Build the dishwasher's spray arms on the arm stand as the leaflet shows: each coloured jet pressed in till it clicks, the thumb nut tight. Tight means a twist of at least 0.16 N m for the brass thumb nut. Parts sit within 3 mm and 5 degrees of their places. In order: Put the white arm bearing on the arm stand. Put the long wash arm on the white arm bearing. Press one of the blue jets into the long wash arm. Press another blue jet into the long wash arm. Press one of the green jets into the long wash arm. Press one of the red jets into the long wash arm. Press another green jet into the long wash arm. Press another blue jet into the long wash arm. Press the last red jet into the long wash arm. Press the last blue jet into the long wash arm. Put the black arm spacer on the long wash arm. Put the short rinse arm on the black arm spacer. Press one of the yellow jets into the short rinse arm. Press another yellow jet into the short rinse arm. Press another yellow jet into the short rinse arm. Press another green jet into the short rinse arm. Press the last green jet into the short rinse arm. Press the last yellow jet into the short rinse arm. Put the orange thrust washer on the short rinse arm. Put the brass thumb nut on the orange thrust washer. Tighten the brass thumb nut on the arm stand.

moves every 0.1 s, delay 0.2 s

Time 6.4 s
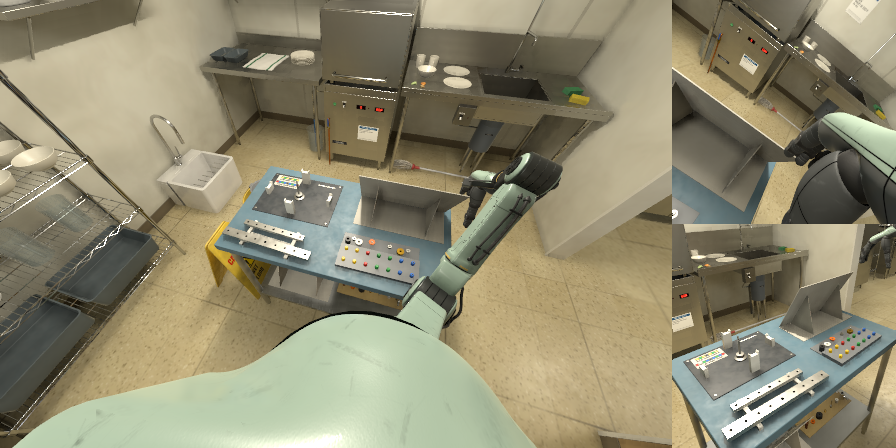C554 R603636365500600500530500595115t519487648i527625649m505626650r484626645e555638291 E517553

hold
B500500502
B500500507
B500500513
B500500520
R499500501 B500500526
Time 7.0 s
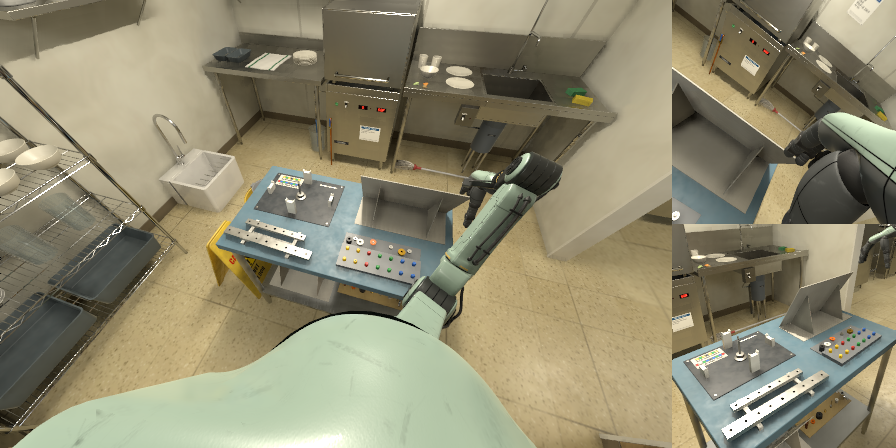C554 R603636365500600500530500595115t519487648i527625649m505626650r484626645e555638290 E517553

B500500533
B500500538
R499500500 B500500543
B500500548
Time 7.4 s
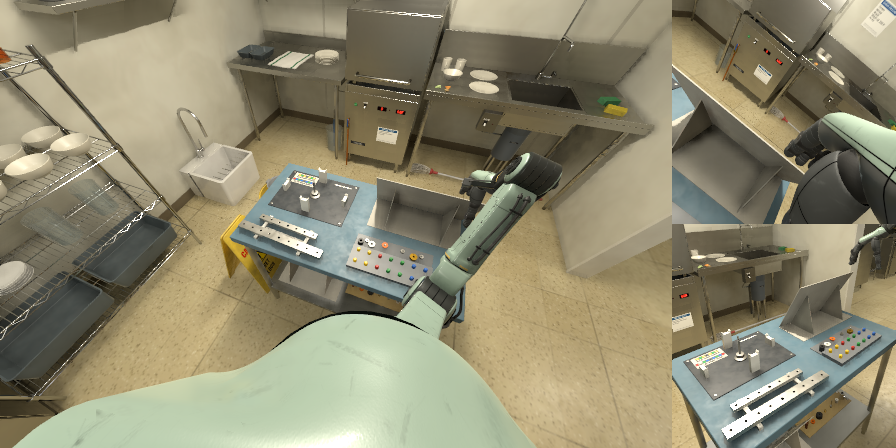C554 R602636365500600500530500595115t519487648i527625649m505626650r484626645e556638290 E517553

B500500553
R499499501 B500500557
B500500560
R499500500 B500500563
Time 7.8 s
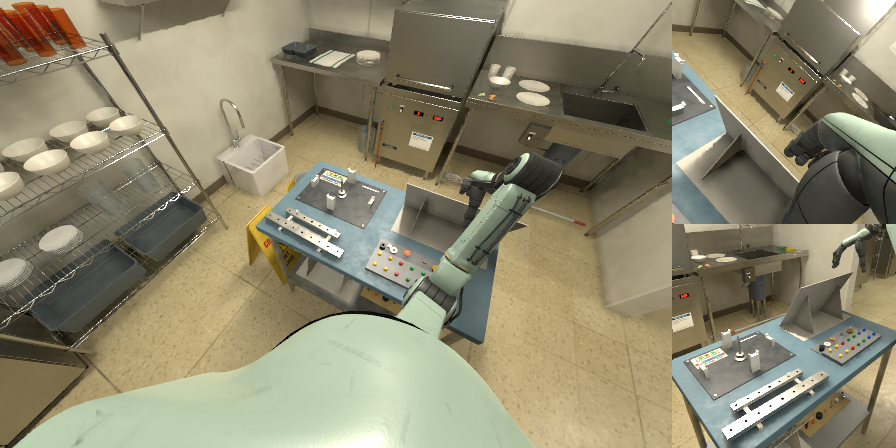C554 R602636365500600500530500595115t519487648i527625649m505626650r484626645e557639289 E517553

B500500565
B500500566
B500500568
B500500568
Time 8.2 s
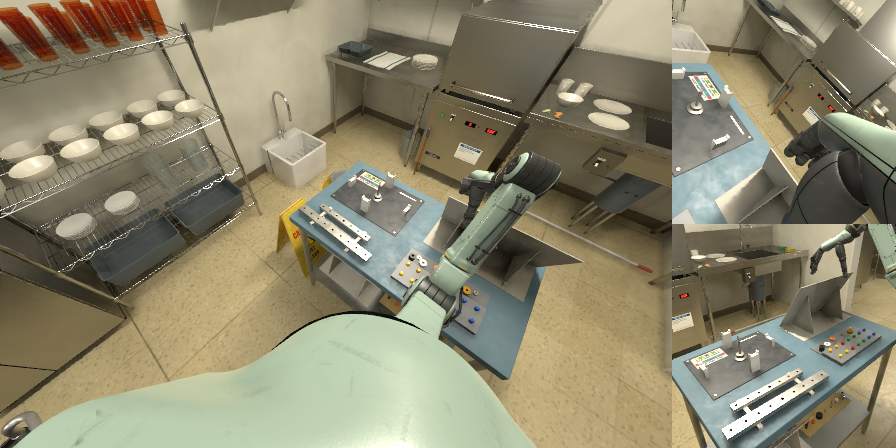C554 R602636365500600500530500595115t519487648i527625649m505626650r484626645e557639289 E517553

B500500568
B500500567
B500500565
B500500563
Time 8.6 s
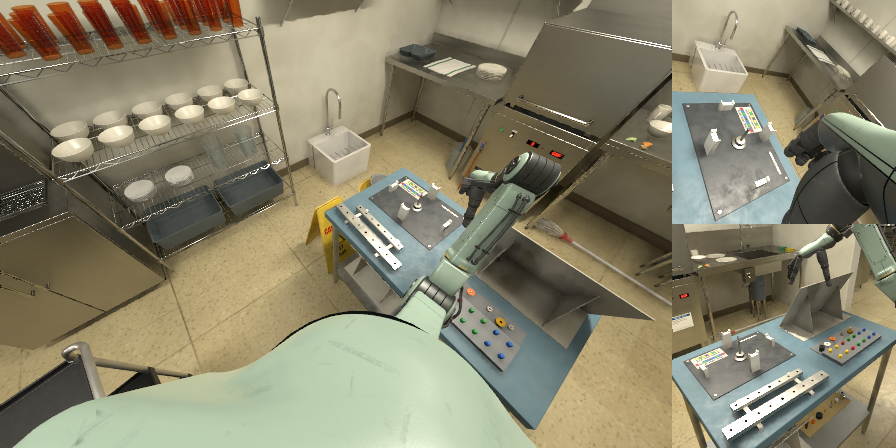C554 R602636365500600500530500595115t519487648i527625649m505626650r484626645e557638289 E517553

B500500560
B500500557
B500500553
B500500548
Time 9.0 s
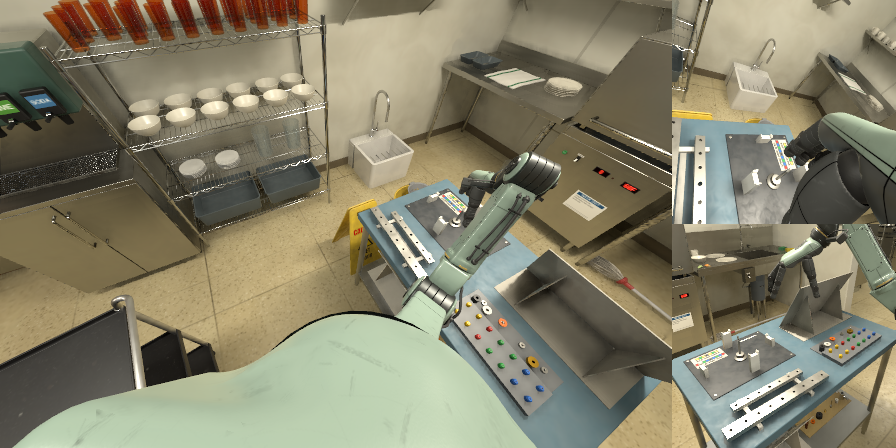C554 R602636365500600500530500595115t519487648i527625649m505626650r484626645e557638290 E517553

B500500543
B500500538
B500500533
R501500499 B500500526
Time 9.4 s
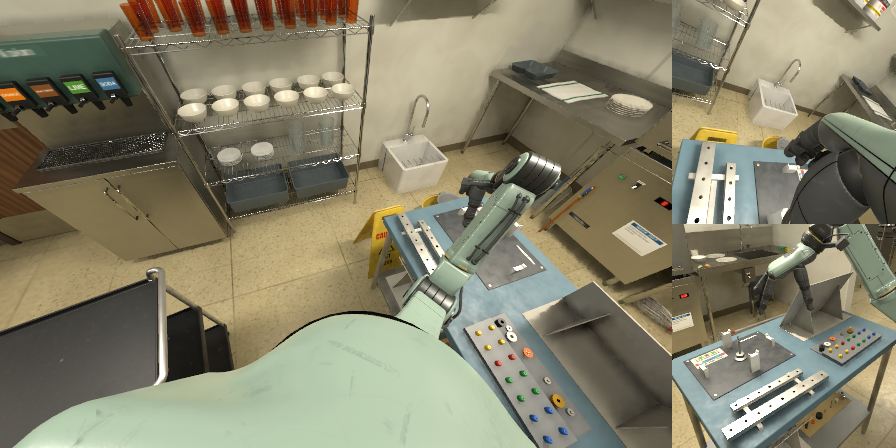C554 R602636365500600500530500595115t519487648i527625649m505626650r484626645e556638290 E517553

B500500520
B500500514
R501500499 B500500507
B503500499
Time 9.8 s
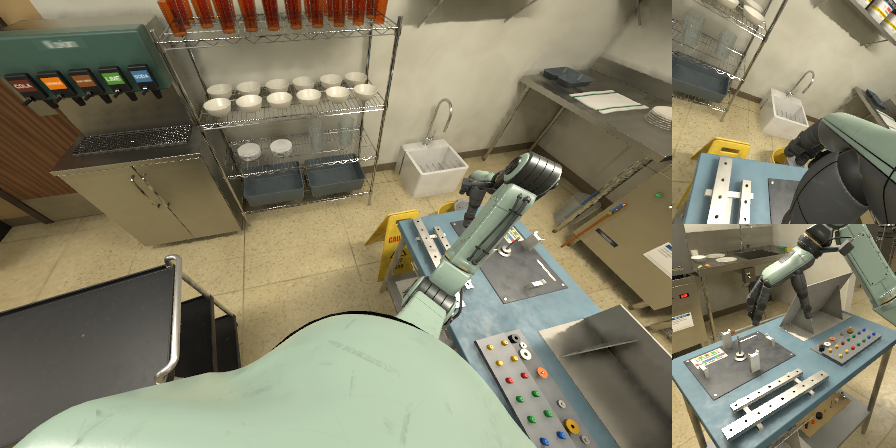C554 R602636365500600500530500595115t519487648i527625649m505626650r484626645e556639290 E517553

B511500489
B521500477
R502502503 B532499466
R503502503 B542498456
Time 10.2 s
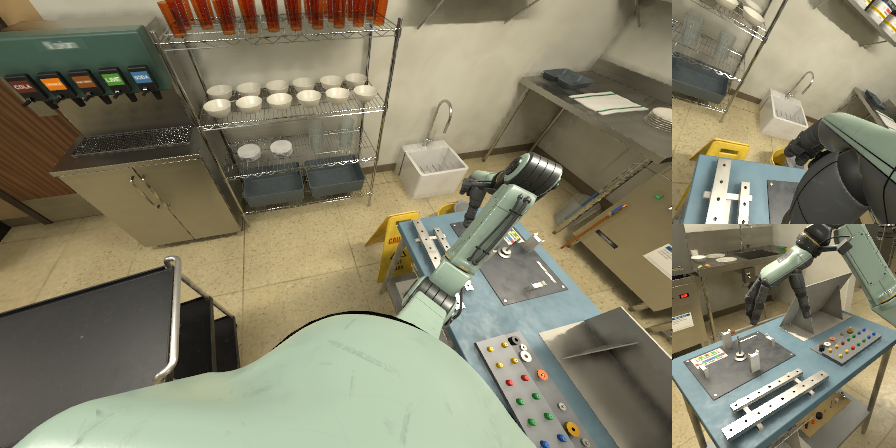C553 R603635365500600500530500595115t519487648i527625649m505626650r484626645e556639292 E517553

B549498450
R502501501 B553497446
B556497442
R501500499 B556497443
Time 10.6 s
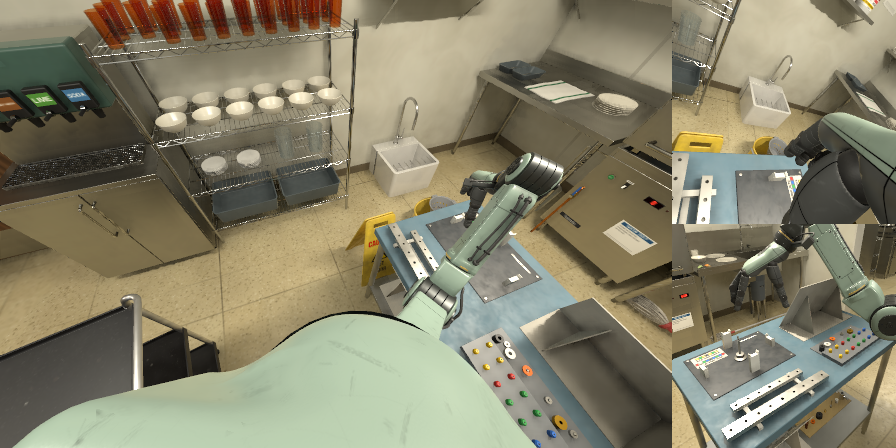C554 R603636364500600500530500595115t519487648i527625649m505626650r484626645e555638290 E517553

B554497446
B549498451
B541498459
B532499466
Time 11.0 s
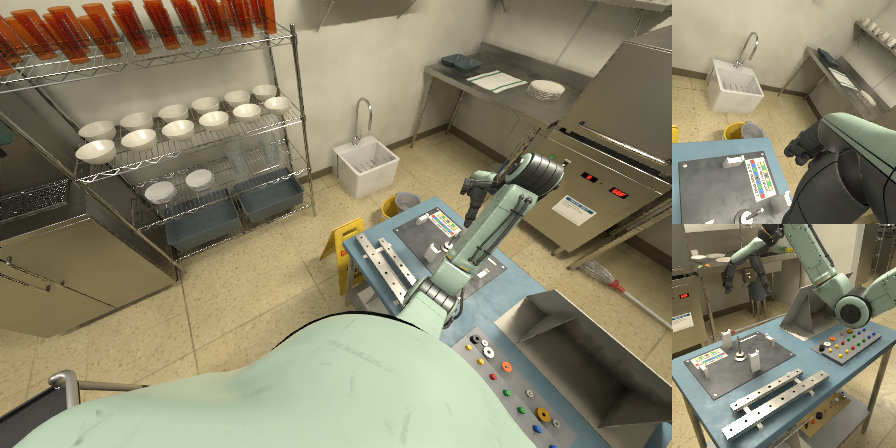C554 R603636364500600500530500595115t519487648i527625649m505626650r484626645e555638290 E517553

B522499478
R498498498 B511499489
R497498499
R497498499
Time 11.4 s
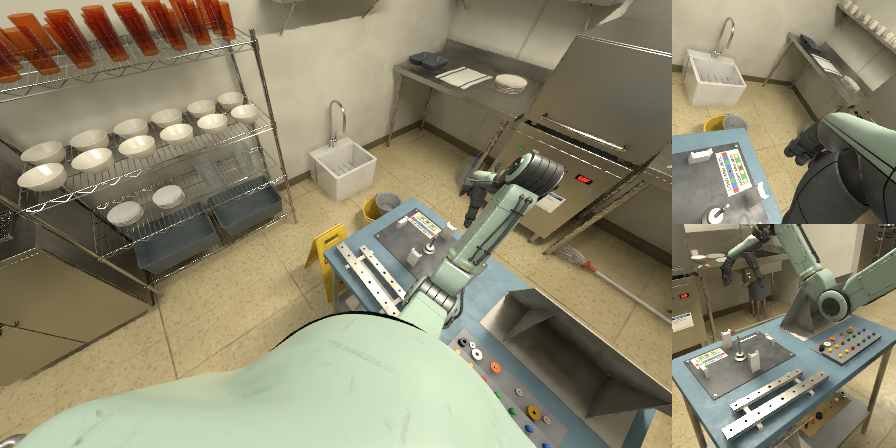C554 R603636364500600500530500595115t519487648i527625649m505626650r484626645e555638290 E517553

hold
hold
hold
B500500500
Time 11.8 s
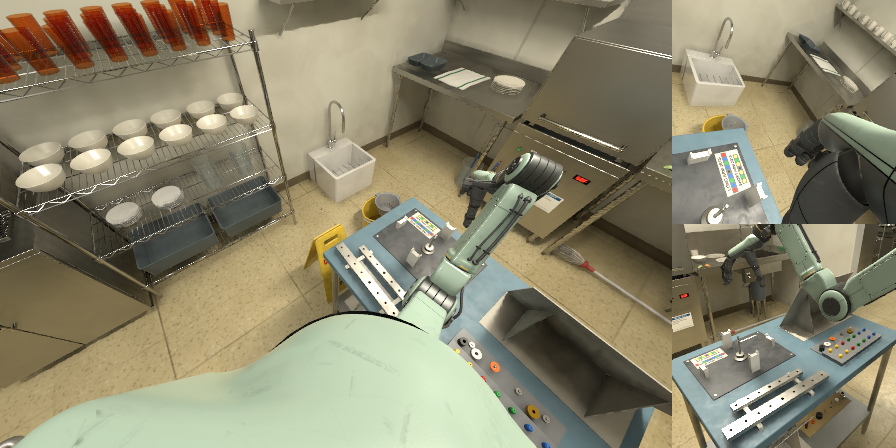C554 R603636365500600500530500595115t519487648i527625649m505626650r484626645e556638291 E517553

R499505500e500505500
R499512499e500513500
R500519500e500519500
R501524500e499522499
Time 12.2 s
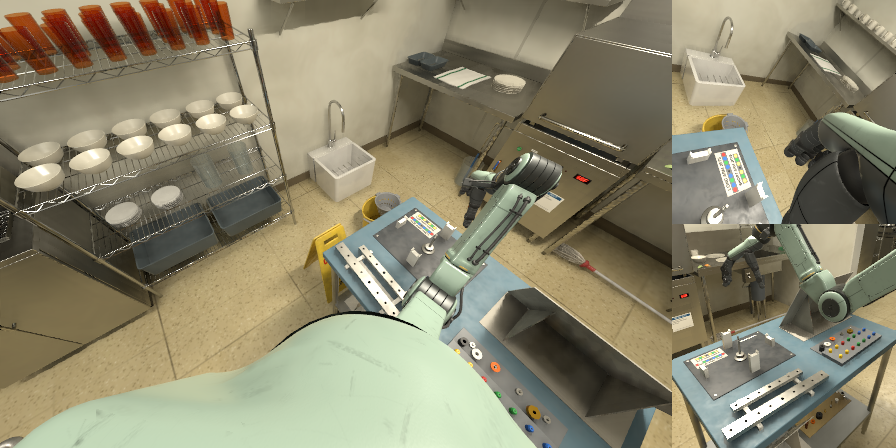C554 R603636365500600500530500595115t519487648i527625649m505626650r484626645e555639291 E517553

R500526500e498523498
R500522500e499521499
R499519500e500520500
R500519500e500520500
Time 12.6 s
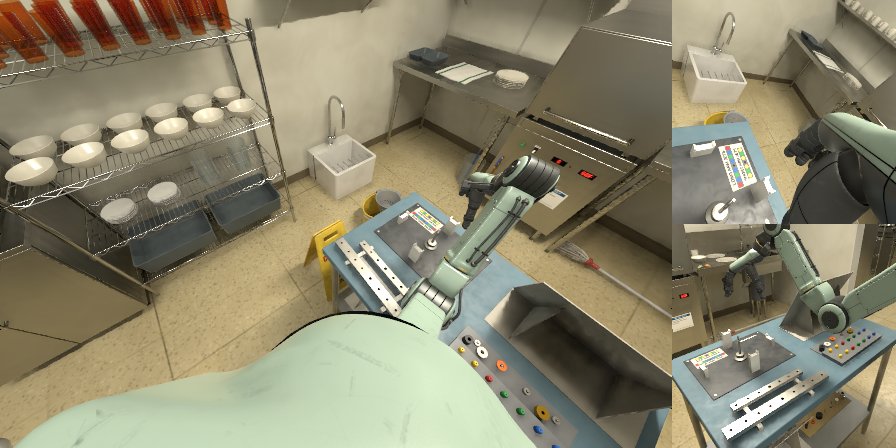C554 R603638365500600500530500595115t519487648i527625649m505626650r484626645e554639290 E517553

R500520500e500520500
R500520500e500520500
R500519500e500520500
R500517500e501519501
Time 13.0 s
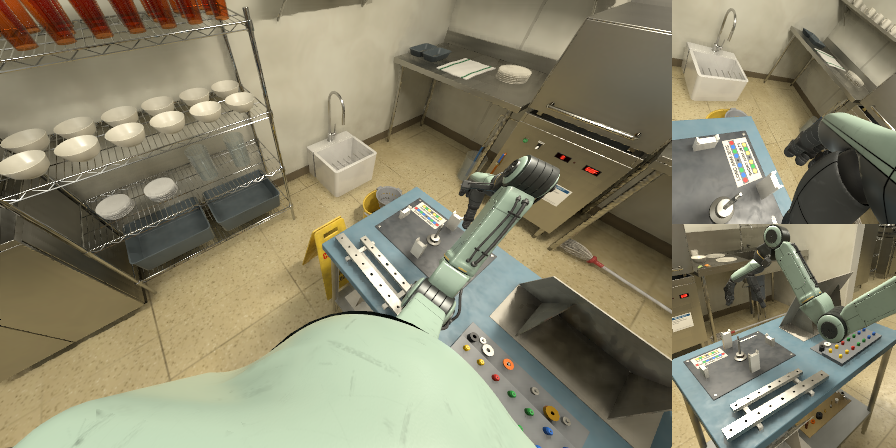C554 R603638365500600500530500595115t519487648i527625649m505626650r484626645e555639290 E517553

R500513500e502517502
R500507500e502510502
hold
hold
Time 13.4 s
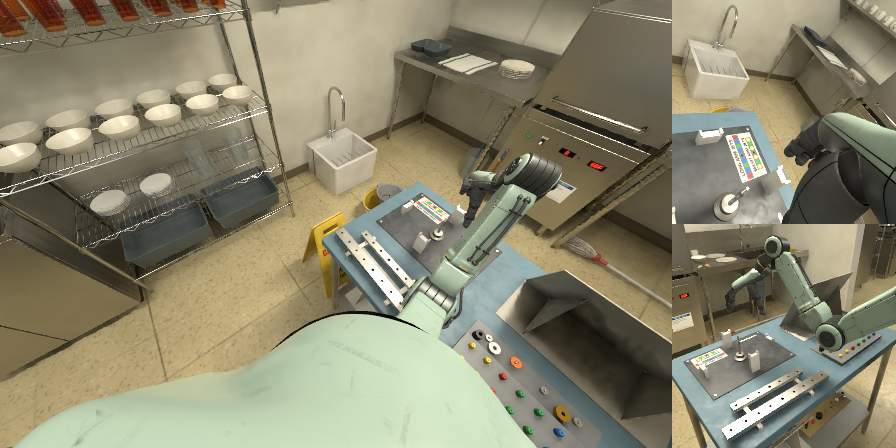C554 R603636365500600500530500595115t519487648i527625649m505626650r484626645e555638290 E517553

hold
hold
hold
E487499
E460497
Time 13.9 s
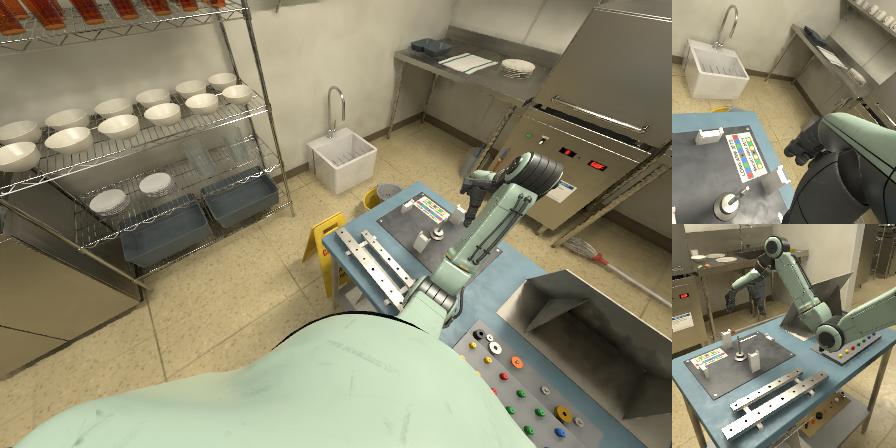C554 R603636365500600500530500595115t519487648i527625649m505626650r484626645e555638291 E517553

E426495
E395493
E375491
E370491
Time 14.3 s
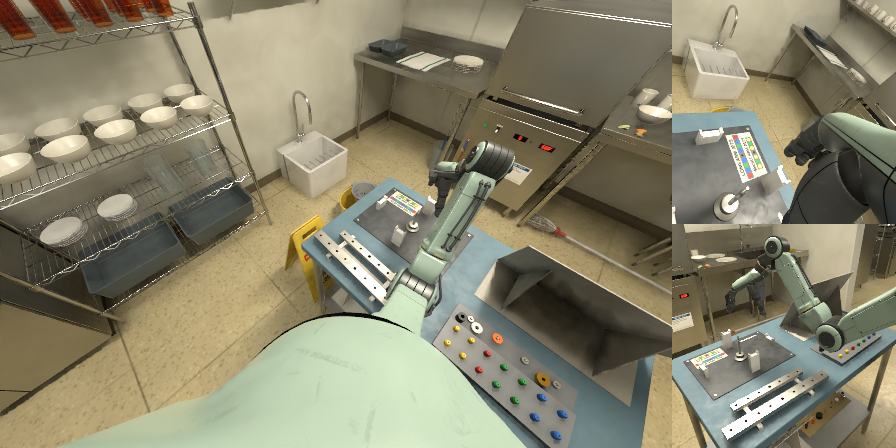C553 R574636382500600500510500599115t519487648i527625649m505626650r484626645e542639300 E506552

E381491
E406493
E442496
hold
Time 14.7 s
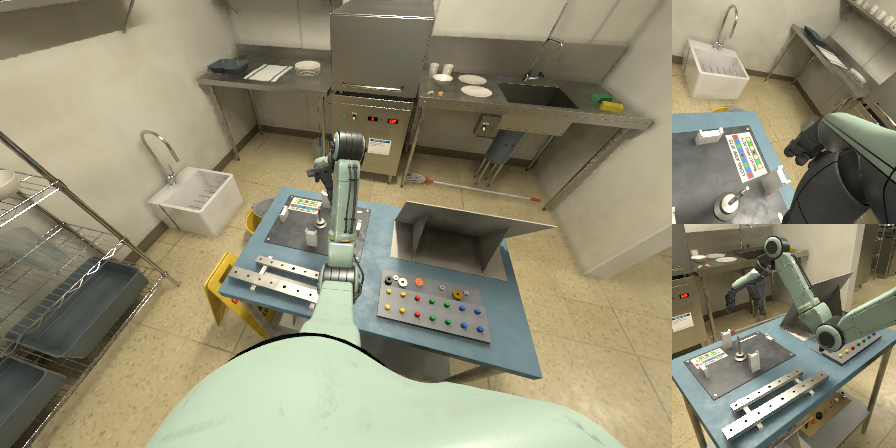C551 R483637397500600500457500590115t519487648i527625649m505626650r484626645e498640311 E474550

hold
hold
hold
hold
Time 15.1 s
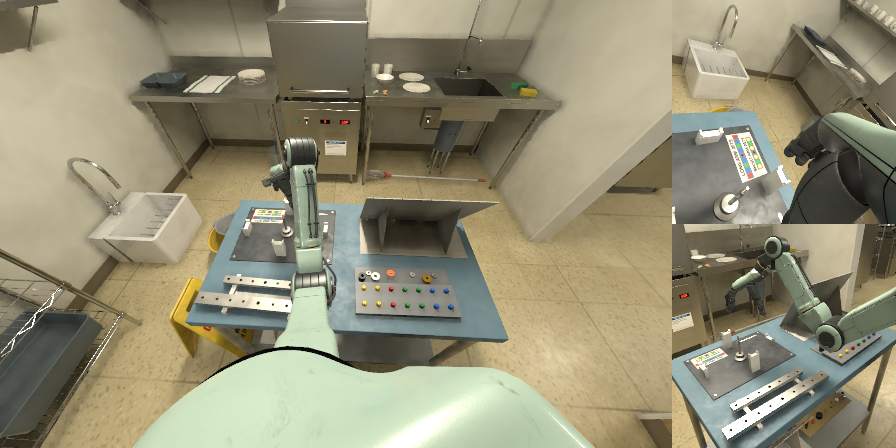C550 R458637393500600500445500583115t519487648i527625649m505626650r484626645e486640309 E466549

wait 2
Ri499500500m500494500r500499500
Ri497500500m500466495r500479501
Ri494500500m501437471r500444487
Ri494500499m502440450r502427452
Rm503466449r503450440
Rm502489469r502481455
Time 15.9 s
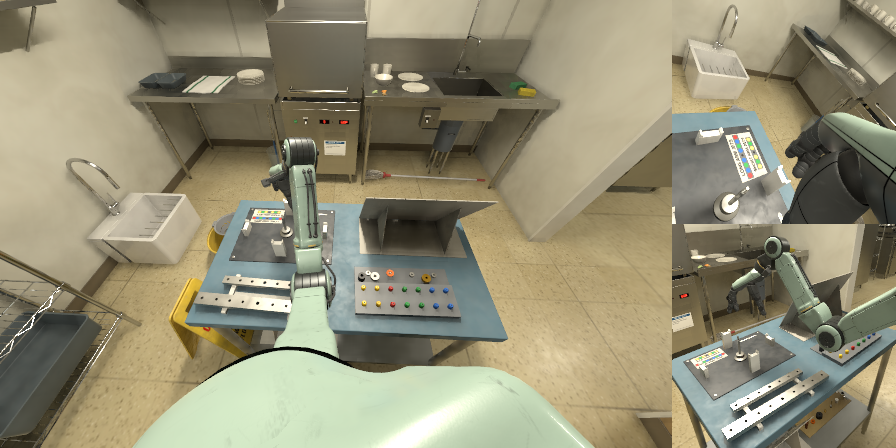C550 R458637393500600500445500583093t519487648i523625649m505573632r483583640e486640309 E466549

hold
Rr500499492
R500499500t500501501i499504499m500500499r500500495
R504494503501502498500
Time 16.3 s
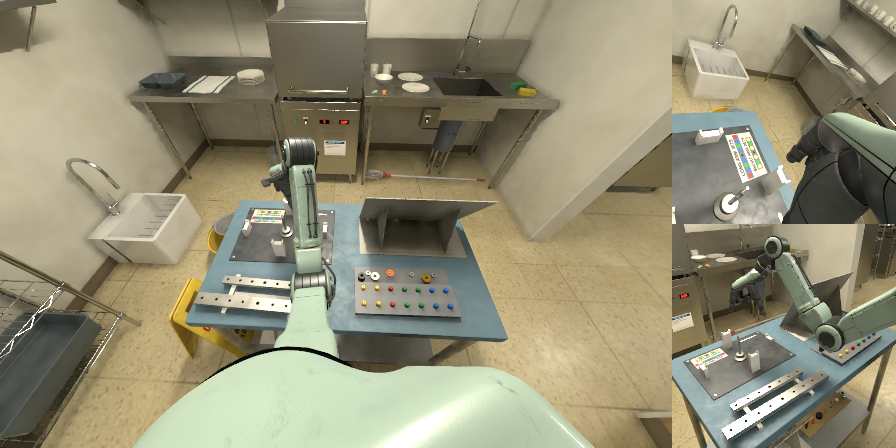C550 R458637393500600500445500583080t520487648i520620650m508552590r486548584e485640309 E466549

R509488508502503495500i499501500
R514480512503505492500t500502501i500498501
R518475516504507490500t500502501i500496501
R521471518504508489500t500505501
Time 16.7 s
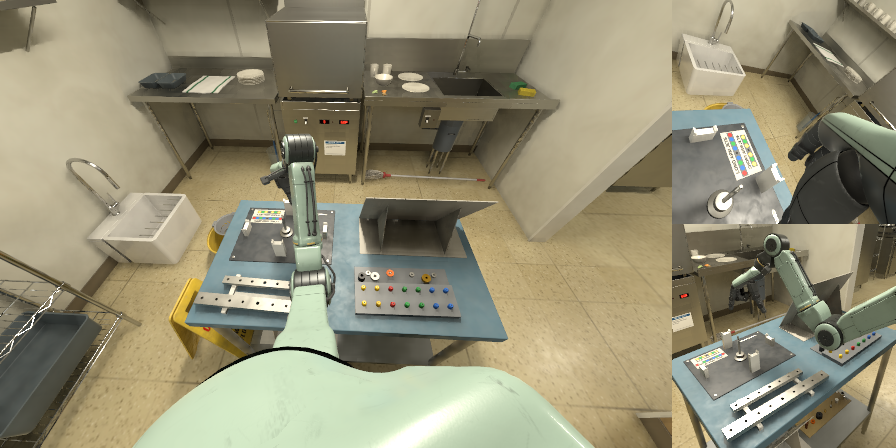C550 R460634394504600501447501585081t520488648i519623649m508553590r486548580e485638311 E466549

R522470517503509488500t500507502i500494502m500500499r500500499
R524470517502509488500t500499500i500499500m499500500r501500500
R525470517502509488500t500501500i500497500m499500500
R526470516502509489500t500501499i500498499m500500501
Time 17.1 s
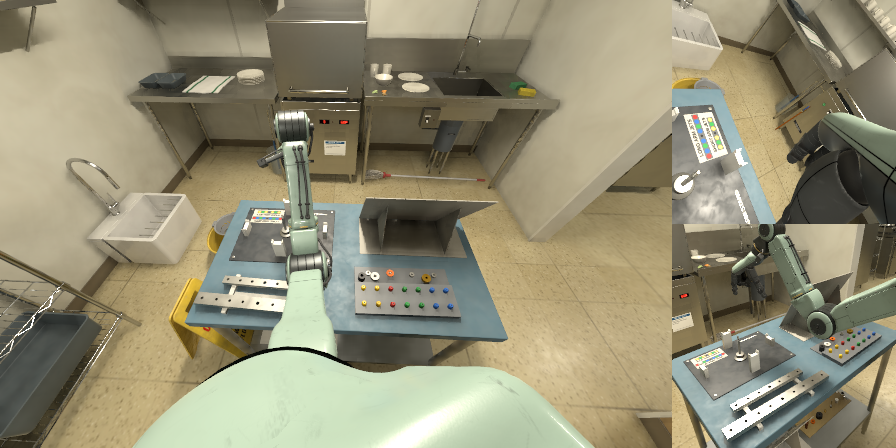C550 R470622402520598505458504591074t520493649i519618650m508553590r486548580e483629318 E466549

R527471515501509489500t500504500i500497500m501500500
R529472514499510488500t500503500i500496500r499500500
R530472513499510489500t500505500i500496500
R530473512498510489500t500504500
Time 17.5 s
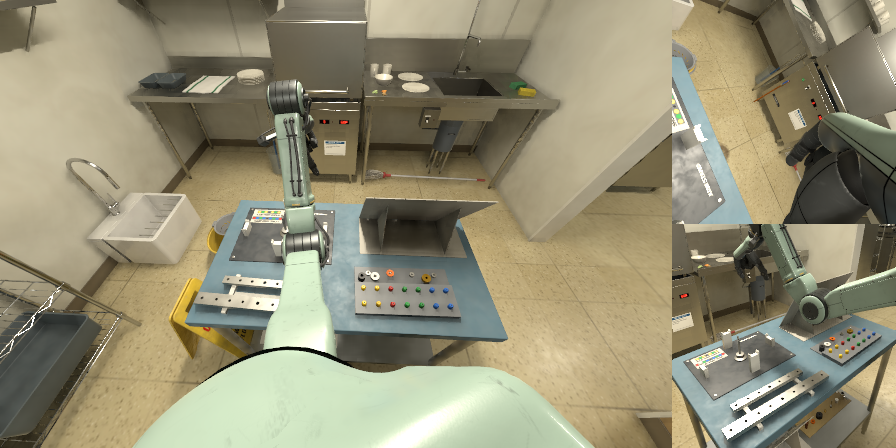C550 R482609409536593502471508595069t520495649i520614650m508553590r487548580e482617326 E466549

R532474511497510489500t500504500i500497500
R533475510496510490500t500503500i500496500
R534476508495510490500t500504500
R535478507494510490500t500507500i500496500
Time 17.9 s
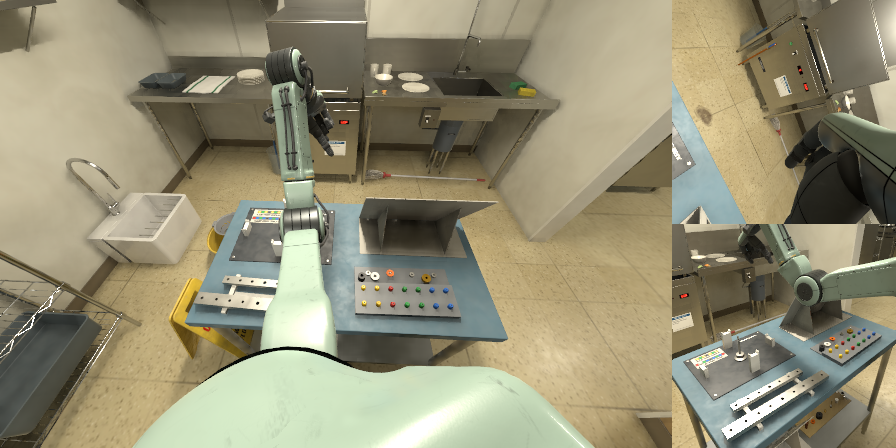C550 R496597414550586492489516598062t520500649i520610650m508553590r486548580e482603332 E466549

R536479505494510490500t500509500i500496500
R537479503493509491500t500503500i500496500
R535481501493509492500t500502500i500496500
R529484499494507493500i500499500
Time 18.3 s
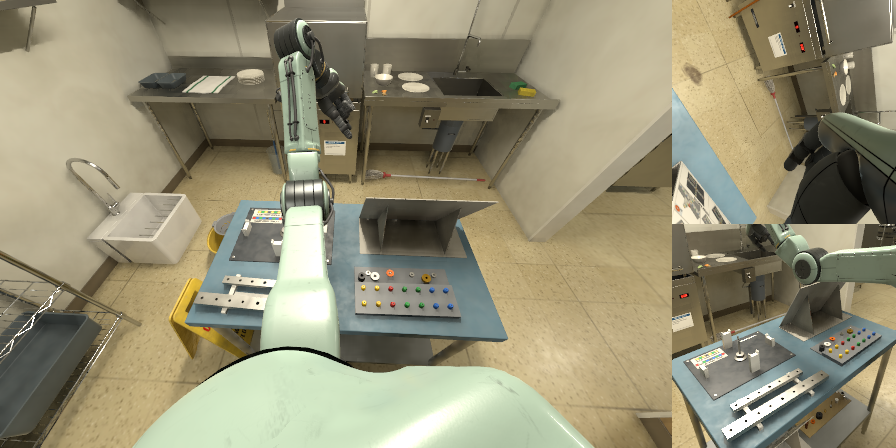C550 R512587416559577475507525596052t520508649i520605650m508553590r486548580e485588337 E466549

R520488498496505495500t500513499i501487499m500500498r500501498
R510493499498503497500t499500500i500499500m499500500r501500500
Rt500502500i500498500
Rt500496500i499506500m500500501r500500501
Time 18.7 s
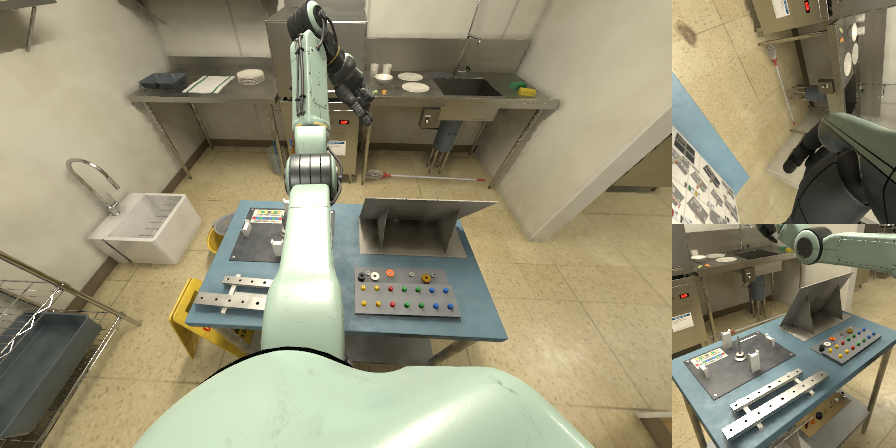C550 R525579415562568461521533592045t520512649i520599650m508553589r486548579e489575339 E466549

hold
Ri500502500
R496503504503501500500
R492507507506503500500t500501500i500499500
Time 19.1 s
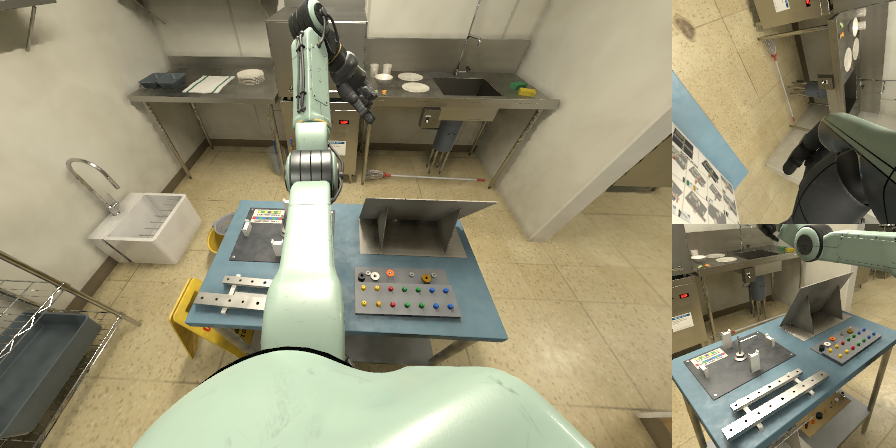C550 R526578415563567460522533592045t520512649i519600650m508553589r487549580e489574339 E466549

R496511499507504500500t500505500i500496500m500500499r500500499
R503514489508504500500t500501500i500499500m500500501r500499500
R508516483508504501500m500500501r500500501
R510516480508504501500t499500500i500499500r500500501
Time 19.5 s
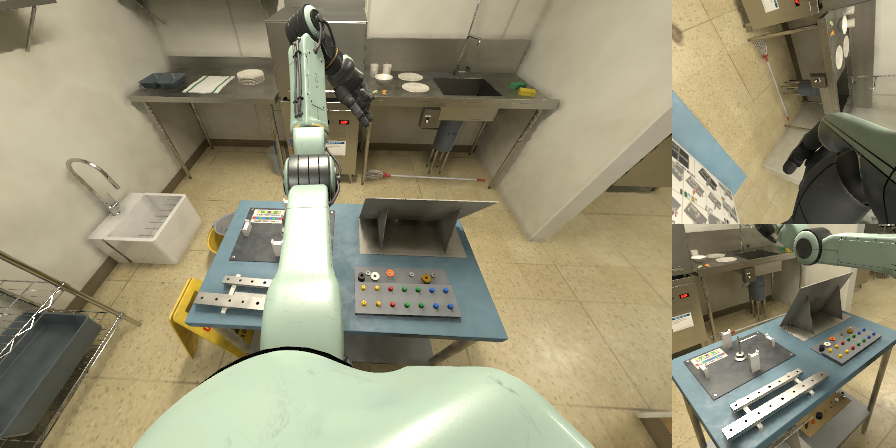C550 R524581416561570463526527593043t520514649i520599650m508553589r486549580e488578338 E466549

R510517476509505501500i500499500
R510519474510506501500t499500500i500499500
R510521472511506502500t500501500i500499500m500500499
R510522470512505503500t501506500i501494500m500500498r500500498
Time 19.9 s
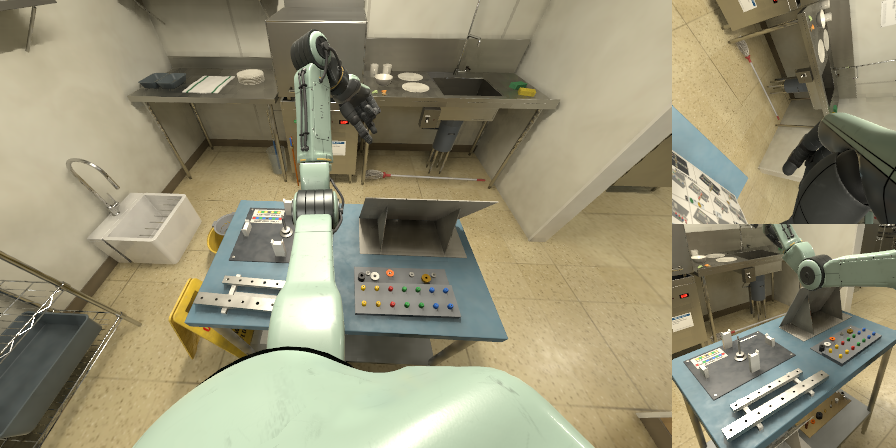C550 R527589408558576470531514594042t519514649i520598650m508553590r486548580e490598334 E466549

R510524468512505503500t501502500i500498500m500500499r500500499
R510527465513506504500t500503500i500497500
R509529464514506505500m500500501r500500501
R508531463513506506500t500502500i500497500
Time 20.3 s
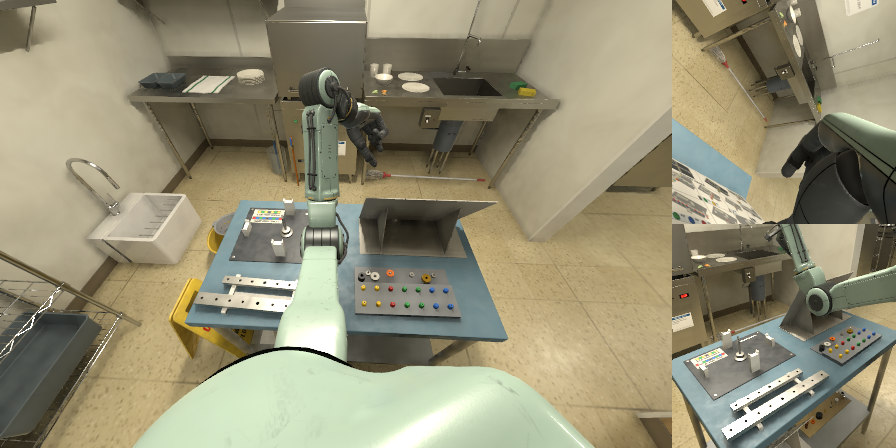C550 R531599395553583482537497593036t520518649i520594650m508553589r486548579e493619325 E466549

R507534462513506508500t501508499i501492499m500500498r500500498
R507536462513506509500t501500500i499499500m500500501r500500501
R506537463512506510500t500506499i500494499m500500499r500500499
R505538465511506511500t499499500i499502500m500500501r500500501
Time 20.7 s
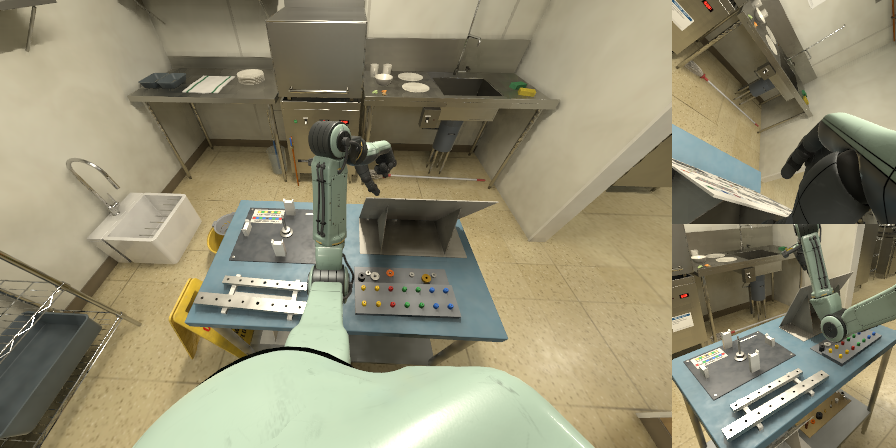C550 R535615377543590499547479586029t520522648i520589650m508553588r486548579e498645304 E466549

R504539467510507512500t500501500i500499500
R503540469509507513500t500501500i500499500
R502541471508507513500t501506499i501493499m500500498r500500498
R502542474507508514500t500500501i500501500m500500501r500500501
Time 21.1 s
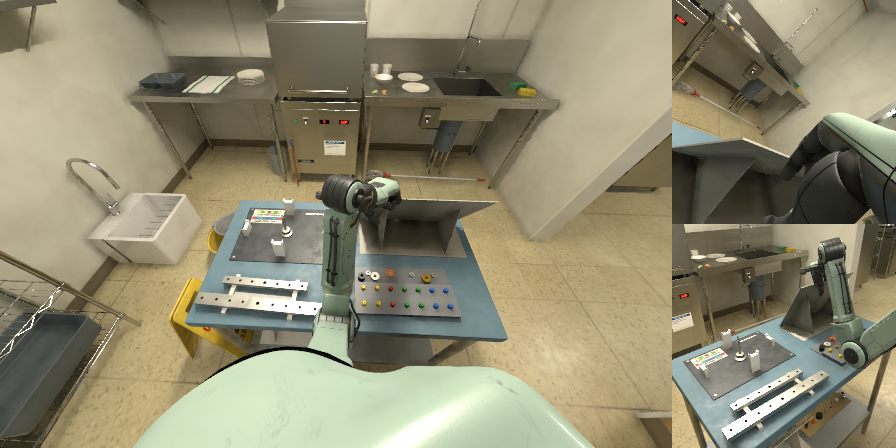C550 R536630364529595511557473578029t519523648i520589650m508552589r486548579e500656288 E466549

R501542476506508514500t500507499i500494499m500500499r500500499
R501543479505508514500t499499501i499501501m500500502r500500501
R502544483505509514500t500504499i500497500m499500500
R502544486504510513500t501512498i502490498m500500498r500500498
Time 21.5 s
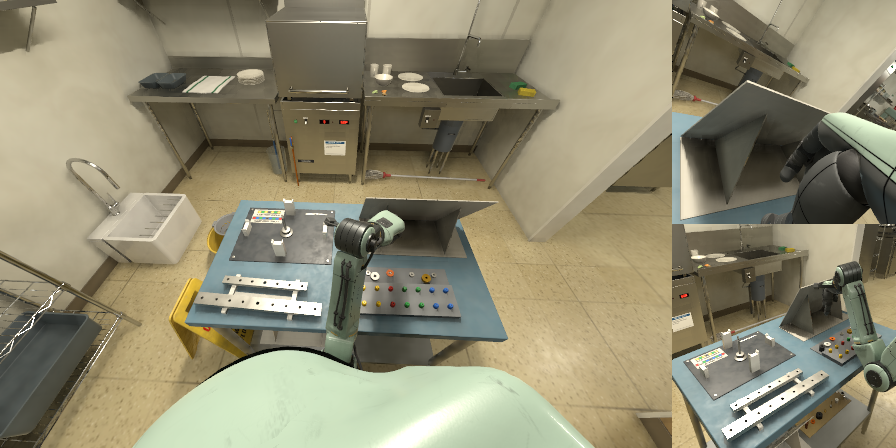C550 R536648353511597520571478567024t520526649i520586649m508552589r486548579e500666265 E466549

R502544489504510513500t500502500i500499500m500500501r500500501
R503542493503510512500t500506499i500494499m500500499r500500499
R503538496502510510500t499492501i498506501m500500502r500500502
R502529498502508507500i499504501r500500501
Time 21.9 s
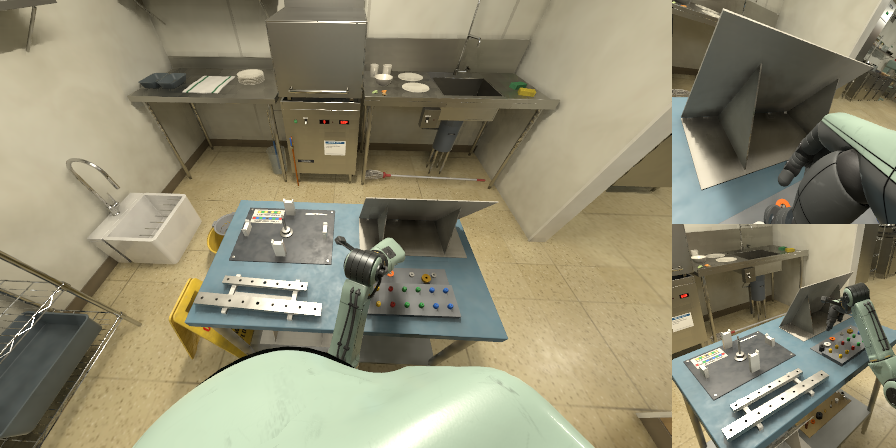C550 R536670346492596527584492553014t520534648i521581649m508552588r486548579e496670244 E466549

R501520499501505505500
R501509499
hold
R500500500
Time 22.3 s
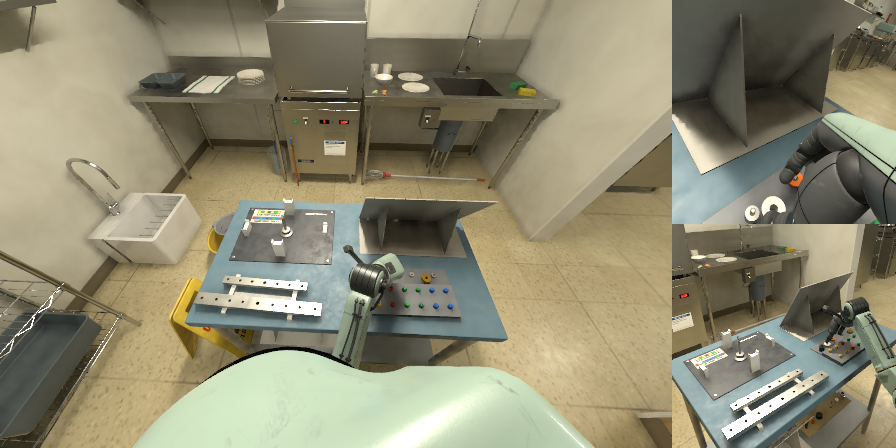C550 R536682346485594530590500544022t519528648i520585650m508552590r486548580e494670240 E466549

hold
R500502500
R500509500
R500516501t500502500i500498500
R500517501t500505500i500495500
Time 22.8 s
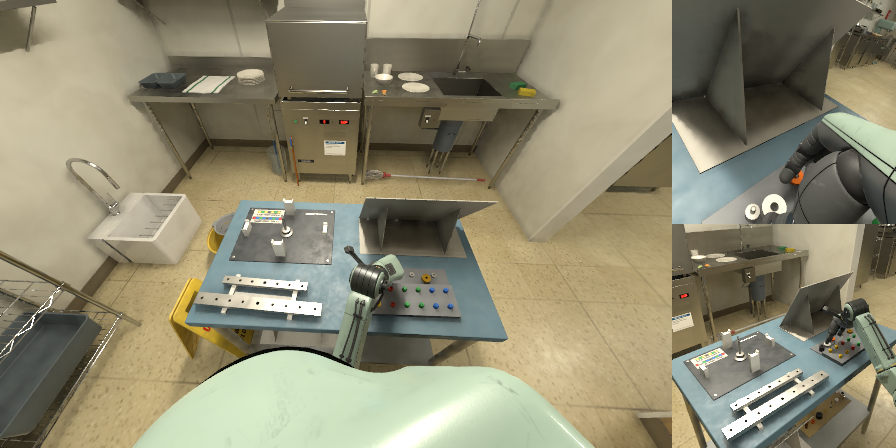C550 R536683346485594530590500544022t519527648i520585650m508552590r486548580e494670239 E466549

R501515501t500508500
R501509500t500504500i501495500
Rt500503500i501495500
Rt500499500i500499500
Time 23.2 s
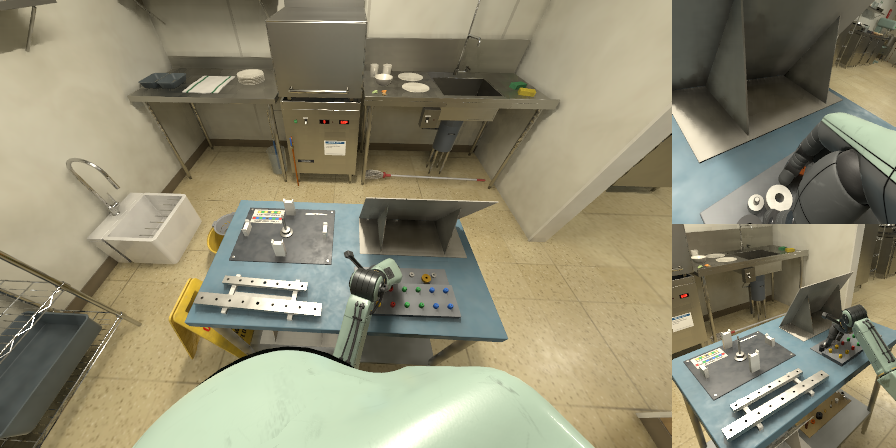C550 R537689346485594530590500545016t519532648i520581650m508552590r486548580e493670237 E466549

Rt500505499i501494498m500500499r500500499
Rt500511498i501488497m500500496r500500496
R499501500t501515496i502486496
R500495500m500500496r500500496
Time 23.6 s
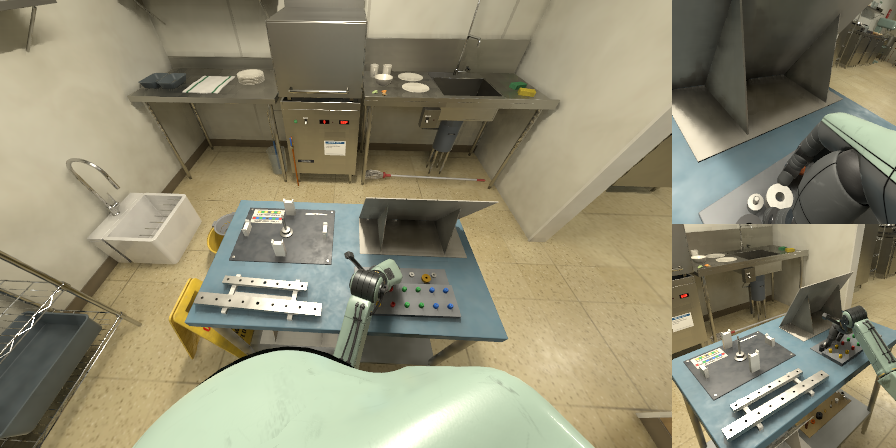C550 R537689346485594530590500544013t520532648i521578650m508552588r486548578e493670237 E466549

R498486501t501516496i502487496m500500496r500500497
R492477505t500510498i501491498m500500496r500500497
R484471510t500506499i501495499m500500496r500501497
R475469515500500500500t500507499i501494499m500500496r500501497
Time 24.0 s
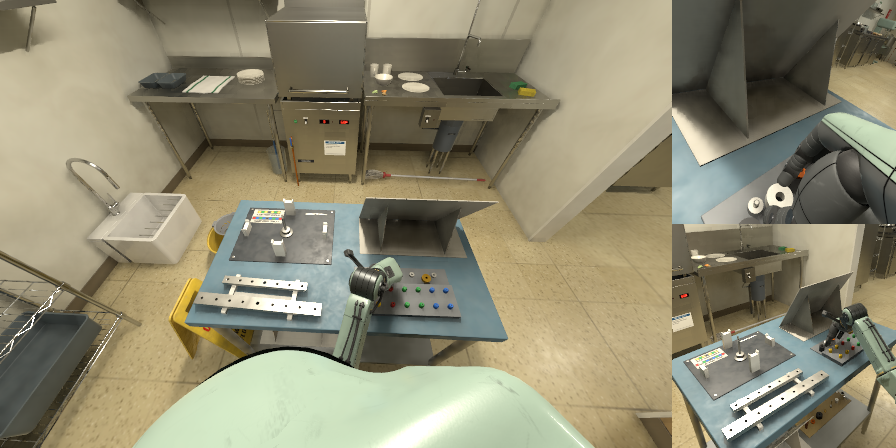C550 R536685346485594530590500544012t520534648i521577650m508552583r486548574e494670238 E466549

R468469519t500509498i501492498m500500496r500501497
R463473522t500511498i501490498m500500497r500501497
R461476523t500512497i501488497m500501497r500501497
R460480523t501513497i502487497r500501498
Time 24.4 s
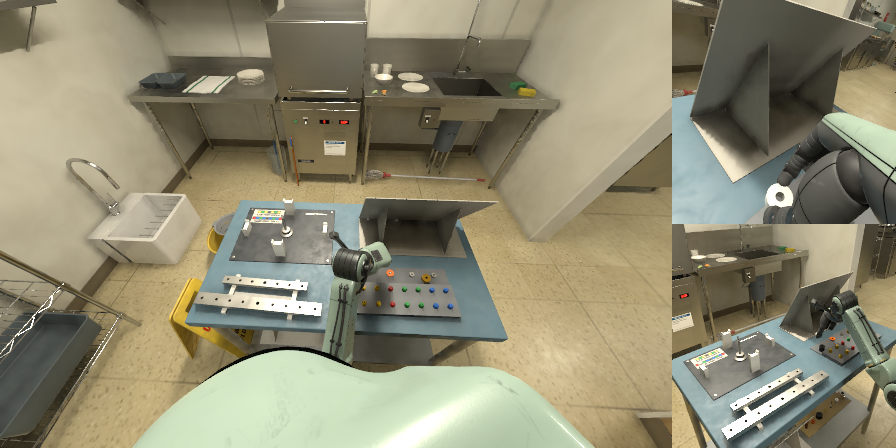C550 R524672353486594531590499544013t520533648i521578650m508552578r486550570e495670248 E466549

R459483524t501515496i502485496m500501499r500502498
R459485525
R459486525
R458489525
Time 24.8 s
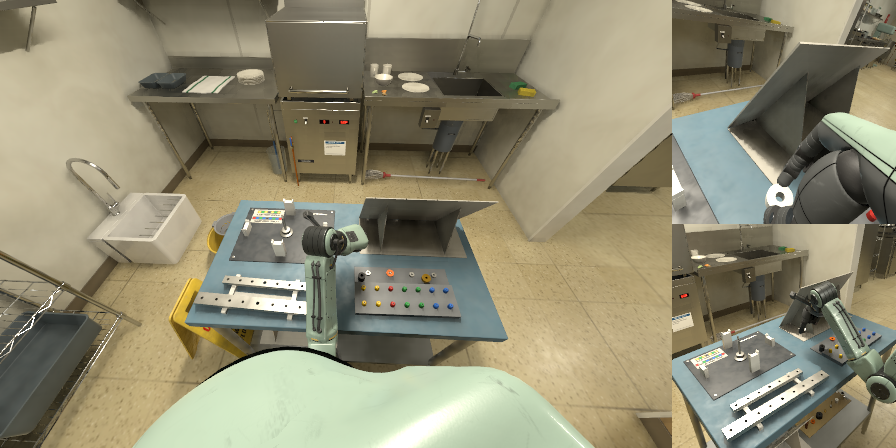C550 R506664364486594531590499544013t520534648i520577650m508553576r486552567e493667262 E466549

R457490525
R457492525
R458493525
R458495525
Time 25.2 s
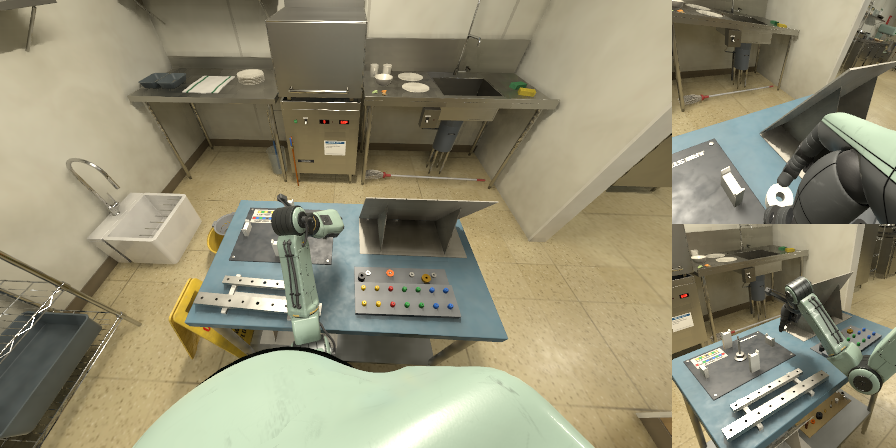C550 R488659375486594531590500544013t520534648i520578650m508554576r486552567e486663275 E466549

R457496525
R457497525
R457499524
R460501523
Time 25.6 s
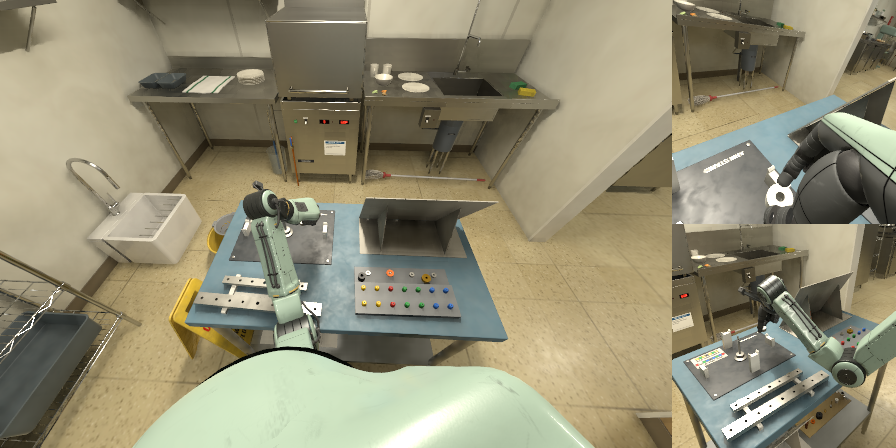C550 R469657387486594530590500544013t520534648i520578650m508554576r486552567e476656286 E466549

R465503521
R473504516
R482504510
R492502505
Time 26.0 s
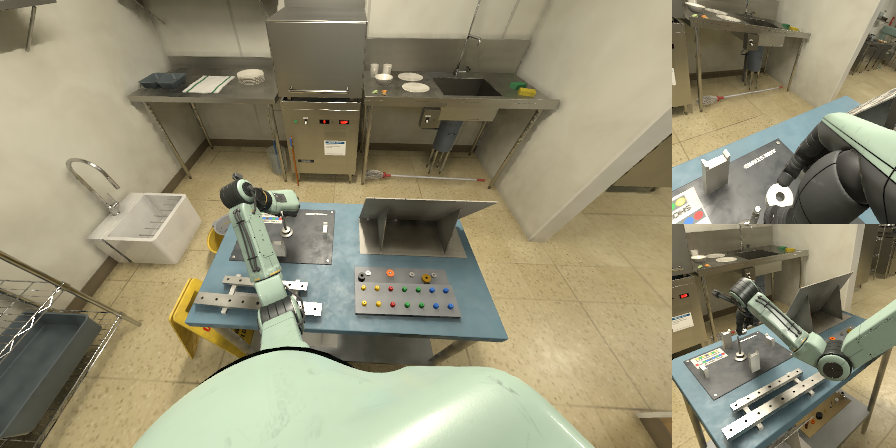C550 R452658396486594530590500544013t520534648i520578650m508554576r486552567e467649294 E466549

Rt501512497i502488497
Rt501507498i501493498m500501499
Rt501506499i501494499m500501500
R501501500500500501500r500499501
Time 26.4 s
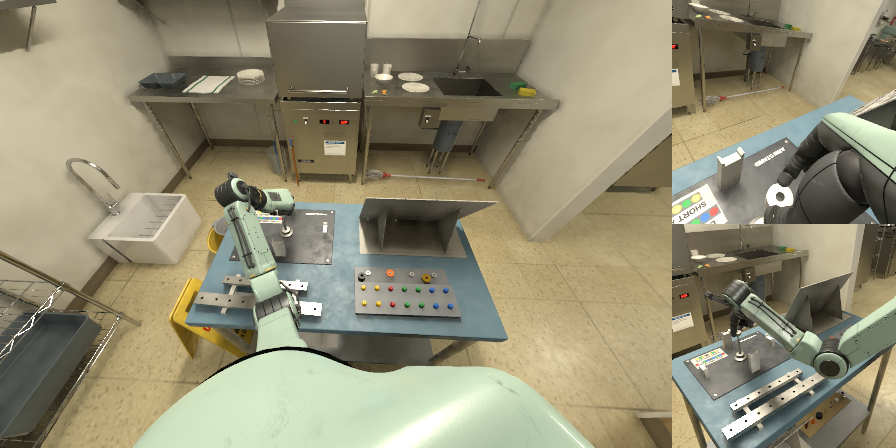C550 R449659398485594530590500544013t520534648i521578650m508554576r486552567e465647296 E466549

R501505501499500502500m500500501
R502509501499500502500
R502510501
R501511500500500501500
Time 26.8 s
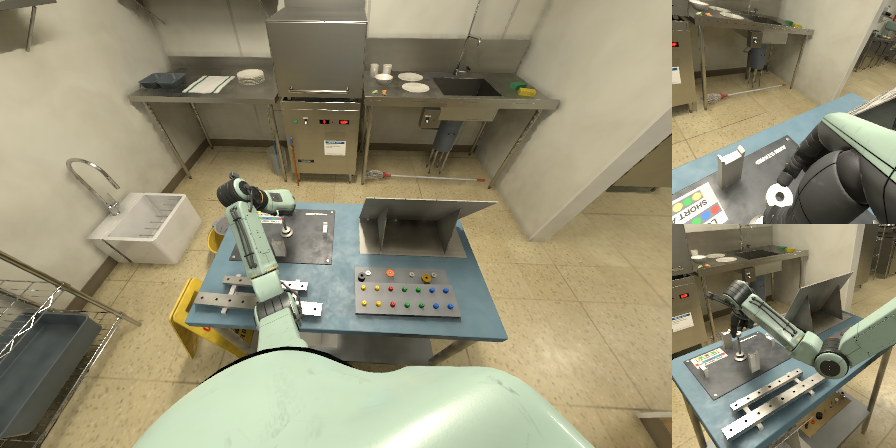C550 R449660399483594530590502544014t520533649i521578651m508554576r486551568e465647296 E466549

R500514500
R500518500
R500524500
R500530500
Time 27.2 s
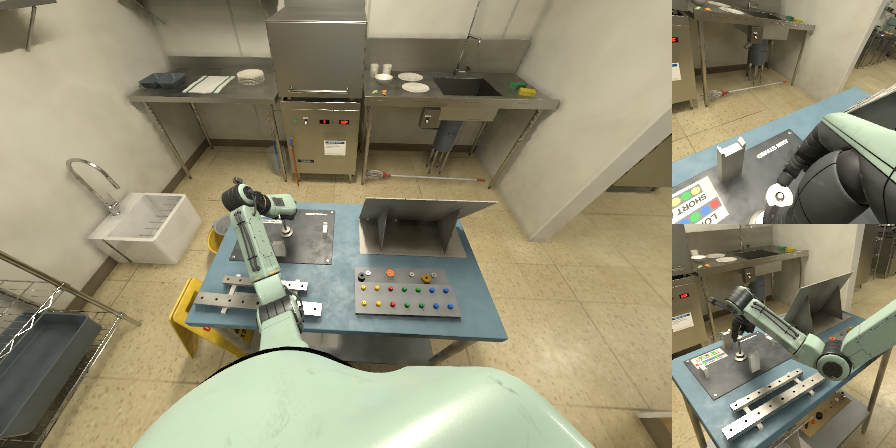C550 R449666399482594530590503544014t520533649i521578651m508554576r486551568e467648294 E466549

R500530500
R500526500t500507498i501493498
R500519499
R500513499i501494498
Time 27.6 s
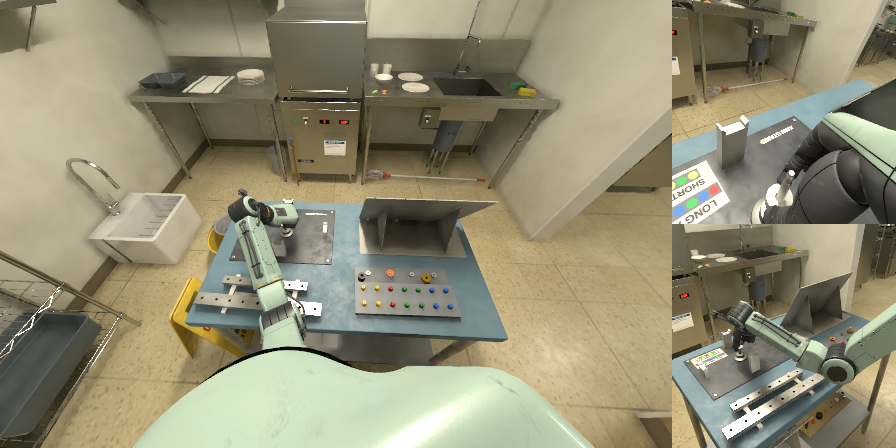C550 R449678399482594529590503544014t520533649i521578650m508554576r486551568e468651291 E466549

R500505500
Rt500506499
hold
hold
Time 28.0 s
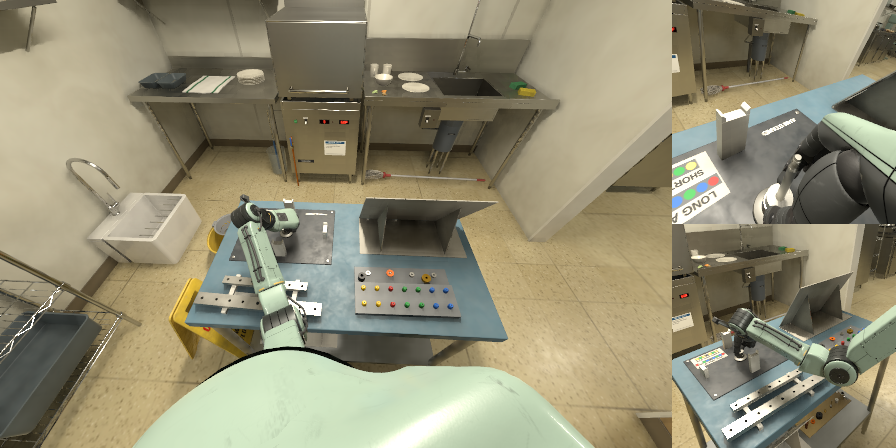C550 R449683399482594530590503544014t520533648i521578650m508554576r486551568e469652289 E466549

Rt500505499i500496499
R500499500t500501500i500499500
Rt500499500i500501500
hold
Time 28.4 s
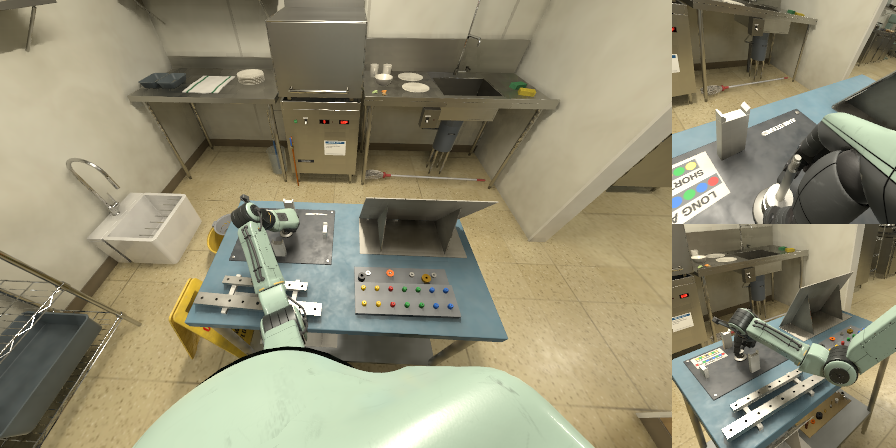C550 R449683399482594530590503544015t520533649i520579650m508554576r486551568e469652289 E466549

Rt500499500i500501500
R500499500t500499500i500501500
R500492500t500497500i499503500
R500483498500499500500t500499500i500501500m500499503r500499502
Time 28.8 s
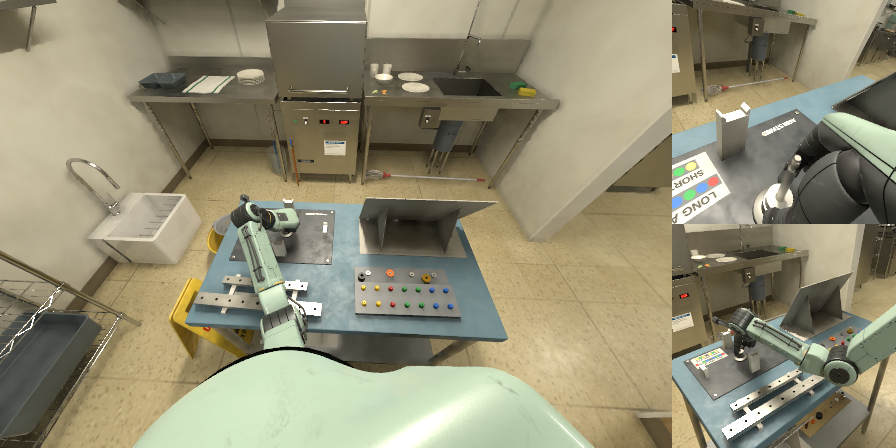C550 R449683399482594530590503544017t520531649i521580650m508554576r486551568e469652289 E466549

R501477491499495500500t500496500i499504500m500499506r500499506
R501475481498490500500t500499500i500501500m500500507r500499506
R500473470498486501500t500496500i500504500r500499507
R498474463498484501500t500499500i500501500m499501504r500499506
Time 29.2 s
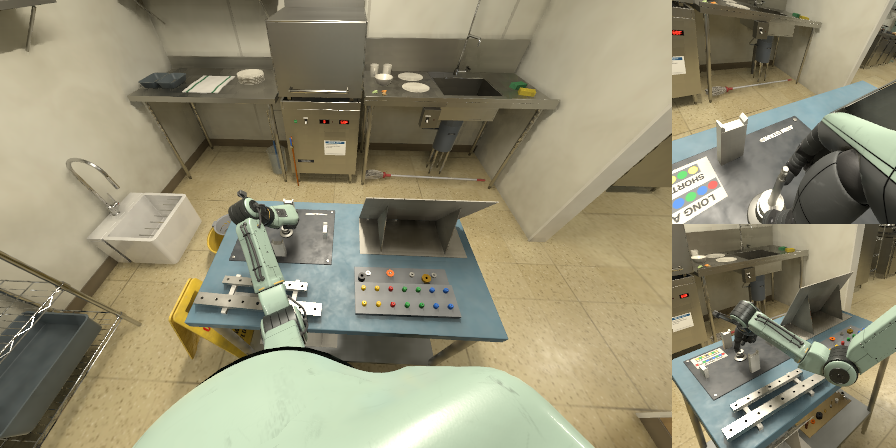C550 R449675396481594528587503549021t520529649i520583650m508553581r486550572e469652289 E466549

R495480458498483501500t500497500i500503500r500499505
R492487455498483500500t500499500i499501500m500500503
R490494453499483500500t500498500i499502500
R489499452499483500500m500500502
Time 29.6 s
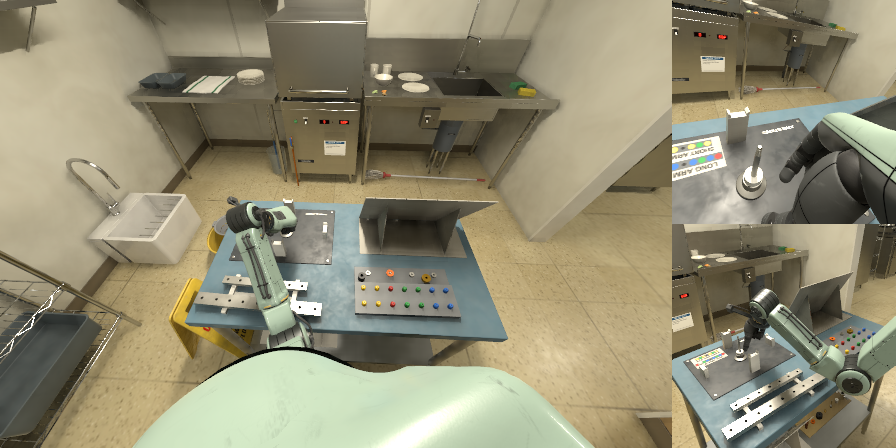C550 R447664376473594520571505570025t519526649i520587650m508554586r487549579e474660277 E466549

R490503452499483499500t500498500i500501500m500500502
R490507452499483498500t500499500m500499502
R490512453499483498500t500499500i500501500
R490514454500483498500t500499500m500499501
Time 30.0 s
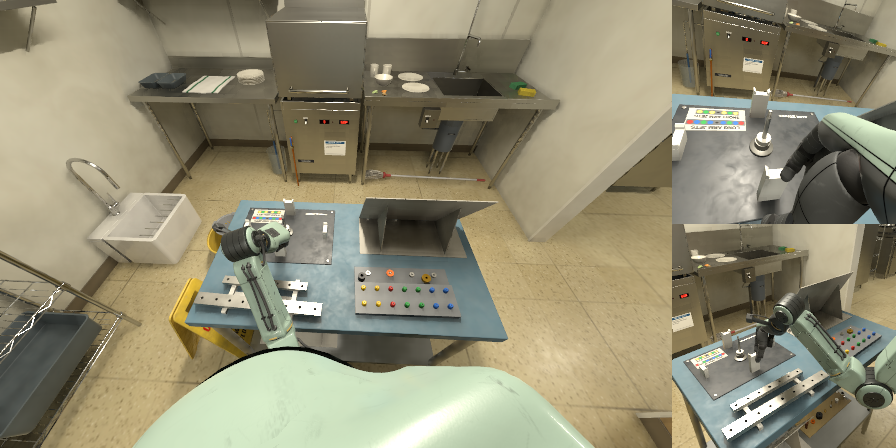C550 R443665357471595513553504584027t519525649i519588650m508554588r487549580e478665266 E466549

R490516454500483498500t500498500i500501500
R492518454500484497500
R494519458500485497500t500499500
R495519463500486498500
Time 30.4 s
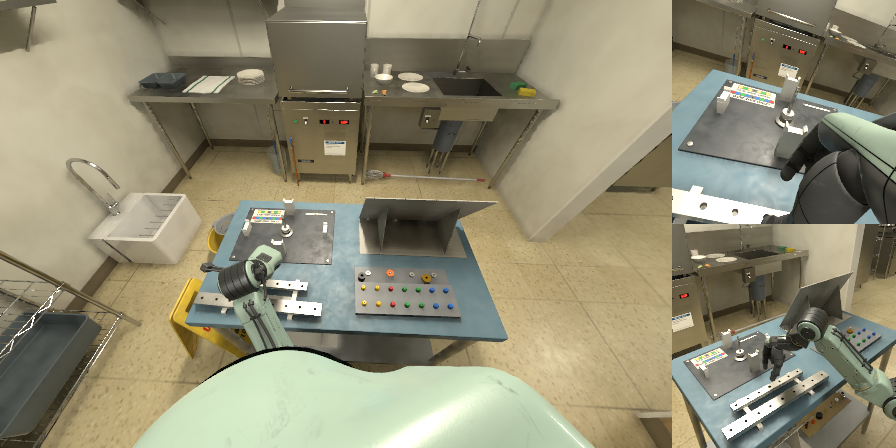C550 R438672334473596506528501596029t519523649i520589650m508552589r487549580e488670244 E466549

R496516471500489498500
R498511480500492499500
R499506491
R500502498
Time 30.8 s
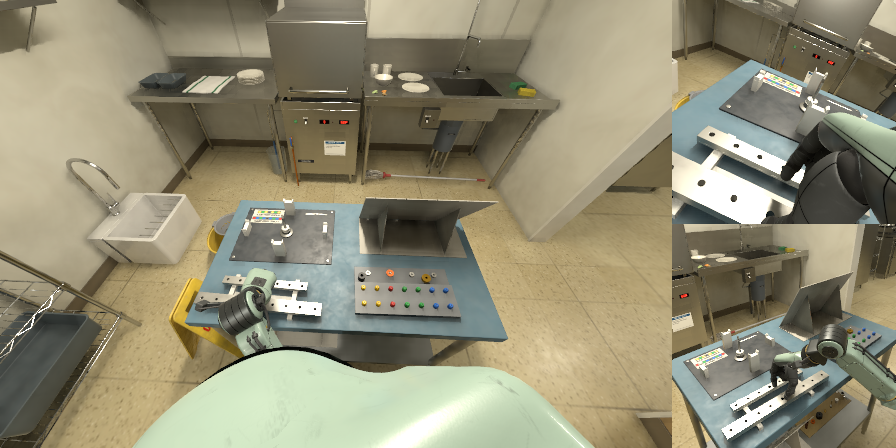C550 R437678321476597503511500599029t519523649i520589650m508552589r487549580e497670232 E466549

hold
R500500500
R500501500
R500508499
R500516499t500502500i500497500
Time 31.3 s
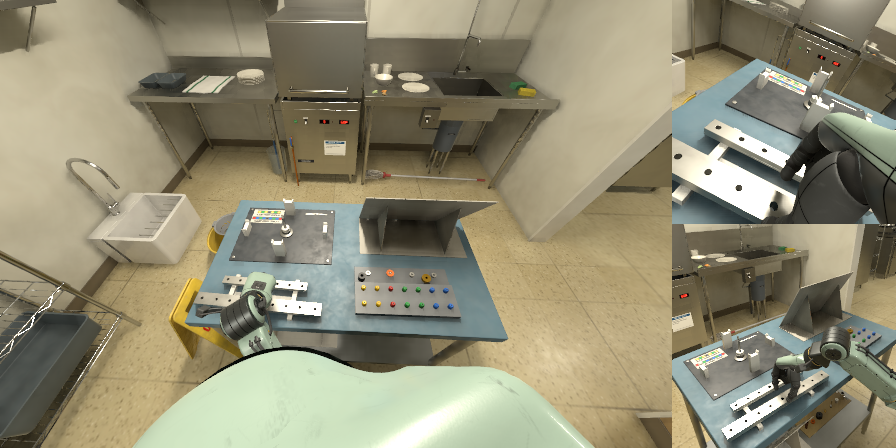C550 R437679320476597502511500599029t519523649i520589650m508552589r487549580e498670231 E466549

R500518500t500506500i500494500
R500516500t500509500
R500510500t500505500i500494500
Rt501500500i500499500
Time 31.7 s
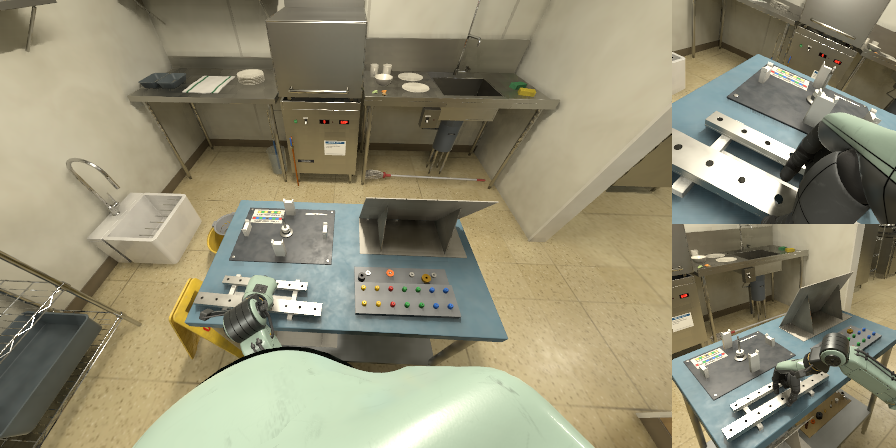C550 R437684320476597502510500599026t519525649i520587650m508552589r487549580e500670229 E466549

Rt501510498i502487497m500500499r500500499
Rt502522494i504476493m500500496r500500496
Rt503531490i505468489
Rm500500496r500500496
Rt503530490i505469489m500500496r500500497
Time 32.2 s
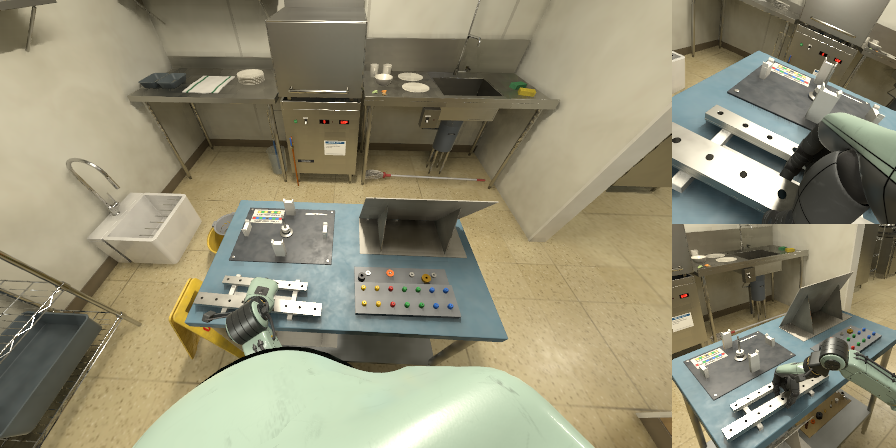C550 R437687320476597502511500599019t520529649i520583650m508552588r487549578e501670228 E466549

R500499500m500500496r500500497
R500496500m500500496r500501497
R500493500
R500490500m500500496r500501497
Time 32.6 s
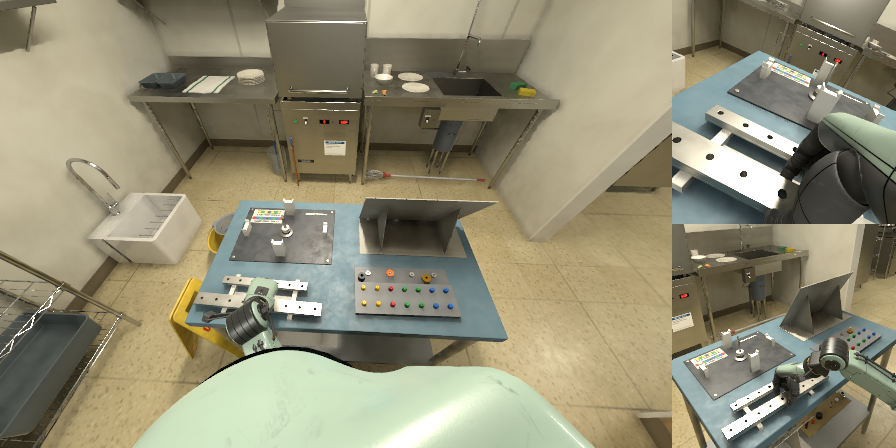C550 R437687320476597502511500599018t520530648i520583650m508552582r487549573e501670228 E466549

R500487501
R501478508m500501497r500501497
R503470517500499500500
R504467527
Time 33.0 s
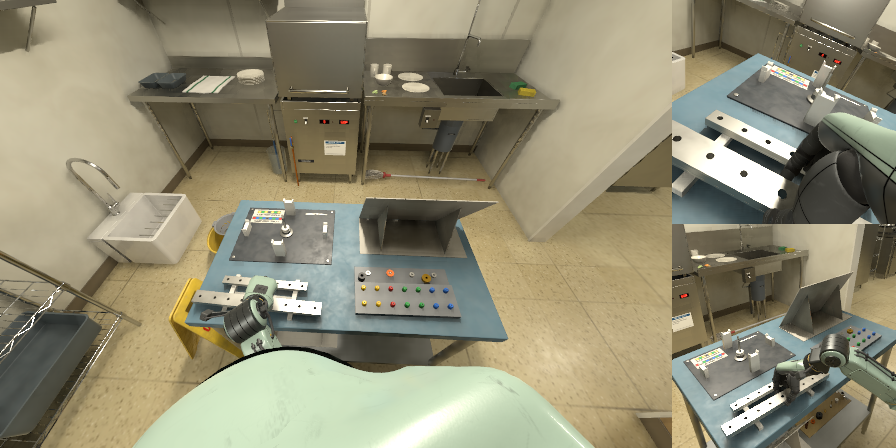C550 R437683320475597502511500599018t520530648i520583650m508553578r487550570e499670229 E466549

R505467535500499499500m500501499r500501499
R506470540
R507474543
R507479545500499500500
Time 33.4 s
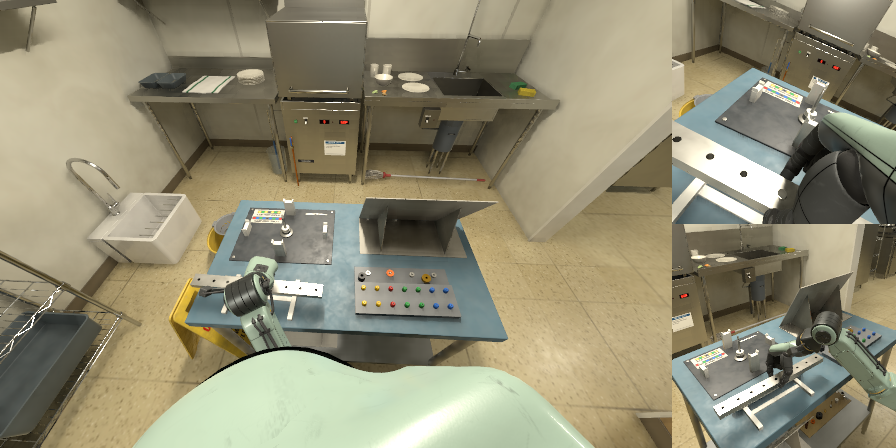C550 R439670331476597502509500600019t520530648i520583650m508554576r486551568e489670243 E466549

R507482546
R507485547
R507486548501500500500
R507489549501499500500
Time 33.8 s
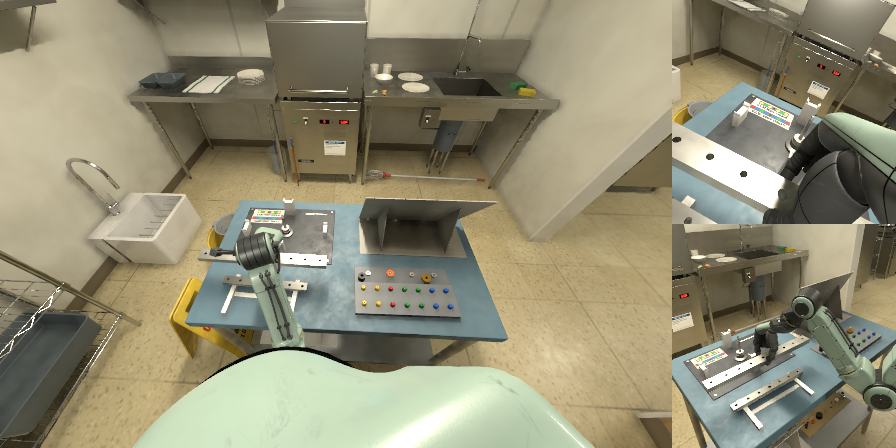C550 R442660354476597501508501600019t520530648i520583650m508554576r486552568e481665268 E466549

R508491549
R508494549
R507496548502500500500
R507499545
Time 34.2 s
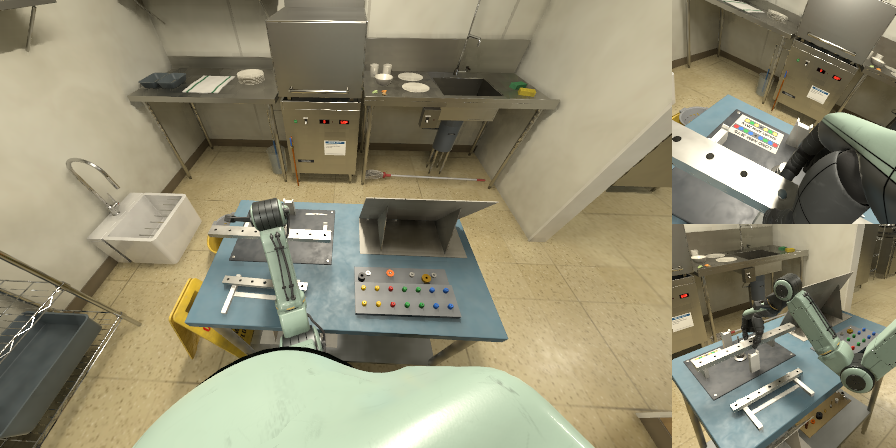C550 R445656373476597500506501600019t519530648i520583650m508554576r486552568e480659281 E466549

R506502541501500500500
R504504532
R503504522
R501502510502500500500
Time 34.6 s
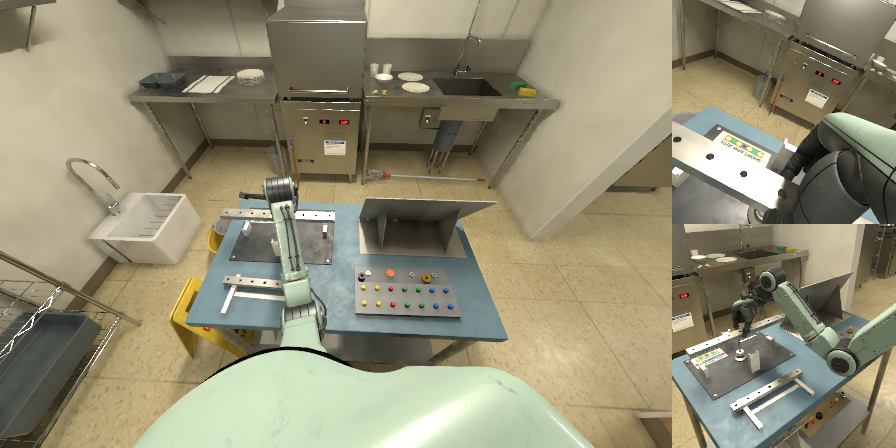C550 R448656395476597500505502600019t519531648i520583650m508554576r486552568e480650296 E466549

hold
hold
hold
hold
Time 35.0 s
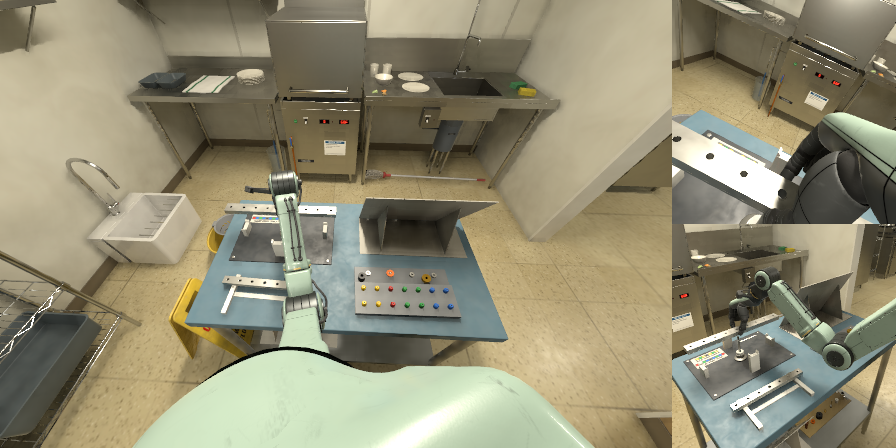C550 R449657399476597501505500600019t520531648i520583650m508554576r486552568e481649297 E466549

hold
R500505500
R500511500
R500512499
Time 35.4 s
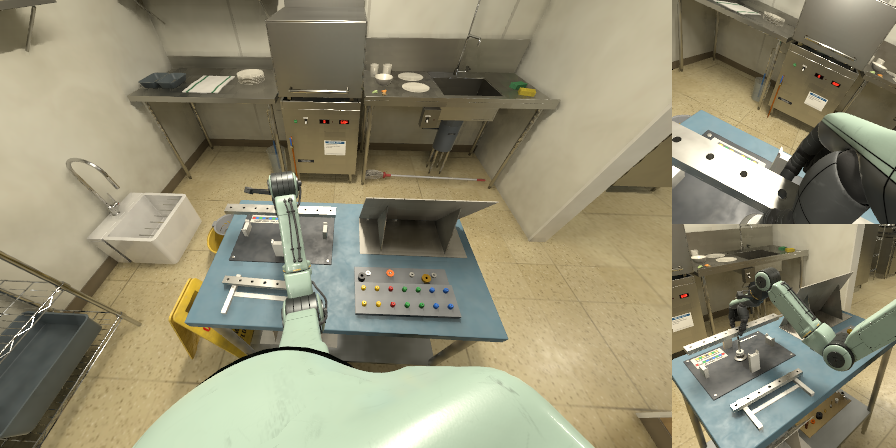C550 R449657399476597501505500600019t520531648i520583650m508554576r486552568e481650297 E466549

R500510499
R500510499
R500512499
R500518500
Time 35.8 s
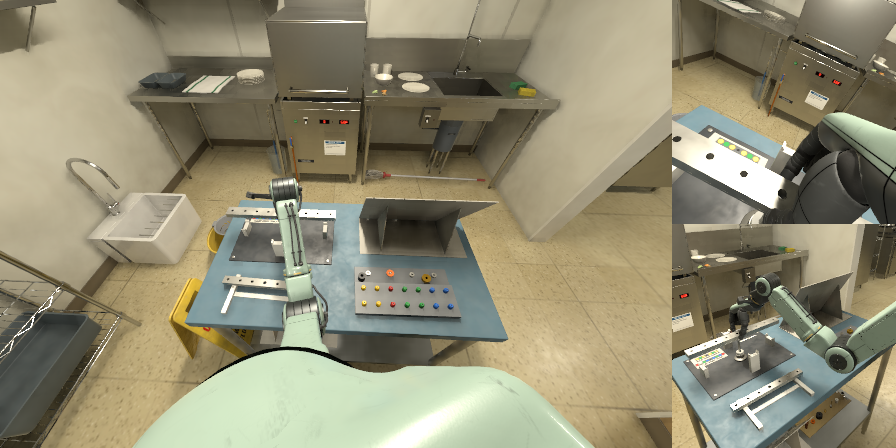C550 R449663399476597501505500600019t520531648i520583650m508554576r486552568e481651295 E466549

R500523500
R501524500
R501519500
R500509499
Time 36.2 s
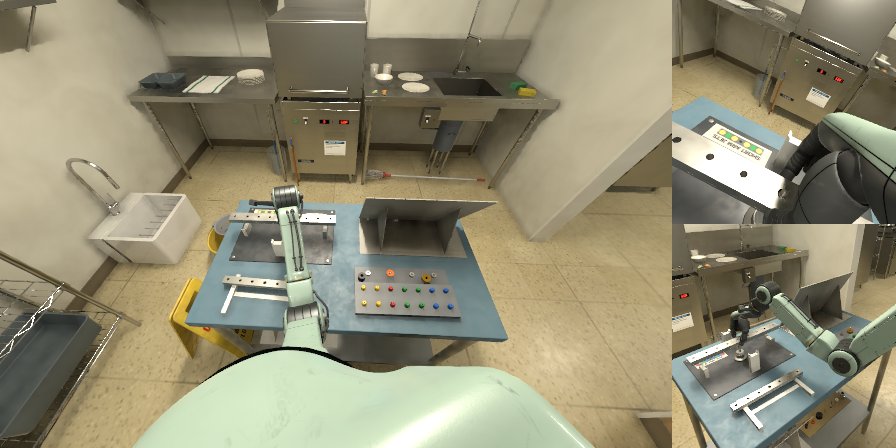C550 R449671399476597501505500600019t519530648i520583650m508554576r486552568e482653292 E466549

R500502499
hold
hold
R500501500
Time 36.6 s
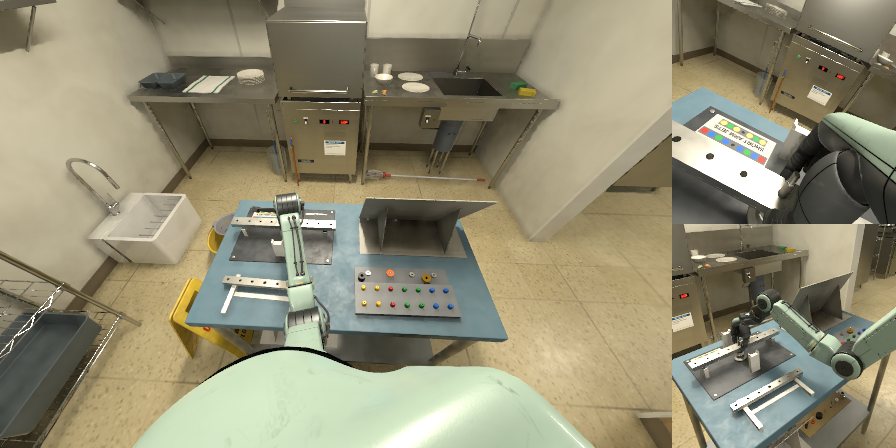C550 R449677399476597501505500600019t519530648i520583650m508554576r486552568e482655290 E466549

R500504500500501499500
R500507500
R500507500
hold
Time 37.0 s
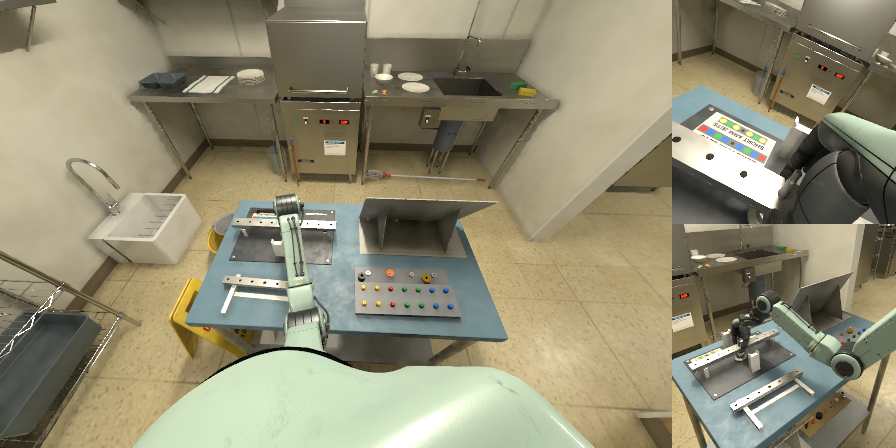C550 R449678399477597501506500600019t519530648i520583650m508554576r486552568e482655290 E466549

hold
hold
R500499499
Rt502523493i504476493
Rt500508498i501492498
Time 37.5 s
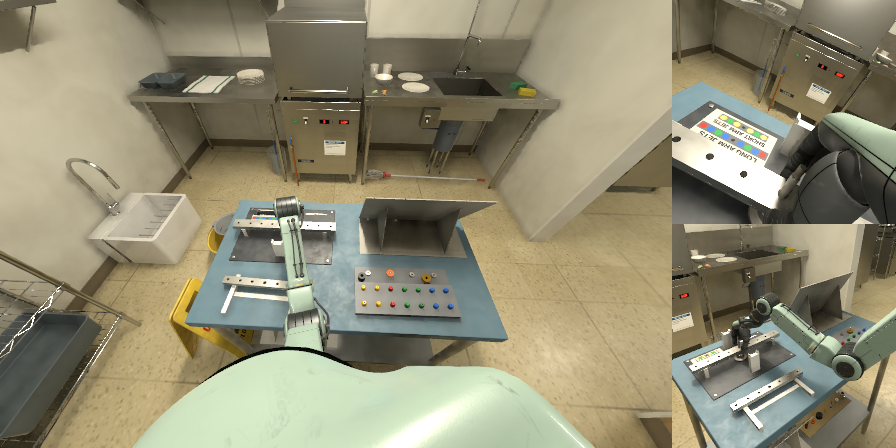C550 R449680399477597501506500600019t519530648i520583650m508554576r486552568e482655289 E466549

Rt500499500i500501500
hold
hold
R500499500t501500500i500501500
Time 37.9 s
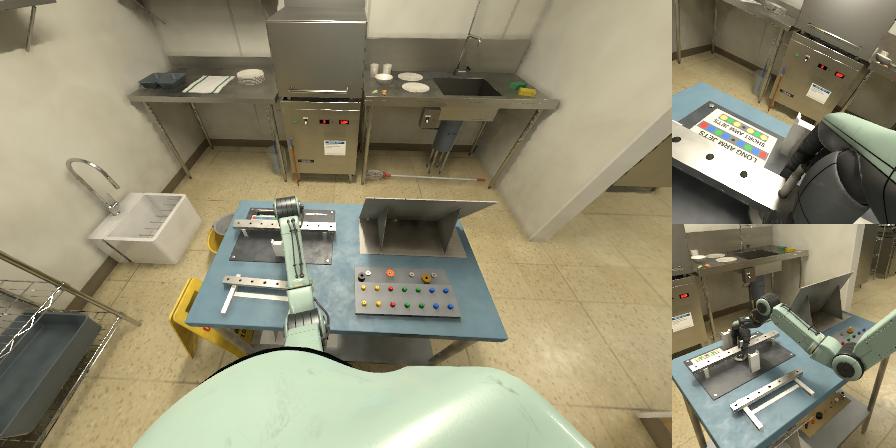C550 R449680399477597502506500600022t519528648i520584650m508554576r486552568e482655289 E466549

R500499500t500498500i500502500
R500495500t500493500i500506500m500499504r500499503
R500490500i500505500m500498508r500499506
R500488500t500496500i500502500m500498509r500499506
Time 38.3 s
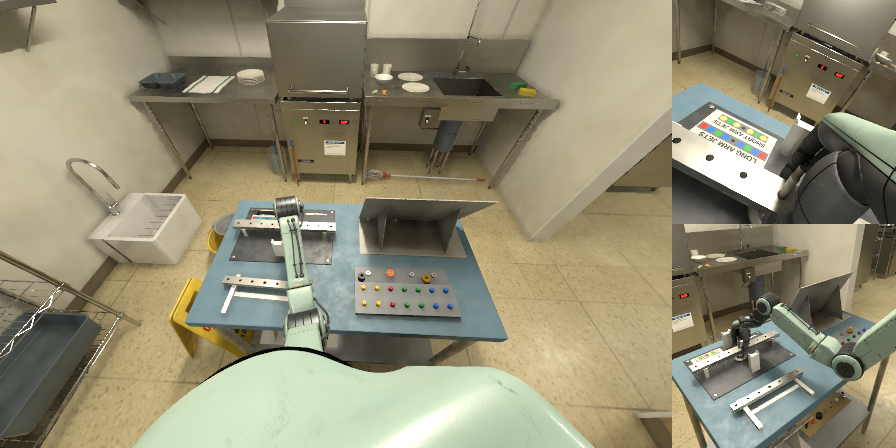C550 R449679399477597502506500600025t519527648i520586650m508554576r486552568e482655289 E466549

R500490500t501500500m500499508r500499507
R500494500t500501500m500500506r500499506
Rr500498505
hold
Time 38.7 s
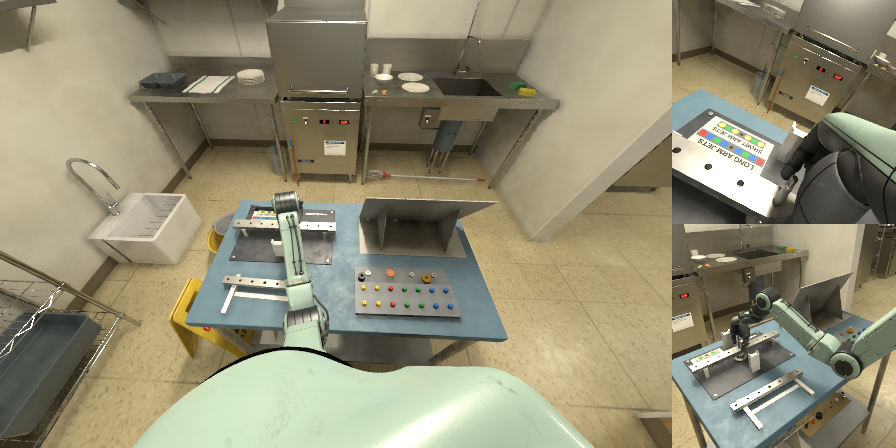C550 R449675399477597502506500600030t519522648i520590650m508552586r487550576e482654290 E466549

hold
Rt500499500i500502500
Rt500492502i499510502
Rt500479502i499523501
Rt500471500i500529499
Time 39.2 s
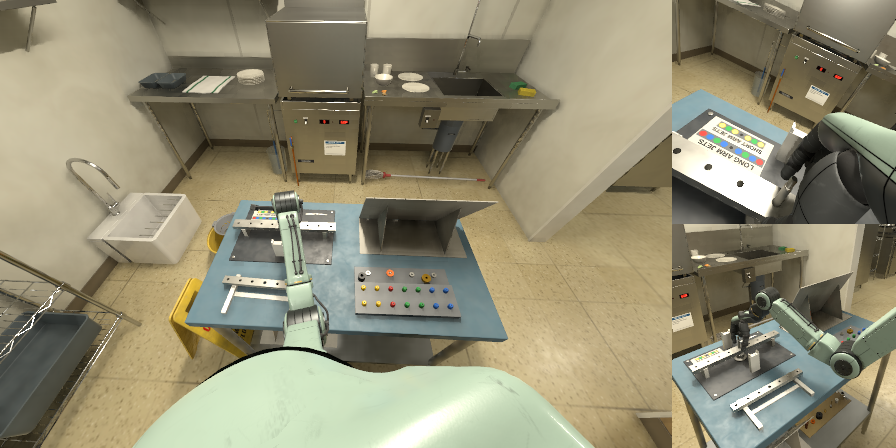C550 R449675399477597502506500600031t519522648i520591650m508552589r487548580e481654291 E466549

Rt500474497i501523496
hold
hold
Ri500502500
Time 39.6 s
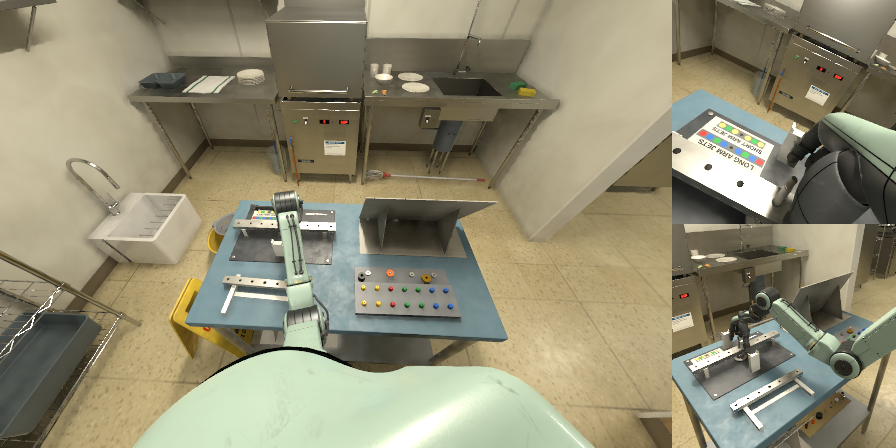C550 R449675399477597502506500600079t519489648i520623648m508552589r487548580e481654291 E466549

hold
hold
hold
R507499498t500501501i500498501
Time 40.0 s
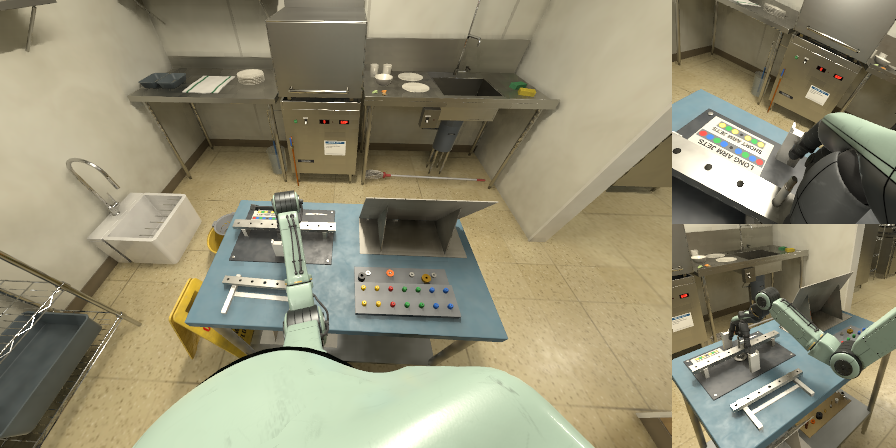C550 R449675399477597502506500600083t519487647i519626648m508552589r487548580e481654291 E466549

R515497495500501499500t500503501
R522496491500502499500t500504501i500499500
R527497487500503499500t500512502i500494502m500500499r500500499
R530498485500503498500t501501500i500496501m500500501r500501500
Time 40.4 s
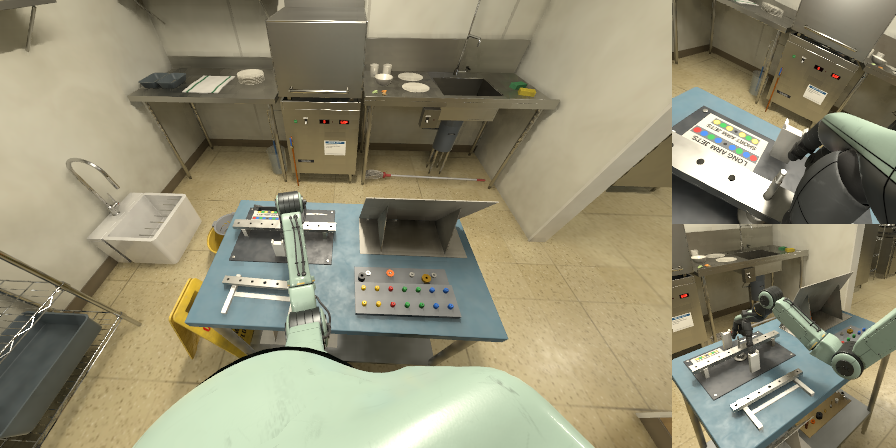C550 R453674398478597502507500600080t519489648i520623649m508552589r487548580e483655290 E466549

R531499484499503498500t501501500i500495501
R531499484499503498500t500501500i500497500r500500501
R531500484499503498500t500502500i500501499
R531500483500503498500i500504498
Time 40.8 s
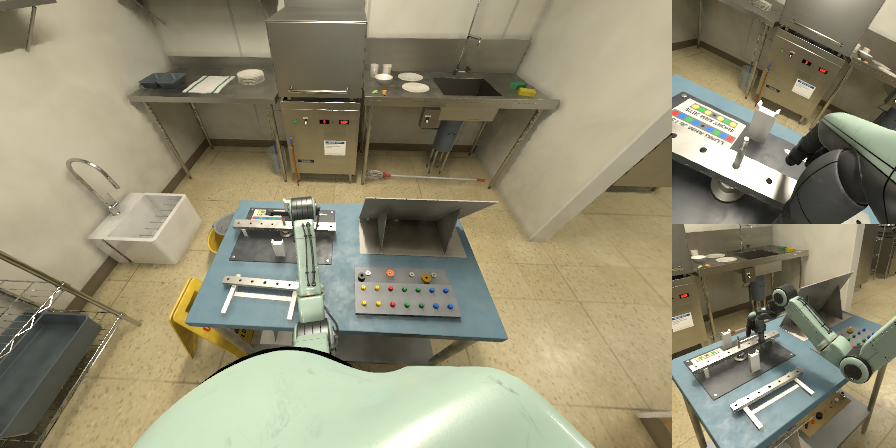C550 R467673391480598503512500599071t520493649i520614652m508552590r487549579e487658284 E466549

R531500483500503498500t500501499i500503498
R530500483499503497500t500503500i500500498
R530500484499503497500t500504500i500510498
R531501484499503498500t500504500
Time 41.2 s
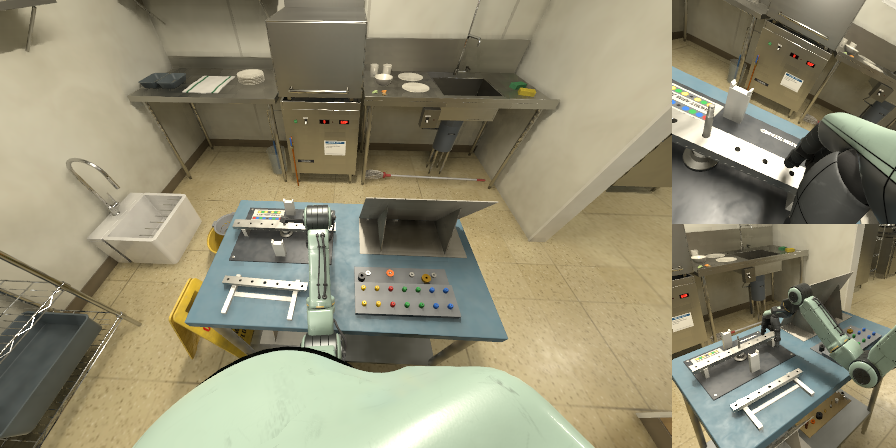C550 R480673383483598504517499599066t520496649i520611652m508552590r487548580e492662278 E466549

R531501484500503498500t500505500
R530502483500503498500
R530501483499504498500t500505500
R531501484499504498500
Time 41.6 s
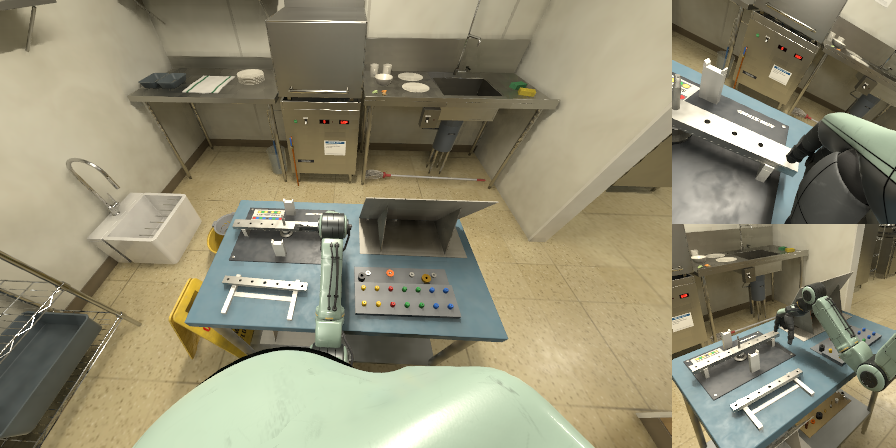C550 R496673375486599505522498598064t520503649i520619650m508552590r487548580e496665270 E466549

R531502484500503498500t500505500
R531502484500503498500
R531501484500504498500t500504499
R531502484499504498500t500505496
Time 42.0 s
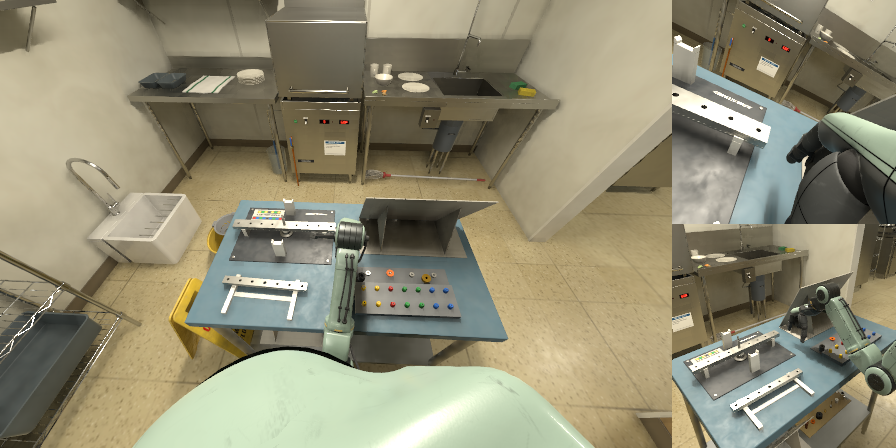C550 R510674368489599505527498596059t520508649i520619650m508552590r487548580e499666264 E466549

R531502484499504498500t500503498
R531503485500504498500t499504495
R531503484500503498500t500504493
R531502484499503498500t501507488
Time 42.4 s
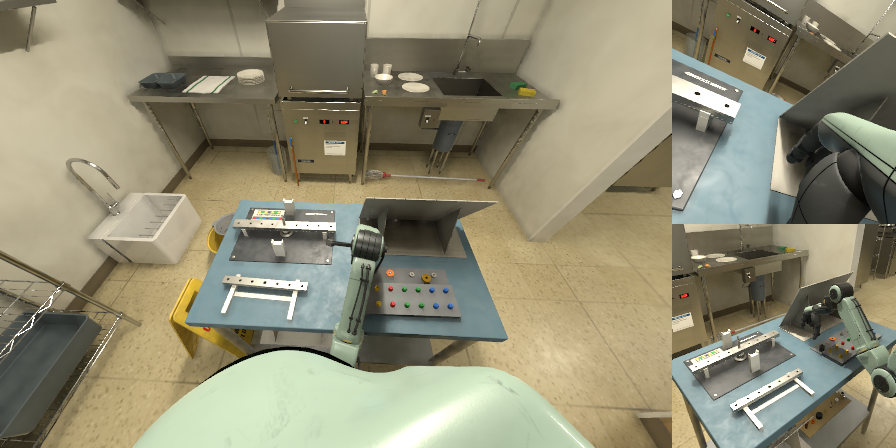C550 R522675361491599506532498595055t520512646i520619650m508552590r487548580e500667261 E466549

R531502485499504498500t501505489
R531503485500504498500t502506490
R531504485500504498500t502510493i500498500m500500499r500500499
R531504485500504498500t502515495i500488503m500500497r500500497
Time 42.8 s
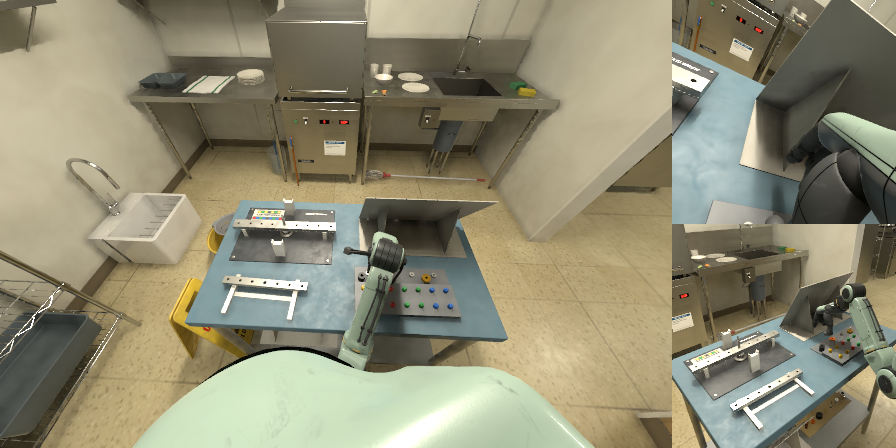C550 R536676355494600506537497593046t521520633i520619650m508552590r487548580e502668257 E466549

R532503485499504498500t500503499i499501499m499500500r500500499
R532503485499504498500t499501500i499502498r500500501
R531504485500504498500t499499501i500501498m500500502
R531505485500504498500t500503500i500493499
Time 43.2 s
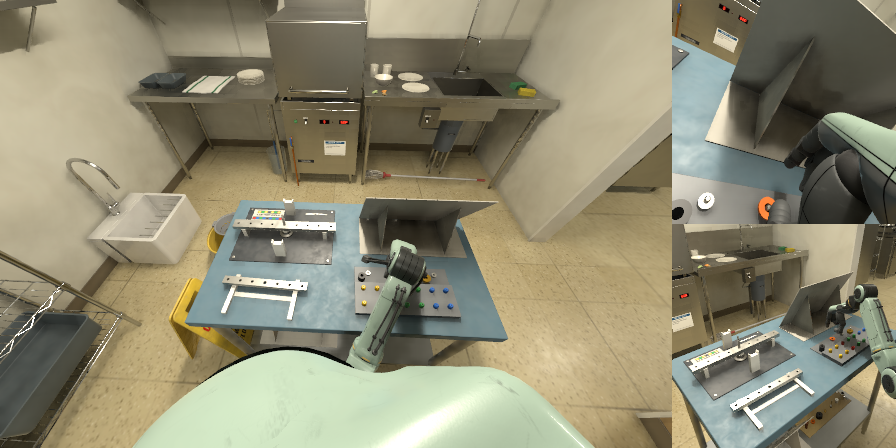C550 R552678347497600506543496590035t522529628i519615651m508552589r487548579e505668254 E466549

R532504485500504497500i500491500
R533505484499505498500t500501500i500490499
R535507483499505498500t500502500i500490493
R538508482500505498500t500503500i501489487
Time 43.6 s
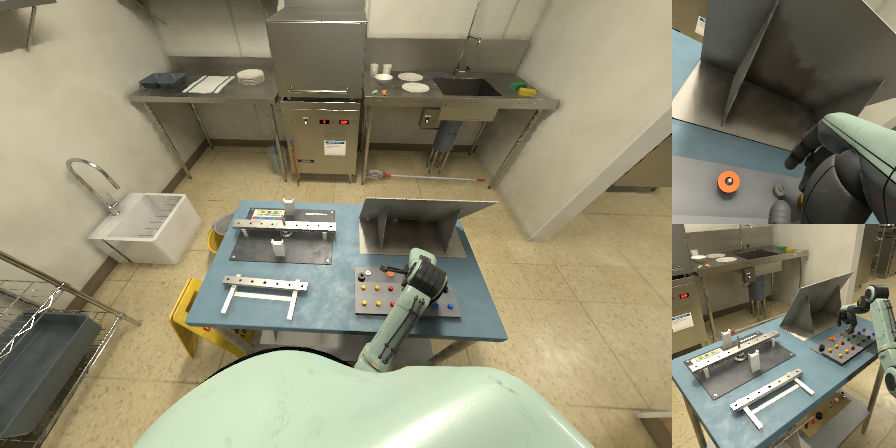C550 R565680341499600506548495588028t522532629i519606650m508552590r487548580e507668253 E466549

R537509481500505498500i502491484
R529508484499504498500t500502500i502491487
R520506489499503498500i502491493
R510503495i501491498
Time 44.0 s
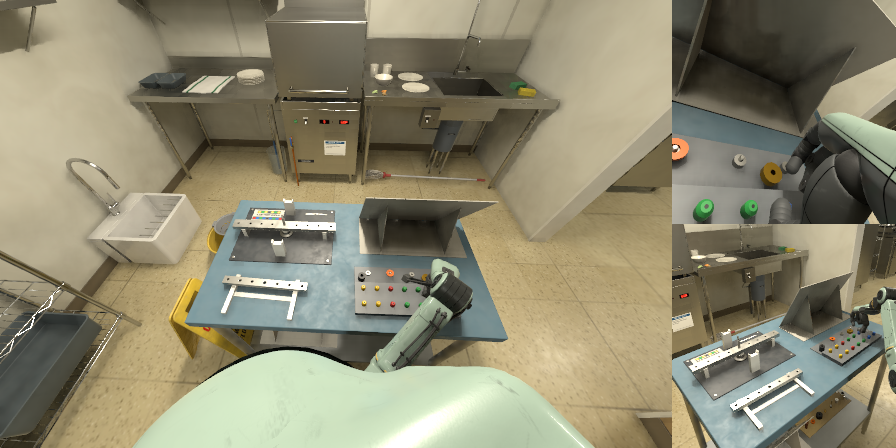C550 R581683333502600506554494584018t522535629i521591634m508552590r487548580e510668252 E466549

Rt500493500i501493500
R500500500t500493500i501495500
Rt500496500i500499500
Rt501506498i501495498m500500497r500500498
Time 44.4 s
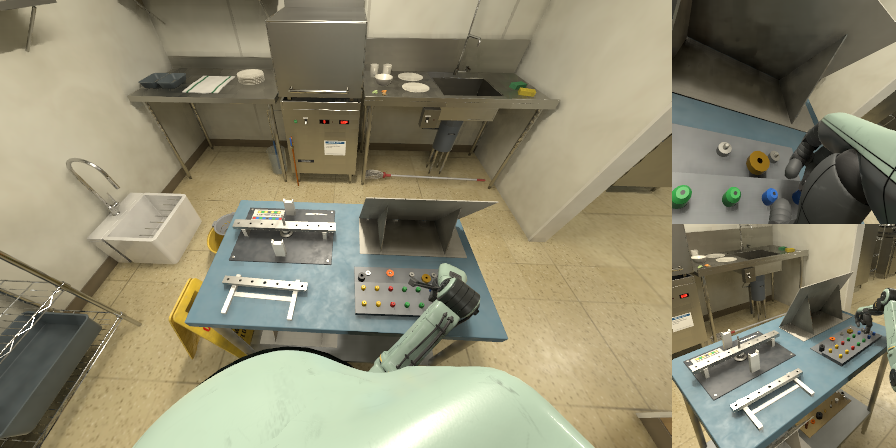C550 R585684331503600505555494583016t522532629i523581630m508552590r487548580e511668251 E466549

R499500500t501500500i500499500m500501500r500499500
Rt500502500i500498500r500500501
Rt500502501i500501501m500500501r500500501
Rt500507498i501494498m500500498r500501498
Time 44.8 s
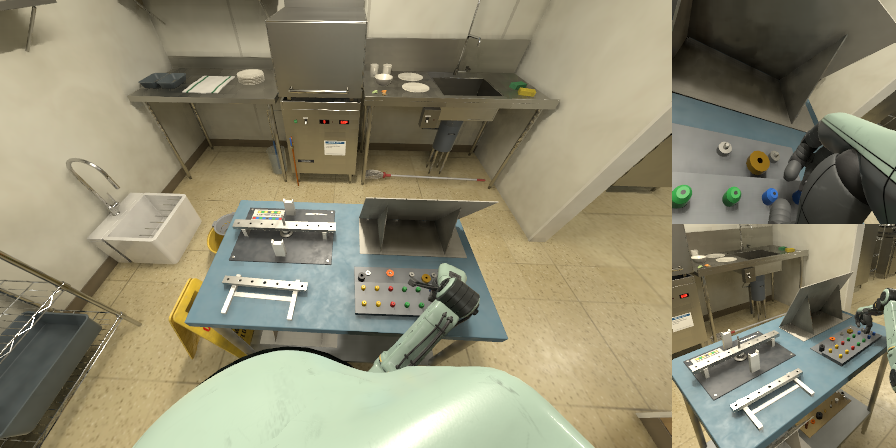C550 R585685331503600505555494583015t523532628i523578630m508553589r487548579e511668251 E466549

R500502500t499500500i500499500m500499500r500501500
R499508501t499500500m500500501r500500501
R498513501t500503500i500498500m500500498r500500498
R498515501t500500501i500499501m500500501r500499500
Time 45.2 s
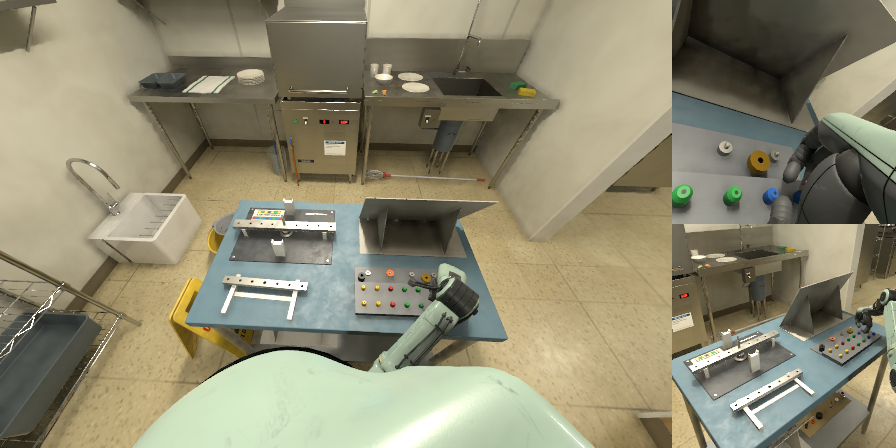C550 R585685331503600505555494583009t522535628i524575629m508552589r487549579e511668251 E466549

R499513501t500503501i500496501m500500501
Rt500504501i500496501r500500502
R500501500t500504500i501495500
Rt500503500i501496500
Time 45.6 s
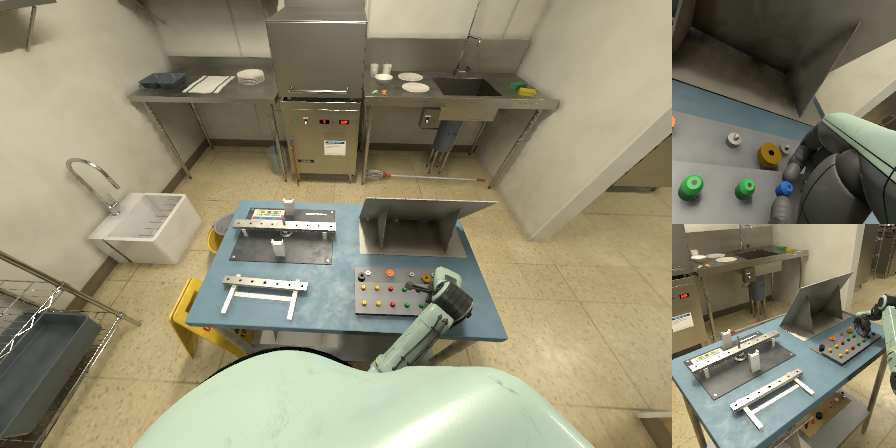C550 R584691331503600505555494583007t522537629i524573631m508552589r487548579e509668250 E466549

Rt500499499i500498499
R500497500t500502498i500496498m500500497r500500497
R500493500t501505497i501494496m500499496r500500496
R500490500
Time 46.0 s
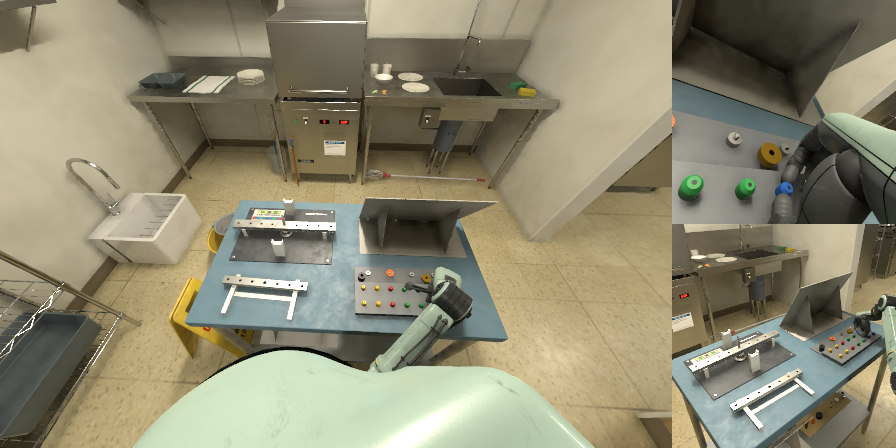C550 R584691331503600505555494583004t522539629i524570631m508552589r487549579e509668250 E466549

R496489501t501507497i501493497m500500496r500500496
R485487508500499500500m500500496
R472486515499497501500i501494498m500500496r500500497
R461487519499496501500m500500496r500501497
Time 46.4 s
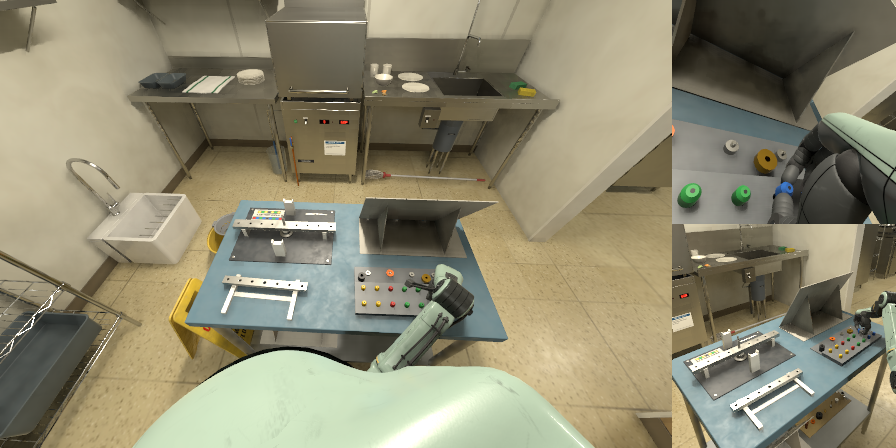C550 R582687332503600505555494583002t522540628i524569630m508552584r487549575e509668250 E466549

R455487521500496501500m500500496r500501497
R453489521499496502500
R453490521499496502500m500501497r500501497
R453491522500496501500
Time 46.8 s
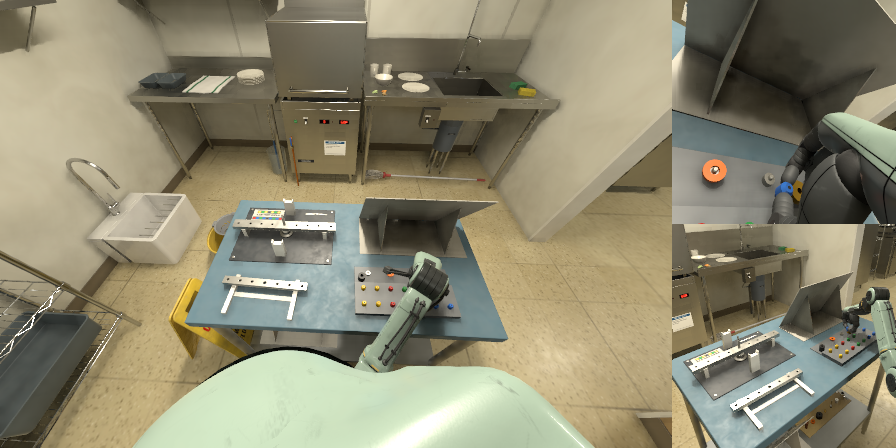C550 R565681340502600504551495586002t522540628i524569631m508552579r487550571e506668252 E466549

R453493522500496501500
R453494522500496502500t500506498m500501499r500502498
R453494523500495502500
R453494524500495501500
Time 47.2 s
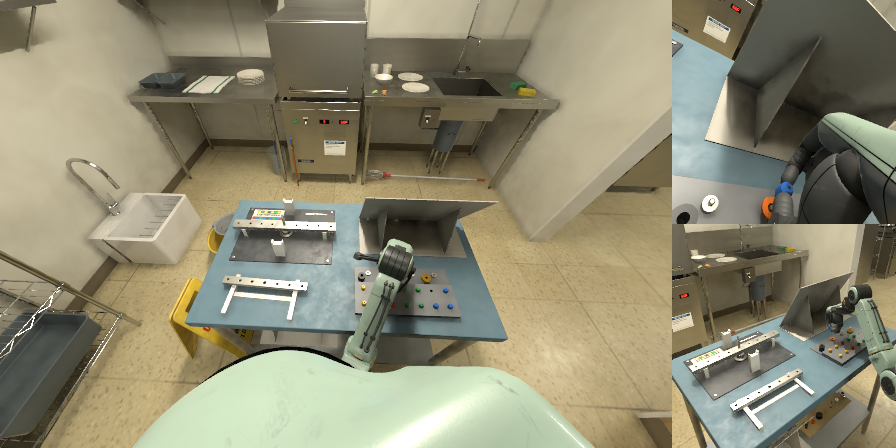C550 R544677350501600503546497589002t522540628i524569631m508553577r487550568e503668254 E466549

R453495524500496501500
R453496524500496501500
R454497525500496501500
R454498525501496501500
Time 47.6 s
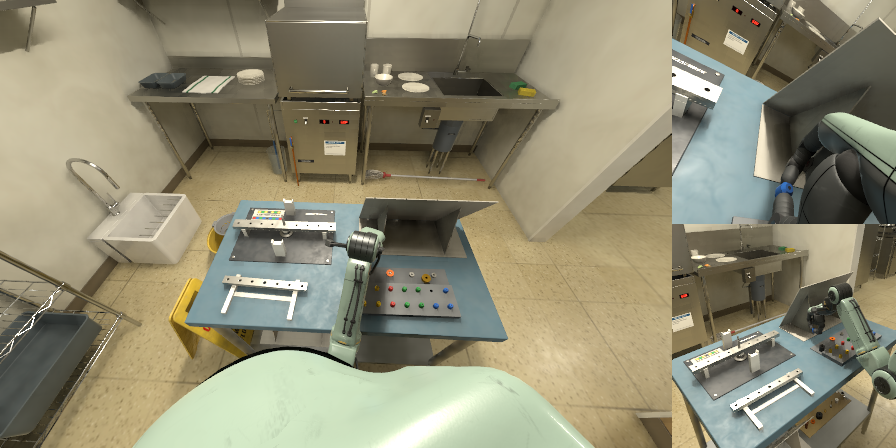C550 R523675361500600503540498592003t522540628i524569631m508554576r487552567e499668260 E466549

R454498525501496500500
R455498525501496500500
R455499526501496500500
R455500527501496500500
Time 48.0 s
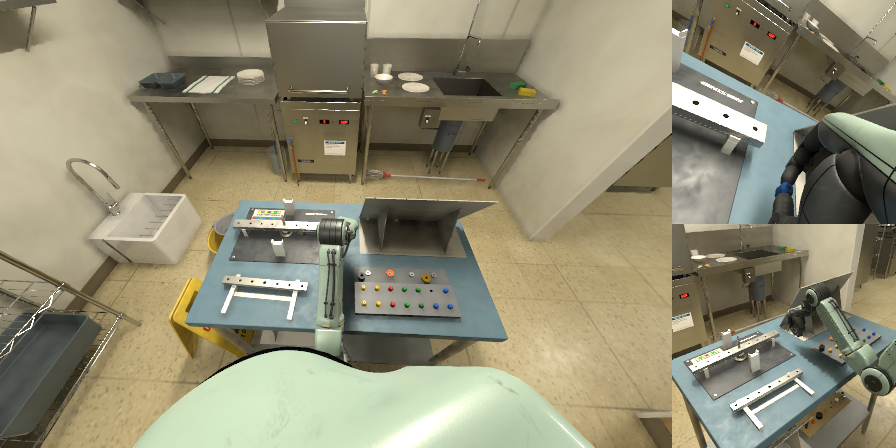C550 R500674374500600503534497594003t522540628i524569631m508554576r487552567e494665270 E466549

R455501528501496500500
R455502528502496500500
R456502527502496500500
R459503526501496500500
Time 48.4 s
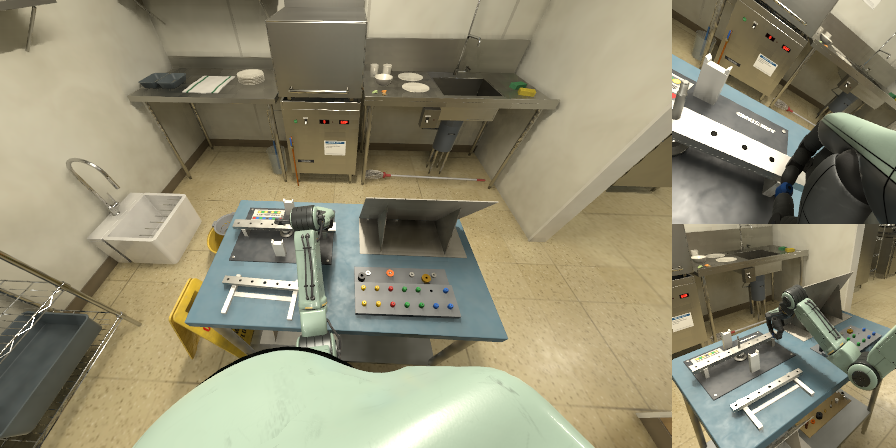C550 R483674384501600504529496596003t522540628i524569631m508554576r487552567e489662277 E466549

R463504525501496500500t501505498
R472505519502497500500
R481504513502498500500
R491502506
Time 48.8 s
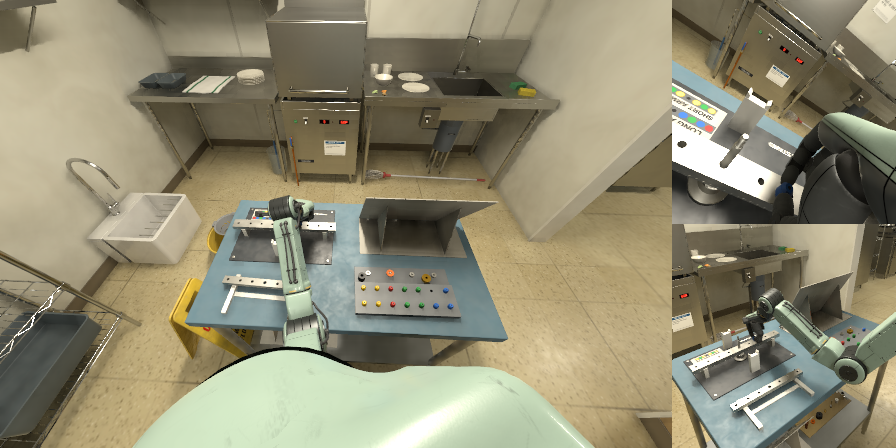C550 R464676396501600505523495597003t522540628i524569631m508554576r487552567e480656287 E466549

hold
hold
hold
hold
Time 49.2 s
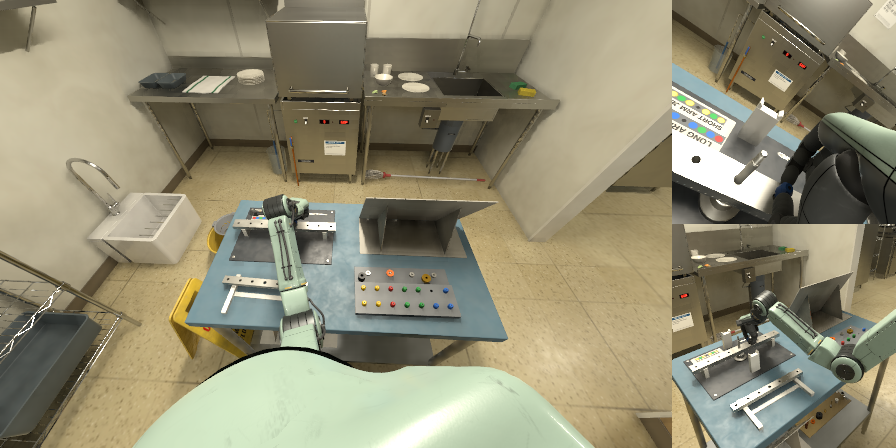C550 R462677398501600506522494597003t522540628i524569631m508554576r487552567e479655288 E466549

R501503501
R502506502
R502507501500500499500
R501507500
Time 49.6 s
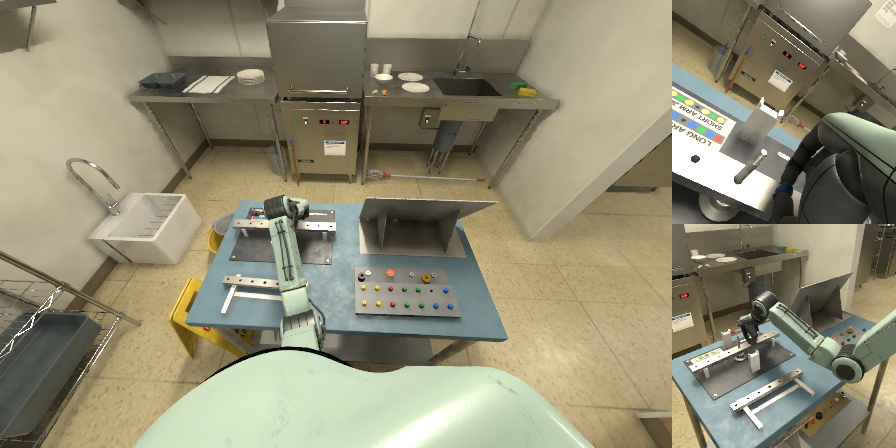C550 R462678399501600506522494597003t522540628i524569631m508554576r487552567e480656288 E466549

R499508500
R499507500
R500504499
hold
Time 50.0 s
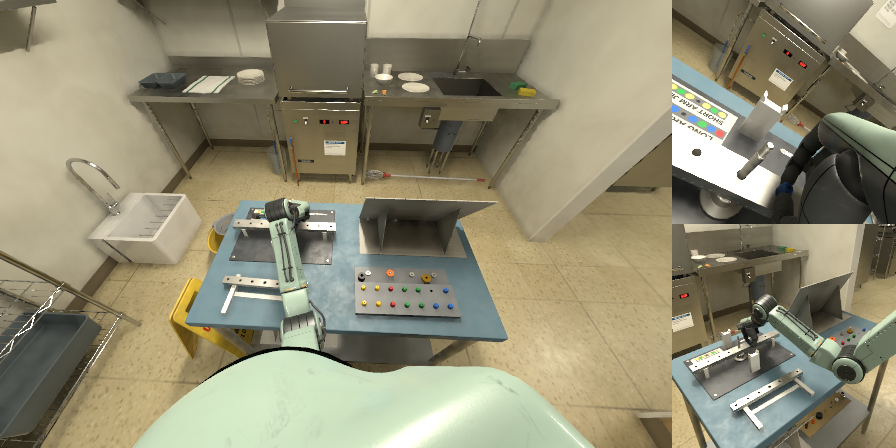C550 R462681399502600506522494597003t522540628i524569630m508554576r487552567e480656287 E466549

R500499500t501505499i501493497
R500496500
R500496500
hold
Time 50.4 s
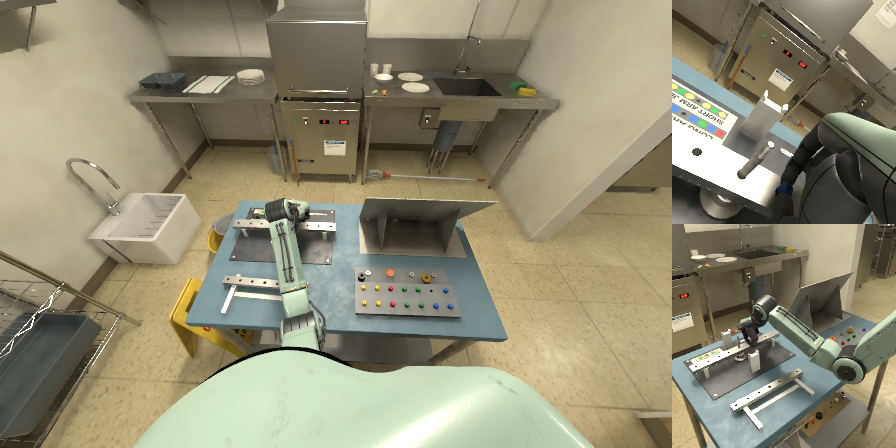C550 R462681399502600506522494597003t522539628i524569631m508554576r487552567e480656287 E466549

hold
hold
R500499500t501505498i501495497
R500501500t500502499i500498499
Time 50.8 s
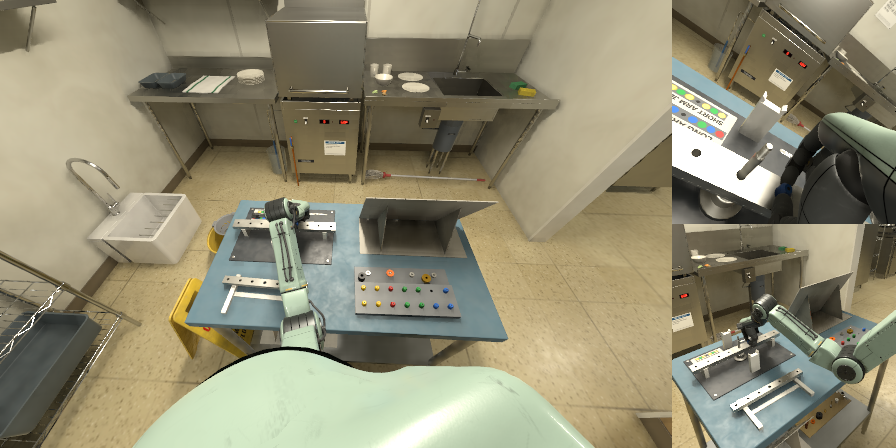C550 R462680399502600506522494597003t522539629i524569631m508554576r487552567e480656287 E466549

Rt500499500i500501500
R500498499
R500493499t500499500i500501500
R502488498t500499500
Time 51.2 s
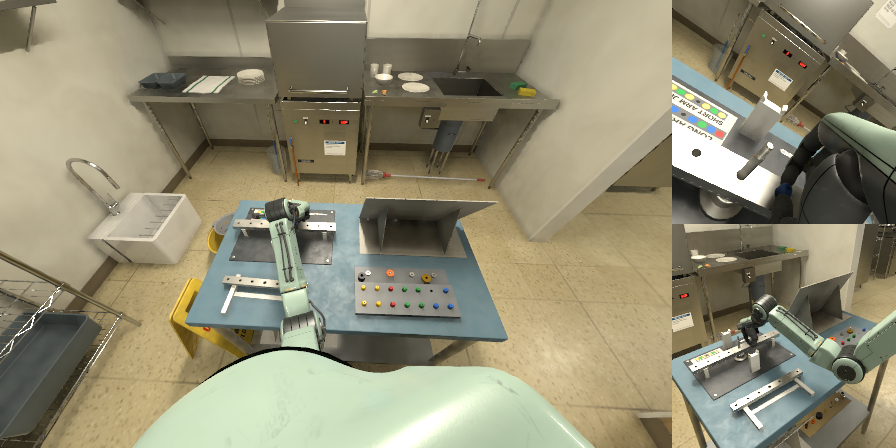C550 R462680399502600506522494597005t522538629i524570631m508554576r487552567e480656287 E466549

R513488491t500497500i500503499
R527492483t500496500i499507499m500499506r500498505
R537496476t500497500m500498509r500498506
R541497473t501500500m500498509r500499506
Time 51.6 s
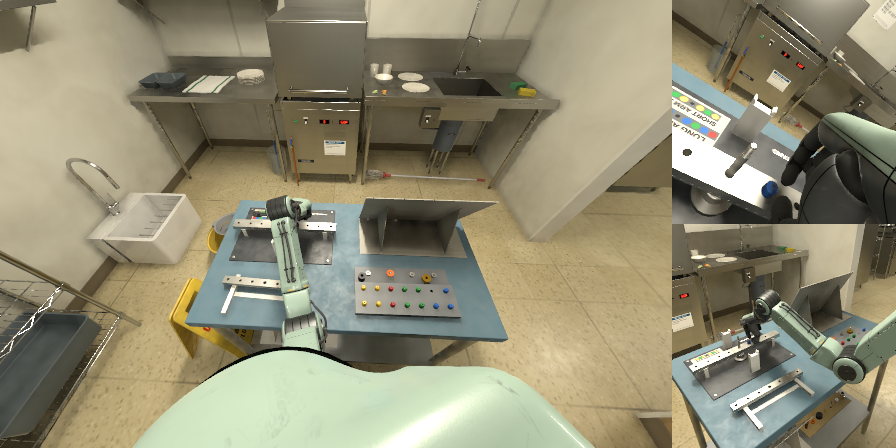C550 R468676395502600506522493597009t522535629i524574630m508553577r487552568e482658285 E466549

R542498472t500501500i500501500m500500507r500499507
R543498472r500499506
R543499472m500501503r500498505
R543500472
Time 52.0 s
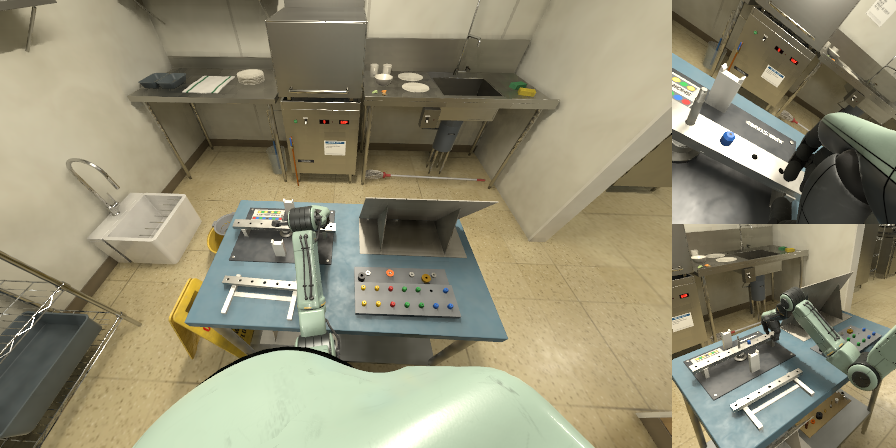C550 R484674384502600507522493597010t523535629i523578630m508552587r487550576e488662277 E466549

R543501472
R542501472
R543501472
R543501472
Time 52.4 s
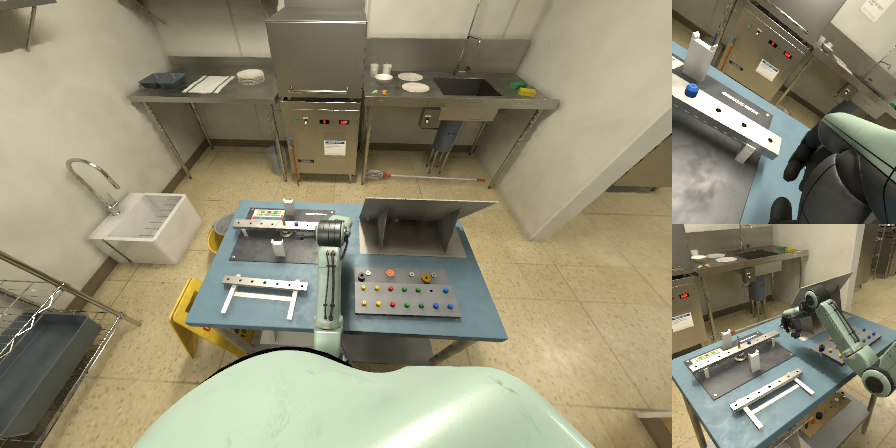C550 R503674371502600507522493597011t522535629i523578630m508552589r487548579e495666267 E466549

R542502472
R542502473
R543503473
R543503472
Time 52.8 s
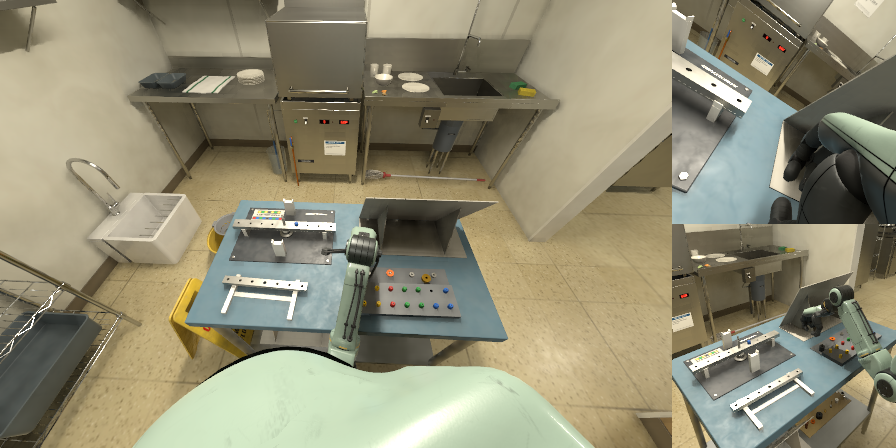C550 R522675359502600506522493597011t522535629i523578630m508552589r487548579e499668257 E466549

R542503472
R542503472
R542504472
R542505472
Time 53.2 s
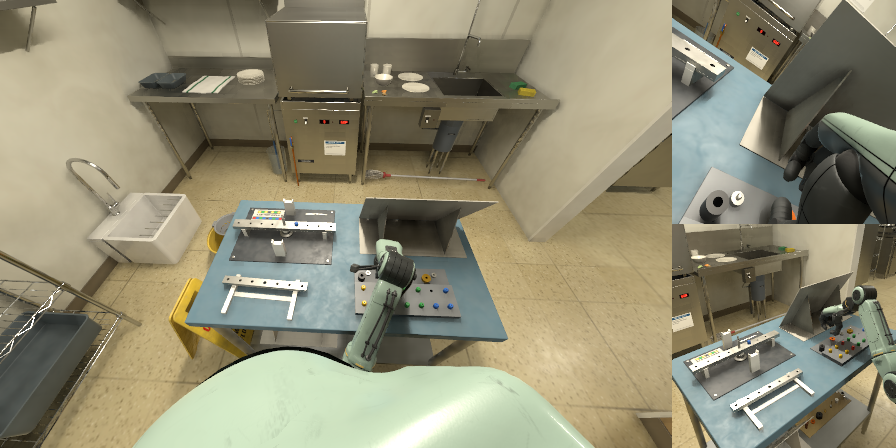C550 R541676346502600507522493597011t522535629i523578630m508552589r487548579e501669251 E466549

R543505472
R543505473499501500500
R542507473
R541508473
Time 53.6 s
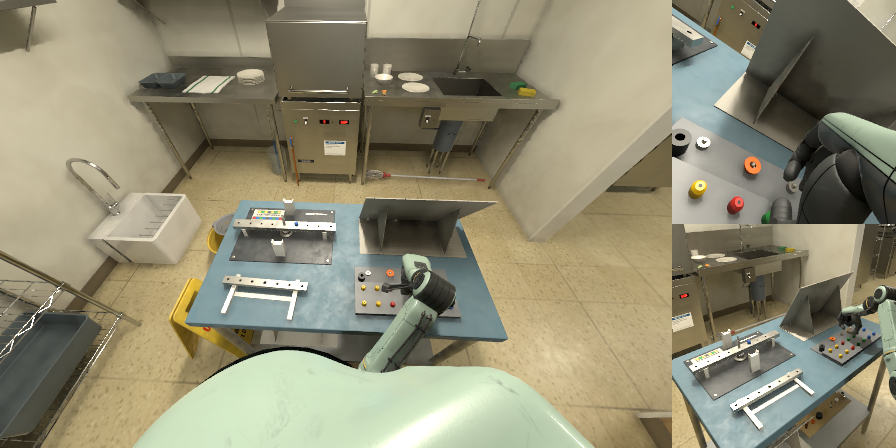C550 R562679332501600507522493597011t522535629i523578630m508552589r487548579e506669249 E466549

R539509474
R535509477
R527509483
R519507488
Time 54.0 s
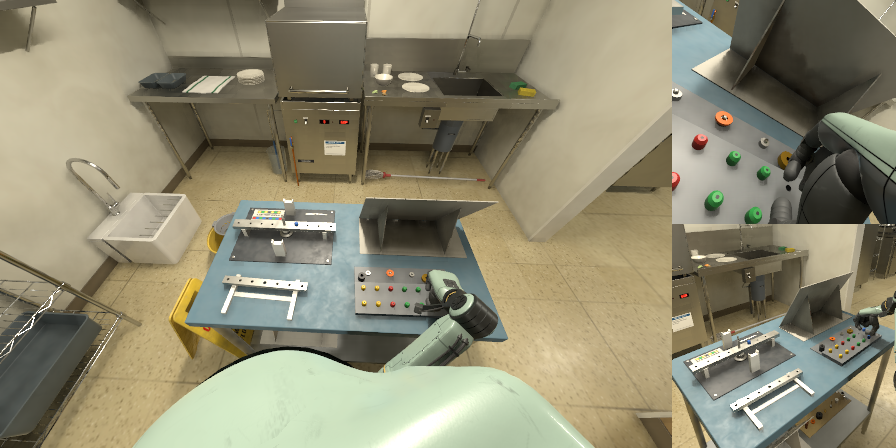C550 R579683321501600506522494597011t522535629i523578630m508552589r487548579e512668248 E466549

R509504494
hold
hold
hold
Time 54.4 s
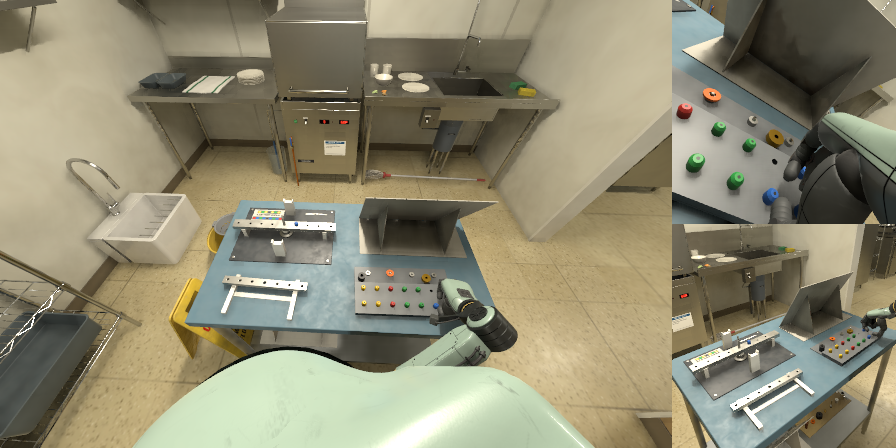C550 R584685317501600506522494597011t522535629i523578630m508552589r487548579e514668247 E466549

R498507501
R497513501t500501500i500499500
R497515501t500504500i500495500
R499513500t500504500
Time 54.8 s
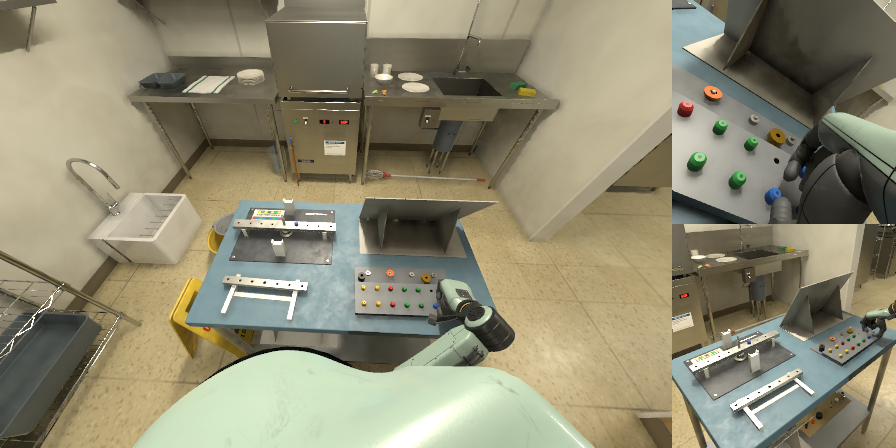C550 R584687318501600506523494597011t522535629i523578630m508552589r487548579e513668247 E466549

R500507500i501495500
R500502500t500502500i501495500
hold
Rt500498499i500499499
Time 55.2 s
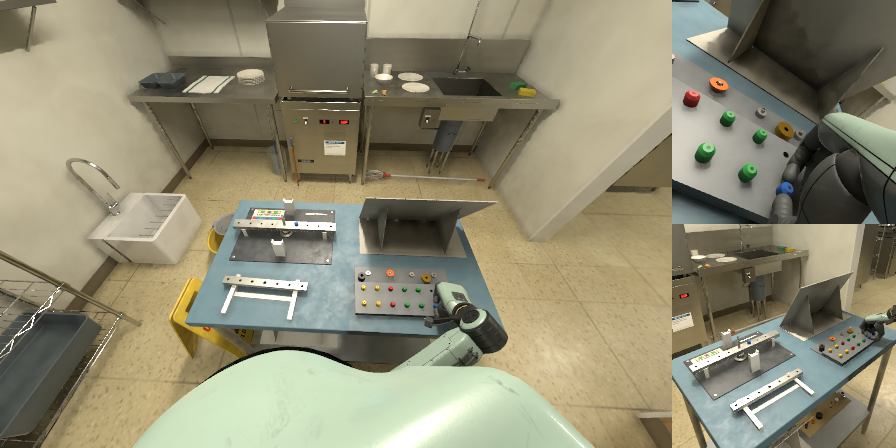C550 R583691318501600506523494597004t522539629i524572631m508552589r487548579e511668246 E466549

R500497500t500501498i500498498m500500498r500501498
R500494500t501504497i501496497m500500496r500500496
R500491500i501496498
R498489501500499500500t501505498i501494498m500500496r500500497
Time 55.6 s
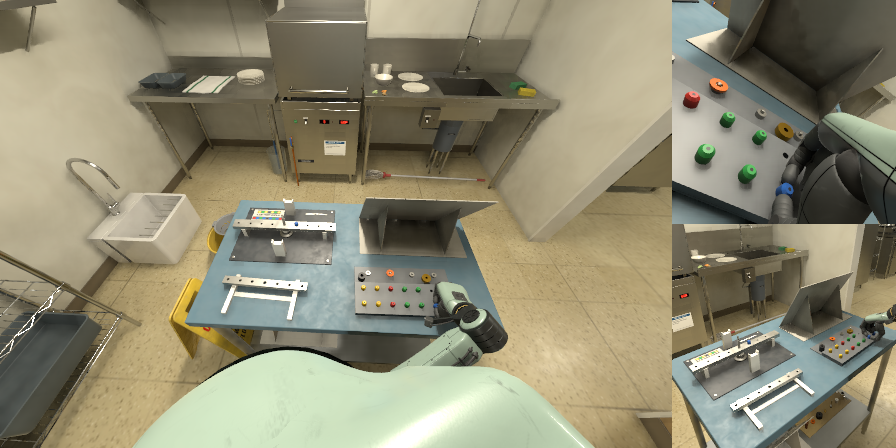C550 R583690318501600506523494597004t522539628i524571630m508553588r487549578e511668246 E466549

R486488507500497500500t500505499m500500496r500500497
R473488515500496500500m500500496r500500497
R462488521499494500500t501506499m500500496r500501497
R457488524499493500500i501494498m500500496r500501497
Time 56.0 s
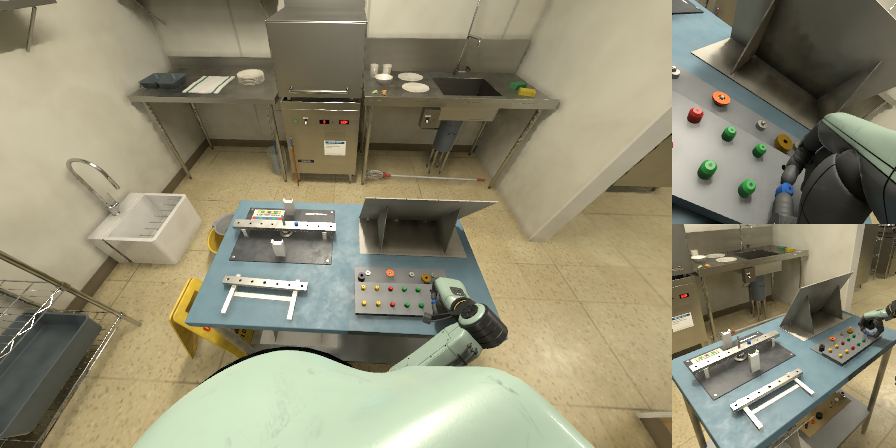C550 R579685320502600506520494598002t522540627i525569630m508553583r487548574e511668247 E466549

R455490525499493500500m500500496r500501497
R454491524500493500500
R454491524500492501500m500501498r500501497
R455491524500492501500
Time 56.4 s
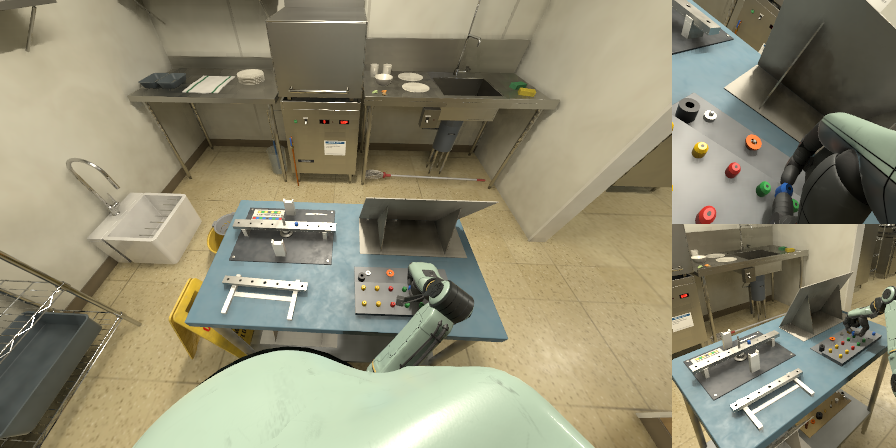C550 R558680332502600504508496600002t522540628i525570631m508553577r487550570e506669248 E466549

R455491524500493500500
R454492524500493501500m500501499r500501499
R454492524500493501500
R454492523500493501500
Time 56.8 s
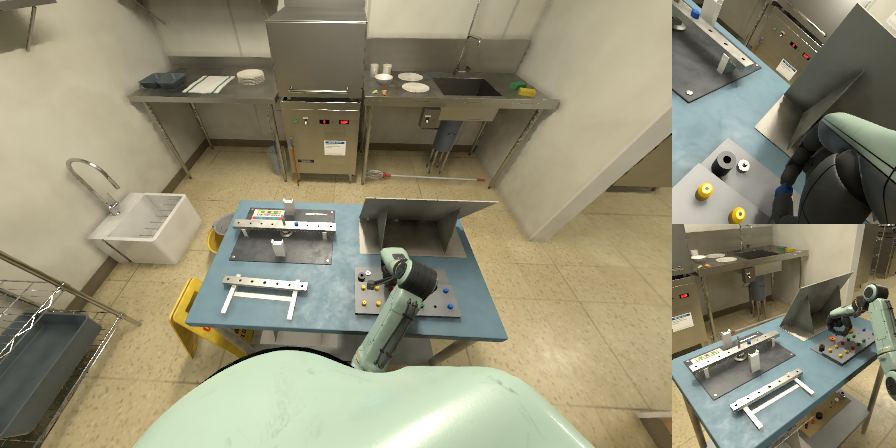C550 R540677341502600503499497600003t522540628i525569631m508554576r487550568e504669251 E466549

R453492523500493501500
R454492523500493501500
R454492523500493501500
R453493523501494501500
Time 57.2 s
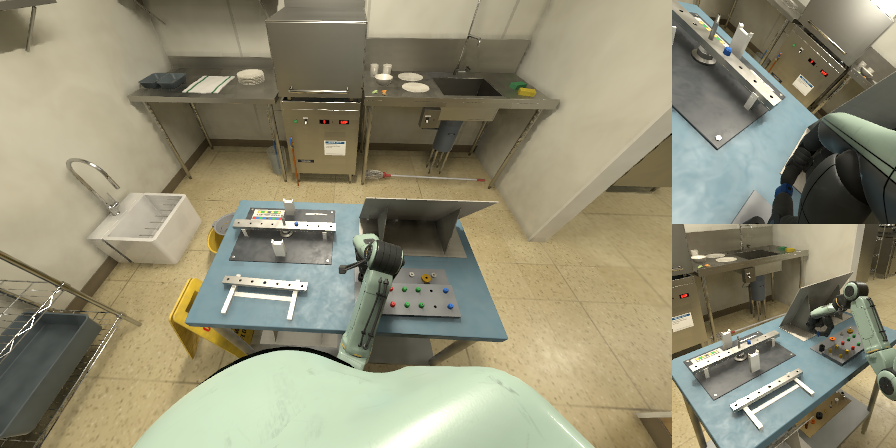C550 R517673353501600503487498599003t522540628i525569631m508555576r487551567e501668258 E466549

R453493523501494501500
R453494522500493501500
R454493523501494501500
R453494523501494501500
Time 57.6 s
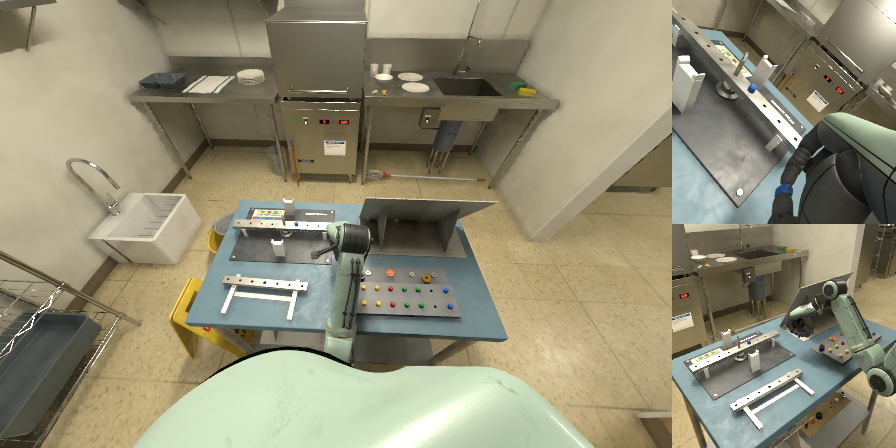C550 R498670362501600503478498598003t522540628i525569631m508555576r487551567e499667264 E466549

R453495522501494501500
R453495523501494501500
R454496523501494501500
R454497523501494501500
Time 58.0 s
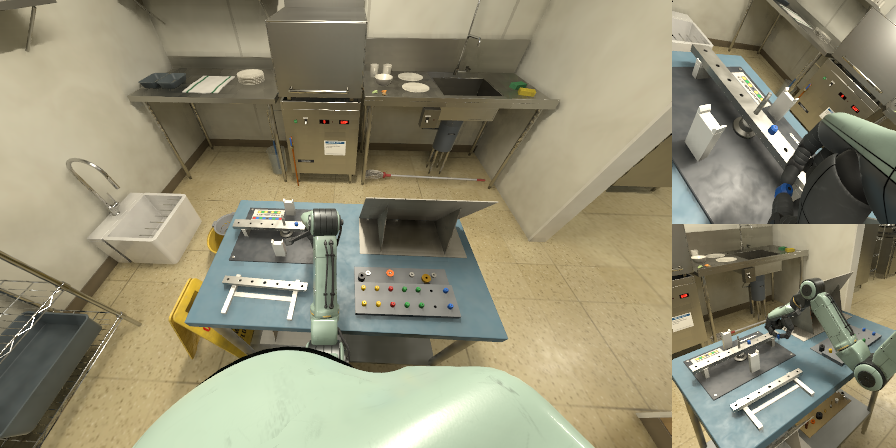C550 R475668373500600503469497595003t522540628i525569631m508555576r487551567e492663276 E466549

R454498524501495502500
R455500525501495502500
R456503526502494501500
R457507527502495501500
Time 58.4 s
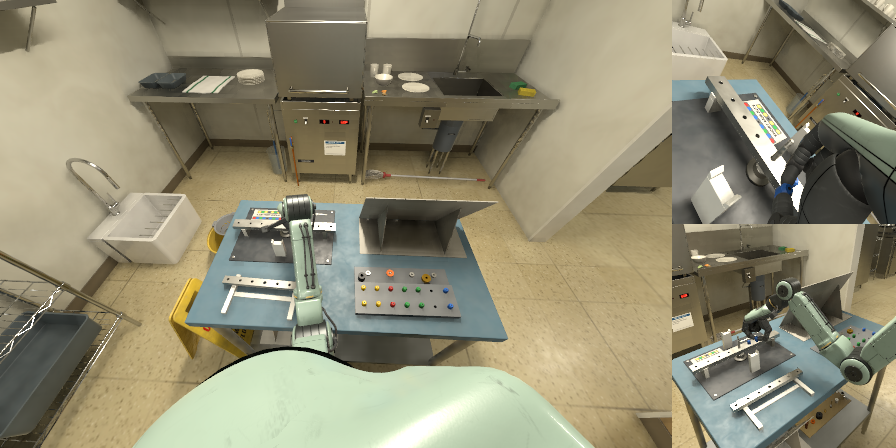C550 R454667384499600503461497592003t522540628i525569631m508555576r487551567e484657286 E466549

R464513528502495501500
R472518527502495501500
R484519521502497501500
R495517515502498501500
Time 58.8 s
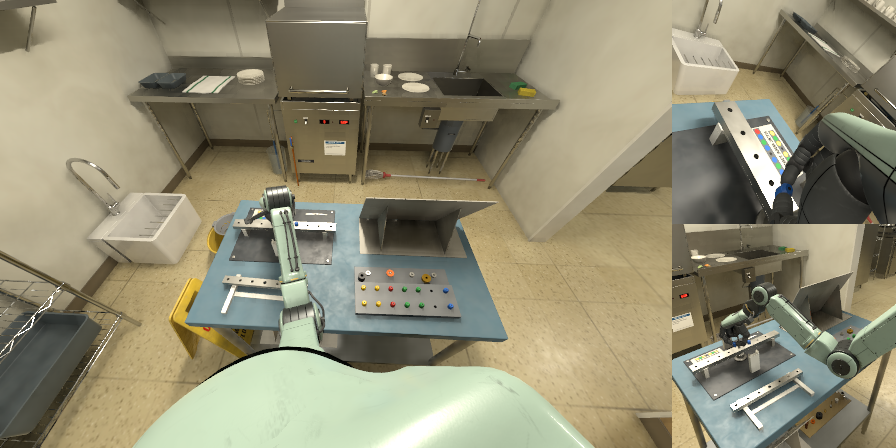C550 R439671395498600504454496589003t522540628i525569631m508555576r487551567e479653292 E466549

R501510507
R502503502
hold
hold
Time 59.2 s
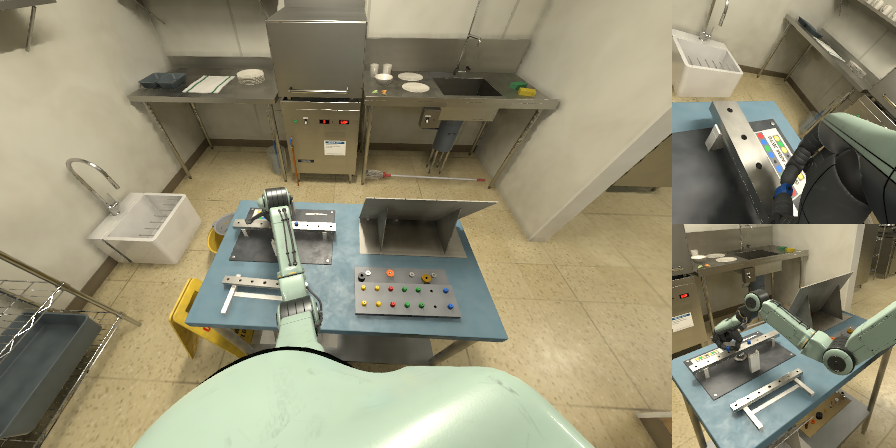C550 R436677400498600505451494587003t522540628i525569631m508555576r487551567e477651295 E466549

hold
R502504501
R502507502
R501508502500500499500
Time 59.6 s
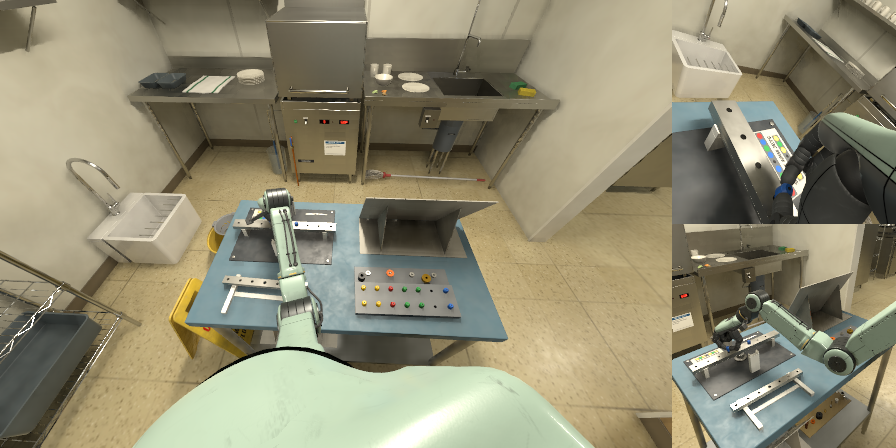C550 R436677400497600506451494587003t522540628i525569631m508555576r487551567e478651295 E466549

R501507501
R500506500
R500506500
R500505500
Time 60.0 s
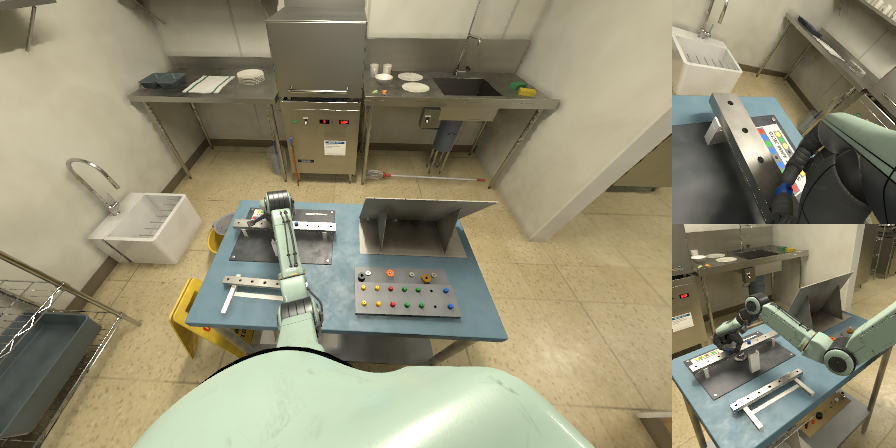C550 R437680401498600506451494587003t523540628i525569631m508555576r487551567e478651295 E466549

hold
R501501500
R501498500
R501497500
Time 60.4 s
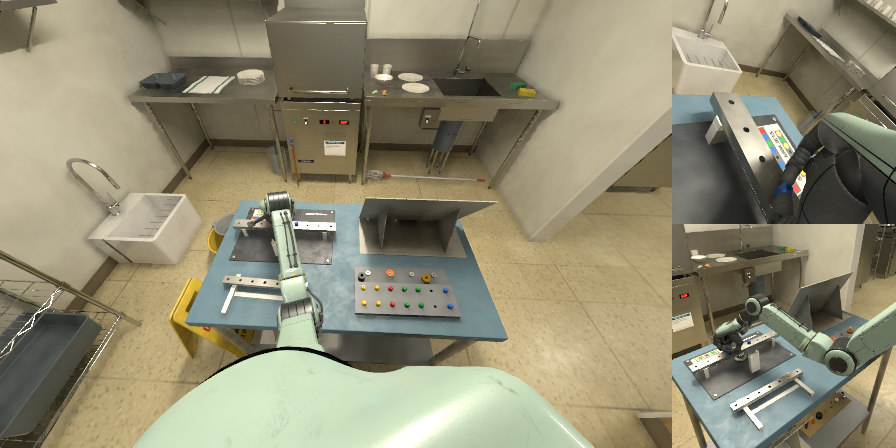C550 R437681401498600506451494587003t523540628i525569631m508555576r487551567e478651294 E466549

hold
Ri501493496
hold
Rt501504498i501495497
R500500500t500501499i500498499
R500501500t500499500i500501500
hold
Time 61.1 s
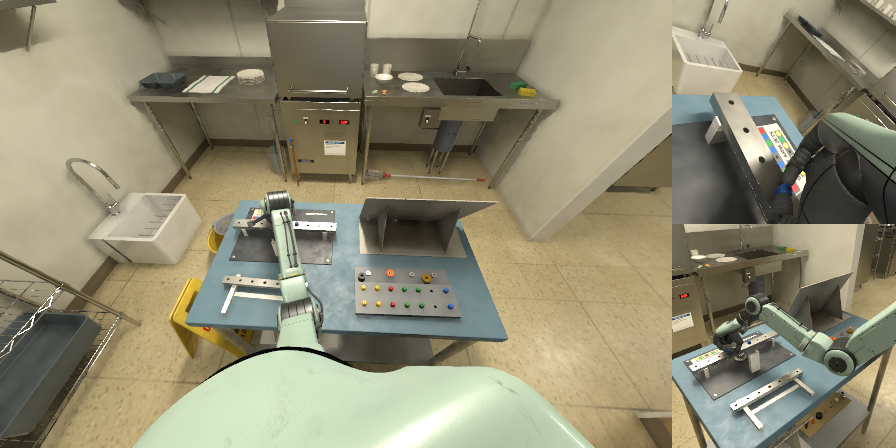C550 R437680401498600506451494587004t523539628i524569631m508555576r487551567e478651294 E466549

R500499500i500501500
R500494500t500499500i500501500
R501487499t500497500i500503500
R505479491t500495500i499507500m500499504r500499504
R512474482500501500500t500497500i499505500m500498508r500497507
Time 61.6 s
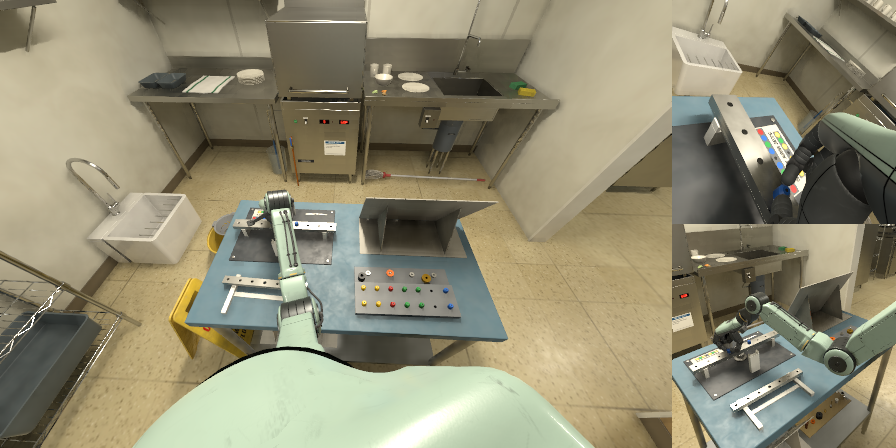C550 R437678401498600506451494587007t523537629i524572631m508555576r487551567e478651295 E466549

R523476476500502500500t500499500m500498509r500498509
R534480473499502500500t500501500m500499508r500499507
R541487472m500500506r500500505
R544493473499502500500r500500503
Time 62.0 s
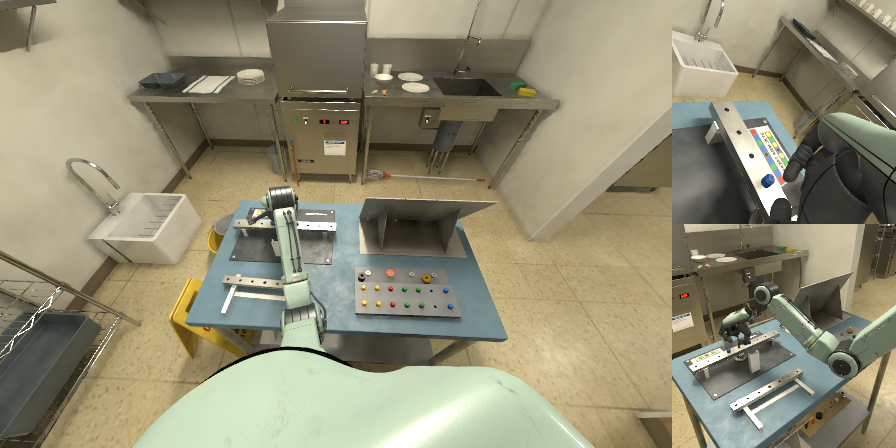C550 R444668393498600507453493588011t522535629i523577631m508552584r487549575e480653292 E466549

R545497474
R545499475499501500500r500500501
R546500476498501500500
R547502476498502499500
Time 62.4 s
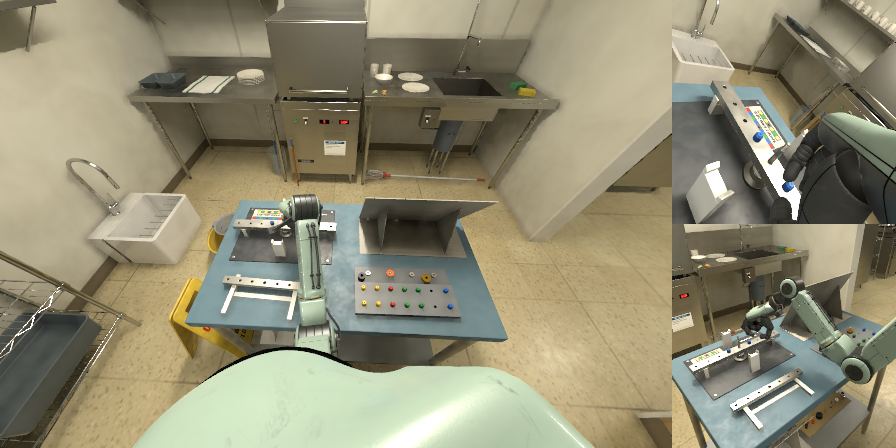C550 R463665381497600507455493589011t522535629i523577631m508552589r487549579e488659283 E466549

R547504476m500500501
R546505476499501499500
R546505477499501500500
R547506478499501500500
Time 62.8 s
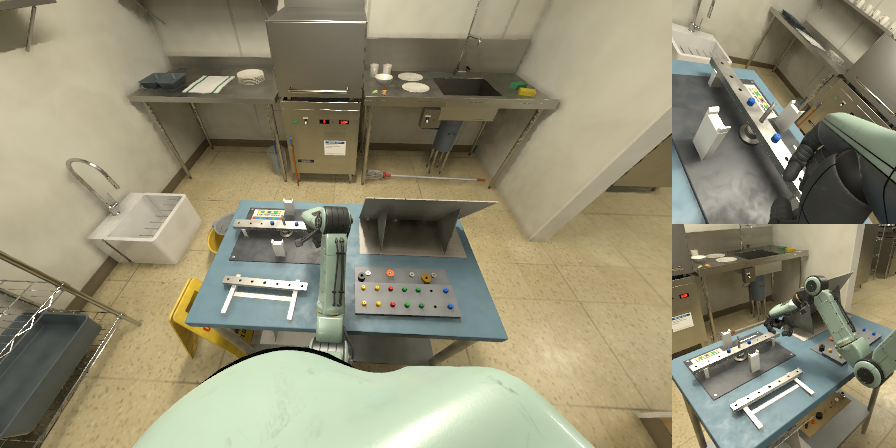C550 R486666369498600506457494590010t522535629i523577631m508552589r487549579e497664273 E466549

R547507477499501500500
R546508477
R546509477499501499500
R547509478
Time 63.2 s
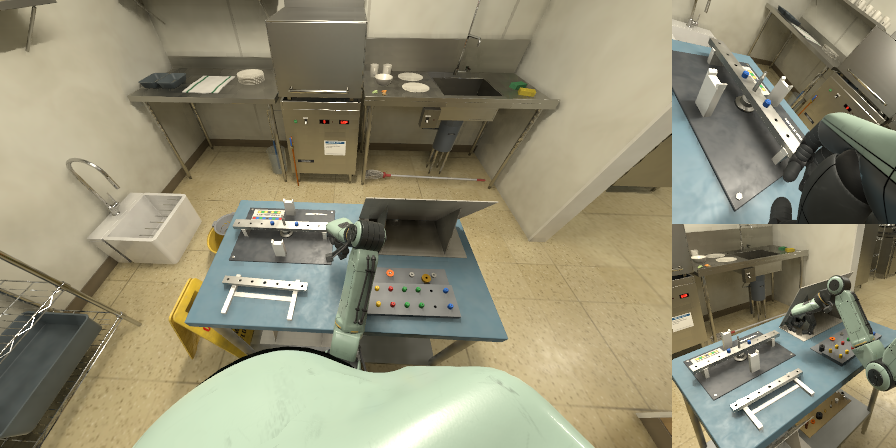C550 R504668360497600506459493591010t522535629i523577631m508552590r487549579e502665267 E466549

R547510478499501499500
R546511478499501500500
R546511479
R546512479
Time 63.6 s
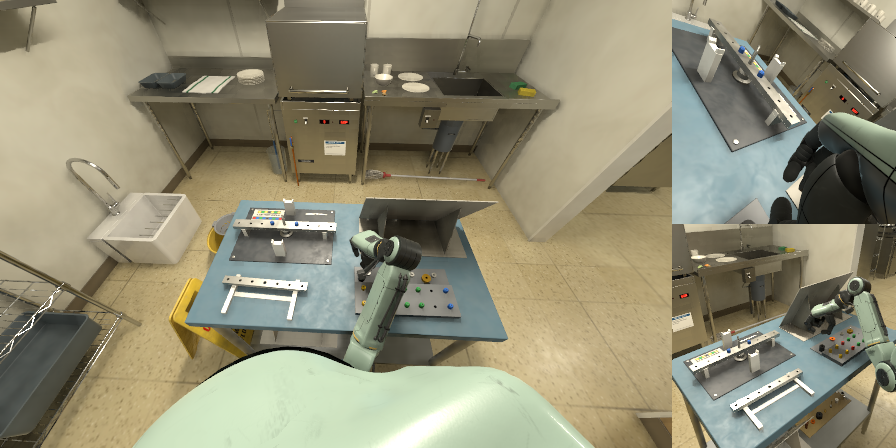C550 R527673348497600506460493591010t522535629i523577631m508552590r487549579e508667260 E466549

R546513479499501499500
R545514480
R542515482
R538515484
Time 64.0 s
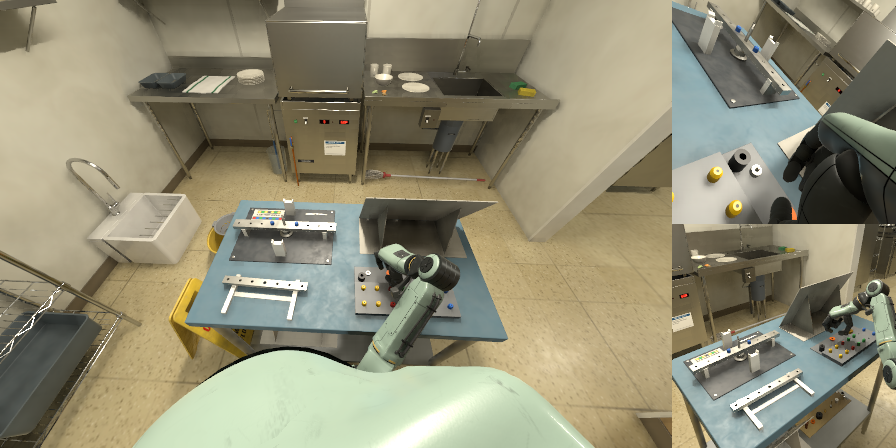C550 R547679339497600506460494592010t522535629i523577631m508552590r487549579e513666257 E466549

R529512488
R520509492
R510505496
hold
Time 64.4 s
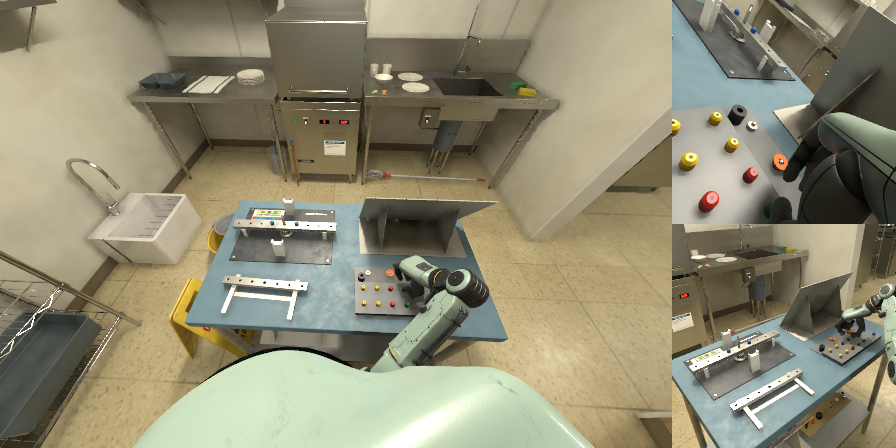C550 R559684334497600506461494592010t522535629i523577631m508552590r487549579e517666256 E466549

R500500500
hold
R500501500
R499507500
R498513499t500501500i501498499
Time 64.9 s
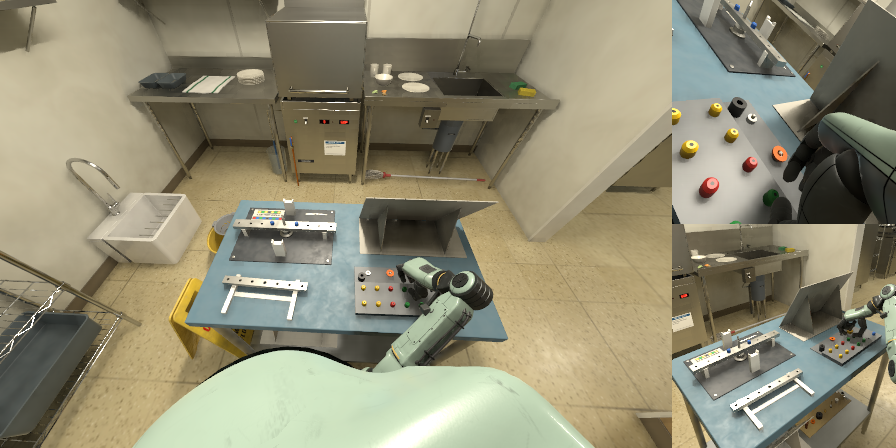C550 R561685333498600505461494592010t522535629i523577631m508552590r487549579e518665256 E466549

R498514499t500505500i501494500
R499512500
R500508500i500495500
Rt500499500i500496500
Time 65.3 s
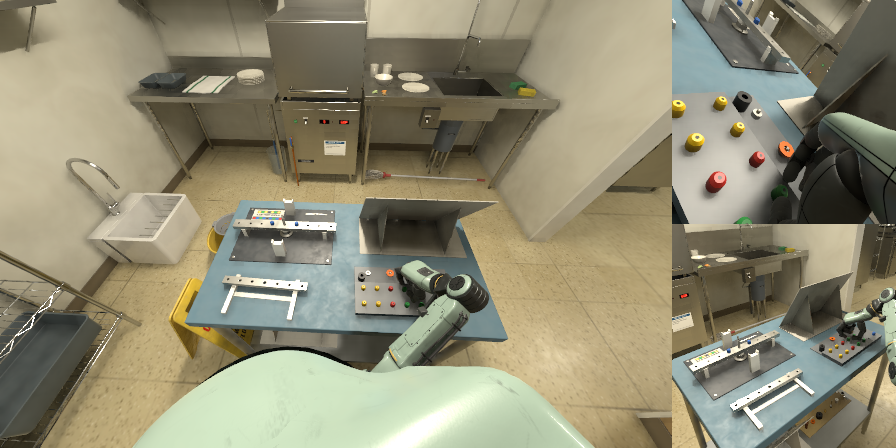C550 R561689333498600505461494592008t522537629i524575631m508552590r487549579e516666255 E466549

Rt500499499i500498498m500500499
R499499500t500502498i501496497m500500497r500500497
R499497500t501505498i501495497m500499496r500500496
R500494500t501505498m500500496
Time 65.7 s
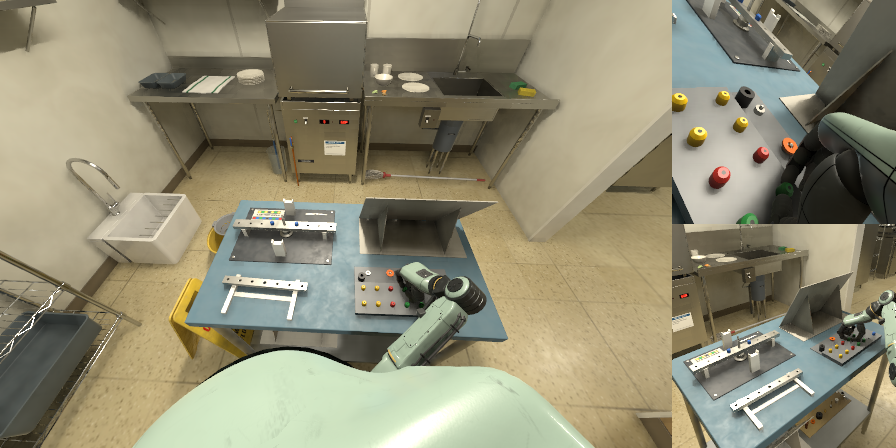C550 R561691333498600505461494592004t522538629i524571631m508552590r487549579e516666254 E466549

R500491500t501506498i501494498m500500496r500500497
R498489501m500500496r500500497
R489485508m500500496r500500497
R479482516t500506498m500500496r500501497
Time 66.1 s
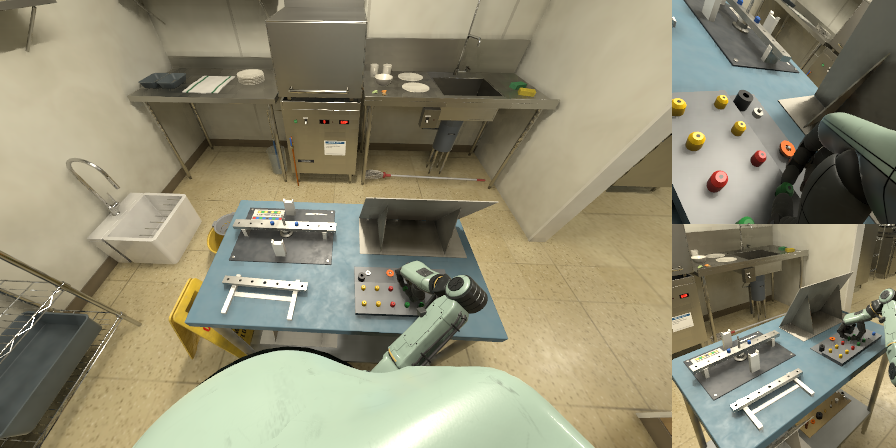C550 R560689333498600505461494592003t523539628i524569630m508552584r487549575e516666255 E466549

R469483523m500500496r500501497
R463486527
R461488528t501506498m500501497r500501497
R460490529501500501500
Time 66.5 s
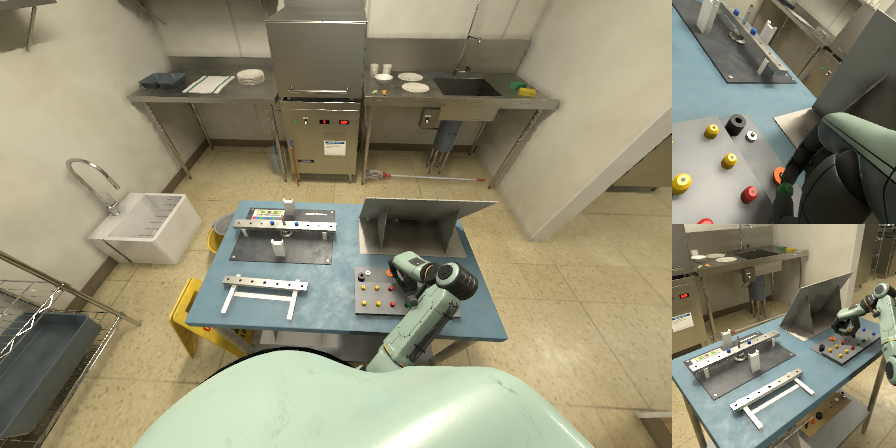C550 R552682340498600505461495592002t522539628i524569630m508552579r487550571e515666258 E466549

R460492529
R460494529m500501499r500501499
R460494529
R460495529
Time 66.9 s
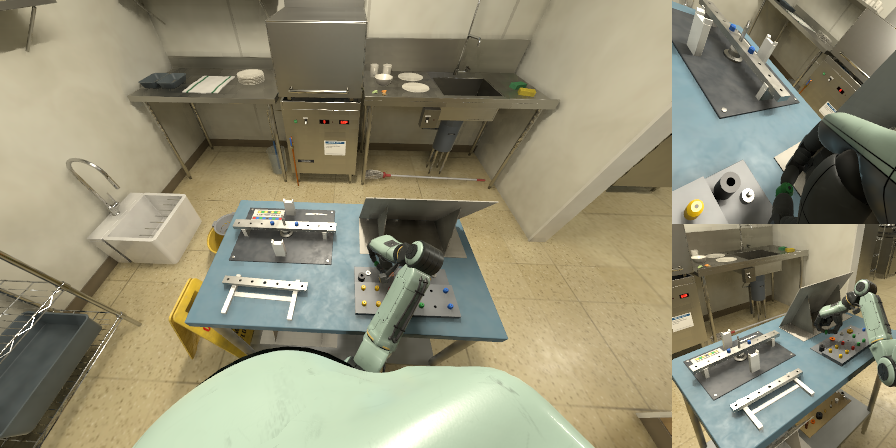C550 R534677352498600505461495592003t522540628i524569630m508553576r487550568e511666263 E466549

R460496529
R459497529
R460498529
R460498530
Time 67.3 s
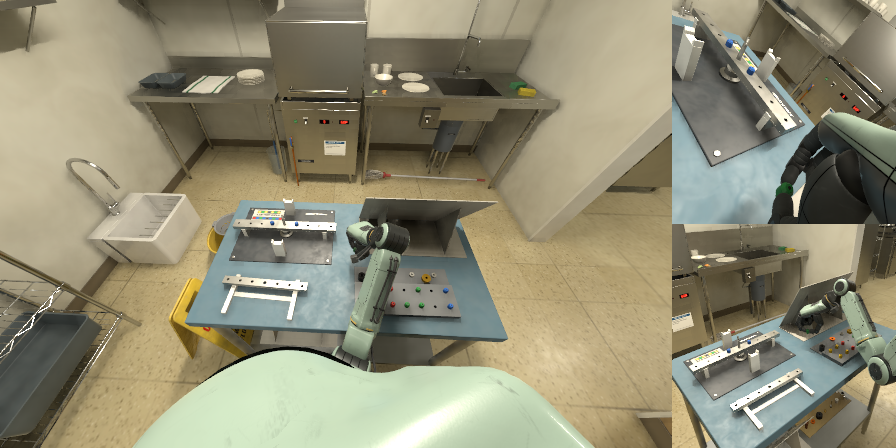C550 R516675366498600505461495592003t522540628i524569630m508554576r487551568e507664269 E466549

R460499530
R460500530
R460501529
R460502529
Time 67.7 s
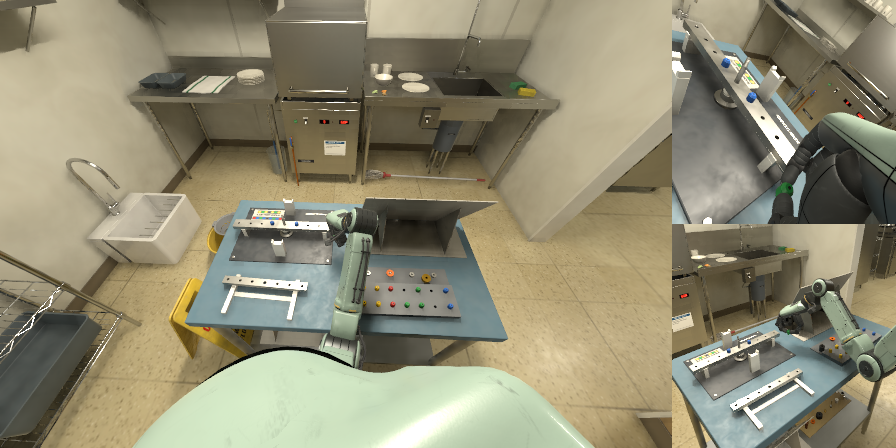C550 R496674380498600505461495592003t522540628i524569630m508554576r487551568e500661279 E466549

R462503527
R466504525
R475504519
R483504513
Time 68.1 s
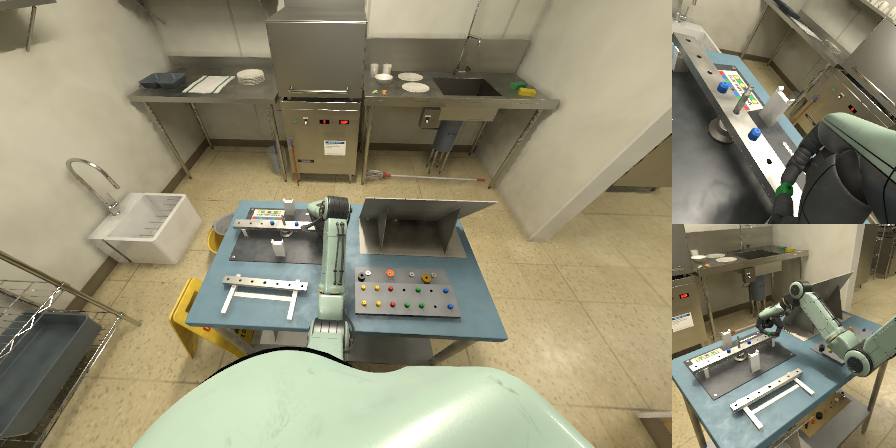C550 R481675391498600505461495592003t522540628i524569630m508554576r487551568e495658286 E466549

R492503506
R498501502
hold
hold
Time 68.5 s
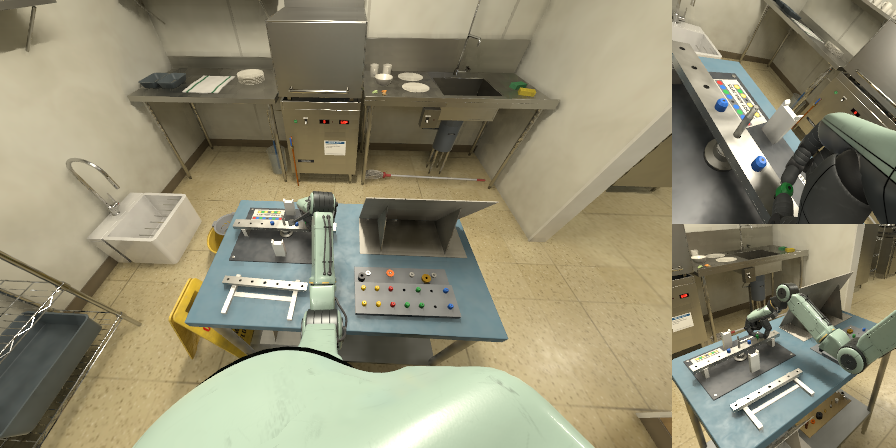C550 R473677398498600505461494592003t522540628i524569630m508554576r487551568e492655290 E466549

R501503502500500501500
R502506503
R502507502500500501500
R501508500
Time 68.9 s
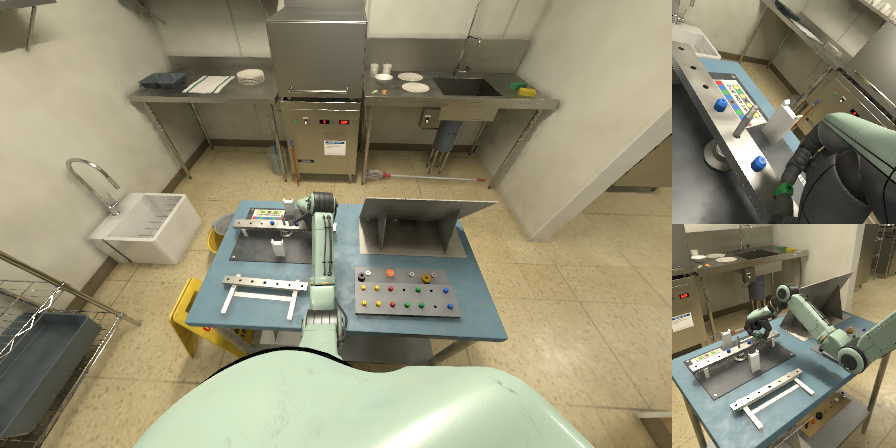C550 R473678398497600505461494592003t522540628i524569630m508554576r487551568e493655290 E466549

R500508499
R500507500
hold
hold
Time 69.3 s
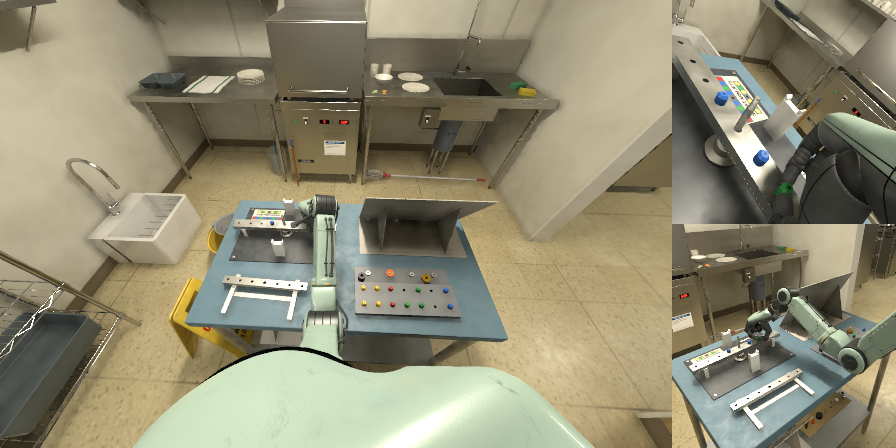C550 R473681399496600505461494592003t522540628i524569630m508554576r487551568e493656289 E466549

R500499500
R500496499
hold
R500497500
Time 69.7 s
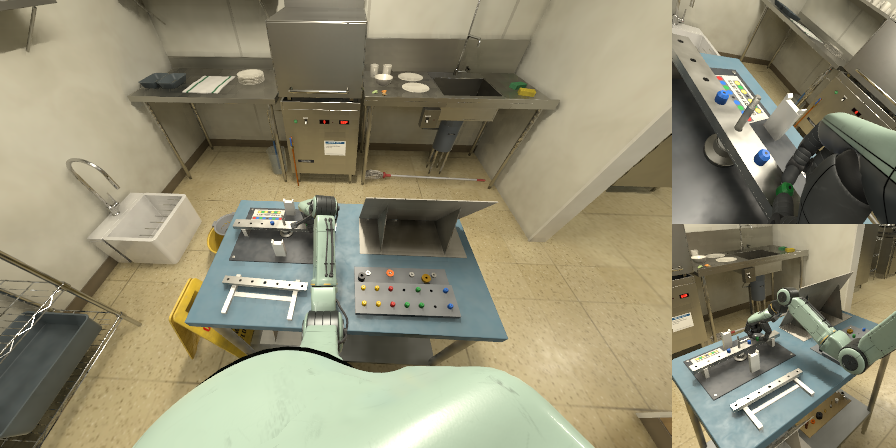C550 R473681399496600505461494592003t522540628i524569630m508554576r487551568e493656289 E466549

hold
hold
R500500500t501504498i501495498
R500501500t500501499i500498499
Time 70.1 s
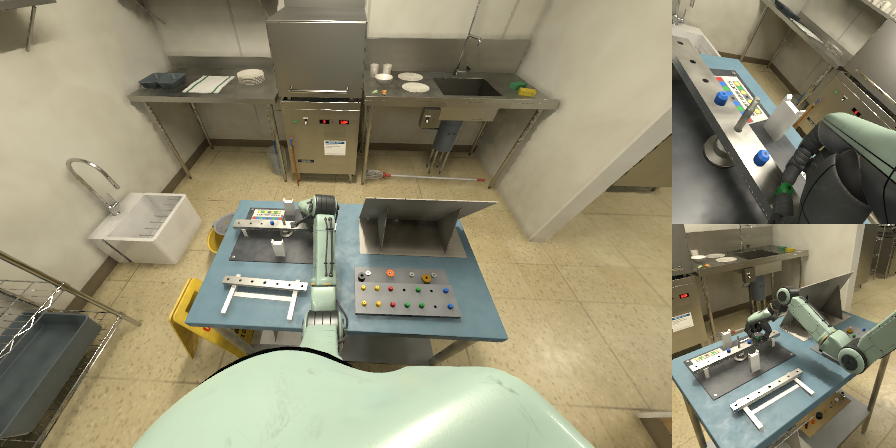C550 R473680398496600505461494592003t522540628i524569631m508554576r487551568e493656289 E466549

Rt500499500i500501500
R500498500
R500493500t500499500i500501500
R502488498i500501500
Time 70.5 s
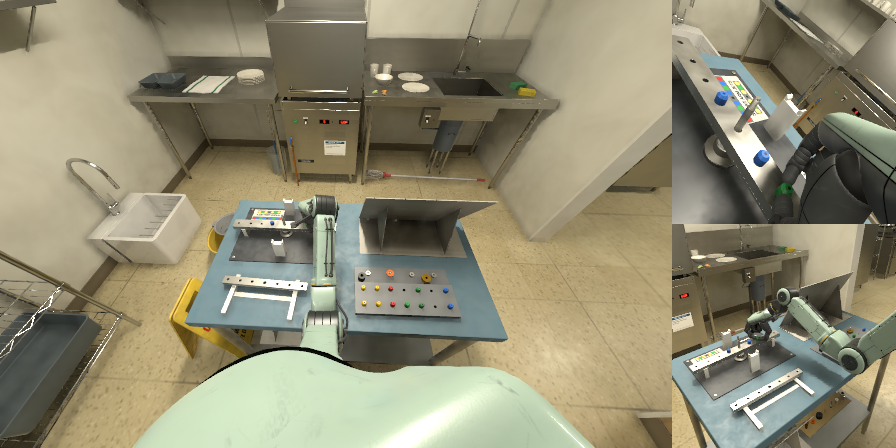C550 R473681399496600505461494592005t522538628i524571631m508554576r487551568e493656289 E466549

R512488489t500497500i499503500
R524491480t500496500i499506499m500499506r500498505
R533494473t500498500m500499507r500497508
R537497469499500500500i500503500m500500507r500497508
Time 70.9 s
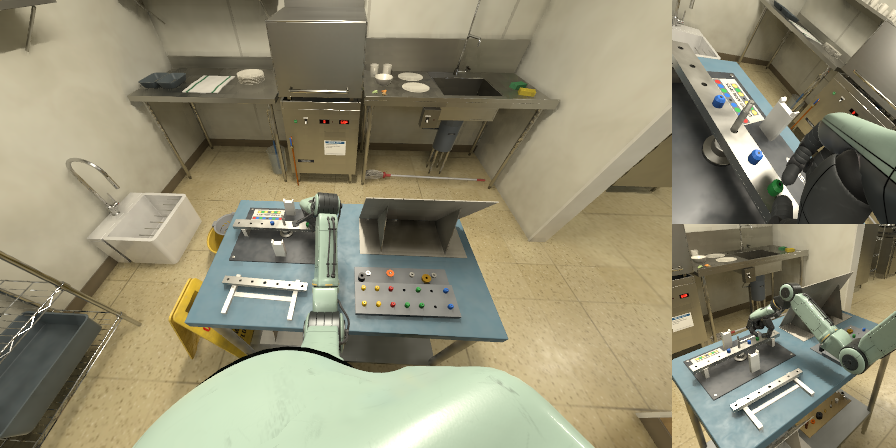C550 R479676394496600506461493592009t522536628i524574631m508554577r487551569e495657287 E466549

R538499467m499500507r500499506
R539500466m499500506r500500504
R539501467m500499505
R539502467t500500501m500500502
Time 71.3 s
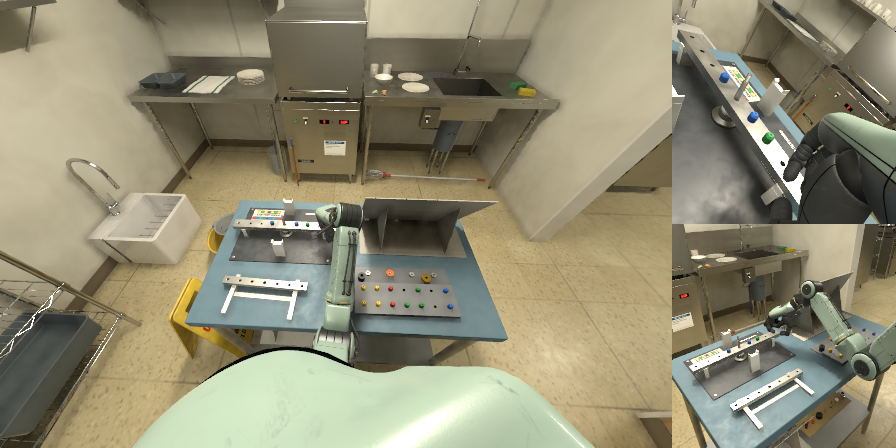C550 R495674380496600506461493592011t522535628i524577631m508553587r487548578e501662277 E466549

R539502467m500500501r500500501
R539503467499500499500
R539504467
R539505467
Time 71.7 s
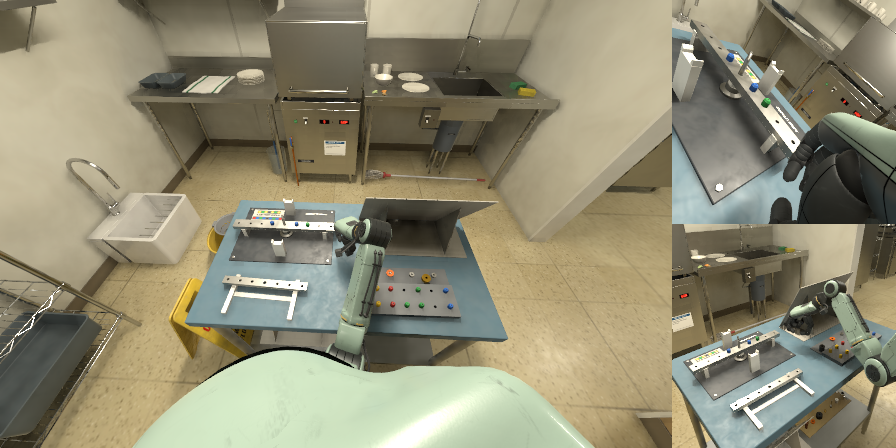C550 R512675365497600506461493592011t522535629i524577631m508553589r487548580e505665267 E466549

R539506467
R540507467
R539508467
R538510468499500499500
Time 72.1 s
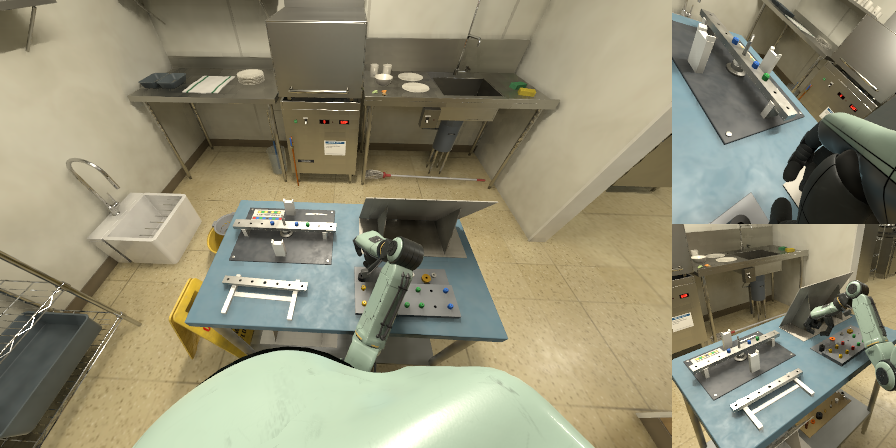C550 R529677351497600506461493592011t522535629i524577631m508553589r487548580e508667259 E466549

R536511470
R532512472
R525512479
R517511486
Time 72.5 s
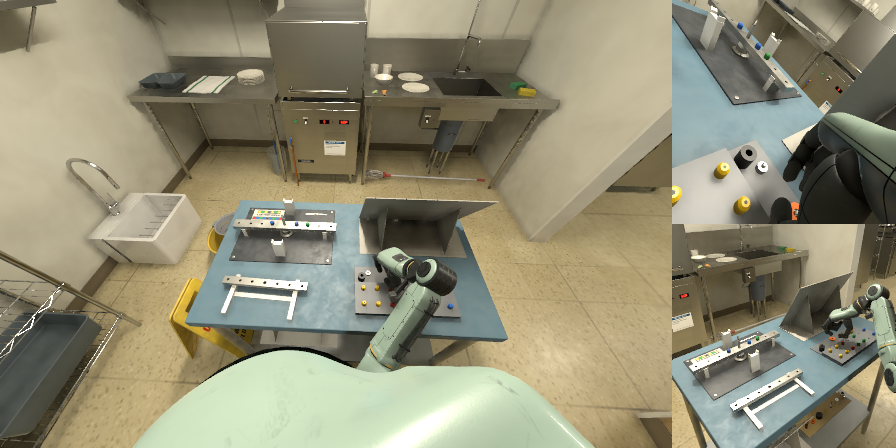C550 R543681339497600506461493592011t522535629i524577631m508552589r487548580e510667255 E466549

R508506493
hold
hold
R499507500
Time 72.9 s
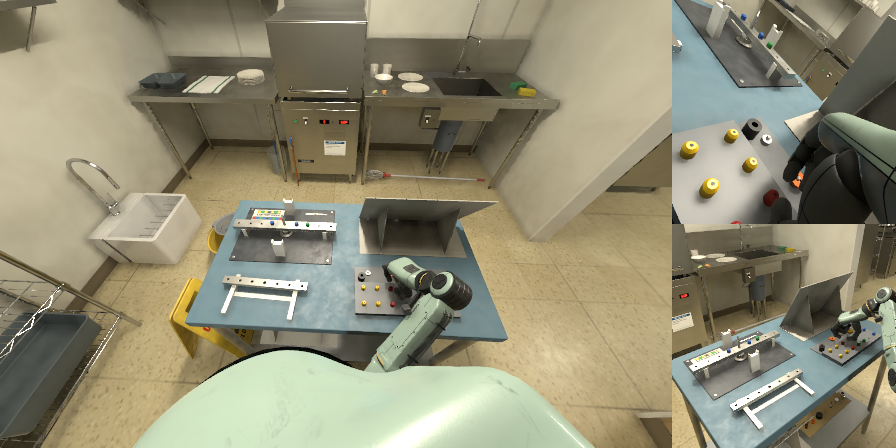C550 R549685334497600506461494592011t522535629i524577631m508552589r487548580e511668253 E466549

R499514500t500502500i500498500
R499516500t500505500i500495500
R499513500i500495500
R499507500i500495500
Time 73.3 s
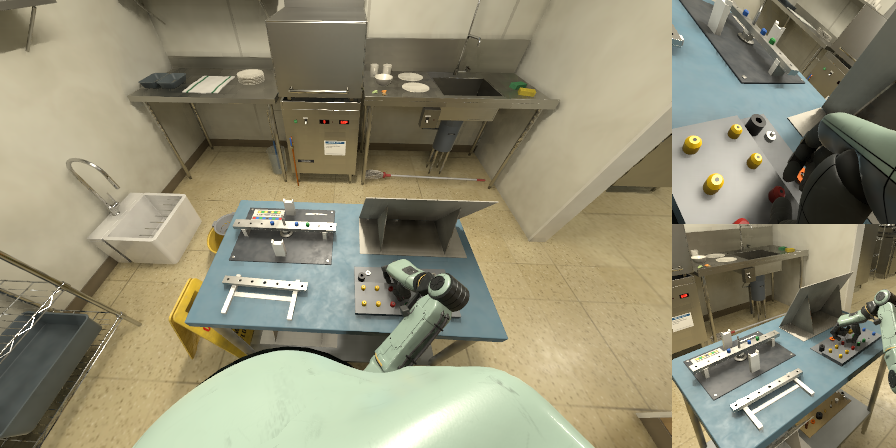C550 R549689334497600505461494592008t522537629i524575631m508552589r487548580e509668251 E466549

Ri501495500
Rt500497499i500499499
Rt501500498i501497498m500500499r500500498
R500498500t501504497i501496497m500500496r500500496
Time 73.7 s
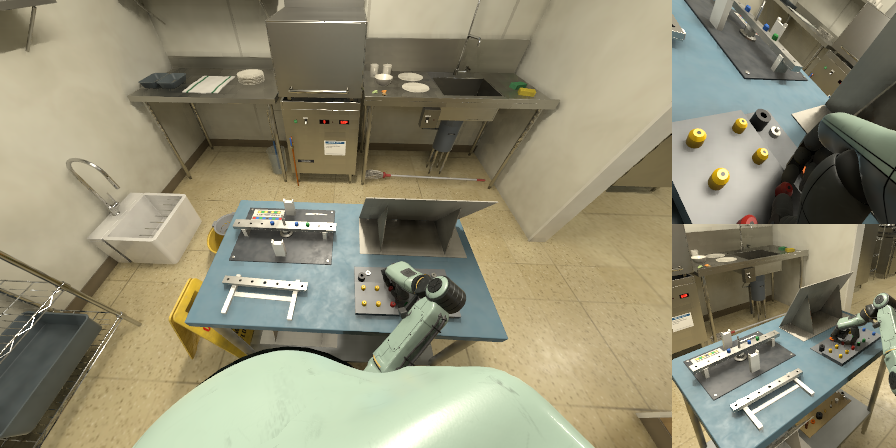C550 R549691334498600505461494592004t522539629i524571631m508552589r487548580e509668251 E466549

R500494500i501495498
R500491500t501506498i501494498m500500496r500500496
R498489501t500505499m500500496r500500497
R488486510500501499500t500506499m500500496r500500497
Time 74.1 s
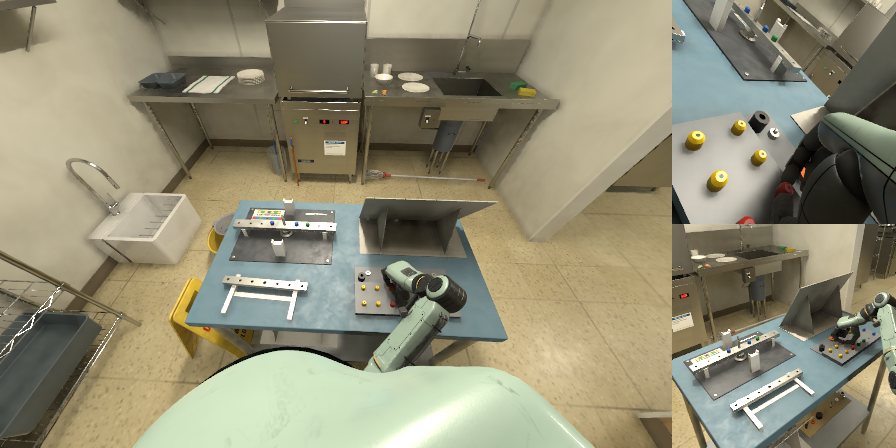C550 R549689334498600505461494592003t522539627i525569630m508553585r487548576e509668251 E466549

R476485520501502499500i501494497m500500496r500501497
R466486528501502499500m500500496r500501497
R462488533501503499500t501506498r500501497
R461490536501503499500m500500497r500501497
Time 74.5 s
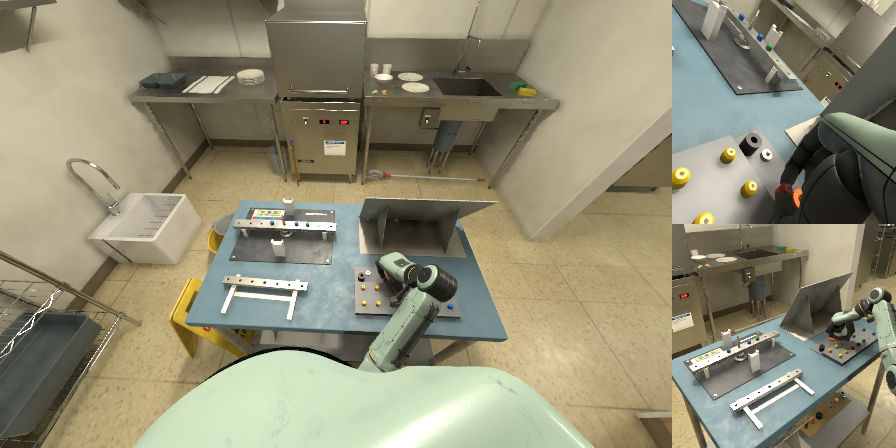C550 R542683340499600506463494593002t522540628i525569630m508553580r487549572e508668253 E466549

R461492536501503499500
R462493537501503499500m500501498r500501498
R463493538502504500500
R464494540501504501500
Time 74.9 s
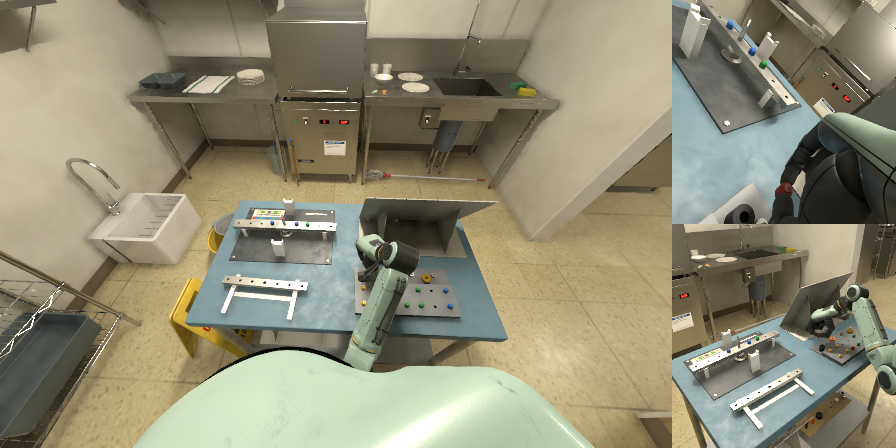C550 R523679358502600506467495594002t522540628i525569630m508553577r487550568e505667261 E466549

R465495541501504501500
R466495542501504501500
R468496543501504501500
R473498543501505502500
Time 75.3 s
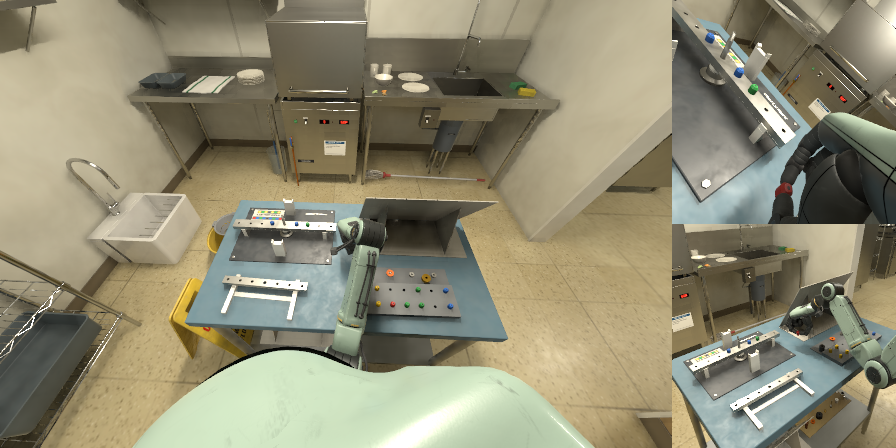C550 R509677373501600506473495596003t522540628i525569630m508554576r487551567e503665269 E466549

R478499541500505502500
R486501534
R494503524501502501500
R499502512
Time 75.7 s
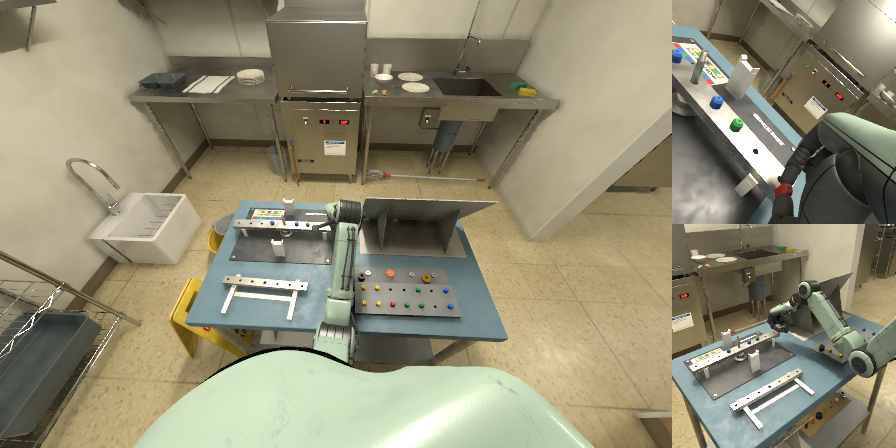C550 R497676393500600505479495598003t522540628i525569630m508554576r487551567e499658285 E466549

hold
hold
hold
R501503502500500502500
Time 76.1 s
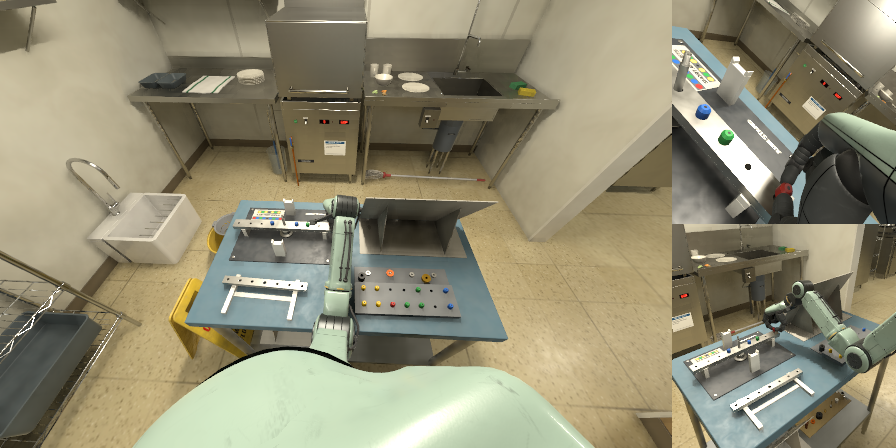C550 R496677396499600506481494598003t522540628i525569630m508554576r487551567e499657287 E466549

R502506503500500503500
R502507502500500502500
R501507501
R500508500
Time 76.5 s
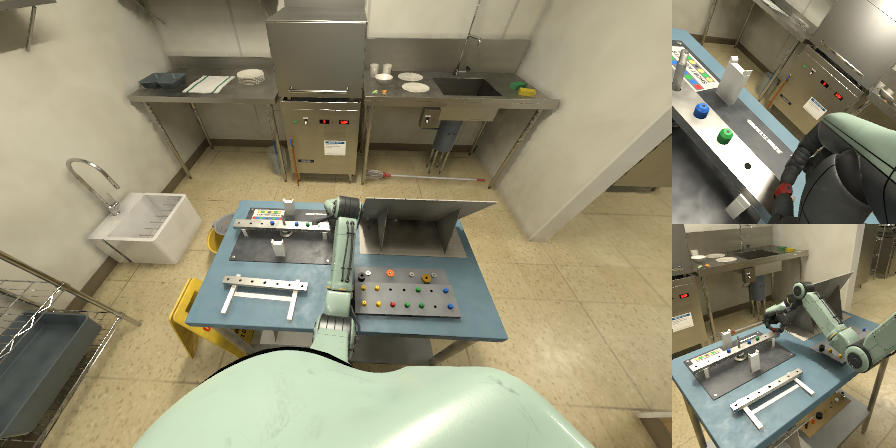C550 R497679397496600506481494598003t522540628i525569630m508554576r487551567e500657287 E466549

R500508500
R500505500
hold
R500500500
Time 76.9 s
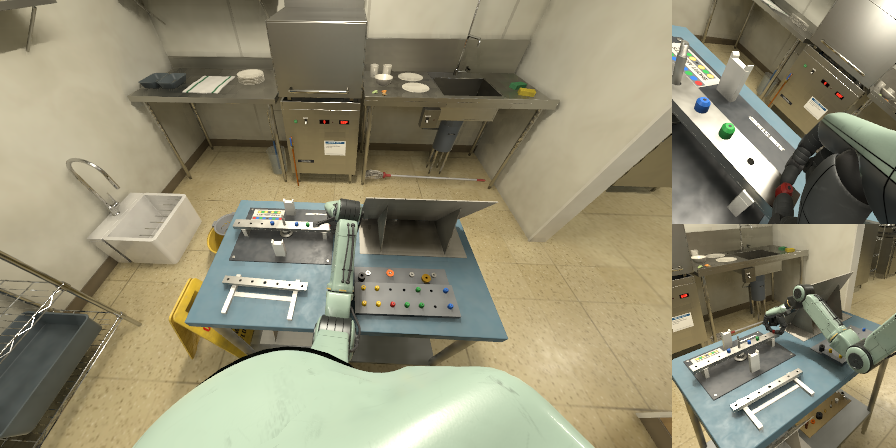C550 R497681398496600506481493598003t522540628i525569630m508554576r487551567e500658286 E466549

R500497500
R500496500
hold
hold
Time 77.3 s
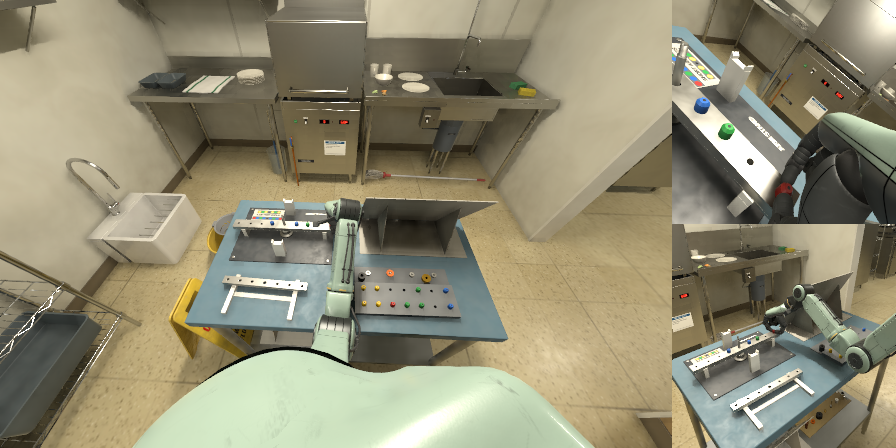C550 R497680397496600506481494598003t522540628i525569630m508554576r487551567e500657286 E466549

hold
R500501500t501505498i500495498r500501500
Rt500502499i500498499
R500501499t500499500i501500500r500499500
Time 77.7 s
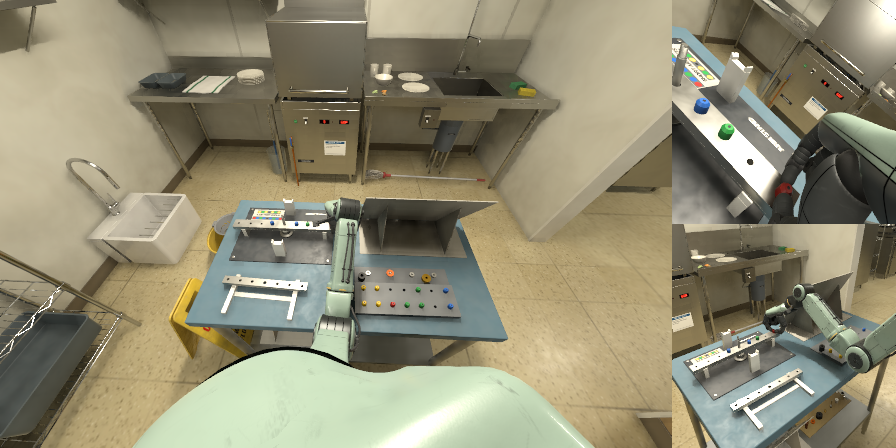C550 R497680397496600506481494598003t522540628i525569630m508554576r487551567e500657286 E466549

R500499500i500501500r500499500
R500493500t500499500
R500488497t500499500i500501500
R502487484t500497500i500503500
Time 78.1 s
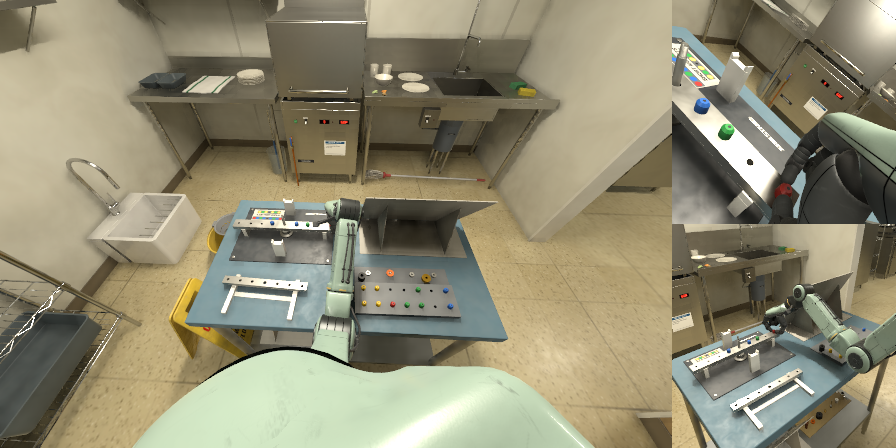C550 R497680397496600506481494598005t522538628i525571631m508554576r487550567e500657286 E466549

R505490469t500496500i499506500m500499506r500499505
R512495459499500499500t500498500m500498509r500498507
R521498456m500498509r500498508
R528501457m500500507r500499507
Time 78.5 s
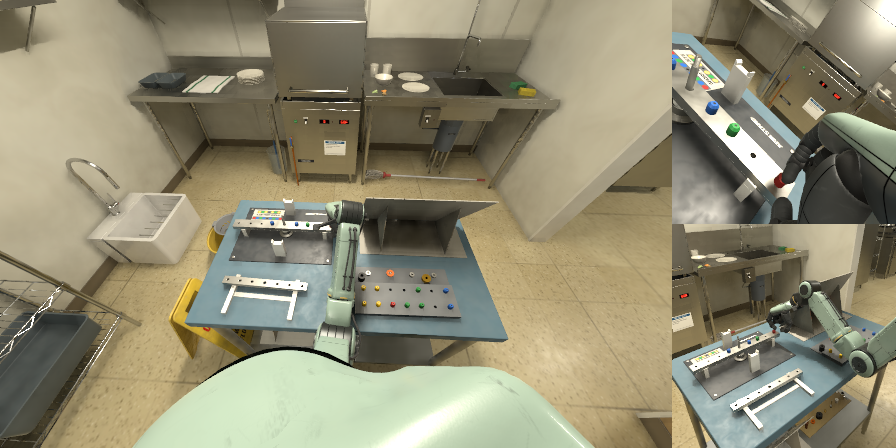C550 R500675386497600506481493598010t522535628i524576631m508552581r487549572e500661279 E466549

R531503459499500499500m500501505r500500505
R534504460
R535505461
R536505462r500500501
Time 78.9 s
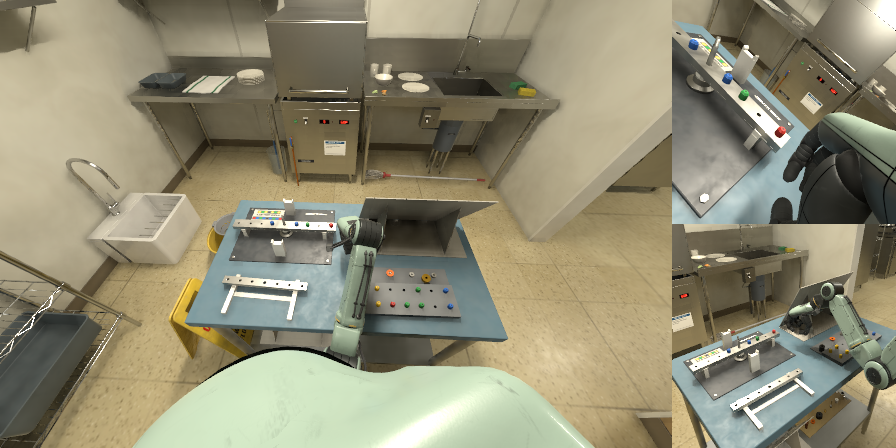C550 R511675369498600506481493598010t522535628i524577631m508552589r487548579e502665268 E466549

R537505464
R538505464499500499500
R539505464
R538506464
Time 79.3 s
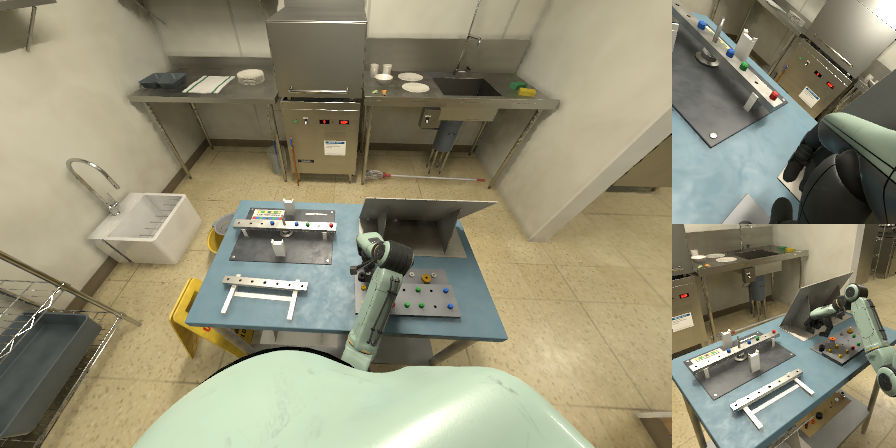C550 R527677353498600506481493598010t522535628i524577631m508552589r487548580e504668258 E466549

R538505465
R539506465
R538507465
R535508466
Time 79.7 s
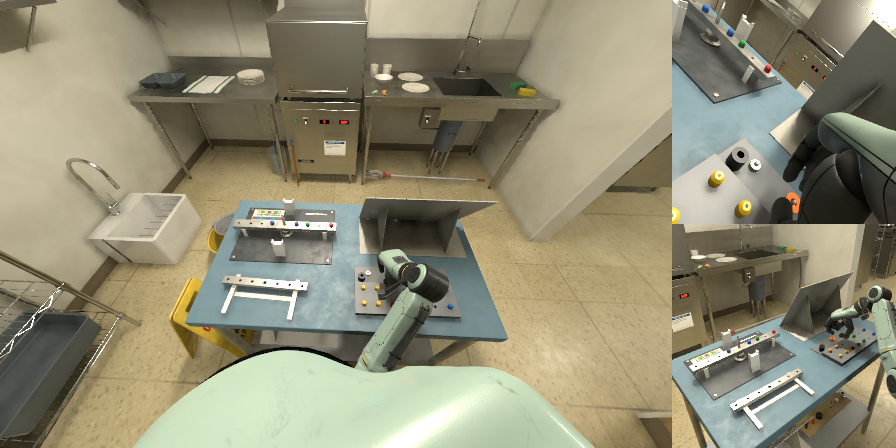C550 R544679337499600507481493598010t522535628i524577631m508552589r487548580e506669251 E466549

R531508468
R523509474
R514509482
R506505491
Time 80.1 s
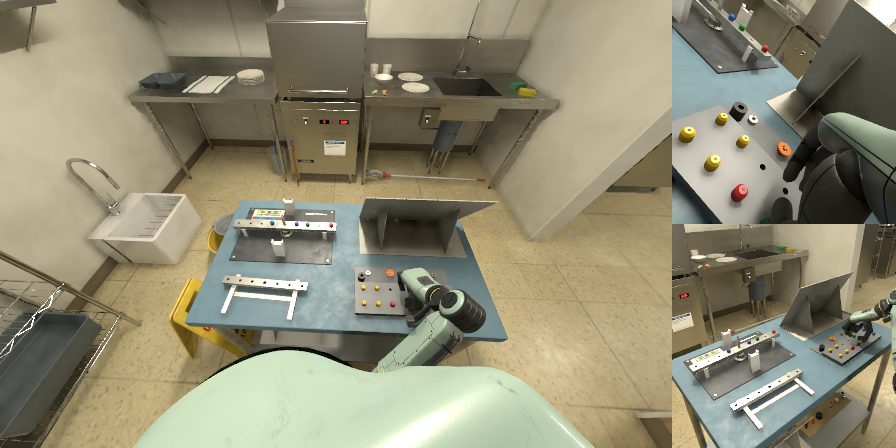C550 R559683322499600506481493598010t522535628i524577631m508552589r487548580e508669247 E466549

R502502497
hold
R500500500500500500500
hold
R500501500
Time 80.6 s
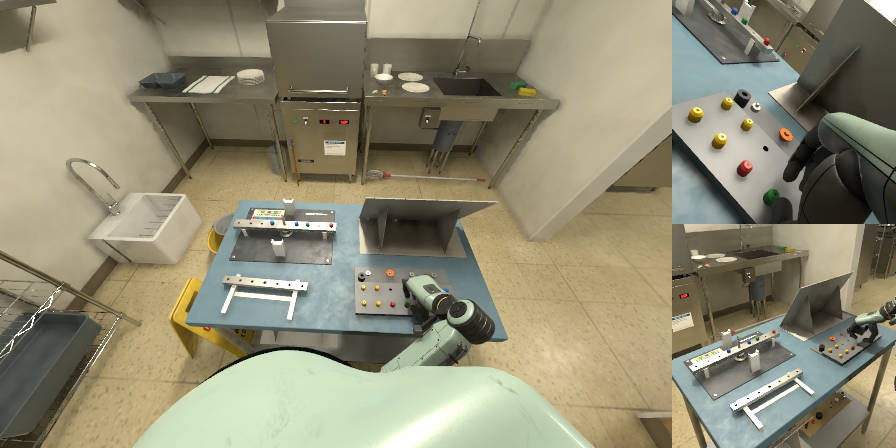C550 R561685319499600506481494598010t522535628i524577631m508552589r487548580e508669246 E466549

R499507500
R499513500t500501501i500498500
R499514500t501505500i501495500
R498512500
R498507500i500495500
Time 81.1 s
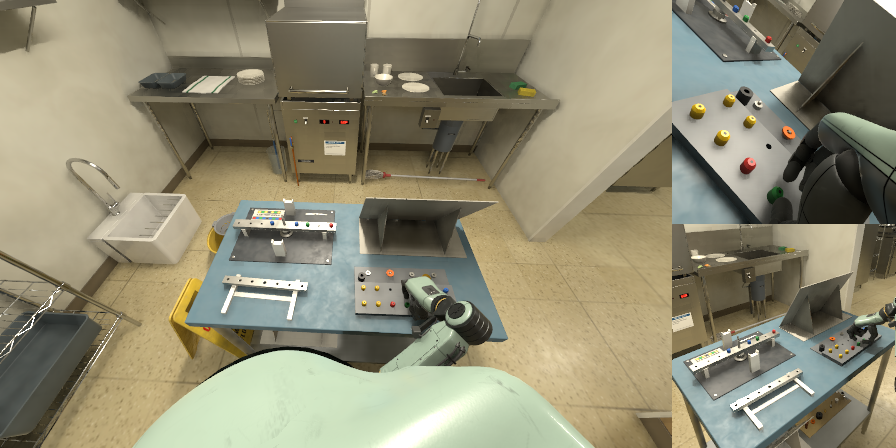C550 R560688319499600506481494598009t522536629i524576631m508552589r487548580e506669245 E466549

Ri500495500
R500500500t500498500i500499499
Rt500500499i501497498m500500498r500500498
R500497500t500504498i501495497m500500496r500500496
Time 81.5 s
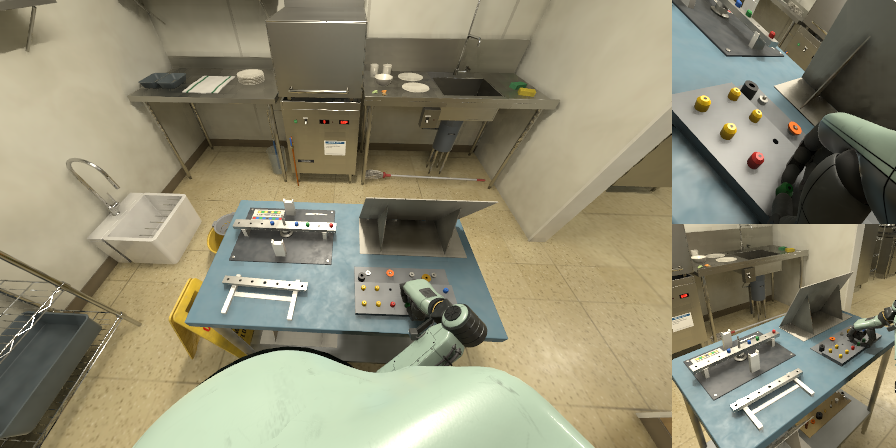C550 R560691319499600506481494598003t522539629i524571631m508552589r487548580e505669244 E466549

R500494500
R500491500t501507498i501494498m500500496r500500496
R498489500m500500496r500500497
R486486504m500500496r500500497
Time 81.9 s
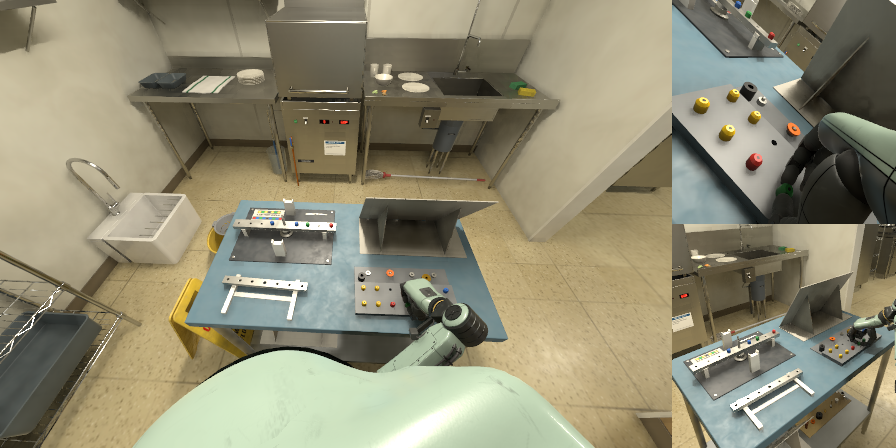C550 R560689319499600506481494598003t522539628i524570630m508553585r487548576e506669245 E466549

R472485510i501494497m500500496r500501497
R462485515m500500496r500501497
R457485519500500501500
R455487521m500501497r500501497
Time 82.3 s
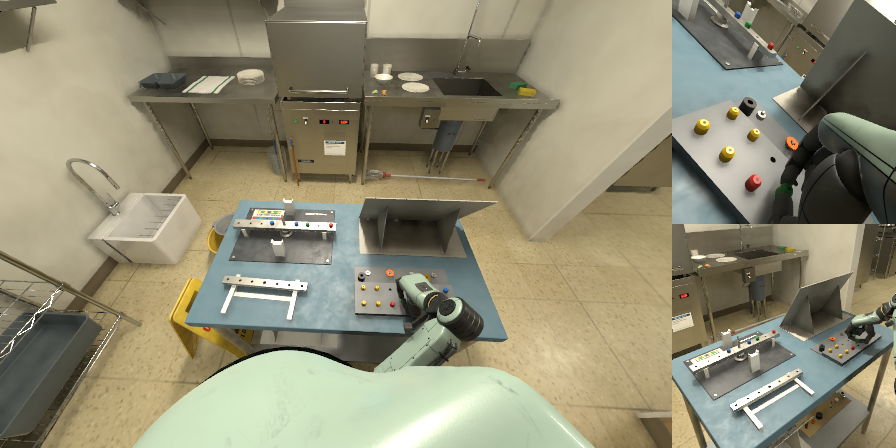C550 R551683322499600506481494598002t522540628i525569630m508553580r487549572e503670244 E466549

R455489523
R455490524
R455490524m500501499r500502498
R455491524500501501500
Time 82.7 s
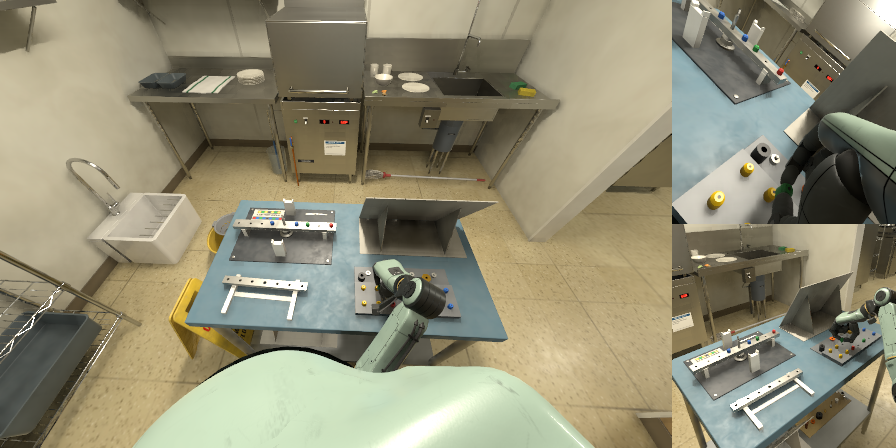C550 R534678331499600505481495598003t522540628i525569630m508554577r487550569e500670244 E466549

R455491525
R455492526501500501500
R456492527
R456493527
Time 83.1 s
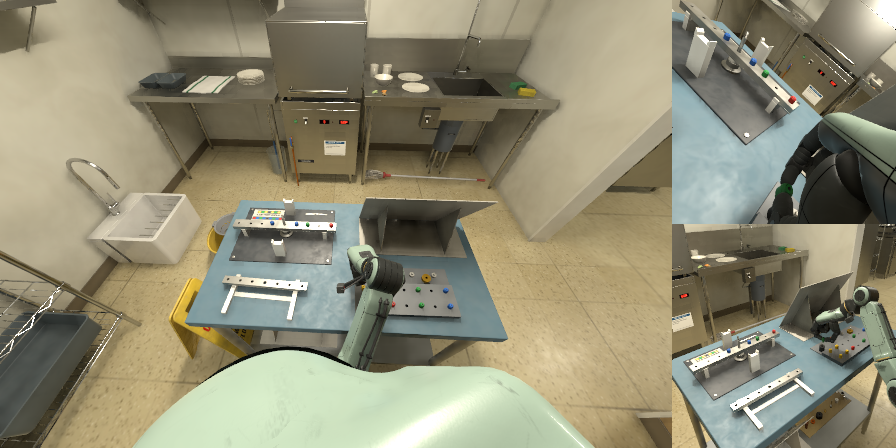C550 R512673343499600505482495598003t522540628i525569630m508554576r487552567e498670249 E466549

R456493528
R456494528
R457494528
R457495528
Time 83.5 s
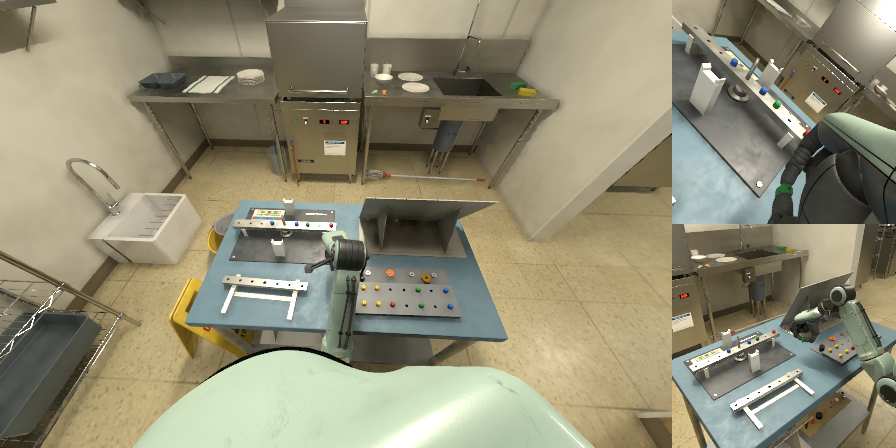C550 R495671353499600505482495598003t522540628i525569630m508555576r487552567e496669255 E466549

R457495529
R457496529
R457497529
R457498530
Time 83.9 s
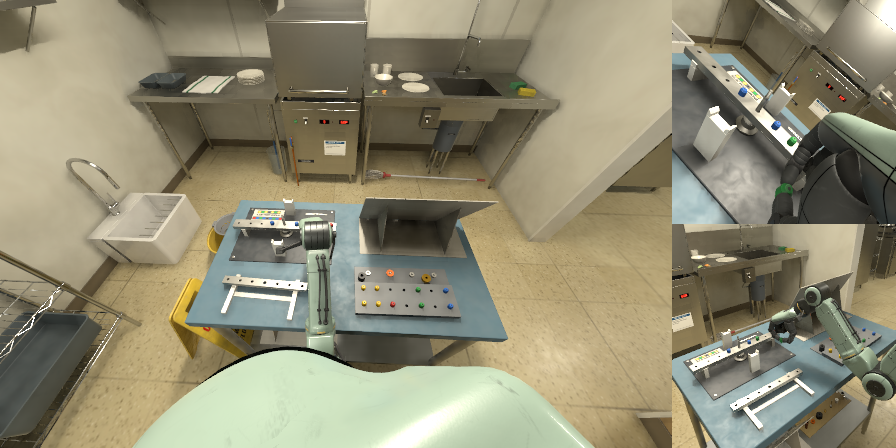C550 R475668366498600505482495598003t522540628i525569630m508554576r487552567e491666267 E466549

R458499530
R458500530
R458502530501499500500
R458505530
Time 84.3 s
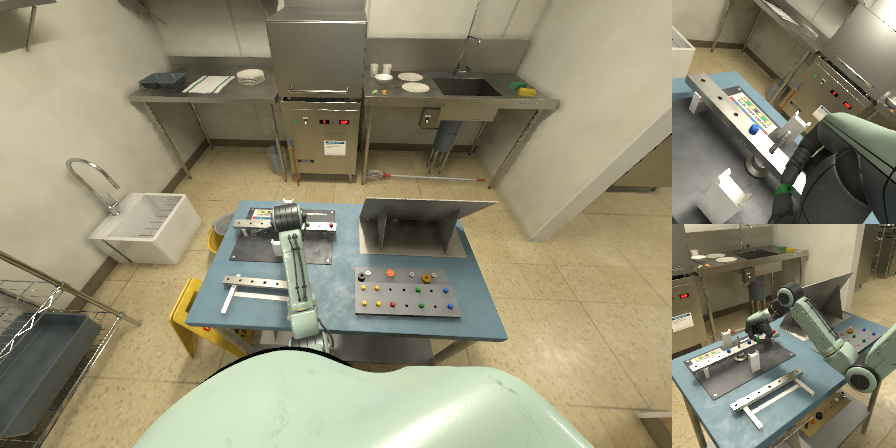C550 R456668379498600505482495598003t522540628i525569630m508554576r487552567e484661279 E466549

R459508530
R462512527
R466516523
R475516517502500500500
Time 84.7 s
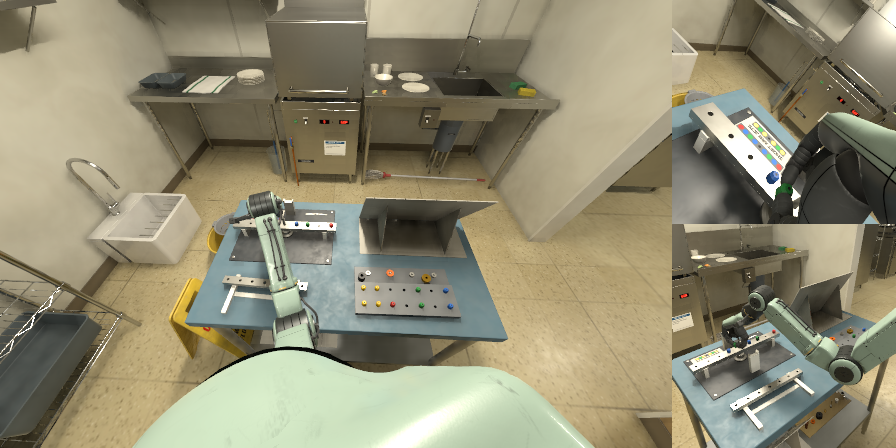C550 R435670394499600504481495598003t522540628i525569630m508554576r487552567e472652291 E466549

R485513512
R493507506
hold
R502501500
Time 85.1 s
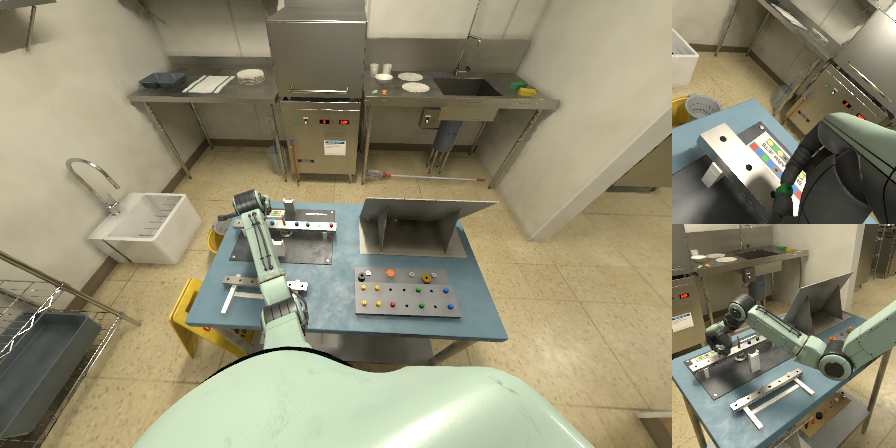C550 R426676400499600505481495598003t522540628i525569630m508554576r487552567e469649294 E466549

hold
hold
hold
R501503502
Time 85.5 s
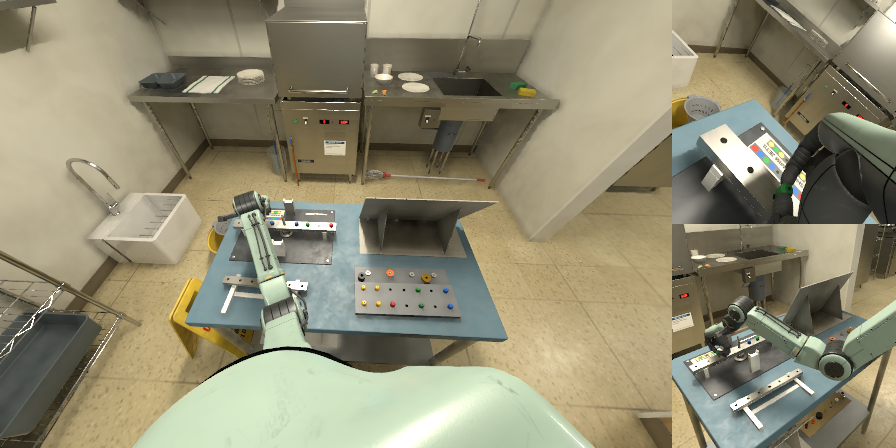C550 R425677400499600506481494598003t522540628i525569630m508554576r487552567e469649294 E466549

R501506503
R501508503
R500508501
R500508500
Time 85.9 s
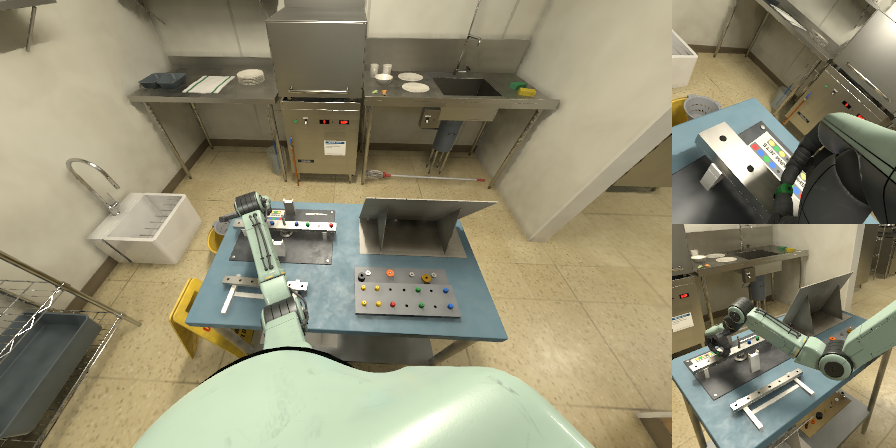C550 R426679401499600506481494598003t522540628i525569630m508554576r487552567e469649294 E466549

R500510500
hold
hold
R500500500
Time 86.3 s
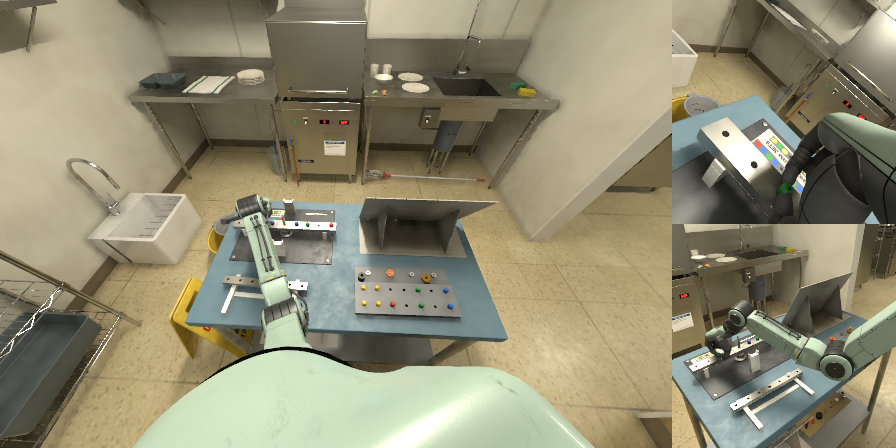C550 R426681402499600506481493598003t523540628i525569630m508554576r487552567e469650294 E466549

R500497500
R500497501
hold
hold
R500499500i501495498
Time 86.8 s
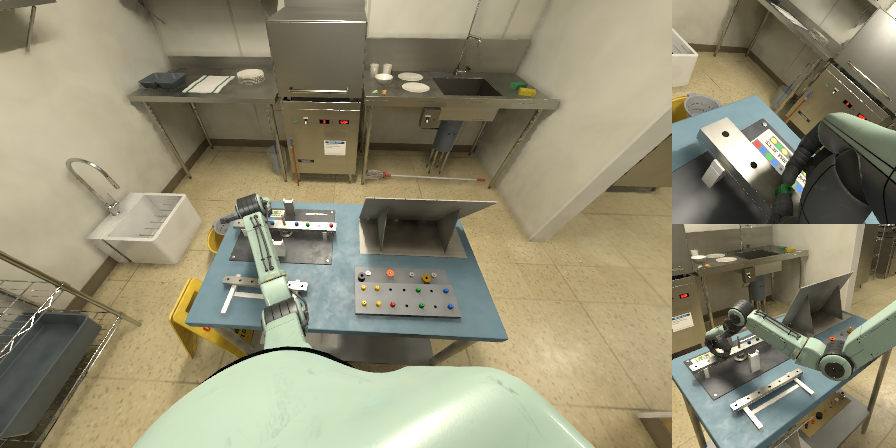C550 R426680401499600506481494598003t523539628i525569630m508554576r487552567e469650293 E466549

R500500500t500503499i500498499
Rt500499500i500500499
Ri500501500
R500494500t500499500
R502487498t500499500i500501500
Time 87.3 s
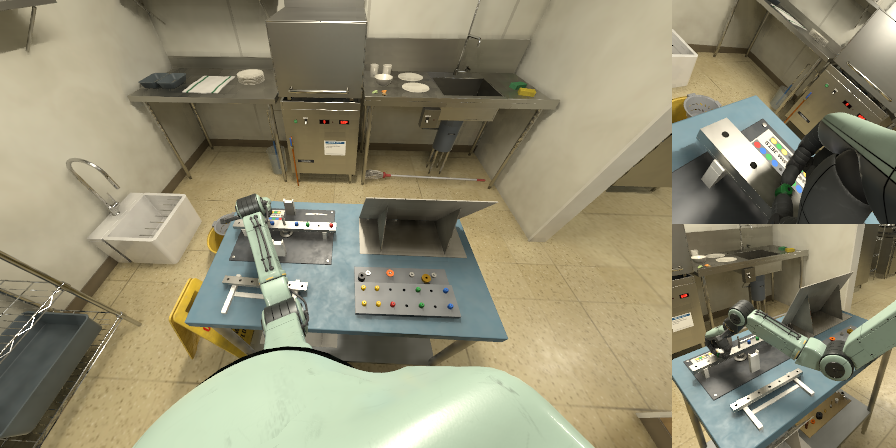C550 R426680401499600506481494598005t522538628i524570631m508554576r487552567e469650293 E466549

R509482489500499500500t500498500i500502500
R518481478t500496500i499506500m500499505r500498505
R529483472500498500500t500498500m500500507r500498506
R539486471i499504500m500500507r500499506
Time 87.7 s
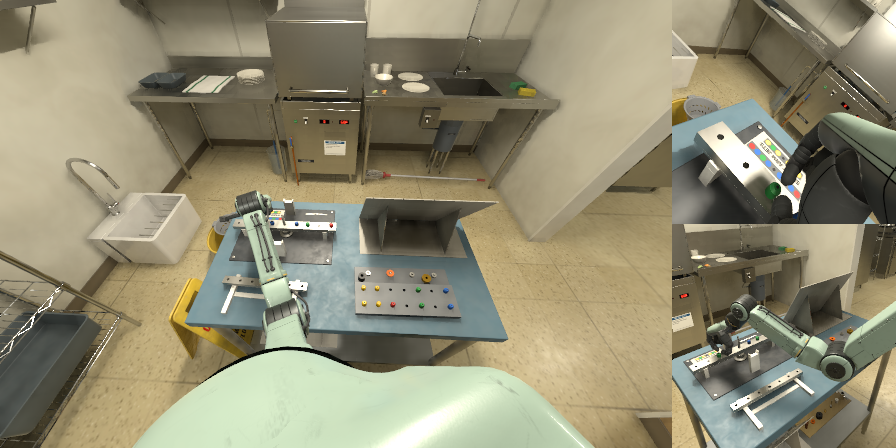C550 R429674398499600507480493598008t522537628i525572631m508554576r487552567e470650293 E466549

R545491473499498500500m500500507r500499507
R547494476m500499506r500499506
R548497477499498500500m500499505r500499505
R549498478499498500500m500500502
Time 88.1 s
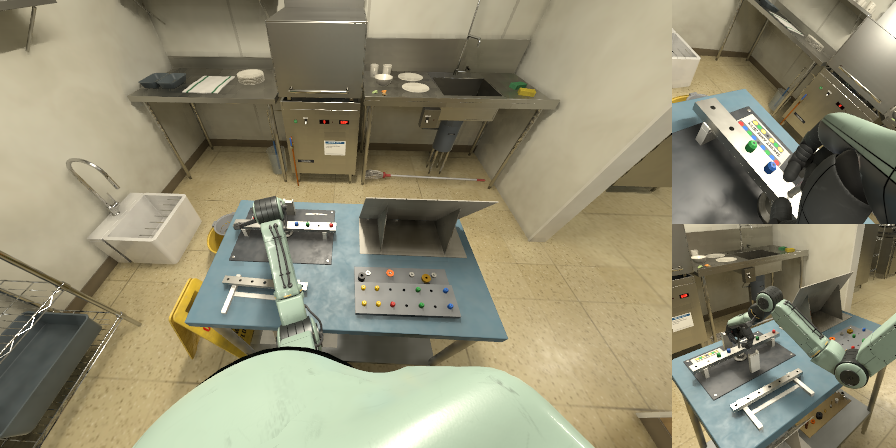C550 R446669386498600508478492597011t522535628i523577631m508554586r487549576e478657284 E466549

R550500480499498499500m500500501
R550502481499498499500
R550503481
R550503481499498500500
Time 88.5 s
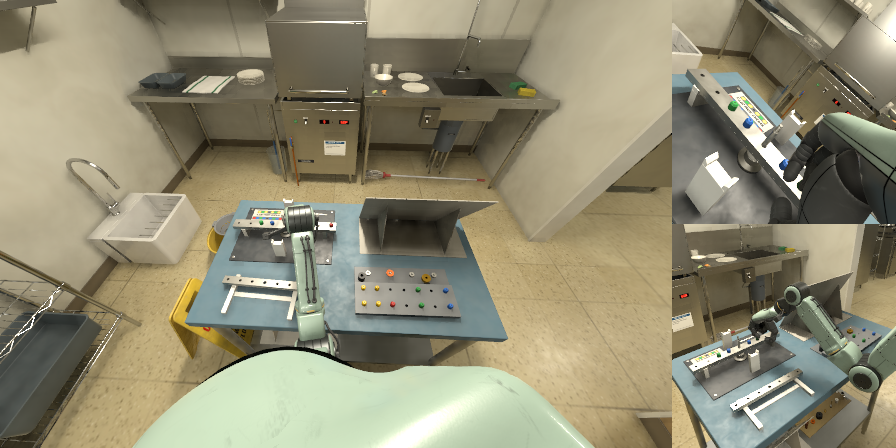C550 R467668377498600508475492596011t522535628i523577631m508553589r487549579e488662276 E466549

R550504482
R551505482499498499500
R551506483
R550506483499499500500
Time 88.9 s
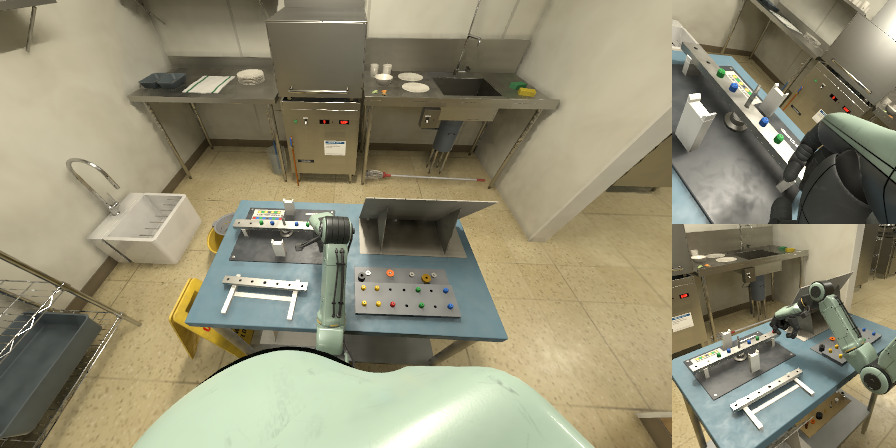C550 R489669369498600508472492596011t522535628i523577631m508553589r487549580e496665269 E466549

R550506483499498500500
R550506483
R550507484499499499500
R549507484499498499500
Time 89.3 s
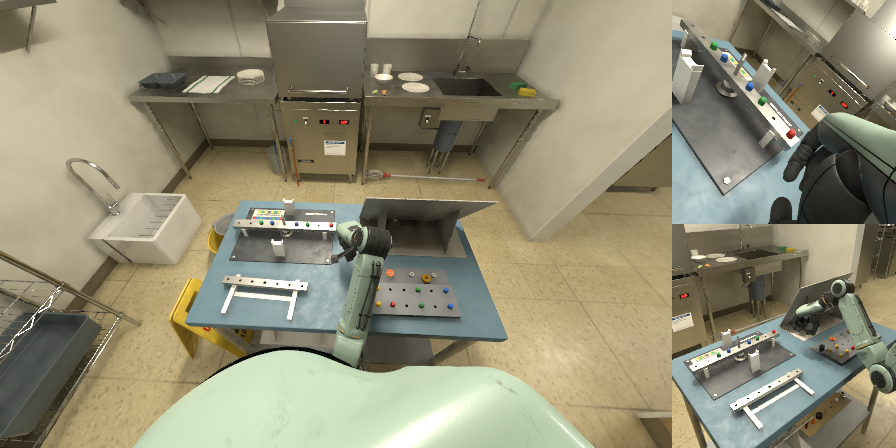C550 R514672360497600507470492595011t522535628i523577631m508553589r487549580e504666263 E466549

R549507484
R550508483499499499500
R550508484499499499500
R549508484500498500500
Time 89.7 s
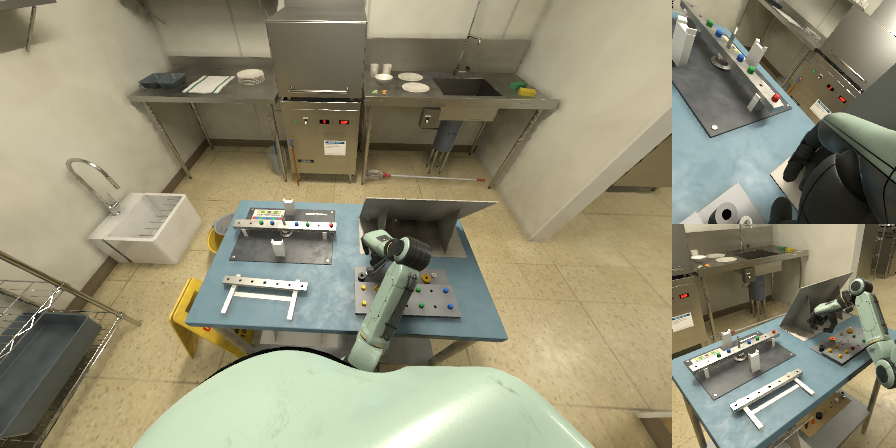C550 R536675352498600507467493594011t522535628i523577631m508553589r487549580e511666262 E466549

R549508484
R550508484499499499500
R550508483499498499500
R549508483
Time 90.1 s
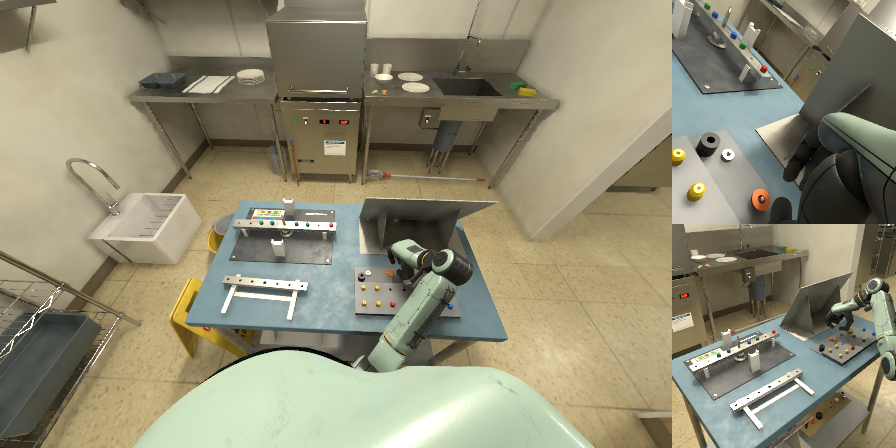C550 R558679345497600507465493593011t522535628i523577631m508553589r487549580e520663262 E466549

R549508484499499499500
R549508484499499499500
R546507484500499499500
R542506485500499499500
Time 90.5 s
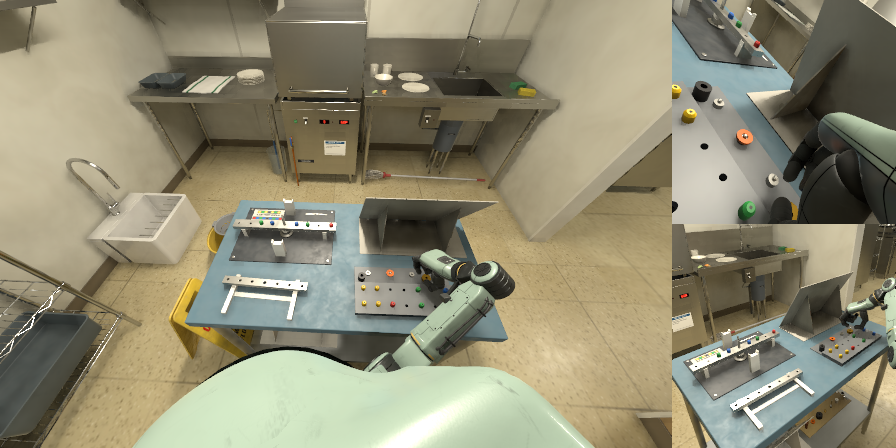C550 R580683338497600506462493592011t522535628i523577631m508553589r487549580e532659263 E466549

R533503488499499499500
R523501491
R512501496
R503500499500500499500
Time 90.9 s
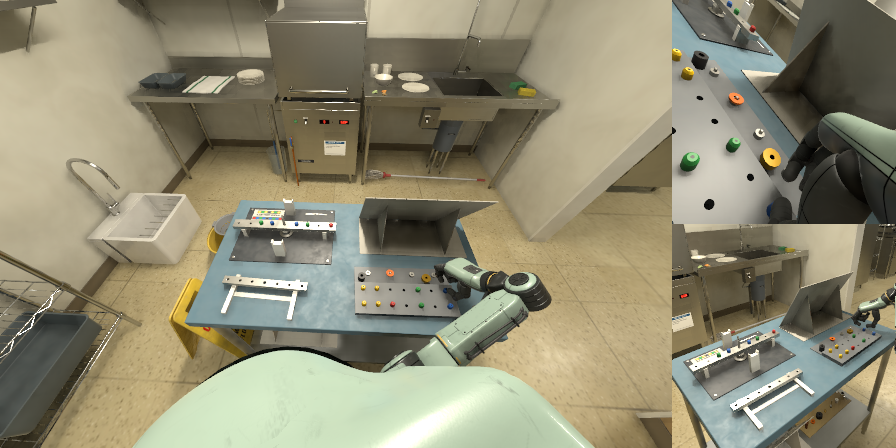C550 R594684332497600506461493592011t522535628i523577631m508553589r487549580e540655263 E466549

hold
hold
R499507500
R499514500t500501500i500498500
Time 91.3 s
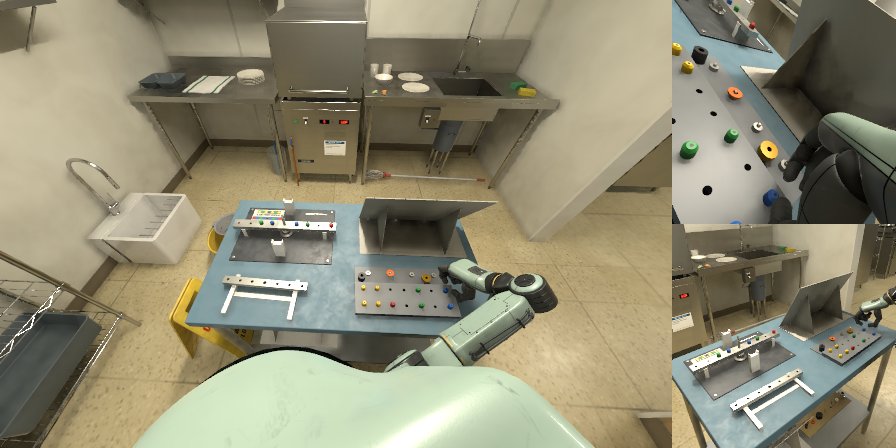C550 R596684332498600506461494592011t522535628i523577631m508553589r487549580e542654263 E466549

R498516500t500505500i501495500
R498513500i501495500
R499507500i501495500
R500502500i500495500
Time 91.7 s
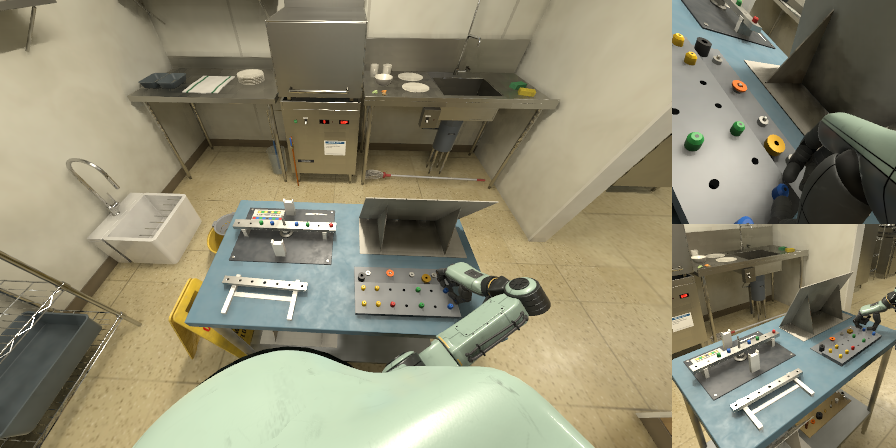C550 R596691332498600506461494592005t522539628i524573631m508553589r487549580e540655262 E466549

Rt500498500i500499499
Rt500500499i500497498m500500498r500500498
R500497500t501504498i501496497m500500496r500500496
R500493500t501505498i501495498
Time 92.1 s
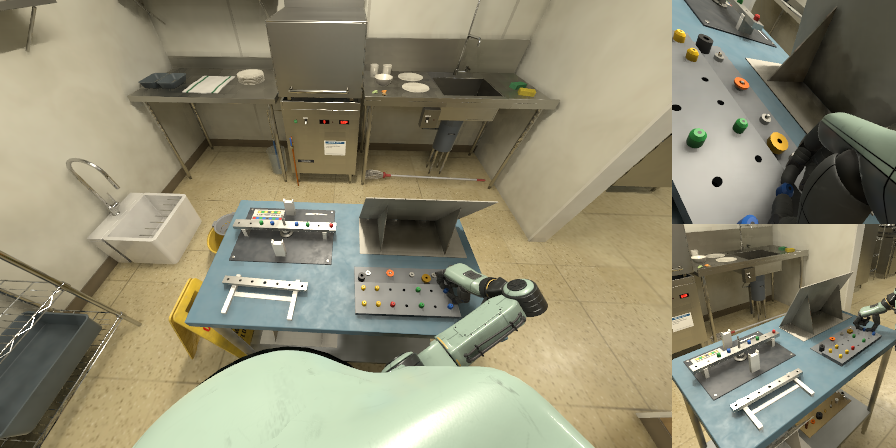C550 R596691332498600506461494592005t522538629i524571631m508553589r487549579e540655262 E466549

R500490500t501507498i501494498m500500496r500500497
R497490500m500500496r500500497
R485488503m500500496r500500497
R471487506m500500496r500500497
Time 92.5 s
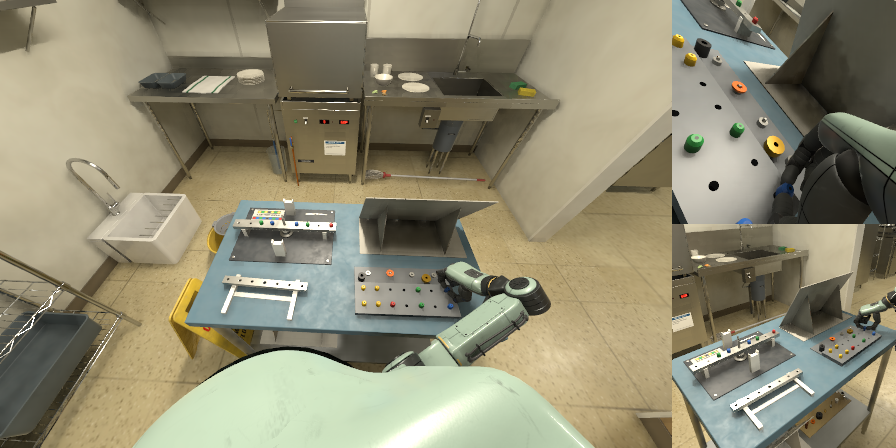C550 R596688332498600506461494592003t523540628i525569630m508553584r487549575e541655263 E466549

R461487510500499500500m500500496r500501497
R455489513
R452490515m500500497r500501497
R453491516
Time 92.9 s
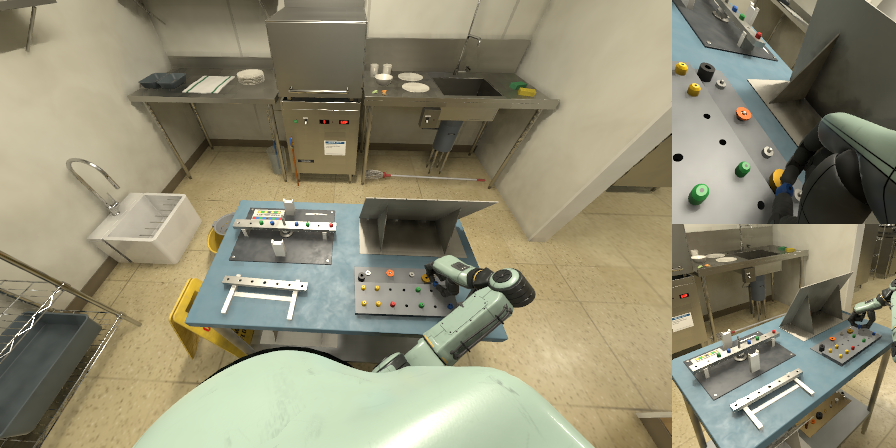C550 R582682335498600506460494592003t522540628i524569630m508553579r487550571e535658262 E466549

R454492517500499500500
R454493518m500501499r500501498
R453494519
R454494520
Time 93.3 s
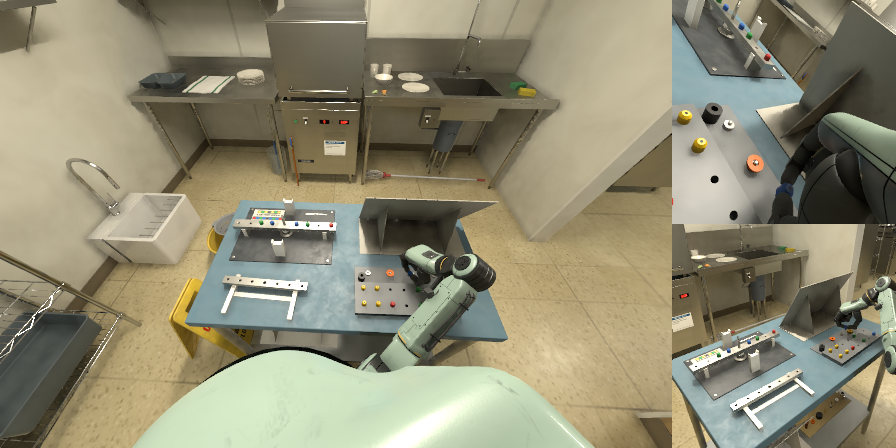C550 R561679343499600505460495591003t522540628i524569630m508553576r487550569e523662263 E466549

R455494521
R456494522
R456494523
R456495524
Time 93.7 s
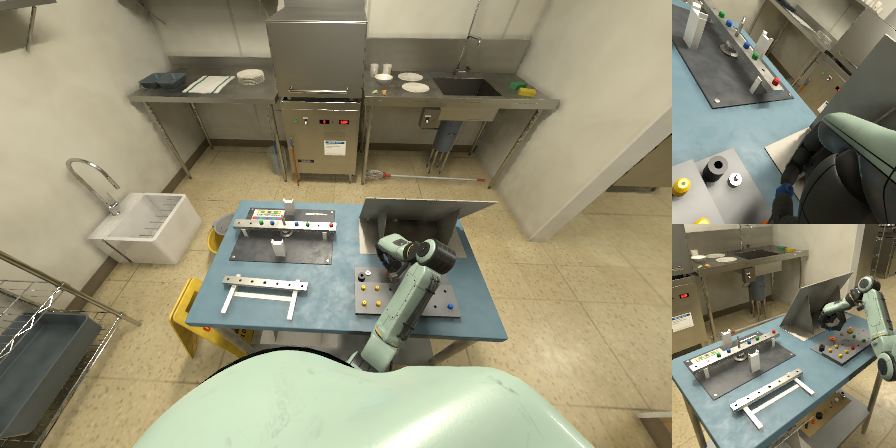C550 R541676352499600505460495591003t522540628i524569630m508554576r487551567e515664264 E466549

R457495525
R458496526
R458496527
R458496528
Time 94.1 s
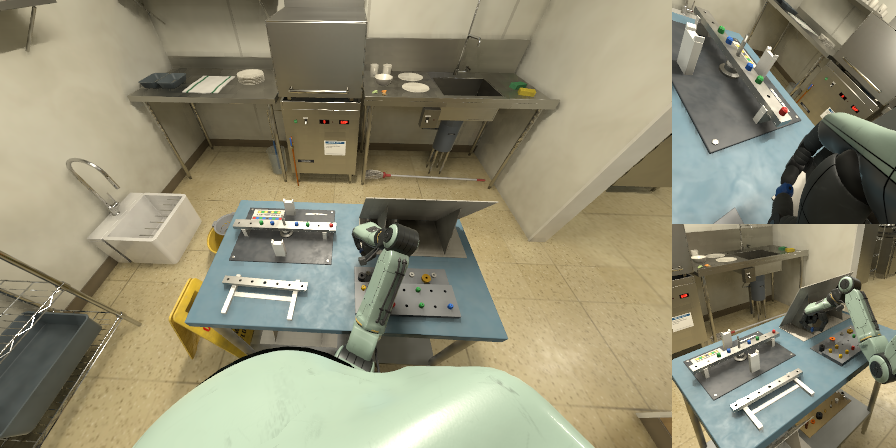C550 R519674364499600505460495591003t522540628i524569630m508554576r487551567e508664270 E466549

R460497530
R461499531
R462500533501501501500
R464502534
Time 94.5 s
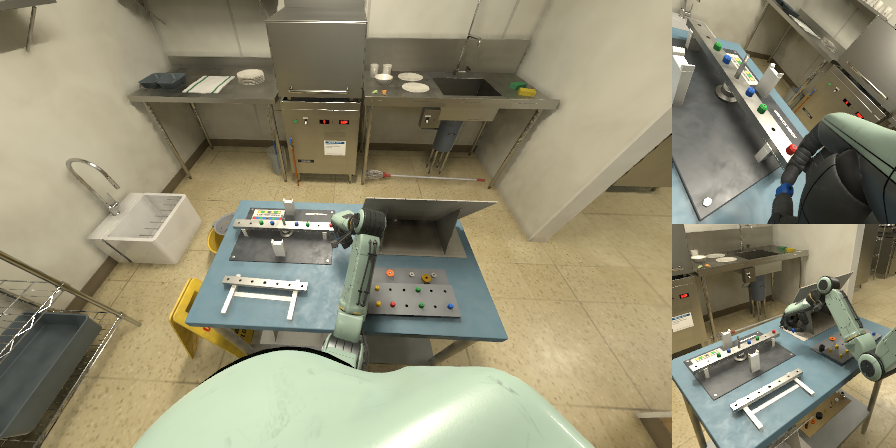C550 R501672378499600505460495591003t523540628i524569630m508554576r487551567e503661278 E466549

R468504534
R474507532
R483509525
R490508517
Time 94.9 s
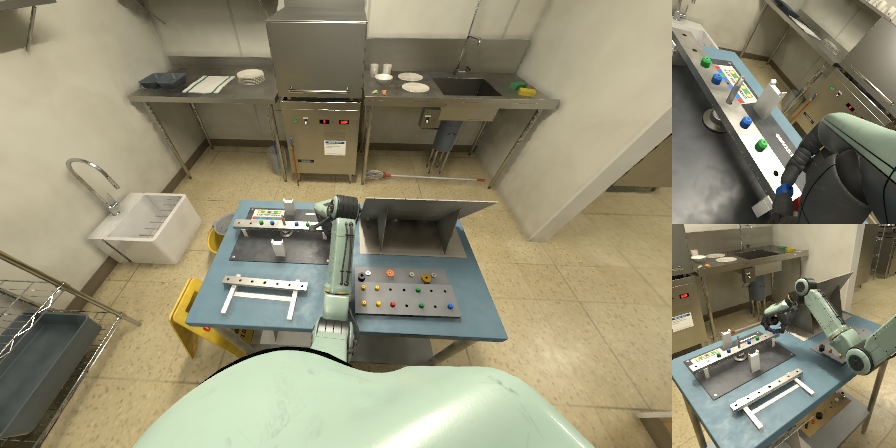C550 R488674391498600505460495592003t523540628i524569630m508554576r487551567e499658285 E466549

R496504509
R500501503
hold
hold
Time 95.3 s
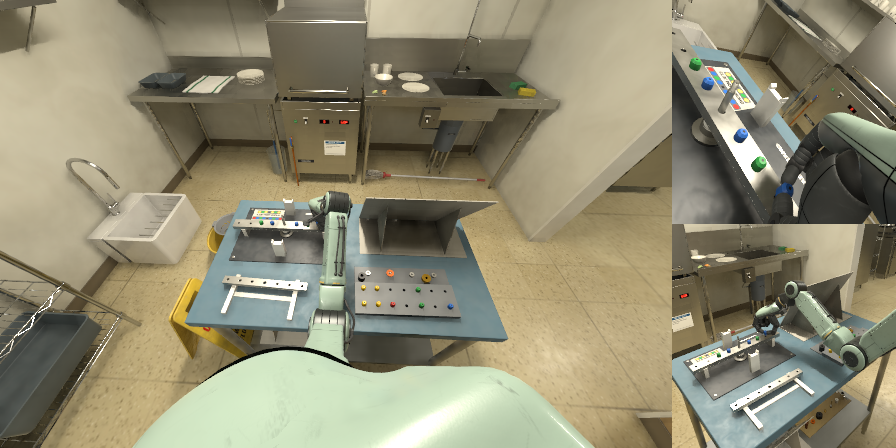C550 R484677397498600505460495592003t523540628i524569630m508554576r487551567e497655290 E466549

hold
R501503502
R502507503501500500500
R501508502
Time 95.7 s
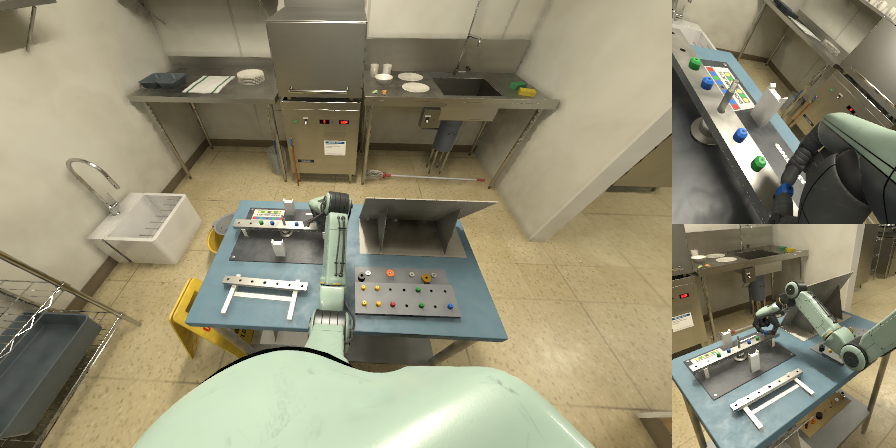C550 R484677397498600506460494592003t523540628i524569630m508554576r487551567e497656290 E466549

R500508500
R500508500
R500507500
R500504500
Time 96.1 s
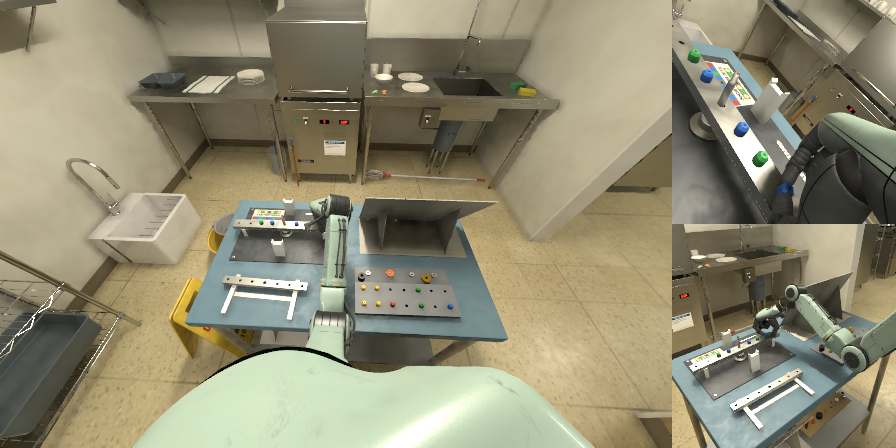C550 R484681398498600506460493592003t523540628i524569630m508554576r487551567e497656289 E466549

hold
R500500500
R500497500
R500496500
hold
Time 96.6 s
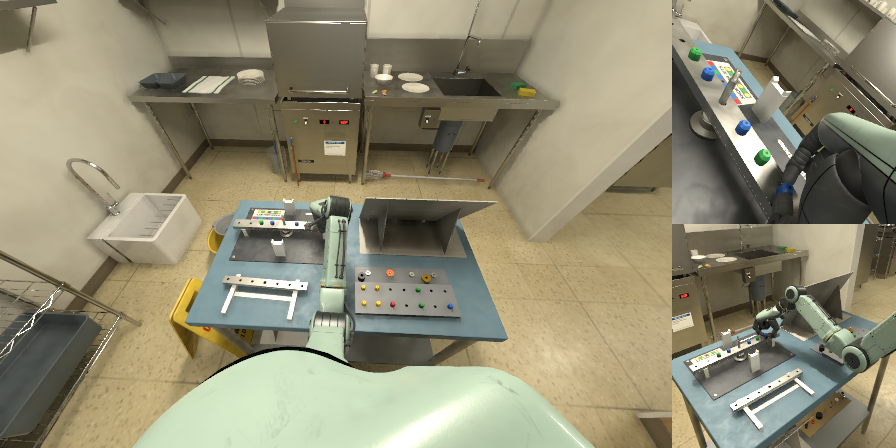C550 R484681398498600506460493592003t523540628i524570630m508554576r487551567e497656289 E466549

hold
hold
hold
R501500500t500504498i501496498
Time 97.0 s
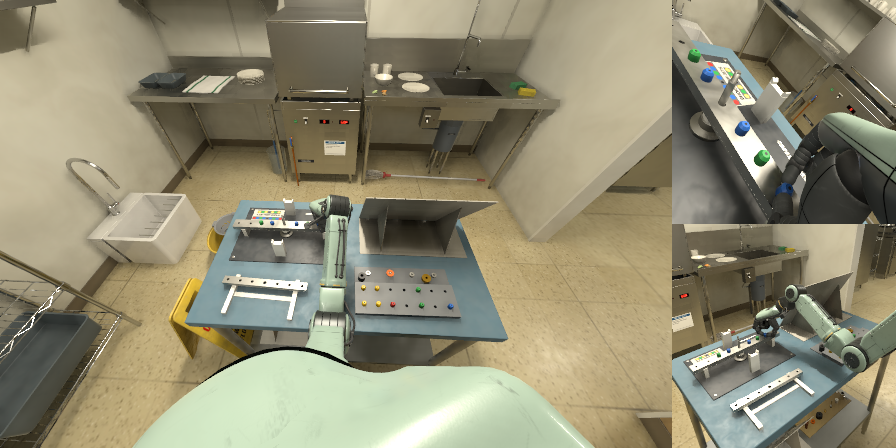C550 R484680398498600506460493592003t523540628i524570631m508554576r487551567e497656289 E466549

R501501500t500501500i500499500
Rt500499500i500501500
hold
R500494500t500499500i500501500
R502487498t500499500
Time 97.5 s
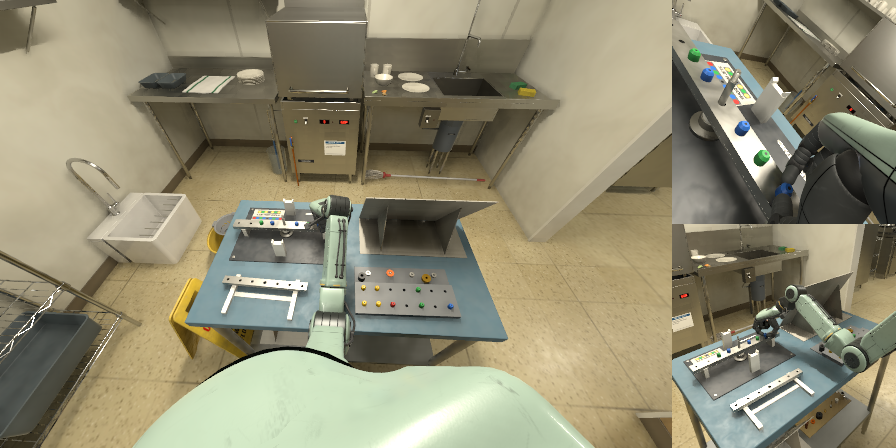C550 R484680398498600506460493592005t523539629i524571631m508554576r487551567e497656289 E466549

R510487487500501500500t500495499i499504499
R520491475499502500500t500496500i499506499m500499505r500498505
R527495466499502500500t500498500m500498509r500499506
R531496462500502500500m500498509r500500508
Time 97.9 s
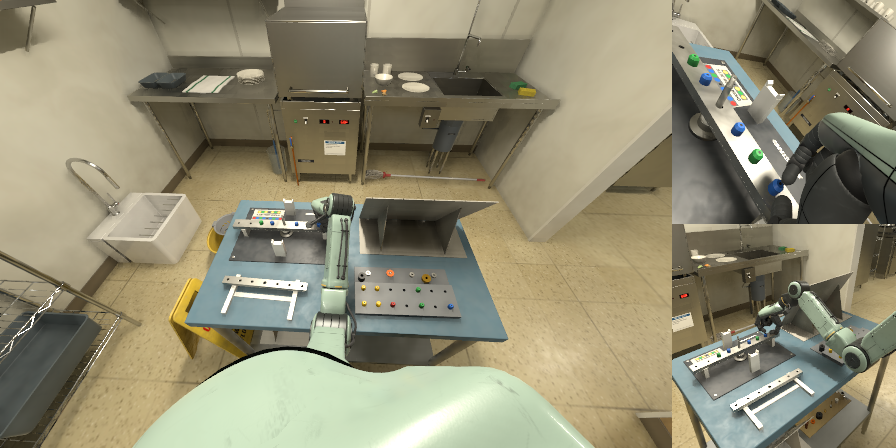C550 R488676394498600507462493592009t523536628i524574631m508554576r487551567e498656288 E466549

R533498461500502500500t500501500m500500507r500499507
R533500460499502500500m500500505r500499506
R533501460498502500500
R533502460498502500500m500500502
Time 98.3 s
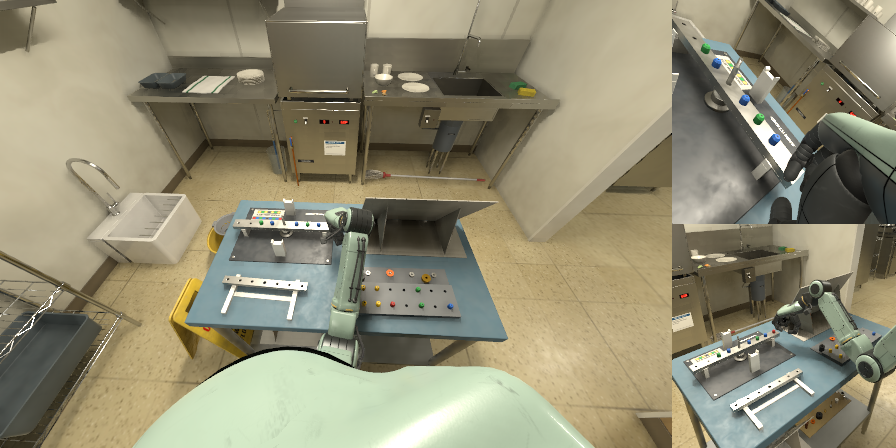C550 R503674376498600507465493593010t522535628i523577630m508552587r487549578e502663273 E466549

R533502460499502500500
R533503460499502500500
R533504460499502500500
R533505460499502500500
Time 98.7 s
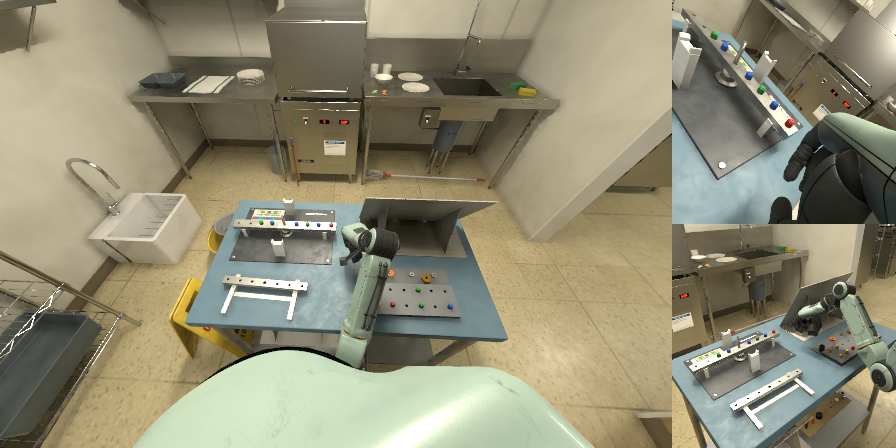C550 R517675358498600507468493595010t522535628i523577630m508552589r487549579e504667261 E466549

R533506460498502500500
R533506460498502500500
R533508461499503500500
R532510461
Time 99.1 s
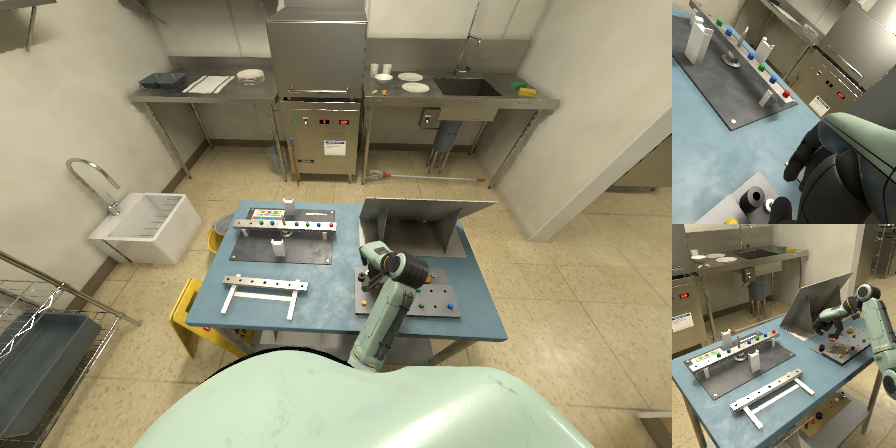C550 R530677343498600507471493595010t522535628i523577630m508552589r487549579e504669253 E466549

R530511463499502499500
R528512467499502499500
R521512475
R514510483498501500500
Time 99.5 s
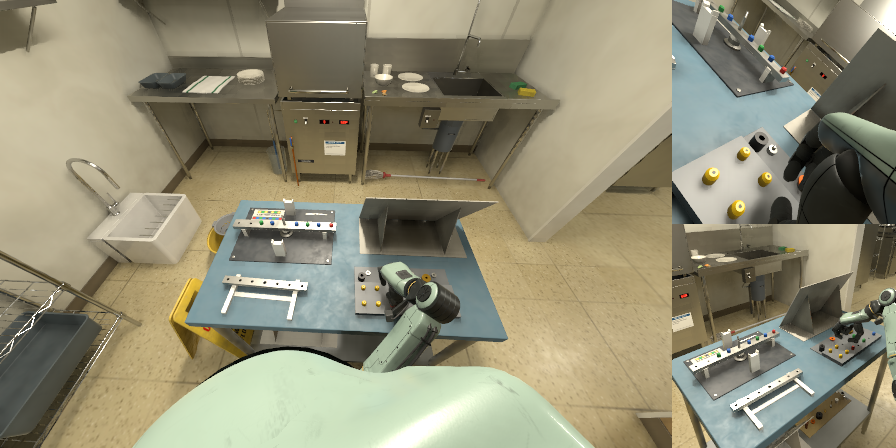C550 R544681326498600507474493596010t522535628i523577630m508552589r487549579e502670245 E466549

R507506491
hold
hold
hold
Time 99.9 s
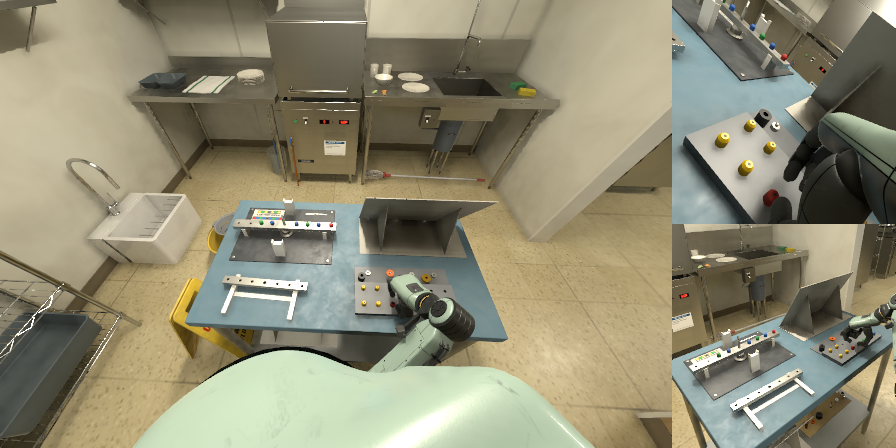C550 R549684320498600506476494597010t522535628i523577630m508552589r487549579e502670243 E466549

R499507501
R499514501t500501500i500499500
R498516500t500504500i501495500
R498513500
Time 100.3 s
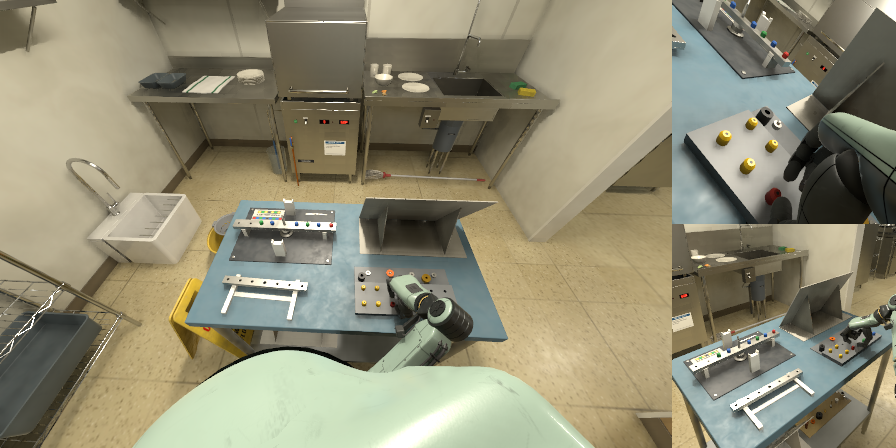C550 R549687320498600505476494597010t522535628i523577630m508552589r487549579e501670243 E466549

R499507500t500503500i501495500
Rt500502500i500495500
hold
Rt500498500i500499500
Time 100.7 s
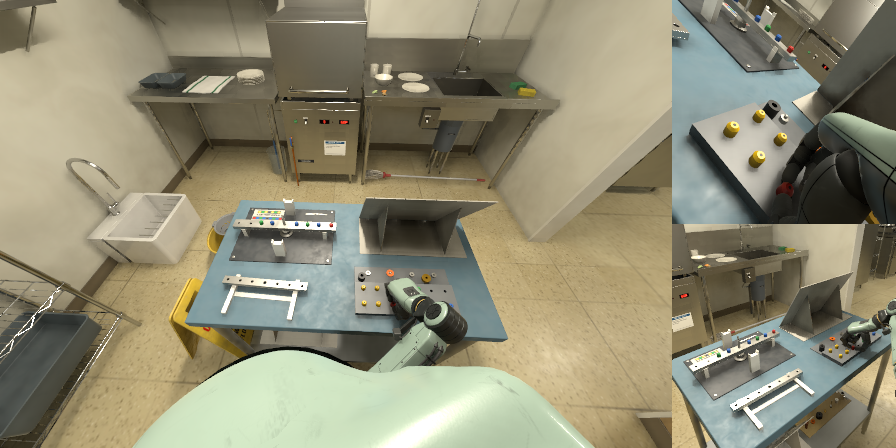C550 R548691320498600505476494597003t523539629i524572631m508552589r487549579e499670241 E466549

R500497500t500501498i500498498m500500498r500500499
R500494500t501504497i501496497m500500496r500500496
R500491500
R499489502t501506498i501494498m500500496r500500497
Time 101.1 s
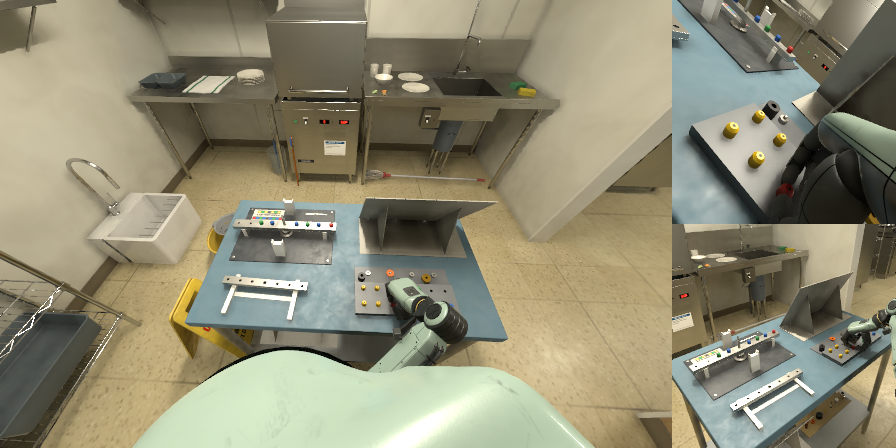C550 R548690320498600505476494597003t522539628i524570630m508552587r487549578e499670241 E466549

R489486510m500500496r500500497
R478485518m500500496r500500497
R468485524m500500496r500500497
R462486528m500500496r500501497
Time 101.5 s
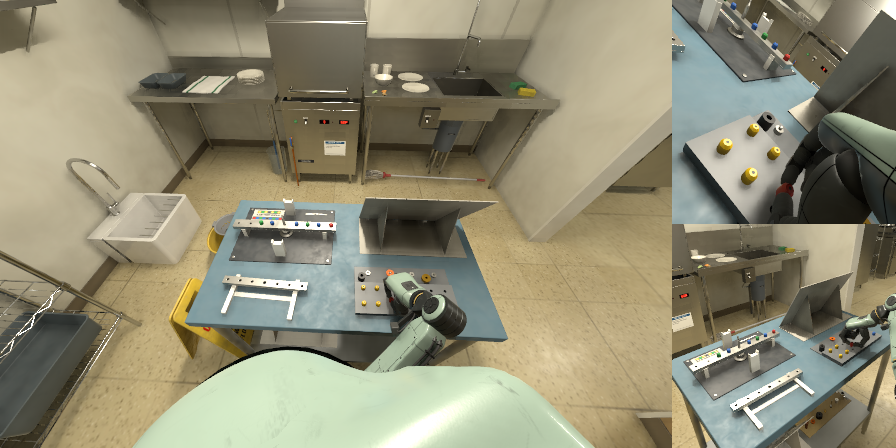C550 R545685323499600505476494597002t523540627i524569630m508552583r487549574e500670242 E466549

R459487528501500501500m500500496r500501497
R459488527
R458489527m500501498r500501497
R457490527
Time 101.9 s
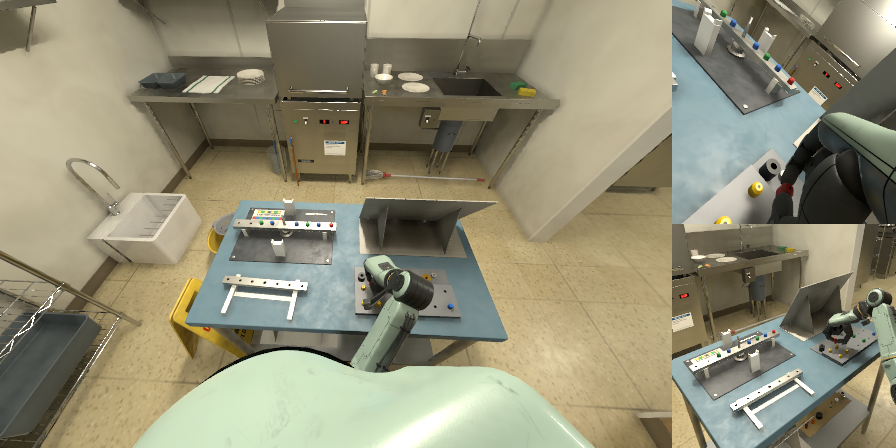C550 R528679335498600505476495597002t523540628i524569630m508552578r487550570e499670245 E466549

R456491527
R456492527
R457493527
R457493526
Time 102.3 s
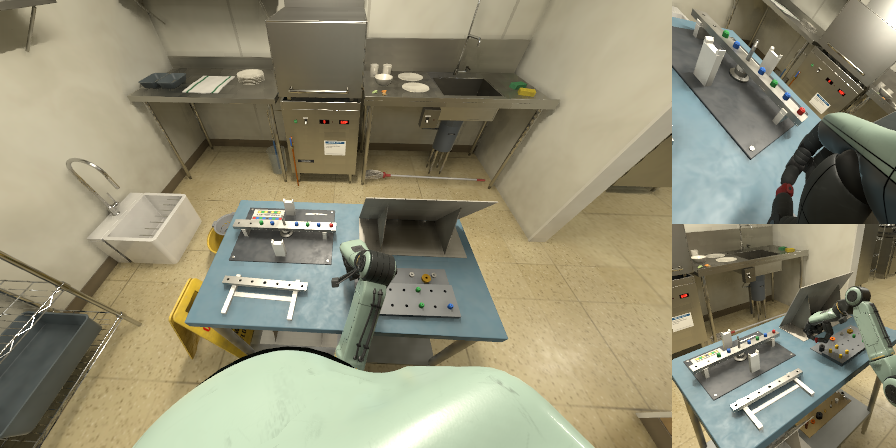C550 R507674348498600505476495597003t523540628i524569630m508553576r487551568e498669251 E466549

R456495526500500501500
R455495526
R456495526501500501500
R456495525
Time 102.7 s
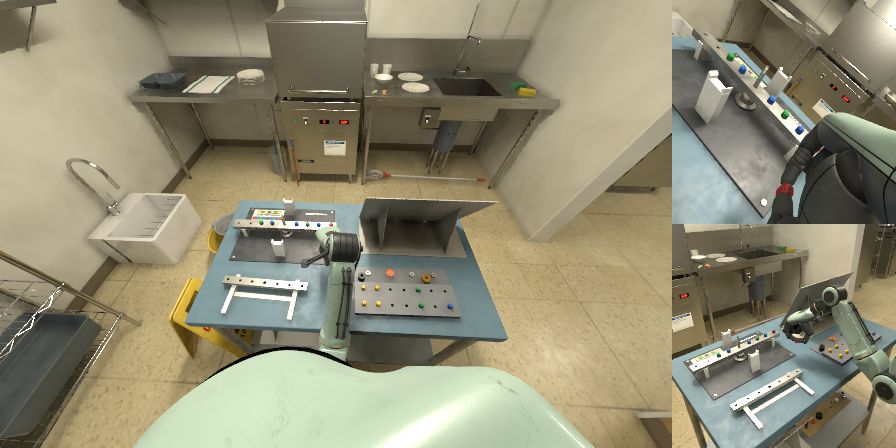C550 R487672360498600504476495597003t523540628i524569630m508553576r487551567e495668261 E466549

R456496525
R455497525
R455498525
R455498524
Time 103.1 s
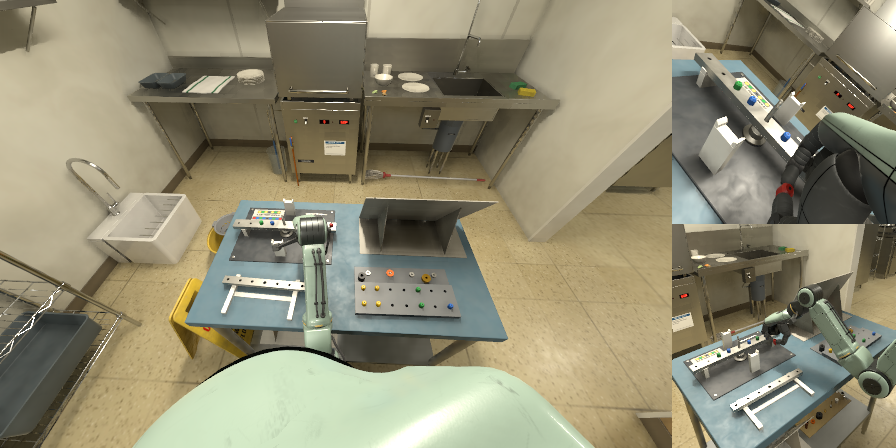C550 R470670370498600505476495597003t523540628i524569630m508553576r487551567e491665268 E466549

R455498524
R455499524
R454501524
R454502523501500500500
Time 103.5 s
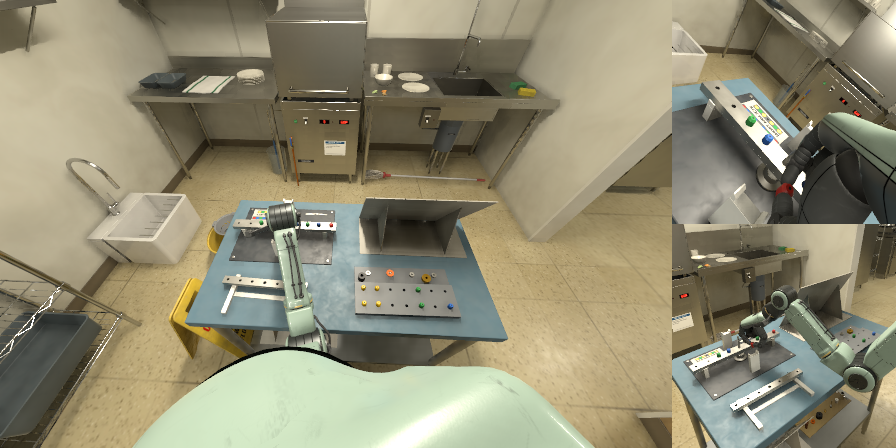C550 R450669381498600505476495597003t523540628i524569630m508553576r487551567e483661279 E466549

R454502523
R454503523
R454505522
R455507520
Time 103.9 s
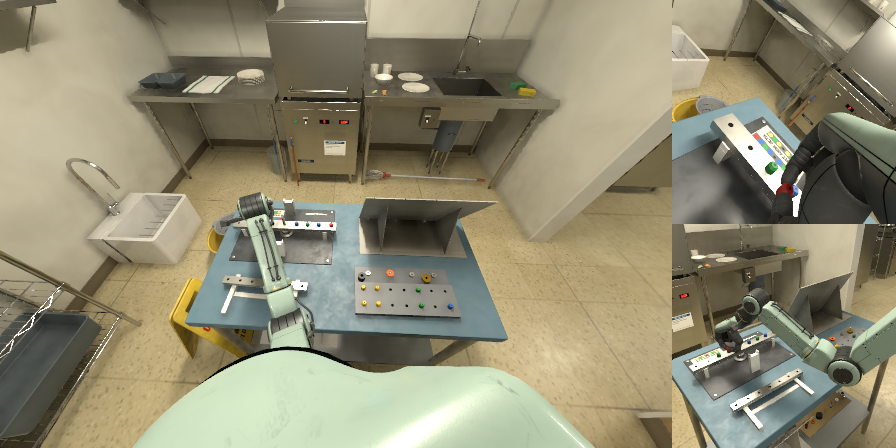C550 R427671392498600505476495597003t523540628i524569630m508553576r487551567e470652290 E466549

R457509518501500500500
R460510515
R470510511
R480509507
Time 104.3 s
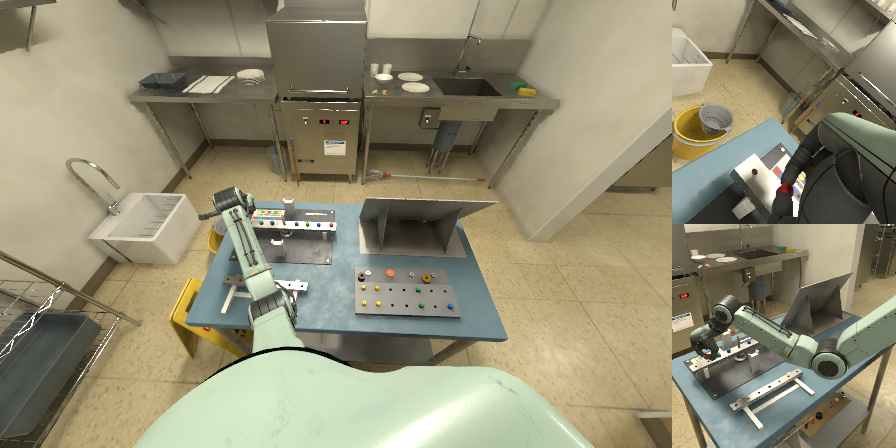C550 R409674399499600505476495597003t523540628i524569630m508553576r487551567e462646296 E466549

R491506503
hold
R502500500501500500500
R501500500
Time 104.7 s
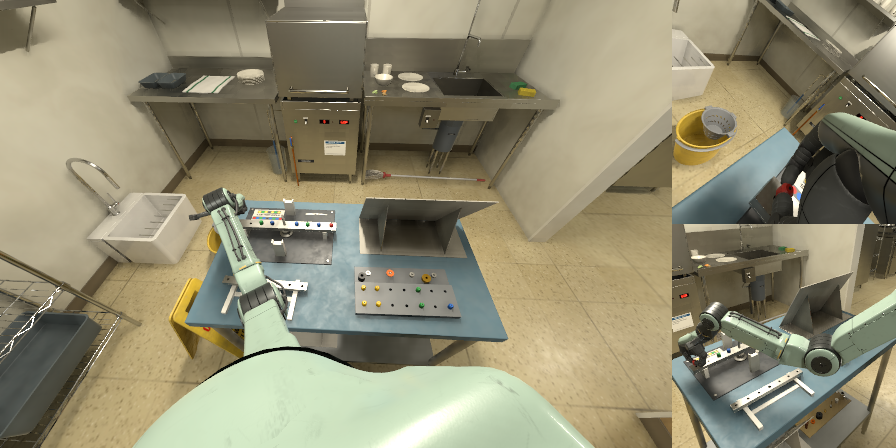C550 R402677402499600505476495597003t523540628i524569630m508553576r487551567e457641299 E466549

hold
hold
R501504502
R501507503500500501500
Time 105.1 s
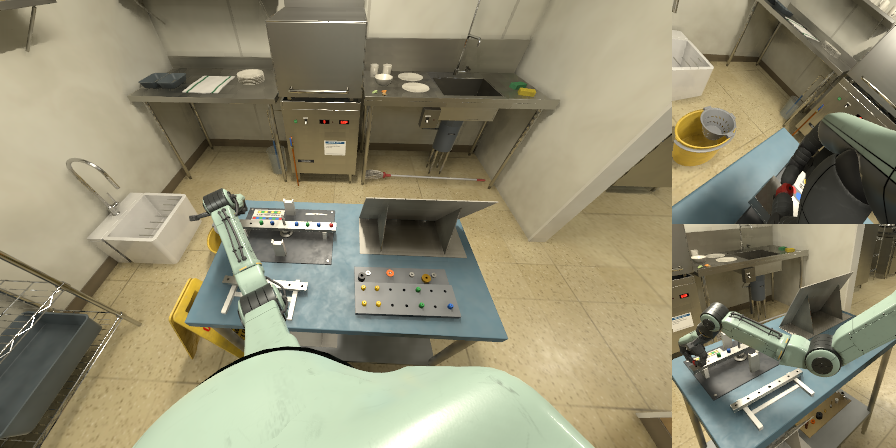C550 R402677402499600506476494597003t523540628i524569630m508553576r487551567e457641298 E466549

R500507502
R500507501
R500508500
R500507500
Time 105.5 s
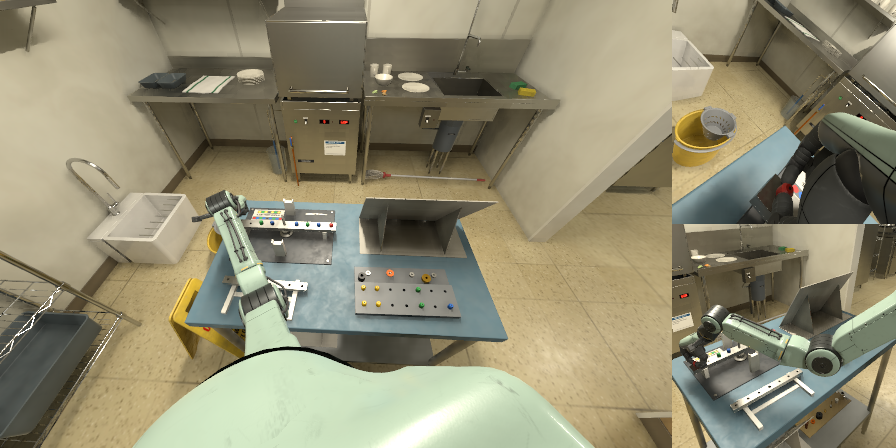C550 R402680403498600506476494597003t523540628i524569630m508553576r487551567e457641298 E466549

R500504500t500506499i501494497m500501499r500501500
hold
R500500500
R500497500
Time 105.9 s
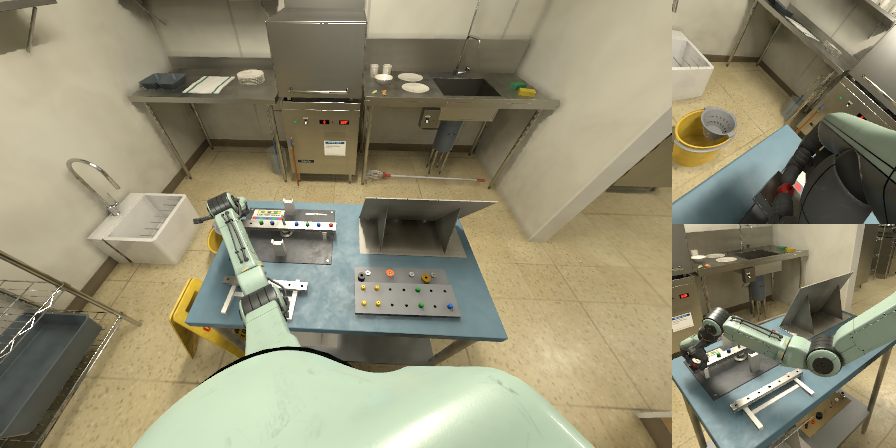C550 R402681403498600506476493597003t523539628i524569630m508554576r487552567e457642298 E466549

R500497500
hold
hold
R500499500t500504499i501495498
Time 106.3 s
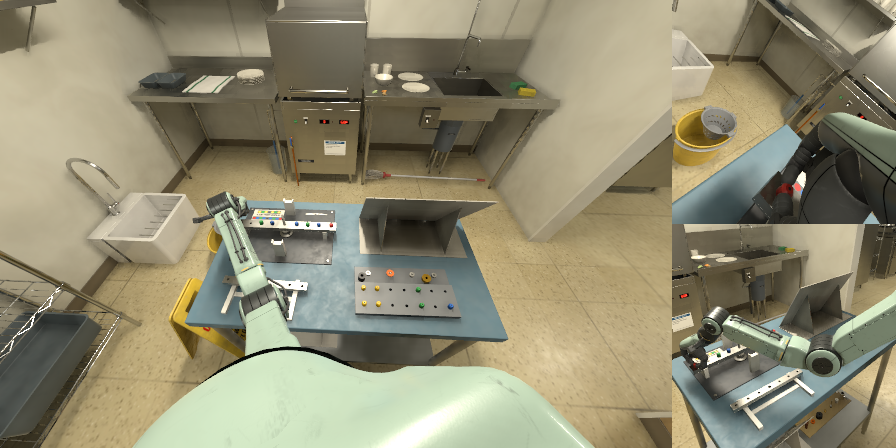C550 R402680402498600506476494597003t522540628i524569630m508554575r487552567e458642298 E466549

R500501500t500501499i500498499
Rt500499500i500501500
R500499500
R500493500t500499500i500501500
R502487499t500499500i500501500
R514484492t500497500i499503500
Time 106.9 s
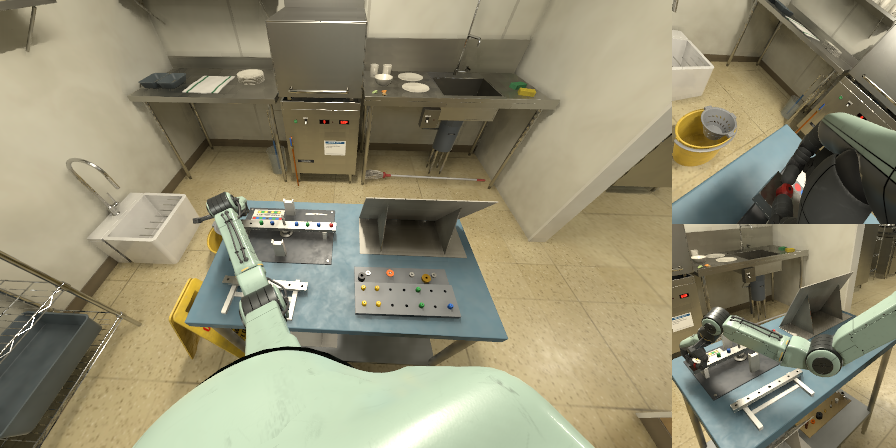C550 R402680403498600506476494597005t522538629i524571631m508554575r487552567e458642298 E466549

R528485485i499506500m500499506r500498505
R539488480m500499507r500497508
R546490479m500500507r500497508
R548494478499500500500m500500507r500499506
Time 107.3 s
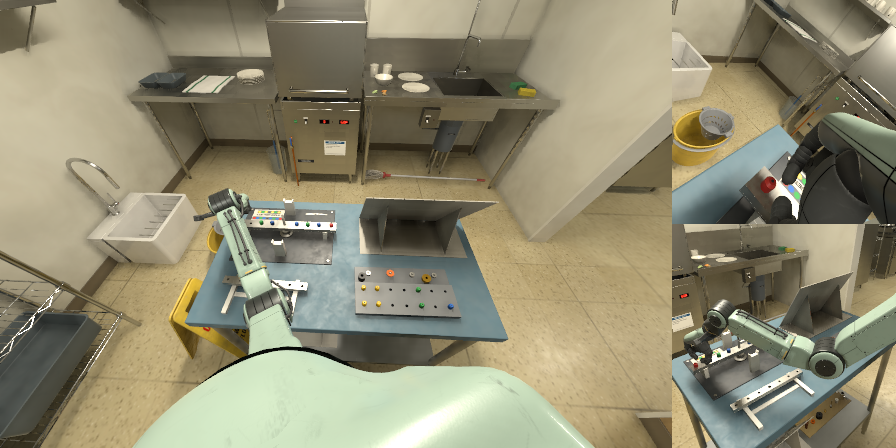C550 R410673398497600507476493597010t522536629i524575631m508553579r487550570e463648294 E466549

R549496479m500499506r500500504
R550497479499500500500m500499505r500500503
R550498479
R551500479498500500500
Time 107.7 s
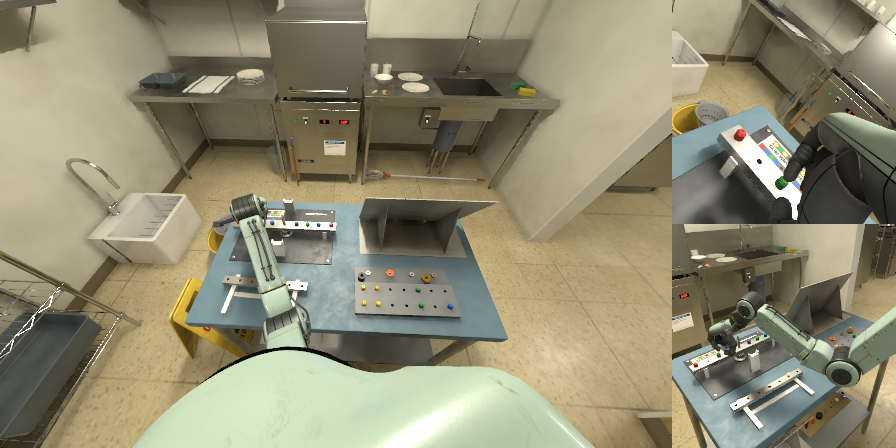C550 R428671390497600507476492597011t522535629i523577631m508553587r487548578e472655287 E466549

R551500480
R550501480
R550501480499500500500
R550501480
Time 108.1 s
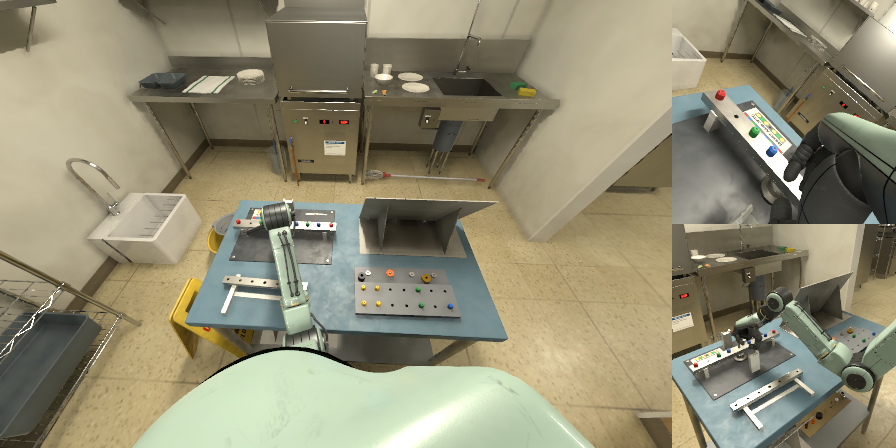C550 R450670381496600506476493597010t522535629i523577631m508552589r487548579e483661279 E466549

R550502479
R550503479
R551504479
R550504480
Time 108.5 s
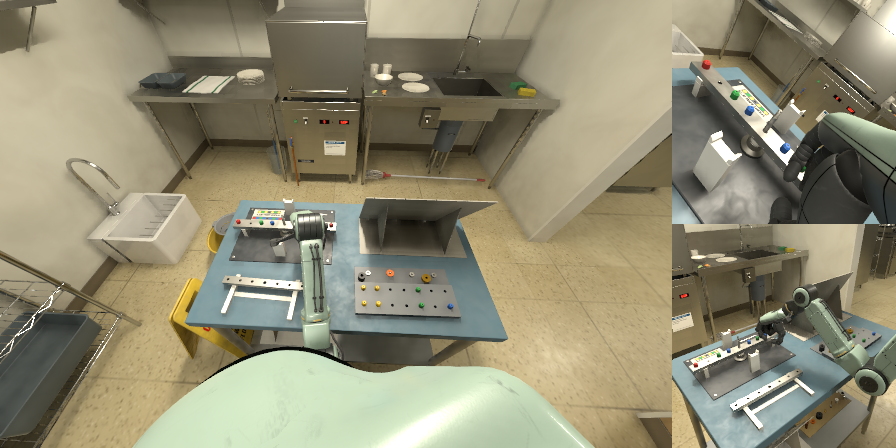C550 R475670370496600506476493597011t522535629i523577631m508552589r487548579e493666268 E466549

R550503480499501500500
R550504479
R550504479
R549505479
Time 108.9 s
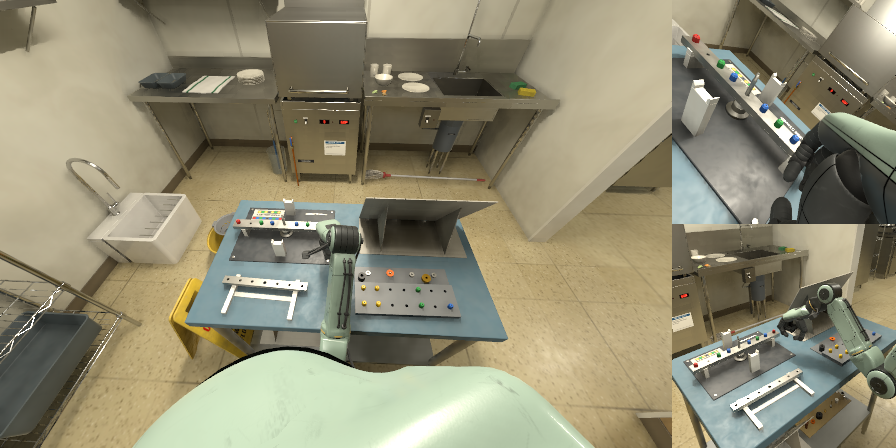C550 R494671362495600506476493597011t522535629i523577631m508552589r487548579e497667262 E466549

R549505480499501499500
R549505479
R549505479
R549506479499501499500
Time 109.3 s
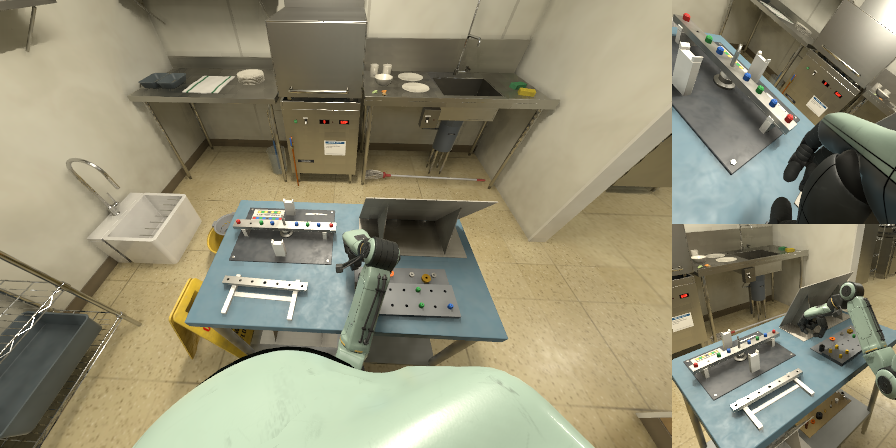C550 R516673353495600506477493597011t522535629i523577631m508552589r487548579e502668257 E466549

R549506479
R549506479
R549506479499501499500
R549507479500501498500
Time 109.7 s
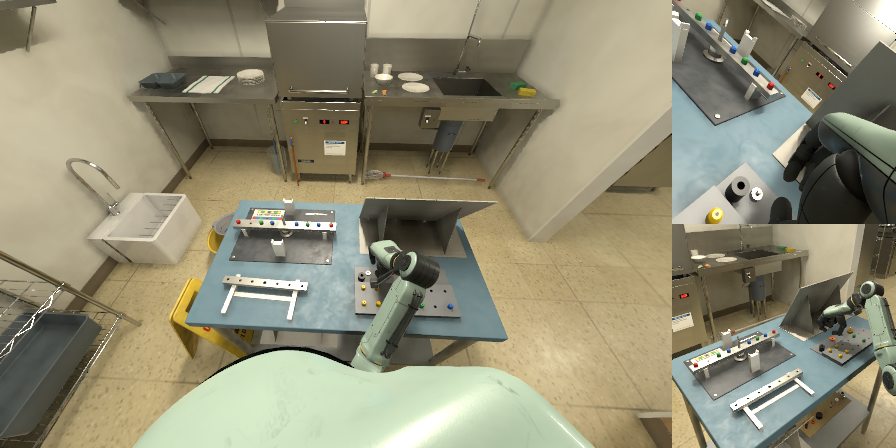C550 R540676342496600506478493597011t522535629i523577631m508552589r487548579e509667255 E466549

R548507479
R548507479499501499500
R548507479
R548508479499501499500
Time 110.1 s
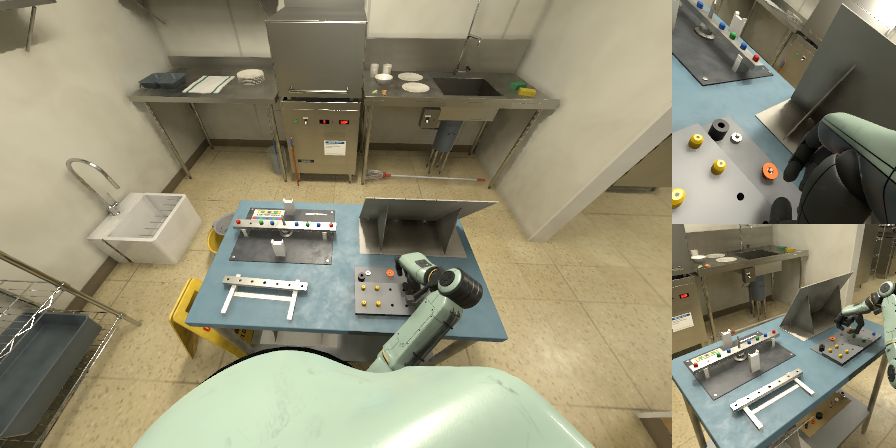C550 R562679333497600507479493597011t522535629i523577631m508552589r487548579e518666255 E466549

R548508479
R545507480500501498500
R541507482
R532506486
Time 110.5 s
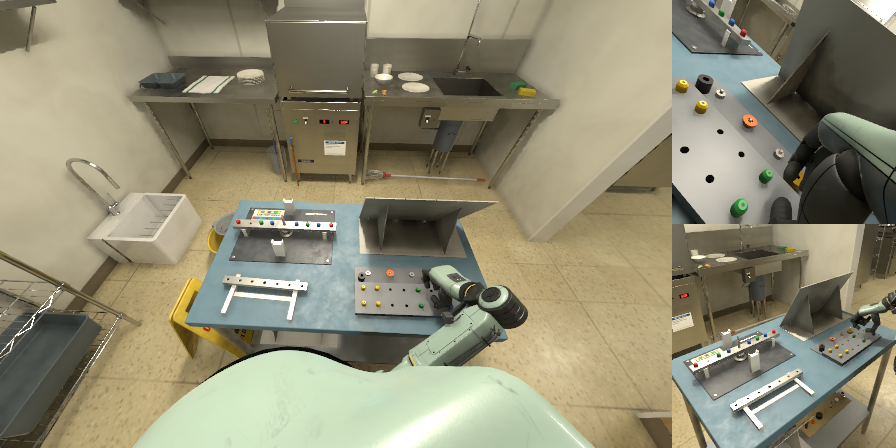C550 R583682323497600506480493598011t522535629i523577631m508552589r487548579e528663254 E466549

R522504490499501499500
R511502495
hold
hold
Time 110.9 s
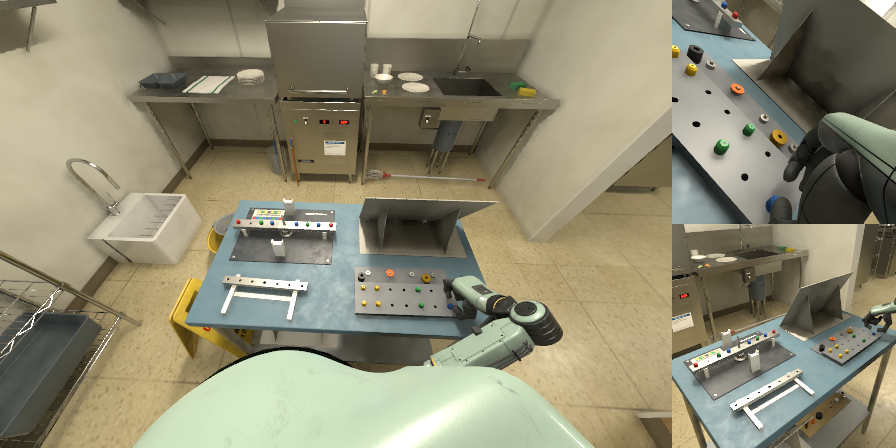C550 R595684318498600506480494598011t522535629i523577631m508552589r487548579e533661254 E466549

hold
R500507501
R499513501t500502500i500498500
R498515500t500505500i501495500
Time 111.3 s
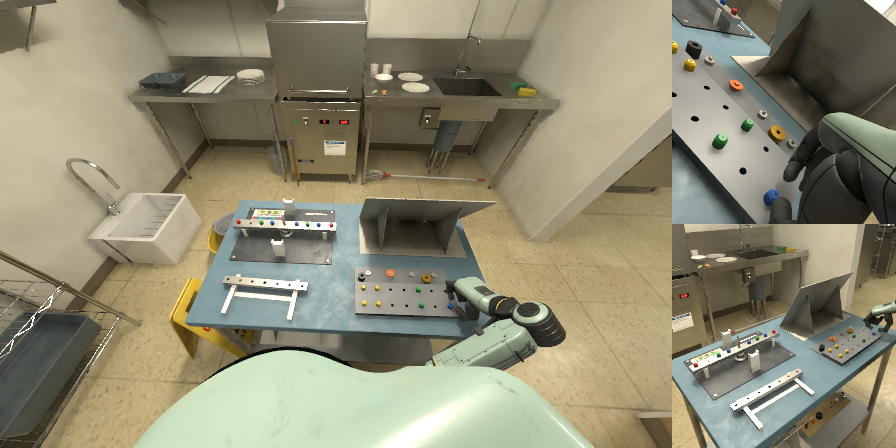C550 R596685318499600506481494598011t522535629i523577631m508552589r487548579e534660254 E466549

R499513500
R499508500i501495500
R500502500i500495500
Rt500498499i500499499
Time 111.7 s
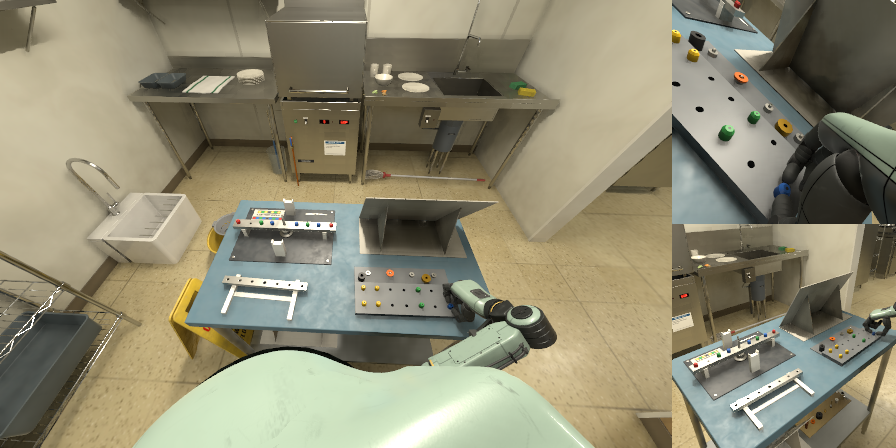C550 R595691318499600506481494598004t522539629i524573631m508552589r487548579e532661253 E466549

R500499500t500501498i500497498m500500498r500500498
R500497500t501504497i501496497m500500496r500500496
R500494500
R500491500t501506498i501494498m500500496r500500496
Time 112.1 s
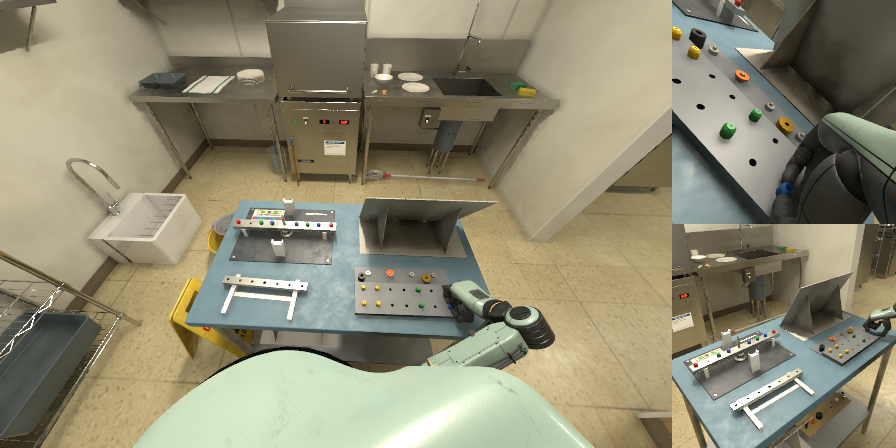C550 R595691318499600506481494598004t522538628i524571630m508552589r487548579e532661253 E466549

R498489501m500500496r500500497
R485489507m500500496r500500497
R471489514m500500496r500501497
R460489519m500500496r500501497
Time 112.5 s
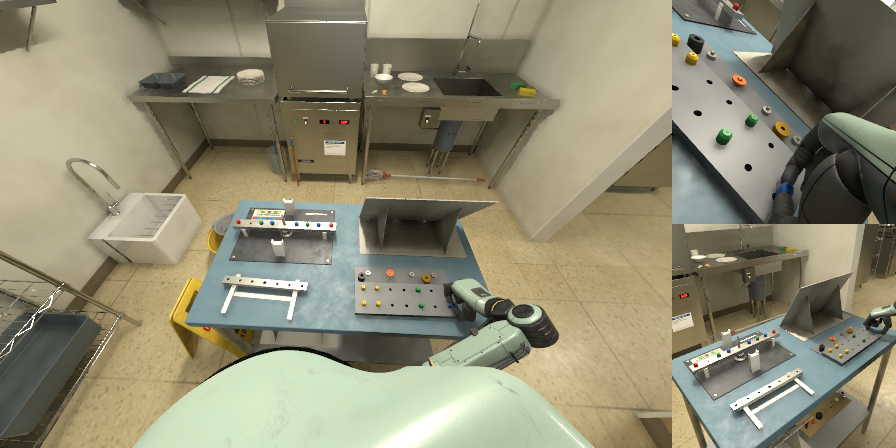C550 R595687318499600506481494598002t522540627i524570630m508552583r487548574e532661254 E466549

R454489521r500501497
R453490522501499501500m500501497r500501497
R453491522
R452492521
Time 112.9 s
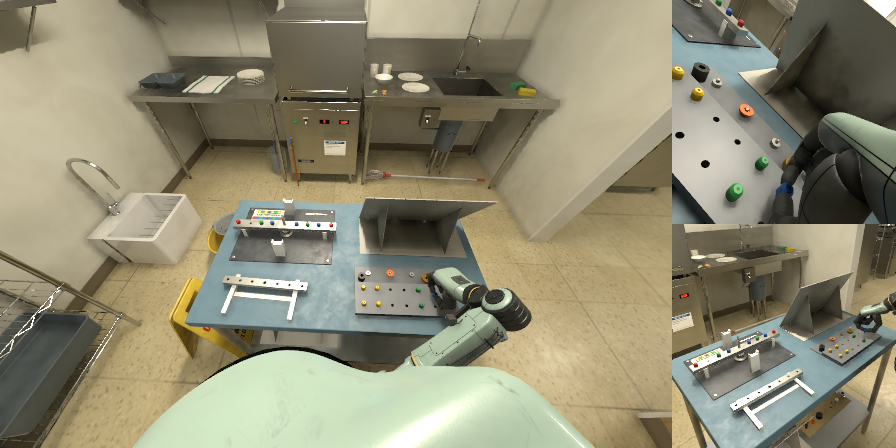C550 R579682326499600505481495598002t522540628i524569630m508553578r487549570e524664254 E466549

R452492521m500501499r500502499
R452492521
R452492520500499501500
R451493520
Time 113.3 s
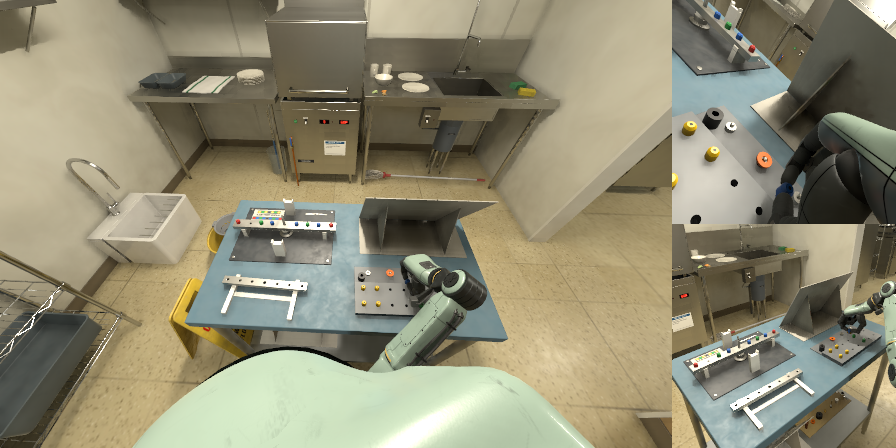C550 R555678337499600506480494598003t522540628i524569630m508554576r487551568e512667255 E466549

R451494521
R452494521
R451494521
R452494520
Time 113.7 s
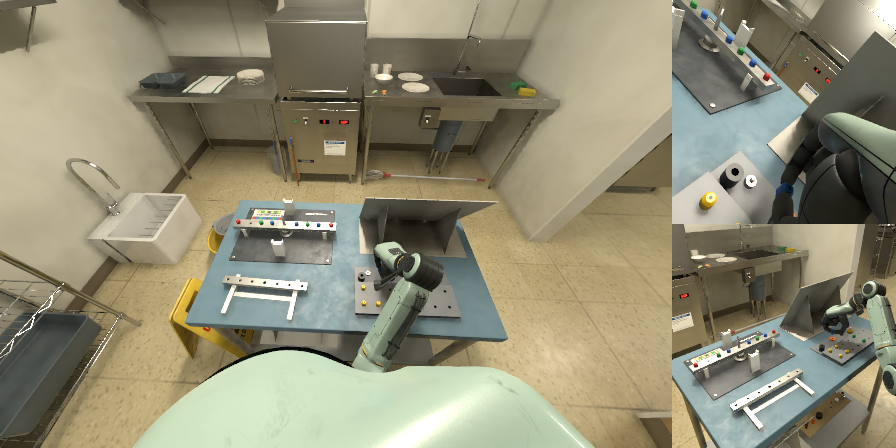C550 R533675346499600505480495598003t522540628i524569630m508554576r487552567e505668256 E466549

R451494520
R451495520
R451496521
R452496521
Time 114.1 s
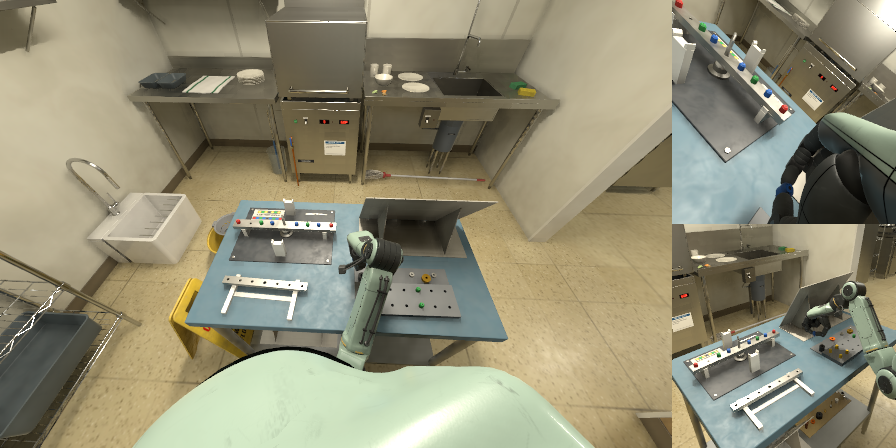C550 R512673355499600505480494598003t522540628i524569630m508554576r487552567e500668259 E466549

R452496521
R451496520
R451497520
R451497521
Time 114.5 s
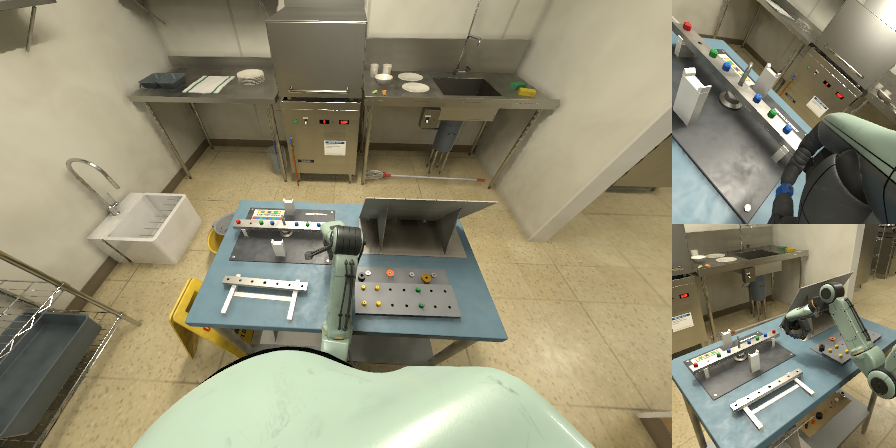C550 R493671363499600505480495598003t522540628i524569630m508554576r487552567e497667263 E466549

R452498521
R452499521
R451499522501500500500
R452499522
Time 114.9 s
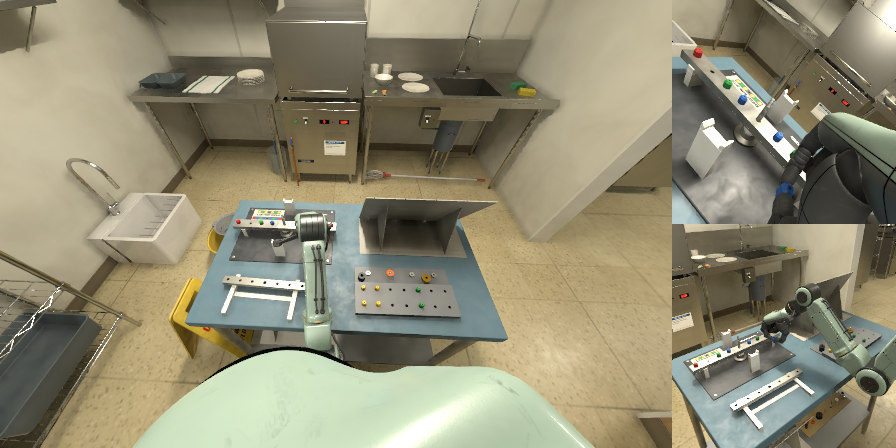C550 R468670374499600505480495598003t522540628i524569630m508554576r487552567e488663274 E466549

R452500521
R452502522
R453503523
R453505523
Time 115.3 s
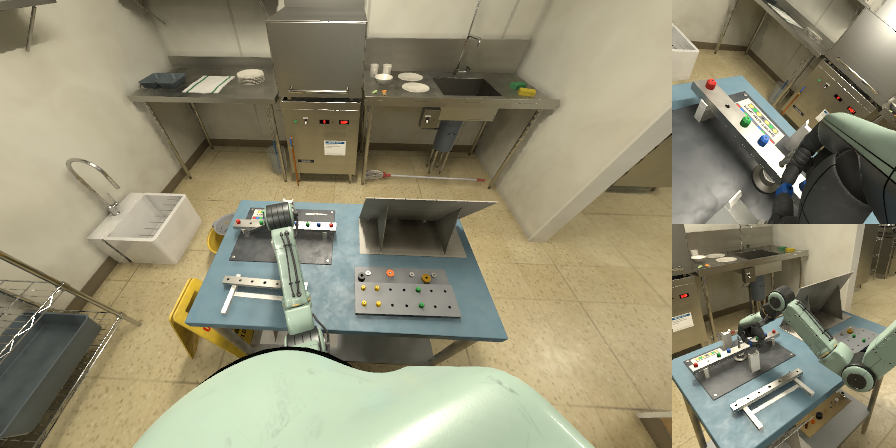C550 R449670382499600505480495598003t522540628i524569630m508554576r487552567e481660280 E466549

R453506523501501501500
R456508523
R461510522
R472510518501500500500
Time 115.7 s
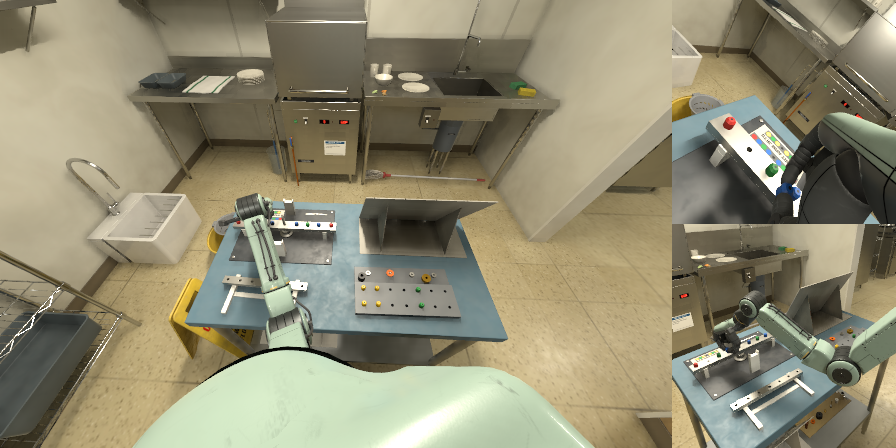C550 R426672394499600505480495598003t522540628i524569630m508554576r487552567e468651291 E466549

R482509514
R492505507
hold
hold
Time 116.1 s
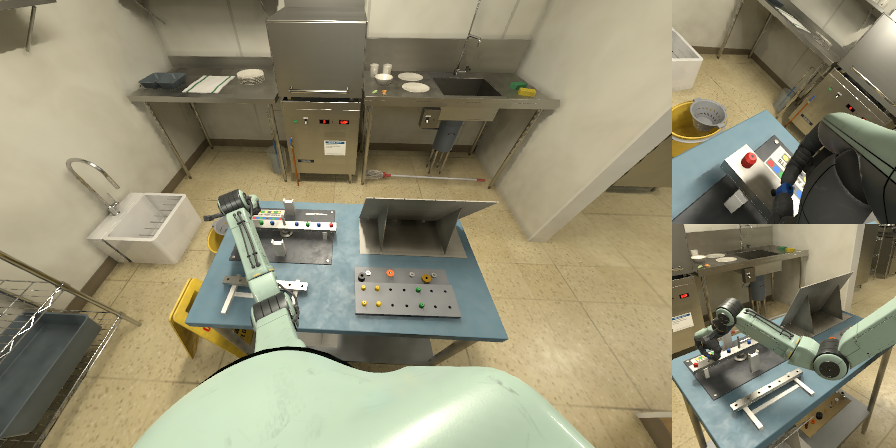C550 R415676400499600505480495598003t522540628i524569630m508554576r487552567e463646295 E466549

R502500501
hold
R501502502
R502505503500500501500
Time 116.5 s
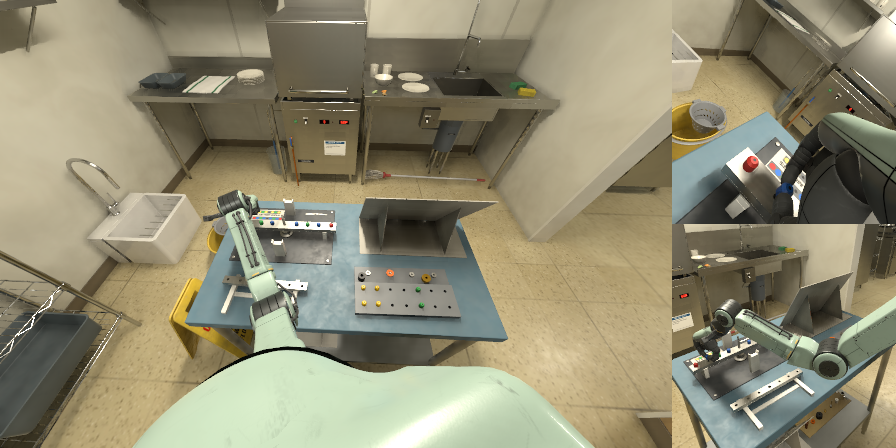C550 R414677401499600506480494598003t522540628i524569630m508554576r487552567e463646296 E466549

R502507503
R501508502
R500508501
R500508500
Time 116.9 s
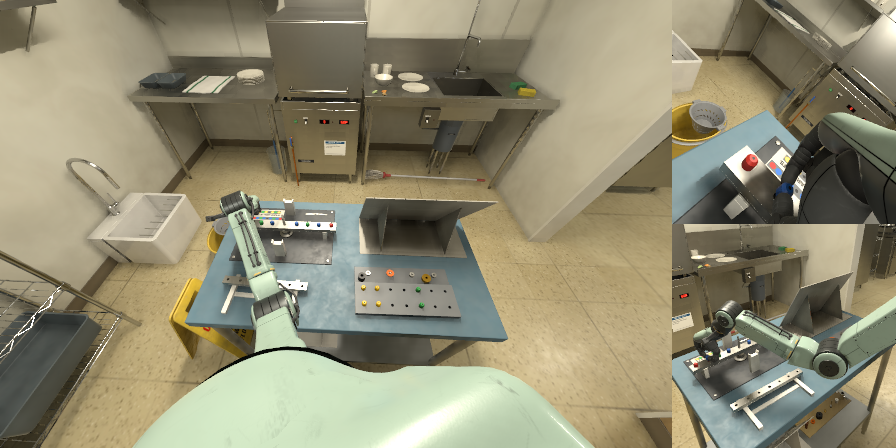C550 R415679402498600506481494598003t522540628i524569630m508554576r487552567e464646296 E466549

R500506500
hold
R501502500t500505499i501494497
R501498501
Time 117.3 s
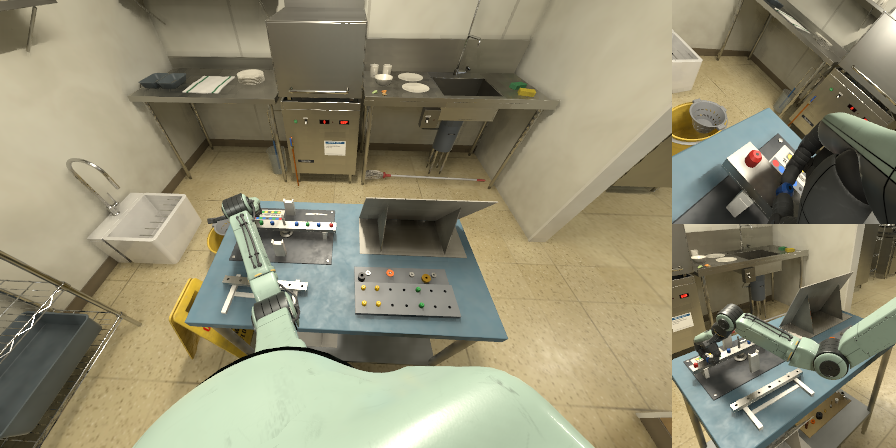C550 R414681402498600506480493598003t522539627i524569630m508554576r487552567e464647296 E466549

R501496501
hold
hold
R500499500i501496498
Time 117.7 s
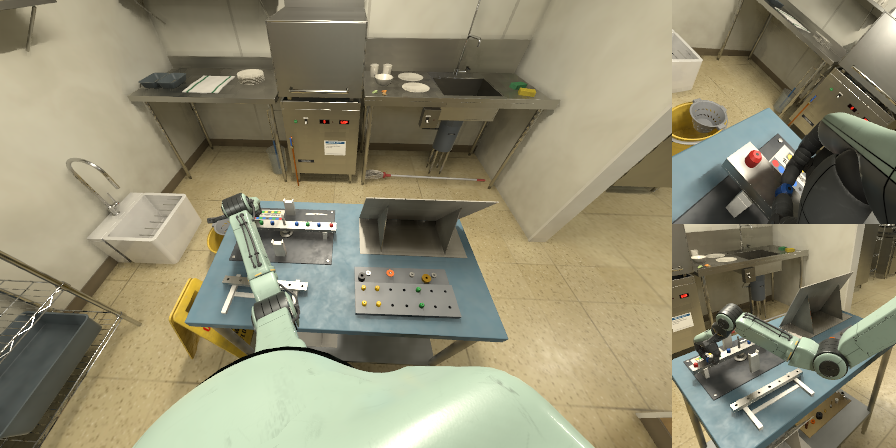C550 R415681402498600506480494598004t522539628i524569630m508554576r487552567e464646295 E466549

R500500500t500502499i500499499
Rt500499500i500501500
R501499500
R501494500t500499500i500501500
R500488500t500499500
R500486500t500497500i500503500
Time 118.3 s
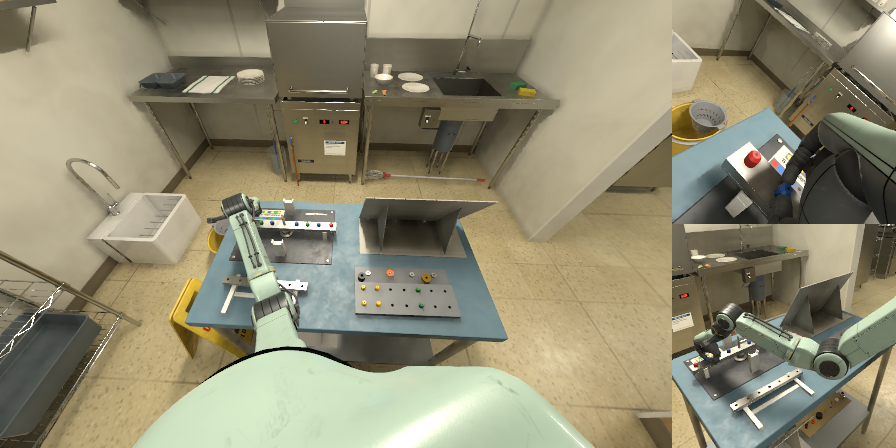C550 R415680402498600506481494598006t522538628i524570630m508554576r487552567e464647295 E466549

R500488500t500497500i499506500m500499505r500498504
R500493500t500499500m500498509r500497507
Rm500498509r500497508
Rm500500507r500499507
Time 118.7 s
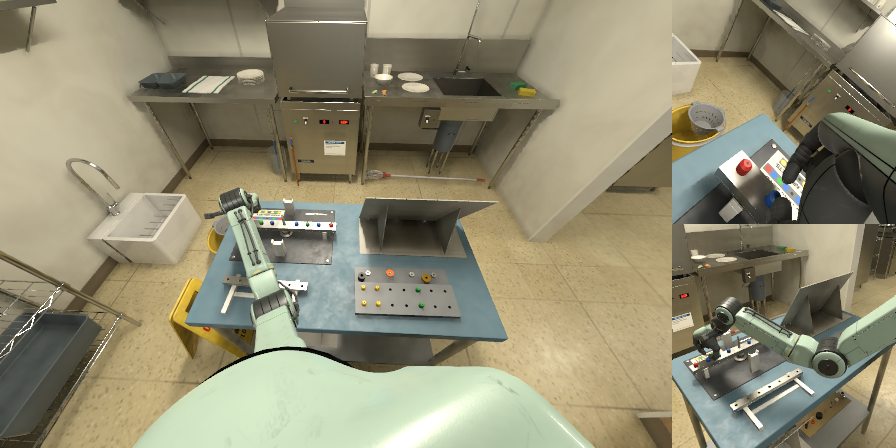C550 R415675402498600506481493598010t522535628i524575630m508553579r487551570e463646296 E466549

Rm499500505r500500505
Rr500500503
Rt500497505i498505507m500500502
Rt500484516i496520517
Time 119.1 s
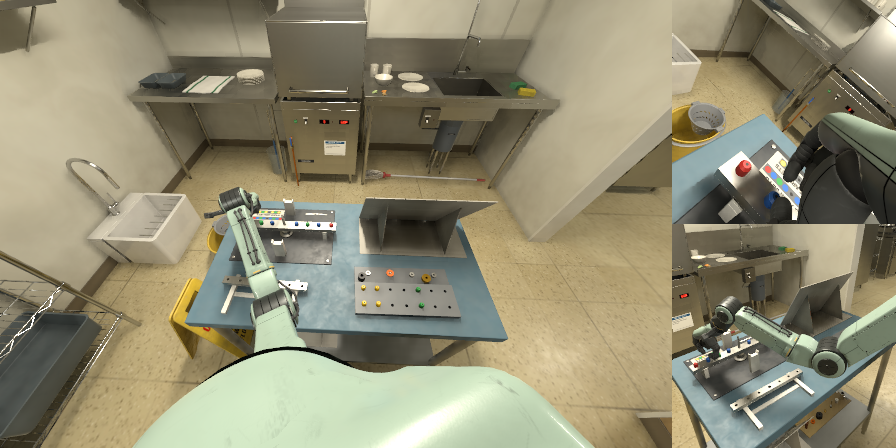C550 R415675402498600506481494598010t522535628i523577630m508552588r487549578e463645297 E466549

Rt500469520i496537518r500500501
Rt501462514i499536510
Rt499470504i500526500
Rt497484499i501511498
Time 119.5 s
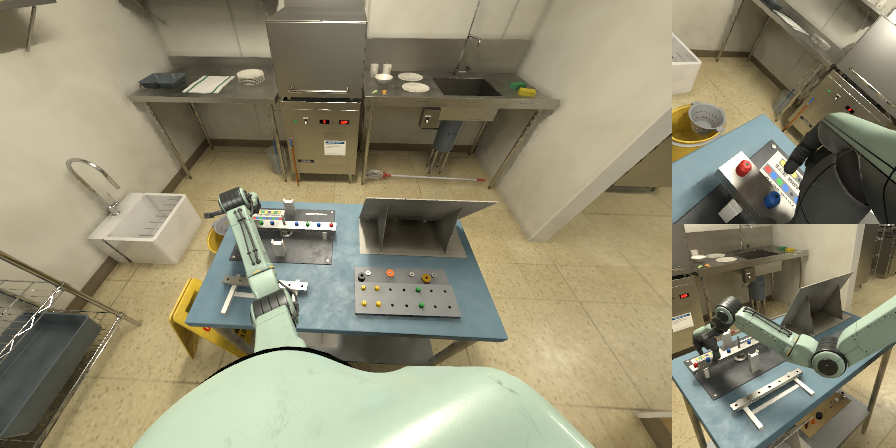C550 R415675402498600506481494598049t522512648i519608650m508552589r487549579e463645297 E466549

Rt497492498
hold
R501499500500501500500t499499500i500499500
R505495500500503500500
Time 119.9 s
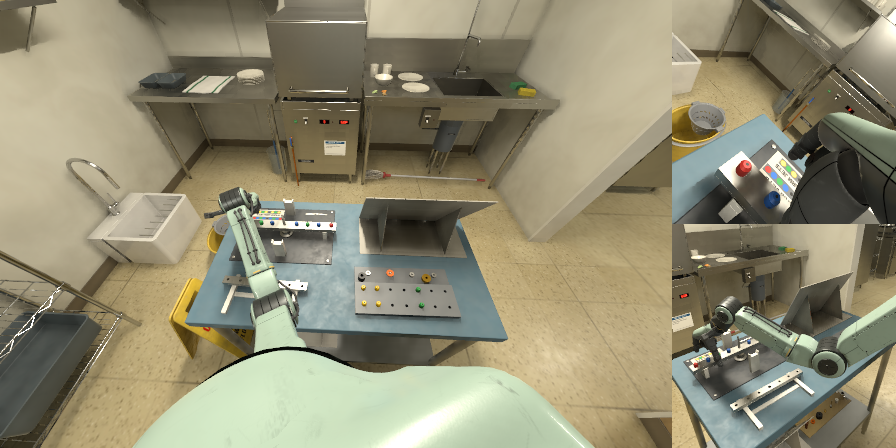C550 R415675402498600506481494598081t520488648i520625648m508552589r487549580e463645297 E466549

R511491499500505501500t500503501
R518488497500508501500i500497501
R524486495499510501500i500495502
R528486493499511501500t500503500
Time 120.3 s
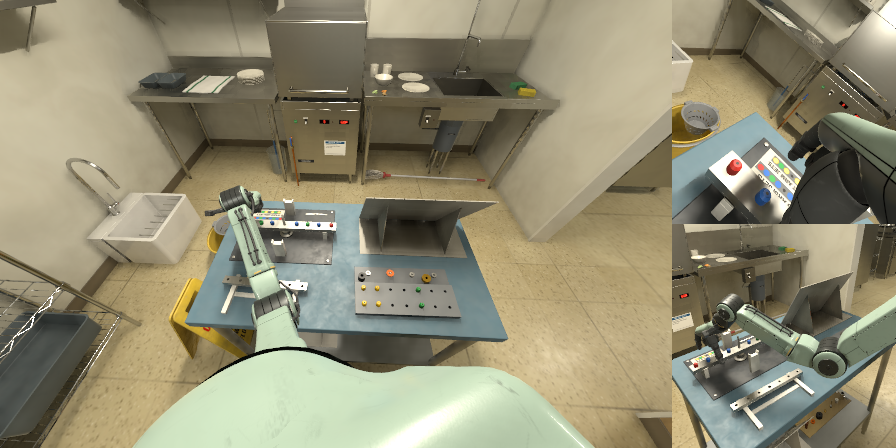C550 R420671401498600506488493599079t520490648i520623649m508552589r487549580e465646296 E466549

R530489491500512501500t500503501i500493502m500500499r500500499
R531492490500513501500t500501500i499500500m500500501r500499500
R531493488500512501500t500503500i500499499r500499500
R531495487499512501500t500504500i500500499m500500501r500500501
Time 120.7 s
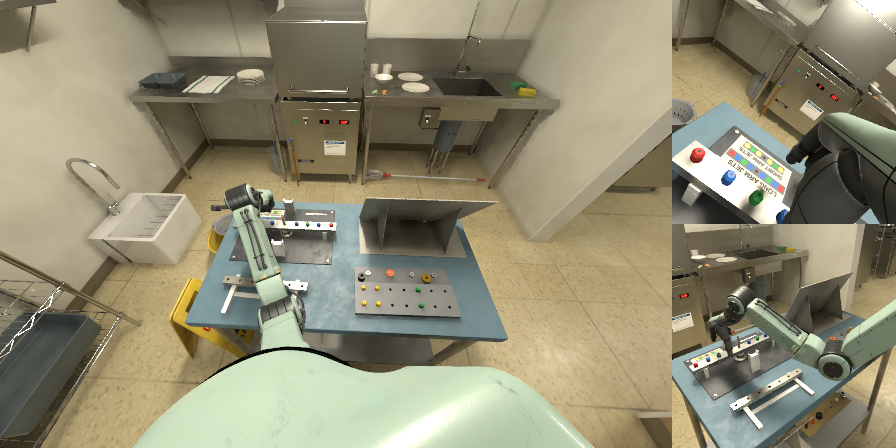C550 R431667398496600507504493600073t520492649i520617651m508552589r487549579e467649294 E466549

R531496487499513501500t499504500i500498500
R531497487500513501500t500504500i500496500
R530499485500512501500t500504500
R530500484500512501500t500503500
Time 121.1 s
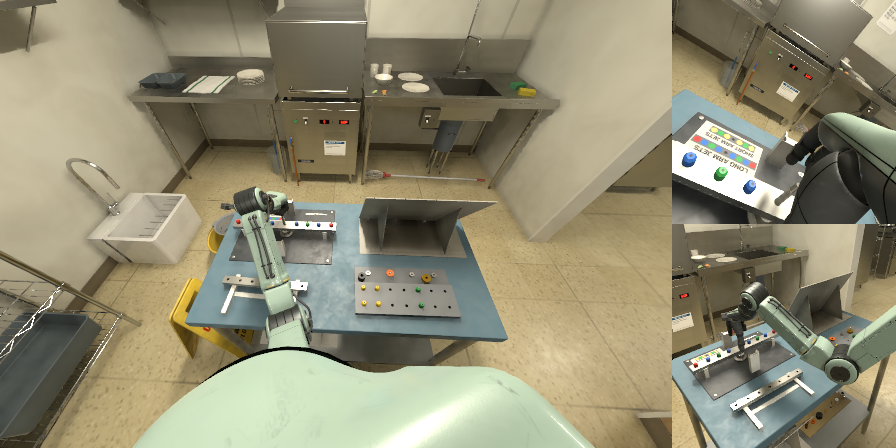C550 R446664392495600508525493596067t520497649i520615650m508552590r487548580e473654288 E466549

R531500485500513501500t500503500i500497500
R530501485500513501500t500503500i500496500
R530502484500512501500t500504500i500495500
R530503483500512501500t500507500
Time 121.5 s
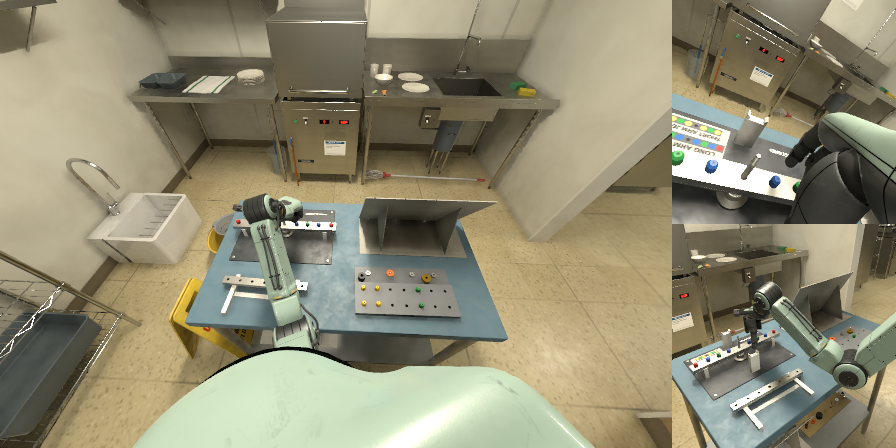C550 R459664385494599510544494590060t520502649i520610650m508552590r487548580e477658283 E466549

R529503483500513501500t500504500i500496500
R529504483500513501500t500506500i500496500
R529504483501513501500i500495500
R529504483501513501500t500506500
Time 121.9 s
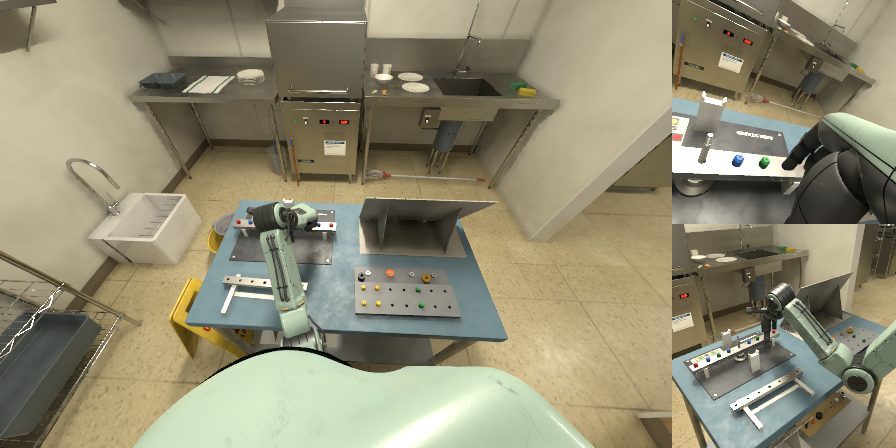C550 R471665379494599512558494581053t520507649i520605650m508552590r487548580e480661279 E466549

R528505482500512501500t500503500i500495500
R528505482501512501500t500503500
R528506482501513501500t500504500i500495500
R527506482501513501500i500496500
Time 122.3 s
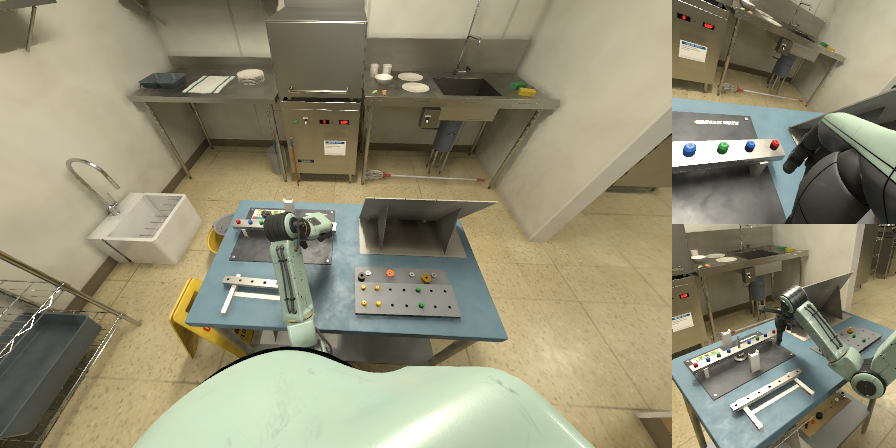C550 R483667371494599515572494569045t520513649i520600650m508552590r487548580e484664272 E466549

R527506482501513501500t500504500i500494500
R528507482501513501500t500503500
R527507482501513501500t500505500i500495500
R527507482501513501500t500507500i500494500
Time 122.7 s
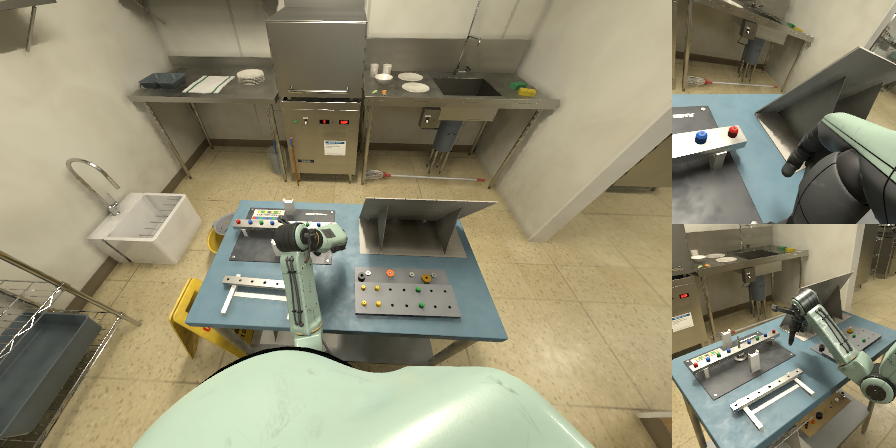C550 R496670363495598518585495553037t520517649i520594650m508552590r487548580e488666265 E466549

R527508482501513501500t500505500i500494500
R527509481501513500500t500504500i500494500
R527509481501513500500t500504500i500495500
R529510480501514501500t500505500
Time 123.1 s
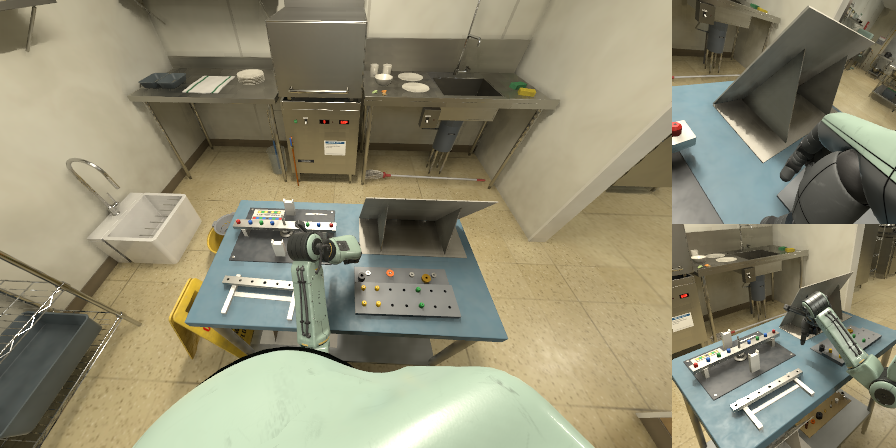C550 R508673355496598521594496535028t520523649i520587650m508552590r487548580e491668258 E466549

R529511480501514501500t500505500
R524509485501512500500t500504499i500495499m500500499r500500499
R517507490501509500500i500499500
R508504496
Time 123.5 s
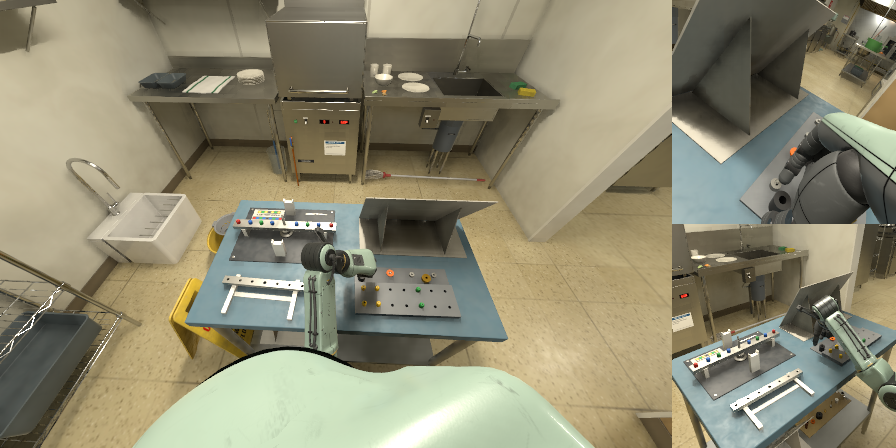C550 R521678346500597524599497513019t520529649i520582650m508552590r487548580e493669251 E466549

R502502499
Rm500500501
hold
R500501500
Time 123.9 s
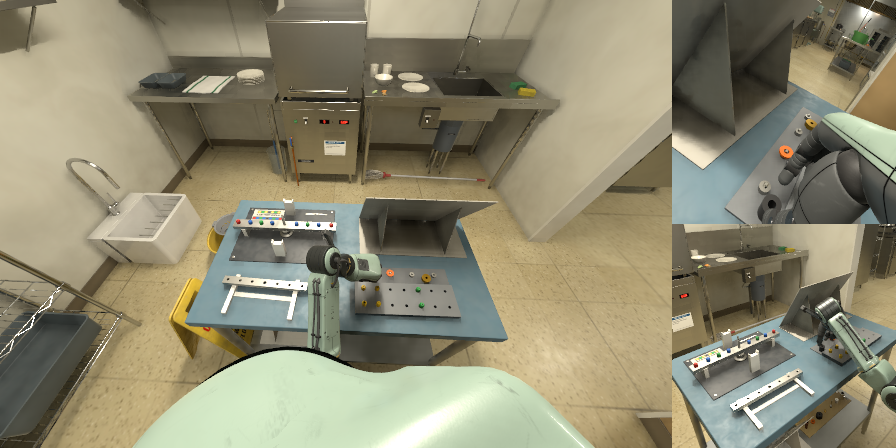C550 R524679344501597525600497509018t520530648i520582650m508552589r487548579e493670249 E466549

R500508500
R500515501i500497500
R501518501t500504501i501494500
R501516501t500507501i501494500
R500509500t500509500i501494500
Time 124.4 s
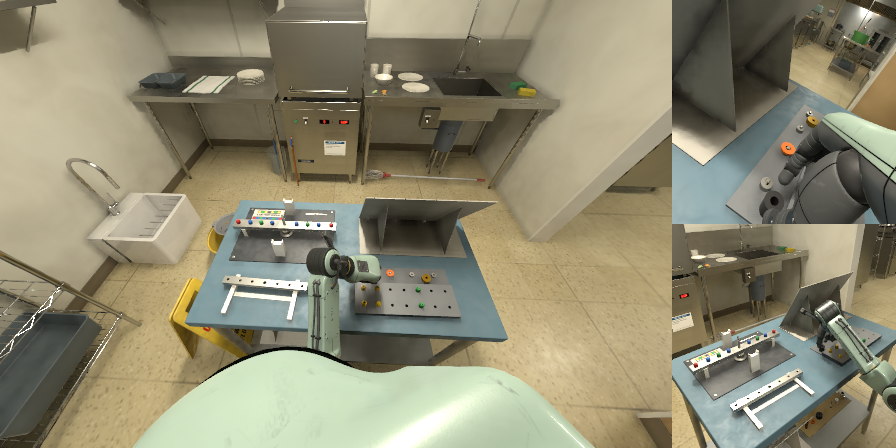C550 R524684345501597524600497509017t520530648i520581650m508552590r487548579e493670247 E466549

Rt499505500i500495500
R500500500t500502499i500496499
Rt500507498i501491497m500500497r500500498
Rt501514496i502486495m500499496r500500496
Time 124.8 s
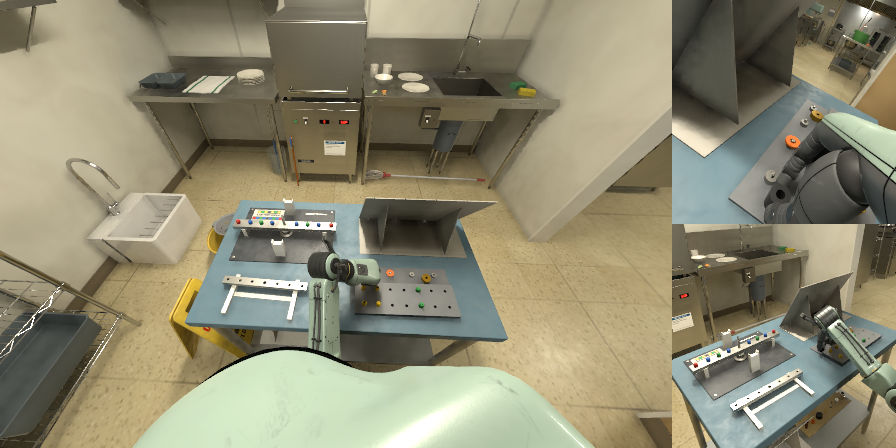C550 R524687345501597524600497509009t520536649i521576651m508552590r487548579e493670246 E466549

R500499500t501516495i502485495
R500493500t502517495m500500496r500500496
R498486501m500500496r500500497
R490482508500498499500t502516496m500500496r500500497
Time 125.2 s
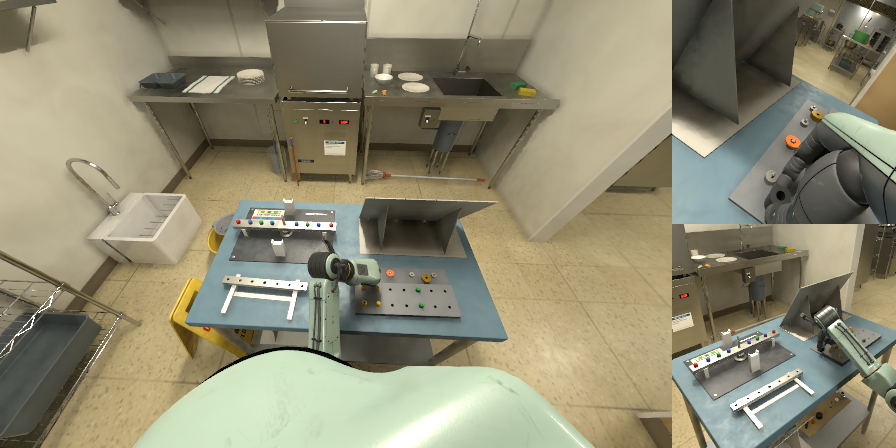C550 R524687345501597524600497509007t519536649i521574650m508552586r487548576e493670246 E466549

R481481516499496499500m500500496r500501497
R472480523499495500500
R467479527500494500500m500500496r500501497
R465479527500493500500
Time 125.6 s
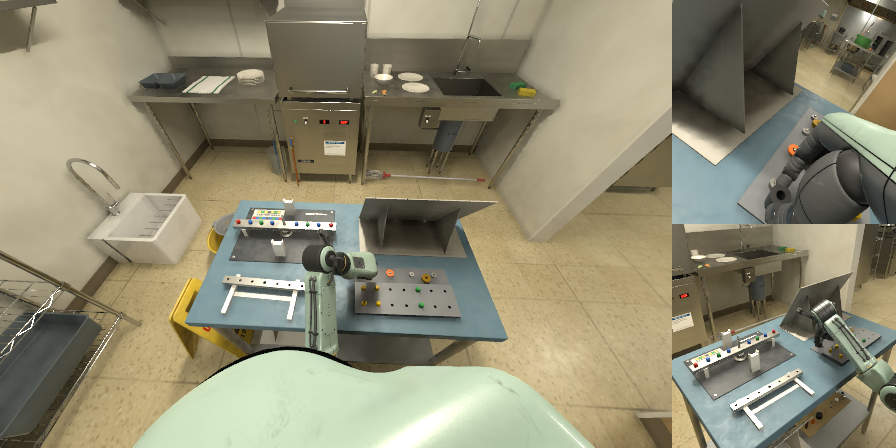C550 R520680348501597524599496512007t519537649i521574650m508552582r487549572e492669252 E466549

R465481527499493500500m500501497r500501497
R464482528499493500500
R463484527500494500500
R463485527500494501500m500501499r500501499
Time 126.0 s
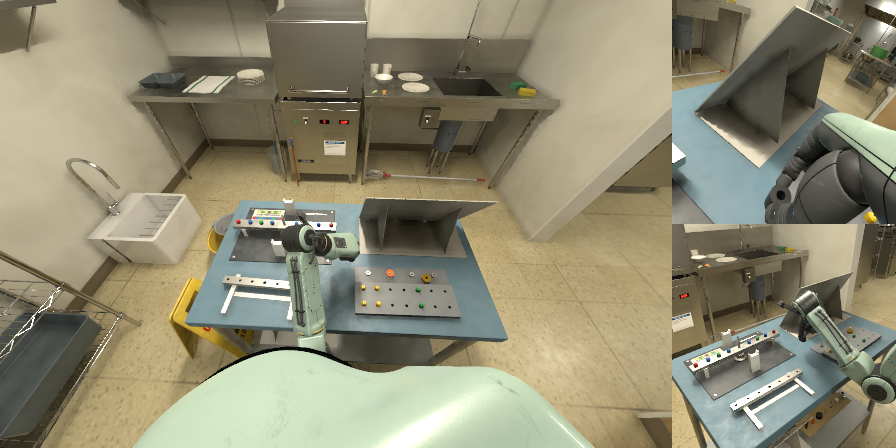C550 R504671360499597523598495522007t519537649i521574650m509552578r487550569e488666266 E466549

R462486527500493501500
R462487527500493501500
R461489527501494501500
R460490526501494501500
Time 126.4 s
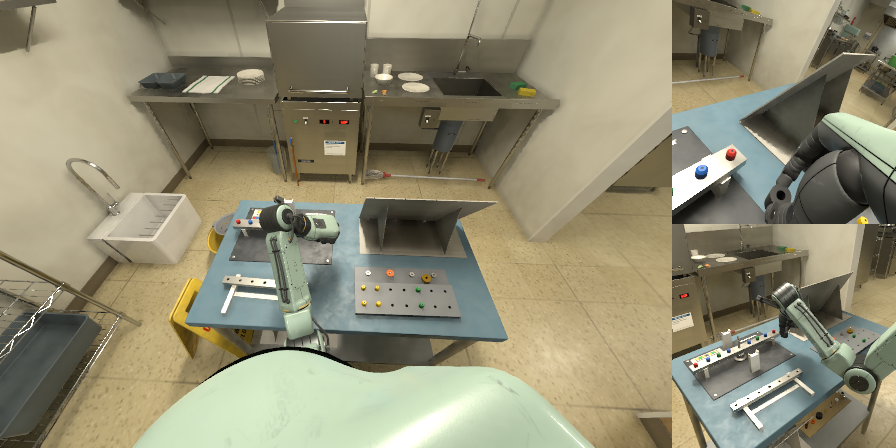C550 R486663374497597522595496532008t519537649i521574650m509554576r487551567e479659282 E466549

R460490526501494501500
R460491526501494501500
R460492525501494501500
R462493524501495501500
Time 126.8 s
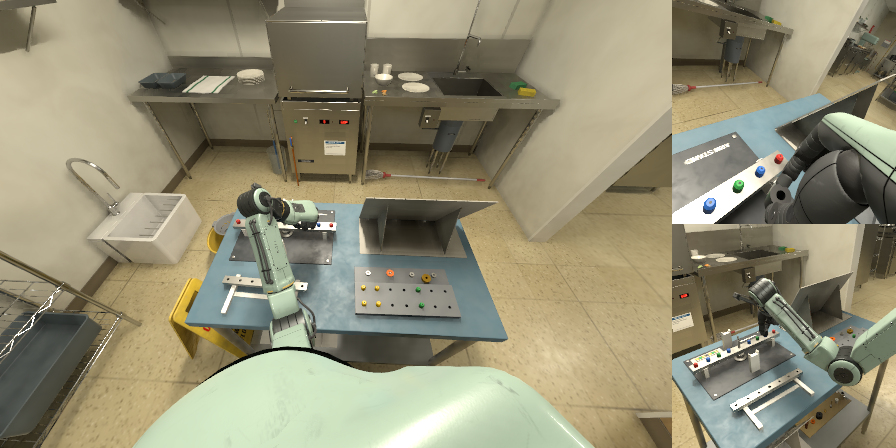C550 R468659386494597522591496540008t519537649i521574650m509554576r487551567e471652291 E466549

R466494521501495501500
R474496516501496501500
R483497512501498501500
R492499506
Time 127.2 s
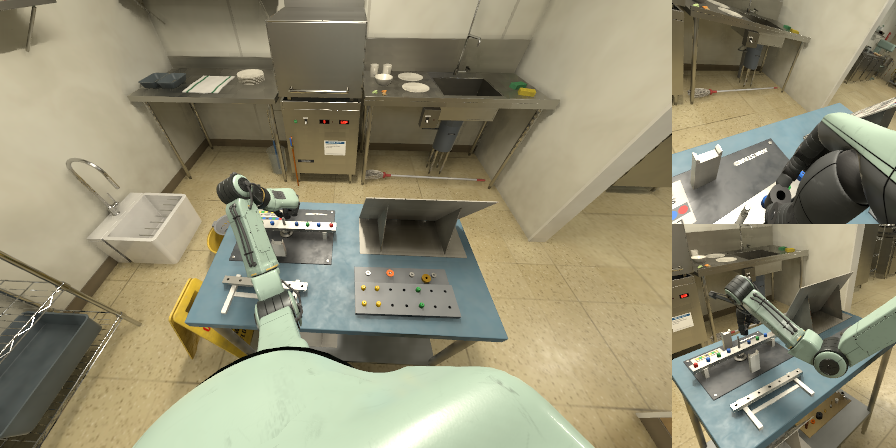C550 R453657395492597522588496547008t519537649i521574650m509554576r487551567e465646297 E466549

hold
hold
hold
R501503501499499502500
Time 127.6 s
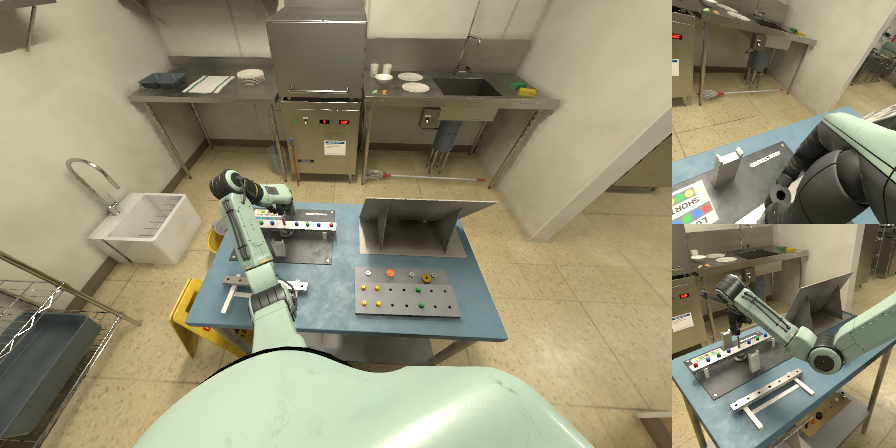C550 R448656398492597523588497548008t519537649i521574650m509554576r487551567e462643299 E466549

R502507502499499504500
R503509501499500503500
R502510500
R500509500t503516495
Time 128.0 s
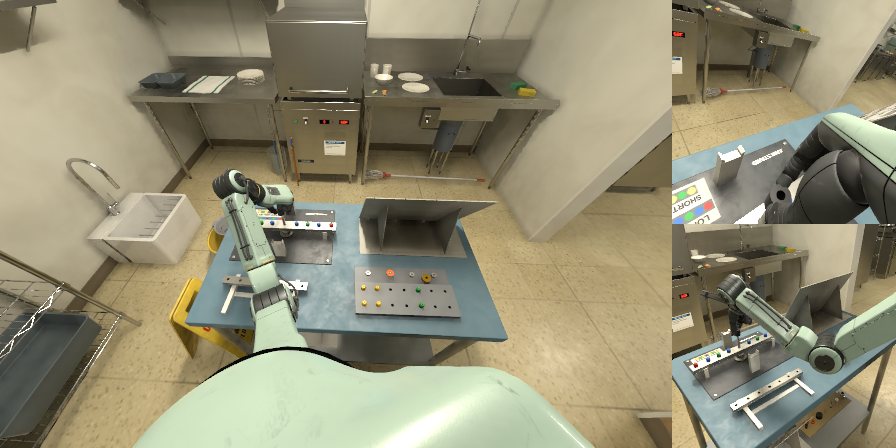C550 R449658399488597522587500549008t519537649i521574650m509554576r487551567e464644299 E466549

R500510500
R500514500
R500519500
R500521500
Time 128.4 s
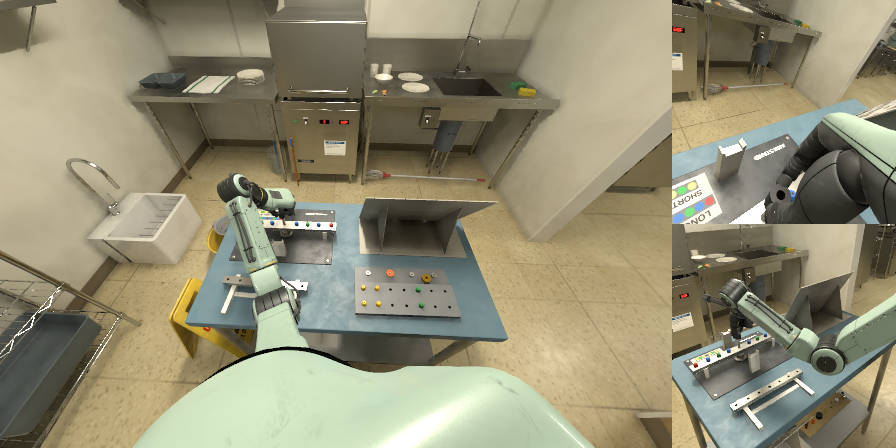C550 R449662399488597521587501549008t520537649i521574650m509554576r487551567e464645298 E466549

R500519500
R500515500
R500511499
R500505499
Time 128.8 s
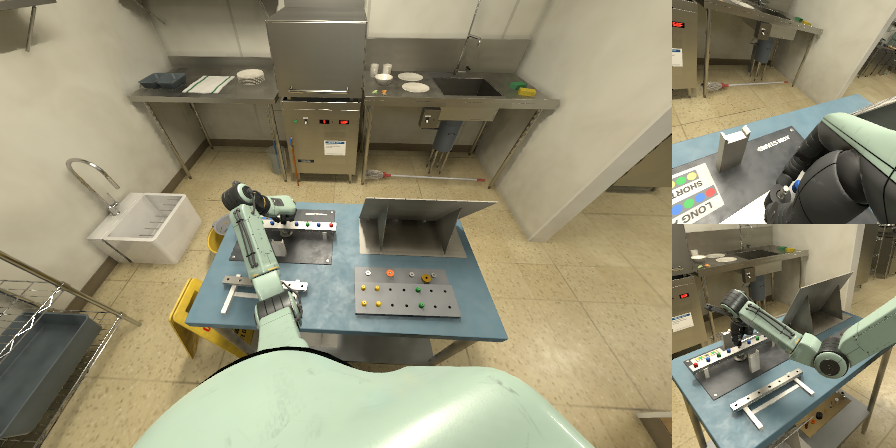C550 R449670399488597521587501549008t520537649i521574650m509554576r487551567e466647296 E466549

R500501500
hold
hold
R500499500t501508498i501493498
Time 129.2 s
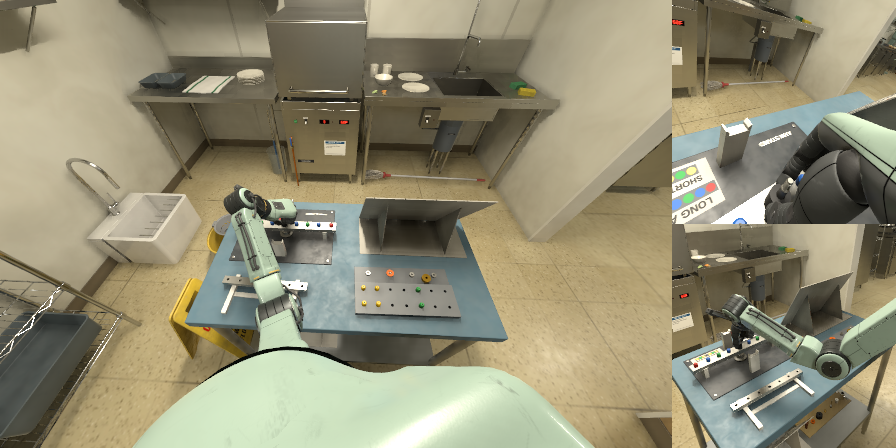C550 R449673399488597521587501549008t520537649i521574650m509554576r487551567e466648295 E466549

Rt500499500i500499500
R500499500i500501500
hold
Rt501500500i500501500
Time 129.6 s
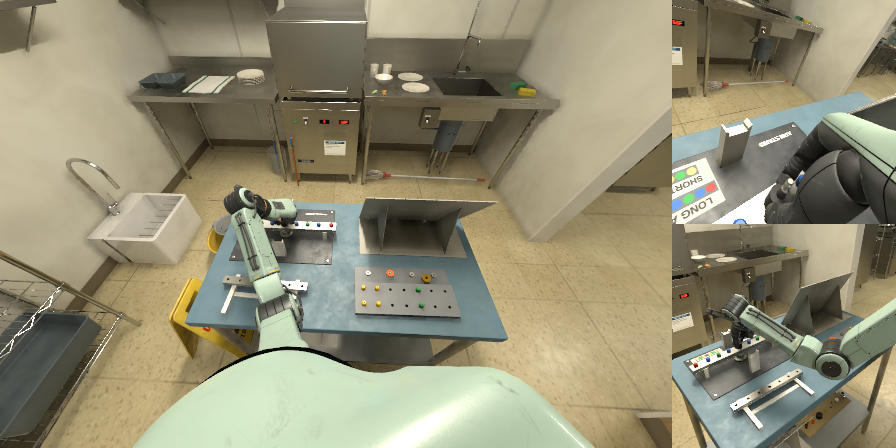C550 R449673399488597521587501549010t520535649i521575650m509554576r487551567e466648295 E466549

R500499500t500499500
R500495500t500495500i499505500m500500501r500500501
R500490500t499494500i499507500m500501504r500498506
R500489500i499505500m500500506
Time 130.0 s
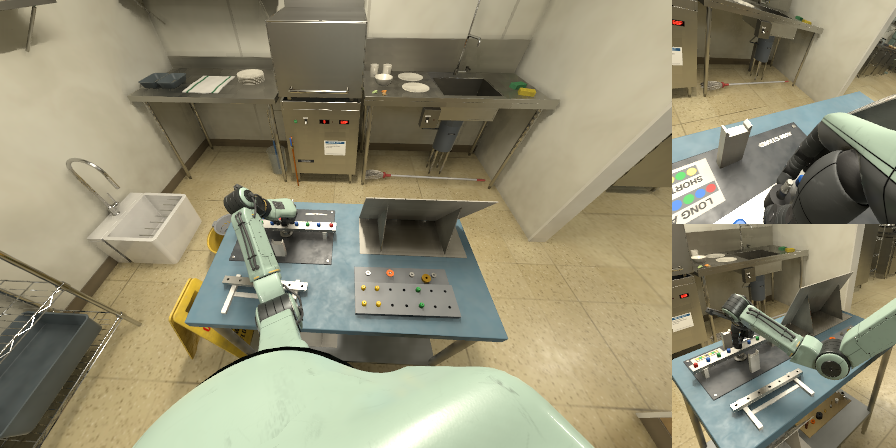C550 R449672399488597521587501549013t520533649i521578650m509554576r487551567e466648295 E466549

R500491500t500498500m499499509r500499506
R500495500r500499507
Rm499501504r500499506
Rm500500503
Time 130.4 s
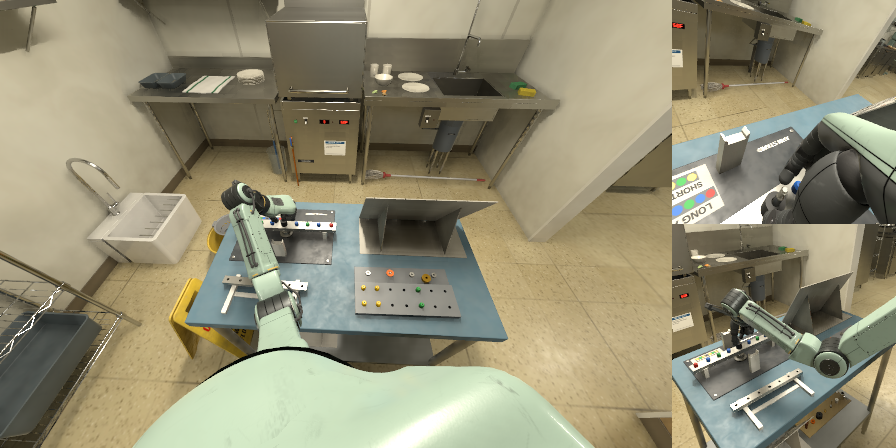C550 R449668399488597521587501549020t520529649i520583650m508553585r487549575e465647296 E466549

Rm500499504r500500502
Rm500500502
Rt500496501i500506501
Rt499483502i499520502
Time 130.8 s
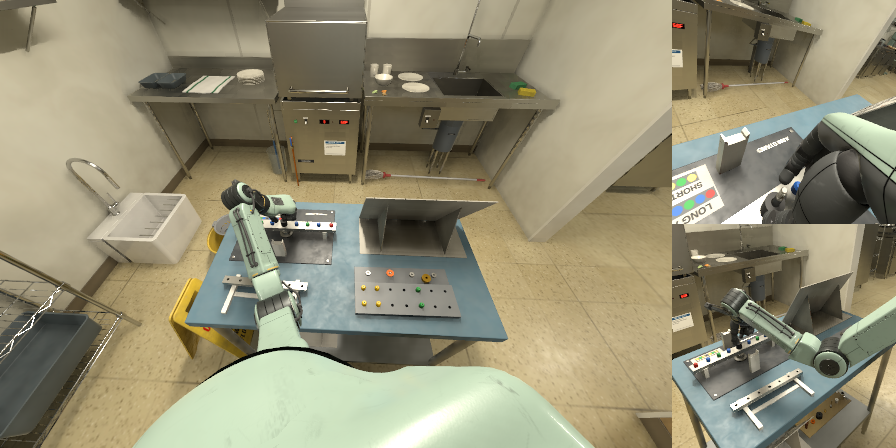C550 R449668399488597521587501549020t520529649i520583650m508552589r487548579e465647296 E466549

Rt500469501i500533500m500500501
Rt501468499i500533497m500499501
Rt501474497i501521496
hold
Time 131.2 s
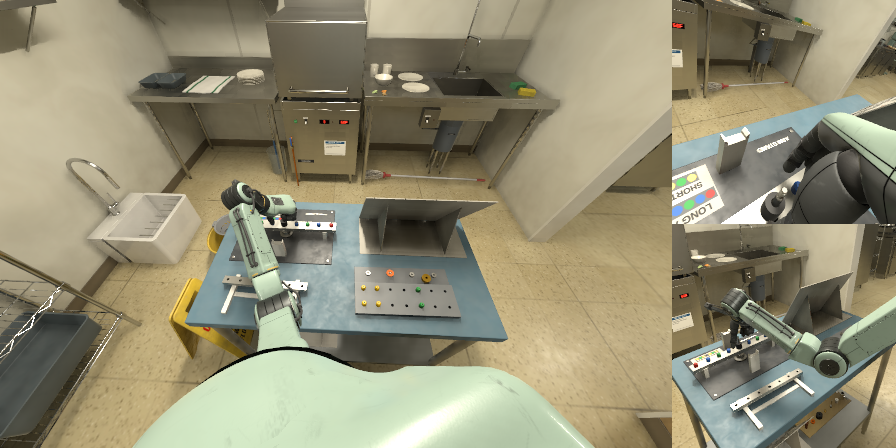C550 R449668399488597521587501549057t519506651i519610652m508553589r487548580e465647296 E466549

hold
hold
hold
hold
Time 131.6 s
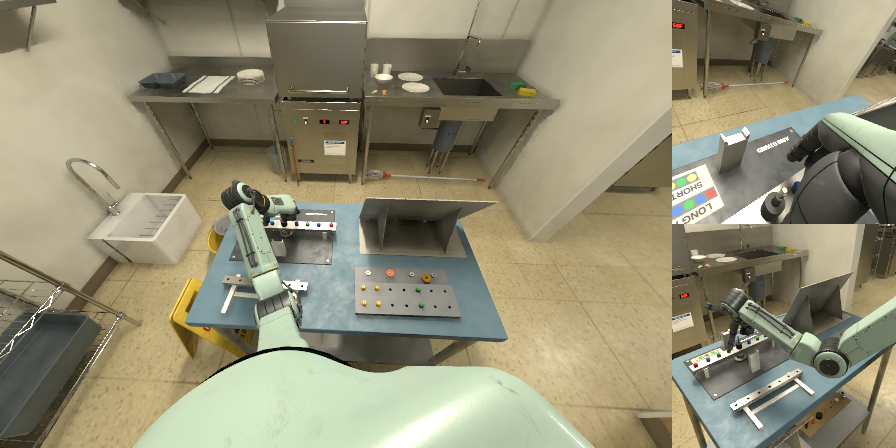C550 R449668399488597521587501549080t520487647i520621650m508552589r487548580e465647296 E466549

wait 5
R500499496500498500500t499502501i499502499
R499499492500496500500t499504502i499500500
R499499488500495499500
R499498485500494499500t500505501i500500499
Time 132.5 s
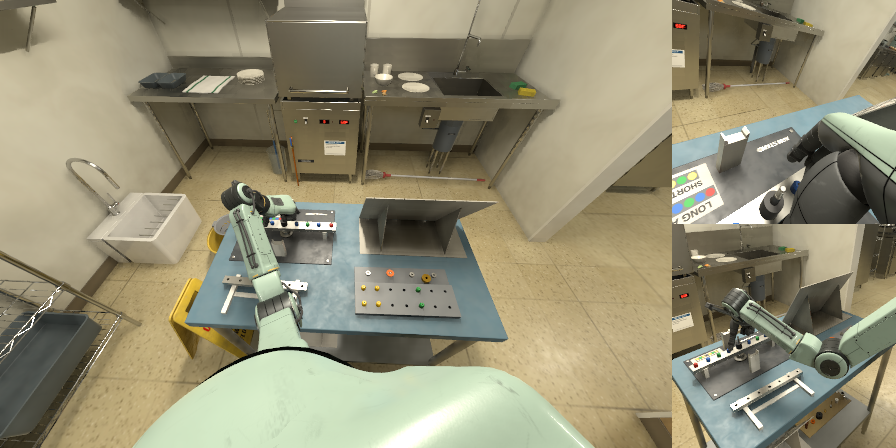C550 R449668397487597521586501551079t519488648i519620650m508552589r487548580e466648294 E466549

R498497483499493499500i500499500
R497497482499492499500t500507502i500494502m500500498r500500498
R498498483499492499500t500502500i500497501m500500501r499500500
R498498483499492500500m500500501r500500501
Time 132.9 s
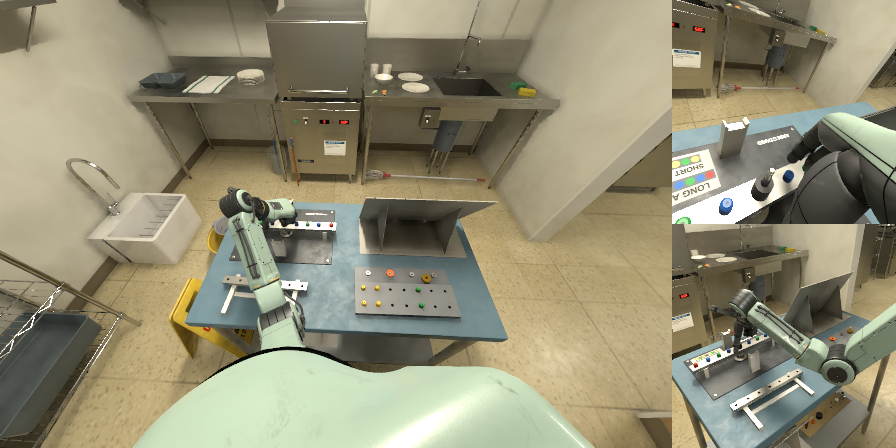C550 R448667390486597519580499560073t519494649i519619650m508552589r487548579e468652289 E466549

R498498482499492500500t500504501i500495501m500500499r500500499
R498499482500492499500t500499499i500501499m500501500r501500500
R498499483500492499500t500501499i500499499m500500501
R497499483499492499500t500501499i500499499m500500501r500500501
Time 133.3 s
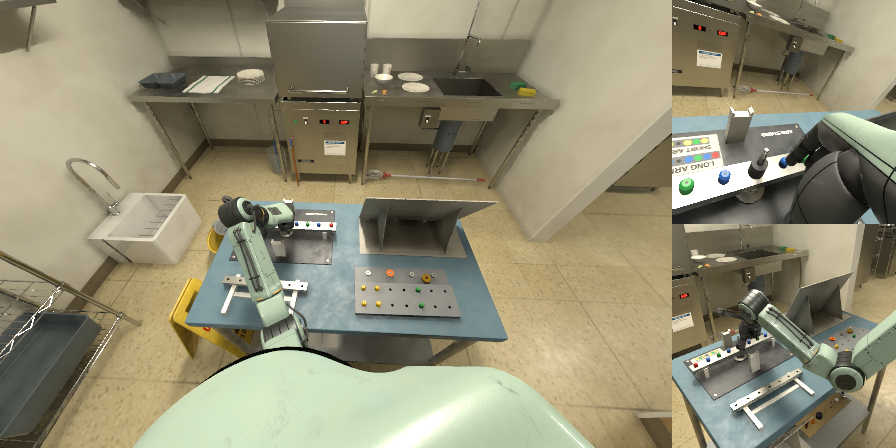C550 R447666383485597517573499568067t520497650i519614651m508552589r487548579e469655284 E466549

R497500483499493499500t500502499i500497499
R498501482499493499500t500505500i500496500
R497501482499493499500i500496500
R497502482499492499500t500506500i500494500
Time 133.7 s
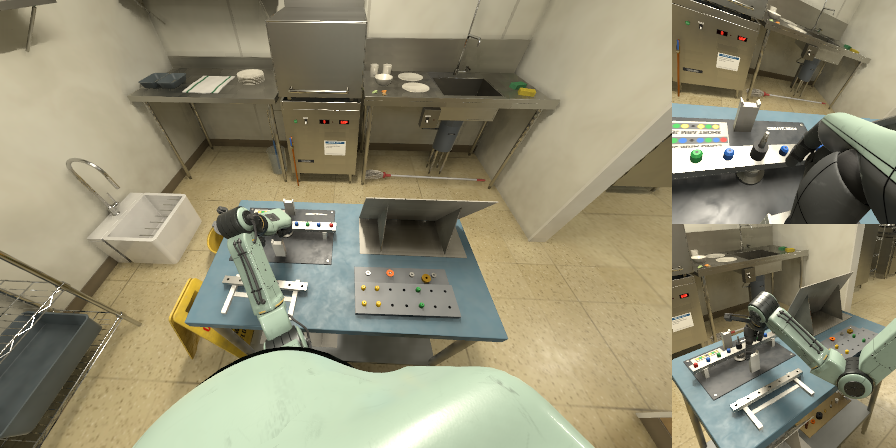C550 R446666374485598514563498577063t520500649i519611650m508553590r487548580e472660277 E466549

R497502483499492500500
R497502483499493500500t500505500i500495500
R497503483499493499500t500504500i500495498
R497504483499493499500t500505500i500495497
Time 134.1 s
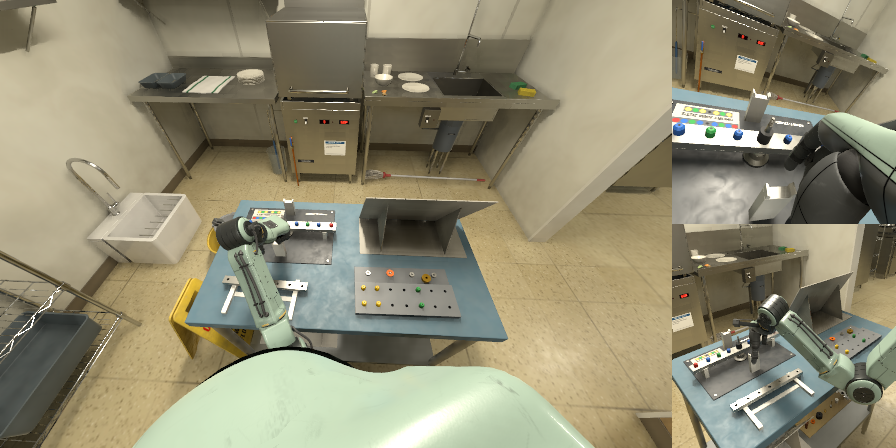C550 R445667367484598512555499583055t520505649i520605650m508553590r487548580e474662272 E466549

R497504483499493499500t500504499i500494493
R497505483500493499500t500505496i500495492
R497506483499492500500t500505493i501496492
R497506484499493500500t500506490i501496492
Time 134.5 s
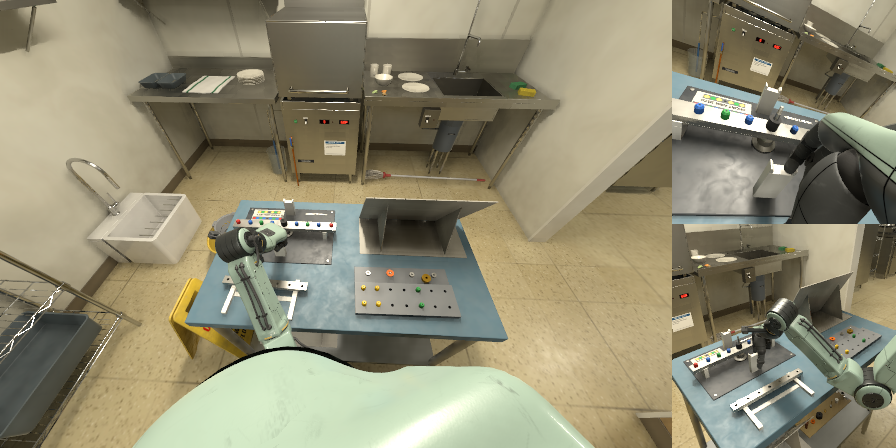C550 R443669358485598510545498590044t520512647i520596643m508553590r487548580e477665264 E466549

R497507485499493499500t499503494i501497493
R496508485499493499500t501504492i501496493
R497508485499493500500t502505491i501497495
R497509484499493500500t502504491i501496497
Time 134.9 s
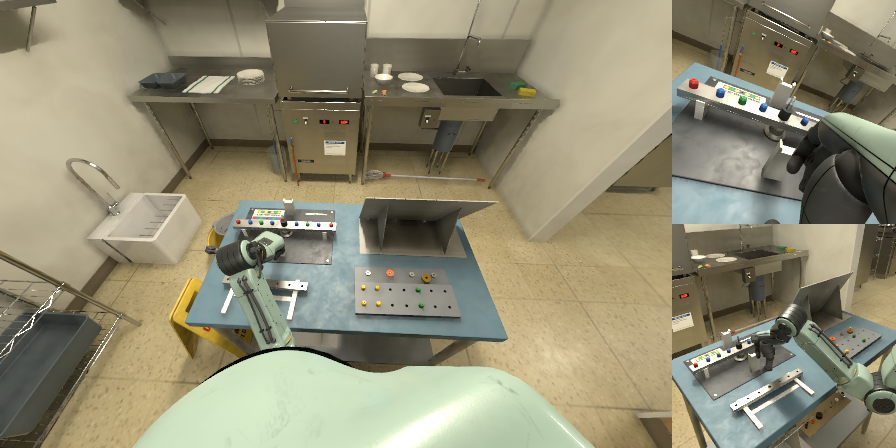C550 R441672351485599507534499594035t520518638i521591633m508553590r487548580e480667258 E466549

R497510485500493500500t501504495i501496500
R497512486500493499500t501504498i501496500
R496514486499492499500i500497500
R496517485499491499500
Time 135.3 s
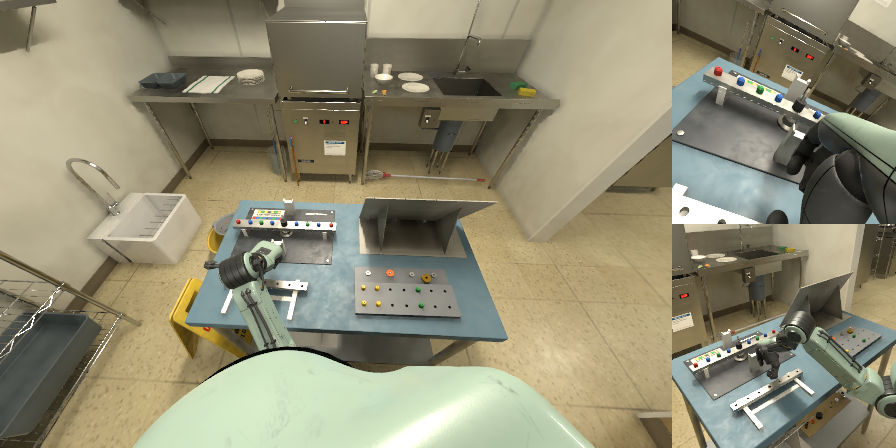C550 R440676345485599505525499597027t522523629i522587631m508553590r487548580e483669253 E466549

R497518487499492500500t500503500
R498515490500493500500t500502500i500498500
R499509495500496500500t500504499i501495499m500500497r500500498
Rt500501500i500500501m500499500r500500501
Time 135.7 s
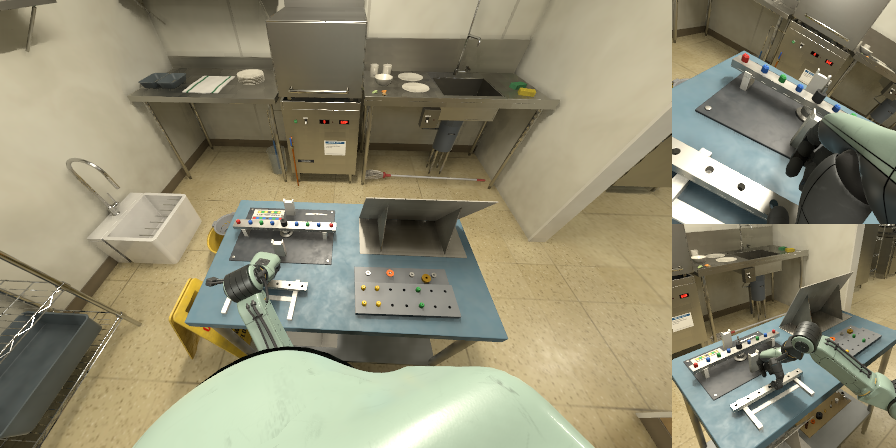C550 R439683339486599502513500599023t522527629i522584630m508553590r487548580e487670246 E466549

Ri500502500m500500501r500500501
Rr500500501
R500501500i500501500
R500508500
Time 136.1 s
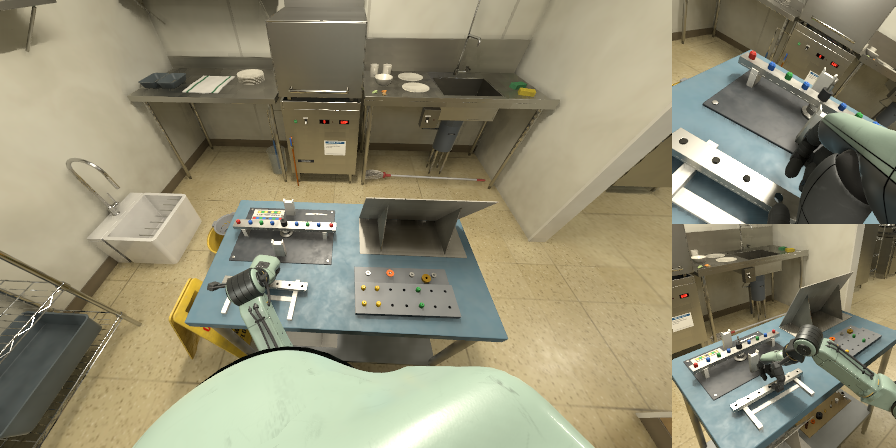C550 R439685338486599502510500599021t522528629i523584630m508552590r487548580e489670244 E466549

R501516501t500502500i500498500
R501518501t500505500i500495500
R501516500t500509500i501492500
R501510500t500509500i501495500
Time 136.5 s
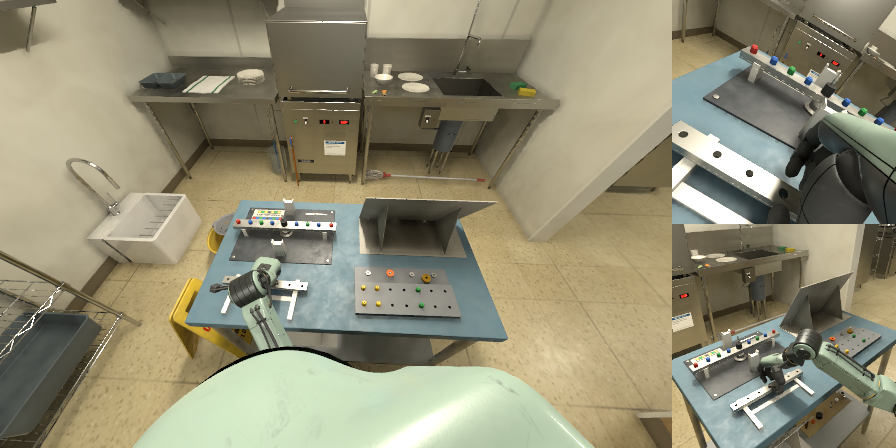C550 R439689339486599501511500599020t522529629i523583630m508553590r487548580e490670243 E466549

Ri500498500
Rt500500498i500496498m500500498r500500498
Rt501504496i502490495m500499496r500500496
Rt501509494i503485493
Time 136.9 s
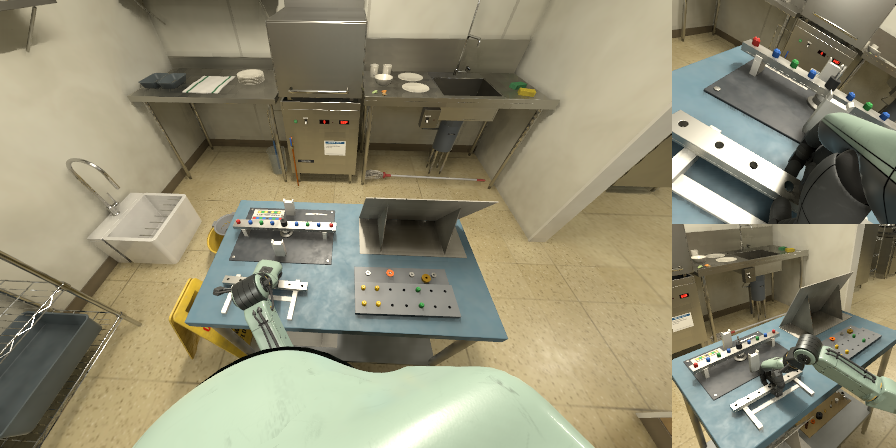C550 R439692339486599502511500599011t522536630i523579631m508553590r487548580e491670241 E466549

Ri502488494m500500496r500500496
Rt501513495i502486494m500500496r500500497
Rm500500496r500500497
R500496500t501513495m500500496r500501497
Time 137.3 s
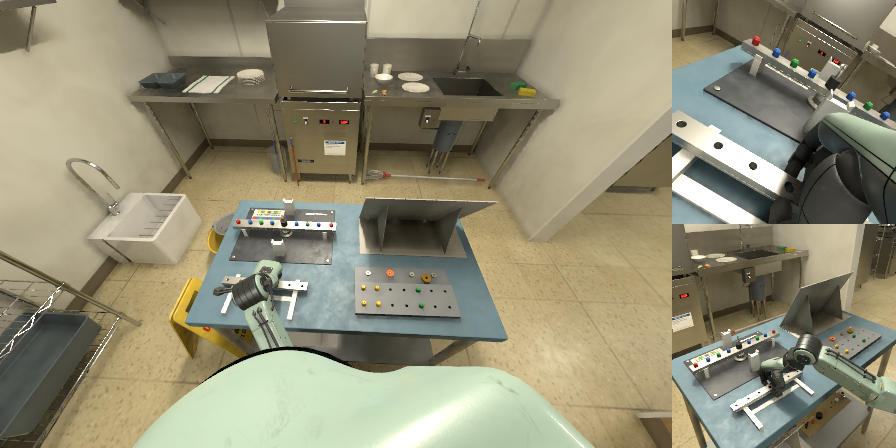C550 R439693339486599502511500599011t523535628i524577630m508552585r487549575e491670241 E466549

R500493500m500500496r500501497
R499491500
R500489501500499500500m500500497r500501497
R501485503500494500500
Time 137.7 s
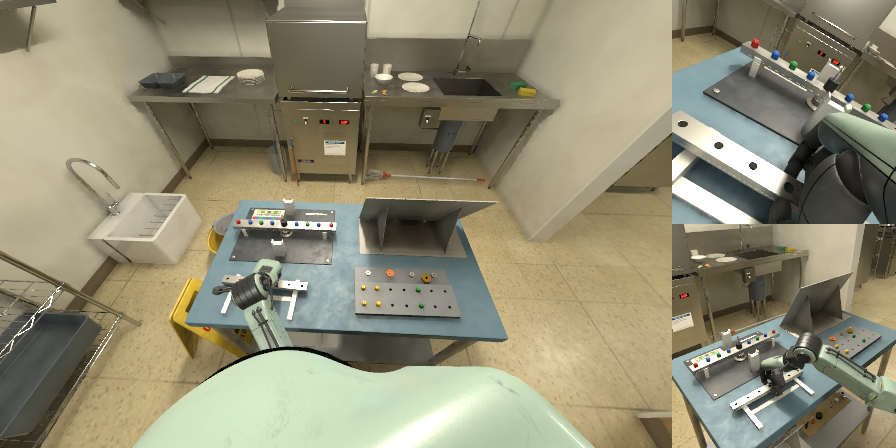C550 R439691339486599502511500599011t523535628i523577630m508552580r487549571e491670241 E466549

R501482506500489500500m500501498r500501498
R501479510500486500500r500501498
R502477514499484500500m500502499
R503478516499483500500
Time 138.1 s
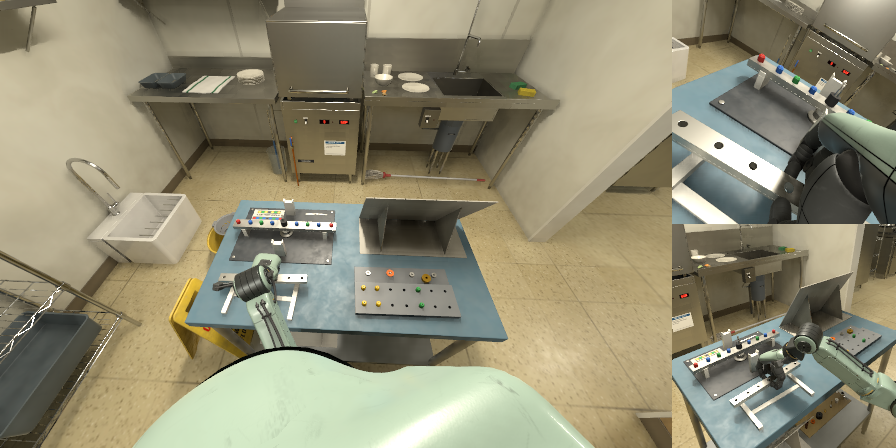C550 R439684341486599500499500600011t523535628i523577630m508553577r487551568e489670244 E466549

R503479518500482500500
R503481520500482500500
R503483522500483500500
R503485523500483500500
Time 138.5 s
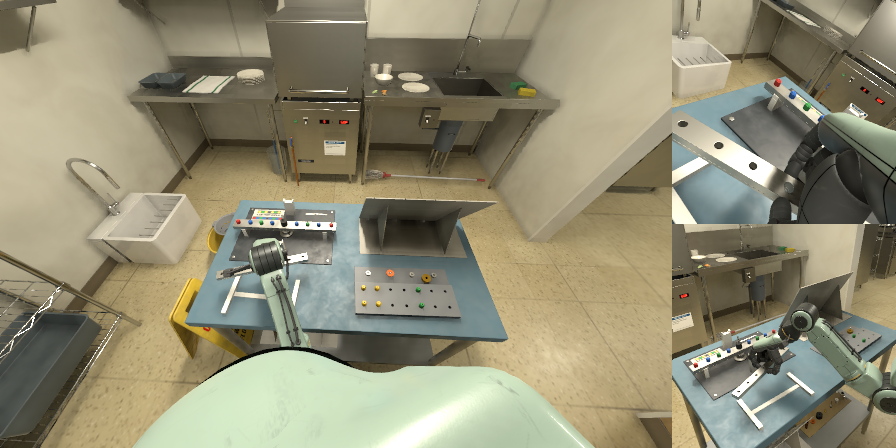C550 R440675348487599496472500596012t523535628i523577630m508554576r487551567e486668255 E466549

R504485523500483500500
R504486524500483500500
R504488524500483501500
R503490525500483501500
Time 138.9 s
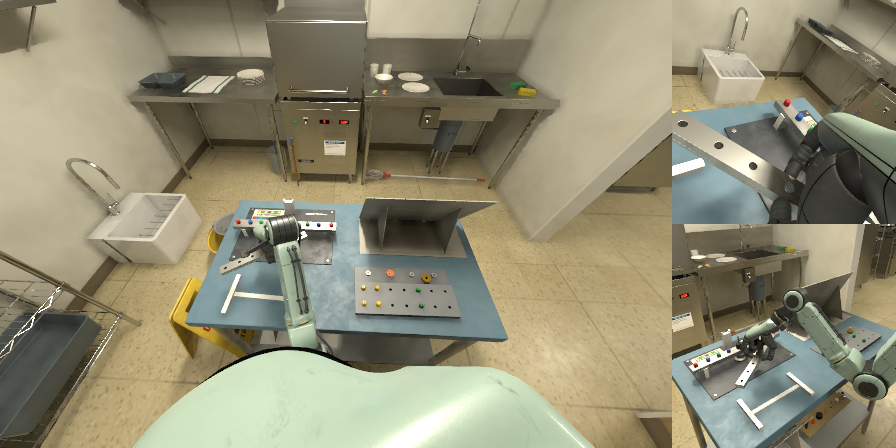C550 R442668358489599492448501585012t523535628i523577630m508554576r487551567e485664270 E466549

R504491526500483500500
R504491526501483500500
R504492526501483500500
R504493526500483500500
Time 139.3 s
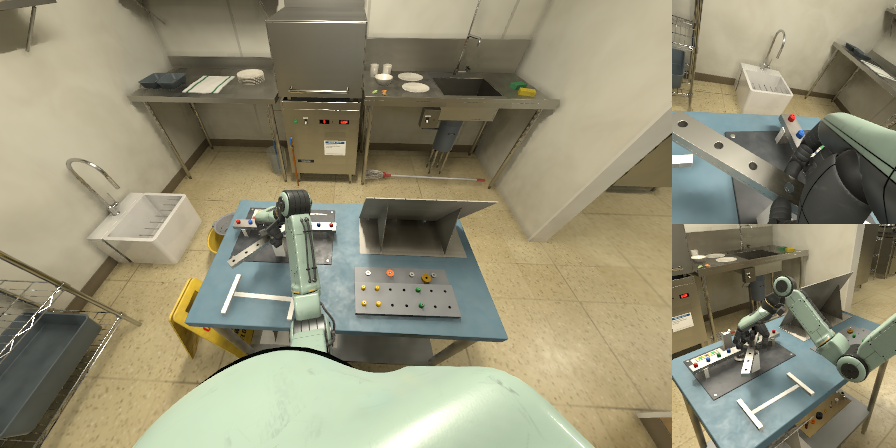C550 R444664369491599489427501568012t523535628i523577630m508554576r487551567e485657286 E466549

R504494526500483500500
R504496527500483501500
R503497527500483501500
R503498526501483500500
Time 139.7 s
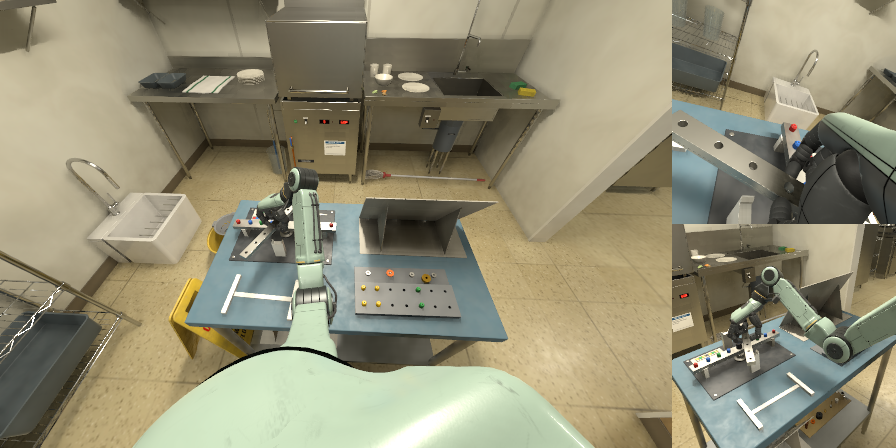C550 R445662381494599487411501546012t523535628i523577630m508554576r487551567e486647301 E466549

R504499525501484500500
R503500523501486500500
R503501520501487500500
R502502516501489500500
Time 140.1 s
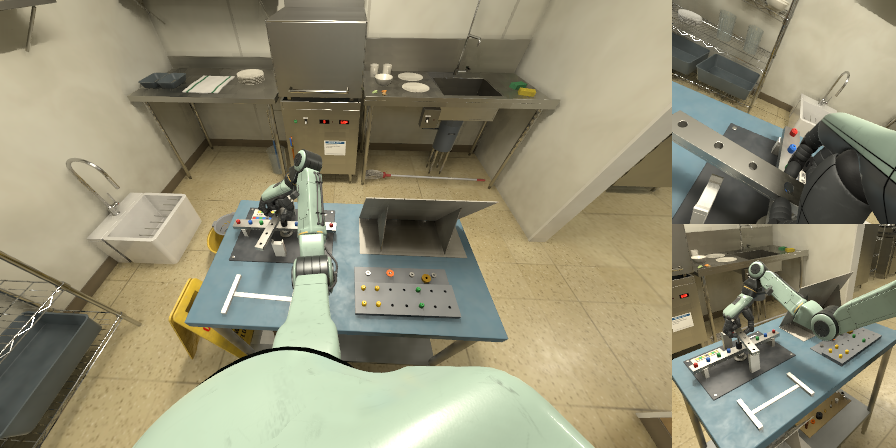C550 R447662393497599486402500519012t523535628i523577630m508554576r487551567e487629318 E466549

R501503512501492500500
R501502507501495500500
hold
hold
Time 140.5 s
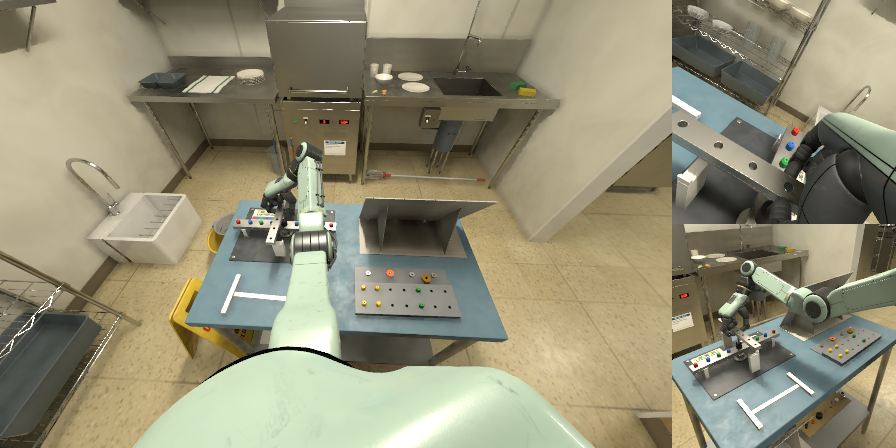C550 R448663399499599486400500506012t523535628i523577630m508554576r487551567e486619325 E466549

hold
R501505501500500500500
R501511501
R501512501
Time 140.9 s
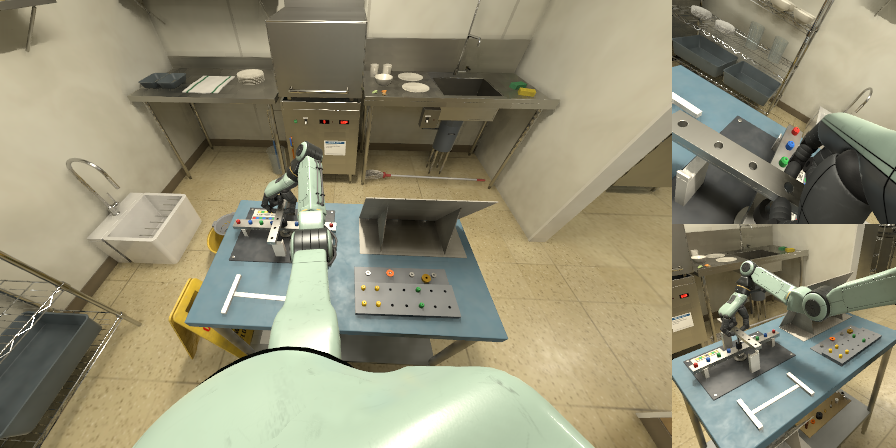C550 R448664399499599486400500505012t523535628i523577630m508554576r487551567e486618326 E466549

R501511500
R500510500500500500500
R500510499
R500505500
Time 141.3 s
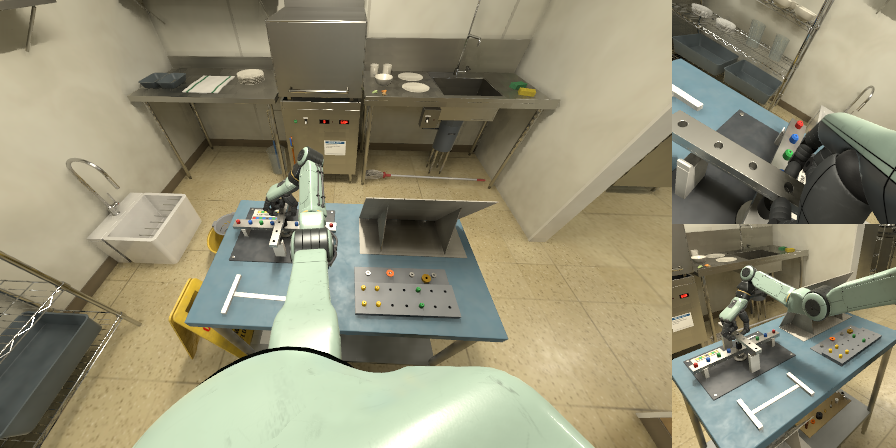C550 R449669399499599486400500505012t523535628i523577630m508554576r487551567e487618326 E466549

R500502500
hold
hold
R500502500
R500506500
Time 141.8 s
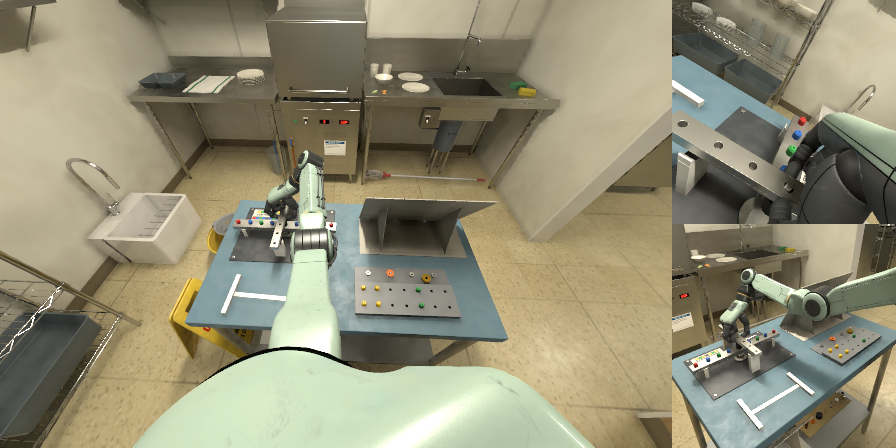C550 R449671399499599486400500505012t523535628i523577630m508554576r487551567e487618325 E466549

R500507500
R500507500
R500504500
hold
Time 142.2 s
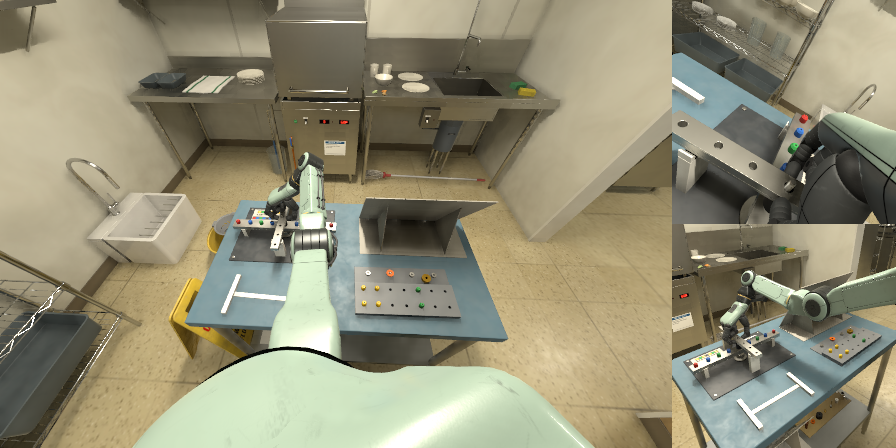C550 R449674399499599486400500505012t523535628i523577630m508554576r487551567e487618325 E466549

hold
Rt500507498i501492497
Rt501500500i500499500
Rt500499500i500501500
hold
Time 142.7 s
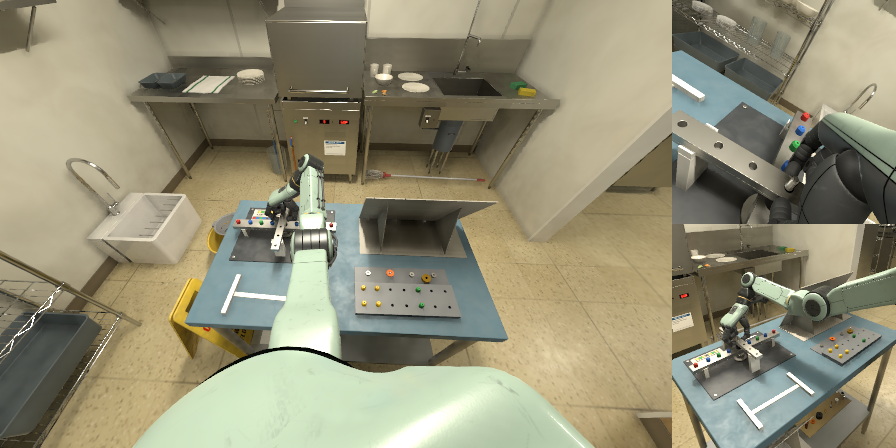C550 R449675400499599486400500505012t523535629i523577631m508554576r487551567e487618325 E466549

Rt500499499i500501499
R500498500t500498500
R500490500t500494501i499505499m500500501r500500501
R500483499t500497500i500503500m500499504r500499504
R503485493501502500500t500498499i500504500m500499506r500498505
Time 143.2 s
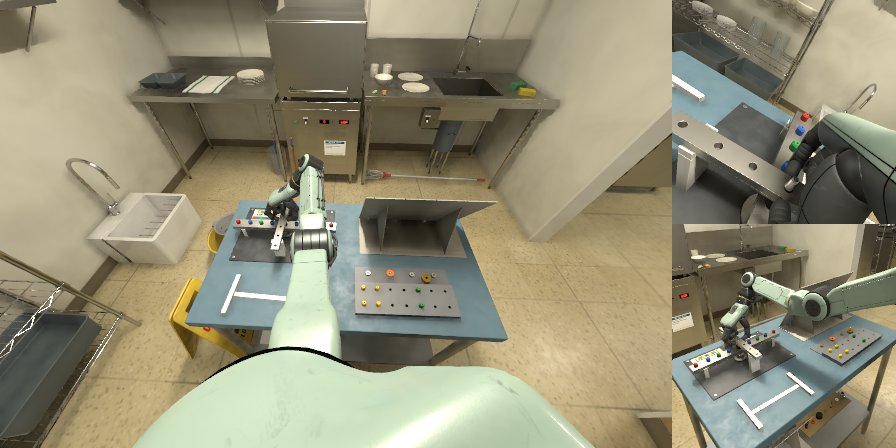C550 R449674399499599486400500505015t523533628i523579630m508554576r487551567e487618325 E466549

R506490486501504500500t500500499m500499508r500498507
R507493483501505500500m500500507r500499506
R509494483501506500500m500499507r500499507
R516498480501507500500t500502500i500497500m500500503r500500504
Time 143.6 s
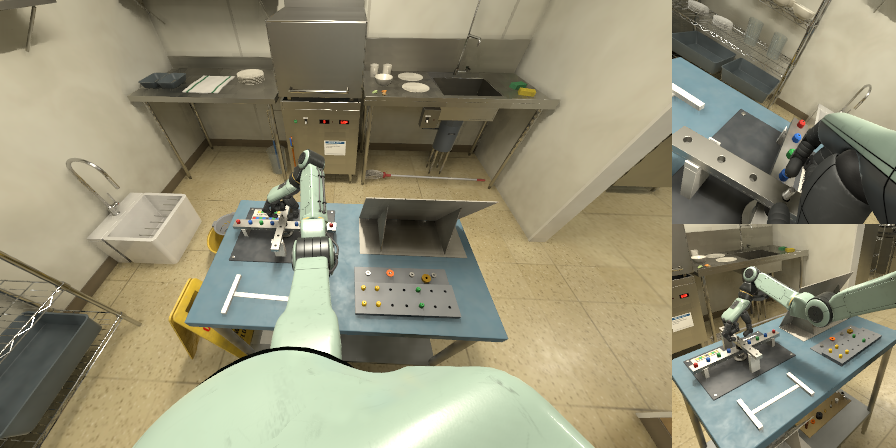C550 R450668397499599487400500508020t523529628i523583630m508553582r487549573e488625322 E466549

R522500477502509500500t500501500i500499500m500500503r500500503
R526501475502510500500t500503500i500498500m500500501r500500501
R532503472502511500500t499500500
R536505469502512500500t500502499i500497499m500500499r500500499
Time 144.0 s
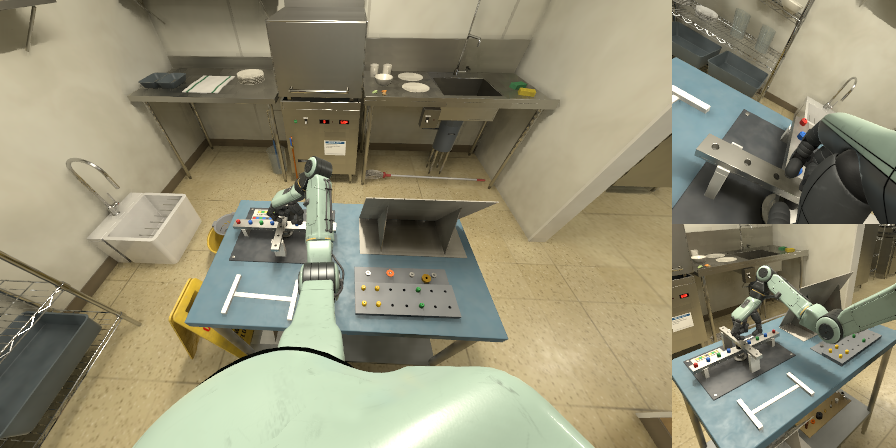C550 R456667388497600491402499520018t523530628i523582630m508553589r487549579e491638311 E466549

R539506468503513500500t500501500i500499500m500500501r500500501
R541507468503514500500t500502500i500498500m500500499r500500499
R542509467502514500500t500499501i500500501m500500501r500500501
R542510468501513500500t500501500i500499500
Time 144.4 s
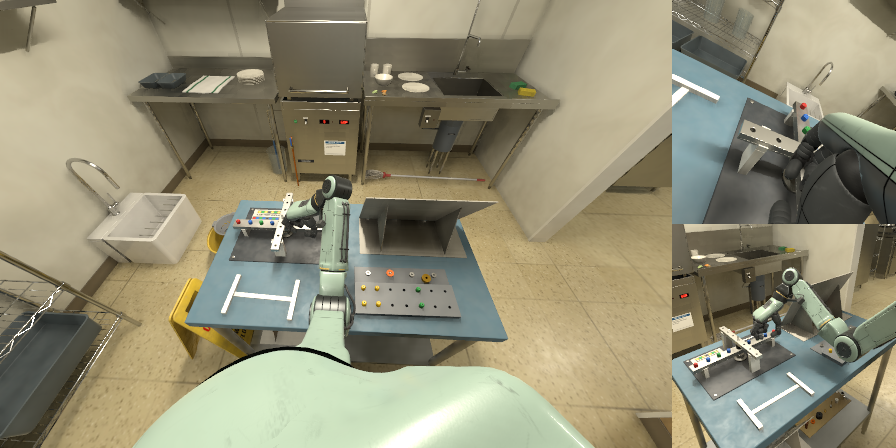C550 R471668375496600497407497537015t523532628i523580630m508552589r487549579e498652295 E466549

R542510468501513500500t500504499i501496499m500500498r500500498
R541510468501514500500t500502500i500498500m500501500r499500500
R541511469501514500500t500501500i500498500m500500499r500500499
R541512469500513500500t500499501i500500501m500500501r500500501
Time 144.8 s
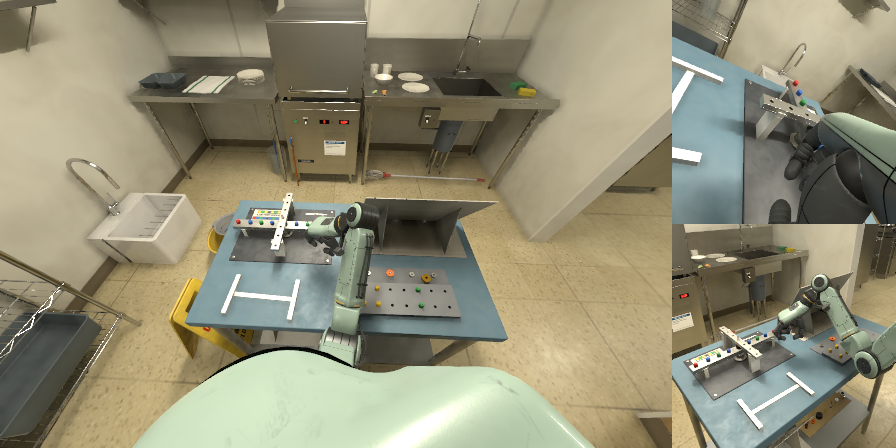C550 R490672361495600502417495556013t523533628i523579630m508552589r487549580e503662277 E466549

R541513469500513500500
R541514469500513499500t500503499i500497499m500500499r500500499
R539515472499513499500t500501500i499500500m500500501r500500501
R536516475499512499500t500501500i500501500
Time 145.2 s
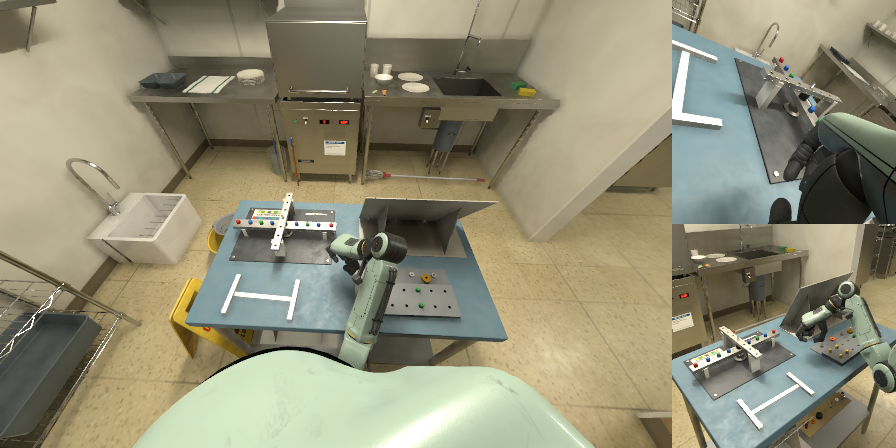C550 R508676347495600505431492572012t523534629i524577630m508553589r486548579e504667260 E466549

R528515481499509499500i500501501r500500501
R520513488499507499500
R511508494
hold
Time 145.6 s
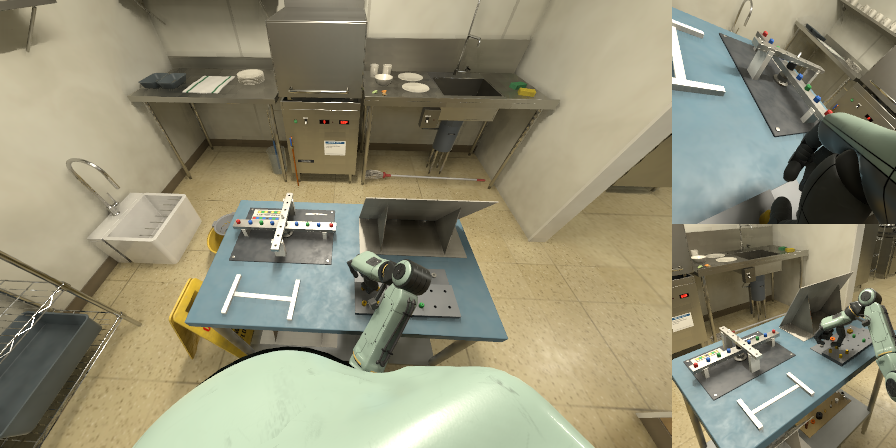C550 R523683336496600506444493583010t523536628i523577630m508552590r486548580e503669250 E466549

hold
hold
R500507500
R500513500t500501501i500498500
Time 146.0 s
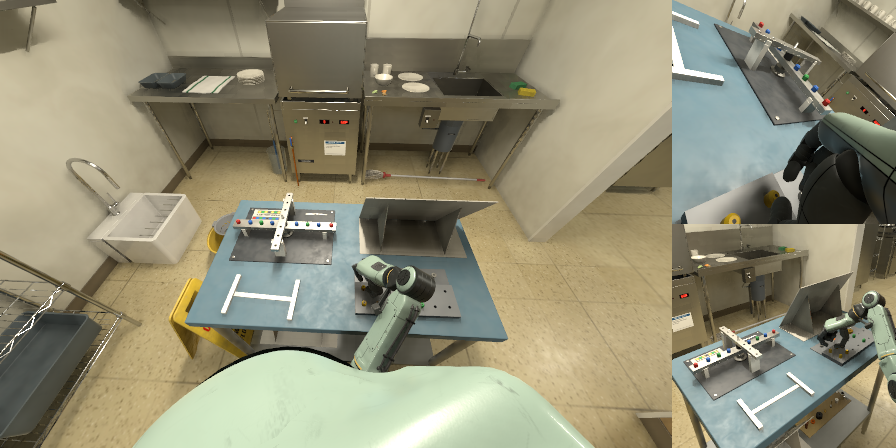C550 R525685335497600506447493584010t523536628i524577631m508552590r486548580e502669248 E466549

R500515500t500505501i501495500
R500513500t500505500i501495500
R499508500i501494500
Ri500495500
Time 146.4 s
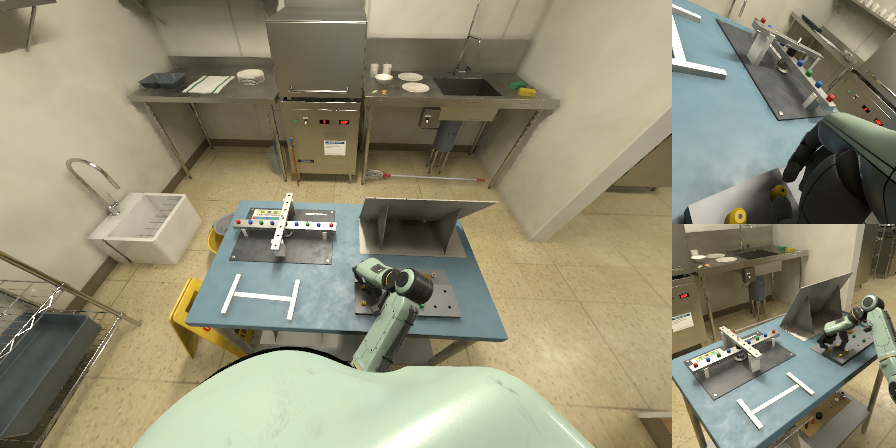C550 R525689335497600505447494584008t523537629i524575631m508552590r486548580e501670247 E466549

R500500500t500498499i500498499m500500499
Rt500501498i500497497m500500497r500500497
R500497500t501504497i501495496m500499496r500500496
R500493500i501496498m500500496
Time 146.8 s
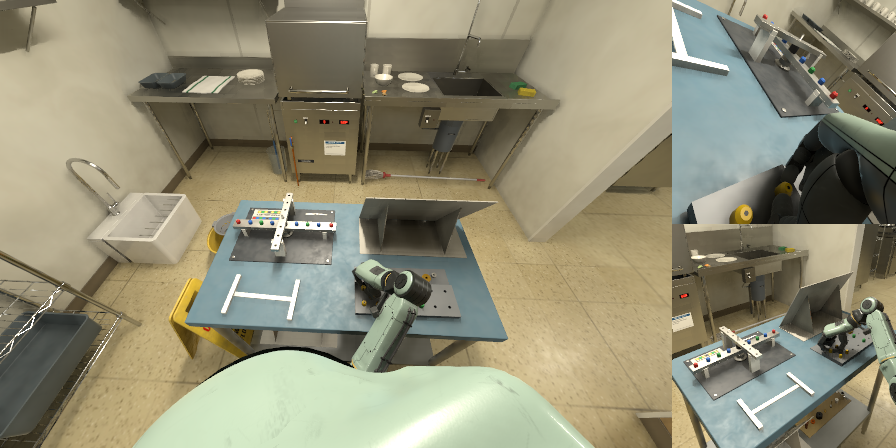C550 R525691335497600505447494584004t522539629i524571631m508552590r486548580e500670246 E466549

R500491500t501506498i501495498m500500496r500500497
R499489501m500500496r500500497
R492482506500497500500m500500496r500500497
R483475511500493500500i501494498m500500496r500501497
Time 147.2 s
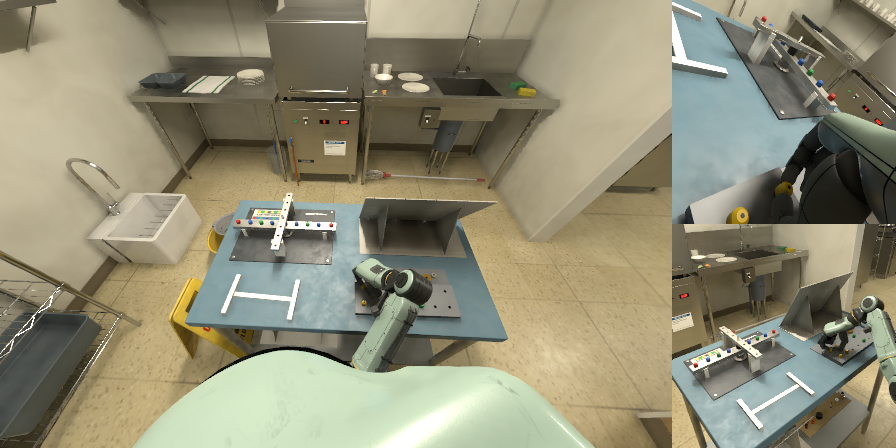C550 R525688335497600506447494584003t523540627i525570630m508552584r487549575e501670247 E466549

R474473518499490500500t500506498m500500496r500501497
R466475523499489500500
R462478526500489501500m500501497r500501497
R461482526500489501500
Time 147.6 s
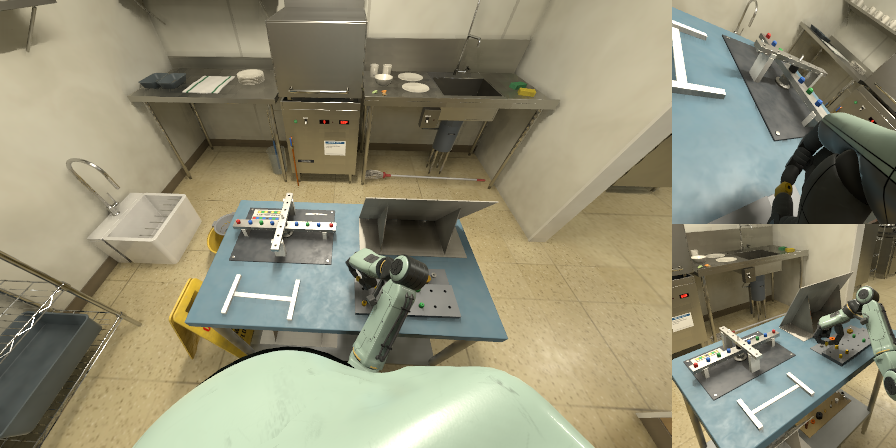C550 R516678341497600504437495578002t522540628i525569630m508552579r486550571e505668257 E466549

R461485526500488501500
R460487527501488501500m500501499r500501498
R460489528501489501500
R459491529500489501500
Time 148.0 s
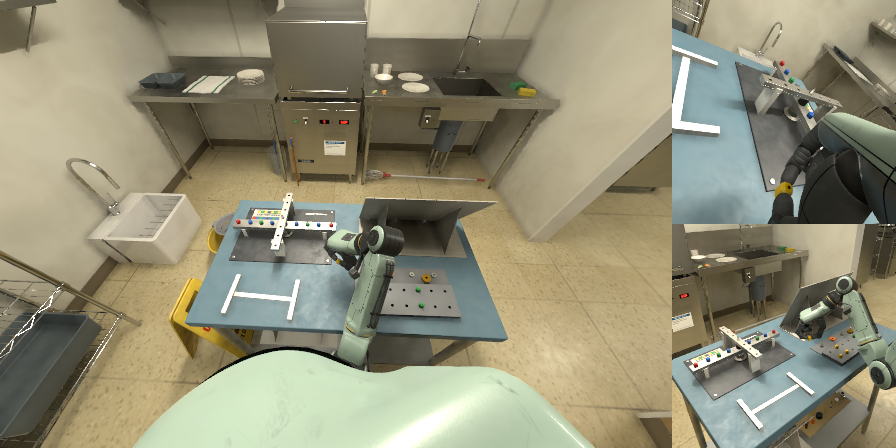C550 R501671351496600503426495567003t522540628i525569630m508553576r486550569e505665267 E466549

R459493529500489501500
R459494528501489501500
R459495528501489501500
R459497528501489501500
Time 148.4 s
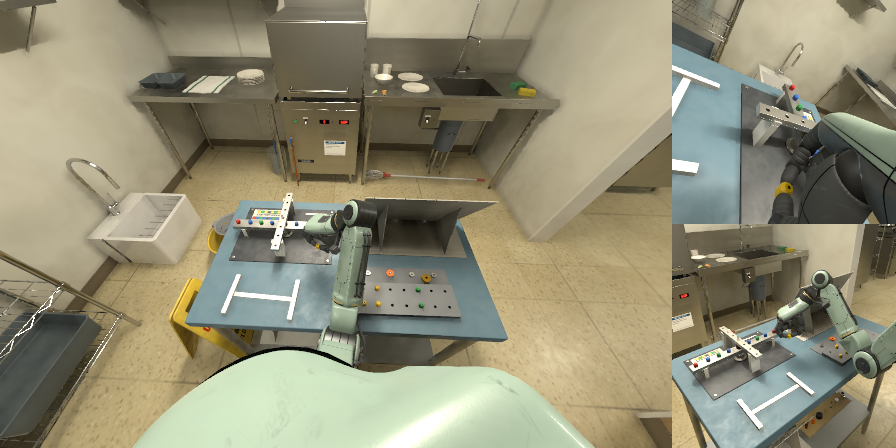C550 R483666364496600502416495554003t522540628i525569630m508554576r486551567e502660281 E466549

R458499529501489501500
R459500529501489501500
R461501527501489501500
R465503524501491501500
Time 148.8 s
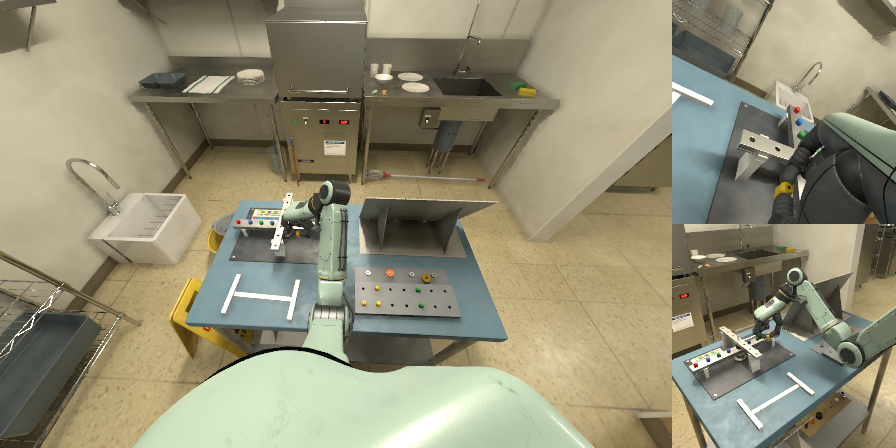C550 R465665376495600501408495538003t522540628i525569630m508554576r486551567e495653294 E466549

R473505519501493500500
R482505513501495500500
R491503506
hold
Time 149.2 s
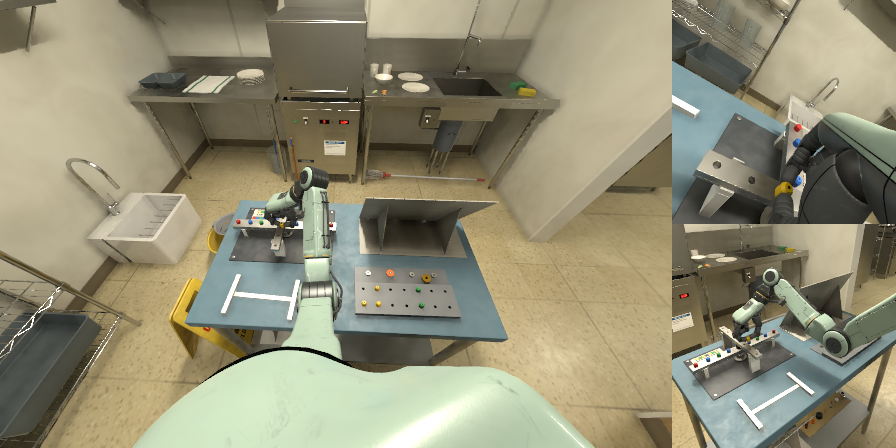C550 R450666386495600500403495524003t522540628i525569630m508554576r486551567e489644305 E466549

hold
hold
R501504503501500501500
R502507504
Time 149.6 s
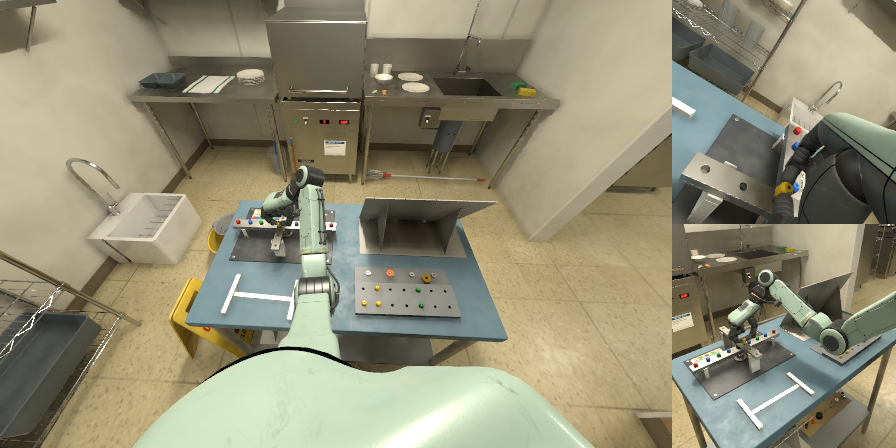C550 R447667388494600501403494522003t522540628i525569630m508554576r486551567e488643306 E466549

R502508502
R501508501
R500508500
R500507500
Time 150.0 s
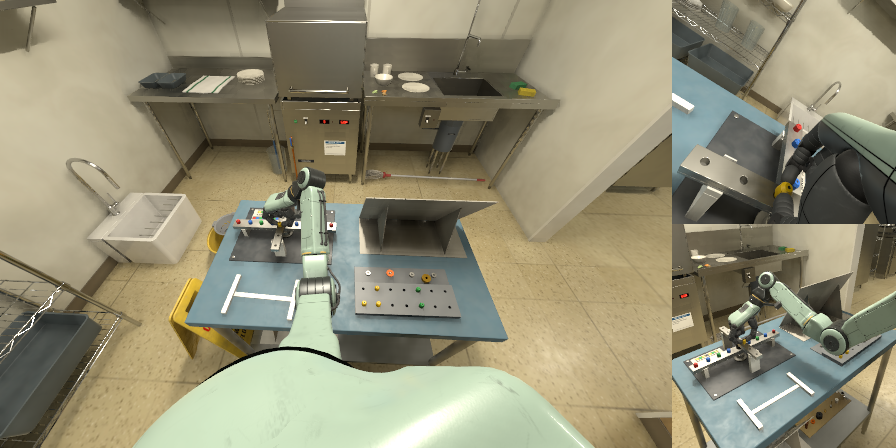C550 R448670389494600502403493522003t522540628i525569630m508554576r486551567e488643306 E466549

R500505500t502505499
hold
R500500500
R500497500
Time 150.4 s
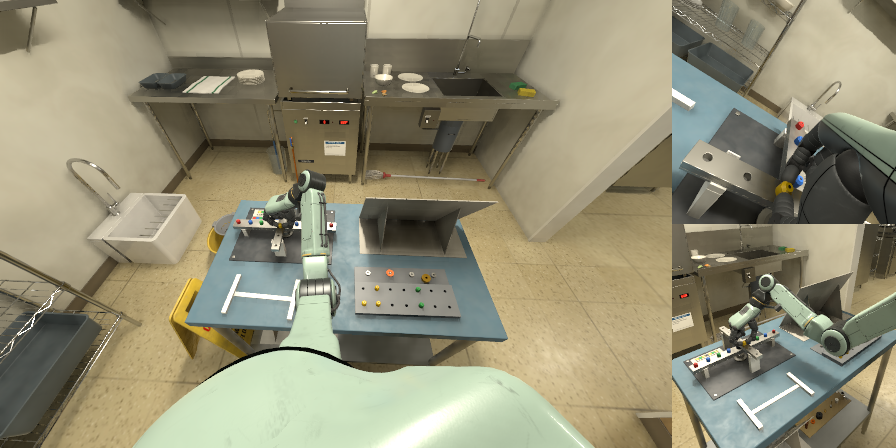C550 R448671390493600502403493522003t522540627i525569630m508554576r486551567e488644306 E466549

R500497500
hold
hold
hold
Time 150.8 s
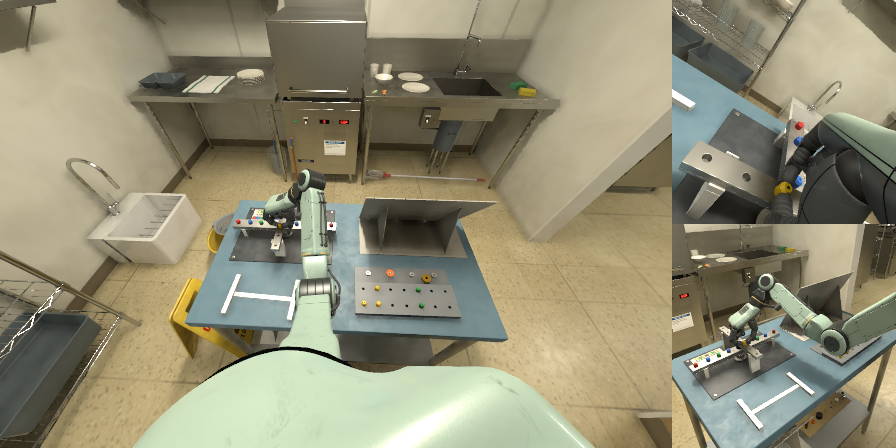C550 R448670389494600502403493522003t523539628i525569630m508554576r486551567e488644305 E466549

hold
hold
R500498500
hold
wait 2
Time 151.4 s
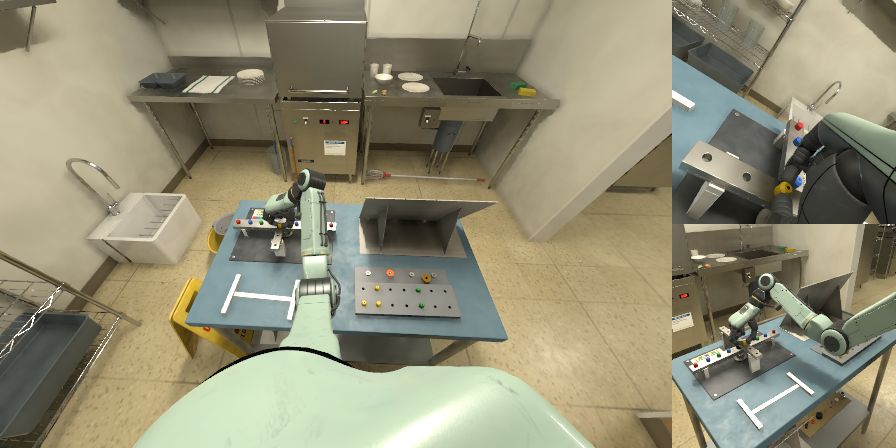C550 R448670389494600502403493522003t523539628i525569630m508554576r486551567e488644306 E466549

R500501500t500503499i500497499
R500502500t499500500i500499500
R500502500t500499500i500501500
R500500500
R501494500t501499500i500501500
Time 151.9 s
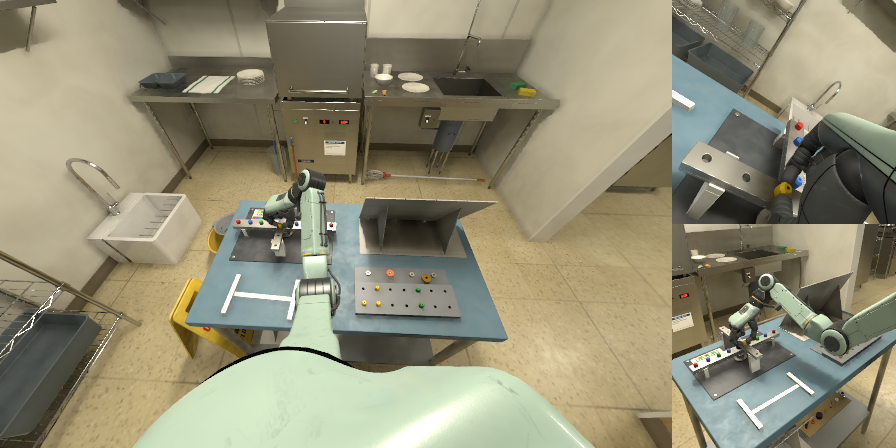C550 R448671389494600502403493522004t522539629i524570631m508554576r486551567e488644306 E466549

R502488498t500499500i500501500
R512485490500504500500t500495500i499505499m500500501r500500501
R524488479500508500500t499497500i499506499m500499506r500498506
R534494471500510501500t499499500m500498509r500499506
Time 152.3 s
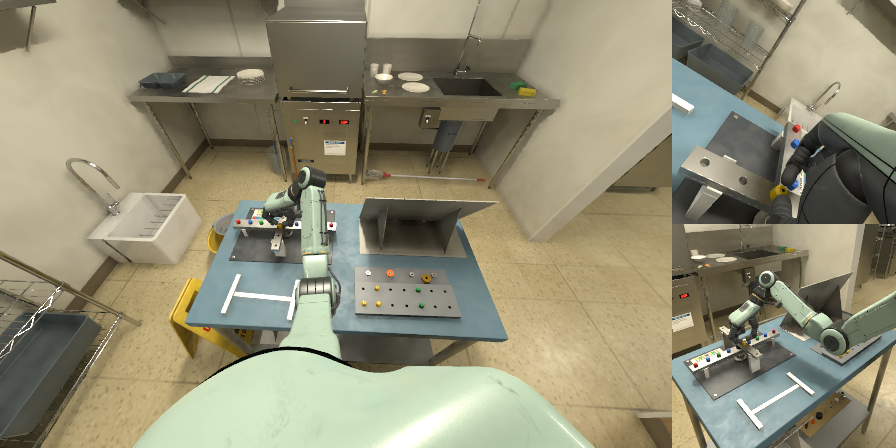C550 R450666387494600502403493525008t523536629i524573631m508554576r486551567e490644304 E466549

R539499467499511501500m500498509r500499506
R541504466499512501500t500501500m500500507r500499506
R541506467499512500500r500499506
R541508466499512500500m500501503r500499504
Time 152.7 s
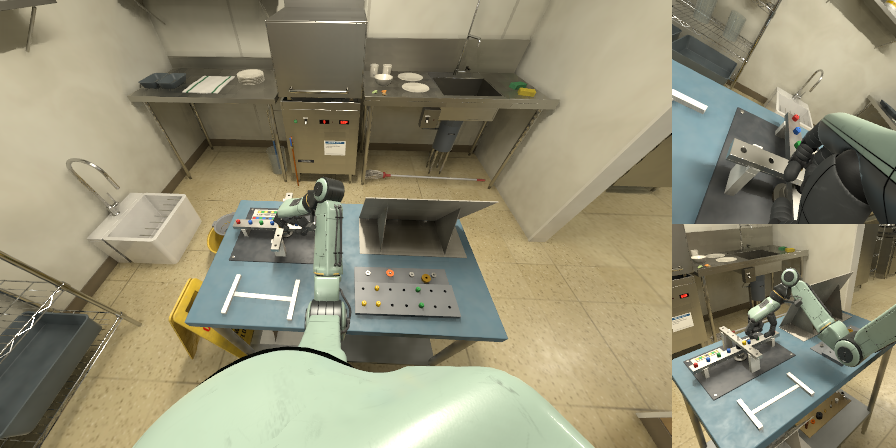C550 R464665376493600504408492538010t522535629i523577630m508552586r486550574e494652295 E466549

R541509466498512500500
R541510466498512500500m500500501
R540511466499513500500
R539512465499513499500
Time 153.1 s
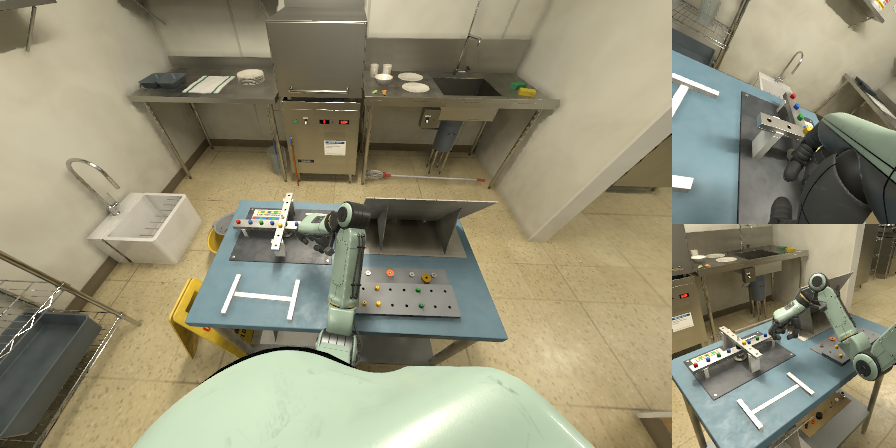C550 R484668359493600505418491557010t522536629i523577630m508553589r487548579e501663274 E466549

R539512465498513499500
R539513465498513499500
R539514465499513499500
R538515465499513499500
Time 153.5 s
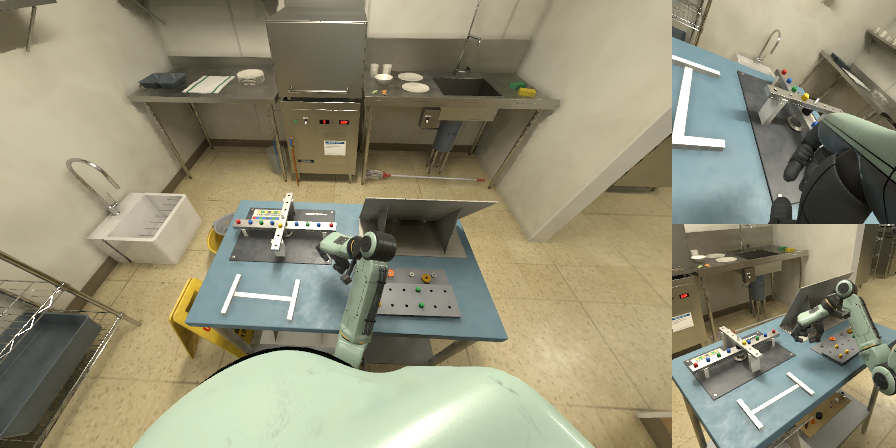C550 R501673344494600506431491572010t522536629i523577630m508553589r487548579e502668258 E466549

R537516465498513499500
R535517466498513498500
R531516469499512498500
R523514475499509498500
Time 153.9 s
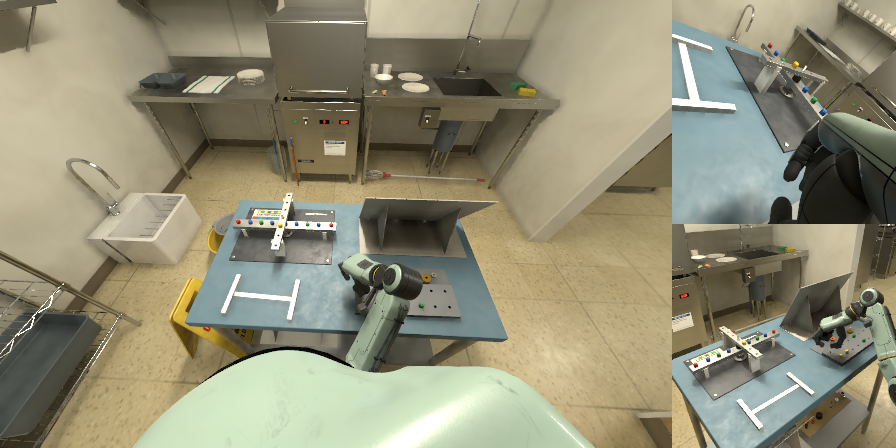C550 R518680329495600506447492585010t522536629i523577630m508553589r487548579e498670243 E466549

R515511483499506499500
R508506491499503499500
R503502497499501499500
R500500500
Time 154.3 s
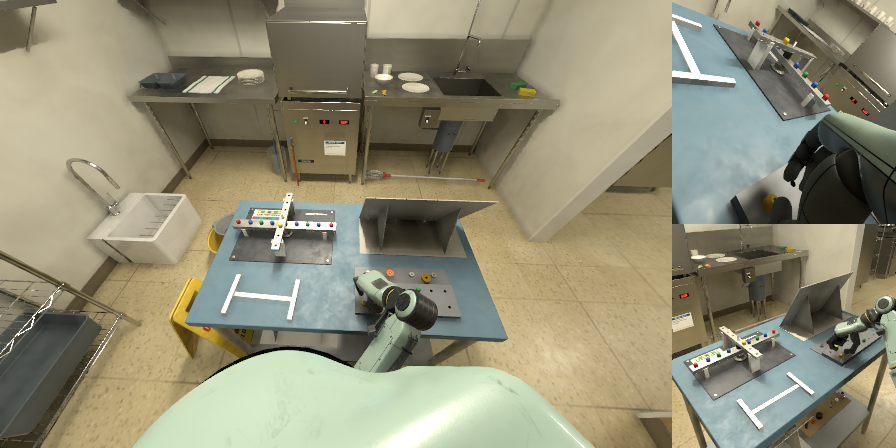C550 R525684321497600506456493589010t522536629i523577630m508553589r487548579e494670237 E466549

hold
R500501500
R500507500
R499514500t500501500i500499500
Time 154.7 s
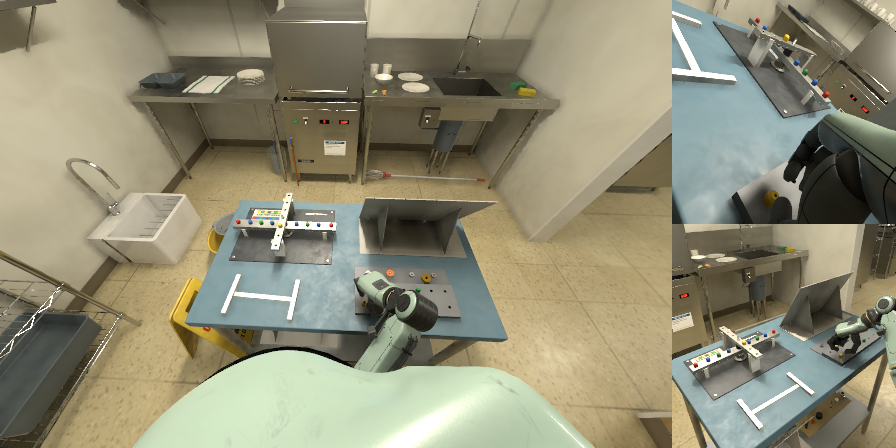C550 R525684321497600506456494590010t522536629i523577630m508553589r487548579e494670237 E466549

R499516500t500504500i500496500
R499513500t500504500
R499507500i501496500
Rt500502500i501495500
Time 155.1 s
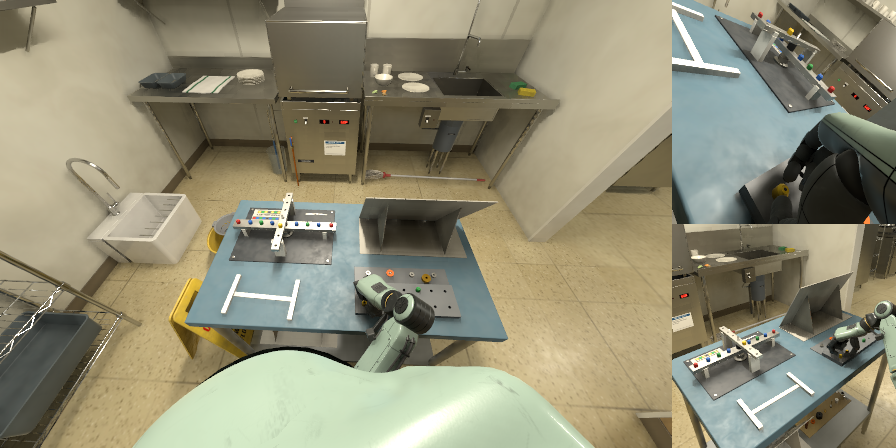C550 R525690321497600505456494590007t522538629i524575630m508553589r487548579e492670235 E466549

hold
Rt500497500i499500500
R500497500t500500498i500499498m500500499r500500499
R500494500t501504497i501496497m500500496r500500496
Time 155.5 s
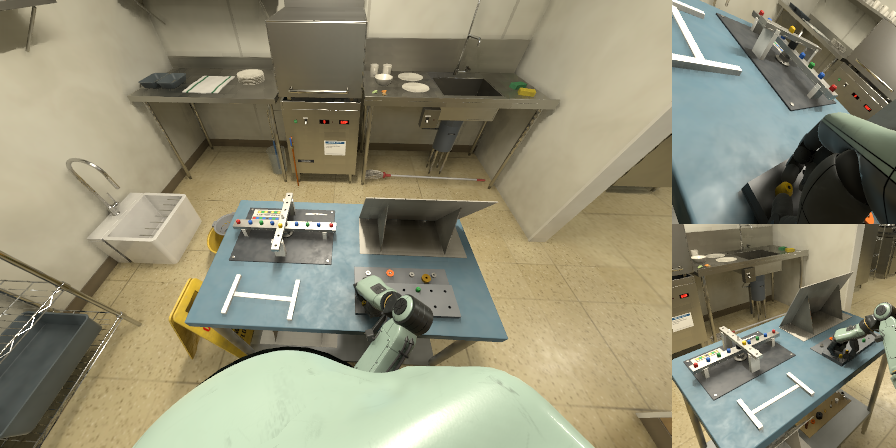C550 R525691321497600506456494590003t522540629i524571631m508553589r487548579e491670235 E466549

R500491500t501507497i501494497
R499489501i501494499m500500496r500500496
R493483509500497500500t500505499m500500496r500500497
R486477518500493500500m500500496r500500497
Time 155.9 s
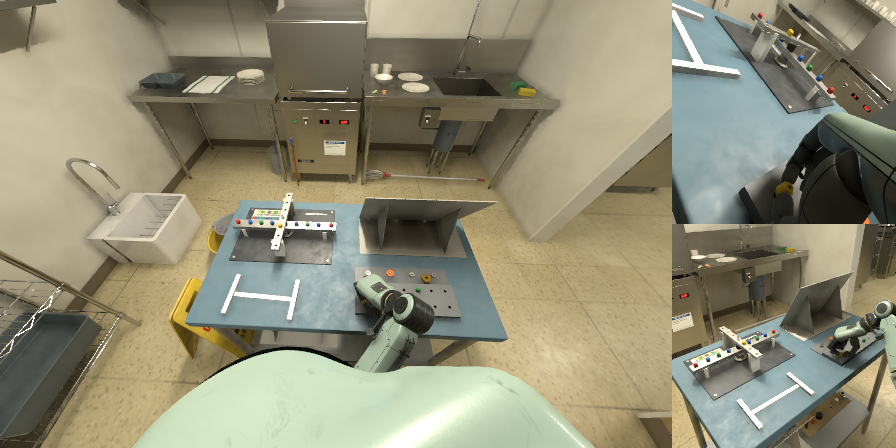C550 R524688321497600506456494590002t523540627i525570629m508553586r487548576e492670235 E466549

R479475526500491500500t501506498i501494497m500500496r500501497
R473477532500490500500t501507498i501494497m500500496r500501497
R470480534500490501500
R469483535500490501500m500500497r500501497
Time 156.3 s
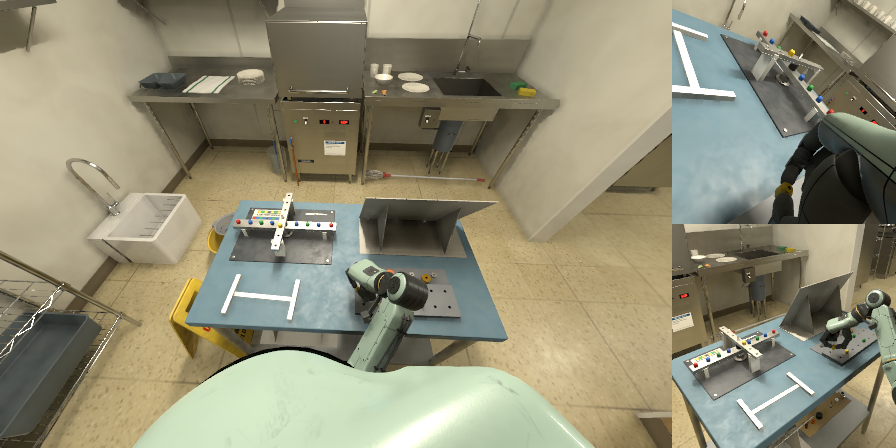C550 R515677332498600505445494583002t522540628i525570630m508553580r487549571e500670247 E466549

R469485537500489501500
R469487538501489501500m500501498r500501498
R468490538501490501500
R468491538501490501500
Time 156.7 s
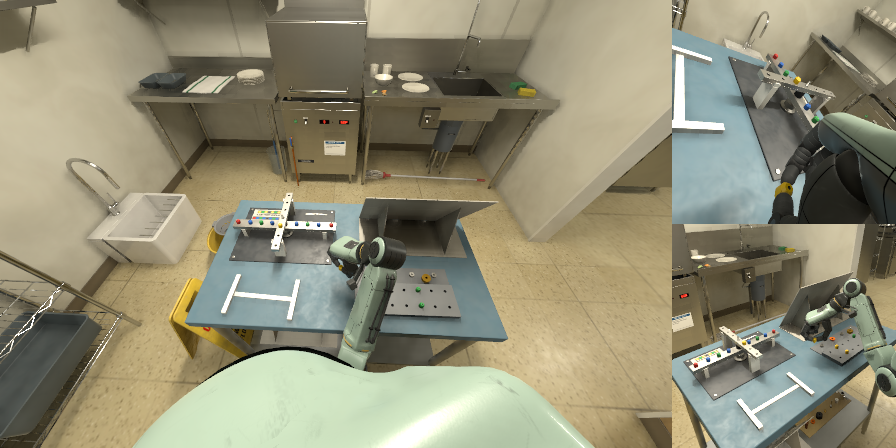C550 R504671346497600504434495575002t522540628i525570630m508553577r486550568e503668259 E466549

R468492538501489501500r500501499
R468493538501489501500
R468494538501490501500
R468495539501490501500
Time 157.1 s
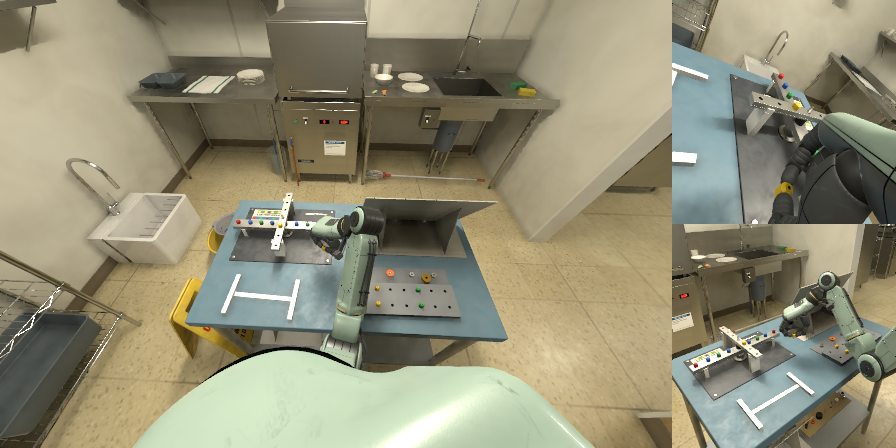C550 R489667363496600503422495563003t522540628i525570630m508554576r486551567e503662276 E466549

R467496539501490500500
R467497538501490500500
R468498538501490501500
R469498539501490501500
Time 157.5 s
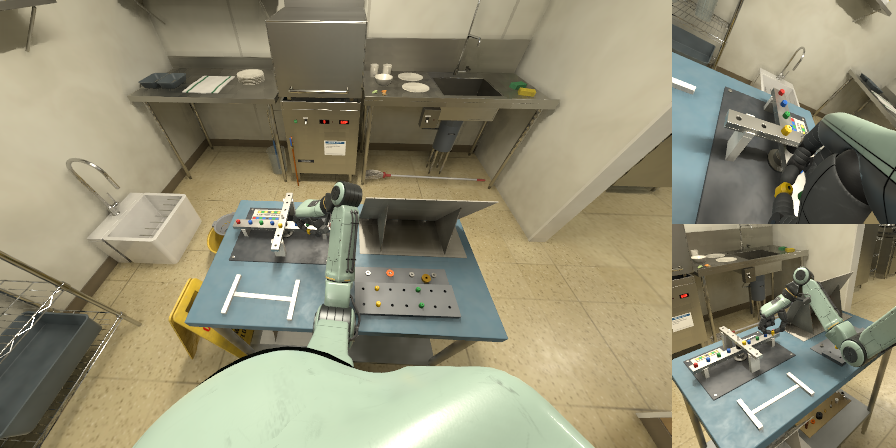C550 R475665380495600502413495550003t522540628i525570630m508554576r486552567e500654292 E466549

R469499537501490501500
R470501535501490500500
R473502532502492500500
R476503530502493501500
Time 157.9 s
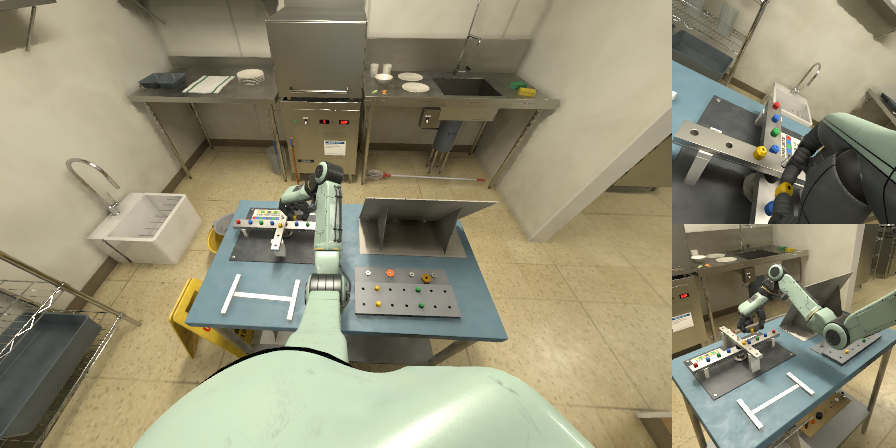C550 R461665396494600501407495535002t522540628i525570630m508554576r486552567e495642308 E466549

R480504525501493501500
R484504520501495500500
R490504514502497500500
R496502506
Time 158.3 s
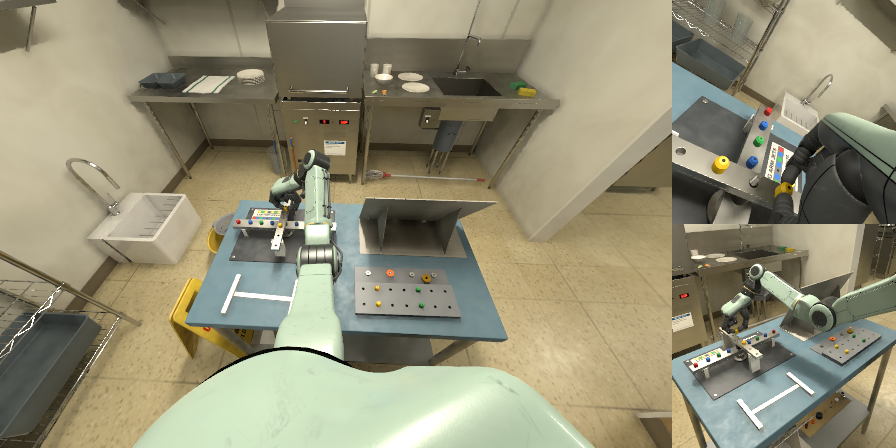C550 R451666408494600500403494524002t522540628i525570630m508554576r486552567e490627320 E466549

hold
hold
hold
hold
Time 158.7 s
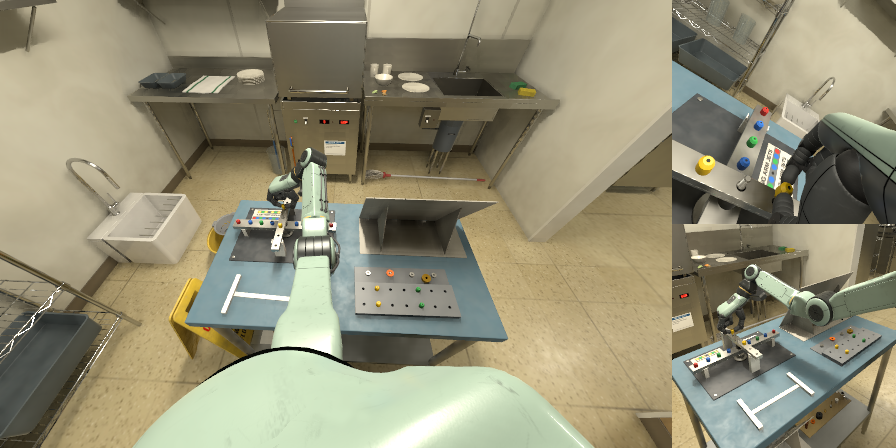C550 R449666411494600502403494522002t522540628i525570630m508554576r486552567e488622323 E466549

R500502501
hold
hold
R501500500
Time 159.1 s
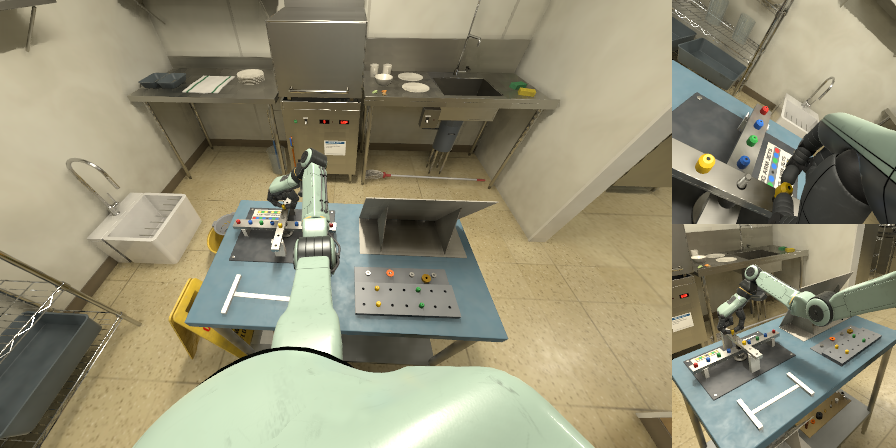C550 R449667411494600502403494522002t522540628i525570630m508554576r486552567e488623323 E466549

hold
R500501500
R499503501
R499506502
R500507502
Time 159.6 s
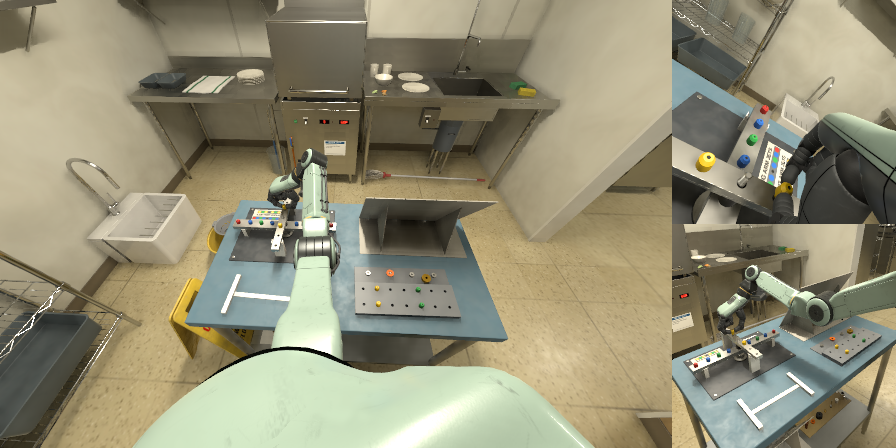C550 R449667411494600502403494522002t522540628i525570630m508554576r486552567e488623323 E466549

R500507501
R500507500
R500507500
hold
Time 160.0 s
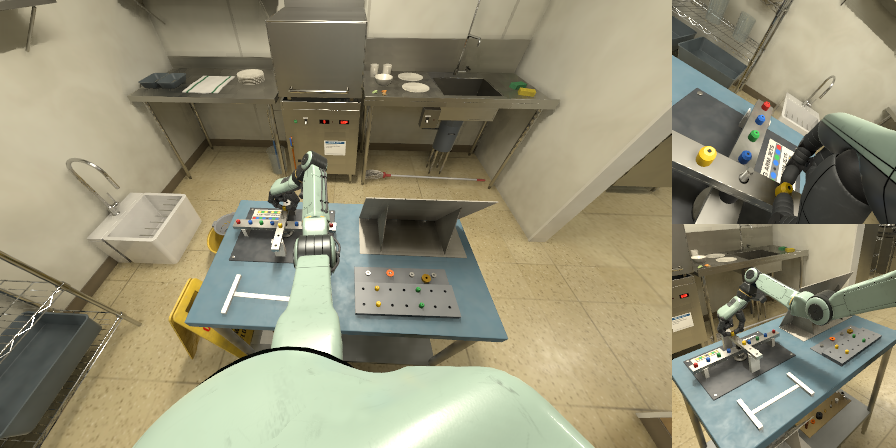C550 R449670412494600502403494522003t522540628i525570630m508554576r486552567e488622323 E466549

hold
R499501500
R500497500
R500497500
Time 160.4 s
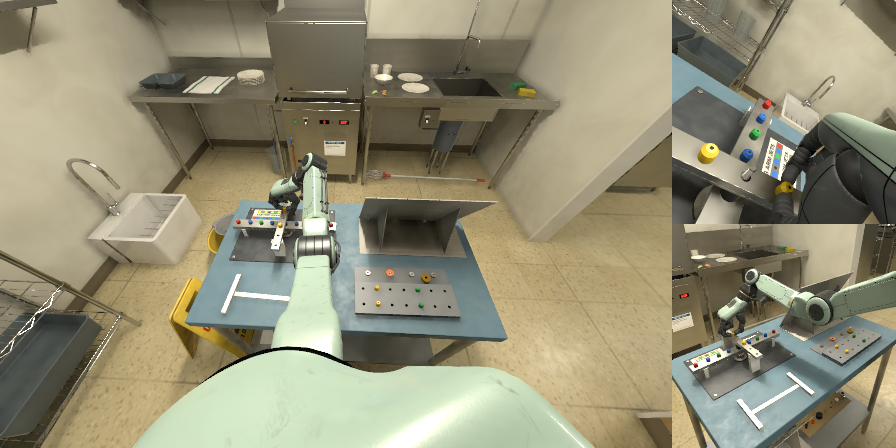C550 R449671412494600502403494522002t522540628i525570630m508554576r486552567e488622324 E466549

hold
hold
R500500500t501504499i500496499
R500502501t500501500i500499500
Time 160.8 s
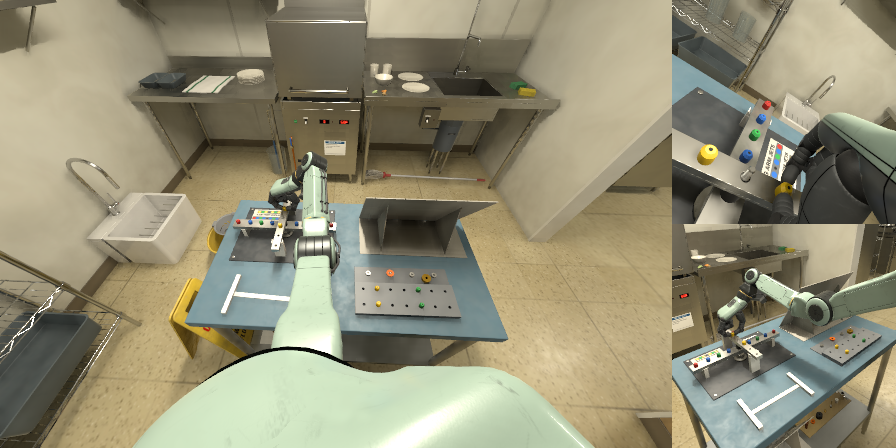C550 R449670411494600502403494522003t522540628i525570630m508554576r486552567e488622323 E466549

Rt500499500i500501500
R500500500
R500495500t500499499i500501499
R501488499t500499500i500501500
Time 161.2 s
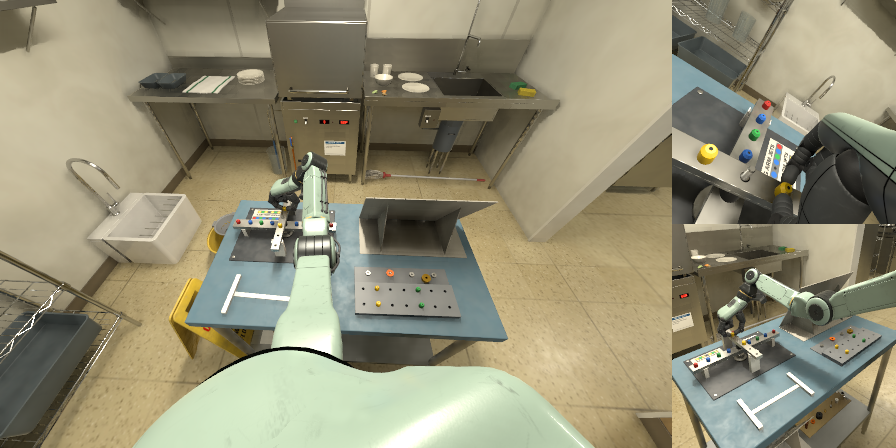C550 R449671412494600502403494522004t522539629i524571631m508554576r486552567e488622324 E466549

R507487492500503501500t500495500i500505500
R515492483500506501500t500497500i499505500m500499505r500498505
R519495478500507500500i499504500m500498508r500498506
R524497476500508500500m500498509r500499508
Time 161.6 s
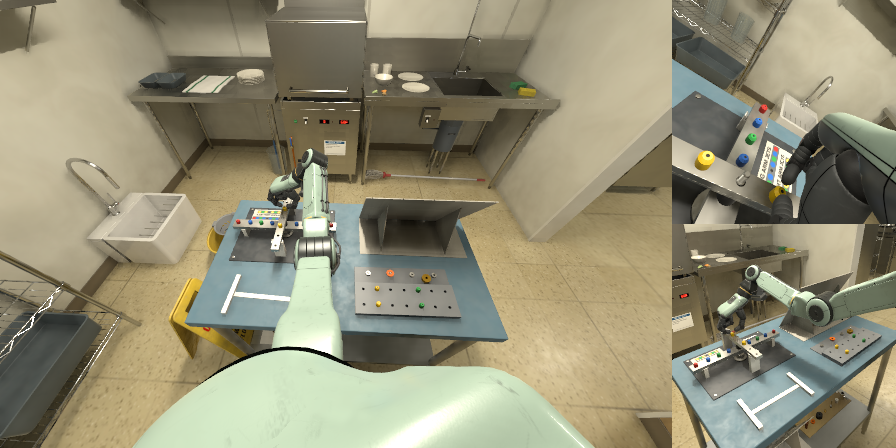C550 R450667410494600502403493524007t522537629i524573630m508554576r486552567e489624322 E466549

R528500474499509500500m500500507r500499507
R532502471499510501500m500501505r500499506
R537503468499512501500
R541505465499513500500m500500502
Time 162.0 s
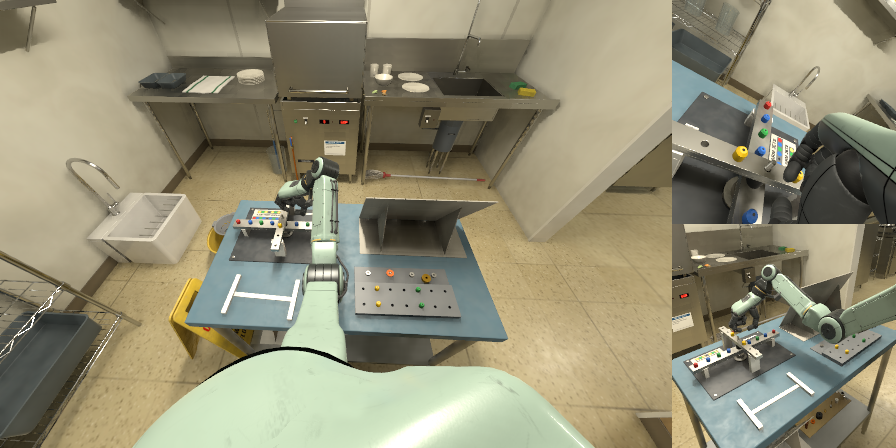C550 R462665399494600504408493538010t522535628i523577630m508552587r487549577e496642307 E466549

R542506465499513500500r500500501
R541508465499512500500
R541509465499512500500
R541510465498512500500
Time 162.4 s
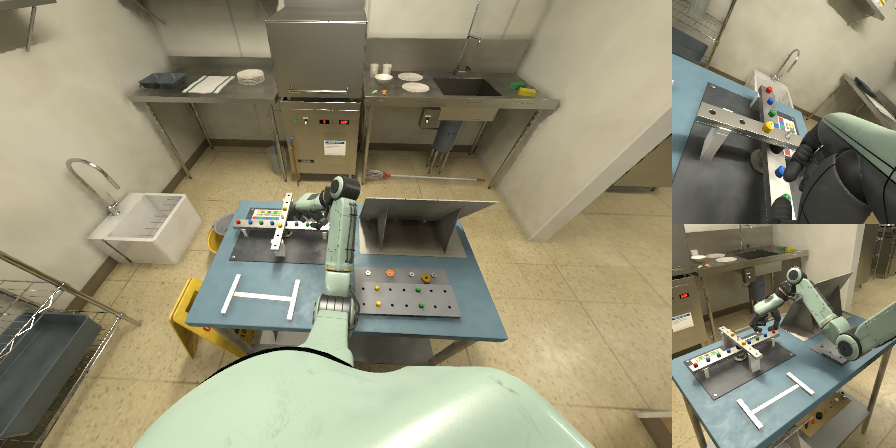C550 R480667384493600506417491555010t522535628i523577630m508552589r487548579e502654291 E466549

R541510465498511500500
R541511465499511500500
R541512465499511500500
R540512465498510499500
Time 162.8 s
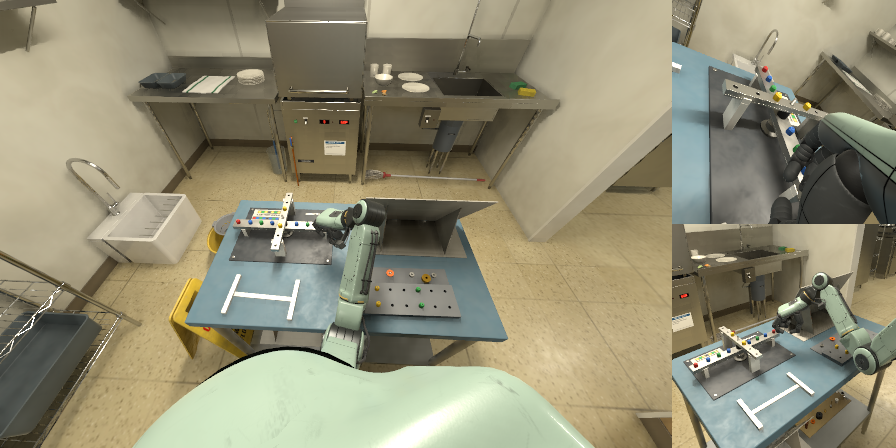C550 R496670370494600506427491568010t522535628i523577630m508552589r487549580e505660279 E466549

R540512466498510499500
R540513466499510499500
R540514465499510499500
R539515466498509499500
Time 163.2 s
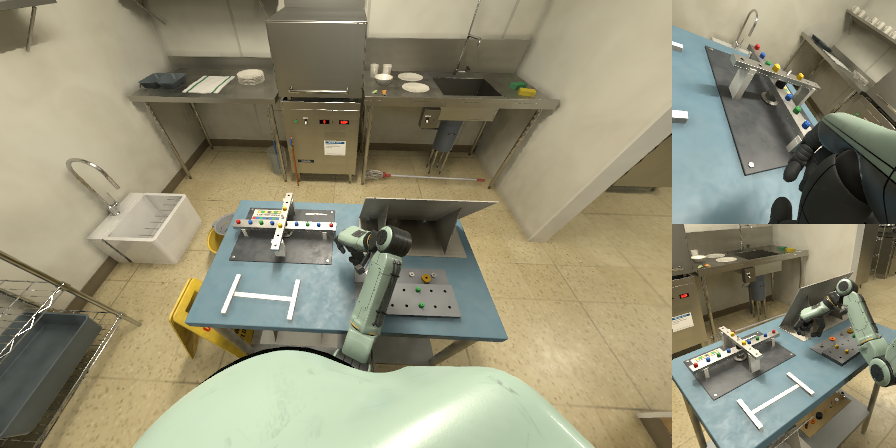C550 R513675355495600506439492579010t522535628i523577630m508552589r487549580e507665265 E466549

R537516468498509499500
R532514473499508499500
R523511480499505499500
R515508488499503499500
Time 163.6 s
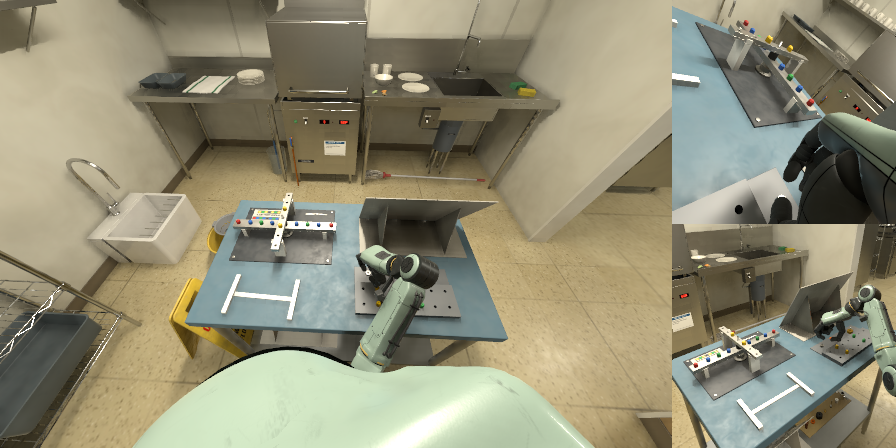C550 R530681340496600506451492587010t522535628i523577630m508552589r487549580e506668254 E466549

R507504495499502499500
R501501499
hold
hold
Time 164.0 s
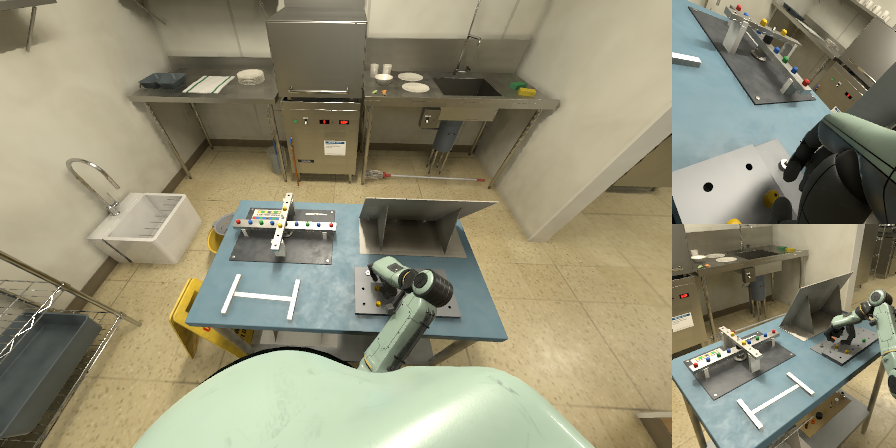C550 R537685334497600506456493590010t522535628i523577630m508552589r487549580e505669250 E466549

hold
hold
R500499499
hold
hold
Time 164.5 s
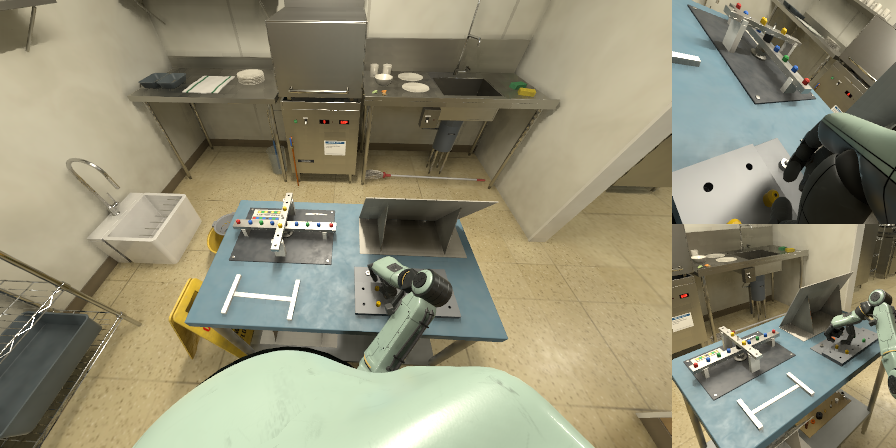C550 R537685334497600506456494590010t522535628i523577630m508552589r487549580e505669250 E466549

hold
R500507500
R499514500t500501500i500498500
R499515500t500505500i501495500
R499513500
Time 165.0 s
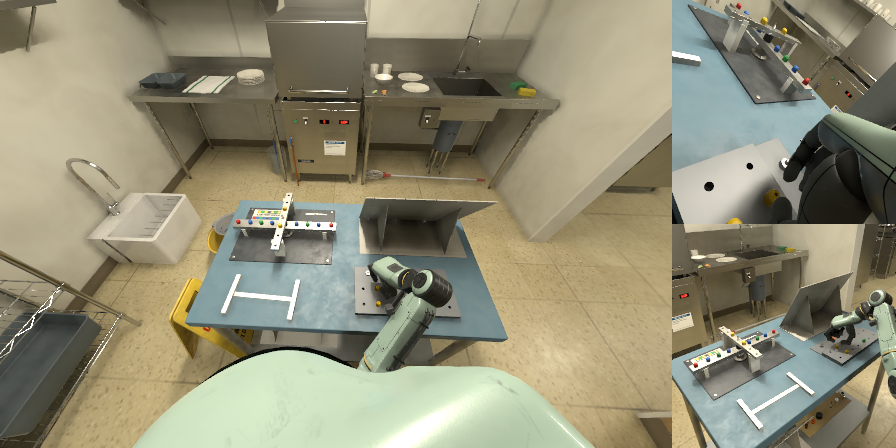C550 R537686334497600506456494590010t522535628i523577630m508552589r487549580e505669249 E466549

R499508500i501495500
Ri500495500
Rt500498499i500499499
Rt500501499i500498498m500500497r500500497
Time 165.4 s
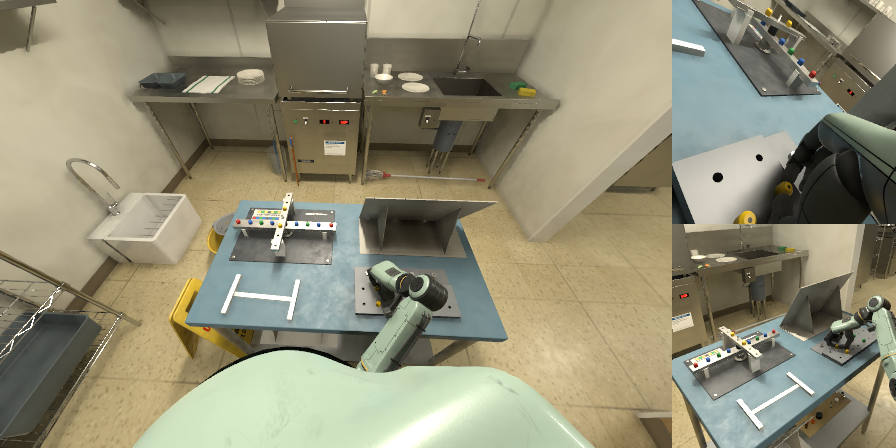C550 R537691334497600506456494590003t522540628i524572631m508552589r487549580e503669248 E466549

R500497500t501504498i501496497m500500496r500500496
R500493500
R500491500t501506498i501494498m500500496r500500497
R498489500m500500496r500500497
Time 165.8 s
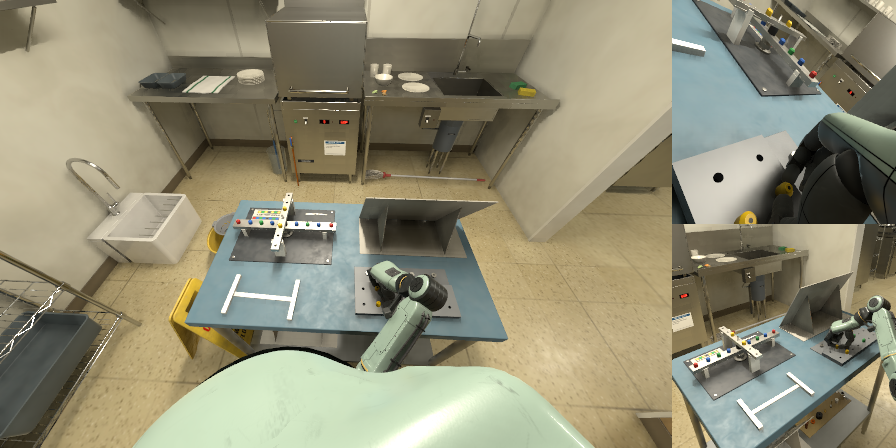C550 R537691334497600506456494590003t522539628i524570630m508552587r487549577e503669248 E466549

R490482503500503500500m500500496r500500497
R480475507500506500500t501506498m500500496r500501497
R470473510499508500500m500500496r500501497
R462475513500509500500m500500496r500501497
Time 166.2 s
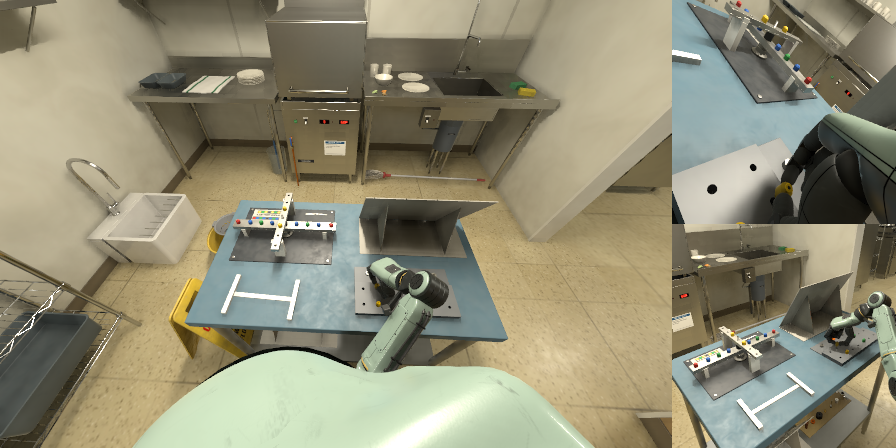C550 R535685335498600506458494590002t522540628i524569630m508552582r487549573e504669249 E466549

R457478515500510500500
R456482515500510501500m500501498r500501497
R455485516501509501500
R454487516501509501500
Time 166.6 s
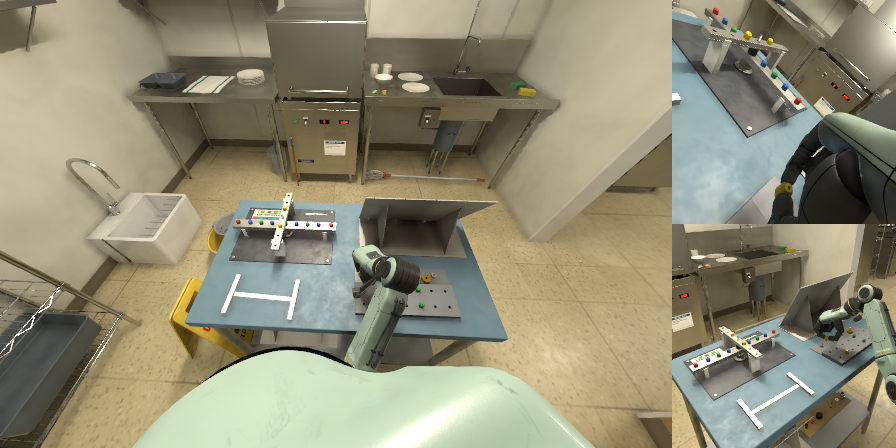C550 R517673341499600505473495596002t522540628i524570630m508552577r487550570e499669250 E466549

R454489515501509500500
R455491515501509500500
R455493516500509501500
R455494516500509501500
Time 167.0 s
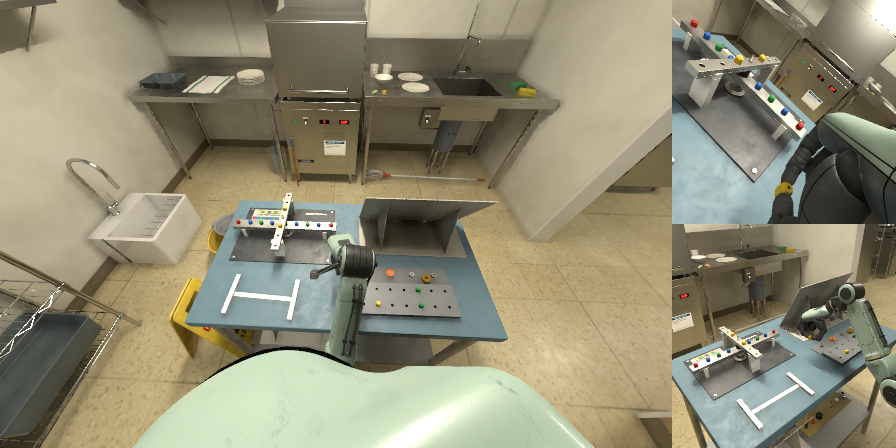C550 R499668347500600506485494599003t522540628i524570630m508553576r487551568e496669252 E466549

R454495516501509500500
R453496516501509500500
R452497516500509501500
R453499516500510501500
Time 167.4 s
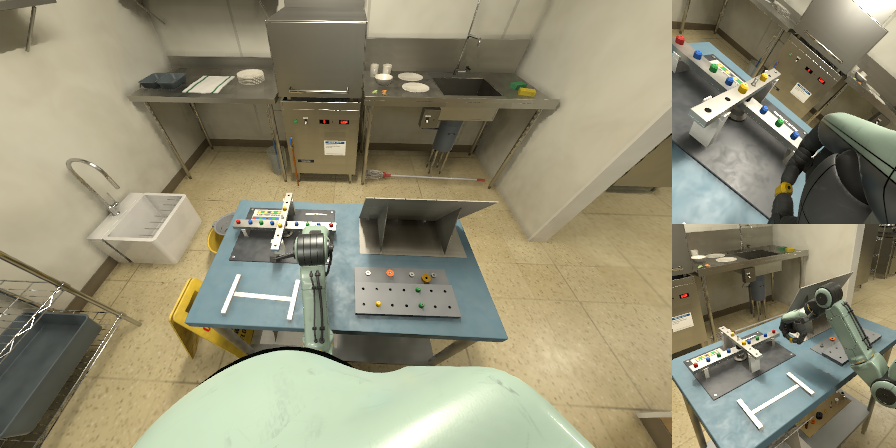C550 R479665354501600506500494600003t522540628i524570630m508553576r487551568e491668258 E466549

R455502515501509500500
R458503514501508500500
R467504511500507501500
R477504508500505501500
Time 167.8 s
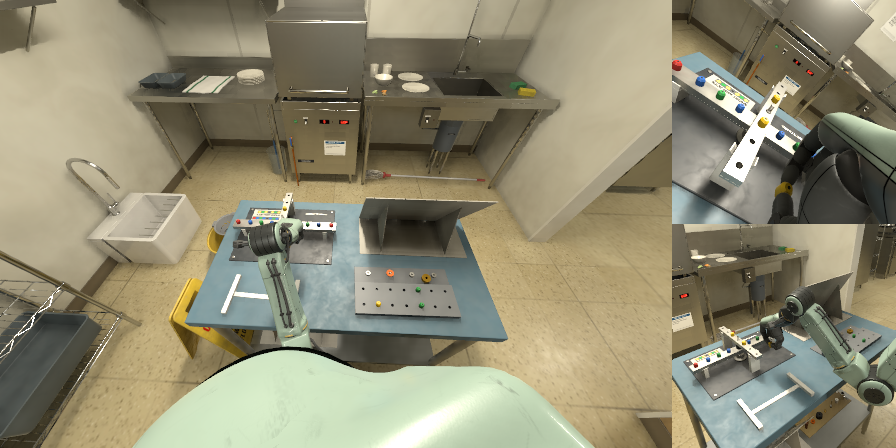C550 R459665362501600506515494599003t522540628i524570630m508553576r487551568e482665267 E466549

R488503504
R496501501
hold
hold
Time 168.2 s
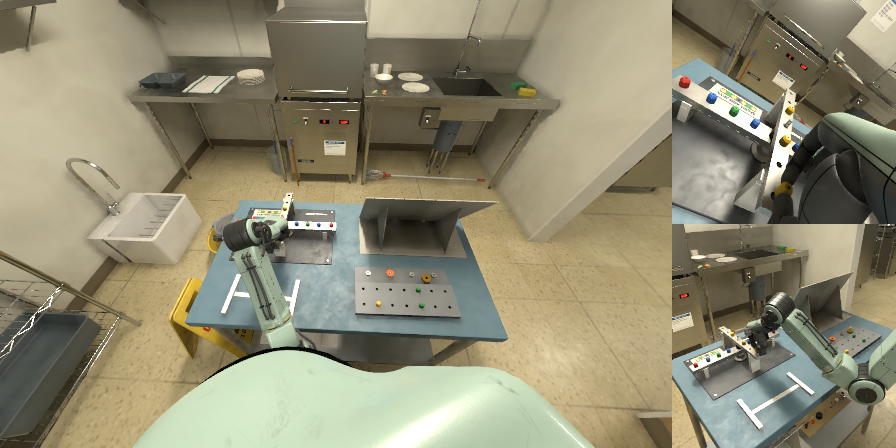C550 R448667365502600505522494597003t522540628i524570630m508553576r487551568e476663271 E466549

R501503501
R502506503
R502508502
R501508500
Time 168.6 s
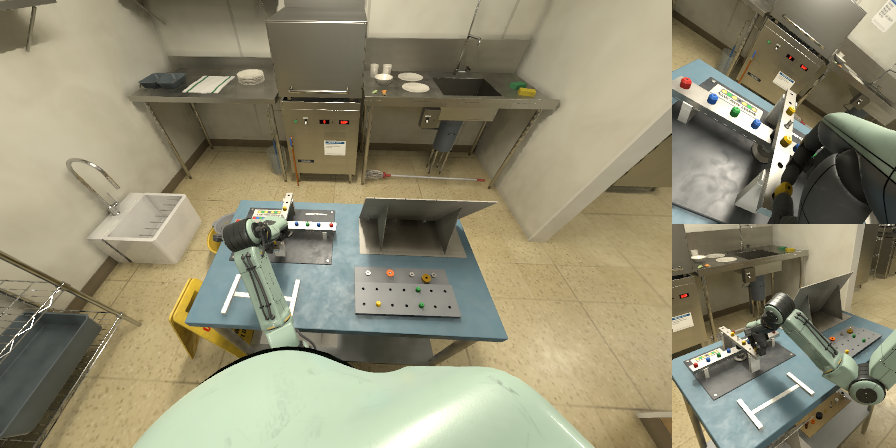C550 R448668366501600506522494597003t522540628i524570630m508553576r487551568e476663270 E466549

R500507500
R500506500
R500504500
hold
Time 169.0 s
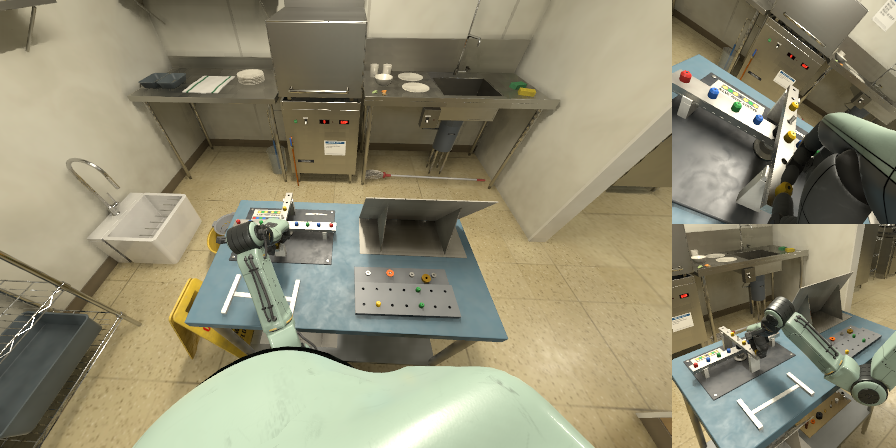C550 R448671366501600506522494597003t522540628i524570630m508553576r487551568e477664269 E466549

R500498500
R500495500
R500495500
hold
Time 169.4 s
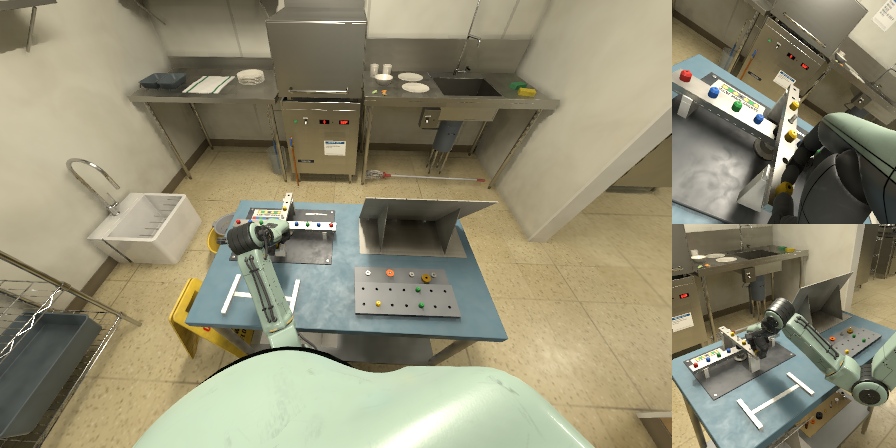C550 R448671366501600506522494597002t522540628i524570630m508553576r487551568e477664269 E466549

hold
hold
hold
R500501500t500503499i500497499r500501500
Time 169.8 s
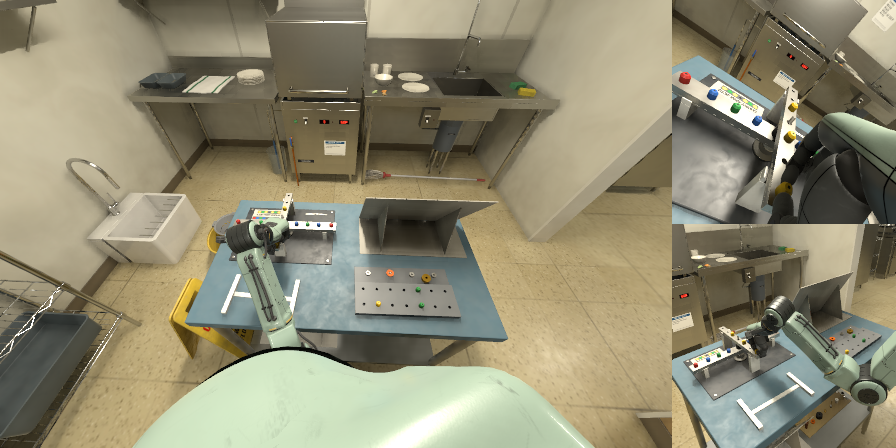C550 R448670366501600506522494597003t522540628i524570630m508553576r487551568e477664270 E466549

R500503500t500501500i500499500r500501500
Rt500499500i500501500r500499500
R500499500r500499500
R500493500t500499499i500501499
R502487499t500499499i500501499
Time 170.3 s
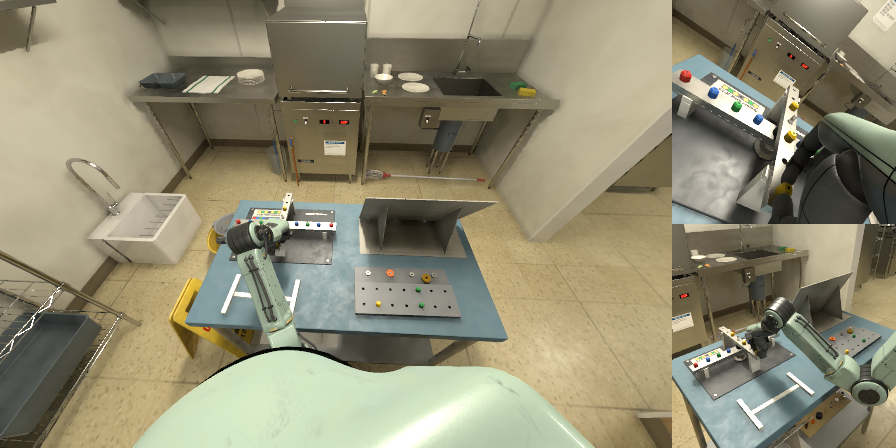C550 R448671366501600506522494597004t522539628i524571631m508553576r487551568e477664269 E466549

R516488495500502500500t500496500i499504500m500500501r500500501
R533492491500503500500t500497501i499505501m500499506r500499506
R544495488500504500500m500498509
R550497486500505500500i500502500m500499509r500499507
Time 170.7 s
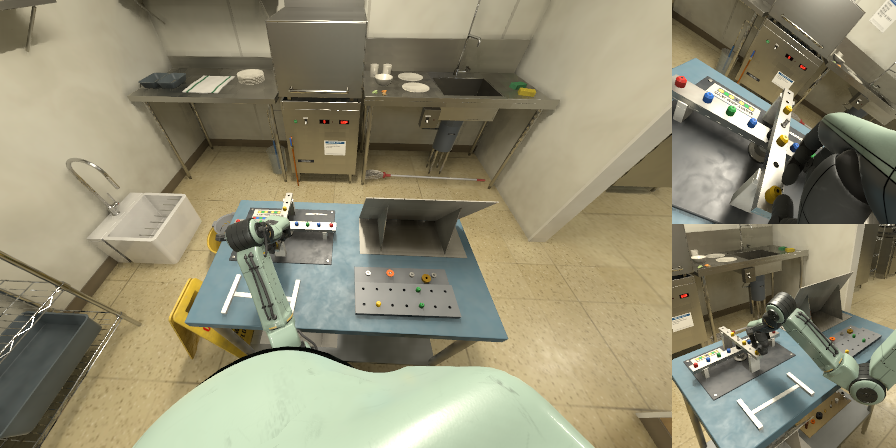C550 R451666365501600506523494597007t522537627i524573630m508553576r487550568e478663270 E466549

R552499485499505499500m500500507r500499506
R552500485499505499500r500499505
R552502486500505499500r500500503
R552503486500505499500m500501501r500500502
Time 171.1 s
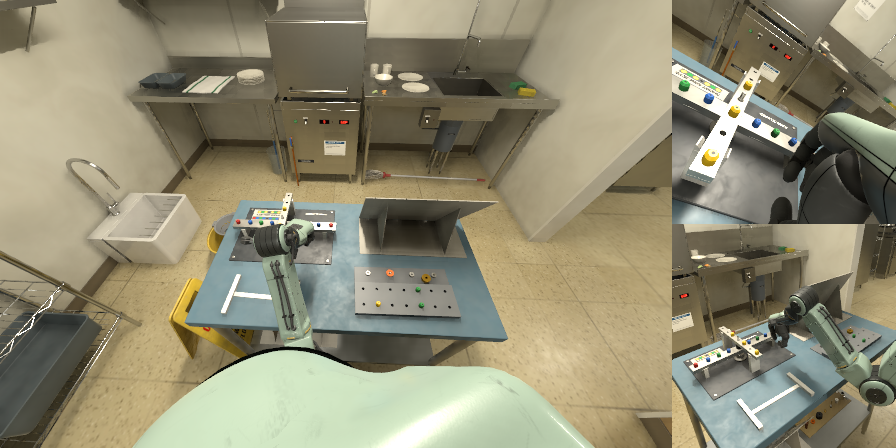C550 R472665359501600506530494595010t522535628i524577630m508552587r487549576e485666264 E466549

R552503485499505500500
R552503486500505500500
R551504486500506499500
R551505485500506499500
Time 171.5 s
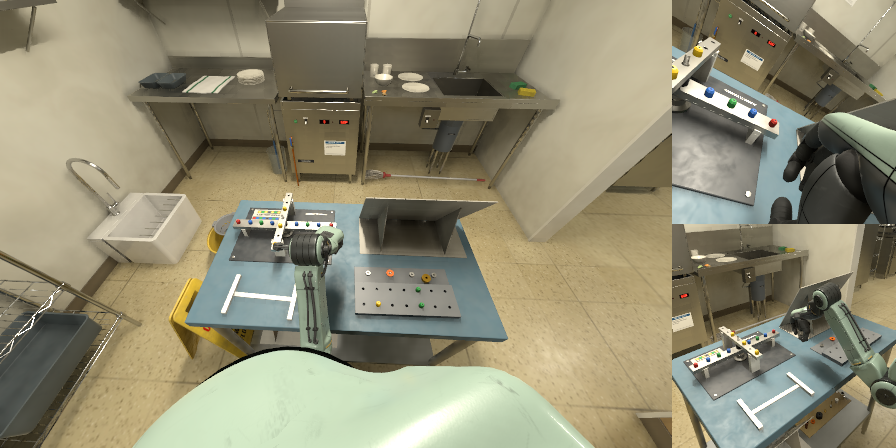C550 R495666353501600505537494593010t522535628i524577630m508552589r487548580e492668257 E466549

R551506486500505499500
R552507486500505499500
R552508486500505499500
R551509486500505499500
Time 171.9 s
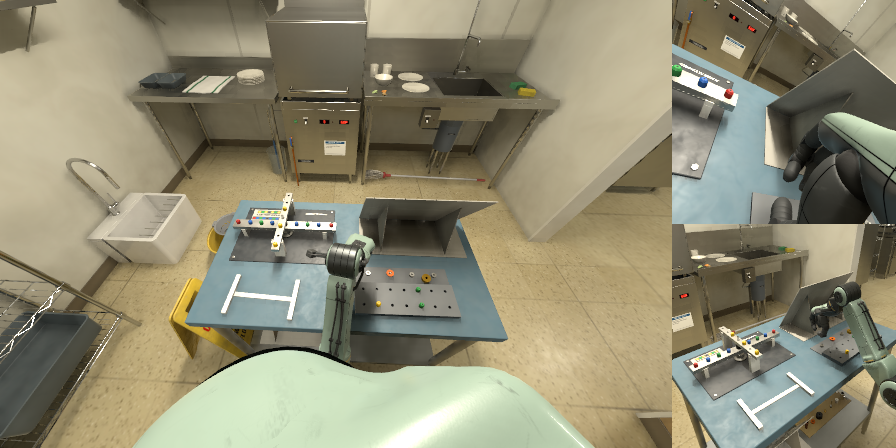C550 R518668346502600506544494590010t522535628i524577630m508553589r487548580e496669251 E466549

R550510486499505499500
R550512486499506499500
R551514486500506499500
R550516486500505499500
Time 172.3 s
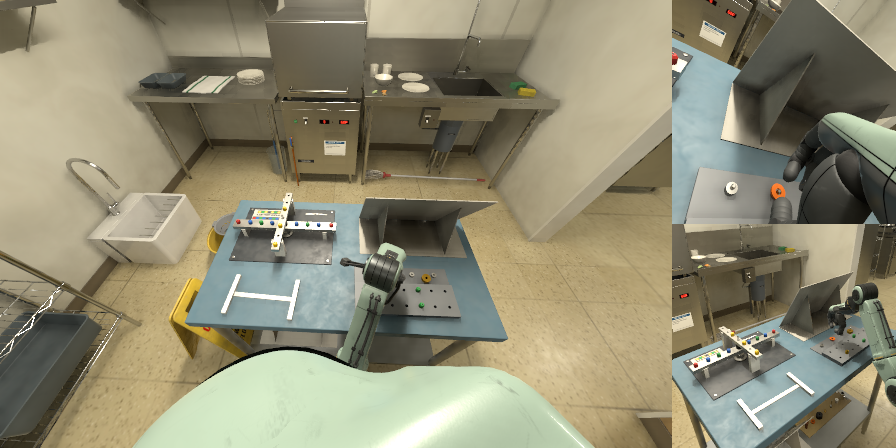C550 R541672340502600505550495586010t522535628i524577630m508553589r487548580e499670248 E466549

R546517487500505499500
R541518489500505498500
R531517492500504498500
R521514495
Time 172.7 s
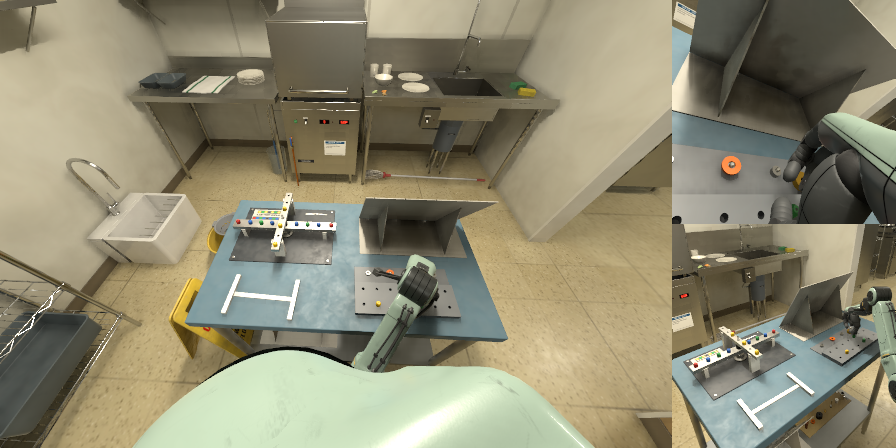C550 R565680333502600505557495582010t522535628i524577630m508553589r487548580e503669247 E466549

R510507498500501499500
hold
R500500500
hold
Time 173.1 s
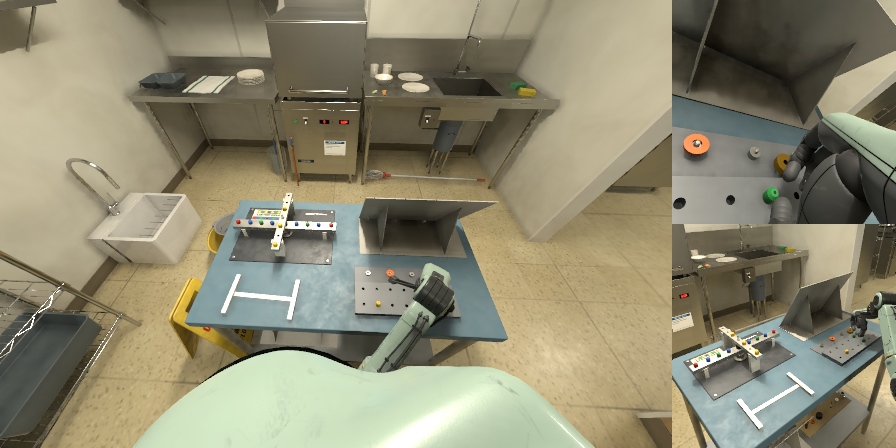C550 R573684331503600505560494580010t522535628i524577630m508553589r487548580e503669247 E466549

R499501500
R499507501
R499513502t500501500i500498500
R498515502t500505500i500495500
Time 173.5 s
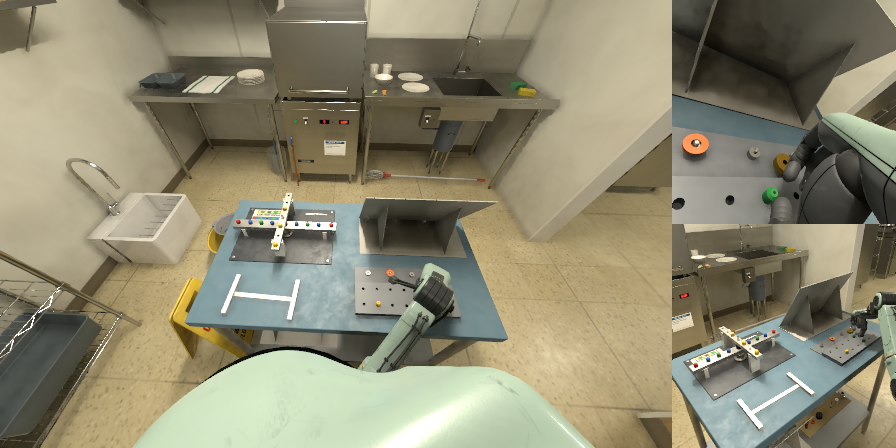C550 R573685331504600505560494580010t522535628i524577630m508553589r487548580e503669246 E466549

R499513501
R499508500i500495500
Ri500495500
R500500500t500498499i500499499
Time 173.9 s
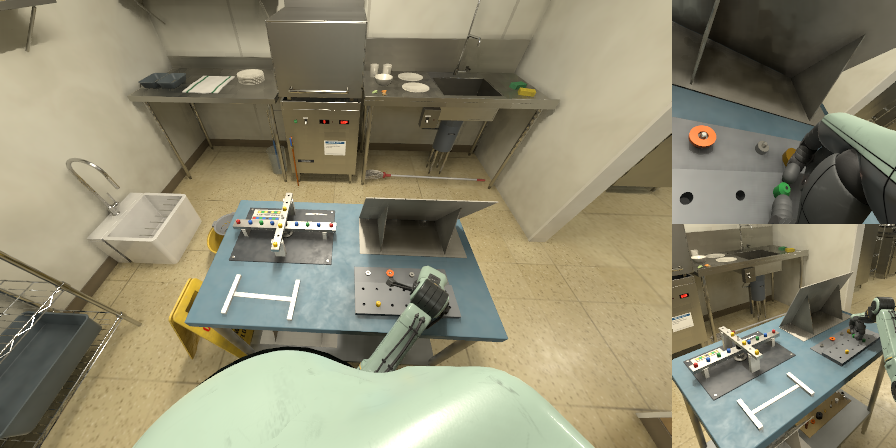C550 R572691332504600505560494580004t522539628i524573631m508553589r487548580e501670245 E466549

Rt501500499i501497498m500500497r500500497
R500497500t501504498i501495497m500500496r500500496
R500494500
R500491500t500506498i501494498m500500496r500500496
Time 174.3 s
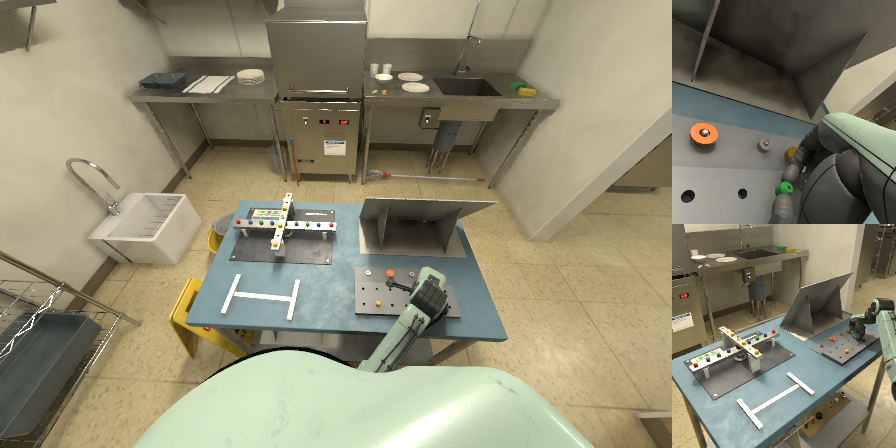C550 R572691332504600505560494580004t522539628i524571630m508553589r487548579e501670245 E466549

R498489501m500500496
R486487507i501494498m500500496r500500497
R473485515t501506498m500500496r500501497
R463485521m500500496r500501497
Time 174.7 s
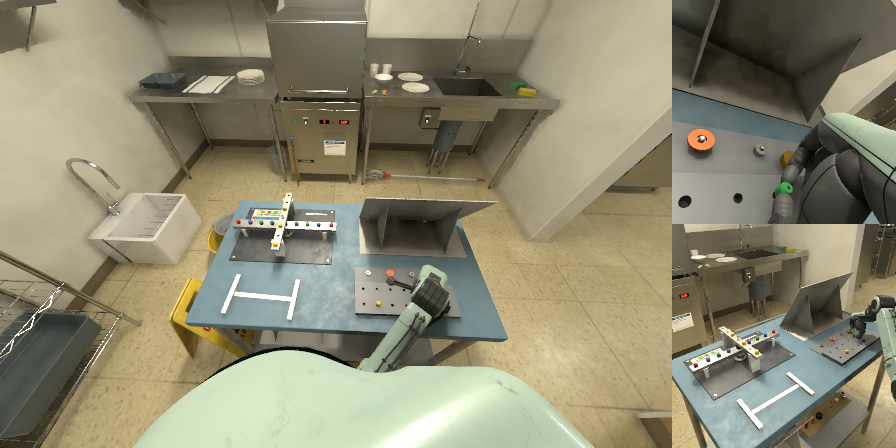C550 R571687332504600505560494580003t522540628i525570630m508553582r487548574e502670246 E466549

R458485525
R456487528501500501500i501494497m500501497r500501497
R456488529
R457489528
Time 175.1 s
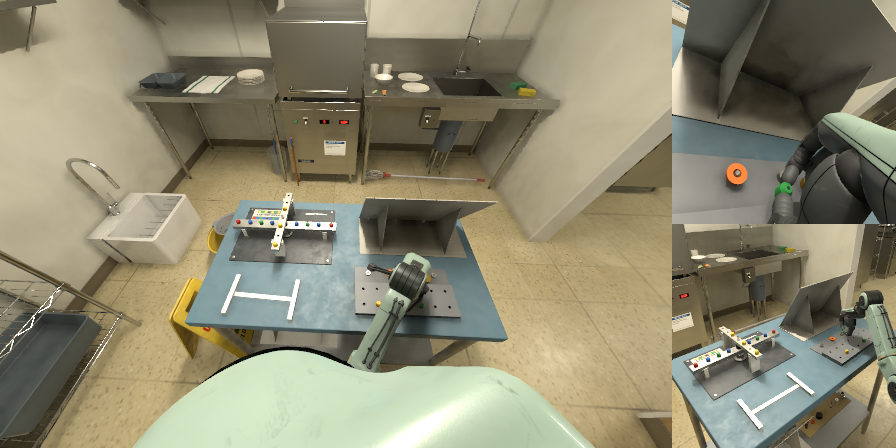C550 R557681340504600505560494580002t522540628i524569630m508553578r487549571e501669248 E466549

R457489529m500500499r500502499
R456490529
R456491529
R457491530
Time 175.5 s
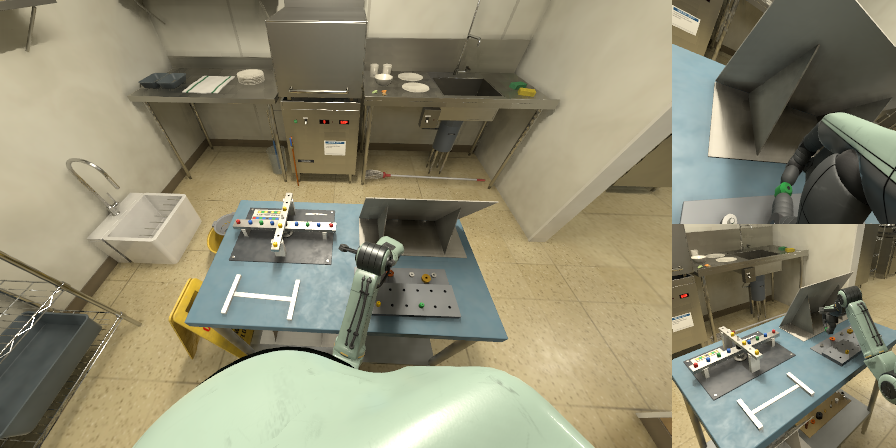C550 R538676353504600506560493580003t522540628i524569630m508554576r487551568e499669255 E466549

R457491530
R457491530
R457492529
R457492530
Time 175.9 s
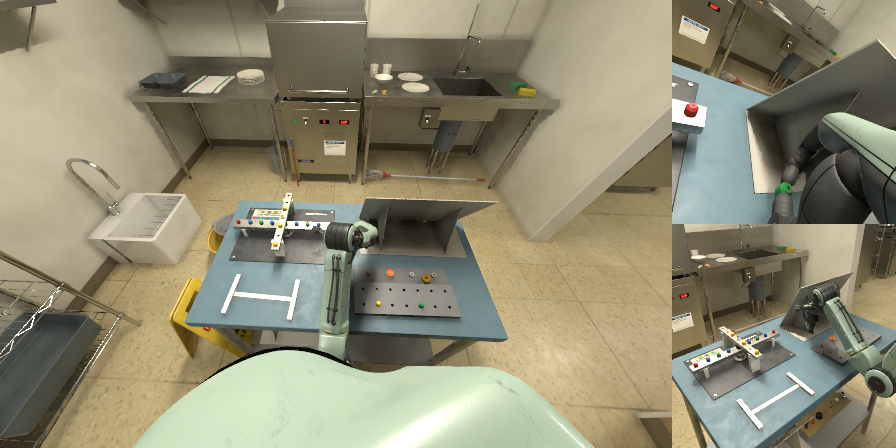C550 R518672367504600506560493580003t522540628i524569630m508554576r487552568e496666266 E466549

R457492530
R457493530
R457493530
R457493531
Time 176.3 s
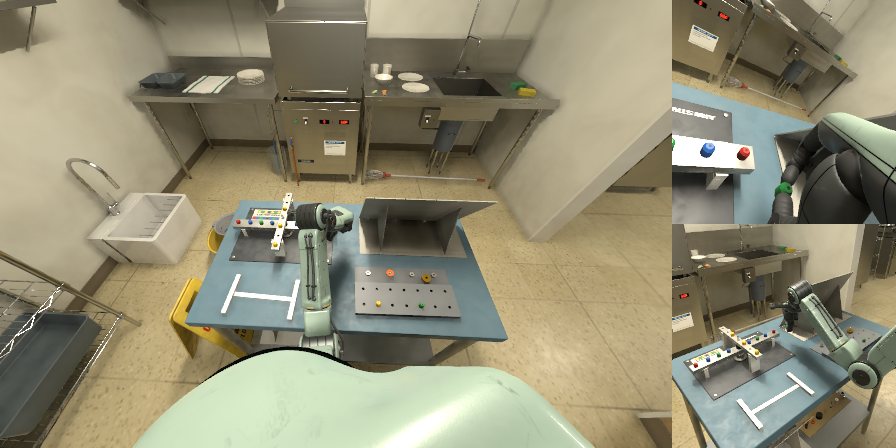C550 R497668382504600505560494580003t522540628i524569630m508554576r487552568e487660282 E466549

R458494532
R458495532
R458495532
R458496532
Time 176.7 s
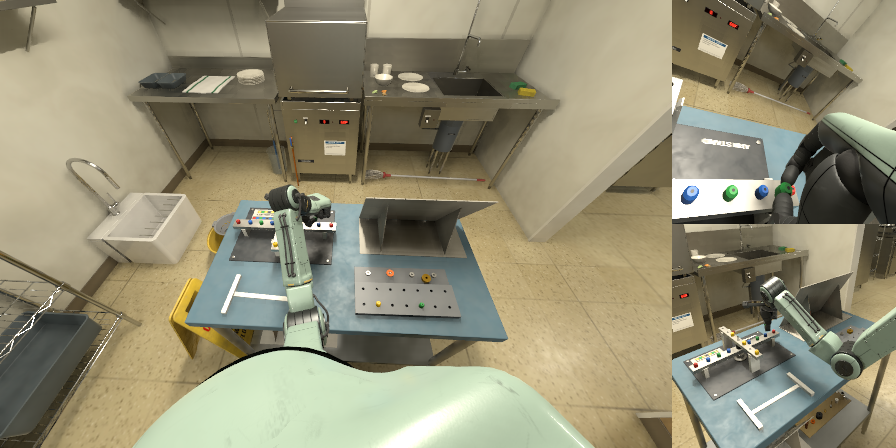C550 R480666394504600505560494580003t522540628i524569630m508554576r487552568e480653292 E466549

R459498533
R462501532500500500500
R467503531
R476505525
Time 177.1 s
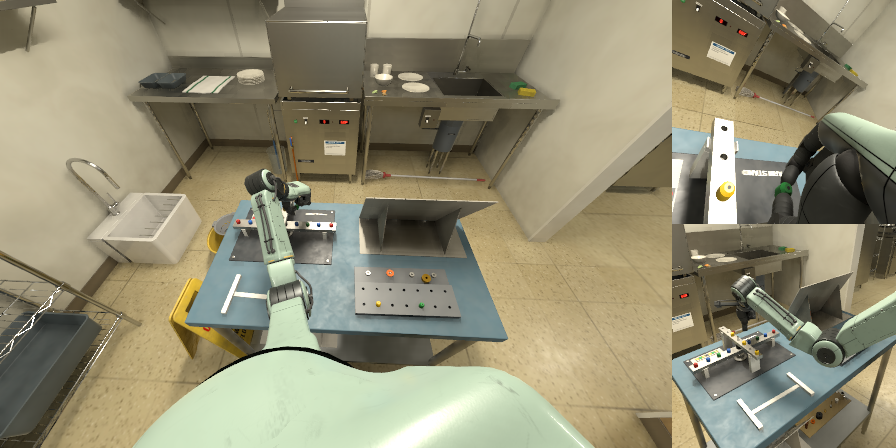C550 R460664410504600505560494580003t522540628i524569630m508554576r487552568e468638307 E466549

R485506518
R493504509
hold
hold
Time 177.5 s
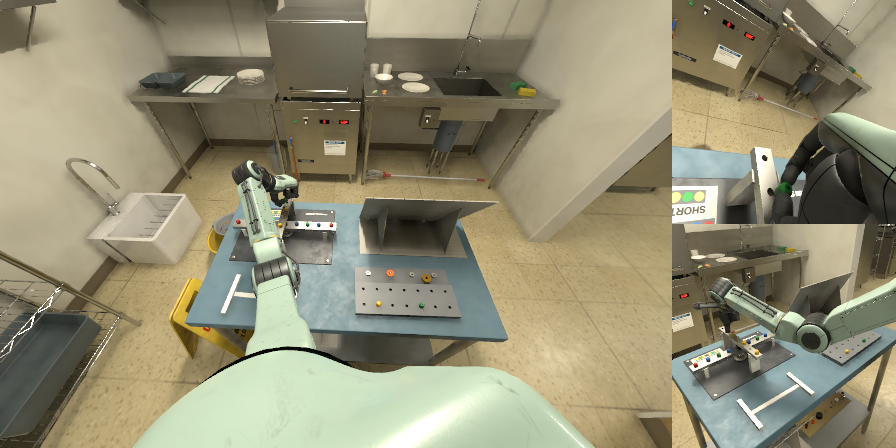C550 R450666420504600504560494580003t522540628i524569630m508554576r487552568e464630312 E466549

hold
hold
R503503502500499501500
R505506503
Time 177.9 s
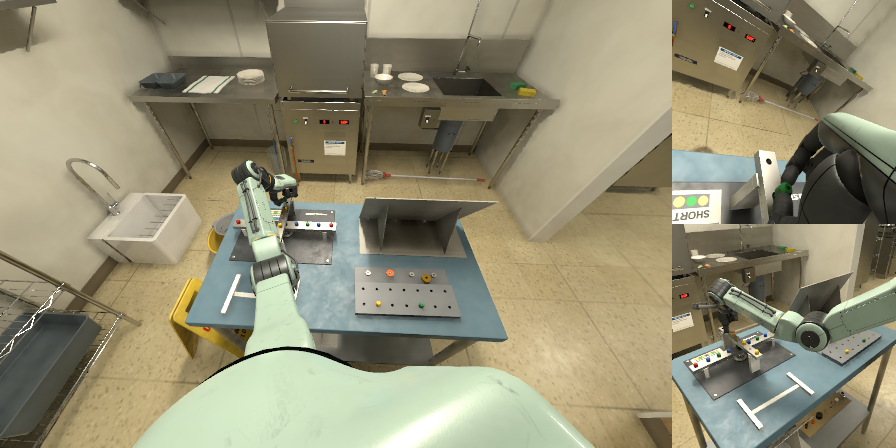C550 R450667420504600505560494580003t522540628i524569630m508554576r487552568e463630313 E466549

R504508502
R501508500
R499508499
R499510499
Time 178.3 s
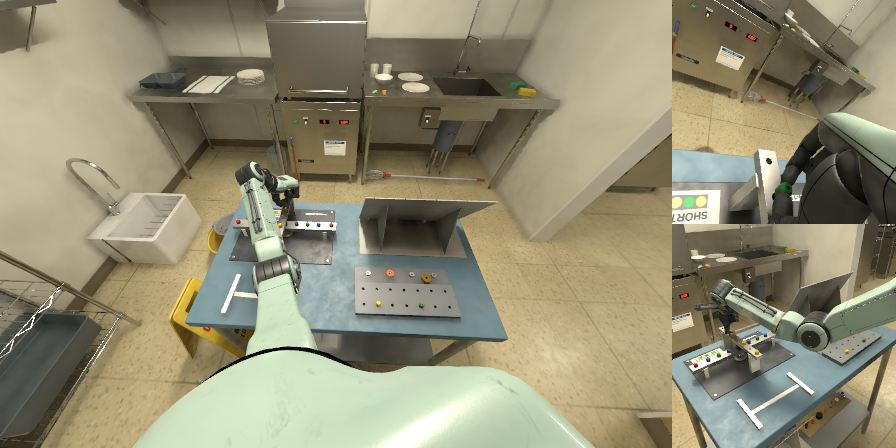C550 R451669421503600505560494580003t522540628i524569630m508554576r487552568e465630313 E466549

R500508501
R500503500
R500499500
R500496500
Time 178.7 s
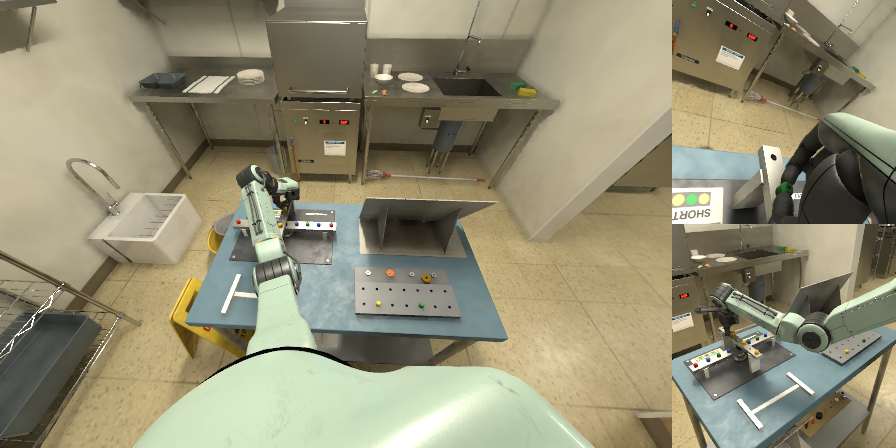C550 R451671421503600505560494580003t522540628i524569630m508554576r487552568e465631312 E466549

R500496500
hold
hold
hold
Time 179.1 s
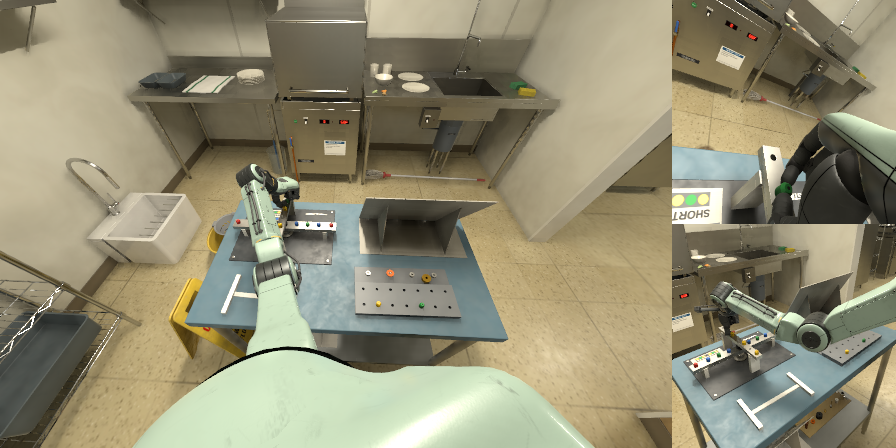C550 R451670421503600505560494580003t522540628i524569630m508554576r487552568e465631312 E466549

R500501500t500505498i501495498
R500502500t500502499i500498499
Rt500499500i500501500
R500499500
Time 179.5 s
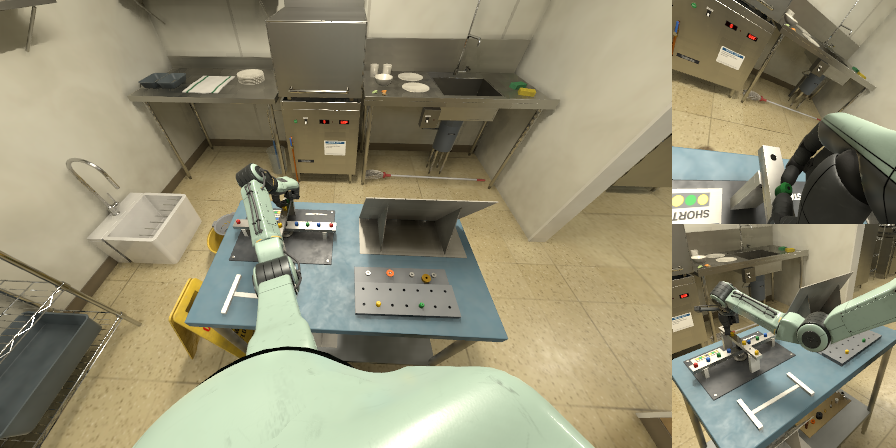C550 R451670421503600505560494580003t522540628i524569631m508554576r487552568e465631312 E466549

R500493500t500499500
R502488498t500499500i500501500
R513488489t500497500i499503500
R525493479t500496500i499506500m500499506r500498505
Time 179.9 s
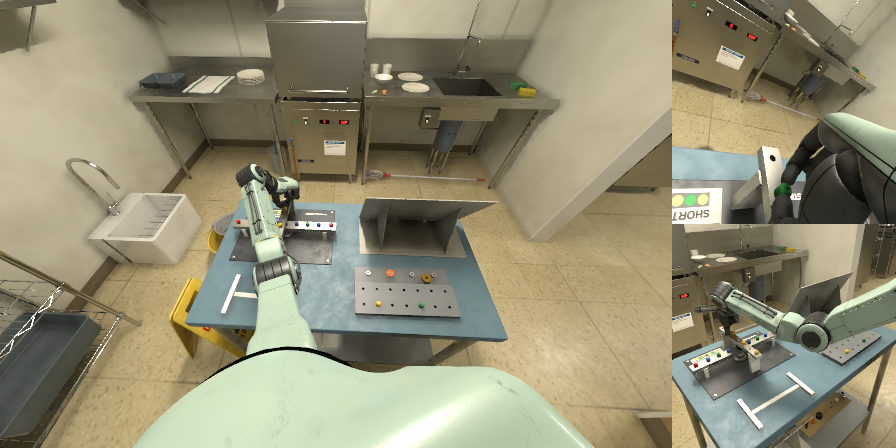C550 R451668421503600505559494580005t522538628i524571631m508554576r487552568e465631312 E466549

R534496472t500498501m500499507r500497508
R539497468m500500507r500497508
R540499466t500501500m499500507r500499506
R540500466m499500506r500500504
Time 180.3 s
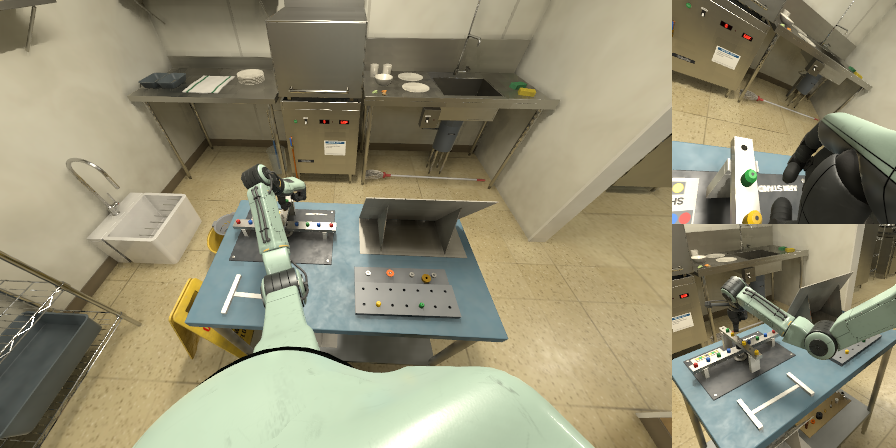C550 R460665413503600506559494580011t522535628i523576631m508553581r487550572e470639306 E466549

R540501465m500500505r500500503
R540501466
R541501466
R541502466
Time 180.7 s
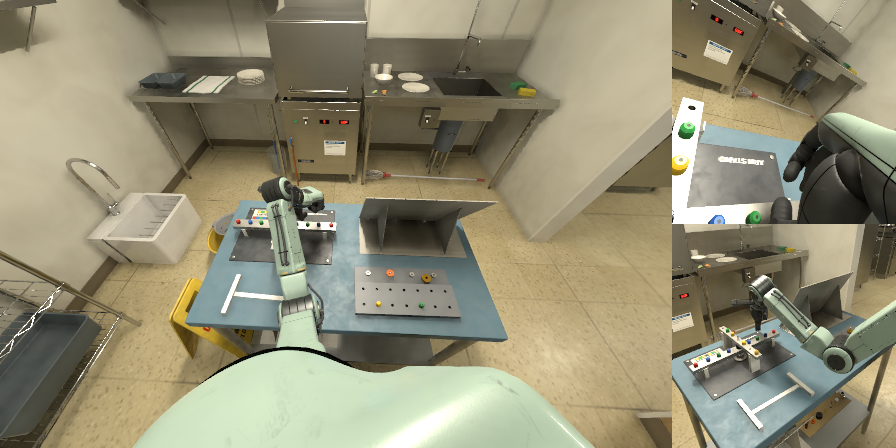C550 R480665396503600506559494580010t522536628i523577631m508553589r487549579e482654292 E466549

R540503466
R540503466
R541504466
R540504466
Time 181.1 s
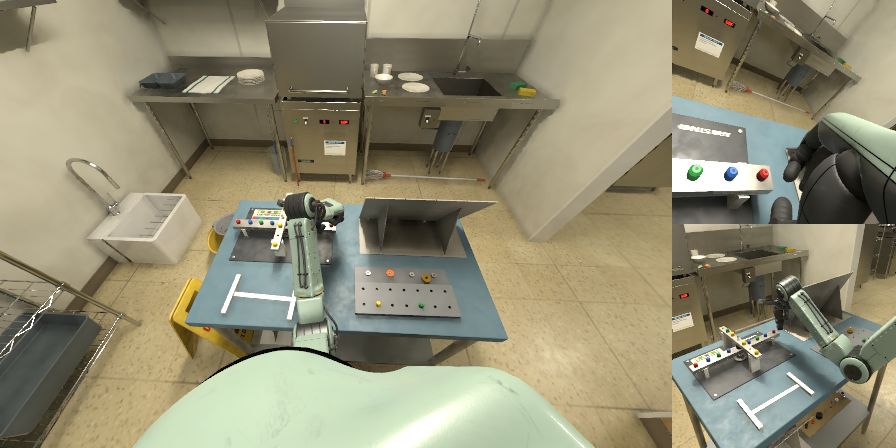C550 R497666381503600506559494580010t522536628i523577631m508553589r487549579e490661280 E466549

R540505466499501499500
R540505466
R539505466
R539506467
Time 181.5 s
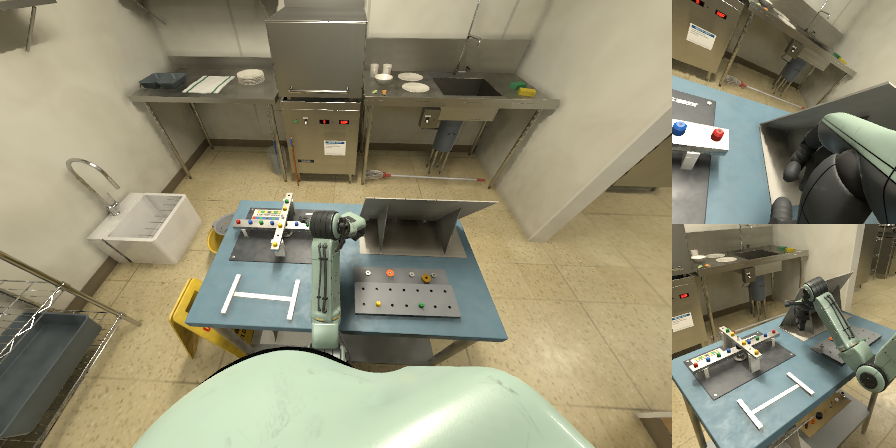C550 R515668366503600505560494580010t522536628i523577631m508553589r487549580e496666267 E466549

R540507467
R539507467
R539508467
R539508467
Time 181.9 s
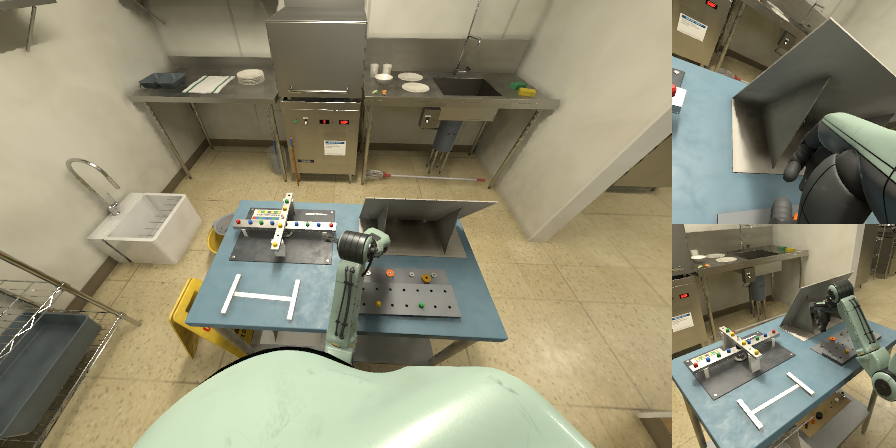C550 R531670353503600505560494580010t522536628i523577631m508553589r487549580e498668258 E466549

R539509467
R538511467
R538512467
R538513468
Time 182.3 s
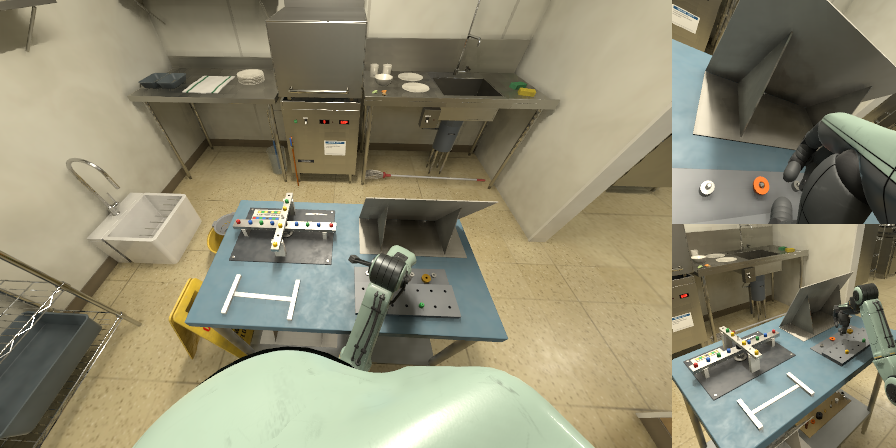C550 R550674336503600505560494580010t522536628i523577631m508553589r487549580e499670246 E466549

R535515470
R531516473
R524515479
R516512487
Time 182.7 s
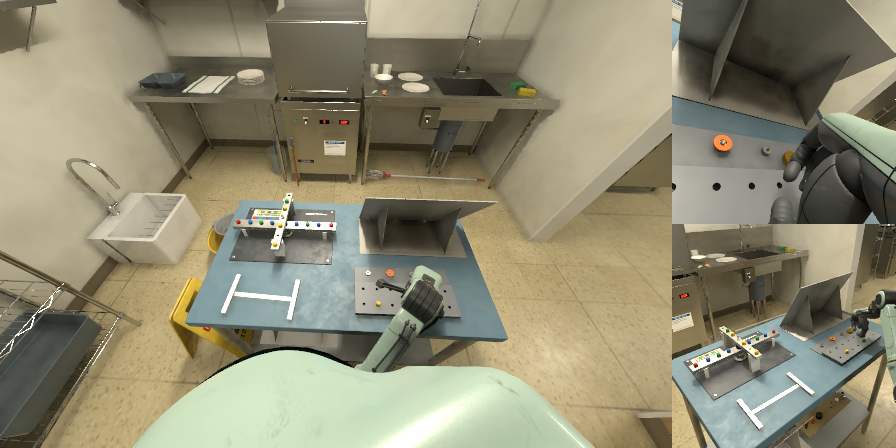C550 R566680322503600505560494580010t522536628i523577631m508553589r487549580e498670241 E466549

R508506494
R502501498
hold
hold
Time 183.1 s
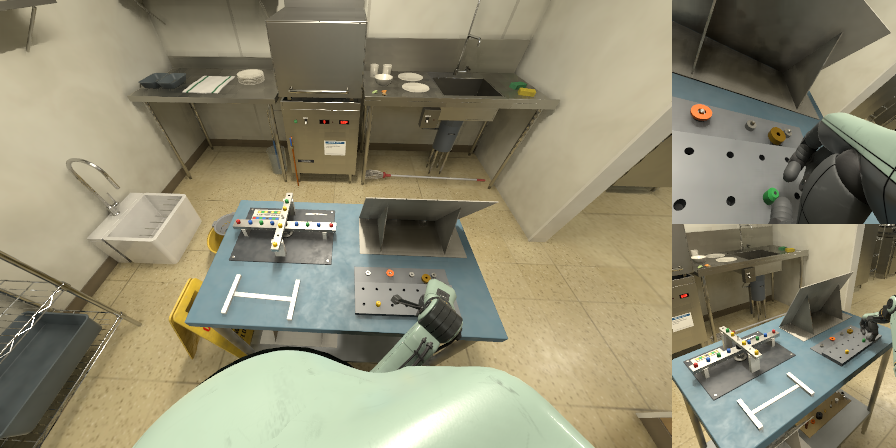C550 R572685317503600505560494580010t522536628i523577631m508553589r487549580e497670240 E466549

R499507502
R498514503t500501500i500498500
R498516502t500505500i501495500
R499513501i501495500
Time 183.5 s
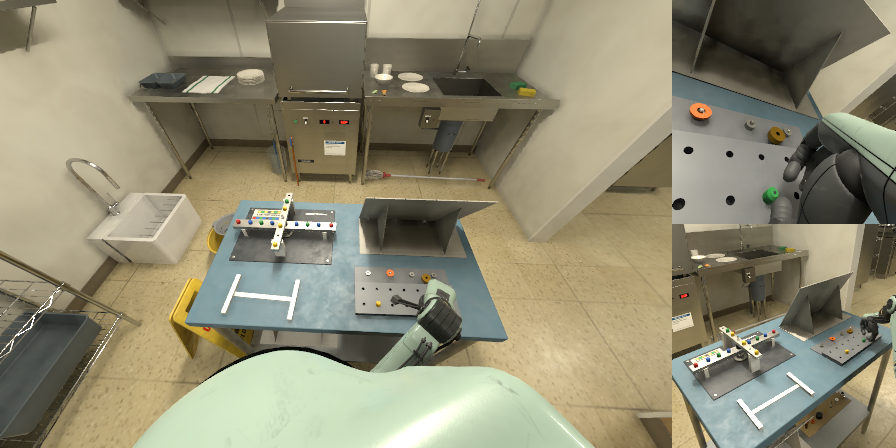C550 R572687318503600505560494580010t522536628i523577631m508553589r487549580e496670239 E466549

R500508500i501495500
Ri500495500
Rt500498500i500498499
R500499500t501501498i501497497m500500497r500500497
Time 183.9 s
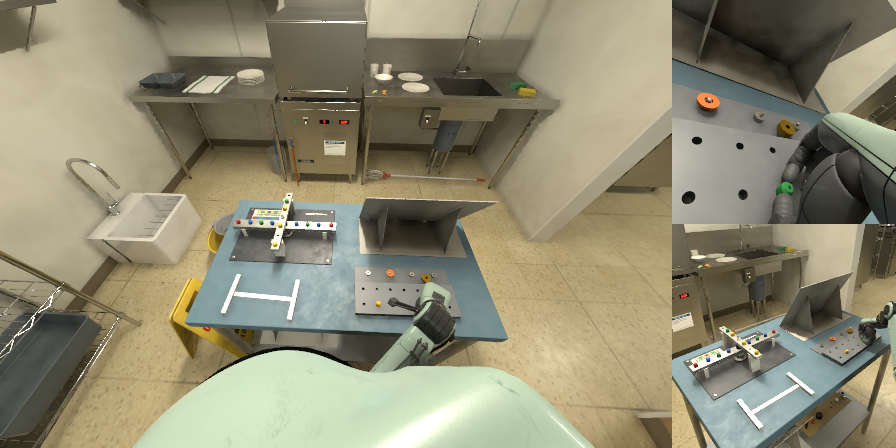C550 R572691318503600505560494580003t522540629i524572631m508553589r487549580e495670238 E466549

R500497500t501504497i501495496m500500496r500500496
R500494500i501496498
R500491500t500506499i500495499m500500496r500500497
R498489501m500500496r500500497
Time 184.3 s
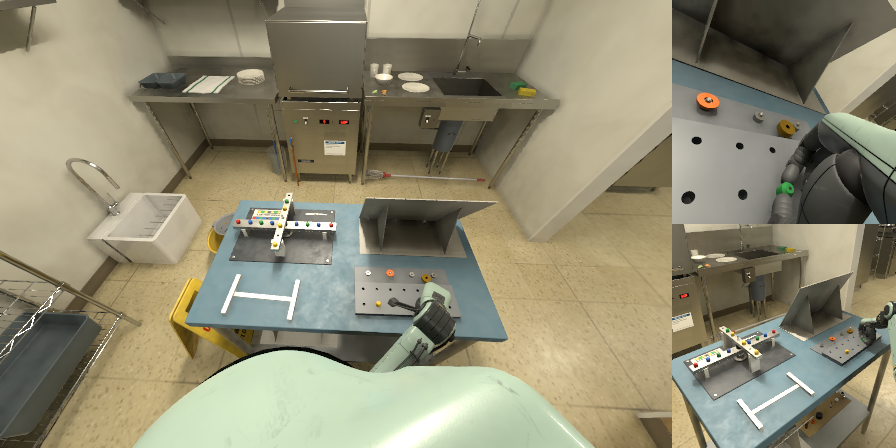C550 R572690318503600505560494580003t523539627i525570629m508553586r487549576e495670238 E466549

R487487507i501494498m500500496r500500497
R474484514t501506498m500500496r500501497
R463483519i501493497m500500496r500501497
R457484521
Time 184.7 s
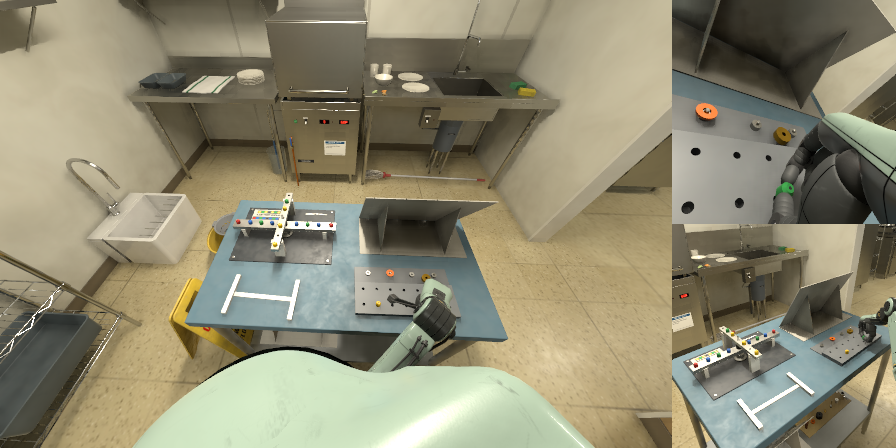C550 R569686319504600505560494580002t522540628i524570630m508553582r487549573e496670239 E466549

R455485522501500501500m500501497r500501497
R455486522
R454487522
R454488522500499501500m500500499r500501499
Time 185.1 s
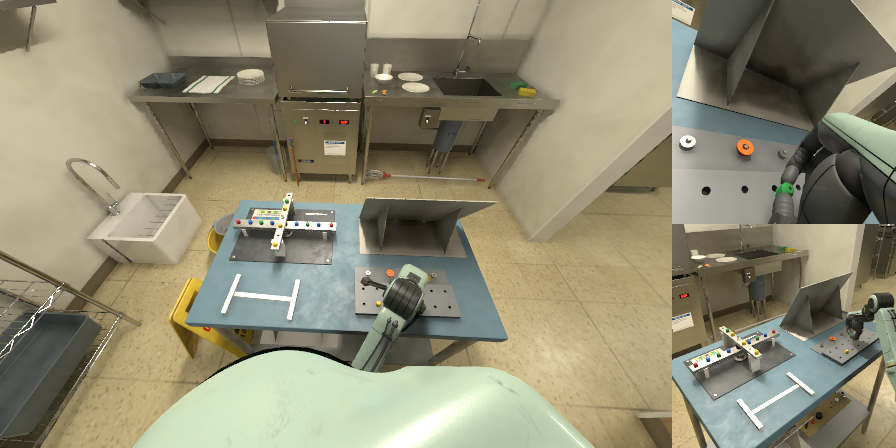C550 R551679328504600505560494579002t522540628i524570631m508553578r487550570e495670239 E466549

R454489522
R454489522
R453490521
R453491521
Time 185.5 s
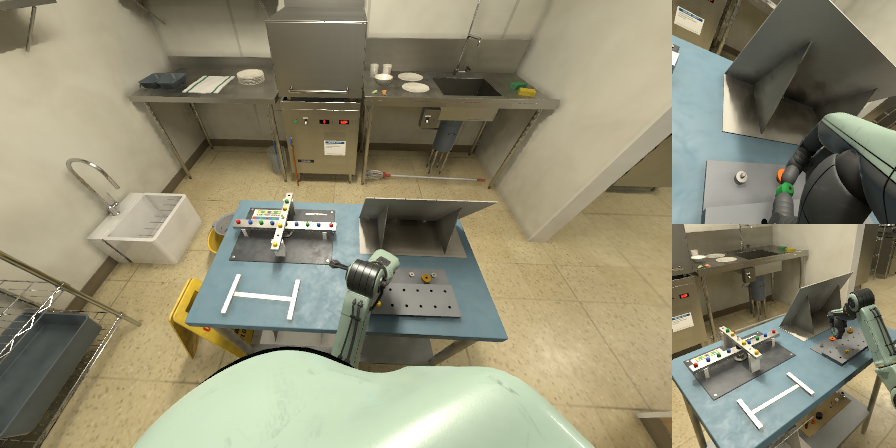C550 R528673339504600505560494580003t522540628i524570631m508554576r487551568e495670245 E466549

R453491522
R453491522
R453492522
R453493522
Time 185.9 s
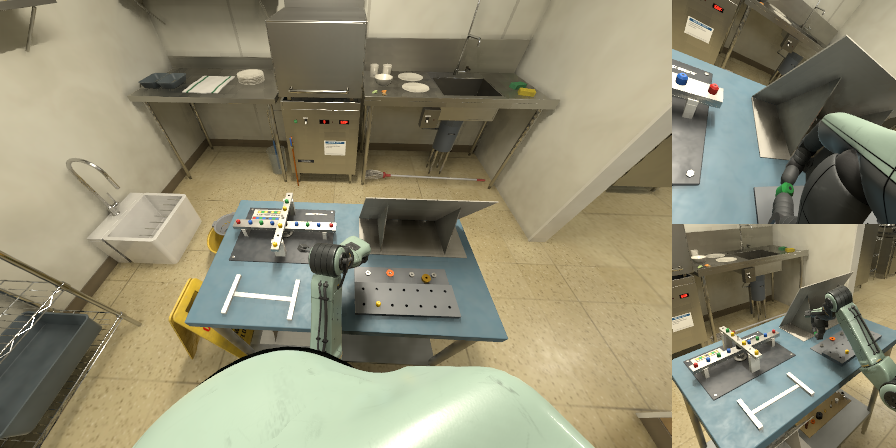C550 R508668349504600505560493580003t522540628i524570631m508554576r487551568e492669255 E466549

R453494521
R453495521
R452496522
R452496522
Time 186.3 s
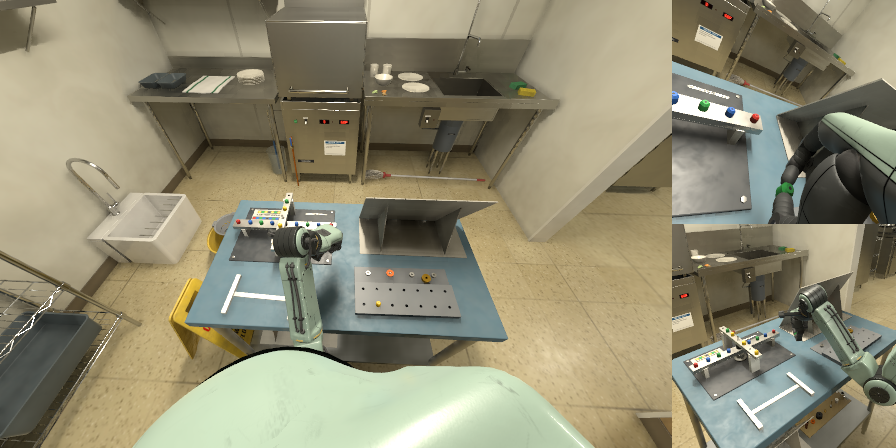C550 R489666357504600505560494580003t522540628i524570631m508554576r487551568e487667264 E466549

R452497521
R453499521
R455502520500500500500
R460504518
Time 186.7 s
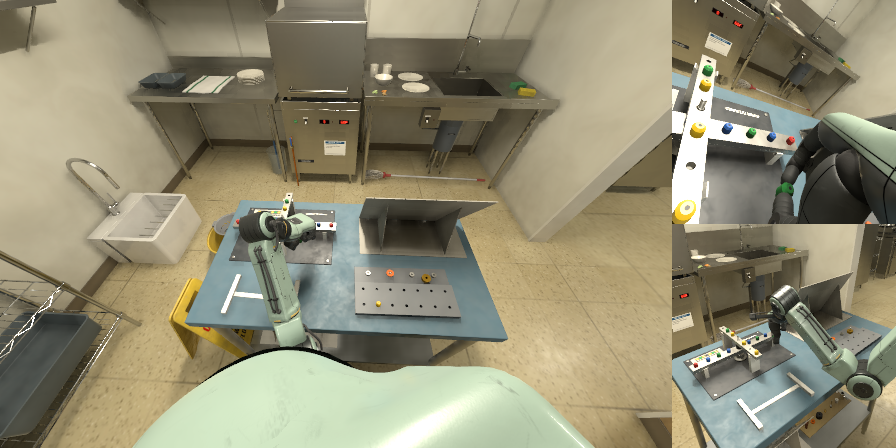C550 R468664367504600505560494580003t522540628i524570631m508554576r487551568e477662275 E466549

R469505514
R479505510
R490503505
hold
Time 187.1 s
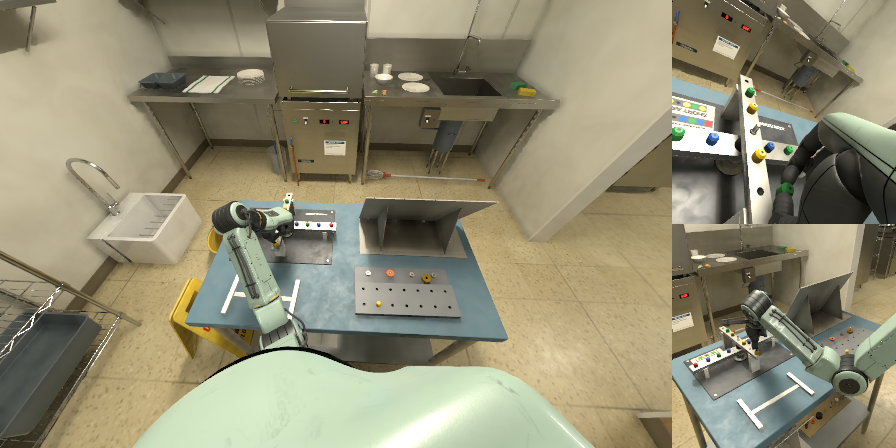C550 R451666375504600504560494580003t522540628i524570631m508554576r487551568e469656282 E466549

hold
R502503502
R502506503499500499500
R501507502
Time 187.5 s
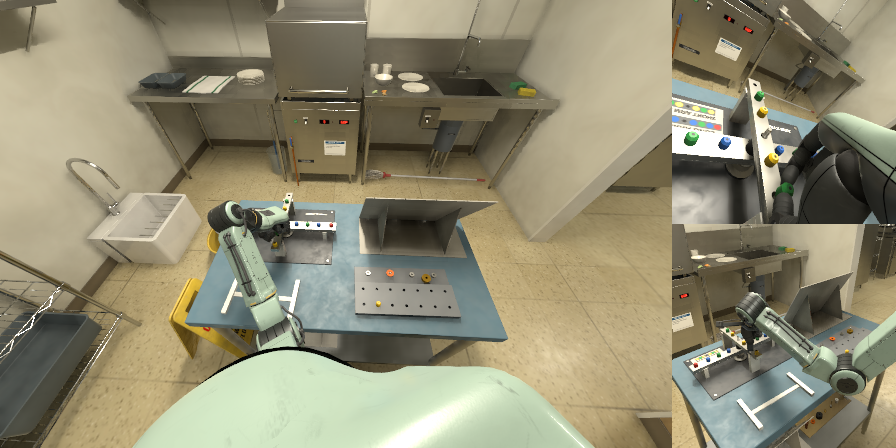C550 R448667377504600505560494580003t522540628i524570631m508554576r487551568e467656283 E466549

R500507501
R501508500
R501507500
R500504500
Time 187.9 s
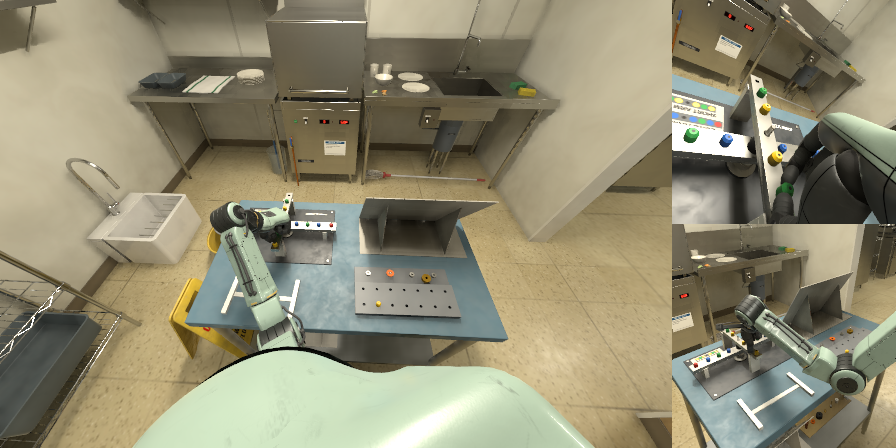C550 R448670377505600504560494580003t522540628i524570631m508554576r487551568e468656282 E466549

hold
R500499500
R500495500
hold
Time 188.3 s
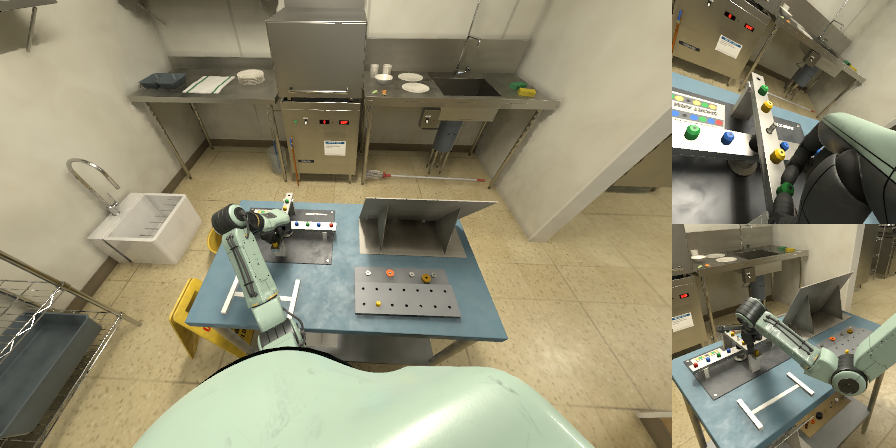C550 R448671377505600504560494580003t522540628i524570630m508554576r487551568e468656282 E466549

hold
hold
R500500500i501494498
R500502500t500502499i500498499
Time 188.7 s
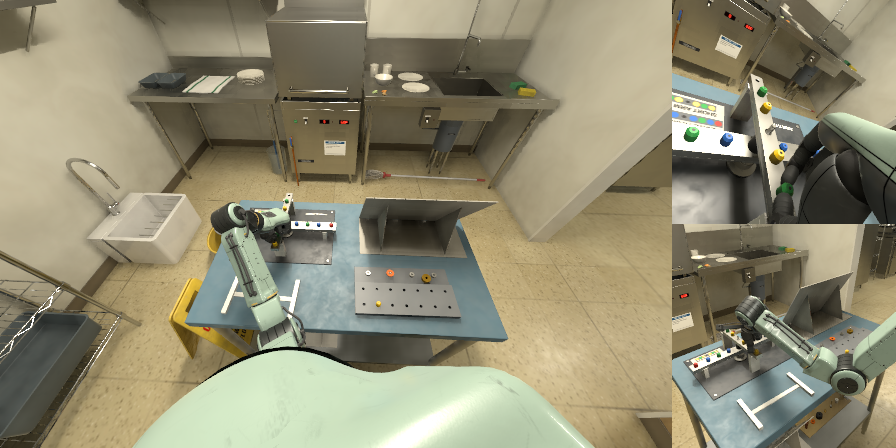C550 R448670377505600504560494580003t522540628i524570631m508554576r487551568e468656282 E466549

Rt500499500i500500499
R500499500i500501500
R500493500t500499500
R502487498500499500500i500501500
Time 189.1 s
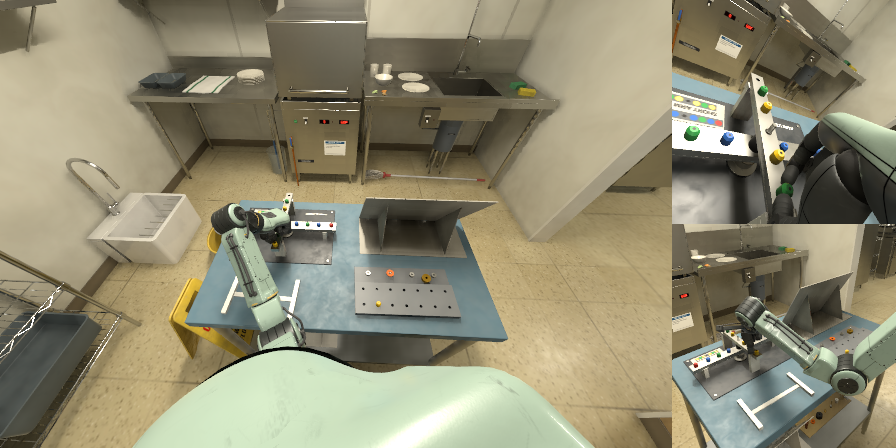C550 R448670377505600504560494580005t522539629i524571631m508554576r487551568e468656282 E466549

R513488491500497500500t500498500i500502500
R526491484500495500500t500496500i499506499m500499506r500498505
R535495478500493500500t500497500m500499507r500497508
R540497474500491500500t500499500m500500507r500497508
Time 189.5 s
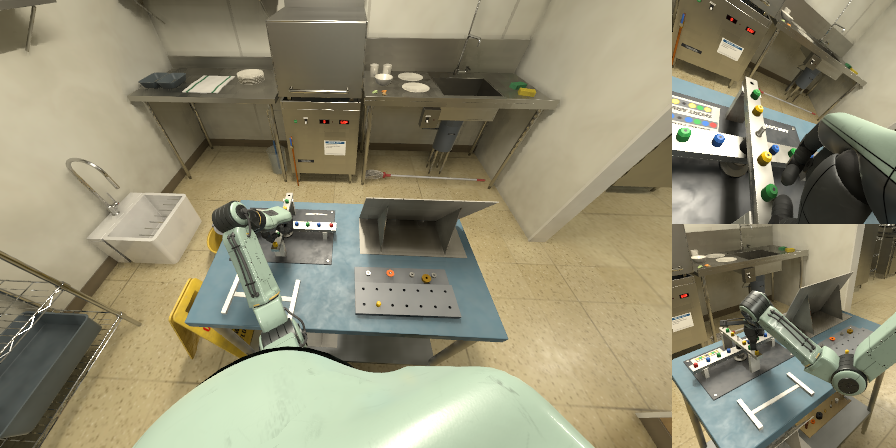C550 R452666375504600504558494582007t522538628i524572631m508554576r487551568e469656282 E466549

R542500473500491500500m500500507r500499506
R542501474500492500500m500500506r500500504
R542502474499492500500m499500505
R541503473499491500500
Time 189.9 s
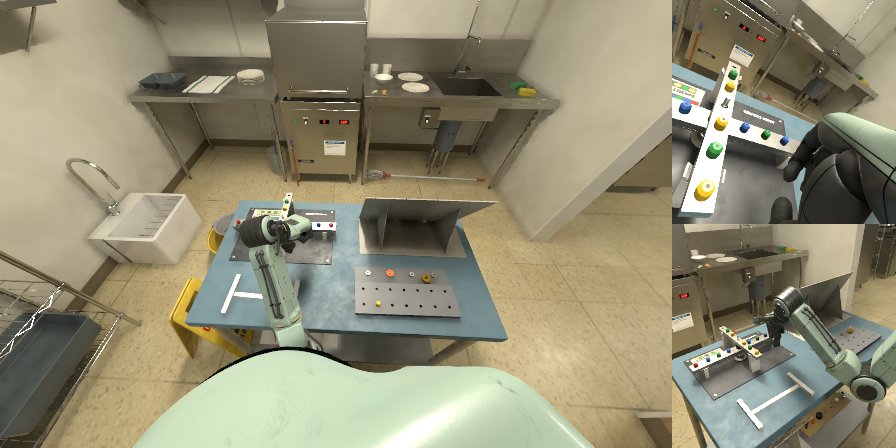C550 R470665363503600506546494588010t522536628i523577630m508553586r487548577e480664271 E466549

R541504473500491500500m500500501r500500501
R542505474500492499500
R541506474500492499500
R540507474500492500500
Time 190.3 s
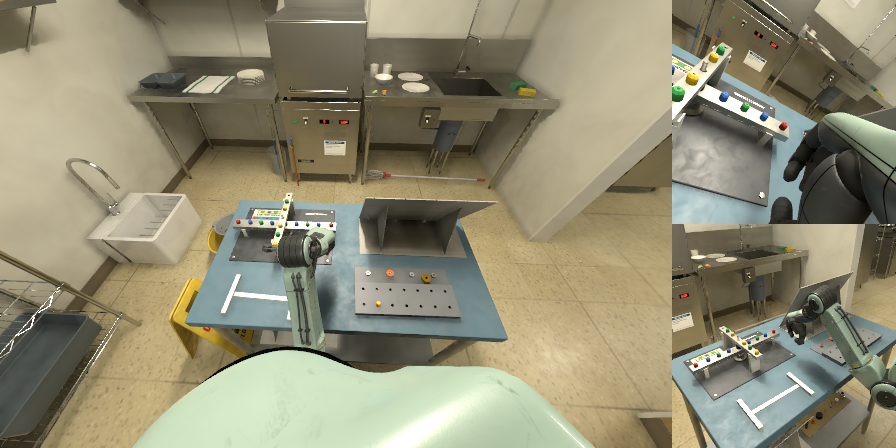C550 R488666352502600506534494594010t522536628i523577630m508553589r487548579e490668257 E466549

R539508475499492500500
R537508476499492500500
R535509478500493500500
R534510479500493499500
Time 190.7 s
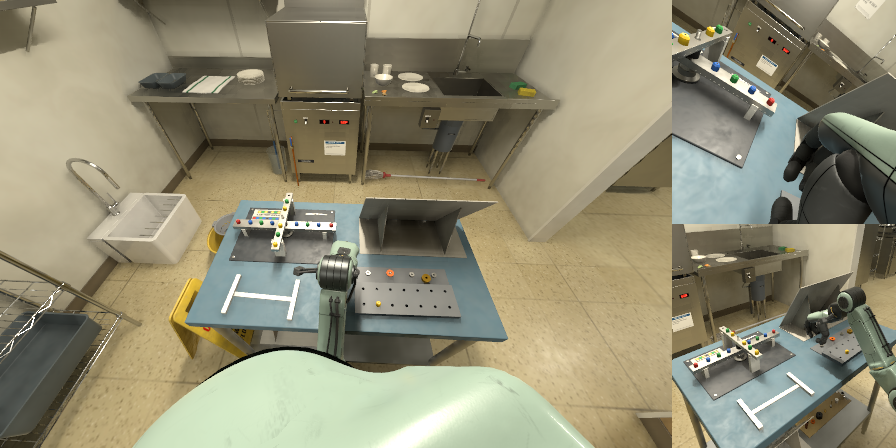C550 R506669340501600506521494598010t522536628i523577630m508553589r487548580e494670243 E466549

R533511479500493499500
R533513479500493500500
R533514479499493500500
R532517480499493499500
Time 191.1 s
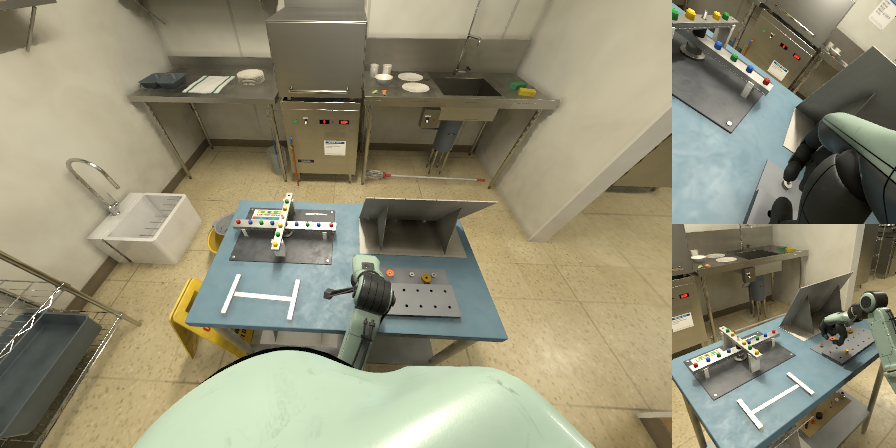C550 R521674331500600507510493599010t522536628i523577630m508553589r487548580e493670235 E466549

R530519481500494499500
R523518485500495500500
R515514490499496500500
R508508495499498499500
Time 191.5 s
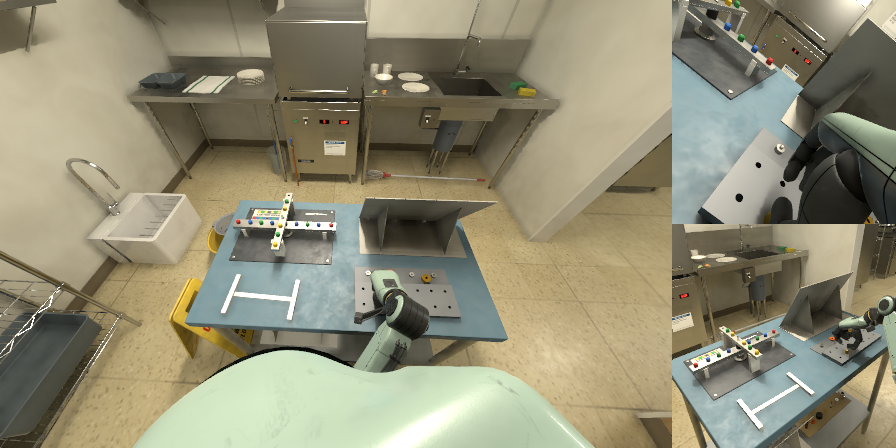C550 R534682322499600507499493600010t522536628i523577630m508553589r487548580e490670233 E466549

hold
hold
hold
R499506500
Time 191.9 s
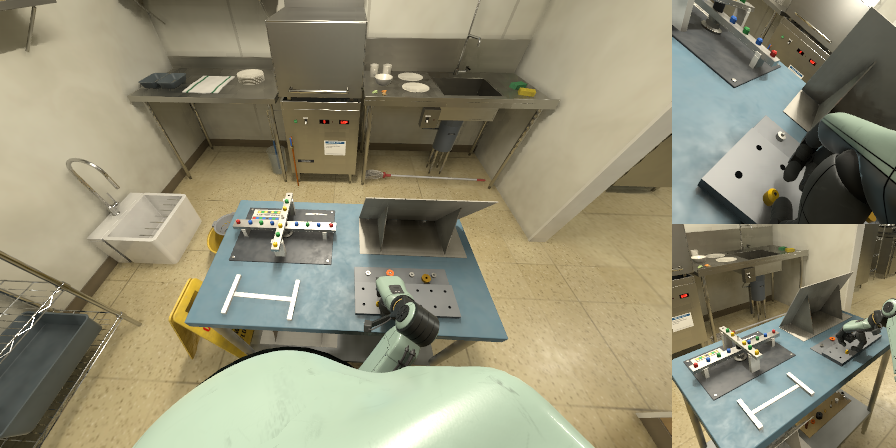C550 R537685320500600506496494600010t522536628i523577630m508553589r487548580e490670233 E466549

R499513500t500501500i500499500
R499515501t500505500i500495500
R498514500
R499508500i500495500
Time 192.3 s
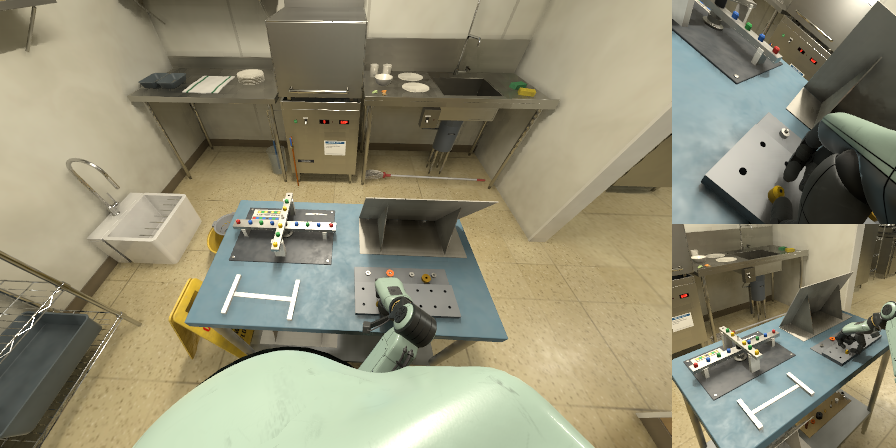C550 R537689320500600506496494600008t522537628i524576630m508553589r487548580e488670232 E466549

Ri500495500
Rt500497500i500499500
Rt501500499i501498499m500500498r500500498
R500497500t501503497i501496497m500500496r500500496
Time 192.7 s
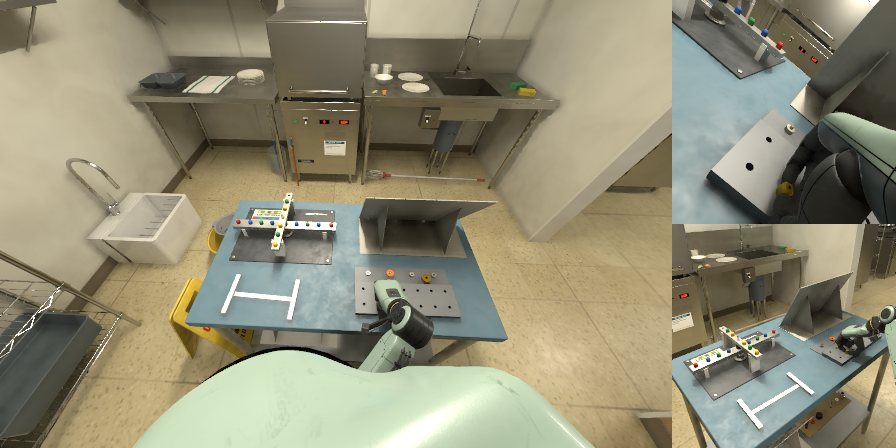C550 R536691320500600506496494600004t522539629i524571631m508553589r487548580e487670231 E466549

R500494500t501505498i501495497
R500491500t501506498i501494497m500500496r500500496
R498489502i501494498m500500496r500500497
R490487513500502500500m500500496r500500497
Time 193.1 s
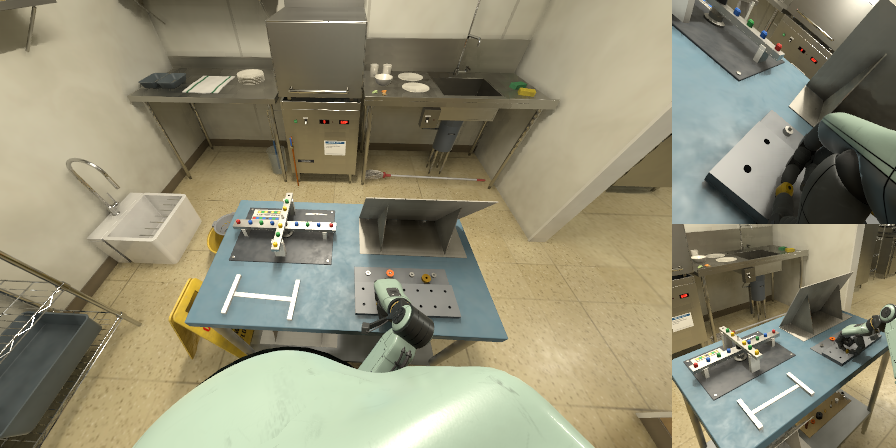C550 R537689320500600506496494600003t522540627i525570629m508553585r487548575e488670231 E466549

R482487525500504500500m500500496r500501497
R475487533500506500500m500500496r500501497
R472487537500506500500t500505498r500501497
R470487539500506501500m500500497r500501497
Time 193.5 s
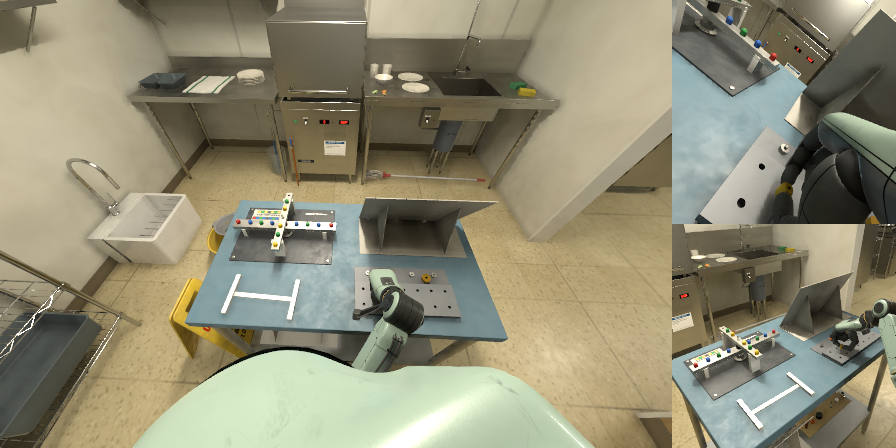C550 R531684328500600506501494600002t523540628i525570630m508553580r487549572e490670233 E466549

R469488541501507501500
R468489541501507500500m500501498r500501498
R468489541501507500500
R468489542501507500500
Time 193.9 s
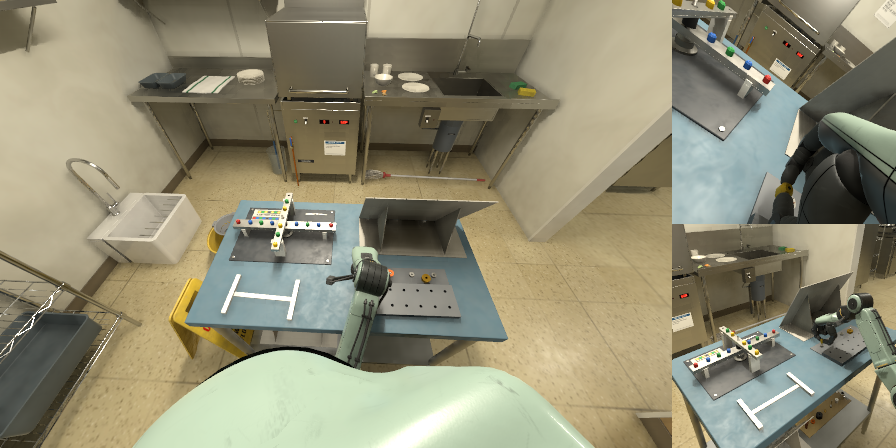C550 R516678347501600505513495599002t522540628i525570630m508553577r487550568e496670246 E466549

R467489542501507500500
R467490542501507501500
R468490542501507501500
R468490541501507500500
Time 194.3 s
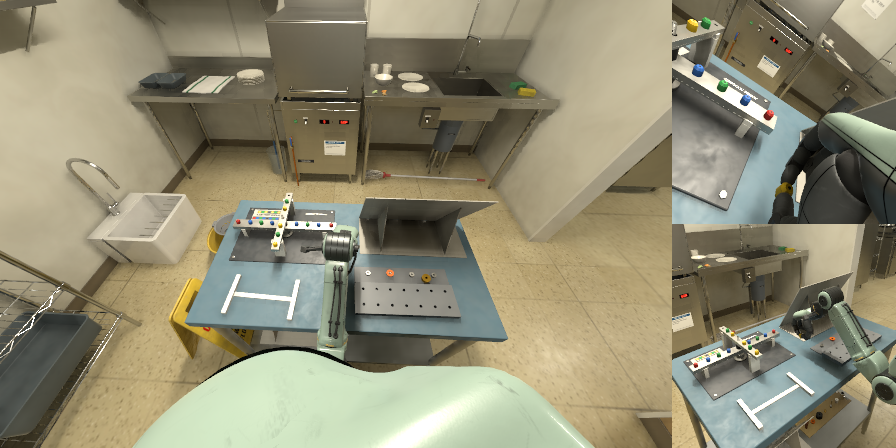C550 R502673366501600505524495597003t522540628i525570630m508554576r487551568e495667263 E466549

R468491541500507500500
R468491542500507500500
R468491542501507500500
R468492542501507500500
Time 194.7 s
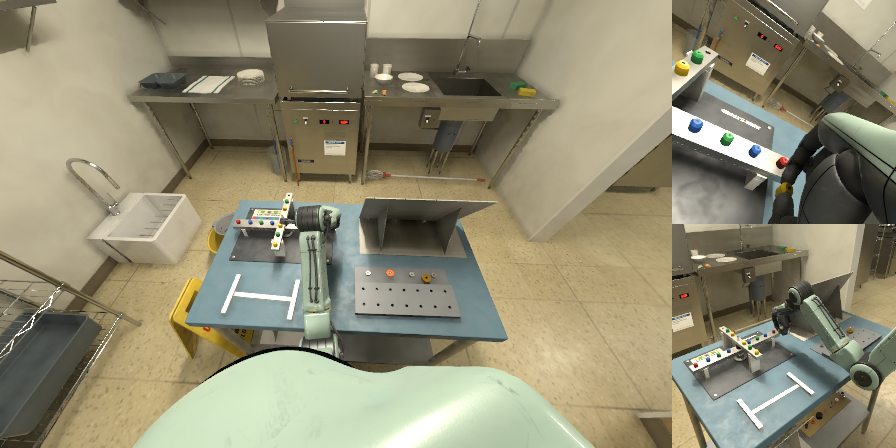C550 R488669385502600504535495594003t522540628i525570630m508554576r487551568e488660281 E466549

R468493542501507500500
R468493542501507500500
R468494542501507500500
R470496539501507500500
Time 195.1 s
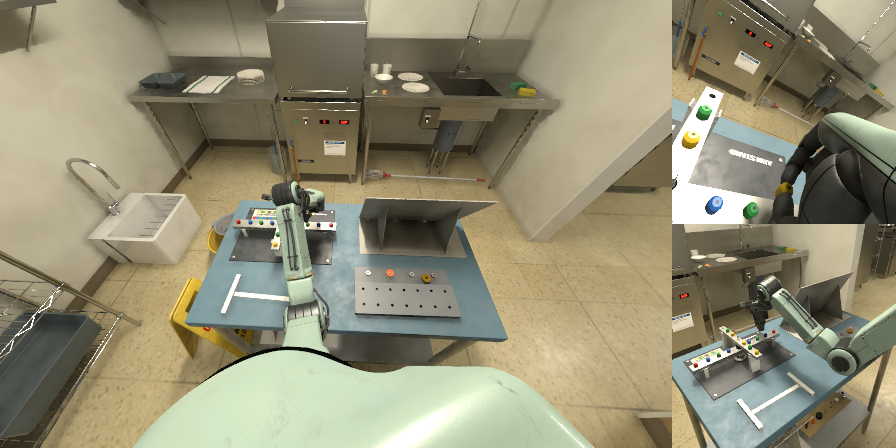C550 R475666401503600504544495590003t522540628i525570630m508554576r487551568e482652294 E466549

R473497535501506500500
R475498532501505500500
R479500528502505500500
R481502524502504500500
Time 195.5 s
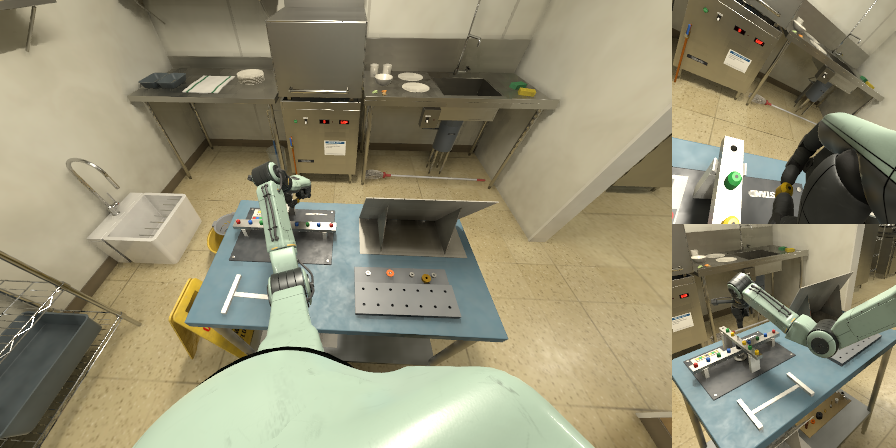C550 R462665418503600504553495585003t522540628i525570630m508554576r487551567e472638308 E466549

R482503523501504500500
R485505520501504500500
R488506514501503501500
R494504507
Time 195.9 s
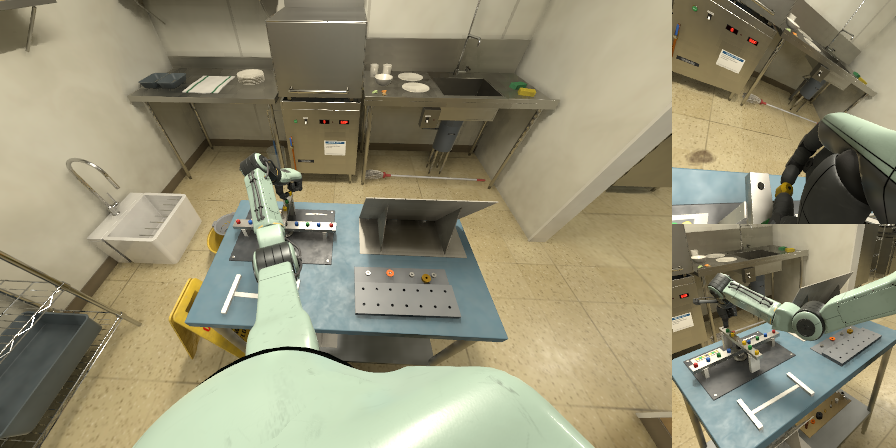C550 R453665429504600504559494581003t522540628i525570630m508554576r487551567e465624318 E466549

hold
hold
hold
R501501500
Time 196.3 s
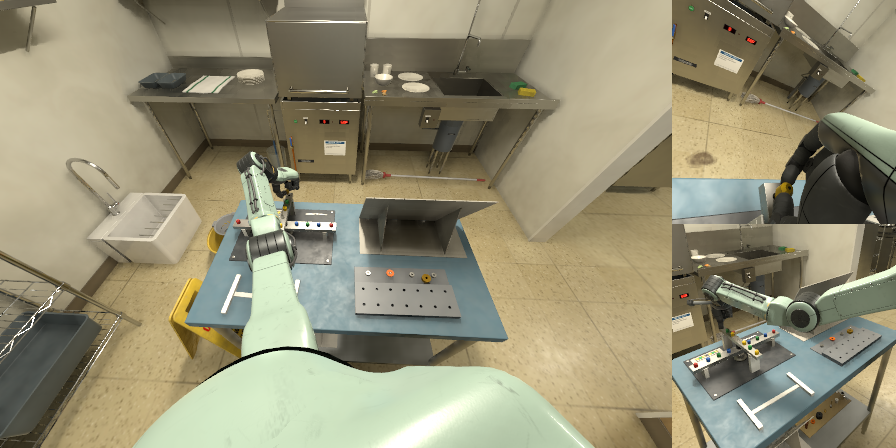C550 R450666432504600505560494580003t522540628i525570630m508554576r487551567e463617321 E466549

hold
R501502500
hold
hold
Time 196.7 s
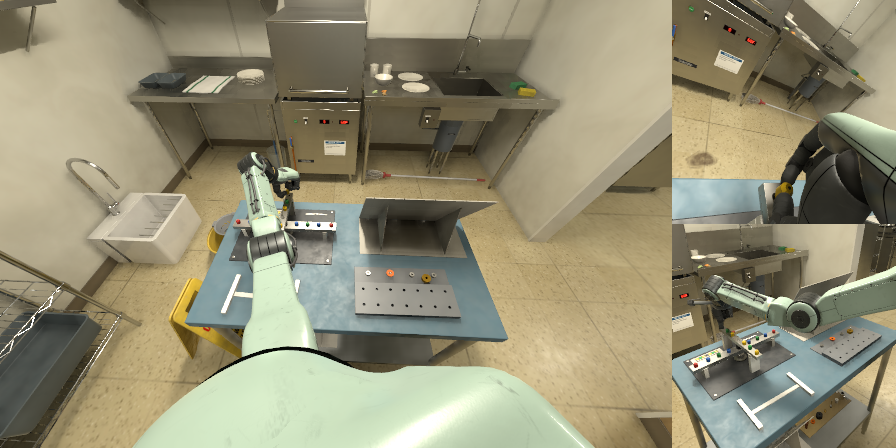C550 R451667432504600505560494580003t522540628i525570630m508554576r487551567e463617321 E466549

hold
R501503500
R502506500
R502507500
R500507500
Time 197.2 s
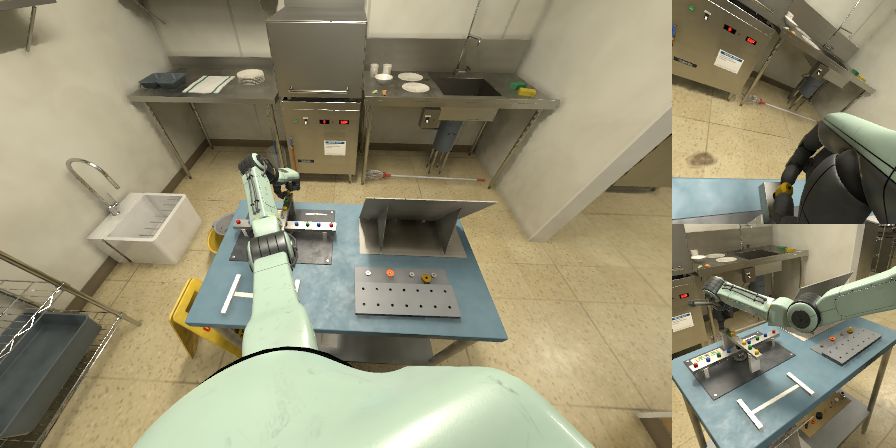C550 R451668432504600505560494580003t522540628i525570630m508554576r487551567e463617321 E466549

R500508500
R499507500
R500504500
hold
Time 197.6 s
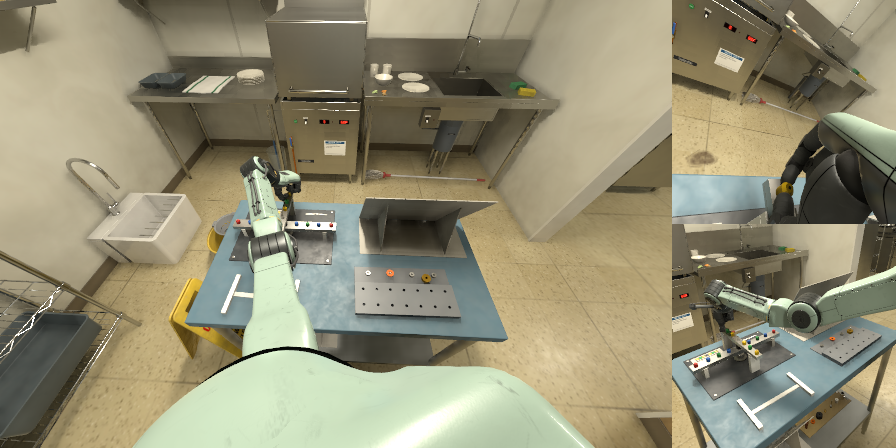C550 R451671432504600505560494580003t522540627i525570630m508554576r487551567e463617321 E466549

R500499500
R500496499
R500496499
hold
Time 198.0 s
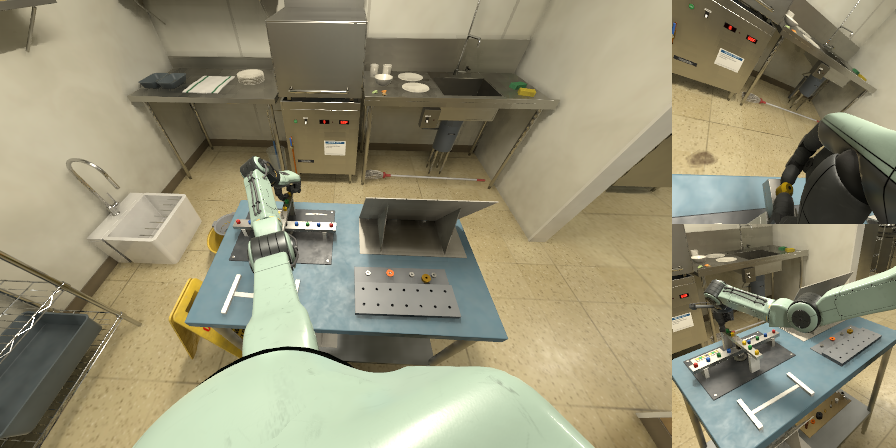C550 R452670432503600505560494580003t522540628i525570630m508554576r487551567e464618321 E466549

hold
hold
R499501500t501504499i500496498r500501500
R500502500t500501500i500498500
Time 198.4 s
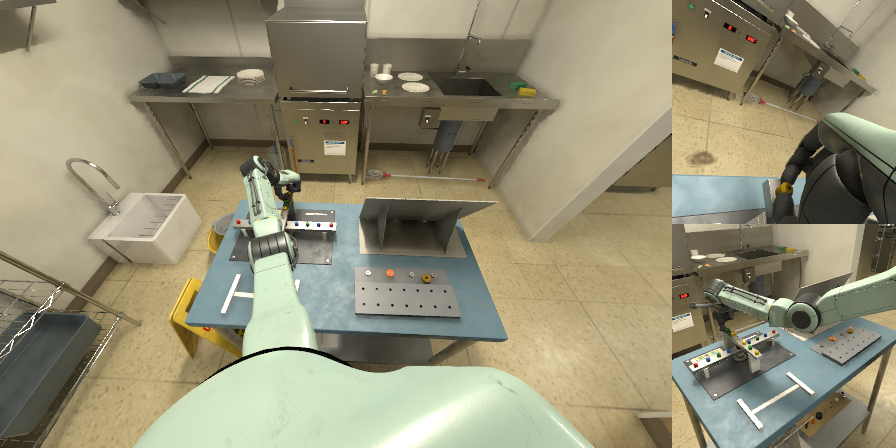C550 R452670432504600505560494580003t522540628i525570630m508554576r487551567e463618321 E466549

R500501500t500499500i500501500r500499500
R500499500r500499500
R500493500t500499499i500501499
R502488498t500501500i500499500
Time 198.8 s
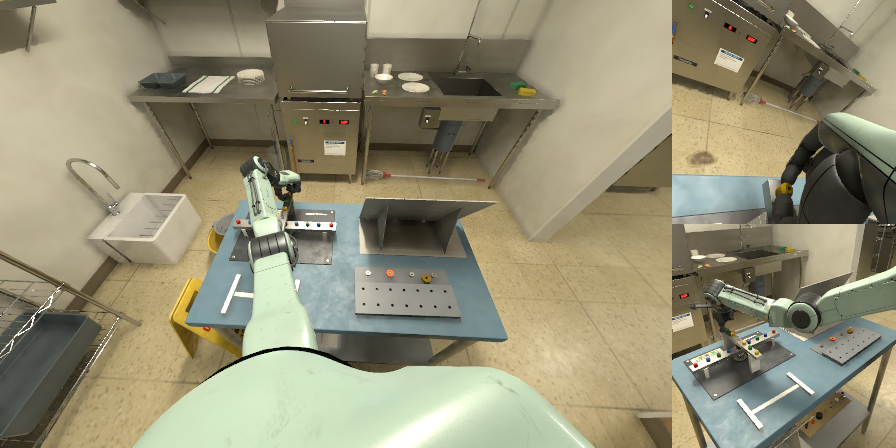C550 R451670432504600505560494580005t522539628i524571631m508554576r487550568e463617321 E466549

R511488490500502500500t500499500i500502500m500500501r500500501
R521492480499505499500i499503500m500499506r500499506
R527495473499506499500t500495501i499507500m500498509
R530498469499507499500t500499501i499502500m500498509r500499507
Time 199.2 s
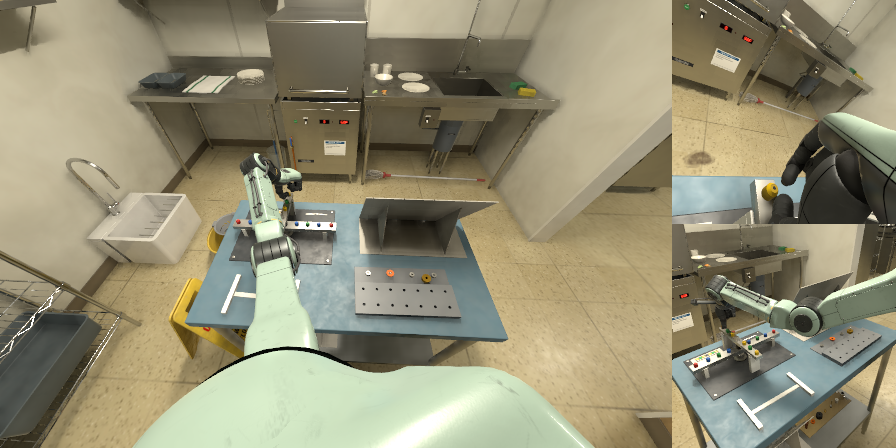C550 R456666428504600505563494578006t522538628i524573630m508553578r487550569e466624318 E466549

R533500466499507499500t500497500i499504500m500500507r500499506
R535501465499507499500t501499500i500501500r500499505
R536502465498507499500t501497500i500503500m500501503r500500503
R536502465498508499500t500499500i500501500r500500502
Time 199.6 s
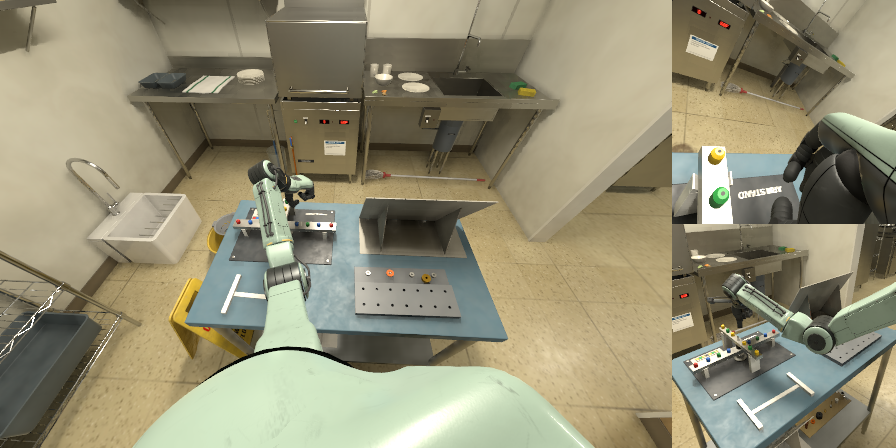C550 R468665415505600505569493572010t522535628i523577630m508552587r487548577e470635311 E466549

R536503465499508499500t500498500i500502500
R536505465499507499500t500499500
R537505465498506499500t500498500i500502500
R537505466498506499500
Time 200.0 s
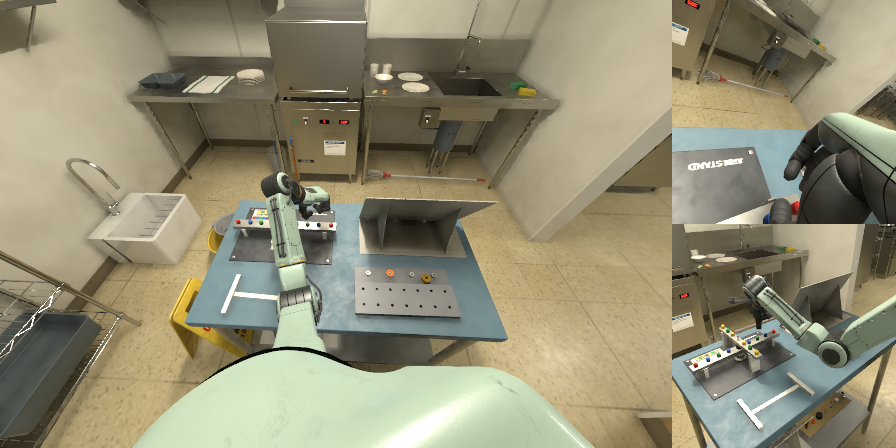C550 R486666397506600503577493563014t522533628i523579630m508553589r487548580e479649298 E466549

R538506466499506500500
R538507466499506500500
R538507467499505499500t500499500i499501500
R539508468499505499500
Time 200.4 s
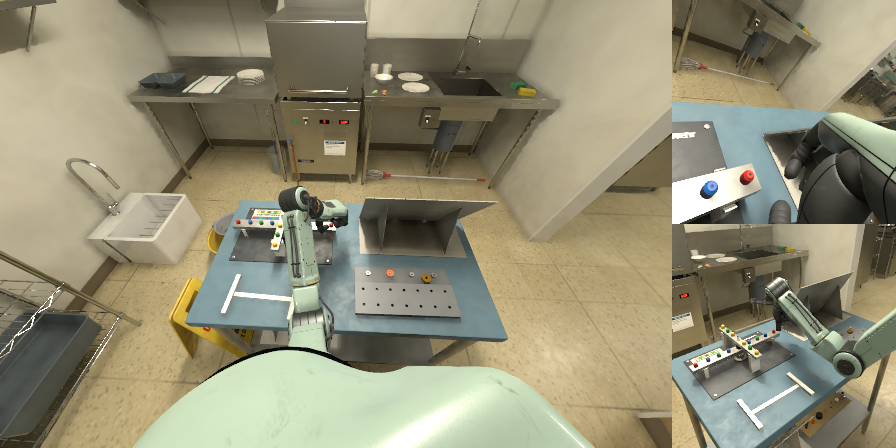C550 R500668384506600502582494557016t522532628i523581630m508553590r487548580e484655290 E466549

R539509469500504500500t500498500i500502500
R539509469500504500500i500501500
R539510469500504500500i500501500
R539511471500503500500
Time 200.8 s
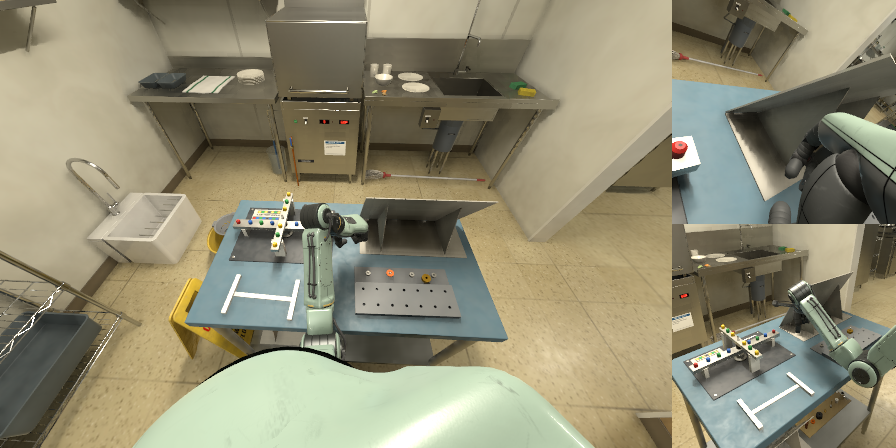C550 R517672370506600502585494552018t522531628i523582630m508553590r487548580e491662278 E466549

R540512472500503499500t500499500i500501500
R540514474500503499500
R539516476500503500500
R535516480500503500500
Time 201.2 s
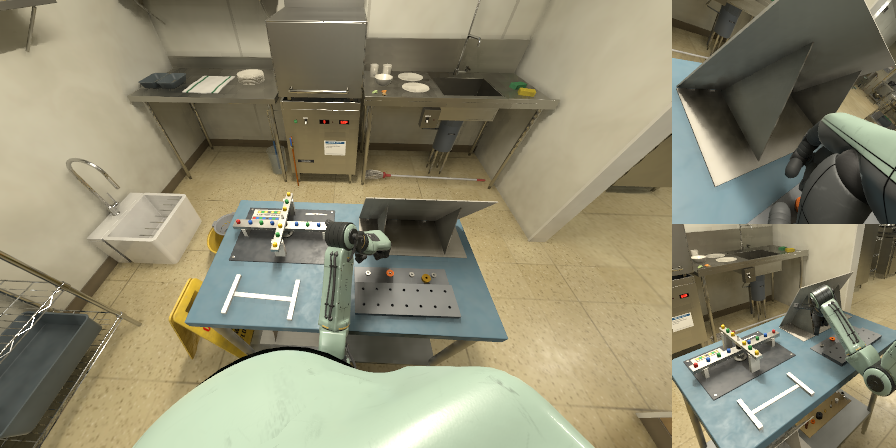C550 R537678356506600502588494547020t522529628i523583630m508553590r487548580e497667263 E466549

R529515485
R521512490500501500500
R511507494501501500500
hold
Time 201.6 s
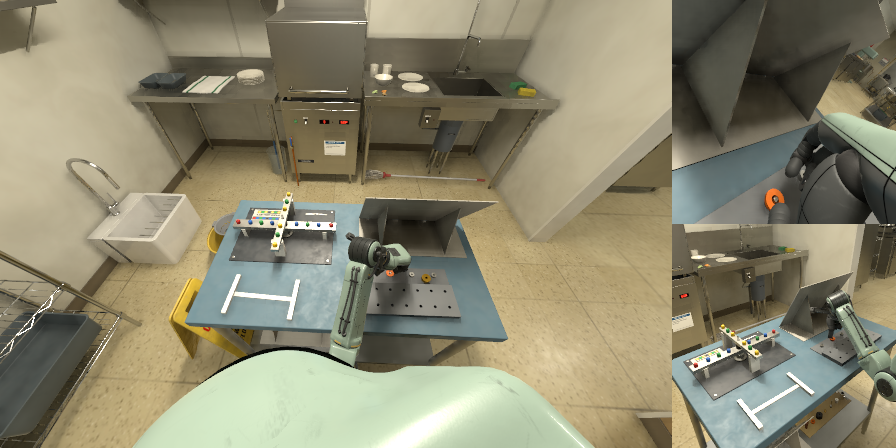C550 R549684349505600502589495545020t522529628i523583630m508553590r487548580e499668258 E466549

R500500500
hold
hold
hold
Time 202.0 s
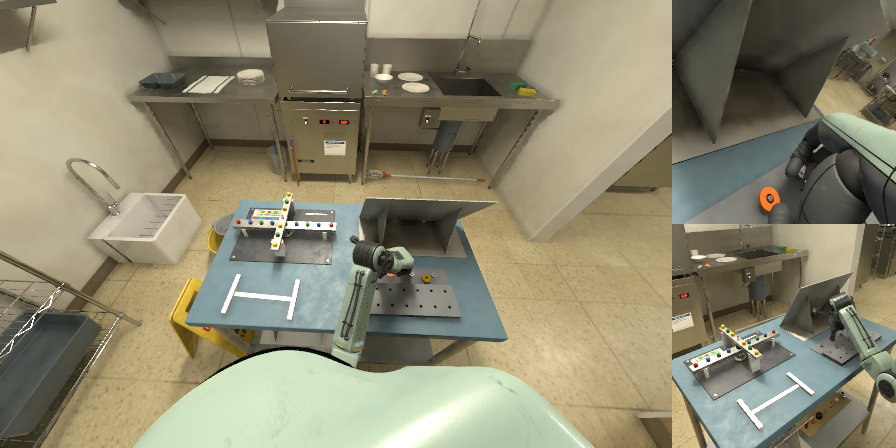C550 R551685348505600503590494544020t522529628i523583630m508553590r487548580e499668256 E466549

hold
R499499500
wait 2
R500508501
R501516501t500501500i500498500
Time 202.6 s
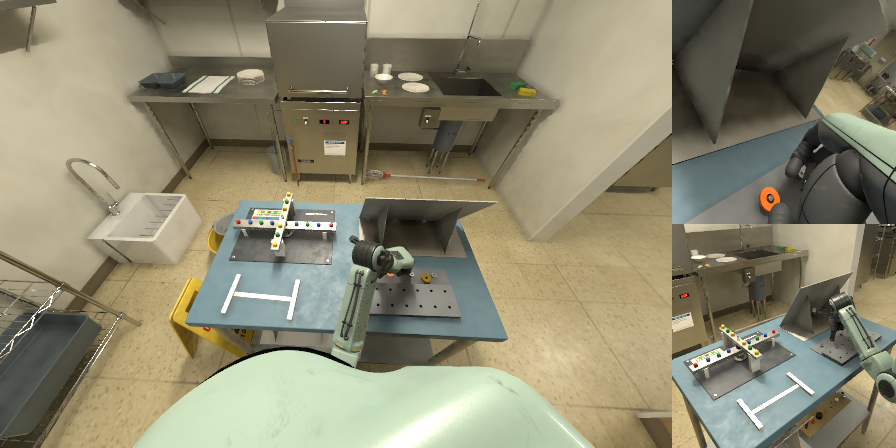C550 R550685348505600503590494544020t522529628i523583630m508553590r487548580e499668256 E466549

R501518501t500505500i500495500
R500516500t500508500i501492500
R500509500t500510500i501490500
Rt500508500i501495500
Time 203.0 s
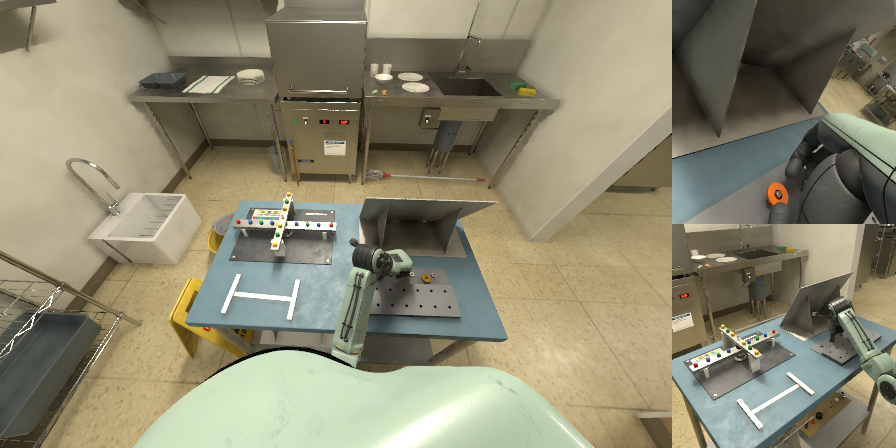C550 R551691349505600503590494544015t522532628i523580631m508553590r487548580e499669254 E466549

R500500500t500496500i500500499
Rt501497499i501498498m500500499r500500499
Rt501498498i501497498m500500496r500500497
Rt500502499i500496499r500500496
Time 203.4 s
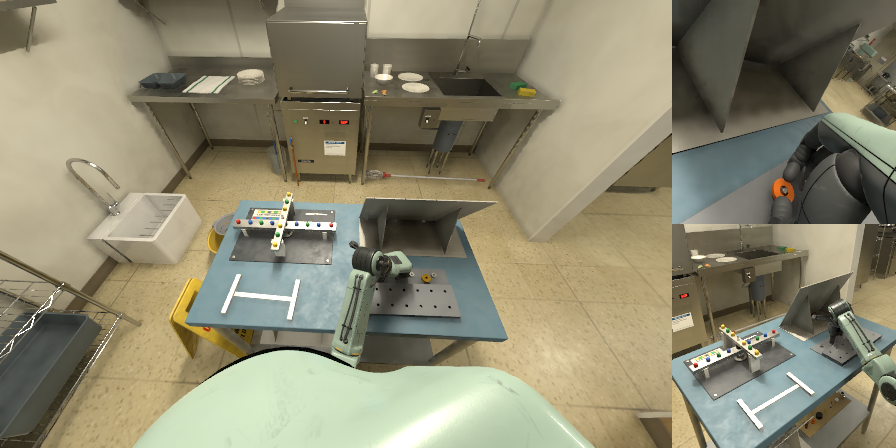C550 R551692349505600503590494544009t522537629i524576631m508553590r487548580e499669254 E466549

Rm500500496
R500499500i500496499m500500496r500500497
R500493500t500503499i501494499m500500496r500500497
R498486501i501494498m500500496r500500497
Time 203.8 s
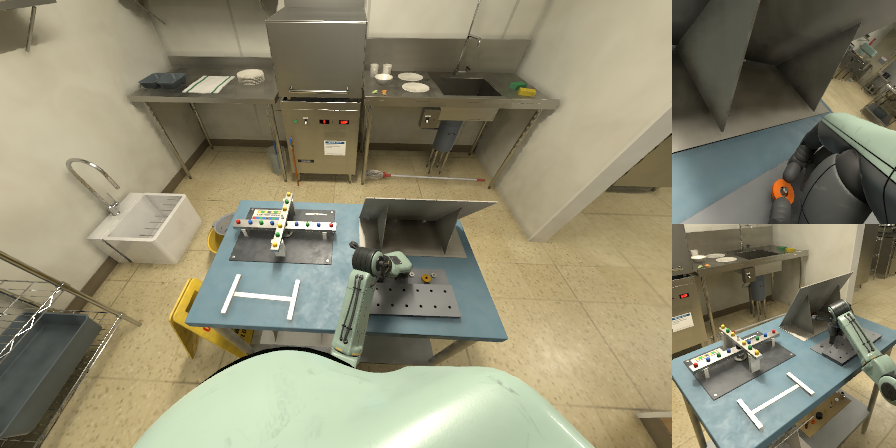C550 R551693349505600503590494544010t523535628i524574630m508553585r487548576e498669253 E466549

R490477505t500504498i501493497m500500496r500501497
R480472509499499500500t500505498i501492497m500500496r500501497
R469470514499497500500
R462471519500497500500m500501498r500501497
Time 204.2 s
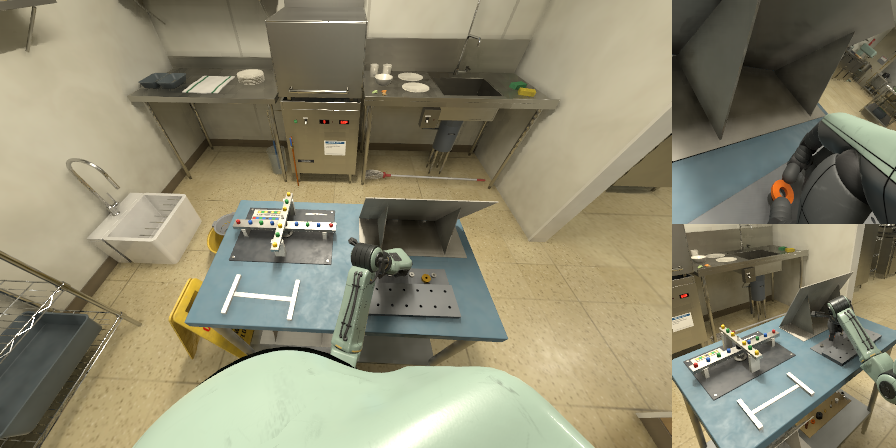C550 R549687350505600503590494544009t523535629i524574631m508553580r487549572e499668256 E466549

R457475521500497500500
R455479522499497501500
R453482523499497501500m500500499r500502499
R453484523500497501500
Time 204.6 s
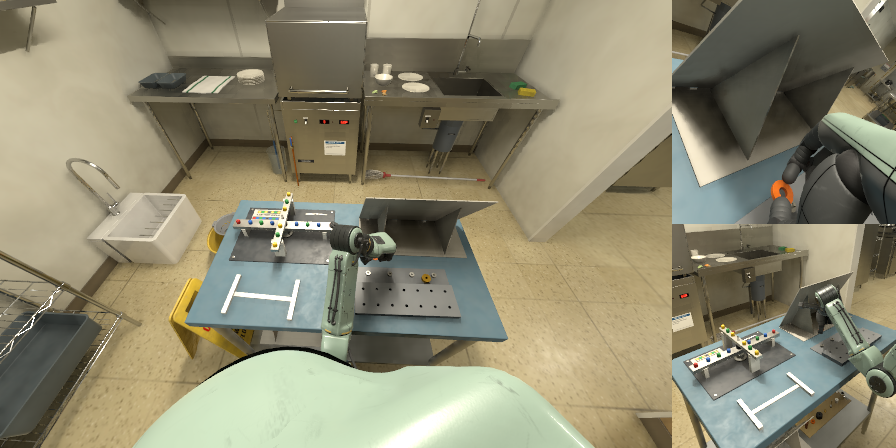C550 R531673358506600503587493548009t523535629i524574632m508554577r487550569e496665268 E466549

R453486523500497500500
R452488523500497500500
R452490523500497501500
R452491523500497501500
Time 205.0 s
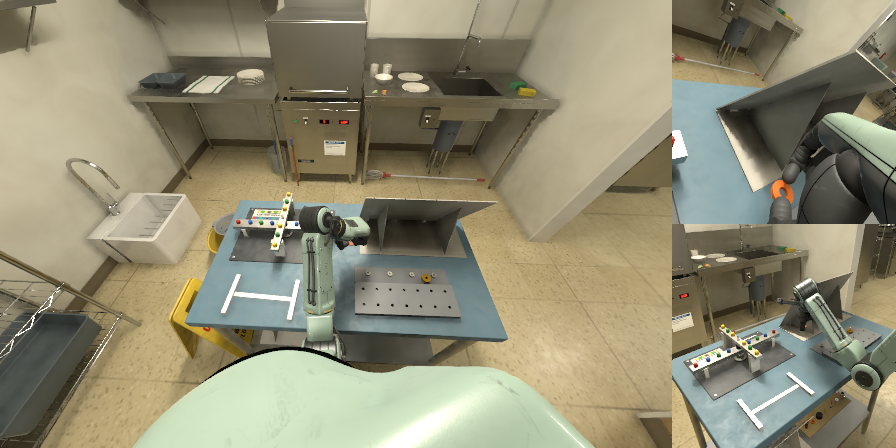C550 R510666369506600503585493552009t523536629i524574632m508554576r487552568e488661279 E466549

R452493523500497501500
R452494523500497501500
R452495523500497501500
R451496523501497501500
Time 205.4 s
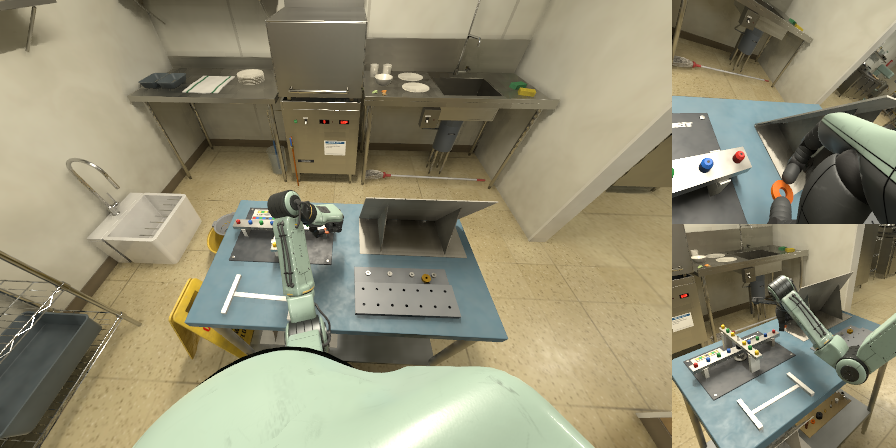C550 R491663378506600503583494555009t523536629i524574632m508554576r487552568e481657286 E466549

R451498523501497501500t499504498i502492495
R452500523500497500500
R454501522500497500500
R458503520501497501500
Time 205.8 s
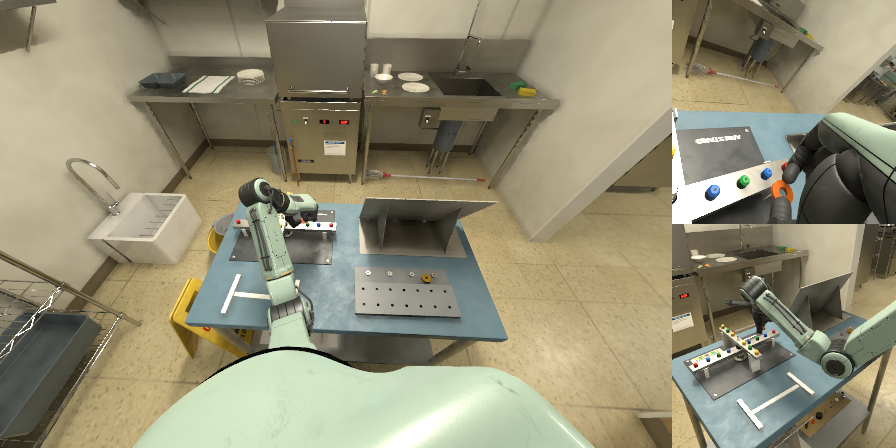C550 R470662388505600503581494558009t523536629i524574632m508554576r487552568e471649295 E466549

R468504515
R478504511
R489502506501499501500
hold
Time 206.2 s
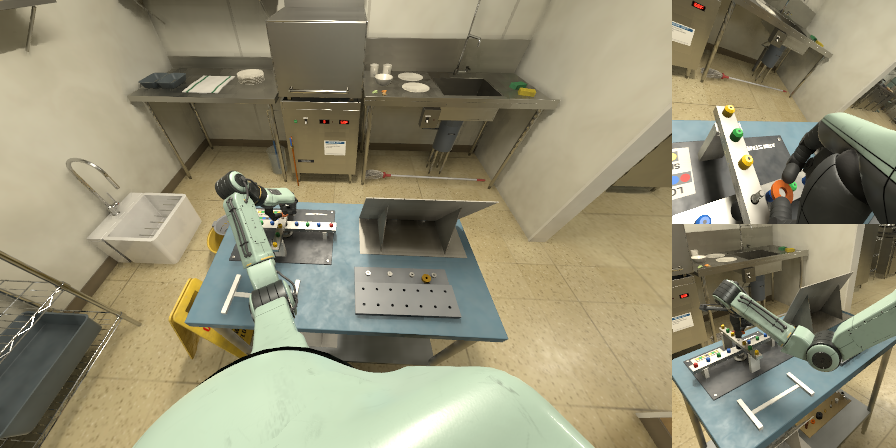C550 R452663397506600503579494561009t523536629i524574631m508554576r487552568e462641301 E466549

hold
hold
hold
R502505501
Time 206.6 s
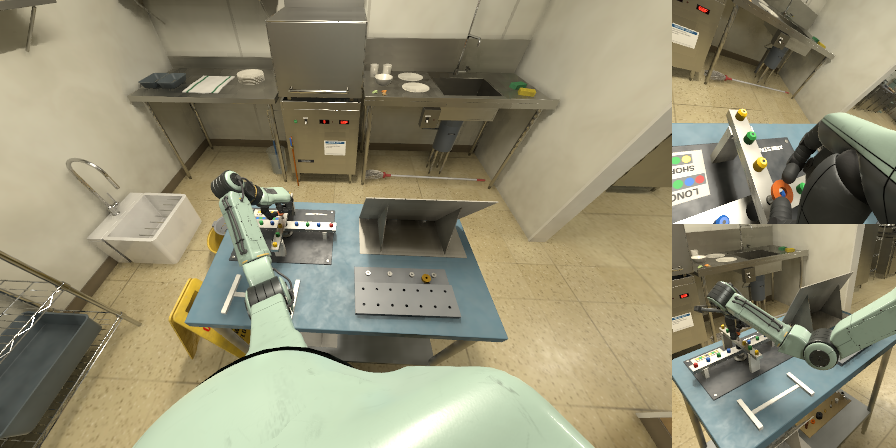C550 R449664398505600504579494561009t523536629i524574631m508554576r487552568e460640302 E466549

R503510502
R502511501
R500510500
R500510500
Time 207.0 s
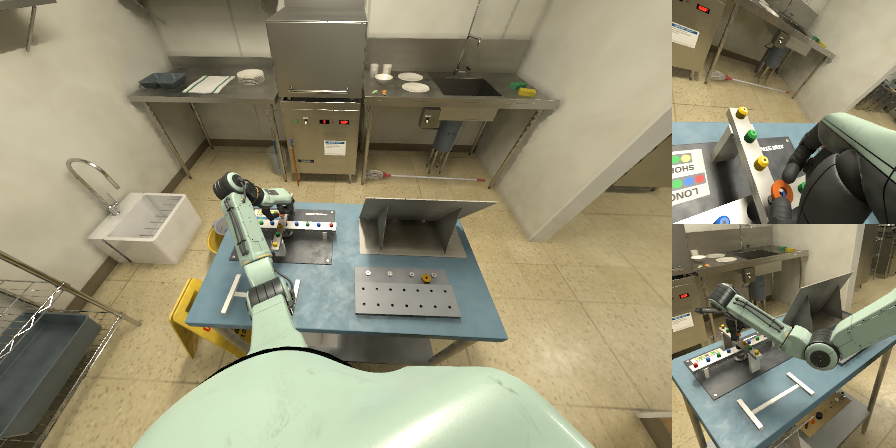C550 R450666399505600504579494561009t523536629i524574631m508554576r487552568e461640302 E466549

R500510500
hold
R500501500
hold
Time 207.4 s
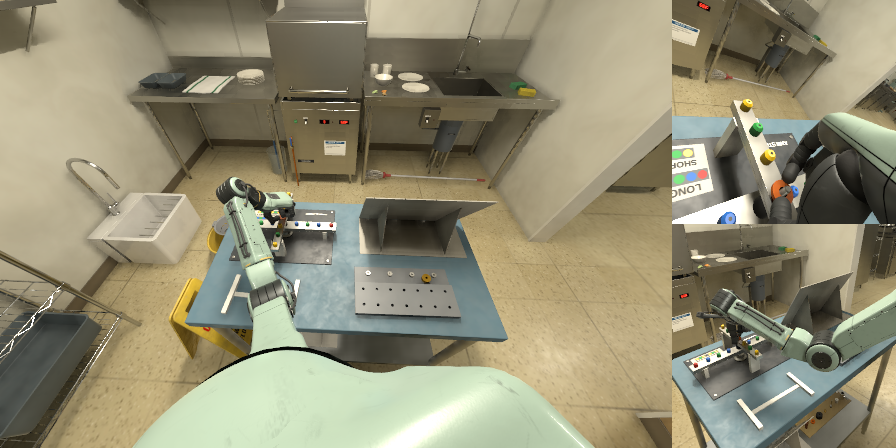C550 R450671399505600504579494561009t523536629i524574631m508554576r487552568e462641301 E466549

hold
Rt500502500i501496498
R500499500t501500500i500499500
Rt500499500i500501500
hold
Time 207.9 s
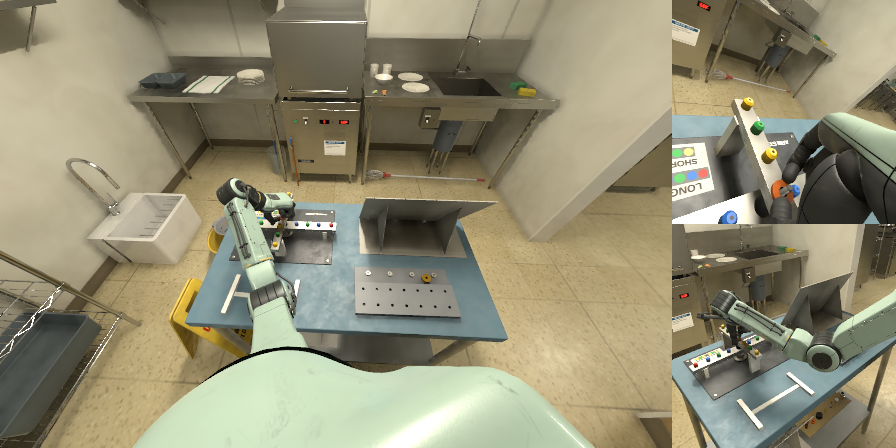C550 R450671399505600504579494561010t523535629i524574631m508554576r487552568e462641301 E466549

Rt500498500i500502500
R500499500t499497500i499505500m500499503r500499503
R500494500t500494500i499507499m500500507r500497507
R500489500t500494500i499508499m500500507r500497508
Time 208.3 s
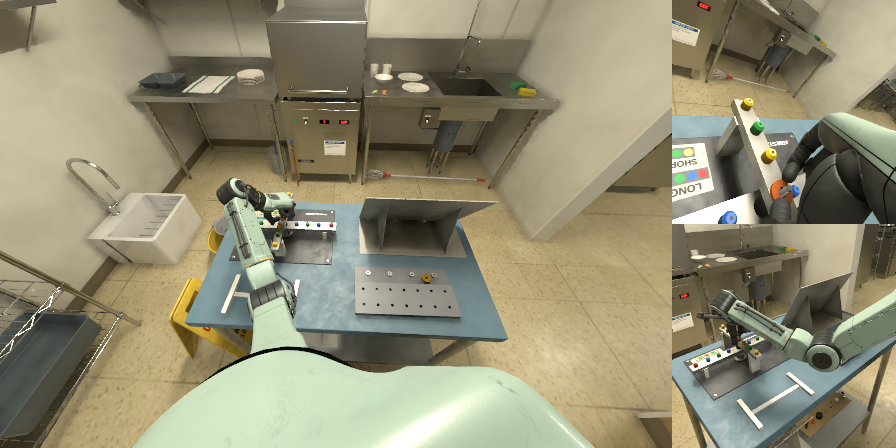C550 R450670399505600504579494561011t523534629i524575631m508554576r487552568e462641301 E466549

R500487499t500497500m500500507r500498507
R500489499i499502500m500499506r500499505
R500494500m500499505
hold
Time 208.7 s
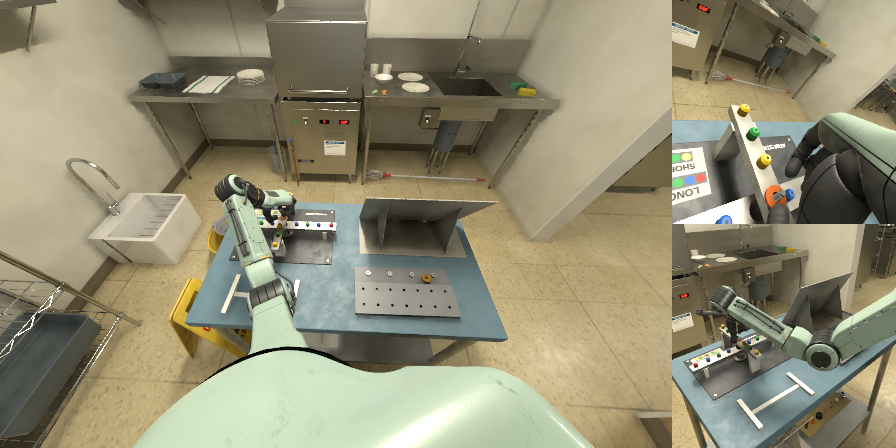C550 R450666399505600504579494561022t523528629i523584630m508553584r487549576e461640302 E466549

Rr500500501
Rm500500501
hold
Rt500498504i500505506m499500505
Rt500487515i501517517m498503524
Rt502474519i505531518m498527549
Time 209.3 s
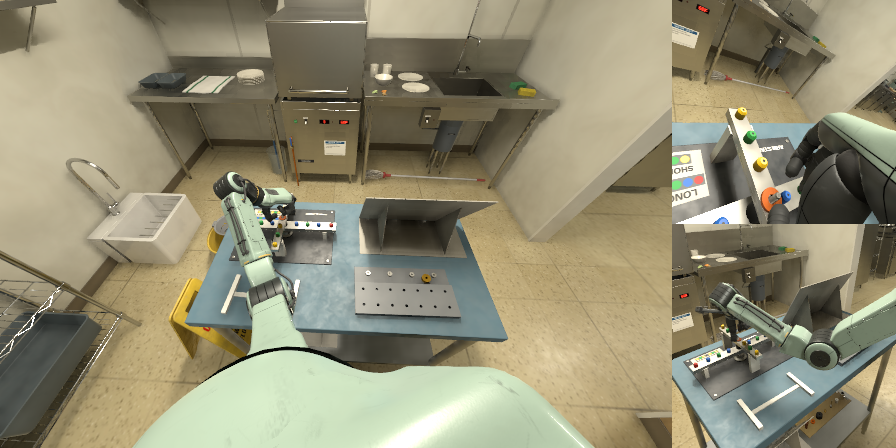C550 R450665399505600504579494561021t522528629i522584631m508552590r487548580e461640302 E466549

Rt498467513i507533510m500564552
Rt497474504i506518502m502562532
Ri504505500m502542510
Rt498493499i502503499m501519500
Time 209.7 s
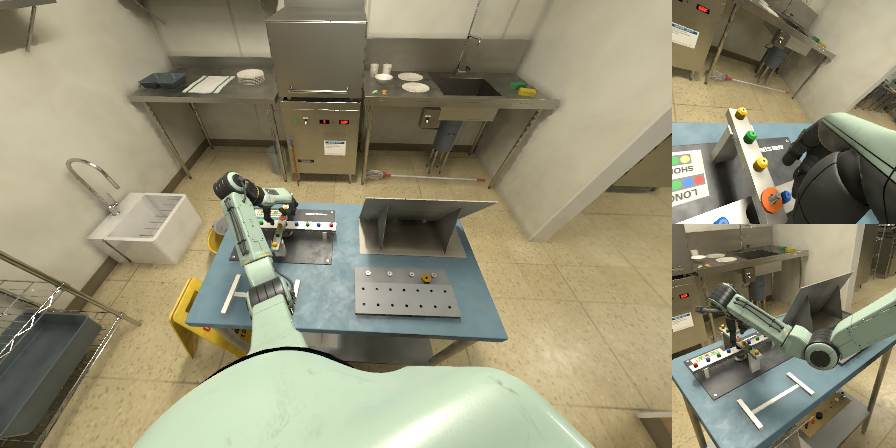C550 R450665399505600504579494561076t523503648i527617650m506579640r487548580e461640302 E466549

hold
hold
hold
hold
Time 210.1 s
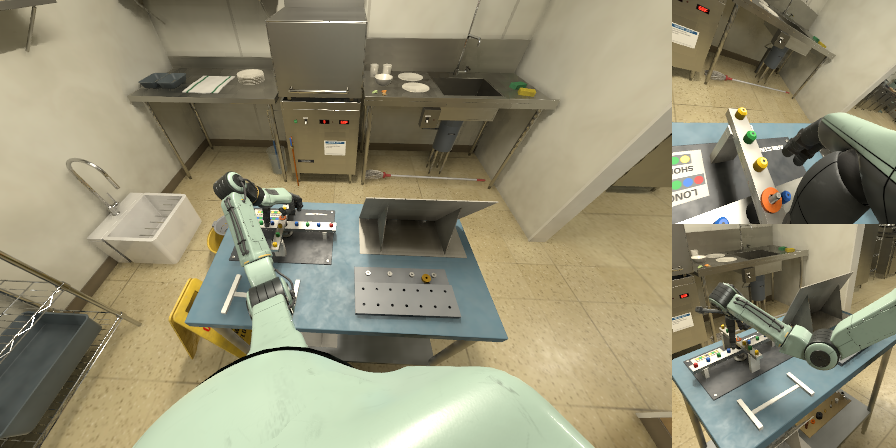C550 R450665399505600504579494561115t519487647i531625649m508625650r487548580e461640302 E466549

hold
Re501495499
R500501500e501492498
Re501491497
Re502490497
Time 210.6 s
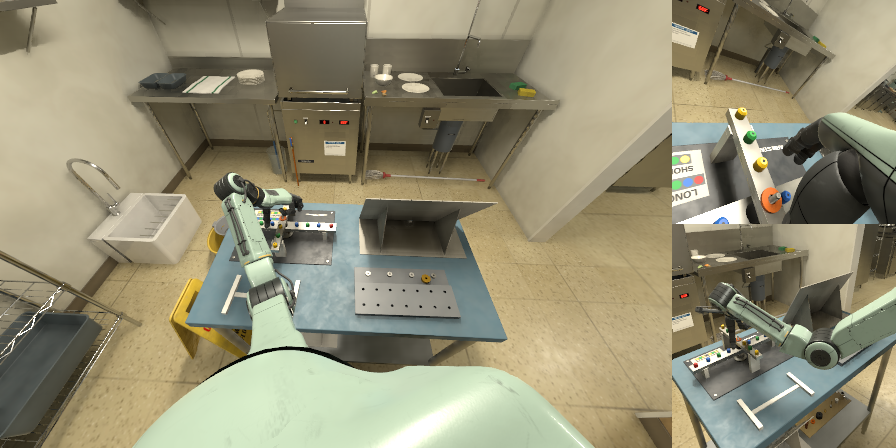C550 R449667399505600504579494561115t519487647i531625649m508625649r487548580e461640301 E466549

Re502487496
Re502485496
Re502484496
Re502484496
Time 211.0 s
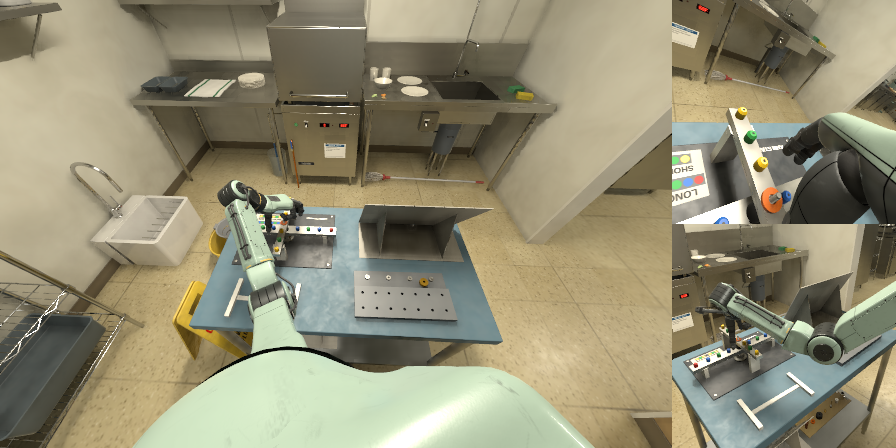C550 R450674399505600504579494561115t519487647i531625649m508625649r487548580e462643300 E466549

Re502484497
Re501485497
Re501485497
R500499500e501486498
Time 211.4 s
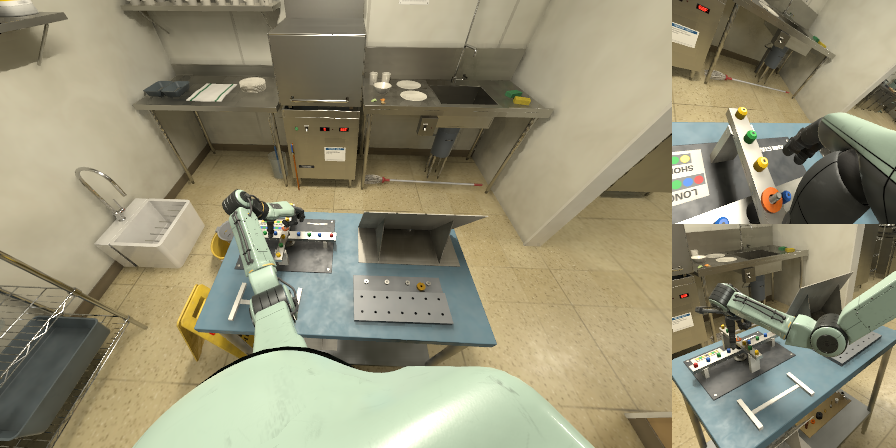C550 R450683399505600504579494561115t519487647i531625649m508625649r487548580e463645299 E466549

Re501488499
R500499500e500491499
Re500494499
hold
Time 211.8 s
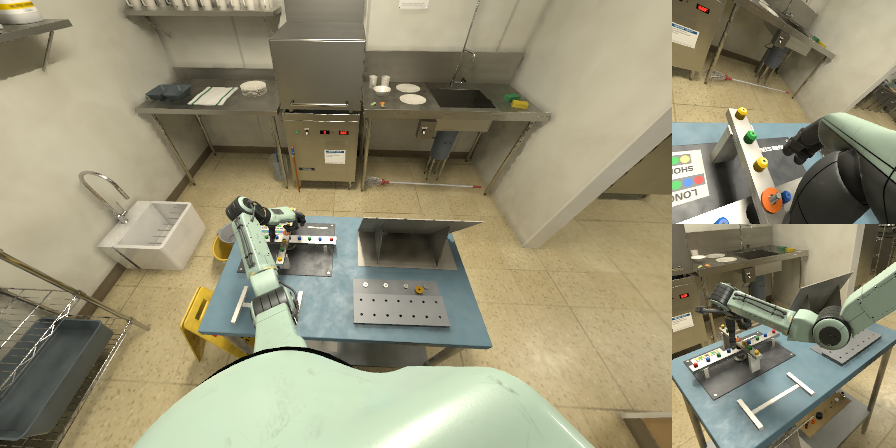C550 R450689399505600504579494561115t519487647i531625649m508625649r487548580e463645298 E466549

hold
R500498499500499500500t500501500i500499500m500499500
R504492498500496500500i500499500
R509487495500492500500t500503501i500497501m500497500
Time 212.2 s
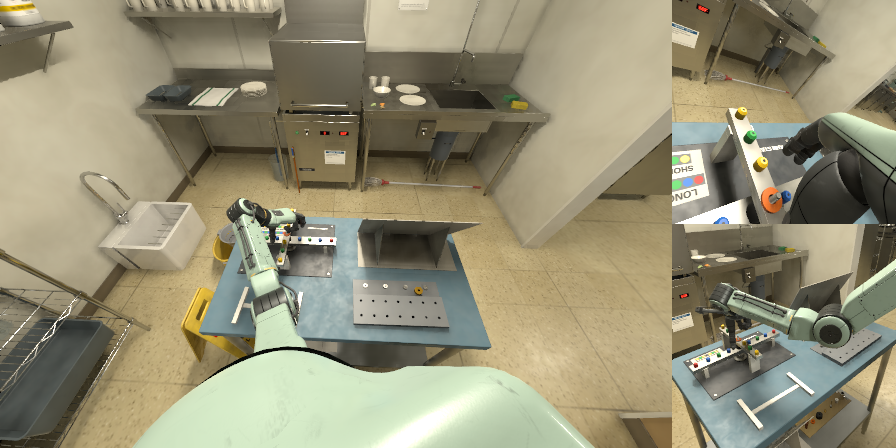C550 R450690399505600504579494562115t519487647i531625649m508625649r487548580e463645298 E466549

R518485490500488501500
R526486486501486501500t500505501i500495501
R532490482501484501500t500503501i500498501
R535495480501482501500t500505501i500498500m500497500r500500499
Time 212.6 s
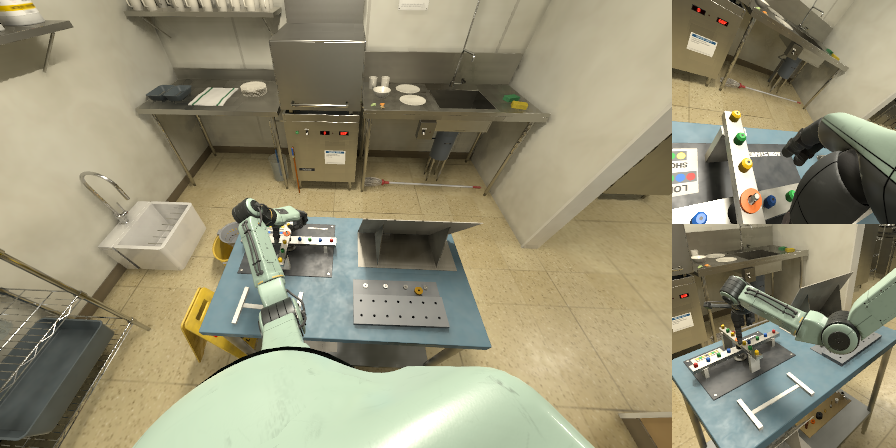C550 R455685395503600505569494572114t519490648i530622650m508622649r487548580e468650293 E466549

R537499480501482500500t500501500m500498501r500501500
R537501480501482500500t500503500i500497500m500495501r500500501
R537502480501482500500t500502499i500496500m500495500r500500501
R538503481501482500500t500503500i500496500
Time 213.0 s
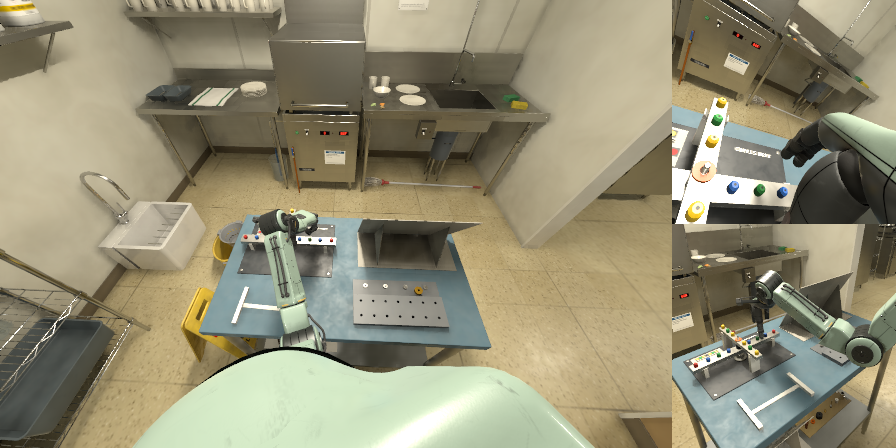C550 R470683387501600507547493588106t519495649i530619650m508620650r487549579e480660279 E466549

R538505481500482500500t500503500i500496500m500496500
R537506481500483500500t500504500i500496500m500495500
R538507481500482500500i500496500m500495500
R538507481500482499500t500503500i500496500m500495500
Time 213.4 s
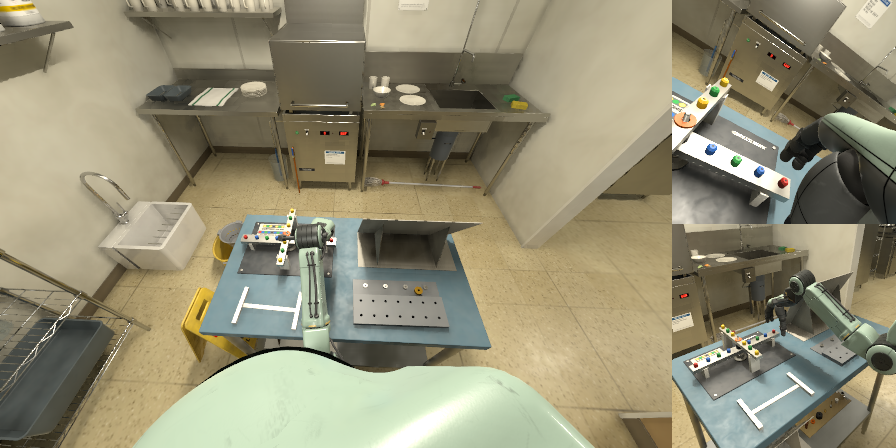C550 R487685378499600508520492598097t519498649i530614650m508614650r487548580e490666267 E466549

R539507482501483499500t500504500i500496500m500495500
R539507482501482499500t500505500i500496500m500495500
R538508482500482499500t500503500i500496500m500495500
R538509483499483499500t500504500i500496500m500495500
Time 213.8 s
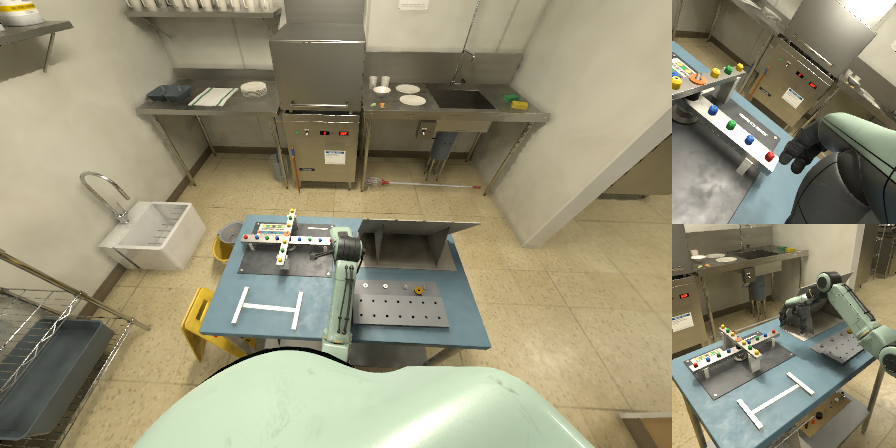C550 R504688370497600509493491599086t519503649i530608650m508608650r487548580e497668258 E466549

R539509484499483499500i500496500m500495500
R539508484499483499500t500504500i500496500m500495500
R539509484499483498500t500507500i500496500m500495500
R539509485499483498500t500504500i500496500m500495500
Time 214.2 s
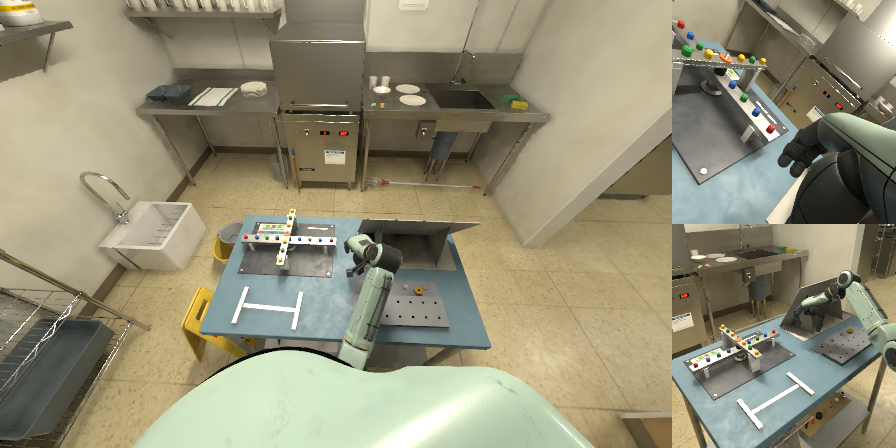C550 R523692361496600508463491593075t519508649i530603650m508601650r487548580e504667259 E466549

R539509485498483498500t500506500i500496500m500495500
R539509485498483498500i500496500m500495500
R540509486498483498500t500507500i500495500m500495500
R540509487498483498500t500504500i500495500m500495500
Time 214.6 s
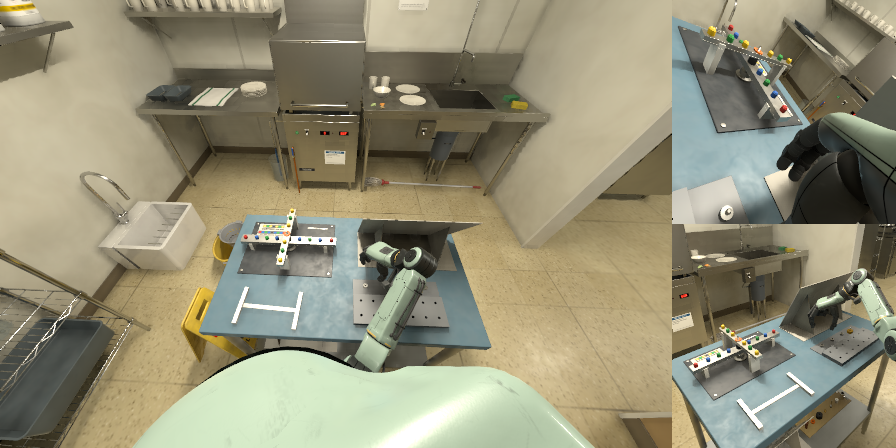C550 R538695355497600507443492582064t519513649i530598650m508595650r487548580e512665262 E466549

R540509488498484498500t500503500i500495500m500496500
R539509488498484498500t500504500i500495500m500496500
R540510489498483498500t500504500i500495500m500496500
R541510490498483498500t500505500i500494500
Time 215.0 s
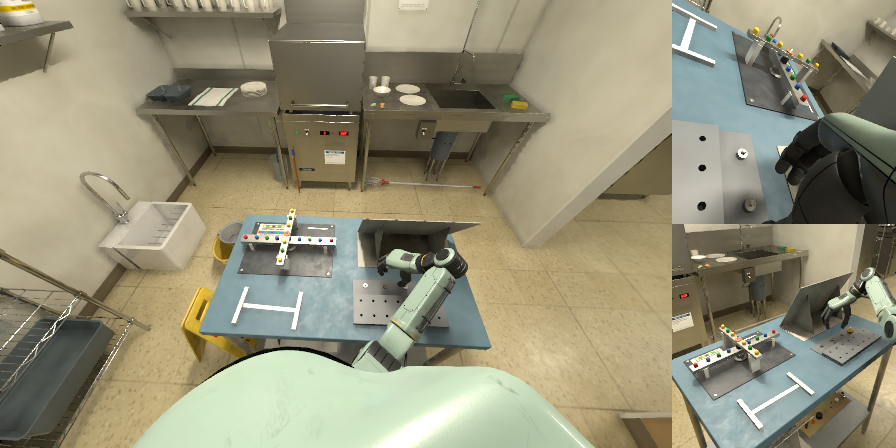C550 R556700349497600504423495564053t520518649i530592650m508589650r487548580e524660269 E466549

R541509491498484498500t500505500
R538509493498485498500t500502500i500499500m500499500
R530507495499488498500i501500500
R522505498499491498500t500502500
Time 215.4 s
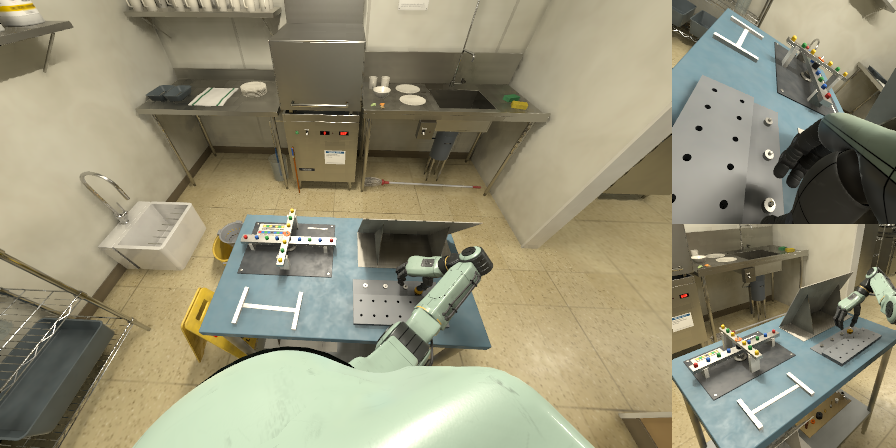C550 R574704344498600501410498543043t520524649i530586650m508586650r487548580e538650277 E466549

R512503499
hold
R500500500500500499500m500501500
hold
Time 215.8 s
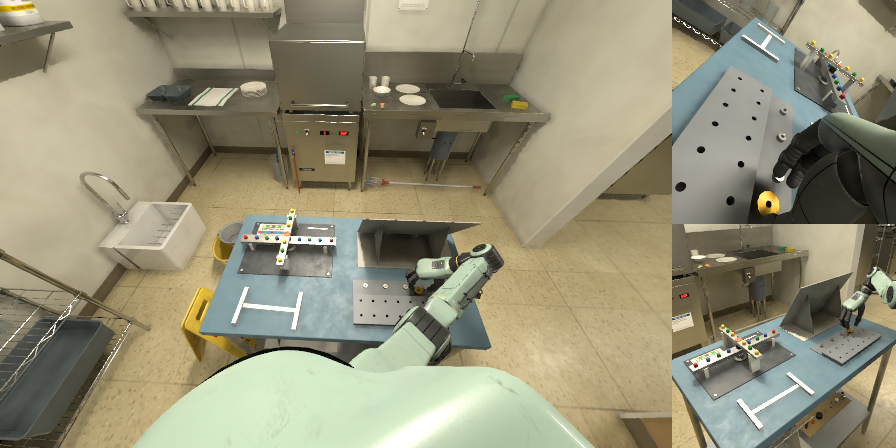C550 R582706343499600500405499532041t520526649i531586650m508585650r487548580e548641283 E466549

hold
R500507500
R500515500t500502500i500498500m500499500
R500518500t500506500i500494500m500495500
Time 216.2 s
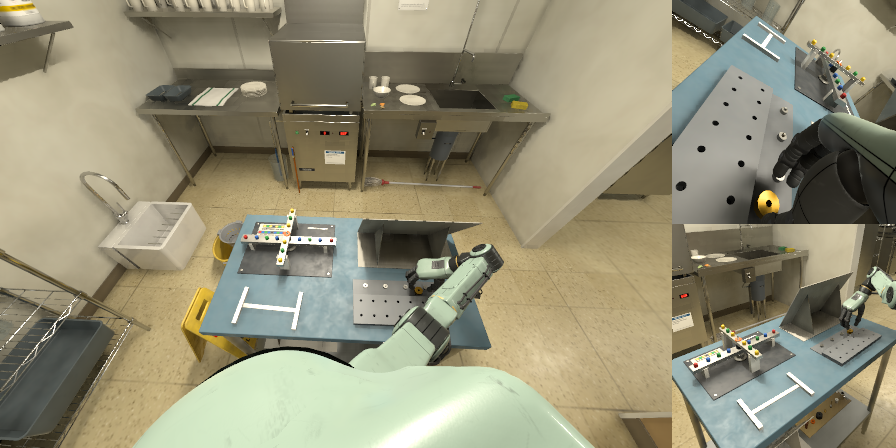C550 R582707344500600500405500532041t520526649i531586650m508586650r487548580e548641283 E466549

R500517501m500492500
R500511500t500506500i500494500m500495500
Rt500505500i500494500m500495500
Rt500505500m500496500
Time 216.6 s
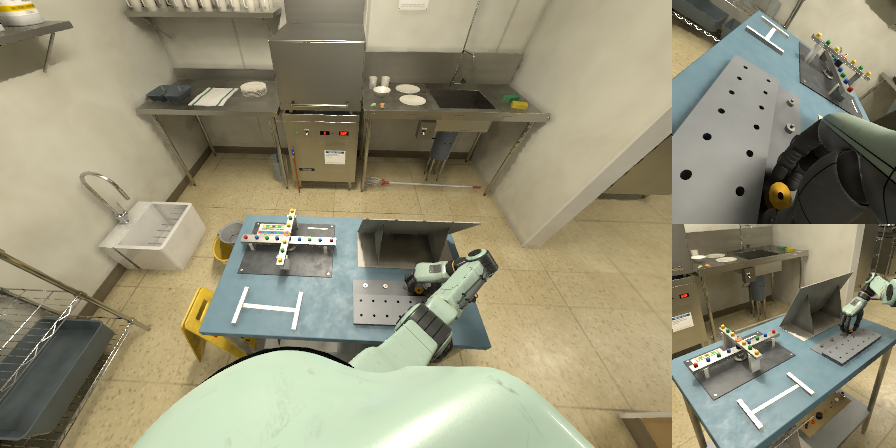C550 R582714344500600500405500532030t520531649i531581650m508580650r487548580e549640284 E466549

Rt500504499i499498499m500497499r500500499
R500500500t501512496i499495498m500494497r500500496
Rt501516495i499494498m500493497
R500494500t501516495i499494498m500493497r500500496
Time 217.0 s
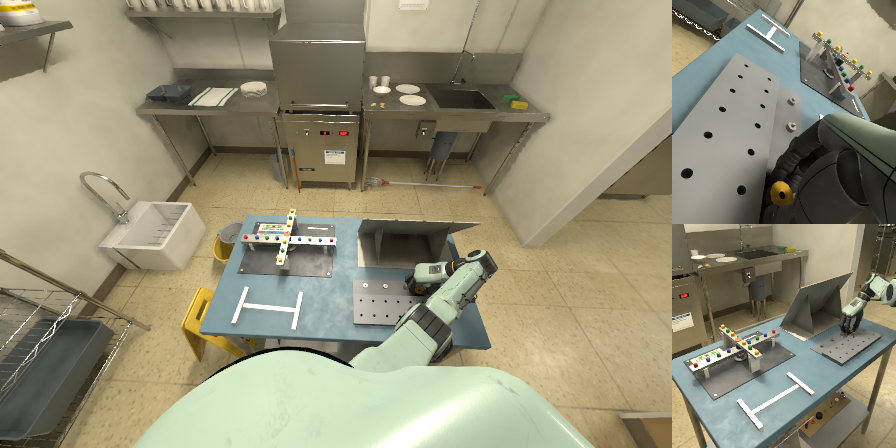C550 R582715344500600500405500532023t520535649i531576650m508578650r487548579e549640284 E466549

R499487501t501518494i498492497m500491496r500500497
R488484504501499500500m500490496r500500497
R474484508503499500500t501522493i498489497m499487495r500500497
R463485510504499499500t501523493i499488497r500501497
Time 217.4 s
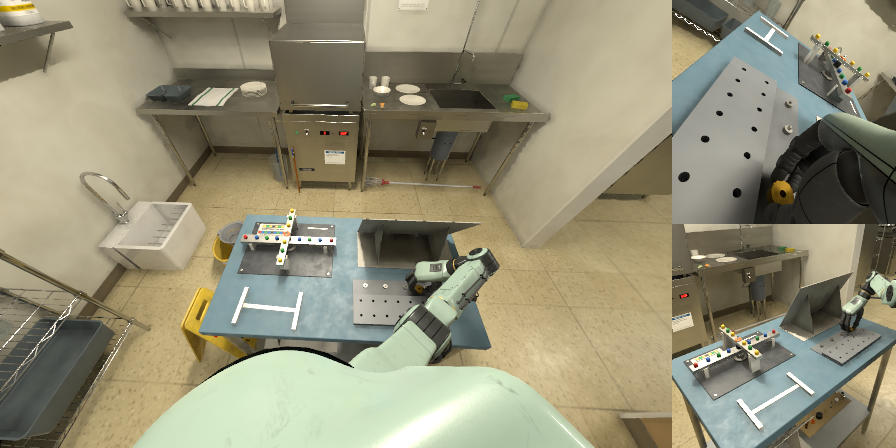C550 R582711344500600501405500532022t520536648i531576649m508578649r487548574e548641284 E466549

R457485510504499499500r500501497
R453486511504498499500r500501497
R451488512504498499500
R450489511504498500500t502521493i498491497m500489496r500501498
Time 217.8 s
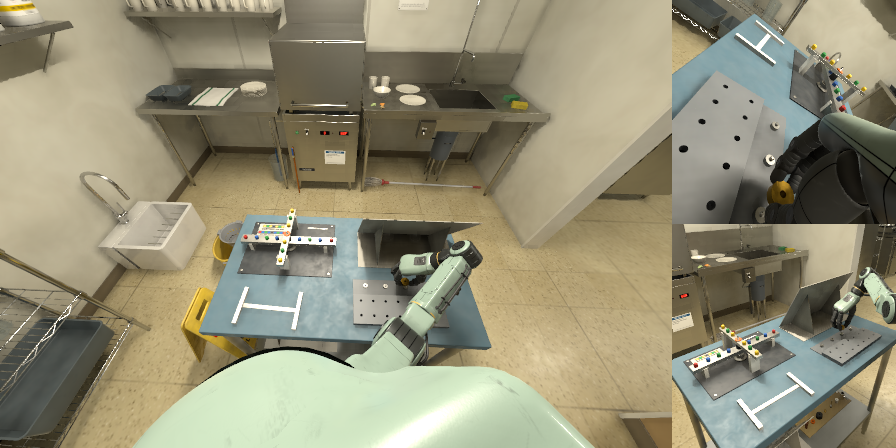C550 R565704349502600506405500530021t520536648i531575650m507578649r487549571e537650280 E466549

R450489512504498500500t501520494
R451489513503498500500t501519494r499502499
R451489513503497500500i498492497m500490496
R451490513503497500500t501518495r500501499
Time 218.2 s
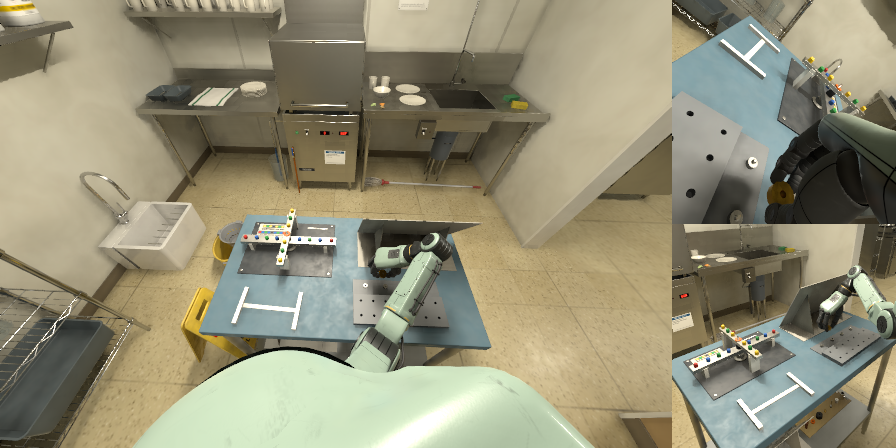C550 R543699354504599512404501527021t520536648i531575650m507578649r487550568e524657276 E466549

R452490514502497500500t501519494
R452490515501497500500
R452490516501497500500t502521494i499490498m500489496
R452490517500497501500
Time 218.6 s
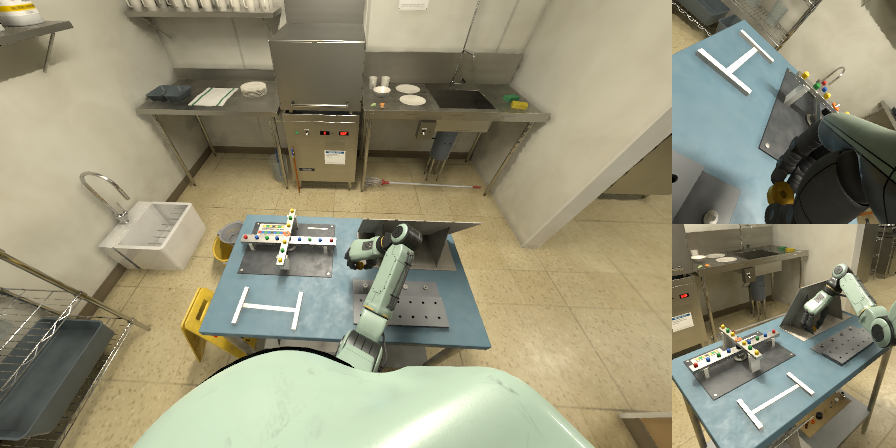C550 R519694362505599515403501523021t520536648i530576649m507578649r486552567e512660277 E466549

R453490518500497501500
R453490519499497500500t501519494i498491497
R454490519499496500500t501517495i498492497m500490496
R454490520498496501500t501515496i499493498m500491497
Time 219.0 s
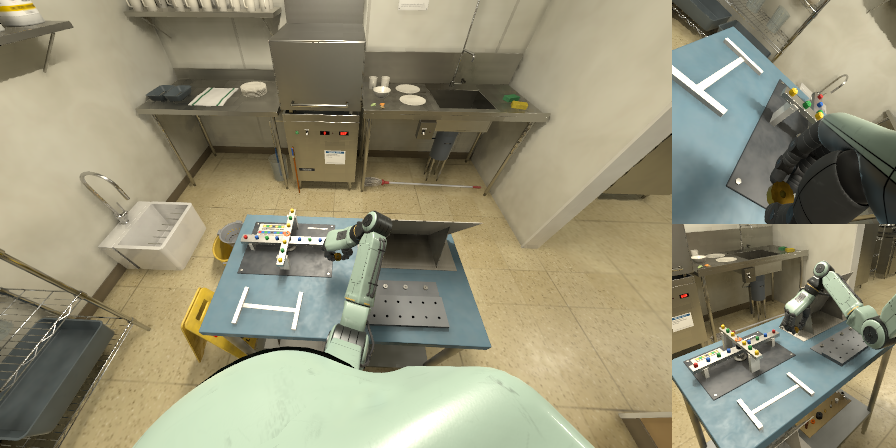C550 R501690369505599515402502519021t520537648i531575650m507578650r487552567e507660280 E466549

R454490522497496502500t501514496
R455491523497496501500
R455491524497496501500i499494498
R456492525497496502500t500513496m500492497
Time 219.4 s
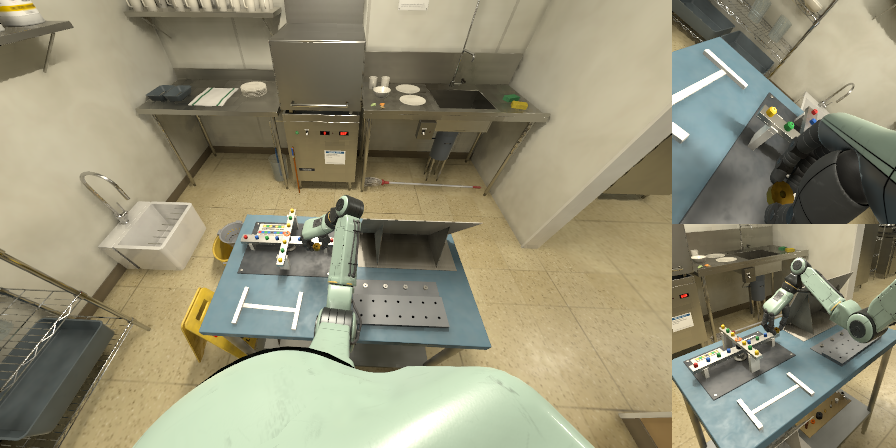C550 R480686378503599511401502513022t520536648i531576650m508578650r487552567e501655290 E466549

R457493527496496502500
R461494527496496501500t501514496
R465496527497496501500t501516496i498494498m500491497
R472499523498496502500t501517495i498493498m500490496
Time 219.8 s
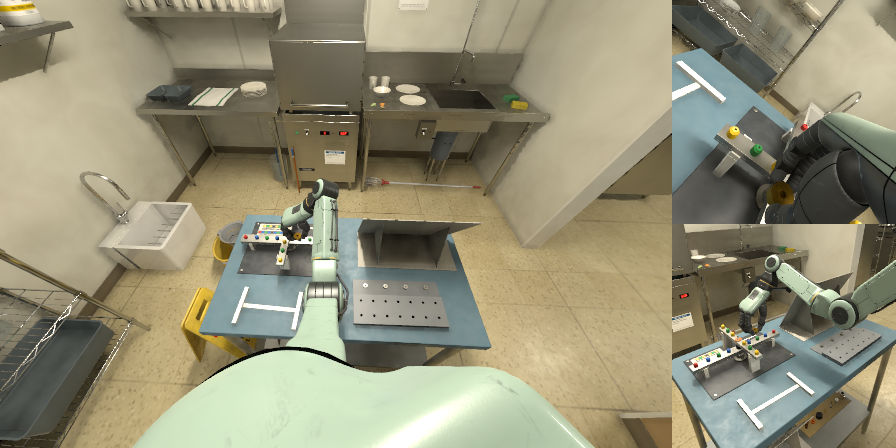C550 R459683390502600503400502505022t519536648i531575650m508578650r487552567e491642308 E466549

R480500519498497501500
R489501512
R496500505501500501500
hold
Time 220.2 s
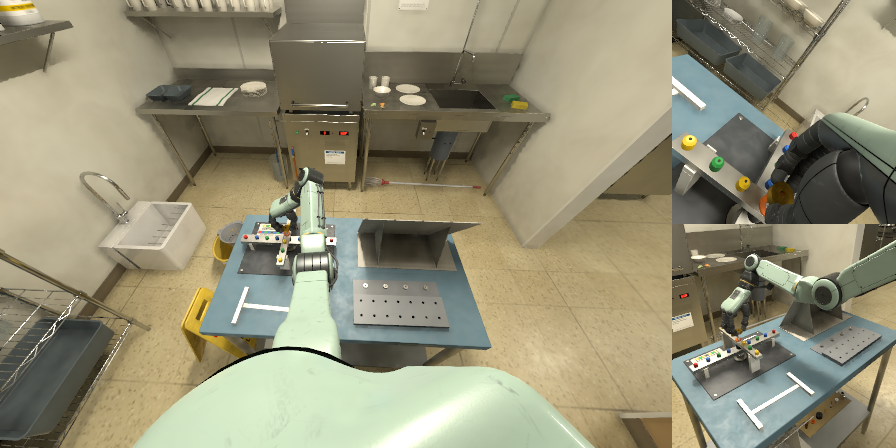C550 R449683398501600499400501501022t519536648i531576650m508578650r487552567e486629318 E466549

hold
R501500500
hold
hold
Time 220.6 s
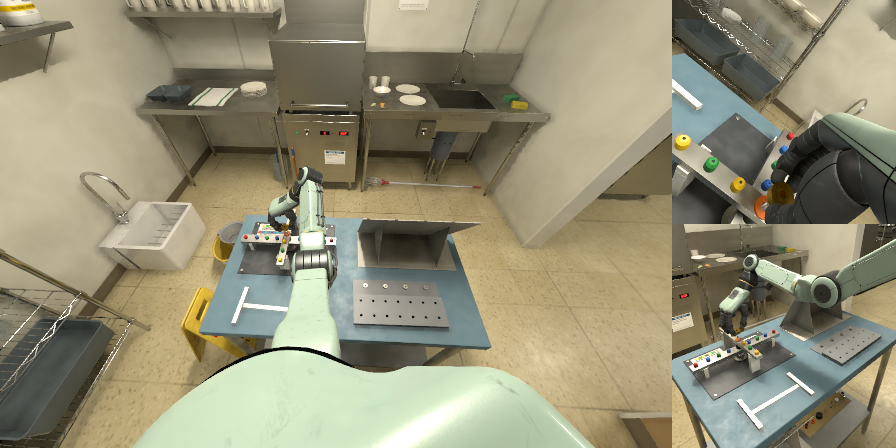C550 R449683399500600500400500501022t519536648i531576650m508578650r487552567e486630318 E466549

R502504500499500502500
R503508500498500503500
R502509500
R501508500500500501500
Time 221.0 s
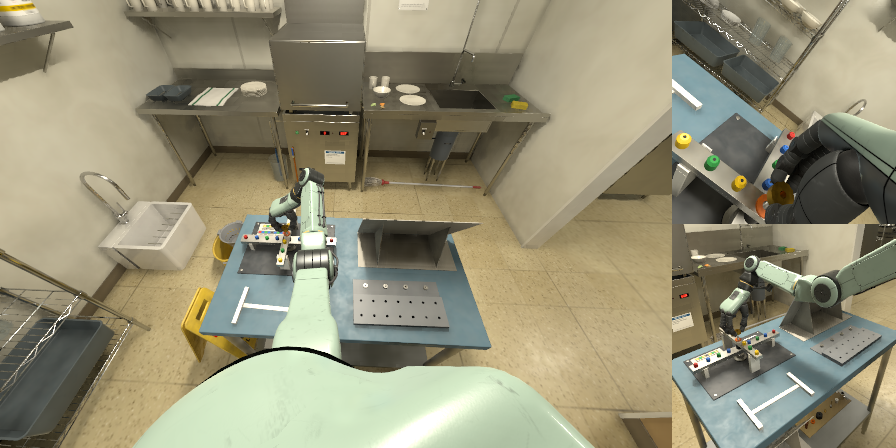C550 R449685399498600499400498501022t519536648i531576650m508578650r487552567e488629319 E466549

R500508500
R500507500
R500504500
hold
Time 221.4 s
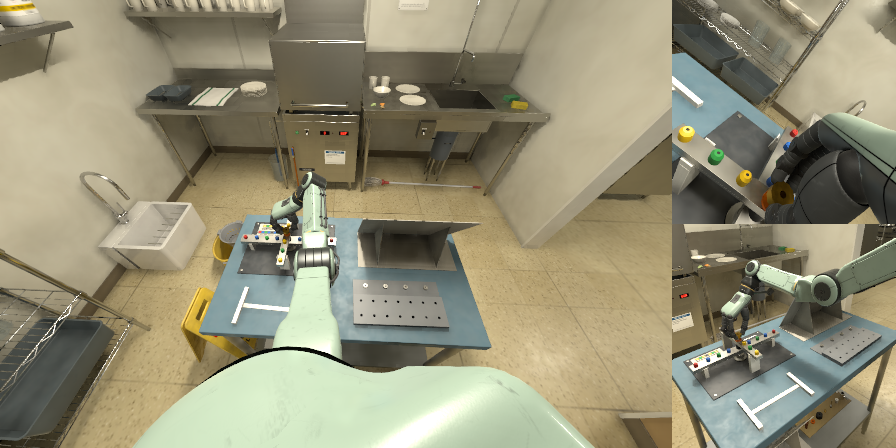C550 R449689399497600499400497501022t519536648i531576650m508578650r487552567e488629319 E466549

Ri499492497
Rt502517495
Rm500489496
R499500500501502498500t501519495i499491498
R498499501501504497500t501520494m500488496
R498499501501507498500
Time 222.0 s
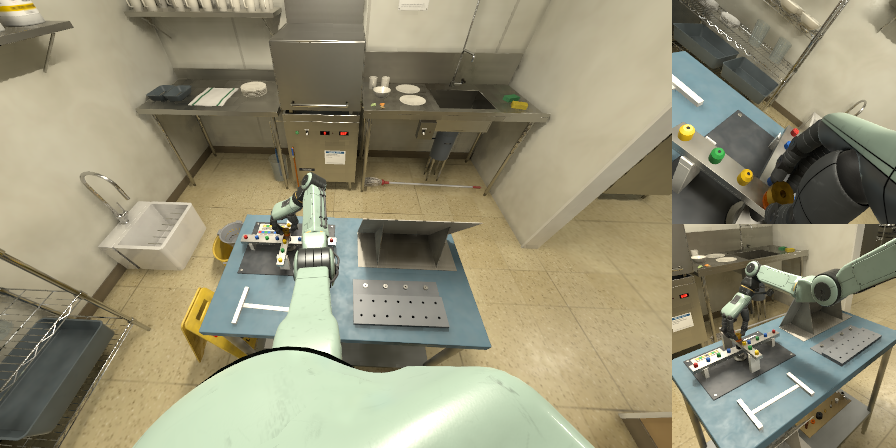C550 R449689399497600499400497502021t520536648i531576649m508578650r487552567e488629319 E466549

R499500501501509499500t501519494m499489496
R499500501500515500500t501517495i498493498m499490496
R499500501500521500500t501515496i498494498m500491497
R499500501500527500500t501514496m500492497
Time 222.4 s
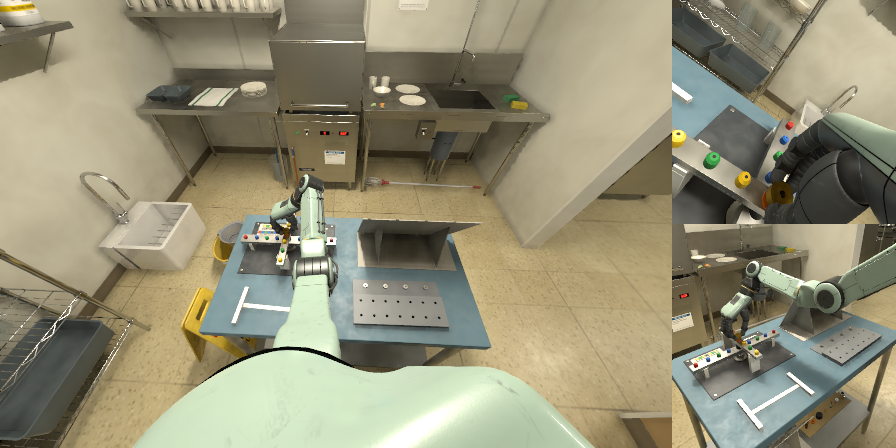C550 R449689399500600500401500514021t520536648i532575650m508577650r487552567e487633315 E466549

R499500501501533500500i498495498
R500500501501535500500t501513496m500493497
R500500501500535500500t501514496
R499500501500535500500t501516495i499493498m500492497
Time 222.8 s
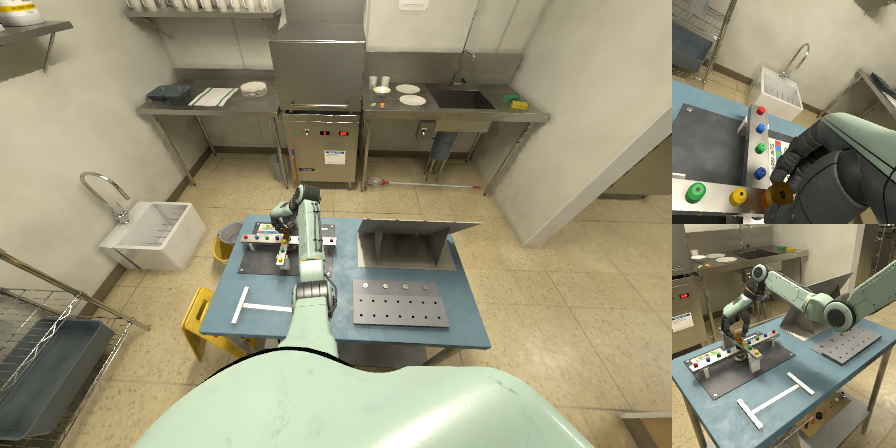C550 R449689399500600500416500555022t520535649i531575649m508577650r487552567e486645304 E466549

R500500501501534500500t501519495i499492498m500491497
R500499500501533499500t501521494m500490496
R500499501500533499500
R500500501500533499500t501519494
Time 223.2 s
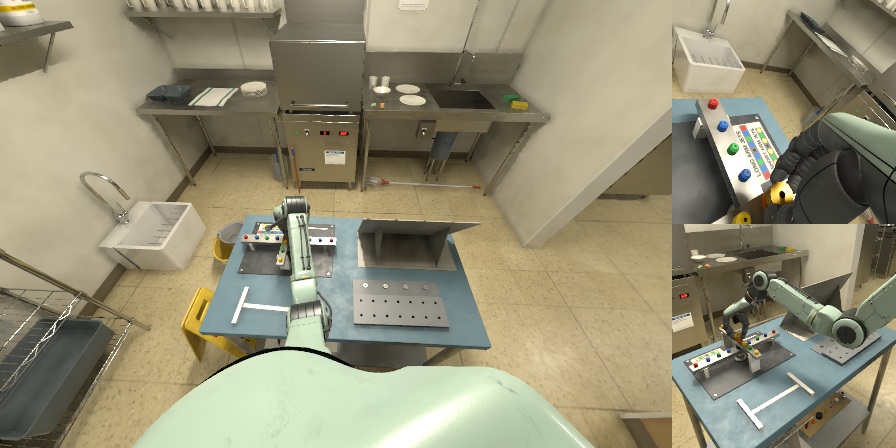C550 R449689399500600500461500592021t520536648i531575650m508577650r487552567e482654292 E466549

R500500501501533499500t501517495i498494498m499492497
R500500501500534500500t500516495
R500499501500535500500t500515495
R500500501500535499500
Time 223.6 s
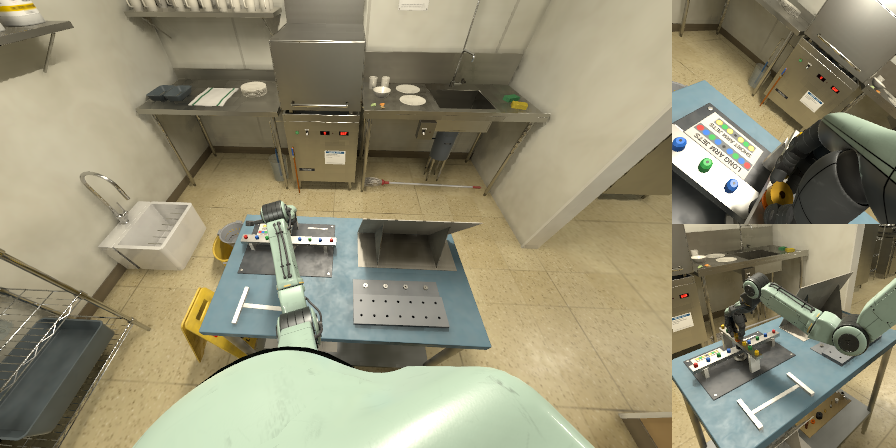C550 R449689399500600500505500600022t520535649i531575650m508577649r487552567e478654290 E466549

R501499501500534499500t501517495
R501499500499534499500t502520494i499493498m500491496
R501499500499535499500t502522494
R501499500499535499500t502521494i499492498
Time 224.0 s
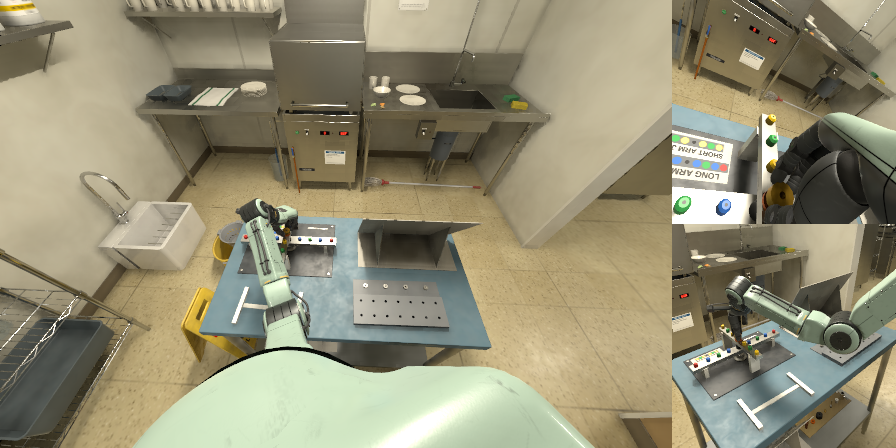C550 R449689399499600500561500580022t519535648i531575649m507577649r487552567e468648295 E466549

R501499500499535499500
R501499500500530500500t502520494
R501499500499525500500t502517495i499494498m500492497
R501499500499519500500t501507498i499498499m500497499
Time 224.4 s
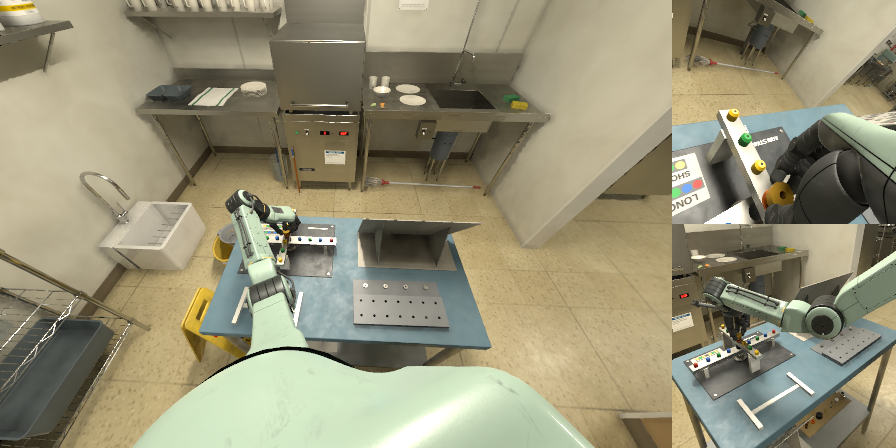C550 R449689399500600500590500544021t519535648i531574650m507577649r487552567e462639303 E466549

R501499500499512500500t501500500i500501500m500501500
R501498499499503500500t501500500
R501498499499495500500t501500500i500501500m500501500
R500500499500487500500t500500499i500501500
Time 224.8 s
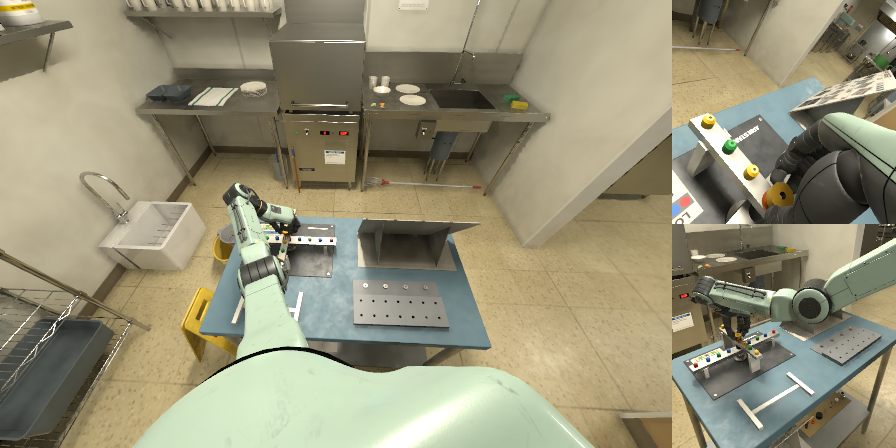C550 R449689399500600500598500522024t519533649i531575650m507578649r487552567e457629311 E466549

R500500499500480500500t499499500i500503500m500502500
R500501499500473500500t499496500i500506500m500505500r500499502
R500501500500468500500i500506500m501505500r500499506
R501501500500466500500t500497500m501503500r500499506
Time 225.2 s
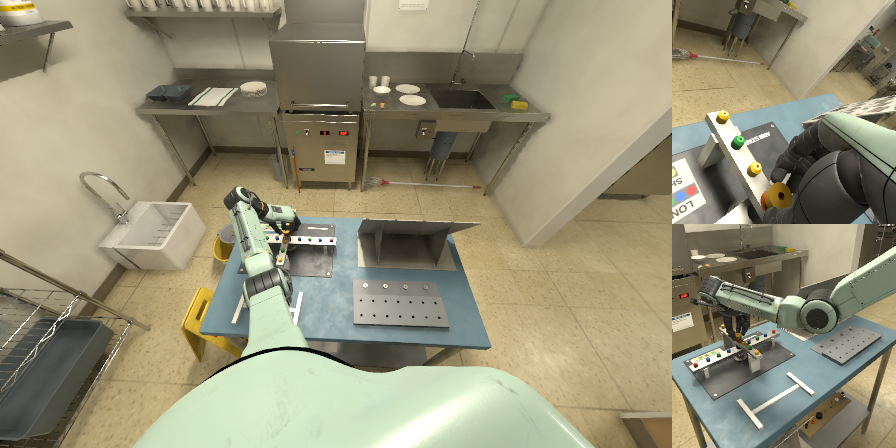C550 R449688399500600500590500544028t520532648i531578650m507579649r487552567e460635306 E466549

R501500500500464500500t500499500r500499507
R500500499500464501500r500499506
R500500499500464501500t500501500r500498505
R500501500501464501500r500499503
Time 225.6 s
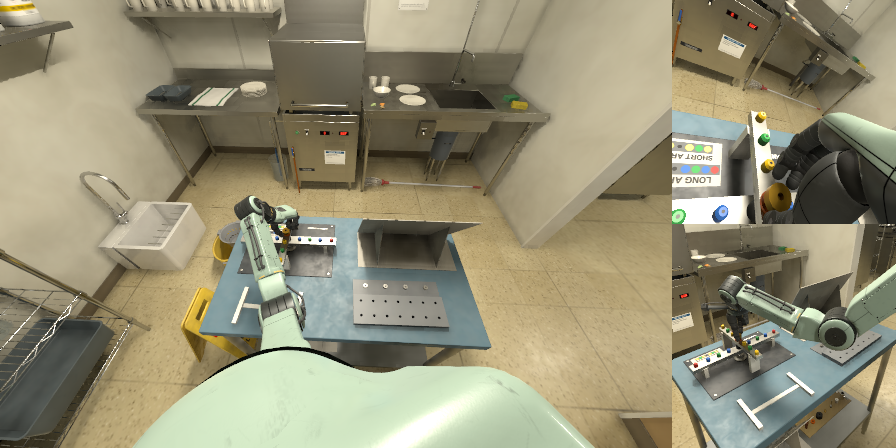C550 R449688399501600499555500584036t519528649i531583650m508583649r487550575e467648296 E466549

R500501500501465501500i499500500
R500500500500466501500r500500501
R500500500500467501500
R500500500500467501500
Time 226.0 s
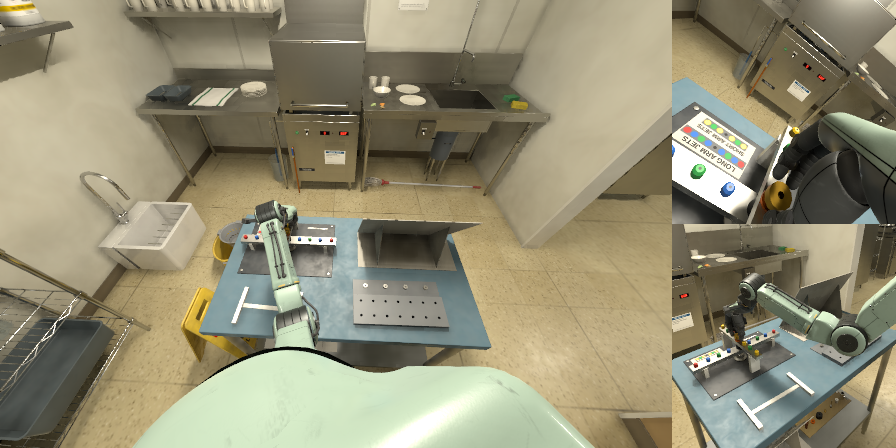C550 R449688399501600500504500600035t519529649i531583650m508583649r487549579e476654290 E466549

R500501500499467501500
R500500501499467501500
R500500501500466501500
R500500500499465501500
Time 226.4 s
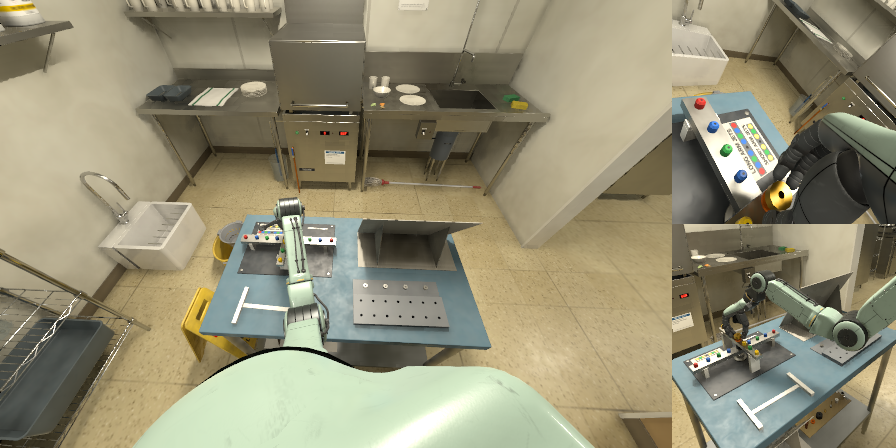C550 R449688399501600500455500589035t519529649i530583650m508583649r487549580e482654292 E466549

R500500500499465501500
R500499500499464501500
R500500500499464501500
R500499500499466501500
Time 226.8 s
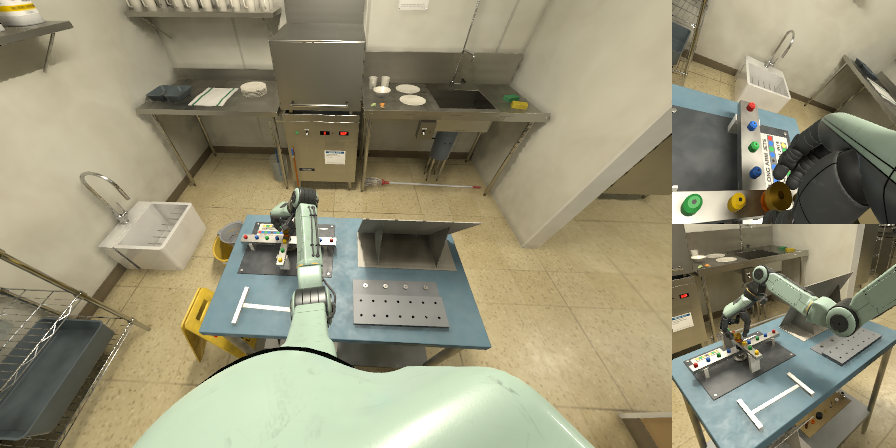C550 R449689399501600501416500554035t519529649i530583650m508583649r487549580e486647301 E466549

R500499500499471501500
R500499500499476501500t500501500m500499500
R500500500499483500500t500505500i500496500m500496500
R500500500499489500500
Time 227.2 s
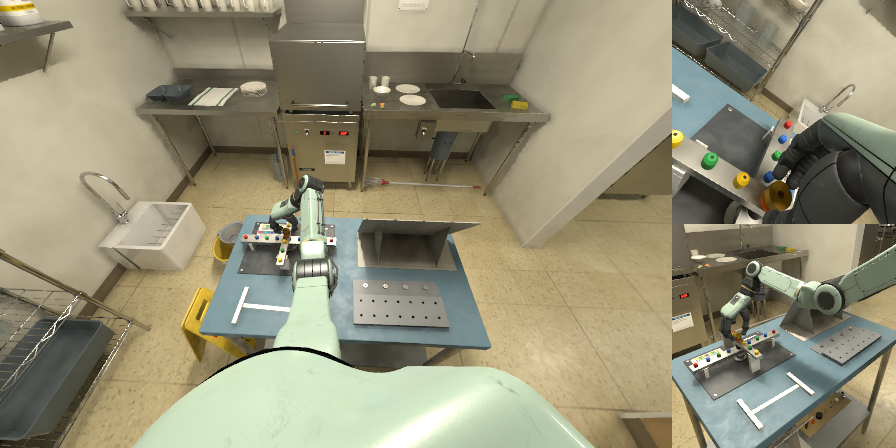C550 R449689399500600501400500508035t519529649i530583650m508583649r487549580e487634314 E466549

Rt500504500m500496500
R499499500500499500500t500504500i500496500m500496500
Rt500499500m500496500
Rt500504499i500499500m500499500
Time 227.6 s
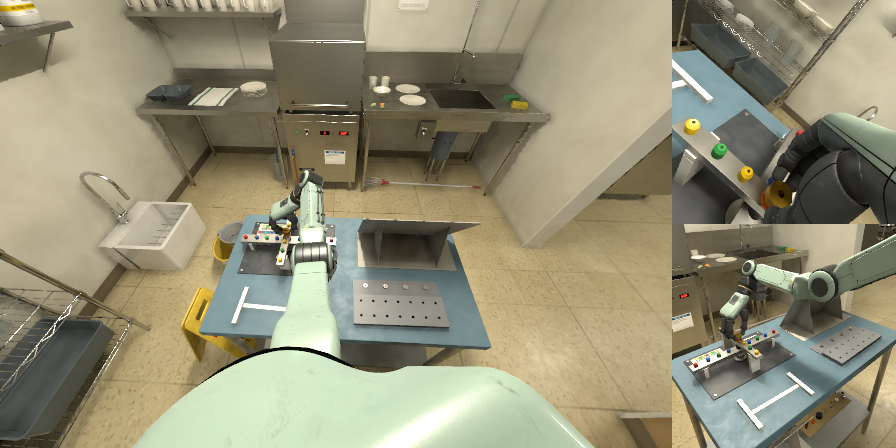C550 R449689399500600500400500494027t519533649i530579650m508579649r487549580e486626321 E466549

R500500499t502517495i499495498m500495497r500500497
R500500500500504500500t503528491i499490497m500490496r500500496
R500500500500509500500t503529490i499488496m499489495
R499499499500515500500t504529490i498486496m499488496r500500497
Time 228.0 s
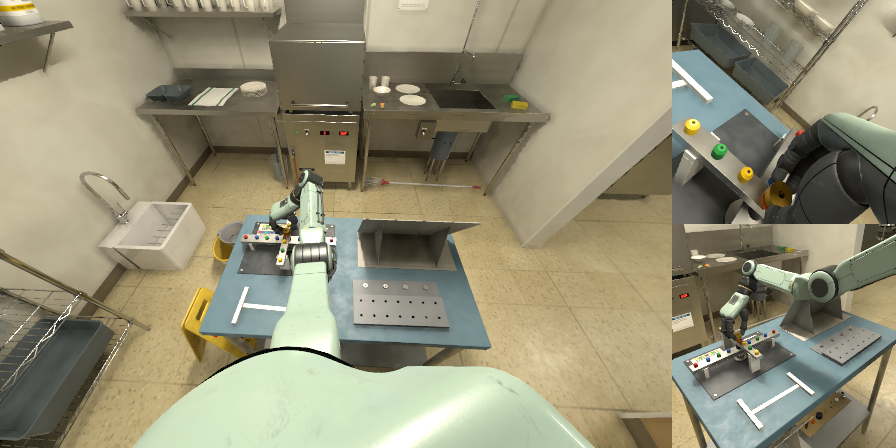C550 R449689399500600500400500494023t519535648i530578649m508576649r487549578e486626321 E466549

R499499499500521500500m499488495r500500497
R499499500500527500500r500500497
R499499500500532500500t504525491i498488496m500490496r500501497
R499499500501535500500t504524493i499489497m500491497r500501497
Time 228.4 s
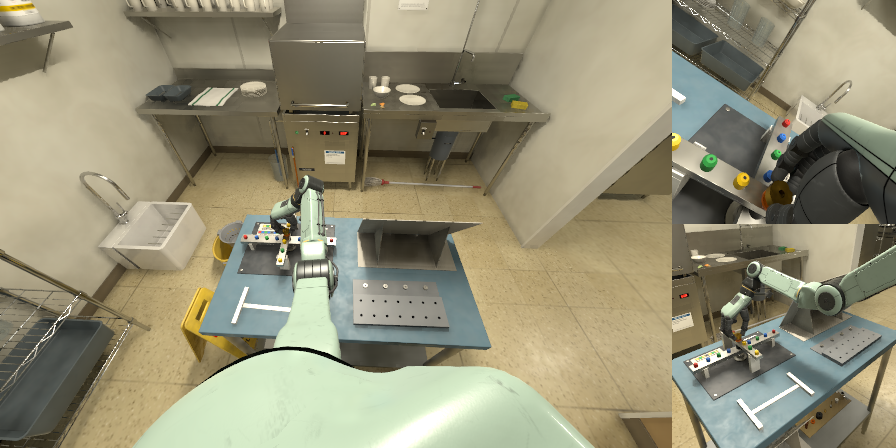C550 R449689399500600500404500526021t519536648i531577650m507575649r487549573e487638311 E466549

R499499500501537500500t504522493m500492497r500501497
R499499500500537500500t503521493i499490497r500501497
R498500500500535500500t503518494i498491497m500493497
R498500500501534499500t503517495i498492498m500494498r500501498
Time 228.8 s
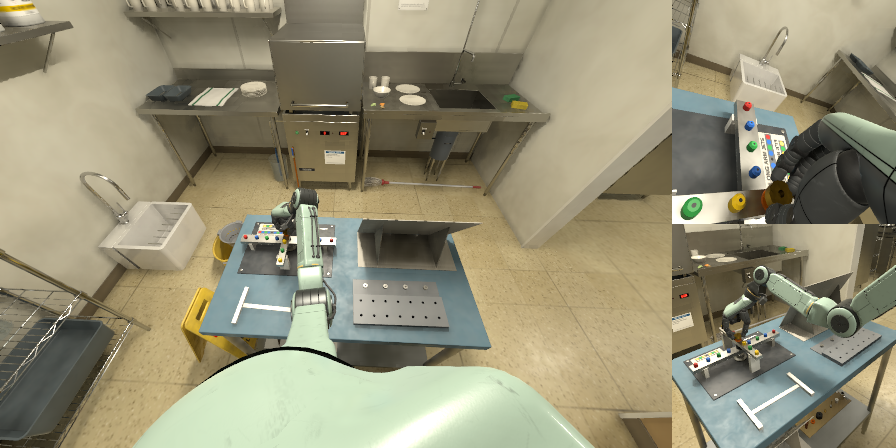C550 R449689399500600500427500568021t519536648i531577650m508575649r487550570e486648300 E466549

R499499500501534499500t503518495r500501499
R499499500501534500500t504521494i498491497m500493497
R499499501500533500500i499490497m500492497
R499499501500533499500
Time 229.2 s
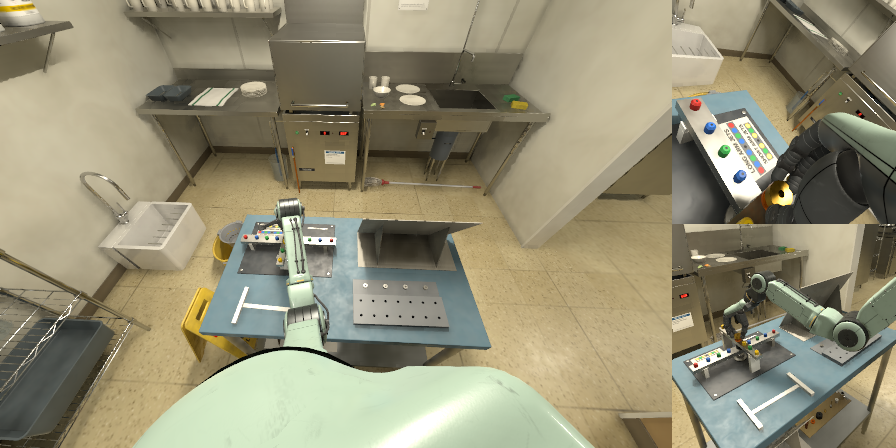C550 R449689399500600500470500595022t519536648i531578650m508575649r487551568e482654291 E466549

R499499501500534499500m500493497
R499499501500535499500
R499499501500536499500
R499499501500537499500
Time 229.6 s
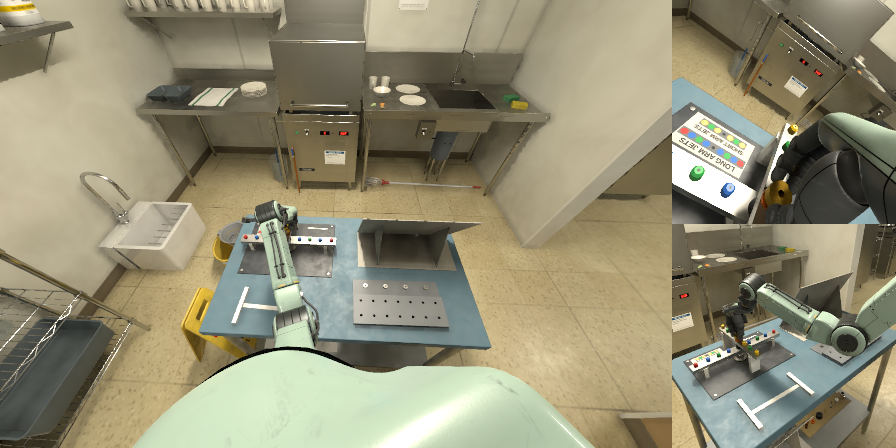C550 R449689399499600499521501598021t519536648i531577649m508575649r487551568e476654290 E466549

R499499501500537499500
R499499501500537499500
R500499502500536499500
R500499502500534499500
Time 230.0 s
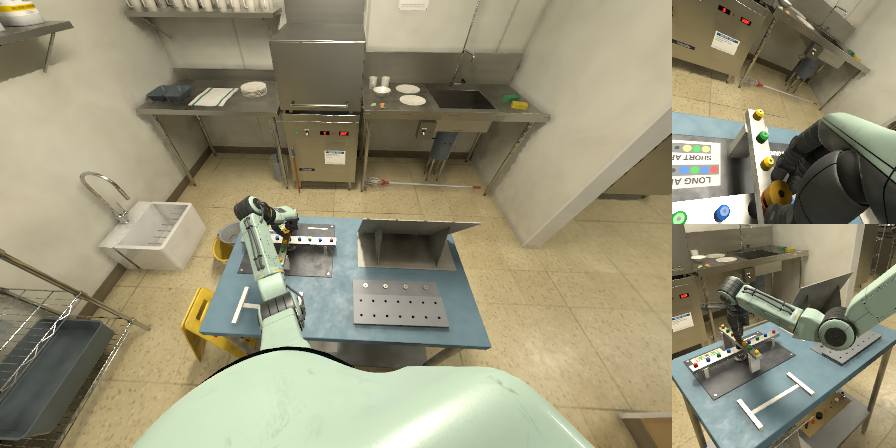C550 R449689399499600500575501567021t519536648i531577650m508575649r487551568e465645298 E466549

R500499501500529499500
R500499501500523500500t503512497i499494499m500496499
R501498502500516500500t501502500i500499500m500499500
R501498502499508500500t500499500i500501500m500501500
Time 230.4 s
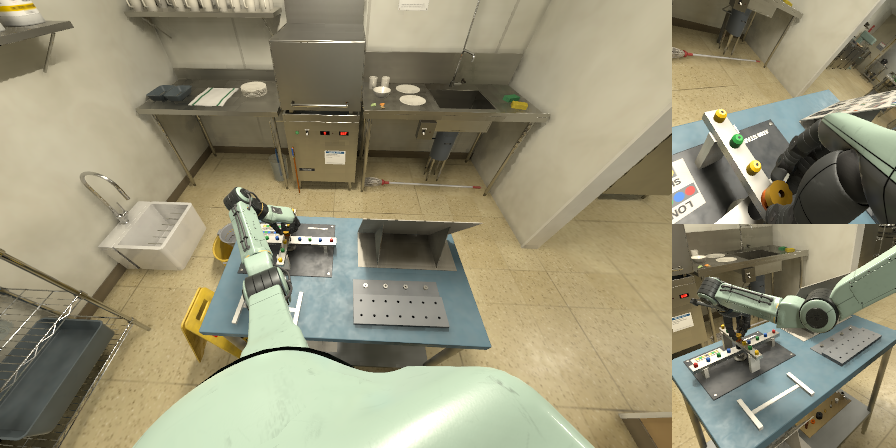C550 R449689399500600500595500532022t518536648i531577649m508576649r487551568e459635306 E466549

R500499501499499500500
R500499501500491500500t501500500i500501500
R501499500500484500500t501500500i500501500m500501500
R501499500500477500500t501497500i500504500m500504500
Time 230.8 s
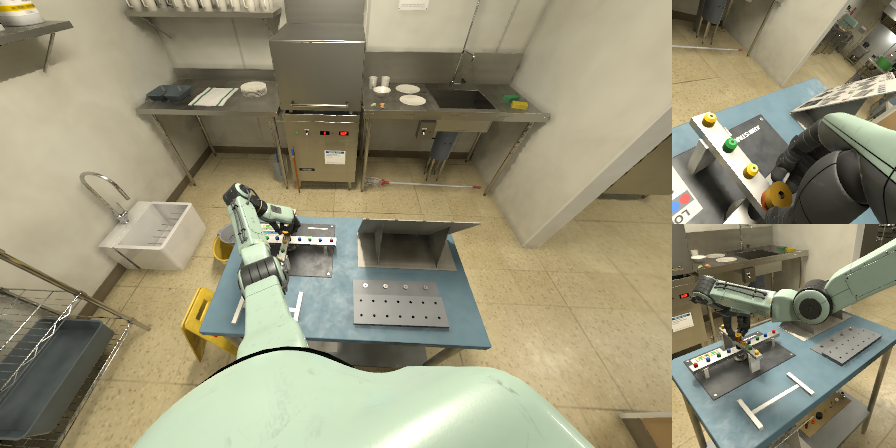C550 R449689399500600500597500526026t518533649i531579650m508577649r487551568e457629310 E466549

R500500500500471500500t500497500m500505500
R500501500501467500500t500497499i500502500
R501501499501465500500r500499504
R501500499500464500500t501499500i500501500r500499506
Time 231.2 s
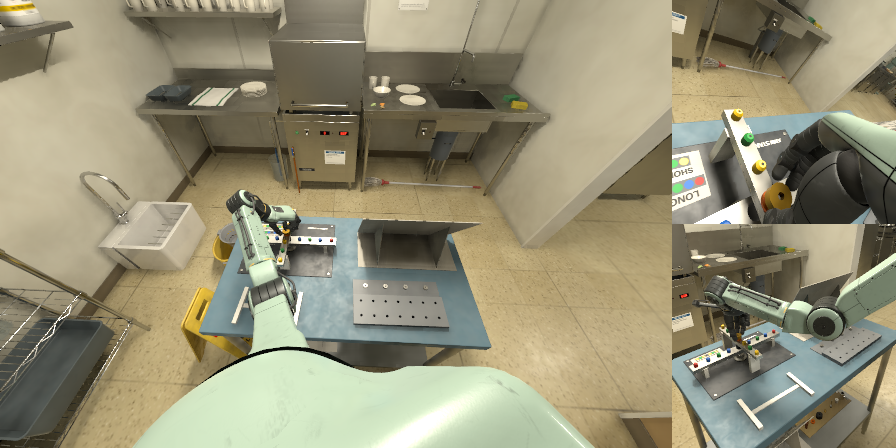C550 R449688399500600499580500560032t519530649i531582650m508582649r487551568e462640302 E466549

R500500500500464501500i499501500r500499506
R500500500500464501500r500499506
R500501500500465501500r500499506
R500500500500466501500r500499505
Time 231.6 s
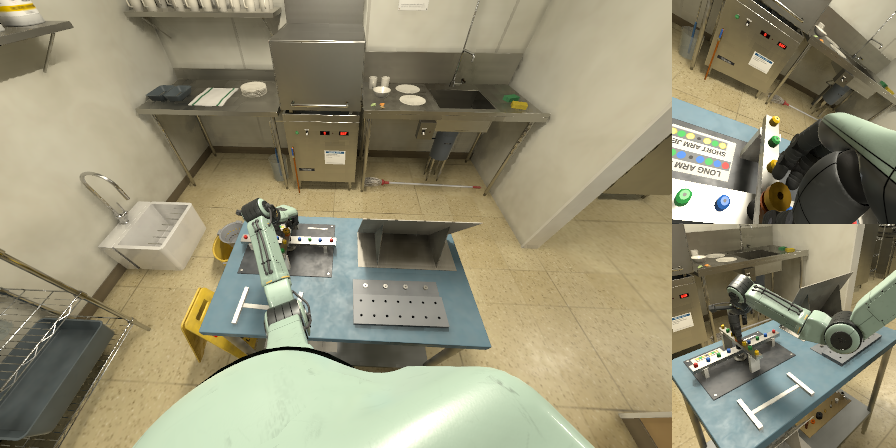C550 R449688399501600499537500593035t519529648i531583650m508583649r487550574e471651293 E466549

R500500500500466501500
R500500501500467501500
R501501501500467501500
R501500500500467501500m500501500
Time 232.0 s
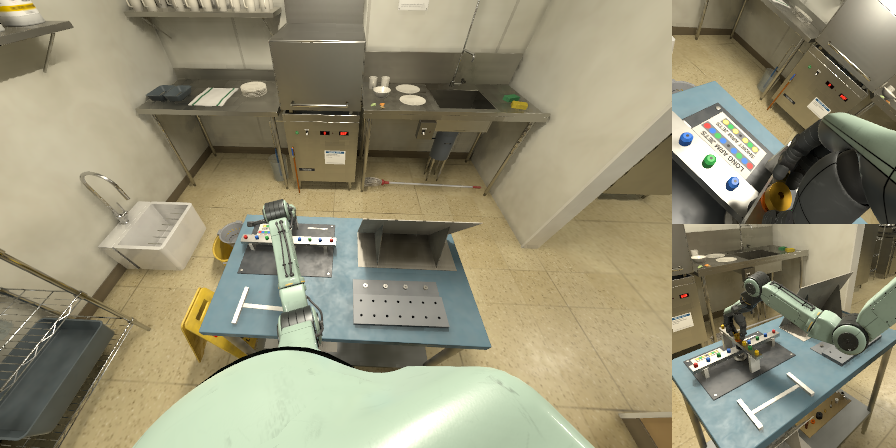C550 R449688399501600500484500599035t519529649i530583650m508583649r487549580e478654290 E466549

R500500500500467501500
R500500500499466501500
R500501500499465501500
R500500501499464501500
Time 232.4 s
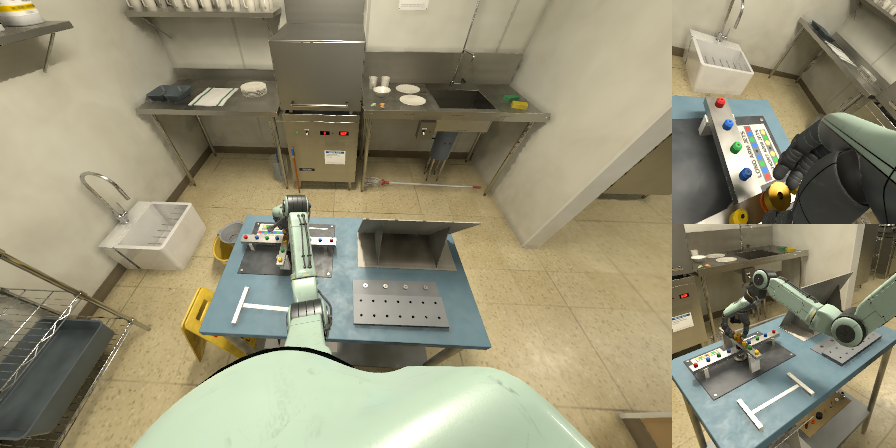C550 R449688399501600501433500574035t519529649i530583650m508583649r487549580e484651297 E466549

R500500500498465501500
R500499500498465501500
R500499500499468501500
R500499500499473501500
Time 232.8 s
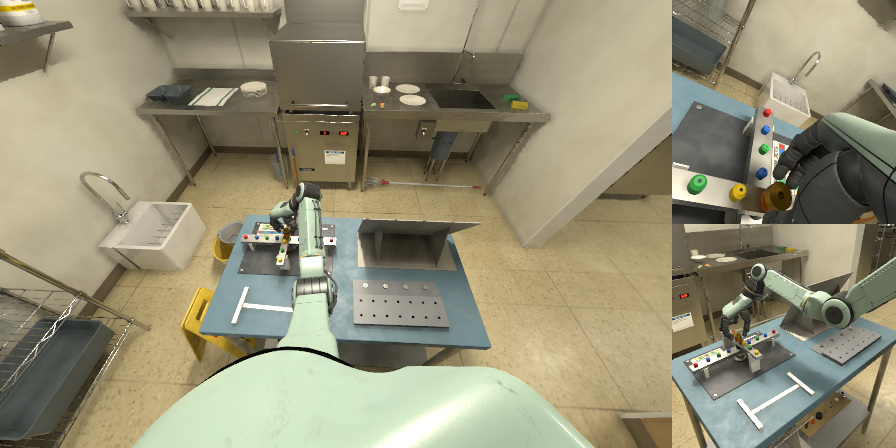C550 R449689399501600501406500535035t519529649i530583650m508583649r487549580e486643306 E466549

R500500499499480500500t500503500i500497500m500497500
R500500500500486500500t500505500i500496500m500496500
R500500500500492500500i500496500
Rt500504500i500496500m500496500
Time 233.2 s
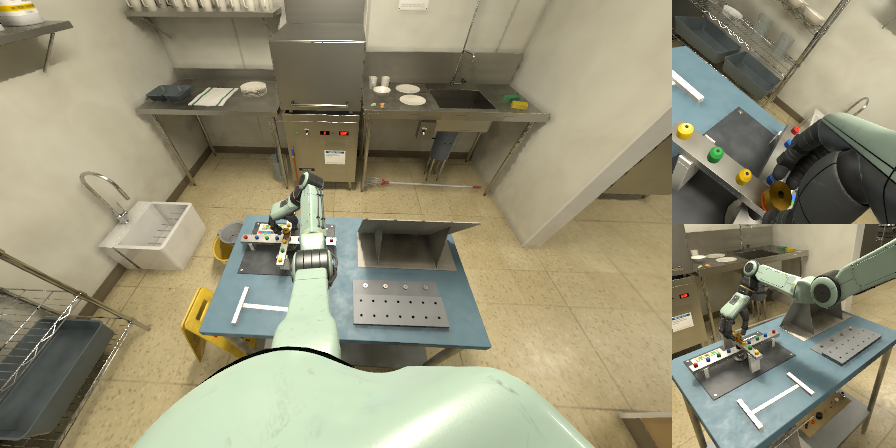C550 R449689399500600501400500496030t520531649i530581650m508581649r487549580e486628320 E466549

Rt500499500i500496500m500496500
Rt500501500i500499500m500499500
Rt501512497i499496499m500497499r500500498
R500500500500502500500t502525493i499491497m499492497r500500496
R500500500500506500500t503532489i498486496m499488495
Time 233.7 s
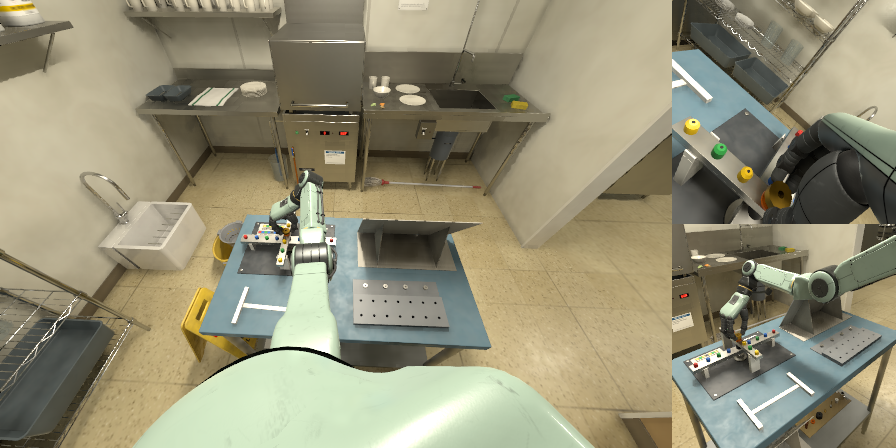C550 R449689399500600501400500494027t520532649i531577650m508577649r487549580e486626321 E466549

R499500499500511500500r500500496
R499500499500518500500i498485495m500487495r500500497
R499500500500524500500t504527491i498486496m500488496r500500497
R499500500500529500500t504525492i498487496m500489496r500501497
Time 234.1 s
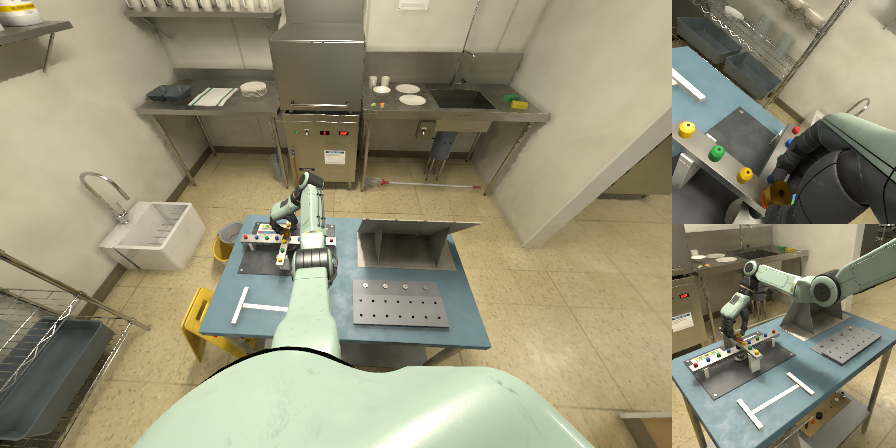C550 R449689399500600500400500503022t519536648i530577650m508576649r487549575e486630317 E466549

R499500500500533500500t503523493i499489497m499491497r500501497
R499500500500536500500t503521494i499490497m499492497r500501497
R499500500500536500500t502519494i499491497m499493497r500501497
R498500500501535500500t502518495
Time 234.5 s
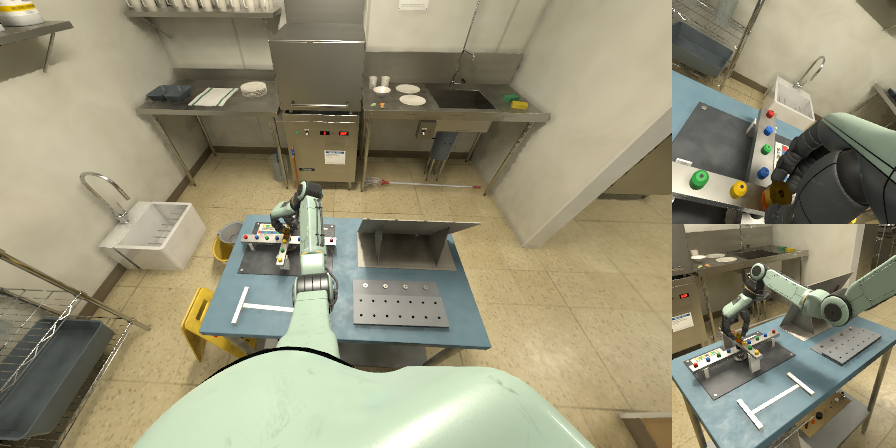C550 R449689399500600500413500550022t519535648i531577650m508576649r487550571e486646302 E466549

R499500500501535500500t502517496i499492498m500494498r500501498
R499500500501534499500t503518495
R499500501500534499500t503519495m500493498
R499500501500534500500t503518495
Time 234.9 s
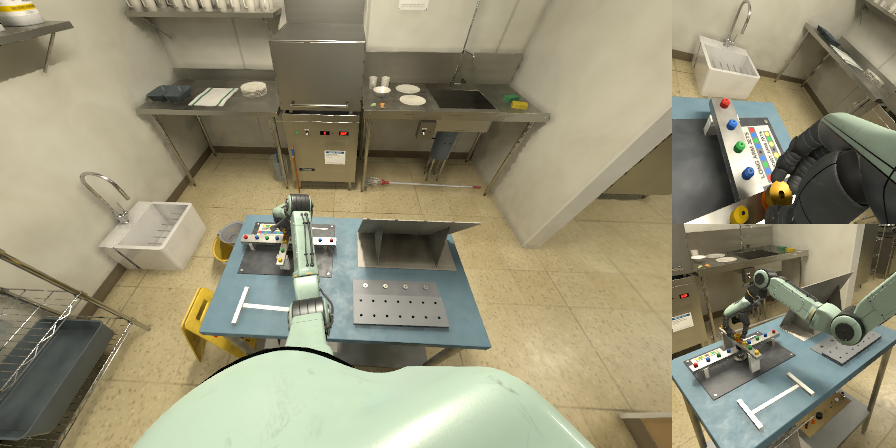C550 R449689399499600500446500584023t519534649i531576650m508576649r487551568e484652294 E466549

R499500501501533500500
R499500501501534499500t503516496i498493498m500494498
R499500501500535499500t503515496i498494498m500495498
R499500501500535499500
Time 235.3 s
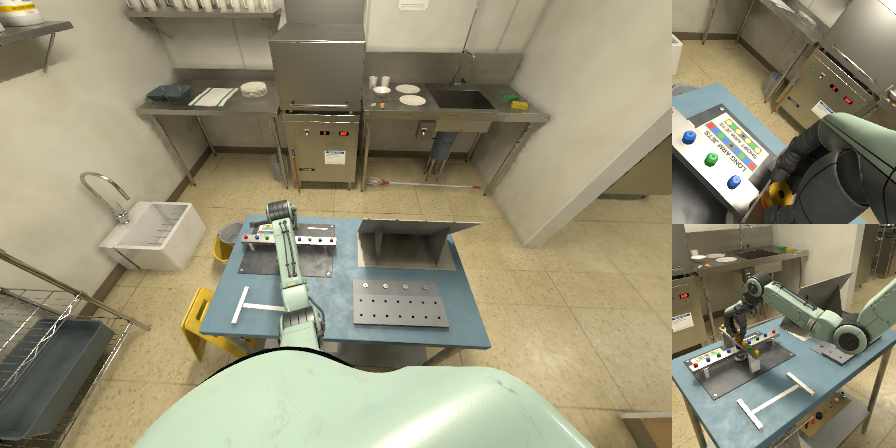C550 R449689399499600500494500600023t519535649i531576650m508576649r487551568e478654290 E466549

R499500501500536499500
R500500501500537499500t503516496i499493498
R500500501500537499500t503518495i499492497m500494497
R500500501500537499500i499492498
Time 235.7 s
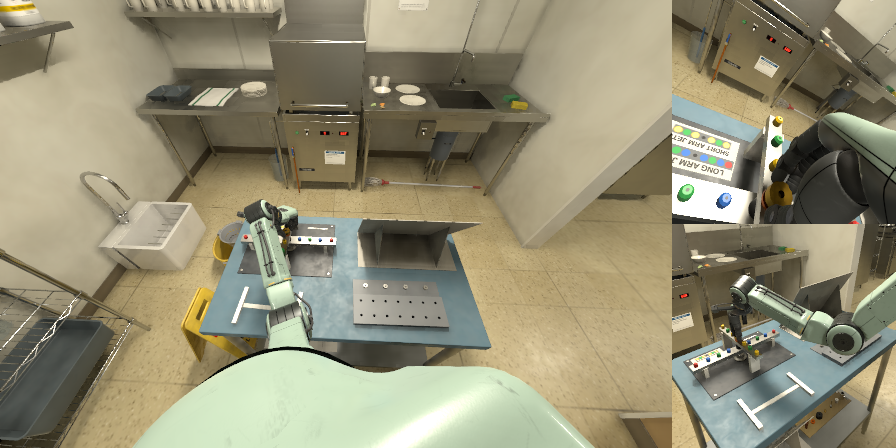C550 R449689399500600500546500589023t519534649i530577650m508576649r487551568e471651292 E466549

R500500501500536499500t503519495i499491498m500493498
R500499501499532500500t504521494i499490497m499492497
R501499501499527500500t503519494i499491497
R501499501500520499500t502509498i499496499m500497499
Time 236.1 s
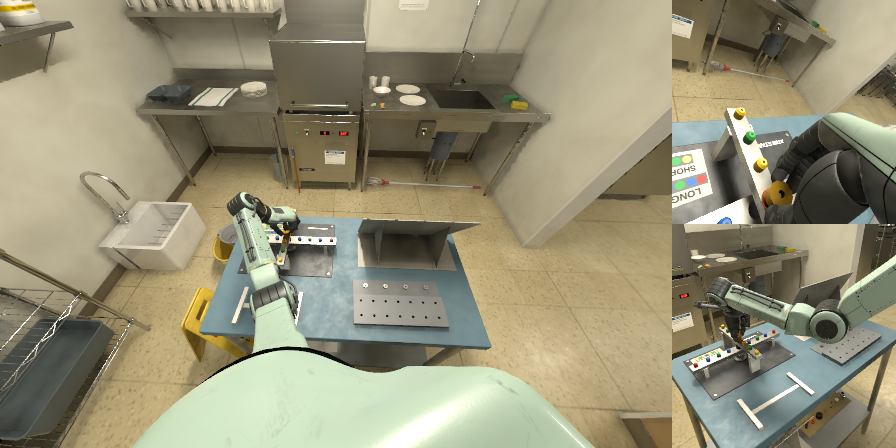C550 R449689399500600500586500552023t519535649i530577650m508577649r487551568e462640302 E466549

R501498501500513499500t500499500i500501500m501500500
R501498501500505500500m501501500
R501498501500496500500i500501500m500501500
R500499500499488500500t501500500i500502500m500501500
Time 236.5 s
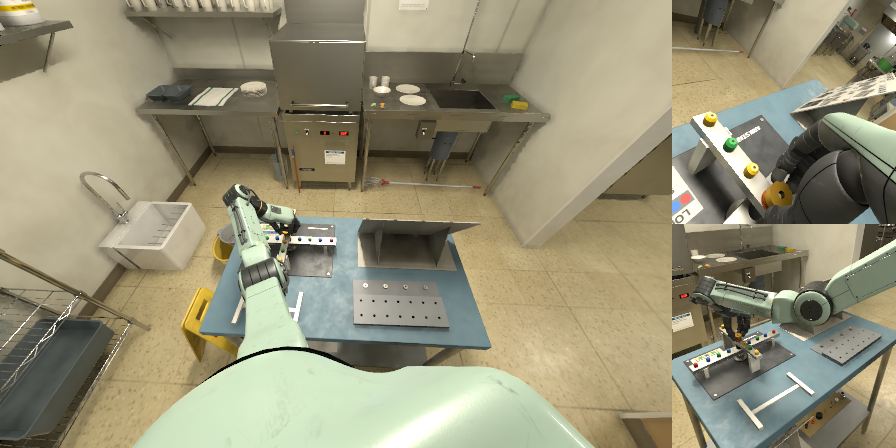C550 R449689399500600500597500523024t519533649i531577650m508577649r487551568e457629310 E466549

R500499500500481500500t501499500i500503500m500502500
R501500499500474500500t500497500i500505500m500504500
R501501499500469500500t500496499
R500501500500466500500r500499502
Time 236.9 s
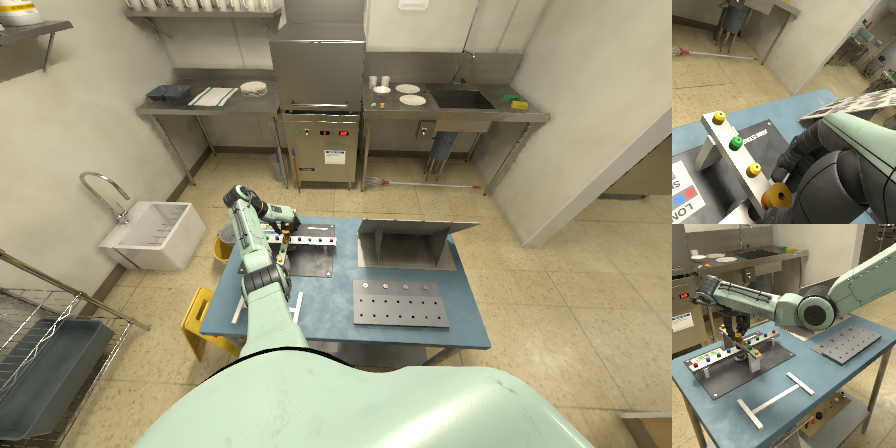C550 R449688399500600500592500538028t519531649i531579650m508579649r487551568e460635306 E466549

R500500500501465500500t500499500m500501500r500499506
R500500500501464500500t500501500m500501500r500497508
R500501499500464501500r500498508
R501501500500464501500r500499506
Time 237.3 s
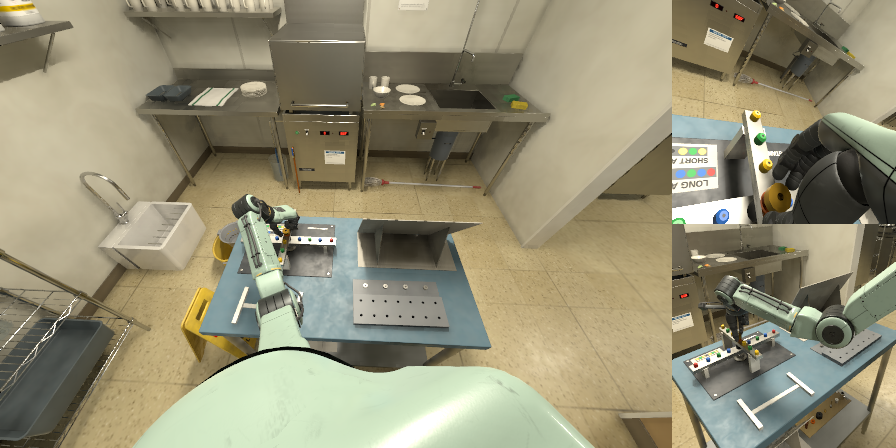C550 R449688399501600500556500583036t519528648i531583650m508582649r487550572e469650293 E466549

R501500500500465501500
R500500500500466501500r500500502
R500501500500467501500
R500500500500467501500
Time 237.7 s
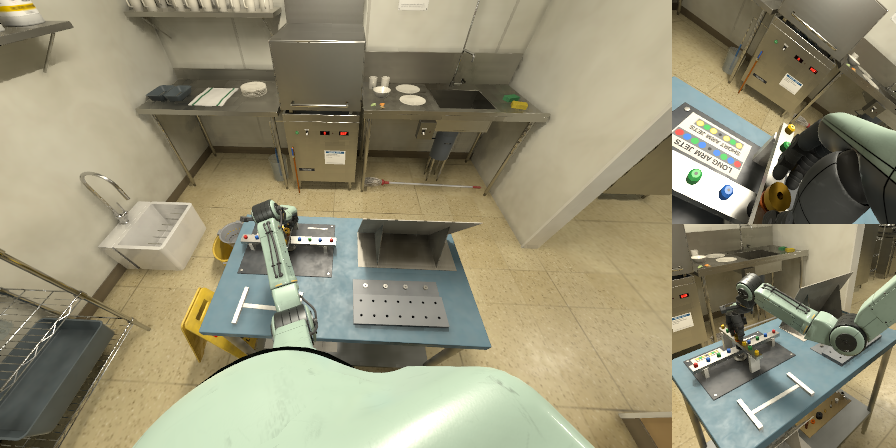C550 R449688399501600500512500599035t519529648i531583650m508583649r487548579e475654290 E466549

R500500500500467501500
R500500501500467501500
R500500501499466501500
R500500500499466501500
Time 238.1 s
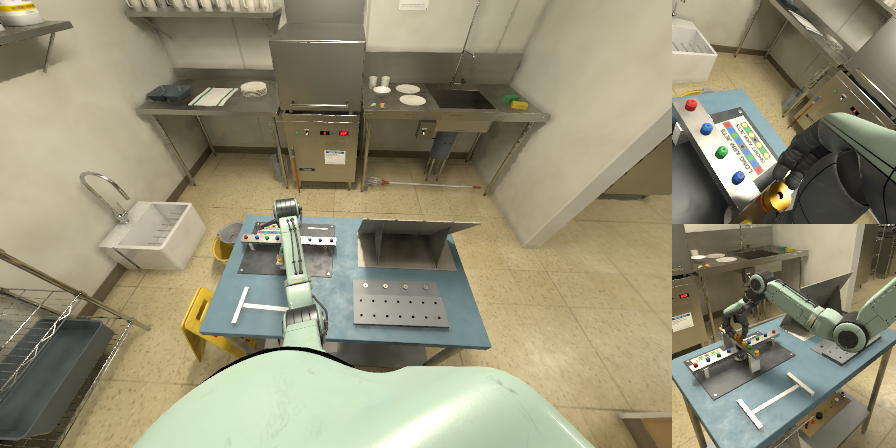C550 R449688399501600501461500592035t519529648i531583650m508583649r487548579e482654292 E466549

R500500500499465501500
R500500500499464501500
R500500500499465501500
R500500500498466501500
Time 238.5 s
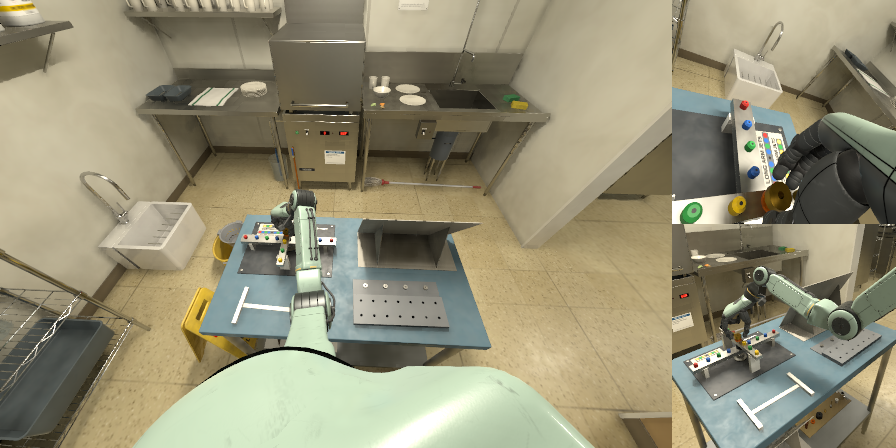C550 R449688399501600501420500560035t519529648i531583650m508583649r487548579e486648300 E466549

R500499500498470500500
R500499500499475500500i500499500
R500500500499482501500t500504500i500496500m500496500
R500500500499489501500
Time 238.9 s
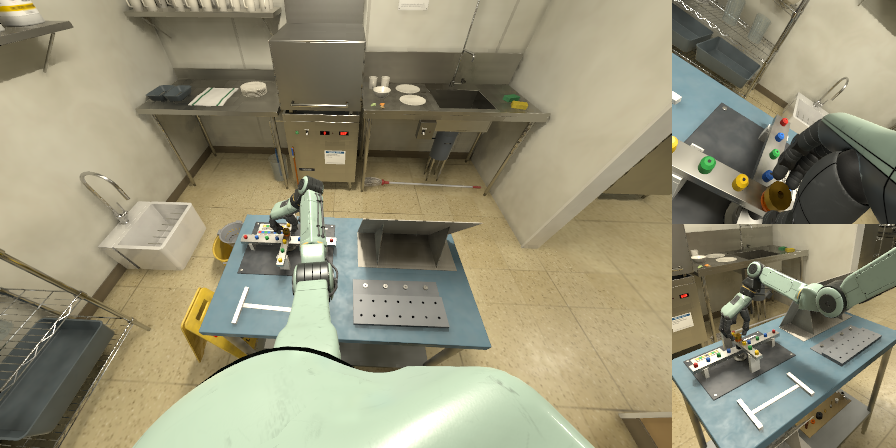C550 R449689399501600501401500513035t519529648i531583650m508583649r487548579e487634314 E466549

R500500499500495500500t500504500i500496500m500496500
Rt500503500i500496500m500496500
Rt500503500
Rt501508498i499497499m500497499r500500499
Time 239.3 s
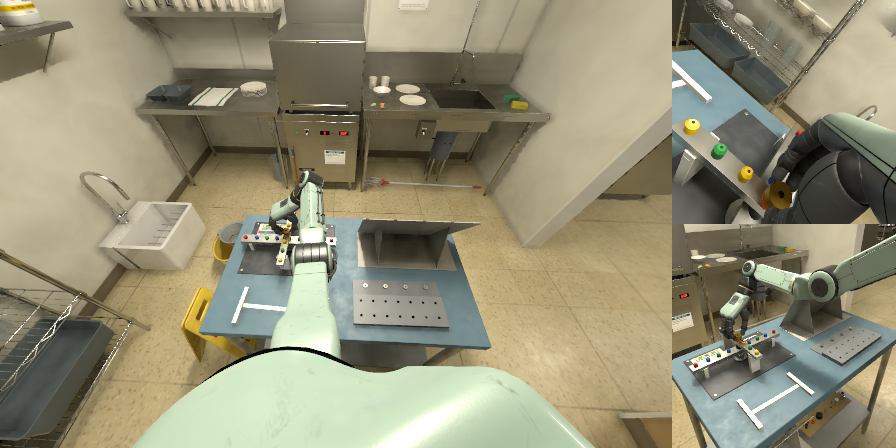C550 R449689399500600500400500494027t519532648i531579650m508579649r487548579e486626321 E466549

Rt502520494i499492497m499492496r500500497
R500500500500503500500t503530489i498487495m499487494r500500496
R500500500500508500500t503528490
R499499500500514500500t503529490i498487496m499486495r500500497
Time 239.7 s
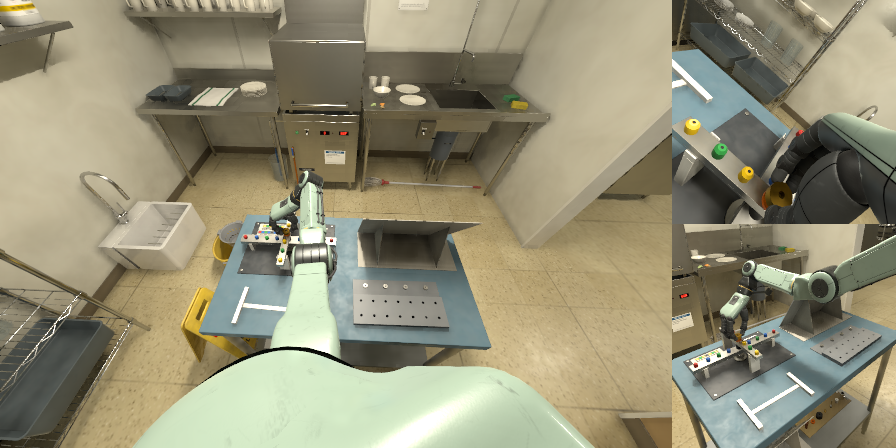C550 R449689399500600500400500496022t519535648i531576649m508577649r487548577e486627320 E466549

R499499500500520500500r500500497
R499500500500526500500t503528490r500500497
R499500500500531500500t503526491i498488496m500489495r500501497
R499500500500534500500t503524492i498489497m501490496r500501497
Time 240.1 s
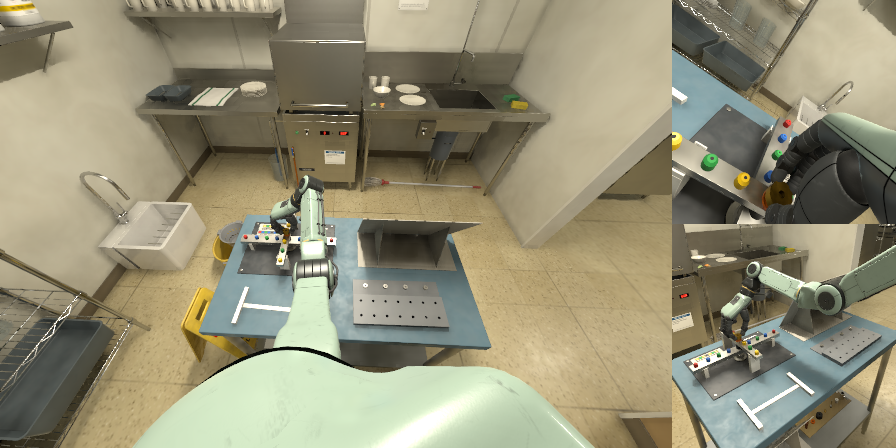C550 R449689399500600500403500525021t519536648i531575649m507575649r487548573e487638311 E466549

R499500500501535500500t503522493m501491496r500501497
R499500500501536500500t503521493i498490497r500501497
R499500500500535500500t503520494i498491497m500491497
R499500500500534499500m500492497r500502498
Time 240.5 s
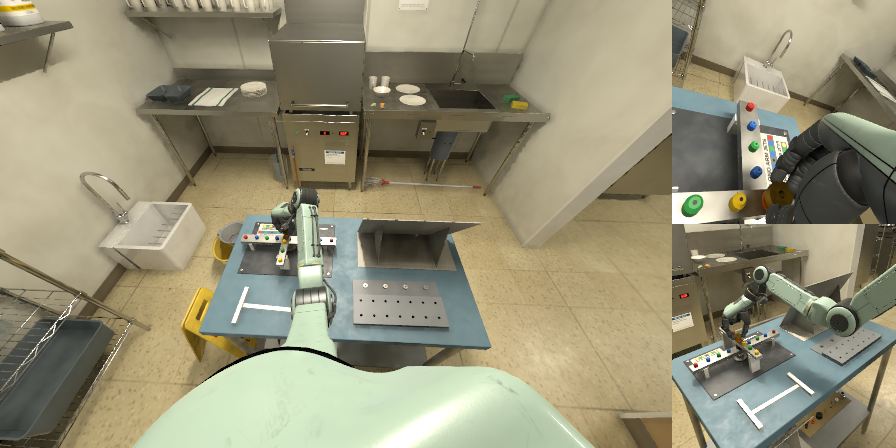C550 R449689399500600500425500566021t518536648i531575649m508576649r487549570e486647301 E466549

R499500501500534499500t504519495
R499500501501534499500
R500500500501533499500i498492498
R500500500500533499500
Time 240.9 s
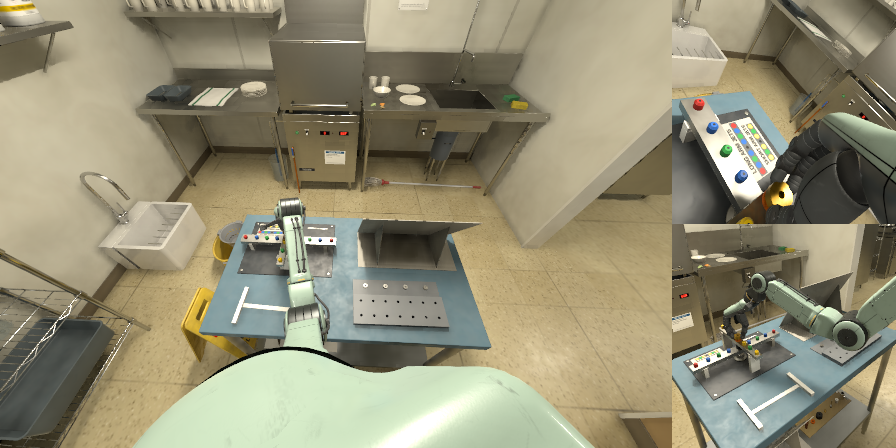C550 R449689399500600500474500597022t518535648i531575649m508576649r487552567e481654291 E466549

R499500501500534499500
R499500501500535499500t503517495m500493497
R500500501500535499500t503517495
R500500501500536499500t503516496i498493498
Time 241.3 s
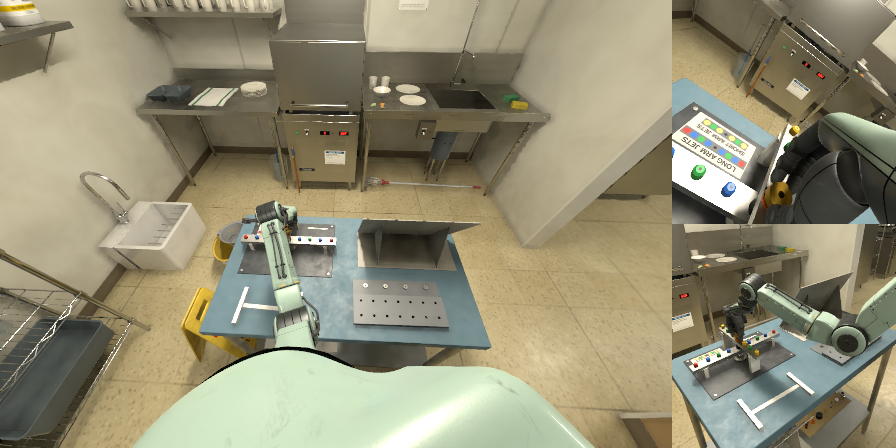C550 R449689399500600500519500598022t519535648i531576650m508576649r487552567e476654290 E466549

R500500501500537499500m500493498
R500500501500537499500
R500500501499536499500
R500500501499535499500
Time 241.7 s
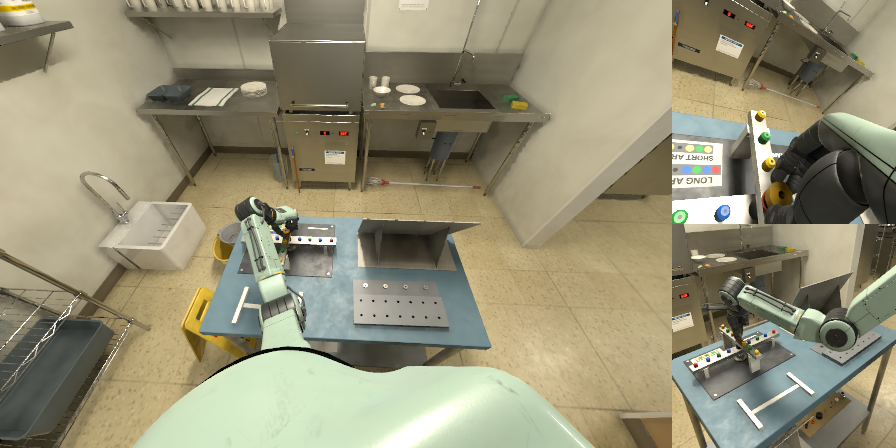C550 R449689399499600501568500574022t518535648i531576650m508576649r487552567e468648295 E466549

R500500501499530499500t504516496
R500499500499524499500t503511497i499495498m500495498
R501498500499517500500t501503499i500499499m500499499
R501498501499510500500t500499500i500501500m500501500
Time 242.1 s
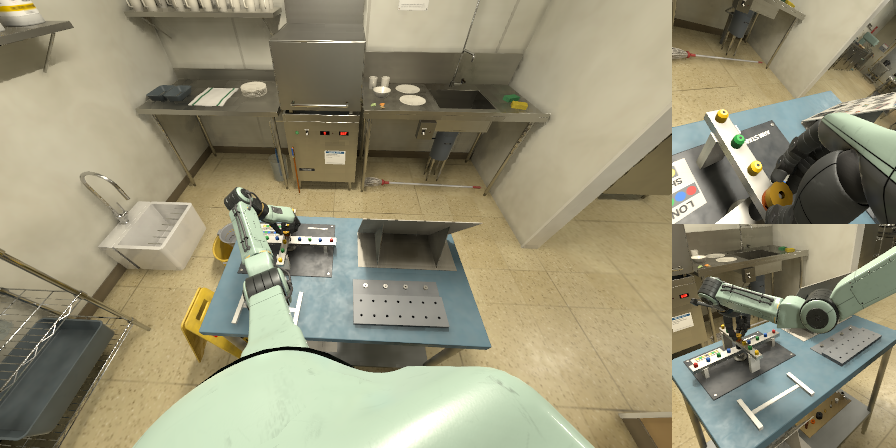C550 R449689399500600500594500533022t518535648i531576650m508576649r487552567e460635306 E466549

R500498501500501500500
R500498500500492500500i500501500m500501500
R500500499500484500500t501500500i500501500
R500500499500478500500t500497500i500503500m500503500
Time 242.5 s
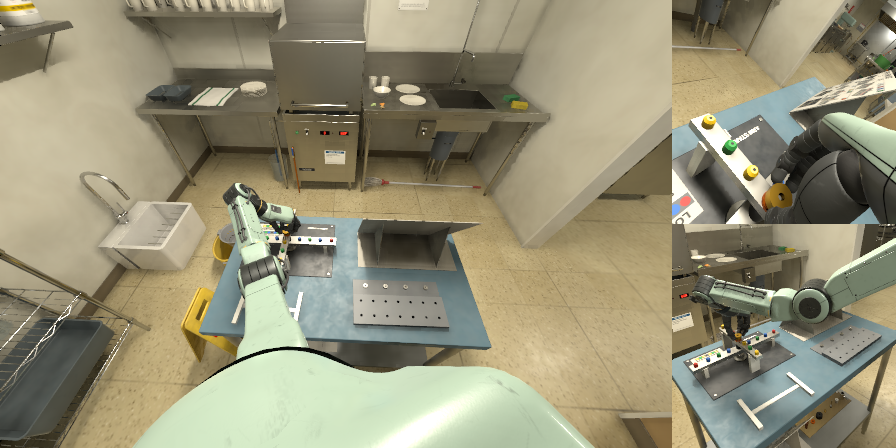C550 R449688399500600500596500527026t518533649i531577650m508578650r487552567e458631309 E466549

R501500499500472499500t500495500i500505500m500505500r500498504
R501500500500468500500i500505500r500497507
R500501500500465500500t501498500r500497508
R500501500500464500500t501500500r500499507
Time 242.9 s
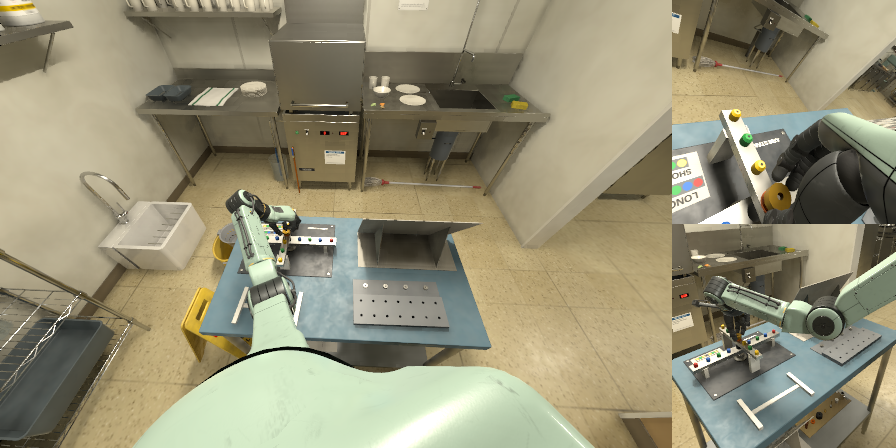C550 R449688399500600499581500558033t518529649i531581649m508582650r487550569e462640302 E466549

R500501499500464501500t501501500r500500505
R501500500501464501500
R501500500501465501500r500500502
R500500500500465501500
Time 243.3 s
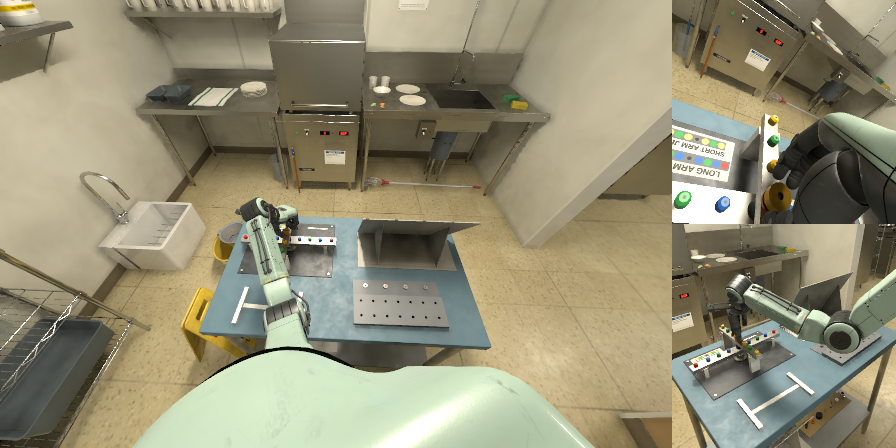C550 R449688399501600499539500592036t519529649i531583650m508584650r487548578e470650293 E466549

R500501500500466501500
R500501500500467501500
R500500500500467501500
R500500500500467501500
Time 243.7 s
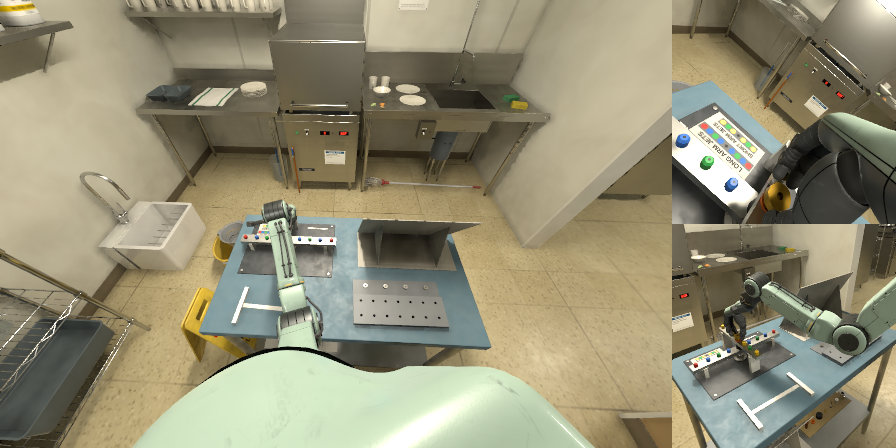C550 R449688399501600500487500599035t519529649i531583650m508584650r487548579e478654290 E466549

R500500500499467501500
R500500501499466501500
R500500501499466501500
R501500500499465501500
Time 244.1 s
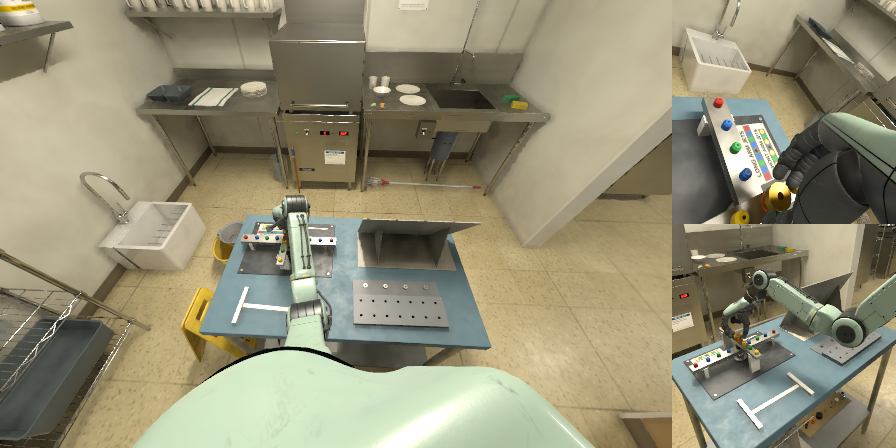C550 R449688399501600501440500580035t519529649i531583650m508584650r487548579e483652294 E466549

R500500500499464501500
R500500500499465501500
R500499500499467501500
R500499500499472500500
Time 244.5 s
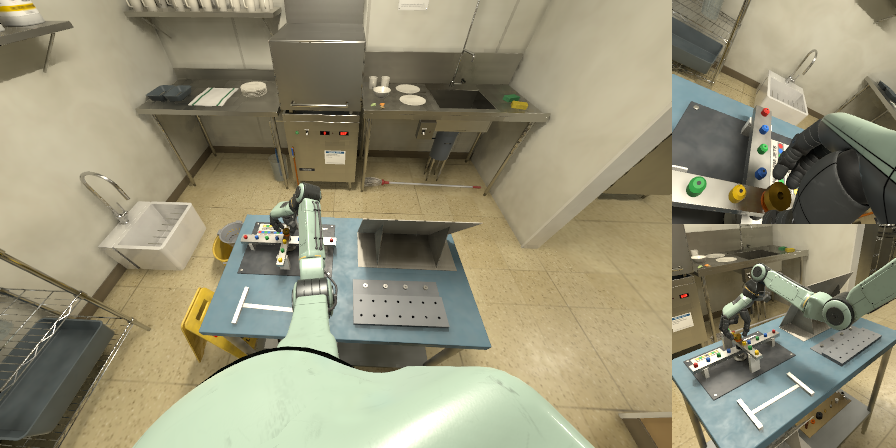C550 R449689399501600501407500537035t519529649i531583650m508584650r487548580e486644305 E466549

R500499500499478500500t500503500i500499500m500498500
R500501499499485500500t500505500i500496500m500495500
R500501499499491500500t500505500
R500501499t500504500i500496500m500495500
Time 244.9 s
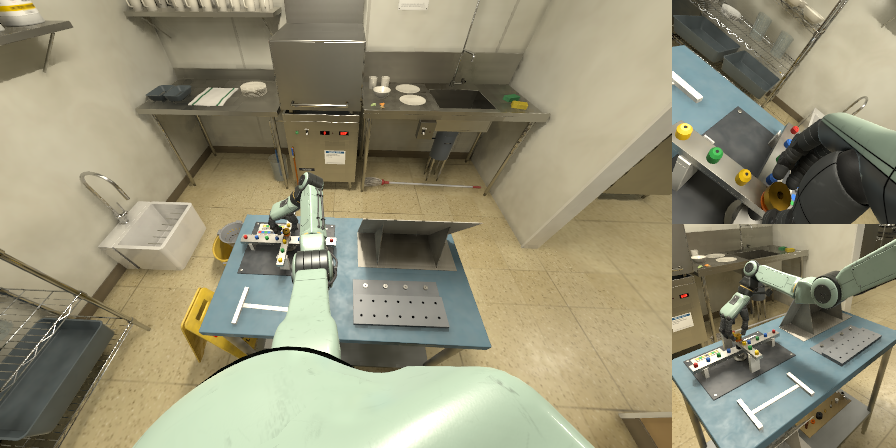C550 R449689399500600501400500499033t520531649i531582650m508583650r487548580e487630318 E466549

Rt500499500i500496500m500496500
Ri500496500
Rt501510498m500497499r500500499
R500500500500501500500t502522494i498492497m500492496r500500497
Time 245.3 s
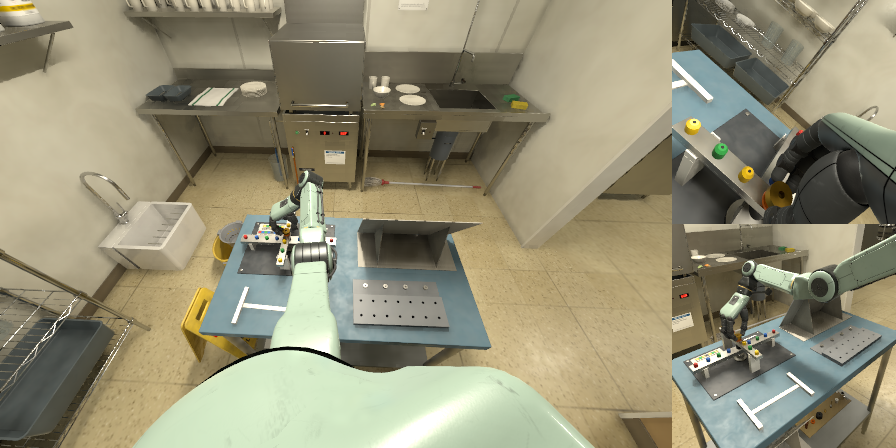C550 R449689399500600500400500494026t519533649i531578650m508577650r487548580e486626321 E466549

R500500500500505500500t503531489i498488495m499488494r500500496
R500500500500510500500t503527491i498489496m499489495
R499499500500517500500i498487496m500488495r500500497
R499499500501523500500r500500497
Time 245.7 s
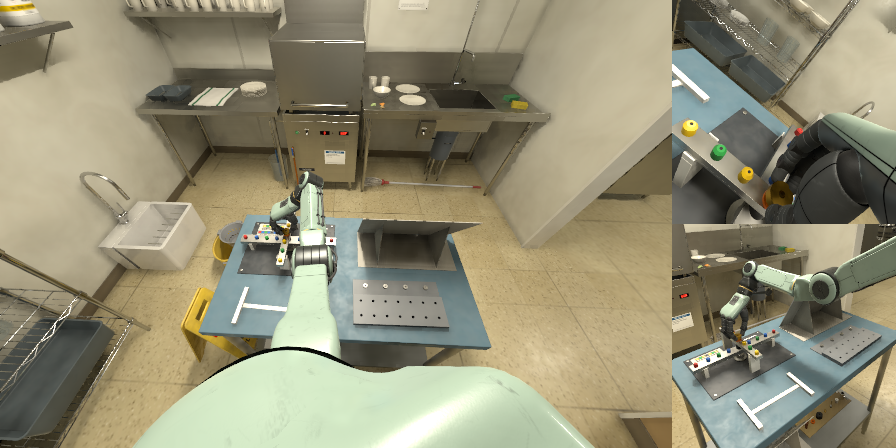C550 R449689399500600500400500499021t519536648i531577649m508576649r487548576e486627320 E466549

R499499500501528500500m500489496r500500497
R499500500500532500500t502525492i498488497r500501497
R499500500500534500500t502524492m499490496r500501497
R499500500501536500500t502523493i498489497r500501497
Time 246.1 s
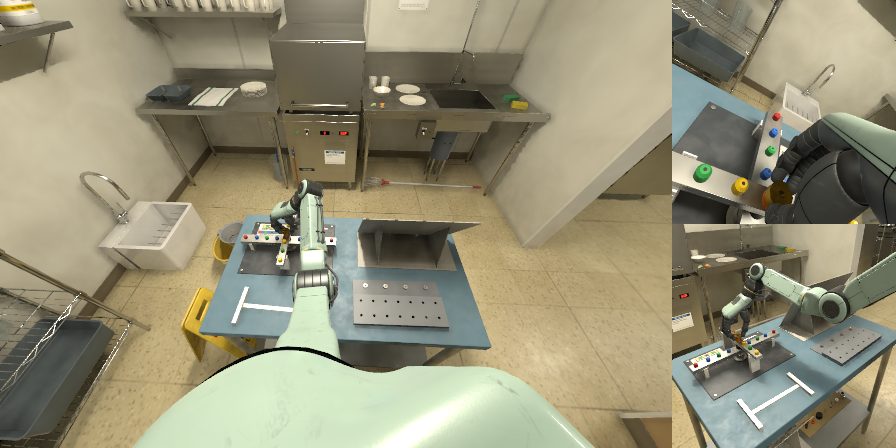C550 R449689399500600500409500542021t519536648i531577649m508575649r487549572e487643306 E466549

R499500500501536500500t502521494i498490497m500491497r500501497
R499500501500535500500t502519494i499491497m500492497
R500500501500534499500r500501498
R500500501500533499500t503518495i499492498m500493497r499502499
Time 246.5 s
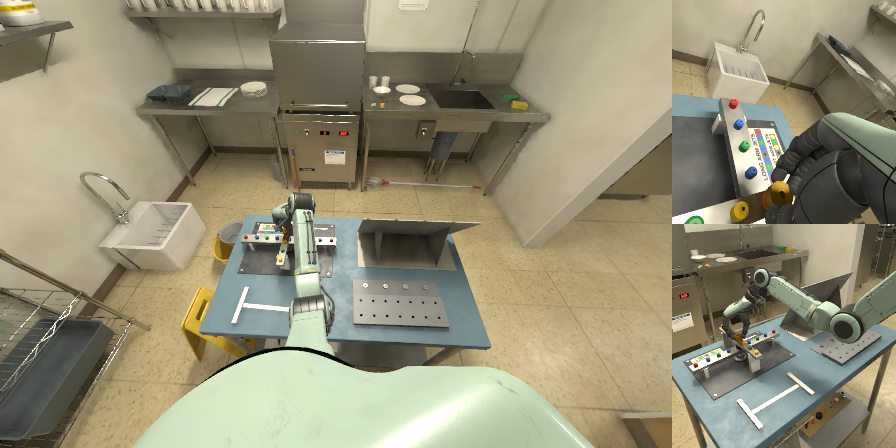C550 R449689399500600500439500579022t519536648i531577650m508576649r487550569e485651297 E466549

R499500501501533499500
R499500501501533499500r500501500
R500500501500533499500
R500500501500534499500
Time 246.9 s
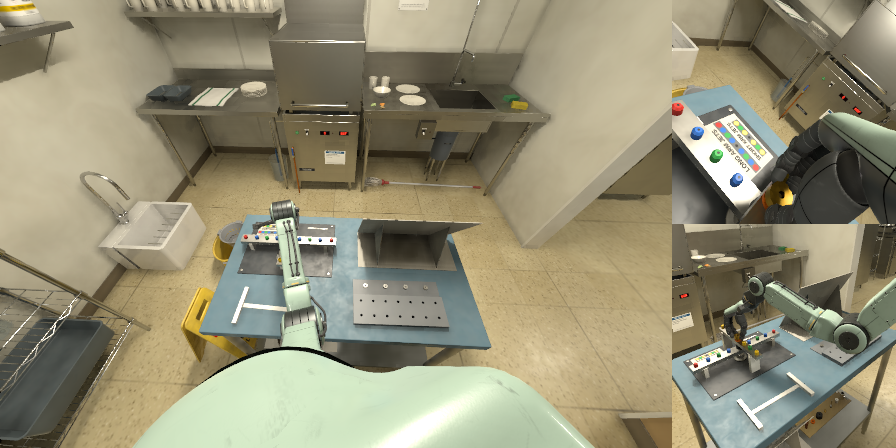C550 R449689399500600500485500599022t519535648i531577650m508576649r486552567e480654290 E466549

R500500501500535499500t502517496
R500500501500536499500i498493498m499493498
R500500501500537499500
R500500501499537499500t502516495m500494498
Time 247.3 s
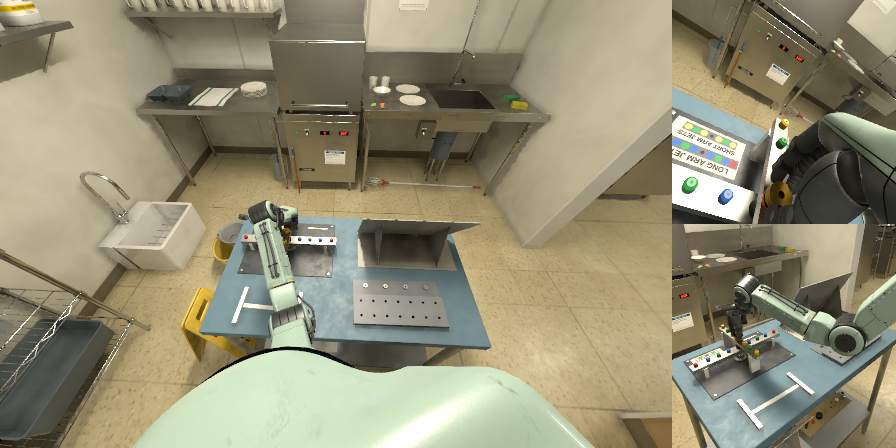C550 R449689399499600500537500593022t519535649i531577650m508576649r486552567e473653291 E466549

R500500501499536499500t502515496
R500500501499535499500t502514496i499494498m500495498
R500499500499533499500
R501499500499528499500t503515496
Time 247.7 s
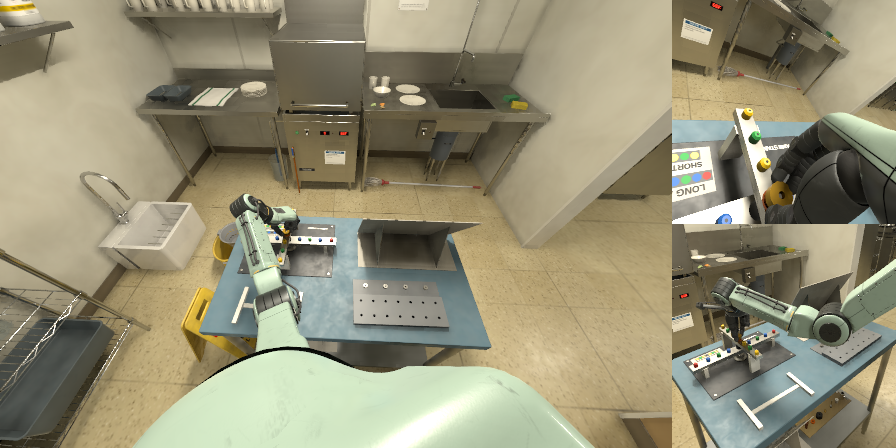C550 R449689399499600500584500554022t518535649i530577650m508576649r486552567e462641302 E466549

R501499500499521499500t502508498i500496499m500497499
R501498500499514500500t500501500i500499500m500499500
R501497500499507500500t500499500i500501500m500501500
R500497500500499500500
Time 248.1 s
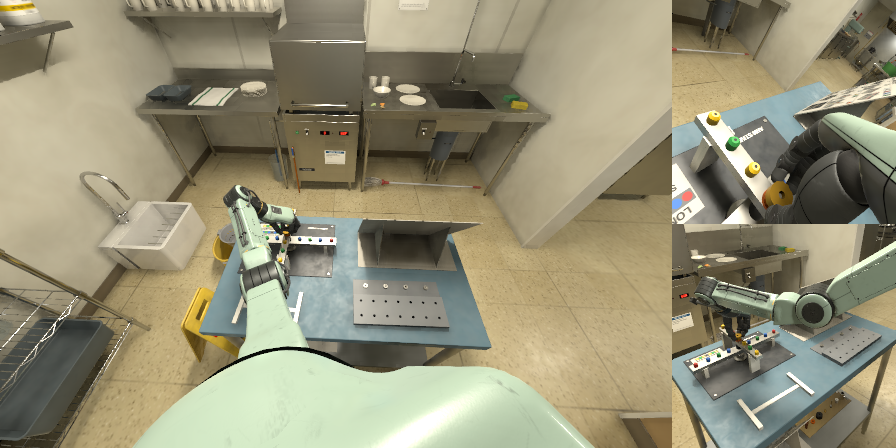C550 R449689399500600500597500525023t519535649i531577650m508576650r486552567e458632309 E466549

R500498500500490500500t500500499i500501500m500501500
R500500499500483499500i500502500m500501500
R500500500500476499500t500496500i500504500m500505500
R500500500500470500500t500495500i500505500m501507500r500498505
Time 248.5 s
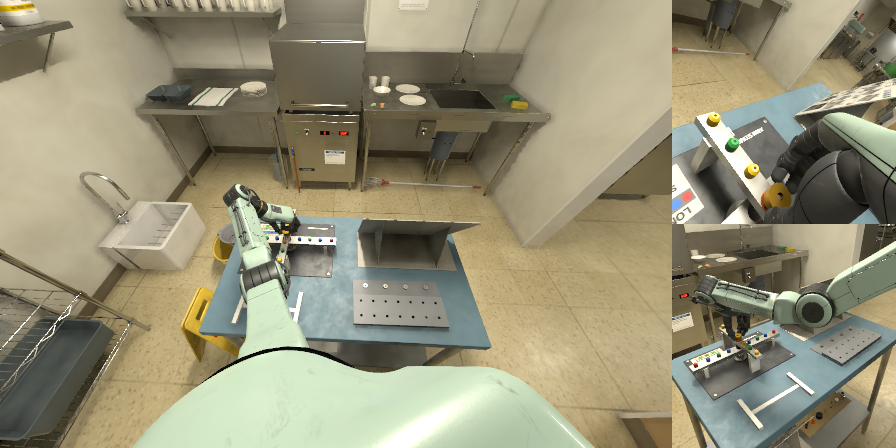C550 R449688399500600500595500532026t518532649i531578650m508577650r486552567e458631309 E466549

R501501500500467501500t501496500i500503500r500497508
R501501499500465500500t501499500m500502500r500497508
R500500499500464500500r500499506
R500500500501464501500m500499500r500500504
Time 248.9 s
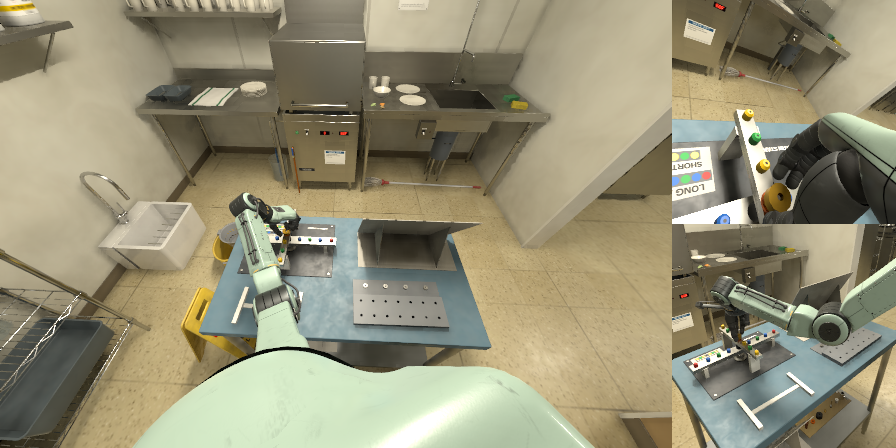C550 R449688399500600499570500571036t519528648i531583650m508584650r487549574e464644299 E466549

R501501500501464501500r500500503
R500501500500465501500
R500500500500466501500
R500500500500466501500
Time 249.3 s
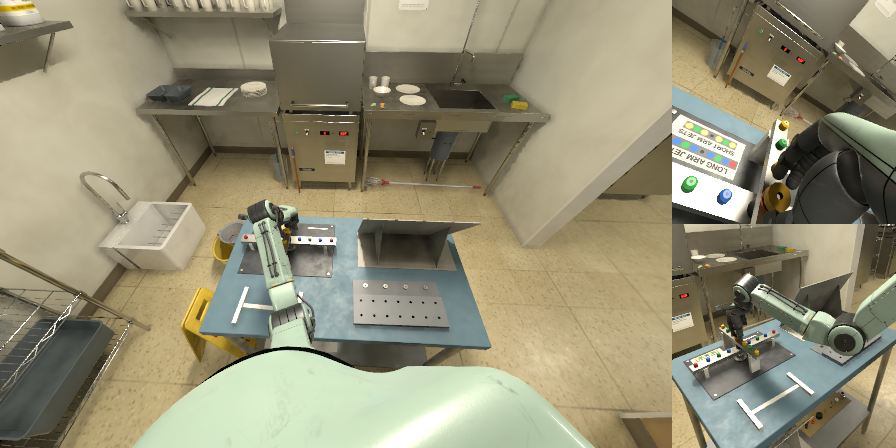C550 R449688399501600500516500599036t519529648i531583650m508583650r487549579e475653290 E466549

R500500500500467501500
R501500501500468501500
R501501501499467501500
R500501500499466501500
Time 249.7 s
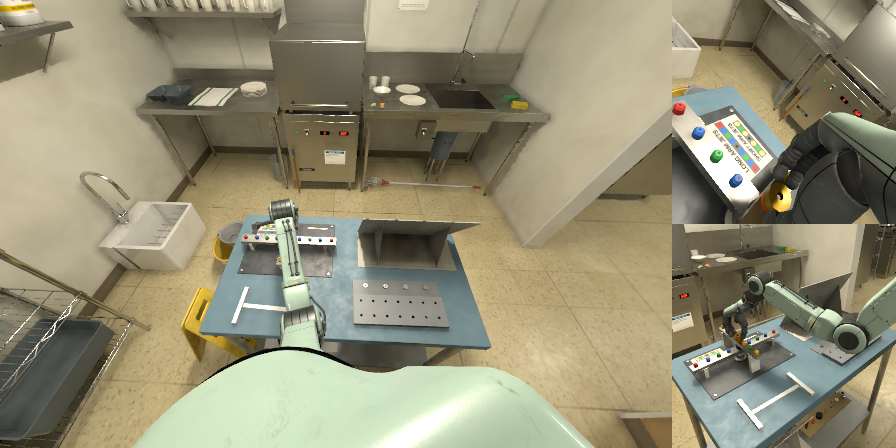C550 R449688399501600501471500596035t519529648i531583650m508583650r487549579e480654290 E466549

R500500500499466501500
R500500500499465501500
R500500500499465501500
R500500500499465501500
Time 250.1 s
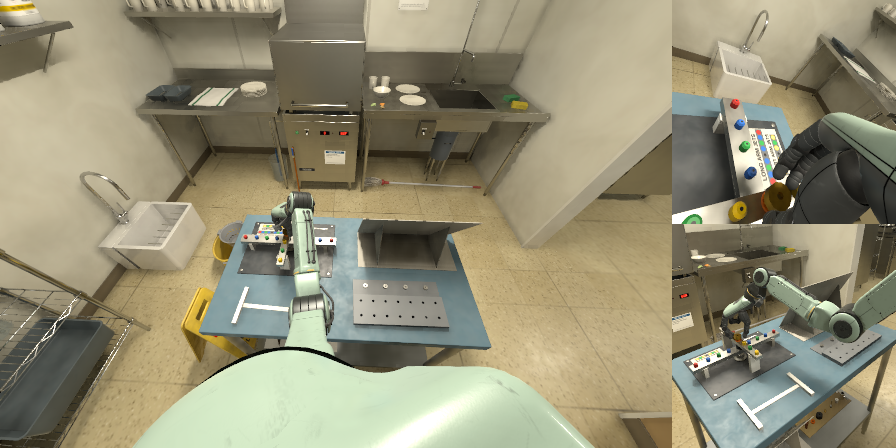C550 R449688399501600501427500569035t519529648i531583650m508583650r487549579e484650297 E466549

R500499500499465501500
R500499500499468501500
R500499500499473500500i500501500
R500500500499480500500t500503500i500497500m500496500
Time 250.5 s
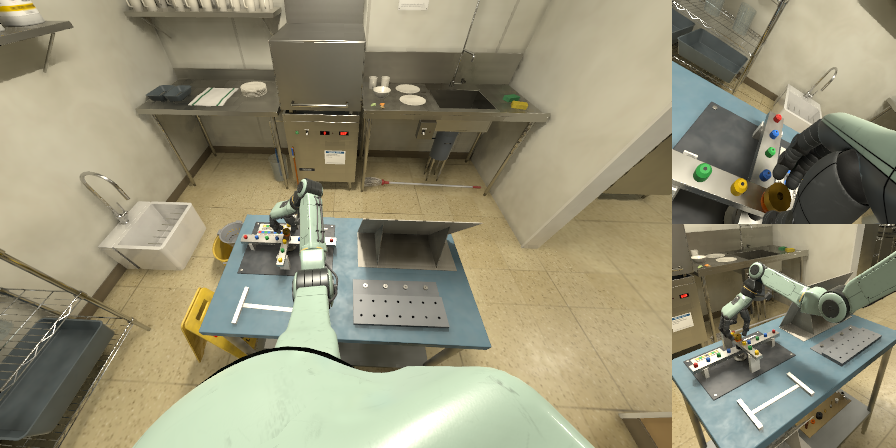C550 R449689399500600501401500516035t519529648i531583650m508583650r487549579e487636313 E466549

R500501500499487500500t500505500i500496500m500495500
R500502499499493500500m500495500
R500501499t500504500i500496500m500495500
Rt500499500i500496500
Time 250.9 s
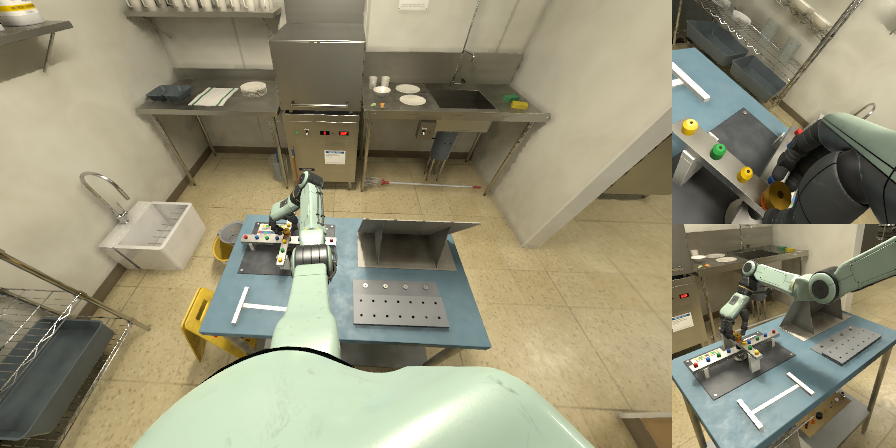C550 R449689399500600500400500495029t519532649i531580650m508579650r487549579e486627320 E466549

Rt501500500i500501500m500499500
Rt501511498i499497499m500496498r500500499
Rt502522494i499492497m499491496r500500496
R500500500500501500500t503529490i498488496m499488494
R500500500500504500500m499488495r500500496
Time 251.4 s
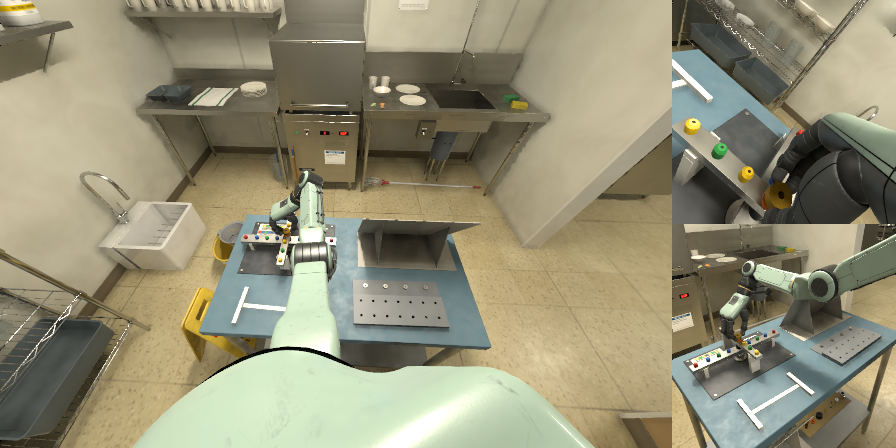C550 R449689399500600500400500494026t519532649i531578650m508576650r487549579e486626321 E466549

R499499499500509500500t503527491i498488497m499487495r500500497
R499499499500515500500i499487496r500500497
R499499500500521500500t503527490r500501497
R499499500501528500500t503526491i499488496m500488495r500501497
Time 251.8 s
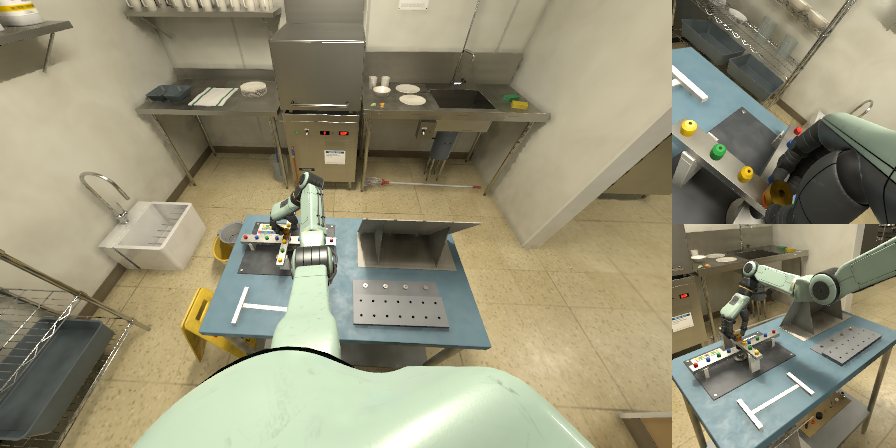C550 R449689399500600500400500501022t519536648i530577649m508575649r487549574e487629318 E466549

R499500499501532500500t503523493i498489497m500489496r500501497
R499499499500534500500t503522493i498490497m500490496r500501497
R499499500500536500500t503521493
R499500500501536500500t502520494i499491497m500491496r500501498
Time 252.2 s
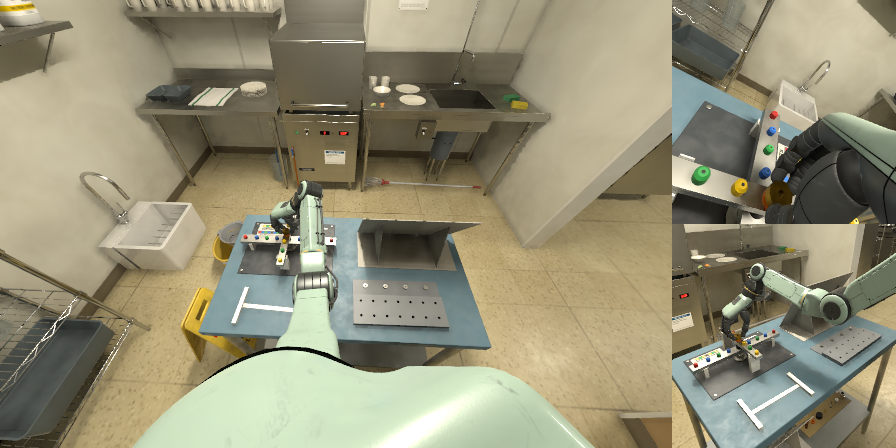C550 R449689399500600500408500539021t519535648i531576649m507575649r487550570e487642307 E466549

R499500500501535500500t502519495i499491498m500492497r500501499
R499499500500534500500
R499499500500533499500t502520494m500491497
R499500500501533499500
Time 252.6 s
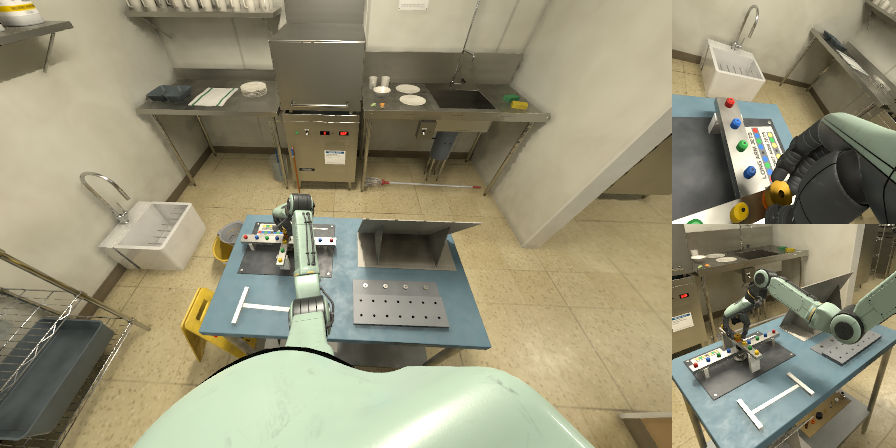C550 R449689399500600500442500581022t519535648i531577649m508575649r486551568e484652295 E466549

R499500500501533499500t502518495i499492498m500492497
R499500501500534499500t502516496i499493498m500493497
R499500501500535499500t502515496i499494498
R499500501500535499500t502514496m500494497
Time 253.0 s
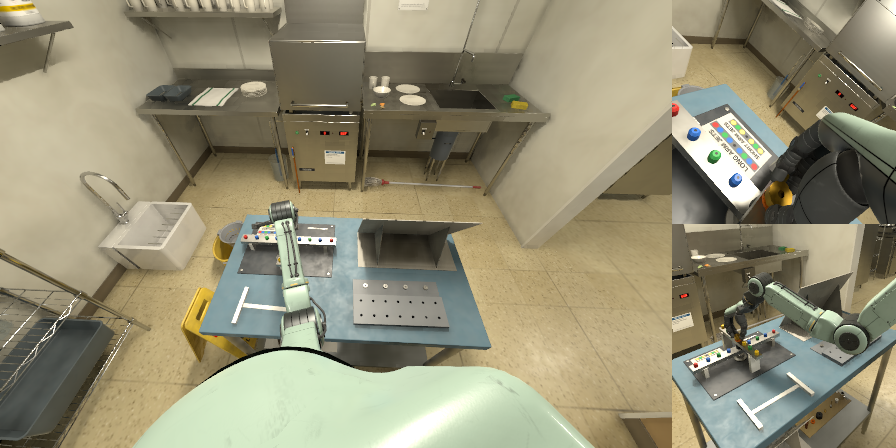C550 R449689399500600500488500599022t519535648i531577650m508575650r486551567e479655289 E466549

R499500501500535499500m500494498
R499499501500536499500t502516496
R499499501500537499500t503519495i499493498m500492497
R499499501500536499500
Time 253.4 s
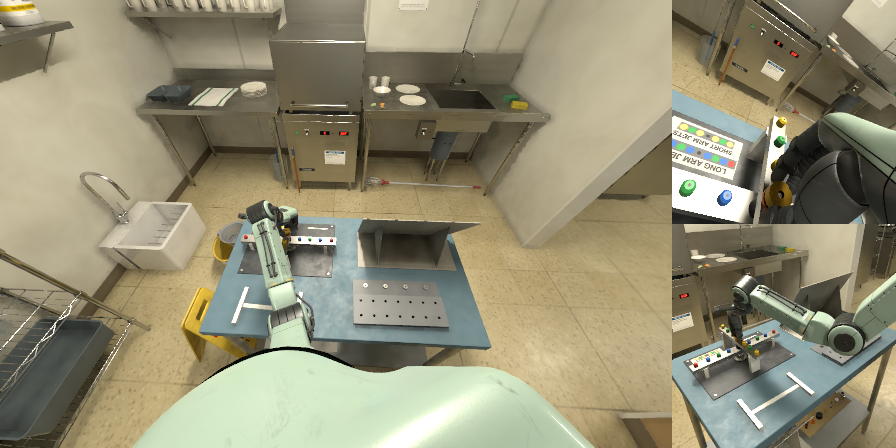C550 R449689399500600500547500588023t519534648i531576649m508575650r486551567e469650293 E466549

R500499501500536499500
R500499501499534500500
R500499501499529500500
R500499501499523499500t502512497i499495499m499495498
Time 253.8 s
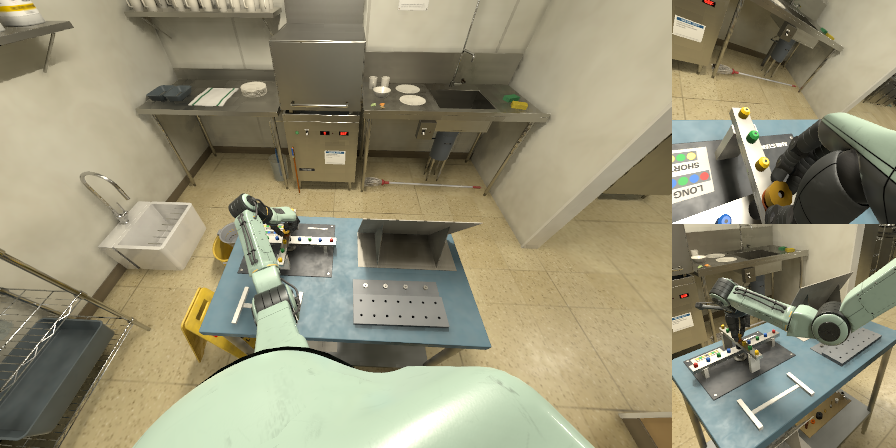C550 R449689399500600500586500551022t519535648i531576649m509576650r486551567e461638304 E466549

R500497501500516499500t500503500i500499500m500499500
R500496501500509500500t500499500i500501500m500501500
R500497501500500500500
R501497501500492500500i500501500m500500499
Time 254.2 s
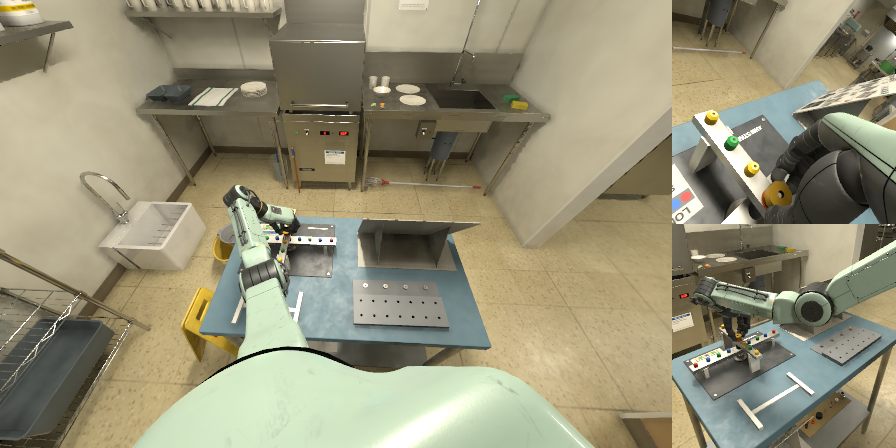C550 R449689399500600500597500524024t518534649i531577650m508576650r486551567e458630310 E466549

R501499499499484500500t501500500i500502500m500501500
R500500500500477500500t500497500i500504500m500504500
R500501500500471500500t501496500i500504500m500506500r500498504
R500501499500467500500t501497500i500503500r500497507
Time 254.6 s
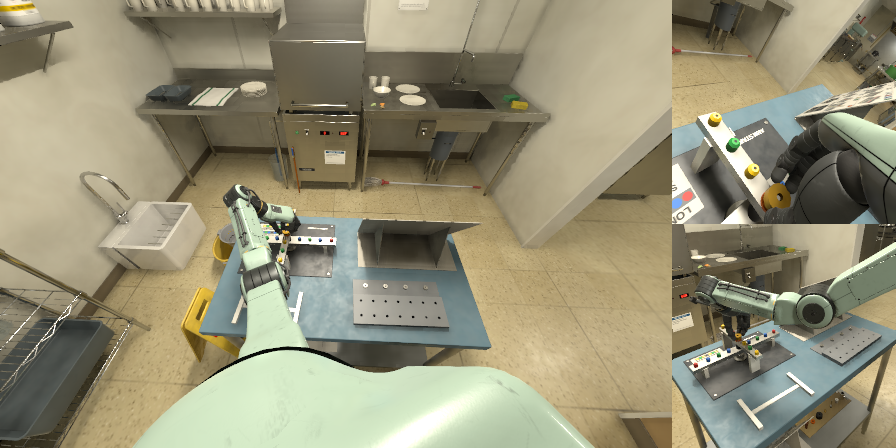C550 R449688399500600500592500538027t519532649i531579650m508578650r486551567e460637305 E466549

R501500499500465500500r500497508
R501500500501464500500i500501500r500499507
R500500500501464501500r500500505
R500501500500464501500
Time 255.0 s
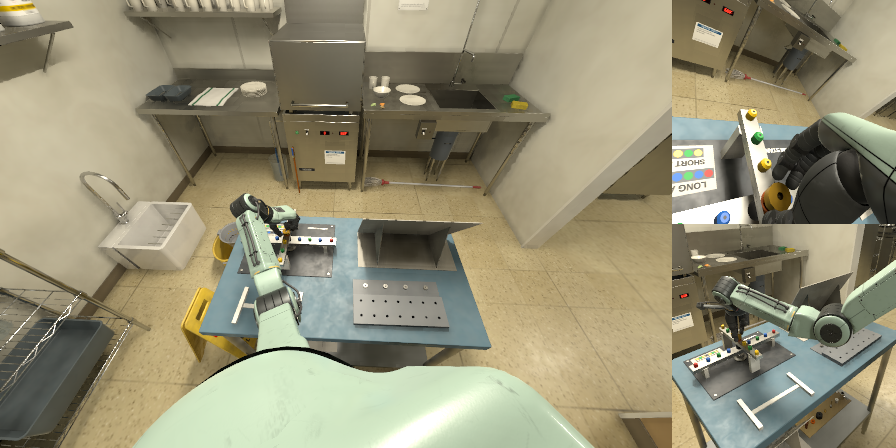C550 R449688399501600499567500574035t519529649i531582650m508583650r487548574e466646297 E466549

R500501500500465501500
R500500500500466501500r500500501
R501500500500467501500
R501500500500467501500
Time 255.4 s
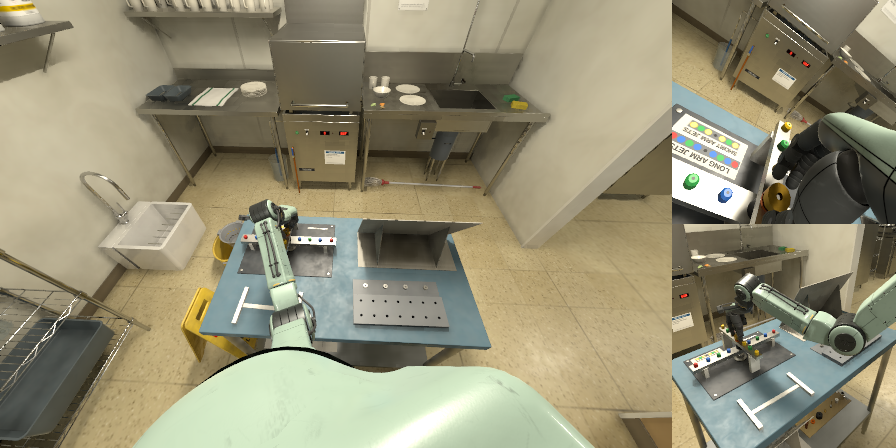C550 R449688399501600500518500598036t519528649i531583650m508583650r487548579e475653290 E466549

R500501500500467501500
R500501501500467501500
R500500501499467501500
R500500500499466501500
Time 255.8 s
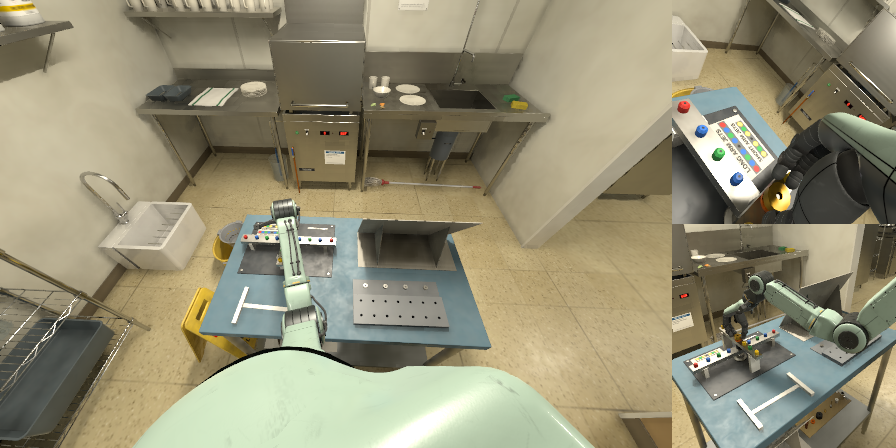C550 R449688399501600501461500592036t519528649i531583650m508583650r487548580e482653292 E466549

R500500500499465501500
R500500500499465501500
R500500500499465501500
R500500500499465501500
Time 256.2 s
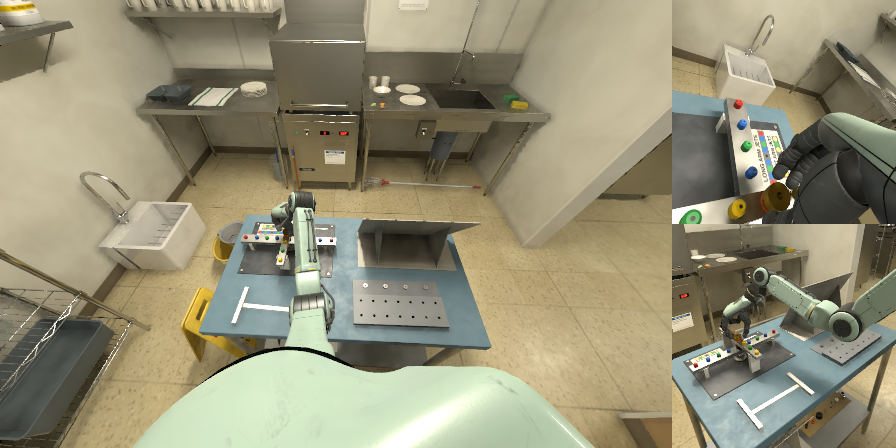C550 R449688399501600501420500560036t519528649i531583650m508583650r487548580e486646302 E466549

R500499500499467501500
R500499500499472500500
R500500500499479500500t500504500i500498500m500497500
R500501499499486500500t500506500i500496500m500495500
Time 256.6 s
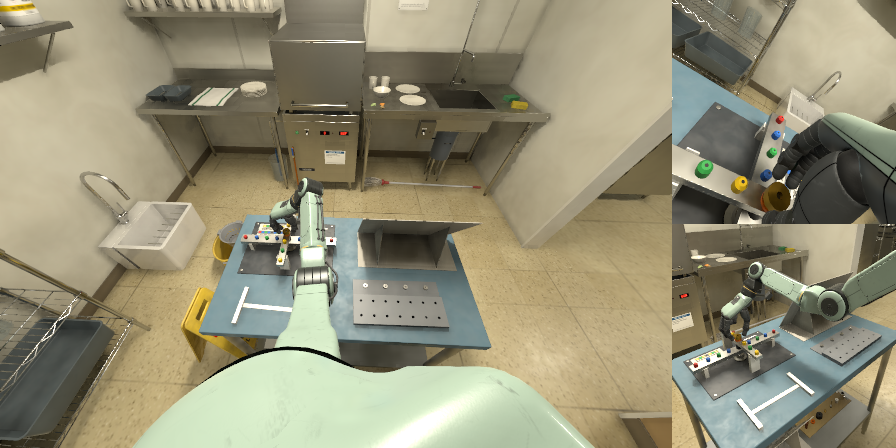C550 R449689399500600501402500518036t519528649i531583650m508583650r487548580e487636313 E466549

R500502499499492500500
Rt500505500i500496500m500495500
R500500500500499500500t500499500i500496500m500496500
Rt500508498i499498500m500497499r500500499
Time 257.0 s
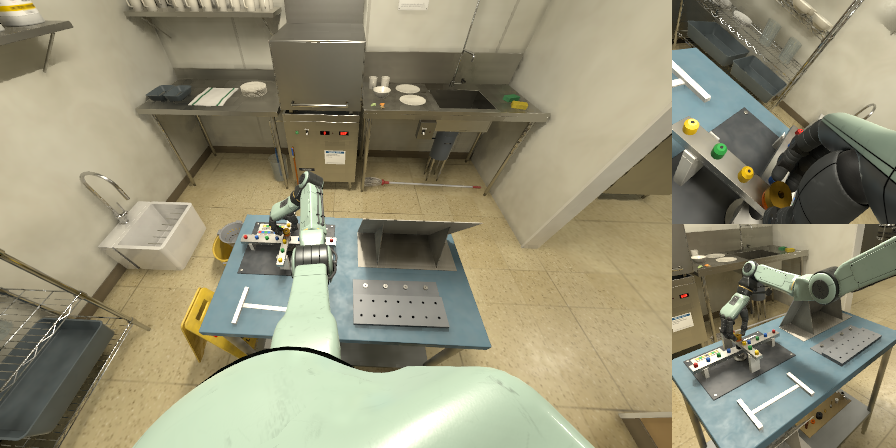C550 R449689399500600500400500494028t520533649i531580650m508579650r487548580e486626320 E466549

Rt501516495i499495498m499494497r500500497
R500500500500502500500t502522493i498493497m499492496r500500496
R499500500500506500500t501520494
R499499500500511500500t502524492i499491497m500489495r500500497
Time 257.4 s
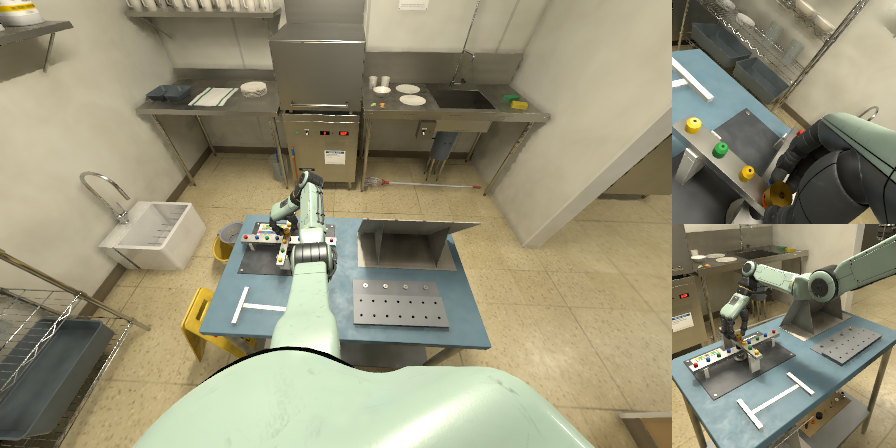C550 R449689399500600500400500494023t520535648i531577649m508577649r487548578e486627320 E466549

R499499500500517500500t502527491i499488497m500487495r500500497
R499499500500523500500t503529490r500500497
R499499500500529500500r500501497
R499499500500533500500t503527491i498490497r500501497
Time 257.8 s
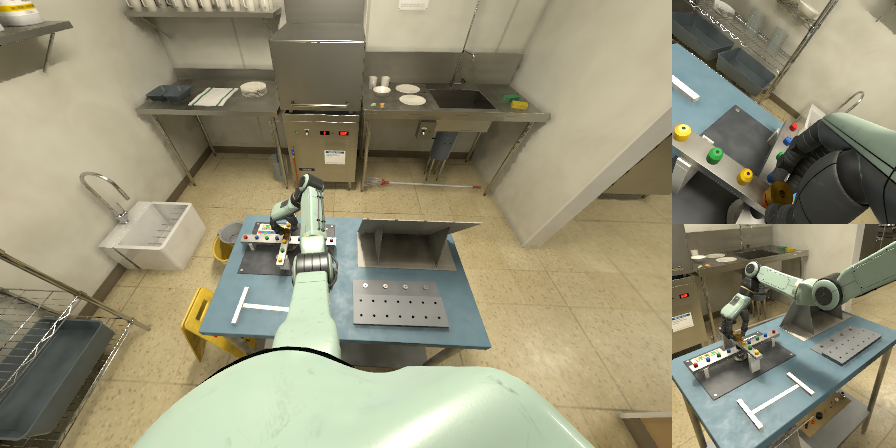C550 R449689399500600500401500514022t520536648i531576649m508577649r487548574e487636313 E466549

R499500500501535500500t502525491i498491497m499488495r500501497
R499500501501536500500t502523492i498492497m499489495r500501497
R499499501501535500500t502521493i499493497m499490496
R499499501500535500500t502520494i499493498r500501498
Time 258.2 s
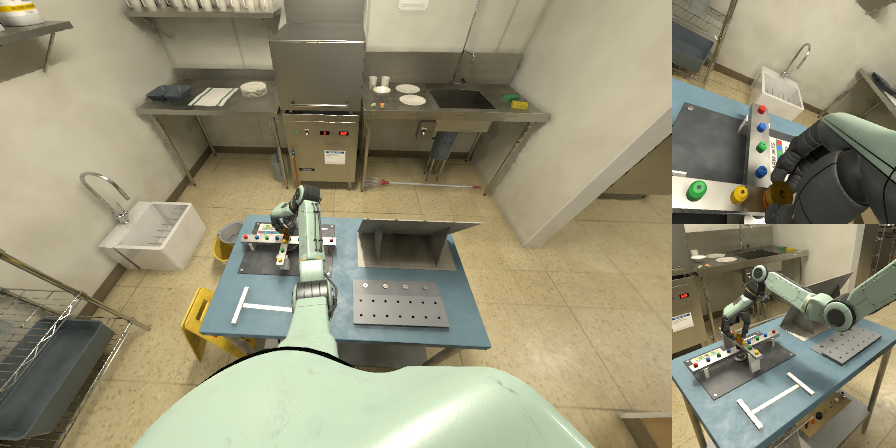C550 R449689399500600500416500555022t519536648i531576649m508577649r487549570e486646302 E466549

R499499501500534500500t502521493r500502499
R499499501501533499500t503523493i498492498m500489496
R499499501501533499500
R500499501500534499500
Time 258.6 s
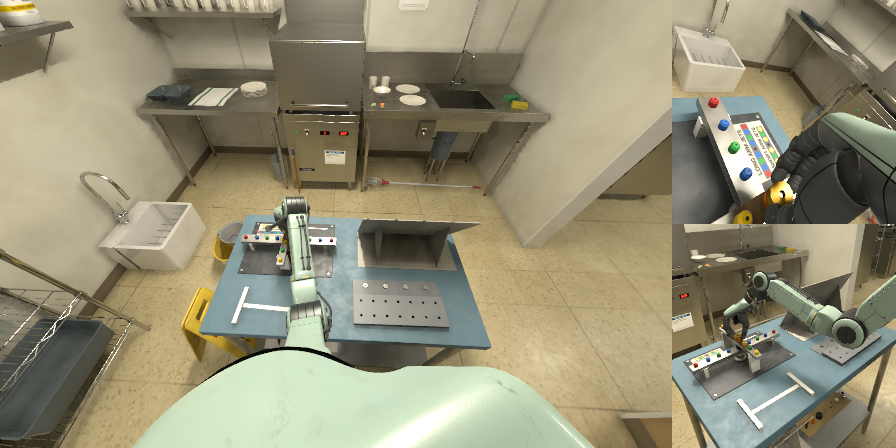C550 R449689399499600499456500590022t519536648i531576649m507577649r486551568e483653292 E466549

R500499501500534499500t502522493m500490496
R500499501501534499500
R500499501500535499500
R500499501500536499500t502521493
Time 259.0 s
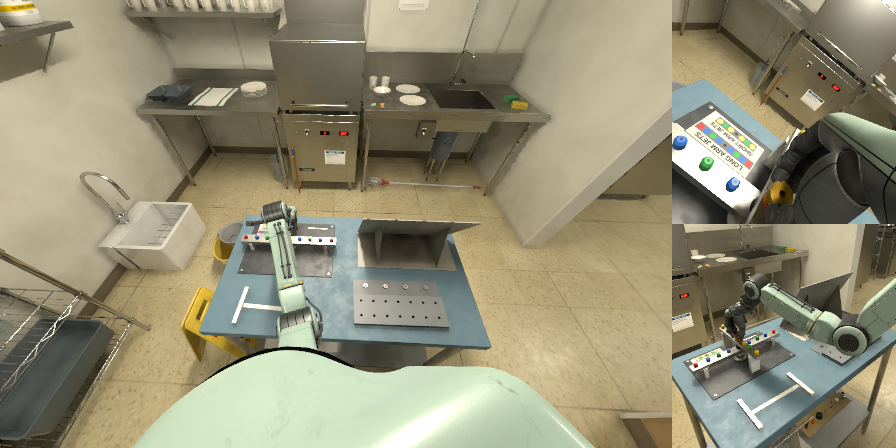C550 R449690399499600500512500599022t519536648i530576649m508577649r486552567e475654289 E466549

R500499501500537499500
R501499501500537499500
R501499501499536499500
R501499501499535499500
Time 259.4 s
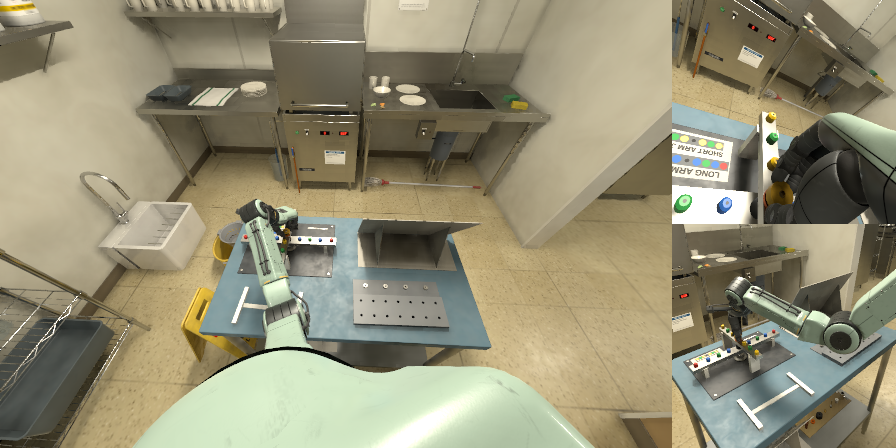C550 R449690399499600500562500578022t519536648i530576649m508577649r486552567e467647296 E466549

R501499501500532499500
R501499500500527499500
R501498500499521500500t501511497i500496499m500495498
R501496500499515500500t501500500i500501500m500499500
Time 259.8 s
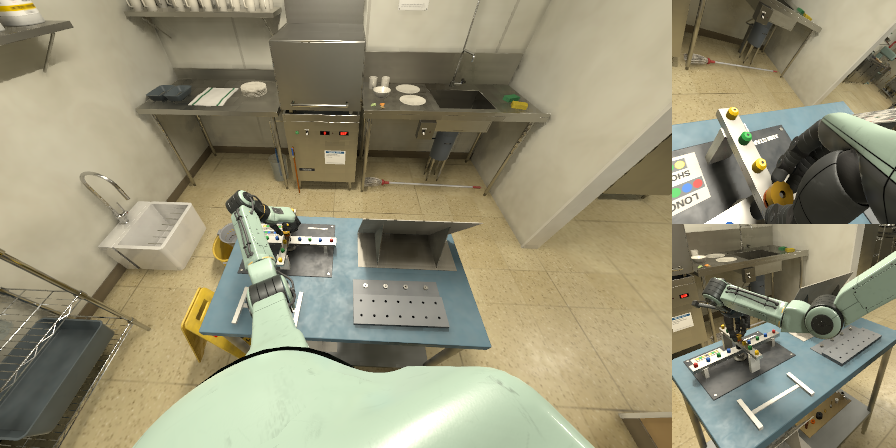C550 R449690399500600501590500543022t519536648i530576649m508577649r486552567e461637304 E466549

R501495500t500499500m500501500
R501496500500497500500
R501498499500489500500t500500499i500501500m500501500
R501500499499482500500i500502500m500501500
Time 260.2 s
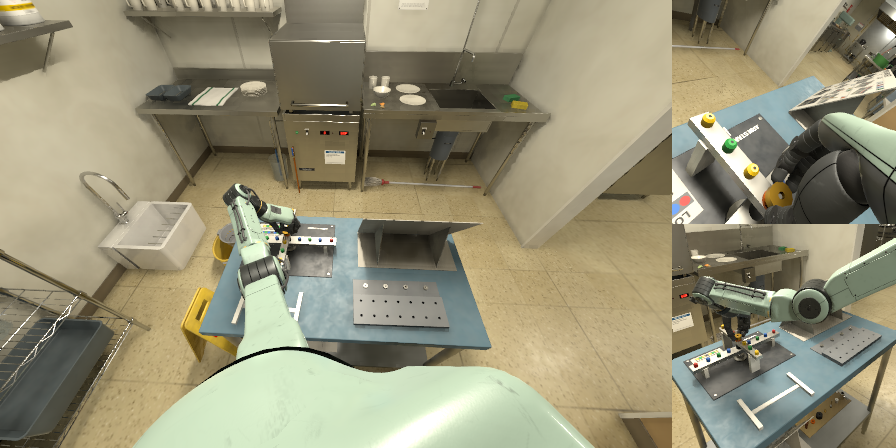C550 R449688399500600500597500522026t519533649i530577649m508579650r486552567e458630310 E466549

R500501500500475500500t500497500i500504500m500504500
R500501500500470500500i500503500m500503500
R501500499500466500500
R501500499501465500500m500501500r500499503
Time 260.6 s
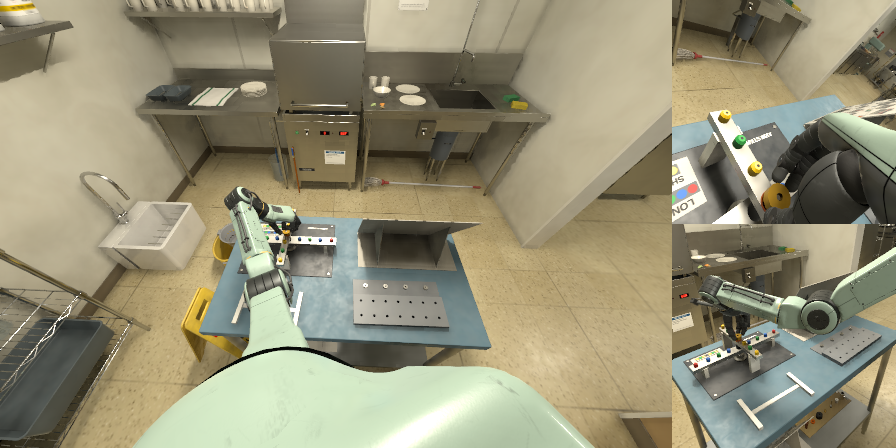C550 R449688399500600500589500546029t519532648i530579649m508580650r486552567e461638304 E466549

R500501499501464500500t500499500i500501500r500499506
R500500500500464500500i500502500r500499506
R500500501500464501500r500499506
R500501500500465501500r500498505
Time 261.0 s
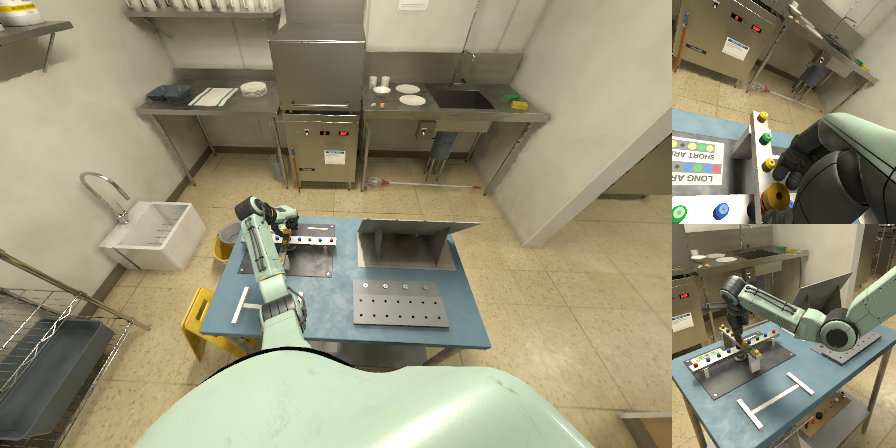C550 R449688399501600500547500588033t519530648i530581649m508583650r487551572e471651292 E466549

R500500500500466501500r500498505
R500500500500466501500
R500500500500467501500
R500500500500467501500r500500501
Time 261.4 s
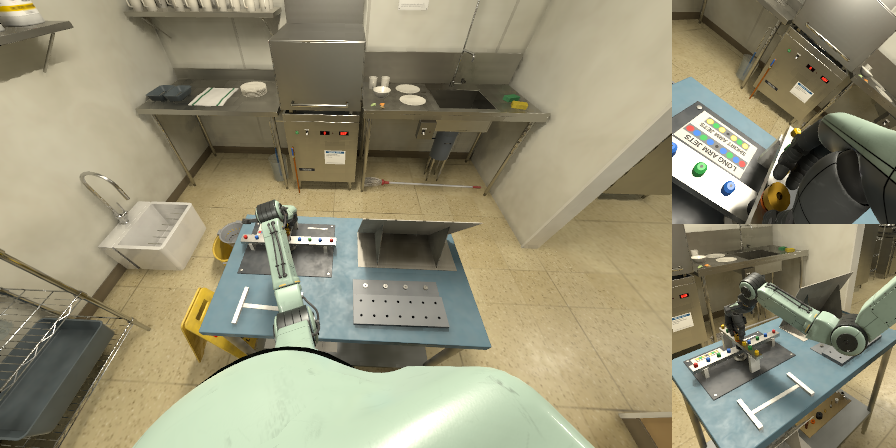C550 R449688399501600500501500600034t519529648i530583649m508583650r487549578e477654290 E466549

R500500501500467502500
R500500501499467502500
R500500500499466501500
R500500500499465501500
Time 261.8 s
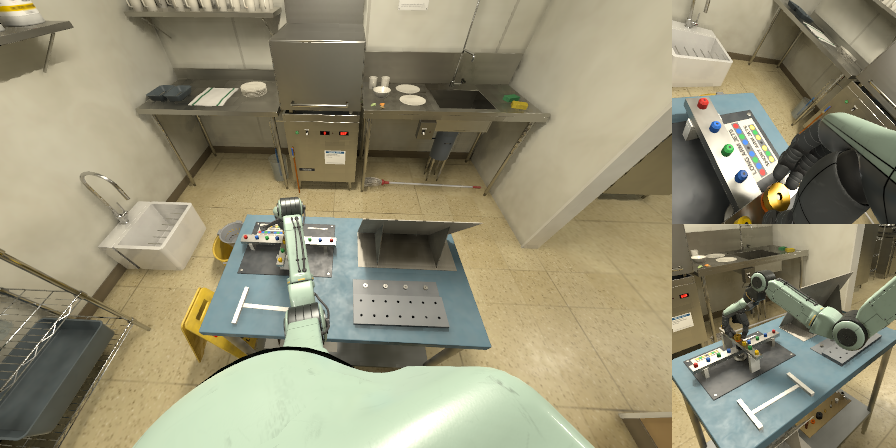C550 R449688399501600501452500588034t519529648i530583649m508583650r487548580e483653293 E466549

R500500500499464501500
R500500500499464501500
R500500500499465501500
R500499500499469501500
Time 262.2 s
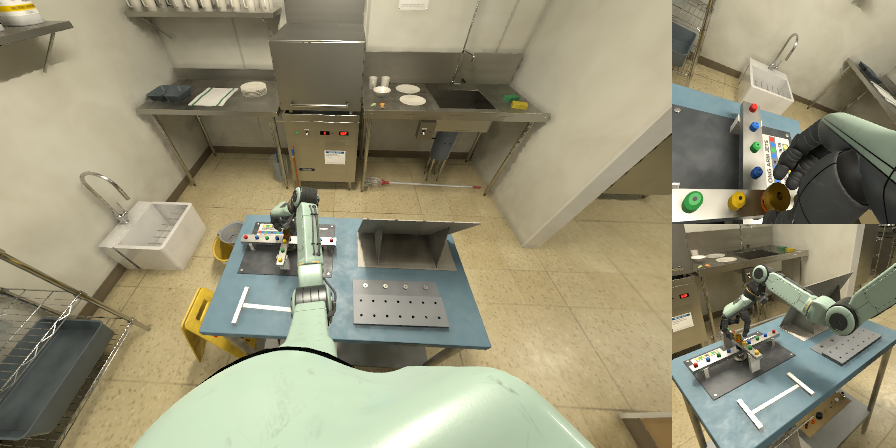C550 R449689399501600501411500545034t519529648i530583649m508583650r487548580e487642307 E466549

R500498500499475500500i500502500
R500500500499481500500t500503500i500498500m500496500
R499503499500487500500t500504500i500494500
R500503499500493500500t500504500i500492500m500496500
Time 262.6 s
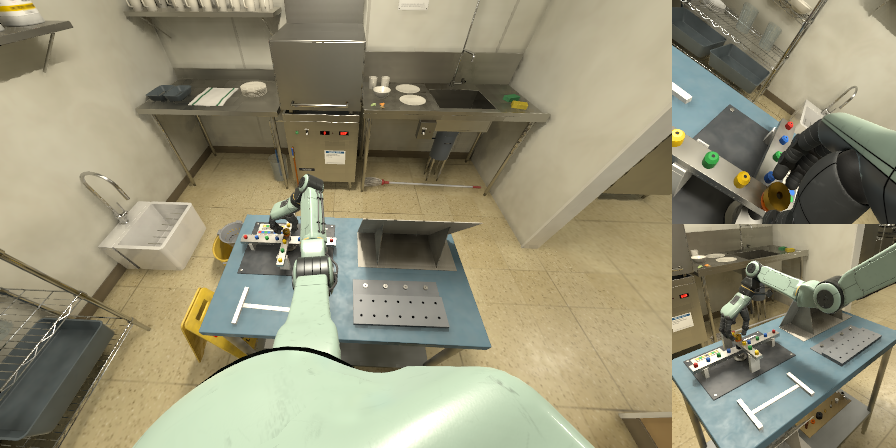C550 R449689399500600501400500506035t519529648i530583649m508583650r487548580e487632316 E466549

Rt500504500i500497500m500495500
Rt500500501
Rt501506499i500498500m500498499r500500499
R500500500t501513496i499494498m500495497r500500496
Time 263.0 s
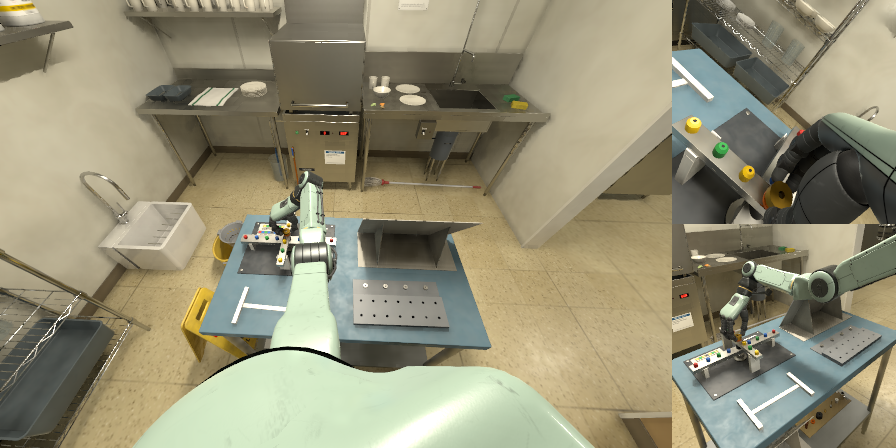C550 R449689399500600500400500493026t519533649i531578650m508578650r487548580e486626321 E466549

R500500500500503500500
R500500500500507500500t501513496i499494498r500500496
R500499500500513500500t502516495i499493498m499494497r500500497
R500499500500519500500t502519494i499491498m499492497r500500497
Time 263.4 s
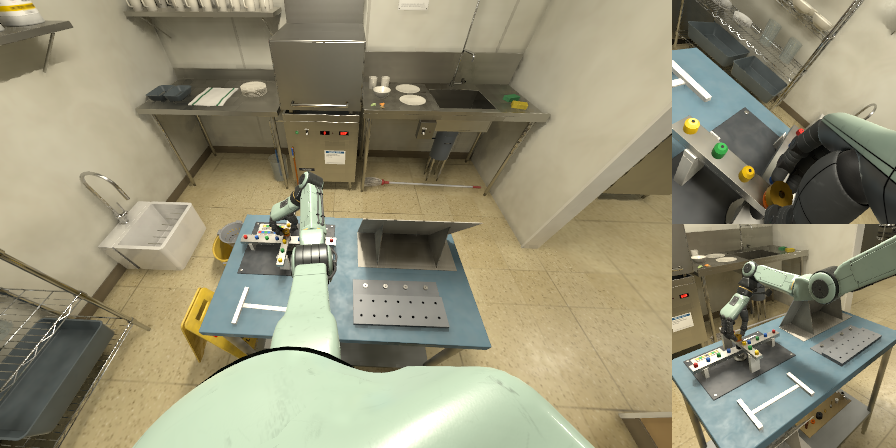C550 R449690399500600500400500497023t519535648i530577649m508577649r487548576e486627320 E466549

R499499500500525500500t502519494r500501497
R499499500500530500500t502521494i498489497m500491497r500501497
R499499500501533500500t503525492i498487496m500490496r500501497
R499499500501535500500t503528491i498486496m500488496r500501497
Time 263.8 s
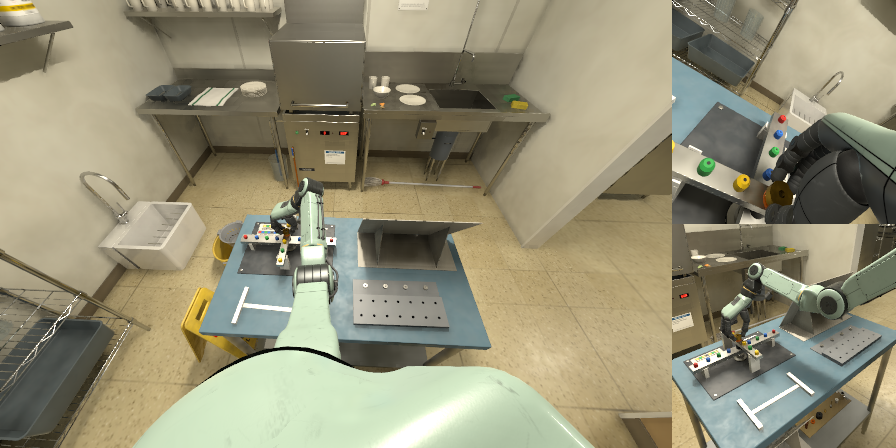C550 R449690399500600499406500535022t519536648i531577649m507576648r487549572e487641308 E466549

R499499500500536500500t503528490m500489496r500501497
R499499500500535500500t503526491r500501498
R499500500501534499500t503523492i498489496m500491496r500501499
R499500500501533499500t503521493m500492497
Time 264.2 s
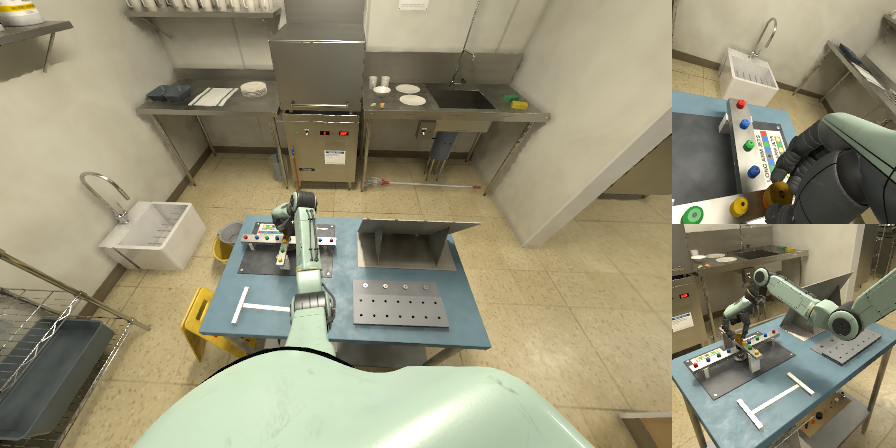C550 R449690399499600499433500574021t519536648i531576649m508575649r487550568e485649298 E466549

R499499501500533499500t503520494i498491497m500493497
R499499501500533499500t503519494
R499499501500533499500
R500499501500534499500
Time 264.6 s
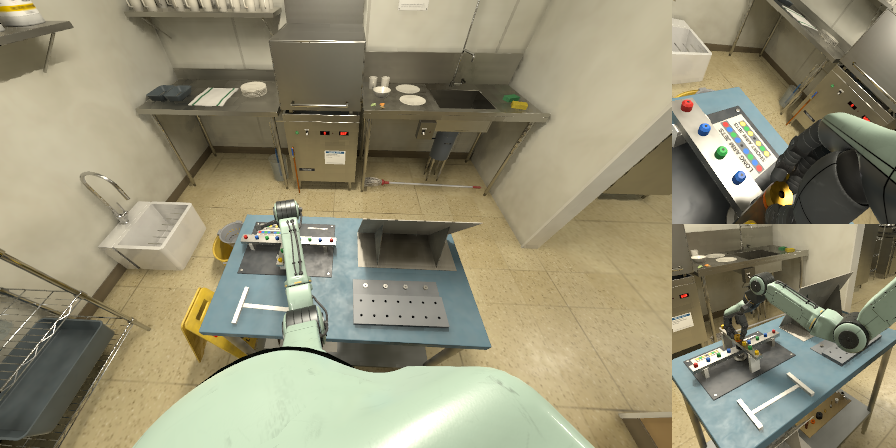C550 R449690399500600500478500597021t519536648i531576649m508576649r487551568e481654291 E466549

R500499501500534499500t503520494i498490497
R499499501500535499500
R499499501500536499500t503522493m500492497
R500499501500536499500
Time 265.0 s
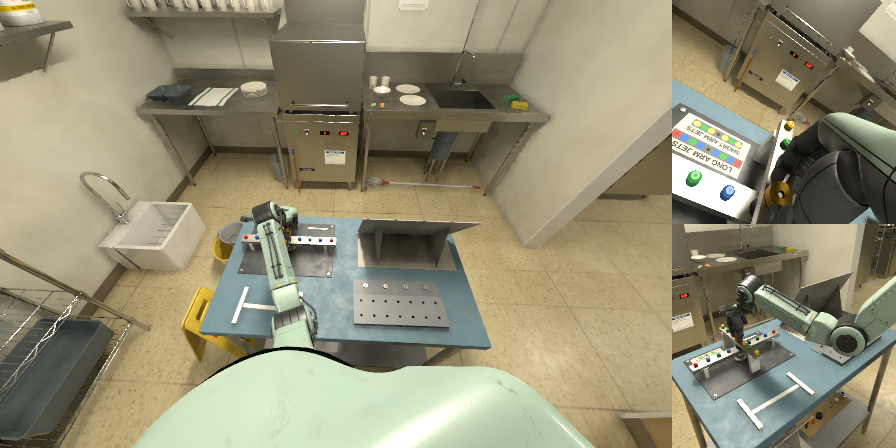C550 R449690399499600500529500596021t519536648i531576649m508576649r487551568e475654290 E466549

R500499501499536499500
R500499501499536499500
R500499501499535499500
R500499501499531499500
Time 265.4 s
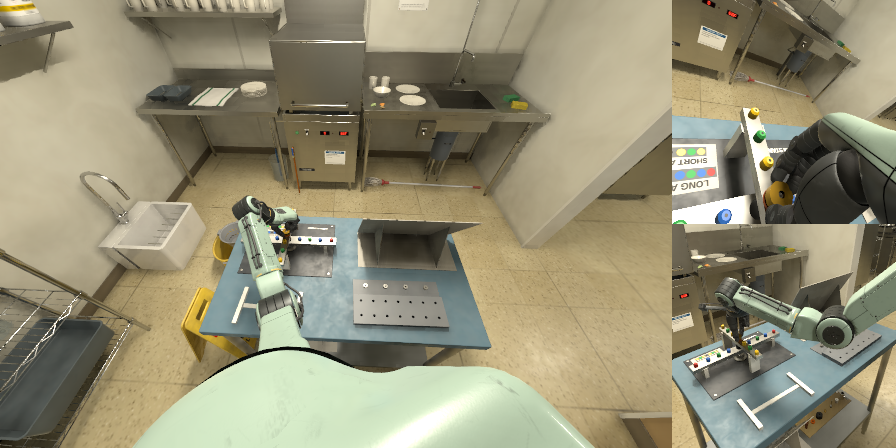C550 R449690399499600500575500566021t519536648i531576649m508576649r487551568e466646297 E466549

R500499501499526499500t504518495i498491498m500493498
R501497500499518499500t502508498i499496499m500497499
R501495500499512500500t500499500i500501500m500500499
R500495501499504500500m500501500
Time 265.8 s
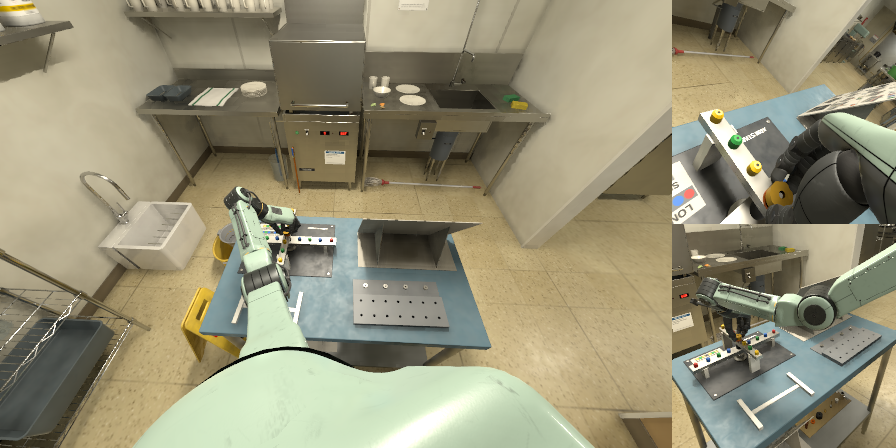C550 R449690399500600501596500528022t518535648i531576650m508576649r487551568e459633308 E466549

R500496500499495500500i500501500
R500498499500486500500t500500499i500501500m500501500
R500500499500480500500t500499500i500503500m500501500
R500501500500474500500t500496500i500503500m500503499
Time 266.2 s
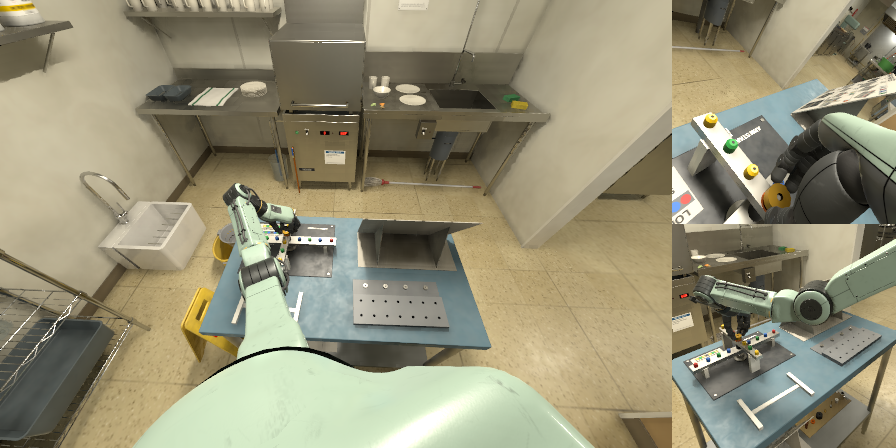C550 R449688399500600500595500531026t518533648i531578650m508578649r487551568e458632308 E466549

R501501500500469500500t500497500m500503499
R501501499500465500500m500503500r500499502
R501501499500464500500t501499500i500502500r500498506
R500500500501464500500r500497508
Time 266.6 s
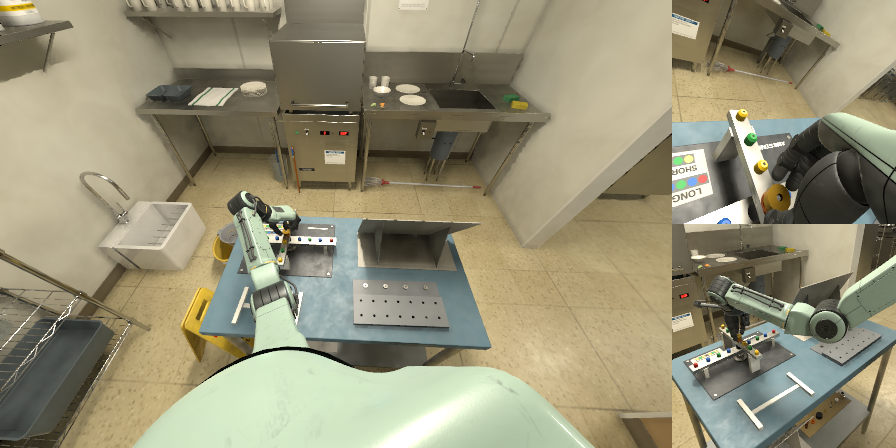C550 R449688399500600499571500570032t518530648i531581650m508581649r487551568e465645298 E466549

R500500500501464500500t501499501m500501501r500498507
R500501500500465501500r500500506
R500501500500466501500
R501501500500466501500r500500502
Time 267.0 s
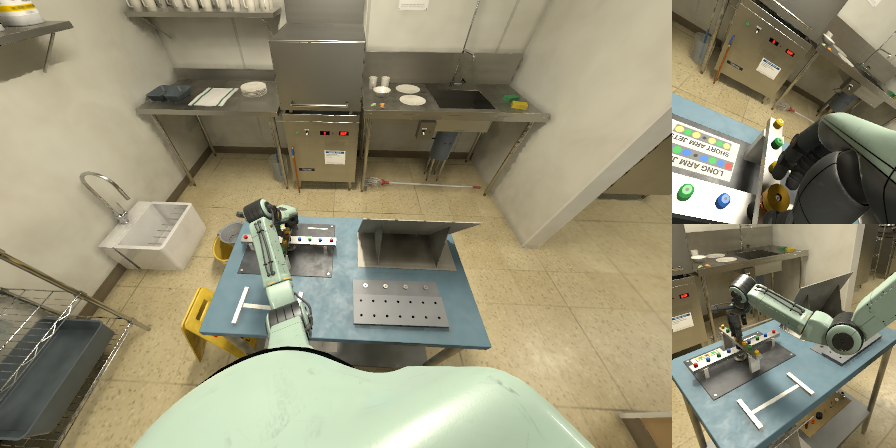C550 R449688399501600500524500597035t519529649i531582650m508583650r487548577e474653291 E466549

R501501500500467501500
R500500500500467501500
R500500500499467501500
R500501500499467501500
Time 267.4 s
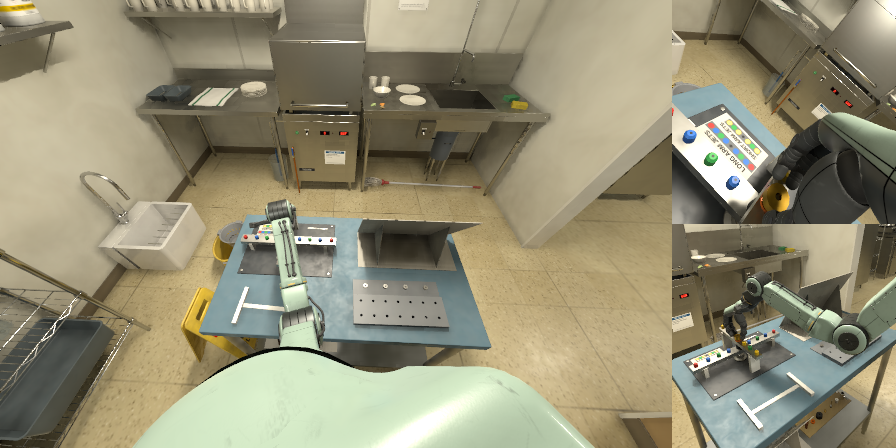C550 R449688399501600501479500598035t519529649i531582650m508583650r487548579e479654290 E466549

R500501500499467501500
R500500500499466501500
R500499500499465501500
R500500500499465501500
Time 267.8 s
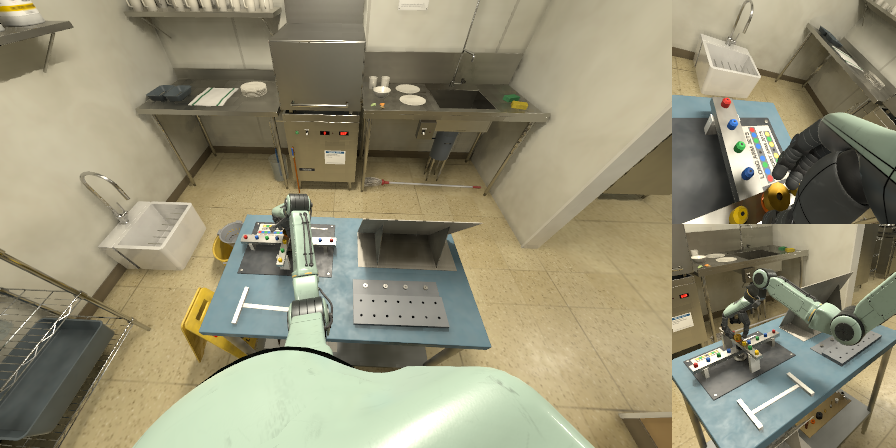C550 R449688399501600501429500571035t519529649i531582650m508583650r487548579e485650298 E466549

R501500500499470501500
R500500500499477501500t500503500i500499501m500498500
R500502500499484501500t500506500i500496501m500495500
R500503499499490500500i500495500m500495500
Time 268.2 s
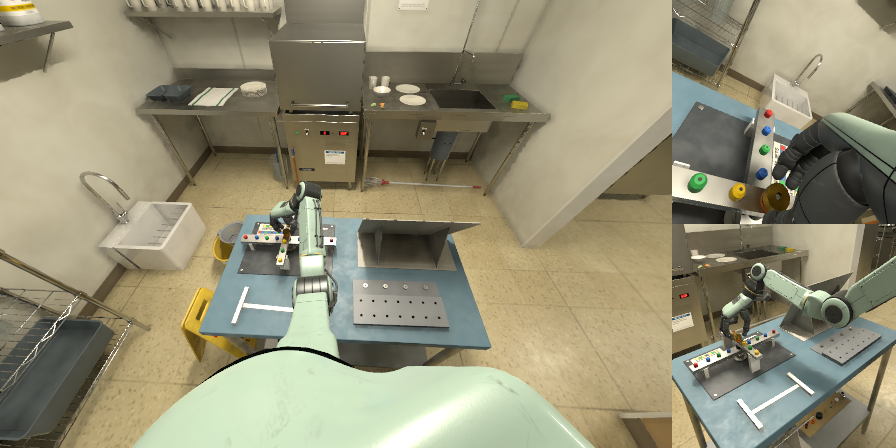C550 R449688399500600501407500536035t519529649i531582650m508583650r487548579e487643306 E466549

R500502499500495500500t500505500i499494500m500495500
Rt500504499i499497499m500499499
Rt501514496i499494498m500495497r500501497
Rt502522493i499490497m499491496r500500496
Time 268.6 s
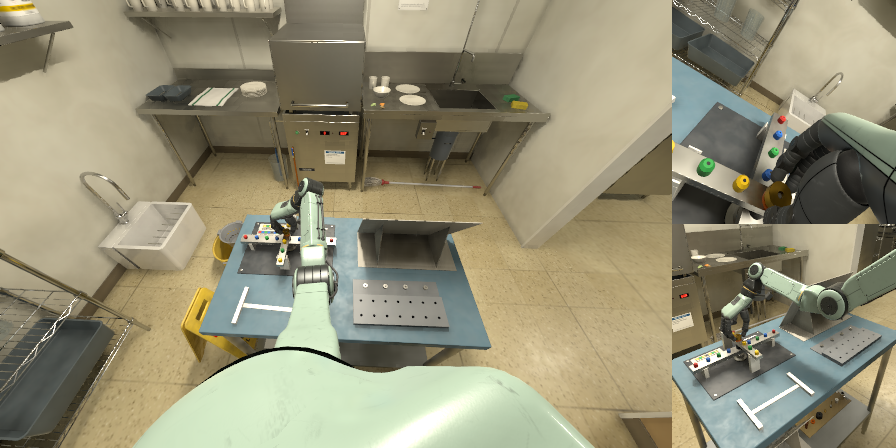C550 R449689399500600501403500523025t519533649i531577650m508578650r487548579e487638311 E466549

hold
R499500500t502524492i498489496m499490496r500500497
R499500500500502500500t503528490i498487495m500488495r500500497
R499500501500506500500r500500497
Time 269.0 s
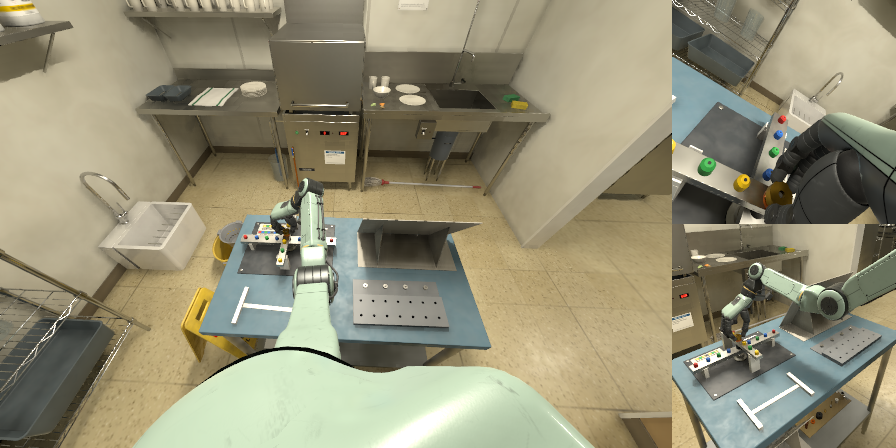C550 R449689399500600500403500523022t520536648i531576650m508577649r487548575e487638311 E466549

R499500501500512500500t503530489i498485496m500486495r500501497
R499500500500519500500i498486496r500501497
R499500500500526500500
R499500501500532500500r500501497
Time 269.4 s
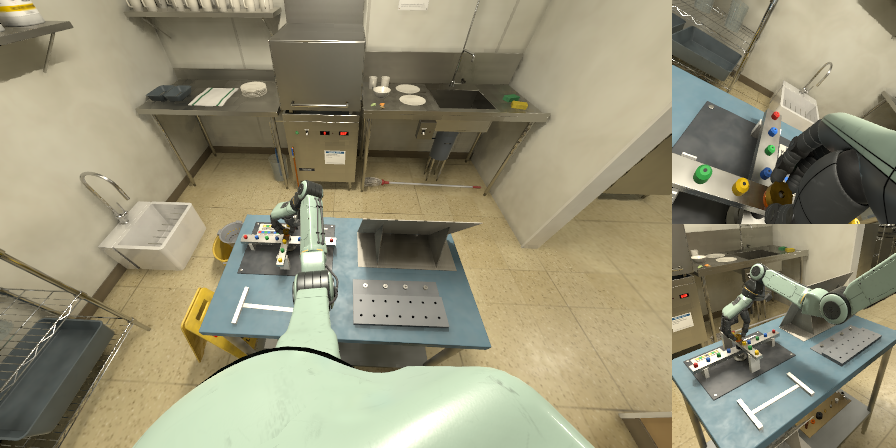C550 R449690399500600500408500540021t519536648i531575650m508577649r487549571e487643307 E466549

R499500501500535500500
R499500501501535500500
R499500501501535500500r500502499
R499500501500534499500
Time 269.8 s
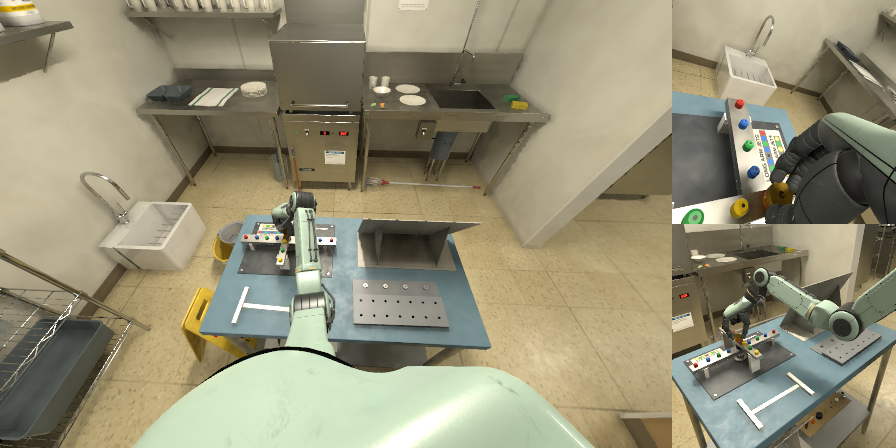C550 R449690399500600500439500579021t519536648i531575650m508577649r487550568e484651296 E466549

R500500501500533499500
R500500501501533500500
R500500501501534500500
R500500501500534499500
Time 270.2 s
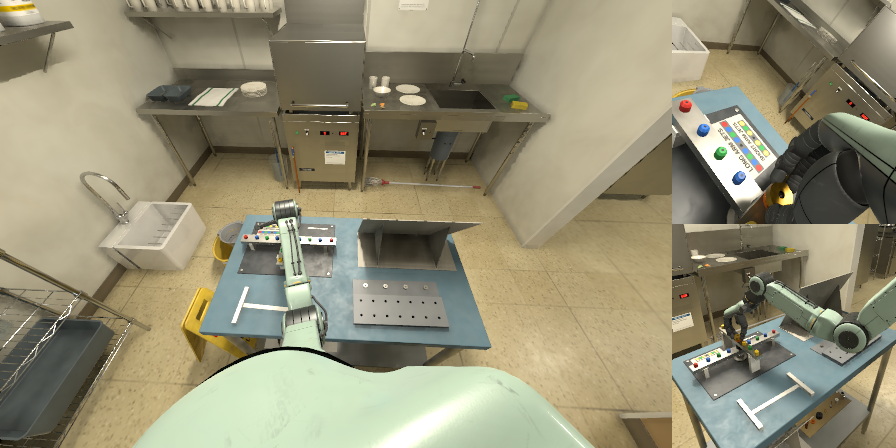C550 R449690399499600500485500599021t518536648i531575650m508577649r487552567e479655290 E466549

R500500501500535499500
R500500501500536499500
R500500501500536499500
R501500501500536499500t506530489
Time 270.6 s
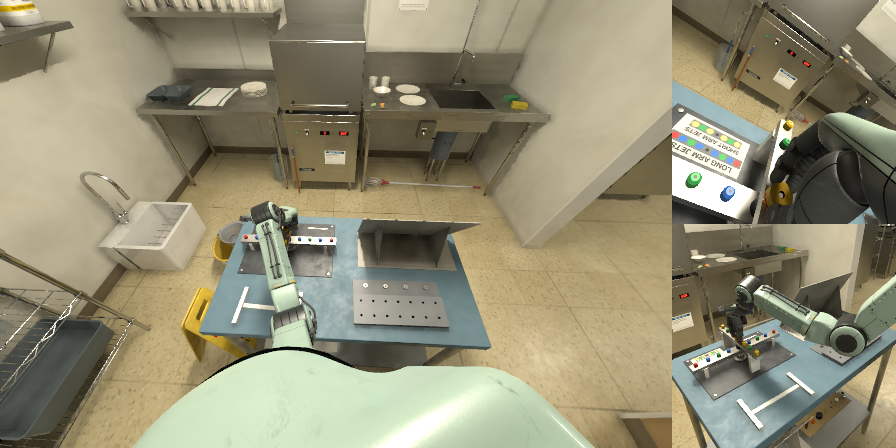C550 R449690399499600500531500595021t518536648i531575650m508577649r487552567e474653290 E466549

R501500501500536499500
R502500501499531499500t511530490m499485494
R502500500499525500500
R502499499500518500500t513530490
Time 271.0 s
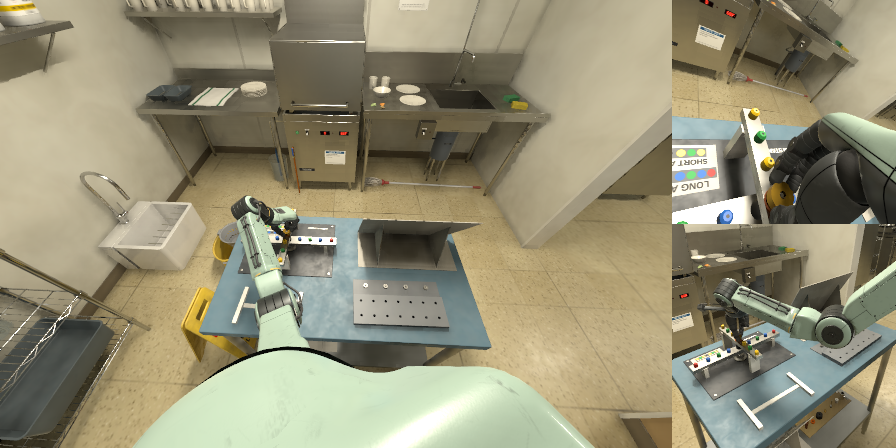C550 R448690399500600500575500566019t513537648i532573649m508578649r487552567e466646297 E466549

R502499499500512499500
R503499499499506499500t514529489
hold
hold
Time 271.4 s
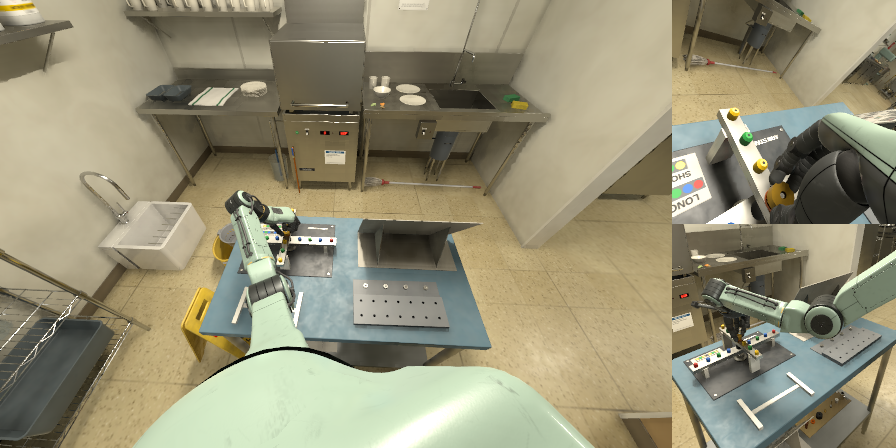C550 R448690399500600501588499547019t514537648i532573649m508577649r487552567e461639303 E466549

R503500499500511500500t515530489i496488495
R503500499500519500500
R503499499499514500500
R503499498499506500500
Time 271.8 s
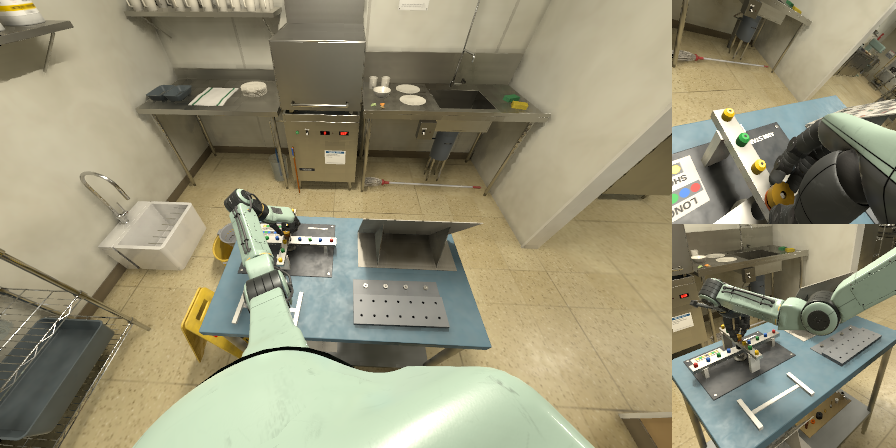C550 R448690399500600501594500535019t515537648i532573649m508578650r487552567e459634307 E466549

Rt517530489m499483493
hold
Rt514523493i497491497m500487495
R503497498t505508498i499497499m500496498
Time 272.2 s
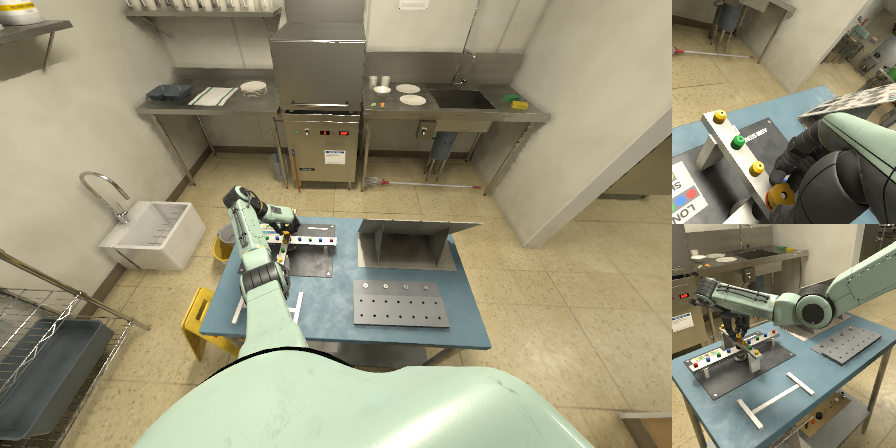C550 R448690399500600500595500532020t514537648i532573649m508578650r487552567e459632308 E466549

R503495498t500499500i500501500m501500500
Rm500501500
R502496498i499500500
Rt500501499i500500499m500502500
R500499500t500499499i500502499m500504500
R500495501t502494500i500507500m500506500r500498503
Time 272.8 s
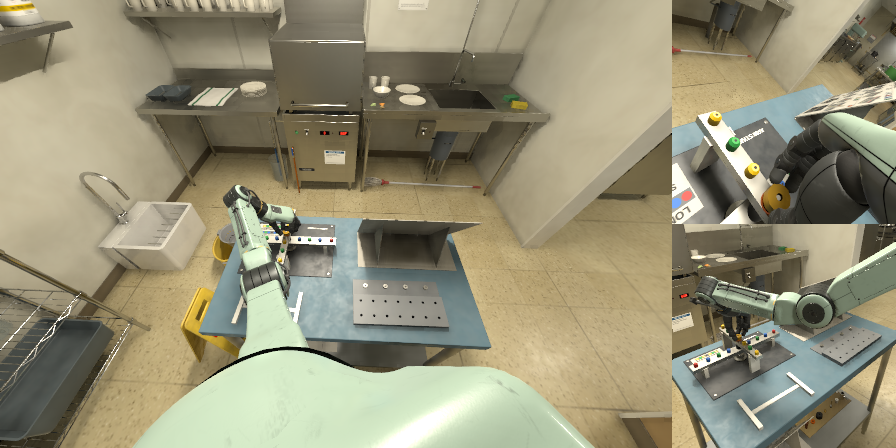C550 R449688399500600500595500530025t514533648i532575649m508579650r487552567e458632309 E466549

R500489500t504496500i499505501m500502500r500498505
R500487500t504495501i499506501m500504500r500497507
R499487500t503498501m500502500r500498507
R499486502t502496500i499506500m500505500r500499506
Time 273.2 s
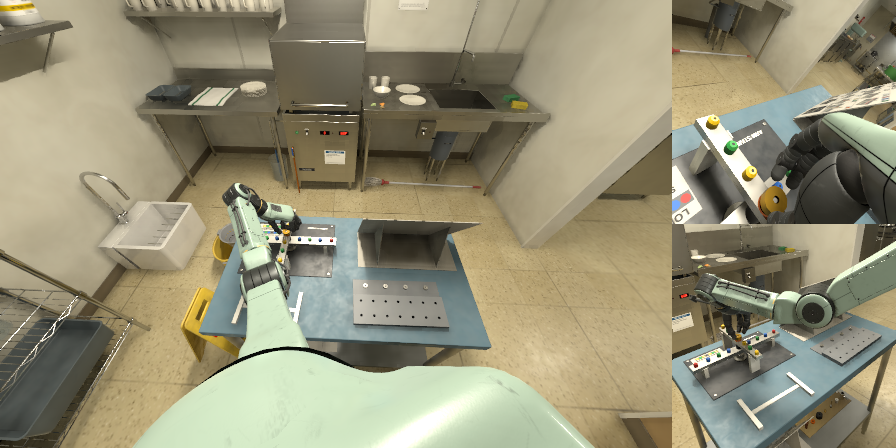C550 R449686399500600500595500530034t516529648i532581649m508584650r487550570e458632308 E466549

R499485503t501499500i499503500m500501500r500500504
R499485503t501496500i500505500m500504500
R499485503t501498500i500502500m500501500r500500501
R499484505t501495500i500505500m500504500r500500501
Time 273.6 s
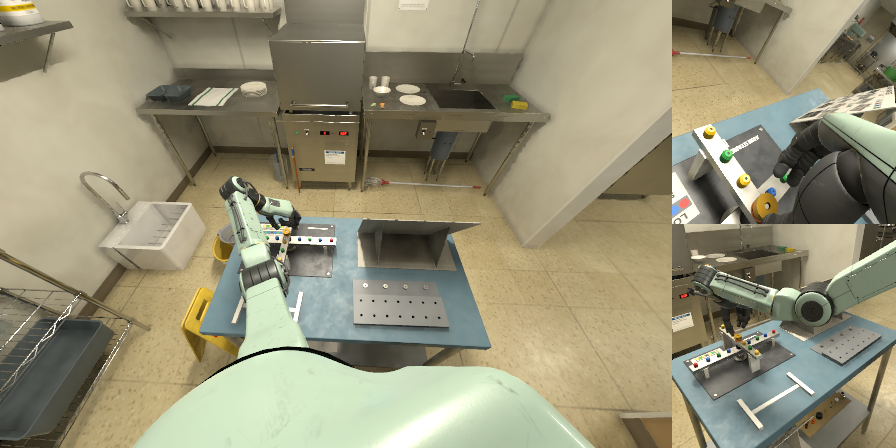C550 R449680400500600500595500530042t519526648i531586649m508588650r487549578e458630310 E466549

R499485506t500498500i500502500m500501500
R498488507t500496500i500504500m500504500
R498490508t500498500i500501500m500501500
R498492509t500495500i500504500m500505500
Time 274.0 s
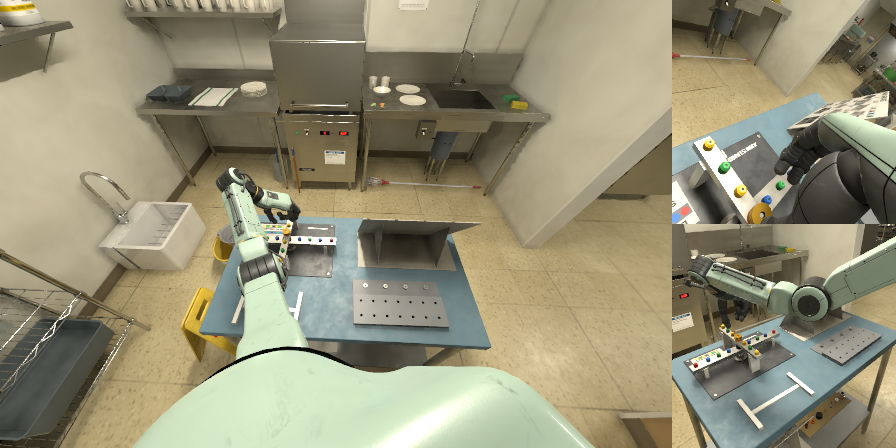C550 R448673402500600500595500530050t519522648i531591650m508591650r487549579e457627312 E466549

R498496509i500504500
R498498506m500503500
hold
hold
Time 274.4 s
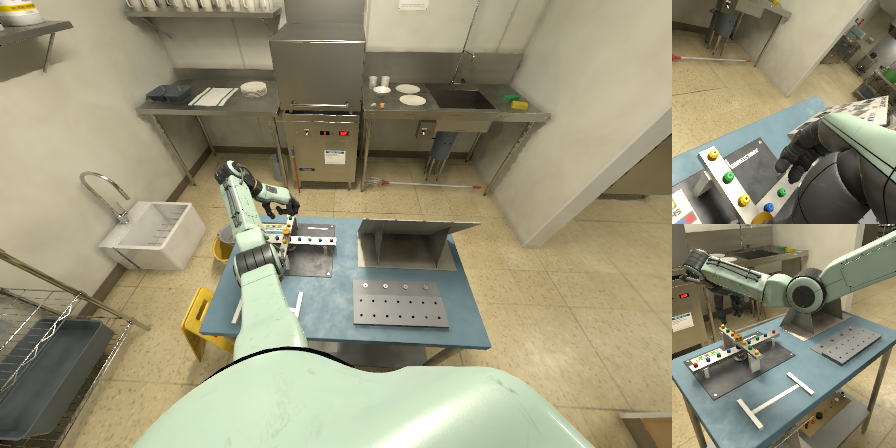C550 R447670406500600500595500530058t519518648i531594650m508595650r487549580e456621315 E466549

hold
hold
hold
hold
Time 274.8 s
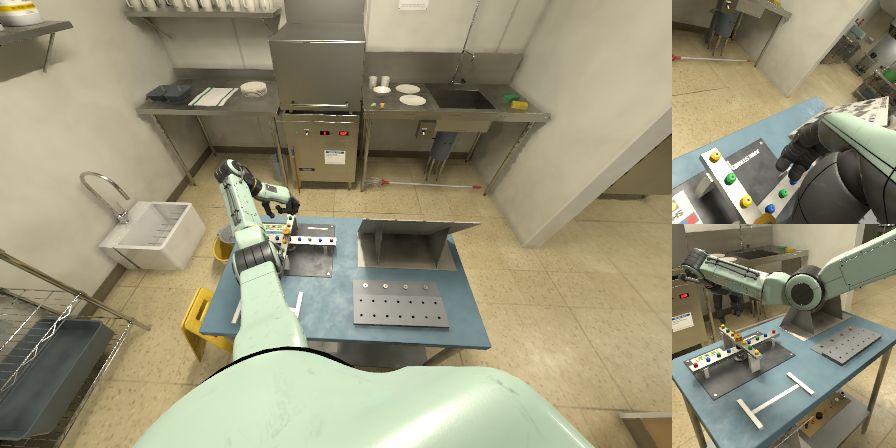C550 R447670406500600500595500530060t519517648i531596650m508596650r487549580e455621316 E466549

hold
hold
hold
hold
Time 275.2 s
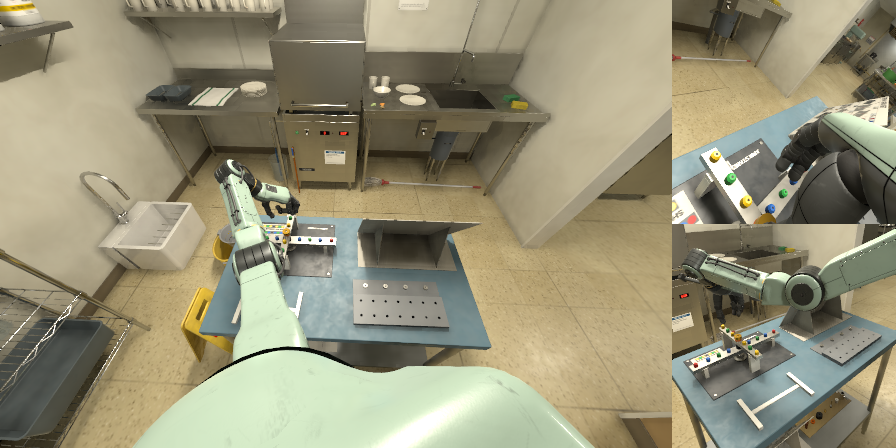C550 R447670406500600500595500530060t519517648i531596650m508596650r487549580e455621316 E466549

hold
hold
hold
hold
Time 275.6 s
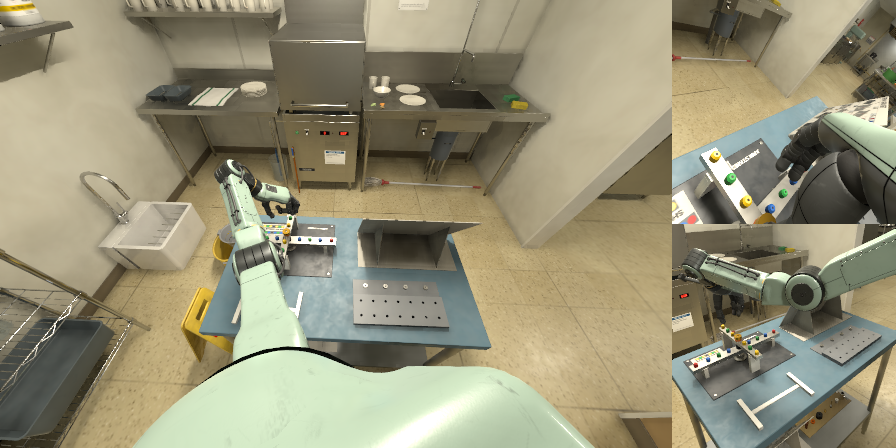C550 R447670406500600500595500530060t519517648i531596650m508596650r487549580e455621316 E466549

done
